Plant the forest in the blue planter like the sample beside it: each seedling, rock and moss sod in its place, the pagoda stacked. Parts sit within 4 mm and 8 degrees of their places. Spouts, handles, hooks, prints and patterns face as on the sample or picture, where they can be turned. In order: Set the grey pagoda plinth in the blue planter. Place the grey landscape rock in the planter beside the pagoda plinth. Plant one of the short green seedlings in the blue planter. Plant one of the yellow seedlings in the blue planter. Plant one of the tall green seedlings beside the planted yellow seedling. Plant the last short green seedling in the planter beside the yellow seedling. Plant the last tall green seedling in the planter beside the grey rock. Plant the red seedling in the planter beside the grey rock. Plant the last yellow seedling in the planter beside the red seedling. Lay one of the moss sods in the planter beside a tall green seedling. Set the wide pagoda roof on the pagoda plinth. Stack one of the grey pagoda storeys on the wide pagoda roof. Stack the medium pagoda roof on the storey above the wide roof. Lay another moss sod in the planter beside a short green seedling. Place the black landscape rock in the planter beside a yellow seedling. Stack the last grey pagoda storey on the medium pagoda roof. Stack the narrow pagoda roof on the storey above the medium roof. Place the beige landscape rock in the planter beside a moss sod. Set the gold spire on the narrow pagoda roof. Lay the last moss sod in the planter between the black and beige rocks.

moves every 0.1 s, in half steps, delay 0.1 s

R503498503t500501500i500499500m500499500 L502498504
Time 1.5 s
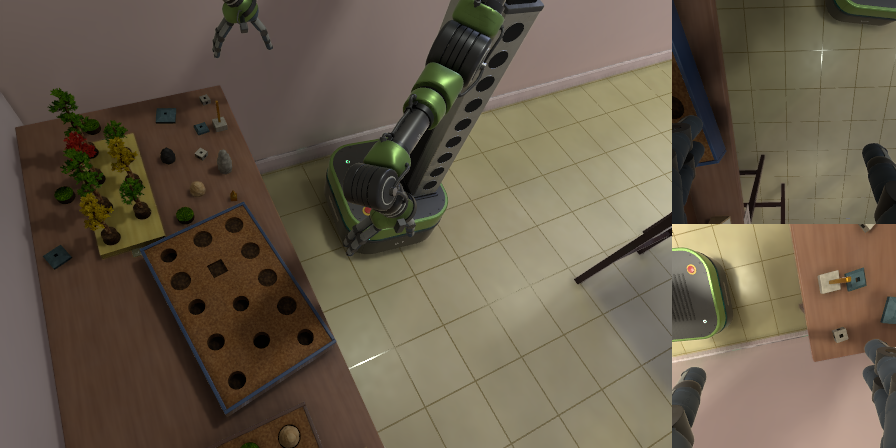C559 R461705513500600500405500469126t500425646i512574647m488574647e514621551 L551705368500600500595500531126t500575645i512426647m488426647e579634435

R503500500499504501500t500509500i500491500m500491500 L509508505499496501500
R501500493495512503500t500512500i500488500m500488500 L519528506499492504500
R499504483492522506500t500511500i500489500m500489500 L536556511498484509500
R494506473488530508500t500510499i500490499m500490499 L552582517496476513500
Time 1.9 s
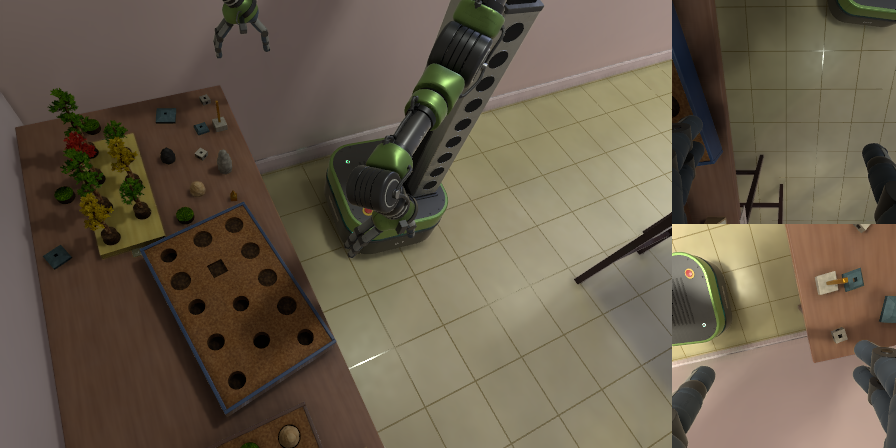C559 R461705512499600499404499472116t500433646i512565647m488565647e514621552 L552707368499600500595501533126t500575645i512426647m488426647e579634436

R494508468486536509500t500511500i500489500m500489500 L564598525495468514500
R493508466485538511500t500511500i500489500m500489500 L568600529495464514500
R495506466484540512500t500512500i500488500m500488500 L573596539497462516500
R495504469484540512500t500511500i500489500m500489500 L576586547497460516500
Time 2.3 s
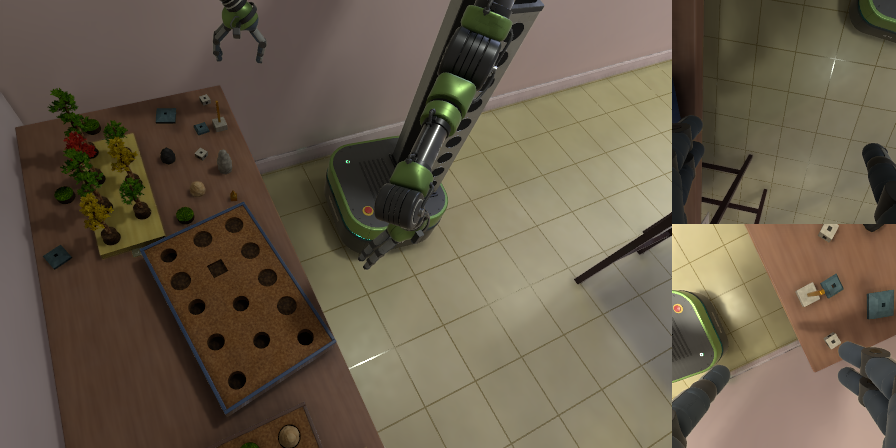C559 R459707505492599492400492495086t500447646i512551647m488551647e516624553 L563726372491599496585510551126t500575645i512426647m488426647e586638439

R498498472484540512500t500511500i500489500m500489500 L580572558499458516500
R500494473484538512500t500511500i500488500m500488500 L582558568499458513500
R502490477482538511500t500512500i500488500m500488500 L584544578499458513500
R505486480482538511500t500502500i500498500m500498500 L584532586501458511500
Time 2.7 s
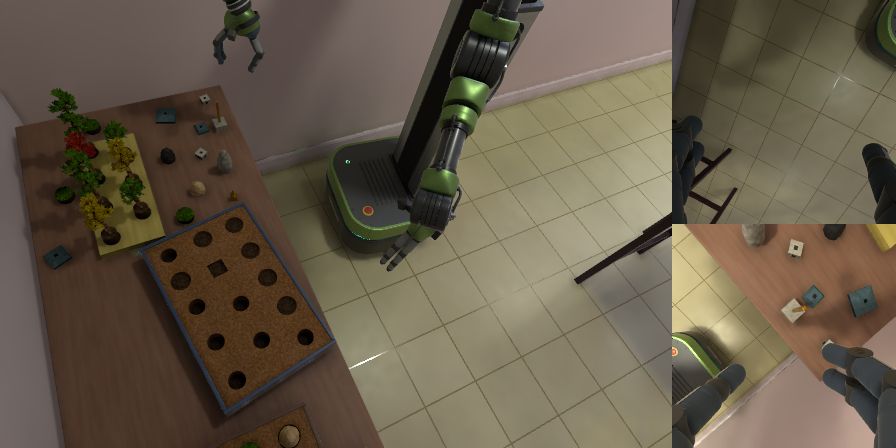C559 R458707499482597486403485521059t500461646i512538647m488538647e522630556 L577739382483598492568517571126t500575645i512426647m488426647e596645448

R508480485482540511500t500507499i500495499m500495499 L584524592501458511500
R509474490484540512500t500502500i500499500m500499500 L583520596502458510500
R511470494484540512500t500507499i500495499m500495499 L582520598502458510500
R514468496482540511500t500502500i500498500m500498500 L580520599503456508500
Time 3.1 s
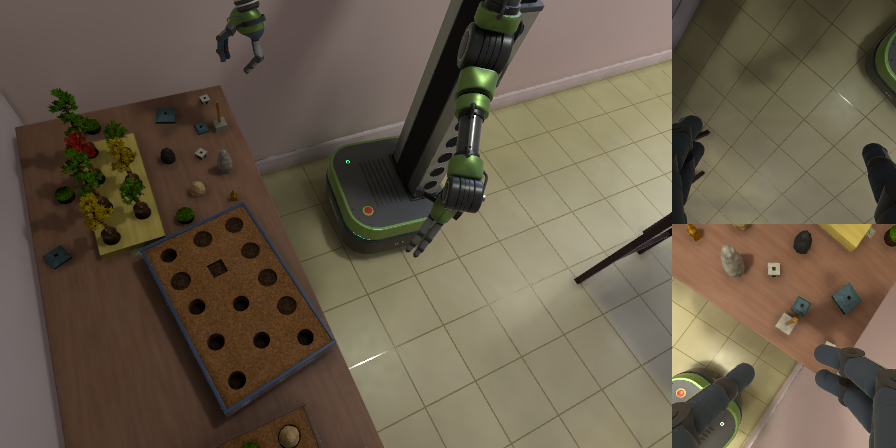C559 R459704496471594482413482545048t500467645i512533647m488533647e531638561 L592744398479597488546521586126t500575645i512426647m488426647e605651466

R514466499484538509500t500504500i500497500m500497500 L579524598503456508500
R516464503484538509500t500499500i500499500m500499500 L576528595503456505500
R516464506482538511500 L572534594503458505500
R516466512482540511500t500498500 L569536594504456504500
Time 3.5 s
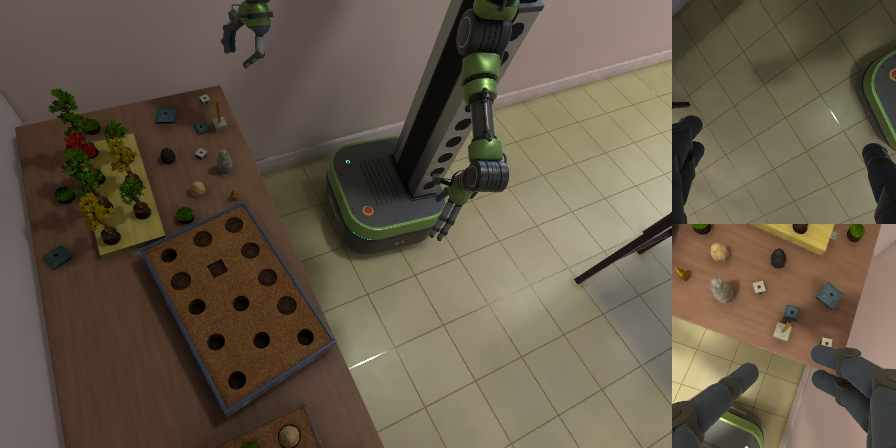C559 R461697496461590481427483566043t500470645i512530646m488530646e540644567 L606748415478596484520521596126t500575645i512426647m488426647e608653483

R516470515484540512500 L565536593503458503500
R517472518485540511500 L560532592504460501500
R518474522484538509500 L548526581503466500500
R517474523482538511500 L536516565503474500500
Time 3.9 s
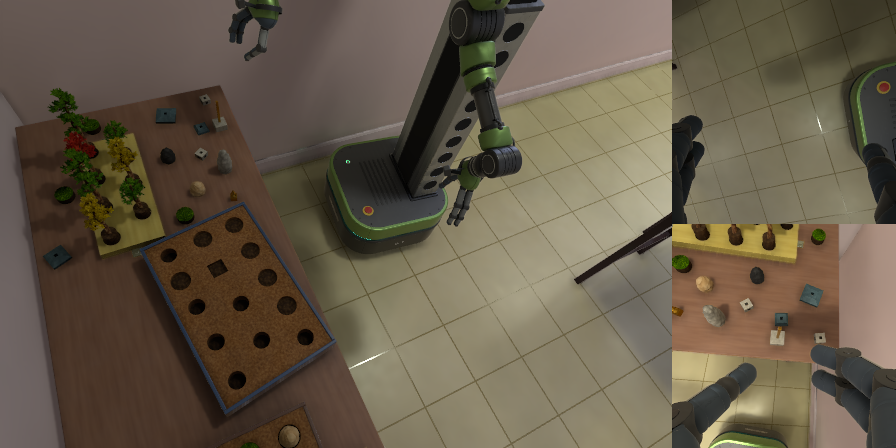C559 R464692498451585483447486584044t500469645i512530646m488530646e551649573 L617755431480596480495519598126t500575645i512426647m488426647e605653493

R517476526482538511500 L522508541501484499500
R517478526485540511500 L513504522501492499500
R518478524484538509500
R520476523484536509500
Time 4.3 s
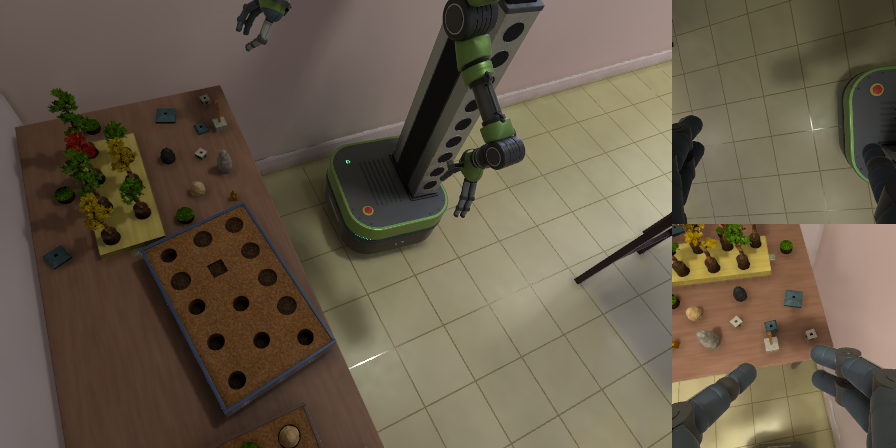C559 R466688503442581488470493595044t500469645i512530646m488530646e560651579 L621756438482596479485518597126t500575645i512426647m488426647e602652497

R517478520486530509500
R514482518490524508500
R509488511495516503500
hold
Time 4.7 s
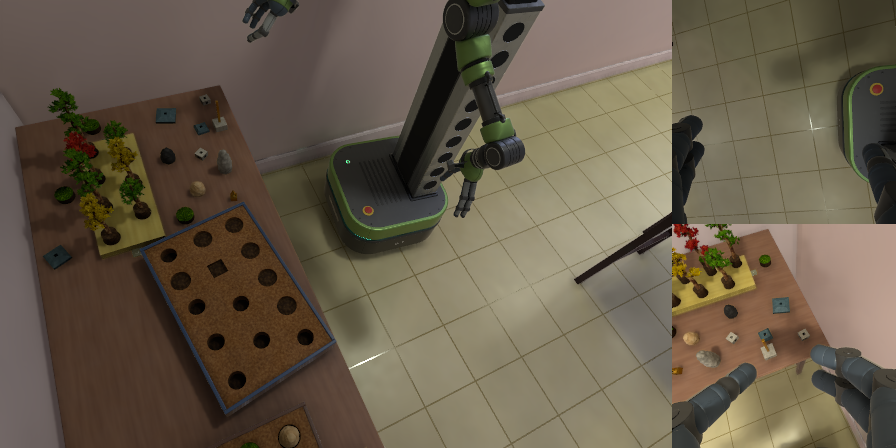C559 R469684506436577492487500599044t500469645i512530646m488530646e567653583 L621757438482596480485518597126t500575645i512426647m488426647e602652497

R502496504
hold
hold
hold
hold
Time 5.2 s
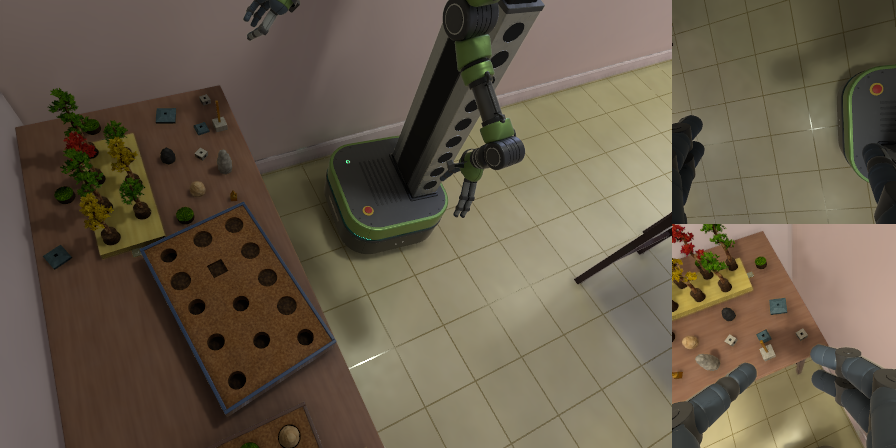C559 R469684507436577493490500599044t500469645i512530646m488530646e567653584 L621757438482596480485518597126t500575645i512426647m488426647e602652497

hold
R504498504 L504498501
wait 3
R501500501
B503501504
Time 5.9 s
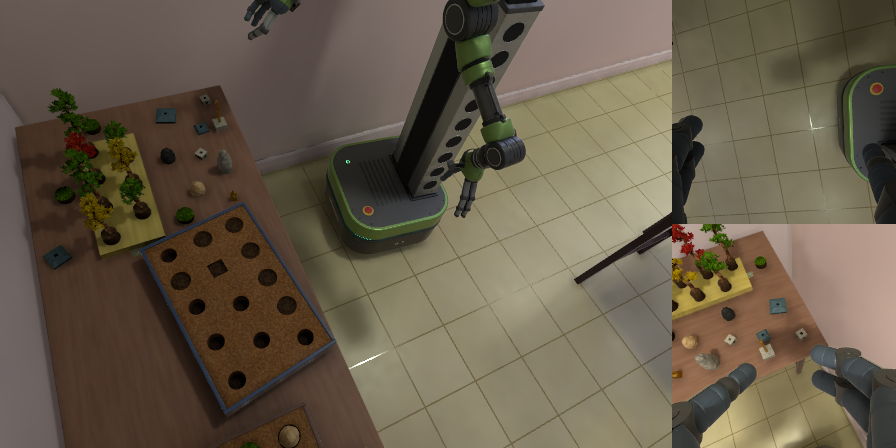C559 R469684507436577493489500599044t500469645i512530646m488530646e568653584 L621756438482596480485518597126t500575645i512426647m488426647e602652497

B509503513
B519506526
B528510539
B537514550
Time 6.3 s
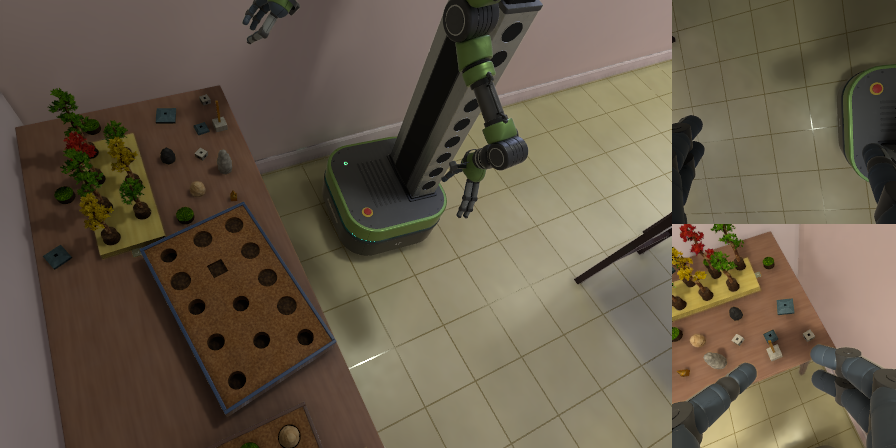C559 R469683500436577490486500599044t500469645i512530646m488530646e563653580 L623756437483596478481518596126t500575645i512426647m488426647e601652494

B544517560
B549519568
B552521573
B554522576
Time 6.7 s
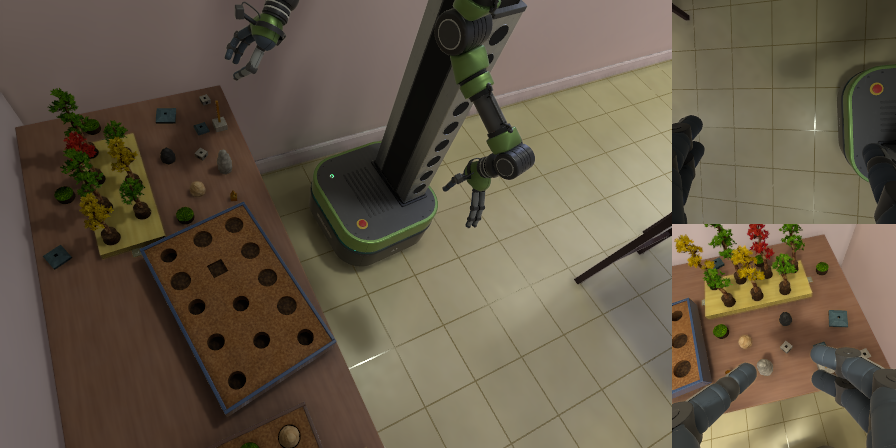C559 R462684463439577480469500595044t500469645i512530646m488530646e543653559 L626756427487596476465518592126t500575645i512426647m488426647e595652481

L503500501 B554522577
B552521575
B550520571
B546518565
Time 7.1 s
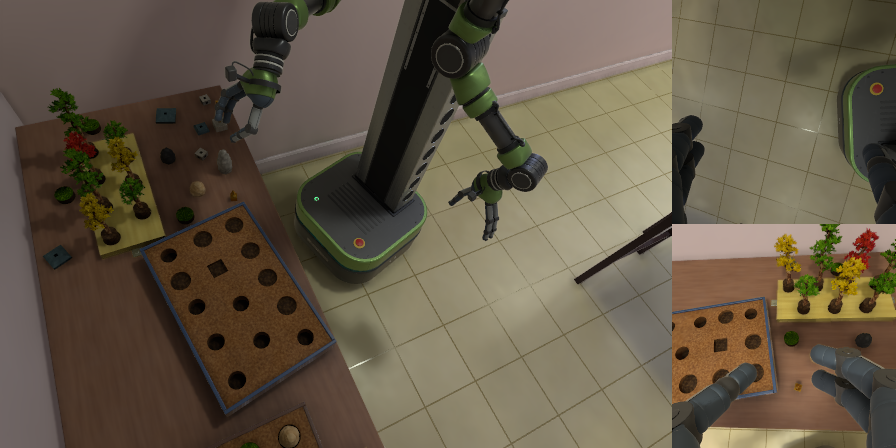C559 R466684415445577467448500586044t500469645i512530646m488530646e523653527 L633756417493596474445518582126t500575645i512426647m488426647e591652462

B540515556
B532512545
B524508533
B515505521
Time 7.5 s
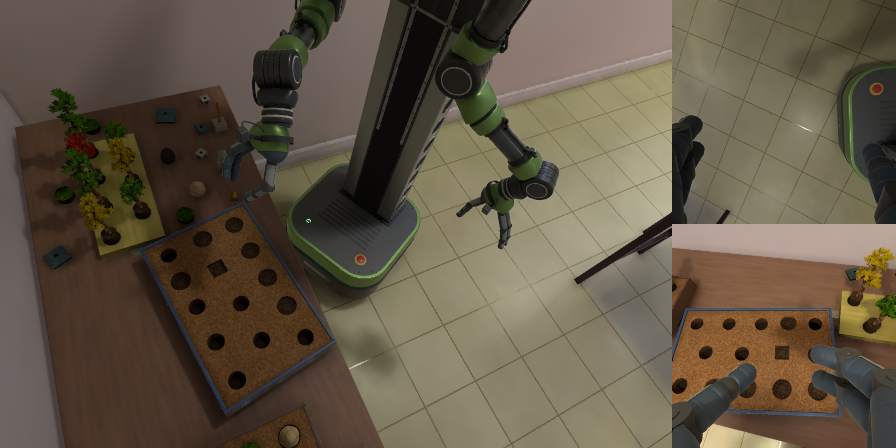C559 R476684379452577458435500576044t500469645i512530646m488530646e513653500 L640757410497596473432518571126t500575645i512426647m488426647e591652448

hold
hold
B500500500
E490502
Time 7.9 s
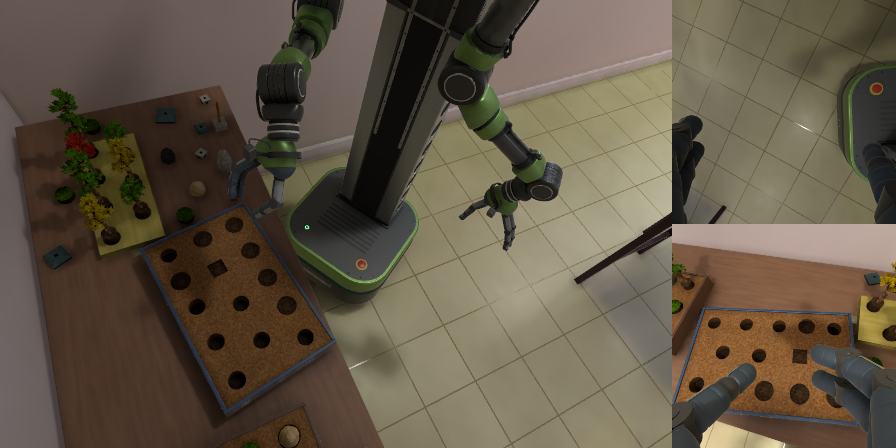C559 R479684373453577456432500573044t500468645i512530646m488530646e511653494 L642757409498596473429518568126t500575645i512426647m488426647e591652445

E465506
E436510
E416513
E418513
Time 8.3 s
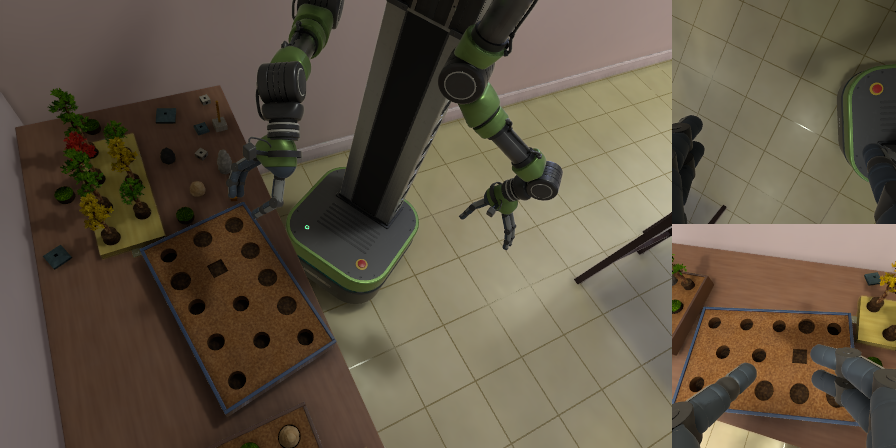C559 R479684372453577456432500573044t500468645i512530646m488530646e511653493 L642756409498596473429518568126t500575645i512426647m488426647e591652445

E441510
hold
hold
hold
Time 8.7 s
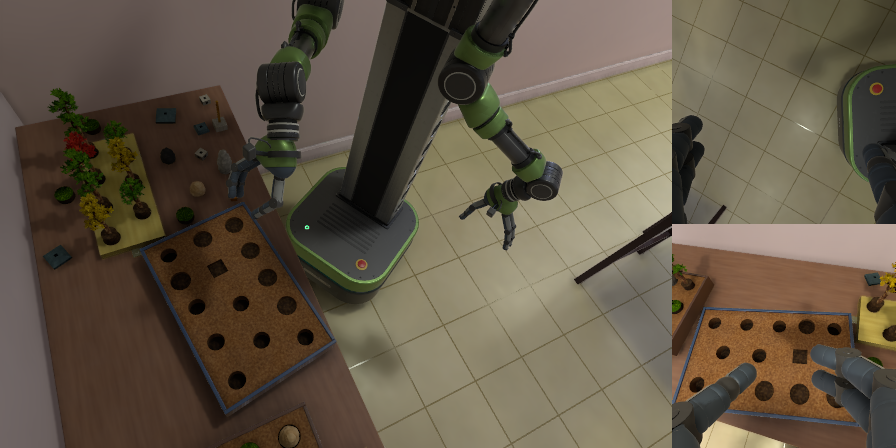C559 R479684373453577456432500573044t500468645i512530646m488530646e511653493 L642756409498596473429518568126t500575645i512426647m488426647e591652445

hold
hold
hold
R492506523502502496500
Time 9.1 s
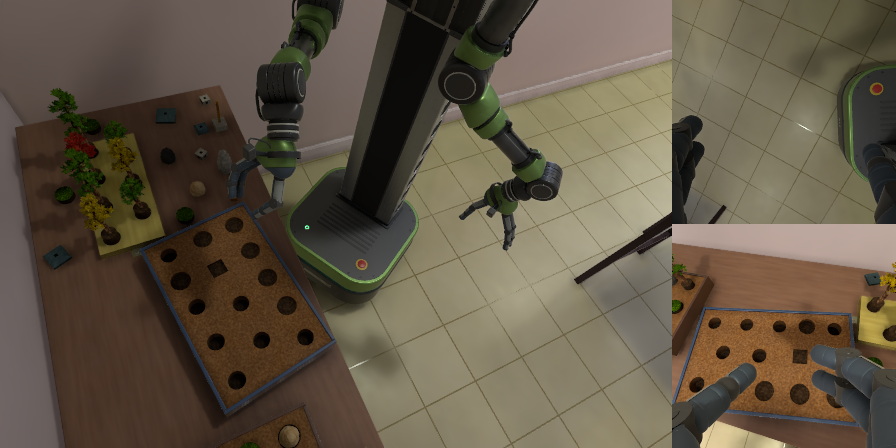C559 R479684372453577456432500573044t500468645i512530646m488530646e511653493 L642756409498596473429518568126t500575645i512426647m488426647e591652445

R481514547504502492500t500497500i500503500m500503500
R467526579506504488500
R459534602510506486500
R453540615512508482500
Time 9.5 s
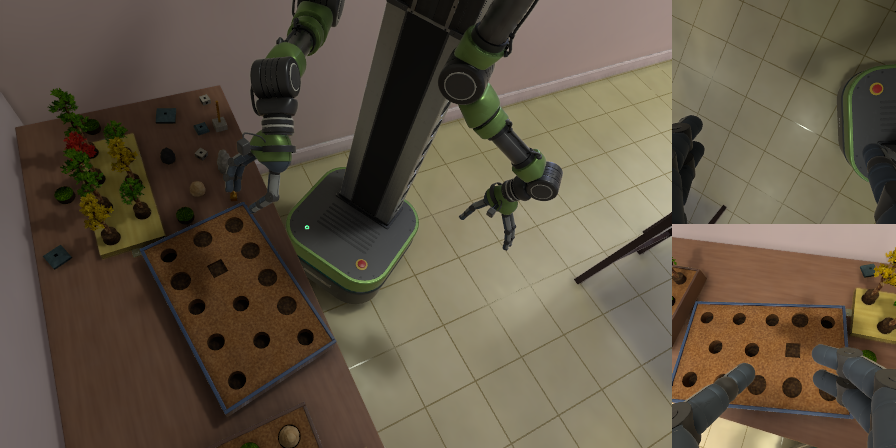C559 R477686377455579458432501574047t500467645i512531646m488531646e512653498 L642756409498596473429518568126t500575645i512426647m488426647e591652445

R451540619512508482500
R451542619512508482500
R453542618513508484500
R455544617513510484500
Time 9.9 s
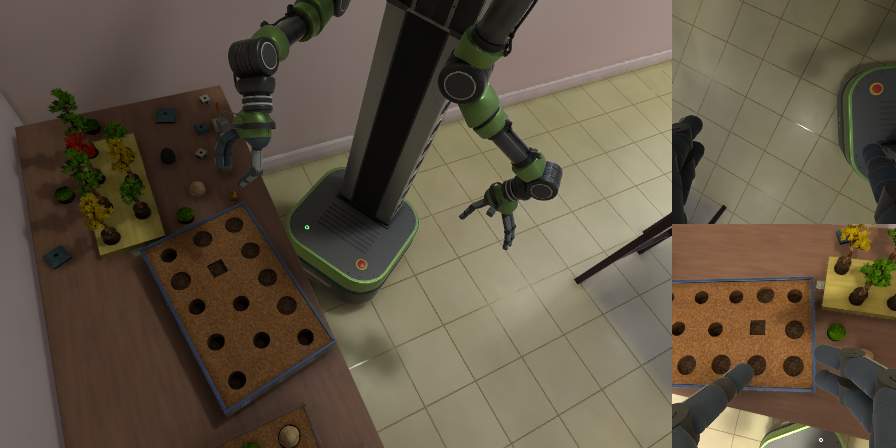C559 R469693397463586465436503576050t500466645i512533646m488533646e516653509 L642756409498596473429518568126t500575645i512426647m488426647e591652445

R457544617513510484500
R458544619513510484500
R460544621513508484500
R461544619513510484500
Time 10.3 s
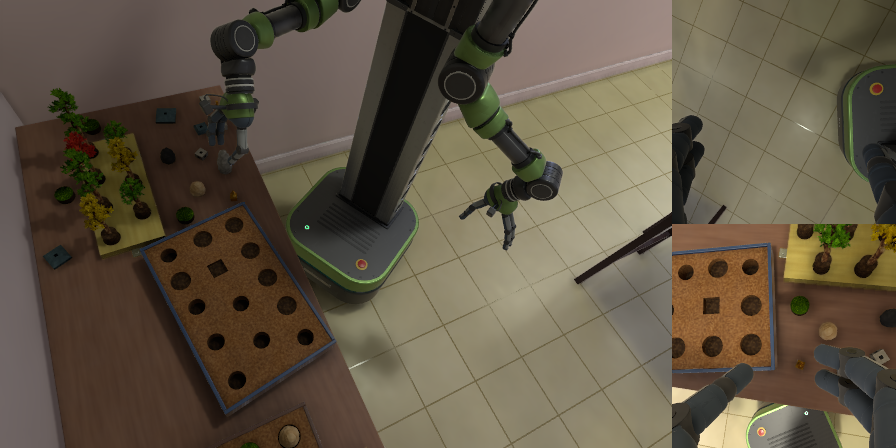C559 R460702421472592475441504580050t500466645i512533646m488533646e523652513 L642756409498596473429518568126t500575645i512426647m488426647e591652445

R462546621515510483500
R464546620515510483500
R465548622515508483500
R467546620514510485500
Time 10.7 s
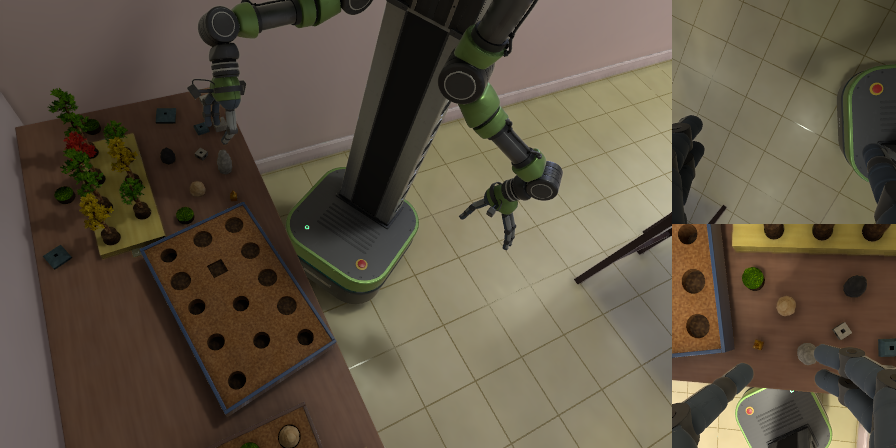C559 R453710443481597483446504584050t500466645i512533646m488533646e528651511 L642756409498596473429518568126t500575645i512426647m488426647e591652445

R468546622514510485500
R469546624514510485500
R471546623514510485500
R470542618514510485500
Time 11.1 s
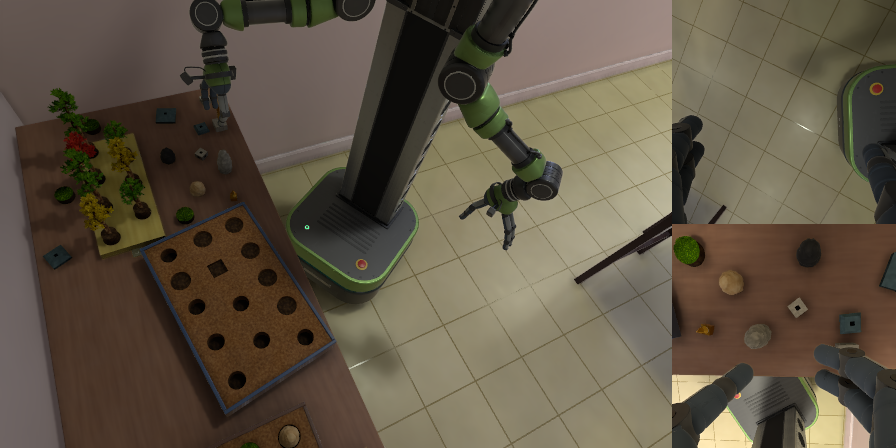C559 R448719464490599491451503587050t500466645i512533646m488533646e528652505 L642756409498596473429518568126t500575645i512426647m488426647e591652445

R473538609512508486500
R477530589512506489500
R484522567509504492500
R490512538
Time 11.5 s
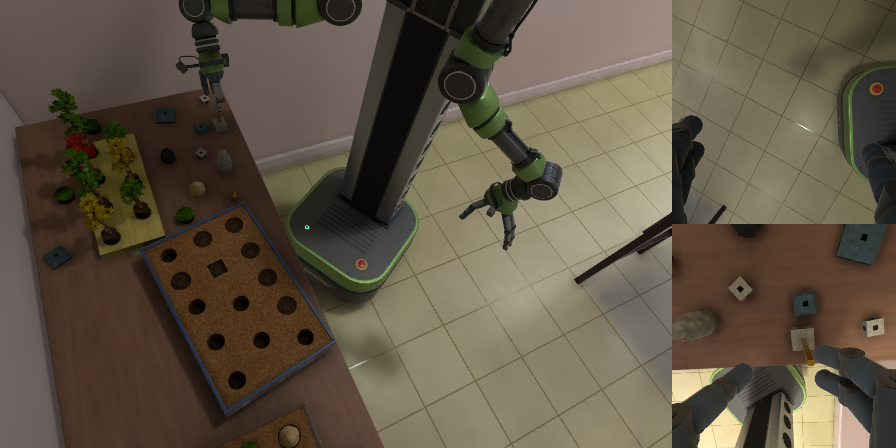C559 R444726484498600497456502590050t500466645i512533646m488533646e521653502 L642756409498596473429518568126t500575645i512426647m488426647e591652445

R497504517503502498500
hold
hold
hold
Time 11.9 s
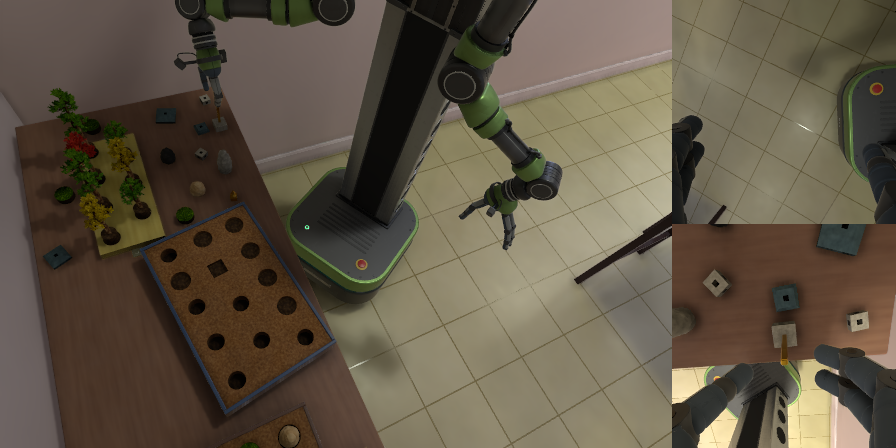C559 R442727489500600500457501590050t500466645i512533646m488533646e519653501 L642756409498596473429518568126t500575645i512426647m488426647e591652445

hold
hold
R500500500
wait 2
R506514501500496500500
R509532503500494500500
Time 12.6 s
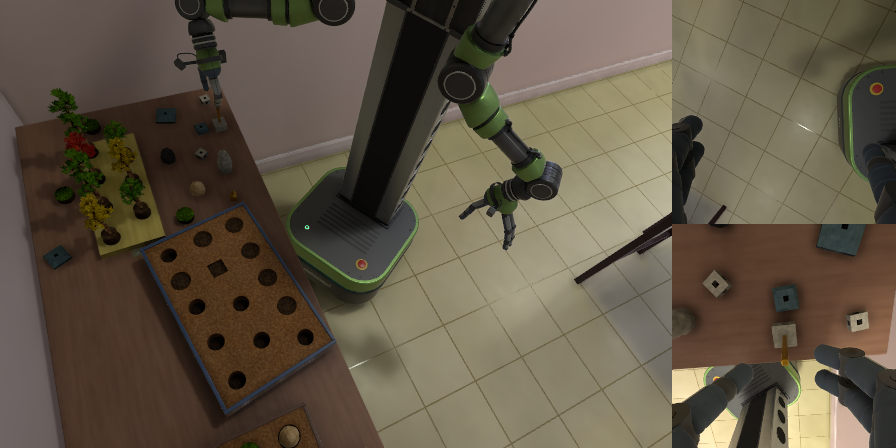C559 R442727488500600500457500590050t500466645i512533646m488533646e519653501 L642756409498596473429518568126t500575645i512426647m488426647e591652445

R509558503
R505578504
R502590503
R501590502
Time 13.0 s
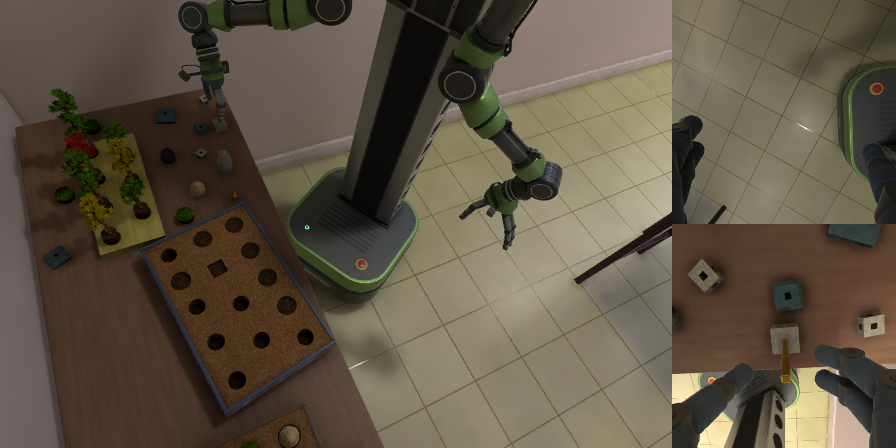C559 R444738489501600500455500589050t500466645i512533646m488533646e517653501 L642756409498596473429518568126t500575645i512426647m488426647e591652445

R500580500
R500566500t500503500i500497500m500497500
R501546502i500498500m500498500
R501528502i500498500m500498500
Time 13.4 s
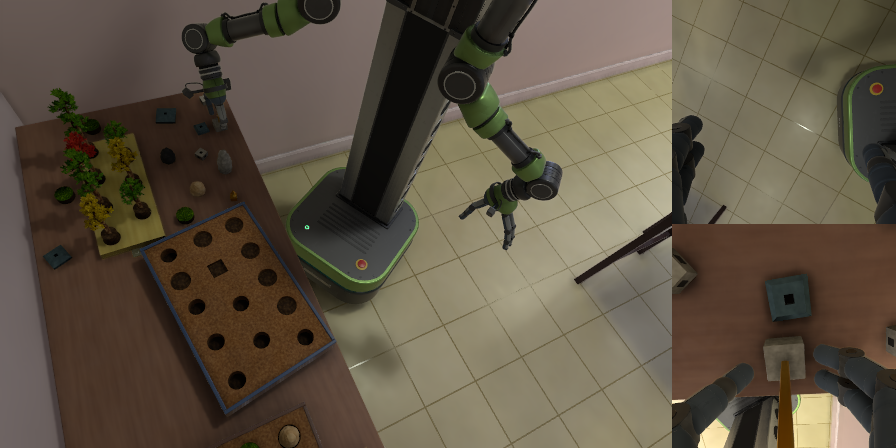C559 R443751489501600500455500589049t500466645i512532646m488532646e510653502 L642756409498596473429518568126t500575645i512426647m488426647e591652445

R503514501t500503500i500498500m500498500
Rt500500501i500501500m500501500
R500500500t500500501i500499500m500499500
Rt500504500i500496500m500496500
Rt500506499
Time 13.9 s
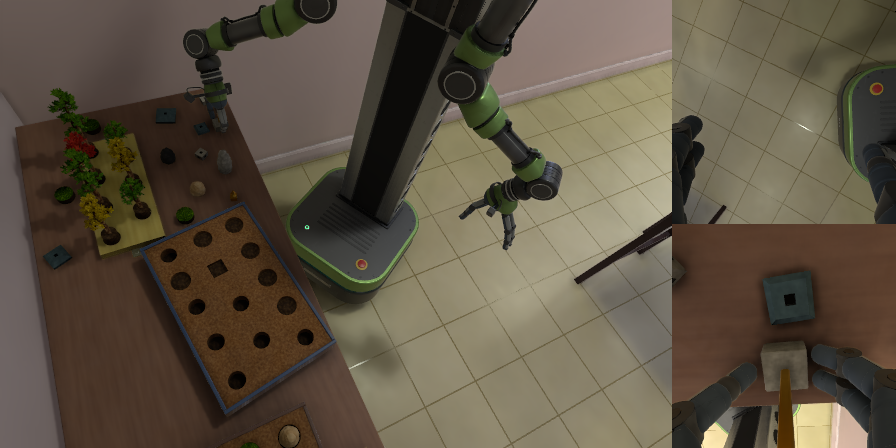C559 R444755489500600500455500589045t500469646i512531646m488531646e508653502 L642756409498596473429518568126t500575645i512426647m488426647e591652445

Rt500506499i500496500m500496500
Rt500505500i500496500m500496500
Ri500496500m500496500
Rt500501500i500499500m500499500
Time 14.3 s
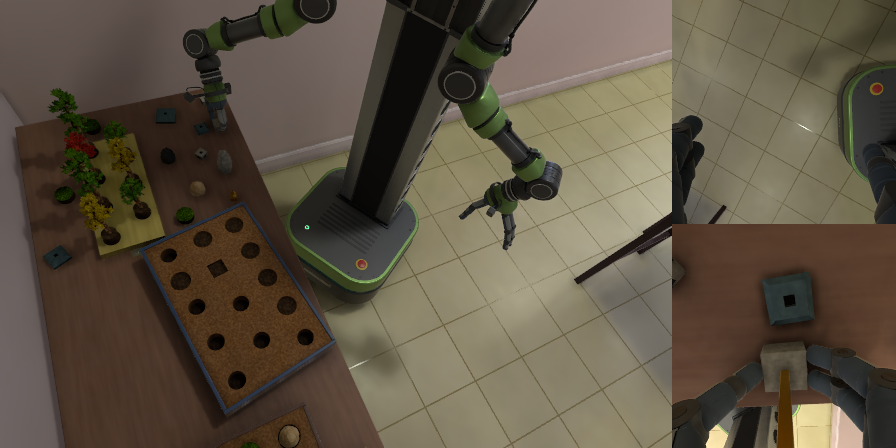C559 R443755489500600500455500589035t500474645i512526646m488526646e508653502 L642756409498596473429518568126t500575645i512426647m488426647e591652445

Rt500505498i500497499m500497499
Rt500510496i500494498m500494498
Rt500510496i500493498m500493498
Rt500510497i500491498m500492498
Rm500491498
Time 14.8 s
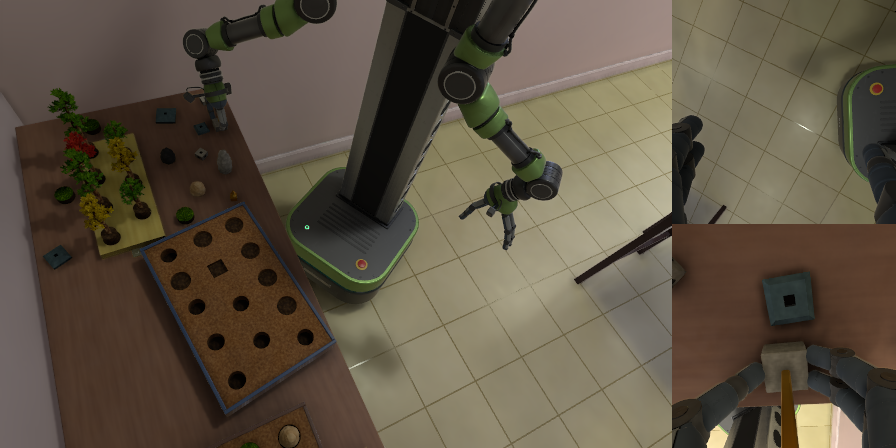C559 R443755489500600500455500589032t500477645i512526646m488526646e508653502 L642756409498596473429518568126t500575645i512426647m488426647e591652445

hold
hold
R502480499
R501458494
R502432474502498499500
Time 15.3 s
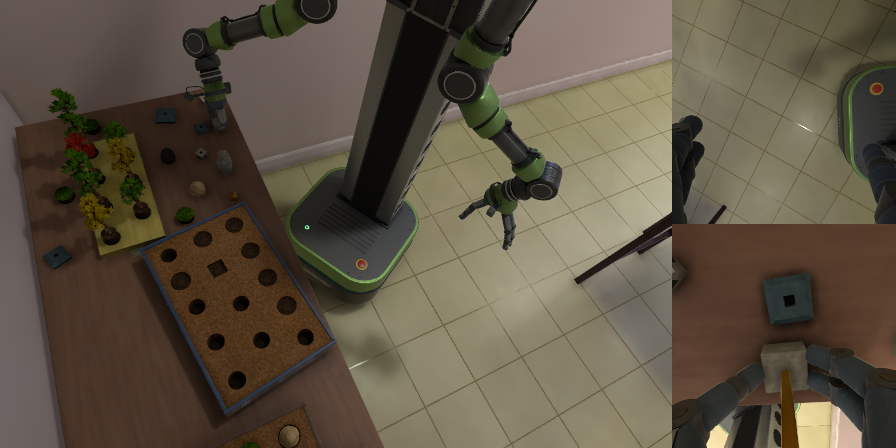C559 R443754489500600500455500589031t500477645i512525646m488525646e509653502 L642756409498596473429518568126t500575645i512426647m488426647e591652445

R503414449502496499500
R504408424502496499500
R503414410502496499500
R505422402
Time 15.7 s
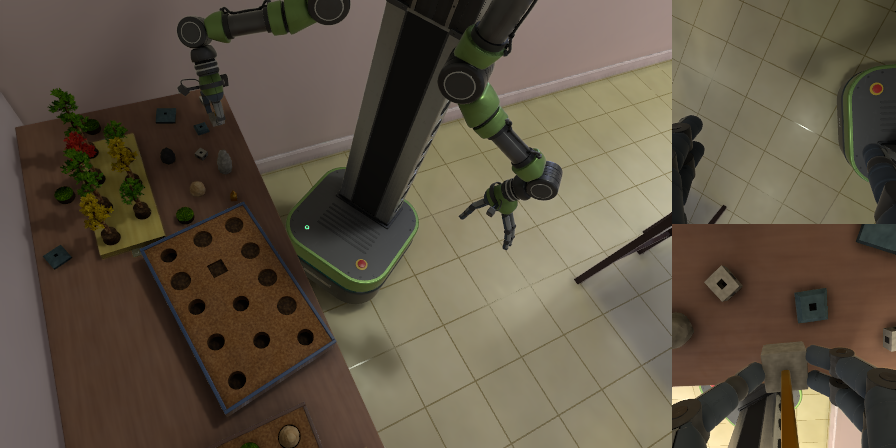C559 R444739479501600501453499588031t500477645i512525646m488525646e515653502 L642756409498596473429518568126t500575645i512426647m488426647e591652445

R504426397499498498500
R504428397499498498500
R503428396
R506426396500498500500
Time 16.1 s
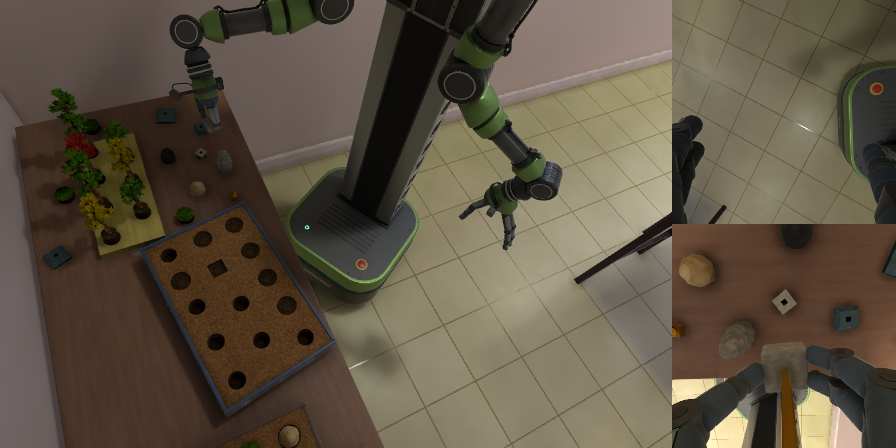C559 R444726461501600502452499588031t500477645i512525646m488525646e516653502 L642756409498596473429518568126t500575645i512426647m488426647e591652445

R509426397500498500500
R510424398500496500500
R509422401
R511420404
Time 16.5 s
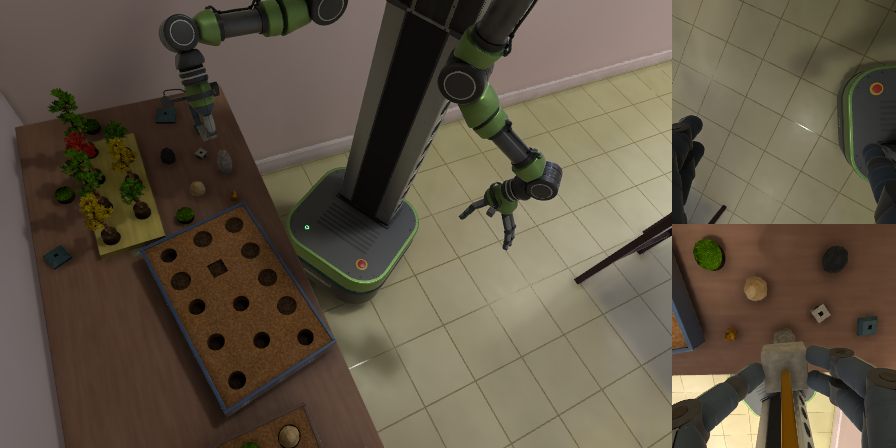C559 R445714444501600503451498587031t500477645i512525646m488525646e511653501 L642756409498596473429518568126t500575645i512426647m488426647e591652445

R514420405500498500500
R514418405
R515418406500498500500
R515416406500498500500
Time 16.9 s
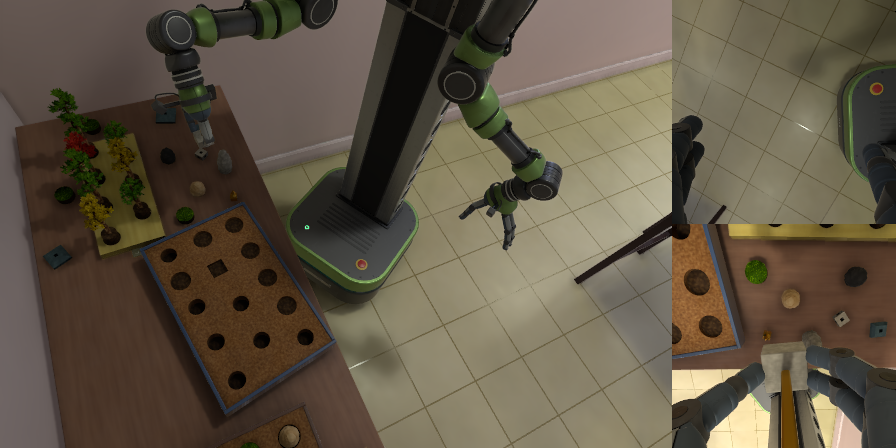C559 R448698425501600504449497586031t500477645i512525646m488525646e504652495 L642756409498596473429518568126t500575645i512426647m488426647e591652445

R518416407501498502500
R517416405
R520418406499498503500
R519420404
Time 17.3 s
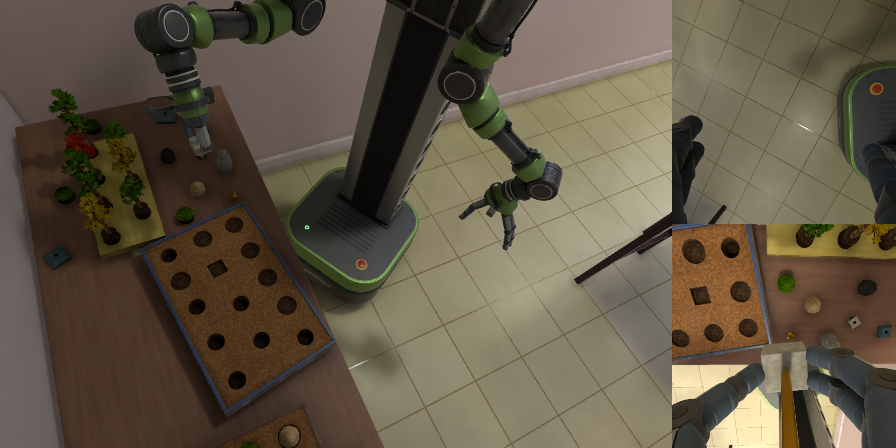C559 R450683408500600505449496586031t500477645i512525646m488525646e497650484 L642756409498596473429518568126t500575645i512426647m488426647e591652445

R520420403499498503500
R520420403
R520420403501498502500
R520422403
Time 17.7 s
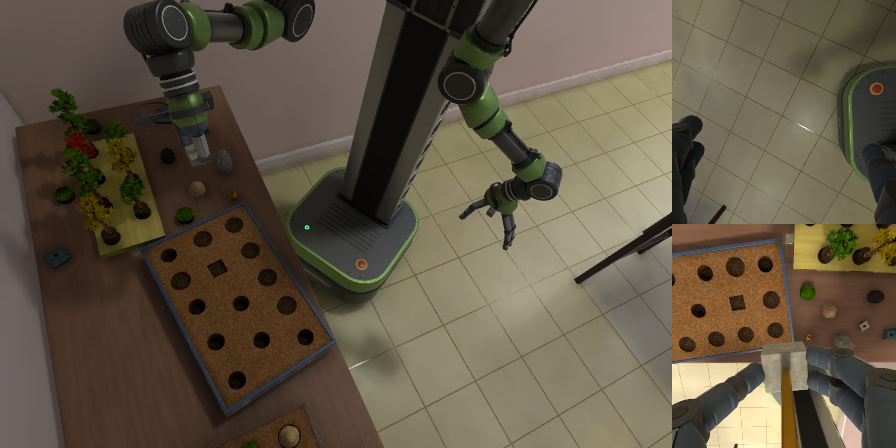C559 R454669390498600505448495585031t500477645i512525646m488525646e491645471 L642756409498596473429518568126t500575645i512426647m488426647e591652445

R520422406499498503500
R520424410
R520428420499500503500
R519440436499500503500
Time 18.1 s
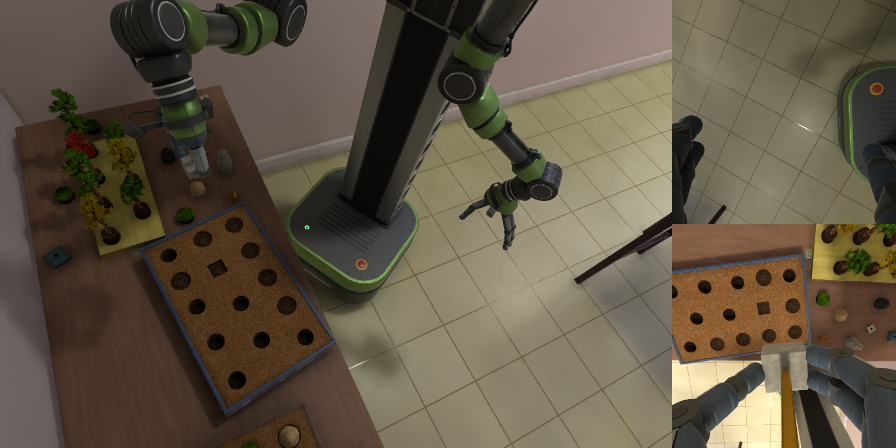C559 R457656373497600505447494585031t500477645i512525646m488525646e487637455 L642756409498596473429518568126t500575645i512426647m488426647e591652445

R514454454
R507474475
hold
hold
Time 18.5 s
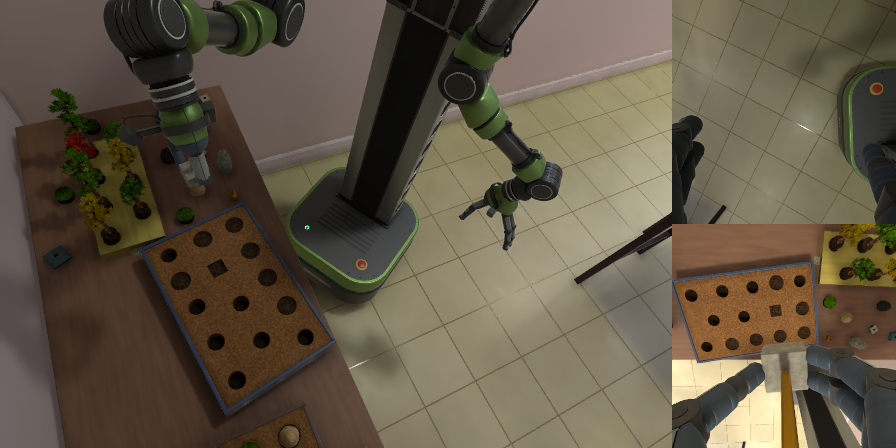C559 R459649364496600506447493585031t500477645i512525646m488525646e486630446 L642756409498596473429518568126t500575645i512426647m488426647e591652445

hold
hold
hold
R501496504
hold
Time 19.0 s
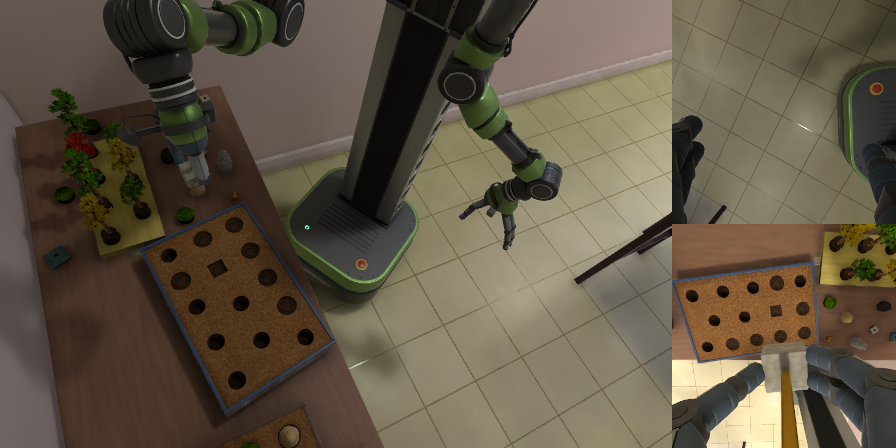C559 R459649364496600505447493585031t500477645i512525646m488525646e486630446 L642756409498596473429518568126t500575645i512426647m488426647e591652445

Rt500508498
R501498504501500502500
hold
hold
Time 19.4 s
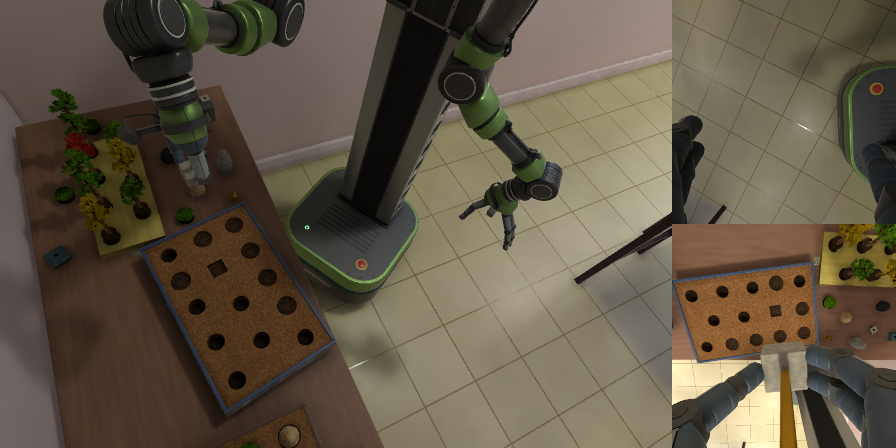C559 R459649365495600506447493585032t500476645i512525646m488525646e486630446 L642756409498596473429518568126t500575645i512426647m488426647e591652445

hold
R501502502 L501504502
R499508503e499510498 L501510502e500510500
R499518503e499520498 L501518502e500522500
R499528503e499530498 L501528502e498532501
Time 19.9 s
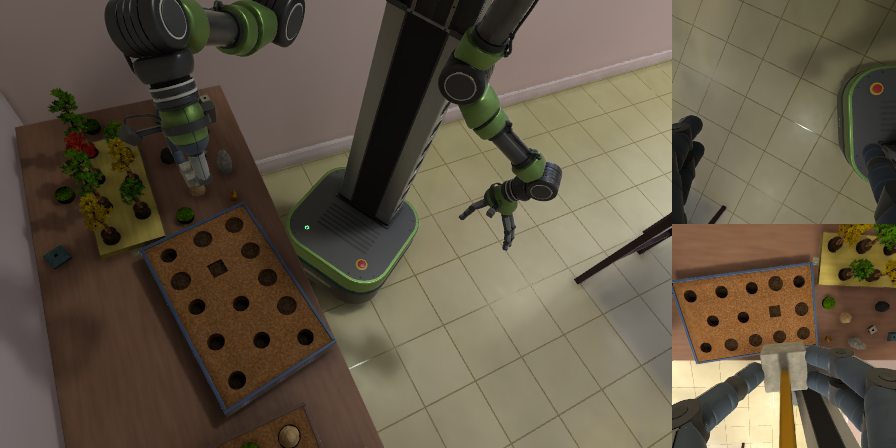C559 R459649365495600506447492585032t500476645i512525646m488525646e486631446 L642757409498596473429518568126t500575645i512426647m488426647e591652444

R501536502e499538498 L499536503e498540501
R501544502e499544498 L499546503e500546500
R501552502e500550500 L499554503e502550499
R499558503e499552503 L501560502e506552498
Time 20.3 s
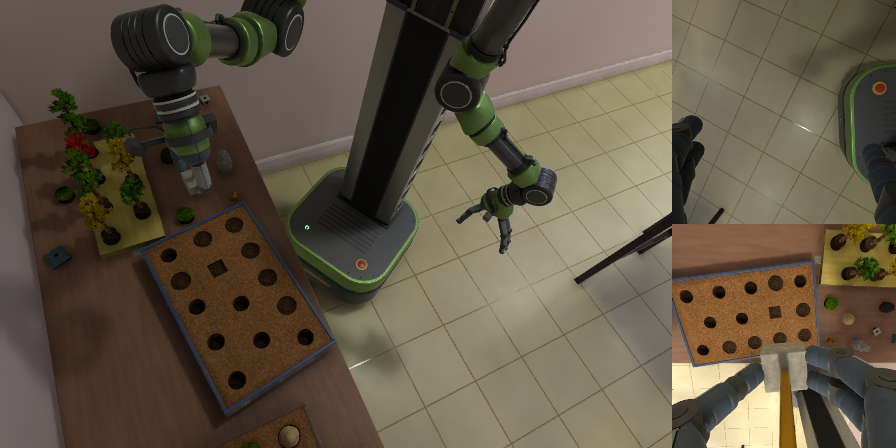C559 R459656365495600506447492585032t500476645i512525646m488525646e486637446 L642764409498596473429518568126t500575645i512426647m488426647e591659444

R499558503e499552503 L501558502e506552498
R501552504e498550501 L501552502e502550499
R502548503e500548500 L500548500e500550500
R501546502e499548498 L500548500e500550500
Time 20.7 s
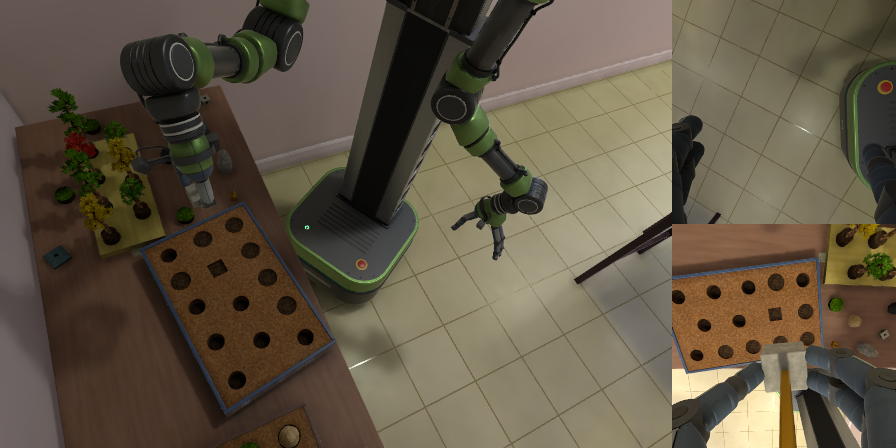C559 R459666365495600506447492585032t500476645i512525646m488525646e486647447 L642774409498596473429518568126t500575645i512426647m488426647e592668444

R501548502e499550498 L501550502e500550500
R499550503e499550498 L501550502e500552500
R499552503e498552501 L501552502e500552500
R499548503e499550498 L501550502e500552500
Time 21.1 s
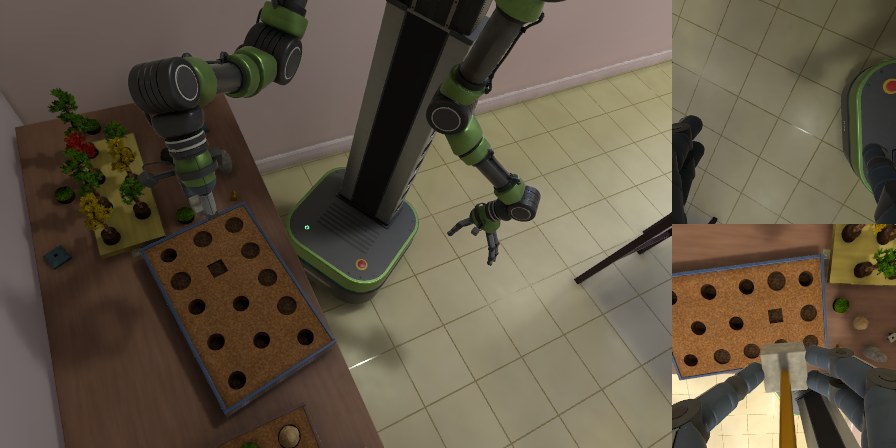C559 R459675365495600506447492585032t500476645i512525646m488525646e486656447 L642783409498596473429518568126t500575645i512426647m488426647e592677444

R499550503e499550498 L499550503e500552500
R501546502e499550498 L499548503e498550501
R501550502e500550500 L498552501e500550500
R501548502e500550500 L500550500e500550500
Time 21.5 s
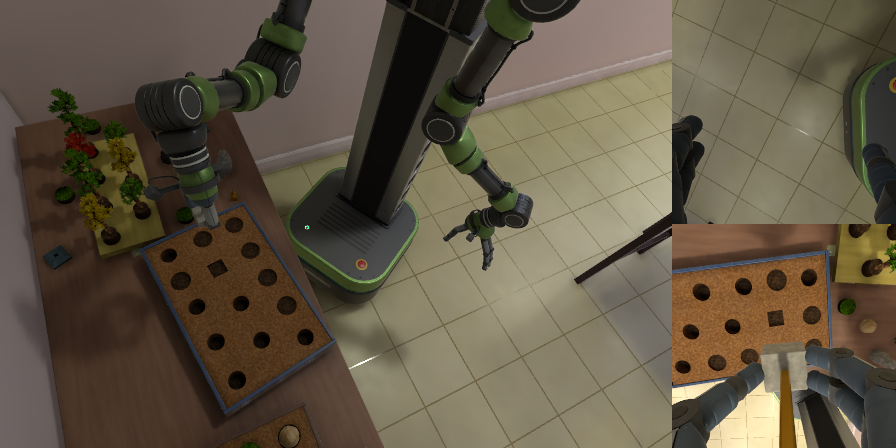C559 R459685365495600506447492585032t500476645i512525646m488525646e486665447 L642792409498596473429518568126t500575645i512426647m488426647e592686444

R501548504e499550498 L501548502e500550500
R501546504e499550498 L501546502e498550501
R499548503e499550498 L501550502e500550500
R501548502e499548498 L500550500e500550500
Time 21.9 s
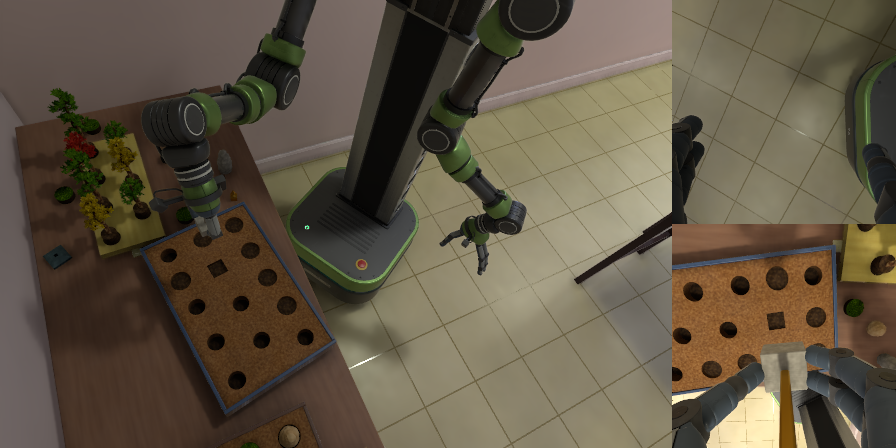C559 R459694365495600506447492585032t500476645i512525646m488525646e486674447 L642801409498596473429518568126t500575645i512426647m488426647e592696444

R501550502e499548498 L500550500e502550499
R501546502e499548498 L501548502e500550500
R499548503e499550498 L499548503e500550500
R499548503e499550498 L499550503e500550500
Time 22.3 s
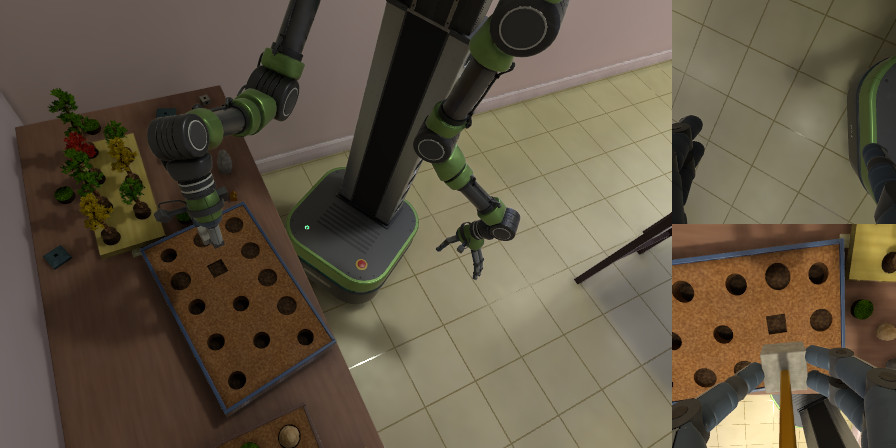C559 R459703365495600506447492585032t500476645i512525646m488525646e486683447 L642810409498596473429518568126t500575645i512426647m488426647e592704444

R499548503e499550498 L498550501e500550500
R501548502e499550498 L501548502e500550500
R501548502e499550498 L501548502e500550500
R501548502e499550498 L501550502e500550500
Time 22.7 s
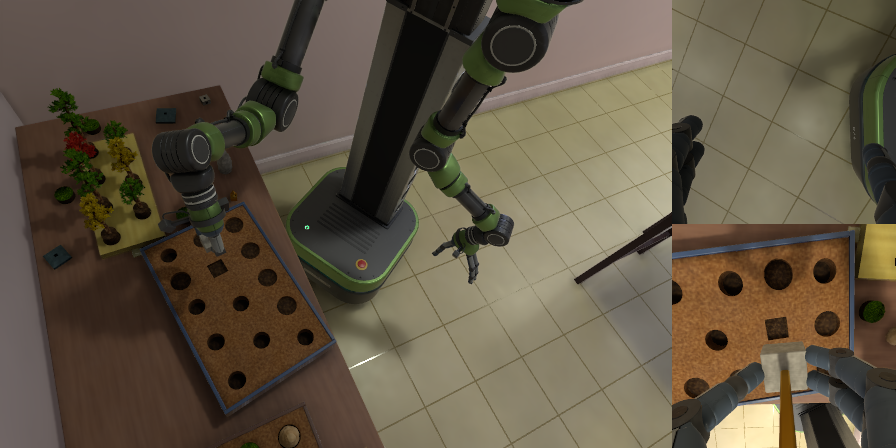C559 R459712365495600506447492585032t500476645i512525646m488525646e486692447 L642819409498596473429518568126t500575645i512426647m488426647e592714444

R501546502e499550498 L500550500e500550500
R499546503e499550498 L500548500e500550500
R499546503e499548498 L500548500e498550501
R499546503e499550498 L499548503e498550501
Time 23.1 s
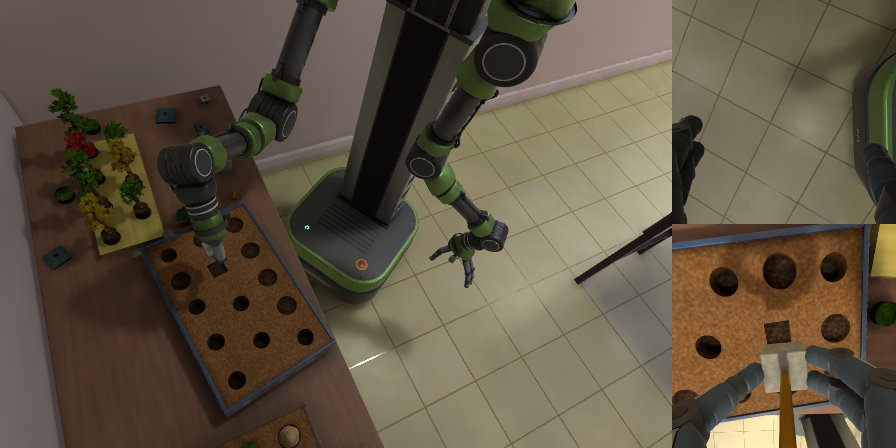C559 R459721365495600506447492585032t500476645i512525646m488525646e486701447 L642828409498596473429518568126t500575645i512426647m488426647e592723444

R501544502e499548498 L501544502e497550502
R501536502e498546497 L501536502e493548505
R501526502e498534497 L500528500e495538503
R501516502e498522497 L498518501e497524502
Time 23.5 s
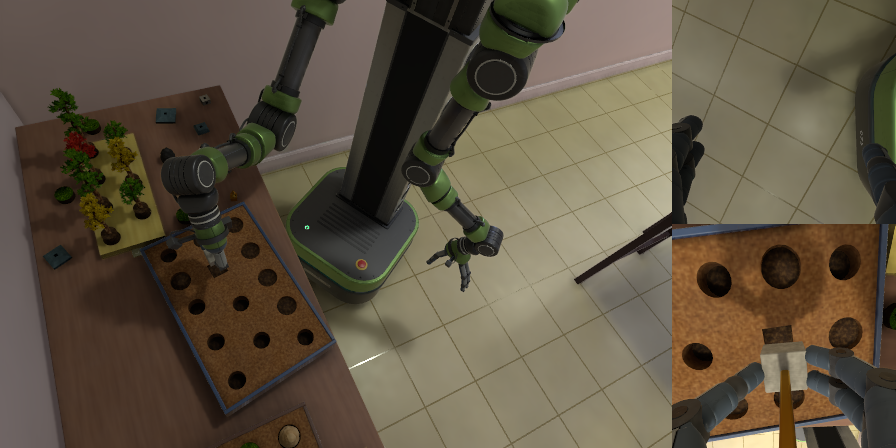C559 R459728365495600506447492585032t500476645i512525646m488525646e486710446 L642836409498596473429518568126t500575645i512426647m488426647e591732444

R499508503 L498510501
hold
L501502502
hold
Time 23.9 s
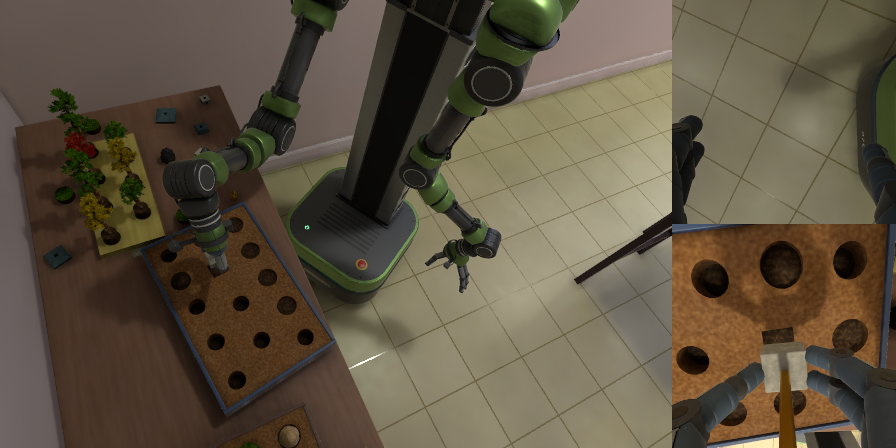C559 R459731365495600506447492585032t500476645i512525646m488525646e486713446 L642839409498596473429518568126t500575645i512426647m488426647e591735445

hold
R501514502495496496500
R503530501493494493500
R503540501490494492500
R500538500490496492500
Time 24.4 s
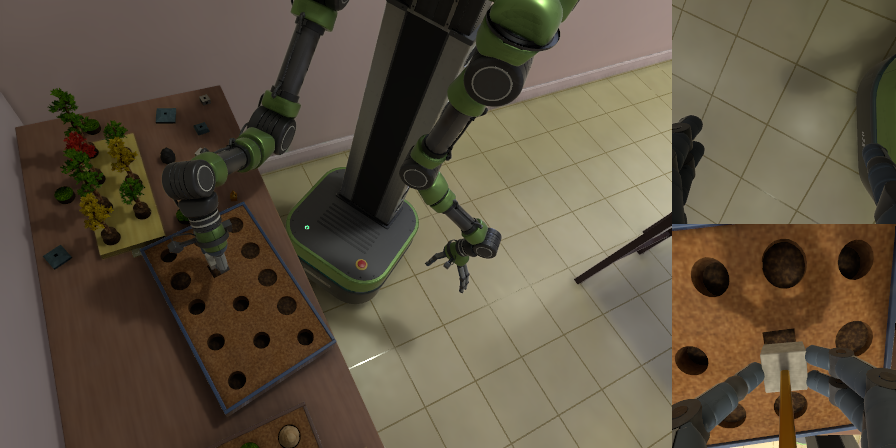C559 R459733365497600504445495584032t500476645i512525646m488525646e486714447 L642839409498596473429518568126t500575645i512426647m488426647e591735444

R500526500
R499512503
hold
hold
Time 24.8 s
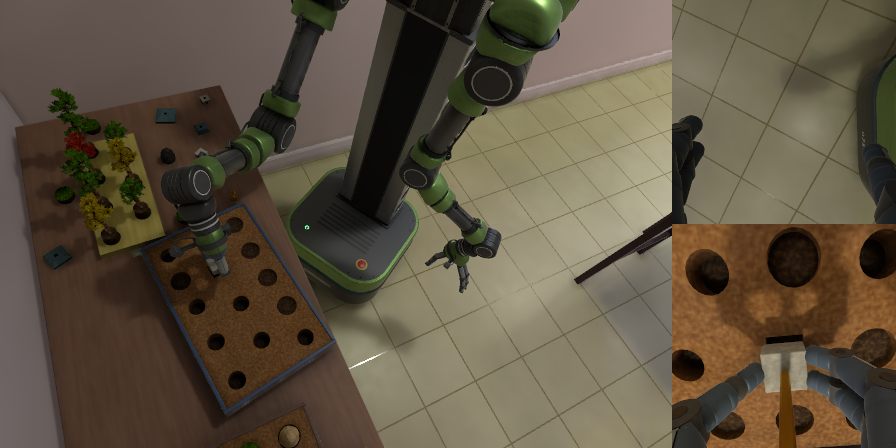C559 R459739364500600500444500583032t500476645i512525646m488525646e486716450 L642839409498596473429518568126t500575645i512426647m488426647e591735444

hold
R500506500
R500516500503498501500
R500526500
R499528503
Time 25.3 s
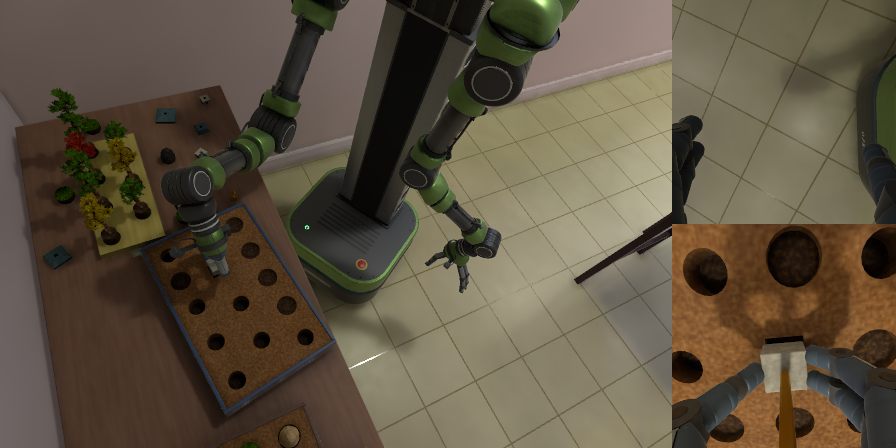C559 R459740364500600500444500583032t500476645i512525646m488525646e486716450 L642839409498596473429518568126t500575645i512426647m488426647e591735444

R499524503
R499514503
hold
hold
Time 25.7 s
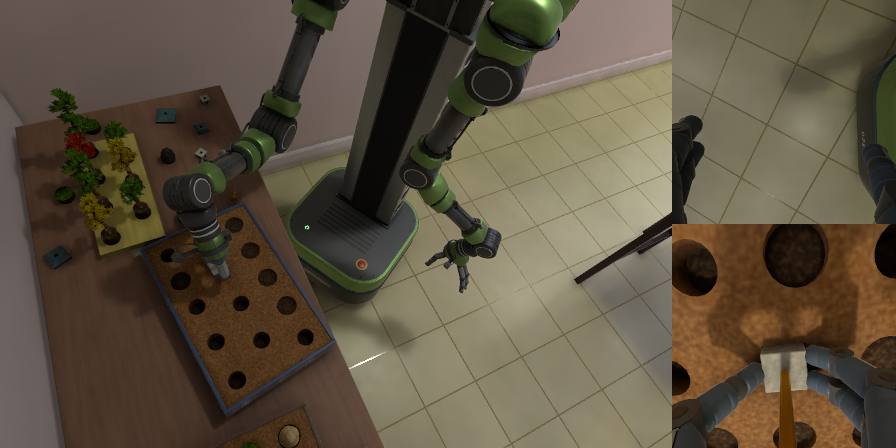C559 R459745364500600501443499582032t500476645i512525646m488525646e487717451 L642839409498596473429518568126t500575645i512426647m488426647e591735444

hold
Rt500506499i500493498m500494498
Rt500502500i500498500m500498500
Rt500499500i500501500m500501500
Rt500498499i500503500m500503500
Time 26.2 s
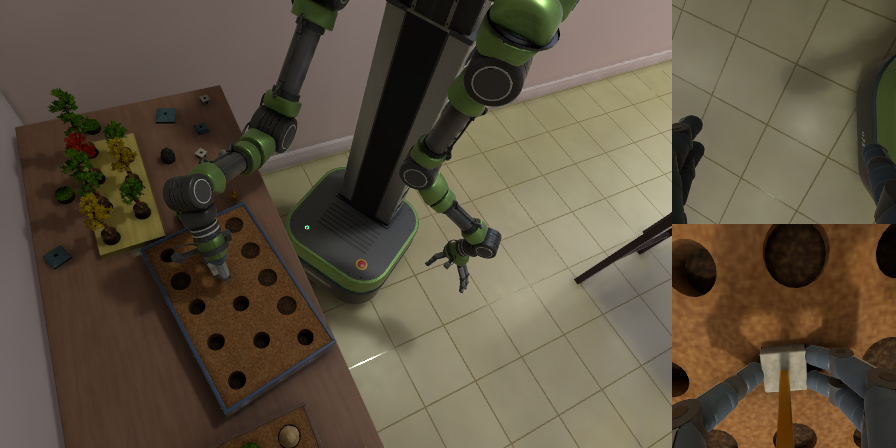C559 R459745364500600501443499582032t500475645i512525646m488525646e487717451 L642839409498596473429518568126t500575645i512426647m488426647e591735444

Rt500497500i500504500m500504500
R501500502t500496500i500504500m500504500
Rt500495500i500504500m500504500
Rt500495500m500503500
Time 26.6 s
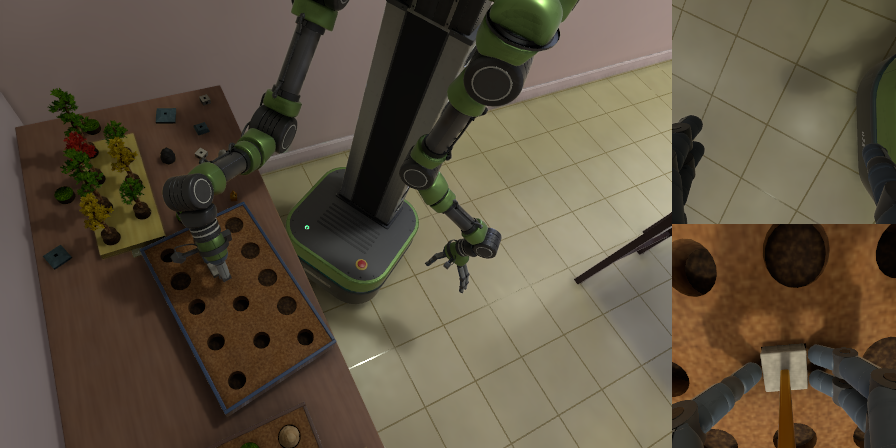C559 R459745364500600501443499582039t500472645i512529646m488528646e487717451 L642839409498596473429518568126t500575645i512426647m488426647e591735444

Ri500502500
hold
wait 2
R501480502
R502462506500502500500
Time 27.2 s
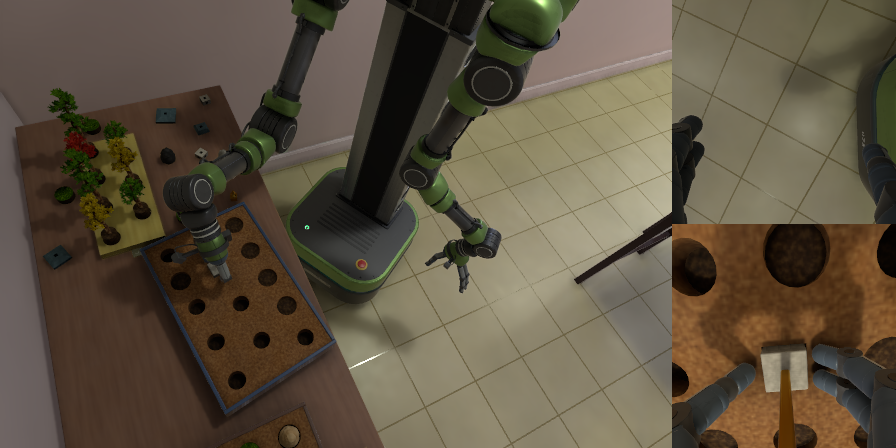C559 R459745364500600501443499582047t500468645i512531646m488531646e487717451 L642839409498596473429518568126t500575645i512426647m488426647e591735444

R513442525497510499500
R525438551497520499500
R534456584497526499500
R534480605499528498500
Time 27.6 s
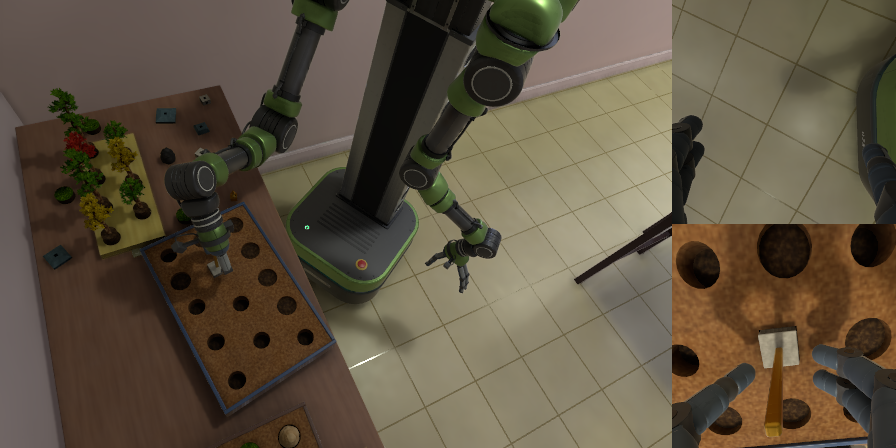C559 R461737368500600500448500585047t500467645i512531646m488531646e488718453 L642839409498596473429518568126t500575645i512426647m488426647e591735444

R520498620499528498500
R504502624500526500500t500496500i500504500m500504500
R484500623500526500500
R471496623502526499500
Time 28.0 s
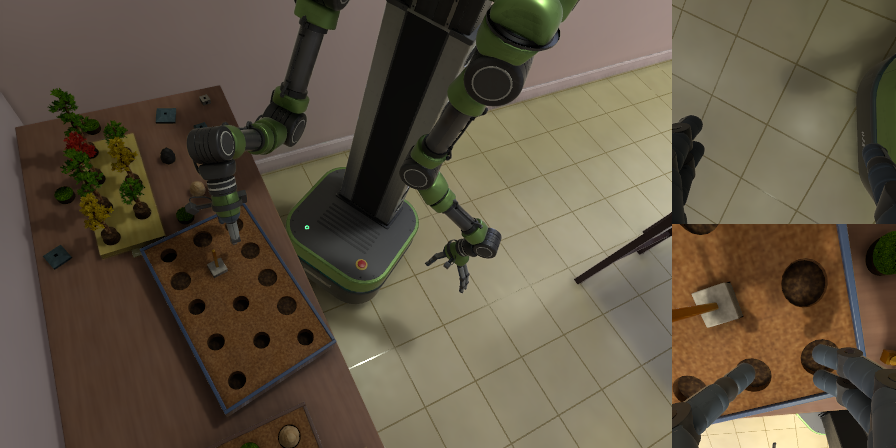C559 R465734387500600498463502593048t500467645i512532646m488532646e494727468 L642839409498596473429518568126t500575645i512426647m488426647e591735444

R462492621502526499500
R460488621502526499500
R462486621502526499500
R470484621503526501500
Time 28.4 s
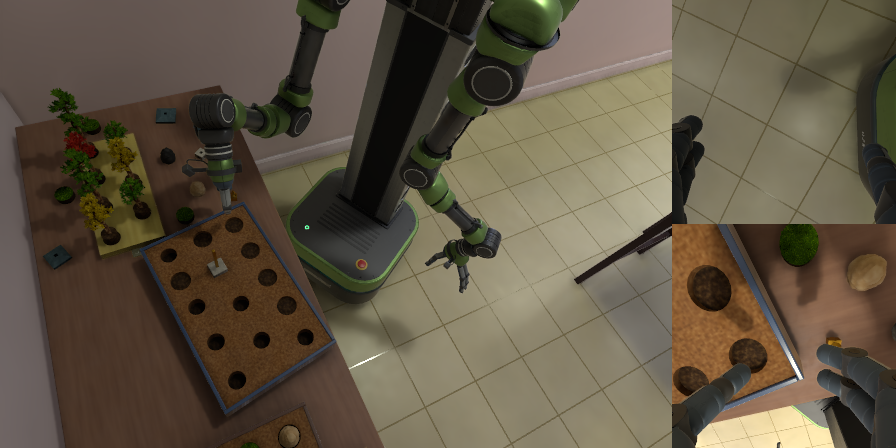C559 R459733409500600498479502598054t500464645i512535646m488535646e497732481 L642839409498596473429518568126t500575645i512426647m488426647e591735444

R478486622503526501500
R484490623503526501500
R487498618504524499500
R489506610504522499500
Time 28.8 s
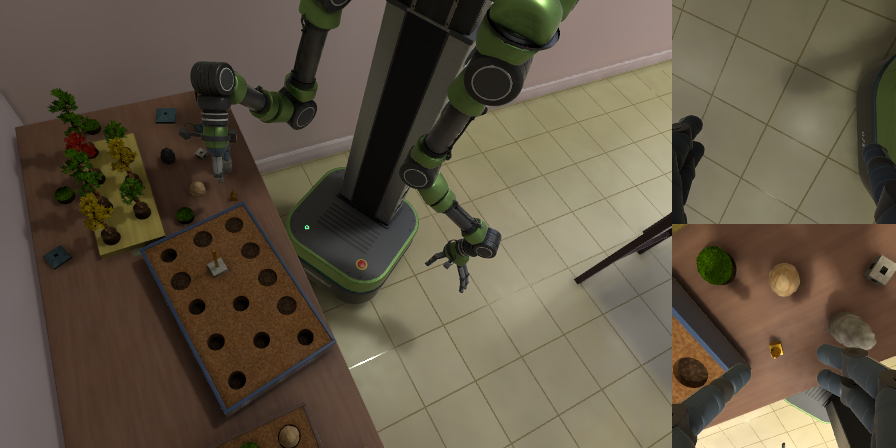C559 R455731431500600498495502600054t500464645i512535646m488535646e501734491 L642839409498596473429518568126t500575645i512426647m488426647e591735444

R490510587503518501500
R493512563503514501500
R495508535
hold
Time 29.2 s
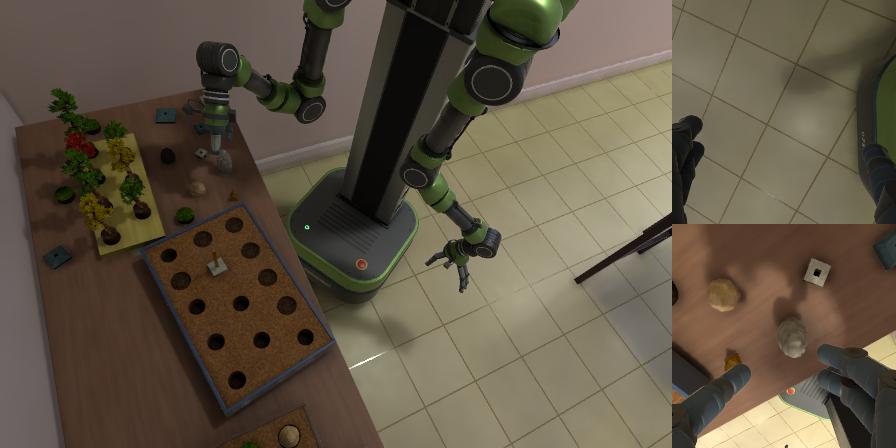C559 R453732447500600499507501600054t500464645i512535646m488535646e507735498 L642839409498596473429518568126t500575645i512426647m488426647e591735444

hold
hold
hold
R501500502
R501508502
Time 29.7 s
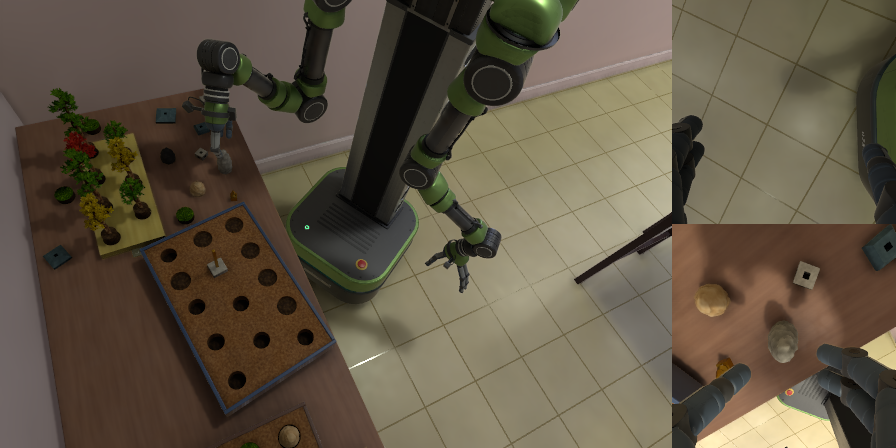C559 R453733449500600500508500600054t500464645i512535646m488535646e508735499 L642839409498596473429518568126t500575645i512426647m488426647e591735444

R500524500498502501500
R500546500
R501570502
R501580502
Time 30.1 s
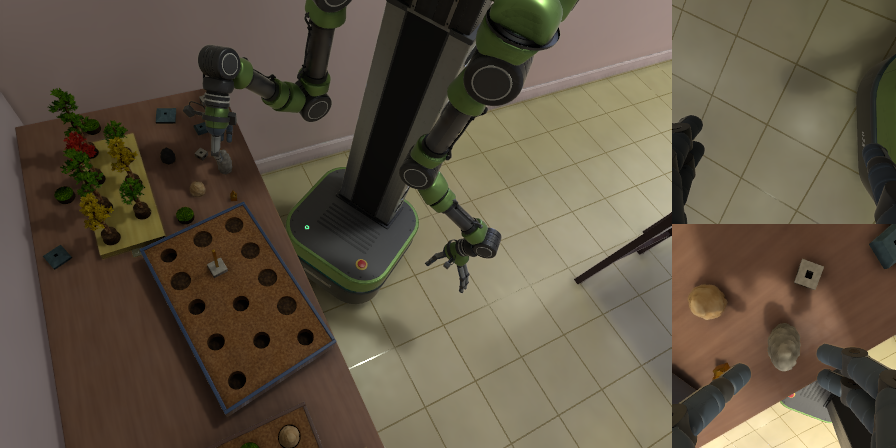C559 R452738449500600500509500600054t500464645i512535646m488535646e511736501 L642839409498596473429518568126t500575645i512426647m488426647e591735444

R501578502
R501560502t500501500i500499500m500499500
R501542502t500506500i500495500m500495500
R500522500t500502500i500498500m500499500
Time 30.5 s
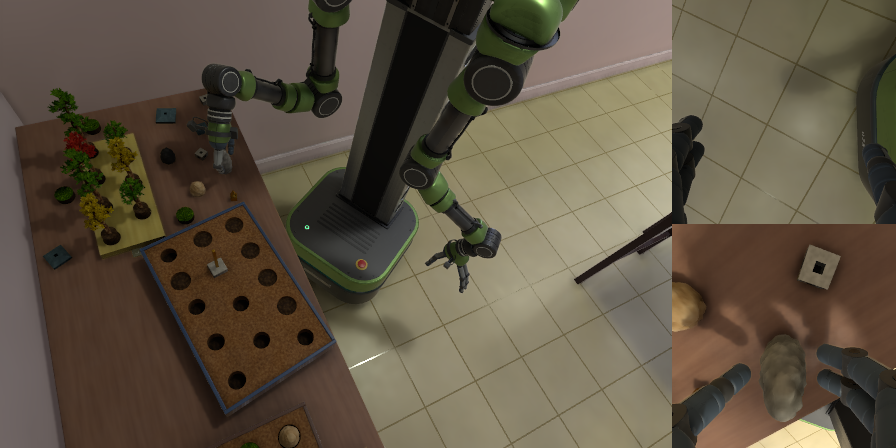C559 R452751449500600500509500600053t500464645i512535646m488535646e519735505 L642839409498596473429518568126t500575645i512426647m488426647e591735444

R501510502t500508499i500494499m500494499
Rt500499500i500500501m500500501
Ri500501500m500500501
Rt500506501i500493501m500494501
Rt500502500i500498499m500498499
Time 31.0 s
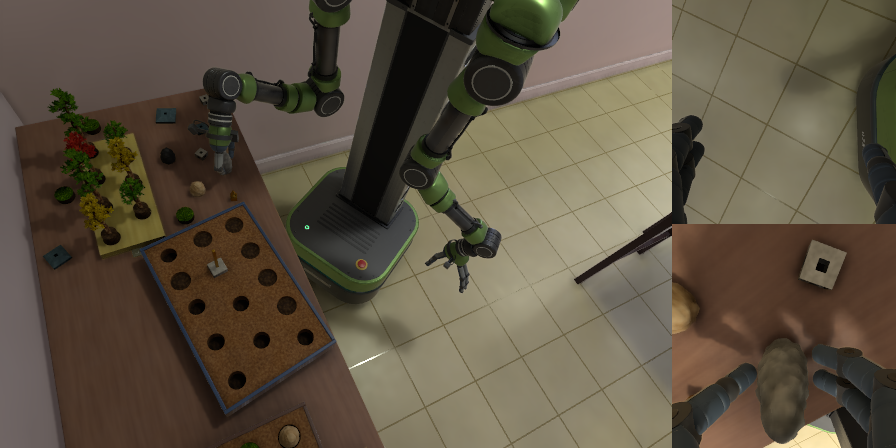C559 R453753449500600500509500600047t500468645i512532647m488532647e521735506 L642839409498596473429518568126t500575645i512426647m488426647e591735444

Rt500509498i500492498m500492498
Rt500499500i500495500m500494500
Ri500496501m500496501
Ri500502501m500496501
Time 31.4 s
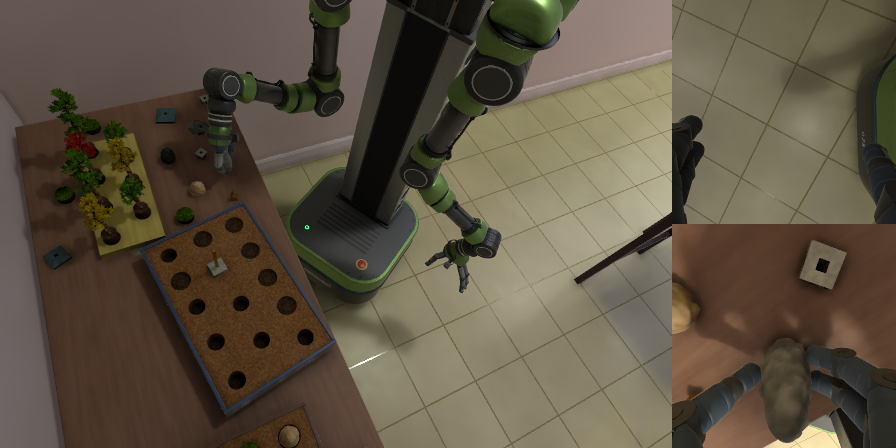C559 R453753449500600500509500600035t500473644i512526646m488525646e521735506 L642839409498596473429518568126t500575645i512426647m488426647e591735444

R500500500t500503500i500498500m500498500
Rt500511498i500493498m500493498
Rt500512497i500492498m500493497
Rt500511497i500492498m500492497
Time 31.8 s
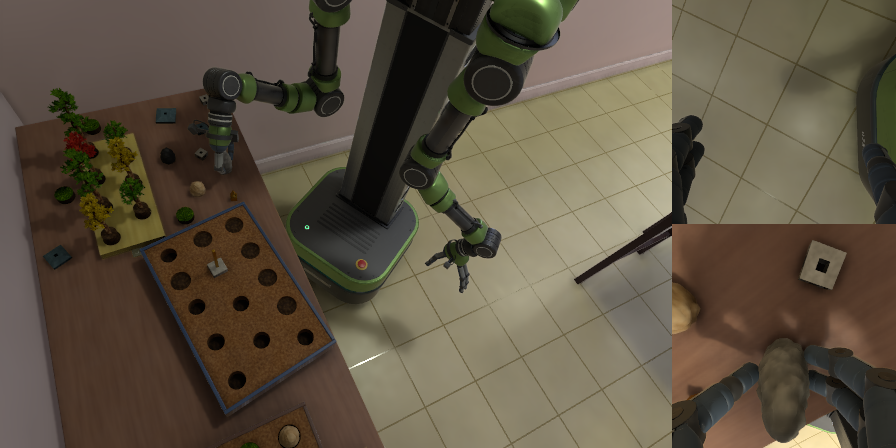C559 R452753449500600500509500600034t500473645i512524647m488523647e521735506 L642839409498596473429518568126t500575645i512426647m488426647e591735444

Rt500512496i500491497m500490496
Rt500514495i500489496m500488496
hold
Rt500516495i500487496m500486496
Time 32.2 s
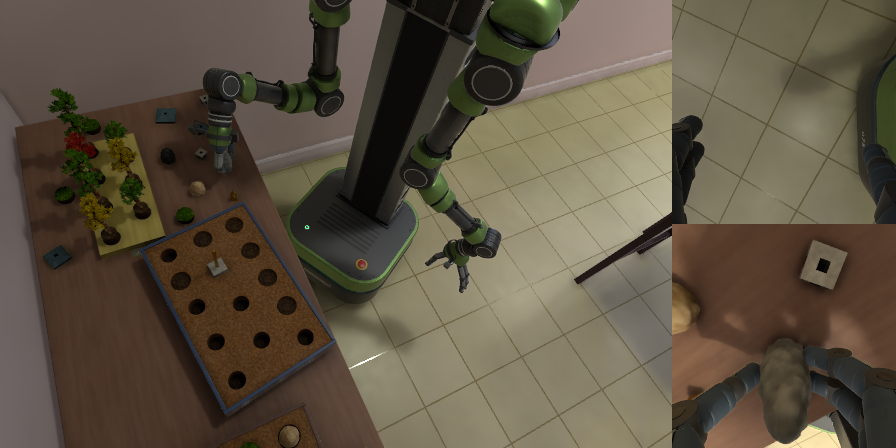C559 R452753449500600500509500600031t500474644i512523646m488522646e521735506 L642839409498596473429518568126t500575645i512426647m488426647e591735444

hold
Rt500517495i500486496m500485495
hold
Rm500484495
R502498499t500518494i500485496
hold
Rt500519494m500484495
Rt500519493i500485495
hold
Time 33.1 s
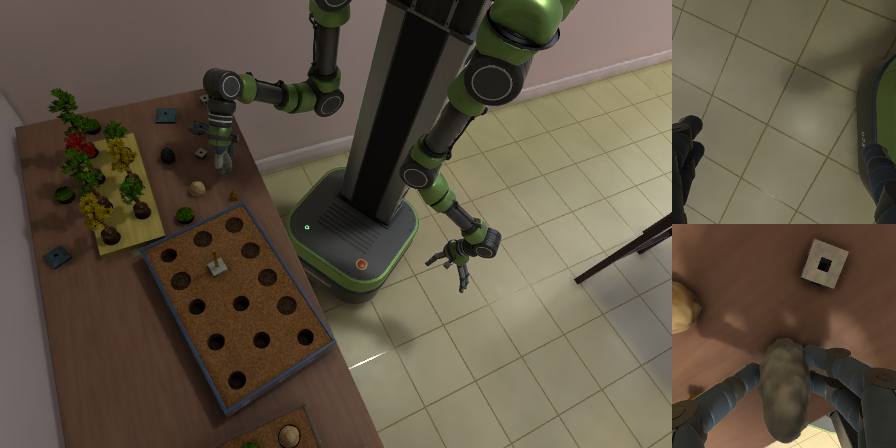C559 R453753449500600500509500600031t500475644i512523646m488522646e521735506 L642839409498596473429518568126t500575645i512426647m488426647e591735444

hold
R500478500t500520493i500484495m500482494
R499458491502500499500
R491440460t500521493i500483494
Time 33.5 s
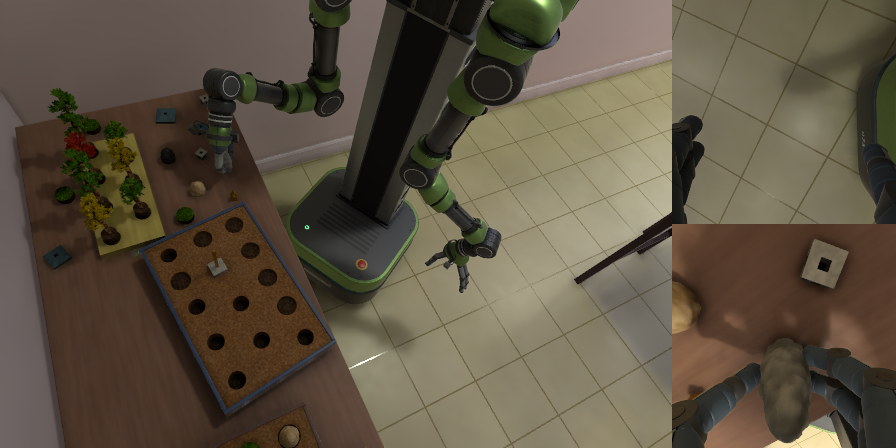C559 R453753449500600500509500600030t500475644i512523646m488522646e520735506 L642839409498596473429518568126t500575645i512426647m488426647e591735444

R485436425502500496500
R479444396
R475458381501498497500
R476470375
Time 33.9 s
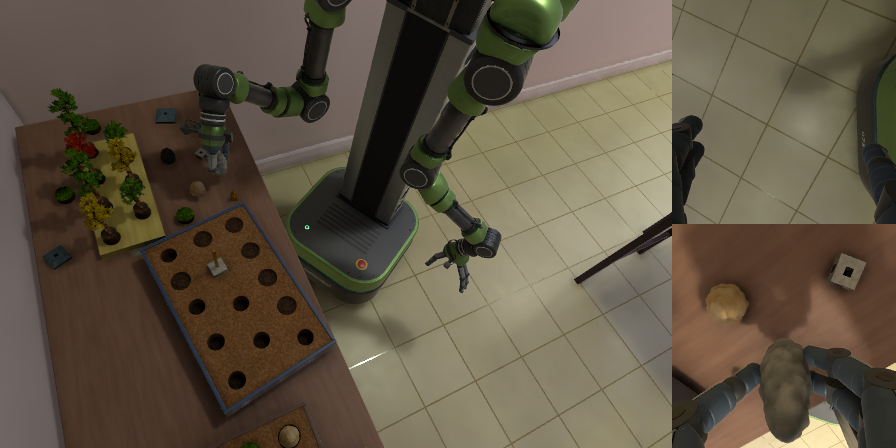C559 R450742438501600501509499600030t500475644i512523646m488522646e507735498 L642839409498596473429518568126t500575645i512426647m488426647e591735444

R475472373
R478472374500500500500
R478472374
R481474374
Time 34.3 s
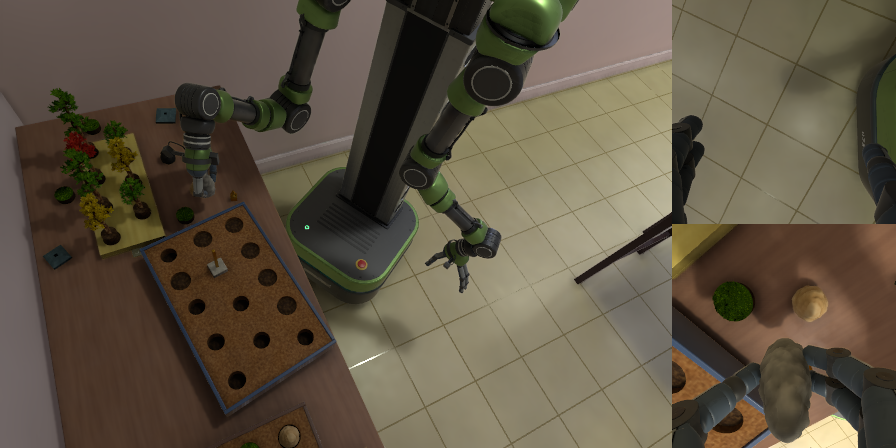C559 R446738415502600502508498600030t500475644i512523646m488522646e494732482 L642839409498596473429518568126t500575645i512426647m488426647e591735444

R483476373
R484480372
R486486371
R486496371497500502500
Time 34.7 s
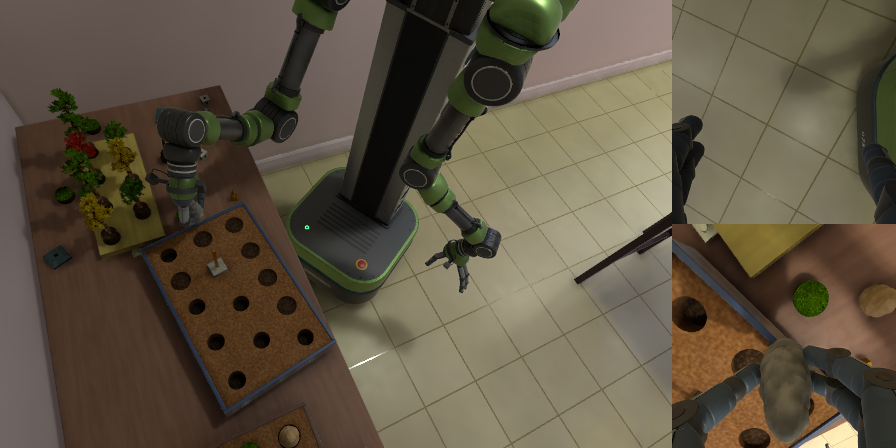C559 R442734392503600502508497600030t500475644i512523646m488522646e486724466 L642839409498596473429518568126t500575645i512426647m488426647e591735444

R488506374
R490512380495502503500
R494516390
R496516410t500520493
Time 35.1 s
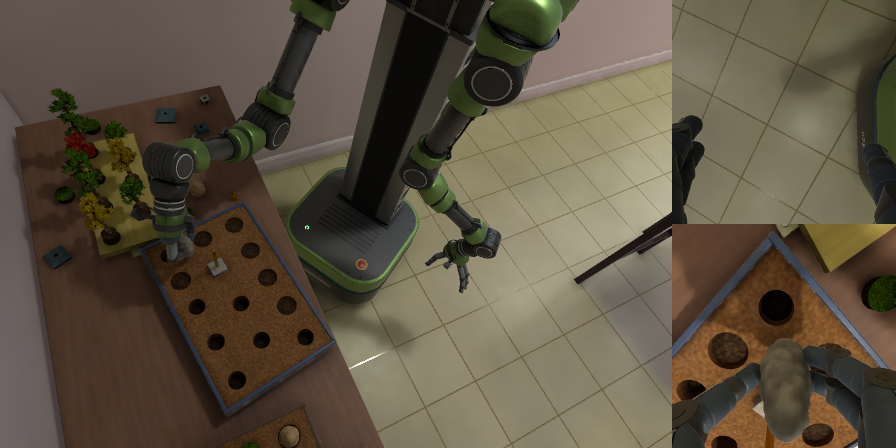C559 R440734369502600502508498600030t500475644i512523646m488522646e482715452 L642839409498596473429518568126t500575645i512426647m488426647e591735444

R499514435497500502500
R499508467
R499502488
hold
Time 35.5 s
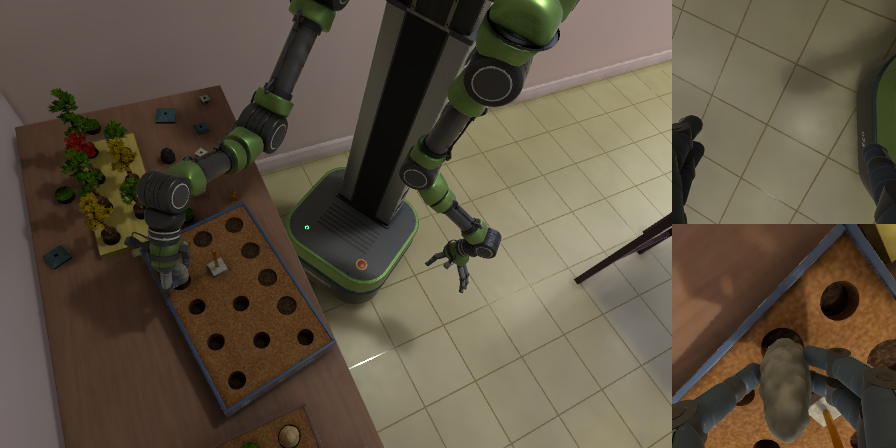C559 R439737356501600501509499600030t500475644i512523646m488522646e481709444 L642839409498596473429518568126t500575645i512426647m488426647e591735444

R499498503498500501500
R499498503
R501500502499500503500
R501508502501500509500
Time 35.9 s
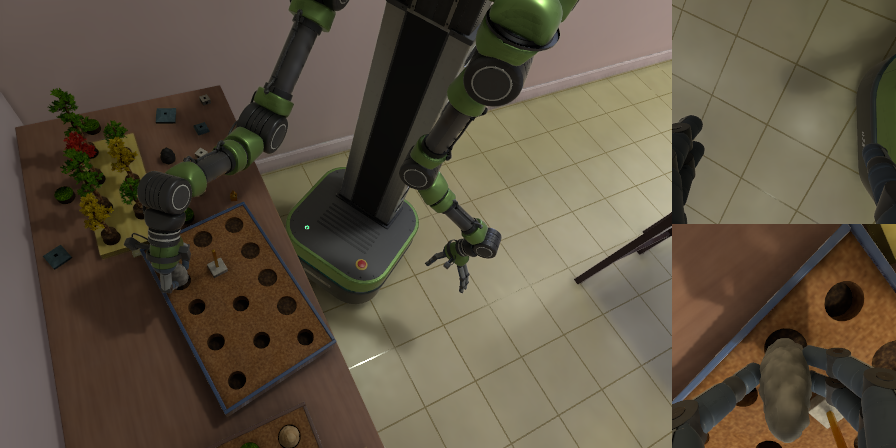C559 R439737355500600500509500600030t500475644i512523646m488522646e481709444 L642839409498596473429518568126t500575645i512426647m488426647e591735444

R504518502503500515500
R505526504502500513500
R505528504
R501522502
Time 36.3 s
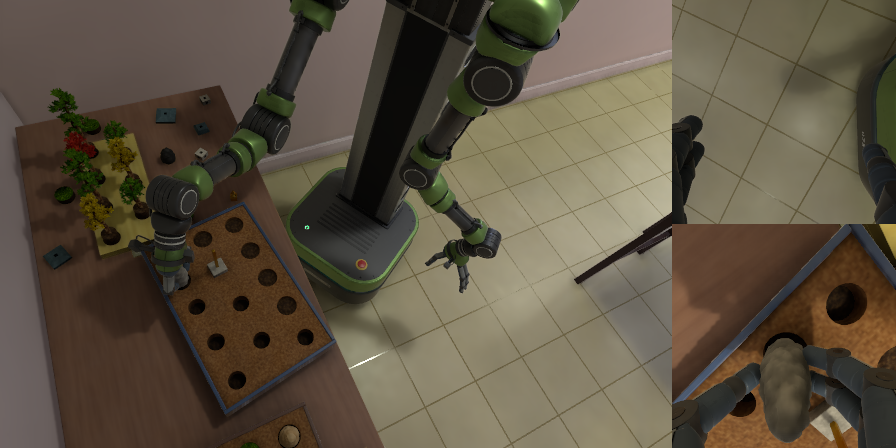C559 R440740355494600501509499600030t500475644i512523646m488522646e483711445 L642839409498596473429518568126t500575645i512426647m488426647e591735444

R499514503
hold
R501502502
hold
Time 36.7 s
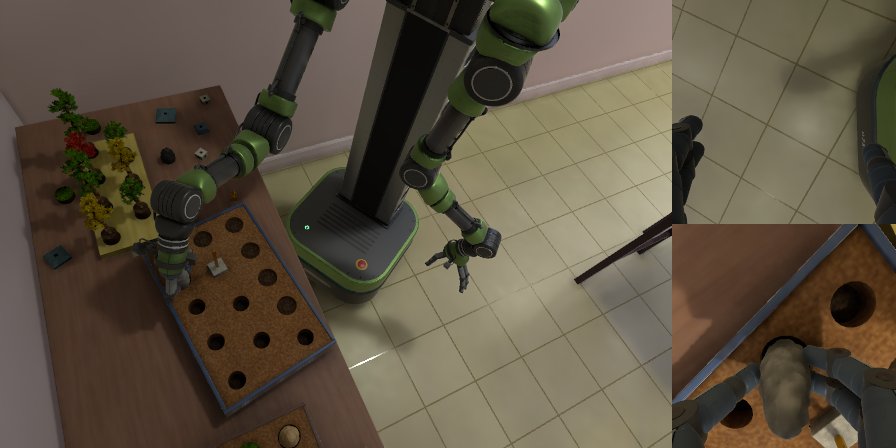C559 R440743355493600501509500600030t500475644i512523646m488522646e484711446 L642839409498596473429518568126t500575645i512426647m488426647e591734444

hold
hold
Rt500510497i500491497m500491497
Rt500499500i500499500m500499500
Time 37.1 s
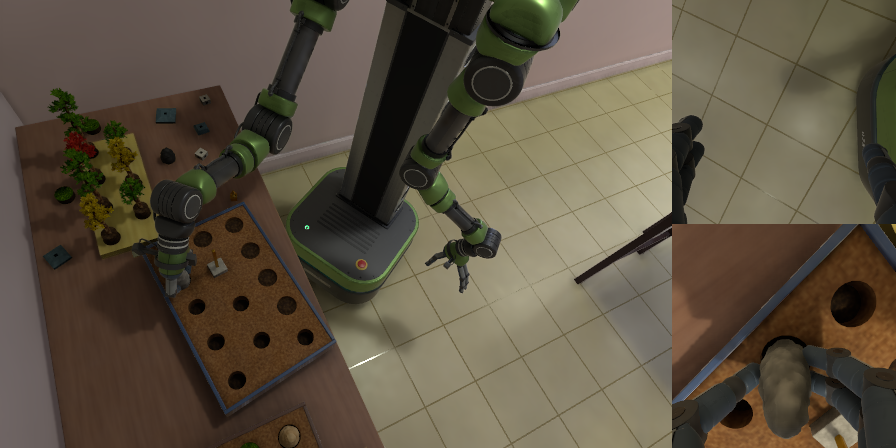C559 R440743355493600501509500600030t500475644i512523646m488522646e484711446 L642839409498596473429518568126t500575645i512426647m488426647e591735444

Rt500499500i500501500m500501500
Rt500498500i500503500m500503500
Rt500497500i500504500m500504500
Rt500493500i500509500m500510500
Rt500493500
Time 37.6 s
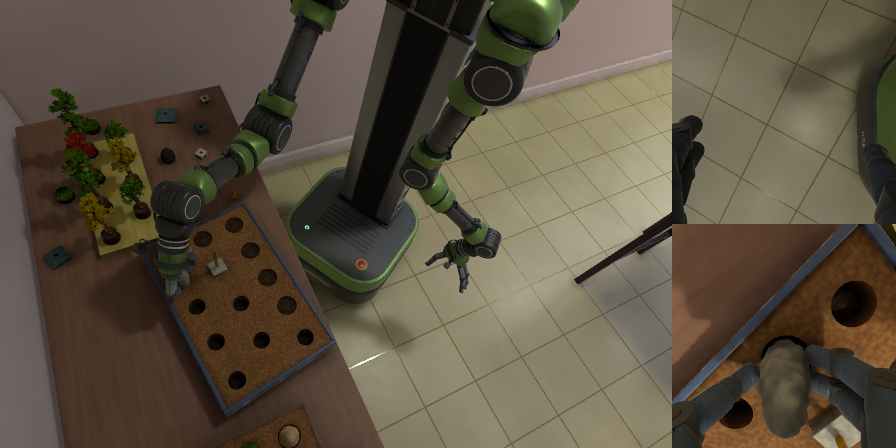C559 R440744355493600501509500600036t500472644i512526646m488525646e484711446 L642839409498596473429518568126t500575645i512426647m488426647e591735444

Rt500496501
Ri500502500m500502500
hold
hold
hold
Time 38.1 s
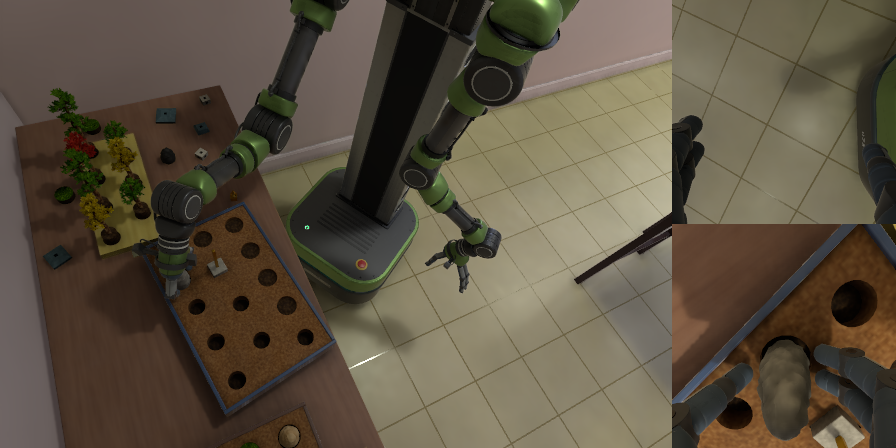C559 R440744355493600501509500600050t500466645i512533646m488533646e484711446 L642839409498596473429518568126t500575645i512426647m488426647e591735444

R501480502
R504458502501500502500
R506420505497496507500
R506394513494490516500
R501382529490482524500
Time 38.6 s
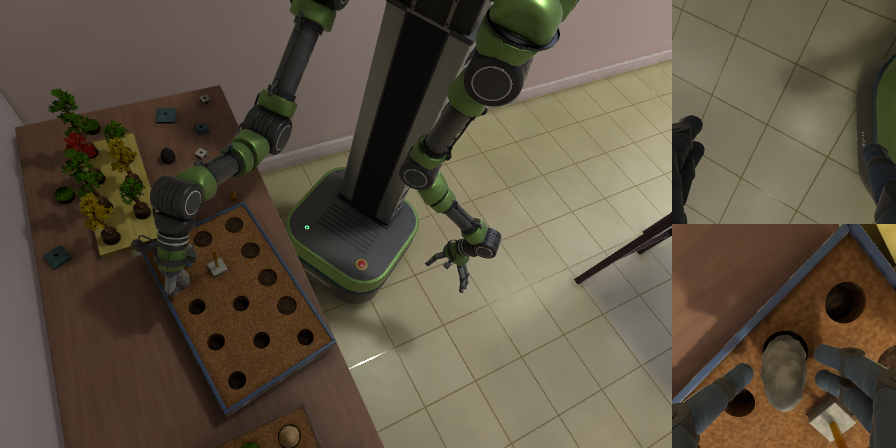C559 R440737355492600501508500600050t500466645i512533646m488533646e484711445 L642839409498596473429518568126t500575645i512426647m488426647e591735444

R494394551487478531500t500504500i500496500m500496500
R482432579487478534500t500511500i500489500m500489500
R472470600486478536500t500506499i500496500m500496500
R463504616486478536500t500502500i500498500
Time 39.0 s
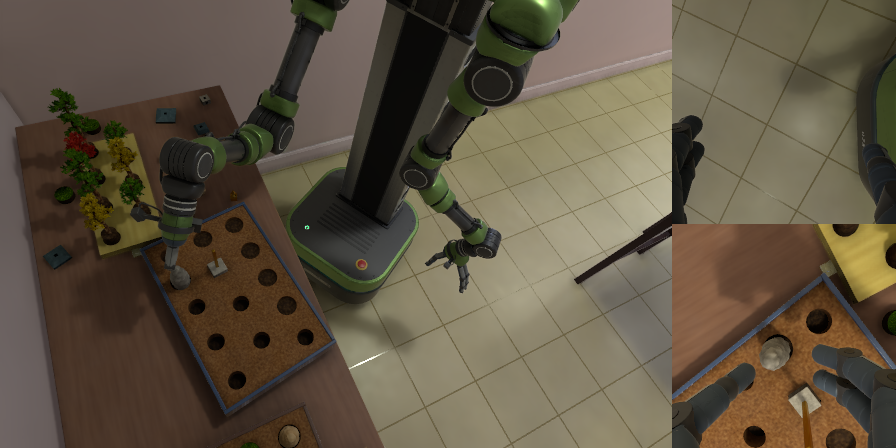C559 R439719362475596491495508600043t500469646i512529646m488529646e485714449 L642839409498596473429518568126t500575645i512426647m488426647e591735444

R461522622485480535500t500502500i500499500m500499500
R459530626487482534500t500511497i500492498m500492498
R460530628487482534500t500503500i500497500m500497500
R461524629488482535500m500500501
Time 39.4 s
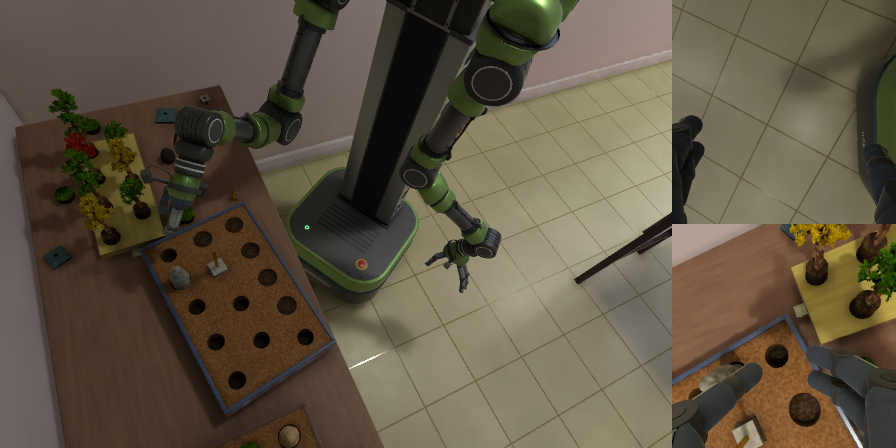C559 R431721383457587478480514597032t500476645i512525646m488525646e491727469 L642839409498596473429518568126t500575645i512426647m488426647e591735444

R463520628488484535500t500506499i500495499m500495499
R464516630487486538500t500500501i500499501m500498501
R464516630487486538500t500504499i500497499m500497499
R465518632487486538500t500496501i500502501m500501501
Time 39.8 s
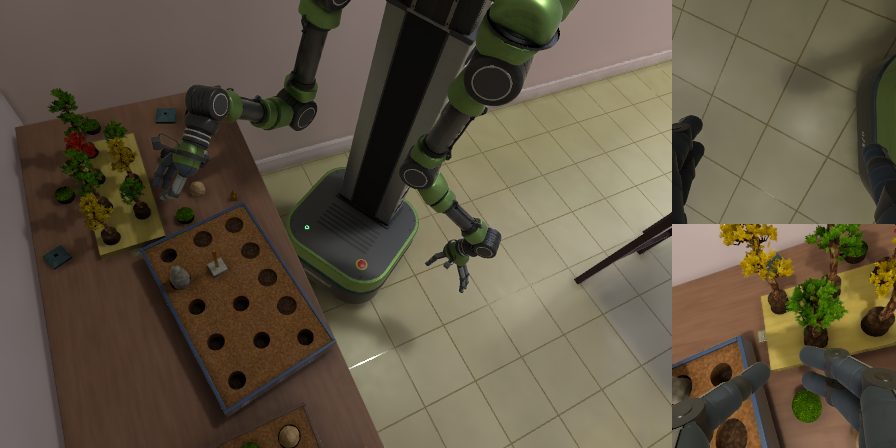C559 R425724403444576468468516593024t500480644i512521646m488522646e502734491 L642839409498596473429518568126t500575645i512426647m488426647e591735444

R466524630487486538500
R465532629489488540500t500497501
R463540626490488541500
R457546620490490541500
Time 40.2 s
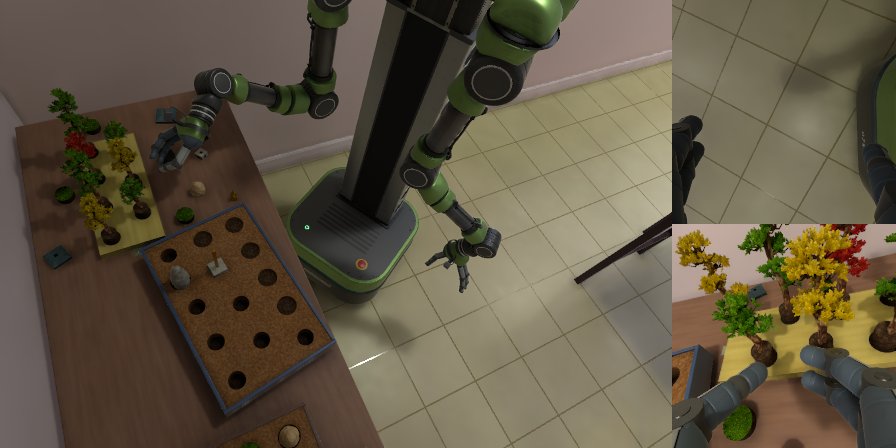C559 R418729429430556455455514588027t500477645i512522647m488522647e519735505 L642839409498596473429518568126t500575645i512426647m488426647e591735444

R449548613490490541500
R439546598491490540500
R434542580493490539500
R437532556494494533500
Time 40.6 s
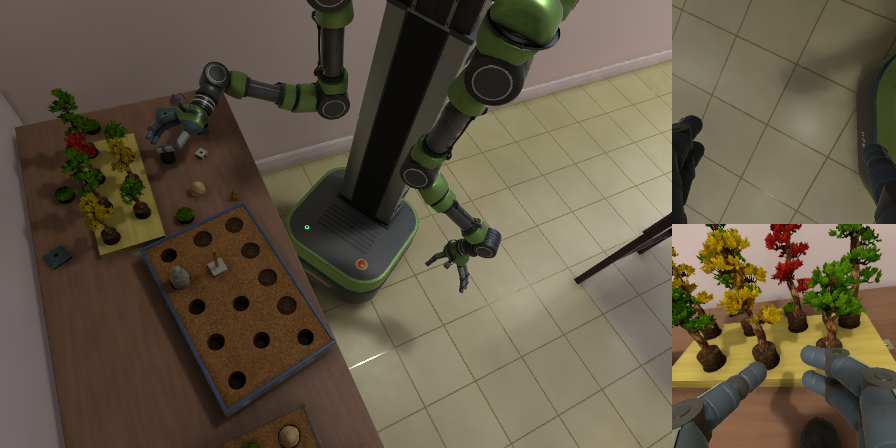C559 R410736447423537448447509584028t500477645i512522647m488522647e527734503 L642839409498596473429518568126t500575645i512426647m488426647e591735444

R447520537495496525500
R468510517499498516500
R486502507
hold
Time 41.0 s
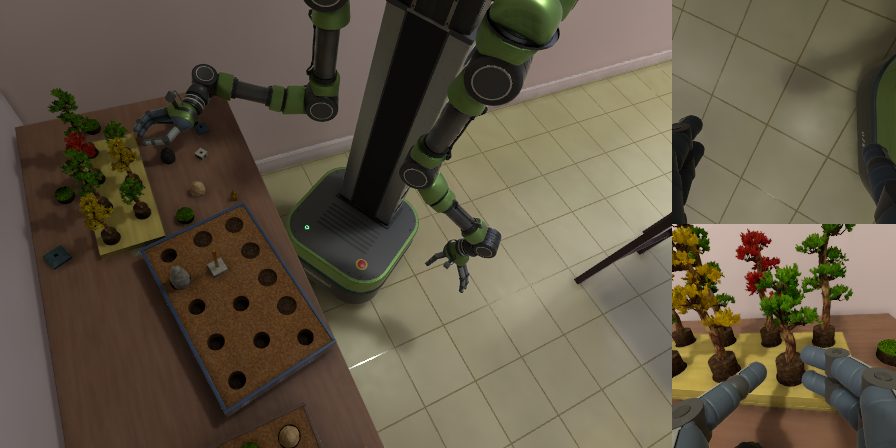C559 R399741457420519443442501582028t500477645i512522647m488522647e519735501 L642839409498596473429518568126t500575645i512426647m488426647e591735444

hold
hold
R485504493
R469508483501500497500
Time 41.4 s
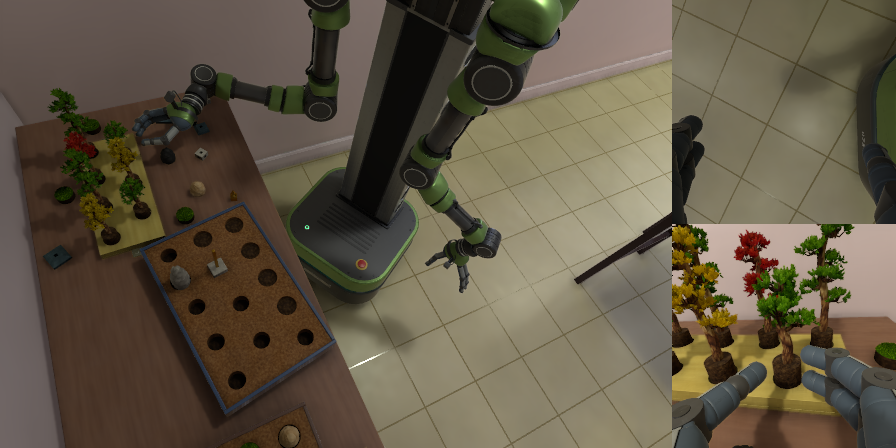C559 R398741457420519443442500582028t500477645i512522647m488522647e519735501 L642839409498596473429518568126t500575645i512426647m488426647e591735444

R451510471
R443512464t500503500i500497500m500498500
R454510469t500503499i500497499m500497499
R471506479t500502500i500498500m500498500
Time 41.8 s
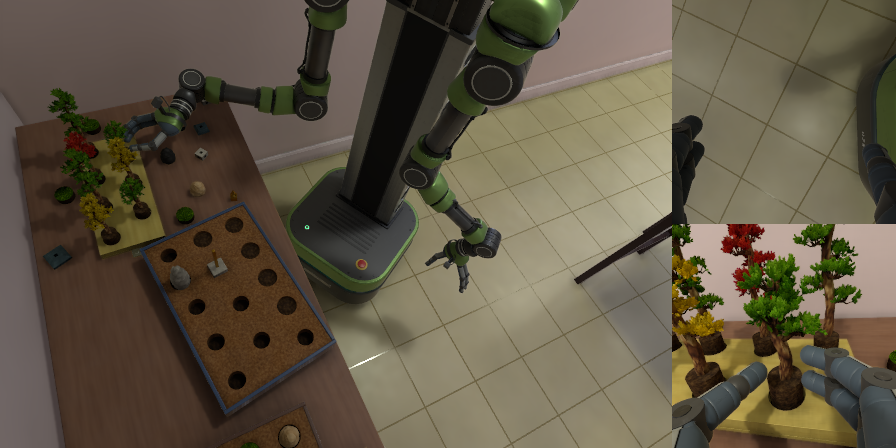C559 R390743452420520443442501582026t500478645i512521647m488521647e512736502 L642839409498596473429518568126t500575645i512426647m488426647e591735445

R488502489t500503499i500497499m500497499
Rt500499500i500501500m500501500
Rt500502500i500498500m500498500
R501498502t500503501i500497501m500497501
hold
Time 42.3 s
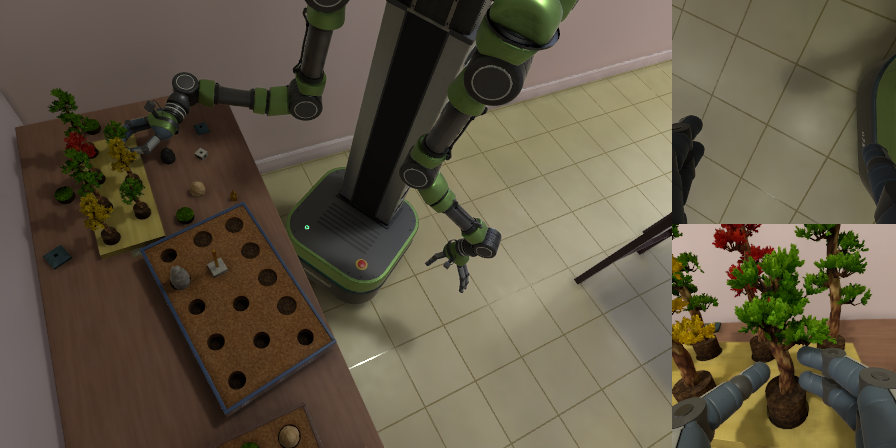C559 R387744449420520443442501582022t500480645i512519646m488519646e507735501 L642839409498596473429518568126t500575645i512426647m488426647e591735444

Rt500504500i500496500m500496500
Rt500505500i500495500m500495500
Rt500505500i500495500m500494500
Rt500505500i500495500m500495500
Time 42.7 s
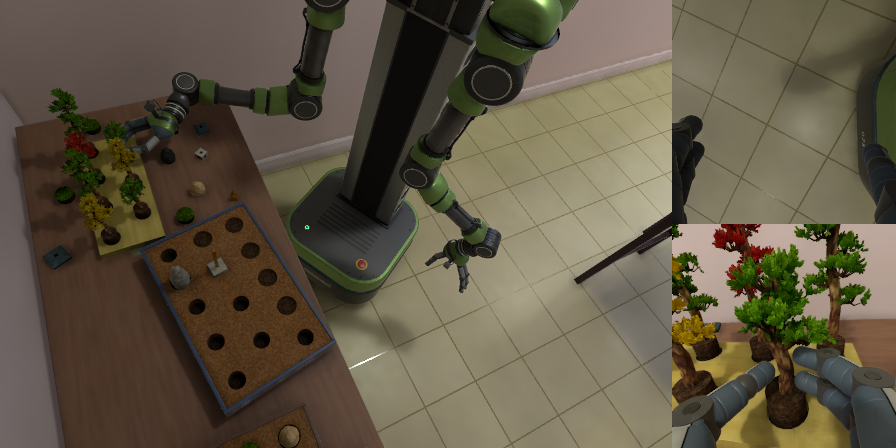C559 R387744450420520443442501582013t500485645i512515647m488515647e507735501 L642839409498596473429518568126t500575645i512426647m488426647e591735444

Rt500501500i500495500m500499500
Ri500494500
Rt500505498i500497498m500495498
Rt500510496i500495497m500492497
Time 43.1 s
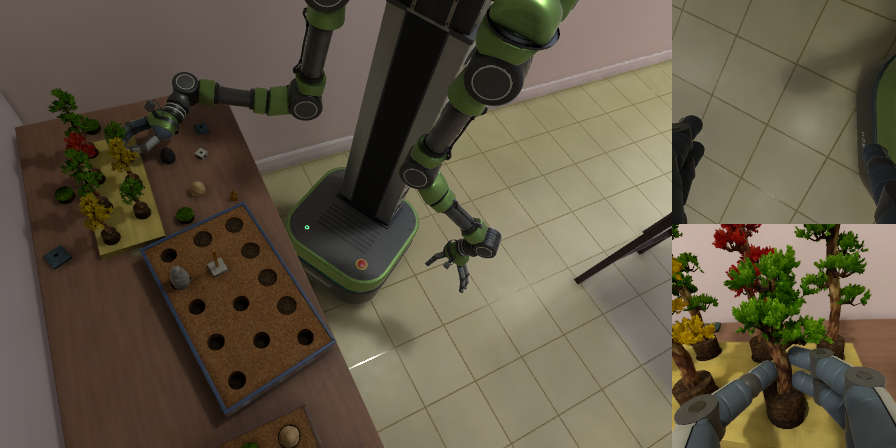C559 R387744450420520443442501582009t500486646i512511647m488513647e507735501 L642839409498596473429518568126t500575645i512426647m488426647e591735444

hold
hold
R501482502i500494498
R503460501
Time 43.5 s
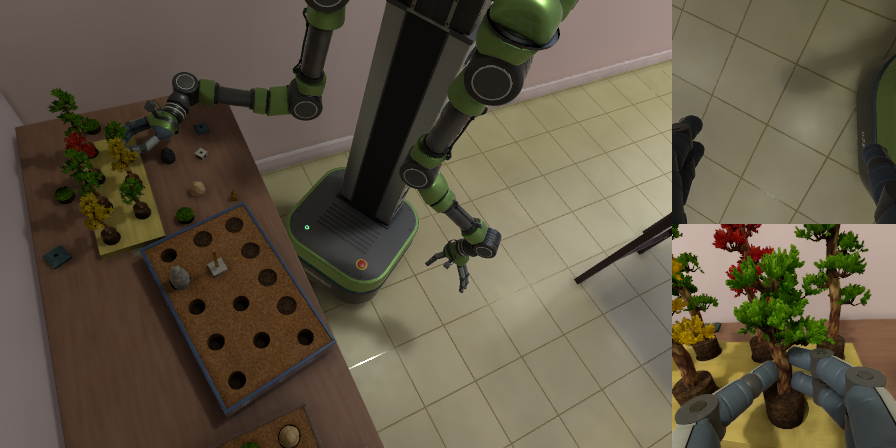C559 R387744450420520443442501582006t500488645i512511647m488512647e507735501 L642839409498596473429518568126t500575645i512426647m488426647e591735444

R514426500502500499500
R531404496503498498500m500492497
R558398492505498497500t500509496i500493497
R579404484504498495500t500511496i500492497m500491497
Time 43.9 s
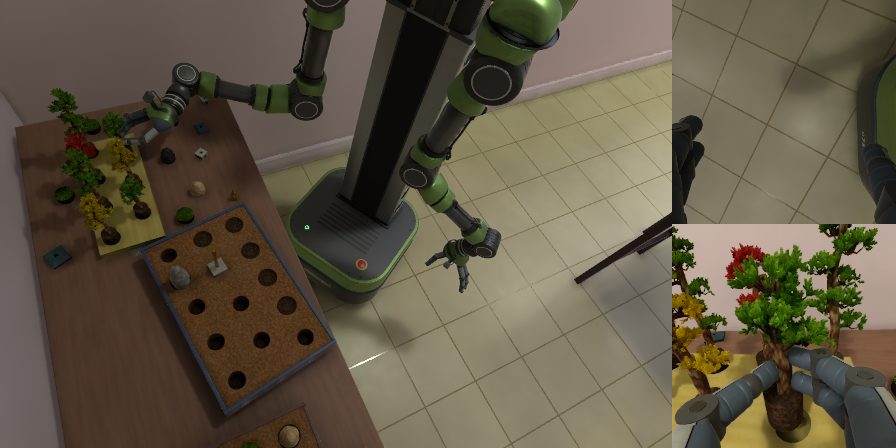C559 R389733449420521443442500582006t500488645i512511647m488512647e508735501 L642839409498596473429518568126t500575645i512426647m488426647e591735444

R595418475502498496500
R602428468502496496500
R604440457i500491496m500490496
R606448449502496499500
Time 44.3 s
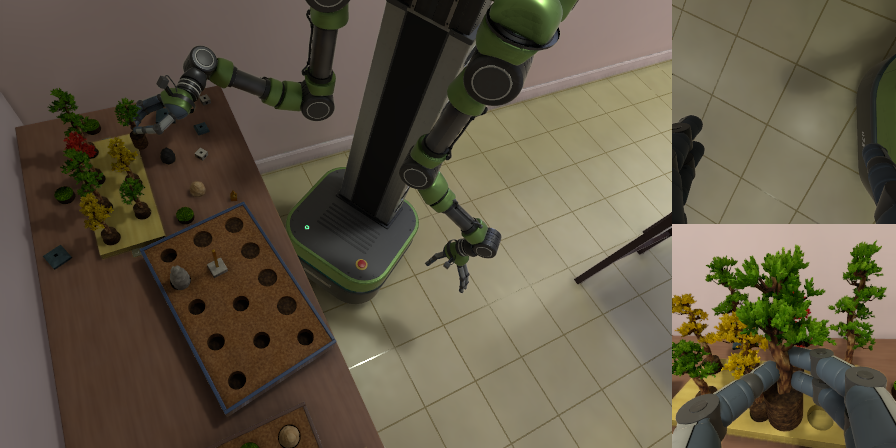C559 R404718445422525443441500581006t500489645i512511647m488512647e517735502 L642839409498596473429518568126t500575645i512426647m488426647e591735444

R602458436
R598464427500496500500
R591474417
R585482409500496500500
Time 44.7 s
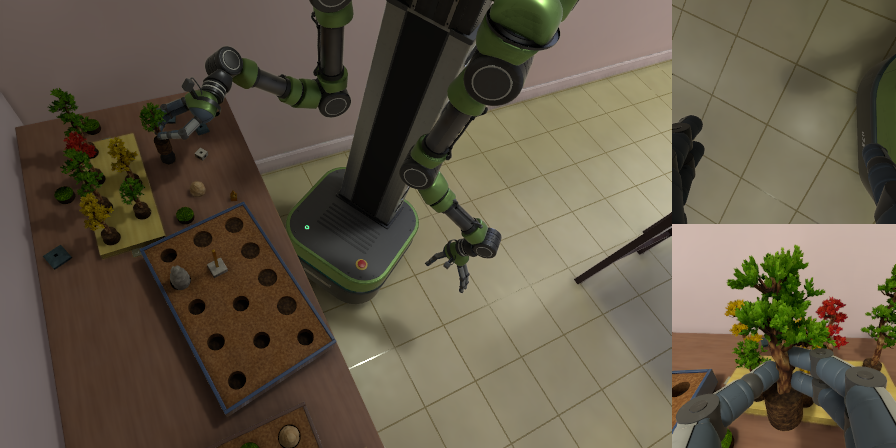C559 R423710434423526442440499580006t500488645i512511646m488512647e528734507 L642839409498596473429518568126t500575645i512426647m488426647e591735444

R579490404499496498500
R577494400500496500500
R575500397500496500500
R573504395500494500500
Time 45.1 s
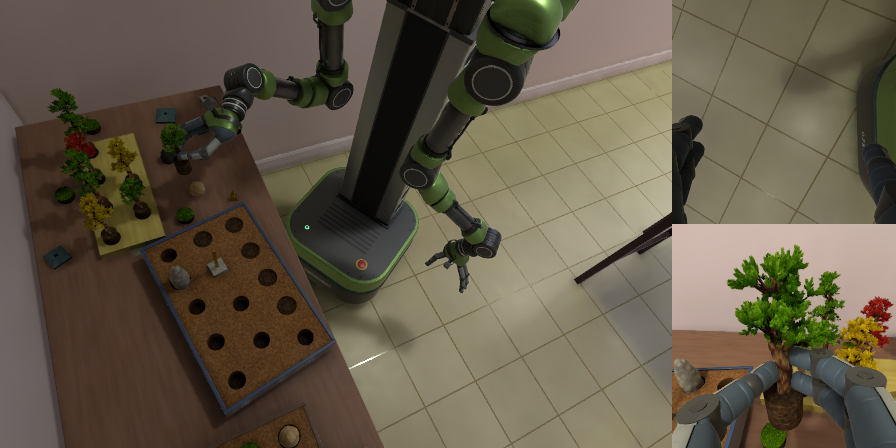C559 R435708420424527441439500579006t500488645i512511646m488512647e527734514 L642839409498596473429518568126t500575645i512426647m488426647e591735444

R573508395
R573512395
R575516397498496501500
R576518399
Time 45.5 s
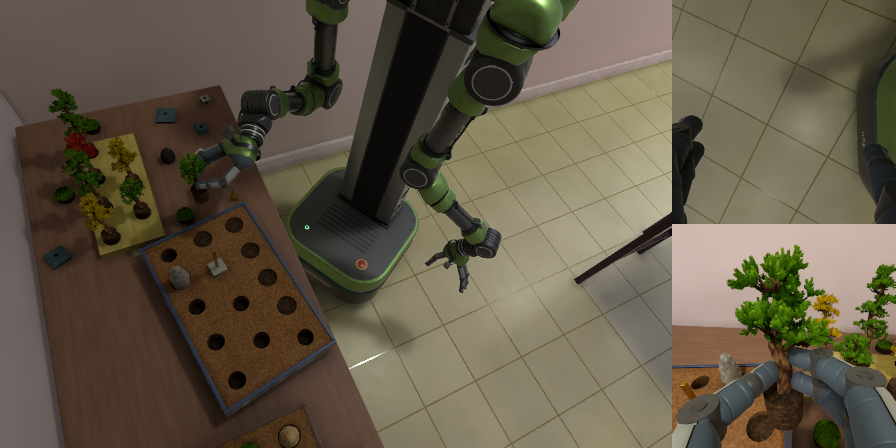C559 R450709398425527440437499578006t500488645i512511646m488512647e519735512 L642839409498596473429518568126t500575645i512426647m488426647e591735444

R578520402498494501500
R580522405
R583524409498496501500
R584526410498496501500
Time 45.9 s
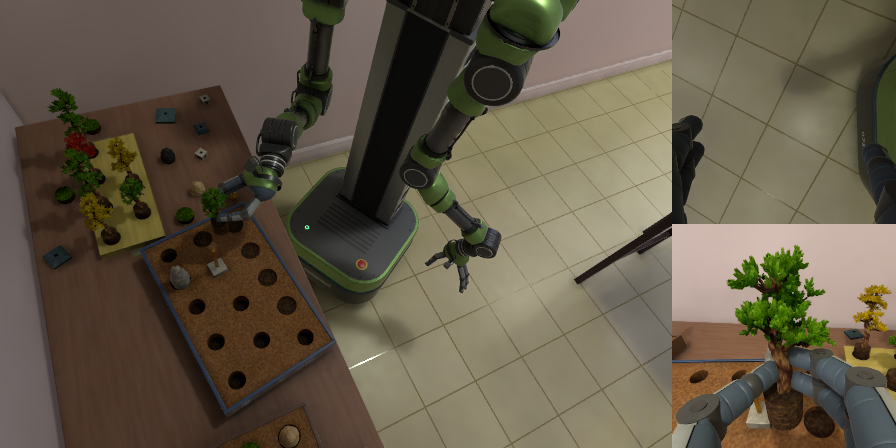C559 R464713380426526438436500577006t500488645i512511646m488512647e513735504 L642839409498596473429518568126t500575645i512426647m488426647e591735444

R588528412498496501500
R589528414498496501500
R591528417497496502500
R592528419497496502500
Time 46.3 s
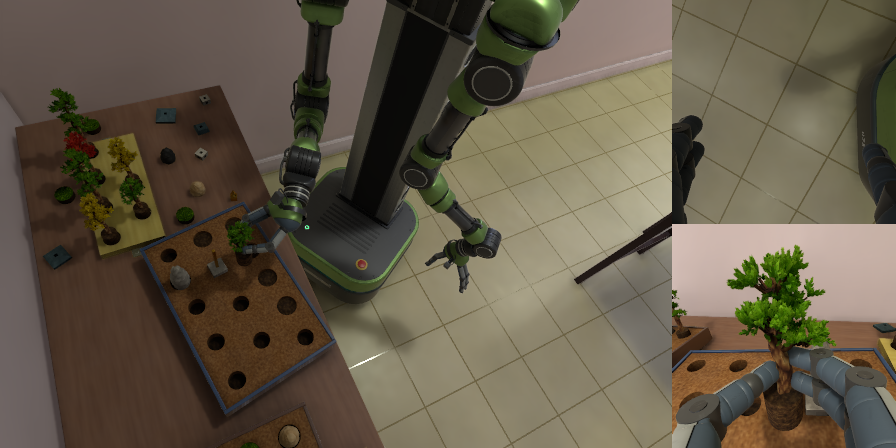C559 R479718364427525437435500576006t500488645i512511646m488512647e512735493 L642839409498596473429518568126t500575645i512426647m488426647e591735444

R593526421497494502500
R595526419
R594526422498496501500
R596524424498496501500
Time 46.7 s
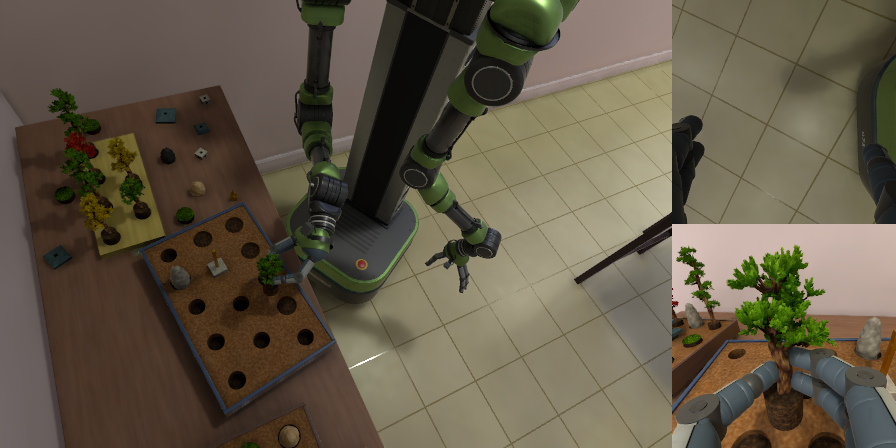C559 R496724349428522435433500574006t500488645i512511646m488512647e515733481 L642839409498596473429518568126t500575645i512426647m488426647e591735444

R591520427497496502500
R584516432497496502500
R569514445
R551508462
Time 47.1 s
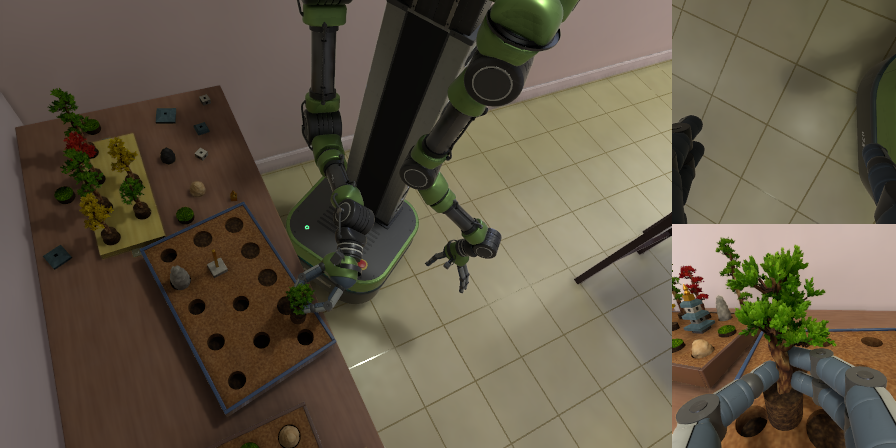C559 R510727336428521434432500573006t500488645i512511646m488512647e521729468 L642839409498596473429518568126t500575645i512426647m488426647e591735444

R530504479500498500500
hold
R503498501499498498500
hold
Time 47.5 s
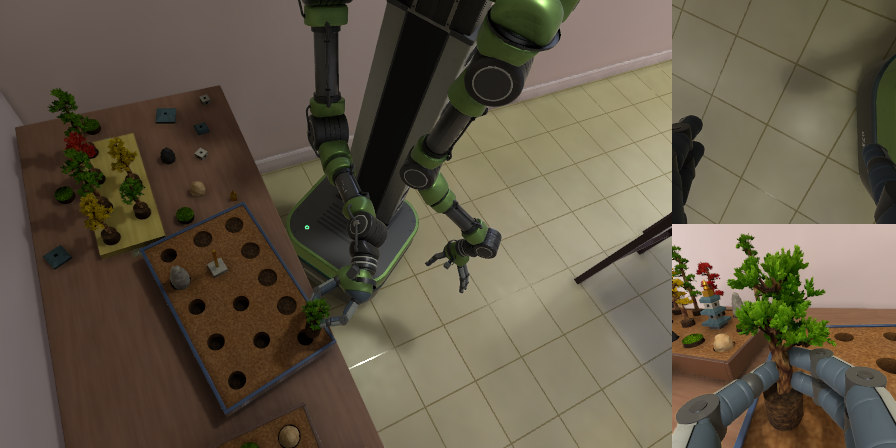C559 R519729329429520433431500573006t500488645i512511646m488512647e524726463 L642839409498596473429518568126t500575645i512426647m488426647e591735445

hold
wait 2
R498498504
hold
hold
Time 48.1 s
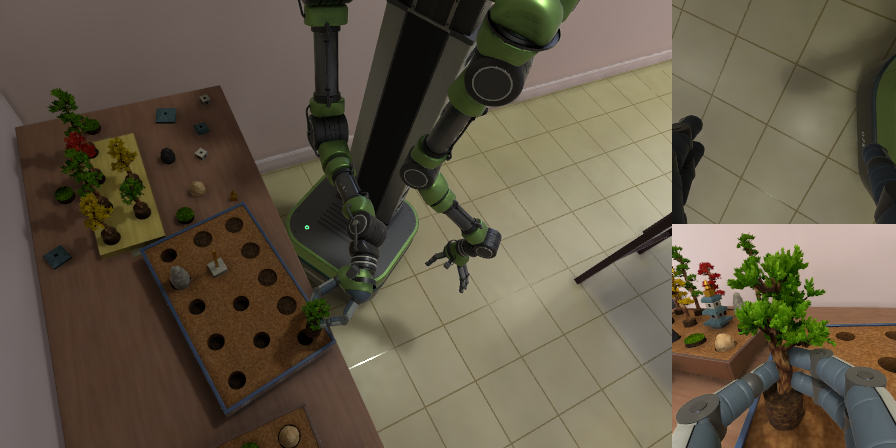C559 R519729329429520432431500572006t500488645i512511646m488512647e523727463 L642839409498596473429518568126t500575645i512426647m488426647e591735445

hold
R485500489506500501500
R472504478510500500500
R474512479
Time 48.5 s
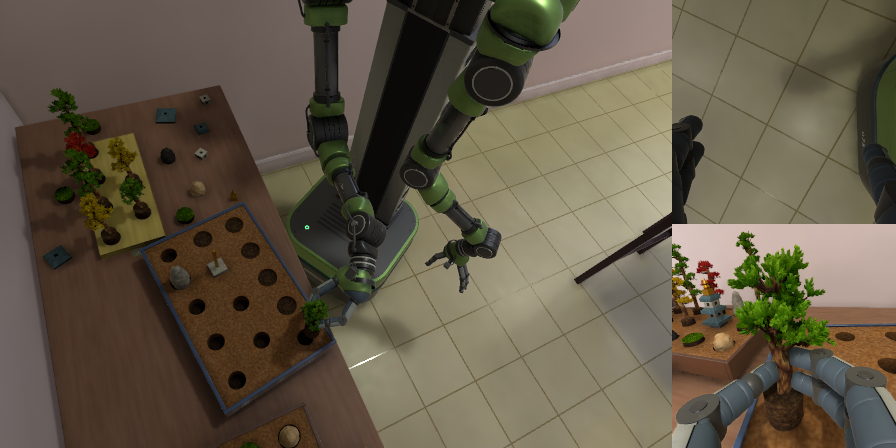C559 R517729328429521433431499572006t500488645i512511646m488512647e523727463 L642839409498596473429518568126t500575645i512426647m488426647e591735444

R486524490
R497534499502500499500
R499542503
R499538503
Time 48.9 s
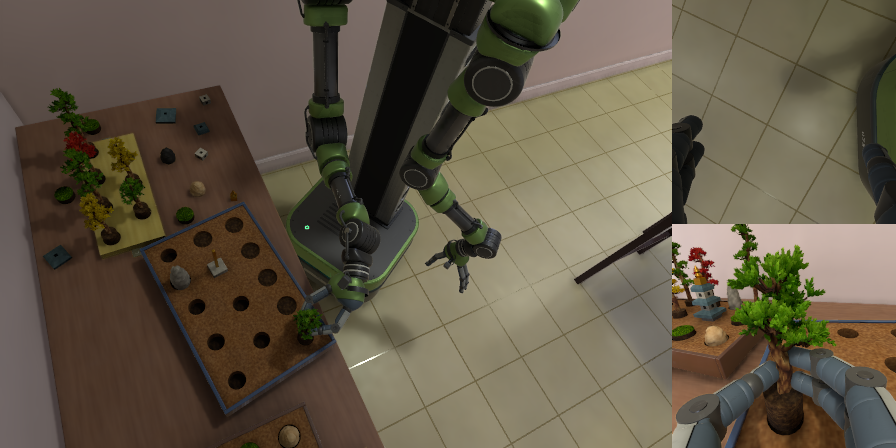C559 R515733326429523433431497572006t500488645i512511646m488512647e523725460 L642839409498596473429518568126t500575645i512426647m488426647e591735444

R499528503
R499514503
hold
hold
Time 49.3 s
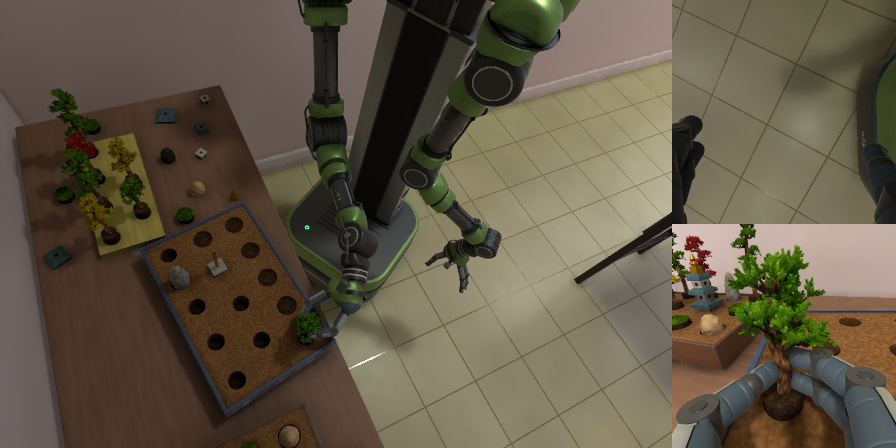C559 R515739326429523433431497572006t500488645i512511646m488512647e522725460 L642839409498596473429518568126t500575645i512426647m488426647e591735444

hold
Rt500505498i500496498m500495498
Rt500499500i500499500m500499500
Rt500498500i500501500m500502500
Rt500498500i500503500m500503500
Rt500497500i500504500m500504500
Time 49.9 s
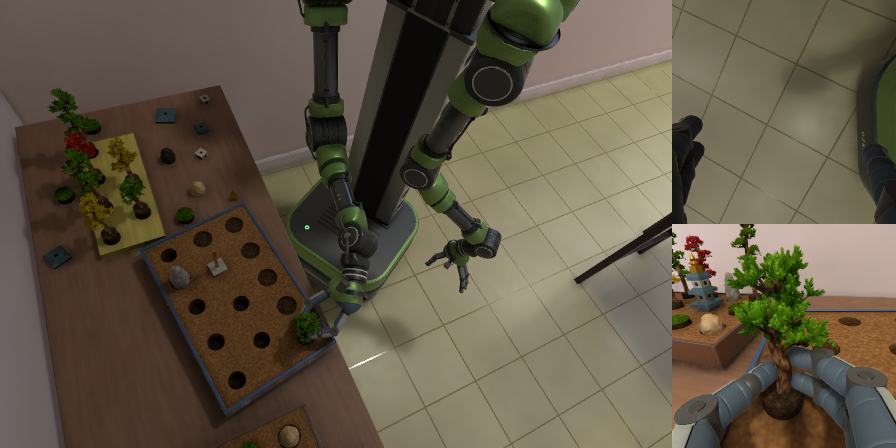C559 R515739326429524433431497572009t500486646i512512647m488513647e522725460 L642839409498596473429518568126t500575645i512426647m488426647e591735444

Rt500492500i500508500m500507500
Rt500493500
hold
hold
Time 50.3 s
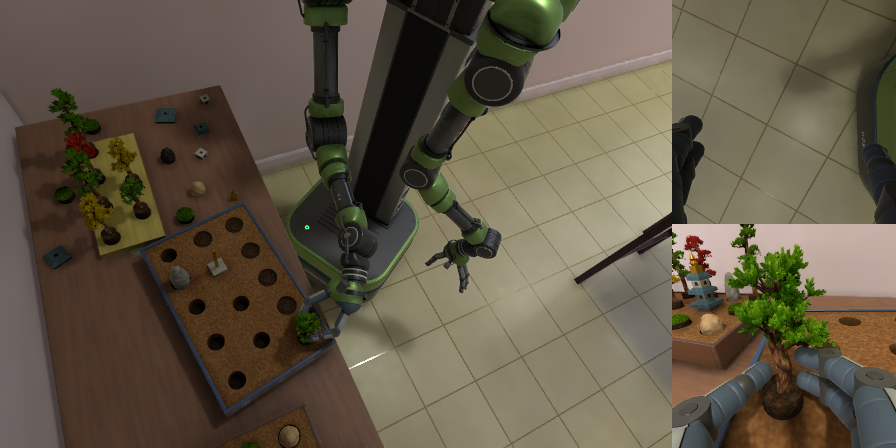C559 R515739326429524433431497572021t500480646i512518647m488519647e522725460 L642839409498596473429518568126t500575645i512426647m488426647e591735444

hold
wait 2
R512494514
R526490531
R543482555504506502500
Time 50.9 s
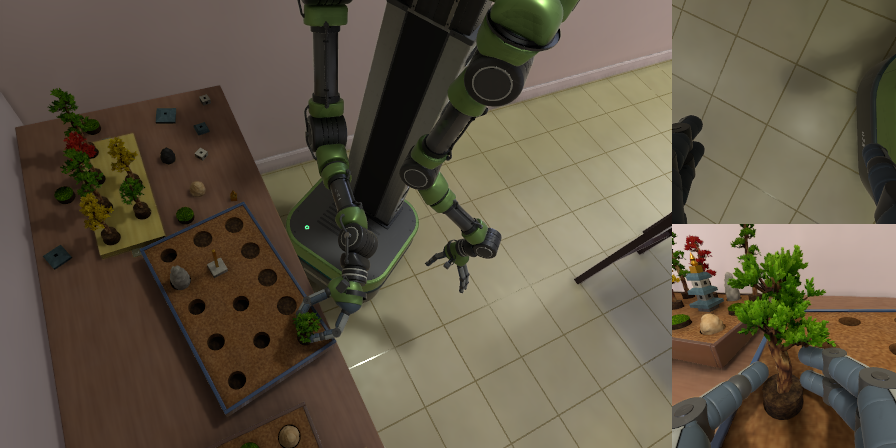C559 R515739327429524433431497572025t500478646i512520647m488520647e523726461 L642839409498596473429518568126t500575645i512426647m488426647e591735444

R546478577511512505500t500498500i500502500m500502500
R517482595518516505500
R473490601522516504500t500499500
R433498596524512500500
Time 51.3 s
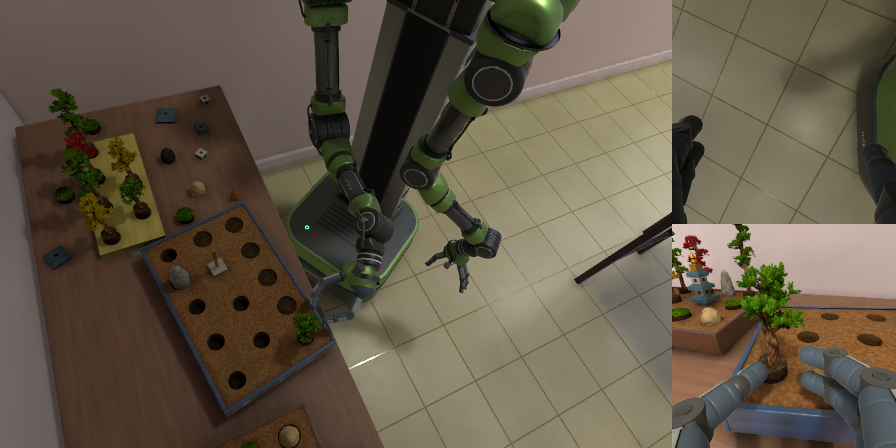C559 R522736339425526439435492575027t500477646i512521647m488522647e524728468 L642839409498596473429518568126t500575645i512426647m488426647e591735444

R410504587525508497500
R398506578524502493500
R394508571523500491500
R391506568522496490500
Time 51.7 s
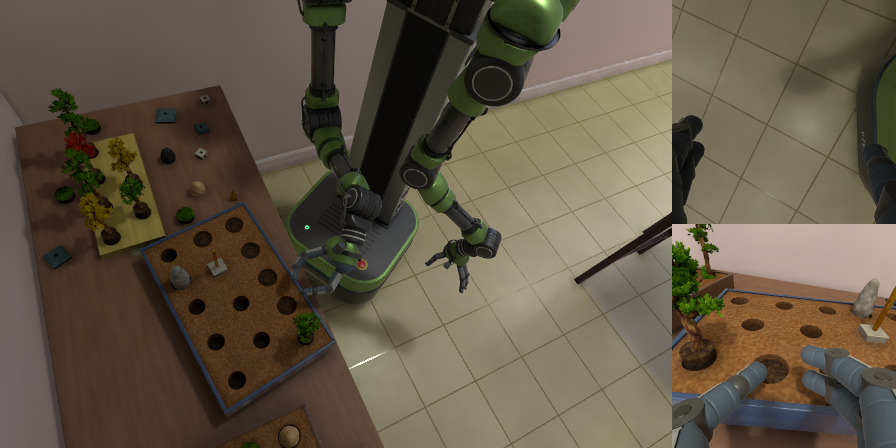C559 R508737355423535447439481577028t500477646i512522647m488522647e519733479 L642839409498596473429518568126t500575645i512426647m488426647e591735445

R389504568520494491500
R389502568519490489500
R390502569517488486500
R392500573515484483500
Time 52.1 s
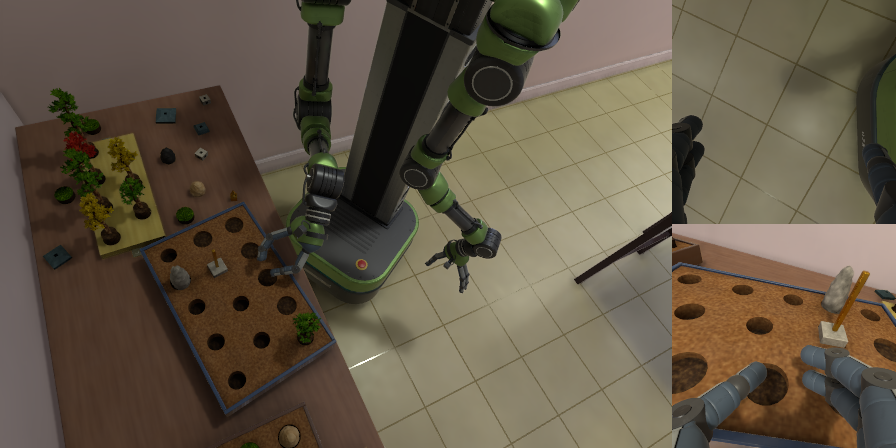C559 R488738366428547449434475571028t500477646i512522647m488522647e513735489 L642839409498596473429518568126t500575645i512426647m488426647e591735444

R394496576513480481500
R397494579509476482500
R401494581504474481500
R404496586499474481500
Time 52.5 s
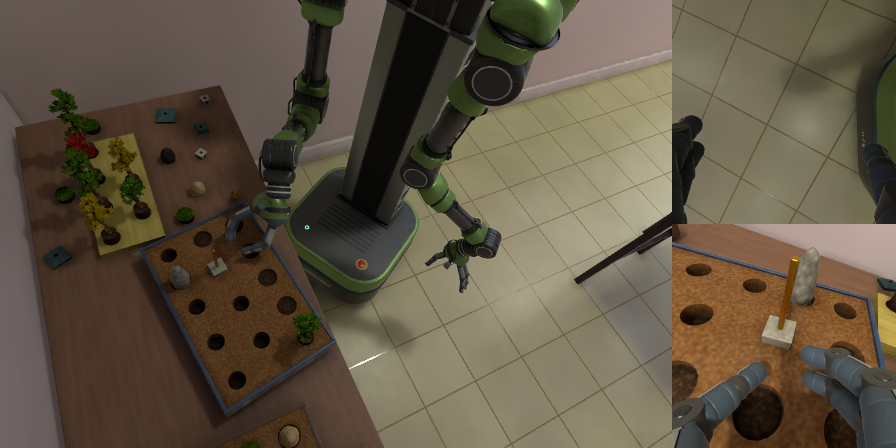C559 R469739380440559446424477560028t500477646i512522647m488522647e511735497 L642839409498596473429518568126t500575645i512426647m488426647e591735444

R409498590495476482500
R413500595489478484500
R418502599483478485500
R421506604478482489500
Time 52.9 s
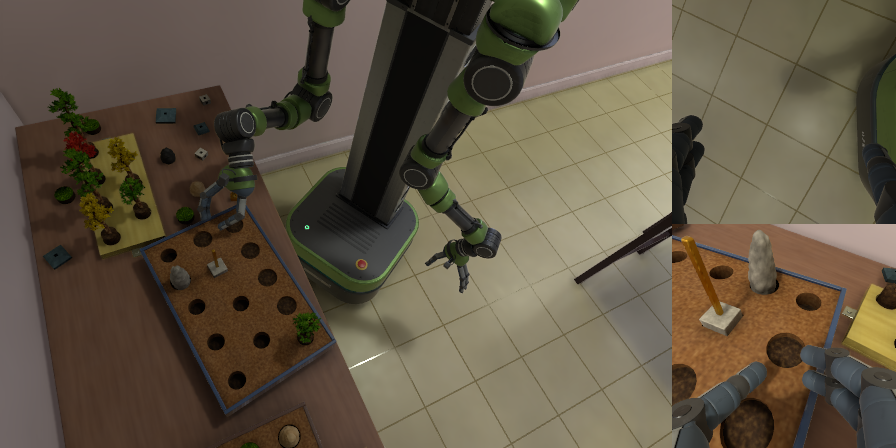C559 R453739395457563436413488548028t500477646i512522647m488522647e512736500 L642839409498596473429518568126t500575645i512426647m488426647e591735444

R425508606475484493500
R425512606475490495500
R424512604473492499500
R420514599472496502500
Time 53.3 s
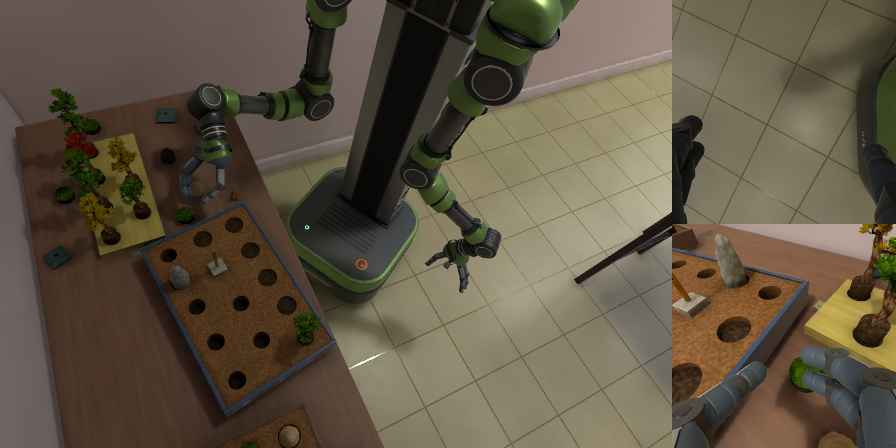C559 R441739411467557425408499539028t500477646i512522647m488522647e513736502 L642839409498596473429518568126t500575645i512426647m488426647e591735444

R415514595470498506500
R408512588470502509500
R401508578472506512500
R399502561474510515500
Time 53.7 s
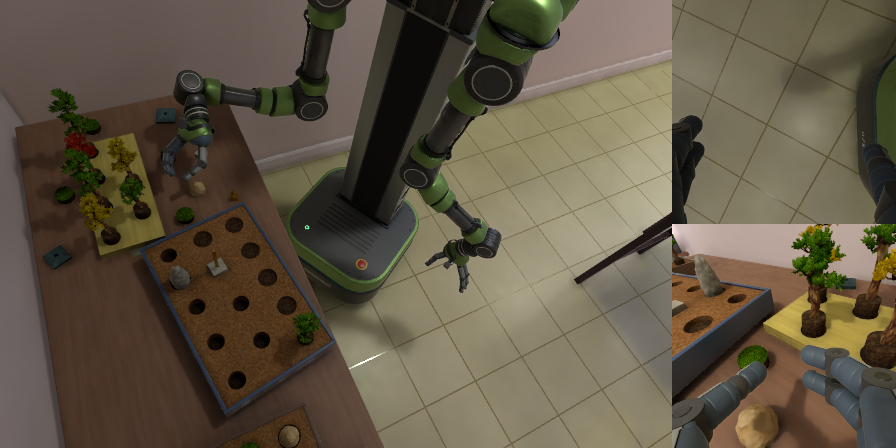C559 R427742428469541414407504536028t500477646i512522647m488522647e509735501 L642839409498596473429518568126t500575645i512426647m488426647e591735444

R403498546477510516500
R418496530483510514500
R437496517488508511500
R464496508
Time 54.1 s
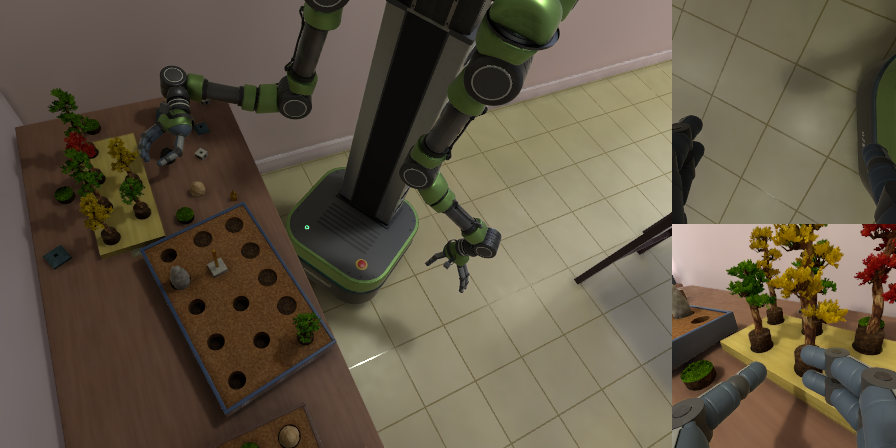C559 R407742440461522411408502540028t500477646i512522647m488522647e498734501 L642839409498596473429518568126t500575645i512426647m488426647e591735444

R485498503498502504500
hold
hold
R503498501
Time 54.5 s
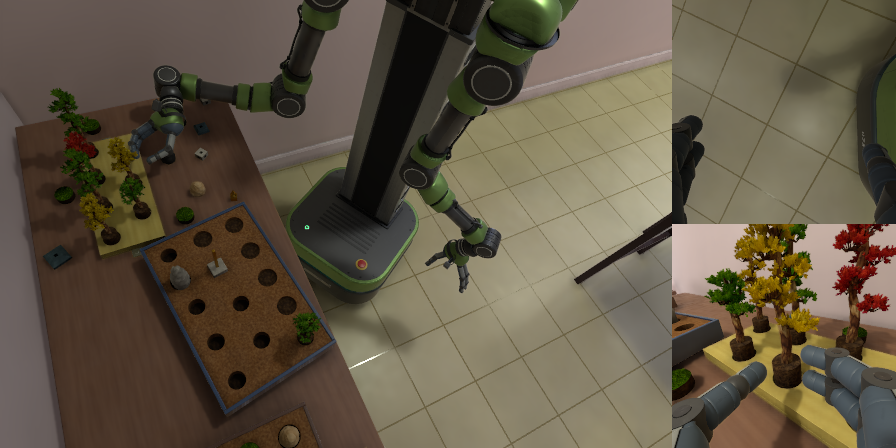C559 R402741441459519411409500542028t500477646i512522647m488522647e495734501 L642839409498596473429518568126t500575645i512426647m488426647e591735444

R501498497
R493502486500502500500
R483506473502502499500
R477510453
R473512443t500501500i500499500m500498500
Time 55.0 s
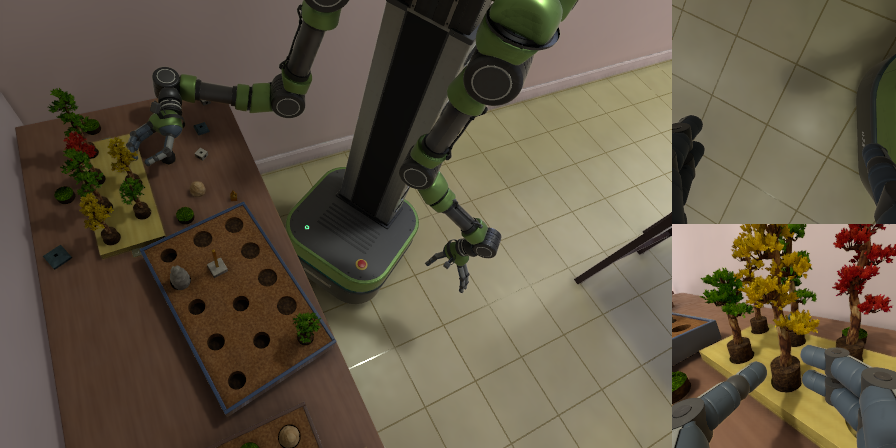C559 R401742438458519411409500542028t500477646i512522647m488522647e494734500 L642839409498596473429518568126t500575645i512426647m488426647e591735444

R477508450t500504499i500497499m500496499
R486506466t500502500i500497500m500497500
R493500483t500504499i500497499m500497499
Rt500500501i500499500m500499500
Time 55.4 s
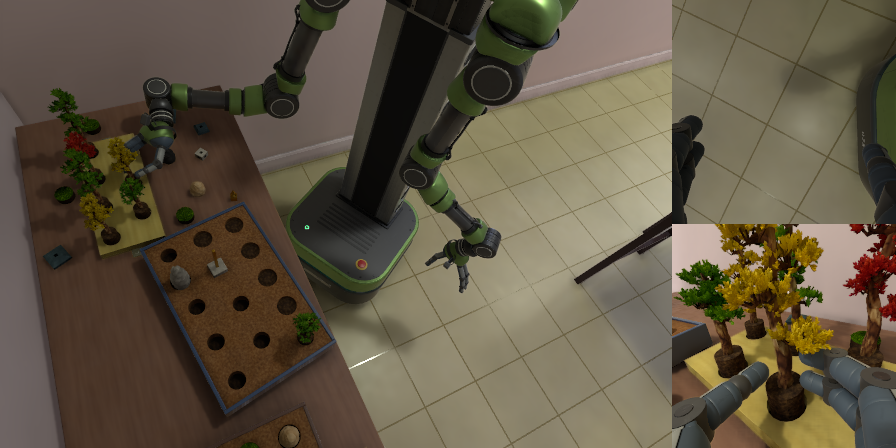C559 R396744429458520411410500543023t500479645i512520646m488520647e489733498 L642839409498596473429518568126t500575645i512426647m488426647e591735444

Rt500499500m500501500
Rt500503500i500497500m500496500
Rt500505500i500496500m500495500
Ri500496500
Rt500505500i500496500m500495500
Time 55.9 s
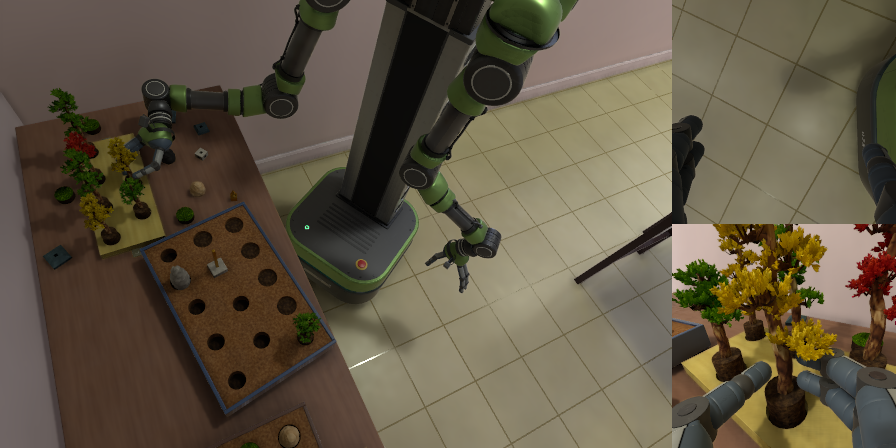C559 R396744429458520411410500543018t500482645i512517646m488516647e489732498 L642839409498596473429518568126t500575645i512426647m488426647e591735444

Rt500505500i500496500m500495500
Rt500505500i500496500m500495500
Rt500501500i500496500m500499500
Rt500500499i500498500
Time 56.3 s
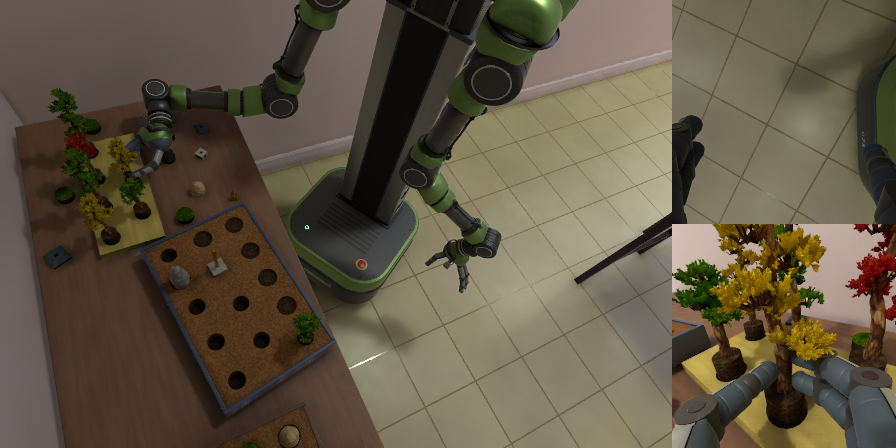C559 R396744429458520411410500543009t500487646i512514646m488513647e489732498 L642839409498596473429518568126t500575645i512426647m488426647e591735444

Rt500505498i500498499m500495498
Rt500510496i500496498m500492497
Rt500513495i500493497m500490496
hold
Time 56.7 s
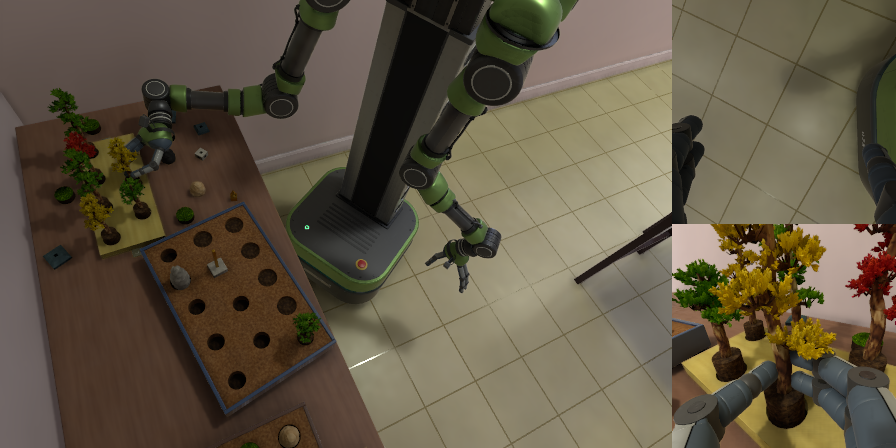C559 R396744429458520411410500543008t500487646i512512647m488512647e489732498 L642839409498596473429518568126t500575645i512426647m488426647e591735444

Rt500510496i500492497
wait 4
R503500501
hold
hold
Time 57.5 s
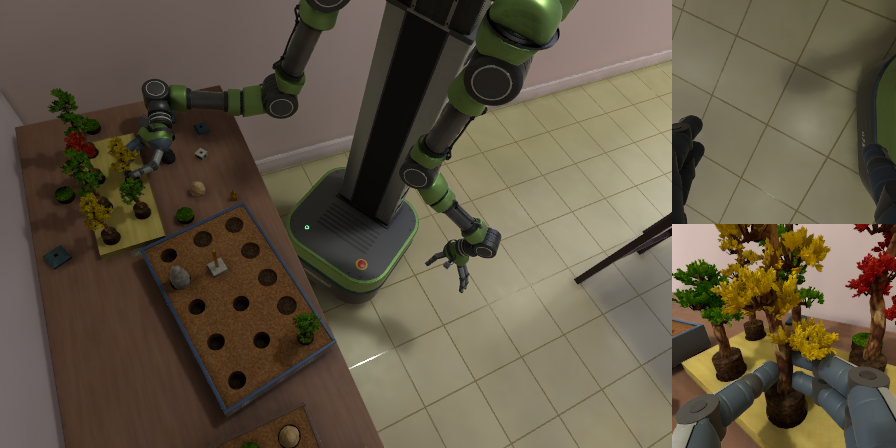C559 R396744429458520411410500543006t500489645i512512646m488512647e489732498 L642839409498596473429518568126t500575645i512426647m488426647e591735444

R503480501
R507460500
R525432497500496500500
R550416495502492499500
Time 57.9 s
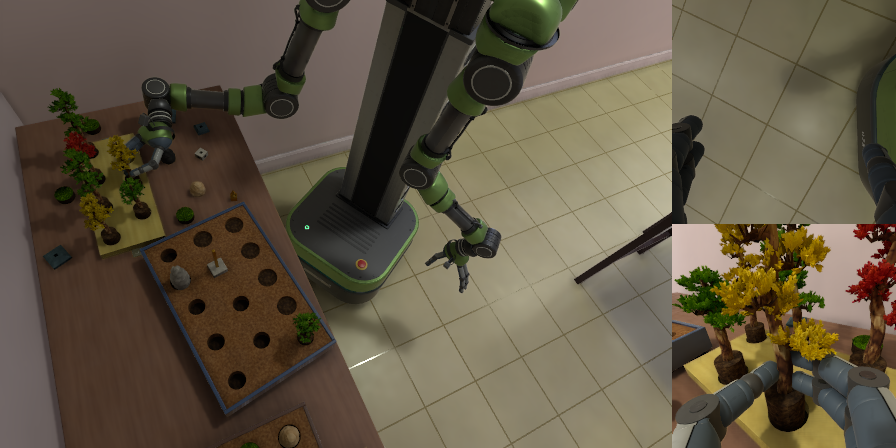C559 R396741428458520411410500543006t500489645i512512646m488512647e489732498 L642839409498596473429518568126t500575645i512426647m488426647e591735444

R580420486502492499500
R602434475502492499500
R614454460500492500500
R613460448500492500500
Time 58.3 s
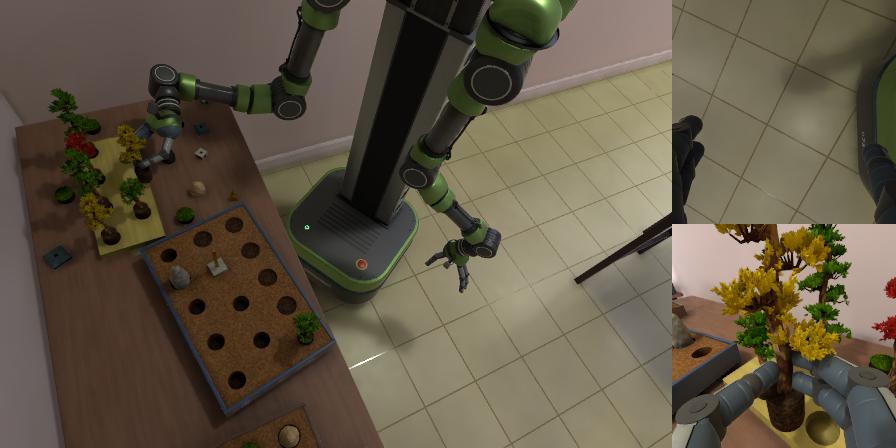C559 R408728426462522410408500539006t500489645i512512646m488512647e496734499 L642839409498596473429518568126t500575645i512426647m488426647e591735444

R604464433499494498500
R595464419499494498500
R581464407500494500500
R569464399500494500500
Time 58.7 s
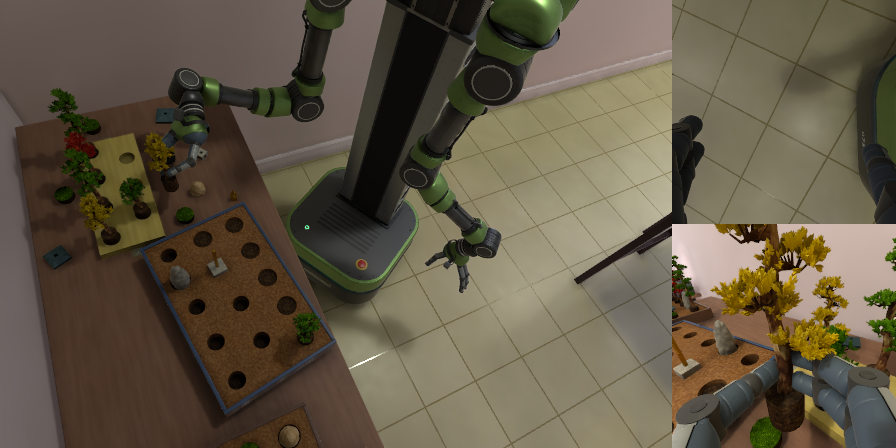C559 R427722414465522409407501536006t500489645i512512646m488512647e507735500 L642839409498596473429518568126t500575645i512426647m488426647e591735444

R557464392
R549466385498496501500
R544468382498496501500
R540472379
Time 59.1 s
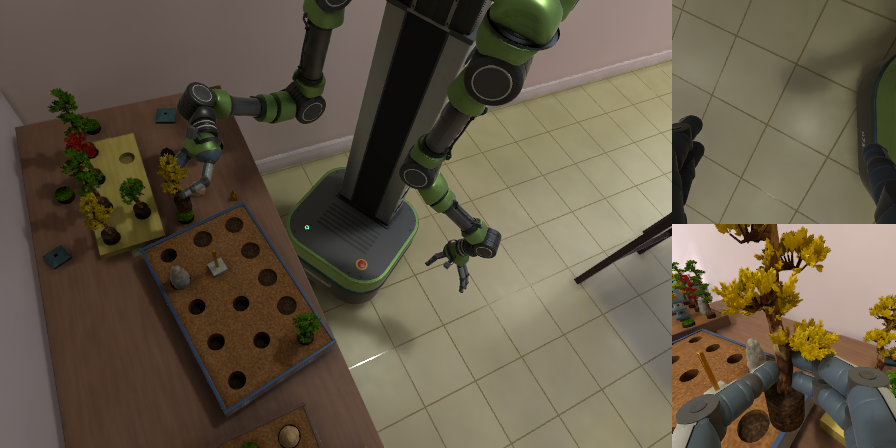C559 R438716395468523408406501533006t500489645i512512646m488512647e506735497 L642839409498596473429518568126t500575645i512426647m488426647e591735444

R538476379499496498500
R536482377
R539488378500496500500
R544494377
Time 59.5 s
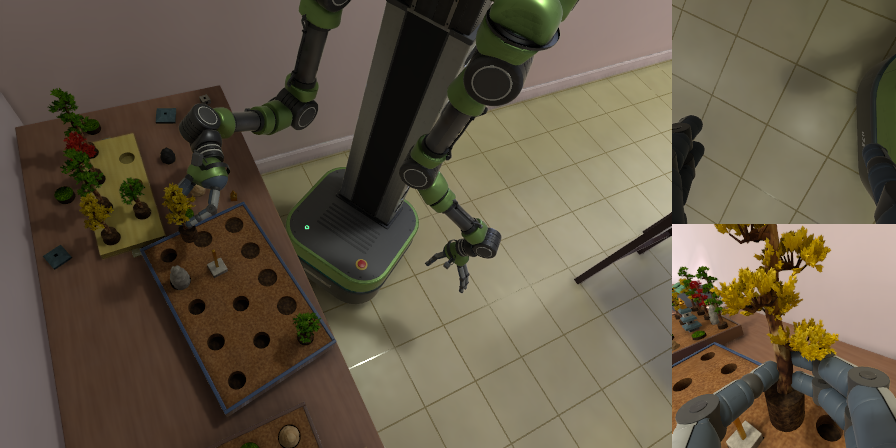C559 R446711373470522407405501531006t500489645i512512646m488512647e500734488 L642839409498596473429518568126t500575645i512426647m488426647e591735445

R548504379498498501500
R552512381498498501500
R555522386498498501500
R560528390498498501500
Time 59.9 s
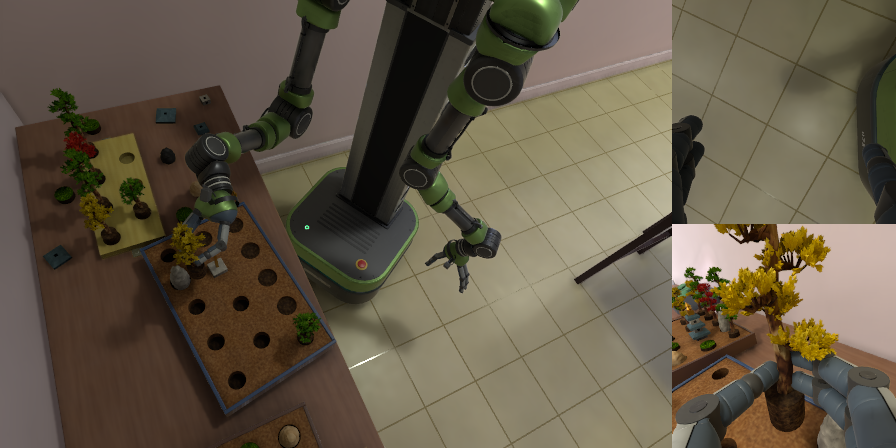C559 R454712352471522407405501530006t500489645i512512646m488512647e497731477 L642839409498596473429518568126t500575645i512426647m488426647e591735444

R562534393498498501500
R563540395
R565544397
R563546398498498501500
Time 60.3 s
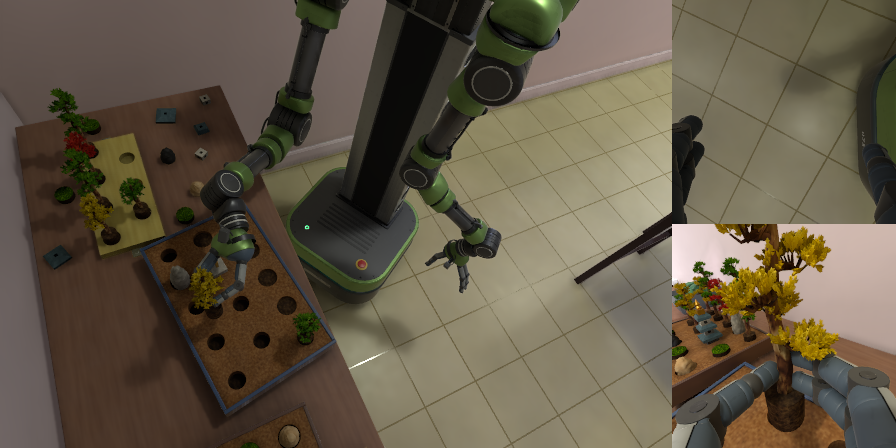C559 R465718332472521406404501529006t500489645i512512646m488512647e497727466 L642839409498596473429518568126t500575645i512426647m488426647e591735444

R559544403
R552542410
R540534428498500501500
R528524446
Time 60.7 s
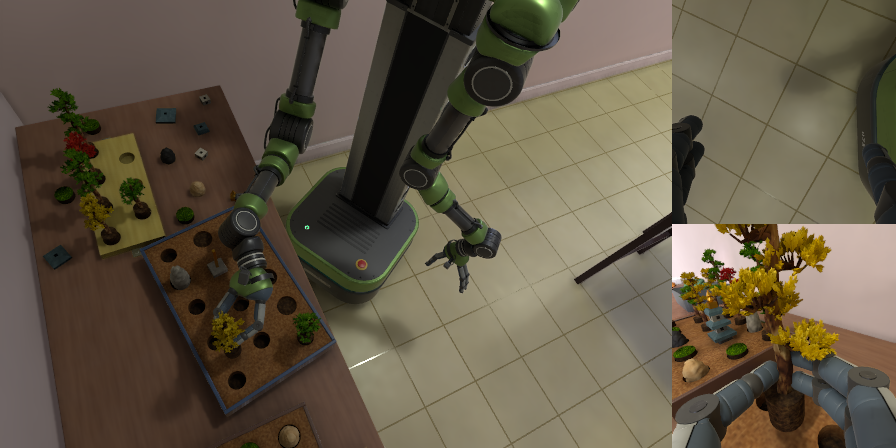C559 R476726314472520406404501528006t500489645i512512646m488512647e499722454 L642839409498596473429518568126t500575645i512426647m488426647e591735444

R516512470
hold
hold
hold
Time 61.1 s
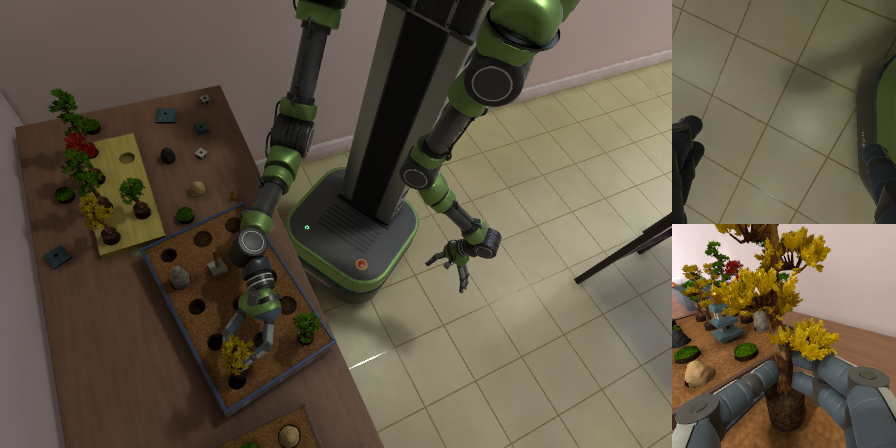C559 R480729306472519406404500528006t500489645i512512646m488512647e499718448 L642839409498596473429518568126t500575645i512426647m488426647e591735444

hold
Rt500509497i500491496m500490496
hold
R498498504
hold
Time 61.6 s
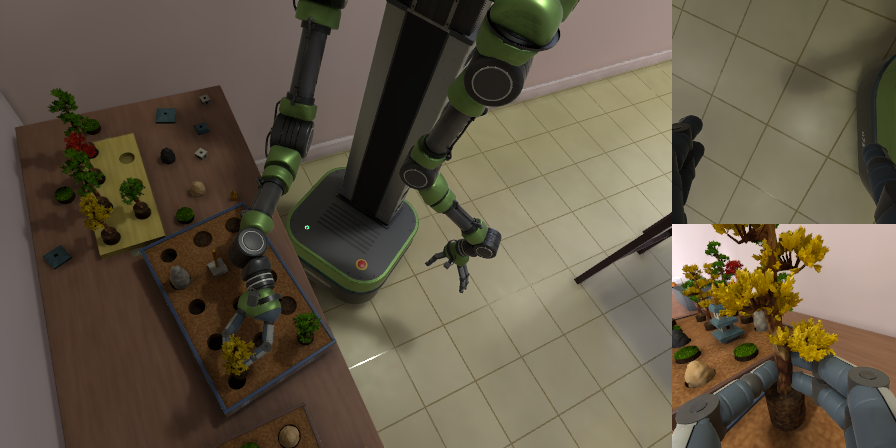C559 R480729306472519406404500528006t500488645i512512646m488512647e499718448 L642839409498596473429518568126t500575645i512426647m488426647e591735444

hold
hold
R494500485504500499500
R488506469509500499500
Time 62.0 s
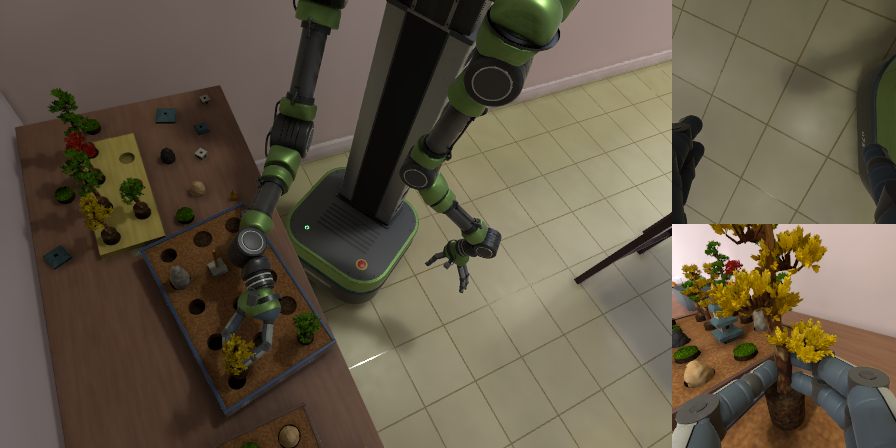C559 R480729307472519406404500528006t500488646i512511646m488511647e499718448 L642839409498596473429518568126t500575645i512426647m488426647e591735444

R488512469
R494522485
R499534498
R501542504
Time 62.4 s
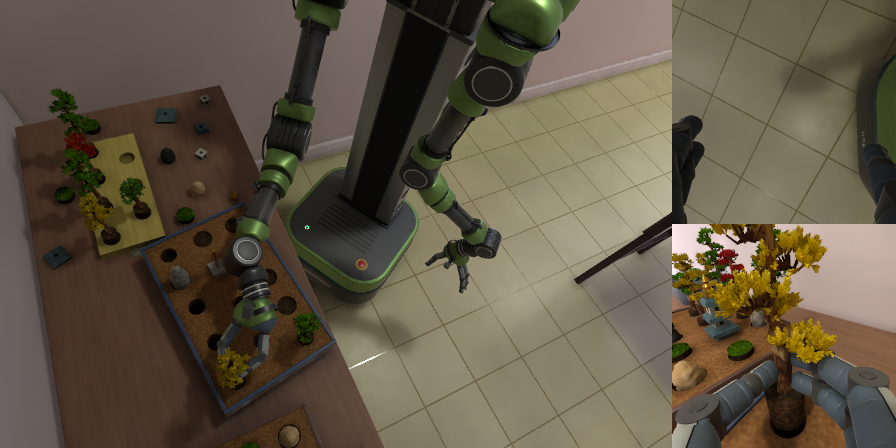C559 R478732302472523407404500528006t500488646i512511646m488511647e498713443 L642839409498596473429518568126t500575645i512426647m488426647e591735444

R499538503
R499528503
hold
hold
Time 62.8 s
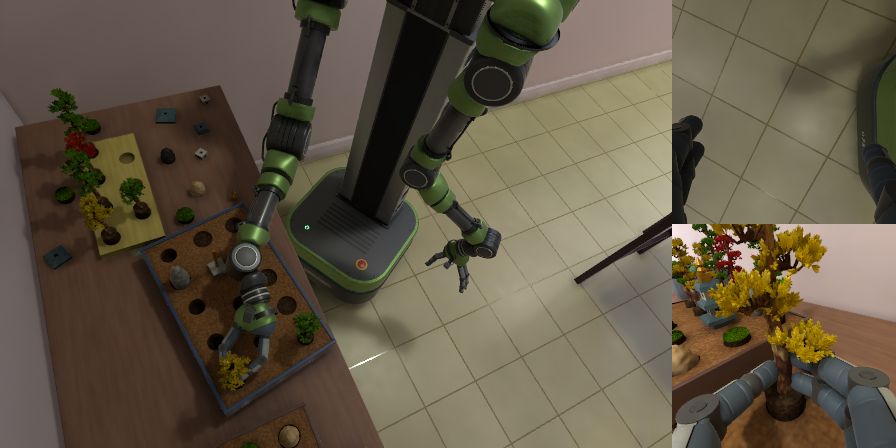C559 R478739302472523407404500528006t500488646i512511646m488511647e498713442 L642839409498596473429518568126t500575645i512426647m488426647e591735444

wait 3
Rt500505498i500496499m500495498
Rt500499500i500499500m500499500
Rt500498500i500502500m500502500
Rt500497500i500503500m500503500
Rt500497500i500504500m500504500
Rt500492500i500508500m500507500
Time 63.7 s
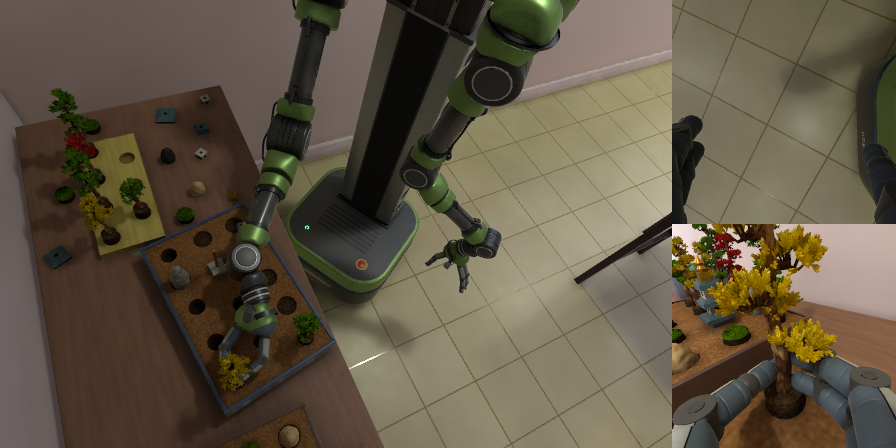C559 R478739302472523407404500528010t500486646i512513646m488513647e498713442 L642839409498596473429518568126t500575645i512426647m488426647e591735444

Rt500494500i500505500
hold
Ri500502501
hold
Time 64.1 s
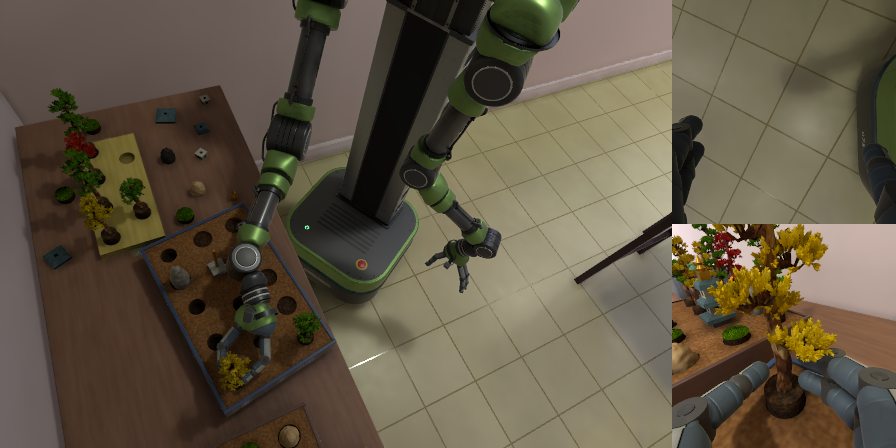C559 R478739302472523407404500528024t500479646i512520647m488520647e498713442 L642839409498596473429518568126t500575645i512426647m488426647e591735444

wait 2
R502496513
R507492527
R514486551
R517478573501500502500
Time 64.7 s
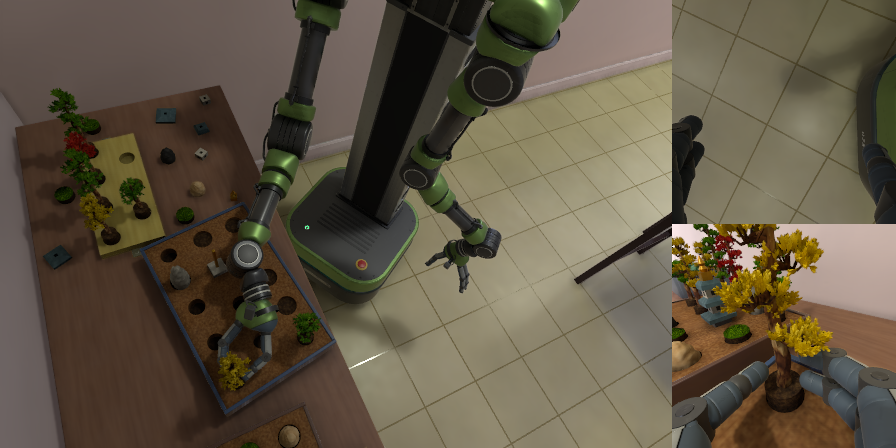C559 R479739305472523407404500528024t500479646i512521647m488520647e498714444 L642839409498596473429518568126t500575645i512426647m488426647e591735444

R512468591499500503500
R503456603498500504500t500498500i500501500m500502500
R484444606498502504500
R465438604499504506500
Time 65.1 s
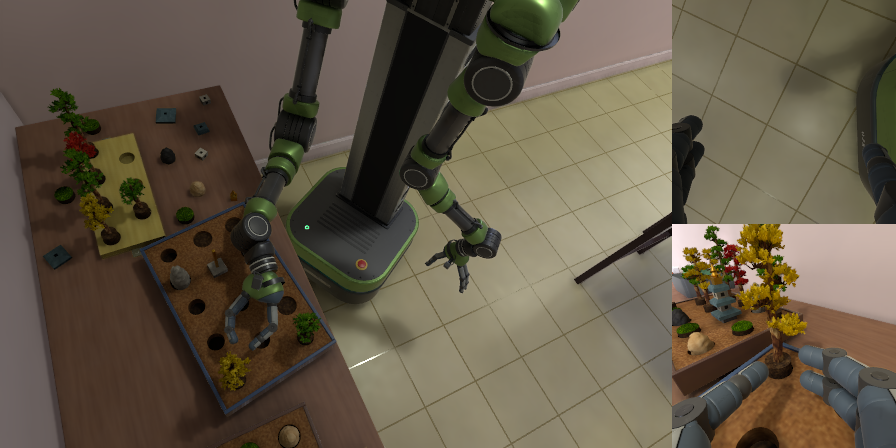C559 R481733320472523407404498528026t500478646i512521647m488521647e501724459 L642839409498596473429518568126t500575645i512426647m488426647e591735444

R449434599499504506500
R437436592498506504500
R429442591498506504500
R425450591497506502500
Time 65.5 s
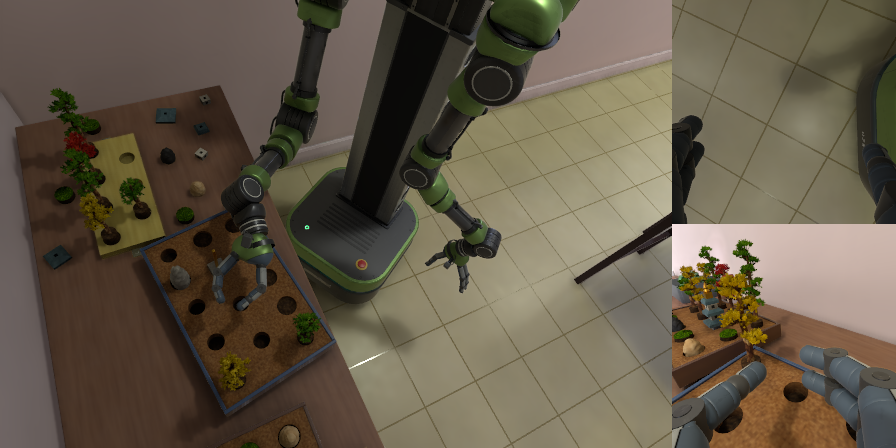C559 R472722338469522407405496531028t500477646i512521647m488522647e502730472 L642839409498596473429518568126t500575645i512426647m488426647e591735444

R424458594497506502500
R425466599497508502500
R427478602498508504500
R429488605498510504500
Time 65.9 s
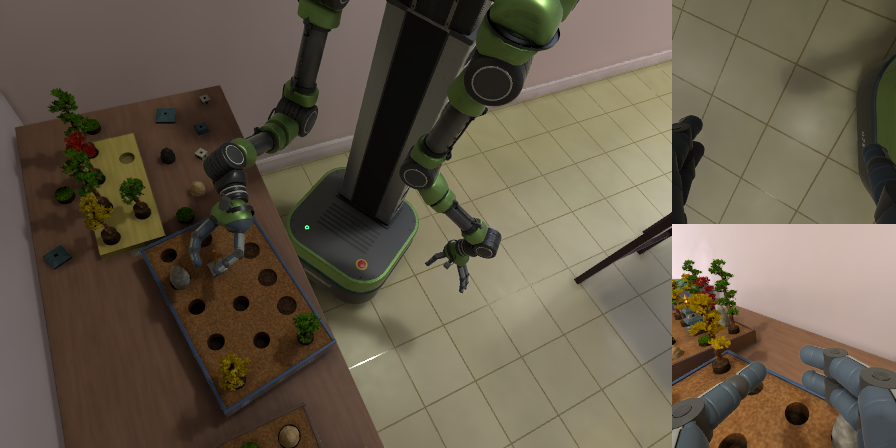C559 R458715355465520408406495535028t500477646i512521647m488522647e501732481 L642839409498596473429518568126t500575645i512426647m488426647e591735444

R432496608497510502500
R436504611497510502500
R436510611497508502500
R437514609497508502500
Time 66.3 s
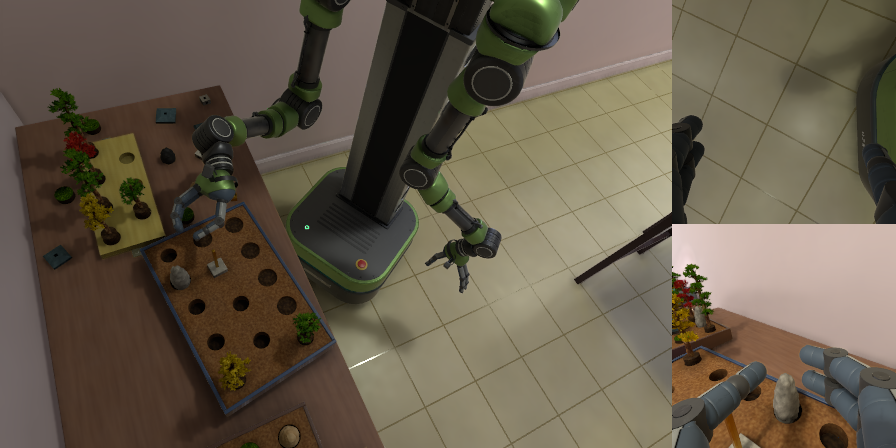C559 R446714374460518410408494540028t500477646i512521647m488522647e504734491 L642839409498596473429518568126t500575645i512426647m488426647e591735444

R437518609496510501500
R440522610496510501500
R439524608497510499500
R439526608498512501500
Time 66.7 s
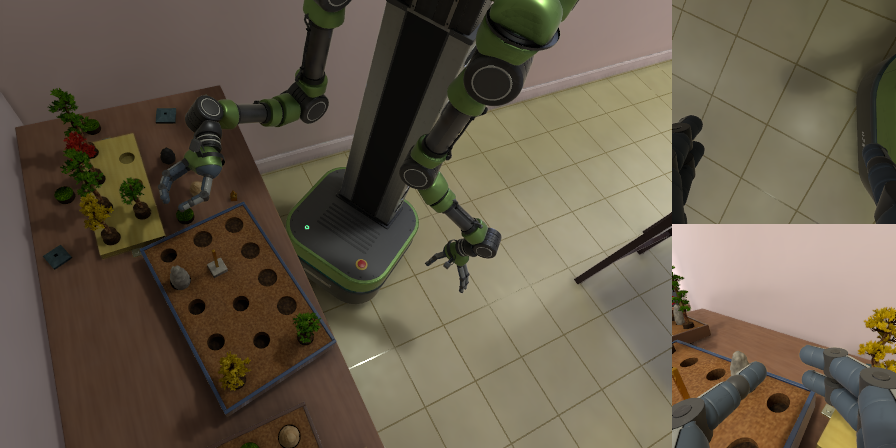C559 R434718394455515412411494545028t500477646i512521647m488522647e509735498 L642839409498596473429518568126t500575645i512426647m488426647e591735444

R435528606498512501500
R434530604496512501500
R433532603496512501500
R432532601497512499500
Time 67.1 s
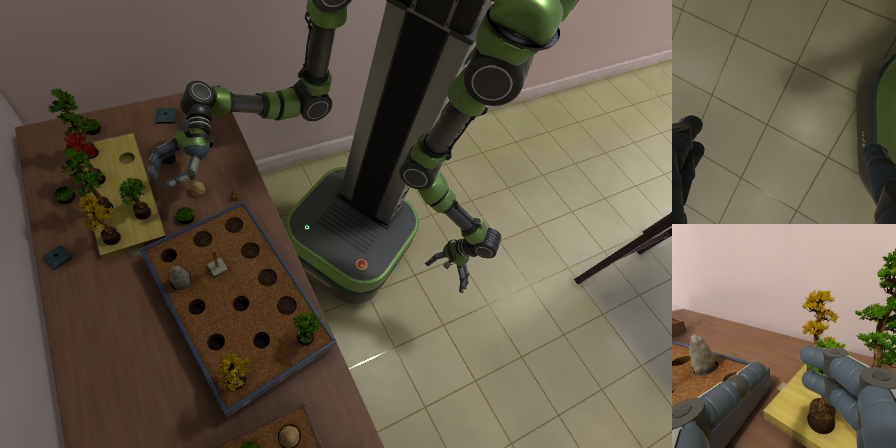C559 R422723413449514415414495551028t500477646i512521647m488522647e512736501 L642839409498596473429518568126t500575645i512426647m488426647e591735444

R428534599497512499500
R424532597497514499500
R421534594496514501500
R417534591497514499500
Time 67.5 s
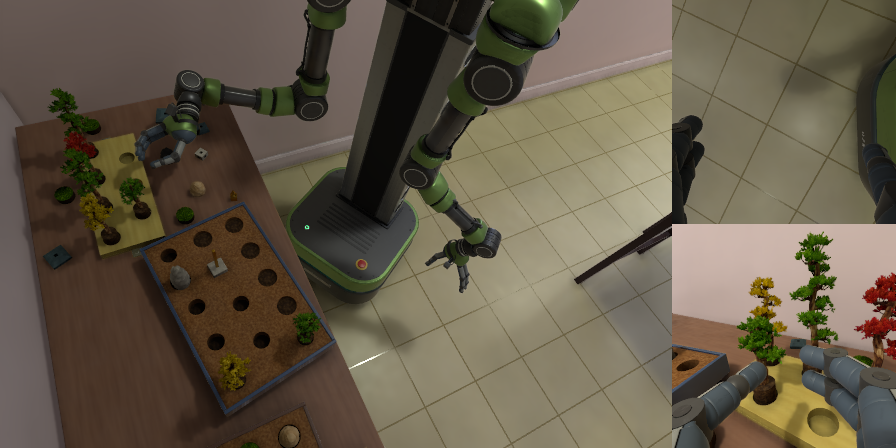C559 R411728428444512418417496556028t500477646i512521647m488522647e510735501 L642839409498596473429518568126t500575645i512426647m488426647e591735444

R415534588497514499500
R413534585497514499500
R409534580497514499500
R407534577497514499500
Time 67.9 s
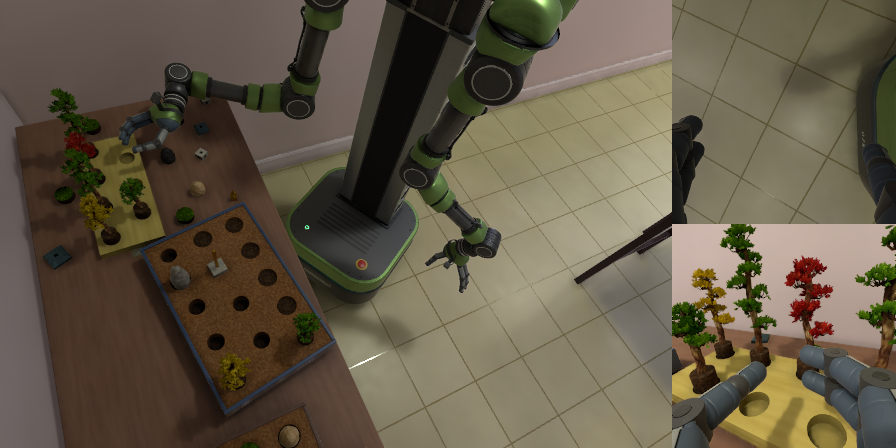C559 R393735446437510423423498563028t500477646i512521647m488522647e502735501 L642839409498596473429518568126t500575645i512426647m488426647e591735444

R408530571497514499500
R414528562497512499500
R431522548499510498500
R448516534499508498500
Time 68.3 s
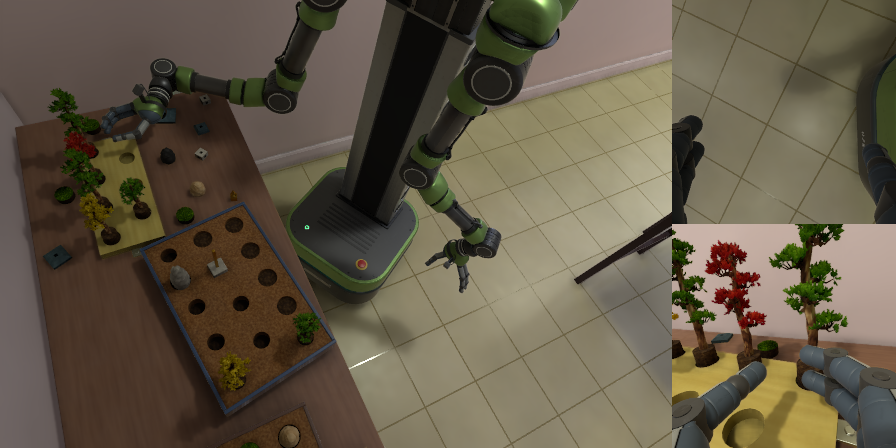C559 R377741459432509428427499569028t500477646i512521647m488522647e490733503 L642839409498596473429518568126t500575645i512426647m488426647e591735444

R470508521
hold
hold
hold
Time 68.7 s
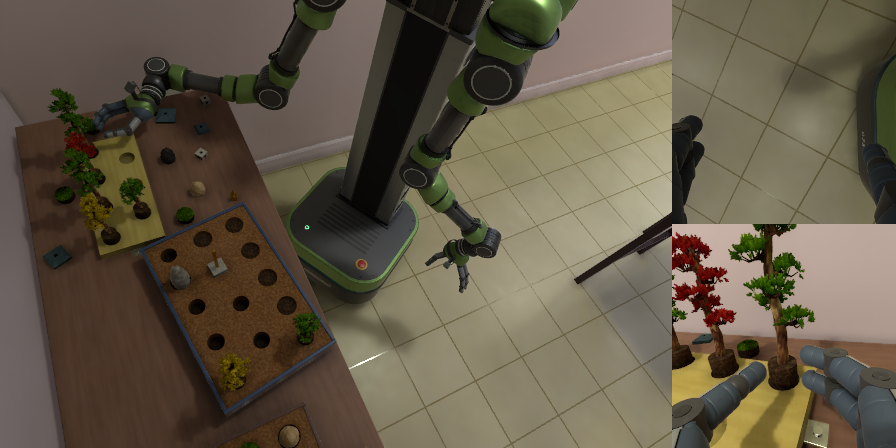C559 R371743462430509429429500571028t500477646i512521647m488522647e484731505 L642839409498596473429518568126t500575645i512426647m488426647e591735444

hold
hold
R503498498
R505498497
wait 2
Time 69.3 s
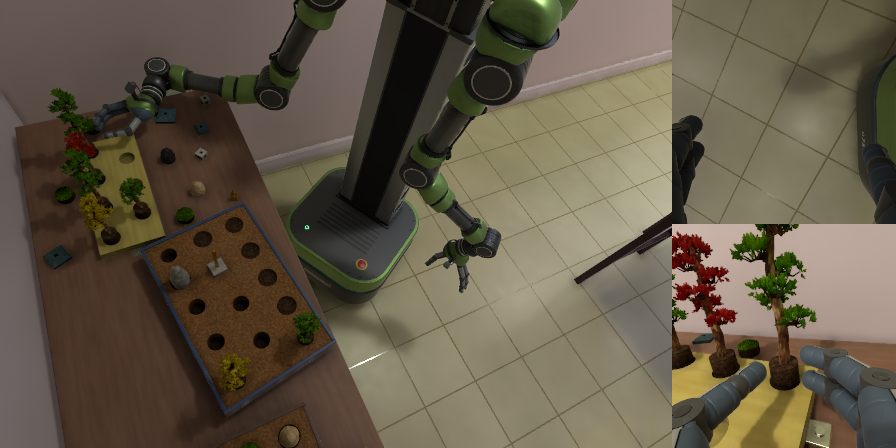C559 R372743462430509430429500571028t500477646i512521647m488522647e484731505 L642839409498596473429518568126t500575645i512426647m488426647e591735444

hold
R490500490
R477502474
R461502459
R455504453t500502499i500498499m500499499
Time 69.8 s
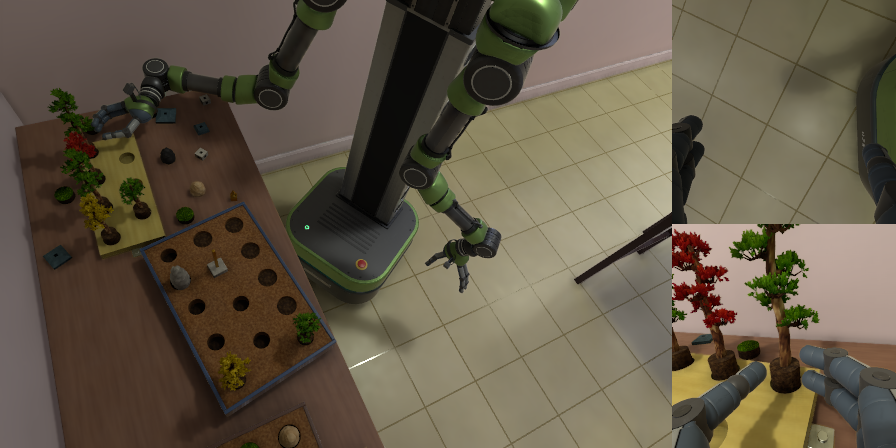C559 R370743460430509429429500571028t500477646i512521647m488522647e483730504 L642839409498596473429518568126t500575645i512426647m488426647e591735444

R460502460t500505499i500496499m500496499
R475502474t500501500i500499500m500499500
R489500488t500503499i500498499m500498499
Rt500499500i500501500m500500501
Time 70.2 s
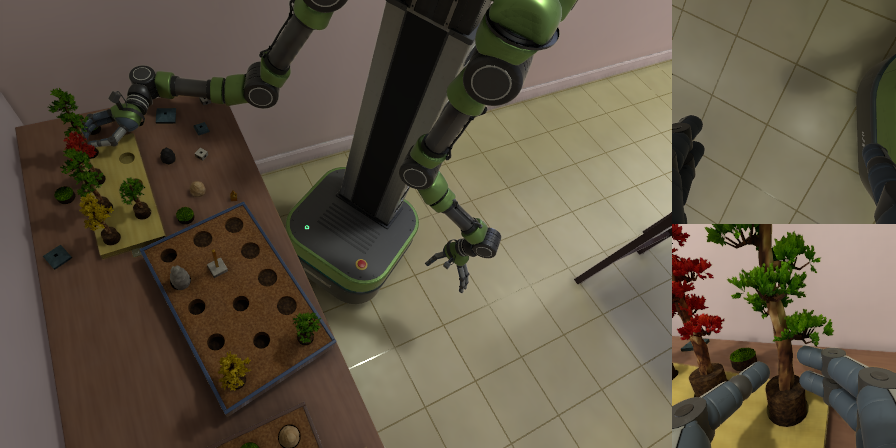C559 R363744452430509429429500571022t500480645i512519646m488520646e475728502 L642839409498596473429518568126t500575645i512426647m488426647e591735444

hold
Rt500503501i500497501m500497501
Rm500494500
Rt500505500i500495500m500494499
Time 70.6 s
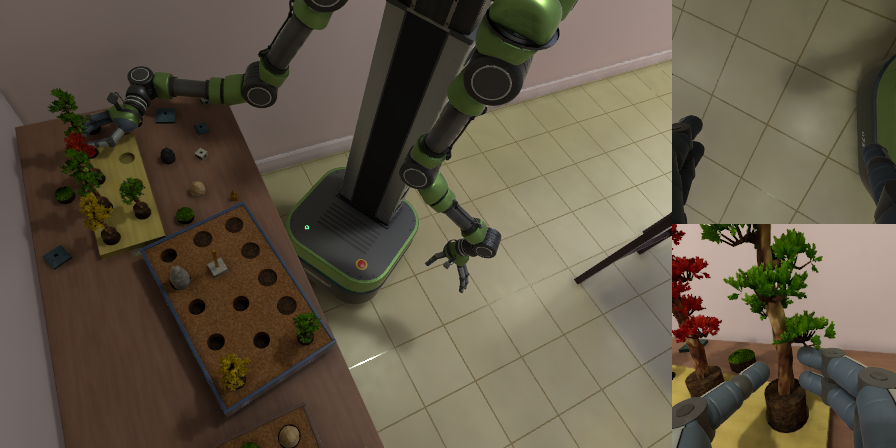C559 R362744452430509430429500571021t500481646i512518647m488518647e475728502 L642839409498596473429518568126t500575645i512426647m488426647e591735444

Rt500506500i500494500m500494500
Rt500506500i500494500m500494500
Rt500505500i500495500m500495500
Rt500501499i500499499m500499499
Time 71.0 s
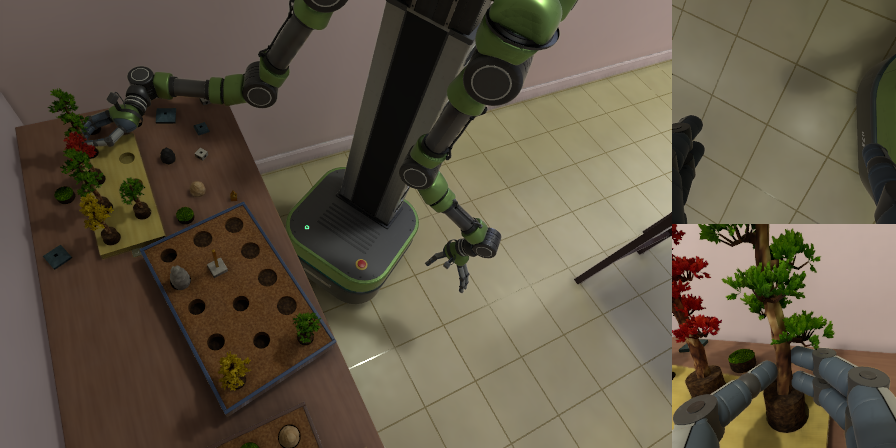C559 R362744452430509430429500571009t500486646i512513647m488512647e475728502 L642839409498596473429518568126t500575645i512426647m488426647e591735444

Rt500505498i500496498m500496498
Rt500509496i500493497m500493497
Rt500512495i500491497m500491497
hold
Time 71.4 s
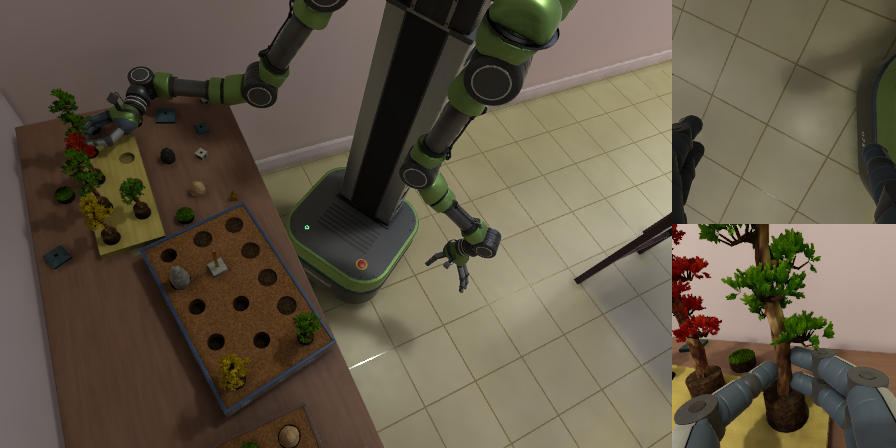C559 R362744452430509430429500571008t500487646i512512647m488512647e475728502 L642839409498596473429518568126t500575645i512426647m488426647e591735444

hold
R501480502t500510496
R503458501
R516424499498498501500
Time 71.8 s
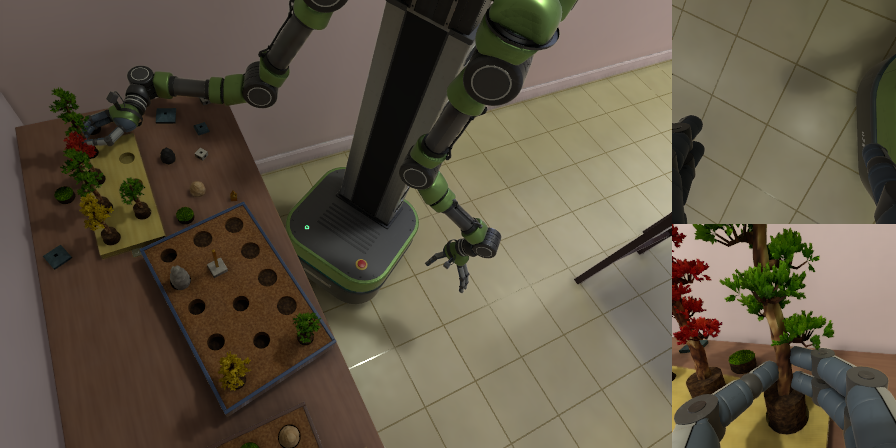C559 R362743452430509430429500571007t500488645i512512647m488511647e475728502 L642839409498596473429518568126t500575645i512426647m488426647e591735444

R535402498498494501500
R565398492498492501500
R589410487498492501500
R609430478497494499500
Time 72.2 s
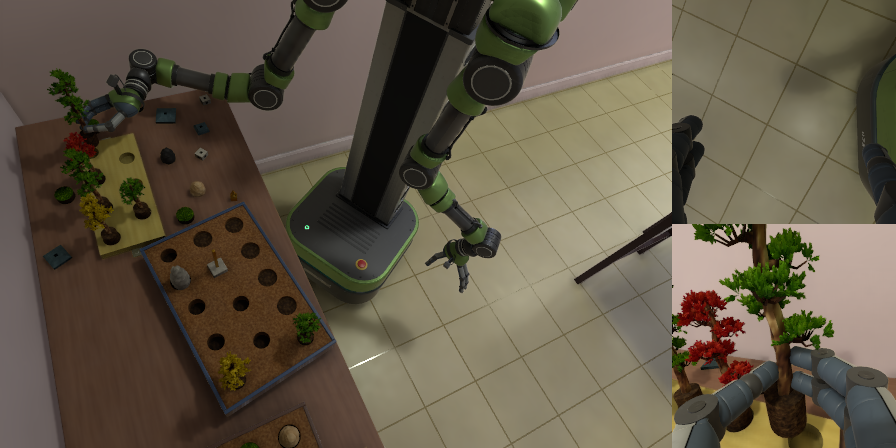C559 R369727451432509427427500568007t500488645i512512647m488511647e479729502 L642839409498596473429518568126t500575645i512426647m488426647e591735444

R618444469496494501500
R621454460
R618460452497494502500
R611464440498494501500
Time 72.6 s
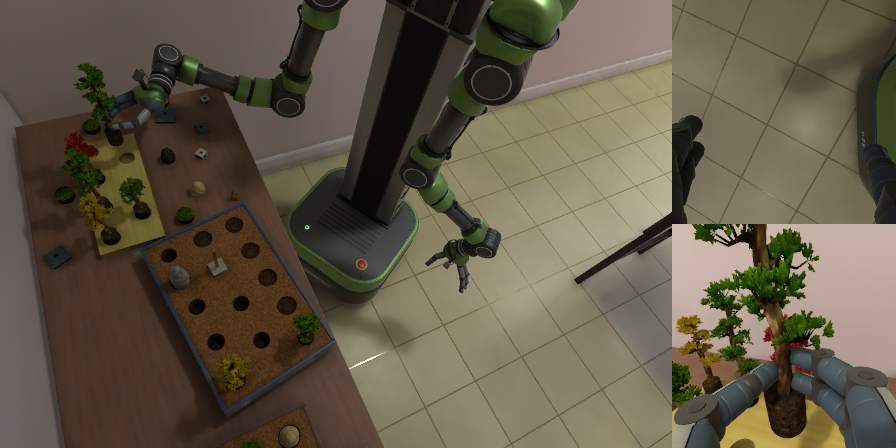C559 R390717445434508425425501566007t500488645i512512647m488511647e495734501 L642839409498596473429518568126t500575645i512426647m488426647e591735444

R605466430498494501500
R598466420
R592468412498496501500
R584470403498496501500
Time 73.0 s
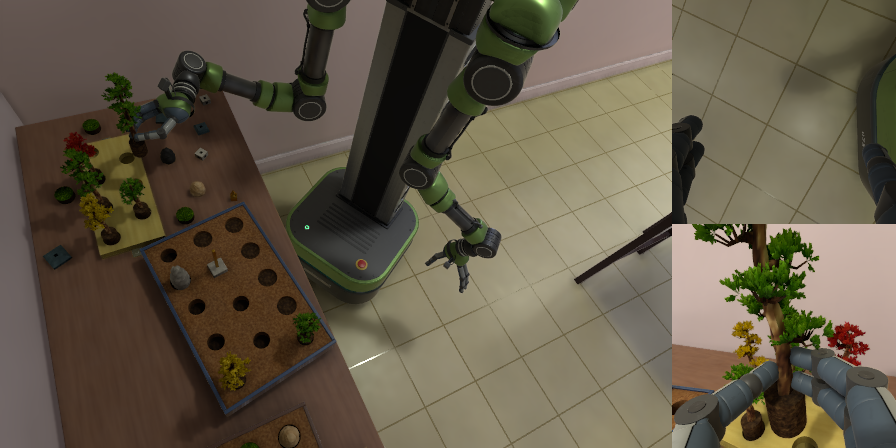C559 R408711432436507424424501565007t500488645i512512647m488511647e510735501 L642839409498596473429518568126t500575645i512426647m488426647e591735444

R576474396500494500500
R568476392
R564478389500496500500
R559482386498496501500
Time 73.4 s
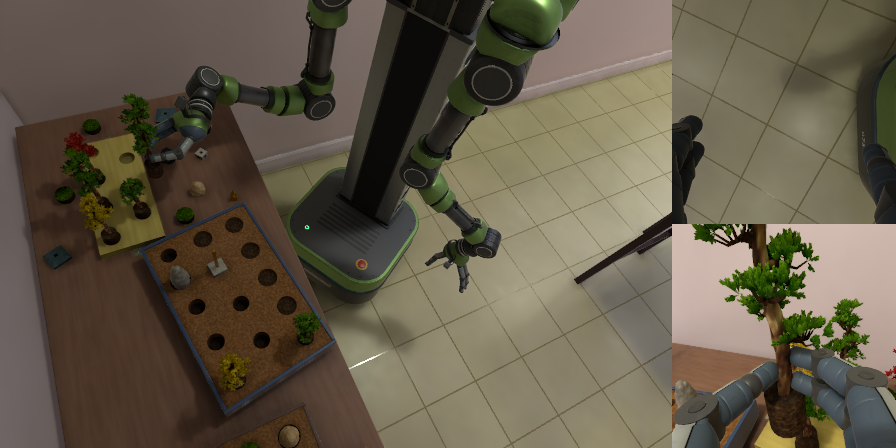C559 R422707413437508422422501563007t500488645i512512647m488511647e515735502 L642839409498596473429518568126t500575645i512426647m488426647e591735444

R557484382498496501500
R553488380
R552492379500496500500
R549498378
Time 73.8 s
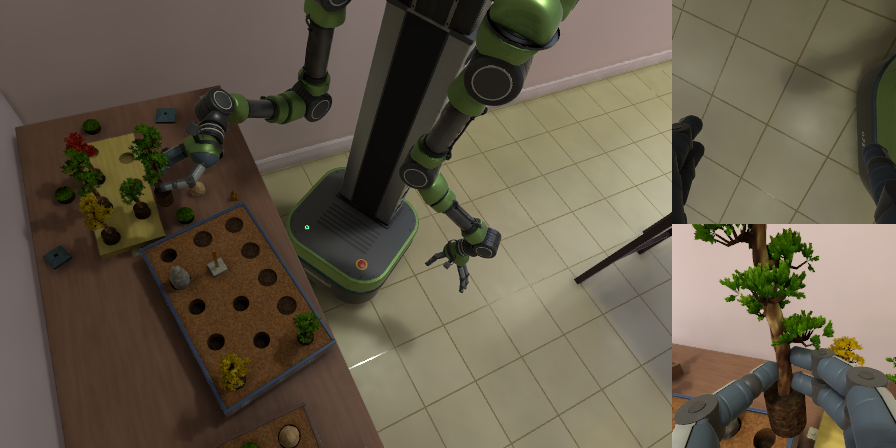C559 R432704392438507422421502562007t500488645i512512647m488511647e511735500 L642839409498596473429518568126t500575645i512426647m488426647e591735445

R549504378
R548510379500498500500
R550514380501496502500
R552522381
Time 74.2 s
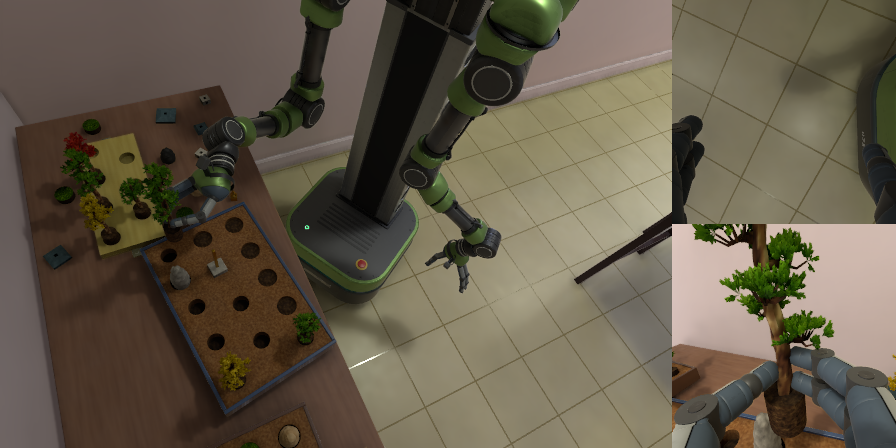C559 R441705370439507421421502561007t500488645i512512647m488511647e506735492 L642839409498596473429518568126t500575645i512426647m488426647e591735444

R553530383
R554538389502498499500
R558546394
R562554401503498501500i500491496m500491496
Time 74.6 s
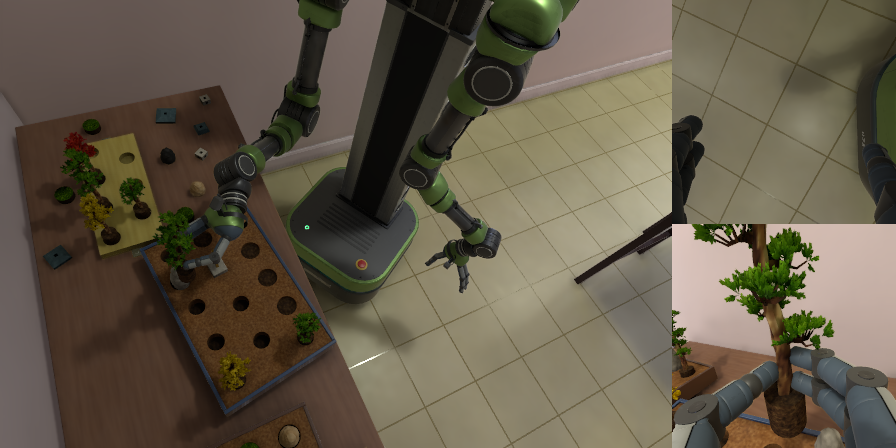C559 R450711349440507420420501560007t500488645i512512647m488511647e503733481 L642839409498596473429518568126t500575645i512426647m488426647e591735444

R564562407
R565564418
R561564431502498499500
R552554449
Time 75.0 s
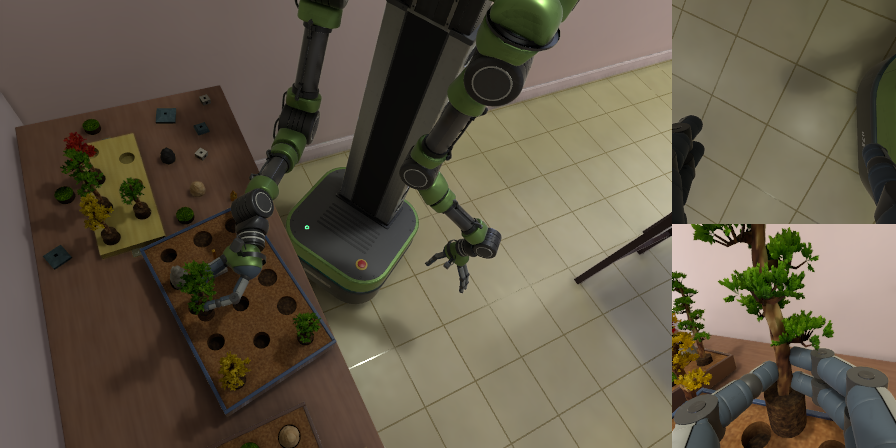C559 R462722332441508420420500559006t500488645i512511646m488511647e504730471 L642839409498596473429518568126t500575645i512426647m488426647e591735444

R539540465
R522522482
hold
hold
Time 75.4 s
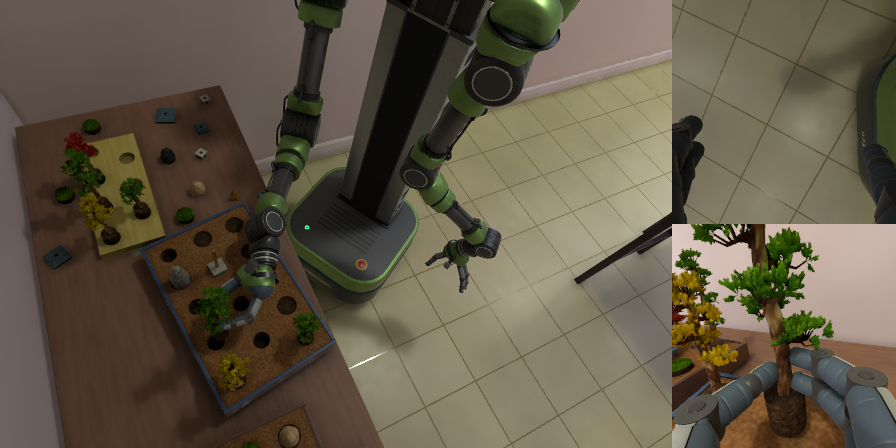C559 R468729326441509420419500559006t500488645i512511646m488511647e505728466 L642839409498596473429518568126t500575645i512426647m488426647e591735444

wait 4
R498498504
hold
hold
hold
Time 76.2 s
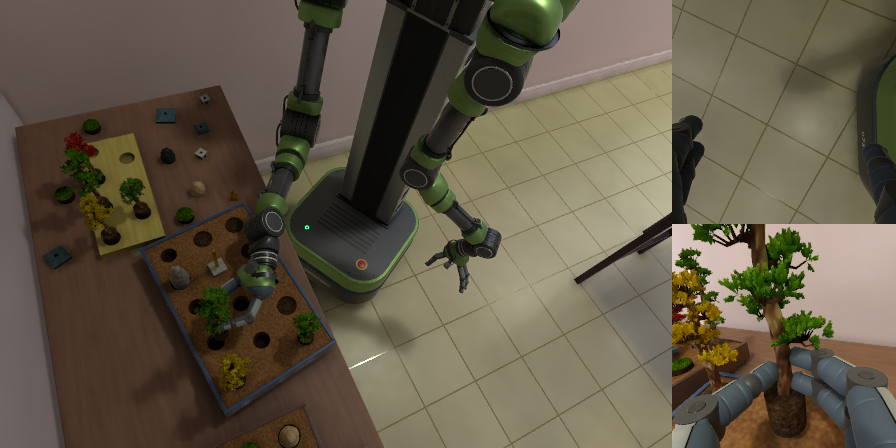C559 R468729326441509419419500559006t500488645i512511646m488511647e505728466 L642839409498596473429518568126t500575645i512426647m488426647e591735444

R489502488501502497500
R480506475504502495500
R478512476
R489522488
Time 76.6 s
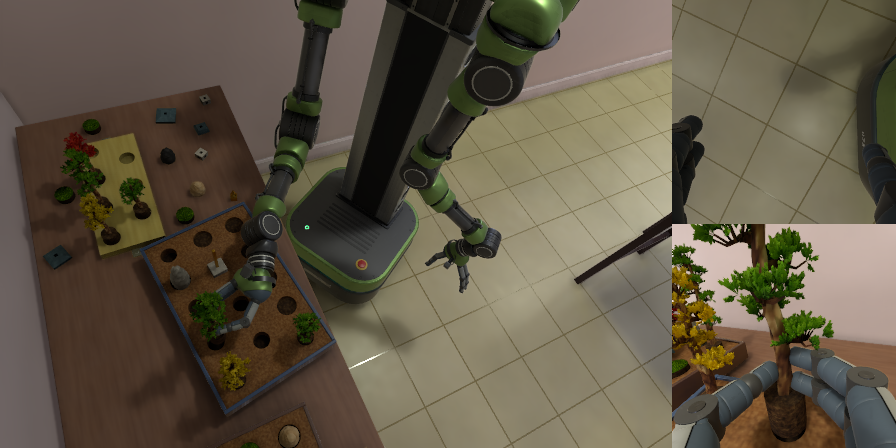C559 R466730323441511420420501559006t500488645i512511646m488511647e504727463 L642839409498596473429518568126t500575645i512426647m488426647e591735444

R497536499
R499542503
R499540503
R499528503
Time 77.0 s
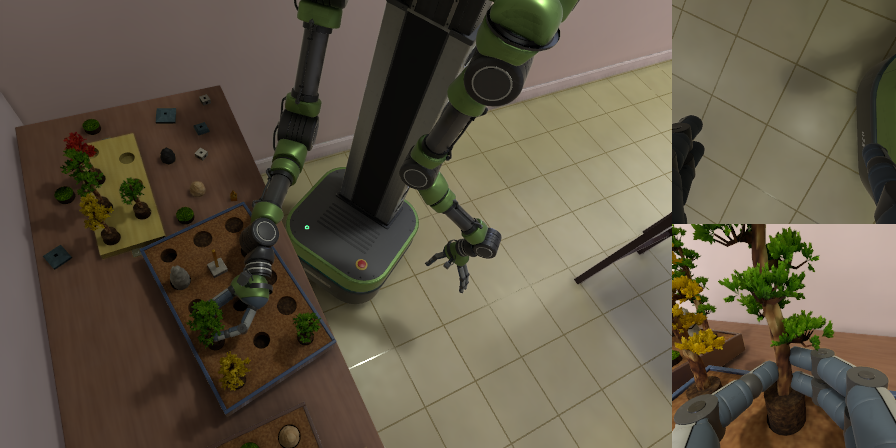C559 R465737322441511420420501560006t500488645i512512646m488511647e503726462 L642839409498596473429518568126t500575645i512426647m488426647e591735444

R501514502
hold
hold
hold
hold
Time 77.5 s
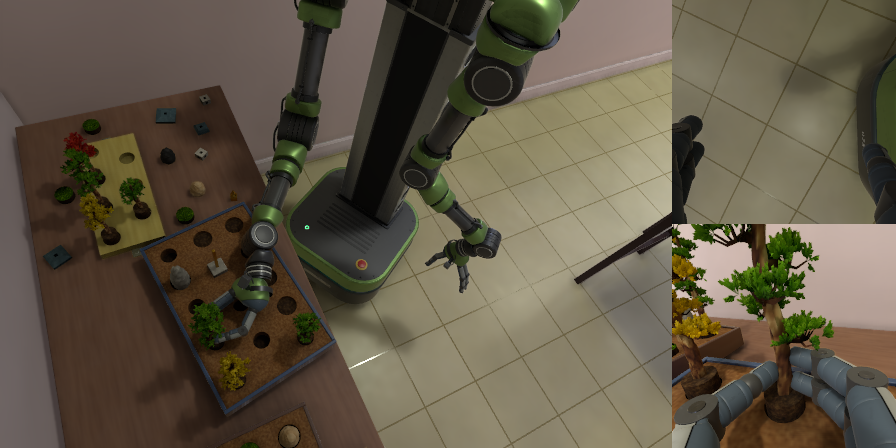C559 R465739322441511420420501560006t500488645i512512646m488511647e503726461 L642839409498596473429518568126t500575645i512426647m488426647e591735444

Rt500507497i500494498m500493497
Rt500502499i500498499m500498499
R499498503t500499500i500501500m500501500
Rt500498500i500502500m500502500
Rt500497500i500503500m500503500
Rt500496500i500504500m500504500
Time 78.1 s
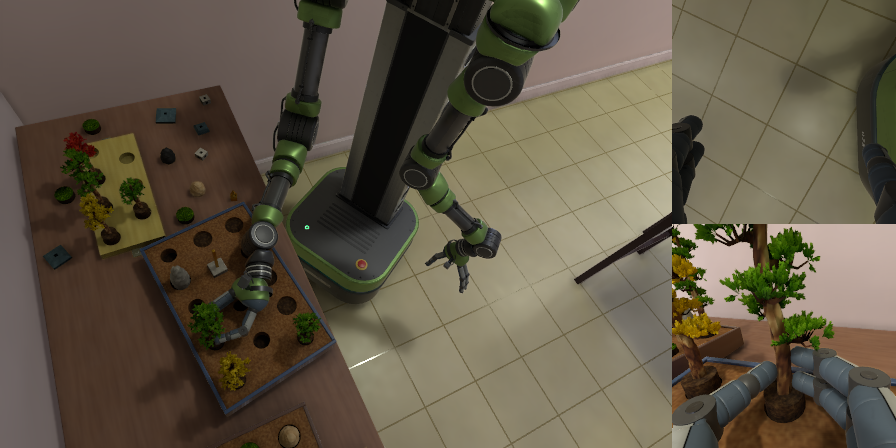C559 R465739322441511420420501559010t500486645i512514647m488513647e503726461 L642839409498596473429518568126t500575645i512426647m488426647e591735444

Rt500493500i500506500m500507500
hold
Ri500504500
hold
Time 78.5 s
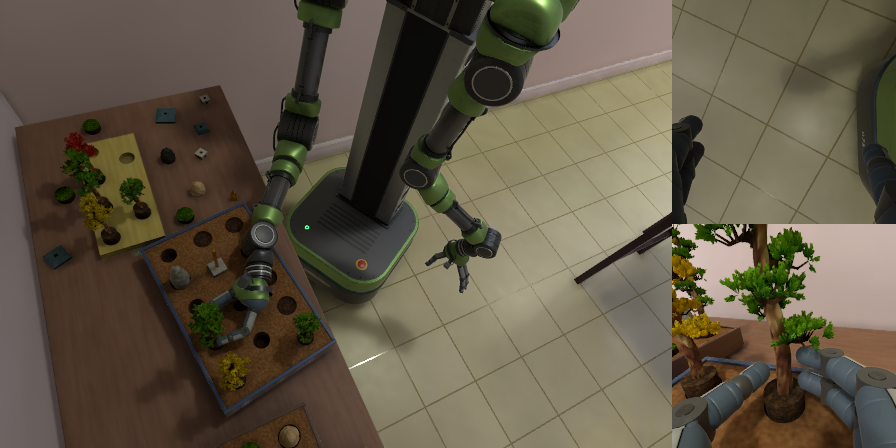C559 R465739322441511420420501559023t500479645i512519647m488519647e503726461 L642839409498596473429518568126t500575645i512426647m488426647e591735444

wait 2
R511496516
R523494533
R539490563500494500500
R548486586500490500500t500499500i500502500m500502500
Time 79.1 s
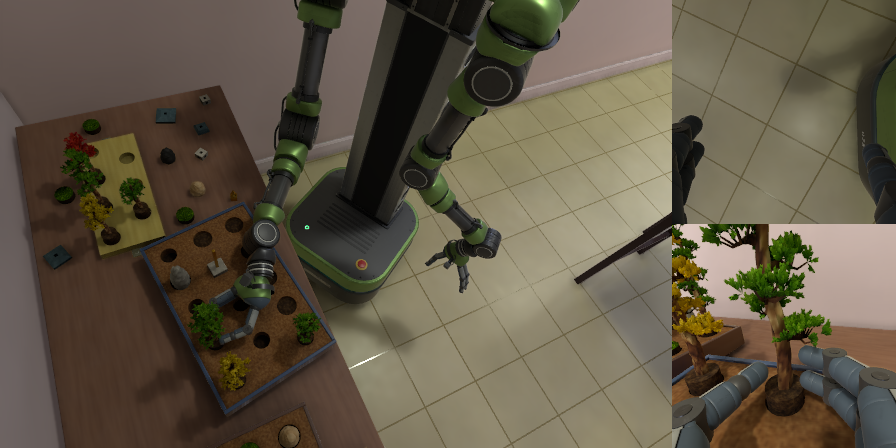C559 R466739324441512420420501559025t500478645i512520647m488520647e504727464 L642839409498596473429518568126t500575645i512426647m488426647e591735444

R547484609501486502500
R539482619501484502500t500499500i500501500
R519482626501484502500
R503484627503484501500
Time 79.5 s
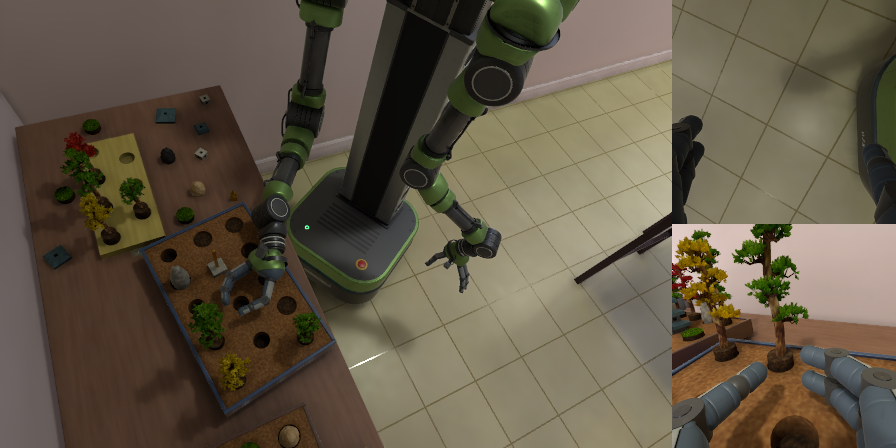C559 R475737342447512416415500553027t500477645i512522647m488522647e508733482 L642839409498596473429518568126t500575645i512426647m488426647e591735444

R484486628503484501500
R467490625501484502500
R447494617501486502500
R431500607500486500500
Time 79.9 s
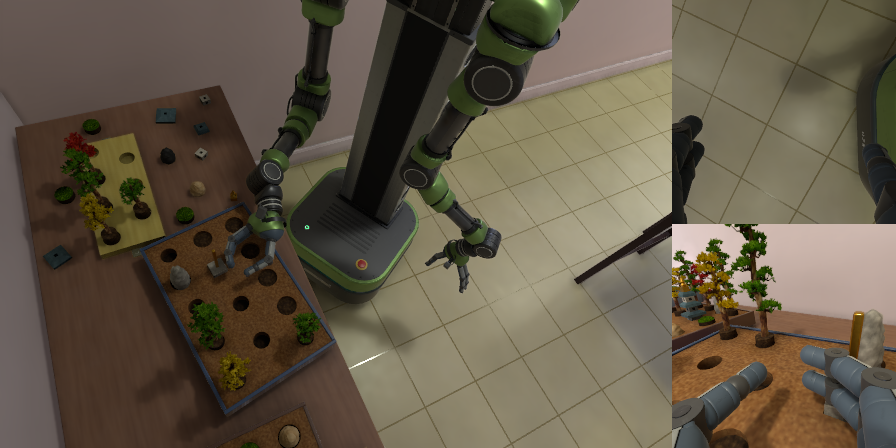C559 R473735364456514411410499544028t500477645i512522647m488522647e513736501 L642839409498596473429518568126t500575645i512426647m488426647e591735444

R416504597502488499500
R406508589502488499500
R401508586503490501500
R398510585500492500500
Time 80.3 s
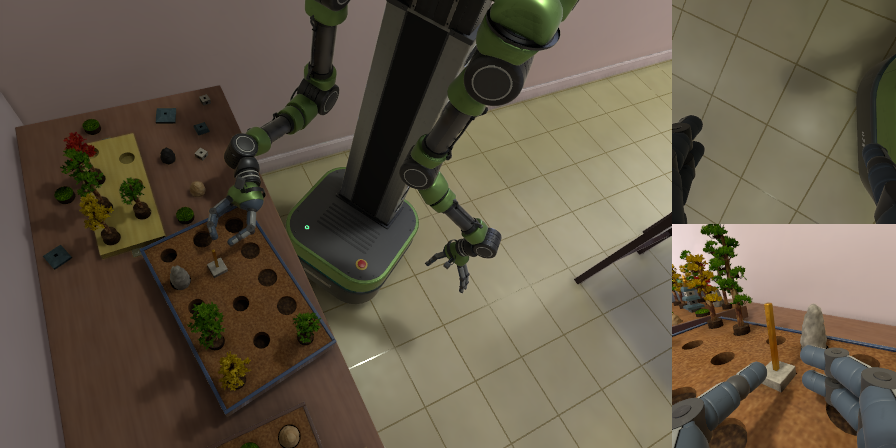C559 R460736382463515408407499537028t500477645i512522647m488522647e517735507 L642839409498596473429518568126t500575645i512426647m488426647e591735444

R402510587500492500500
R406512592502492499500
R411512596502494499500
R412510598502496499500
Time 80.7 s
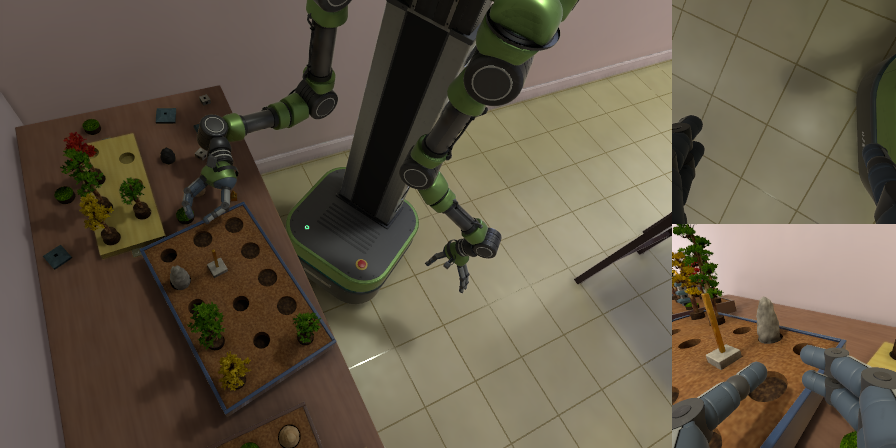C559 R443738397469516406405498531028t500477645i512522647m488522647e515735503 L642839409498596473429518568126t500575645i512426647m488426647e591735444

R410510594502496499500
R405508588502496499500
R398506571502496499500
R398504549502496499500
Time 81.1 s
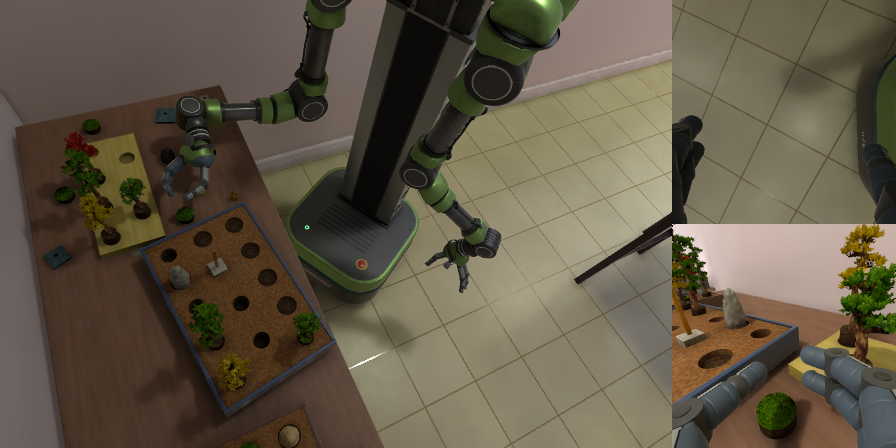C559 R430740412472518406404499528028t500477645i512522647m488522647e508735500 L642839409498596473429518568126t500575645i512426647m488426647e591735444

R412502524502498499500
R434500510
R462498502502500499500
hold
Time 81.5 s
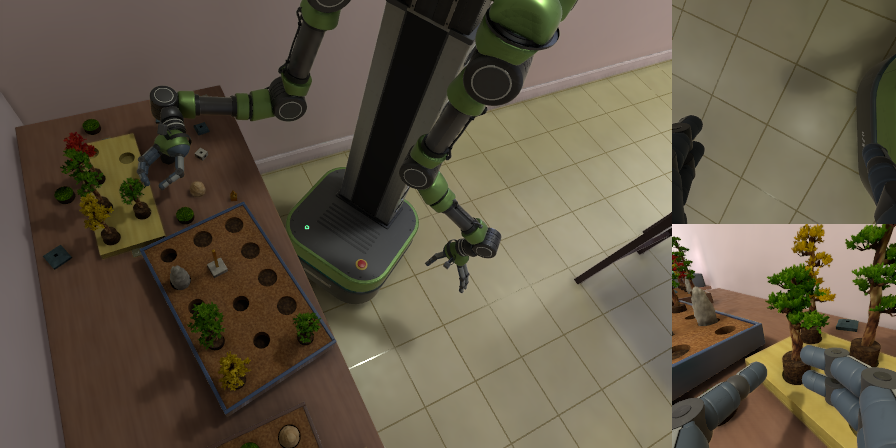C559 R412741420474519405403500526028t500477645i512522647m488522647e493733497 L642839409498596473429518568126t500575645i512426647m488426647e591735444

hold
hold
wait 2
R502500499
hold
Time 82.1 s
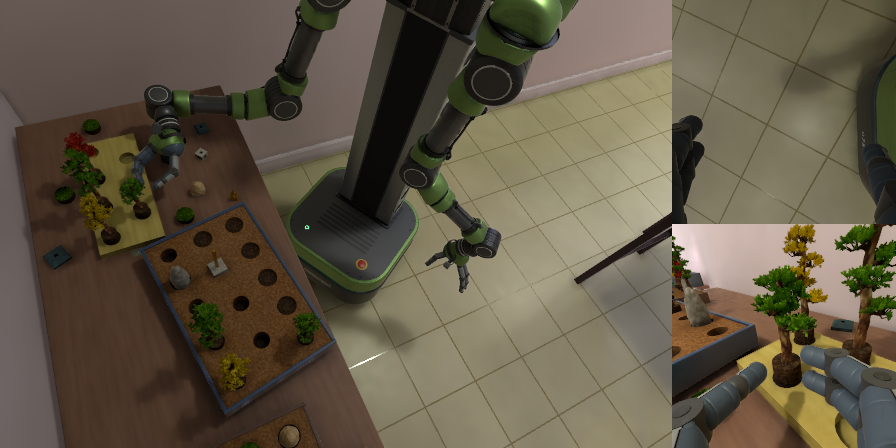C559 R410741420474520405403500526028t500477645i512522647m488522647e491733497 L642839409498596473429518568126t500575645i512426647m488426647e591735444

R504500499
R503498501
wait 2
R494502487
R487506470
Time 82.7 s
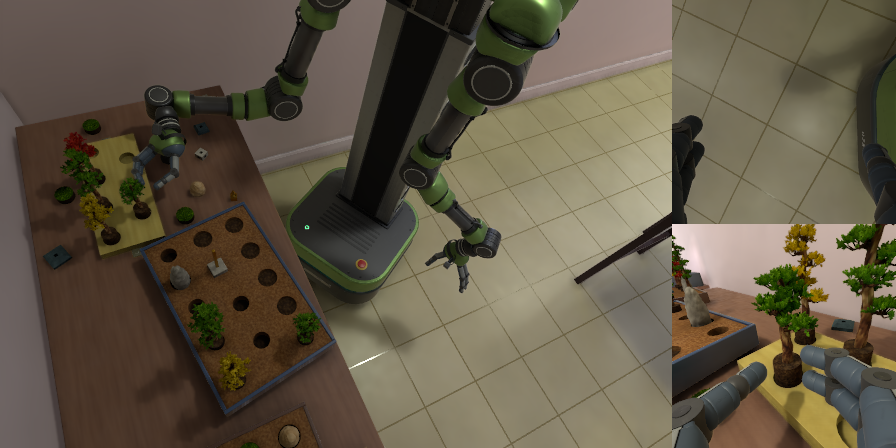C559 R410741420474520405403500526028t500477645i512522647m488522647e491733497 L642839409498596473429518568126t500575645i512426647m488426647e591735444

R482510449
R484512438499500498500i500499500m500499500
R487510446t500504499i500497499m500497499
R492506464t500502500i500498500m500497500
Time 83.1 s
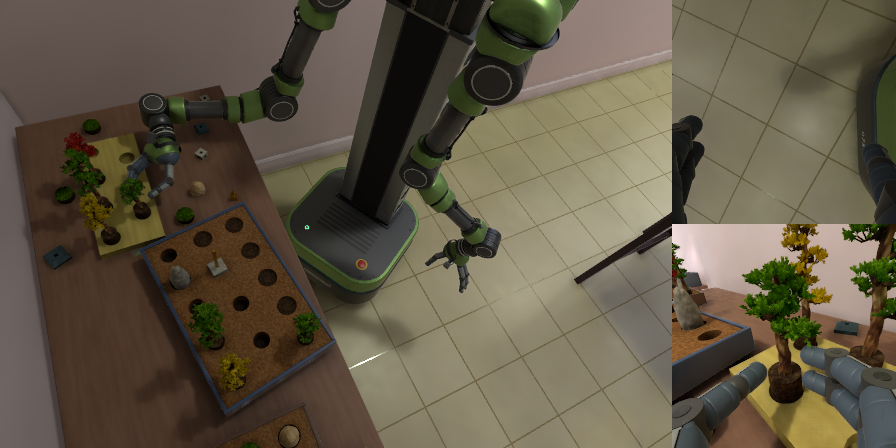C559 R407743412475519405403500526028t500477645i512522647m488522647e487732494 L642839409498596473429518568126t500575645i512426647m488426647e591735444

R496500483t500504499i500497499m500497499
Rt500499500i500501500m500501500
Rt500500501i500499500m500500501
Rt500503501i500497501m500497501
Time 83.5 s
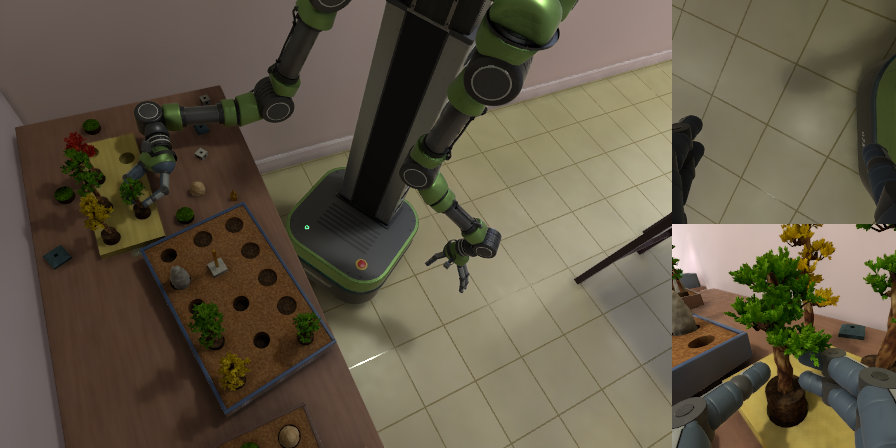C559 R406744407475519405403501526023t500480645i512520646m488520646e485731492 L642839409498596473429518568126t500575645i512426647m488426647e591735444

Ri500496500m500495500
Rt500505500i500495500m500494500
Rt500506500i500495500m500494500
Rt500506500i500495500m500494500
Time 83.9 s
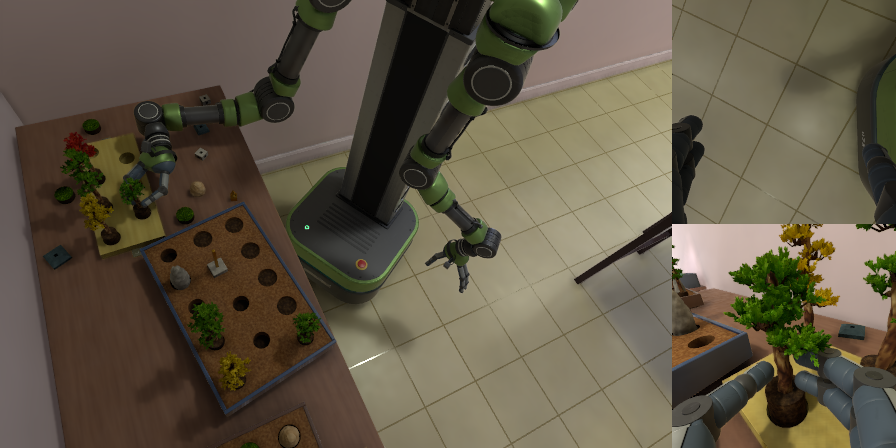C559 R406744407475519405403501526016t500483646i512516647m488516647e485731492 L642839409498596473429518568126t500575645i512426647m488426647e591735444

Rt500506500i500495500m500494500
Rt500501500i500495500m500499500
Rt500500499i500498500m500499499
Rt500506497i500497498m500494497
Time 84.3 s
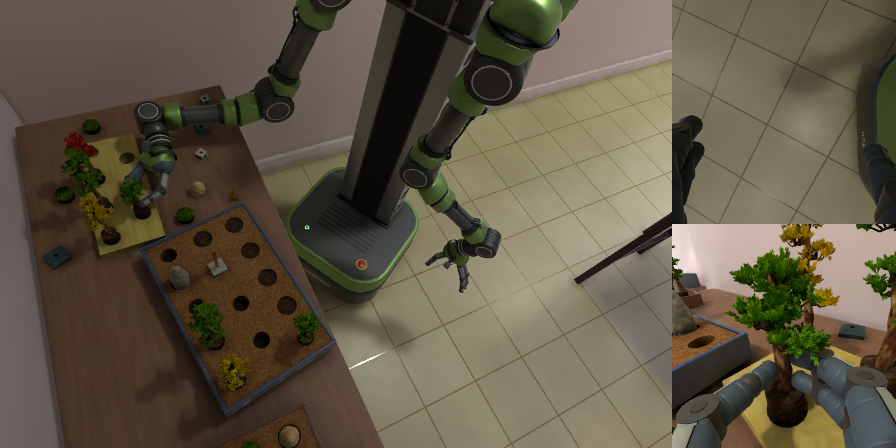C559 R406744407475519405403501526008t500487647i512511647m488513648e485731492 L642839409498596473429518568126t500575645i512426647m488426647e591735444

Rt500511495i500495497m500491496
Rt500514495i500493497m500489496
Rt500512495
Ri500492497
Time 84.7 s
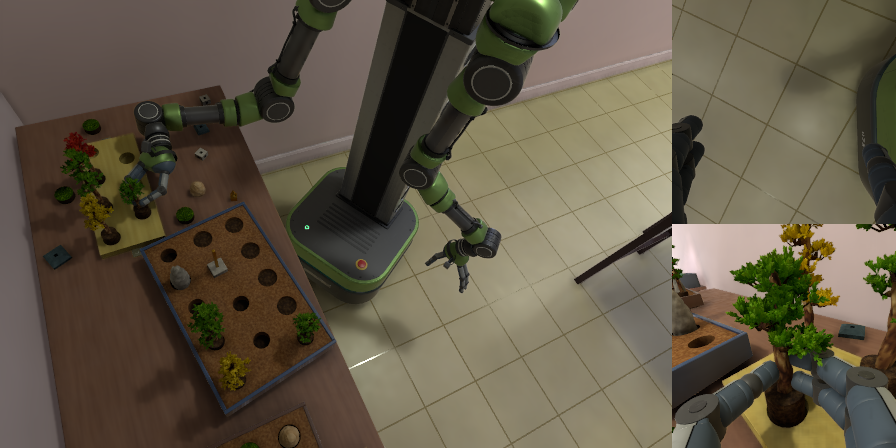C559 R406744407475519405403501526006t500489645i512511646m488512647e485731492 L642839409498596473429518568126t500575645i512426647m488426647e591735444

hold
hold
R503482501
R504462499500498500500
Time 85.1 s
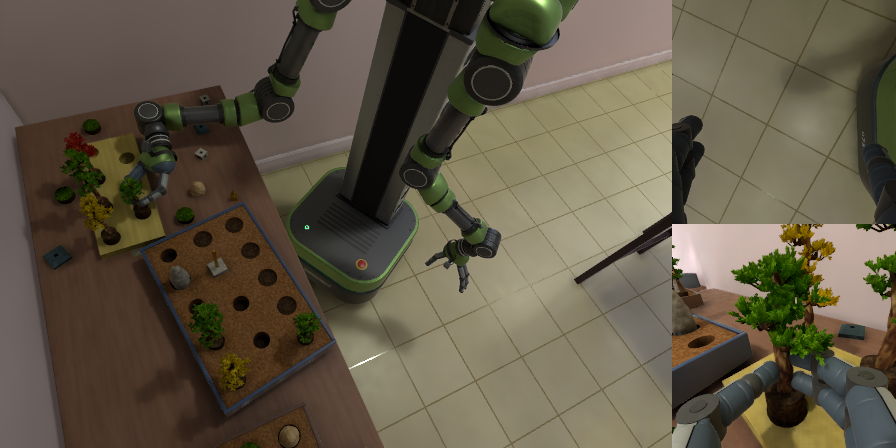C559 R406744407475519405403501526006t500489645i512511646m488512647e485731492 L642839409498596473429518568126t500575645i512426647m488426647e591735444

R523436491500496500500
R547422480499492498500
R576428466501492497500
R594442457501492497500
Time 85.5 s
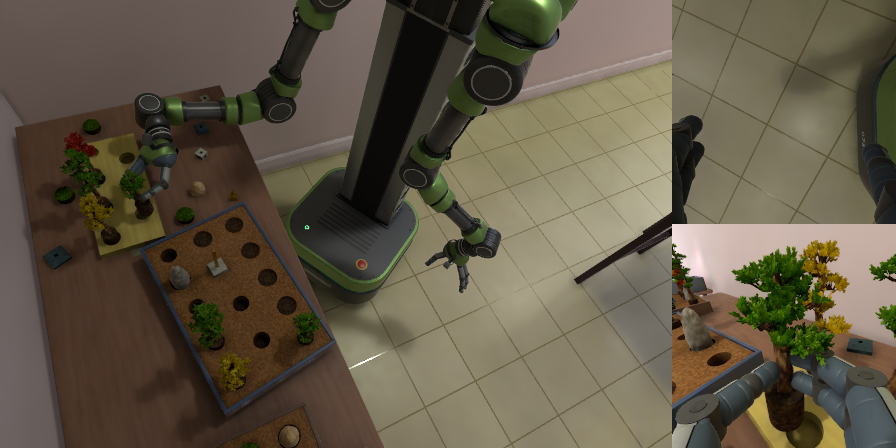C559 R411733405477520405403501523006t500489645i512511647m488512647e486731492 L642839409498596473429518568126t500575645i512426647m488426647e591735444

R607460450499492498500
R611468450499492498500
R613476448499494498500
R613480448499494498500
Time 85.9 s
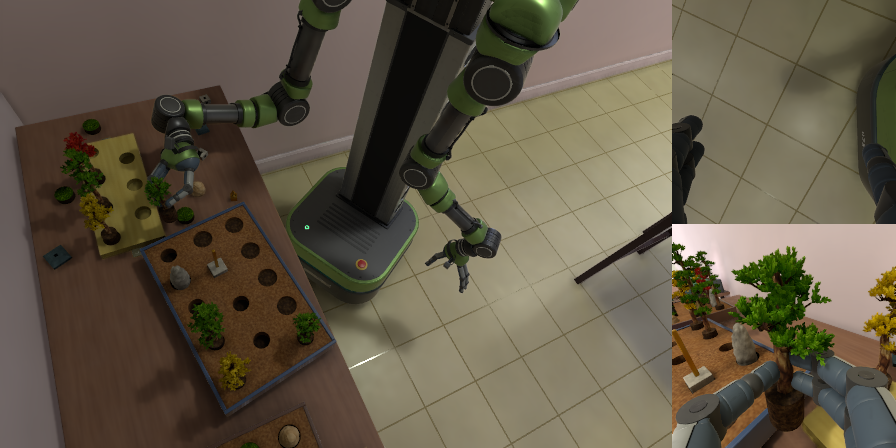C559 R429726396482521404402503519006t500489645i512512647m488512647e495733493 L642839409498596473429518568126t500575645i512426647m488426647e591735444

R613484448499494498500
R613486446499494498500
R612490444499494498500
R609492439497494499500
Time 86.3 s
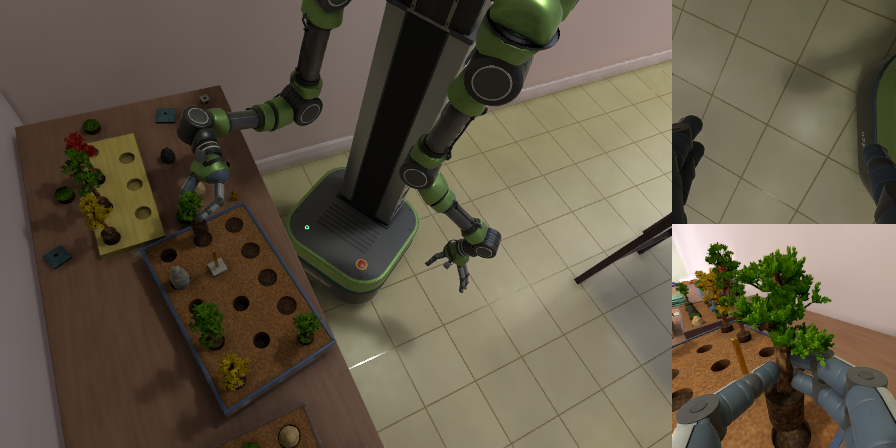C559 R450723386485521403401504516006t500489645i512512647m488512647e504735495 L642839409498596473429518568126t500575645i512426647m488426647e591735444

R604496433498494501500
R597500425
R586502413498496501500
R575504404498496501500
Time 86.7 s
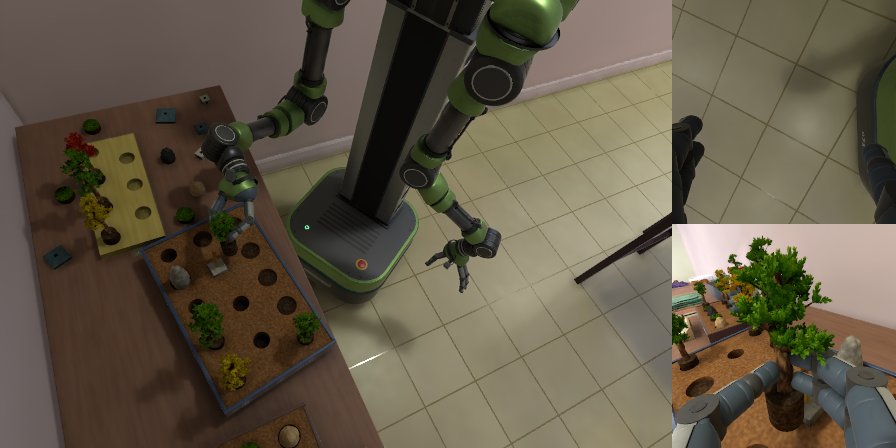C559 R468723373487520403401503514006t500489645i512512647m488512647e508735496 L642839409498596473429518568126t500575645i512426647m488426647e591735445

R563506395
R554508389501496502500
R548510386499496503500
R545510386
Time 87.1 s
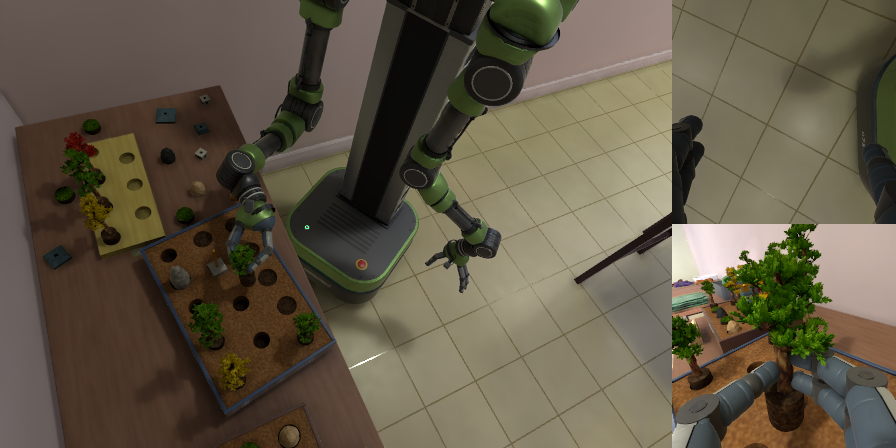C559 R479725354489520403401503512006t500489645i512512647m488512647e505734488 L642839409498596473429518568126t500575645i512426647m488426647e591735445

R544514392499498503500t500510496i500491496
R541516401499500503500
R534516423
R526514446
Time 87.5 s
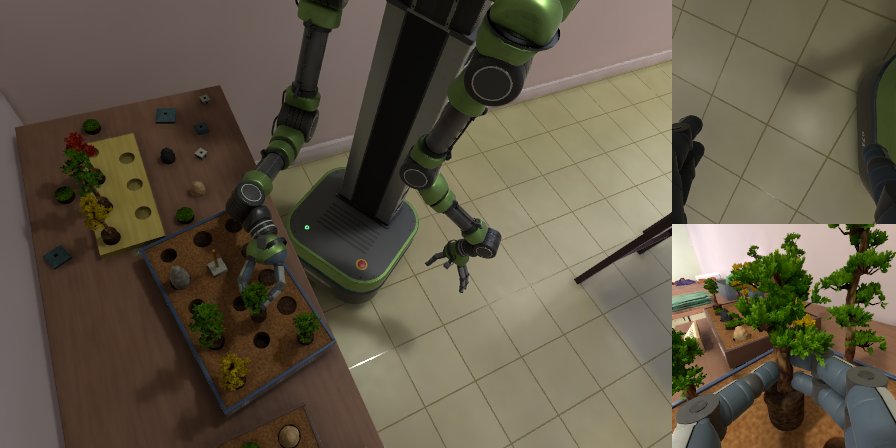C559 R487727335490519402401501511006t500489645i512511646m488512647e503731473 L642839409498596473429518568126t500575645i512426647m488426647e591735444

R516506470
hold
hold
hold
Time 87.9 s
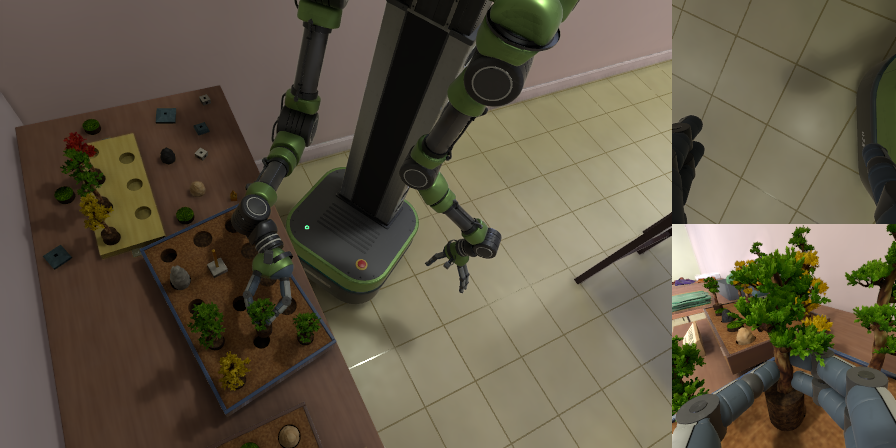C559 R490729329489519402401501511006t500489645i512511646m488512647e503729468 L642839409498596473429518568126t500575645i512426647m488426647e591735444

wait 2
R497500502
hold
R498498504
hold
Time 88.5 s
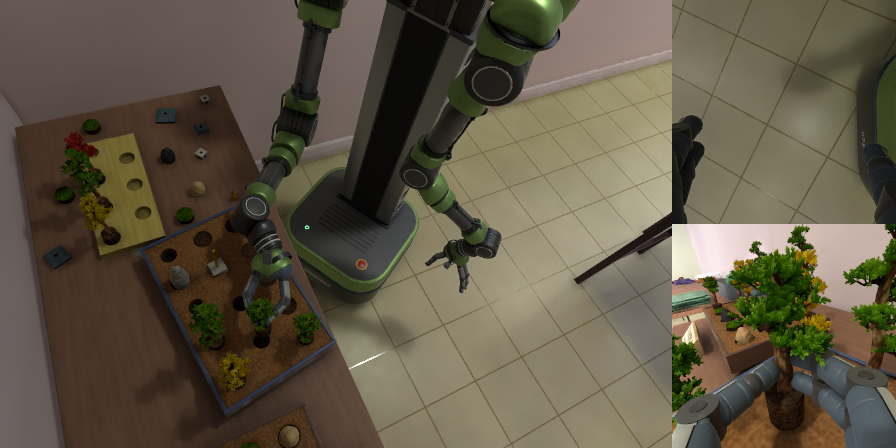C559 R490729329489519402401501511006t500489645i512511646m488512647e503729468 L642839409498596473429518568126t500575645i512426647m488426647e591735444

hold
hold
R497502482505500504500
R498508465506500505500
R497514468506500505500
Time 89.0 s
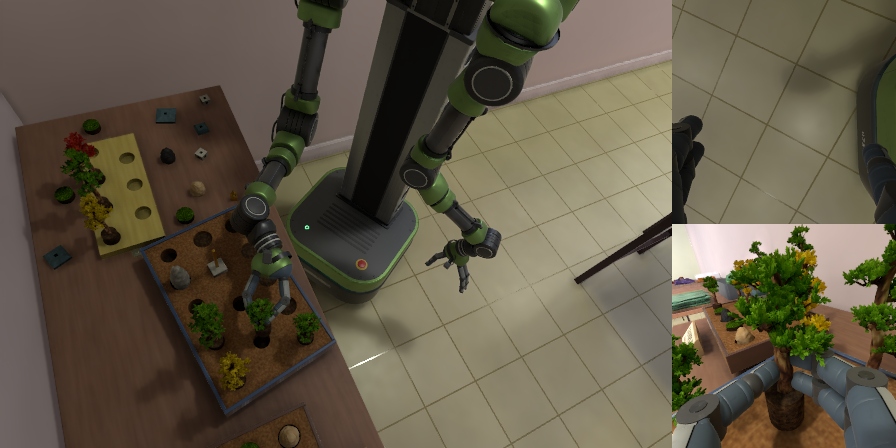C559 R489729329489520403401500511006t500489645i512511646m488512647e502728467 L642839409498596473429518568126t500575645i512426647m488426647e591735444

R499522484
R499534498
R499542503
R499538503
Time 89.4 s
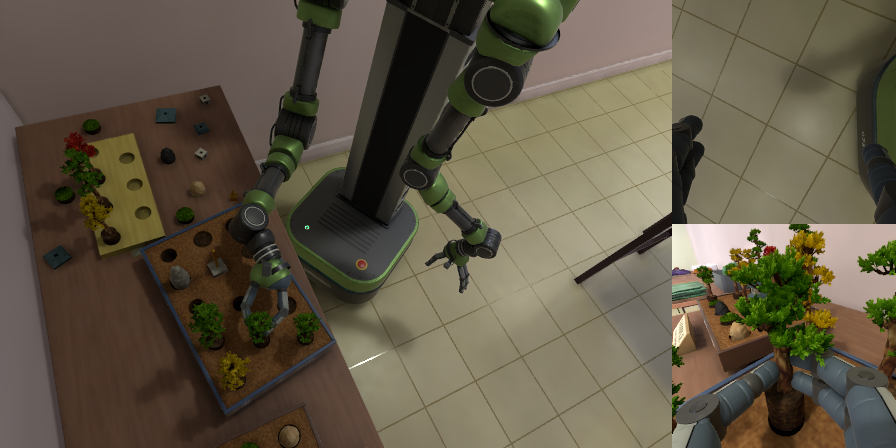C559 R489733324489522403401498511006t500489645i512511646m488512647e502727463 L642839409498596473429518568126t500575645i512426647m488426647e591735444

R499528503
R501514502
hold
hold
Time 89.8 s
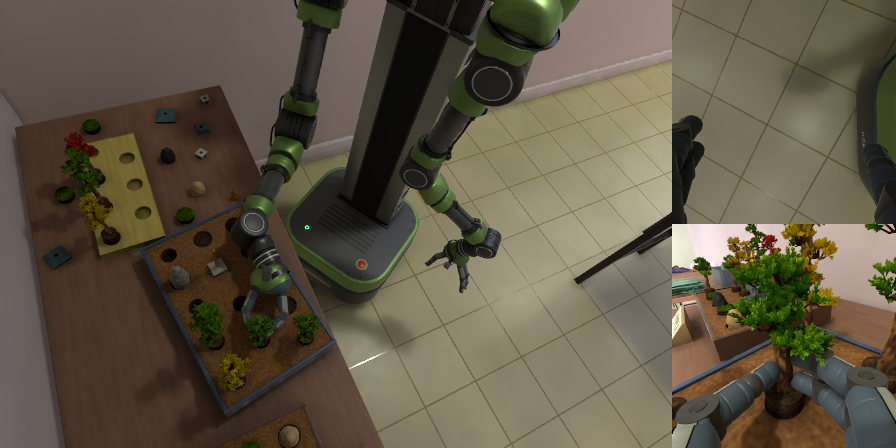C559 R489739324489522403401498511006t500489645i512511646m488512647e502727463 L642839409498596473429518568126t500575645i512426647m488426647e591735444

Rt500507497i500493497m500491496
Rt500502499i500498499m500497499
Rt500499500i500501500m500501500
Rt500498500i500502500m500502500
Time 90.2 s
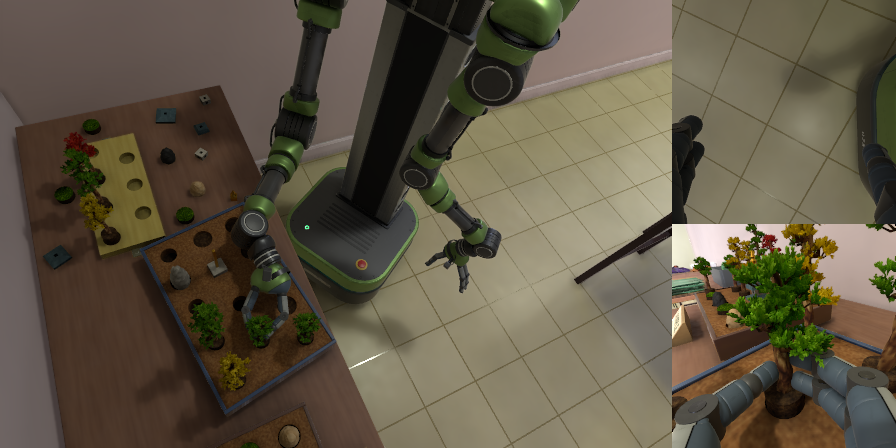C559 R489739324489522403401498511007t500488645i512512646m488512647e502727463 L642839409498596473429518568126t500575645i512426647m488426647e591735444

Rt500497500i500503500m500504500
Rt500496500i500504500m500504500
Rt500493500i500507500m500507500
Rt500494500
Rm500503499
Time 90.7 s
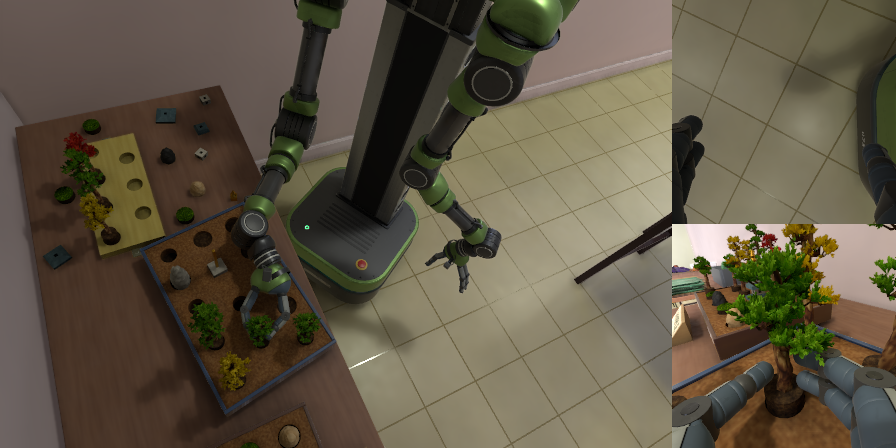C559 R489739324489522403401498511017t500483645i512516646m488517647e502727463 L642839409498596473429518568126t500575645i512426647m488426647e591735444

hold
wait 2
R502494520
R502490542
R503484578498506501500
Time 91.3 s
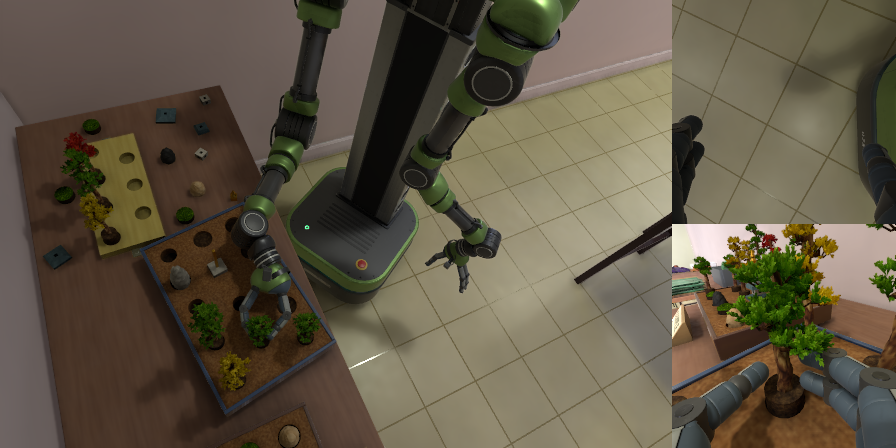C559 R489739325489522403401498511024t500479645i512520646m488520646e502727464 L642839409498596473429518568126t500575645i512426647m488426647e591735444

R501480604497514502500t500498500i500502500m500502500
R490484622496522501500
R473488626494528502500
R451496622494530502500
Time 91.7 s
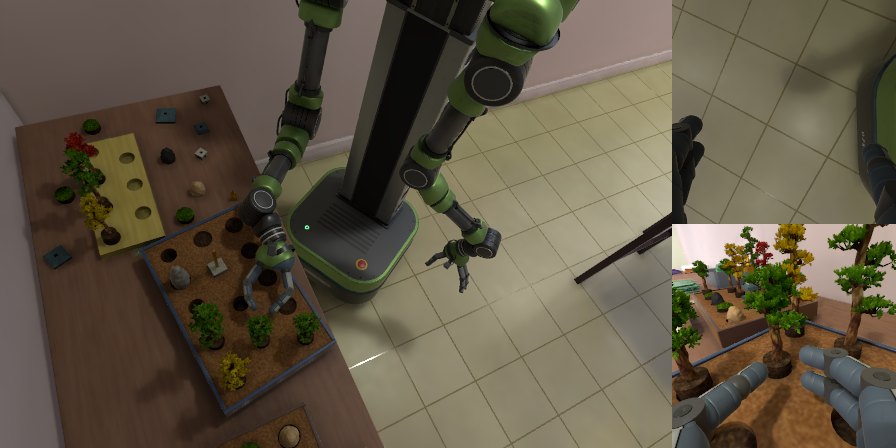C559 R489736341482521404402497518027t500478645i512521646m488521646e506733480 L642839409498596473429518568126t500575645i512426647m488426647e591735444

R436500615494532502500
R421504606494532502500
R413504599494532502500
R406504592494532502500
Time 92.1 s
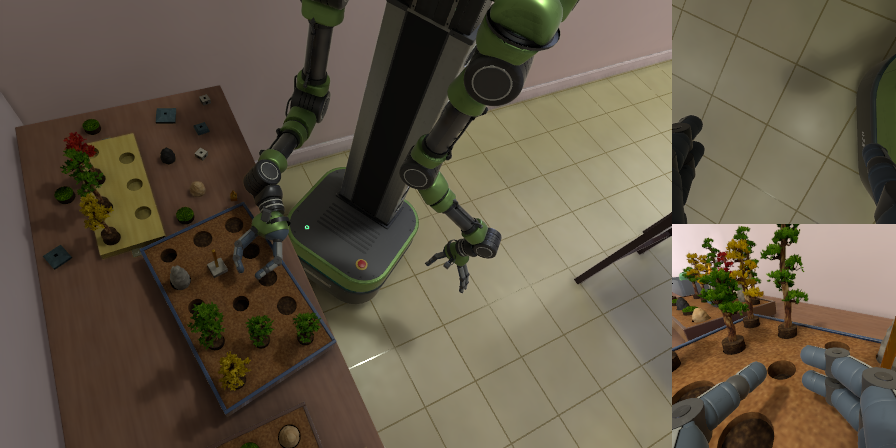C559 R478736362464518408407497536028t500477645i512522646m488522646e512735499 L642839409498596473429518568126t500575645i512426647m488426647e591735444

R401502586495530503500
R395500580495532503500
R392500575497532502500
R388500570496532501500
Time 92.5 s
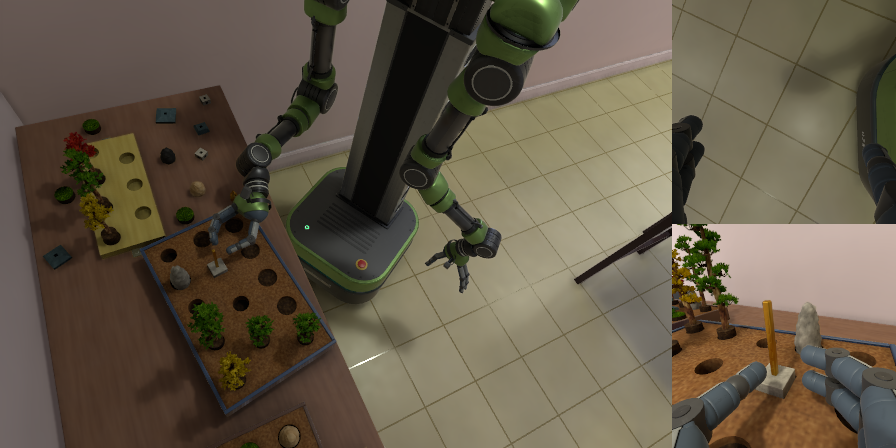C559 R460737378447515416415497553028t500477645i512522646m488522646e517735509 L642839409498596473429518568126t500575645i512426647m488426647e591735444

R386502567496530501500
R384502564497530502500
R384502561497530502500
R383504559497532502500
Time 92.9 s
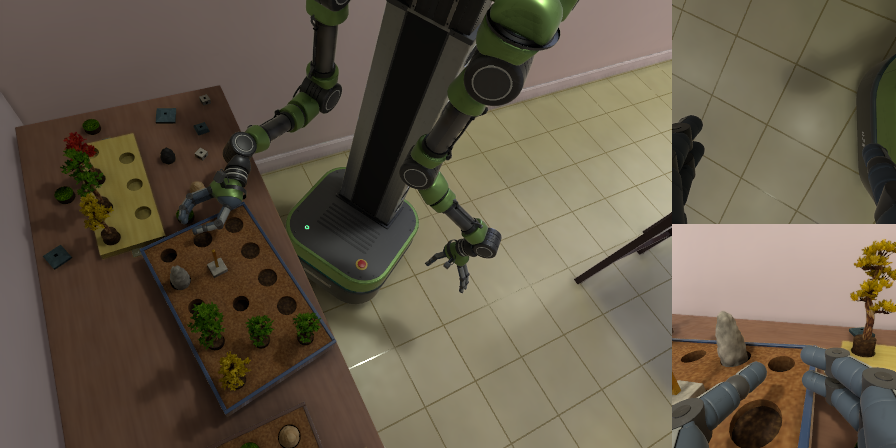C559 R439737390433512427426498568028t500477645i512522646m488522646e519735509 L642839409498596473429518568126t500575645i512426647m488426647e591735444

R383508559497532502500
R383510559497530502500
R384514561498530501500
R390518559498530501500
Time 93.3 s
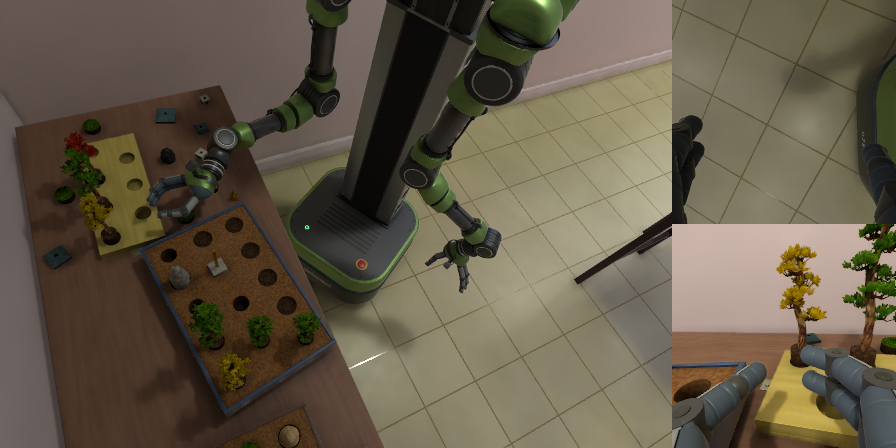C559 R418738401420510440440499580028t500477645i512522646m488522646e517735505 L642839409498596473429518568126t500575645i512426647m488426647e591735444

R401518557498528501500
R423518546498522501500
R444514534498516501500
R469508522
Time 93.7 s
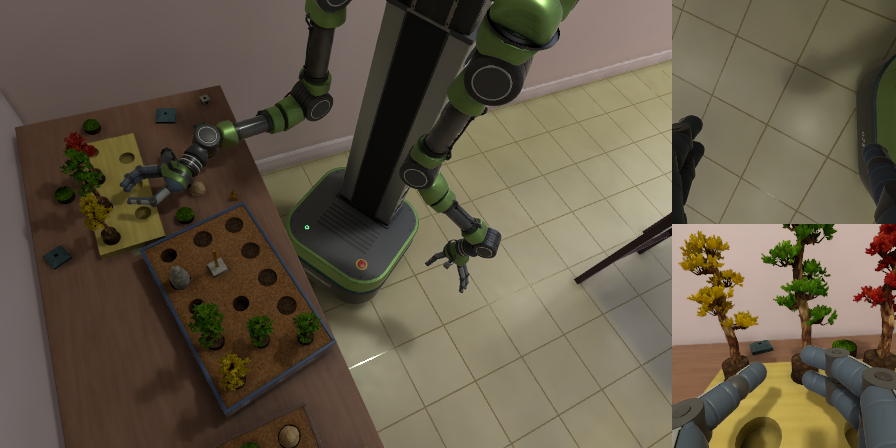C559 R399742411412509454454499589028t500477645i512522646m488522646e512736501 L642839409498596473429518568126t500575645i512426647m488426647e591735444

hold
hold
hold
hold
hold
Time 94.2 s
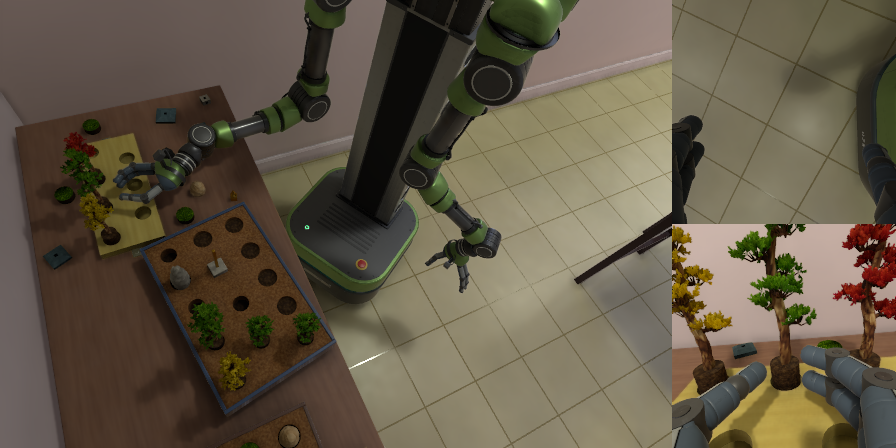C559 R395743414410508457457499590028t500477645i512522646m488522646e510735500 L642839409498596473429518568126t500575645i512426647m488426647e591735444

R503500501
R504500499
hold
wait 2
R482498495499502498500
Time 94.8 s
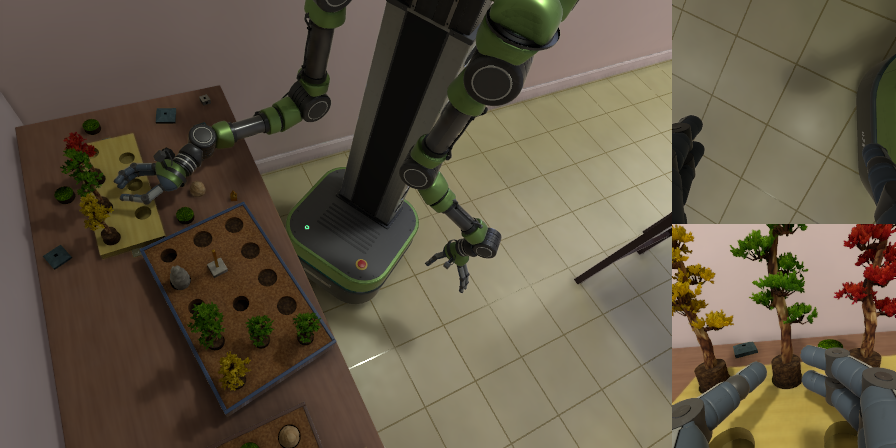C559 R396743413410508457457499590028t500477645i512522646m488522646e511735500 L642839409498596473429518568126t500575645i512426647m488426647e591735444

R464500486
R442502477
R437504473t500503500i500497500m500497500
R448504478t500503499i500498499m500498499
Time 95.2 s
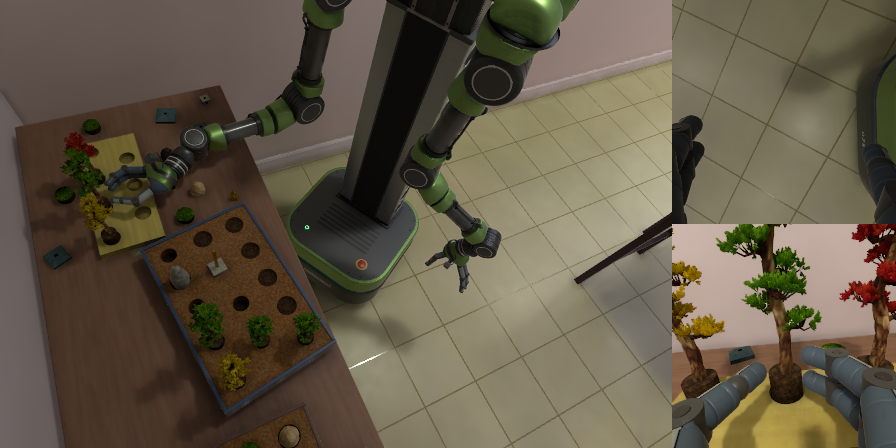C559 R389743410410509458458500591028t500477645i512522646m488522646e506735497 L642839409498596473429518568126t500575645i512426647m488426647e591735444

R465502485t500502500i500498500m500498500
R484500494t500503499i500498500m500498500
Rt500500501i500499501m500499501
Rt500503500i500498500m500499500
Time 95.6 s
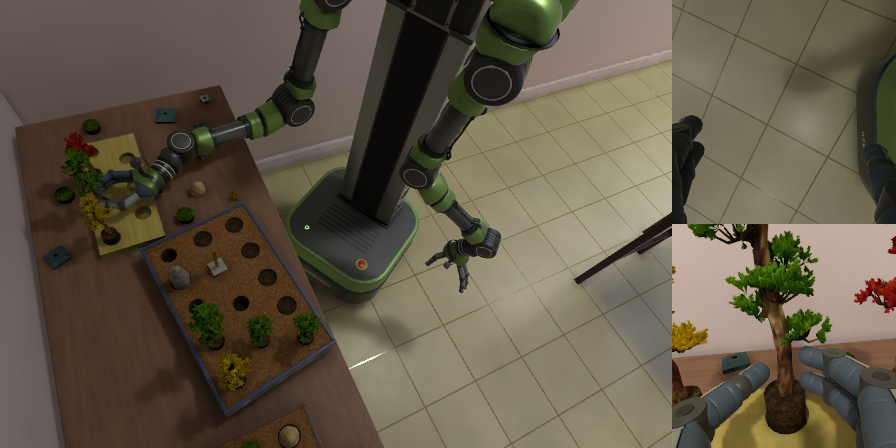C559 R383744408410509458458500591022t500480645i512520646m488519646e499734493 L642839409498596473429518568126t500575645i512426647m488426647e591735444

Ri500497500m500497500
Rt500505500i500495500m500495500
Rt500505500i500495500
Ri500495500m500495500
Rt500505500i500495500m500495500
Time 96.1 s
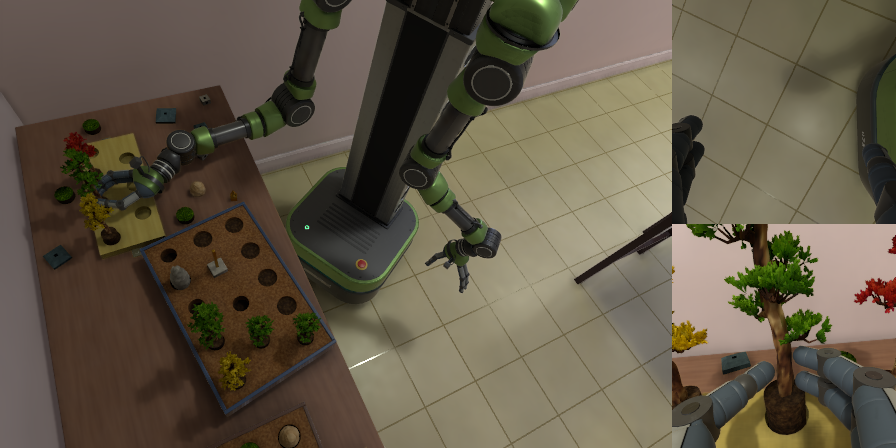C559 R382744408410509458458500591014t500484645i512515647m488515647e499734493 L642839409498596473429518568126t500575645i512426647m488426647e591735444

Rt500505500i500495500m500495500
Rt500499500i500500499m500495500
Rt500503499i500497499m500498499
Rt500507496i500494497m500495497
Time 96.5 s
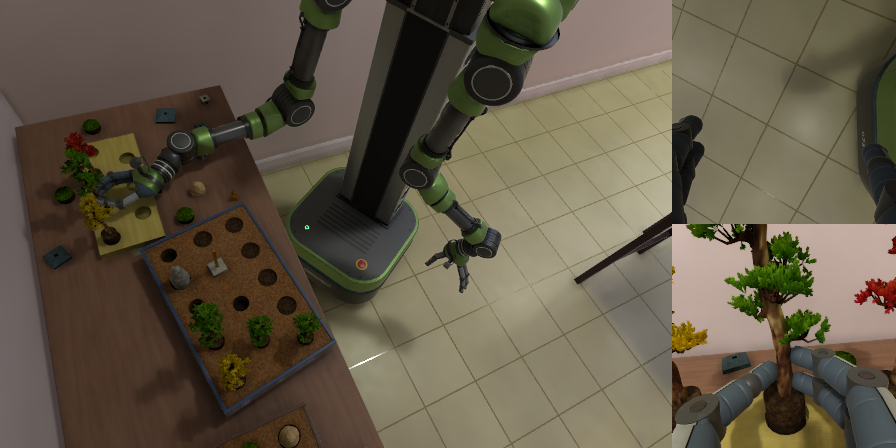C559 R383744408410509458458500591009t500487646i512513647m488512647e499734493 L642839409498596473429518568126t500575645i512426647m488426647e591735444

Rt500512495i500492497m500494497
Ri500492497m500493497
hold
hold
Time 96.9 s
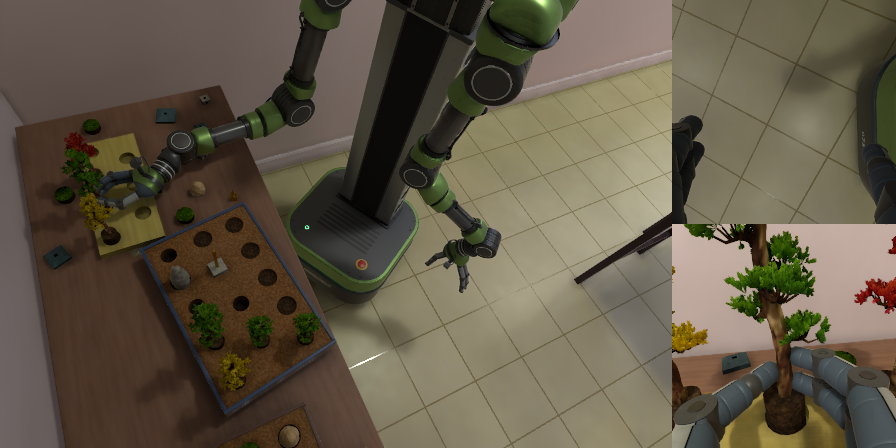C559 R383744408410509458458500591007t500488645i512512646m488512646e499734493 L642839409498596473429518568126t500575645i512426647m488426647e591735444

R501480502
R506462501
R524438503500498500500
R549428505500496500500
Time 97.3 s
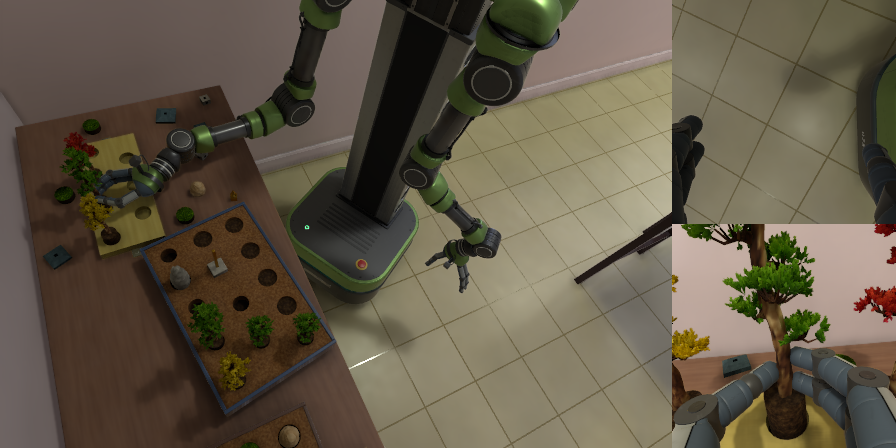C559 R383741408410509458458500591007t500488645i512512646m488512646e499734493 L642839409498596473429518568126t500575645i512426647m488426647e591735444

R583440503498496501500
R606460495499494503500
R613472473499494503500
R606472449499492503500
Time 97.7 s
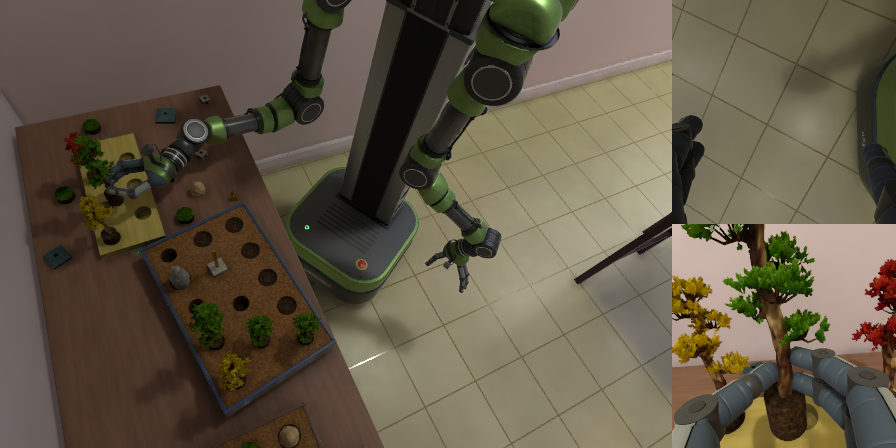C559 R395731408411509456456500590007t500488645i512512646m488512646e507735498 L642839409498596473429518568126t500575645i512426647m488426647e591735444

R596472428498492501500
R588478417500492500500
R588488412500490500500
R589498414500490500500
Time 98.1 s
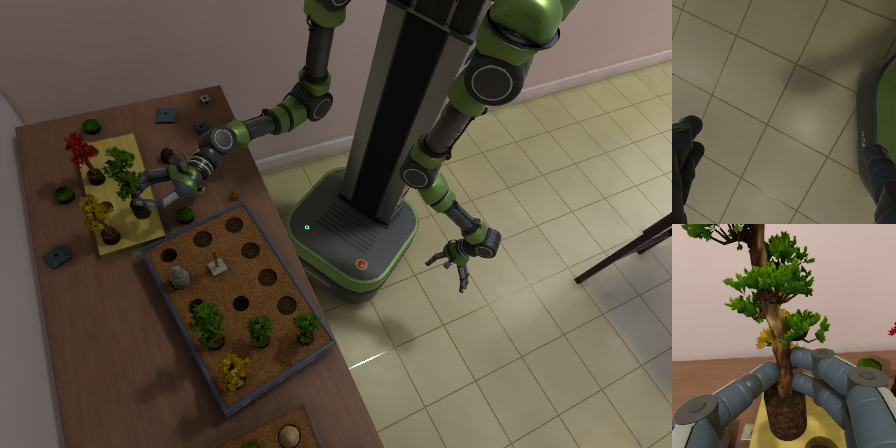C559 R411727398412508453452500588007t500488645i512512646m488512646e512736501 L642839409498596473429518568126t500575645i512426647m488426647e591735444

R587508422499490498500
R582512429499490498500
R568512443
R549508459500494500500
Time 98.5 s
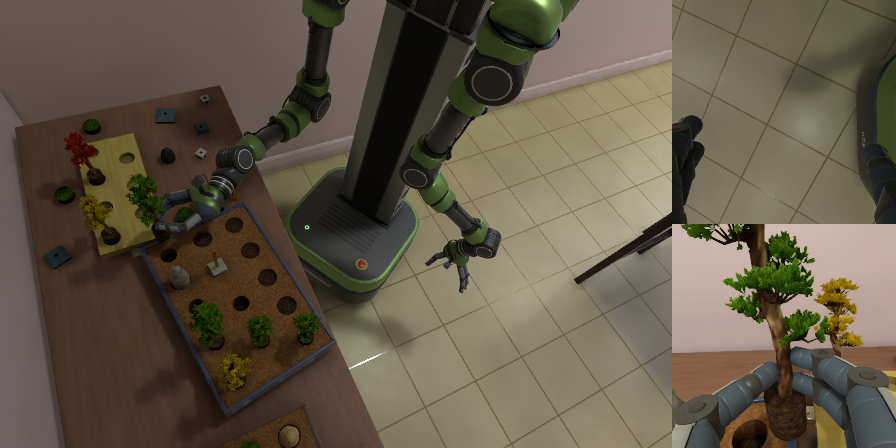C559 R428728382415509447447500585007t500488645i512512646m488512646e511735499 L642839409498596473429518568126t500575645i512426647m488426647e591735444

R527502476
hold
R504498499500498500500
hold
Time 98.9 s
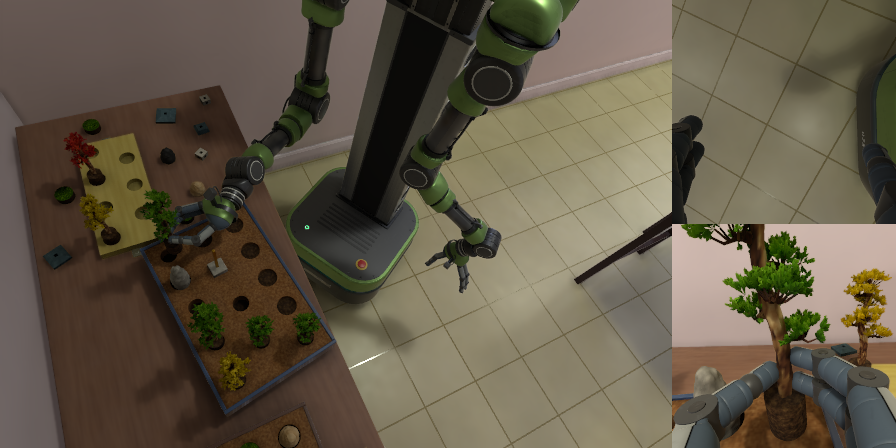C559 R435729376417509445445500584007t500488645i512512646m488512646e510735497 L642839409498596473429518568126t500575645i512426647m488426647e591735444

R499498503
hold
R497498499t500509496m500492496
R484502491499500498500
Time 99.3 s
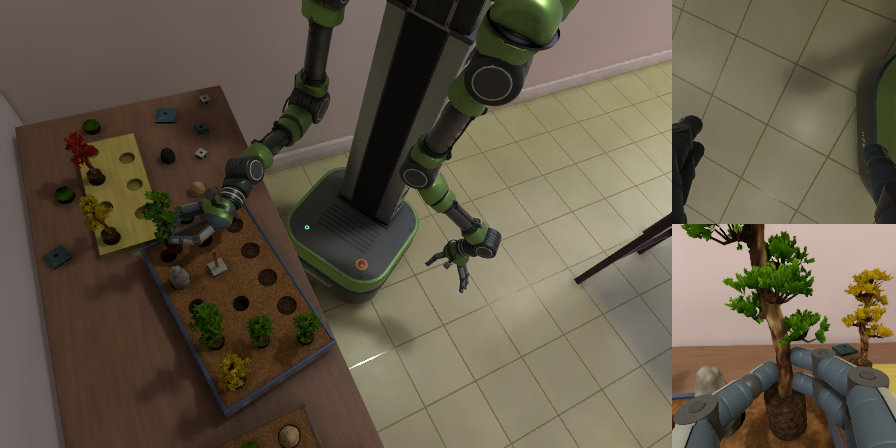C559 R435729376417509445445500583007t500488645i512512646m488512646e510735497 L642839409498596473429518568126t500575645i512426647m488426647e591735444

R471506483
R473514485
R485524493
R496536501
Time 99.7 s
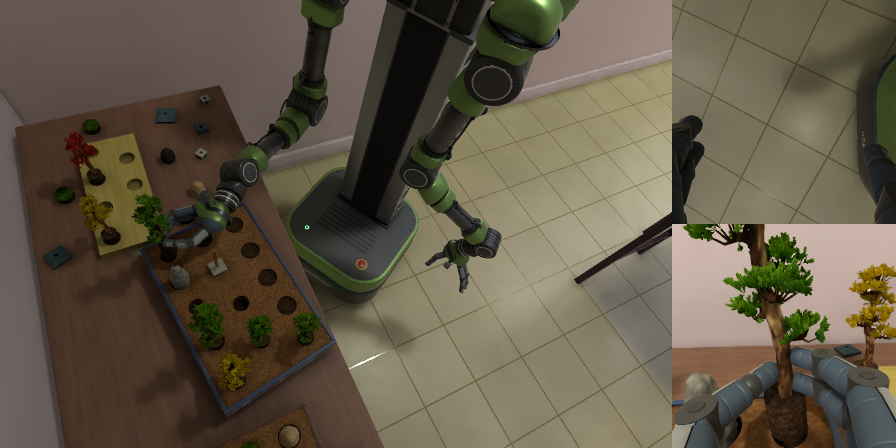C559 R431730374417509445445501583006t500488645i512512646m488512646e509735494 L642839409498596473429518568126t500575645i512426647m488426647e591735445

R499544503499500498500
R501540502
R501528502
R501514502
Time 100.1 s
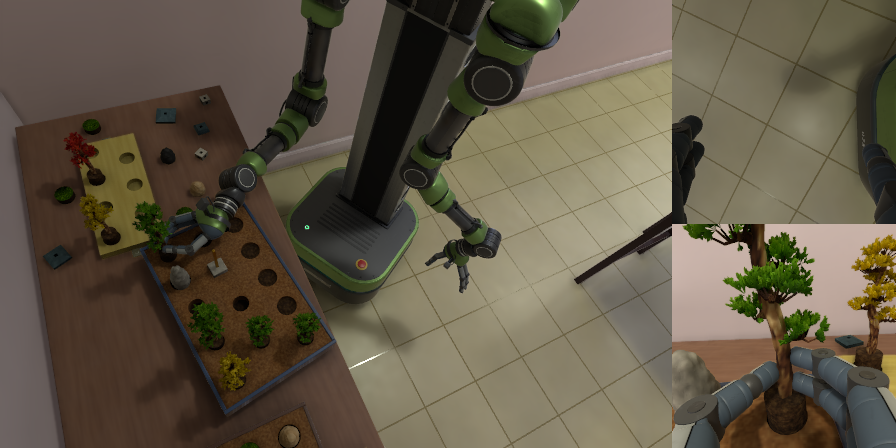C559 R430738373417510445445502583006t500488645i512512646m488512646e509735494 L642839409498596473429518568126t500575645i512426647m488426647e591735444

hold
hold
hold
Rt500507498i500494498m500494498
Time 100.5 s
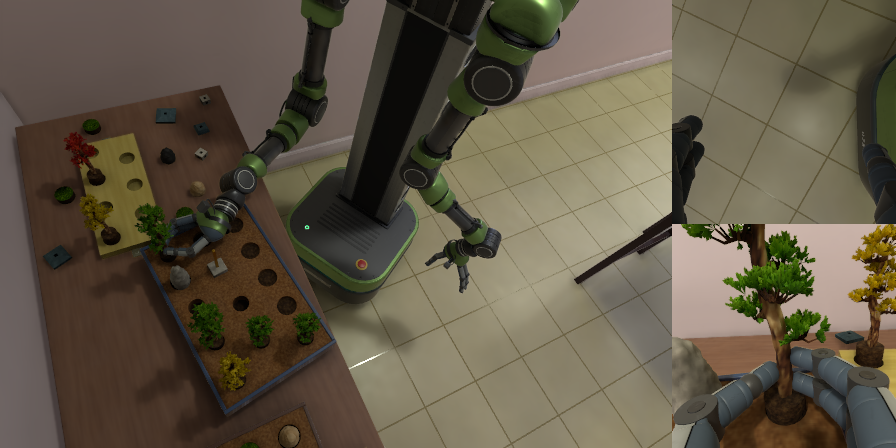C559 R430739373417510445445502583006t500488645i512512646m488512646e509735494 L642839409498596473429518568126t500575645i512426647m488426647e591735444

Rt500502499i500498499m500498499
Rt500499500i500501500m500501500
Rt500498500i500502500m500502500
Rt500497500i500503500m500503500
Rt500496500i500504500m500504500
Rt500494500i500506500m500506500
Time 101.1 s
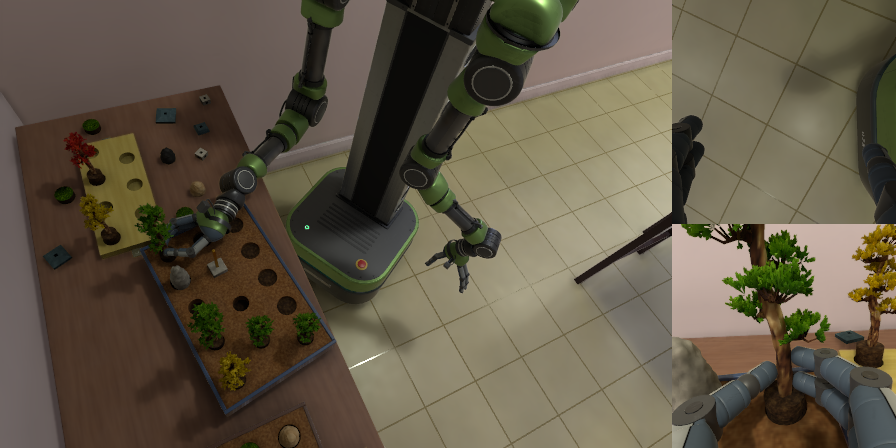C559 R430740373417510445445502583011t500486645i512514646m488514646e509735494 L642839409498596473429518568126t500575645i512426647m488426647e591735444

Rt500494500
hold
hold
hold
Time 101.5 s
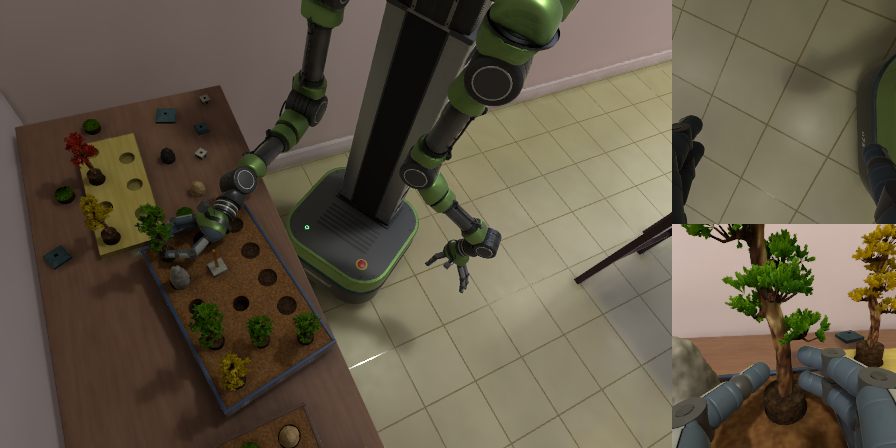C559 R430740373417510445445502583022t500480645i512519647m488519646e509735494 L642839409498596473429518568126t500575645i512426647m488426647e591735444

hold
R515496511
R533494526
R551490552503500501500
R551486577504500499500t500498500i500502500m500502500
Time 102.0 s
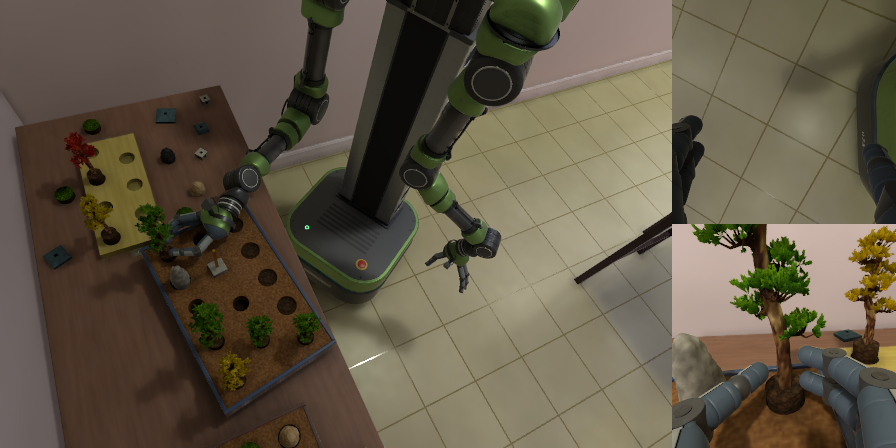C559 R433739376417510445445501583024t500479645i512520647m488520646e510735496 L642839409498596473429518568126t500575645i512426647m488426647e591735444

R513482593506502498500
R466484599505506497500
R424488594505508497500
R407494587503510498500
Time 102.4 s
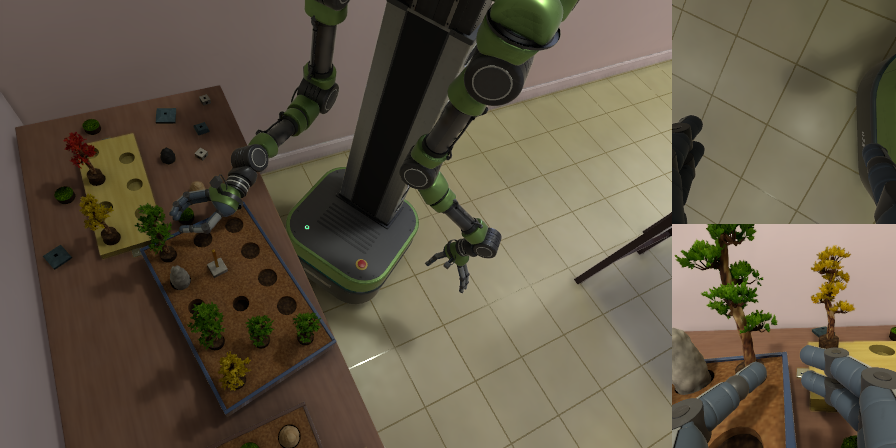C559 R434736392416513447446499584028t500477645i512522647m488521646e517735508 L642839409498596473429518568126t500575645i512426647m488426647e591735444

R400502584503514498500
R399510582503516498500
R399516582505520497500
R400516584502520496500
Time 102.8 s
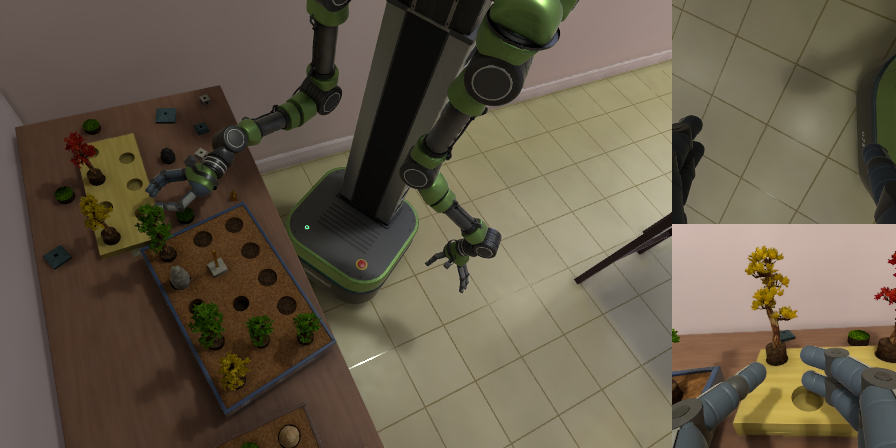C559 R416737407413516453453498588028t500477645i512522647m488522646e519735508 L642839409498596473429518568126t500575645i512426647m488426647e591735444

R403514585502522496500
R403510585499522496500
R408508581499522496500
R414506577498520497500
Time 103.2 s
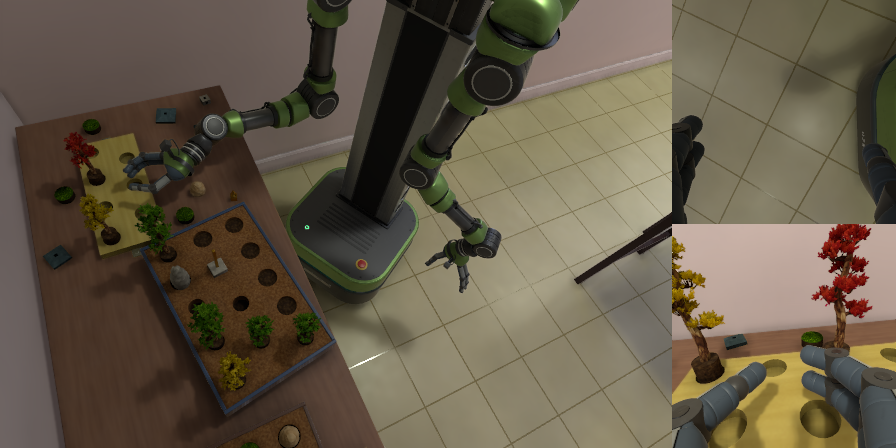C559 R398740422408518465464499593028t500477645i512522647m488522646e517735504 L642839409498596473429518568126t500575645i512426647m488426647e591735444

R431504562499516498500
R452504546499512498500
R472502527499508498500
hold
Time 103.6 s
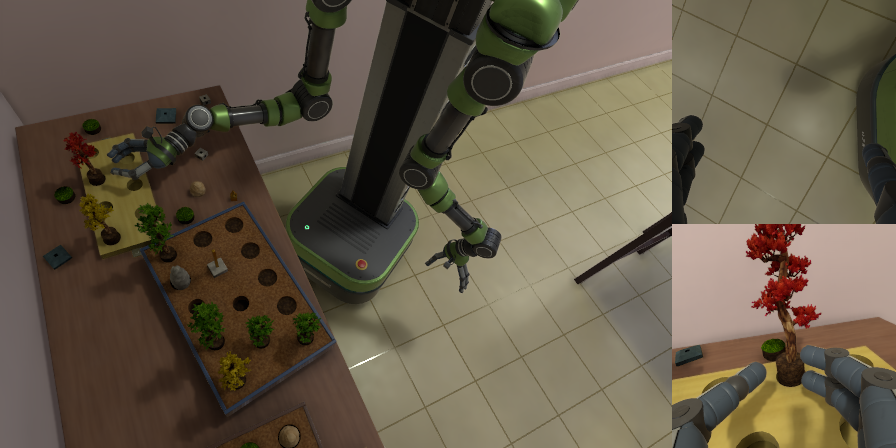C559 R386741432406519473473500596028t500477645i512522647m488522646e512736501 L642839409498596473429518568126t500575645i512426647m488426647e591735444

hold
hold
hold
R485502496
R466506490
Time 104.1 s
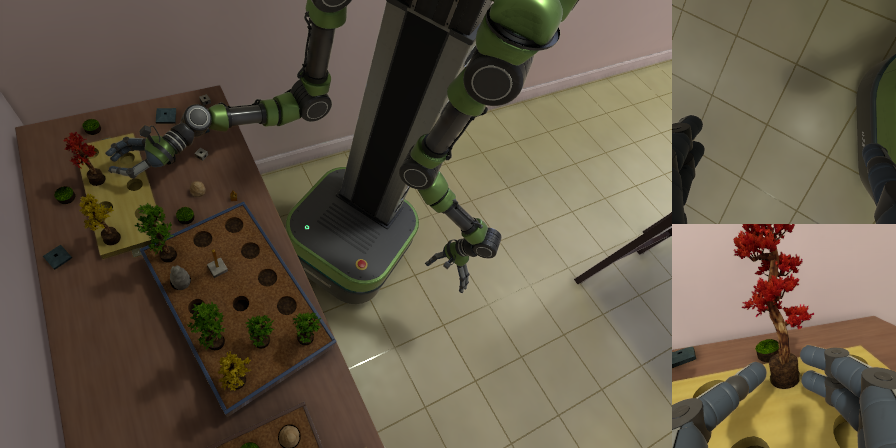C559 R386741433405520474474500597028t500477645i512522647m488522646e512736501 L642839409498596473429518568126t500575645i512426647m488426647e591735444

R445508484
R437512483t500503500i500498500m500498500
R446508486t500502500m500499500
R464506491t500502500i500498500m500498500
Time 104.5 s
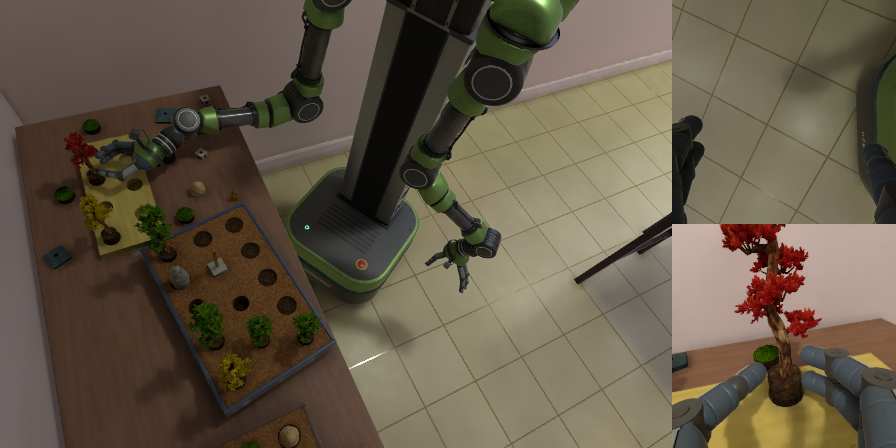C559 R379742431405519474474500597028t500477645i512522647m488522646e504735498 L642839409498596473429518568126t500575645i512426647m488426647e591735444

Rt500502500i500498500
Rt500506498i500495498m500495499
R500498500t500501500i500499500m500499500
Rt500503499i500497499m500497499
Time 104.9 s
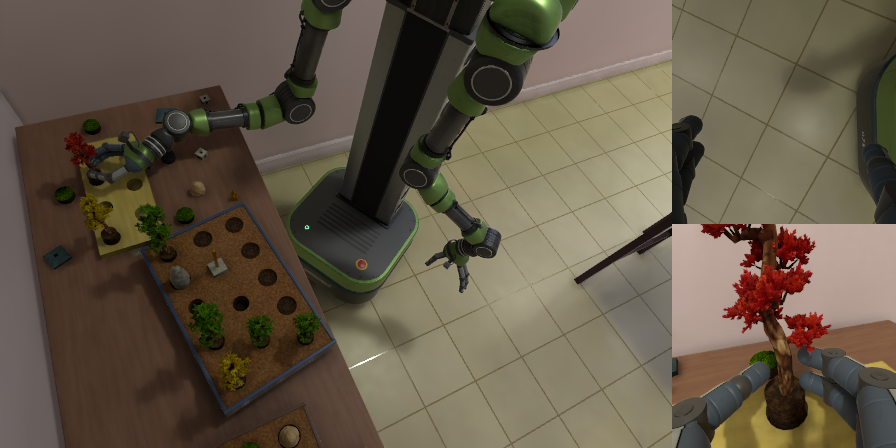C559 R373744429405520474474500597021t500481645i512519646m488519646e500734496 L642839409498596473429518568126t500575645i512426647m488426647e591735444

Rt500502501i500497501m500497501
hold
Rt500502501i500497501m500497501
Rt500503500i500495500m500495500
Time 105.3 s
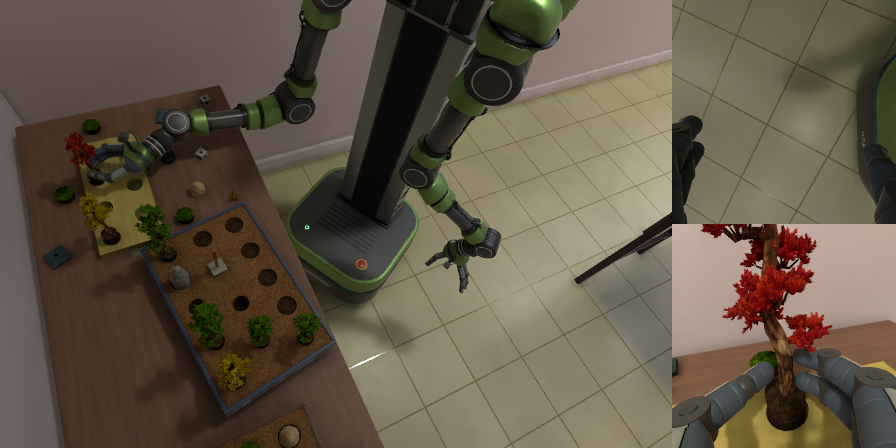C559 R373744429405520474474500597015t500484645i512516646m488516646e500734496 L642839409498596473429518568126t500575645i512426647m488426647e591735444

Rt500504500i500495500m500495500
Rt500504500i500495500m500495500
Rt500499500i500499500m500495500
Rt500503499i500497499m500497499
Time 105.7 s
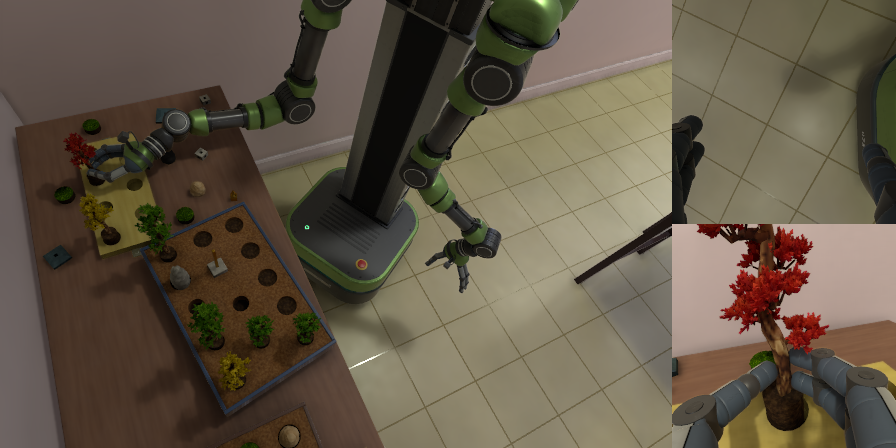C559 R373744429405520474474500597009t500486645i512512647m488512647e500734496 L642839409498596473429518568126t500575645i512426647m488426647e591735444

Rt500507497i500494497m500495497
Rt500511495i500492496m500493496
hold
Rt500510496m500492497
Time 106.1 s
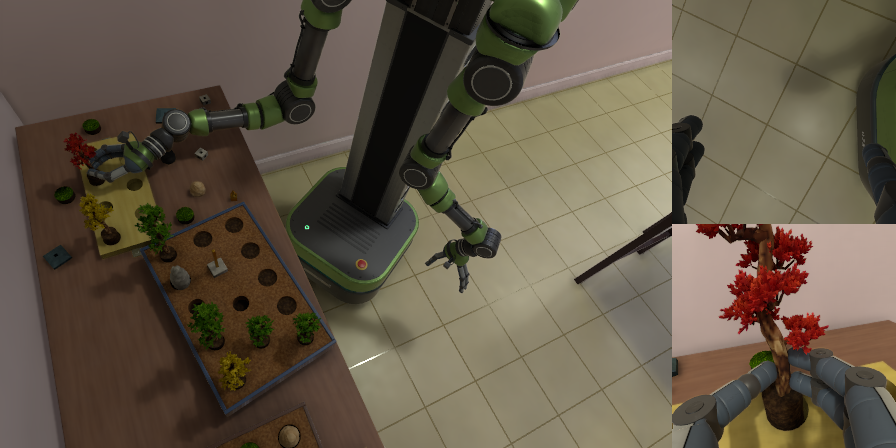C559 R373744429405520474474500597007t500487645i512510646m488511646e500734496 L642839409498596473429518568126t500575645i512426647m488426647e591735444

Ri500492497
hold
hold
R501480502
R504460499
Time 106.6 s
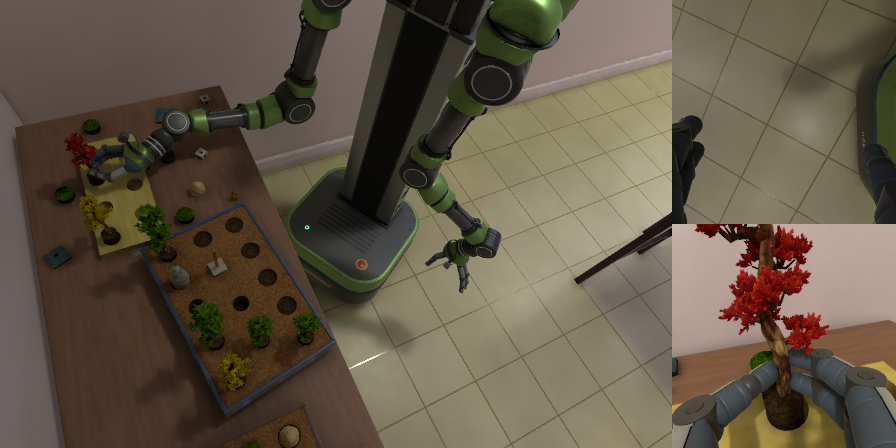C559 R373744429405520474474500597006t500487644i512511646m488511646e500734496 L642839409498596473429518568126t500575645i512426647m488426647e591735444

R522434487501498502500
R547420472501496502500
R575422453
R592434443499496503500
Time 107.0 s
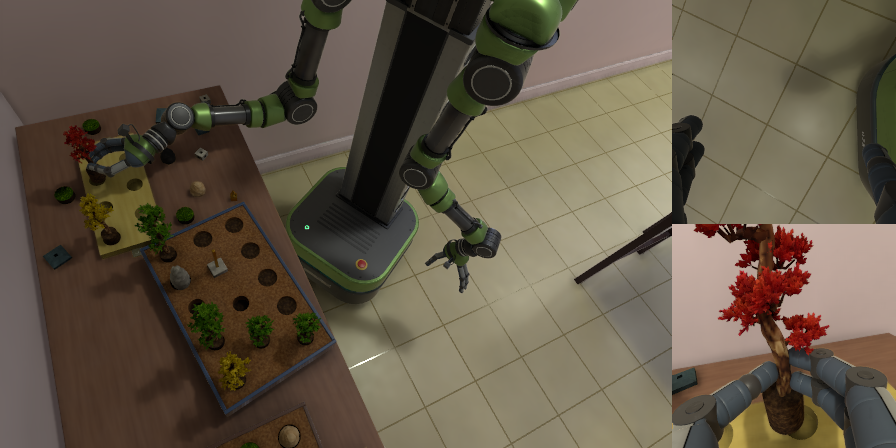C559 R377733426406519473472499596006t500487644i512511646m488511646e501735496 L642839409498596473429518568126t500575645i512426647m488426647e591735444

R603448438499496503500
R606454436
R609458439500496500500
R610458441500494500500
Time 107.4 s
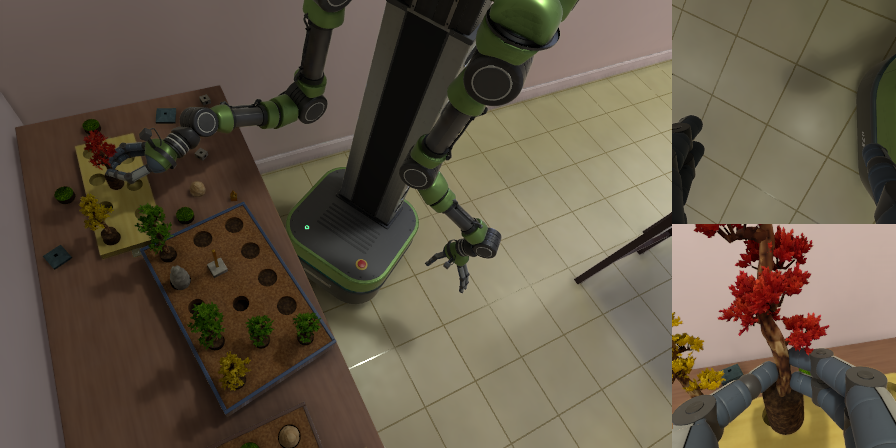C559 R395724415406519472471499596006t500487644i512511646m488511646e508735498 L642839409498596473429518568126t500575645i512426647m488426647e591735444

R610456445
R612454447500496500500
R611450450498496501500
R611448452498496501500
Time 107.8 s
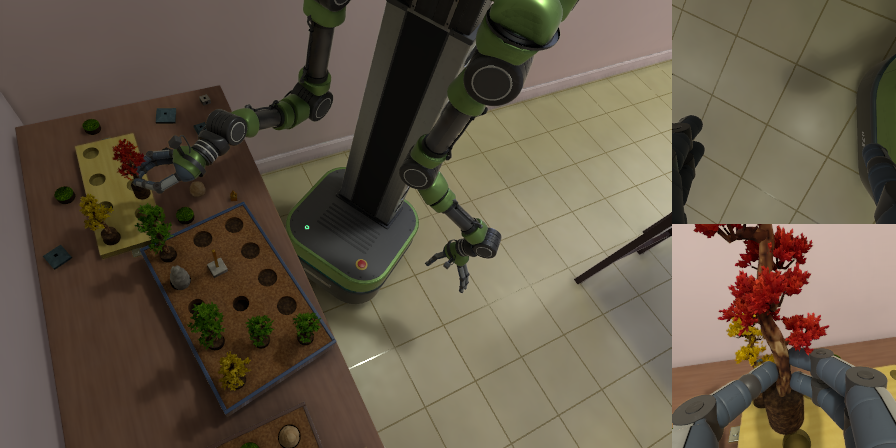C559 R415716404407519469468499595006t500487644i512511646m488511646e512736501 L642839409498596473429518568126t500575645i512426647m488426647e591735444

R609448451500496500500
R606448446500496500500
R602452436500494500500
R596458424
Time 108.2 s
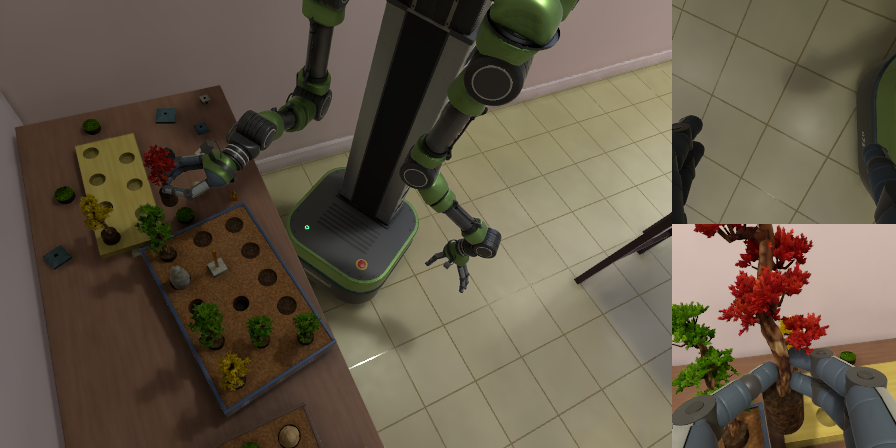C559 R435707395408519467466499594006t500487644i512511646m488511646e512736500 L642839409498596473429518568126t500575645i512426647m488426647e591735444

R584466410500496500500
R573478398500496500500
R559494388500496500500
R550506383
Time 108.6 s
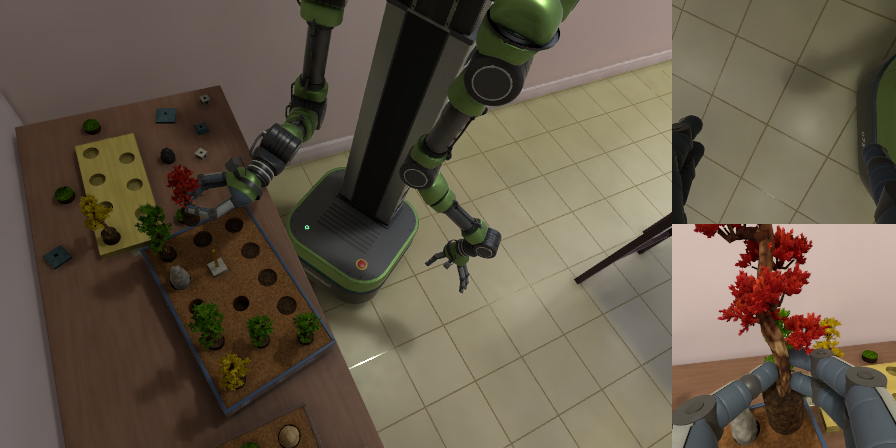C559 R449702378408519465464499593006t500487644i512511646m488511646e510735489 L642839409498596473429518568126t500575645i512426647m488426647e591735445

R539520381499496498500
R531536383499494498500
R522558392
R514576405
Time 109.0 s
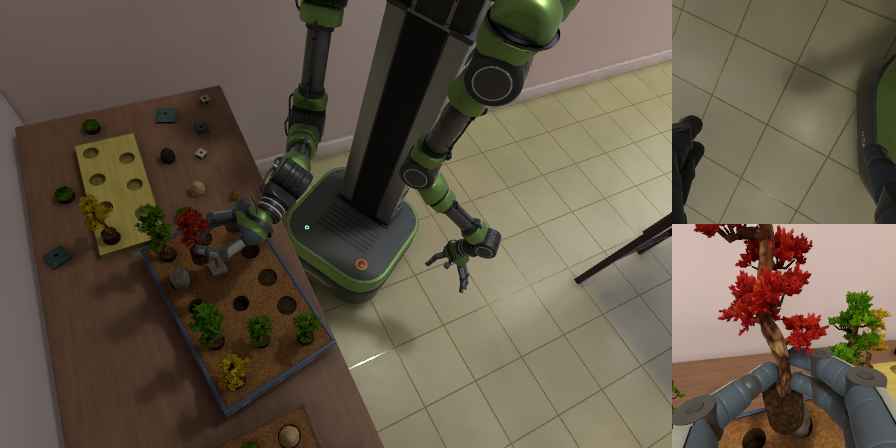C559 R456706356409519463462499593006t500487644i512511646m488511646e509731473 L642839409498596473429518568126t500575645i512426647m488426647e591735444

R507592429499496498500
R500598454
R495588479
R494566492
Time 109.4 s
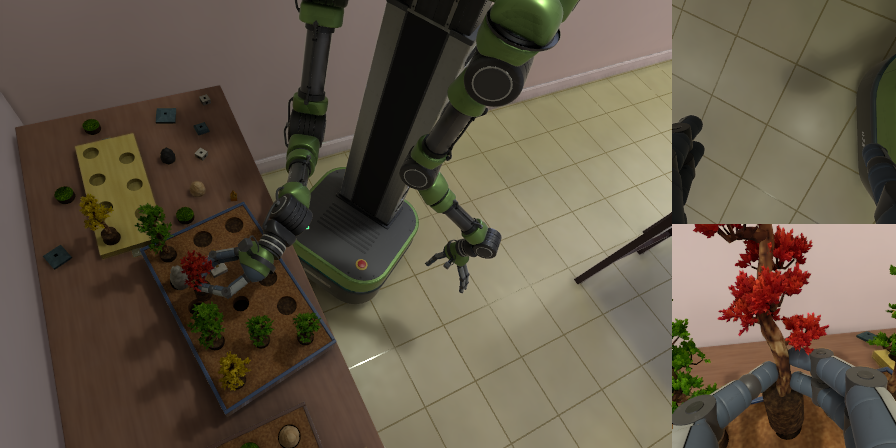C559 R457722344410519462461500592006t500487644i512511646m488511646e509728466 L642839409498596473429518568126t500575645i512426647m488426647e591735444

R496538501500498500500
hold
R499504503500498500500
hold
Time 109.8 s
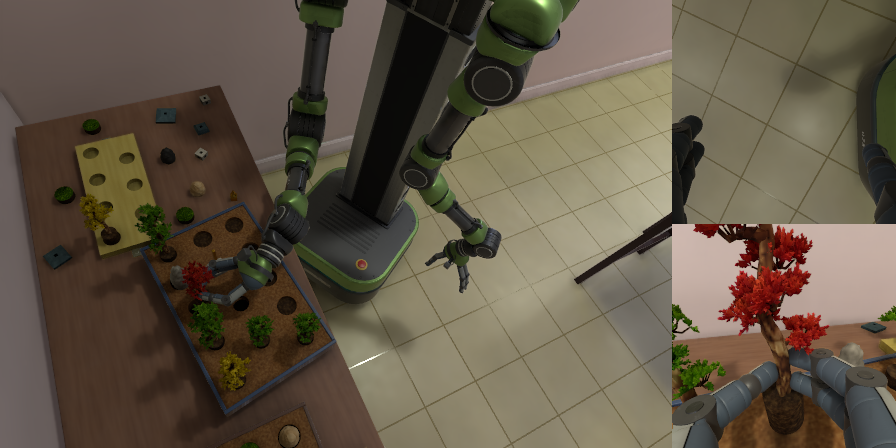C559 R457729343410519461460499592006t500487644i512511646m488511646e509729466 L642839409498596473429518568126t500575645i512426647m488426647e591735444

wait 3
R499496503
R498496504
hold
hold
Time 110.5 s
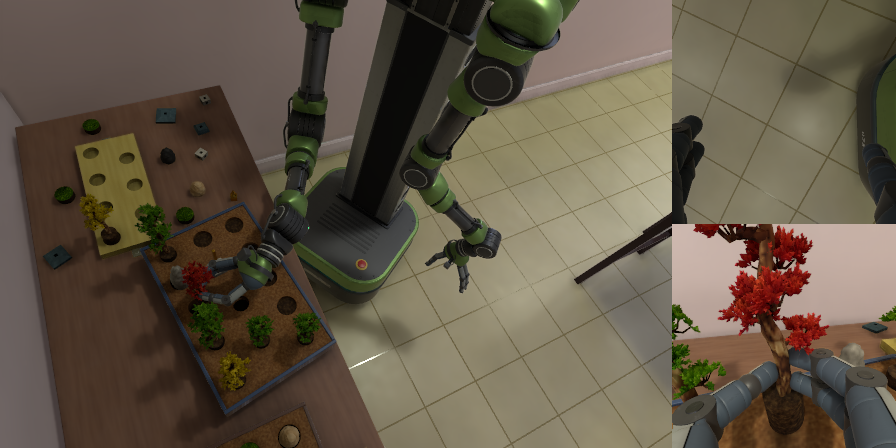C559 R457729343410519460460500592006t500487644i512511646m488511646e509729466 L642839409498596473429518568126t500575645i512426647m488426647e591735444

hold
R482502495499500498500
R467508491499500496500
R467514491
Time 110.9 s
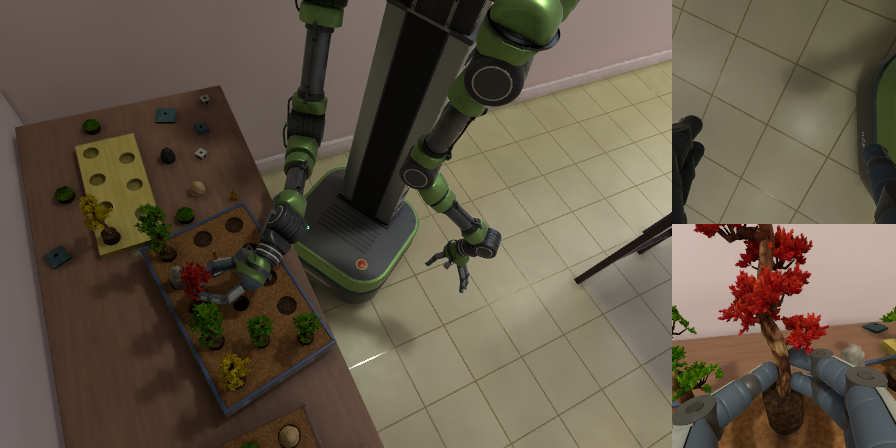C559 R455729342410520460460500592006t500487644i512511646m488511646e509729466 L642839409498596473429518568126t500575645i512426647m488426647e591735444

R483522497
R496534501
R501542502
R501540502
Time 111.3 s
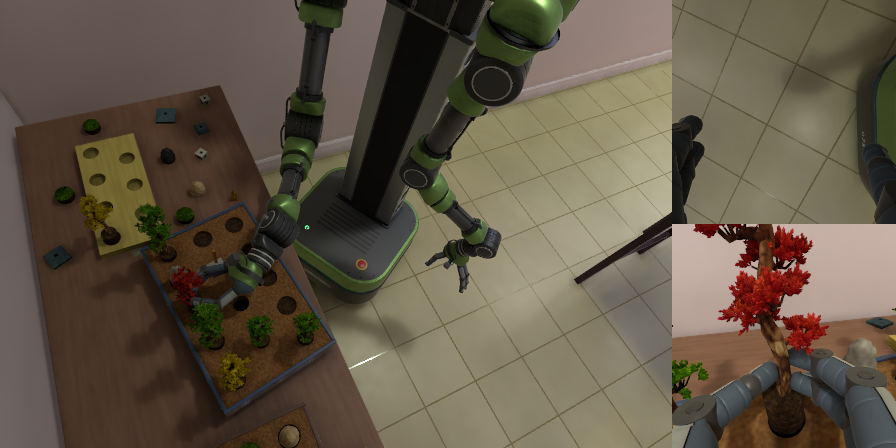C559 R452734341411521461460500592006t500487644i512511646m488511646e507728465 L642839409498596473429518568126t500575645i512426647m488426647e591735444

R501528502
R499514503
hold
hold
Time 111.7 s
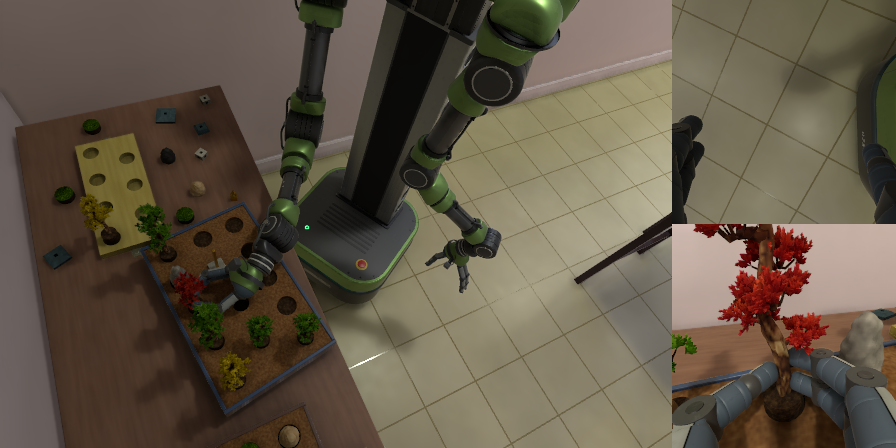C559 R452739341411521460460501592006t500487644i512511646m488511646e507728465 L642839409498596473429518568126t500575645i512426647m488426647e591735444

Rt500507498i500494498m500493497
Rt500502499i500498499m500498499
Rt500499500i500501500m500501500
Rt500498500i500502500m500502500
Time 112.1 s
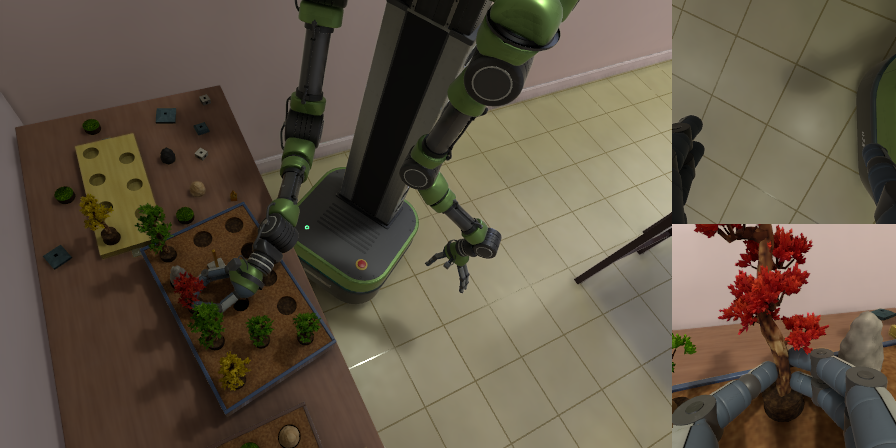C559 R452739341411521460460500592007t500487645i512511646m488511646e507728465 L642839409498596473429518568126t500575645i512426647m488426647e591735444

Rt500497500i500503500m500503500
Rt500496500i500504500m500504500
Rt500494500i500507500m500507500
hold
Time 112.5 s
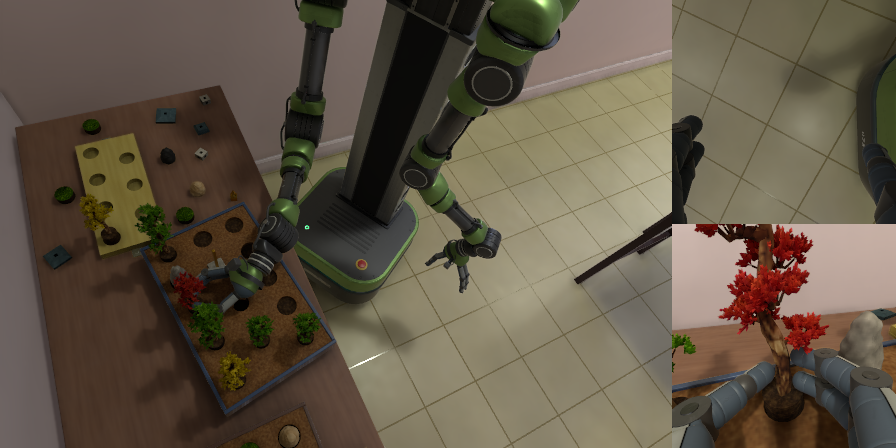C559 R452739341411521460460500592015t500483645i512515646m488515647e507728465 L642839409498596473429518568126t500575645i512426647m488426647e591735444

Ri500505500m500505500
hold
hold
hold
R516496509t500500501
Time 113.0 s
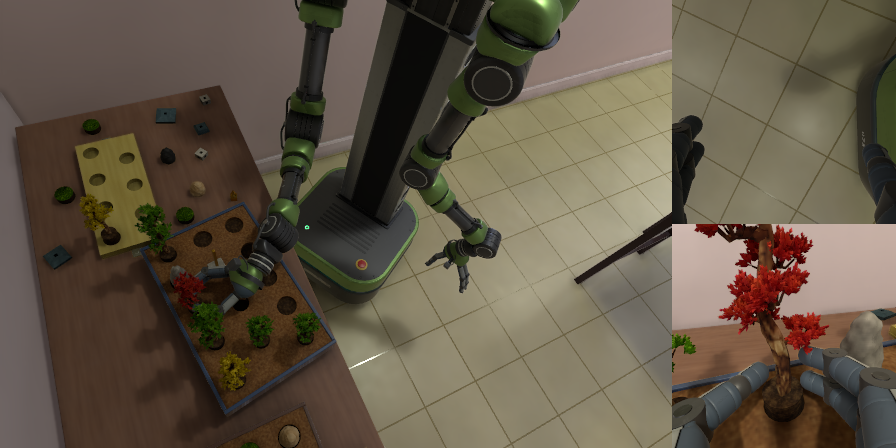C559 R452739341411521460460500592024t500479645i512520646m488520647e507728465 L642839409498596473429518568126t500575645i512426647m488426647e591735444

R537490518
R567484534507502500500
R587480552516502499500t500498500i500501500m500501500
R590482574525498495500
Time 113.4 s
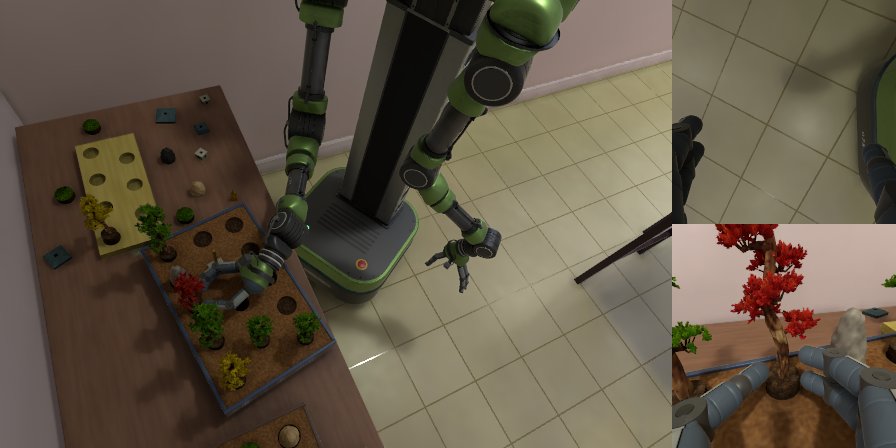C559 R459738345410522461460498592025t500479646i512521646m488521647e509729468 L642839409498596473429518568126t500575645i512426647m488426647e591735444

R576490596529492492500
R536498611528484491500i500501500m500501500
R494506621522476490500
R449506613513470491500
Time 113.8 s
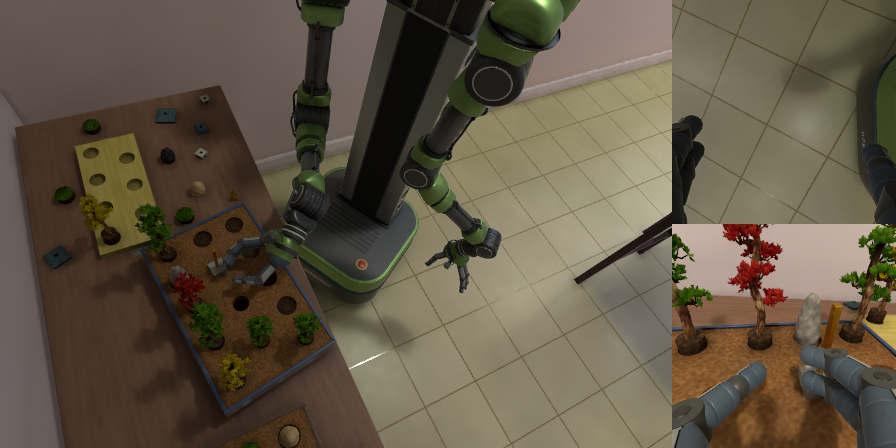C559 R471736362414532460454485588028t500477646i512522647m488522647e513733481 L642839409498596473429518568126t500575645i512426647m488426647e591735444

R420504602504470492500
R403500585497472495500
R393500570492476496500
R386500557487478499500
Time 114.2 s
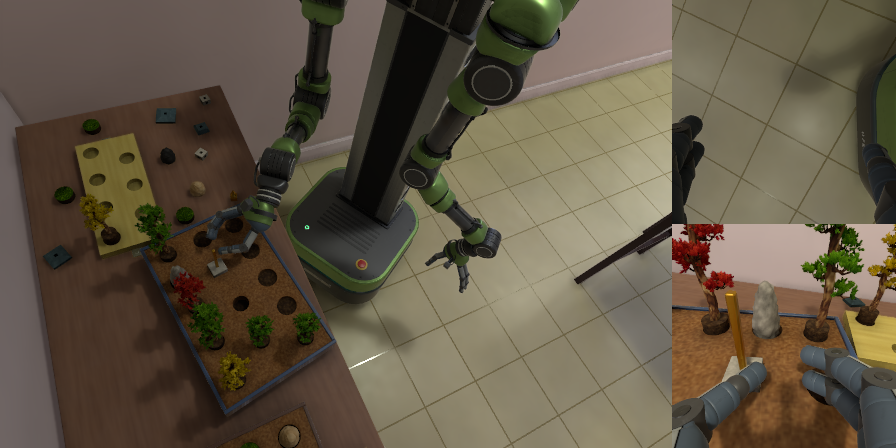C559 R457738379424538446438486577028t500477646i512522647m488522647e513736501 L642839409498596473429518568126t500575645i512426647m488426647e591735444

R379502547486482500500
R376508540482484503500
R372512533481488504500
R372516530479490508500
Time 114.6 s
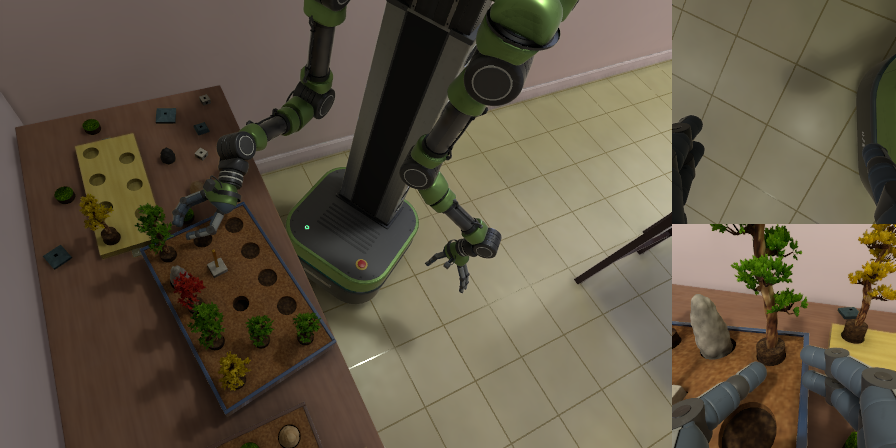C559 R436739387431533435429492570028t500477646i512522647m488522647e514735503 L642839409498596473429518568126t500575645i512426647m488426647e591735444

R374516532477494509500
R380514534476500512500
R390512535476504512500
R414510531479506512500
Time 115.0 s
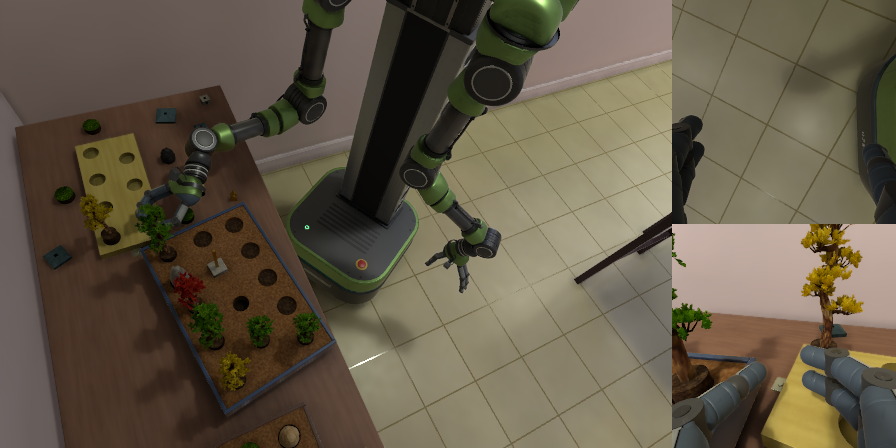C559 R413742392432519429427498569028t500477646i512522647m488522647e507735497 L642839409498596473429518568126t500575645i512426647m488426647e591735444

R438506526484504511500
R465502517
hold
R499498503500502500500
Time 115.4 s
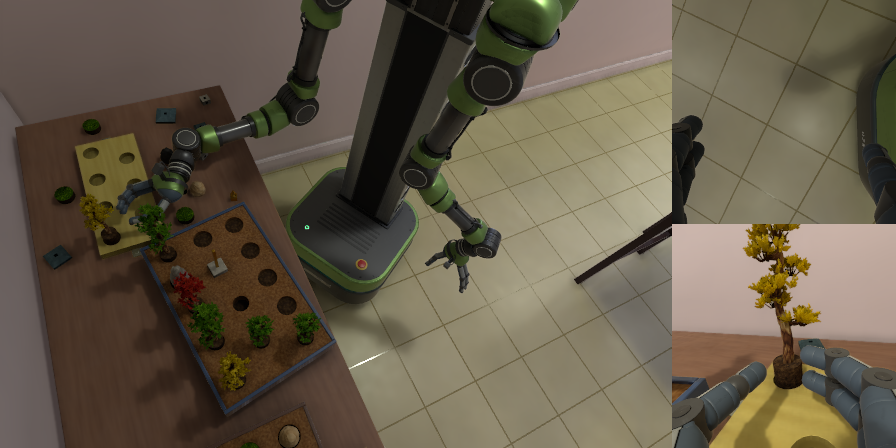C559 R403743396430509429429500570028t500477646i512522647m488522647e502735495 L642839409498596473429518568126t500575645i512426647m488426647e591735444

hold
hold
R488502489
R471504476
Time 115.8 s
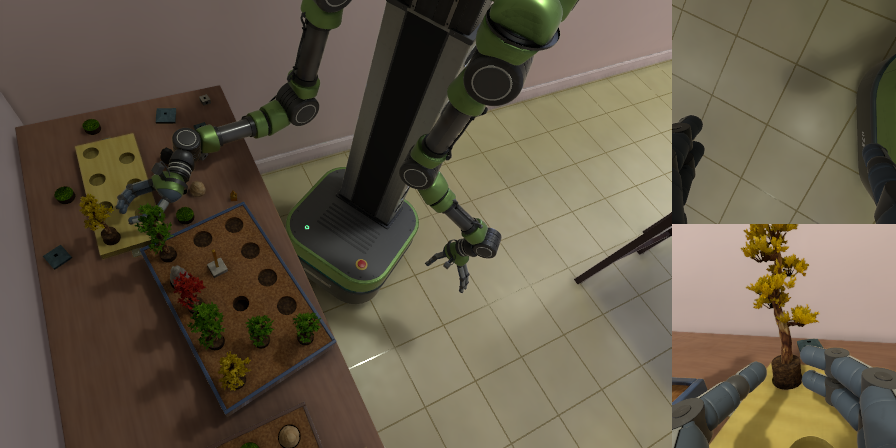C559 R402743396430509430429500571028t500477646i512522647m488522647e502735495 L642839409498596473429518568126t500575645i512426647m488426647e591735444

R455504460
R451504454t500501500
R461502461t500504499i500497499m500497499
R475502474t500503500i500497500m500497500
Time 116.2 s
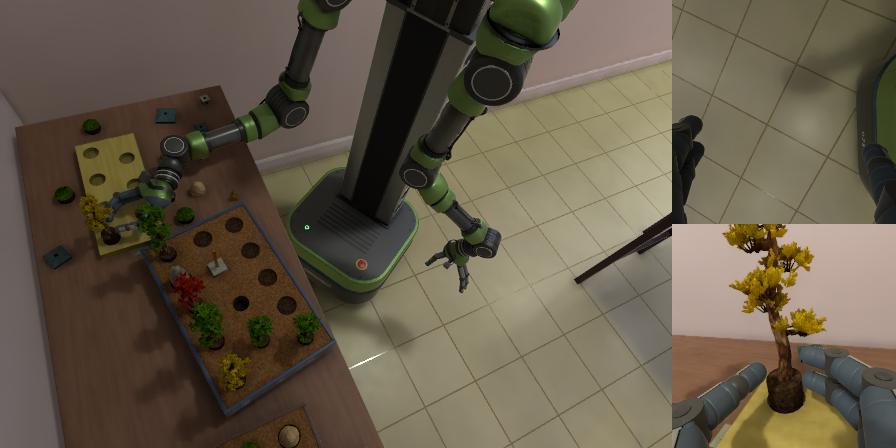C559 R395744389429509430429500571028t500477646i512522647m488522647e495733490 L642839409498596473429518568126t500575645i512426647m488426647e591735444

Rt500504499i500497499m500497499
Rt500500501i500499500m500499500
R500498500t500499500
Rt500503501i500497501m500497501
Rt500505500m500496501
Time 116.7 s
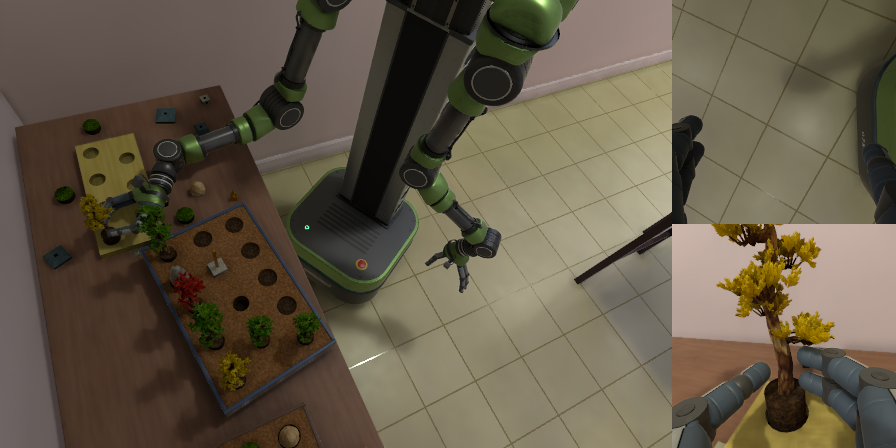C559 R392744387430509430429500571022t500480645i512519646m488519646e491732487 L642839409498596473429518568126t500575645i512426647m488426647e591735444

Rt500505500i500496500m500496500
Rt500506500i500495500m500494500
Rt500505500i500495500m500494500
Rt500505500i500495500m500495500
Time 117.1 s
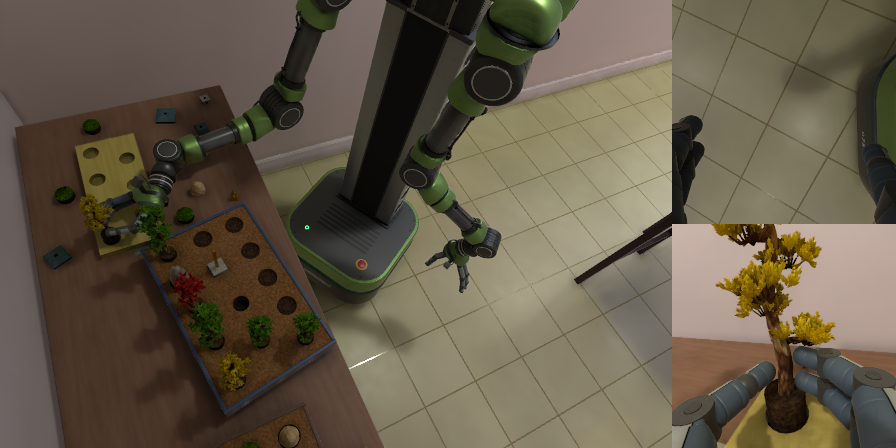C559 R392744387430509430429500571013t500485646i512515647m488515647e490732487 L642839409498596473429518568126t500575645i512426647m488426647e591735444

Rt500501500i500495500m500499500
Rt500504498i500498499m500497498
Rt500508496i500495497m500494497
Rt500512494i500493496m500491496
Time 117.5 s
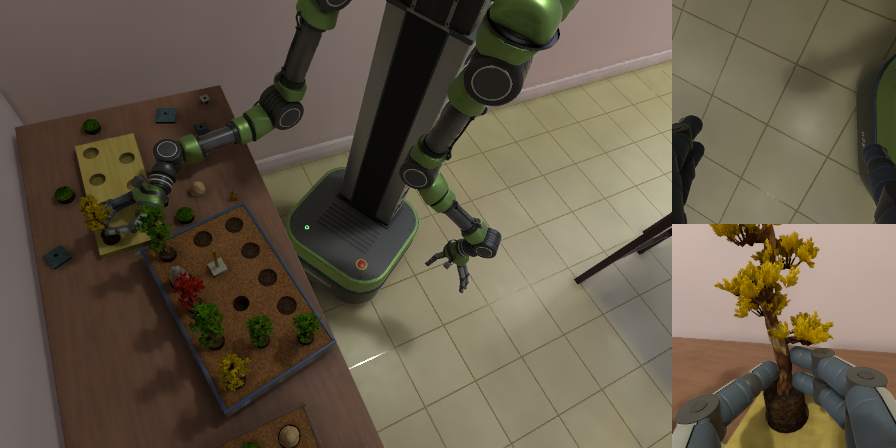C559 R392744387430509430429500571008t500487646i512512647m488513647e490732487 L642839409498596473429518568126t500575645i512426647m488426647e591735444

Rt500511495i500492497
Ri500492497
Rm500491497
hold
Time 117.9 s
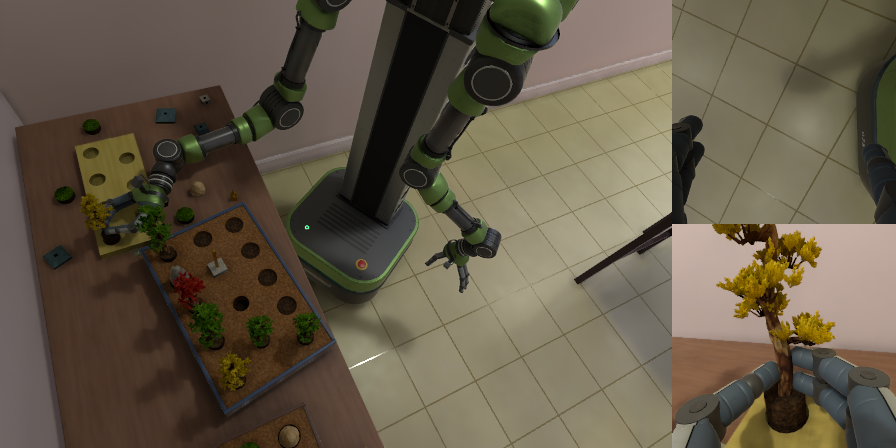C559 R392744387430509430429500571006t500489645i512513646m488512646e490732487 L642839409498596473429518568126t500575645i512426647m488426647e591735444

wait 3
R503498501
hold
hold
R501482502
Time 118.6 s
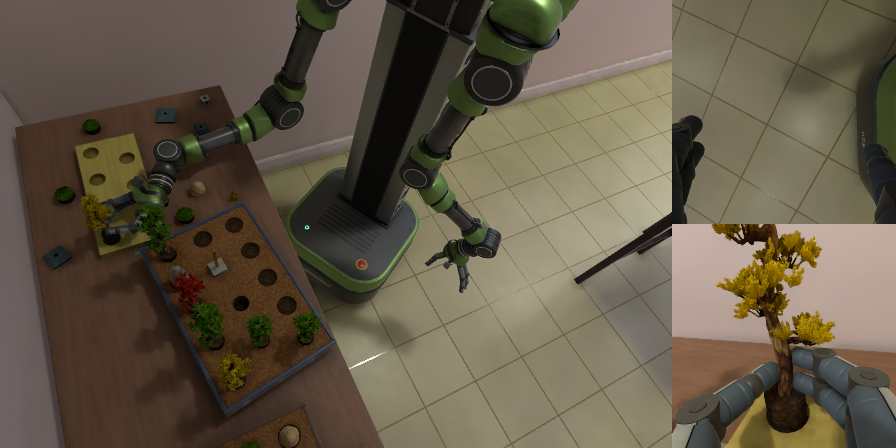C559 R392744387430509430429500571006t500489645i512513646m488512647e491732487 L642839409498596473429518568126t500575645i512426647m488426647e591735444

R505460504498500501500
R524434510497498502500
R549422522496496501500
R581428532494494499500
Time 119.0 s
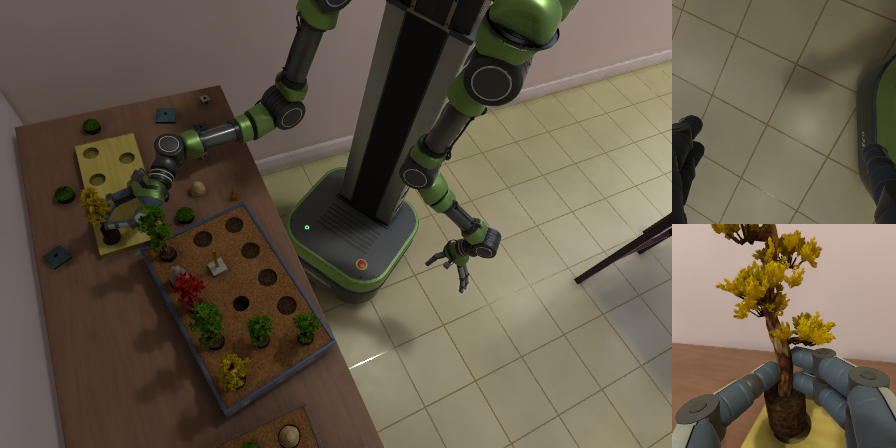C559 R395737387430508429429501570006t500489645i512513646m488512647e492732487 L642839409498596473429518568126t500575645i512426647m488426647e591735444

R602446539494496499500
R617464538496496501500
R622474532496496501500
R625480523496496501500
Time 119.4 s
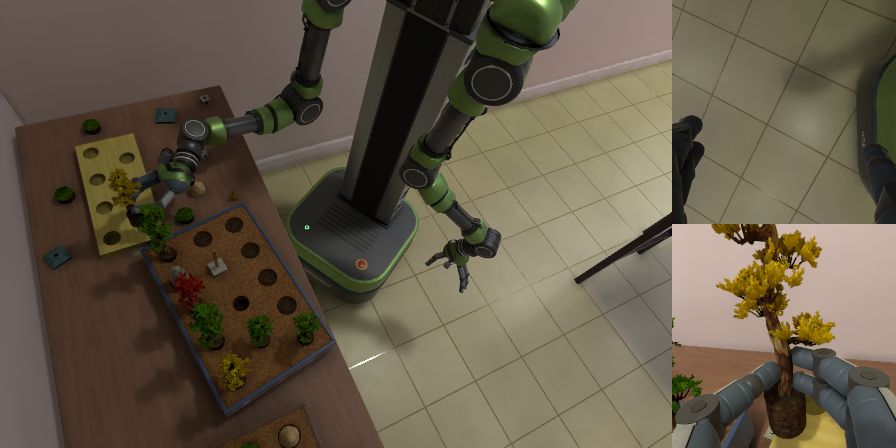C559 R413728394432507427427503568006t500489645i512513646m488512647e505735496 L642839409498596473429518568126t500575645i512426647m488426647e591735444

R627484514496494501500
R626486500
R626488485498494501500
R623490466500494500500
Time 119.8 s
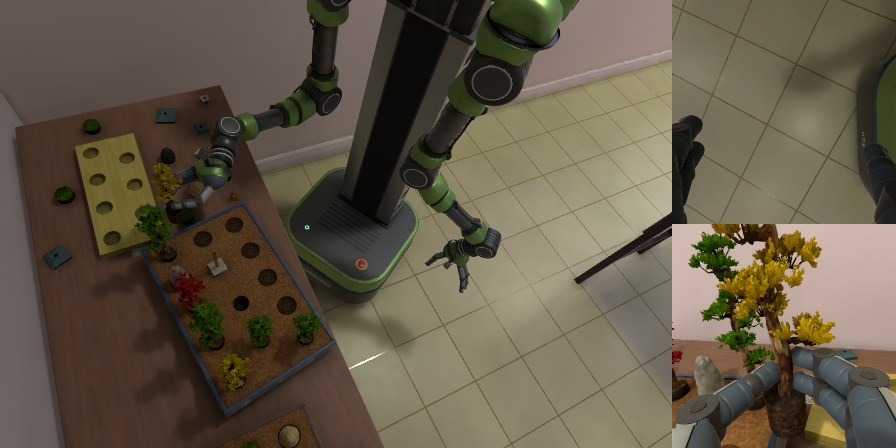C559 R435725395434506425425504567006t500489645i512513646m488512647e519735507 L642839409498596473429518568126t500575645i512426647m488426647e591735444

R617492451500494500500
R609496436500494500500t500509497i500491497m500490496
R604500425501494502500
R597504415501494502500
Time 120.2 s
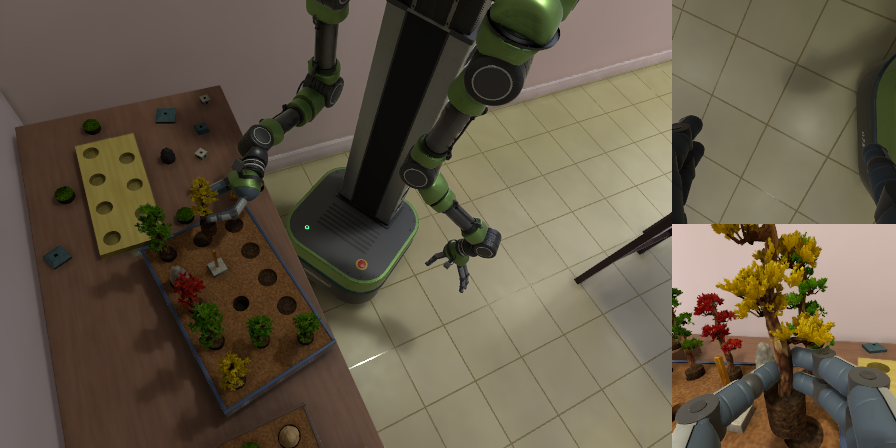C559 R456724386436506423424504564006t500489645i512512646m488512647e521734514 L642839409498596473429518568126t500575645i512426647m488426647e591735444

R591508410503494501500
R581510402503492501500
R570514398
R556514395503494501500
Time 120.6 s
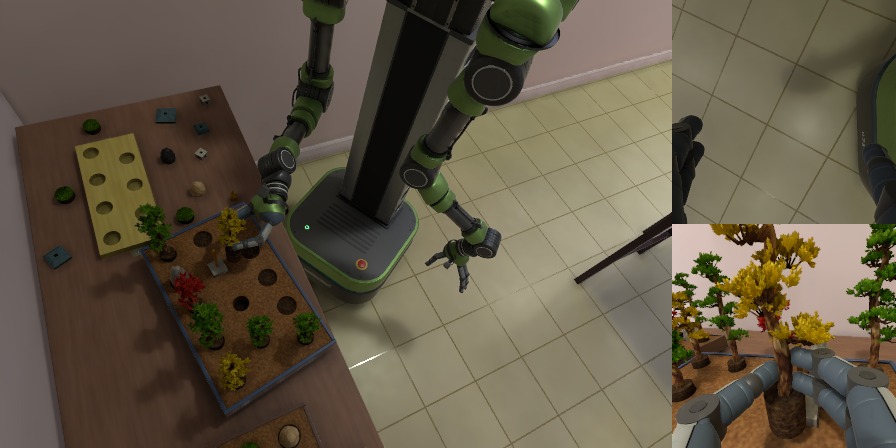C559 R472726369438507421421502562006t500488645i512512646m488512646e515735508 L642839409498596473429518568126t500575645i512426647m488426647e591735444

R542514400506494501500
R528512417
R517510440
R509506467
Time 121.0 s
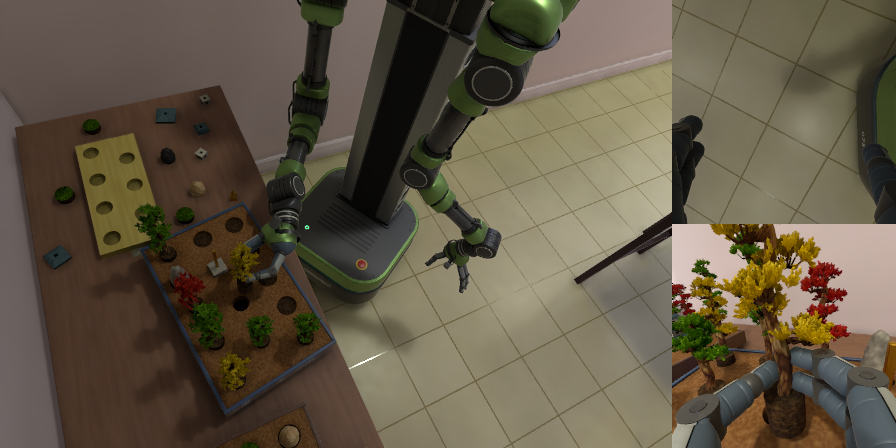C559 R479729352440508420420500560006t500488645i512512646m488512646e511735493 L642839409498596473429518568126t500575645i512426647m488426647e591735444

R504500488
R502498499
hold
hold
R488502486502498499500
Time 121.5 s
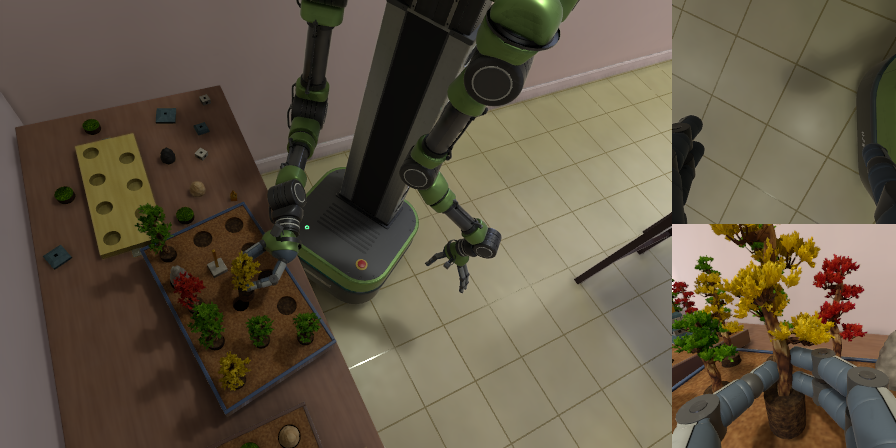C559 R480729349441509420420500559006t500488645i512512646m488512646e511735489 L642839409498596473429518568126t500575645i512426647m488426647e591735444

R477506474503498498500
R478514476
R488522489
R497534499
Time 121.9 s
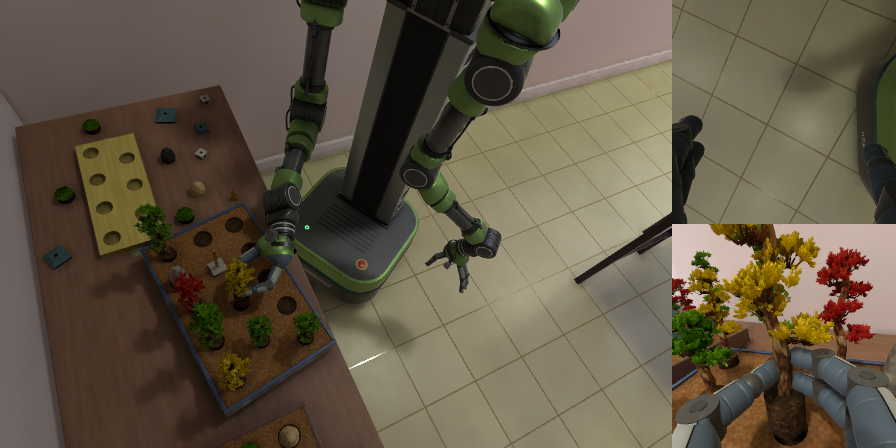C559 R477731345442510419419500559006t500488645i512512646m488512646e510734485 L642839409498596473429518568126t500575645i512426647m488426647e591735445

R499542503
R499540503
R499528503
R501514502
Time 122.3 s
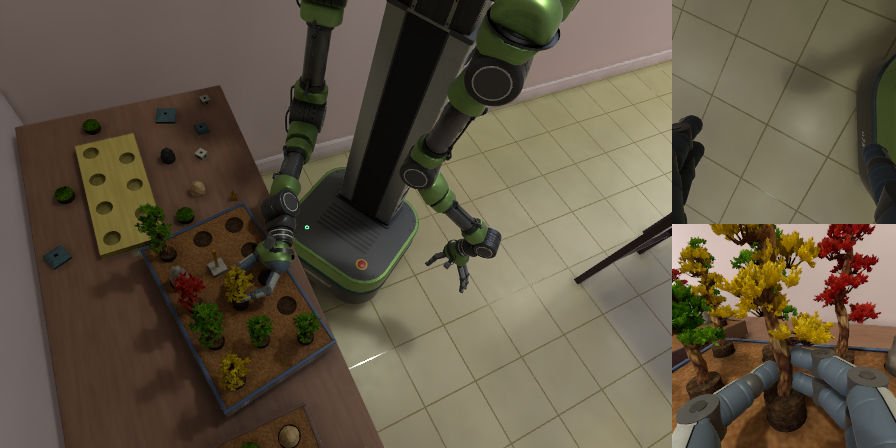C559 R476738345442510419419500559006t500488645i512512646m488512646e510734485 L642839409498596473429518568126t500575645i512426647m488426647e591735444

hold
hold
hold
Rt500505498i500496498m500496498
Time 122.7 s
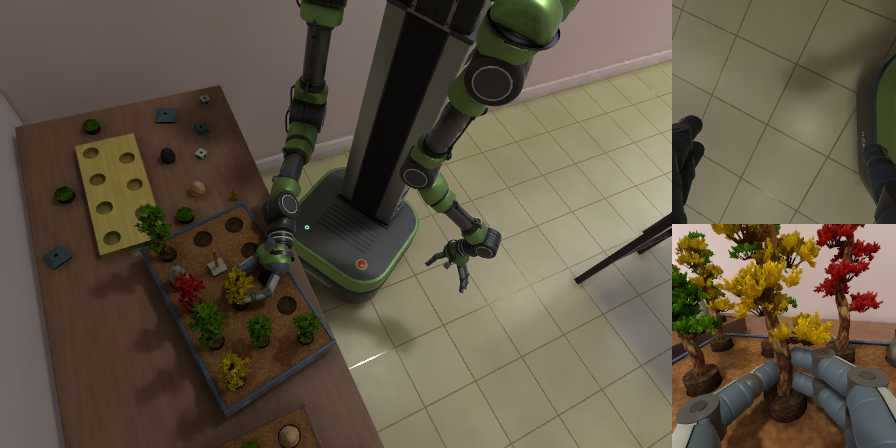C559 R476740345442510419419500559007t500488645i512512646m488512647e510734485 L642839409498596473429518568126t500575645i512426647m488426647e591735444

Rt500499500i500499500m500499500
Rt500498500i500501500m500502500
Rt500497500i500503500m500503500
Rt500497500i500504500m500504500
Rt500492500i500508500m500507500
Ri500506500
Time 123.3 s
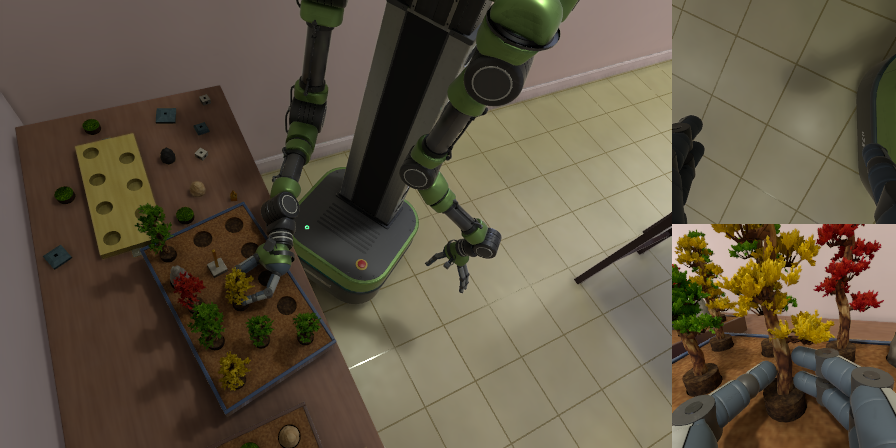C559 R476740345442510419419500559014t500484646i512516647m488515647e510734485 L642839409498596473429518568126t500575645i512426647m488426647e591735444

Rt500495500
Ri500501500
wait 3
R506496513
R517494527
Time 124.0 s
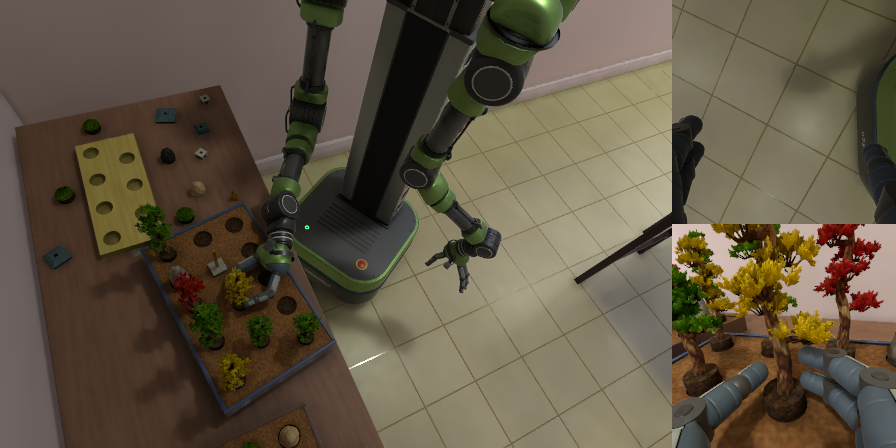C559 R476740345442510419419500559025t500478646i512520647m488520647e510734485 L642839409498596473429518568126t500575645i512426647m488426647e591735444

R530492547
R539486563t500496500i500504500m500504500
R530470574499498503500t500488500i500512500m500512500
R517458581t500485500i500515500m500515500
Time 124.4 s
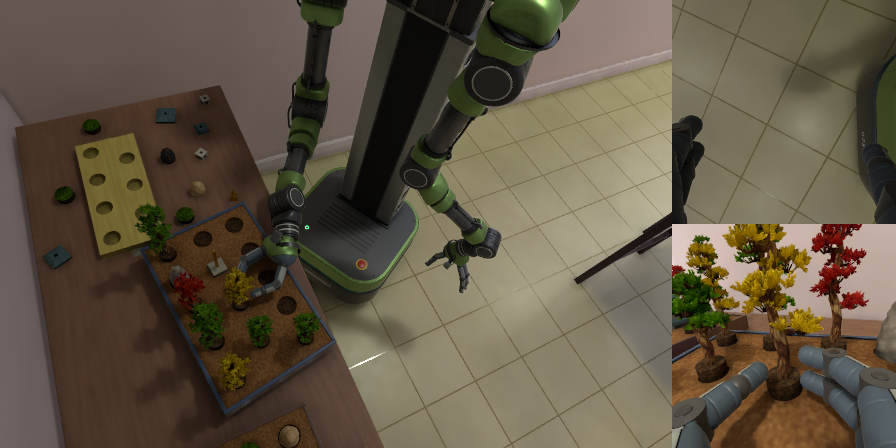C559 R481739352442511419419500559026t500478646i512521647m488521647e511735492 L642839409498596473429518568126t500575645i512426647m488426647e591735444

R508456582
R508462578
R506470564499502498500
R503478549
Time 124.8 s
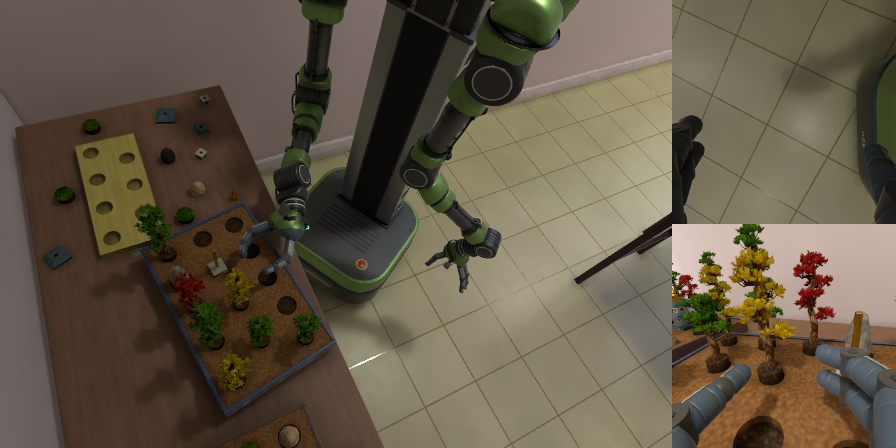C559 R483732366442510419418499558054t500464646i512535647m488535647e513735506 L642839409498596473429518568126t500575645i512426647m488426647e591735444

R501488529
hold
hold
hold
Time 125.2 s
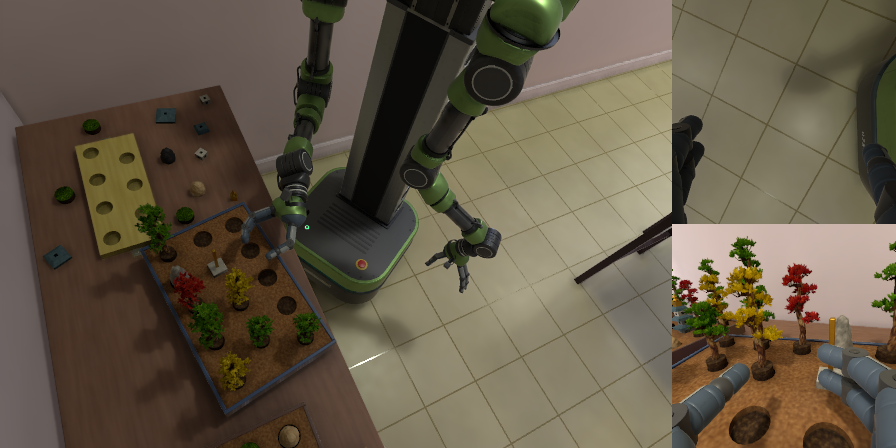C559 R484729372442510419419500558056t500463646i512536647m488536647e514735512 L642839409498596473429518568126t500575645i512426647m488426647e591735444

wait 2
R501494502 L500496500
R501484502e500488500 L500486500e500488500
R500470500e500470500 L500470500e500470500
R500454500e499454498 L501454502e500454500
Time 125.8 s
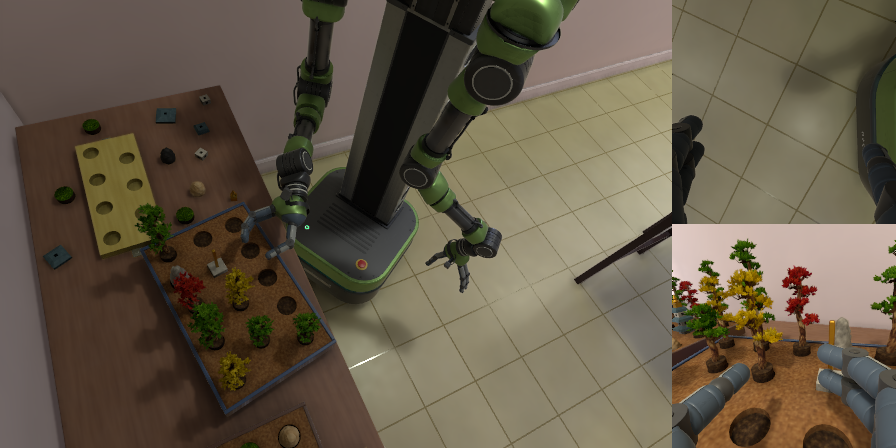C559 R484728372442510419419500559056t500463646i512536647m488536647e514735512 L642838409498596473429518568126t500575645i512426647m488426647e591734445

R501440502e499448498 L501440502e497448502
R501436502e499448498 L499436503e494448502
R501440502e499450498 L498440501e497448502
R499444503e500450500 L500446500e498450501
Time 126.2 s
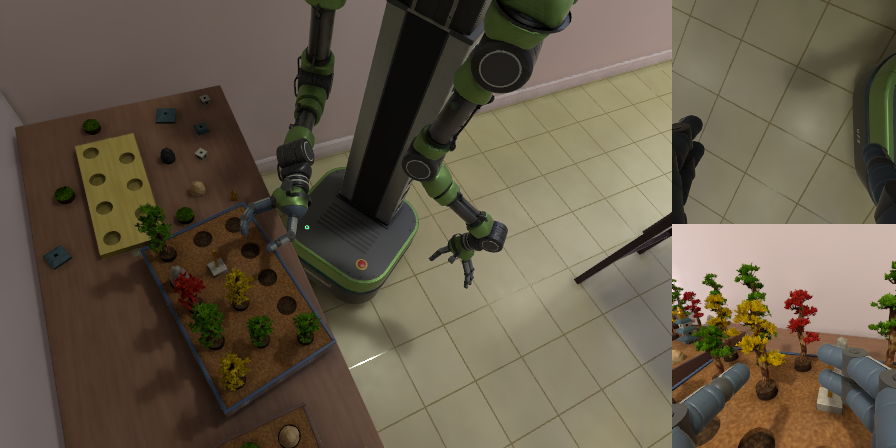C559 R484717372442510419419500559056t500463646i512536647m488536647e514726512 L642827409498596473429518568126t500575645i512426647m488426647e590726445

R499448503e500450500 L500450500e500450500
R499452503e500450500 L500452500e502450499
R500450500e500450500 L500450500e502450499
R500450500e500450500 L501450502e502450499
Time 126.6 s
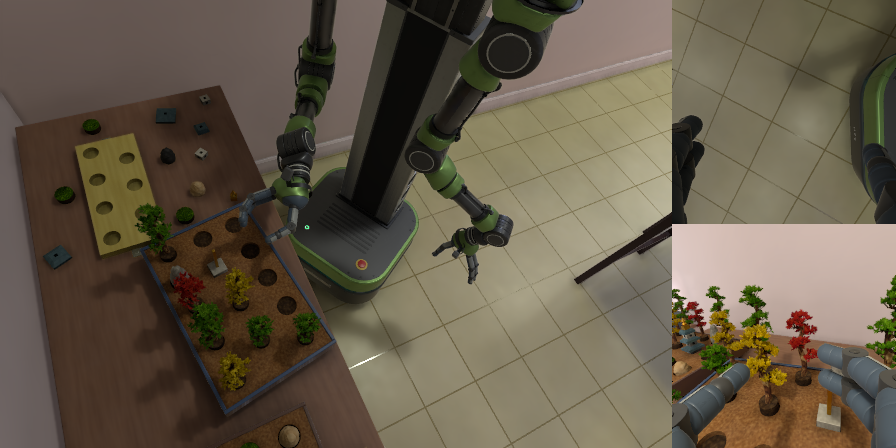C559 R484708372442510419419500559056t500463646i512536647m488536647e514717512 L642818409498596473429518568126t500575645i512426647m488426647e590717445

R501450502e500450500 L501452502e502450499
R501460502e501450502 L501460502e505452497
R499474503e499460503 L500474500e508462497
hold
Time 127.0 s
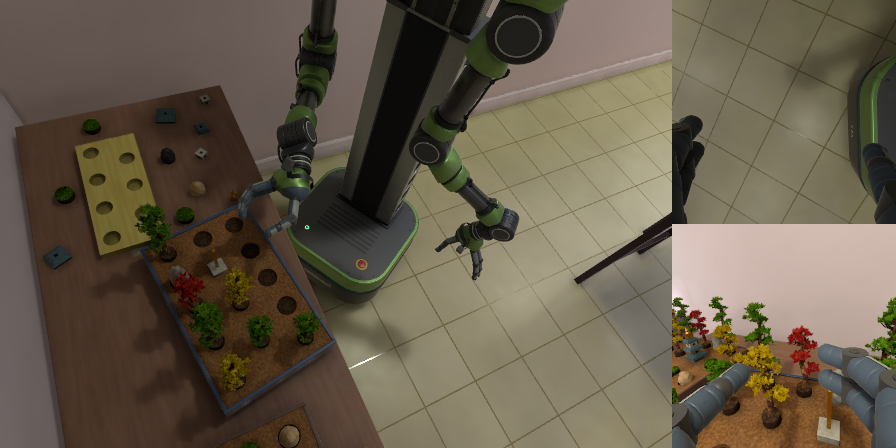C559 R484700372442510419419500559056t500463646i512536647m488536647e514708512 L642810409498596473429518568126t500575645i512426647m488426647e590708445

hold
hold
hold
hold
R490502507505500507500
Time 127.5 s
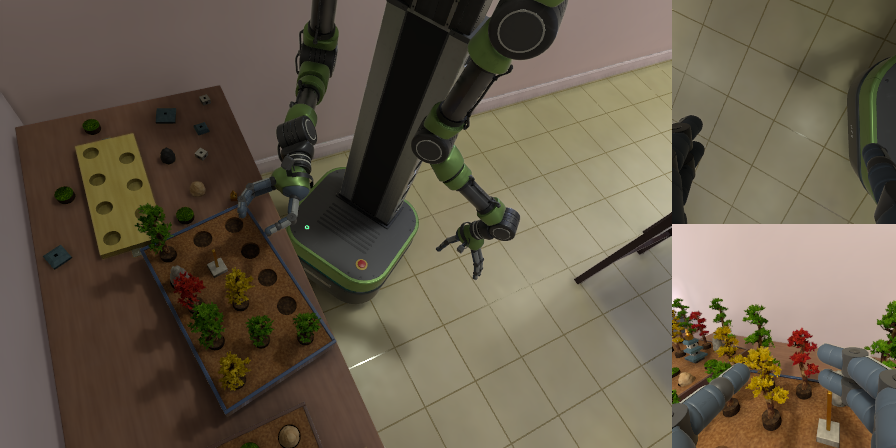C559 R484699372442510419419500559056t500463646i512536647m488536647e514705512 L642810409498596473429518568126t500575645i512426647m488426647e591705445

R479506515509500513500
R461514525514500524500
R448518534520500532500
R440520537522498538500
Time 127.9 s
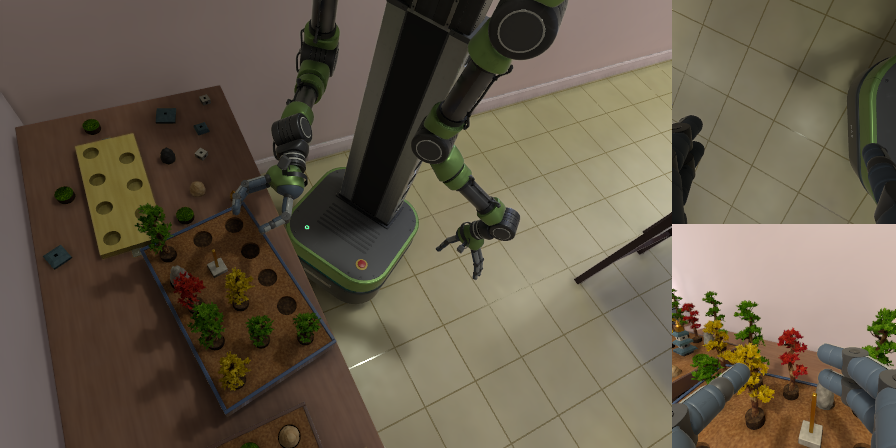C559 R479701374441509420419489558056t500463646i512536647m488536647e515705513 L642809409498596473429518568126t500575645i512426647m488426647e591705445

R439520538523496537500
R439520538523494537500
R440522539523492537500
R440522539523490537500
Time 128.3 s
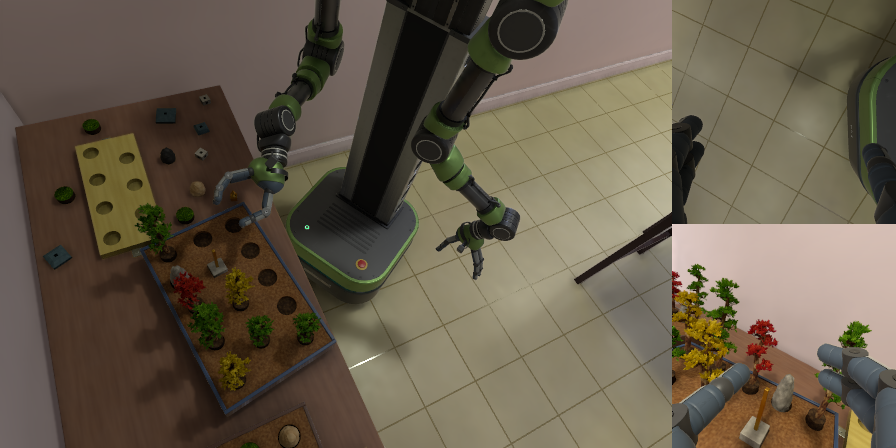C559 R468705381441507419424462552056t500463646i512536647m488536647e518705515 L642809409498596473429518568126t500575645i512426647m488426647e591705445

R440522539523488537500
R441520538522488536500
R441520538522486536500
R441518538524484534500
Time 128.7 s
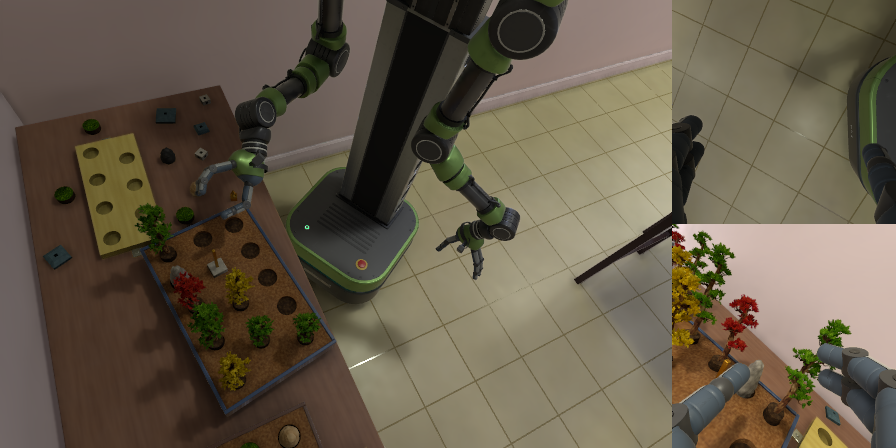C559 R458709388446505416432439540056t500463646i512536647m488536647e521705515 L642809409498596473429518568126t500575645i512426647m488426647e591705445

R440520539524484534500
R440520539523482533500
R441520541521482534500
R441516541521480534500
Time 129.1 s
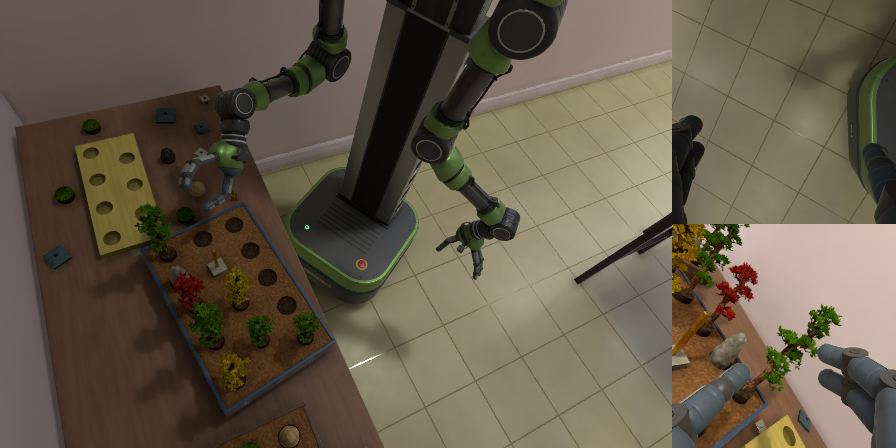C559 R447713394455507411443421522056t500463646i512536647m488536647e521705511 L642809409498596473429518568126t500575645i512426647m488426647e591705445

R442518543523478533500
R442516543522478531500
R442518543522478531500
R442518543522478531500
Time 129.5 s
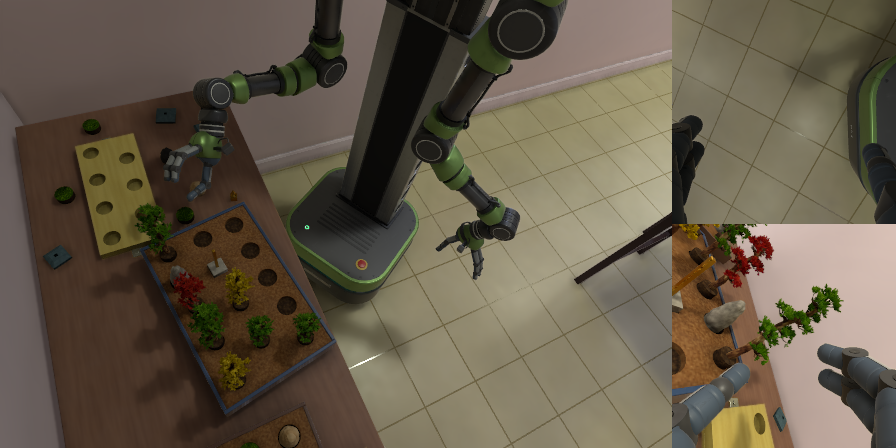C559 R437716402466511407459409504056t500463646i512536647m488536647e518706506 L642809409498596473429518568126t500575645i512426647m488426647e591705445

R442516543522476531500
R442516543522476531500
R445516543522474531500
R446516545522474531500
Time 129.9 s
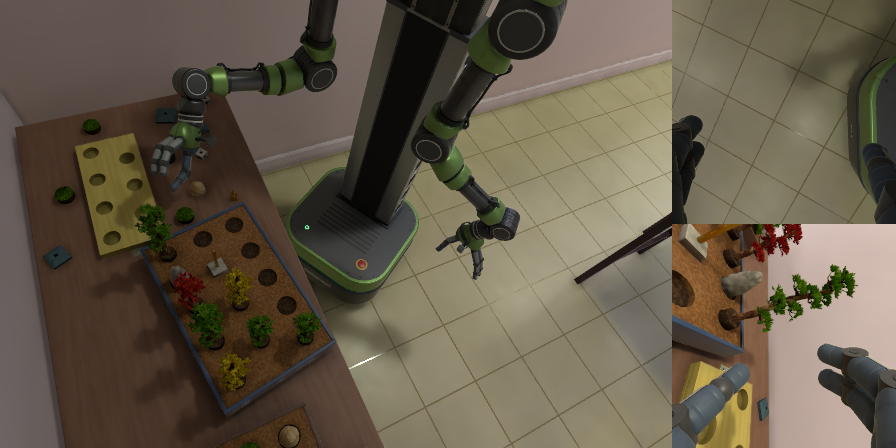C559 R427720409477518404478403487056t500463646i512536647m488536647e512706501 L642809409498596473429518568126t500575645i512426647m488426647e591705445

R449514543519476528500
R465508530514484520500
hold
R496500505
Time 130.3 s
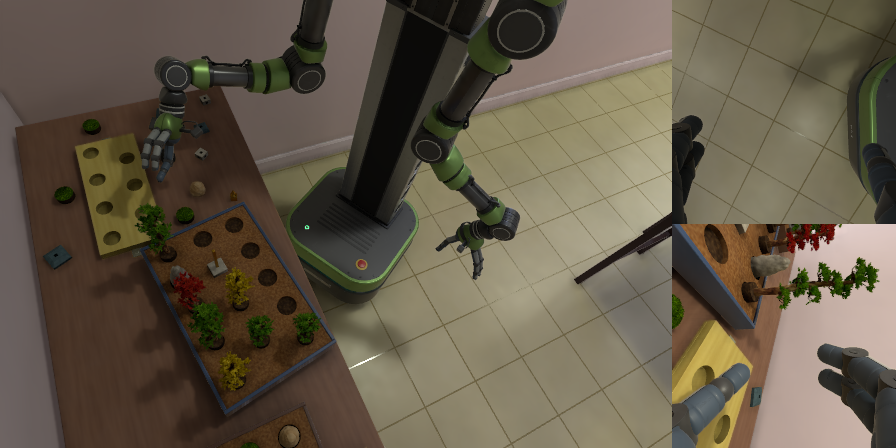C559 R419722416487525404496403475056t500463646i512536647m488536647e504706498 L642809409498596473429518568126t500575645i512426647m488426647e591705445

R501498502
hold
R498498504501498502500
R483504517508490509500
R463510531515482519500
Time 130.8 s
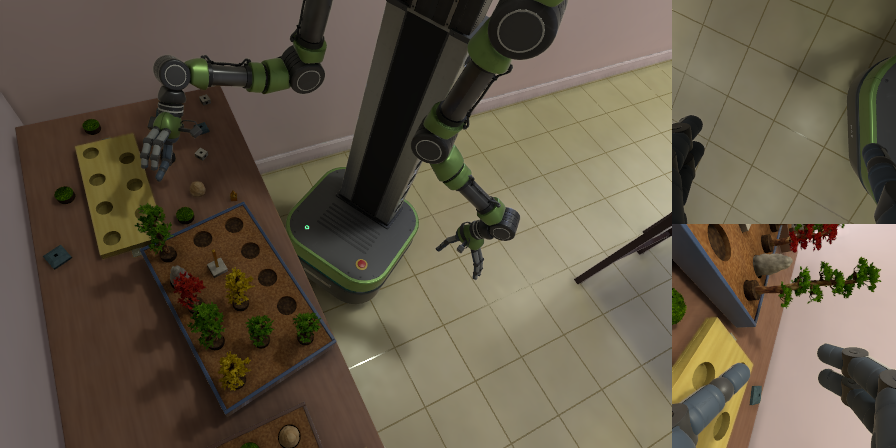C559 R418722416487526404497403474056t500463646i512536647m488536647e503705498 L642809409498596473429518568126t500575645i512426647m488426647e591705445

R449514543520476525500
R444514546522472528500
R445514548522472528500
R447514547524472527500
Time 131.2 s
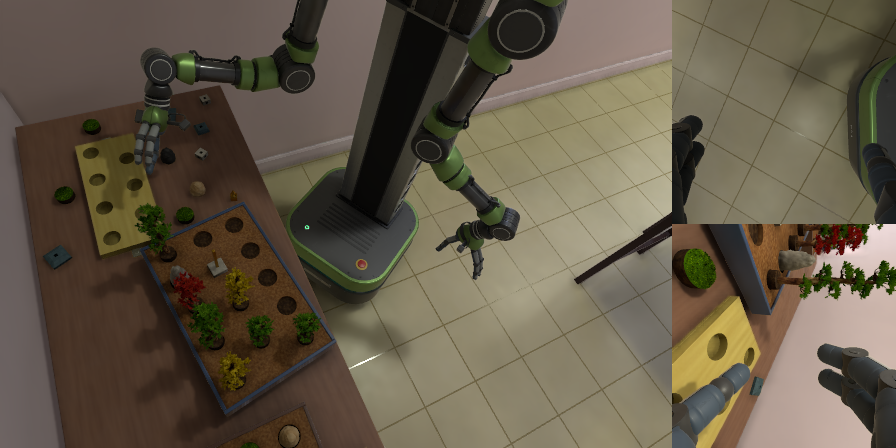C559 R411725422496535406513407465056t500463646i512536647m488536647e496704496 L642809409498596473429518568126t500575645i512426647m488426647e591705445

R447514547524474527500
R447514547524474527500
R447514549525474526500
R447514549525474526500
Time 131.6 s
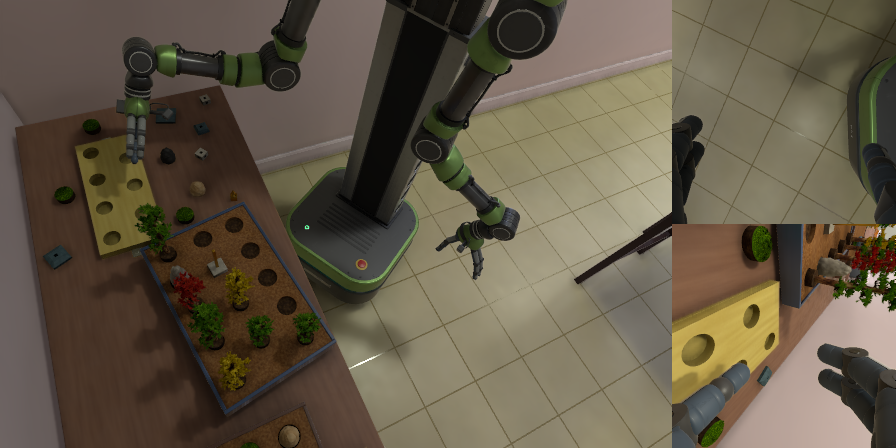C559 R401728431504548412535417457056t500463646i512536647m488536647e487702494 L642809409498596473429518568126t500575645i512426647m488426647e591705445

R445514548527474525500
R447514547527474525500
R449514545527474525500
R448514548529474524500
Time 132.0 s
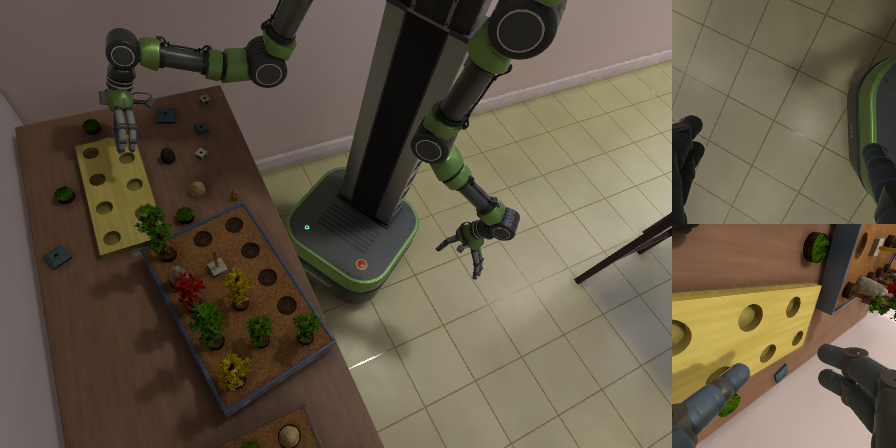C559 R391731439510562422555431452056t500463646i512536647m488536647e478699494 L642809409498596473429518568126t500575645i512426647m488426647e591705445

R448514548529474524500
R448514548530476523500
R448514548532476522500
R448514548533476523500
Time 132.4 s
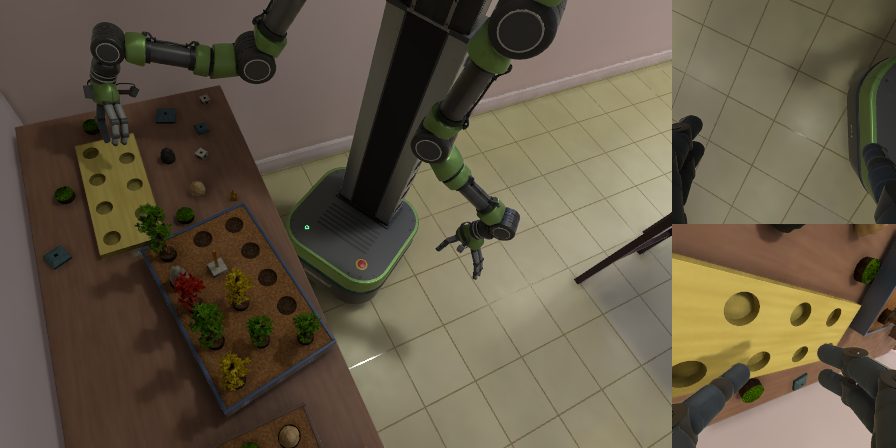C559 R382735448512576436571449452056t500463646i512536647m488536647e471696493 L642809409498596473429518568126t500575645i512426647m488426647e591705445

R449514550534478520500
R449514550535478519500
R449514550537480518500
R449514550537480518500
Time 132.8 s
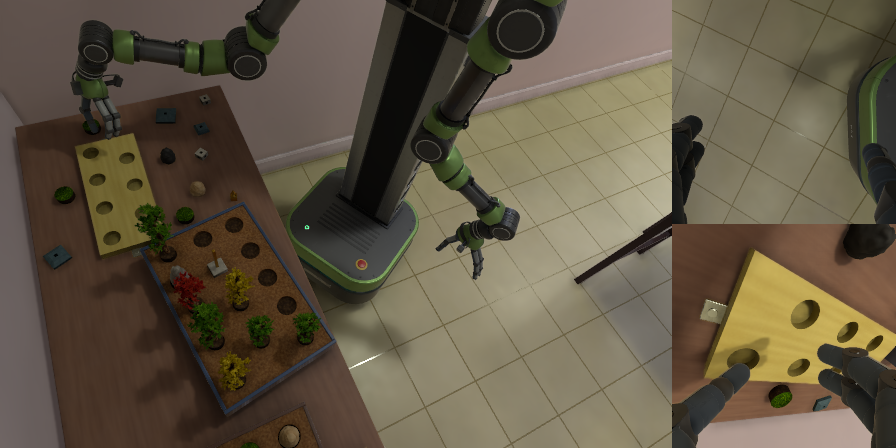C559 R372738457509589455583468455056t500463646i512536647m488536647e466693492 L642809409498596473429518568126t500575645i512426647m488426647e591705445

R449514553539482517500
R449514553539482514500
R452512550538484513500
R457512547536486509500
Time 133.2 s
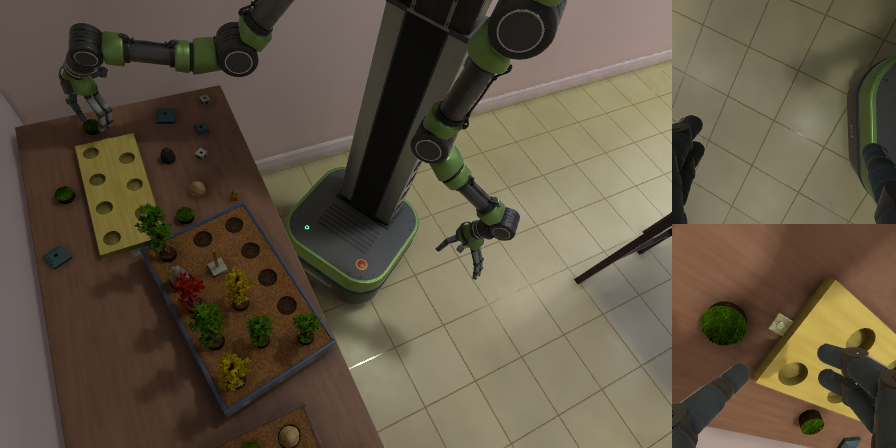C559 R363741466505597475590485459056t500463646i512536647m488536647e460689490 L642809409498596473429518568126t500575645i512426647m488426647e591705445

R467508540529490507500
R476506532522494504500
R487500519514496503500
hold
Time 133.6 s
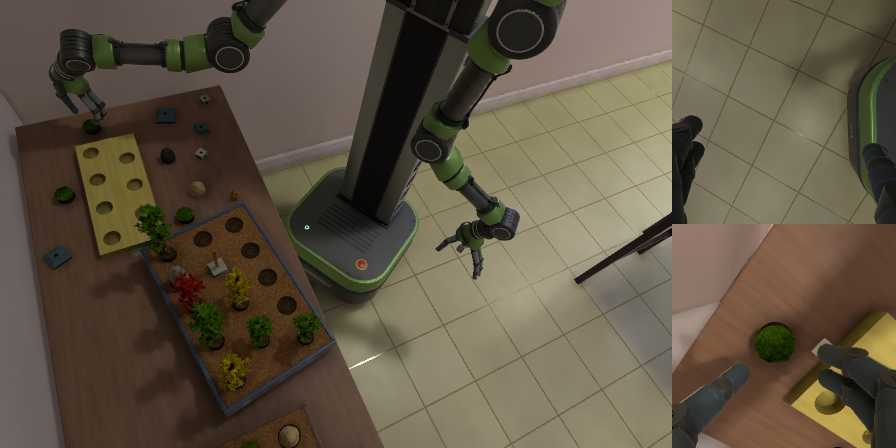C559 R355743475501600497594498466056t500463646i512536647m488536647e456686489 L642809409498596473429518568126t500575645i512426647m488426647e591705445

R501498502
hold
hold
R502516499499502503500
R500534500
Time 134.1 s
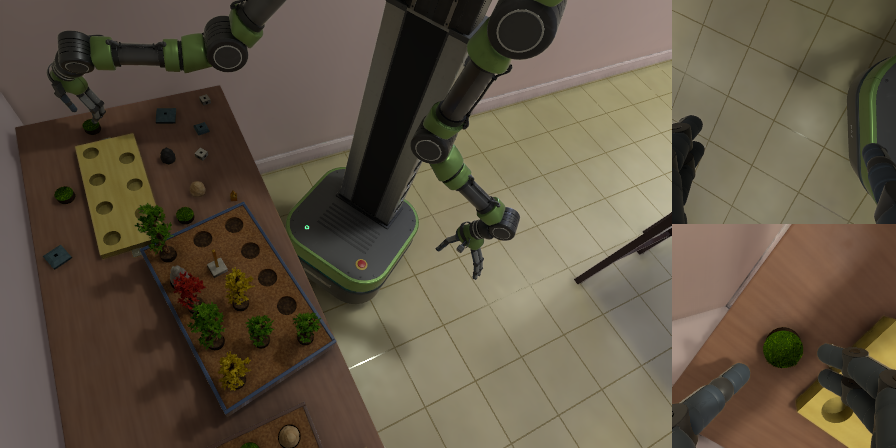C559 R354744476501600500594499466056t500463646i512536647m488536647e455685489 L642809409498596473429518568126t500575645i512426647m488426647e591705445

R502548499
R502548499t500501500
R503540501t500504499i500497499m500497499
R503528501t500503500i500498500m500498500
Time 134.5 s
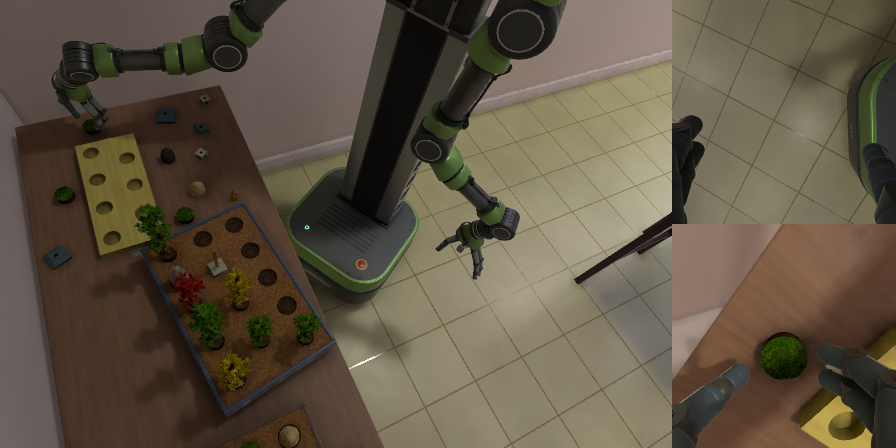C559 R354751476500600500594500466056t500463646i512536647m488536647e455685489 L642809409498596473429518568126t500575645i512426647m488426647e591705445

R501514502t500504500i500497500m500497500
Rt500500501i500500501m500500501
Rt500499500m500499500
Rt500504500i500496500m500496500
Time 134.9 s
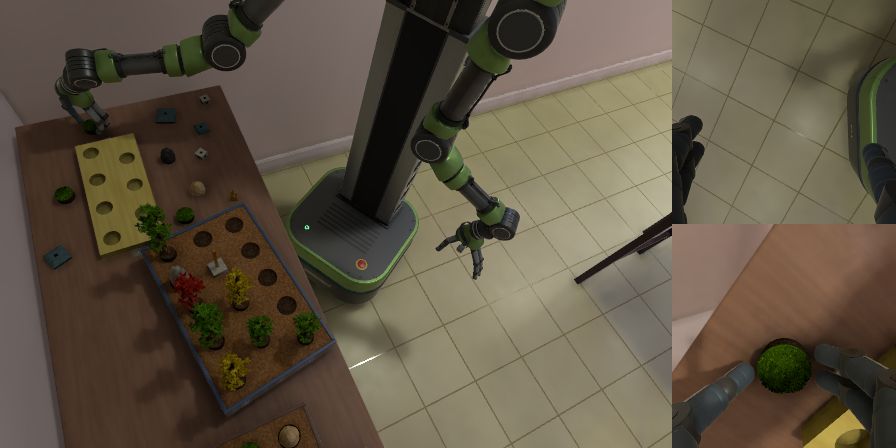C559 R354755476500600500594500466051t500466646i512534647m488534647e454684488 L642809409498596473429518568126t500575645i512426647m488426647e591705445

Rt500505500i500494500m500495500
Rt500505500m500495500
Rt500505500i500495500m500495500
Rt500505500i500495500m500495500
Rt500504499i500497499m500498499
Rt500507498i500495499m500495499
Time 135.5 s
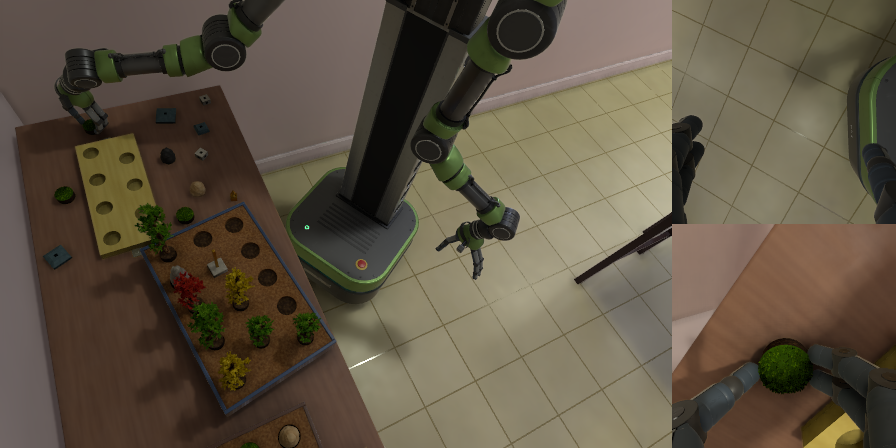C559 R354755476500600500594500466038t500472646i512527647m488528647e454684489 L642809409498596473429518568126t500575645i512426647m488426647e591705445

Rt500511497i500492498m500492498
Rt500510497
Rt500511497i500490498m500491498
Rt500510497
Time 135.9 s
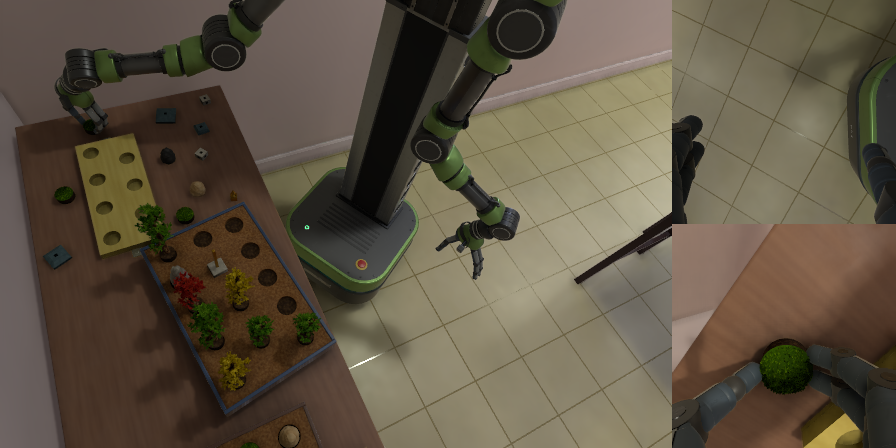C559 R354755476500600500594500466035t500474645i512527647m488527646e454684489 L642809409498596473429518568126t500575645i512426647m488426647e591705445

hold
Rt500509498i500491498
hold
hold
Rt500508498i500492498m500493498
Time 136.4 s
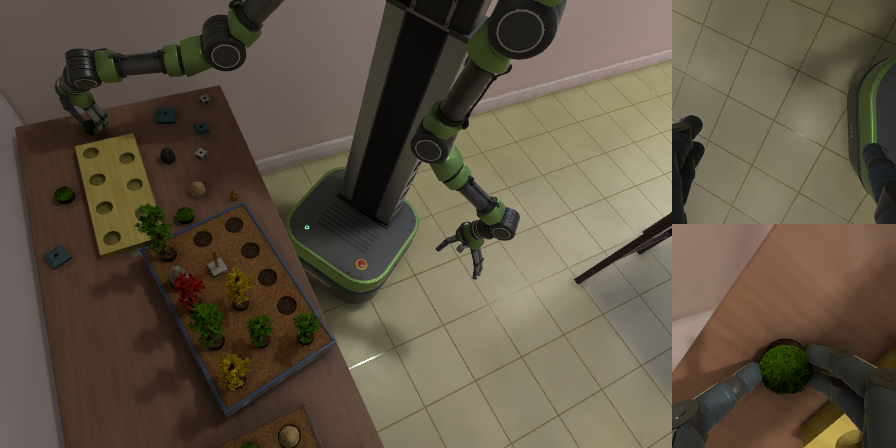C559 R354755476500600500594500466035t500474645i512526647m488526646e454684489 L642809409498596473429518568126t500575645i512426647m488426647e591705445

R503496501
Ri500493498
R504496499
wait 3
R502478499
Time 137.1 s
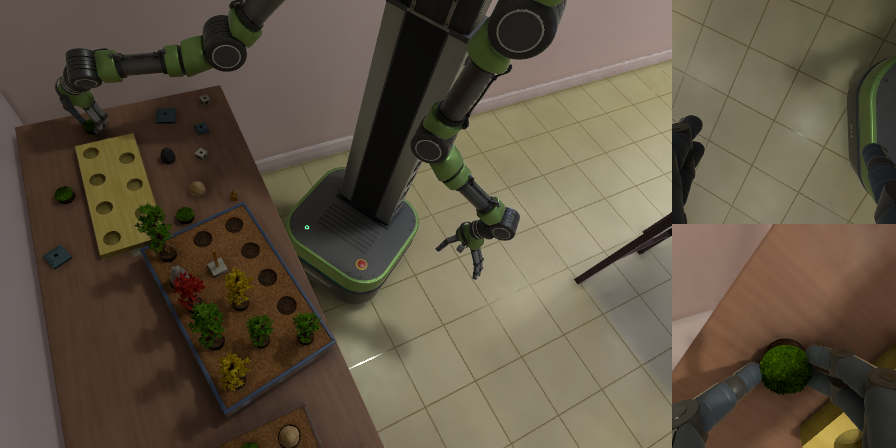C559 R354755476500600500594500466035t500474645i512526647m488526646e454685489 L642809409498596473429518568126t500575645i512426647m488426647e591705445

R508458494
R530442469
R557440441502502499500
R577450418
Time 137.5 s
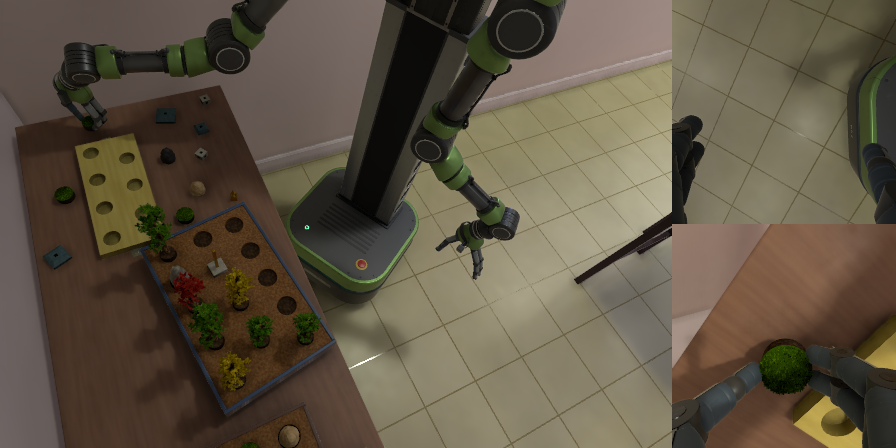C559 R357748473500600500594500465035t500474645i512526647m488526646e456686488 L642809409499596473429518568126t500575645i512426647m488426647e591705445

R587464408
R590478406
R592484404501500497500
R593486406
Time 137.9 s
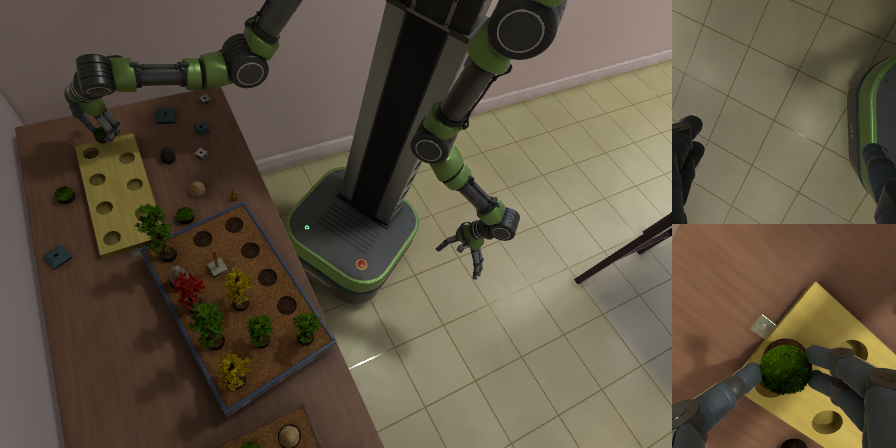C559 R372742457500600501594500465035t500474645i512526647m488526646e467692484 L642809409498596473429518568126t500575645i512426647m488426647e591705445

R593488406
R594488408
R595486409
R596486411
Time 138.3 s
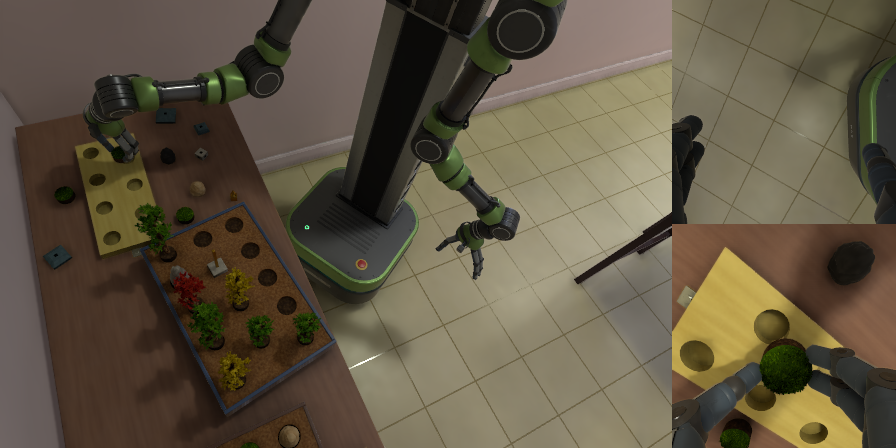C559 R388740440500600501594500465035t500474645i512526647m488526646e476696479 L642809409498596473429518568126t500575645i512426647m488426647e591705445

R598484413
R599484414
R600484416
R601484418
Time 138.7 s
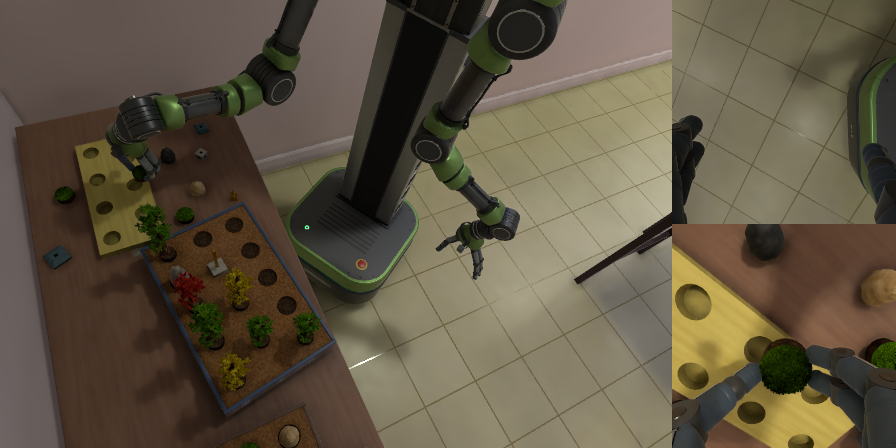C559 R406738424500600501594500465035t500474645i512526647m488526646e483697475 L642809409498596473429518568126t500575645i512426647m488426647e591705445

R601486418
R601490418500500500500
R601494418
R599498414
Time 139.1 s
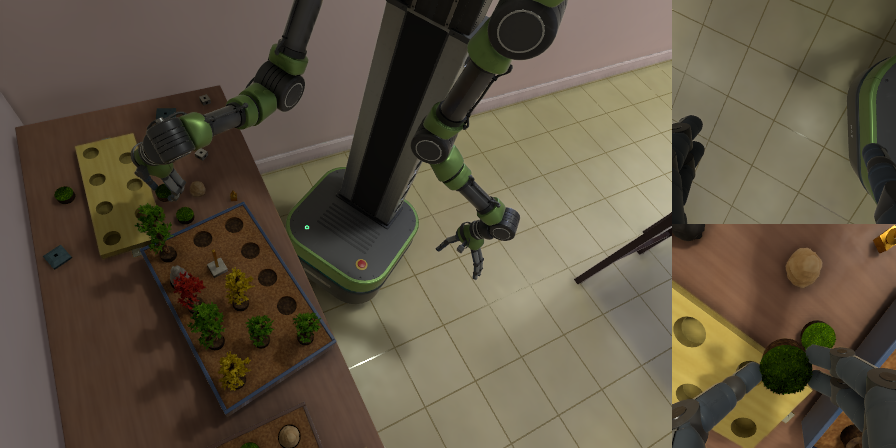C559 R424736409500600501594500465035t500474645i512526647m488526646e489698471 L642809409498596473429518568126t500575645i512426647m488426647e591705445

R596502414
R589506414497498499500
R578510419
R560512432
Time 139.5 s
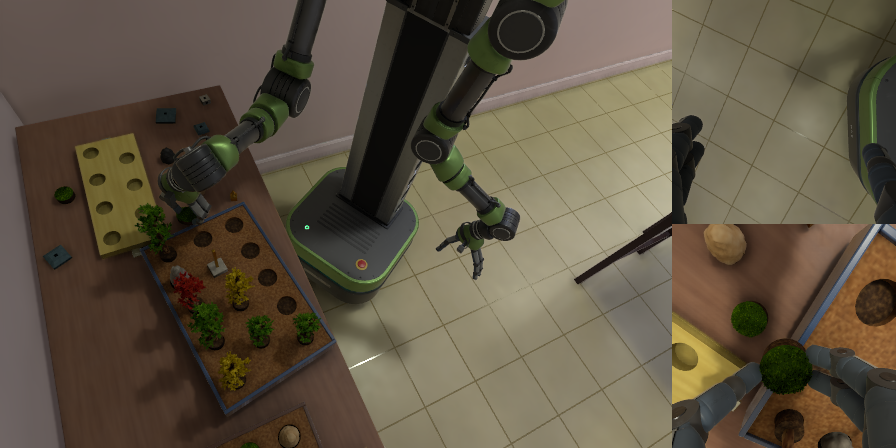C559 R440737393500600501594500465035t500474645i512526647m488526646e494696464 L642809409498596473429518568126t500575645i512426647m488426647e591705445

R542512449498500501500
R524506471
R509502489
hold
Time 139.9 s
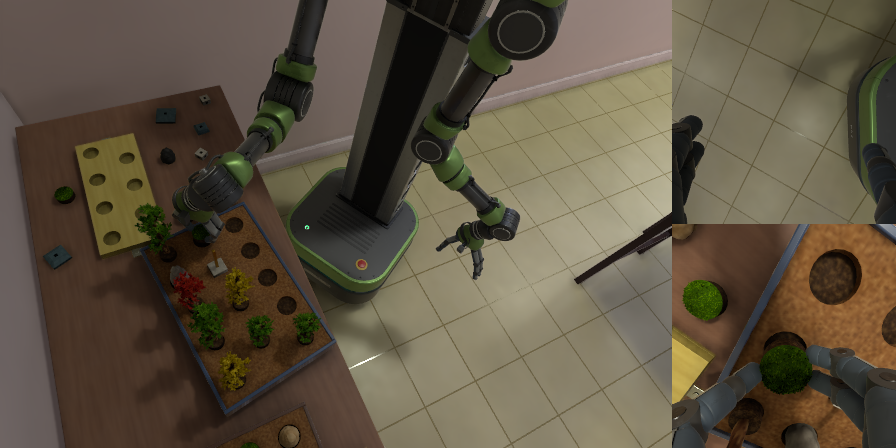C559 R448739384499600500594501465035t500474645i512526647m488526646e496694458 L642809409498596473429518568126t500575645i512426647m488426647e591705445

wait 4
R499500503
hold
hold
R499498503
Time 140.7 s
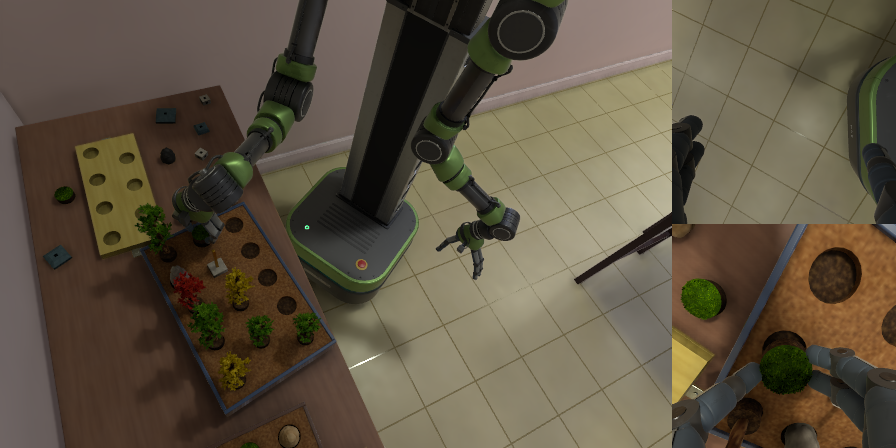C559 R447739384499600500594501465035t500474645i512526647m488526646e496694458 L642809409498596473429518568126t500575645i512426647m488426647e591705445

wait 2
R499508503502500499500
R499518503
R499528503501500497500
R499530503
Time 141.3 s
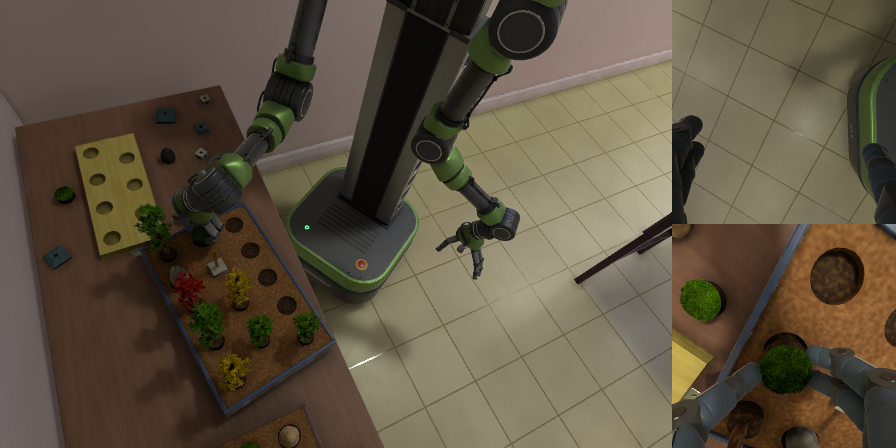C559 R447740384500600501594500465035t500474645i512526647m488526646e496694458 L642809409498596473429518568126t500575645i512426647m488426647e591705445

R499522503
R499514503t500506499i500494499m500495499
Rt500502500i500498500m500498500
Rt500499500i500501500m500501500
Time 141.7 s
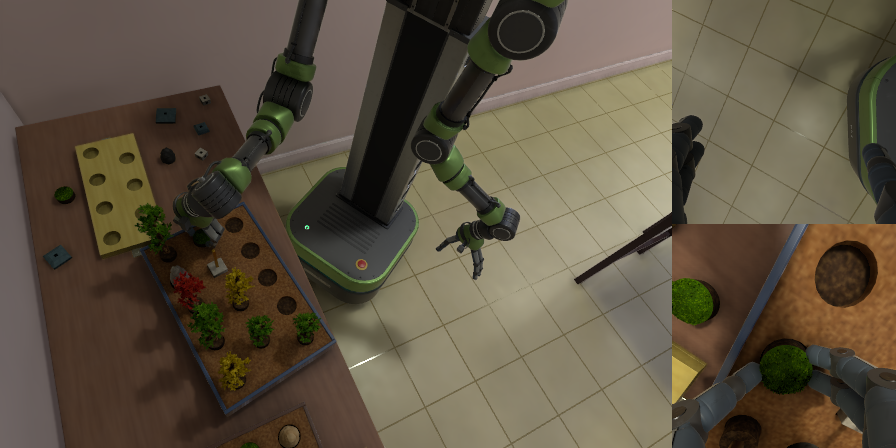C559 R447745384501600500594500465035t500474645i512526647m488526646e495694458 L642809409498596473429518568126t500575645i512426647m488426647e591705445

Rt500498500i500502500m500502500
Rt500497500i500503500m500503500
Rt500496500i500504500m500504500
Rt500493500i500507500m500506500
Ri500505500m500504500
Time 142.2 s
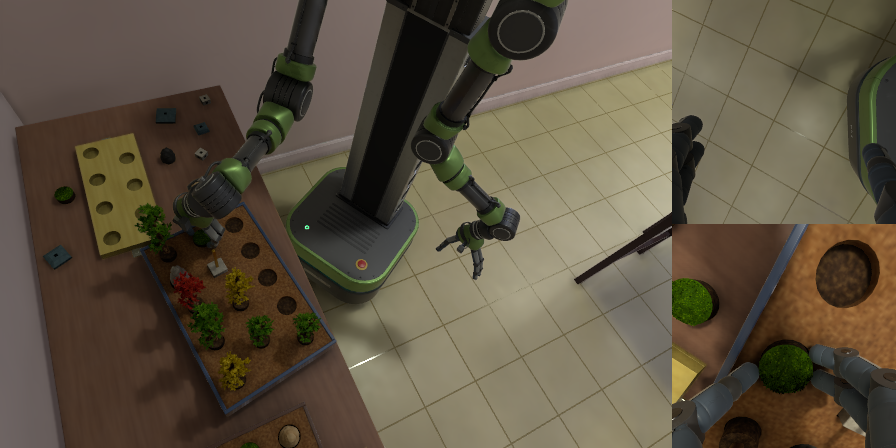C559 R447745384501600500594500465043t500470646i512530647m488530647e495694458 L642809409498596473429518568126t500575645i512426647m488426647e591705445

Rt500497500
Ri500501500
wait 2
R500482500
R498464504500502500500
R490444521498512501500
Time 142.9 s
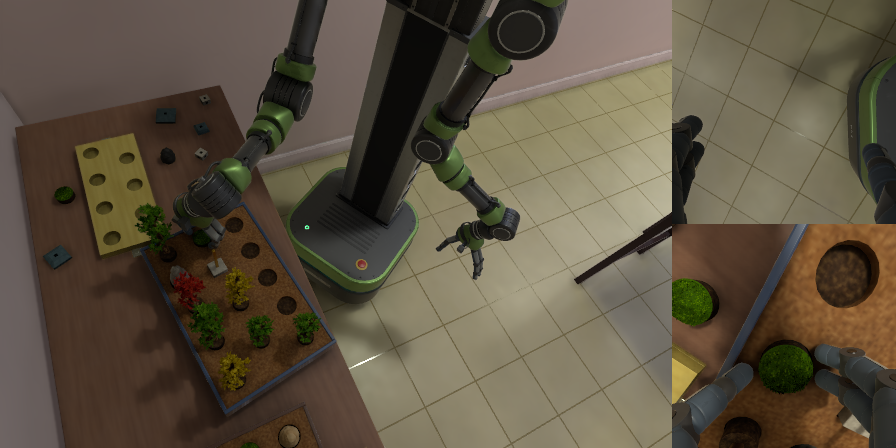C559 R447744384501600501594500465051t500465645i512534647m488533647e495694458 L642809409498596473429518568126t500575645i512426647m488426647e591705445

R481440547499524503500t500496500i500504500m500504500
R470458577499532503500t500491500i500509500m500509500
R462482599498534501500
R454504612498530501500
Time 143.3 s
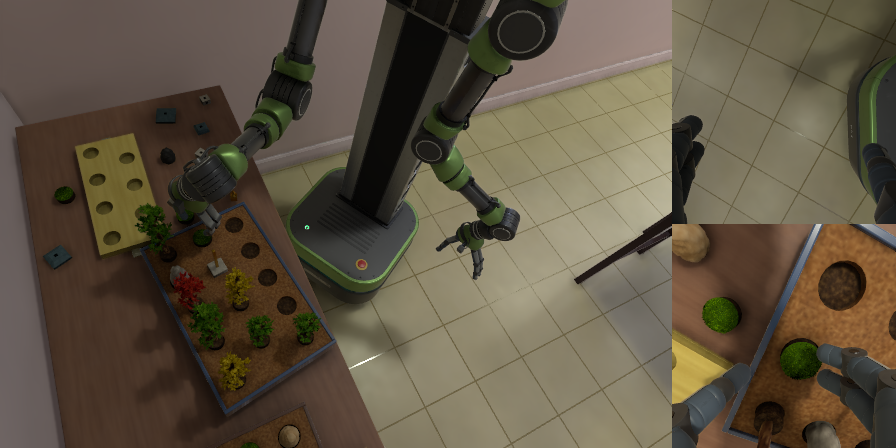C559 R444735391499600500589500455057t500462646i512537647m488536647e495695461 L642809409498596473429518568126t500575645i512426647m488426647e591705444

R452512616498528501500
R451518615498526501500
R452518614500526500500
R452518614500526500500
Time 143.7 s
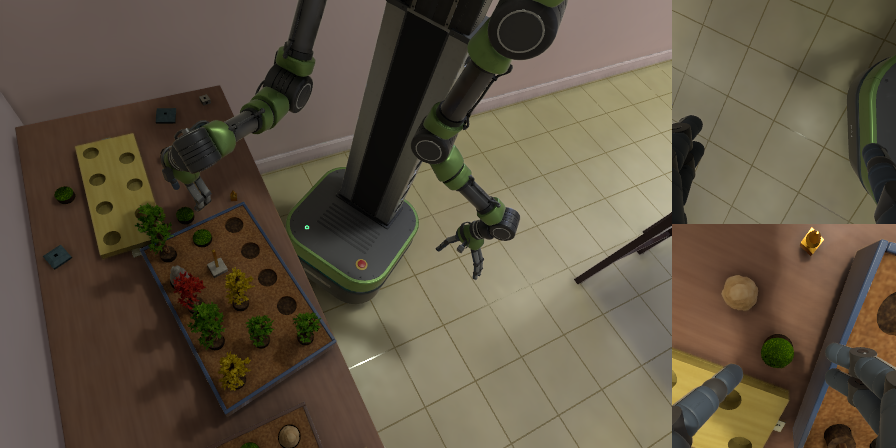C559 R436737411499600498579500439068t500457645i512542647m488542647e495700473 L642809409498596473429518568126t500575645i512426647m488426647e591705445

R453514615500528500500
R453512615500530500500
R452508614500530500500
R452508614500532500500
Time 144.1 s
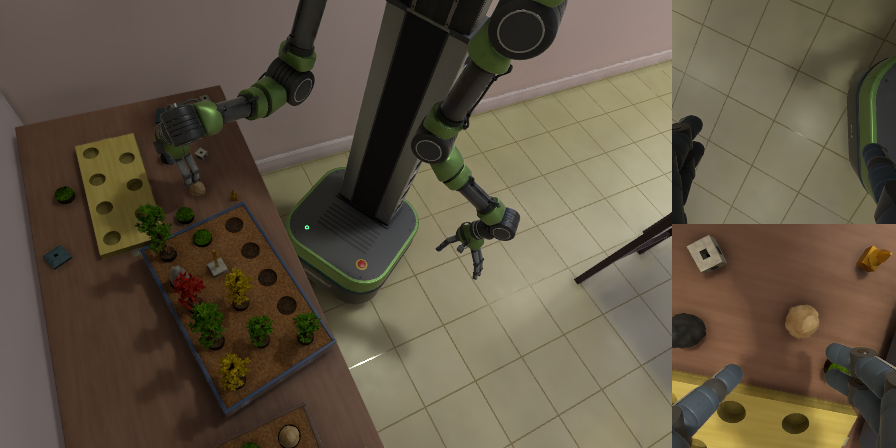C559 R427739431499600498568499427068t500457645i512542647m488542647e496702482 L642809409498596473429518568126t500575645i512426647m488426647e591705444

R453506615500532500500
R455504617500534500500
R453502615502532499500
R455504617503532501500
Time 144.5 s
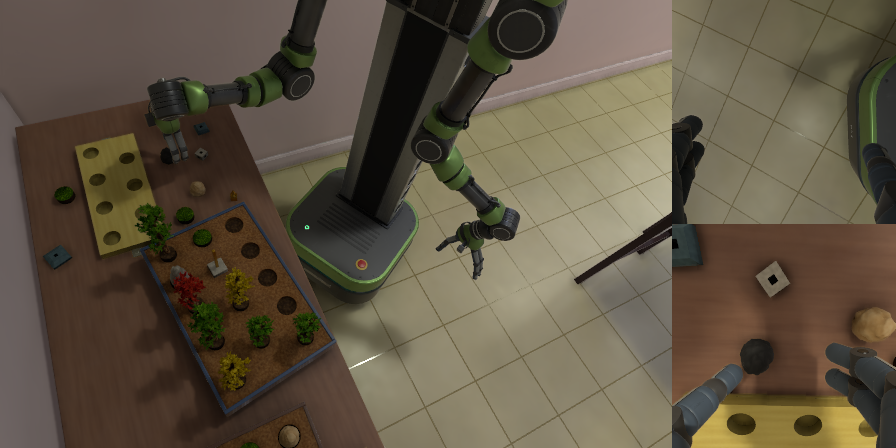C559 R418741452499600497552498415068t500457645i512542647m488542647e496704489 L642809409498596473429518568126t500575645i512426647m488426647e591705445

R456508616503532501500
R459510616502532499500
R459512616502532499500
R463516611503530498500
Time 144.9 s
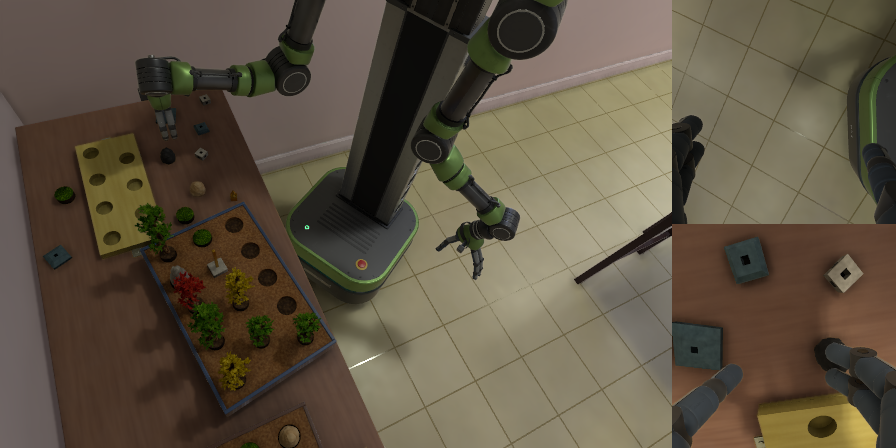C559 R411742470499600498536499407068t500457645i512542647m488542647e493704492 L642809409498596473429518568126t500575645i512426647m488426647e591705445

R466518602504526499500
R474516582503520501500
R483514560503514501500
R492508535500508500500
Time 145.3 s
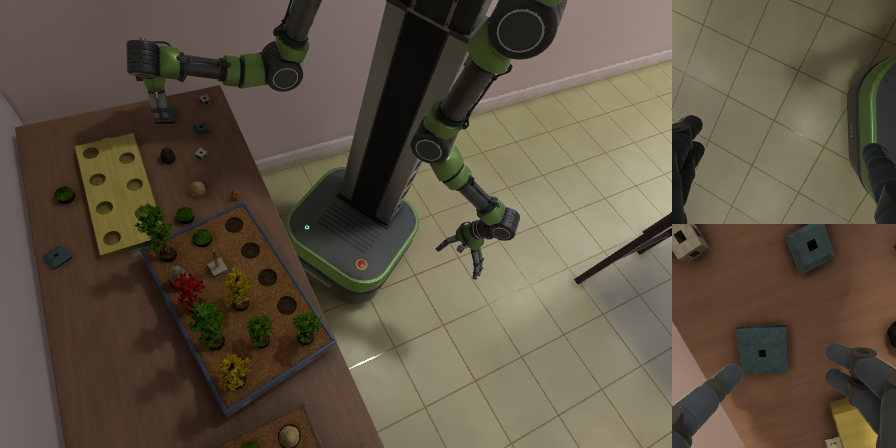C559 R404745491500600499518499402068t500457645i512542647m488542647e489703495 L642809409498596473429518568126t500575645i512426647m488426647e591705445

hold
R501498504500502500500
hold
hold
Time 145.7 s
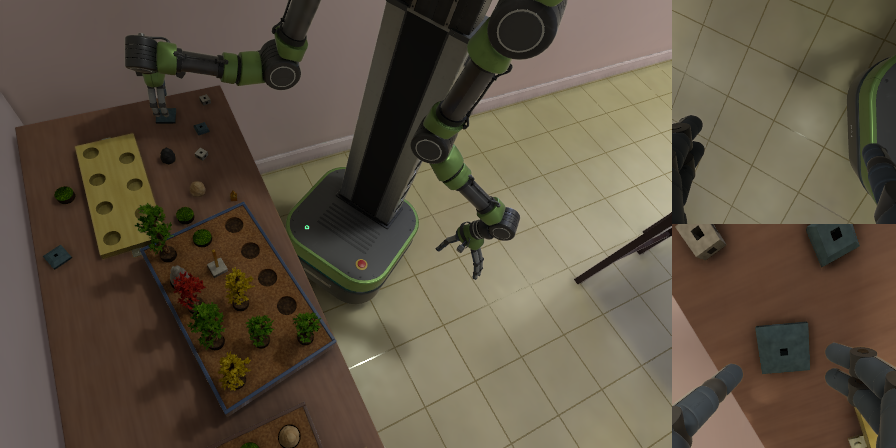C559 R403747495500600499514499401068t500457645i512542647m488542647e488703496 L642809409498596473429518568126t500575645i512426647m488426647e591705445

hold
hold
R503500501
R504500499
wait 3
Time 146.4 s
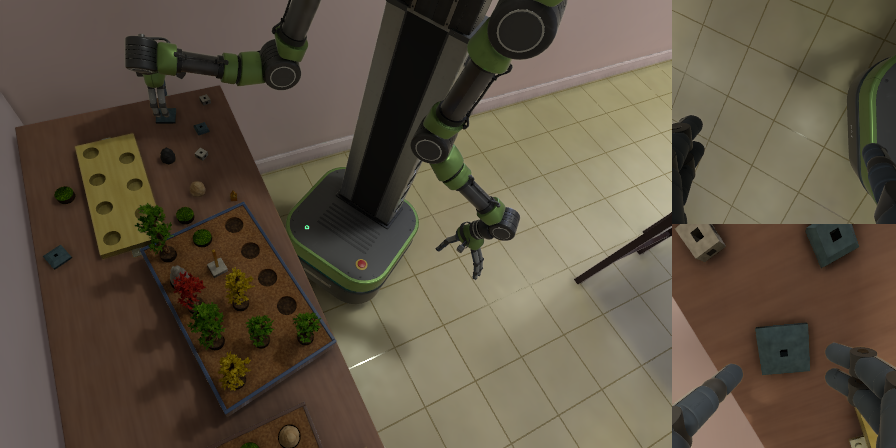C559 R403747495500600500514500401068t500457645i512542647m488542647e488703496 L642809409498596473429518568126t500575645i512426647m488426647e591705445

R498514501501500502500
R497532499
R498546501
R500548500t500503500i500497500m500498500
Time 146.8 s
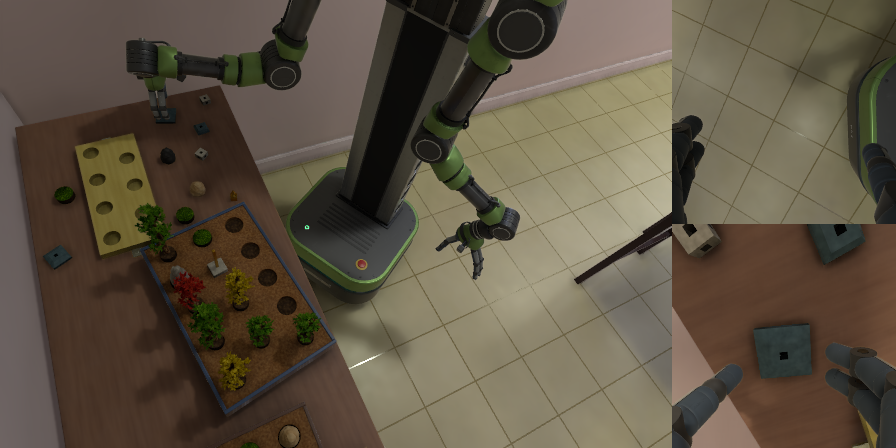C559 R402750495500600500514500401068t500457645i512542647m488542647e489703496 L642809409498596473429518568126t500575645i512426647m488426647e591705445

R501540502t500504500m500497500
R501530502t500502500m500498500
R501516502t500504500i500497500m500497500
Rt500499500i500499500m500499500
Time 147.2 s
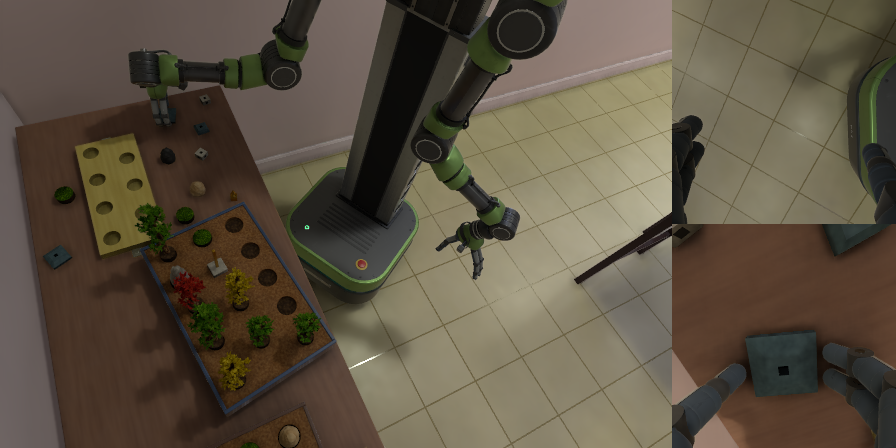C559 R402757495500600500514500401063t500460645i512540647m488540647e489703496 L642809409498596473429518568126t500575645i512426647m488426647e591705445

R503500501t500499500
Rt500504500i500496500m500496500
Ri500495500m500495500
Rt500505500m500495500
Rt500505500i500495500m500495500
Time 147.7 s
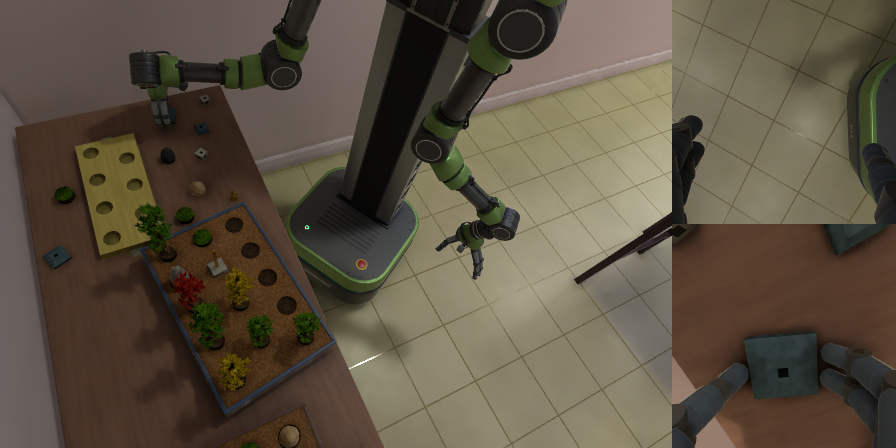C559 R402758495500600500514500401057t500463646i512538647m488536647e489703496 L642809409498596473429518568126t500575645i512426647m488426647e591705445

Rt500501500i500495500m500499500
Rt500503500i500498500m500498500
Rt500507499i500496499m500494499
Rt500511498i500493499m500491499
Rt500511497m500490498
Rt500511497i500491498m500489498
Rt500511498i500491499
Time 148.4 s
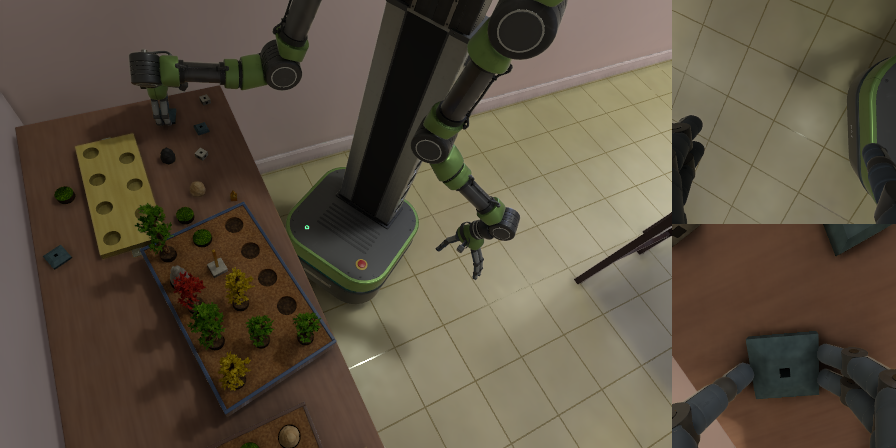C559 R402758495500600500514500401051t500466645i512535646m488534647e489703496 L642809409498596473429518568126t500575645i512426647m488426647e591705445

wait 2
R501484502500498500500
R503468498500492500500
R509452484500478500500
R517444469501466502500
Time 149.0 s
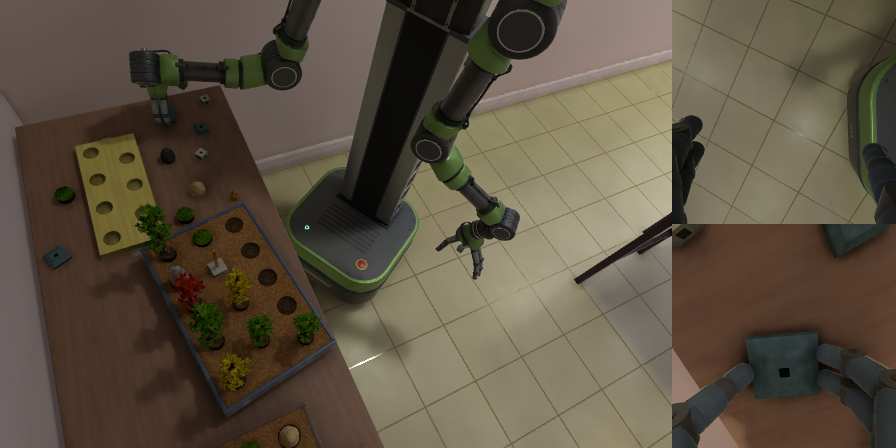C559 R402756495500600500515500401051t500466645i512535647m488534646e489703496 L642809409498596473429518568126t500575645i512426647m488426647e591705445

R527446445501458502500
R538450425500456500500
R547456406500454500500
R552460396500454500500
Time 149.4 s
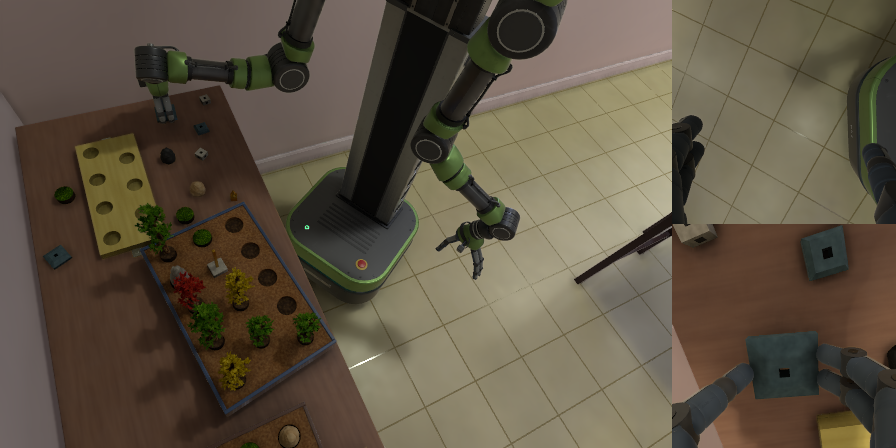C559 R406746486499600501537501407051t500466645i512534647m488534646e494704496 L642809409498596473429518568126t500575645i512426647m488426647e591705445

R556464391500456500500
R556468388499456498500
R558468387499456498500
R558470387499456498500
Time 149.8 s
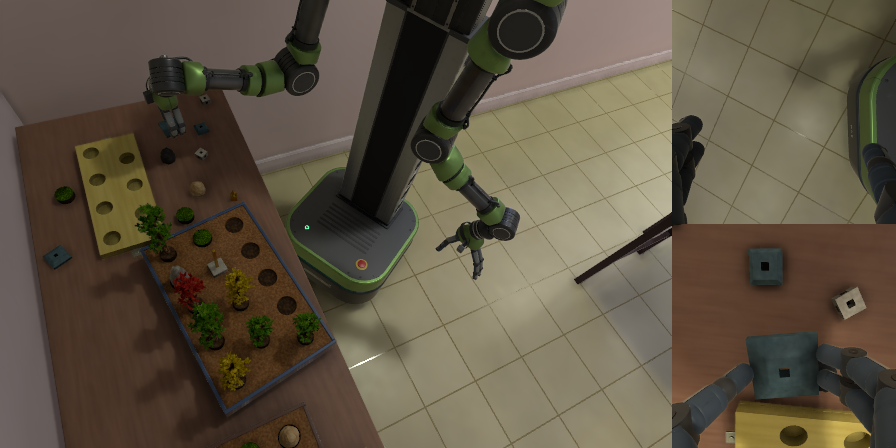C559 R416740467499600501562501421051t500466645i512534647m488534646e500705494 L642809409498596473429518568126t500575645i512426647m488426647e591705445

R557468390499456498500
R555468394499456498500
R554466399497456499500
R552466400497454499500
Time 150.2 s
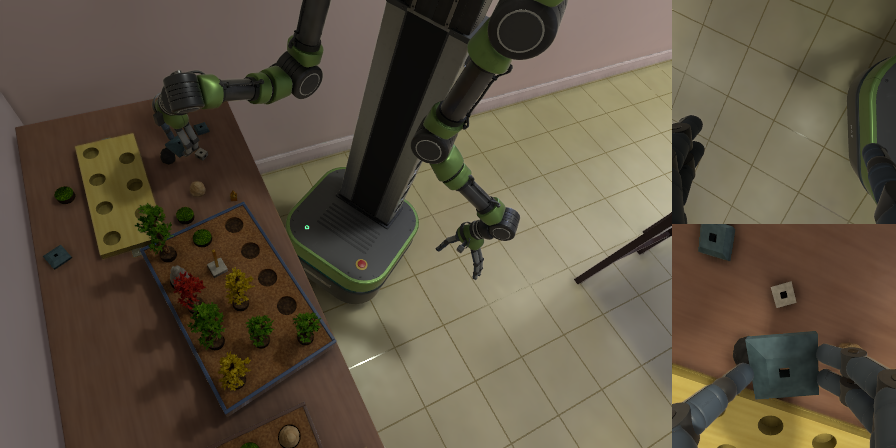C559 R426735447500600501581501441051t500466645i512534647m488534646e501705491 L642809409498596473429518568126t500575645i512426647m488426647e591705445

R552466403497454499500
R550466404499454498500
R551464406500456500500
R551462406500456500500
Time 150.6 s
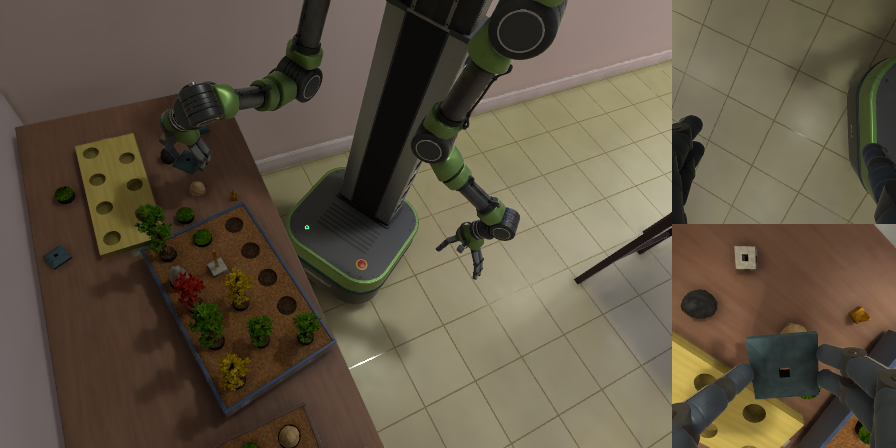C559 R435729429500600501594501466051t500466645i512534647m488534646e501704486 L642809409498596473429518568126t500575645i512426647m488426647e591705445

R553462405499454498500
R554462402499454498500
R554464399497454499500
R555464396497456499500
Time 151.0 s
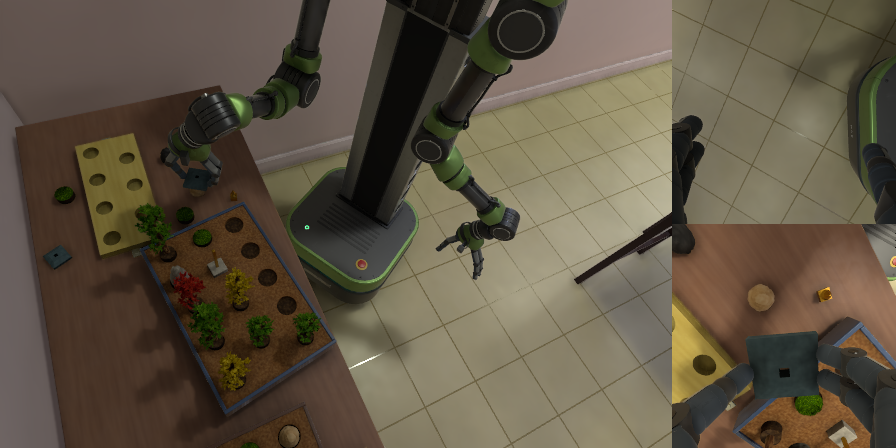C559 R444722411500600501600500494051t500466645i512534647m488534646e500702478 L642809409498596473429518568126t500575645i512426647m488426647e591705445

R553468395499454498500
R548472394499454498500
R541478391499454498500
R536484390497456499500
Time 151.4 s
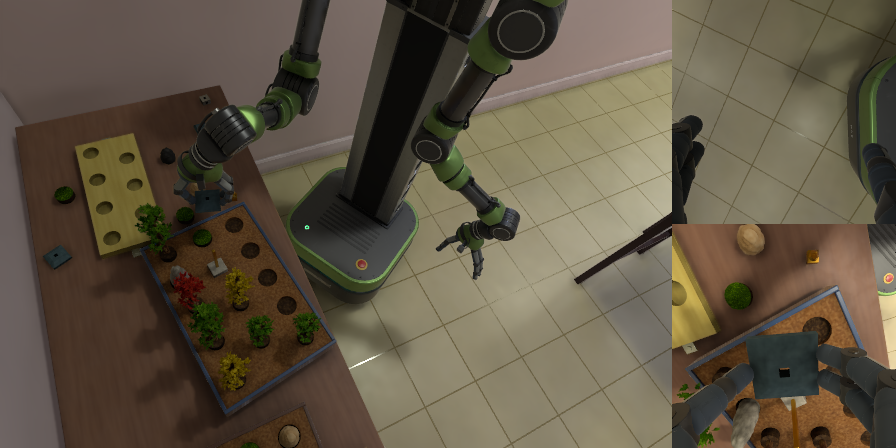C559 R454717392500600501598500522051t500466645i512534647m488534646e499699468 L642809409498596473429518568126t500575645i512426647m488426647e591705445

R528494393498458501500
R519502401498460501500
R511506422497468499500
R504506443497476499500
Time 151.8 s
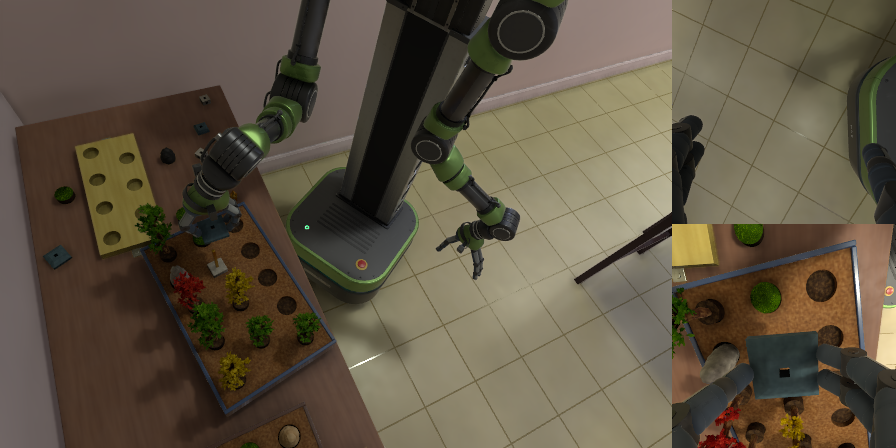C559 R459715375500600501590500544051t500466645i512534647m488534646e499693456 L642809409498596473429518568126t500575645i512426647m488426647e591705445

R500504468
hold
hold
hold
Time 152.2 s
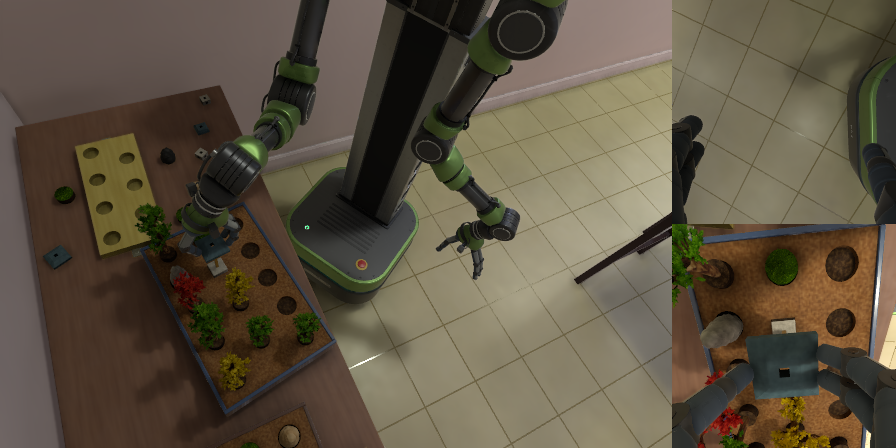C559 R459717364500600500583500556051t500466645i512534647m488534646e498691452 L642809409498596473429518568126t500575645i512426647m488426647e591705444

hold
R499500503
R499506503502498499500
R499516503504498499500
R499526503
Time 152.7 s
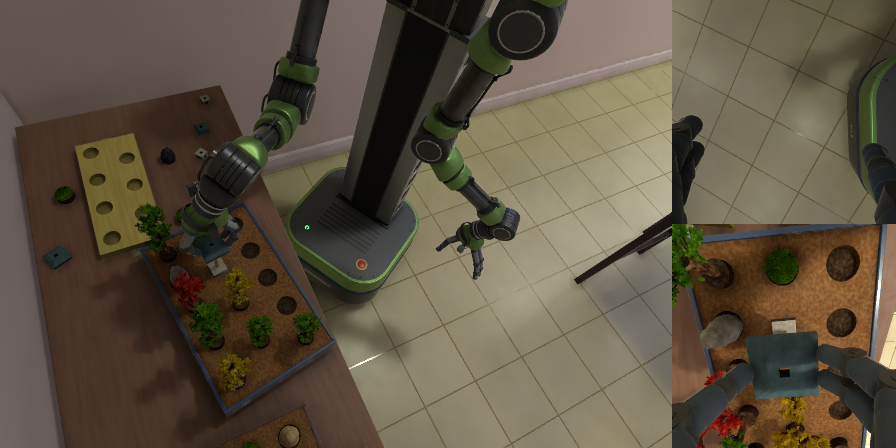C559 R459717364500600500582500557051t500466645i512534647m488534646e498691452 L642809409498596473429518568126t500575645i512426647m488426647e591705445

R498530501
R501540502
R499550503
R501560504
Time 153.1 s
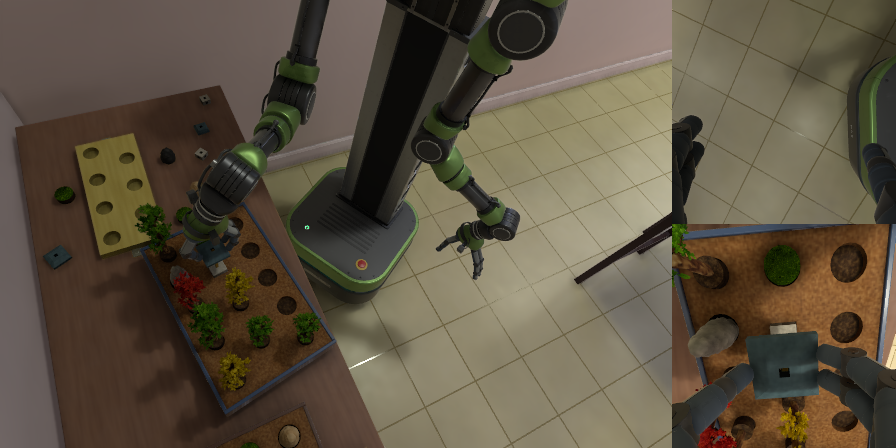C559 R459724364500600502582499557051t500466645i512534647m488534646e498691453 L642809409498596473429518568126t500575645i512426647m488426647e591705445

R499564503
R501564502
R501564502
R501556502
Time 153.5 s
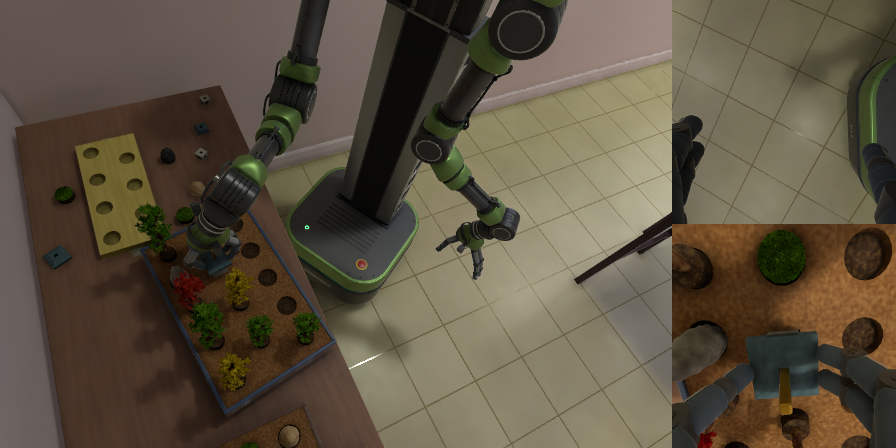C559 R459735364500600502582499557051t500466645i512534647m488534646e499692455 L642809409498596473429518568126t500575645i512426647m488426647e591705445

R499538503
R499520503t500505499i500496499m500495499
Rt500499500i500499500m500499500
Rt500498500i500502500m500502500
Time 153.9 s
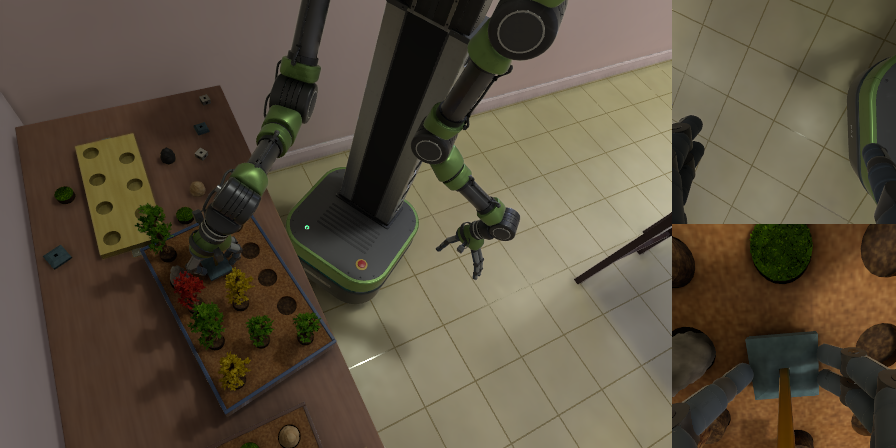C559 R459742364500600502582499557052t500466645i512535647m488535646e499693456 L642809409498596473429518568126t500575645i512426647m488426647e591705445

R501500502t500498500i500503500m500503500
Rt500497500i500504500m500504500
Rt500494500i500506500m500506500
Ri500504500m500504500
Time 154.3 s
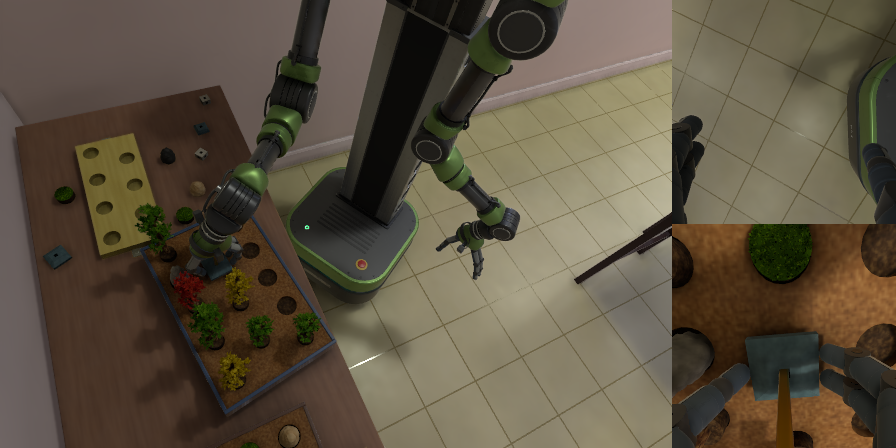C559 R459742364500600502582499557058t500463645i512538647m488538646e499693456 L642809409498596473429518568126t500575645i512426647m488426647e591705445

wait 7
R499498503
hold
hold
R499482503
R499464506
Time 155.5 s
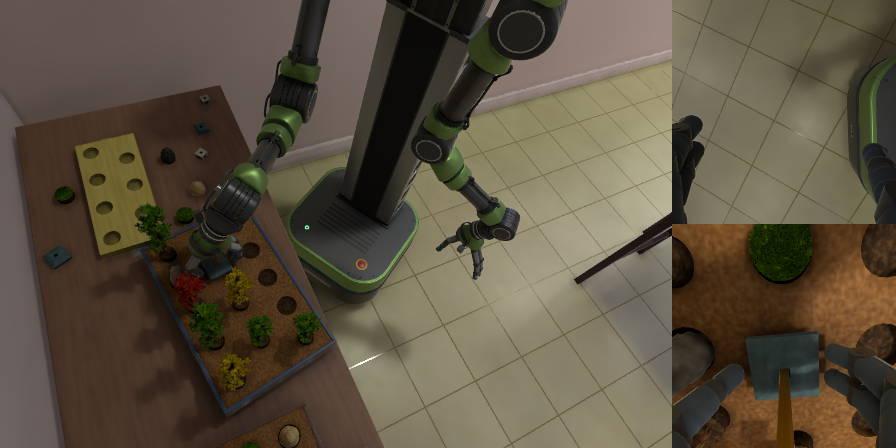C559 R459742365500600502582499557066t500458645i512541647m488541646e499693456 L642809409498596473429518568126t500575645i512426647m488426647e591705445

R499448523500512500500
R498448550500526500500
R497468583500536500500
R492494608500538500500
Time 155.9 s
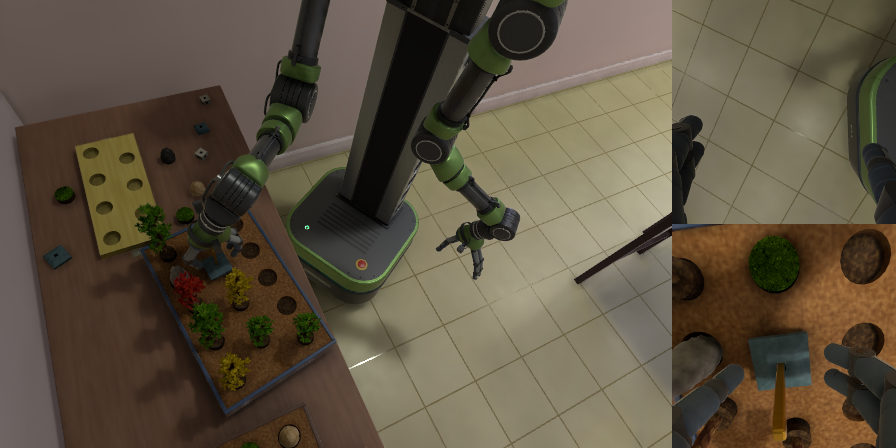C559 R459735368500600501586499552066t500458645i512541647m488541646e499694458 L642809409498596473429518568126t500575645i512426647m488426647e591705445

R487514621500536500500
R480522626500534500500t500504500i500496500m500496500
R475524625503534501500t500512500i500488500m500488500
R468522622503536501500t500512500i500488500m500488500
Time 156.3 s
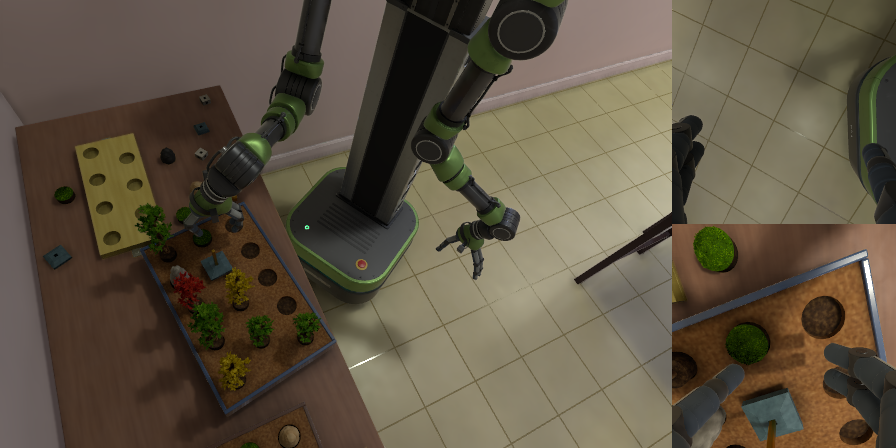C559 R457735388500600501595500531065t500459645i512541647m488540646e502701472 L642809409498596473429518568126t500575645i512426647m488426647e591705444

R461518619501538502500t500501500i500499500m500499500
R456514618500540500500t500504499i500497499m500497499
R452510621500542500500t500503500i500496500m500497500
R451510619500542500500t500504500i500496500m500497500
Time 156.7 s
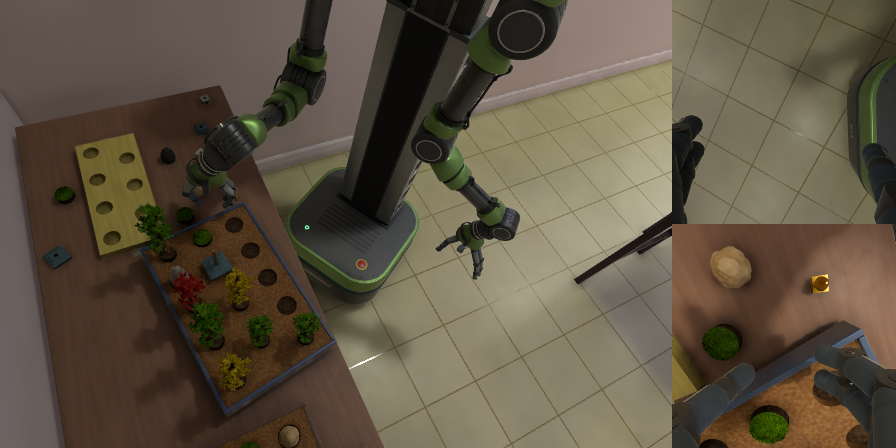C559 R450739409500600501600500508049t500467645i512533647m488532646e505704485 L642809409498596473429518568126t500575645i512426647m488426647e591705445

R456512618500540500500t500506499i500495499m500495499
R461516619501540502500t500502500i500498500m500498500
R465518622501538502500t500502500i500497500m500498500
R468520622501538502500t500499501i500500501
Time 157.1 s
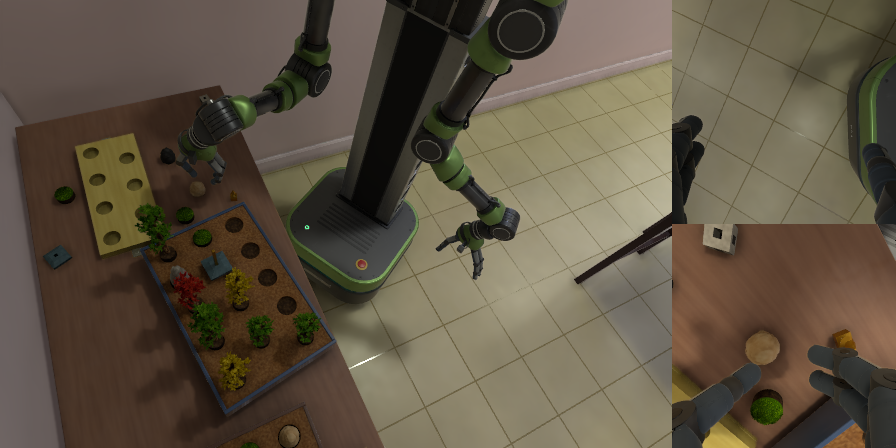C559 R442741430501600500598499483037t500473644i512527646m488527646e508706495 L642809409498596473429518568126t500575645i512426647m488426647e591705445

R469518617498536501500t500502500i500498500m500499500
R472516607500532500500t500499500i500501500
R477512586501526502500t500499500
R483508563501520502500i500501500
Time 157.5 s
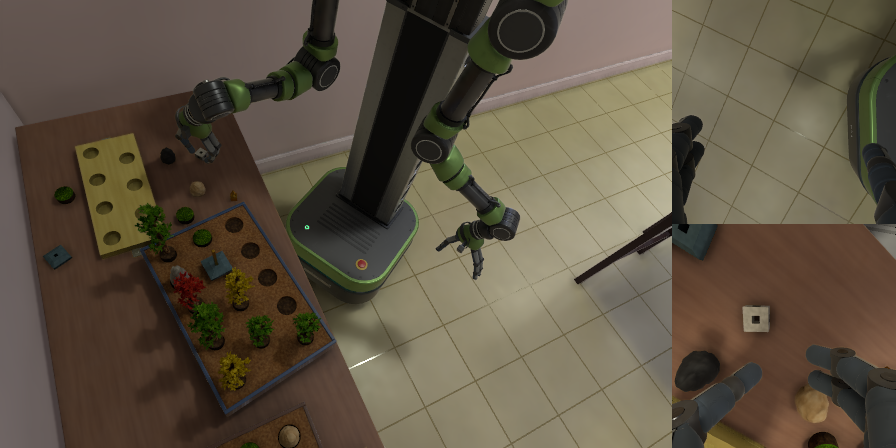C559 R436745451501600499592499461036t500473645i512526646m488527646e514706503 L642809409498596473429518568126t500575645i512426647m488426647e591705445

R489504537501512502500
hold
hold
hold
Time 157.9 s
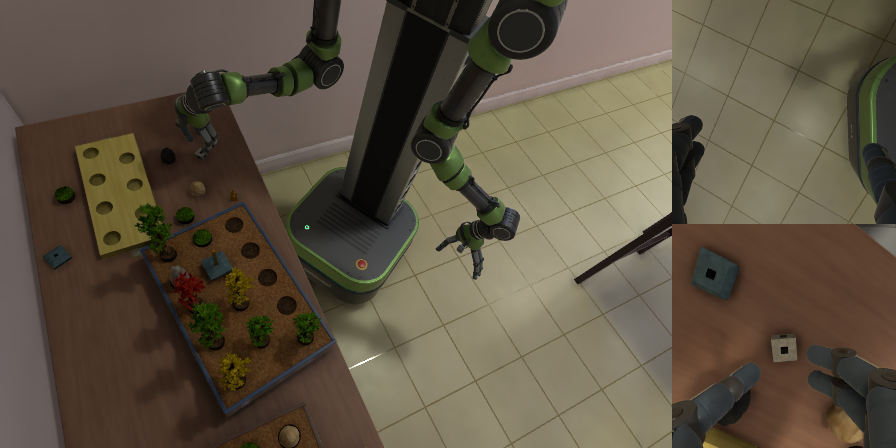C559 R434746460500600499588500453038t500472645i512527646m488527646e516706504 L642809409498596473429518568126t500575645i512426647m488426647e591705445

hold
hold
R501500502
R503500501
hold
R502500499
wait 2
R501516502500502500500
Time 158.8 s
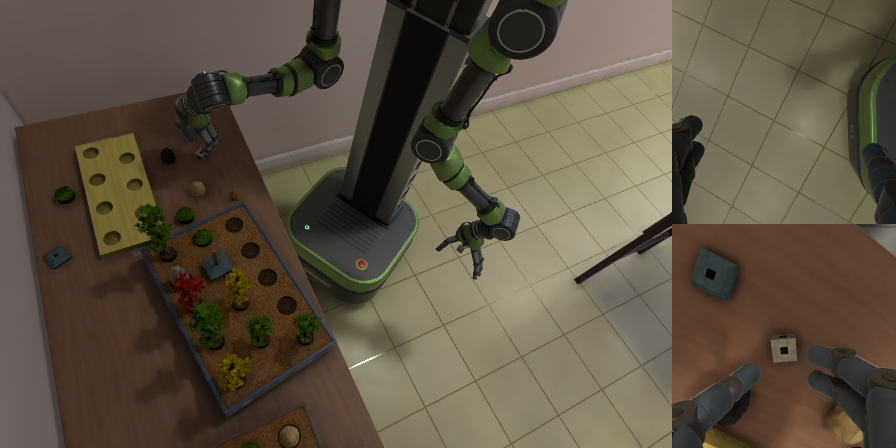C559 R434746459500600500588500453038t500472645i512527646m488527646e516706504 L642809409498596473429518568126t500575645i512426647m488426647e591705445

R501534502
R502548503500502500500
R501548502t500503500i500497500m500498500
R501542502t500502500i500498500m500499500
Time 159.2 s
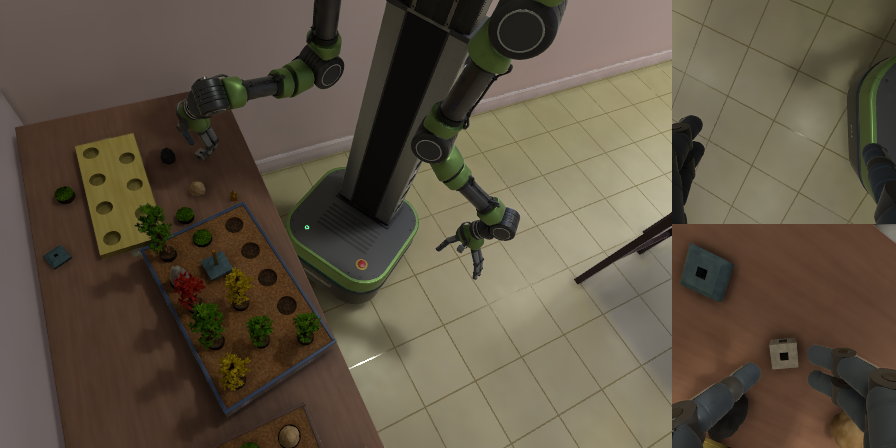C559 R434751459500600500588500452038t500472645i512527646m488527646e516706504 L642809409498596473429518568126t500575645i512426647m488426647e591705445

R501530502i500498500m500498500
R501516502t500502500i500498500
Rt500506499i500495499m500495500
Rt500501500i500499500m500500501
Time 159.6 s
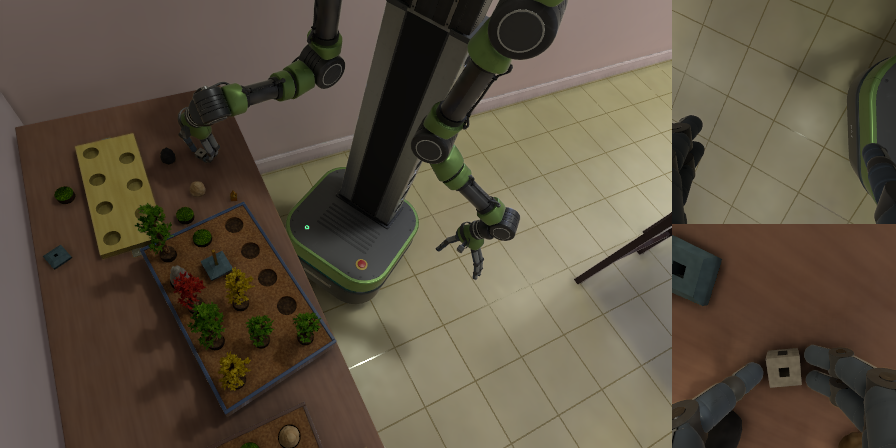C559 R434757459500600500588500452034t500474645i512525646m488525646e517706505 L642809409498596473429518568126t500575645i512426647m488426647e591705445

Rt500504499i500496499m500497499
Rt500503501i500496501m500496501
Rt500503501m500496500
Rt500503501i500496501m500496501
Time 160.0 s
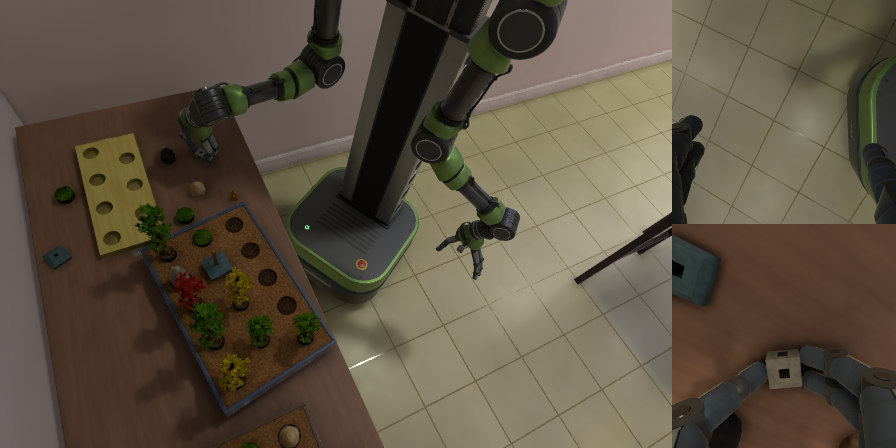C559 R434757460500600500588500452025t500479645i512520646m488521646e517706505 L642809409498596473429518568126t500575645i512426647m488426647e591705445

Rt500501500i500499500m500499500
Rt500505498i500496498m500496499
Rt500509496i500493497m500493497
Rt500510496
Rt500510496i500491497m500492497
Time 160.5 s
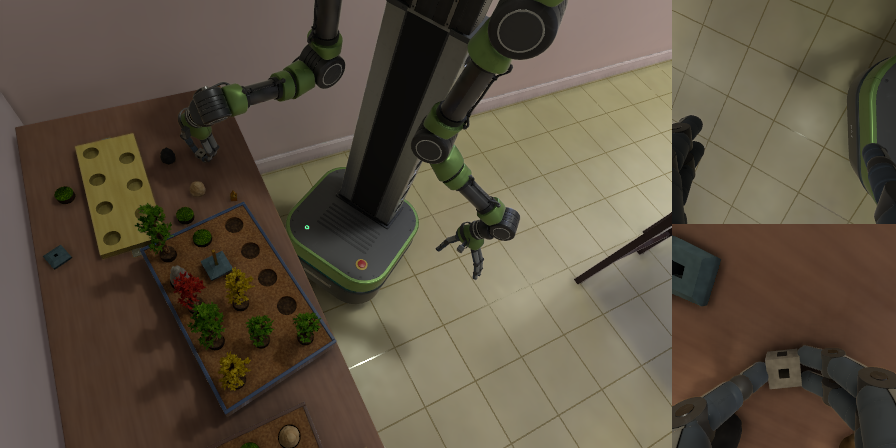C559 R434757460500600500588500452022t500480645i512519646m488519646e517706505 L642809409498596473429518568126t500575645i512426647m488426647e591705445

Rt500510497
hold
hold
R500482500500498500500
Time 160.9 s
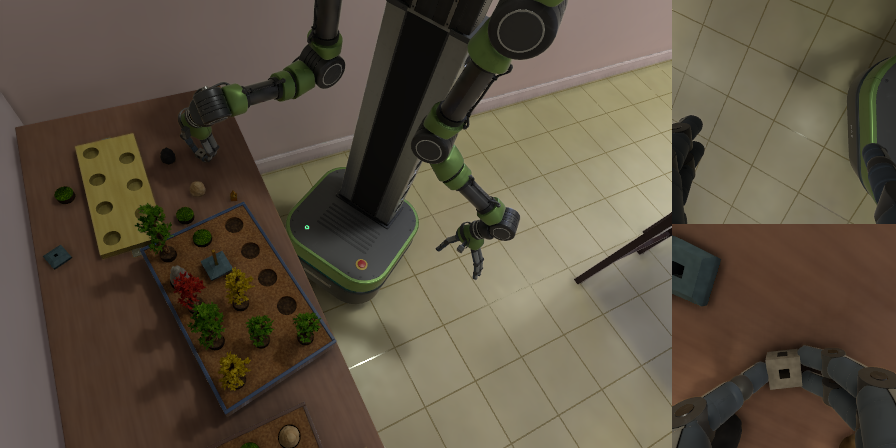C559 R434757460500600500588500452021t500481645i512519646m488520646e517706505 L642809409498596473429518568126t500575645i512426647m488426647e591705445

R503462493500494500500
R509440467500482500500
R518432439502470499500
R525436410502464499500
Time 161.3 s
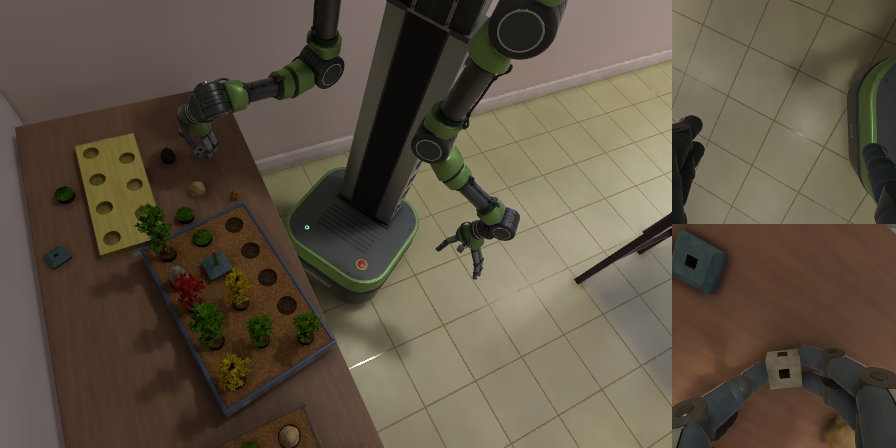C559 R435750456500600500591500458021t500481645i512519646m488520646e516706505 L642809409498596473429518568126t500575645i512426647m488426647e591705445

R531446393500464500500
R532454385499466498500
R534458384499466498500
R535460383499466498500
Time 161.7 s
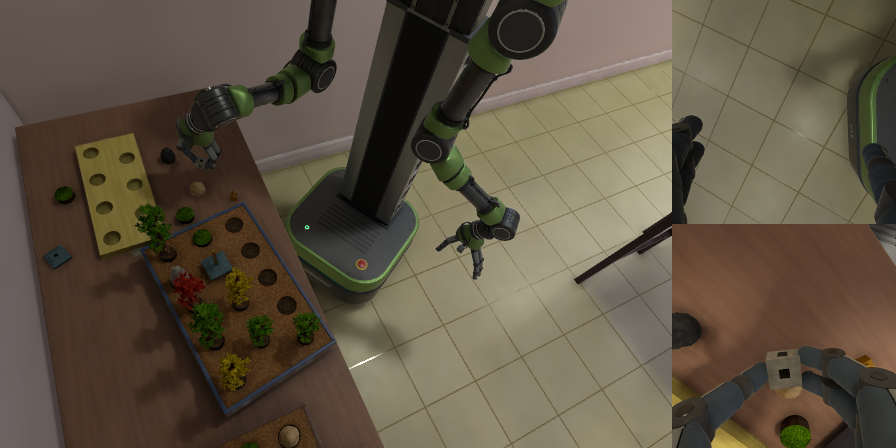C559 R440741437500600501598500479021t500481645i512519646m488520646e511706499 L642809409498596473429518568126t500575645i512426647m488426647e591705445

R538462383499466498500
R538460383499464498500
R538456386499462498500
R538452386499460498500
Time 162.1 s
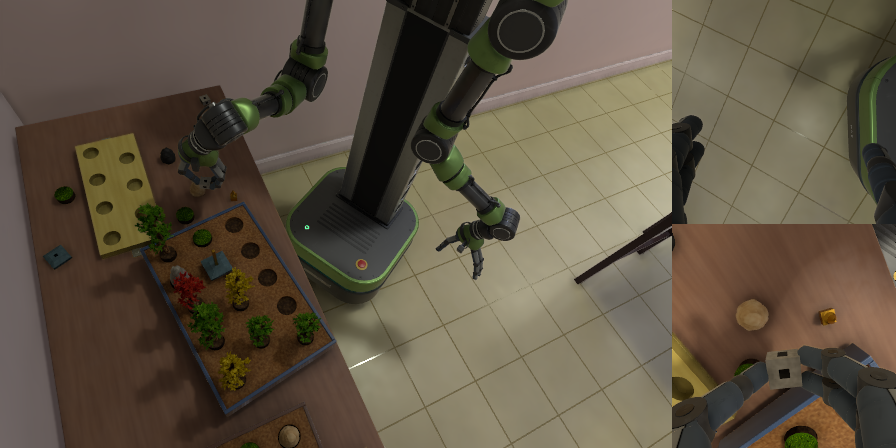C559 R447734416501600501600499500021t500481645i512519646m488520646e505705489 L642809409498596473429518568126t500575645i512426647m488426647e591705445

R537448389497462499500
R537444392497462499500
R537444392497462499500
R533444390498462501500
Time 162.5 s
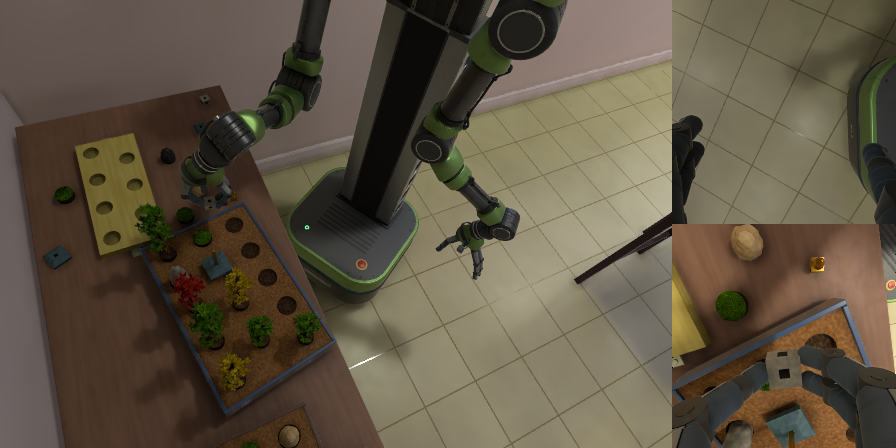C559 R453725396501600501597499524021t500481645i512519646m488520646e501702475 L642809409498596473429518568126t500575645i512426647m488426647e591705445

R531450386498464501500
R524462388497464499500
R517476395499466498500
R511490414497472499500
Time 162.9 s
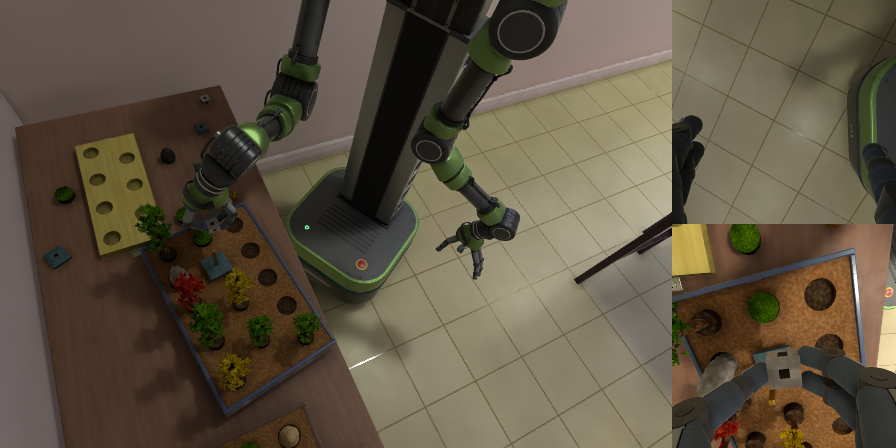C559 R458717375500600501589500546021t500481645i512519646m488520646e499695460 L642809409498596473429518568126t500575645i512426647m488426647e591705445

R505498438497480499500
R502502467497488499500
hold
R499500498
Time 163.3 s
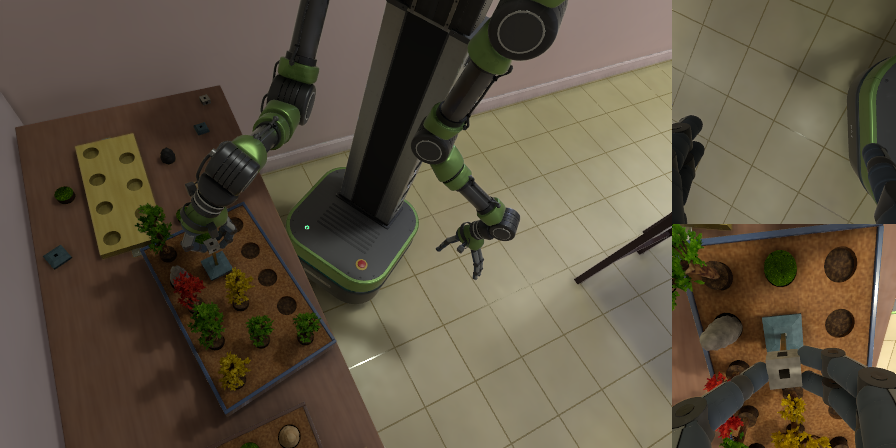C559 R459717365500600500583499556021t500481645i512519646m488520646e498690452 L642809409498596473429518568126t500575645i512426647m488426647e591705444

hold
hold
R501508502500502500500
R499518503500504500500
R501528504
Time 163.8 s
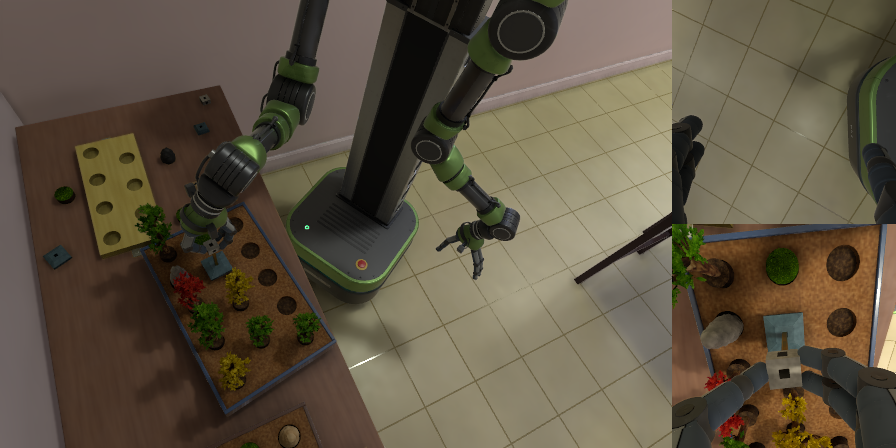C559 R459717364500600500583500556021t500481645i512519646m488520646e497690452 L642809409498596473429518568126t500575645i512426647m488426647e591705445

R499534503
R501550502
R501566502
R499576503
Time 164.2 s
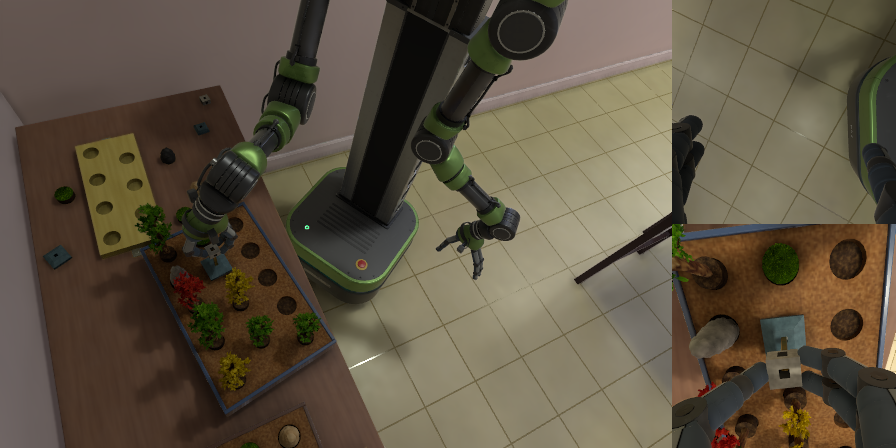C559 R459722364501600500584499555021t500481645i512519646m488520646e498691453 L642809409498596473429518568126t500575645i512426647m488426647e591705445

R499574503
R499556503
R502534503t500507498i500493498m500494498
Rt500502499i500498499m500498499
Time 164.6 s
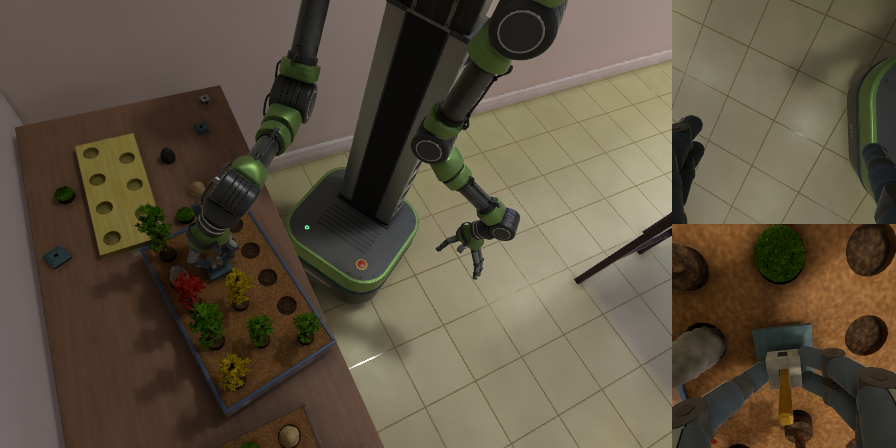C559 R459736364501600500584499555021t500481645i512519646m488520646e499693456 L642809409498596473429518568126t500575645i512426647m488426647e591705445

R501502502t500499500i500501500m500501500
Rt500498500i500502500m500502500
Rt500497500i500503500m500503500
Rt500496500i500504500m500504500
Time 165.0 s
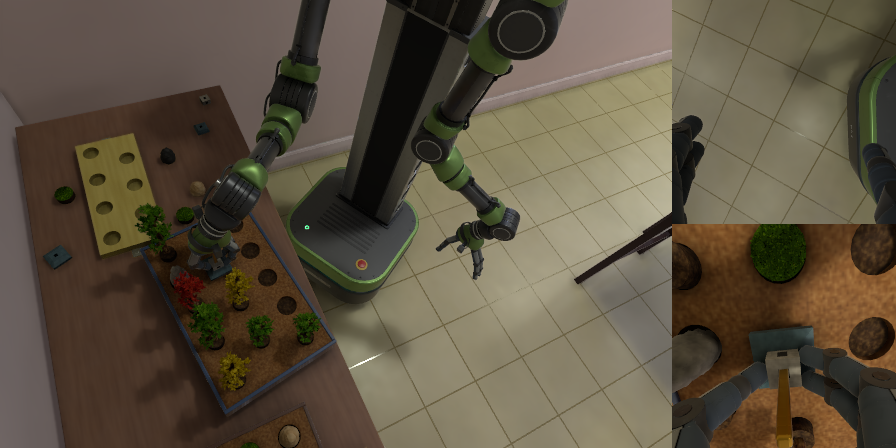C559 R459738364500600500584500555025t500479645i512521646m488521646e499693456 L642809409498596473429518568126t500575645i512426647m488426647e591705445

Rt500495500i500505500m500504500
hold
Rm500502500
hold
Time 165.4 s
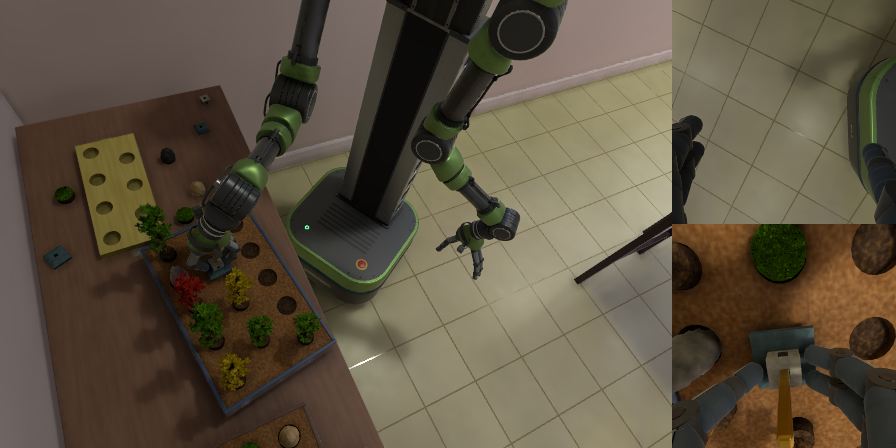C559 R459738364500600500584500555035t500473645i512526646m488525646e499693456 L642809409498596473429518568126t500575645i512426647m488426647e591705445

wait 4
R499498503
hold
hold
R499480503
R500462507500504500500
R500448522500514500500
R502450545500528500500
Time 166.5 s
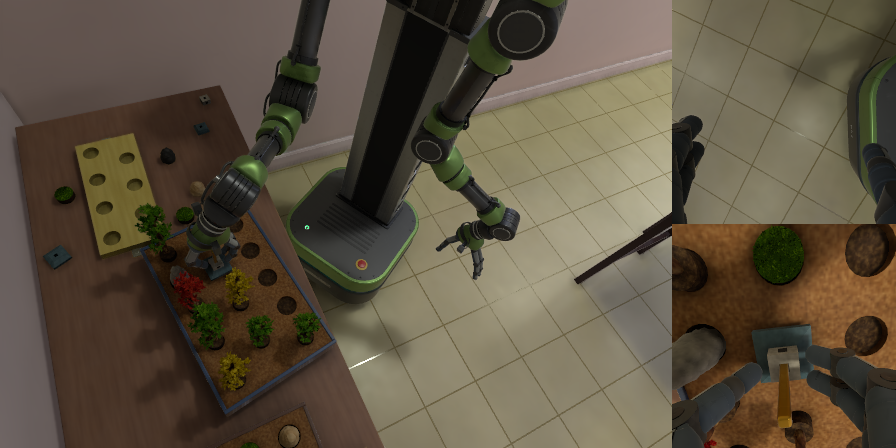C559 R459735365501600500584500554036t500473645i512526646m488526646e499693456 L642809409498596473429518568126t500575645i512426647m488426647e591705445

R499474576500538500500
R492500601500542500500
R474520613502544499500
R454524612502544499500
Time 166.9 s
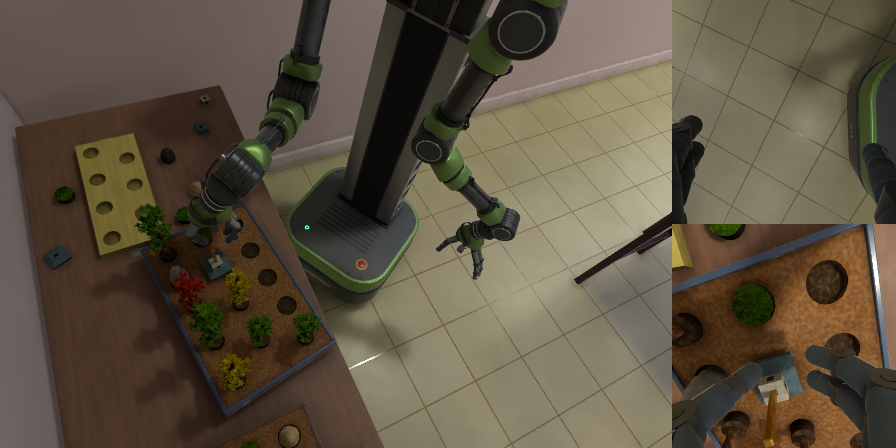C559 R458731378500600499594500533036t500473645i512526646m488526646e500696462 L642809409498596473429518568126t500575645i512426647m488426647e591705444

R432522601502546499500
R416516590502546499500t500495500i500505500m500505500
R406512582502544499500t500489500i500511500m500511500
R403510582502544499500
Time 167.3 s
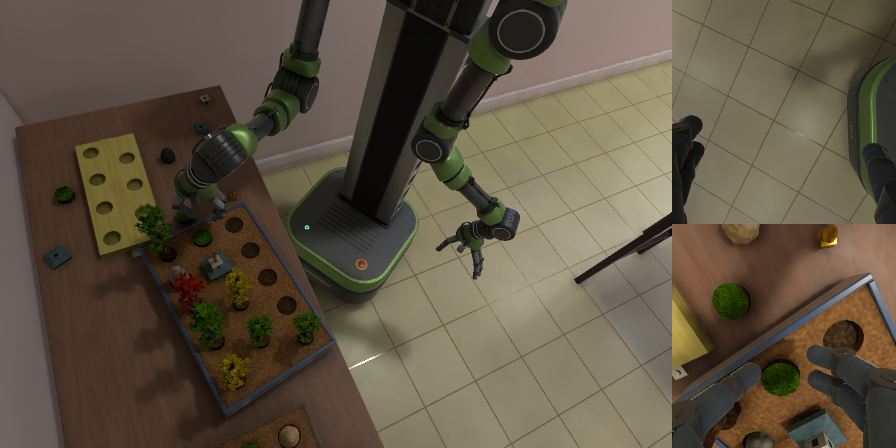C559 R446734396502600499600498506040t500471645i512528647m488528646e499700472 L642809409498596473429518568126t500575645i512426647m488426647e591705445

R406512585501544497500
R412514588501544497500
R420516588501542497500
R427514580502540499500
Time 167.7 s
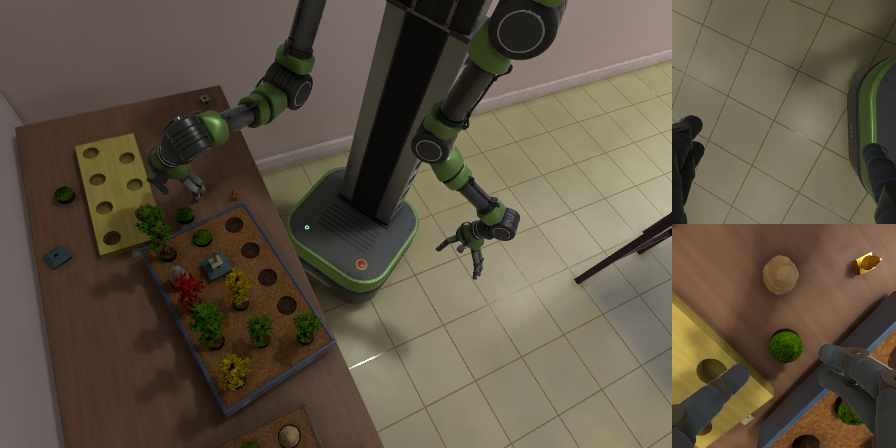C559 R429737411503600499598496478057t500463645i512536646m488536646e495700475 L642809409498596473429518568126t500575645i512426647m488426647e591705444

R440510564502532499500
R454506546502524499500
R475504527
R489500512
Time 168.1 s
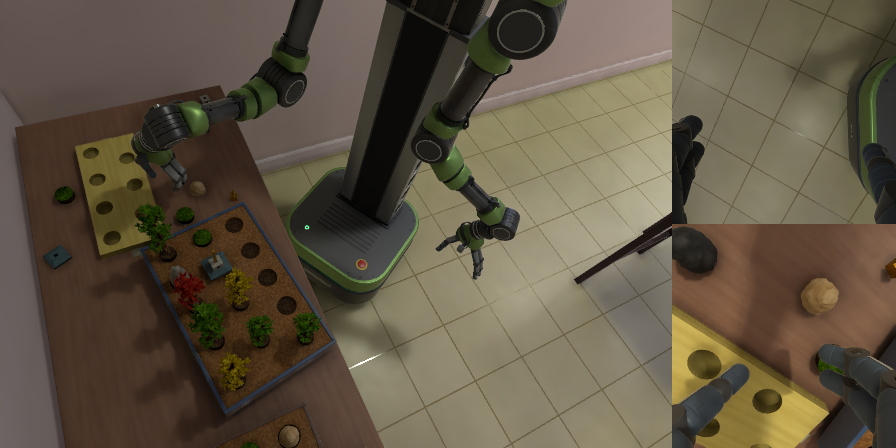C559 R419739422505600499592495460057t500462645i512537646m488537646e491700477 L642809409498596473429518568126t500575645i512426647m488426647e591705445

hold
hold
hold
B503500500
B511499500
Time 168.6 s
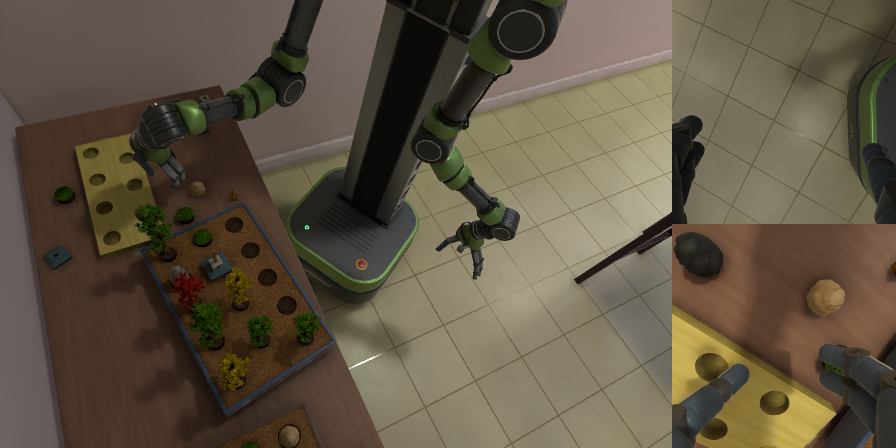C559 R418739422504600499591496460057t500462645i512537646m488537646e490700477 L642809409498596473429518568126t500575645i512426647m488426647e591705445

B524497500
B536496500
B546495500
B552495501
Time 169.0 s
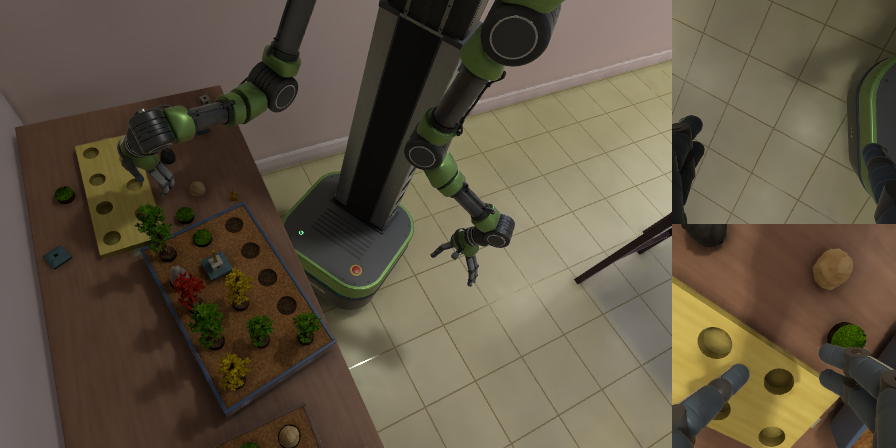C559 R411738414504600499591496460057t500462645i512537646m488537646e484700471 L635809401498596473429518568126t500575645i512426647m488426647e585705438

B556494501
B556494500
B554494500
B549495500
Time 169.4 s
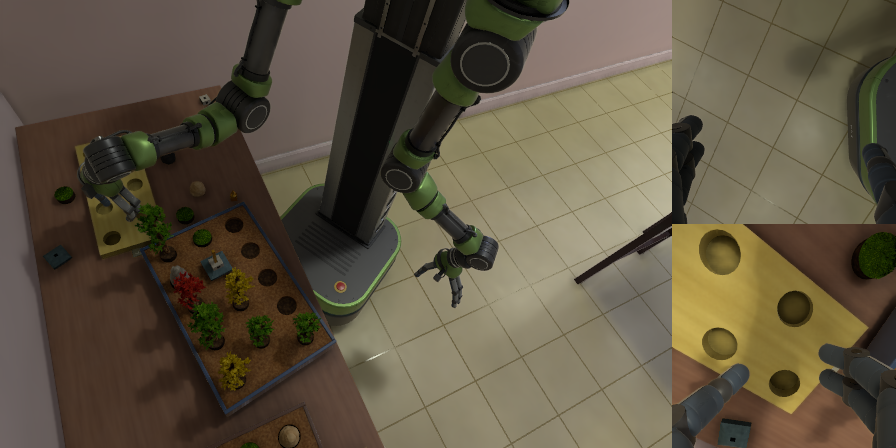C559 R395739395504600499591496460057t500462645i512537646m488537646e469700453 L619809382498596473429518568126t500575645i512426647m488426647e570705420

B541496500
B530497500
B518498501
hold
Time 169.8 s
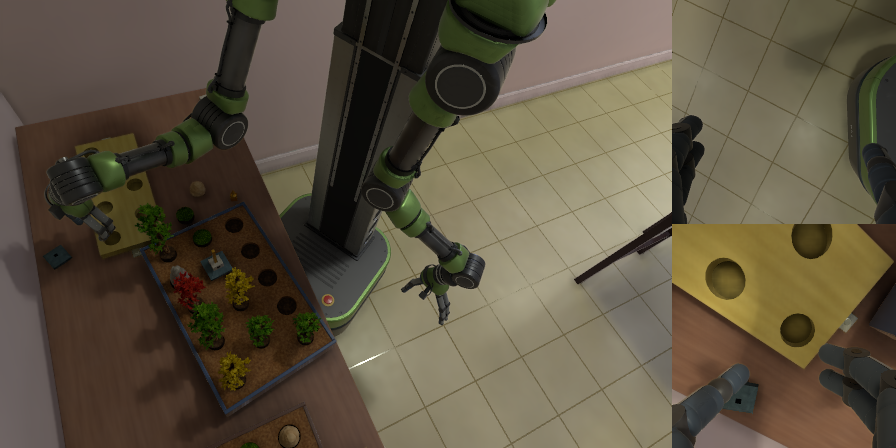C559 R384739383505600499591495460057t500462645i512537646m488537646e457700439 L608809370499596473429518568126t500575645i512426647m488426647e558705406

hold
hold
hold
hold
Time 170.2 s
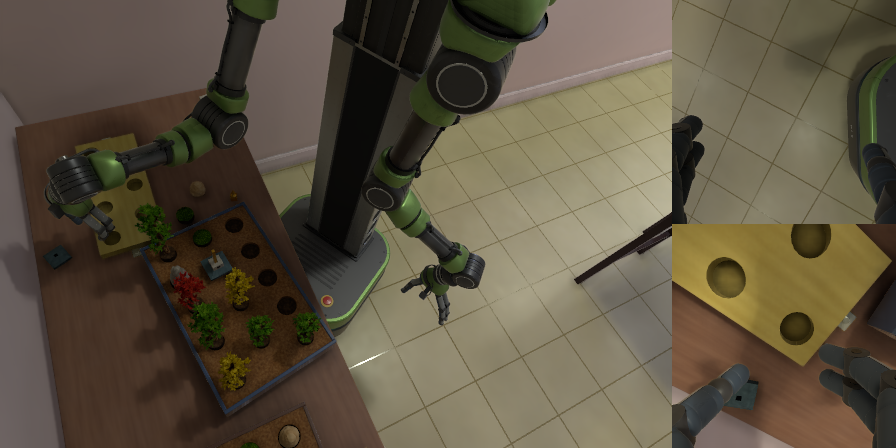C559 R385739383504600499591496460057t500462645i512537646m488537646e456700438 L608809370498596473429518568126t500575645i512426647m488426647e557705405

hold
hold
hold
hold
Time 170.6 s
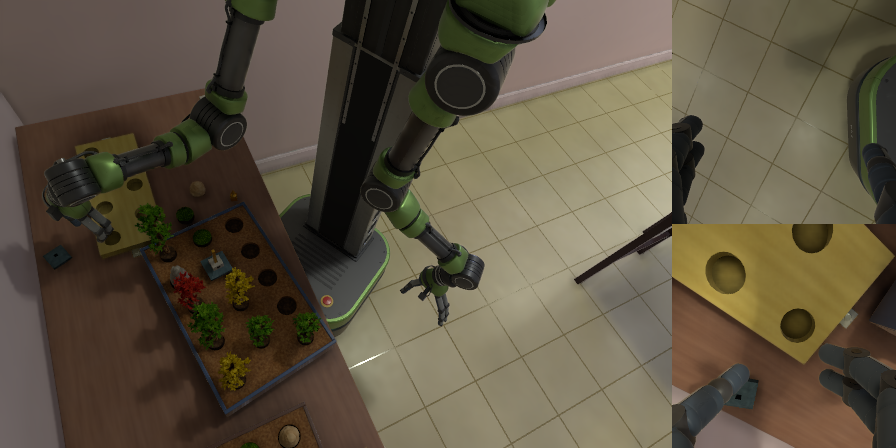C559 R384739382504600499592496460057t500462645i512537646m488537646e456700438 L608809370499596473429518568126t500575645i512426647m488426647e557705405

hold
hold
R483504493501508502500
R463510482501516502500
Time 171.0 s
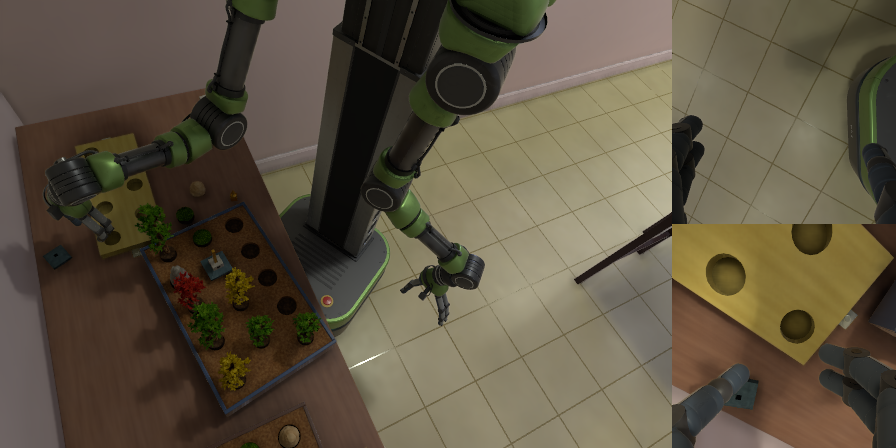C559 R384739382504600499591496460057t500462645i512537646m488537646e456700438 L608809370498596473429518568126t500575645i512426647m488426647e557705405

R435518469502526503500
R419526461502534503500
R414526460503536505500
R421524467501534504500
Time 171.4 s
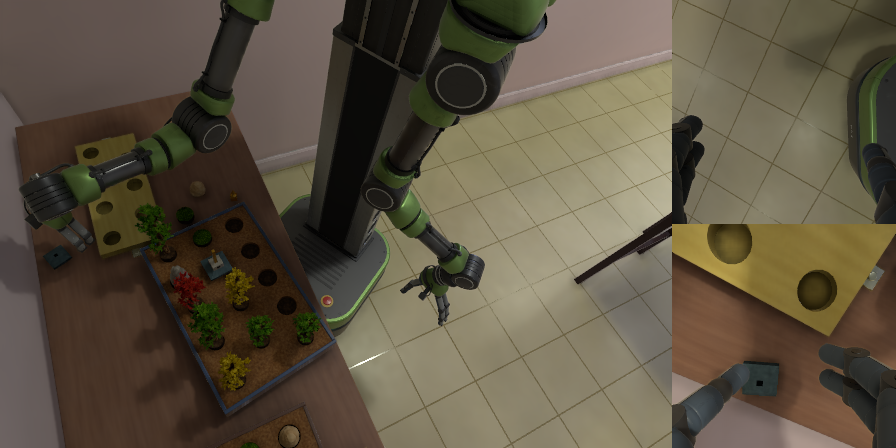C559 R373743377503600500583498445057t500462645i512537646m488537646e448695430 L608809370498596473429518568126t500575645i512426647m488426647e557705405

R438518477499526506500
R457512486499518506500
R478506493499510503500
hold
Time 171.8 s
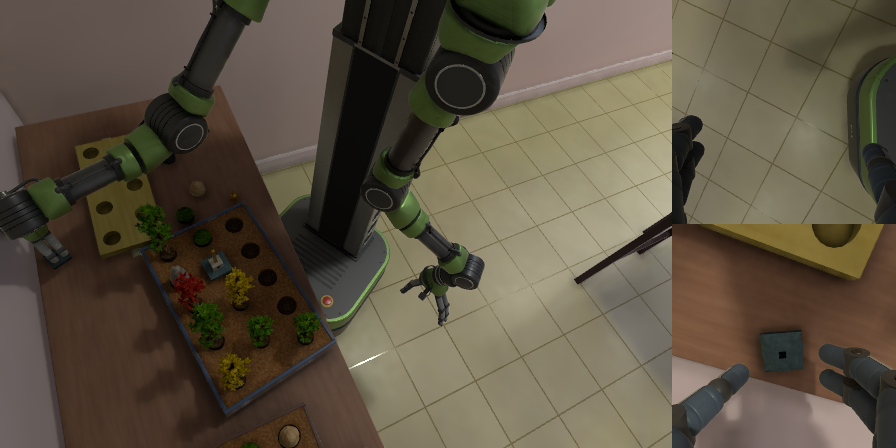C559 R362746372500600500574500433057t500462645i512537646m488537646e437686421 L608809370498596473429518568126t500575645i512426647m488426647e557705405

hold
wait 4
R502498499
hold
hold
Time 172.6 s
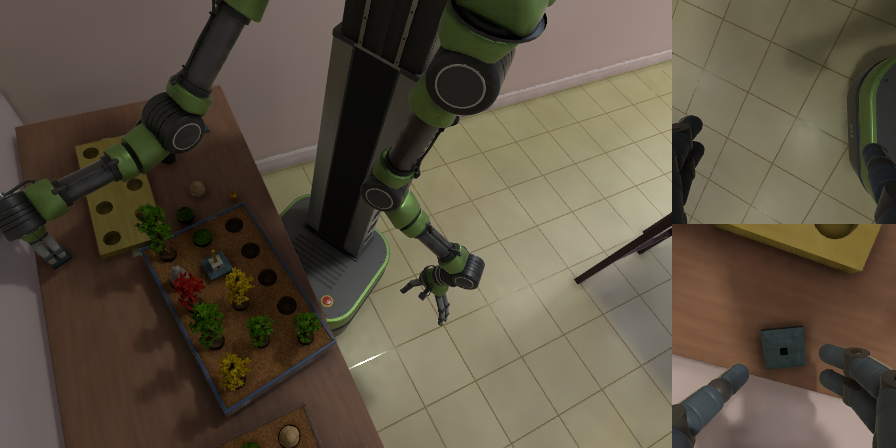C559 R361747372500600500573500432057t500462645i512537646m488537646e436685420 L608809370498596473429518568126t500575645i512426647m488426647e557705405

hold
R502516503
R502534503498500501500
R502548503
R501548502
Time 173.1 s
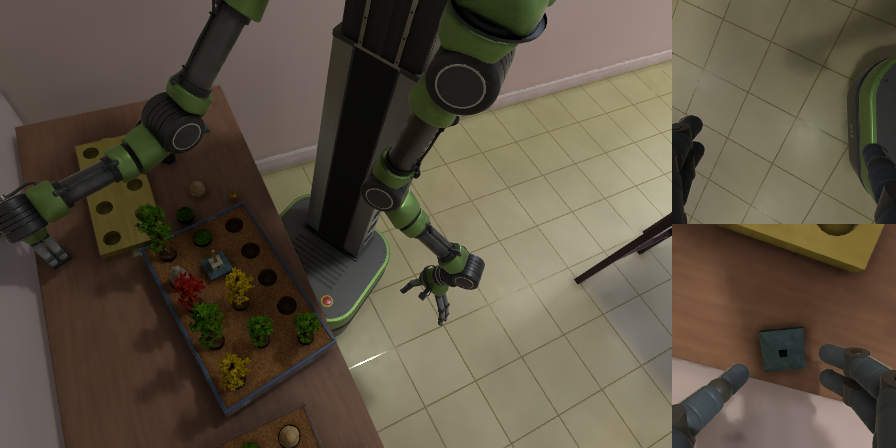C559 R361749372500600500573500432057t500462645i512537646m488537646e436685420 L608809370498596473429518568126t500575645i512426647m488426647e557705405

R501540502t500504500i500497500m500497500
R501530502t500502500i500498500m500498500
Rt500504500i500497500m500497500
Rt500500501i500499500m500499500
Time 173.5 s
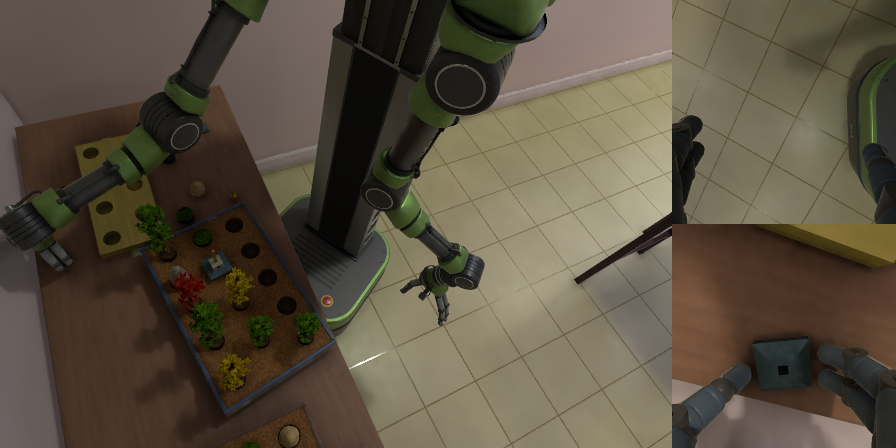C559 R361757372500600500573500432053t500465645i512535646m488535646e435684419 L608809370498596473429518568126t500575645i512426647m488426647e557705405

hold
Rt500503500i500496500m500496500
Rt500505500i500495500m500495500
Ri500495500
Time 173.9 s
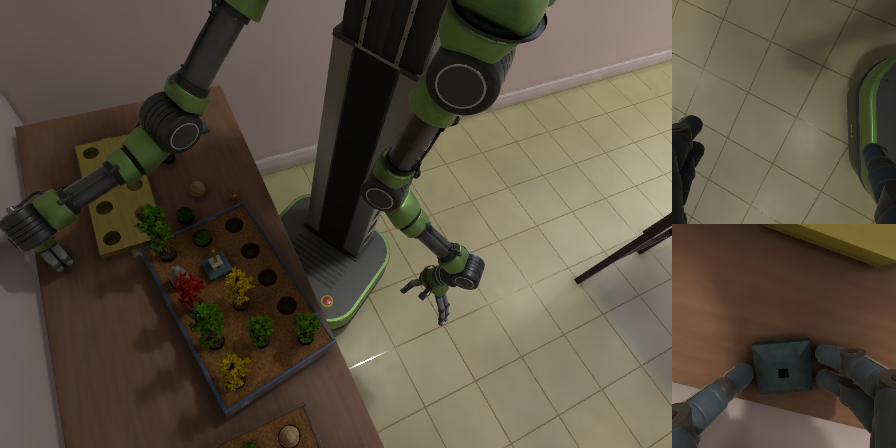C559 R361758372500600500573500432050t500466645i512533646m488533646e435684419 L608809370498596473429518568126t500575645i512426647m488426647e557705405

Rt500505500i500495500m500495500
Ri500495500
R501502502i500498500m500498500
Rt500508498i500496499m500495499
Rt500512497i500493498m500492498
Rt500511497
Rt500511497i500492498m500491498
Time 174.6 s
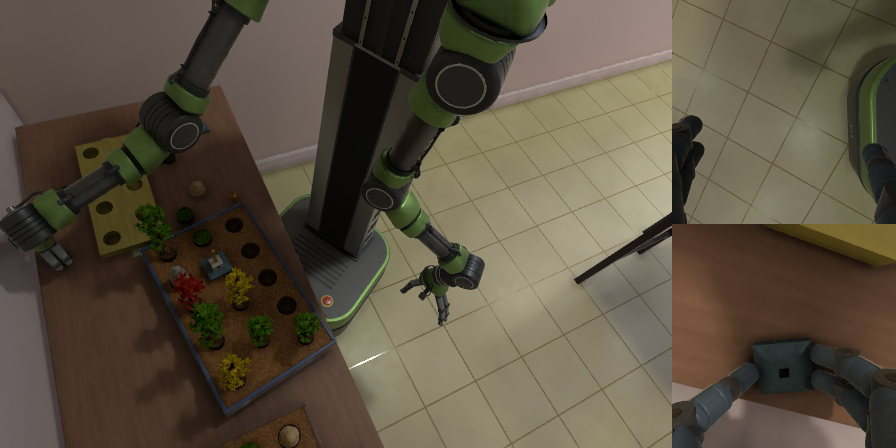C559 R361758372500600499573500432041t500471645i512529646m488529646e435684419 L608809370498596473429518568126t500575645i512426647m488426647e557705405

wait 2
R501484502500498500500t500510498
R505466504501494502500
R516446509501482502500
R537438518503472501500
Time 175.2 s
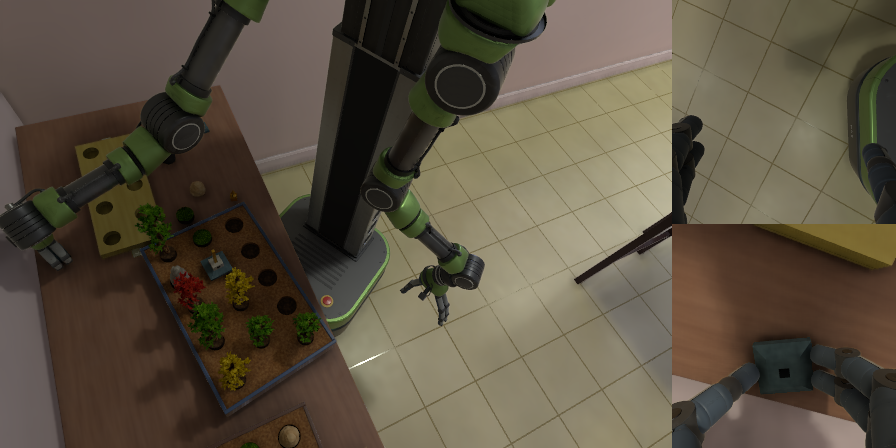C559 R361755372500600500575500434041t500471645i512529646m488529646e436684420 L608809370499596473429518568126t500575645i512426647m488426647e557705405

R558440528502466499500
R575446535502466499500
R590454542502466499500
R601456547503466501500
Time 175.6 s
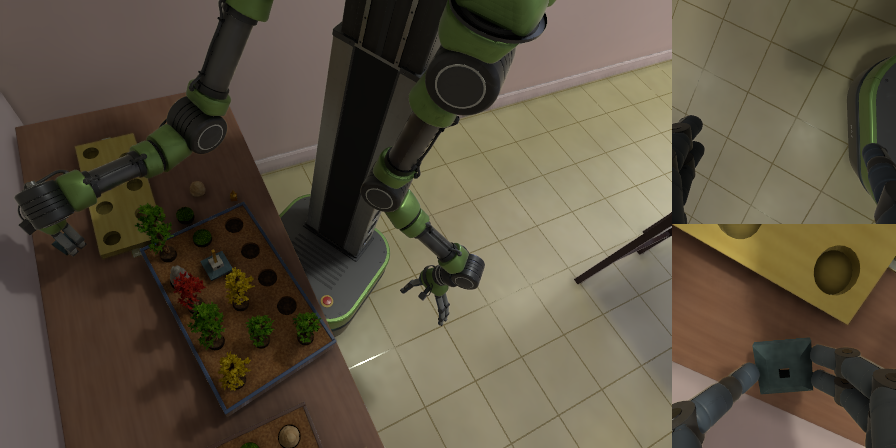C559 R372744377500600501587501450041t500471645i512529646m488529646e446693428 L608809370498596473429518568126t500575645i512426647m488426647e557705405

R607458550502468499500
R609458549502468499500
R609456546502470499500
R608454544502468499500
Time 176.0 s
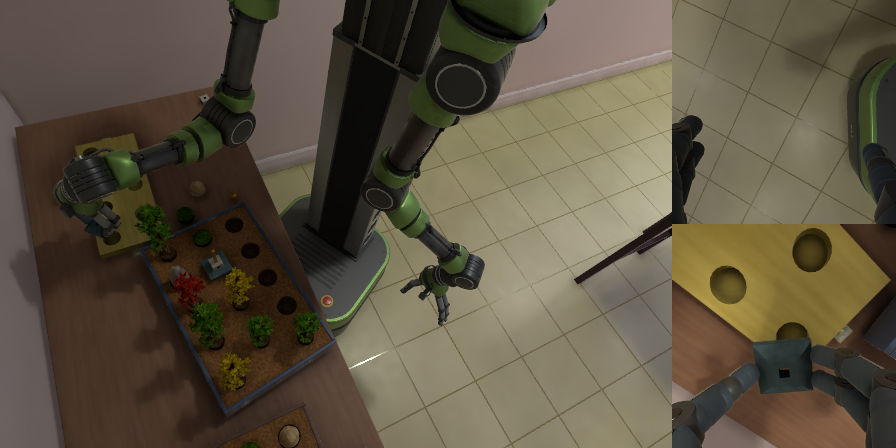C559 R388738384499600501594501466041t500471645i512529646m488529646e461702441 L608809370498596473429518568126t500575645i512426647m488426647e557705405

R609450541499468498500
R610448536499468498500
R611448530501468497500
R611446523501468497500
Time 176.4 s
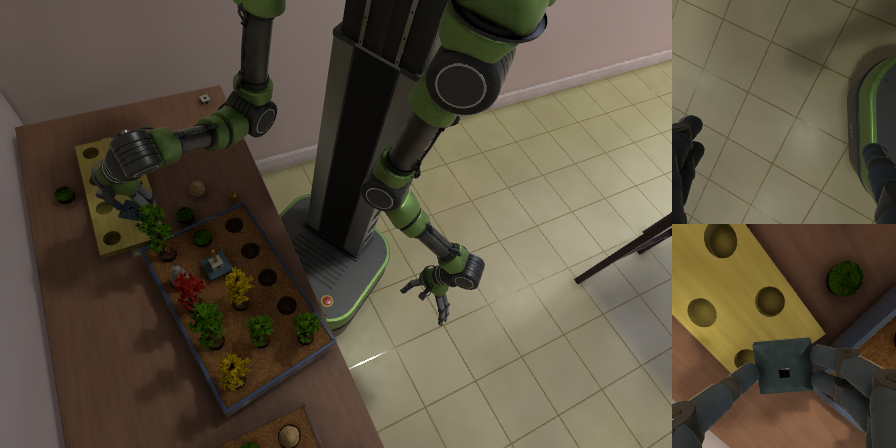C559 R410728393499600501599501488041t500471645i512529646m488529646e473705454 L608809370498596473429518568126t500575645i512426647m488426647e557705405

R612448515501468497500
R614448506499466498500
R616452495499464498500
R615456484501464497500
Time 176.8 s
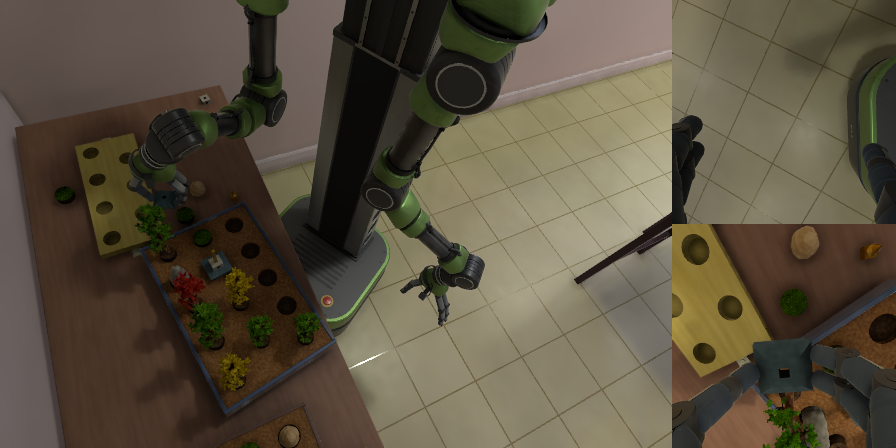C559 R430719395499600501600501509041t500471645i512529646m488529646e479706463 L608809370498596473429518568126t500575645i512426647m488426647e557705405

R613466466501462497500
R606474446499462498500
R593486424498460497500
R579498407498462497500
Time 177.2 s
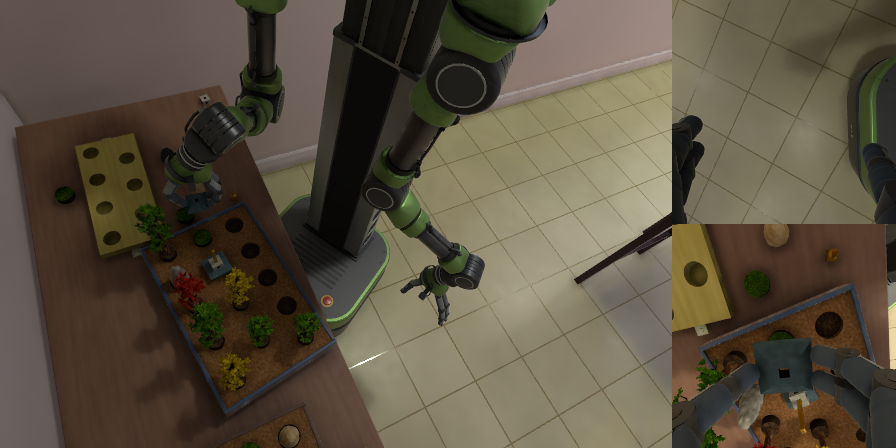C559 R450713389499600501595501532041t500471645i512529646m488529646e479706465 L608809370498596473429518568126t500575645i512426647m488426647e557705405

R555510396498464497500
R533518397498468497500
R514520415499476498500
R504518436497484499500
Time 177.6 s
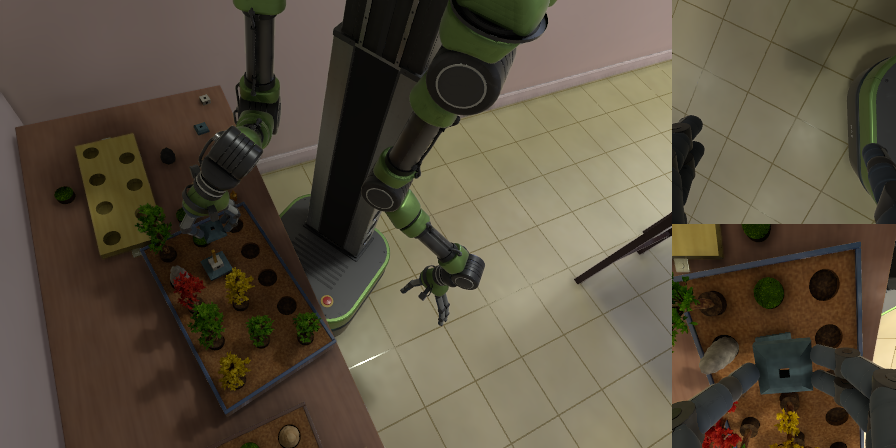C559 R459715371500600501586500552041t500471645i512529646m488529646e478706454 L608809370498596473429518568126t500575645i512426647m488426647e557705405

R501510463497492499500
hold
hold
hold
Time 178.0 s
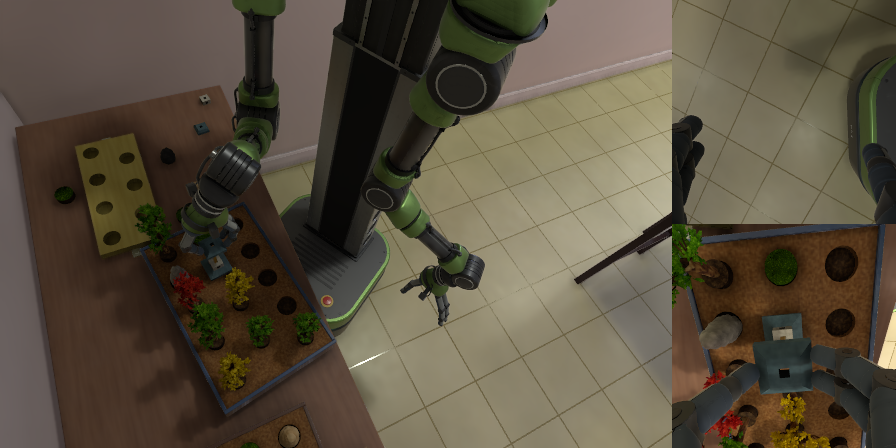C559 R459717365500600500583500556041t500471645i512529646m488529646e478705449 L608809370498596473429518568126t500575645i512426647m488426647e557705405

hold
hold
R499500503
hold
hold
R499498503
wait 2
R498510501501500502500
R498520501503498501500
R499530503
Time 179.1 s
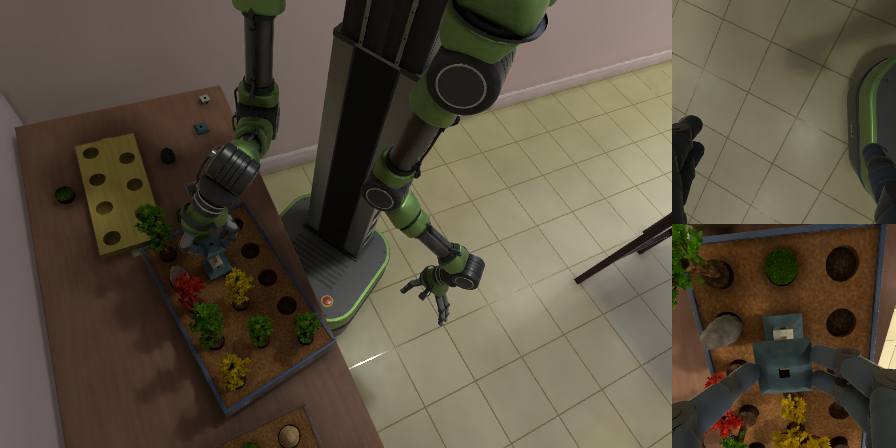C559 R459717365500600500583500556041t500471645i512529646m488529646e478705449 L608809370498596473429518568126t500575645i512426647m488426647e557705405

R501534502
R501542502
R501548502
R499554503
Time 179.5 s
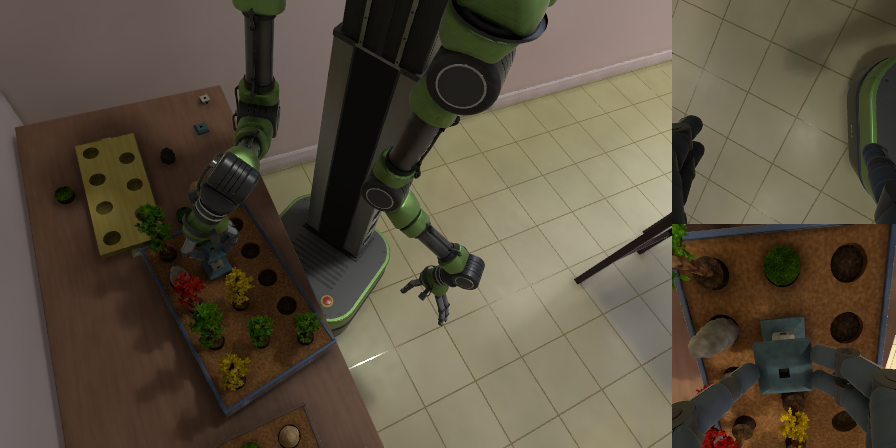C559 R459722365500600501582499557041t500471645i512529646m488529646e478705451 L608809370498596473429518568126t500575645i512426647m488426647e557705405

R499554503
R499542503
R501526502t500508498i500494499m500493498
R501512502t500503500i500498500m500498500
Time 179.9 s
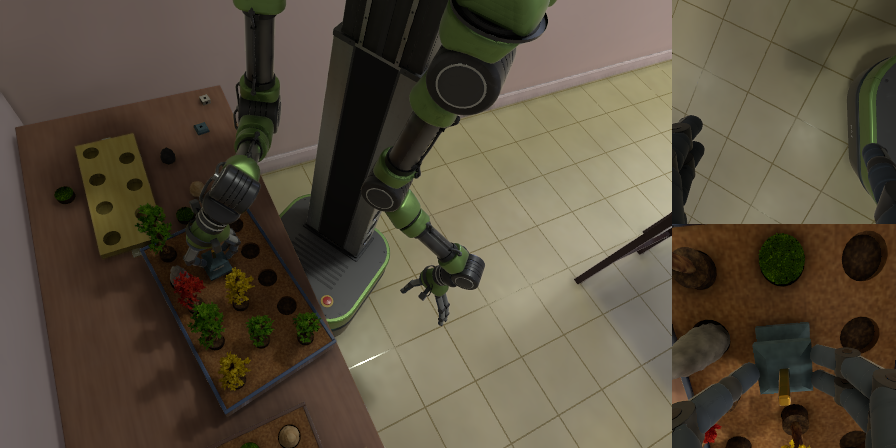C559 R459733365500600501582499557041t500471645i512529646m488529646e478706455 L608809370498596473429518568126t500575645i512426647m488426647e557705405

Rt500499500i500501500m500501500
Rt500498500i500502500m500502500
Rt500497500i500503500m500503500
Rt500496500i500504500m500504500
Rt500494500i500504500m500504500
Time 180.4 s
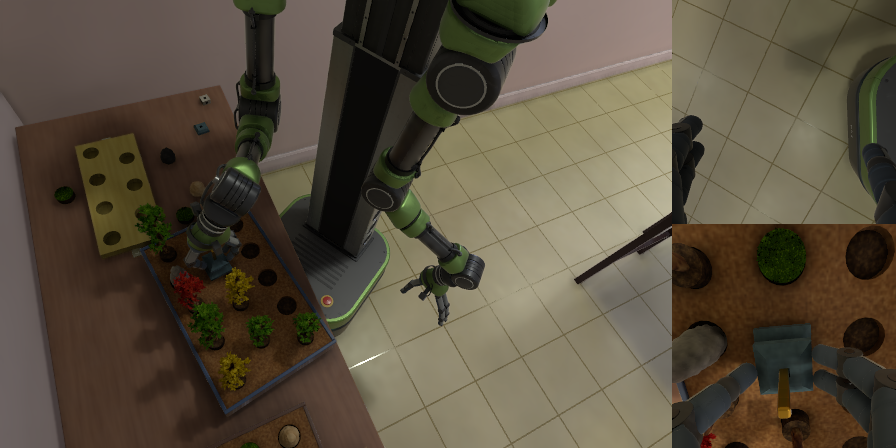C559 R459734364500600501582500557046t500469645i512532646m488531646e478706456 L608809370498596473429518568126t500575645i512426647m488426647e557705405

hold
Ri500502500m500502500
hold
Rm500501500
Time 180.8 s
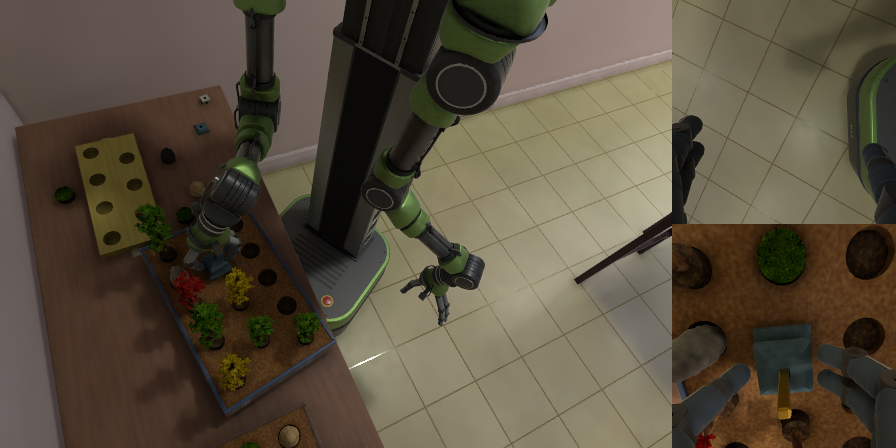C559 R459735364500600501582499557055t500463645i512535646m488536646e478706456 L608809370498596473429518568126t500575645i512426647m488426647e557705405

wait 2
R501482502
R501464504501502502500
R501450519501514502500
R501454540502528503500
R497476570502538503500
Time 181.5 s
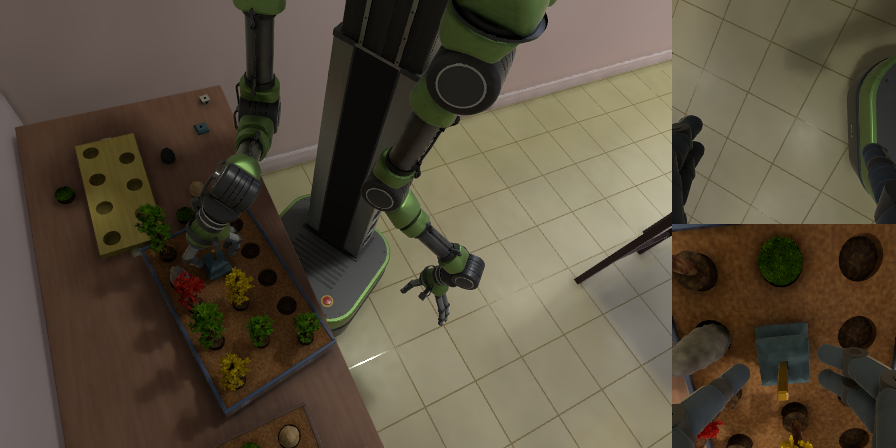C559 R459731365499600501583500556055t500463645i512535646m488536646e478706454 L608809370498596473429518568126t500575645i512426647m488426647e557705405

R492500593502542503500
R475522607501544502500
R457534607499544503500
R433536593499544503500
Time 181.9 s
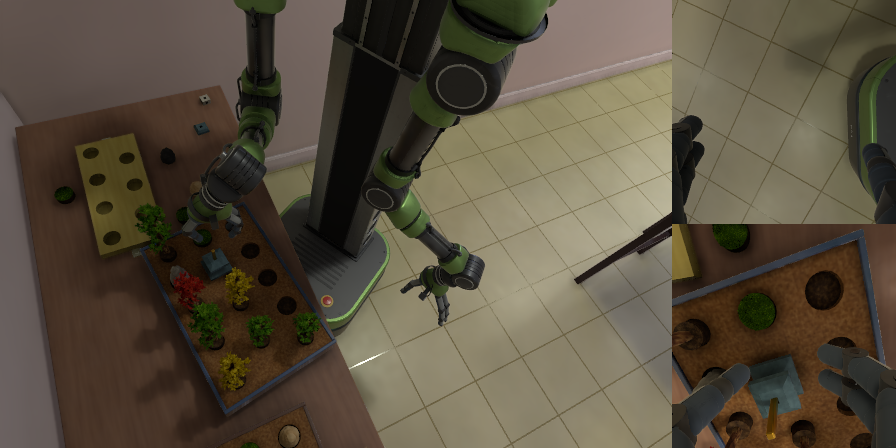C559 R458728380498600502594501533055t500463645i512535646m488536646e479706464 L608809370498596473429518568126t500575645i512426647m488426647e557705405

R410534574501544502500
R393526552501542502500
R383522535501540502500
R377518522499538503500
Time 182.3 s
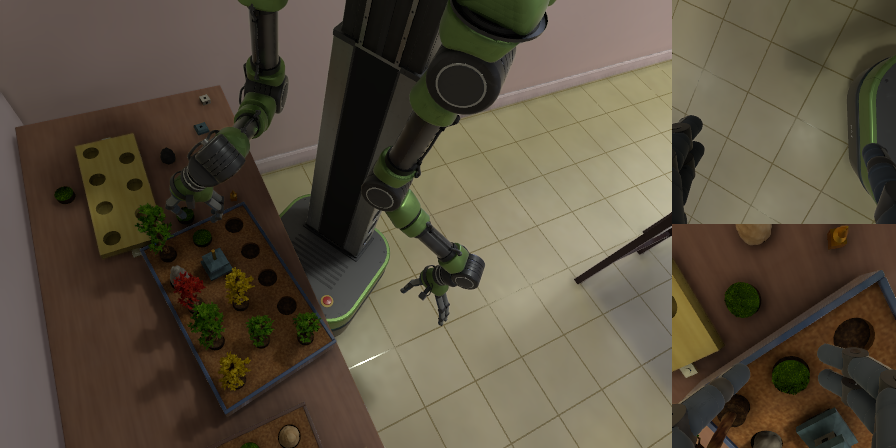C559 R446734393498600502600501509055t500463645i512536646m488536646e481705473 L608809370498596473429518568126t500575645i512426647m488426647e557705405

R374514514499536503500
R371510511499534503500
R370508509499534503500
R370510512499534503500
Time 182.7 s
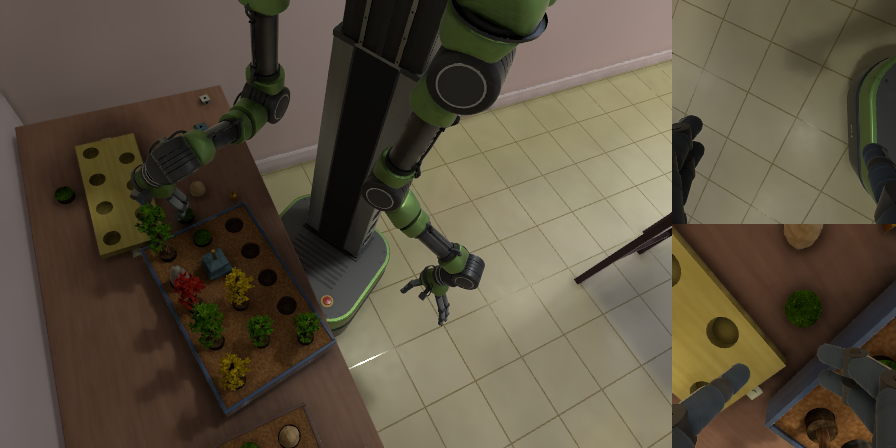C559 R421737397499600503599502483055t500463645i512536646m488536646e480706465 L608809370498596473429518568126t500575645i512426647m488426647e557705405

R372510515499536503500
R373512524499536503500
R375512530499536503500
R378514538498536501500
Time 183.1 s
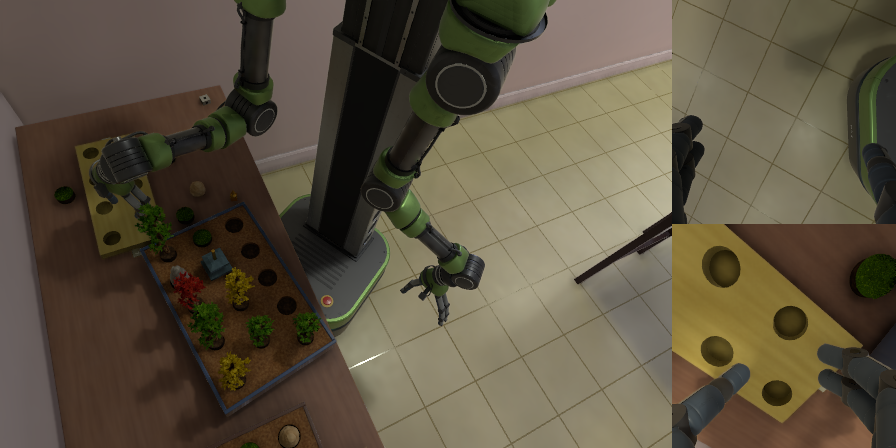C559 R398739400499600502592502462055t500463645i512536646m488536646e471705454 L608809370498596473429518568126t500575645i512426647m488426647e557705405

R379512542497538502500
R382512547497538502500
R383512549498538501500
R389510547497534499500
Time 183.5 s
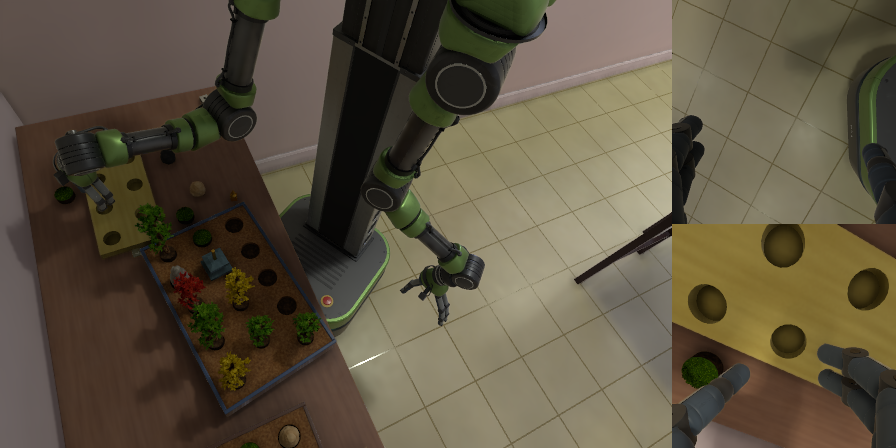C559 R377742407499600501581501441055t500463645i512536646m488536646e459703447 L608809370498596473429518568126t500575645i512426647m488426647e557705405

R397506544497532499500
R417502535498524501500
R439500525500518500500
R467498513
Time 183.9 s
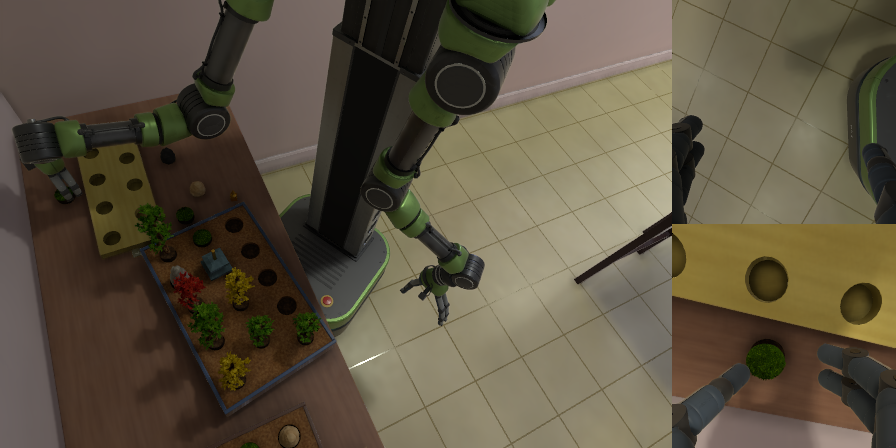C559 R358744415500600500568500426055t500463645i512536646m488536646e445698443 L608809370498596473429518568126t500575645i512426647m488426647e557705405

hold
R498498501
R501498502
hold
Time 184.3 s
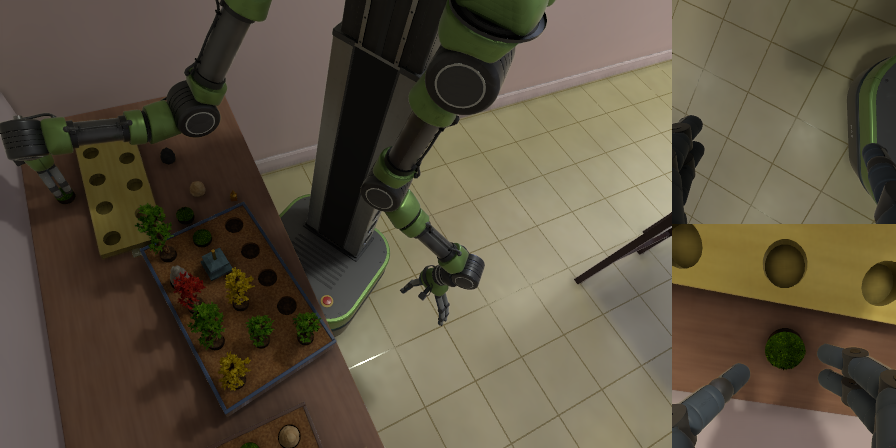C559 R353744416501600500565500424055t500463645i512536646m488536646e441696443 L608809370498596473429518568126t500575645i512426647m488426647e557705405

R501500502
R502516499499502503500
R501532497
R501546497
R502548499
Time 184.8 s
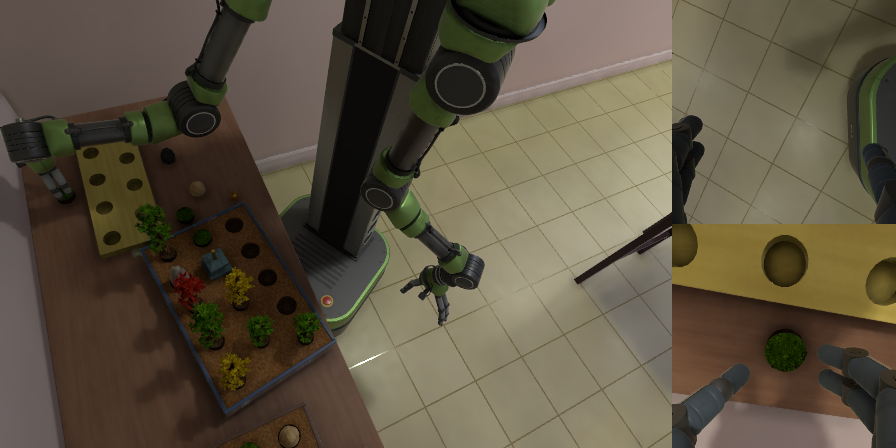C559 R353747416500600500564500423055t500463645i512536646m488536646e441696443 L608809370498596473429518568126t500575645i512426647m488426647e557705405

R502540499t500504500i500497500m500497500
R503528501t500503500i500498500m500498500
R500514500t500504500i500497500m500497500
R501506502t500500501i500500501m500500501
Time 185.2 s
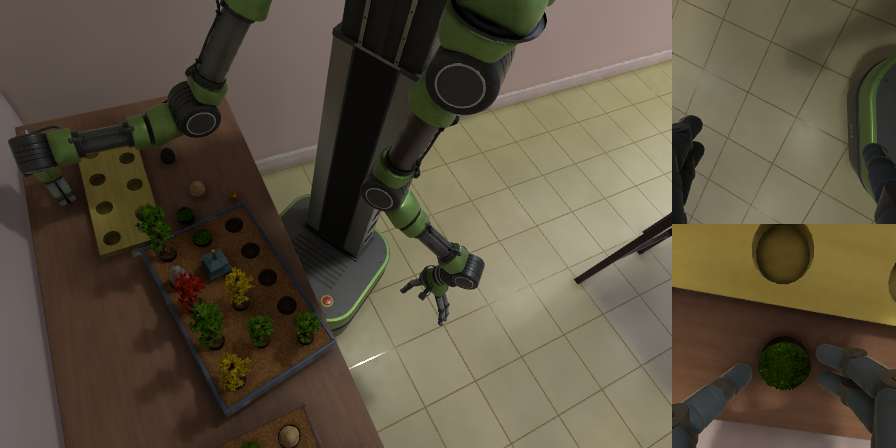C559 R353754416499600500564500423052t500465645i512534646m488534646e441696443 L608809370498596473429518568126t500575645i512426647m488426647e557705405

Ri500499500m500499500
Rt500504500i500496500m500496500
Rt500506500i500495500m500495500
Ri500495500m500495500
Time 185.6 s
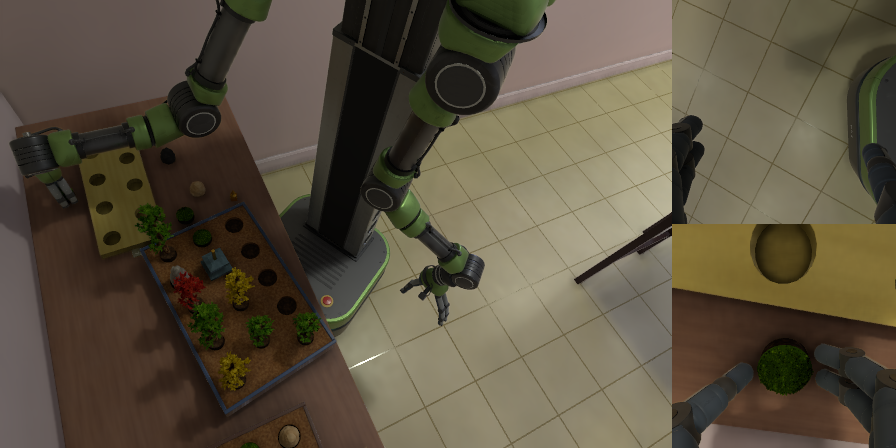C559 R353755416499600500564500423049t500466646i512533647m488533647e441696443 L608809370498596473429518568126t500575645i512426647m488426647e557705405

Rt500506500i500495500m500495500
Ri500495500m500495500
Rt500504498i500497499m500497499
Rt500508497i500495498m500495498
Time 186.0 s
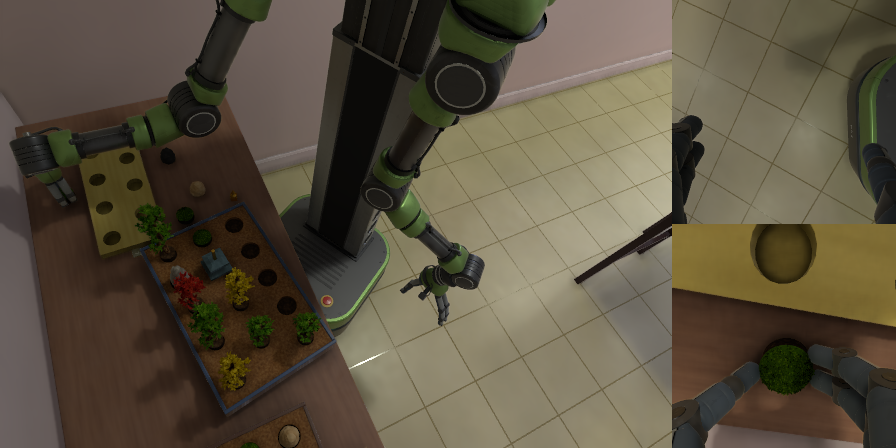C559 R353755416499600500564500423038t500472646i512528647m488528647e441696443 L608809370498596473429518568126t500575645i512426647m488426647e557705405

Rt500511497i500492498m500492498
hold
Ri500492498m500491498
hold
Ri500492498
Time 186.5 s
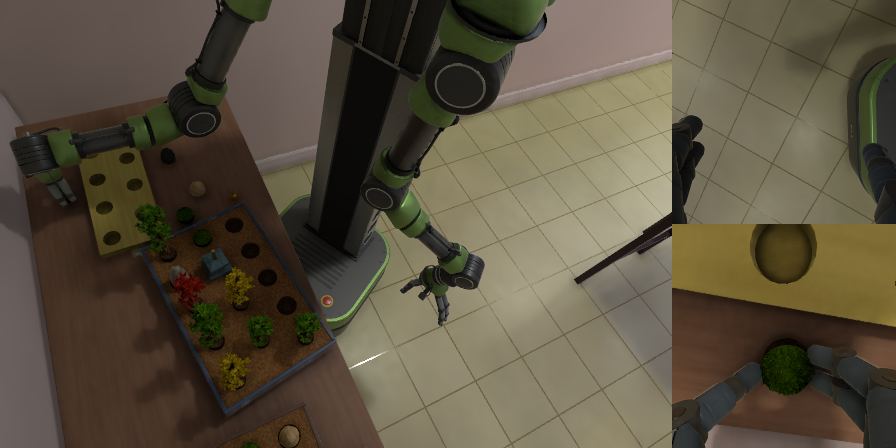C559 R353755416499600500564500423036t500474645i512527646m488527646e441696443 L608809370498596473429518568126t500575645i512426647m488426647e557705405

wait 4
R503496501
hold
hold
hold
R504480499500498500500
R511460498500492500500
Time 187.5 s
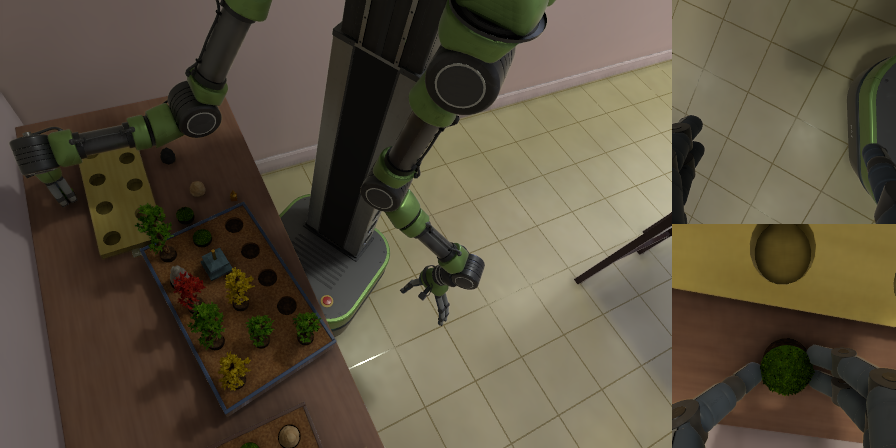C559 R353755416499600500564500423035t500474645i512527646m488527646e442696443 L608809370498596473429518568126t500575645i512426647m488426647e557705405

R540442487497482499500
R575436478497472499500
R605442469497468499500
R617452465497470499500
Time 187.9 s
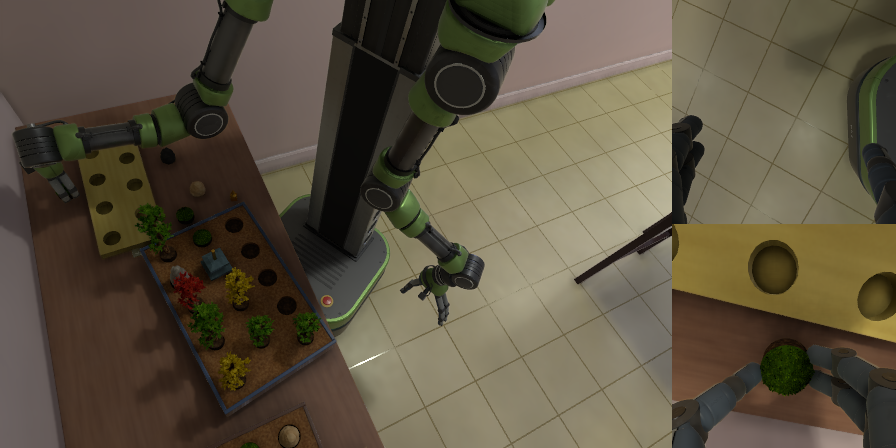C559 R359747414499600499571499430035t500474645i512527646m488527646e447699444 L608809370499596473429518568126t500575645i512426647m488426647e557705405

R623464464497472499500
R623472464499474498500
R626476464499474498500
R626478464499476498500
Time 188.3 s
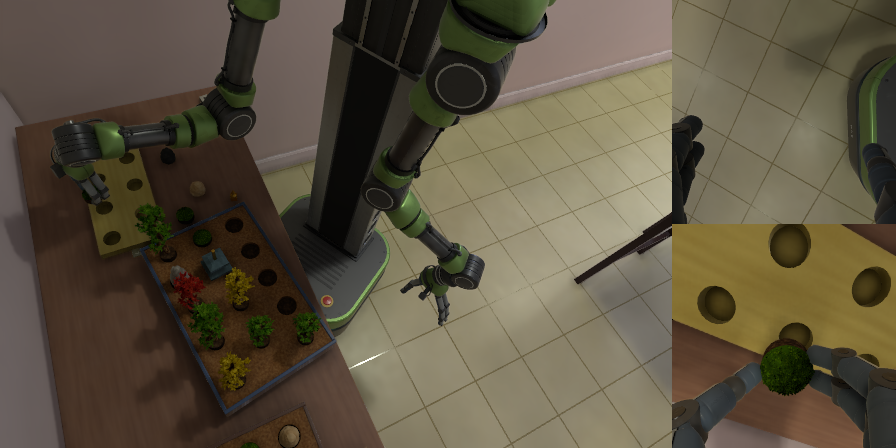C559 R380739407499600497583499444035t500474645i512527646m488527646e462704449 L608809370498596473429518568126t500575645i512426647m488426647e557705405

R627480466497476499500
R627482466497474499500
R628484467500472500500
R628486467500472500500
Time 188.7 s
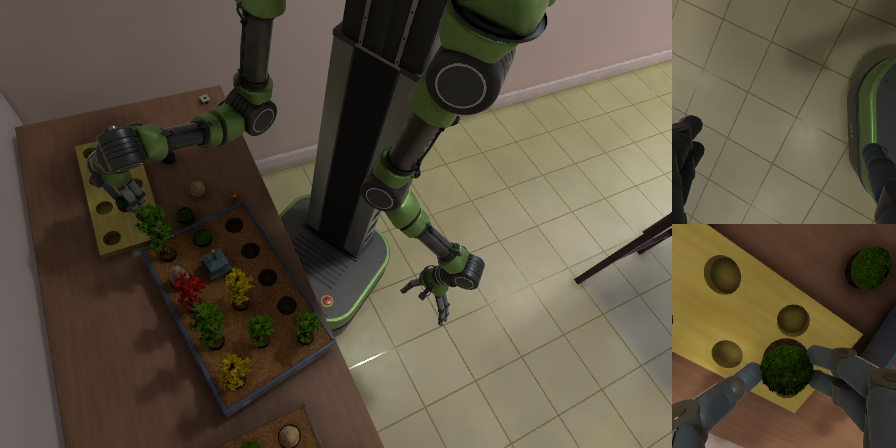C559 R400736401499600497589499455035t500474645i512527646m488527646e474706457 L608809370498596473429518568126t500575645i512426647m488426647e557705405

R628488467499470498500
R627490469499470498500
R627492469499468498500
R628496467499468498500
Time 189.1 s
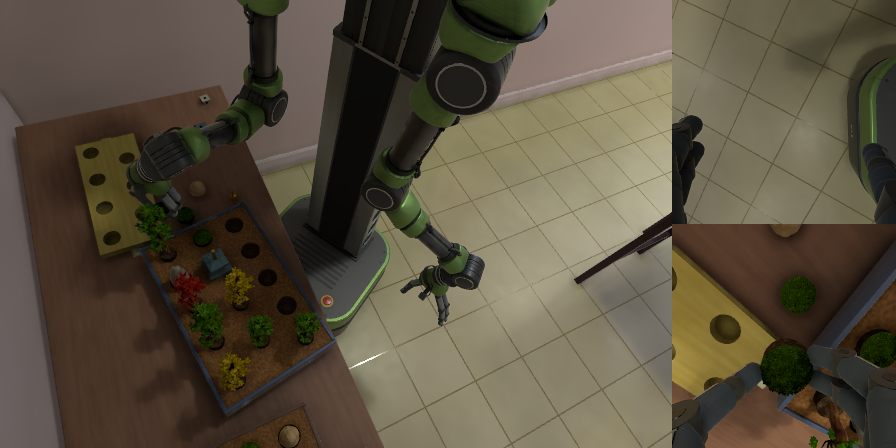C559 R426733395500600497597500474035t500474645i512527646m488527646e480706465 L608809370498596473429518568126t500575645i512426647m488426647e557705405

R628498463499466498500
R626498461500468500500
R626498457500468500500
R625500455500470500500
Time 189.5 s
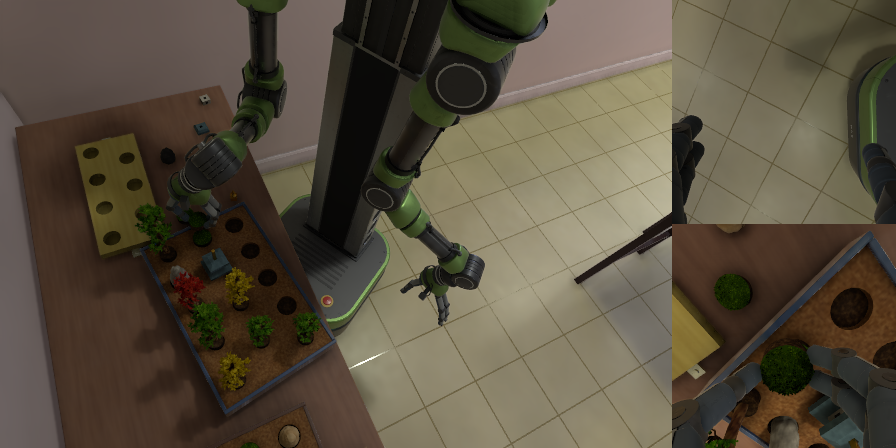C559 R448733388500600497600500494035t500474645i512527646m488527646e480706469 L608809370498596473429518568126t500575645i512426647m488426647e557705405

R624502451499472498500
R623502446499474498500
R621504443499476498500
R619504437502476499500
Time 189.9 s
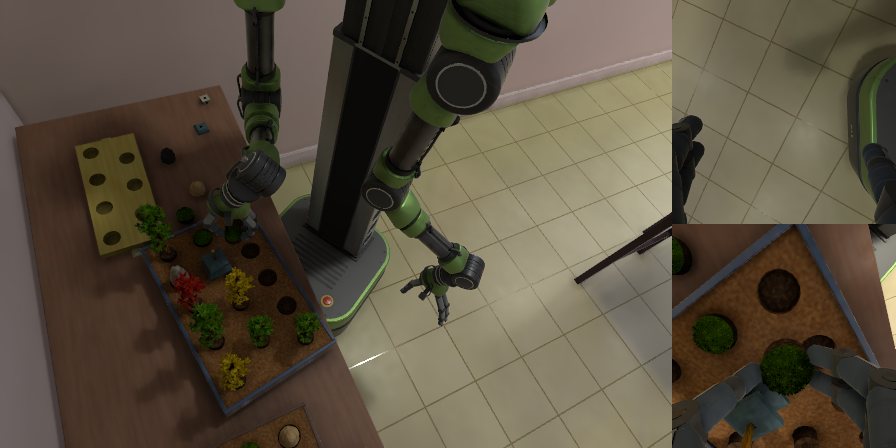C559 R470733380499600497599501512035t500474645i512527646m488527646e478706465 L608809370498596473429518568126t500575645i512426647m488426647e557705405

R615506430502476499500
R611506425502478499500
R603510417502478499500
R590512409502478499500
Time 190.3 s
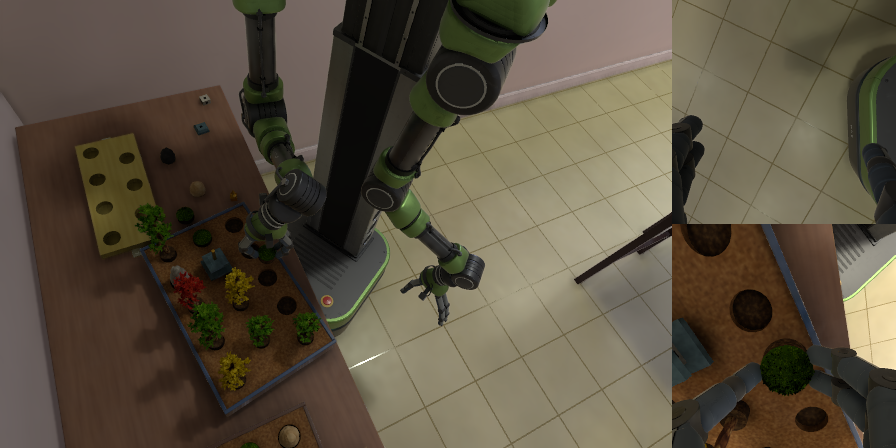C559 R491734368500600498596501526035t500474645i512527646m488527646e482705452 L608809370498596473429518568126t500575645i512426647m488426647e557705405

R563516401502480499500
R536518400502482499500
R508518417500488500500
R490514439499492498500
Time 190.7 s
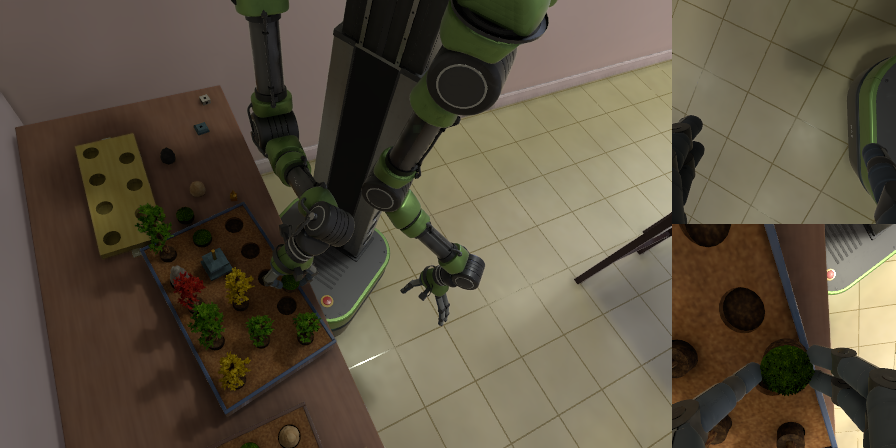C559 R504737351500600500592500538035t500474645i512527646m488527646e489702436 L608809370498596473429518568126t500575645i512426647m488426647e557705405

R487508467499496498500
hold
hold
R498498501
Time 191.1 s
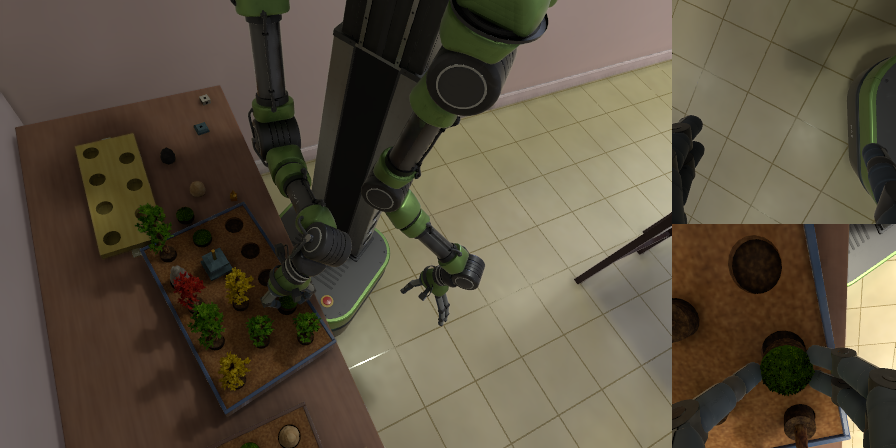C559 R502739343500600500591500542035t500474645i512527646m488527646e490700430 L608809370498596473429518568126t500575645i512426647m488426647e557705405

hold
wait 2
R498498504
hold
R498500504
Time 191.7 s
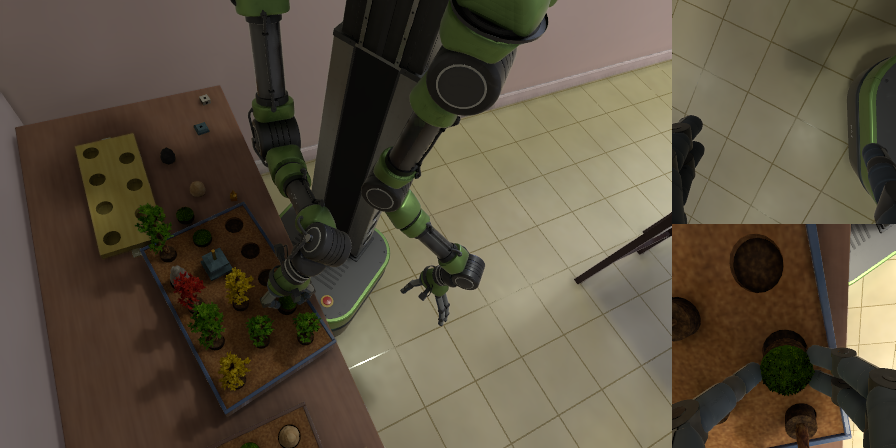C559 R502739343500600500591500542035t500474645i512527646m488527646e490700430 L608809370498596473429518568126t500575645i512426647m488426647e557705405

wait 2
R499498503
hold
R499502503
R499512503501500502500
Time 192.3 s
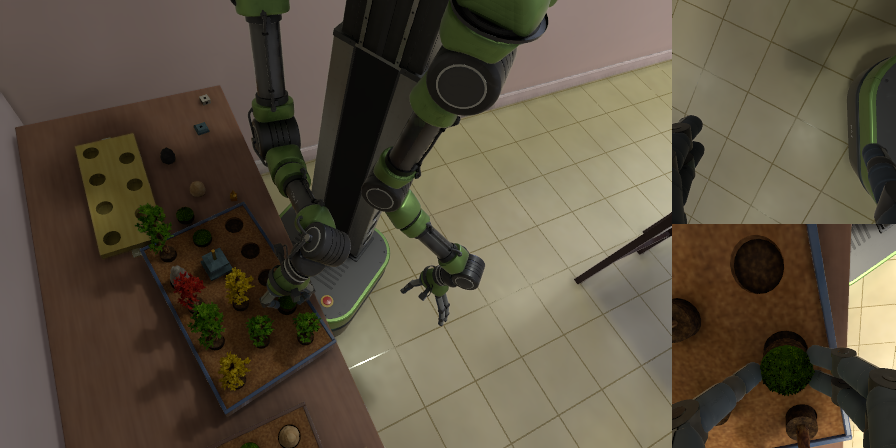C559 R502739343500600500591500542035t500474645i512527646m488527646e490700430 L608809370498596473429518568126t500575645i512426647m488426647e557705405

R499522503
R499528503
R499526503
R499518503
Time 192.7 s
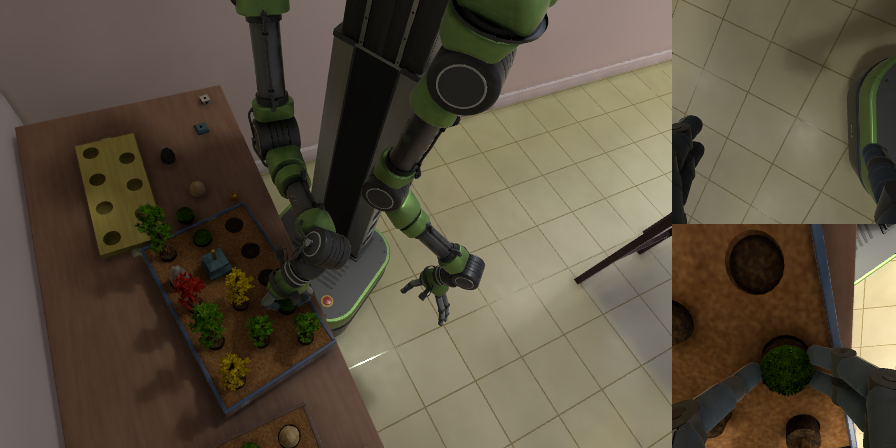C559 R502743343499600500591500542035t500474645i512527646m488527646e490700430 L608809370498596473429518568126t500575645i512426647m488426647e557705405

R499510503t500505499i500496499m500496499
Rt500501500i500499500m500499500
Rt500498500i500502500m500502500
Rt500497500i500503500m500503500
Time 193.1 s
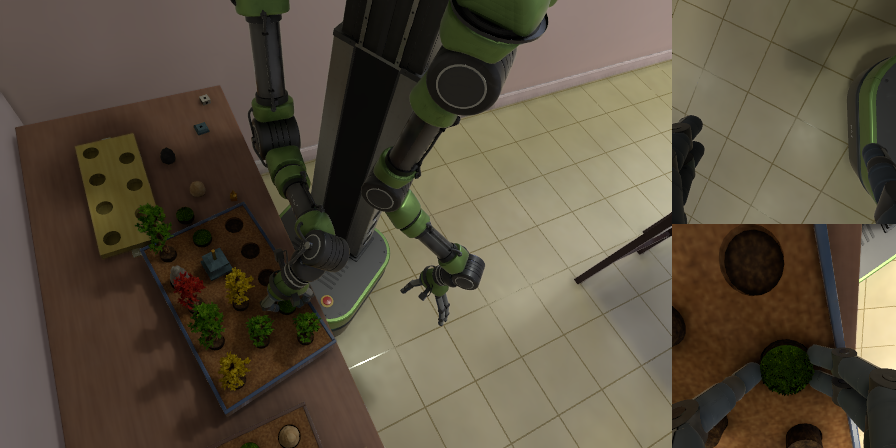C559 R502745343499600500591500542037t500473645i512527646m488527646e490700431 L608809370498596473429518568126t500575645i512426647m488426647e557705405

Rt500497500i500504500m500504500
Rt500494500i500505500m500506500
Rm500504500
hold
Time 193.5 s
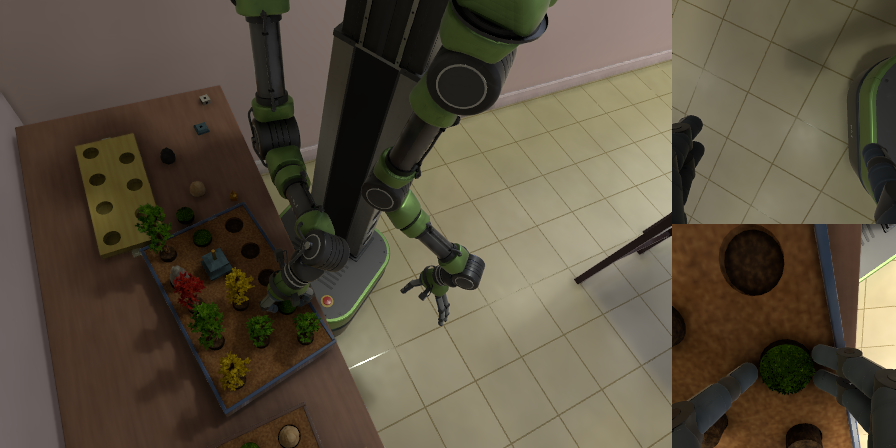C559 R502745343500600500591500542047t500468645i512532646m488532646e490700431 L608809370498596473429518568126t500575645i512426647m488426647e557705405

hold
Rt500499500
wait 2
R498482501
R499462506
R507444527498502508500
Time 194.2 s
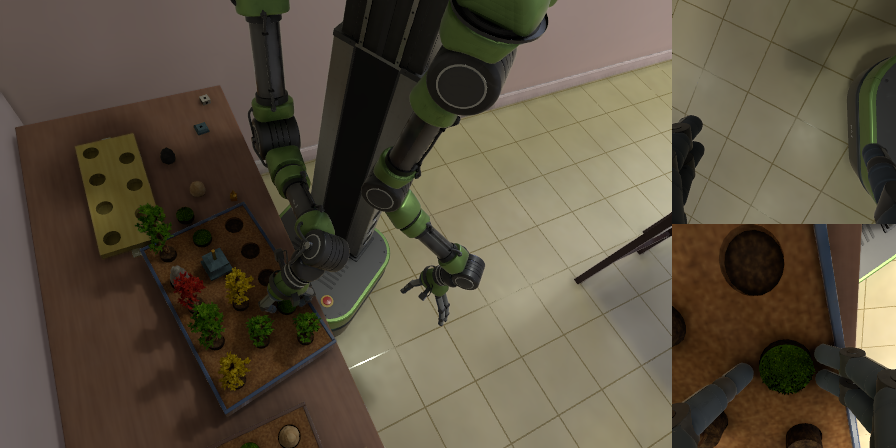C559 R502744343499600500591500542051t500466645i512533646m488533646e490700431 L608809370498596473429518568126t500575645i512426647m488426647e557705405

R510438556497506517500t500498500i500502500m500502500
R501456587498510518500
R481480606499510516500
R454496609498510511500
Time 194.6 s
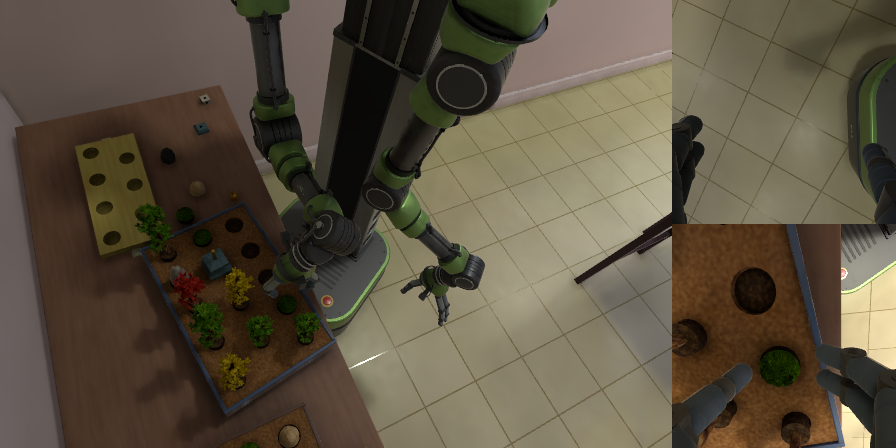C559 R503735351492600499592508539053t500464645i512534646m488535646e490701435 L608810370498596473429518568126t500575645i512426647m488426647e557705405

R430500602498510508500
R413498589499510506500
R404496579499510503500
R398494570501510502500
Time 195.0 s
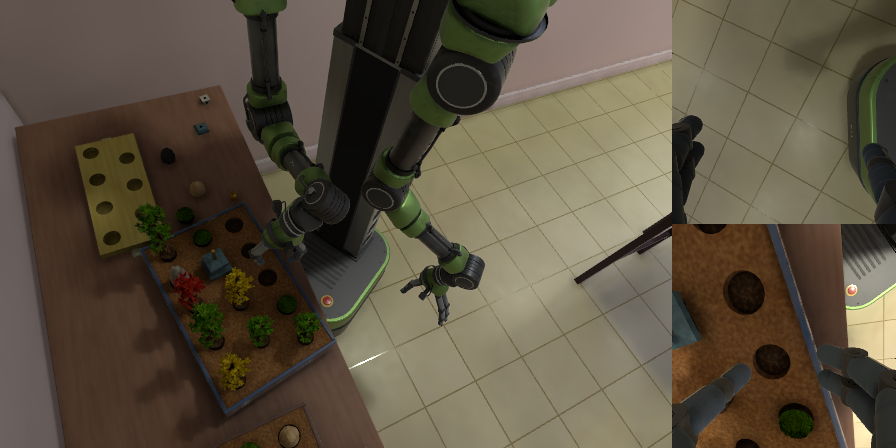C559 R494734367487599498593513534054t500464645i512535646m488535646e483705452 L608809370498596473429518568126t500575645i512426647m488426647e557705405

R393494564500508500500
R390494559500508500500
R388494556498508501500
R385492552498508501500
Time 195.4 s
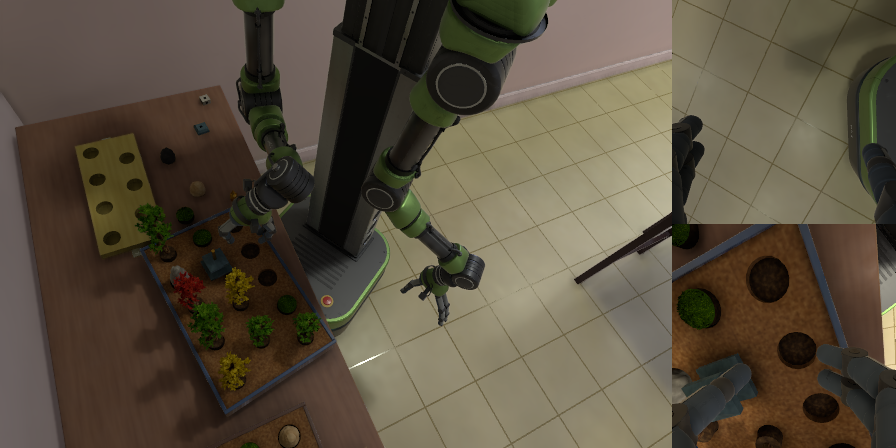C559 R473733380487599499595513528054t500464645i512535646m488535646e478706466 L608809370498596473429518568126t500575645i512426647m488426647e557705405

R386494550500508500500
R384494544499510498500
R381496539499510498500
R378498531499510498500
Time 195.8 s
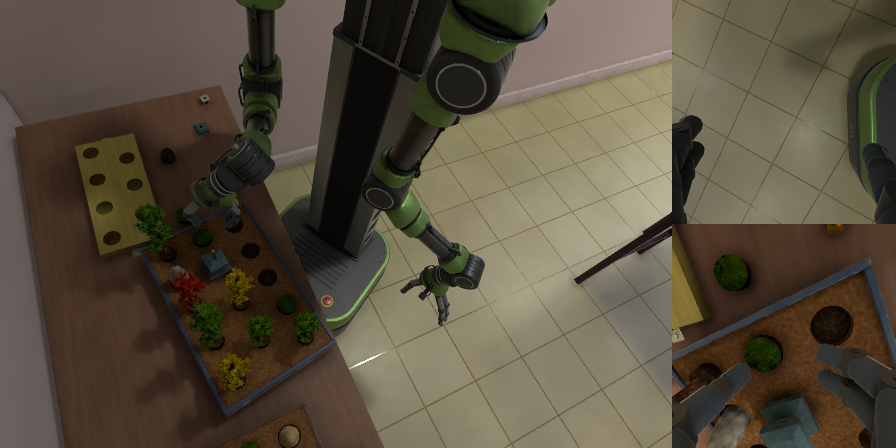C559 R453732389488599499597512523054t500464645i512535646m488535646e479705476 L608809370498596473429518568126t500575645i512426647m488426647e557705405

R378502524499512496500
R375504513498512494500
R374508504500512493500
R373510493500512493500
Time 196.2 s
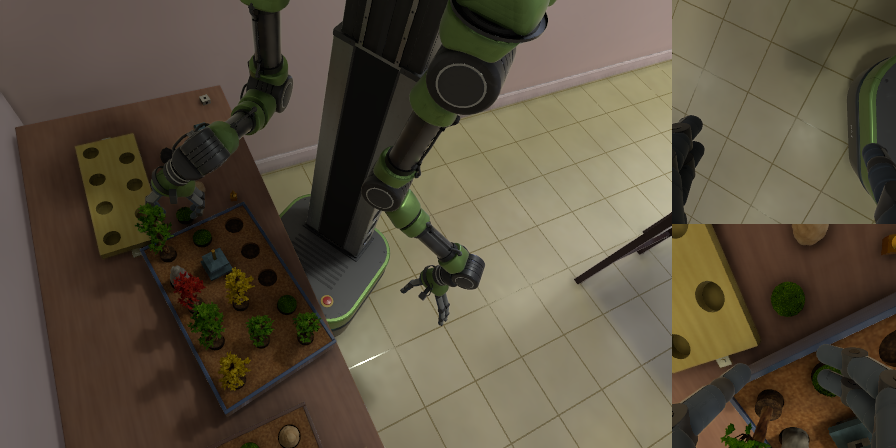C559 R431732394492600499598508516054t500464645i512535646m488535646e483705473 L608809370498596473429518568126t500575645i512426647m488426647e557705405

R375510484502512492500
R382510477500512490500
R392508477500510490500
R413506483500506493500
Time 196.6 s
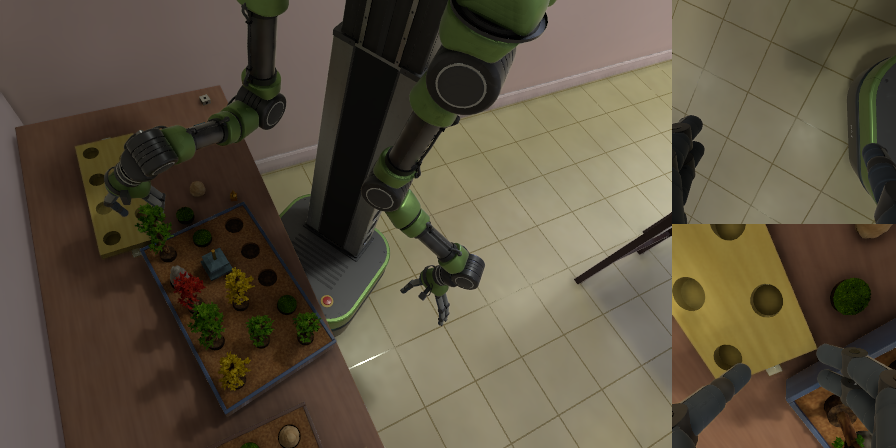C559 R409734392498600500600502509054t500464645i512535646m488535646e477706459 L608809370498596473429518568126t500575645i512426647m488426647e557705405

R435504487499504496500
R465500492
R486498497
hold
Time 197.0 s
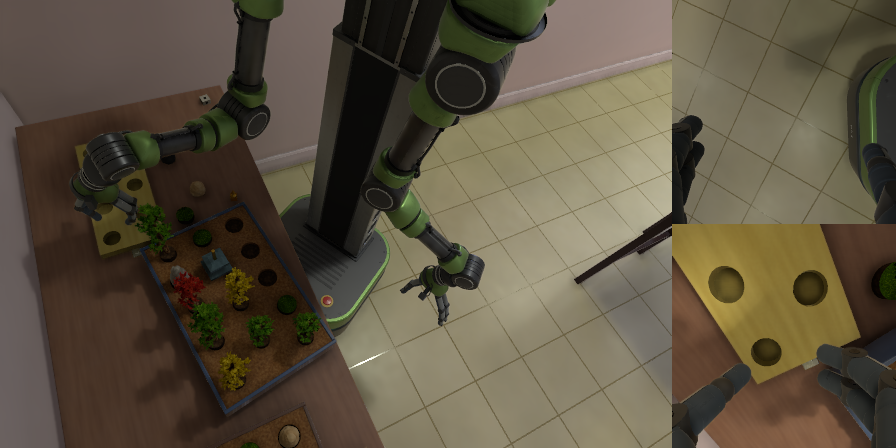C559 R396736389502600500600498505054t500464645i512535646m488535646e468705451 L608809370498596473429518568126t500575645i512426647m488426647e557705405

hold
hold
hold
R503500501
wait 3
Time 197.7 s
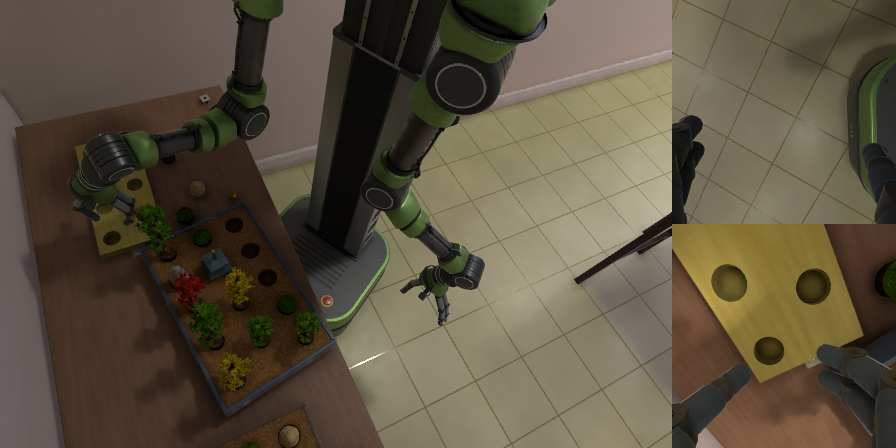C559 R396736389502600500600498505054t500464645i512535646m488535646e468705451 L608809370498596473429518568126t500575645i512426647m488426647e557705405

B497501497
B487503489
B472506477
B458509467
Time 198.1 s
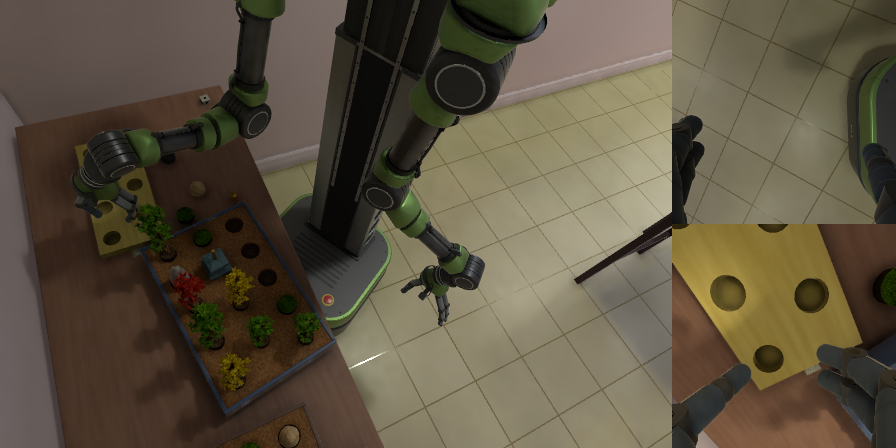C559 R397736393502600500600498503054t500464645i512535646m488535646e470705453 L608809370498596473431518570126t500575645i512426647m488426647e558705406

B448512459
B443514454
B442514451
B445513454
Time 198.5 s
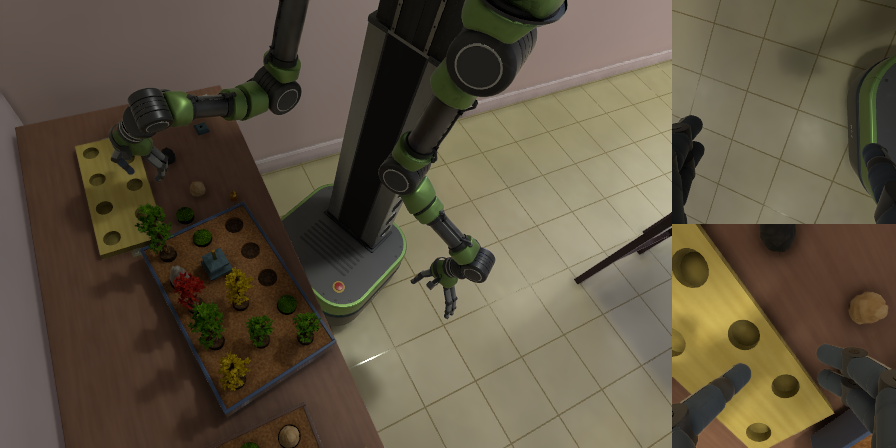C559 R408735423502600499600498492054t500464645i512535646m488535646e487705475 L615809377495596473438518577126t500575645i512426647m488426647e569705418

B451512459
B461509468
B474506478
B489502490
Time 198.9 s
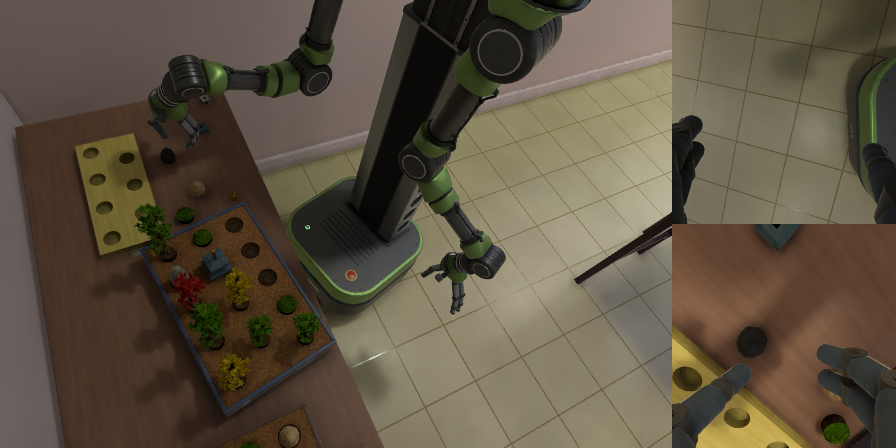C559 R424735455501600499598499480054t500464645i512535646m488535646e507705494 L623809382491596474449518584126t500575645i512426647m488426647e582705428

hold
hold
hold
hold
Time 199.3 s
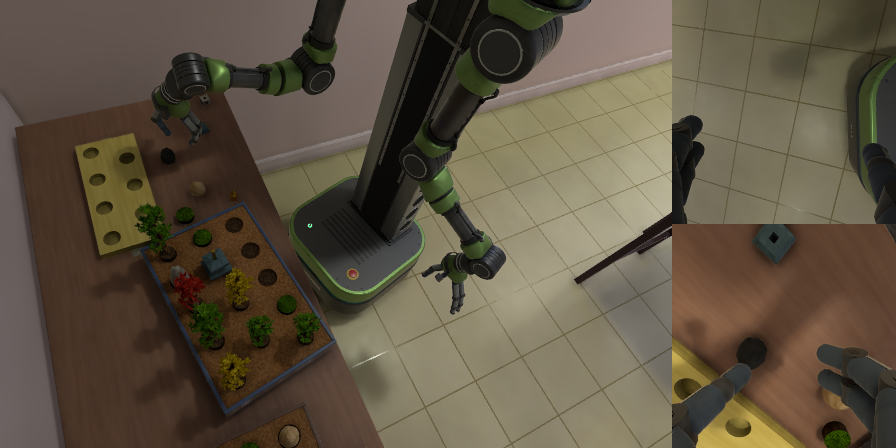C559 R423736456502600499598498479054t500464645i512535646m488535646e510705497 L623809382492596475450518585126t500575645i512426647m488426647e584705429

hold
hold
hold
hold
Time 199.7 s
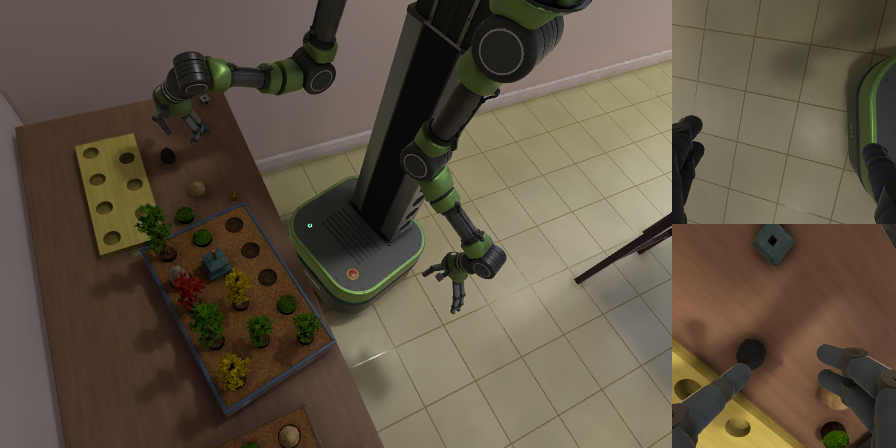C559 R424735456501600499598498479054t500464645i512535646m488535646e510705497 L623809382491596474450518585126t500575645i512426647m488426647e583705429

R500500500
hold
hold
R488506498500504500500
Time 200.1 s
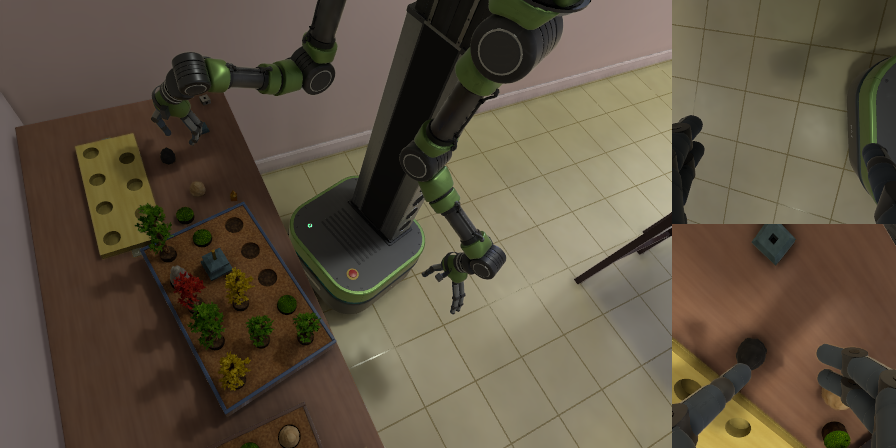C559 R424736456502600499598498479054t500464645i512535646m488535646e510705497 L623809382491596474450518585126t500575645i512426647m488426647e584705429

R473516495502508501500
R454526493502514501500
R445532491500518503500
R450530492500516503500
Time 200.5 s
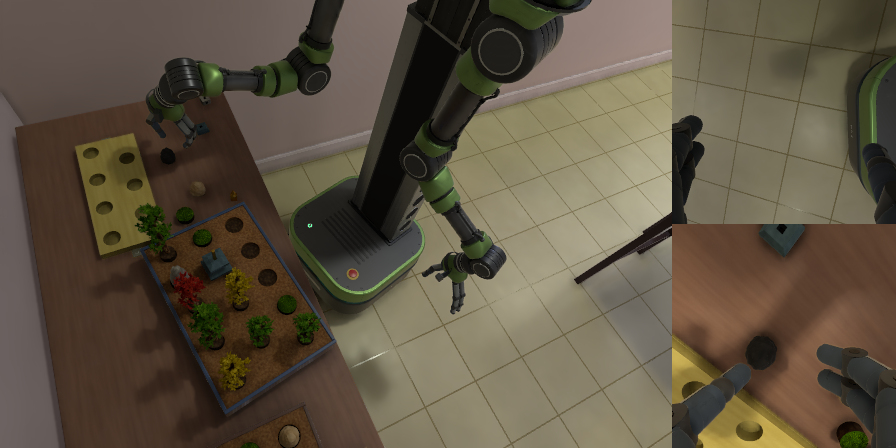C559 R420738455501600500597499474054t500464645i512535646m488535646e507704495 L623809382491596474450518585126t500575645i512426647m488426647e584705429

R461524494500514503500
R478512498
hold
hold
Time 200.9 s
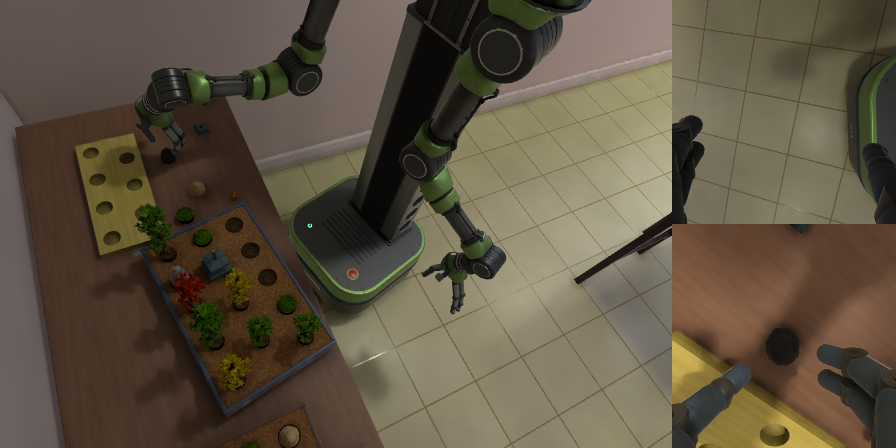C559 R412743454500600500594500466054t500464645i512535646m488535646e501703492 L623809382491596474450518585126t500575645i512426647m488426647e584705429

hold
R500516500
R500536500
R502556501
R502560501t500503500i500497500m500497500
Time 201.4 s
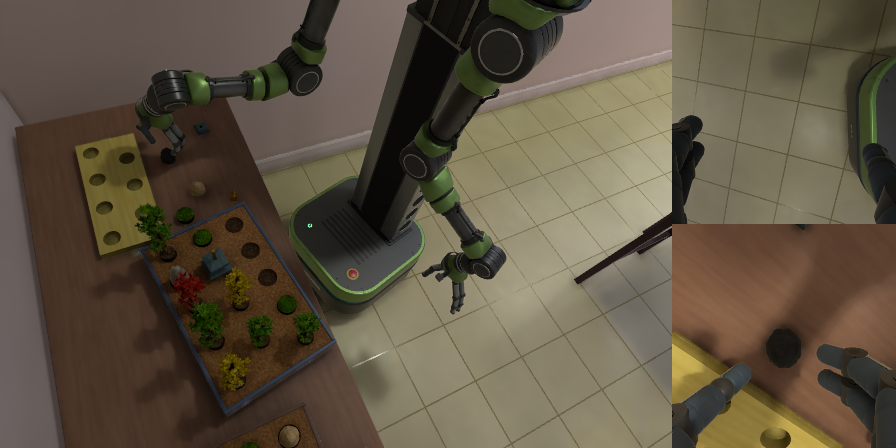C559 R412746454500600500594500466054t500464645i512535646m488535646e501703492 L623809382491596474450518585126t500575645i512426647m488426647e584705429

R502550501t500504500
R502534501t500502500
R502518501t500504500i500497500m500497500
Rt500500501i500499500m500499500
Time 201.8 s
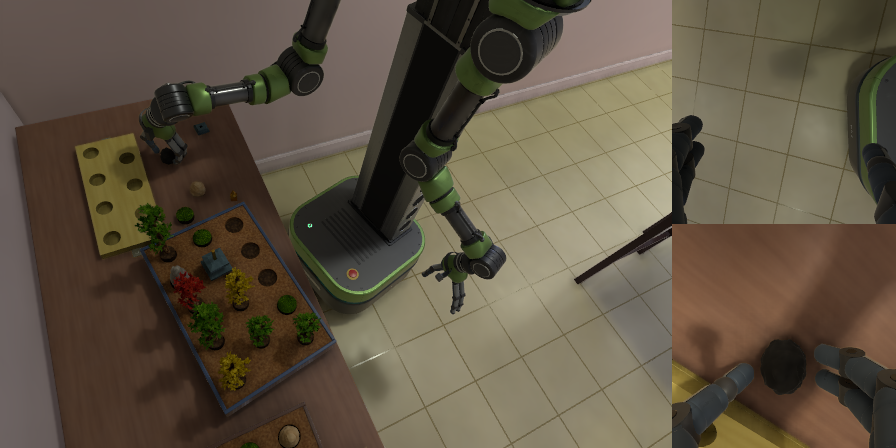C559 R412755454500600500594500466049t500467645i512533646m488533646e502703492 L623809382491596474450518585126t500575645i512426647m488426647e584705429

Rt500499500
Rt500504500i500496500m500496500
Rt500512500i500488500m500488500
hold
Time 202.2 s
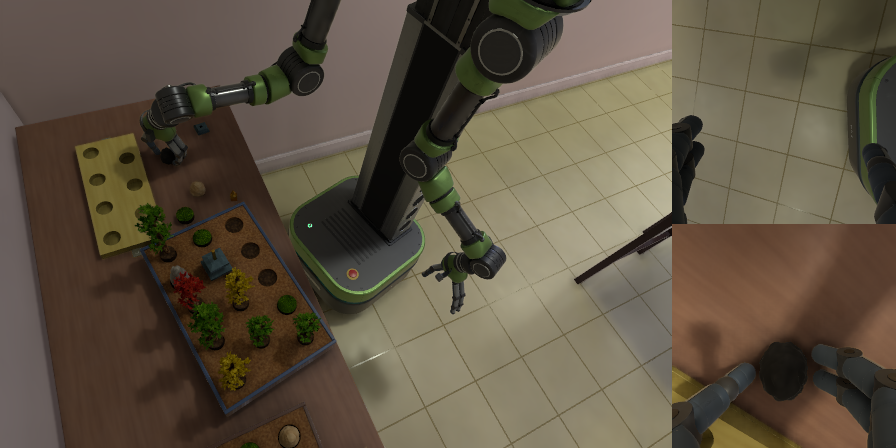C559 R412756454500600500594500466044t500469646i512530646m488530646e502703492 L623809382491596474450518585126t500575645i512426647m488426647e584705429

Rt500506498i500495499m500495499
Rt500511495i500493497m500492497
Rt500519492i500487495m500486495
Rt500519492i500486495m500485495
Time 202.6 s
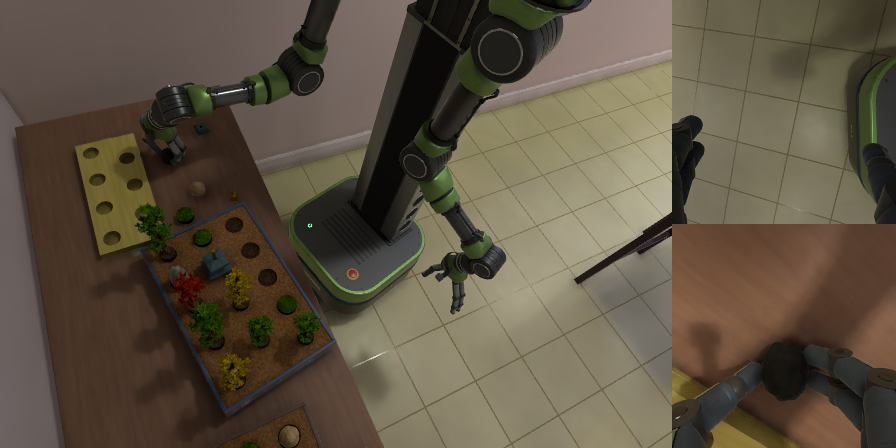C559 R412756454500600500594500466031t500476645i512524646m488524646e502703492 L623809382491596474450518585126t500575645i512426647m488426647e584705429

Rt500519493i500485495m500484495
Rt500520492i500482494m500482494
Rt500520493
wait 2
R502480501
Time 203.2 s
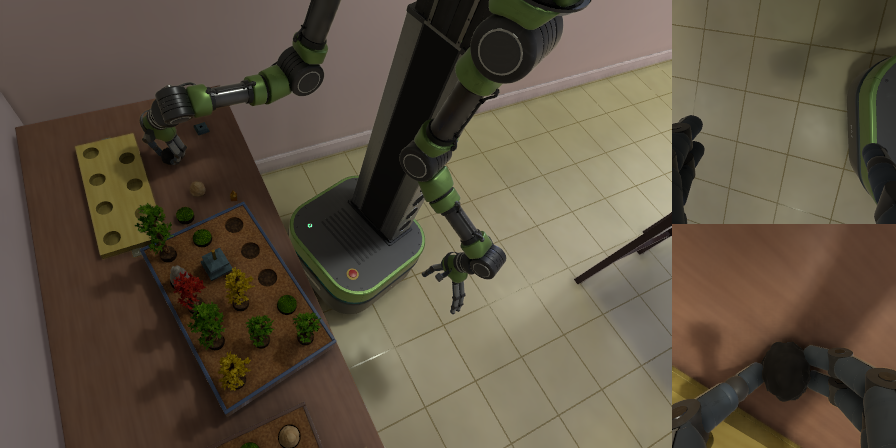C559 R412756454500600500594500466030t500477644i512524646m488524646e502703492 L623809382491596474450518585126t500575645i512426647m488426647e584705429

R507460495
R523440472
R542434447503500500500
R560442425
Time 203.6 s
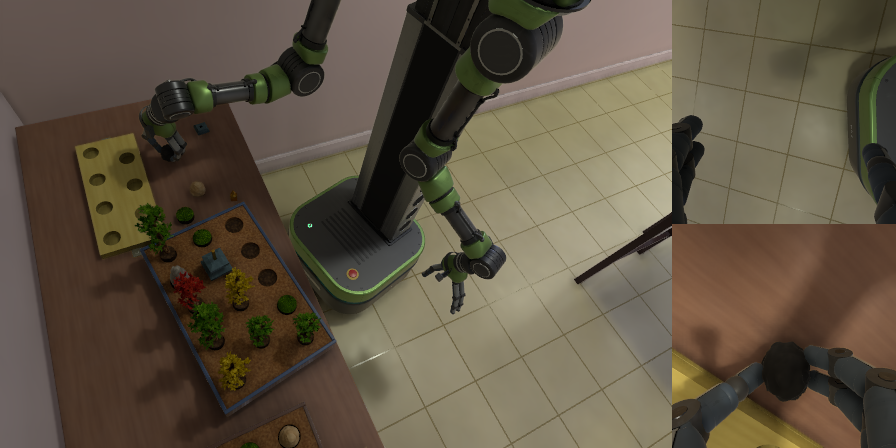C559 R414749451500600500594500466030t500477644i512524646m488524646e502703492 L623809382491596474450518585126t500575645i512426647m488426647e584705429

R569456412504502498500
R574468405
R575476404
R578482404
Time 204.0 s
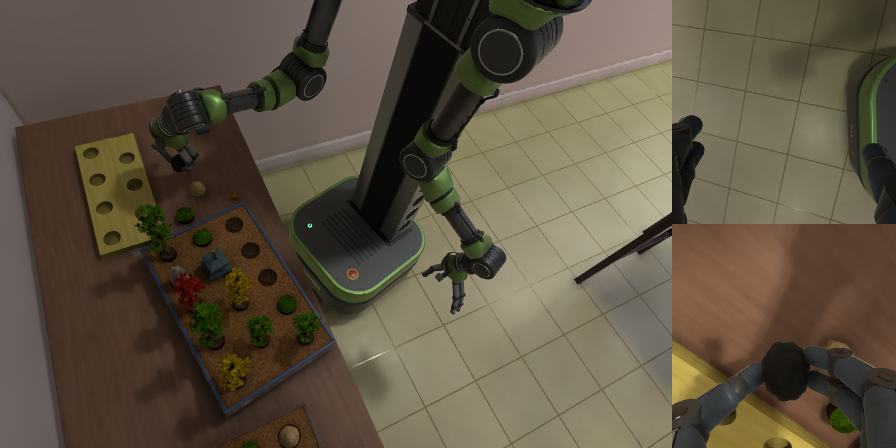C559 R426742436500600502594501465030t500477644i512524646m488524646e504702487 L623809382491596474450518585126t500575645i512426647m488426647e584705429

R577484405501500498500
R577484405
R577482405
R577484405
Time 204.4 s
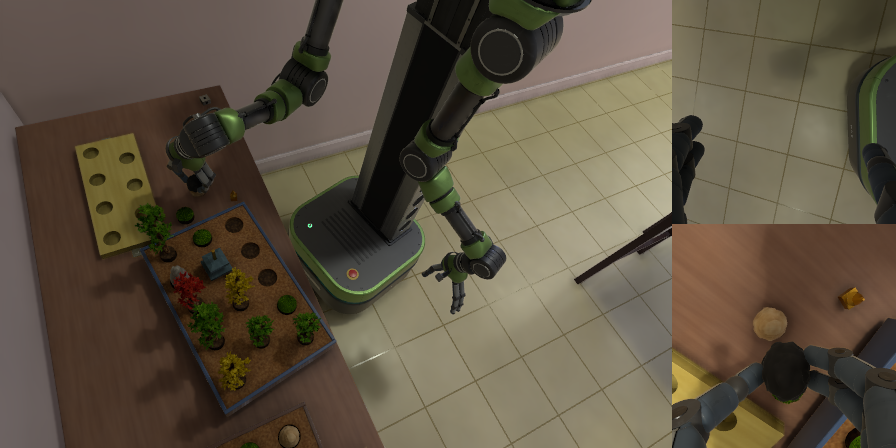C559 R439739418500600503594501465030t500477644i512524646m488524646e505701480 L623809382491596474450518585126t500575645i512426647m488426647e584705429

R578486404
R577488405
R577488405
R578490406
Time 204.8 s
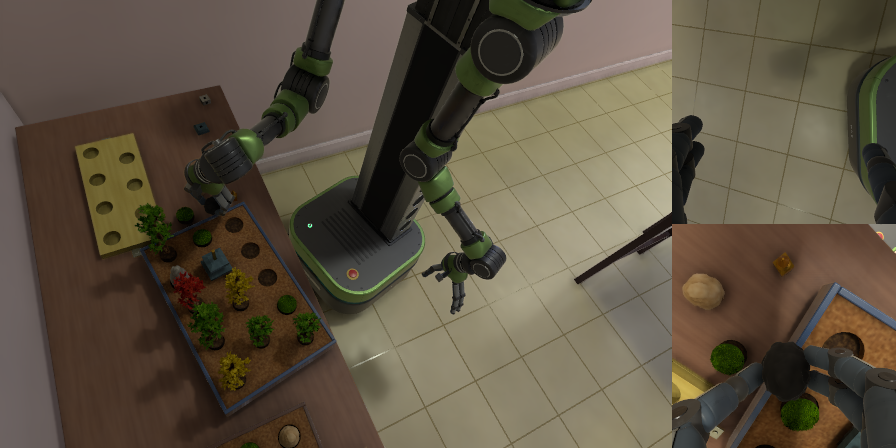C559 R453737401500600503594501465030t500477644i512524646m488524646e506698471 L623809382491596474450518585126t500575645i512426647m488426647e584705429

R578492406
R578496406497500500500
R578498406
R581502409496498499500
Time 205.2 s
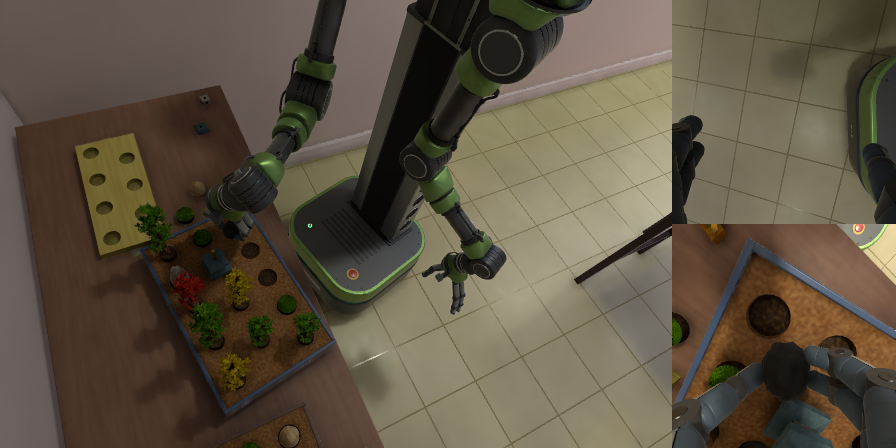C559 R467736383500600503594501465030t500477644i512524646m488524646e508693459 L623809382491596474450518585126t500575645i512426647m488426647e583705429

R582506412496498499500
R581512419
R576514428496500502500
R563514443t500519493m500481493
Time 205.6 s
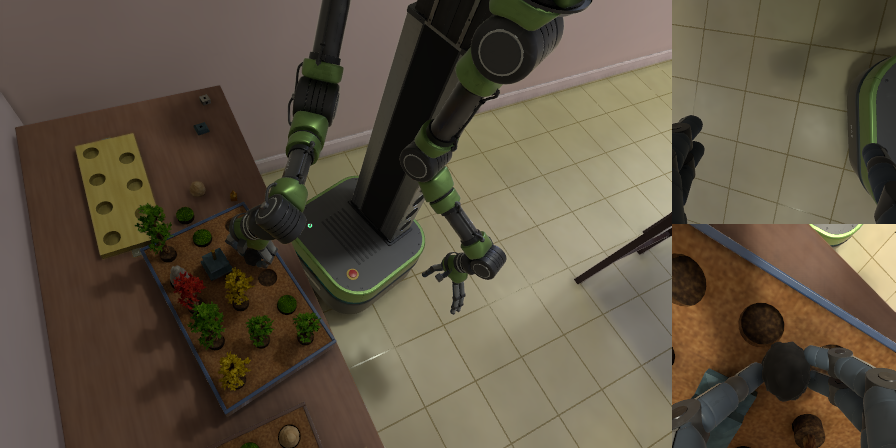C559 R482738368500600502594500466030t500477644i512524646m488524646e512686447 L623809382491596474450518585126t500575645i512426647m488426647e583705429

R546510460
R525506479
R511500493498498499500
hold
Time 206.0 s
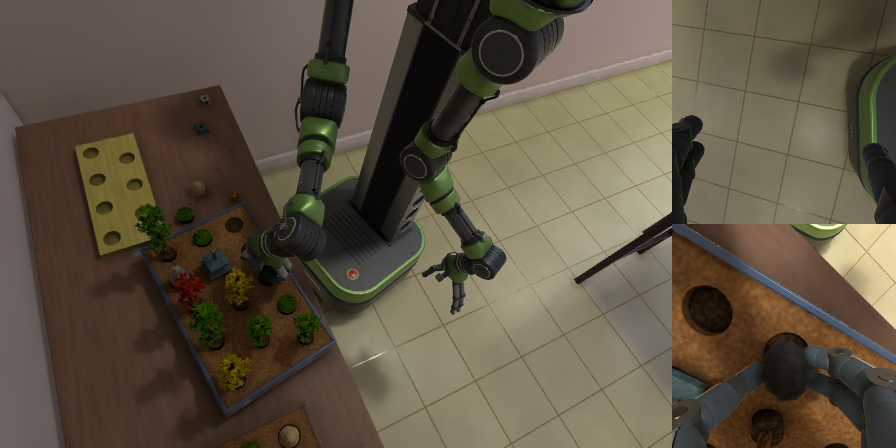C559 R489740360499600501594501466030t500477644i512524646m488524646e516680440 L623810382491596475450518585126t500575645i512426647m488426647e583705429

R500498503
hold
hold
R500502503498500499500
R499508502
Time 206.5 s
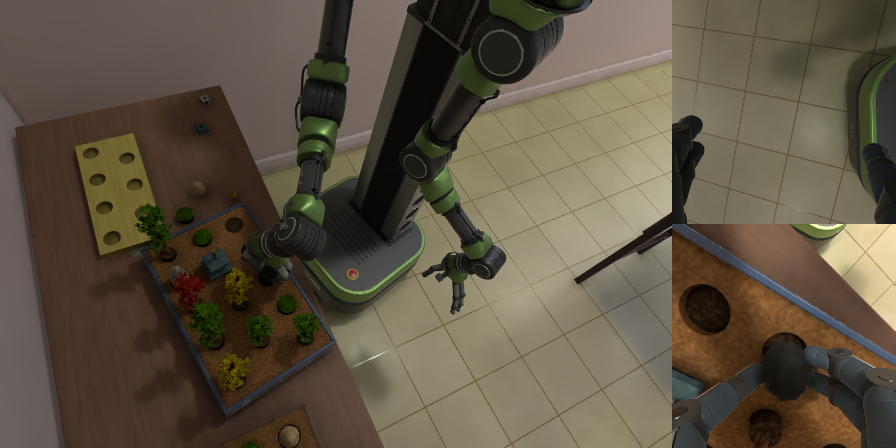C559 R490740360500600500594500466030t500477644i512524646m488524646e516680440 L623809382491596474450518585126t500575645i512426647m488426647e583705429

R497518503
R500524503
R500522503
R500514503
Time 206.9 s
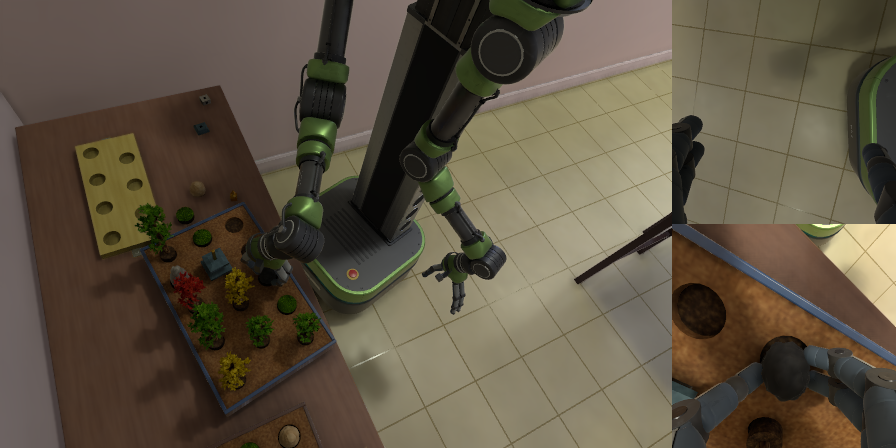C559 R489744360500600500594500466030t500477644i512524646m488524646e516680440 L623809382491596474450518585126t500575645i512426647m488426647e583705429

hold
hold
R500498503
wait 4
R500496503
R499496504
hold
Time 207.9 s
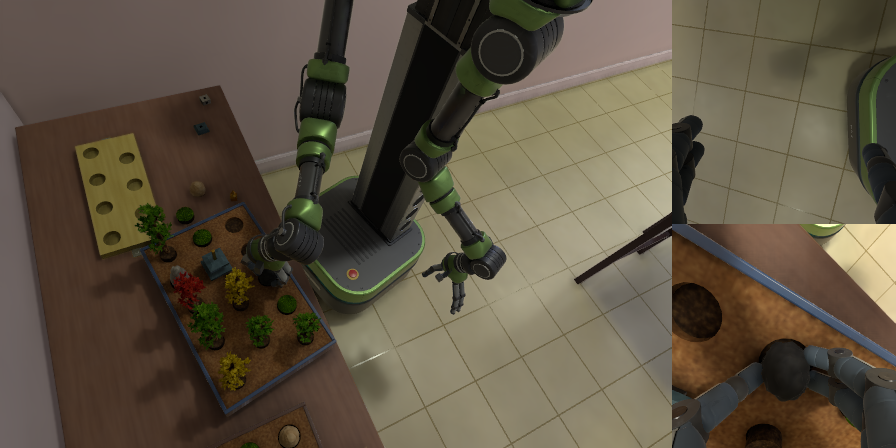C559 R489745360500600500594500466030t500477644i512524646m488524646e516680440 L623809382491596474450518585126t500575645i512426647m488426647e583705429

hold
hold
Rt500514496i500486496m500486496
Rt500505499i500495499m500495499
Rt500499500i500501500m500501500
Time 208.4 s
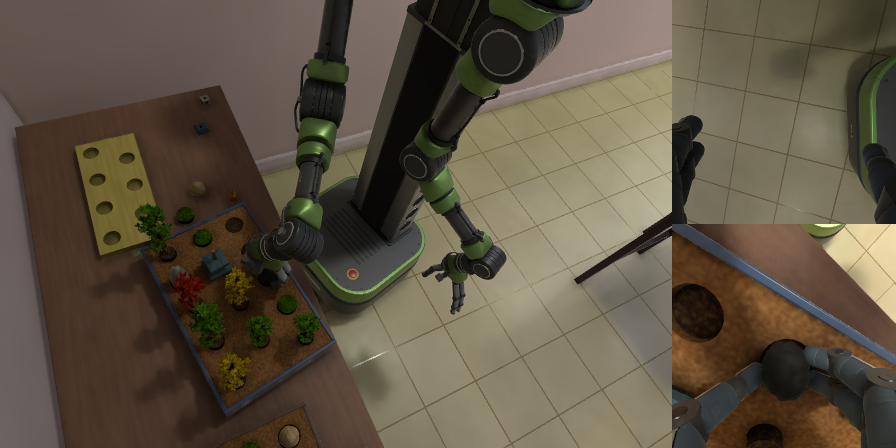C559 R489745361500600500594500466030t500476644i512524646m488524646e515680440 L623809382491596474450518585126t500575645i512426647m488426647e583705429

Rt500498500i500502500m500502500
Rt500498500i500504500m500503500
Rt500497500i500504500m500504500
Rt500494500i500506500m500506500
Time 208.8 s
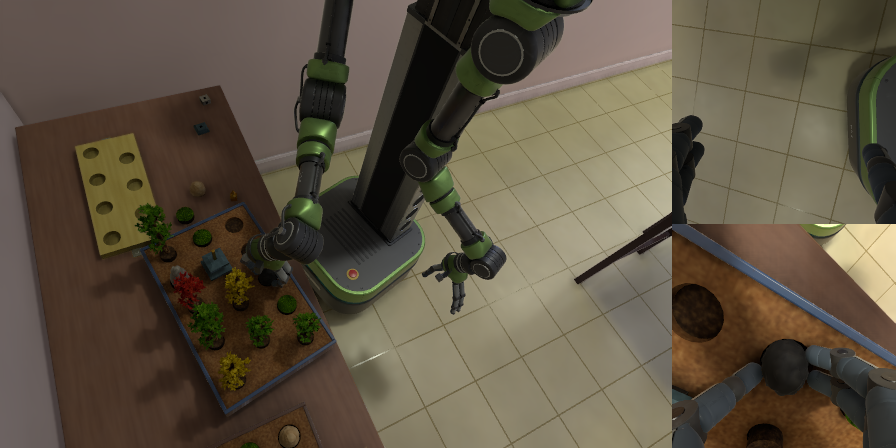C559 R489745361500600500594500466036t500474645i512526646m488527646e515680440 L623809382491596474450518585126t500575645i512426647m488426647e583705429

Rt500494500
Ri500504500
Rt500497500
Rt500498501
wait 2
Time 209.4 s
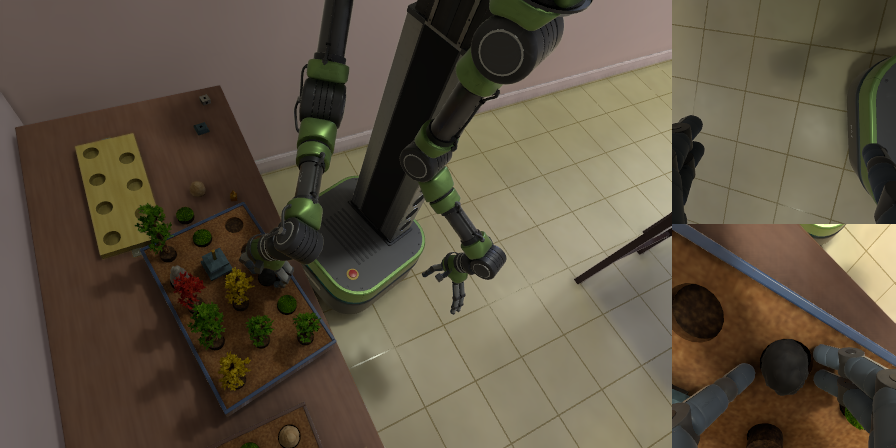C559 R489745361500600500594500466049t500466645i512532646m488532646e516680440 L623809382491596474450518585126t500575645i512426647m488426647e583705429

R500482503
R499460504
R492430516498504499500
R480414533498506496500t500504500i500497501m500496501
R459430562497508495500t500505500i500496501
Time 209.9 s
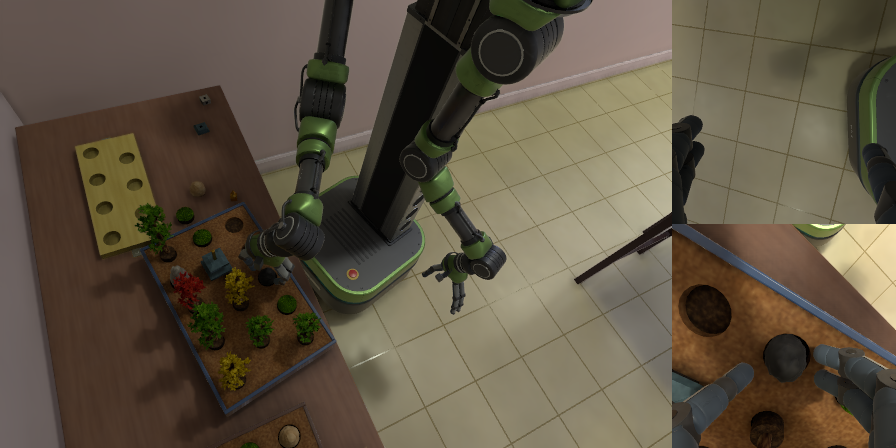C559 R489739361500600499594499466049t500466646i512532646m488532646e515681441 L623810382491596475450518585126t500575645i512426647m488426647e583705429

R444460586497508495500t500505500i500495500m500496500
R434494604498510496500t500503499i500498499
R434514609498510496500t500507499i500495499m500494499
R436526611500510497500t500501500i500499500m500499500
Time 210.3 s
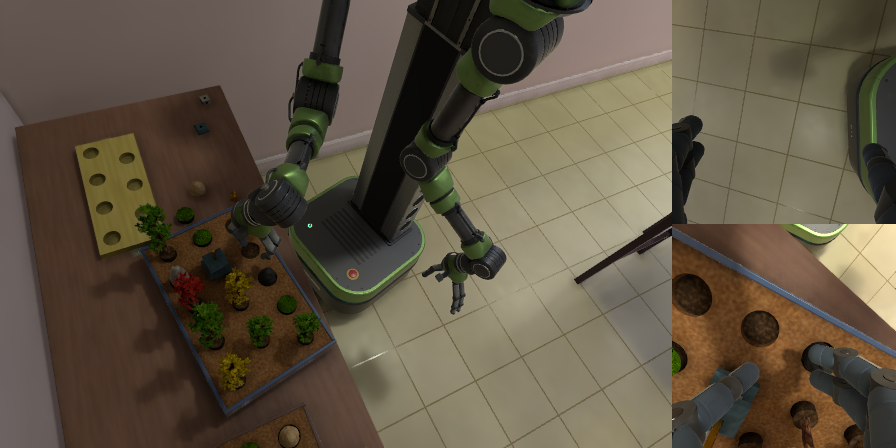C559 R480730374503600497592496461040t500471645i512528646m488528647e512689452 L623809382491596474450518585126t500575645i512426647m488426647e583705429

R439530610500510497500
R442530610501510498500
R443530612501510498500
R446526614501510498500t500499500
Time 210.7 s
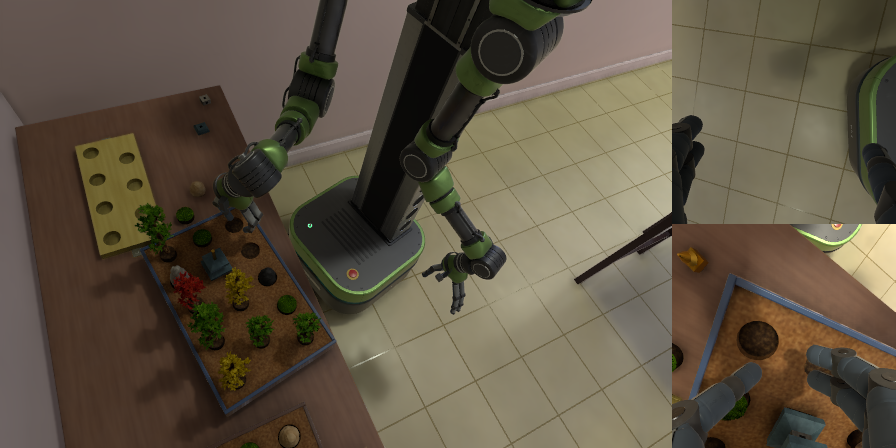C559 R469735393505600496589493455037t500473645i512527646m488526646e510697467 L623809382491596474450518585126t500575645i512426647m488426647e584705429

R449520617501512498500
R452514619500512500500
R455508622500512500500
R458504622500514500500
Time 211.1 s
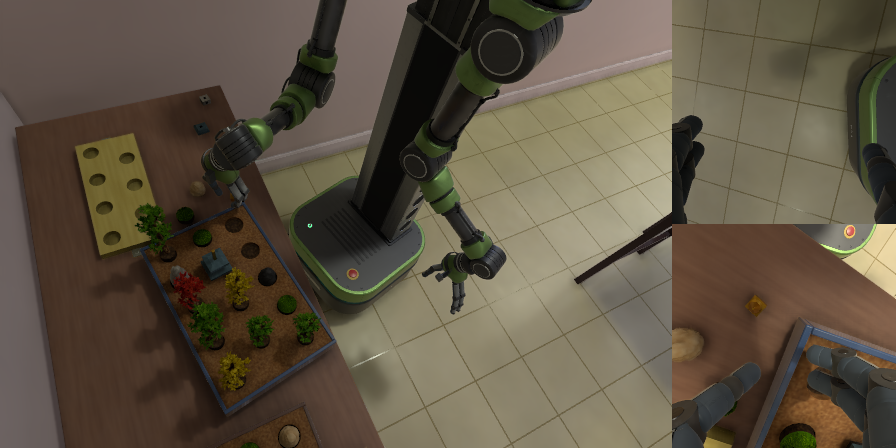C559 R459739414506600496586493449038t500472645i512527646m488527647e510702481 L623809382491596474450518585126t500575645i512426647m488426647e584705429

R461502621503514500500
R463500623503514500500
R464500624503514500500
R466500625502516501500
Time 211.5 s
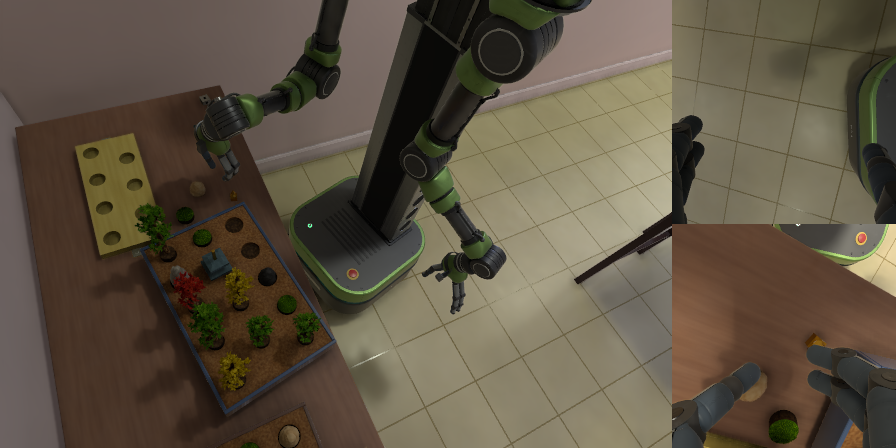C559 R453740433507600496582492443038t500472645i512527646m488527647e514705493 L623809382491596474450518585126t500575645i512426647m488426647e584705429

R467500624503516503500
R467504624503516503500
R465506622503516503500
R464510621503516503500
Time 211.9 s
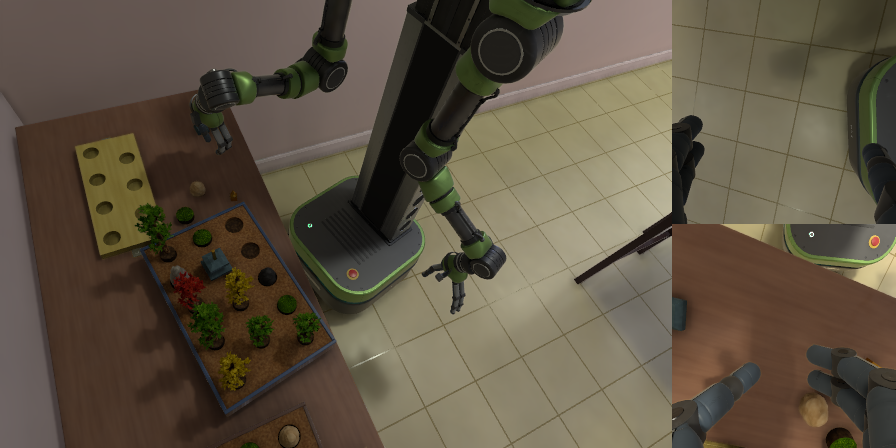C559 R446740458506600496575493435038t500472645i512527646m488527647e519706502 L623809382491596474450518585126t500575645i512426647m488426647e584705429

R464512621503516503500
R464514621505516504500
R465516622505516504500
R465516622505518504500
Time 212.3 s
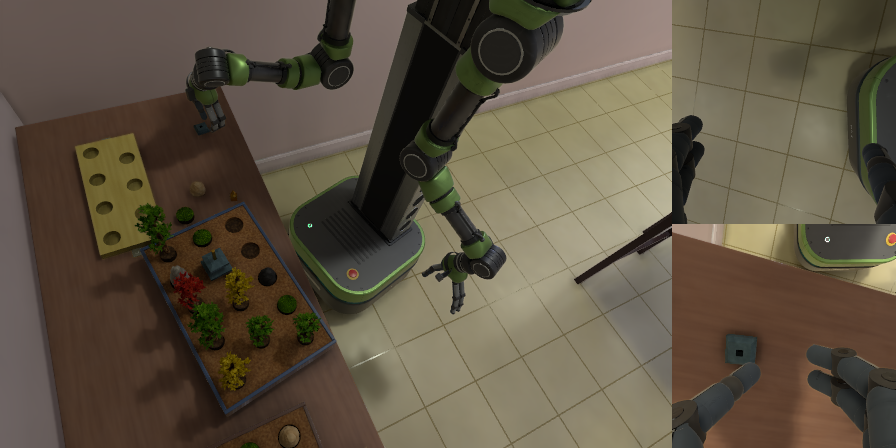C559 R440742477505600496569494428038t500472645i512527646m488527647e524706505 L623809382491596474450518585126t500575645i512426647m488426647e584705429

R464514621505518504500
R466512615505516504500
R468508606503514505500
R476506587503512505500
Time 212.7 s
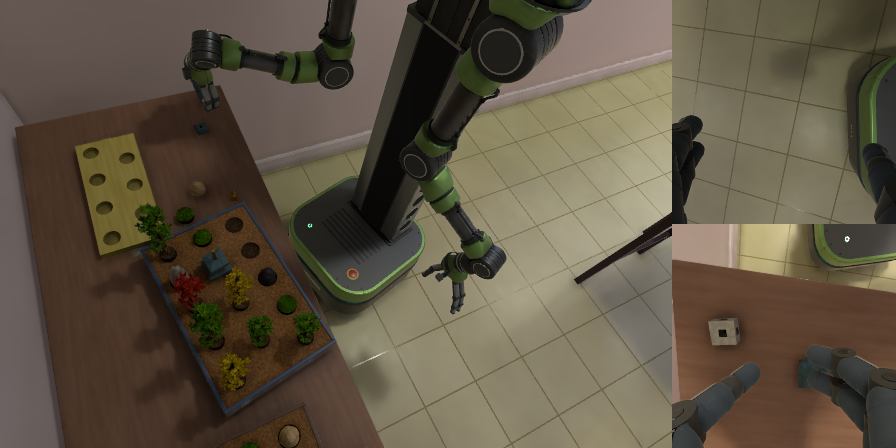C559 R432745501502600498560497420038t500472645i512527646m488527647e525706505 L623809382491596474450518585126t500575645i512426647m488426647e584705429

R483502564
R490500536503506503500
hold
R499500504
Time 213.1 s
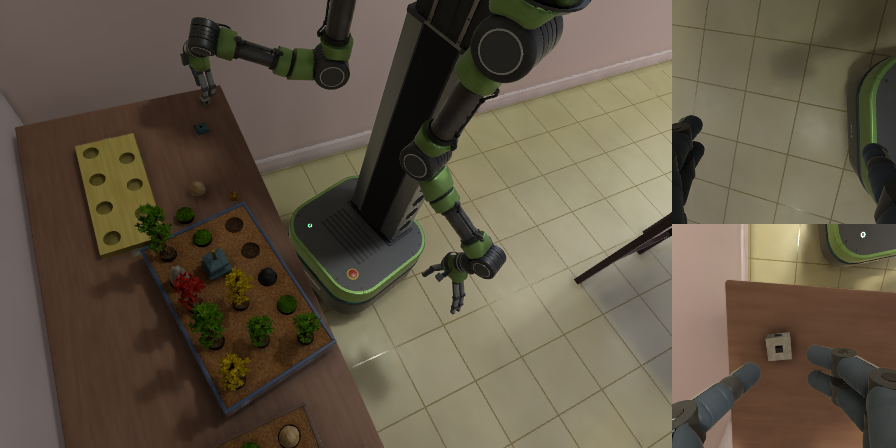C559 R429746513500600499556499417038t500472645i512527646m488527647e523706505 L623809382491596474450518585126t500575645i512426647m488426647e584705429

hold
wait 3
R501500498
hold
hold
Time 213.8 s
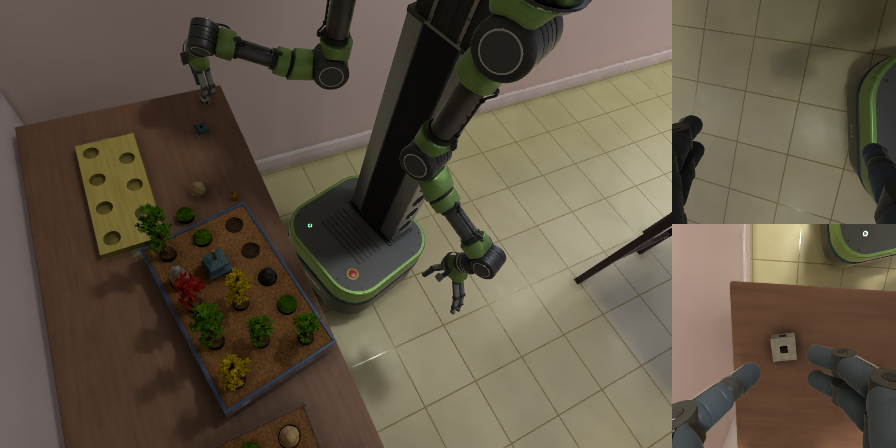C559 R429746514500600500555500417038t500472645i512527646m488527647e523706505 L623809382491596474450518585126t500575645i512426647m488426647e584705429

hold
R502518501500498500500
R503534503
R503548503
R503548503t500503500i500497500m500498500
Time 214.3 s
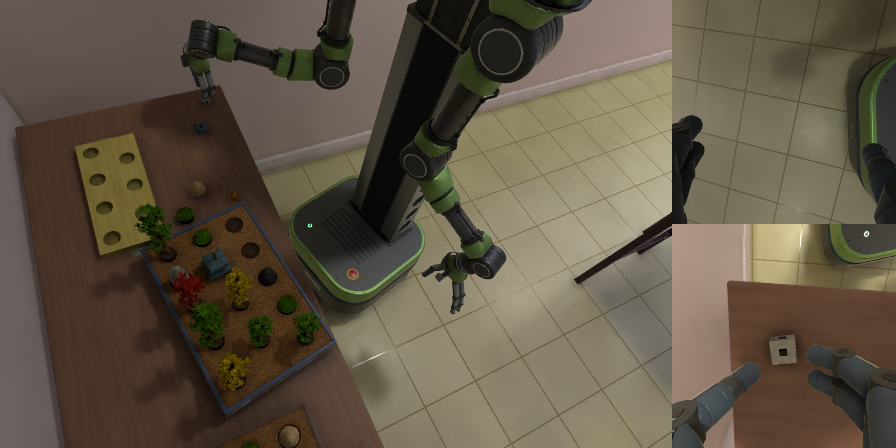C559 R429749514500600500556500417038t500472645i512527646m488527647e524706505 L623809382491596474450518585126t500575645i512426647m488426647e584705429

R502542501i500498500
R502530501i500498500m500498500
R500516500t500503499i500498499m500497499
Rt500501500i500499500m500499500
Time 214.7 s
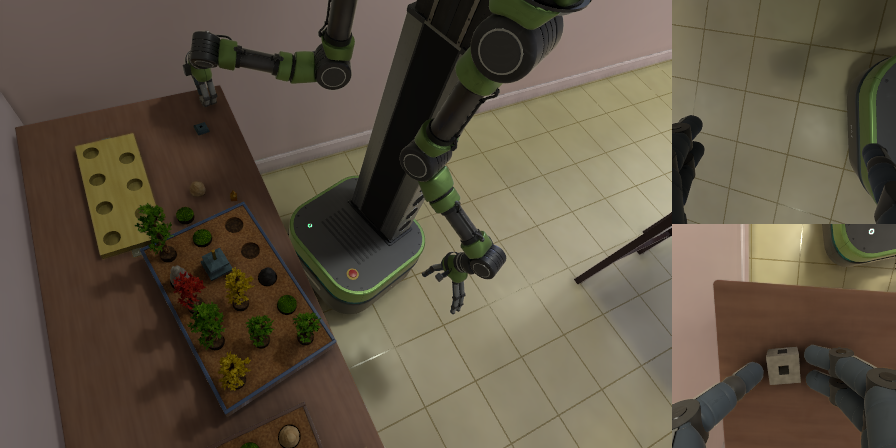C559 R429757514500600500556500417034t500474645i512525646m488525646e525706505 L623809382491596474450518585126t500575645i512426647m488426647e584705429

hold
Rt500503501i500497501m500497501
Rt500504500i500496500m500496500
Rt500505500i500495500m500495500
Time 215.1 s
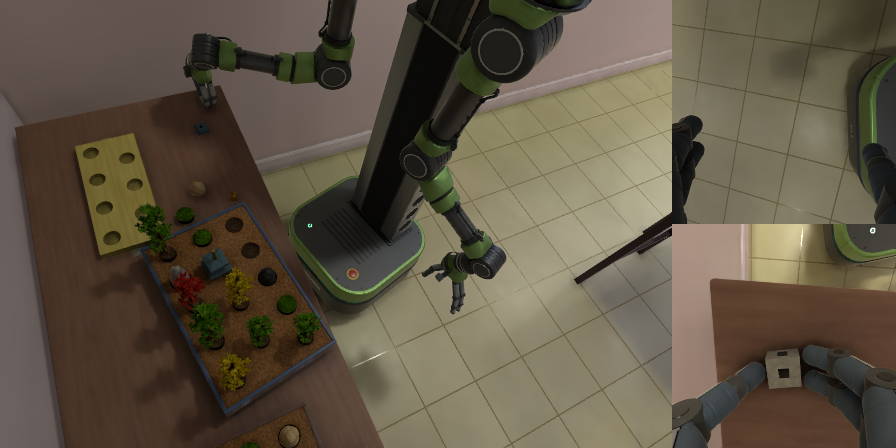C559 R429757514500600500556500417029t500477646i512523647m488523647e525706505 L623809382491596474450518585126t500575645i512426647m488426647e584705429

Rt500505500i500495500m500495500
Rt500502500i500499500m500498500
Rt500506498i500496499m500496499
Rt500510496i500493497m500493497
hold
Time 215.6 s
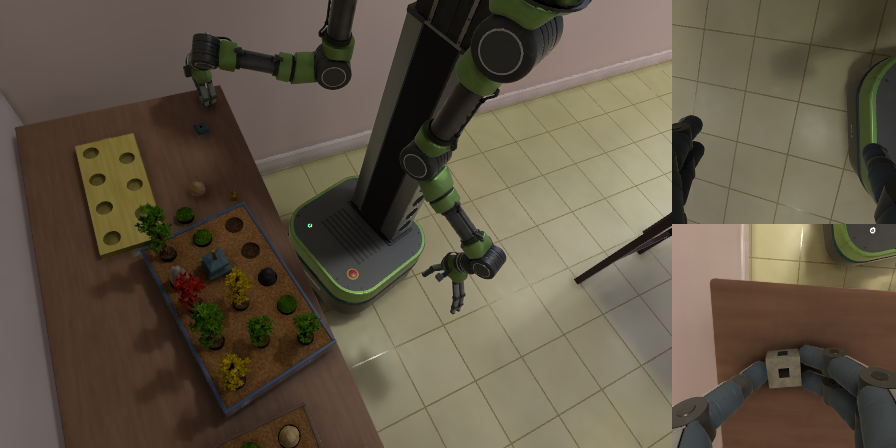C559 R429757514500600500556500417023t500480646i512520647m488520647e525706505 L623809382491596474450518585126t500575645i512426647m488426647e584705429

Rt500511496i500491497m500491497
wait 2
R503482500500496500500
R504464493500492500500
R507446467500478500500
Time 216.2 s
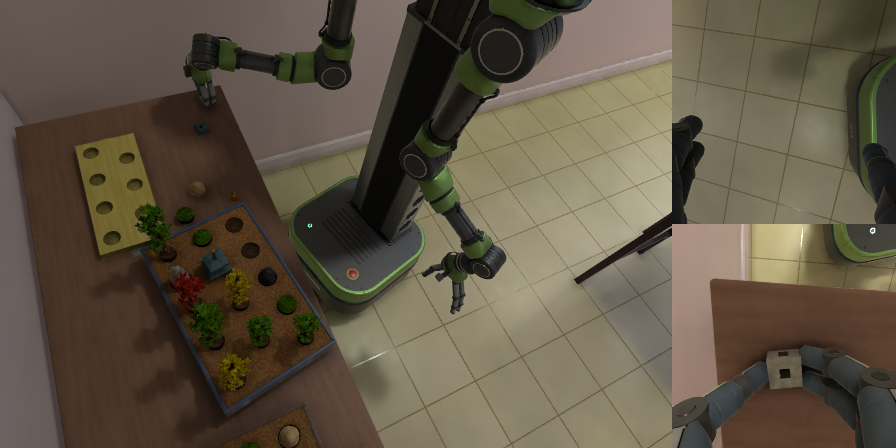C559 R429757514500600500556500417021t500481645i512520646m488520646e525706505 L623809382491596474450518585126t500575645i512426647m488426647e584705429

R511438437501466498500
R517442408501460498500
R521452387500462497500
R523462376498464499500
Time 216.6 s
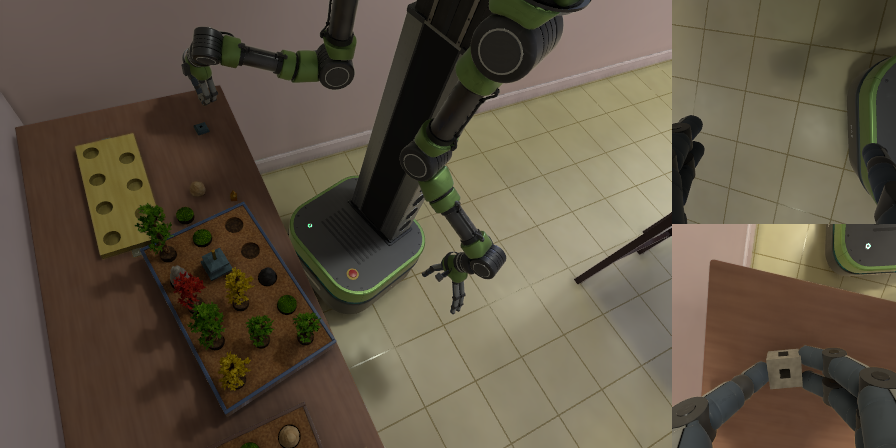C559 R430747505500600501570500428021t500481645i512520646m488520646e526706506 L623809382491596474450518585126t500575645i512426647m488426647e584705429

R523468370498466499500
R523472370498466499500
R524474369498468499500
R525474370498466499500
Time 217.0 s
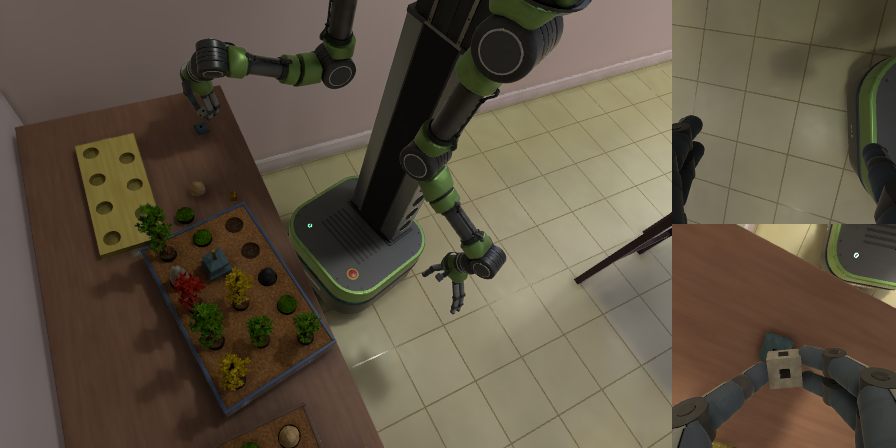C559 R434741482501600501584500445021t500481645i512520646m488520646e525706506 L623809382491596474450518585126t500575645i512426647m488426647e584705429

R525474370498466499500
R527472371498464499500
R527470371497464500500
R528468373496462499500
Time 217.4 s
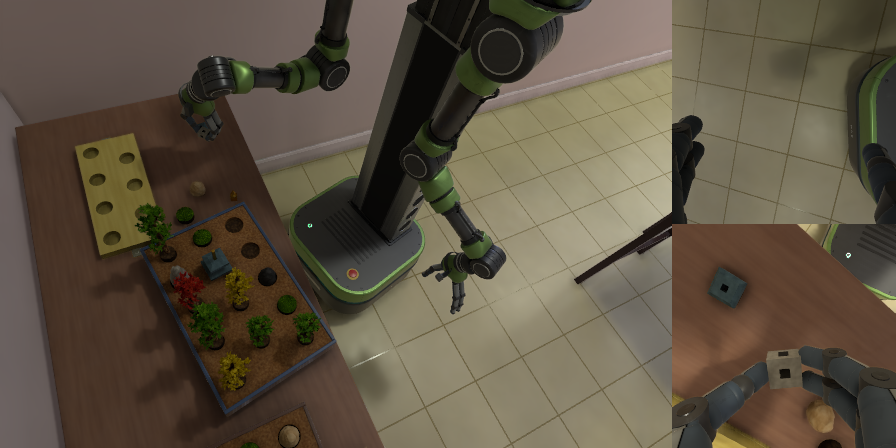C559 R438737462501600502592500461021t500481645i512520646m488520646e519706502 L623809382491596474450518585126t500575645i512426647m488426647e583705429

R528468373497460497500
R530466374498460499500
R532464375498460499500
R534462375497460500500
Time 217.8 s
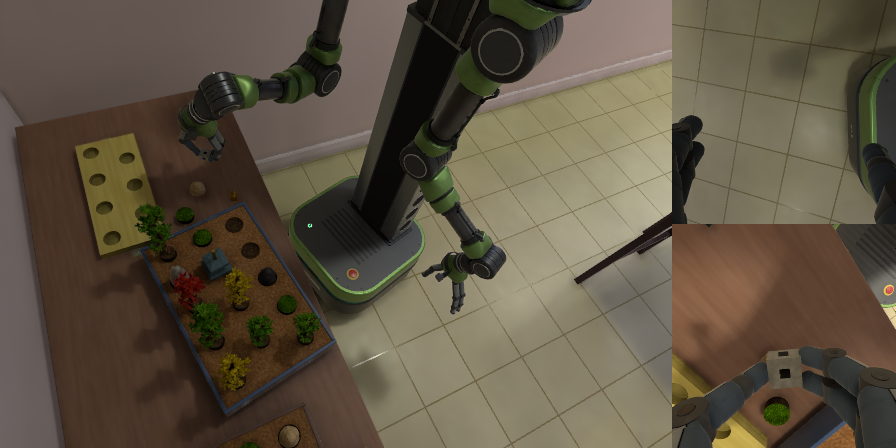C559 R444731436501600501599499487021t500481645i512520646m488520646e513705494 L623809382491596474450518585126t500575645i512426647m488426647e584705429

R534462375497460500500
R533462376497462500500
R533462376498462499500
R532464375498462499500
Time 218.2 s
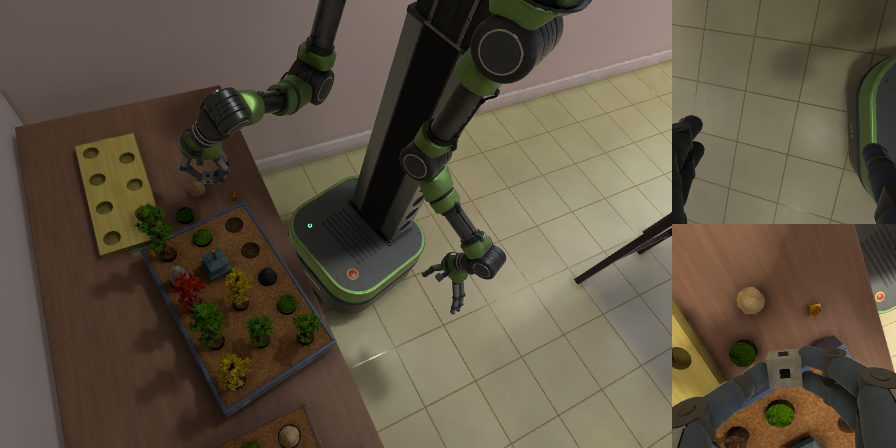C559 R450724413501600501599499512021t500481645i512520646m488520646e509702482 L623809382491596474450518585126t500575645i512426647m488426647e584705429

R533466374497462500500
R530472374497462500500
R529476375497464500500
R523484379497466500500
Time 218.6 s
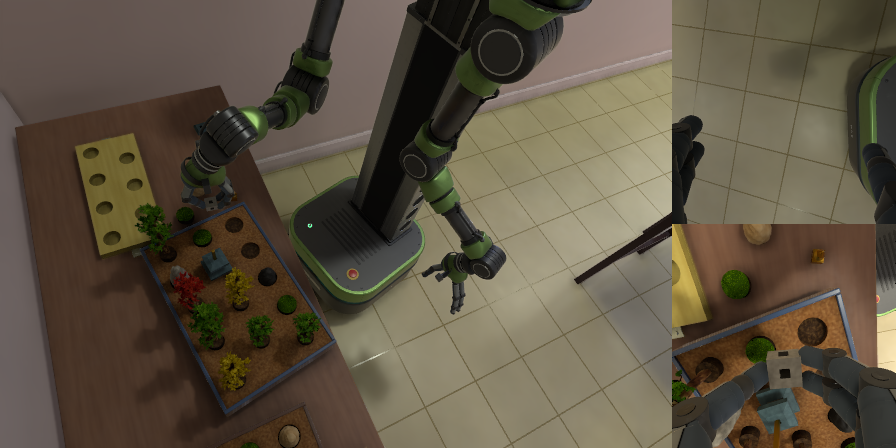C559 R455719390501600501594499535021t500481645i512520646m488520646e505696467 L623809382491596474450518585126t500575645i512426647m488426647e584705429

R520490386497468500500
R515496408497474500500
R508500434497482500500
R504500464497490500500
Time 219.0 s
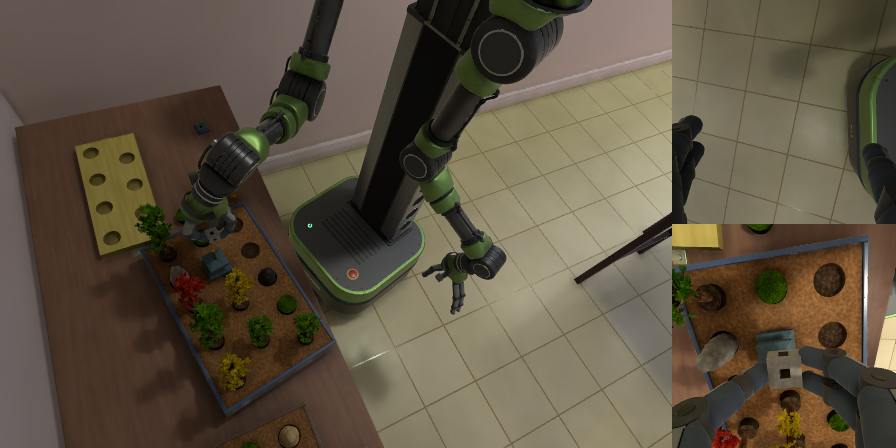C559 R459717369501600501585499553021t500481645i512520646m488520646e503689454 L623809382491596474450518585126t500575645i512426647m488426647e584705429

hold
hold
hold
hold
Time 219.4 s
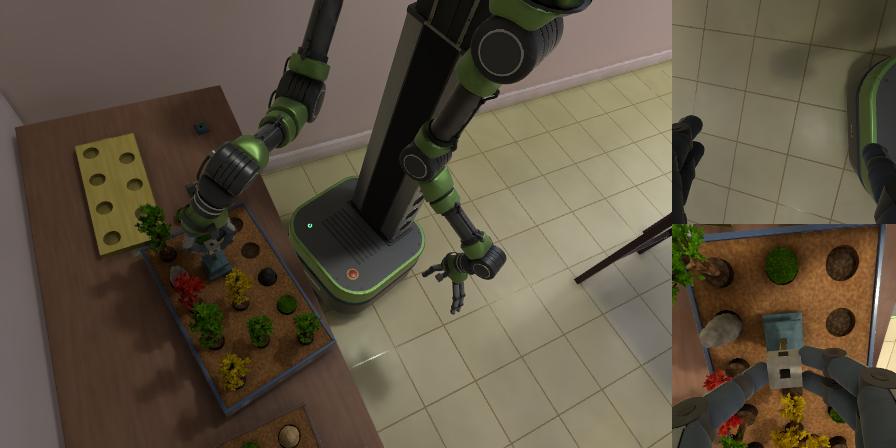C559 R459717364501600500582499557021t500481645i512520646m488520646e503687451 L623809382491596474450518585126t500575645i512426647m488426647e583705429

hold
hold
R499498504
hold
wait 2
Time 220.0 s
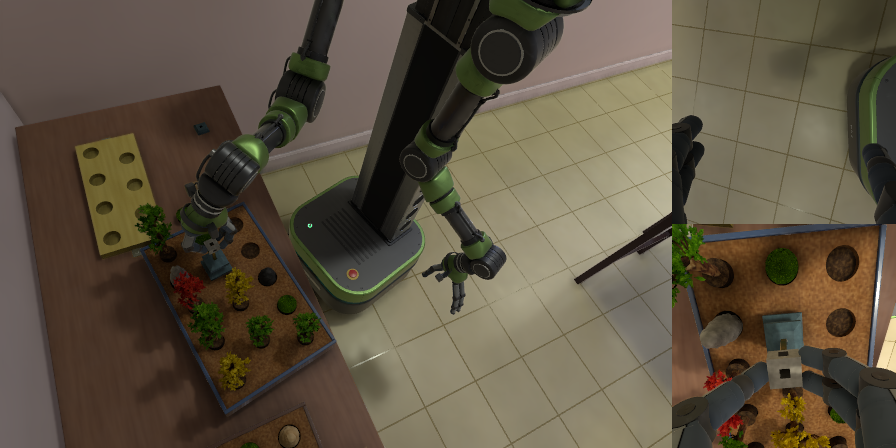C559 R459717364501600500582500557021t500481645i512520646m488520646e503687452 L623809382491596474450518585126t500575645i512426647m488426647e584705429

R500508503500502500500
R500518503
R500528503
R500534503500502500500
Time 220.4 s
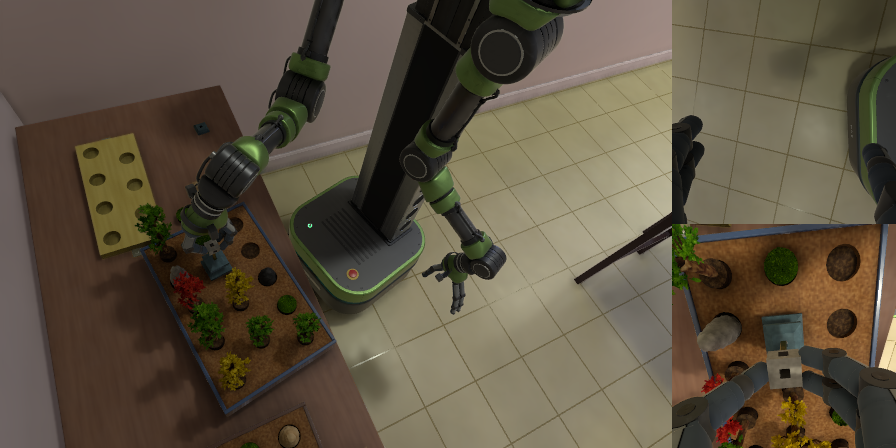C559 R459718365501600500583499556021t500481645i512520646m488520646e503687452 L623809382491596474450518585126t500575645i512426647m488426647e584705429

R500548503
R500560503
R500552503499500502500
R500532503t500507498i500493498m500493498
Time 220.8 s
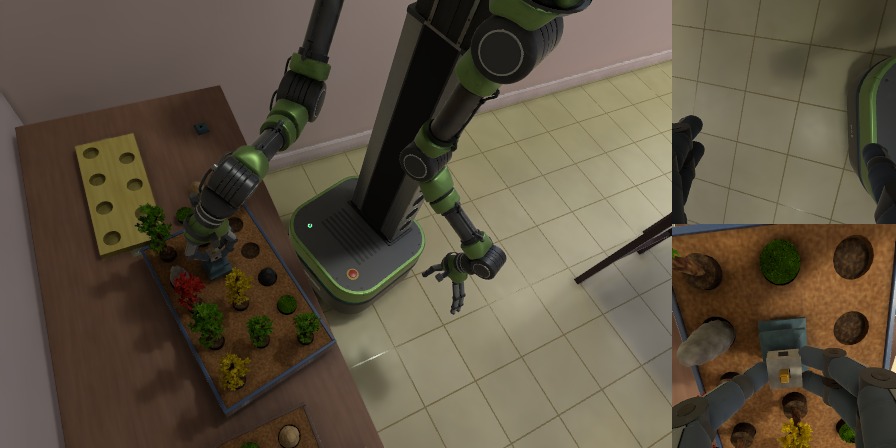C559 R459728364501600500583499555021t500481645i512520646m488520646e503688453 L623809382491596474450518585126t500575645i512426647m488426647e583705429

Rt500502499i500498499m500497499
R500502503500500500500t500499500i500501500m500501500
Rt500498500i500502500m500502500
Rt500497500i500503500m500504500
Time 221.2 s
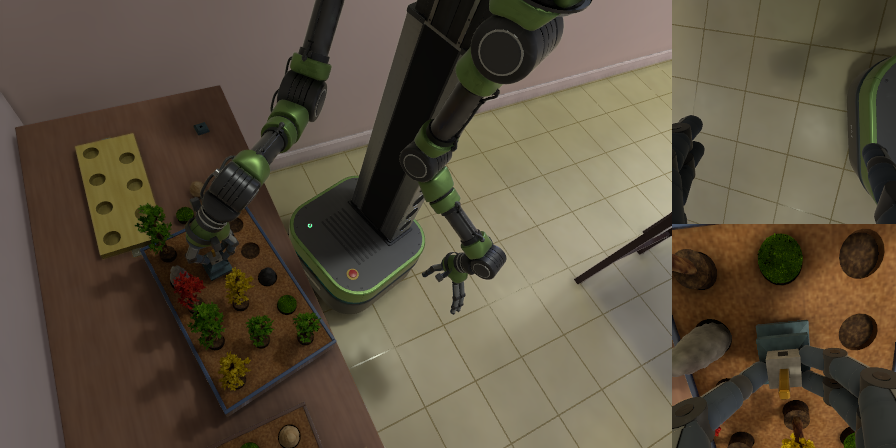C559 R459731365500600500583500555024t500479645i512521646m488521646e504689454 L623809382491596474450518585126t500575645i512426647m488426647e583705429

Rt500496500i500504500m500504500
Rt500495500i500504500m500504500
Rt500496500m500503500
Rt500497500i500502500
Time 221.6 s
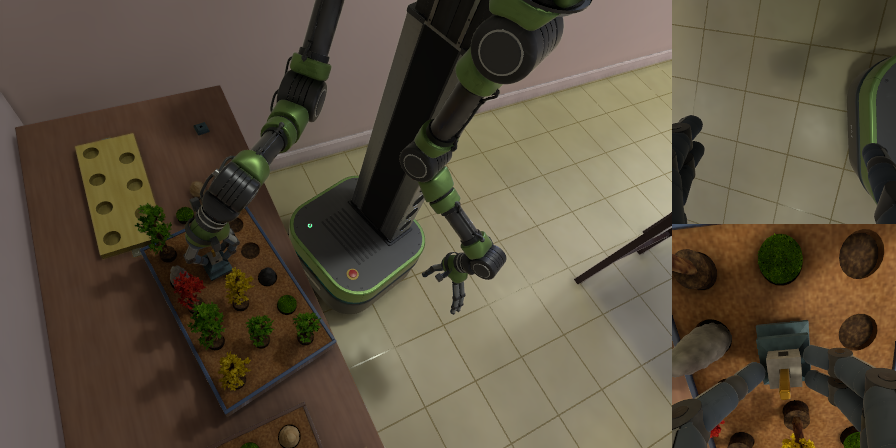C559 R459731365500600500583500555033t500475645i512525646m488525647e504689454 L623809382491596474450518585126t500575645i512426647m488426647e584705429

hold
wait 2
R500482503
R500464506500502500500
R500448516500514500500
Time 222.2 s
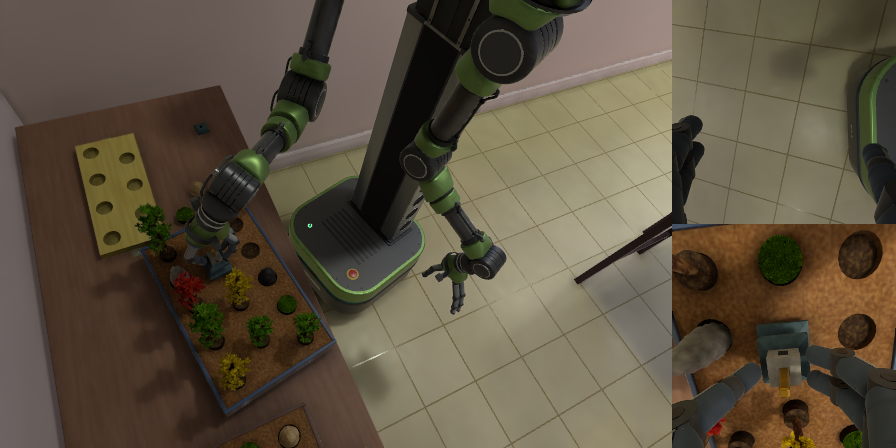C559 R459729365500600500583500555036t500473645i512526646m488526647e504689454 L623809382491596474450518585126t500575645i512426647m488426647e584705429

R500446531497526500500
R498462561497538500500
R496484588500542500500
R494506610500542500500
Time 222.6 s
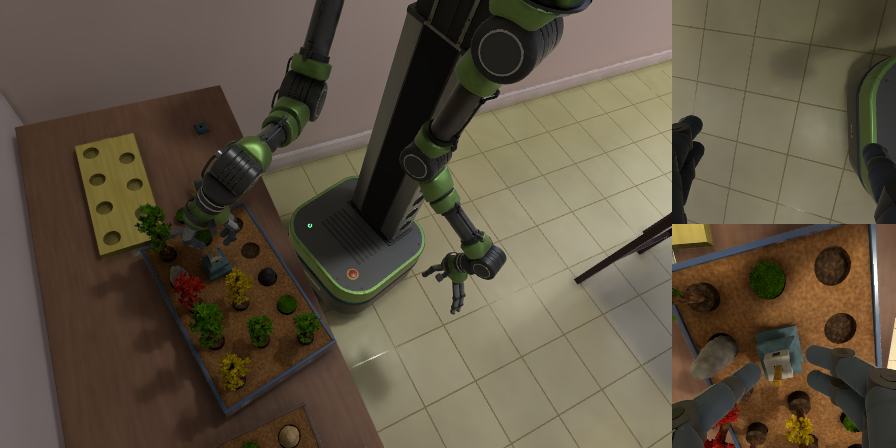C559 R459721371500600499591500541036t500473645i512526646m488526647e504690455 L623810382491596475450518585126t500575645i512426647m488426647e584705429

R491516620500542500500
R487524625500542500500
R483528624500542500500t500495500i500505500m500505500
R478530623501542498500t500494500i500506500m500506500
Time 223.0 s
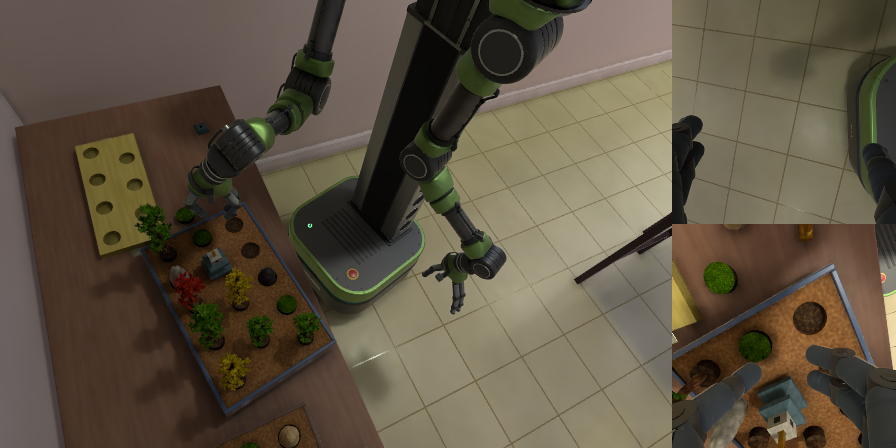C559 R457724392500600498599501516036t500473645i512526646m488526647e507697468 L623809382491596474450518585126t500575645i512426647m488426647e584705429

R474530622501542498500
R469528618501542498500
R466526615500544500500
R463524613500544500500
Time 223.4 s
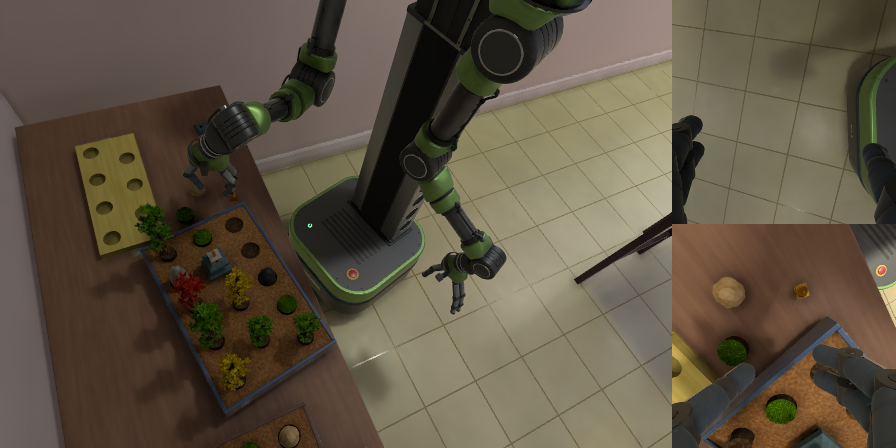C559 R452730413500600498599500490048t500467645i512532646m488532647e510702482 L623809382491596474450518585126t500575645i512426647m488426647e584705429

R460524610500544500500
R461524608501544498500
R462524611503544500500
R465524614503544500500
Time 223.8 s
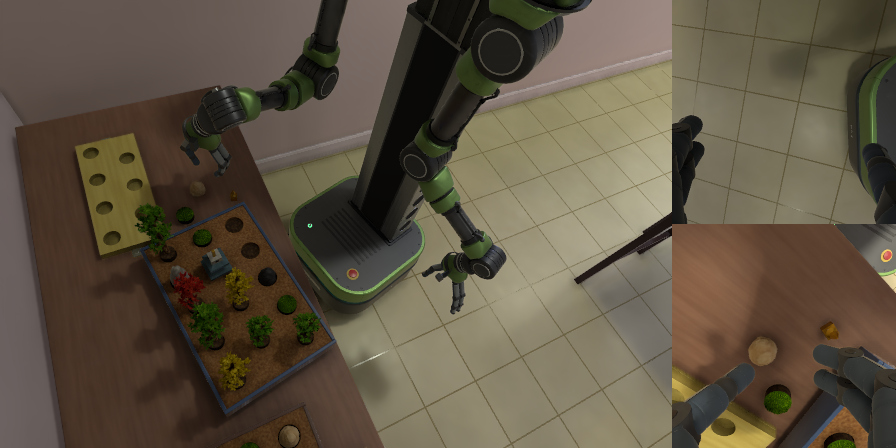C559 R445734433500600498593499463048t500467645i512532646m488532647e512704491 L623809382491596474450518585126t500575645i512426647m488426647e584705429

R465526617503544500500
R468528619503544500500
R469528621503542500500
R471528619502542501500
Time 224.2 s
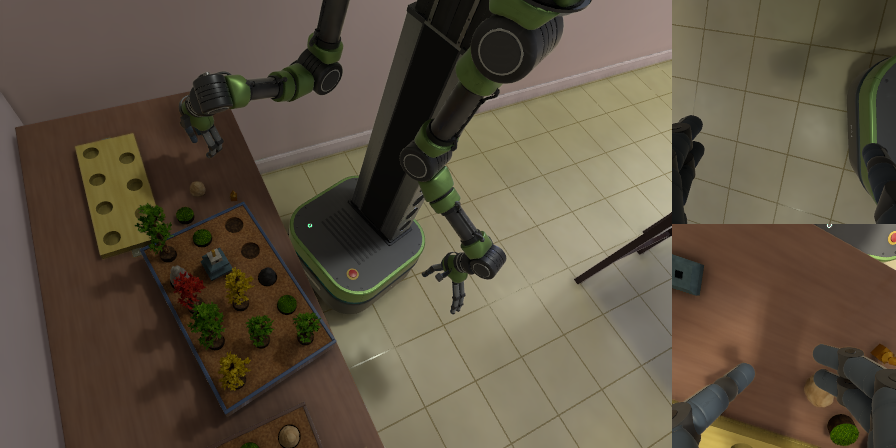C559 R439739454500600499579499439048t500467645i512532646m488532647e515705498 L623809382491596474450518585126t500575645i512426647m488426647e584705429

R471528619502540501500
R472526615503538500500
R474524606503536500500
R479518584503530500500
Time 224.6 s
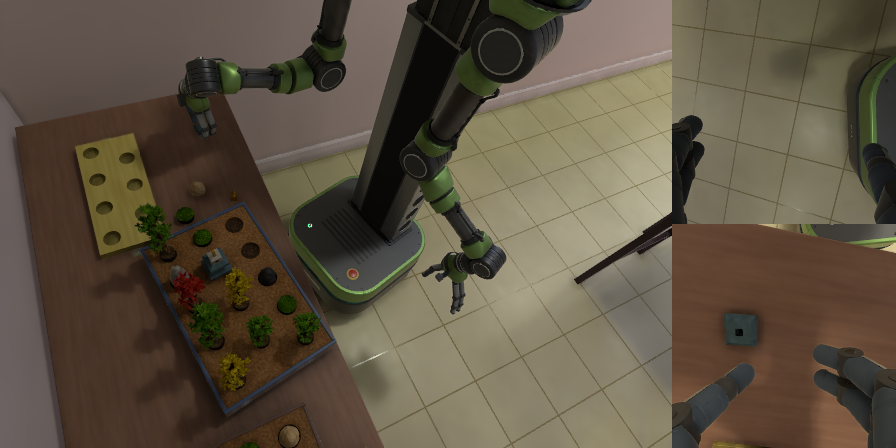C559 R434744472500600499564499423048t500467645i512532646m488532647e518706502 L623809382491596474450518585126t500575645i512426647m488426647e584705429

R484512562502522501500
R492506535
R497502516502504501500
hold
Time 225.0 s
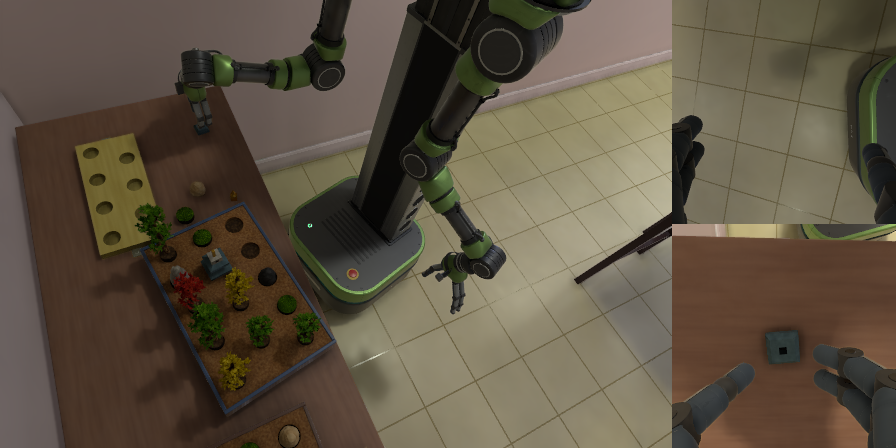C559 R430746485500600499552499414048t500467645i512532646m488532647e518706503 L623809382491596474450518585126t500575645i512426647m488426647e584705429

hold
hold
R500500500
R500502500
R500516500
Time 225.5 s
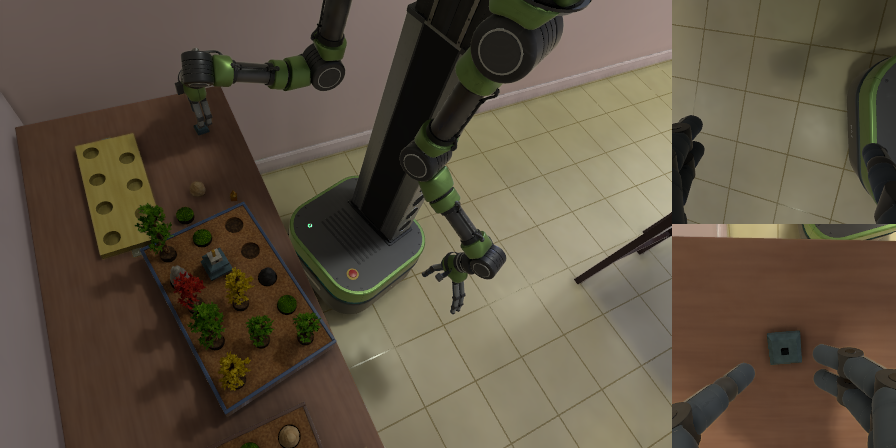C559 R430747485500600500552500414048t500467645i512532646m488532647e518706503 L623809382491596474450518585126t500575645i512426647m488426647e584705429

R501534498500502500500
R503546500
R502550501t500503500i500497500m500497500
R502540501i500498500
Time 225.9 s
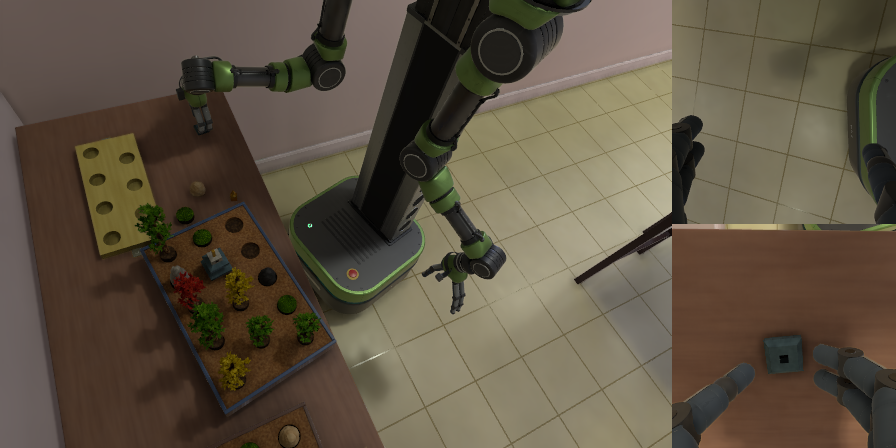C559 R430753485500600500551500414048t500467645i512532646m488532647e518706503 L623809382491596474450518585126t500575645i512426647m488426647e584705429

R502530501i500498500
Rt500503500i500497500m500497500
R502506501t500501500i500499500m500499500
hold
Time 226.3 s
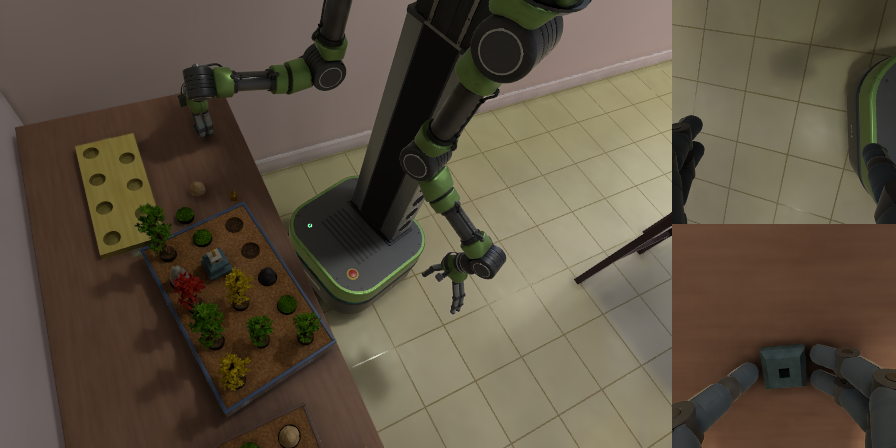C559 R430758485500600500551500414041t500470645i512529646m488529647e519706503 L623809382491596474450518585126t500575645i512426647m488426647e584705429

Rt500505500i500495500m500495500
hold
hold
Rt500501500i500499500m500499500
Rt500504499i500497499m500497499
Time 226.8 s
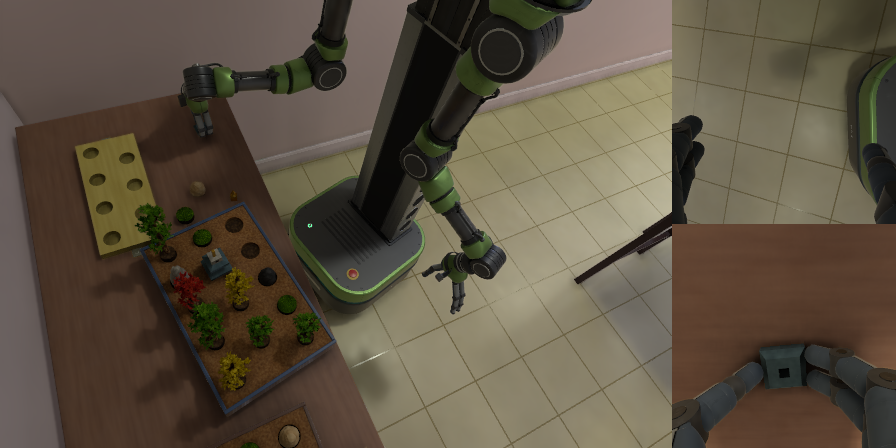C559 R430758485500600500551500414033t500475645i512525646m488525646e519706503 L623809382491596474450518585126t500575645i512426647m488426647e584705429

Rt500508498i500494499m500494499
Rt500511497i500492498m500492498
hold
Rt500510497i500491498m500492498
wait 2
R500484500500498500500
R503466497500492500500
R505448481500480500500
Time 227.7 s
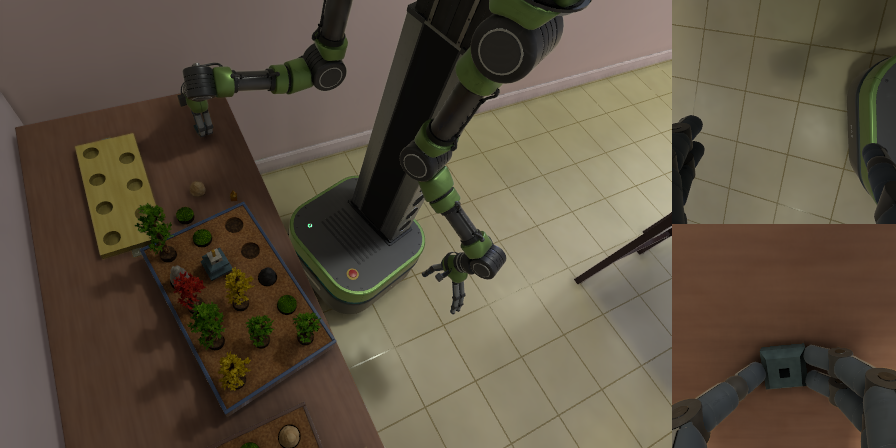C559 R430757485500600500551500414031t500476645i512524646m488525646e519706503 L623809382491596474450518585126t500575645i512426647m488426647e584705429

R509440461500468500500
R515440432500460500500
R522444411500458500500
R525452396500458500500
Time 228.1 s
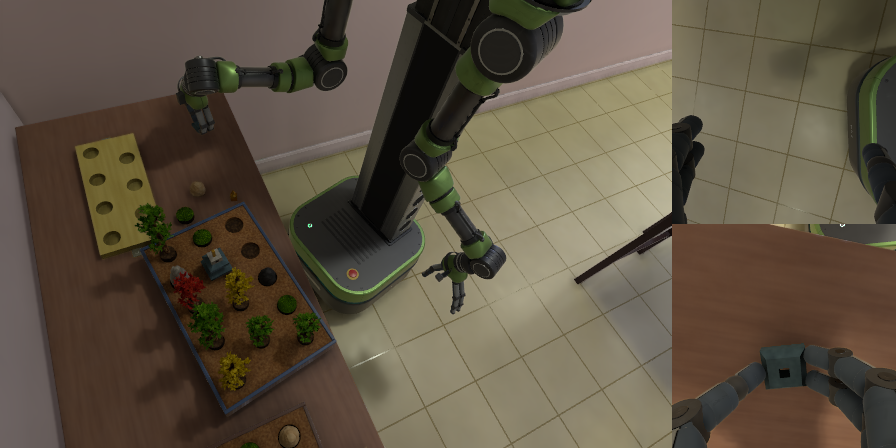C559 R432746477500600500567500426031t500476645i512524646m488525646e519706503 L623809382491596474450518585126t500575645i512426647m488426647e584705429

R527460387500460500500
R529466384500462500500
R529468384498462499500
R529466384498460499500
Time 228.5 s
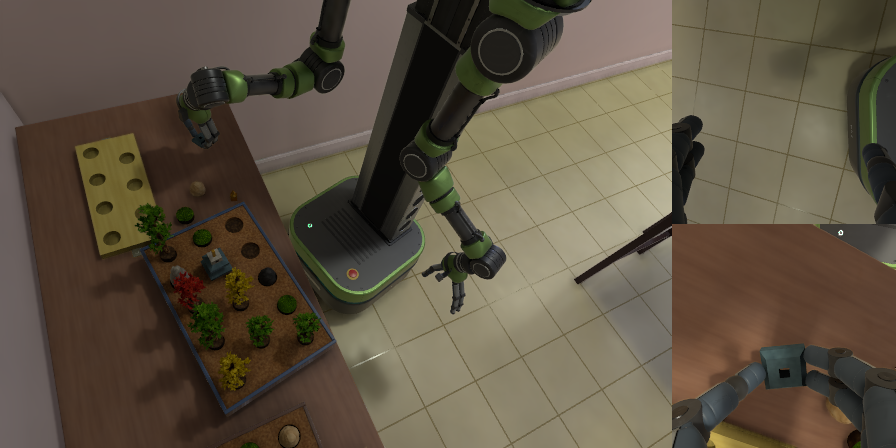C559 R437739456500600501583501445031t500476645i512524646m488525646e516706500 L623809382491596474450518585126t500575645i512426647m488426647e584705429

R531466385498460499500
R533464386498458499500
R533464386498458499500
R533462389498456499500
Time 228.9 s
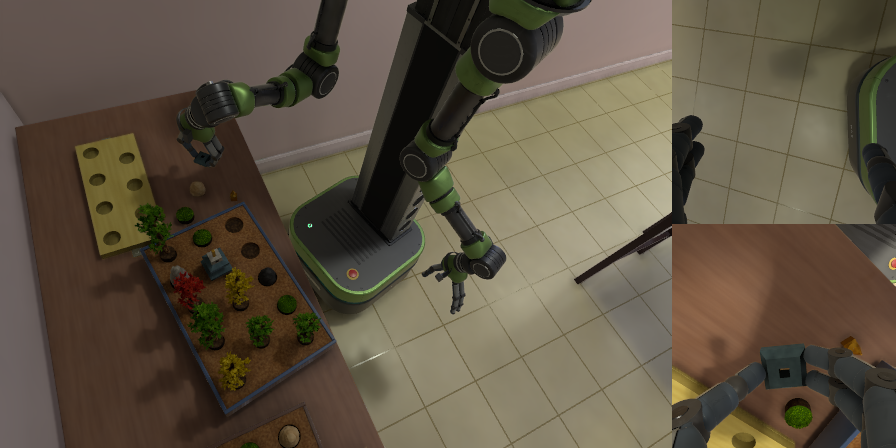C559 R442734436500600501595500467031t500476645i512524646m488525646e512705493 L623809382491596474450518585126t500575645i512426647m488426647e583705429

R533460392498456499500
R532458394498456499500
R532458394498458499500
R532456391498458499500
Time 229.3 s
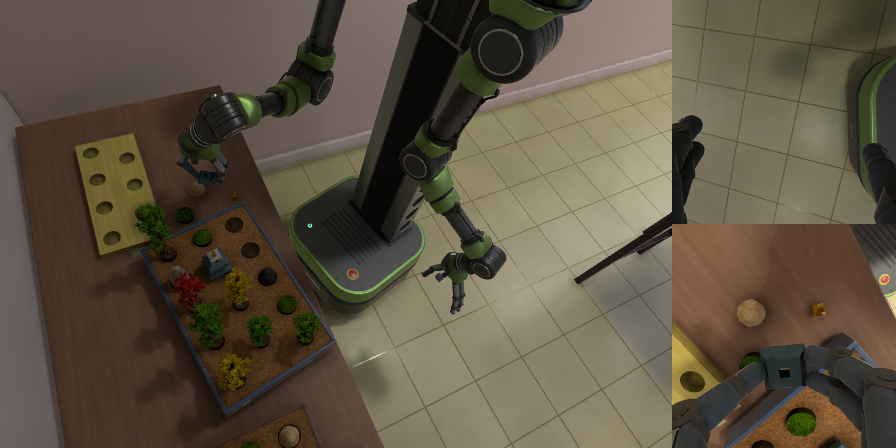C559 R448727416500600501600500494031t500476645i512524646m488525646e509702483 L623809382491596474450518585126t500575645i512426647m488426647e584705429

R533456389497458500500
R533458389497458500500
R533460386497458500500
R531466385498458499500
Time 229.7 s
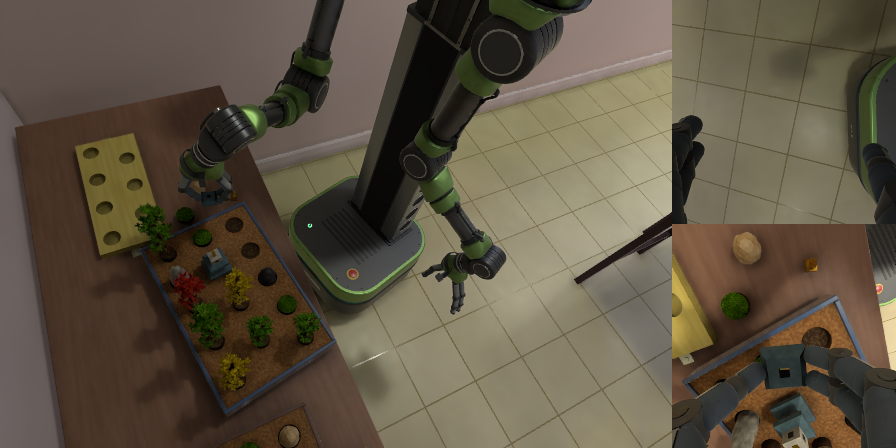C559 R453719395500600501598500520031t500476645i512524646m488525646e506698471 L623809382491596474450518585126t500575645i512426647m488426647e584705429

R527474384497458500500
R523486391497460500500
R518496400497462500500
R513504419497470500500
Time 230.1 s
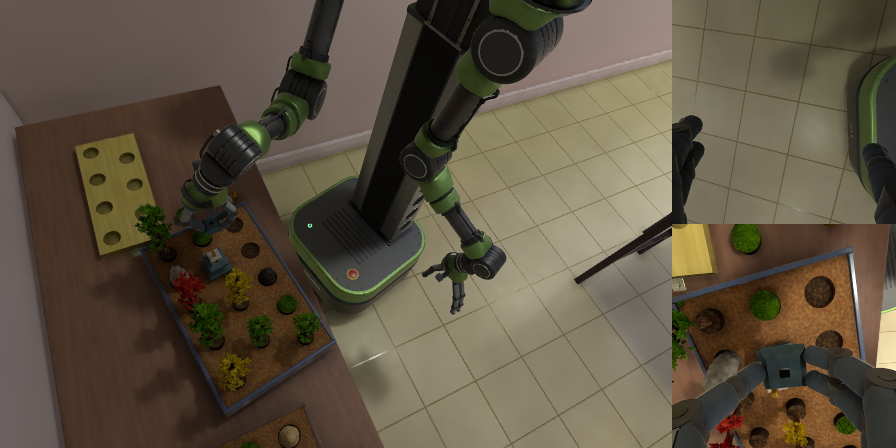C559 R458715375500600501590500544031t500476645i512524646m488525646e504691458 L623809382491596474450518585126t500575645i512426647m488426647e584705429

R508508441497478500500
R503508469497486500500
hold
hold
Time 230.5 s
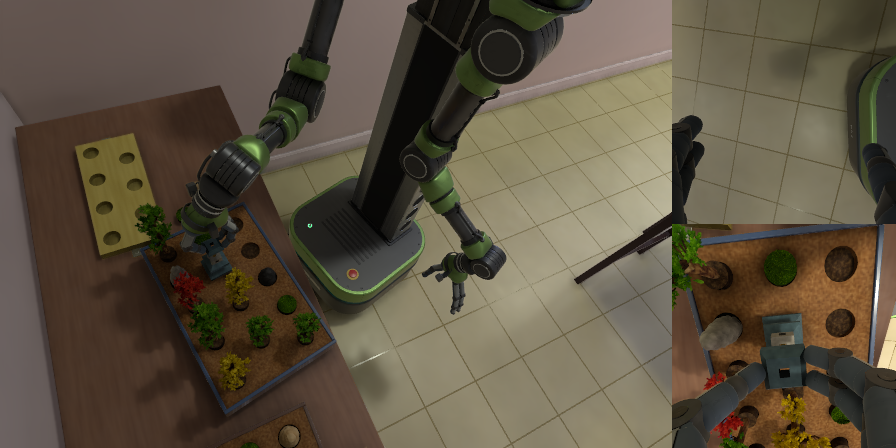C559 R459717364500600500583500556031t500476645i512524646m488525646e503687452 L623810382491596474450518585126t500575645i512426647m488426647e583705429

hold
R499508504500502500500
R499518504
R499528504501502498500
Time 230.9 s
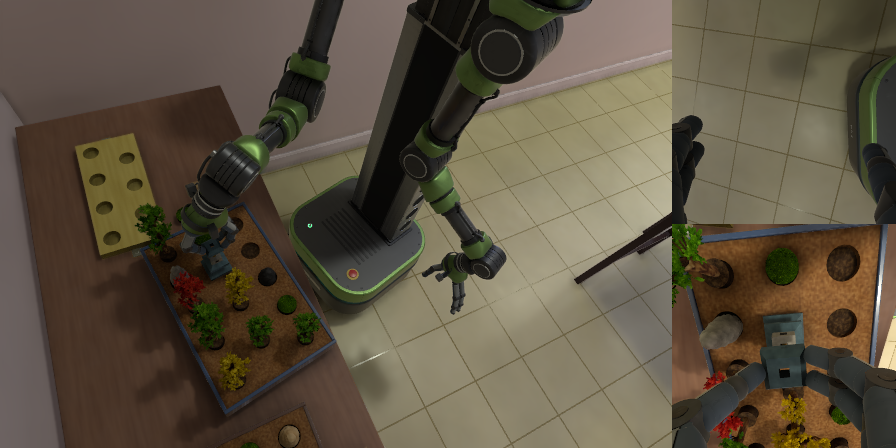C559 R459718364500600500583500556031t500476645i512524646m488525646e503687452 L623809382491596474450518585126t500575645i512426647m488426647e583705429

R497532503
R500532503
R500530503
R500524503
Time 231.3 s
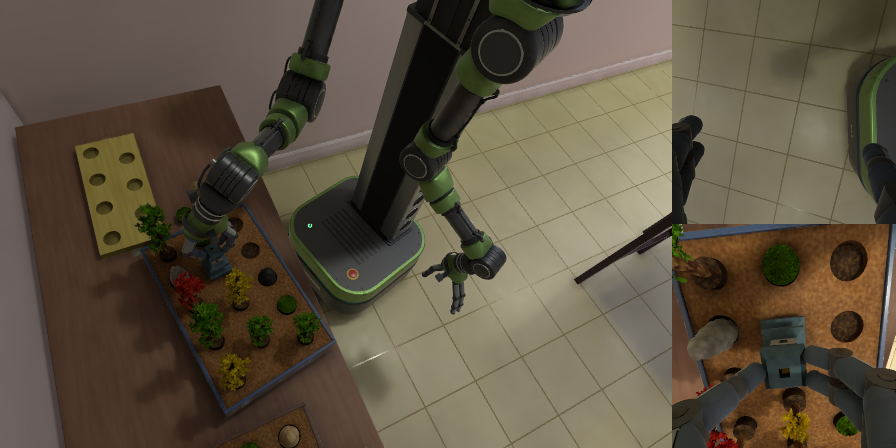C559 R459724365501600501583499556031t500476645i512524646m488525646e503688453 L623809382491596474450518585126t500575645i512426647m488426647e584705429

R500518503t500507498i500493498m500494498
Rt500502500i500498500m500498500
Rt500499500i500501500m500501500
Rt500498500i500502500m500502500
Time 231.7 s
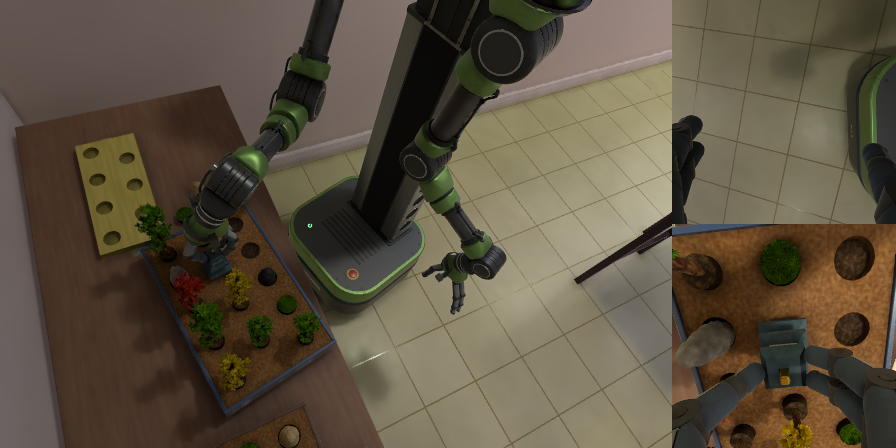C559 R459727365501600501583499556032t500475645i512525647m488525646e503688453 L623809382491596474450518585126t500575645i512426647m488426647e584705429

Rt500497500i500503500m500503500
Rt500496500i500504500m500504500
Rt500494500i500505500m500505500
hold
hold
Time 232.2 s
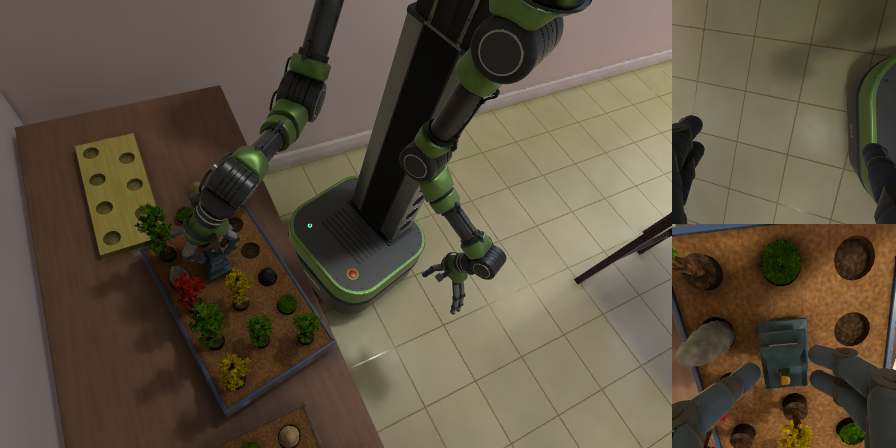C559 R459727365501600501583499556039t500472645i512528647m488528646e503688453 L623809382491596474450518585126t500575645i512426647m488426647e584705429

hold
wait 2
R500482503
R499466507500502500500
R499456526499512502500
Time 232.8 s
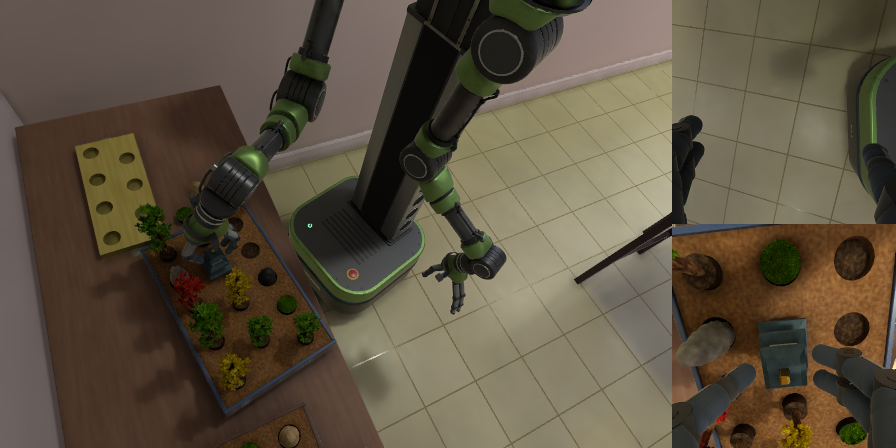C559 R459726365501600501583499556046t500468645i512531647m488531646e503688453 L623809382491596474450518585126t500575645i512426647m488426647e584705429

R499462551502522501500
R496492580502528501500
R492522597502528501500
R487546606500528500500
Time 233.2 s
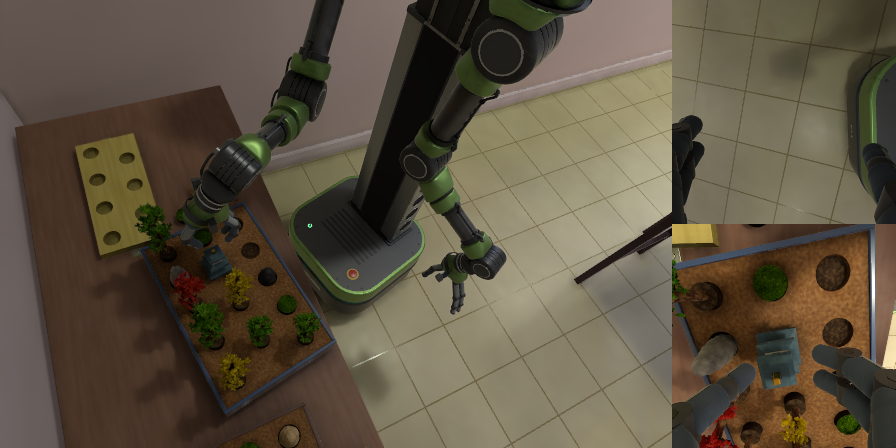C559 R459720372500600501589500546046t500468645i512531647m488531646e504690457 L623810382491596475450518585126t500575645i512426647m488426647e583705429

R478550607500526500500
R467548605500528500500
R458542603502530501500t500496500i500504500m500504500
R451538602502532501500
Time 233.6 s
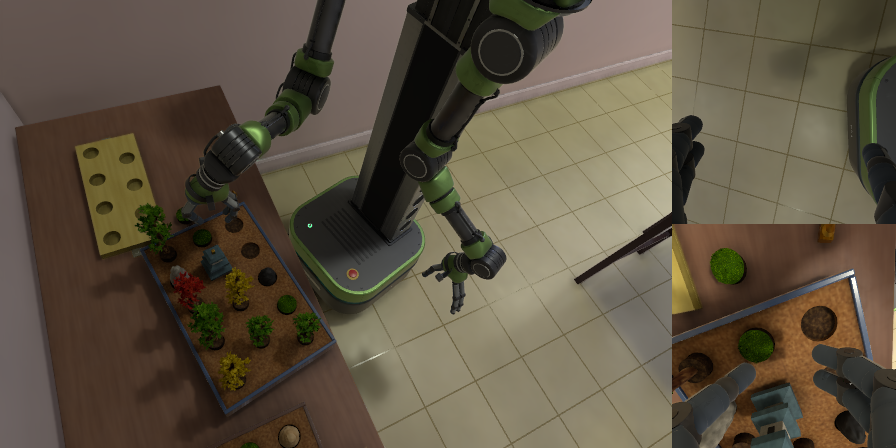C559 R455729390500600500595500531046t500468645i512531647m488531646e507698471 L623809382491596474450518585126t500575645i512426647m488426647e584705429

R448538603500532500500
R448538603500532500500
R451542602500530500500
R456540596500528500500
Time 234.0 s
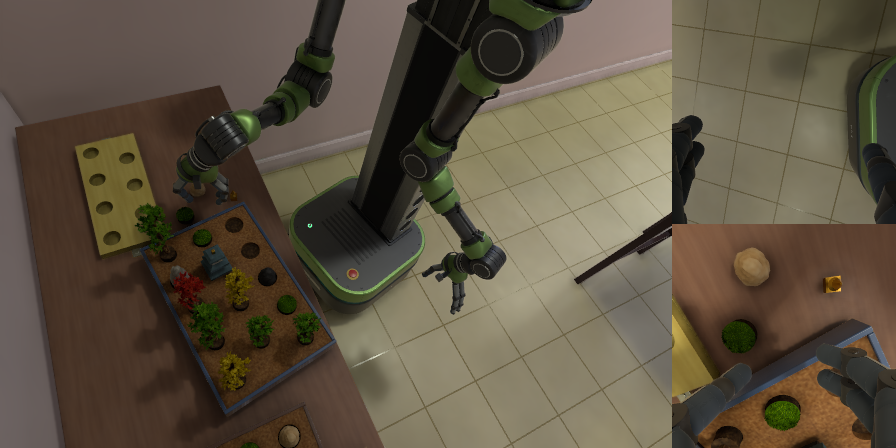C559 R446736408500600500599500511053t500464645i512535647m488535646e508702481 L623809382491596474450518585126t500575645i512426647m488426647e584705429

R460538589500526500500
R467530571500522500500
R476522553500516500500
R487512531
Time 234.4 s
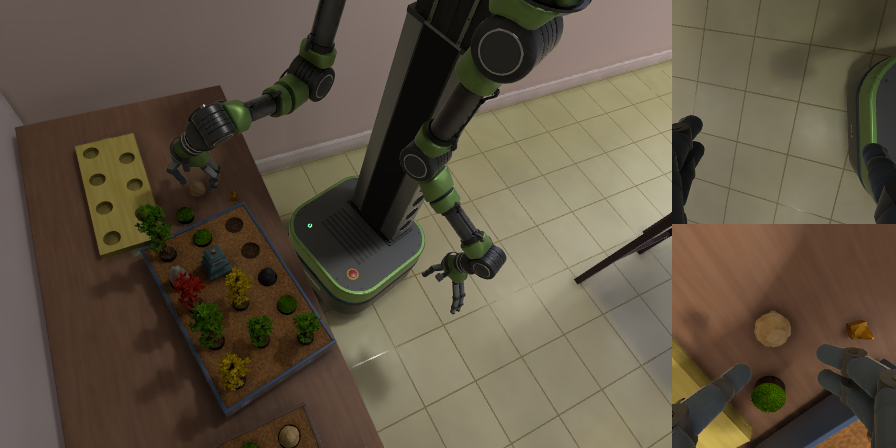C559 R438743424500600500600499495054t500464645i512535647m488535646e510704489 L623809382491596474450518585126t500575645i512426647m488426647e584705429

hold
hold
hold
hold
hold
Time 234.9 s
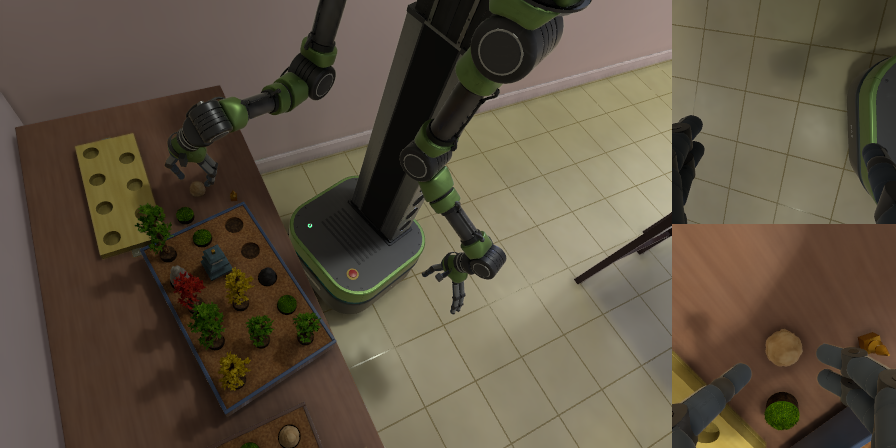C559 R436744428501600500600499491054t500464645i512535647m488535646e510704490 L623809382491596474450518585126t500575645i512426647m488426647e584705429

hold
hold
R503498500
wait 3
R499518502
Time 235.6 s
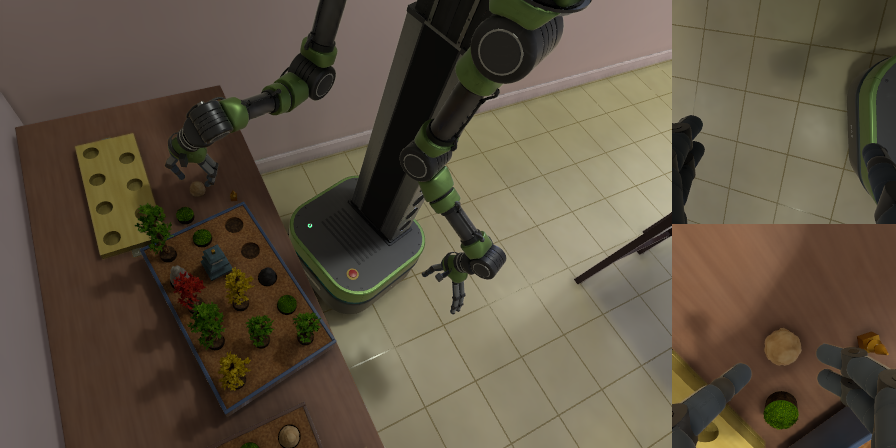C559 R437744428500600500600500491054t500464645i512535647m488535646e510704490 L623809382491596474450518585126t500575645i512426647m488426647e584705429

R499536502499500502500
R499552502
R500552503t500502500i500498500m500497500
R502544501t500504500i500497500
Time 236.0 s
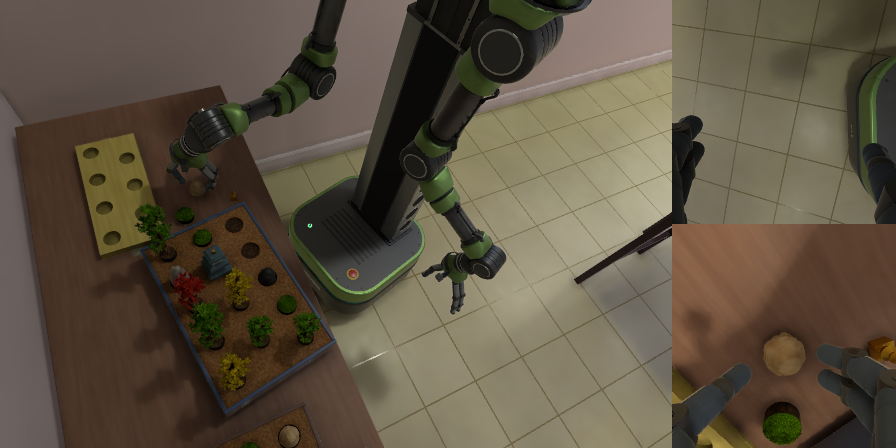C559 R436749428500600500600500491054t500464645i512535647m488535646e510704491 L623809382491596474450518585126t500575645i512426647m488426647e584705429

R502532501t500502500i500498500
R502516501t500504500i500497500m500497500
R502506501t500500501i500499500m500499500
hold
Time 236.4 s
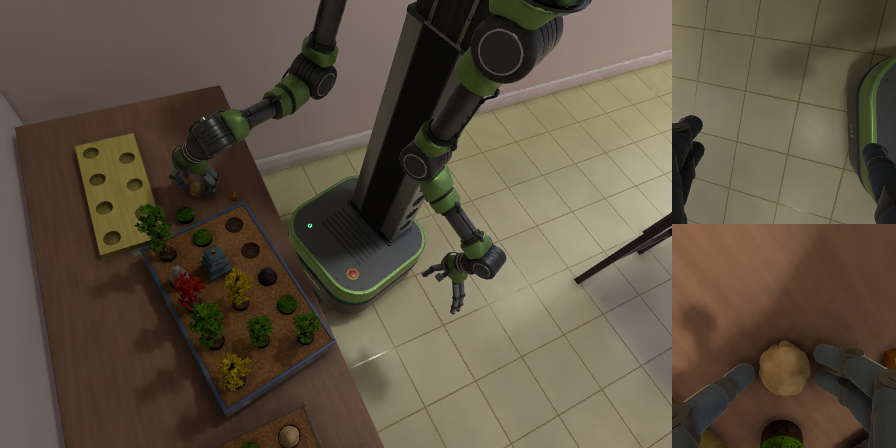C559 R436756428500600500600500491048t500467645i512533647m488532646e511704491 L623809382491596474450518585126t500575645i512426647m488426647e584705429

Rt500504500i500496500m500496500
Rt500511500i500488500m500489500
Rt500507498i500495499m500496499
Rt500503500i500498500m500498500
Rt500504499i500497499m500497499
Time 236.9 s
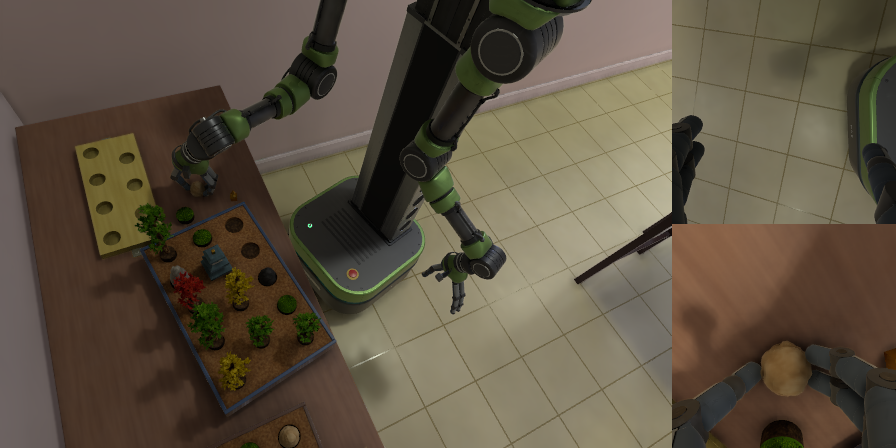C559 R436756428500600500600500491034t500474646i512525647m488526647e511704491 L623809382491596474450518585126t500575645i512426647m488426647e584705429

Rt500512497i500490498m500490498
Rt500521493i500483496m500484496
Rt500523490i500481494m500481494
Rt500521492i500483495m500483495
hold
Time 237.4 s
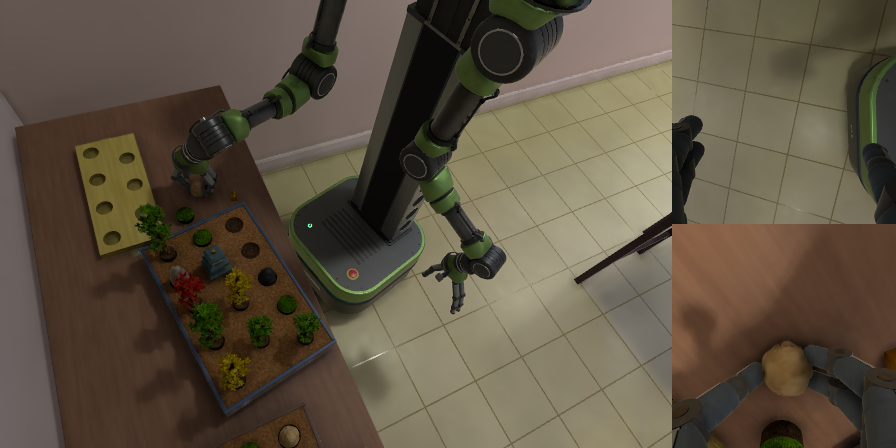C559 R436756428500600500600500491030t500477644i512524646m488524646e511704491 L623809382491596474450518585126t500575645i512426647m488426647e584705429

Rt500519493
Rt500518493i500484495m500484495
Rt500518494
hold
R502496501
R502480501
R505462497
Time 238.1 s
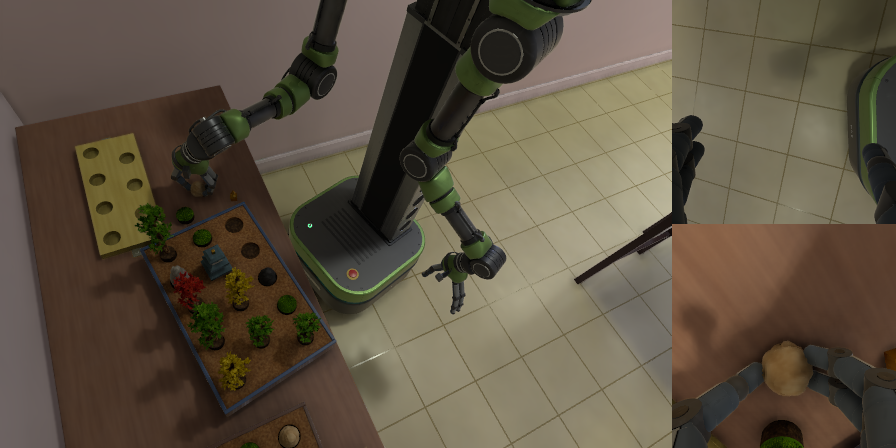C559 R436756428500600500600500491030t500477645i512524646m488524646e511704491 L623809382491596474450518585126t500575645i512426647m488426647e584705429

R523444475502502501500t500517494i500485495m500485496
R544438451
R563438430
R572444420
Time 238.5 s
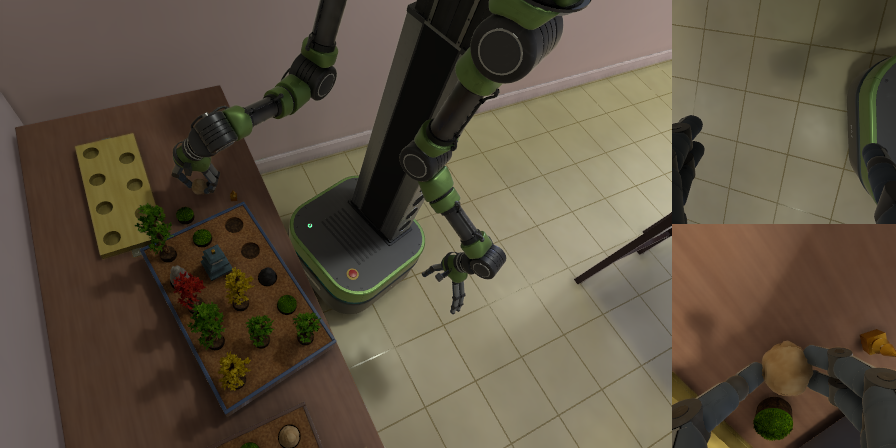C559 R440748424499600500600501491030t500477645i512524646m488524646e511704489 L623809382491596474450518585126t500575645i512426647m488426647e584705429

R578450416
R578458416
R575478420
R571498424
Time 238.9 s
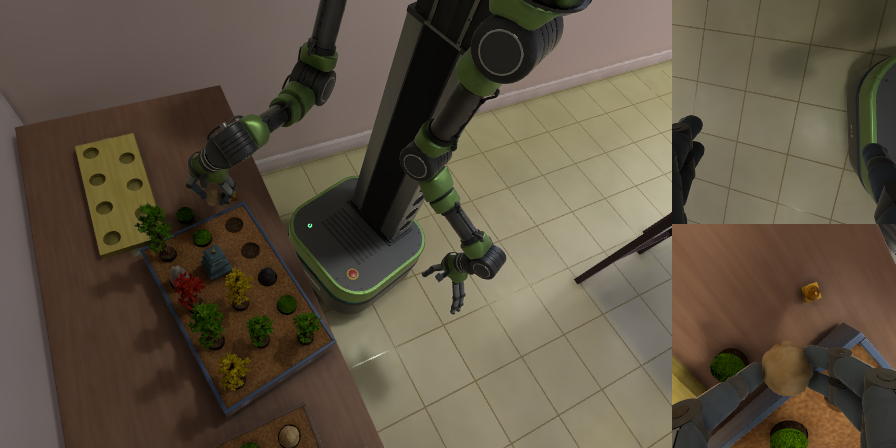C559 R453739409499600500600501490030t500477645i512524646m488524646e511702482 L623809382491596474450518585126t500575645i512426647m488426647e584705429

R559510439
R544512456498498499500
R525506477
R511502491
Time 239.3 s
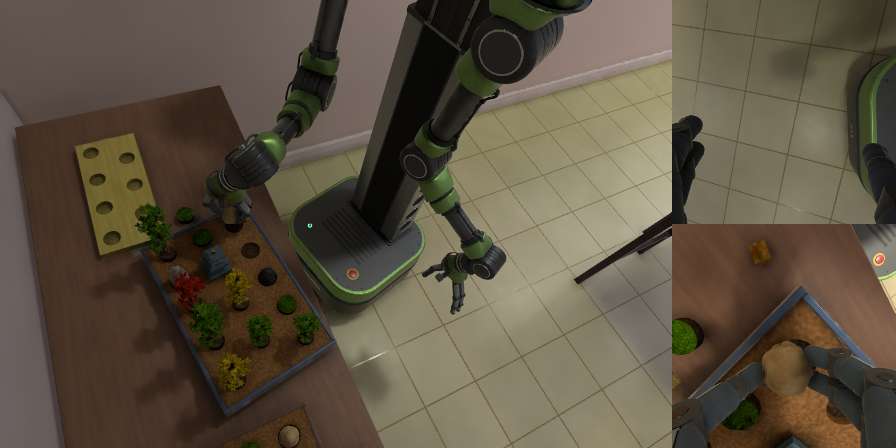C559 R464740397499600501600501491030t500477645i512524646m488524646e512700475 L623809382491596474450518585126t500575645i512426647m488426647e584705429

hold
hold
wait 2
R500502503
R499508502498500499500
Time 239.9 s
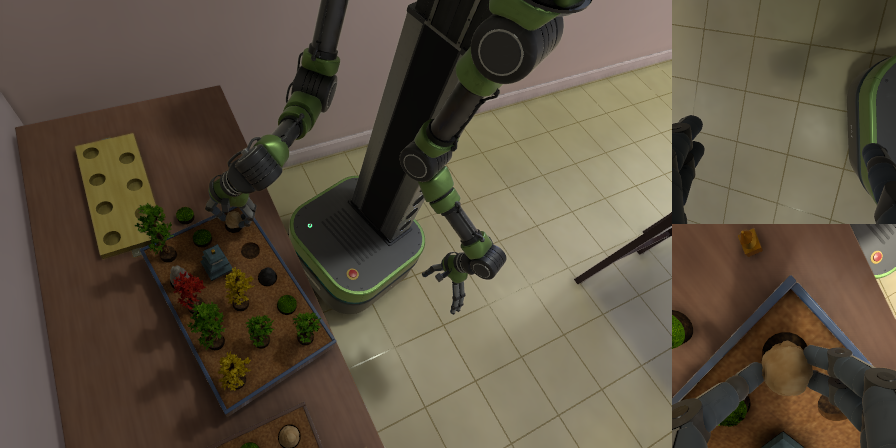C559 R465740396500600500600500491030t500477645i512524646m488524646e512700474 L623809382491596474450518585126t500575645i512426647m488426647e584705429

R499518502
R500524503
R500522503
R500514503t500516495
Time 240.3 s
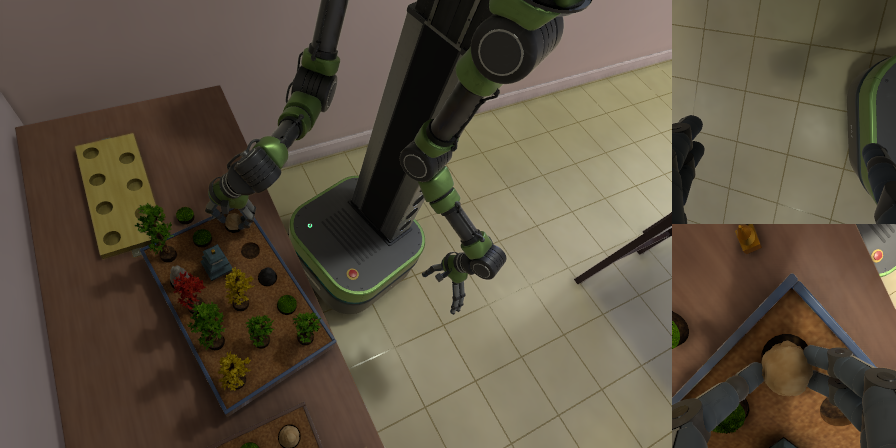C559 R465742396500600499600500491030t500477645i512524646m488524646e512700475 L623809382491596474450518585126t500575645i512426647m488426647e584705429

hold
hold
hold
Rt500512496i500489497m500489497
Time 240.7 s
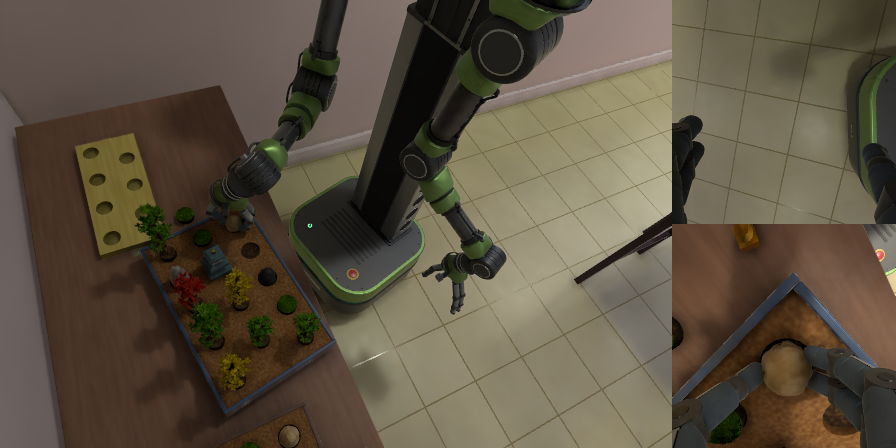C559 R465745396500600499600500491030t500477645i512524646m488524646e512700475 L623809382491596474450518585126t500575645i512426647m488426647e584705429

Rt500504499i500496499m500496499
Rt500499500i500501500m500501500
Rt500498500i500502500m500502500
Rt500497500i500504500m500503500
Rt500496500i500504500m500504500
Rt500493500i500507500m500507500
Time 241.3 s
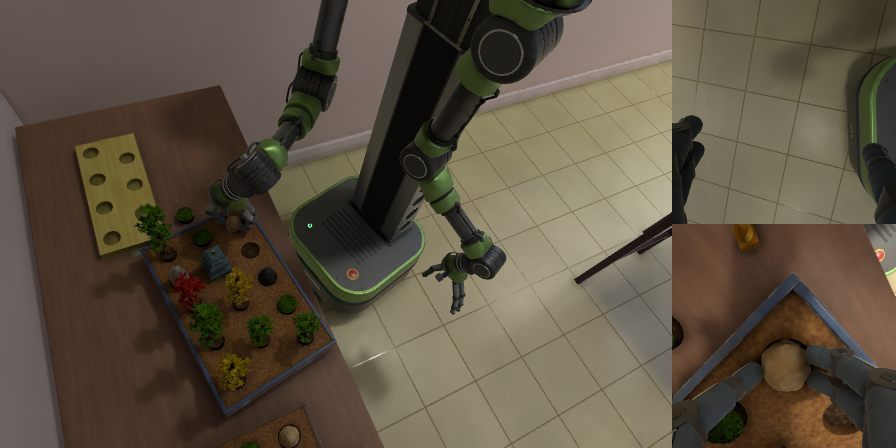C559 R465745396500600499600500491036t500473645i512527646m488527646e512700475 L623809382491596474450518585126t500575645i512426647m488426647e584705429

Rt500494500i500506500
Rt500495500
hold
hold
hold
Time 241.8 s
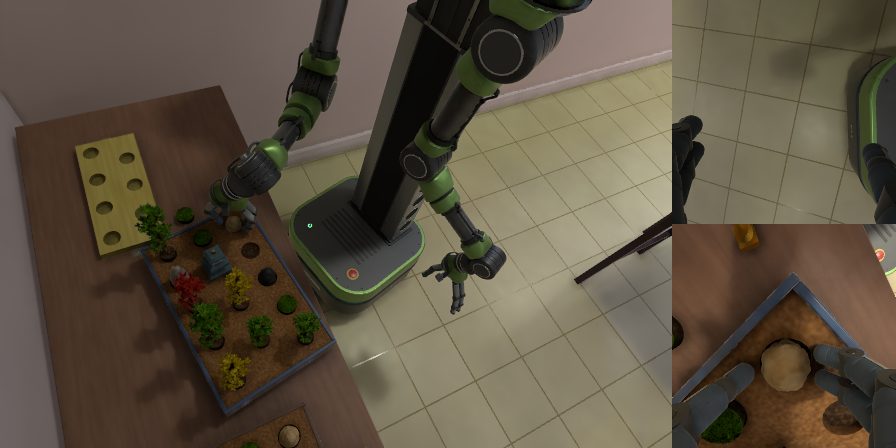C559 R465745396500600499600500491050t500466645i512533646m488533646e512700475 L623809382491596474450518585126t500575645i512426647m488426647e584705429

R502482501
R500464506501502498500
R502446525500504497500
R500444550501506496500
R493470580500508497500
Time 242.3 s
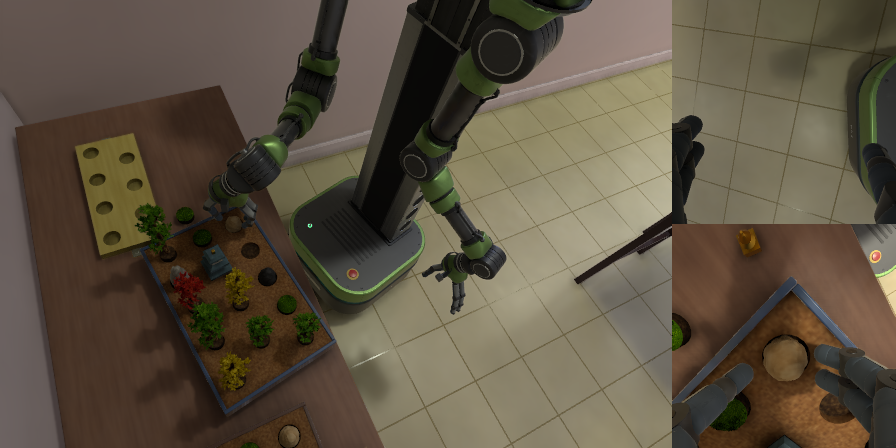C559 R465740397501600500600499490050t500466645i512533646m488533646e512700475 L623809382491596474450518585126t500575645i512426647m488426647e584705429

R482504597501508498500t500504500i500496500m500496500
R480528605500508500500i500495500m500495500
R480534598500508503500t500505500
R487534578t500505500i500495500m500495500
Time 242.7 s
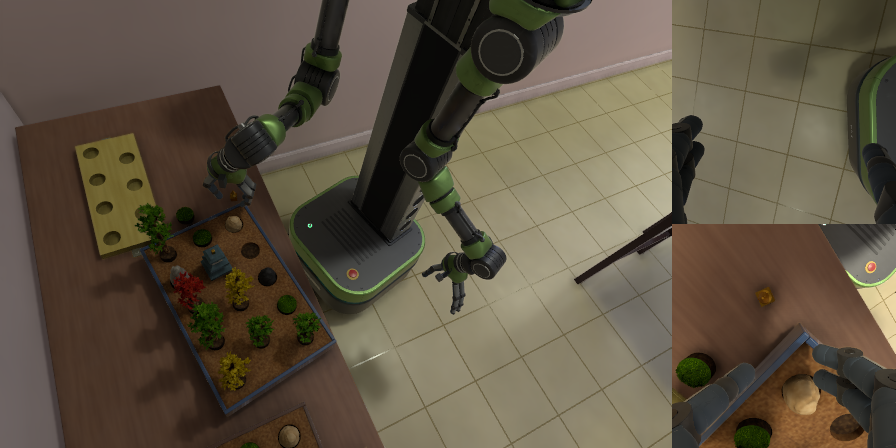C559 R463738412502600499599498486045t500468645i512531646m488530647e514704486 L623809382491596474450518585126t500575645i512426647m488426647e584705429

R493534552502504504500t500505500i500495500m500495500
R498524524t500501500i500499500m500499500
Rt500505499i500496499m500496499
R500502503500502500500t500502500i500498500m500499500
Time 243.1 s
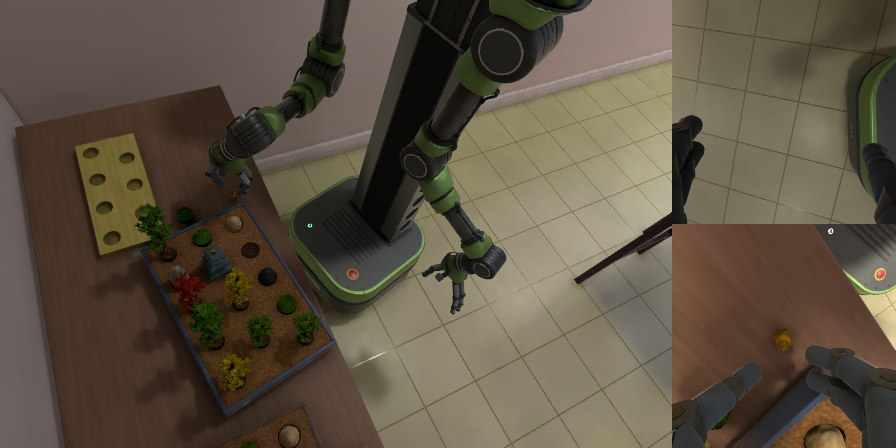C559 R461744423500600500598500483035t500473645i512526646m488526646e518705495 L623809382491596474450518585126t500575645i512426647m488426647e584705429

Rt500504499i500497499m500497499
Rt500507498i500494499m500494499
R502502501t500499501i500500501m500500501
R502516501500504500500
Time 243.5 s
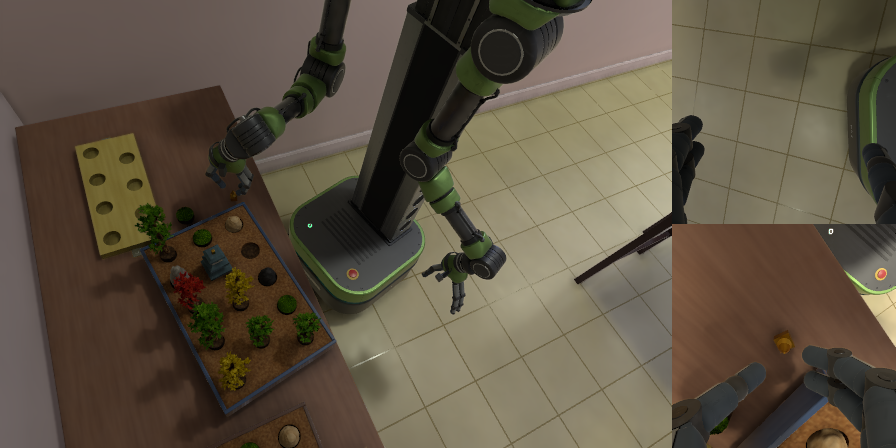C559 R461745423500600500598500482028t500478644i512522646m488523646e518705495 L623809382491596474450518585126t500575645i512426647m488426647e584705429

R503534503499510502500i500503501m500503501
R503552503
R503560503t500501500i500499500m500499500
R500552503500502500500t500504499i500496499m500496499
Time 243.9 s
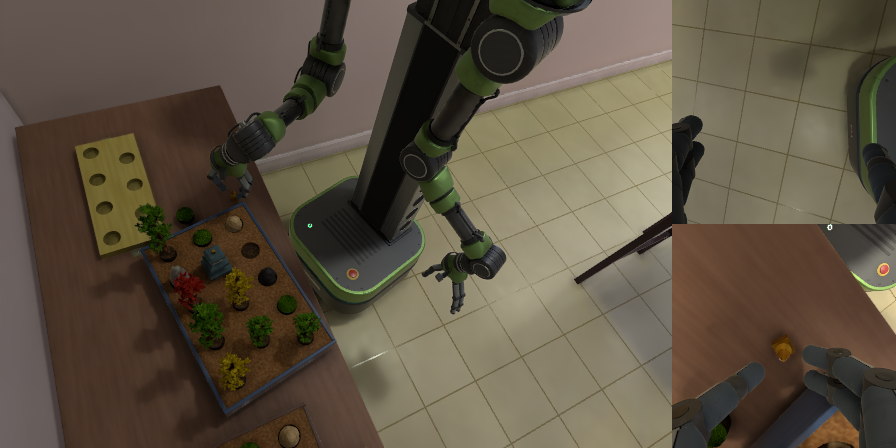C559 R461750423500600500598500478031t500475646i512524647m488524647e518705495 L623809382491596474450518585126t500575645i512426647m488426647e584705429

R500536503t500503500i500498500m500497500
Rt500504499i500497499m500497499
Rt500500501i500500501m500500501
R502500501t500499500
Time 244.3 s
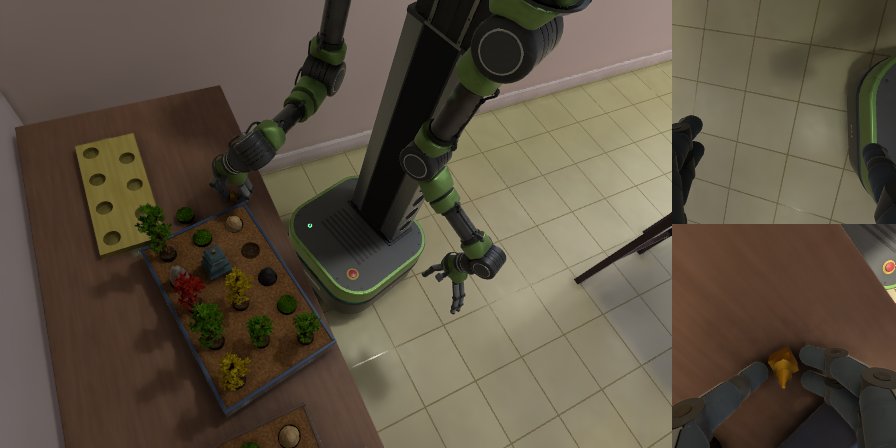C559 R461757423500600500597500477026t500478645i512521646m488521646e518705496 L623809382491596474450518585126t500575645i512426647m488426647e584705429

Rt500503500i500497500m500497500
Rt500505500i500494500m500494500
hold
Rt500505500i500495500m500495500
Rt500502499i500498499m500498499
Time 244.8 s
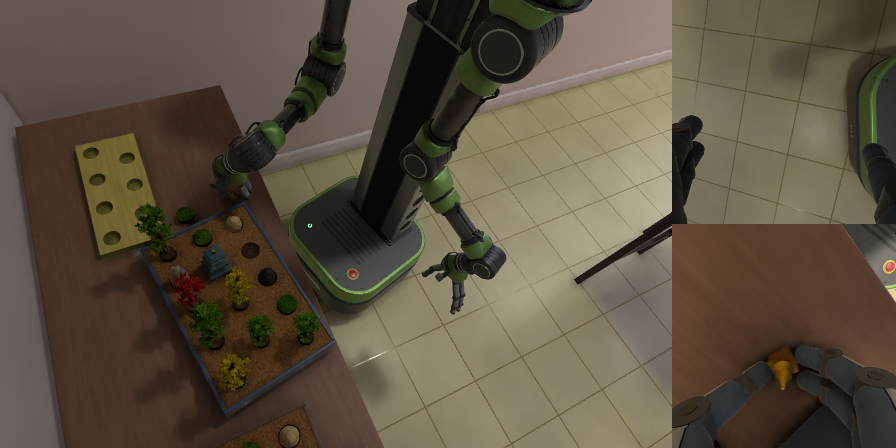C559 R461757423500600500597500477017t500482646i512517647m488517647e518705496 L623809382491596474450518585126t500575645i512426647m488426647e584705429

Rt500506498i500495498m500495498
Rt500509496i500493497m500493497
Rt500510496i500491497m500493497
Rt500508497
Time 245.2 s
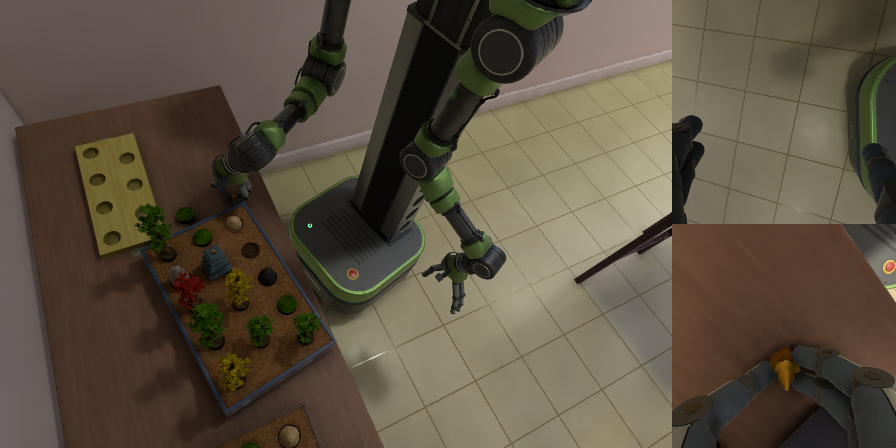C559 R461757423500600500597500477010t500486644i512515646m488512645e518705496 L623809382491596474450518585126t500575645i512426647m488426647e584705429

Ri500490497
Rt500506498i500489496m500499500
hold
hold
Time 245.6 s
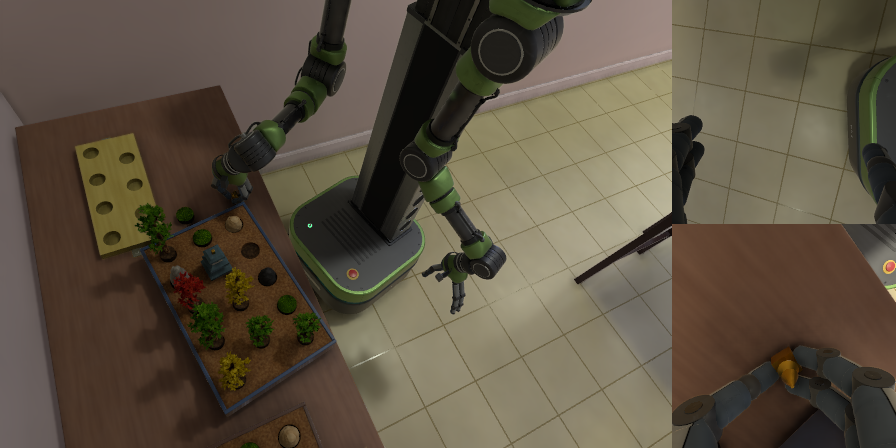C559 R461757423500600500597500477007t500488644i512516647m488507643e518705496 L623809382491596474450518585126t500575645i512426647m488426647e584705429

R502478501500498500500
R500454500
R495418491501492498500
R491396474503486497500
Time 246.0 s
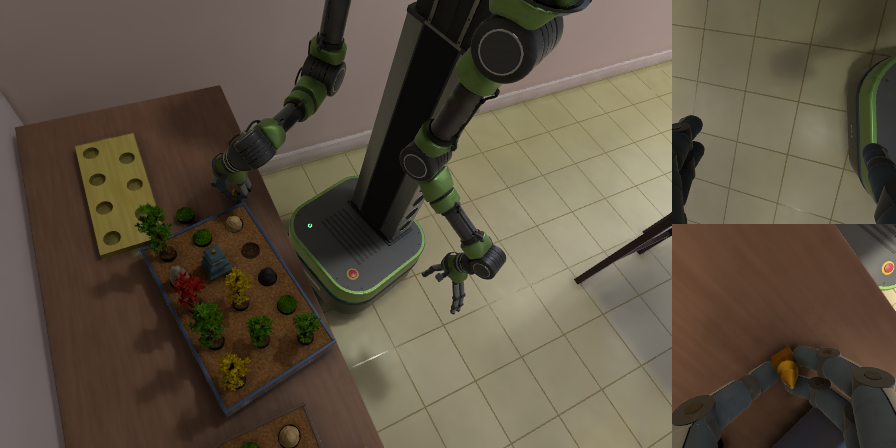C559 R461754423500600500597500478007t500487644i512516647m488507644e518705496 L623809382491596474450518585126t500575645i512426647m488426647e584705429

R482398443503478497500
R481418414503476497500
R485436391503474497500
R494446380503476497500
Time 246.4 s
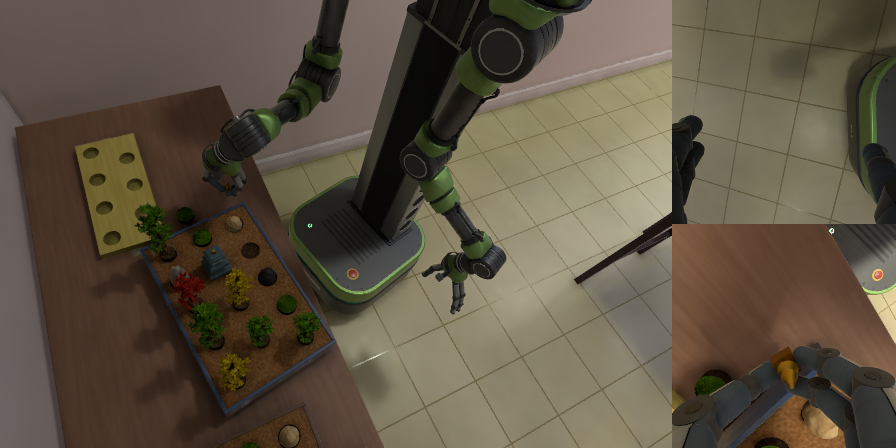C559 R459739417501600501599499487007t500487644i512516647m488507644e513704486 L623809382491596474450518585126t500575645i512426647m488426647e584705429

R503446378501476498500
R509442380500478497500
R509438383498478499500
R508436384498478499500
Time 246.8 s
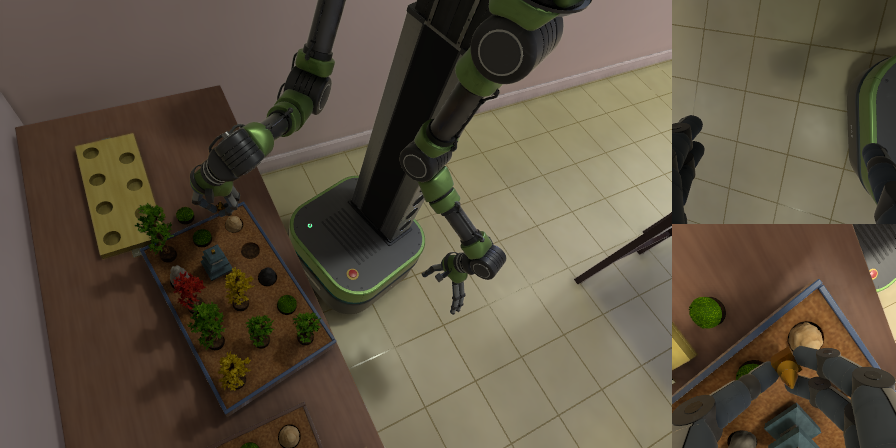C559 R458728392503600503600497504007t500487644i512516647m488507644e507697467 L623809382491596474450518585126t500575645i512426647m488426647e583705429

R503444388497476500500
R502454395497478500500
R501472415497482500500
R503486434497486500500
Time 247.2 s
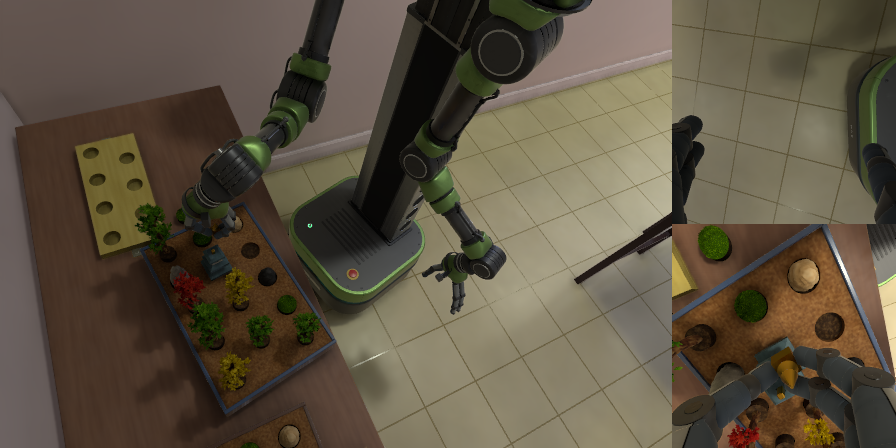C559 R459718372503600503598496518007t500487644i512516647m488507644e503686451 L623809382491596474450518585126t500575645i512426647m488426647e583705429

R502496463
hold
Rt500505498i500488495m500499500
hold
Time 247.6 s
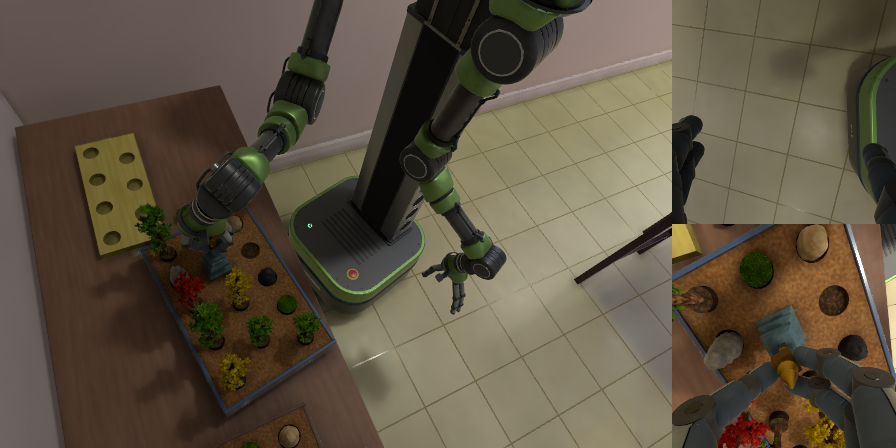C559 R459717363503600503597497524007t500487644i512516647m488507644e502681445 L623810382491596474450518585126t500575645i512426647m488426647e583705429

hold
hold
hold
R499498504
hold
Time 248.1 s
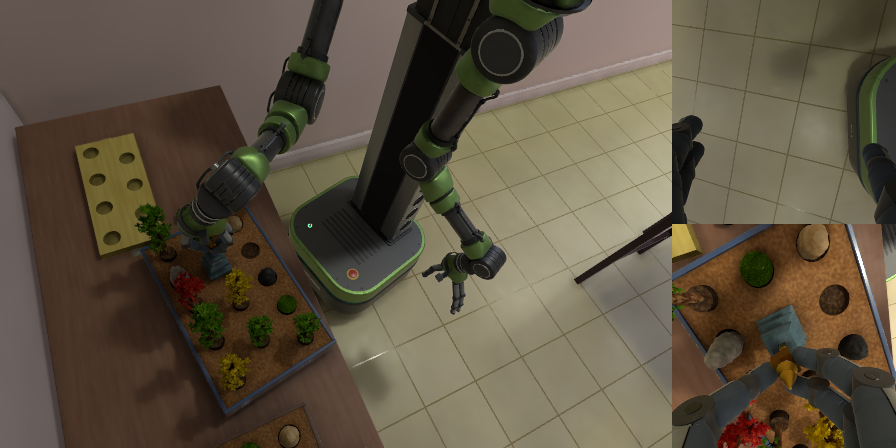C559 R459717363503600503597497524007t500487644i512515646m488507644e502681445 L623809382491596474450518585126t500575645i512426647m488426647e583705429

hold
hold
R499510504501502498500
R499520504503504497500
R499528504503504497500
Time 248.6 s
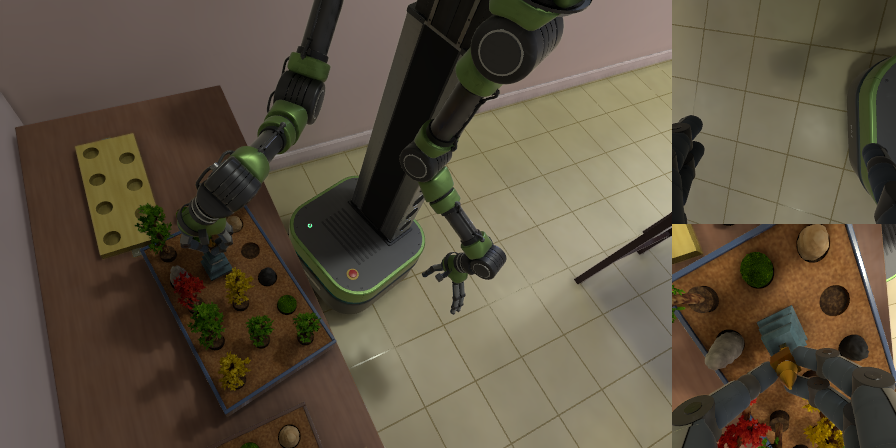C559 R459717363503600503597497523007t500487644i512515646m488507644e502681445 L623809382491596474450518585126t500575645i512426647m488426647e583705429

R499528504
R500522503
R500514503
R500506503
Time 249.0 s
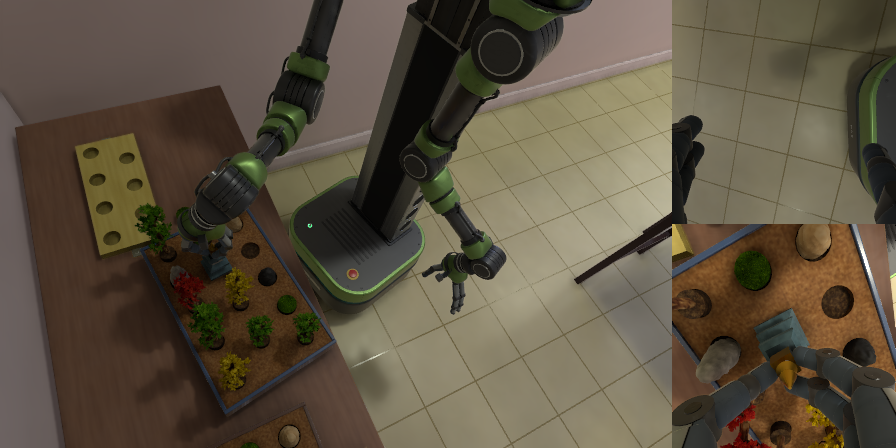C559 R459722363504600504598495522007t500487644i512515646m488507644e502682445 L623809382491596474450518585126t500575645i512426647m488426647e583705429

hold
hold
hold
Rt500504499i500491497
Rt500501500i500497499
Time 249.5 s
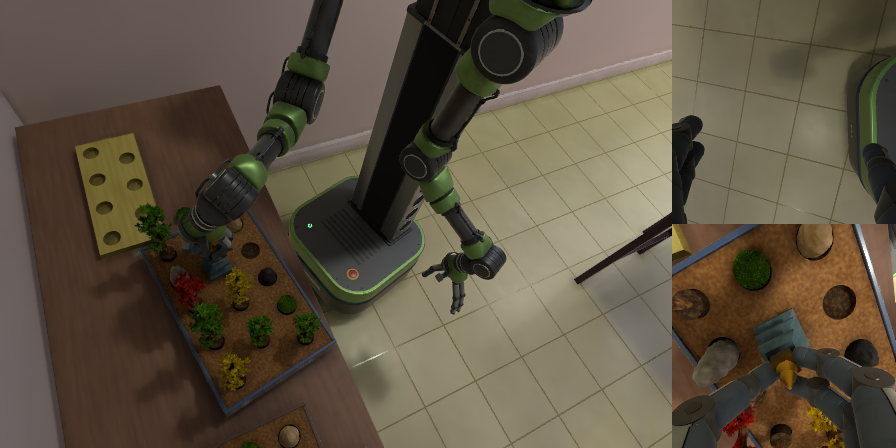C559 R459723363504600504598495522007t500487644i512515646m488507644e502682445 L623809382491596474450518585126t500575645i512426647m488426647e583705429

Rt500499500i500501500m500501500
Rt500498500i500502500m500503500
Rt500497500i500503500m500504501
Rt500496500i500504500m500505501
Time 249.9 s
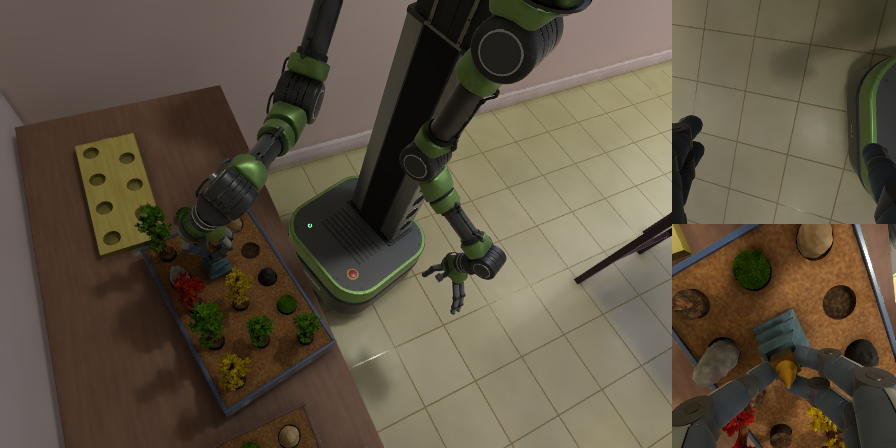C559 R459723363504600504598495522010t500485645i512517647m488507644e502682445 L623809382491596474450518585126t500575645i512426647m488426647e583705429

Rt500495500i500505500m500510502
Rt500495501i500503500m500510502
Rm500508502
Rt500497501m500505501
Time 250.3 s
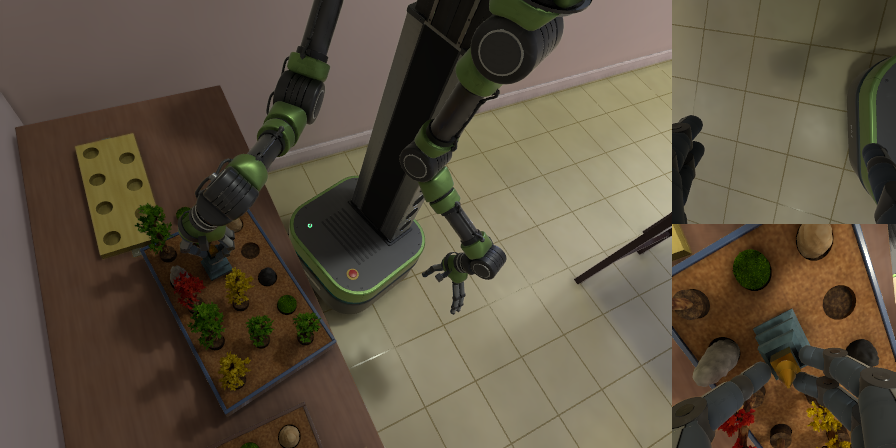C559 R459723363504600504598495522021t500480645i512521647m488516645e502682445 L623809382491596474450518585126t500575645i512426647m488426647e583705429

hold
Rm500502500
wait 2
R500482503
R500464506500502500500
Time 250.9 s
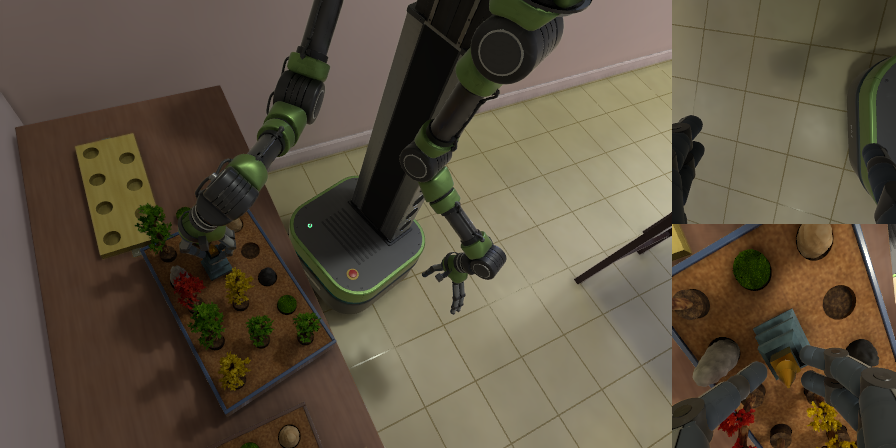C559 R459723363504600504598495522027t500477646i512521647m488521646e502682445 L623809382491596474450518585126t500575645i512426647m488426647e584705429

R502444523500504503500
R503444547503508505500
R504478574505508507500
R500522591503508505500
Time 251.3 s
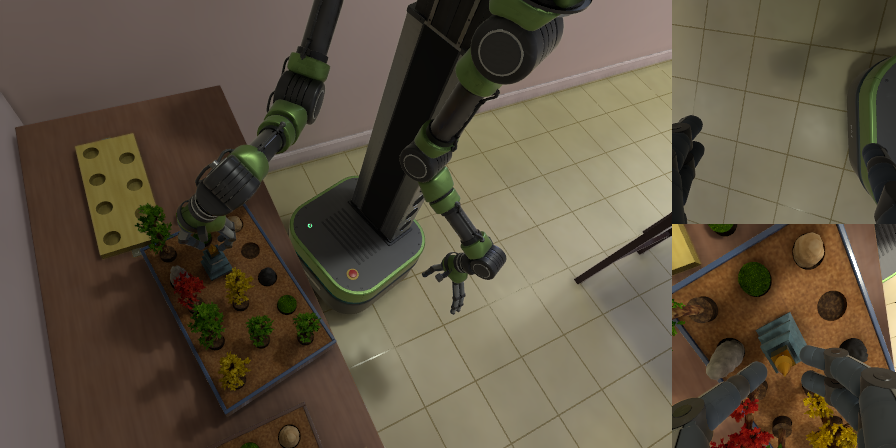C559 R459715366503600504598496519027t500477646i512521647m488521646e502683446 L623810382491596475450518585126t500575645i512426647m488426647e583705429

R485558599502506504500
R469570596500504503500
R450570588500502503500
R435566581497502503500t500496500i500504500m500504500
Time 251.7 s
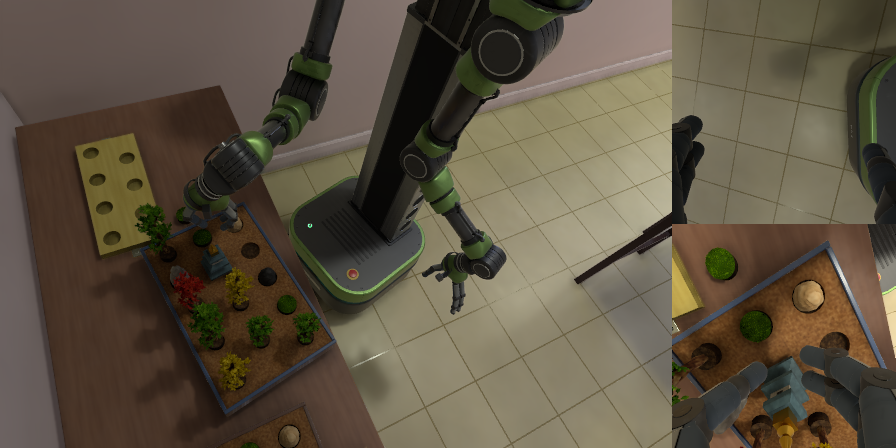C559 R457722383500600505599499515027t500477646i512521647m488521646e505692459 L623809382491596474450518585126t500575645i512426647m488426647e583705429

R423560574496500502500t500488500i500513500m500513500
R418558573t500486500i500514500m500514500
R421556567496498499500
R429554563494496498500
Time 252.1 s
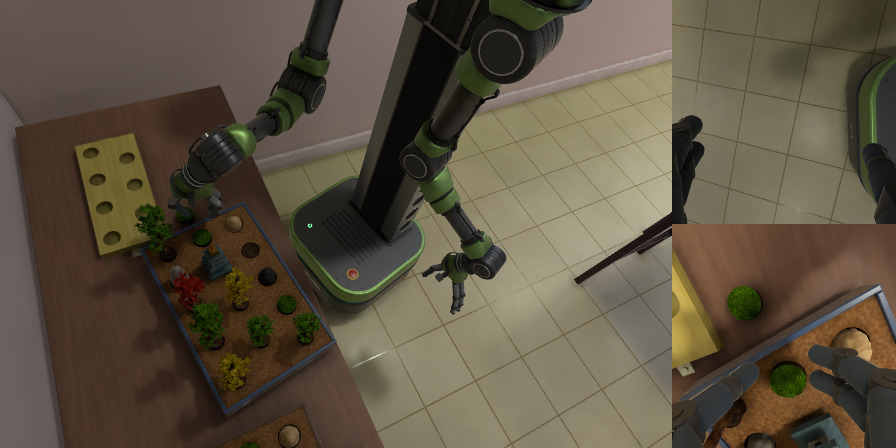C559 R444734396499600504599500515046t500468646i512531647m488531647e503697470 L623809382491596474450518585126t500575645i512426647m488426647e584705429

R445546550
R461536538496496499500
R478520520
hold
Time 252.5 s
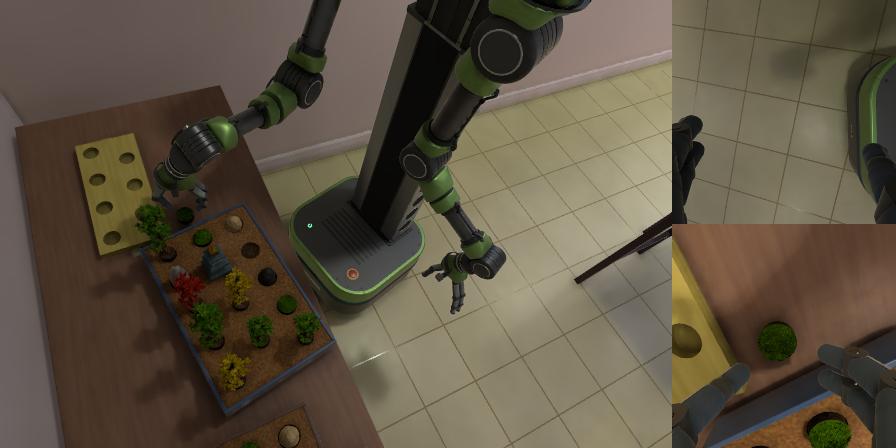C559 R433743405501600501599499517056t500463646i512536647m488536646e501699476 L623809382491596474450518585126t500575645i512426647m488426647e584705429

R499500504499500502500
hold
hold
R503516500
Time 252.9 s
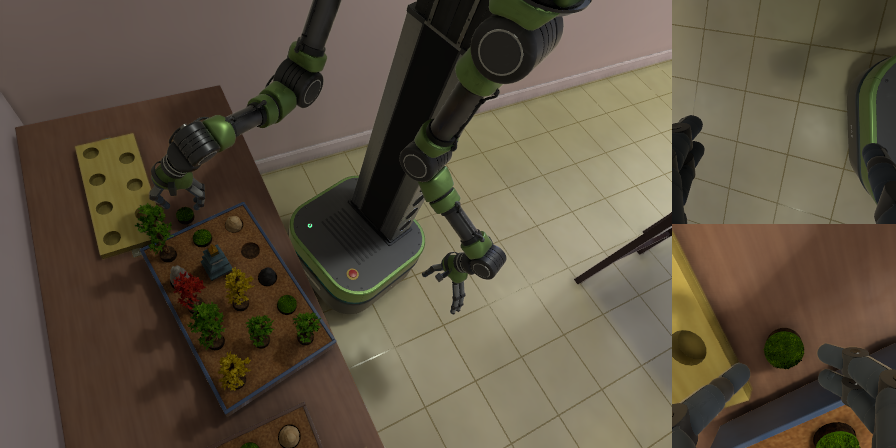C559 R432744406500600500598500518056t500463646i512536647m488536646e501699477 L623809382491596474450518585126t500575645i512426647m488426647e584705429

R503534500
R503548500
R500548500t500501500
R502540501t500504499i500497500m500497500
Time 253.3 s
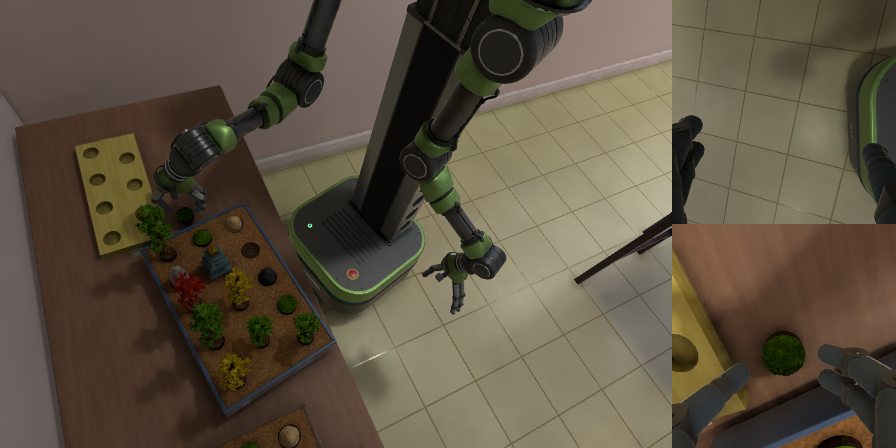C559 R432749406500600500598500518056t500463646i512536647m488536646e502699478 L623809382491596474450518585126t500575645i512426647m488426647e584705429

R502530501t500503500m500498500
R502516501t500504500i500496500m500497500
Rt500500501i500499500m500499500
Rt500499500
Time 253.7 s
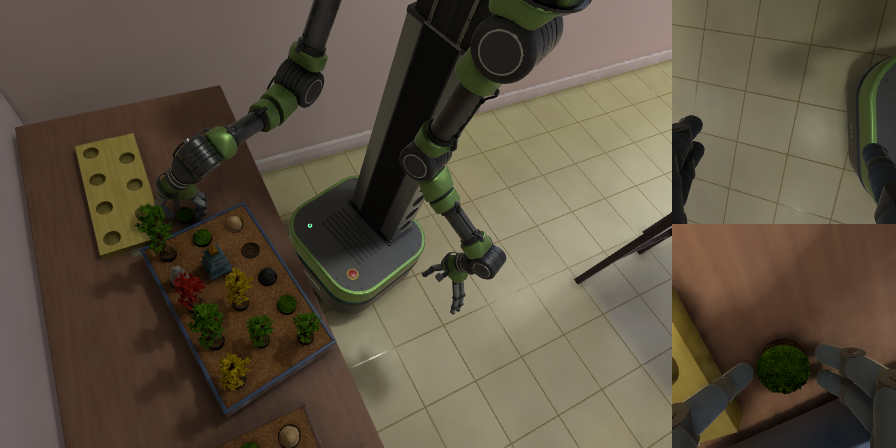C559 R432755406500600500598500518050t500466645i512533647m488534646e502699478 L623809382491596474450518585126t500575645i512426647m488426647e584705429

Rt500504500i500496500m500496500
Rt500506500i500495500m500495500
Ri500495500
Rt500505500i500495500m500495500
Rt500504500i500495500m500495500
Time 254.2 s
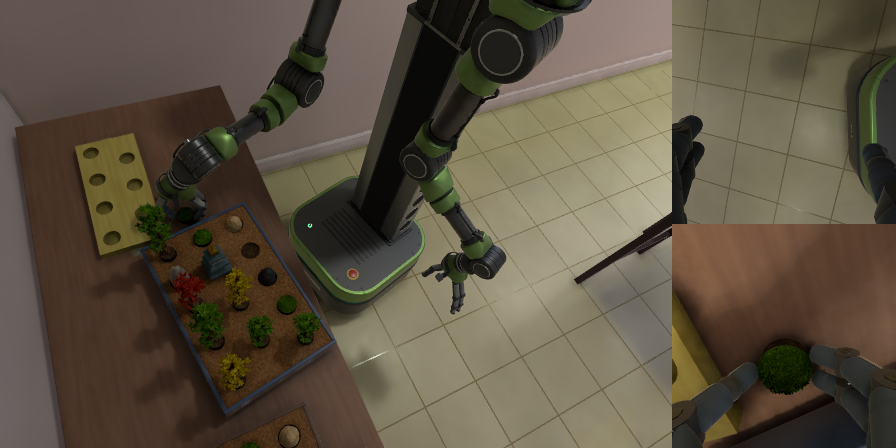C559 R432755406500600500598500518041t500471646i512529647m488530646e502699478 L623809382491596474450518585126t500575645i512426647m488426647e584705429

Rt500501500m500495500
Rt500505498i500497499m500498499
Rt500509497i500495498m500496498
Rt500512496i500493498m500494498
Ri500492498m500492498
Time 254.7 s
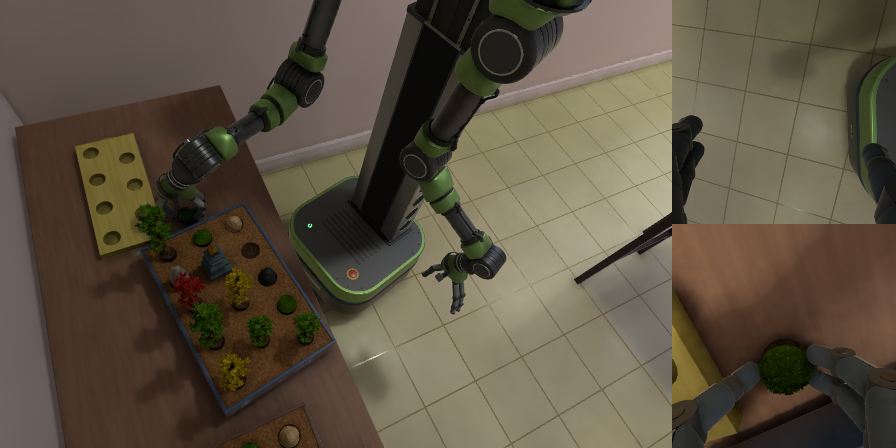C559 R432755406500600500598500518037t500473645i512527647m488528646e502699478 L623809382491596474450518585126t500575645i512426647m488426647e584705429

hold
Ri500491498
Rt500509498
hold
R500496503
R500482503
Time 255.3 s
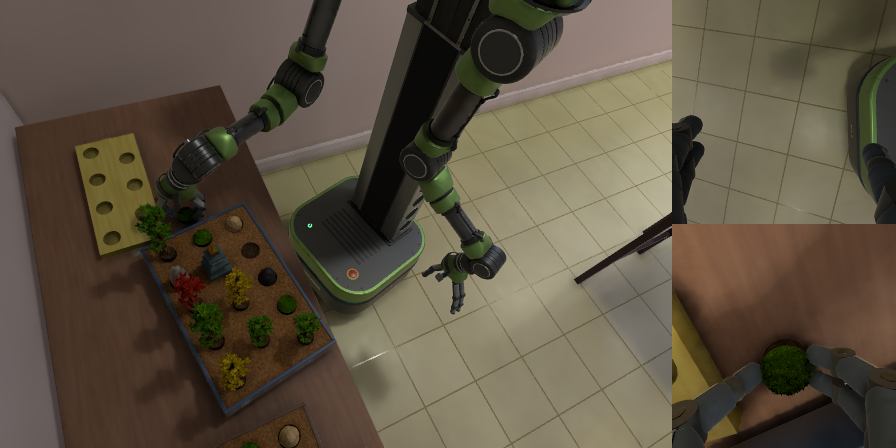C559 R432755406500600500598500518035t500474645i512526646m488527646e502699478 L623809382491596474450518585126t500575645i512426647m488426647e584705429

R503462500500502500500
R514432493500506500500
R528412485502510501500
R548408470503512500500
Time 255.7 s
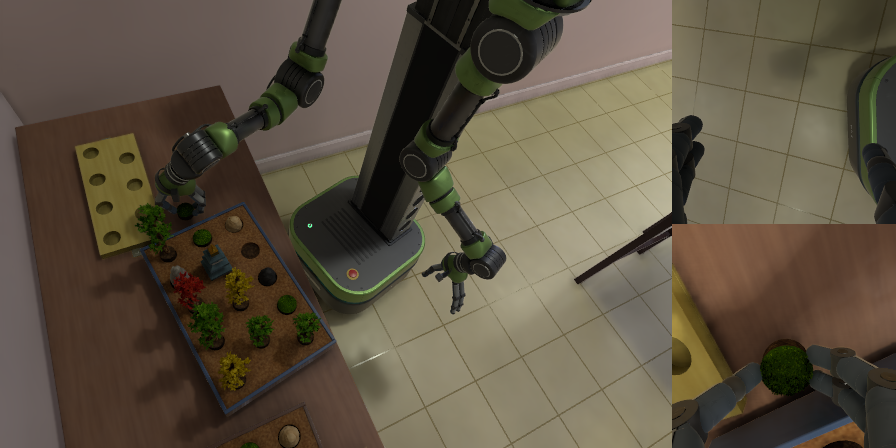C559 R433747405500600500599500516035t500474645i512526646m488527646e502699477 L623809382491596474450518585126t500575645i512426647m488426647e584705429

R566420459501514498500
R576436446501514498500
R583452439501514498500
R588466435501512498500
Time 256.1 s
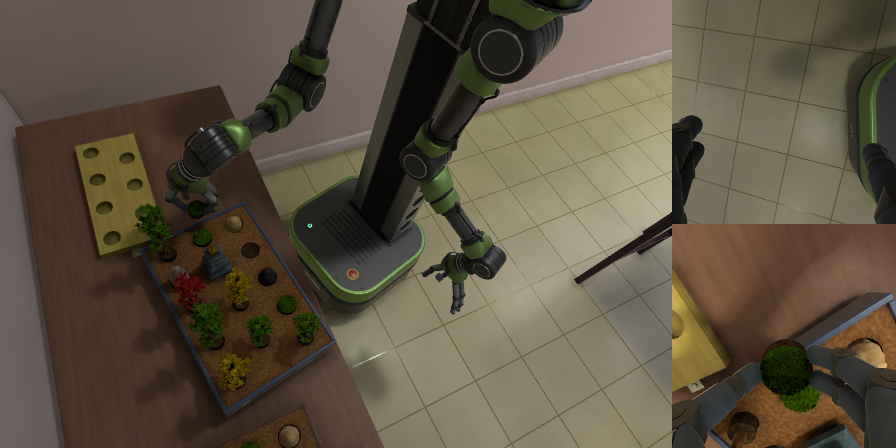C559 R443735399500600501600500508035t500474645i512526646m488527646e503698472 L623809382491596474450518585126t500575645i512426647m488426647e584705429

R592480434500512500500
R595498439500514500500
R596512445499514502500
R593528455500512500500
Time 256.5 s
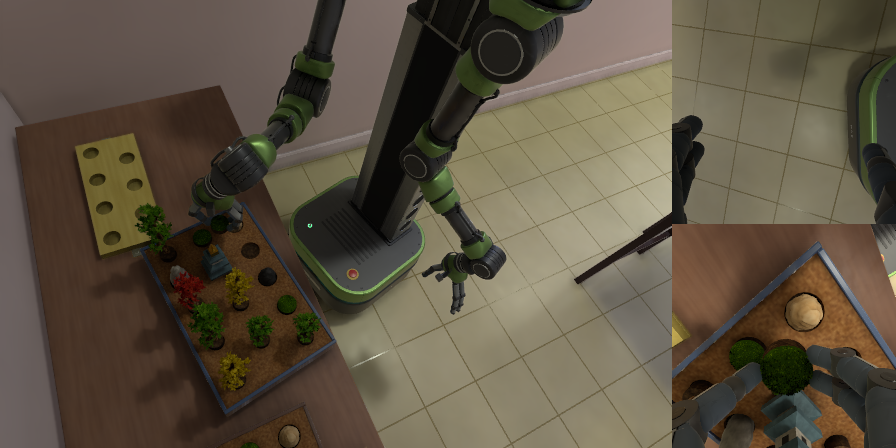C559 R461731386500600501600500499035t500474645i512526646m488527646e507695465 L623809382491596474450518585126t500575645i512426647m488426647e584705429

R585536464497510500500
R567534473497510500500
R549528481
R527516489
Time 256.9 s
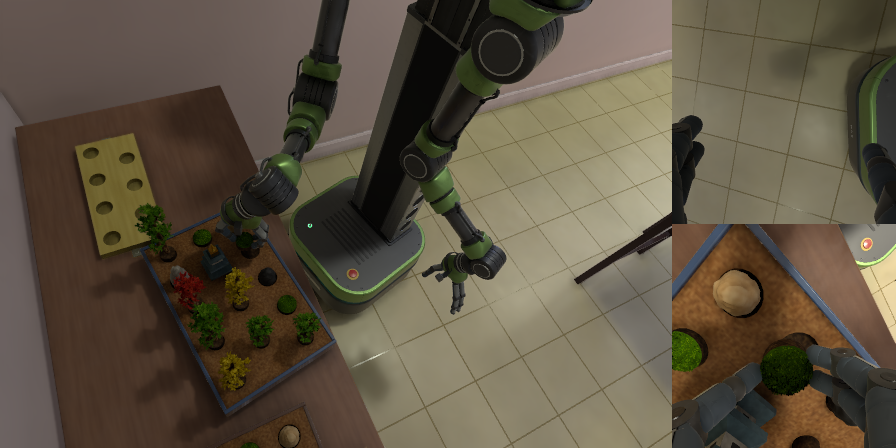C559 R475737379499600500600501492035t500474645i512526646m488527646e512694461 L623809382491596474450518585126t500575645i512426647m488426647e584705429

hold
hold
hold
R499508504501500498500
R498518506
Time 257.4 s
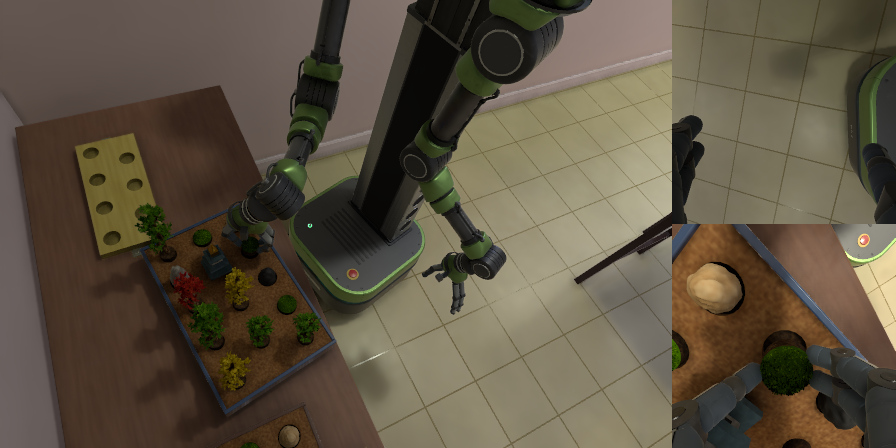C559 R477739378500600500600500492035t500474645i512526646m488527646e513694460 L623809382491596474450518585126t500575645i512426647m488426647e584705429

R498526506
R499528504
R500522503
R500514503t500507499i500493498m500494499
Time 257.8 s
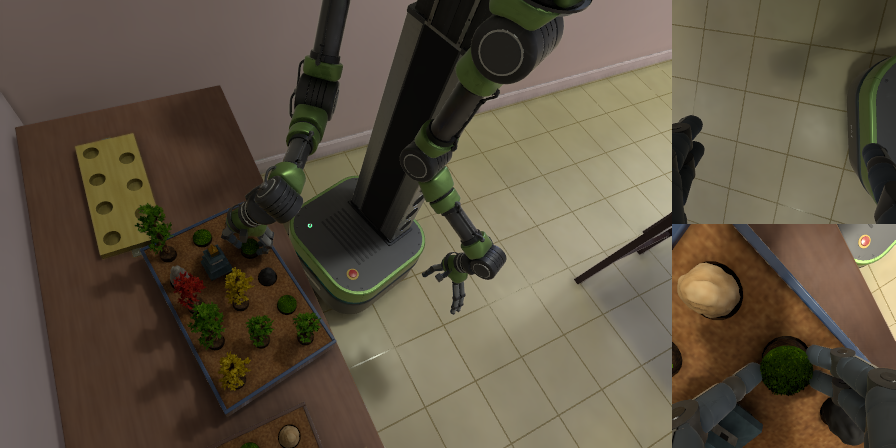C559 R477743378500600501600500492035t500474645i512526646m488527646e513694461 L623809382491596474450518585126t500575645i512426647m488426647e584705429

Rt500502500i500498500m500498500
R500502503t500499500i500501500m500501500
Rt500498500i500502500m500502500
Rt500497500i500504500m500504500
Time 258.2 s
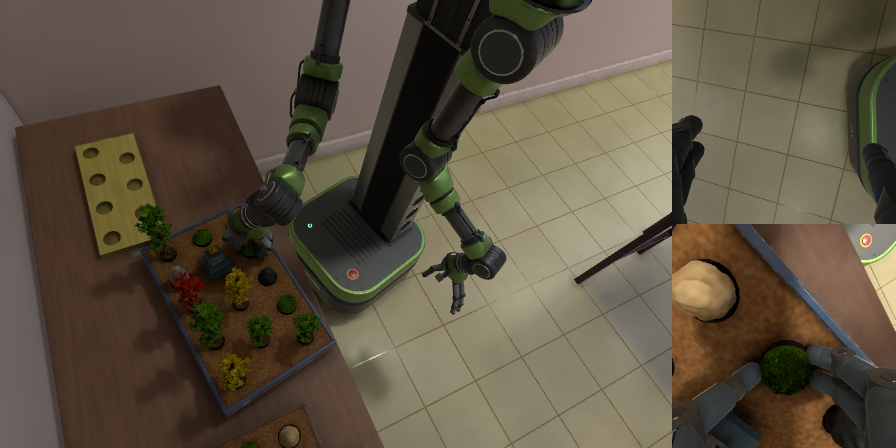C559 R477745378500600501600500492037t500473645i512527647m488528646e513694461 L623809382491596474450518585126t500575645i512426647m488426647e584705429

Rt500496500i500505500m500505500
Rt500494500i500507500m500506500
Rt500493500i500506500m500504500
Ri500505500
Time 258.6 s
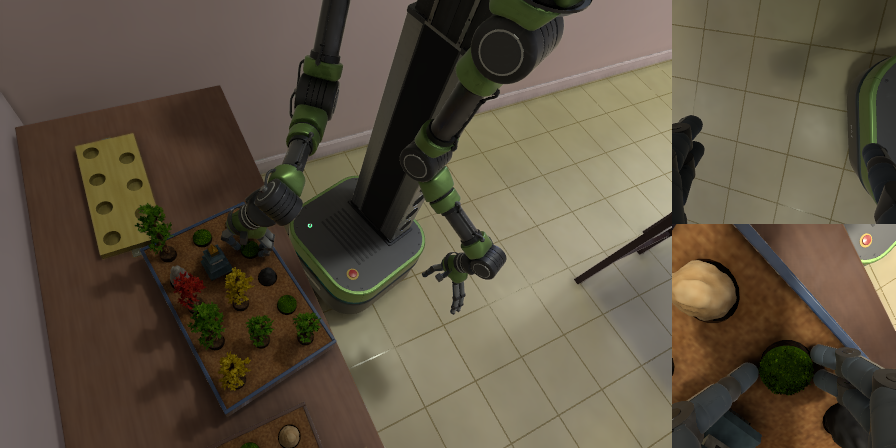C559 R477745378500600501600500492046t500469645i512531646m488532646e513694461 L623809382491596474450518585126t500575645i512426647m488426647e584705429

Rt500498500i500504500
hold
hold
R500482503t500503500i500497500m500498500
R499464504500502500500t500507499i500494499m500495499
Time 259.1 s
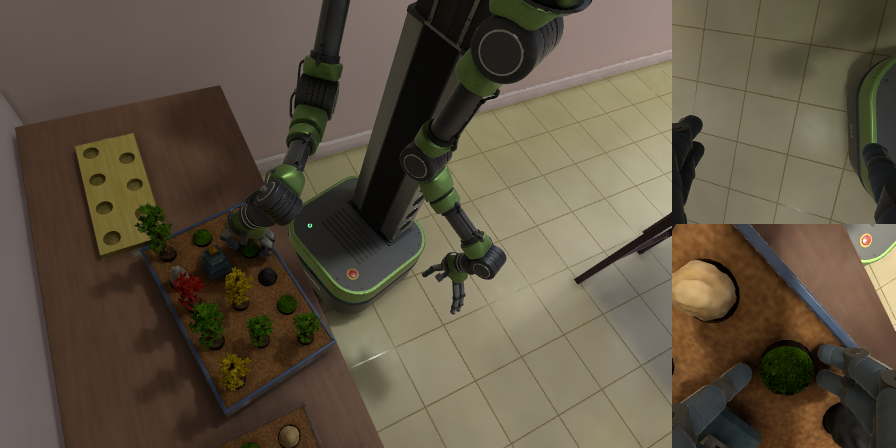C559 R477745378500600501600500492054t500464645i512536646m488534646e513694461 L623809382491596474450518585126t500575645i512426647m488426647e584705429

R486442520500510500500t500507499i500493499
R469434540500518500500t500494500i500504500m500506500
R449450564501522498500t500486501i500511501m500512501
R433472583501524498500
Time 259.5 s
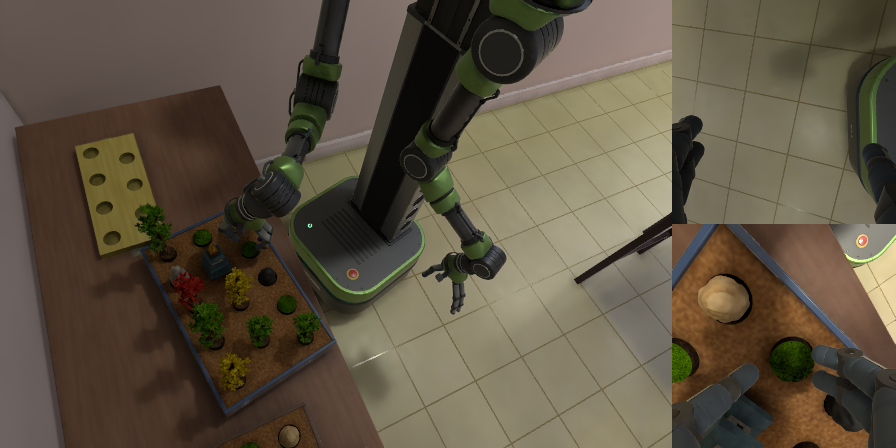C559 R475737381500600501599500487045t500469645i512531646m488531646e512695461 L623810382491596475450518585126t500575645i512426647m488426647e584705429

R426486592501524498500
R423488595500524500500i500503500m500503500
R426482595502524501500
R428476596502524501500
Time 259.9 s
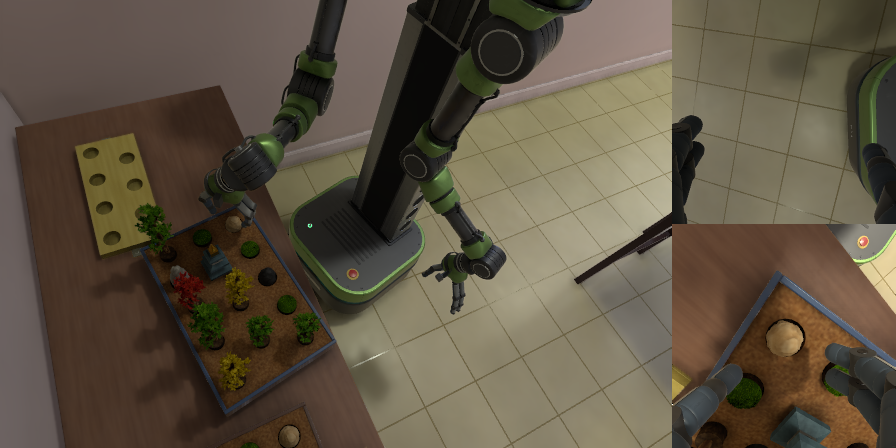C559 R462733396502600501596499472069t500456646i512542647m488542647e509698469 L623809382491596474450518585126t500575645i512426647m488426647e584705429

R430476596502526501500
R429478594500526500500
R434482591500524500500
R438482584499520502500
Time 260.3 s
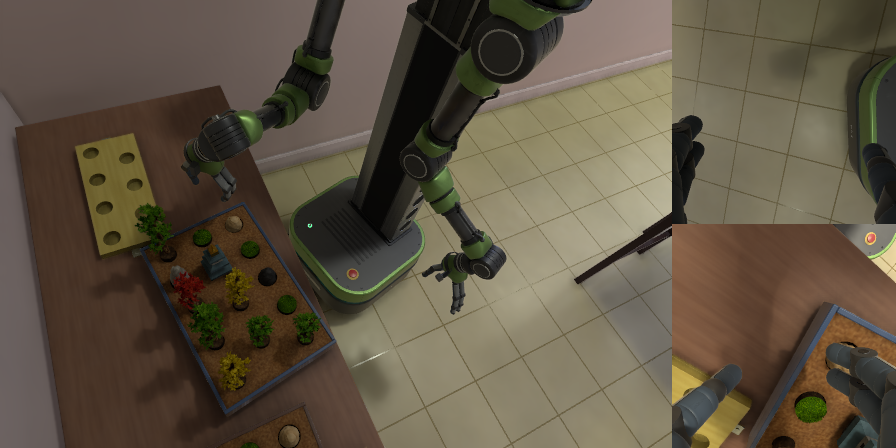C559 R450729413501600500591499458069t500456646i512542647m488543646e506700476 L623809382491596474450518585126t500575645i512426647m488426647e584705429

R451486568500516503500
R463488550502512501500
R480492530502508501500
R491496514
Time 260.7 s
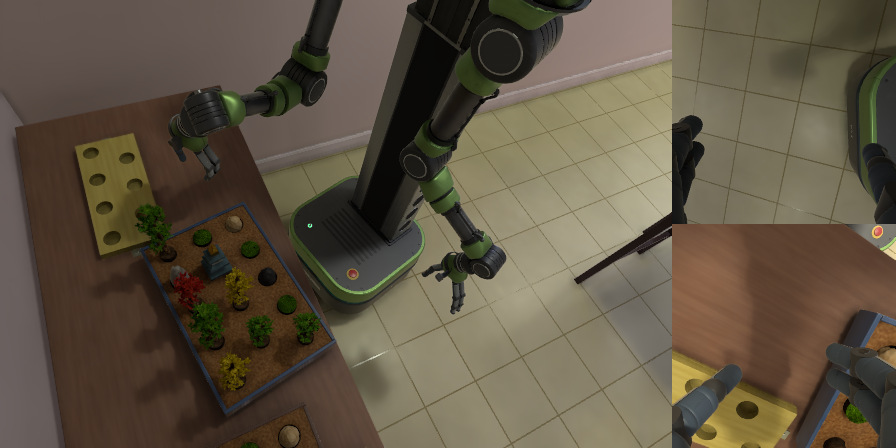C559 R441727425501600500586499449069t500456646i512542647m488543646e504701480 L623809382491596474450518585126t500575645i512426647m488426647e584705429

hold
hold
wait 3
R503500500
hold
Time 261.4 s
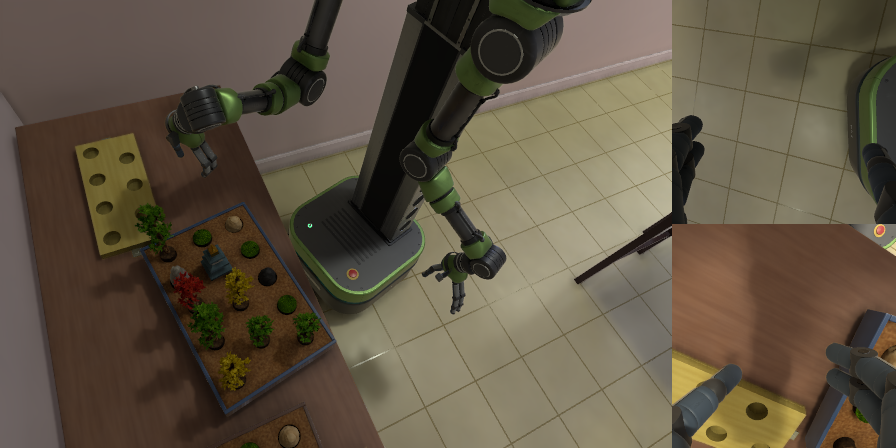C559 R439726427501600500584500446069t500456646i512542647m488543646e504701481 L623809382491596474450518585126t500575645i512426647m488426647e584705429

hold
R502498501
hold
hold
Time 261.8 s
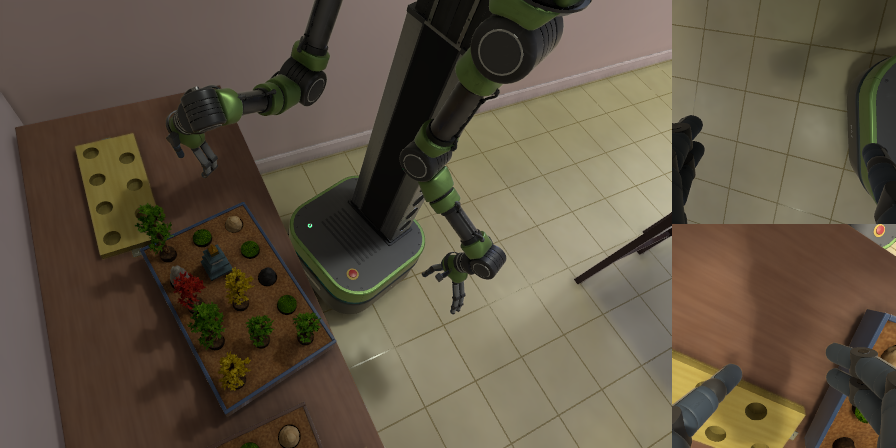C559 R439726427501600500584500446069t500456646i512542647m488543646e504701481 L623809382491596474450518585126t500575645i512426647m488426647e584705429

hold
hold
hold
hold
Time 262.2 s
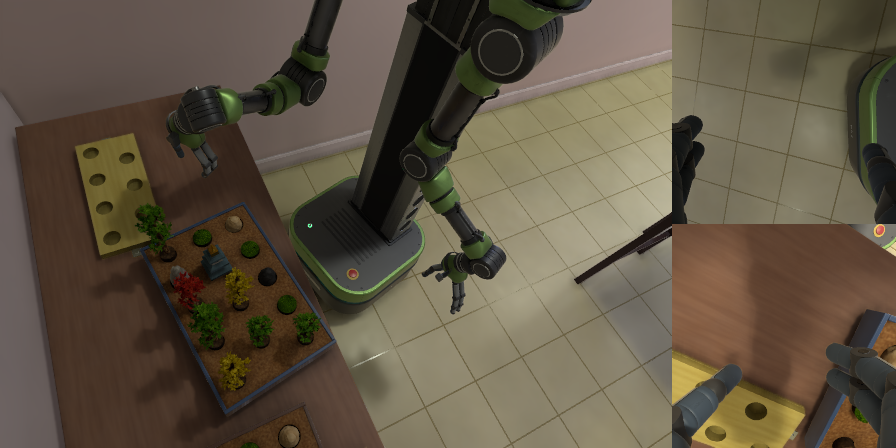C559 R439726427501600500584500446069t500456646i512542647m488543646e504701480 L623809382491596474450518585126t500575645i512426647m488426647e584705429

hold
hold
hold
hold
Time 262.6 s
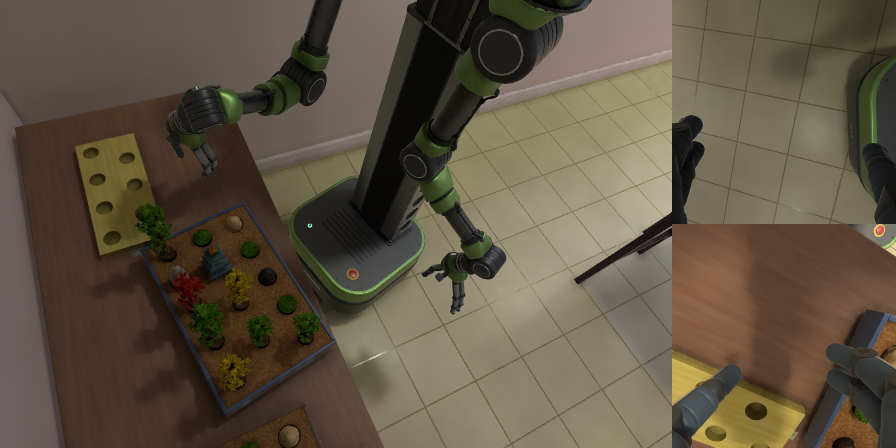C559 R439726427501600500584500446069t500456646i512542647m488543646e504701480 L623809382491596474450518585126t500575645i512426647m488426647e584705429

done
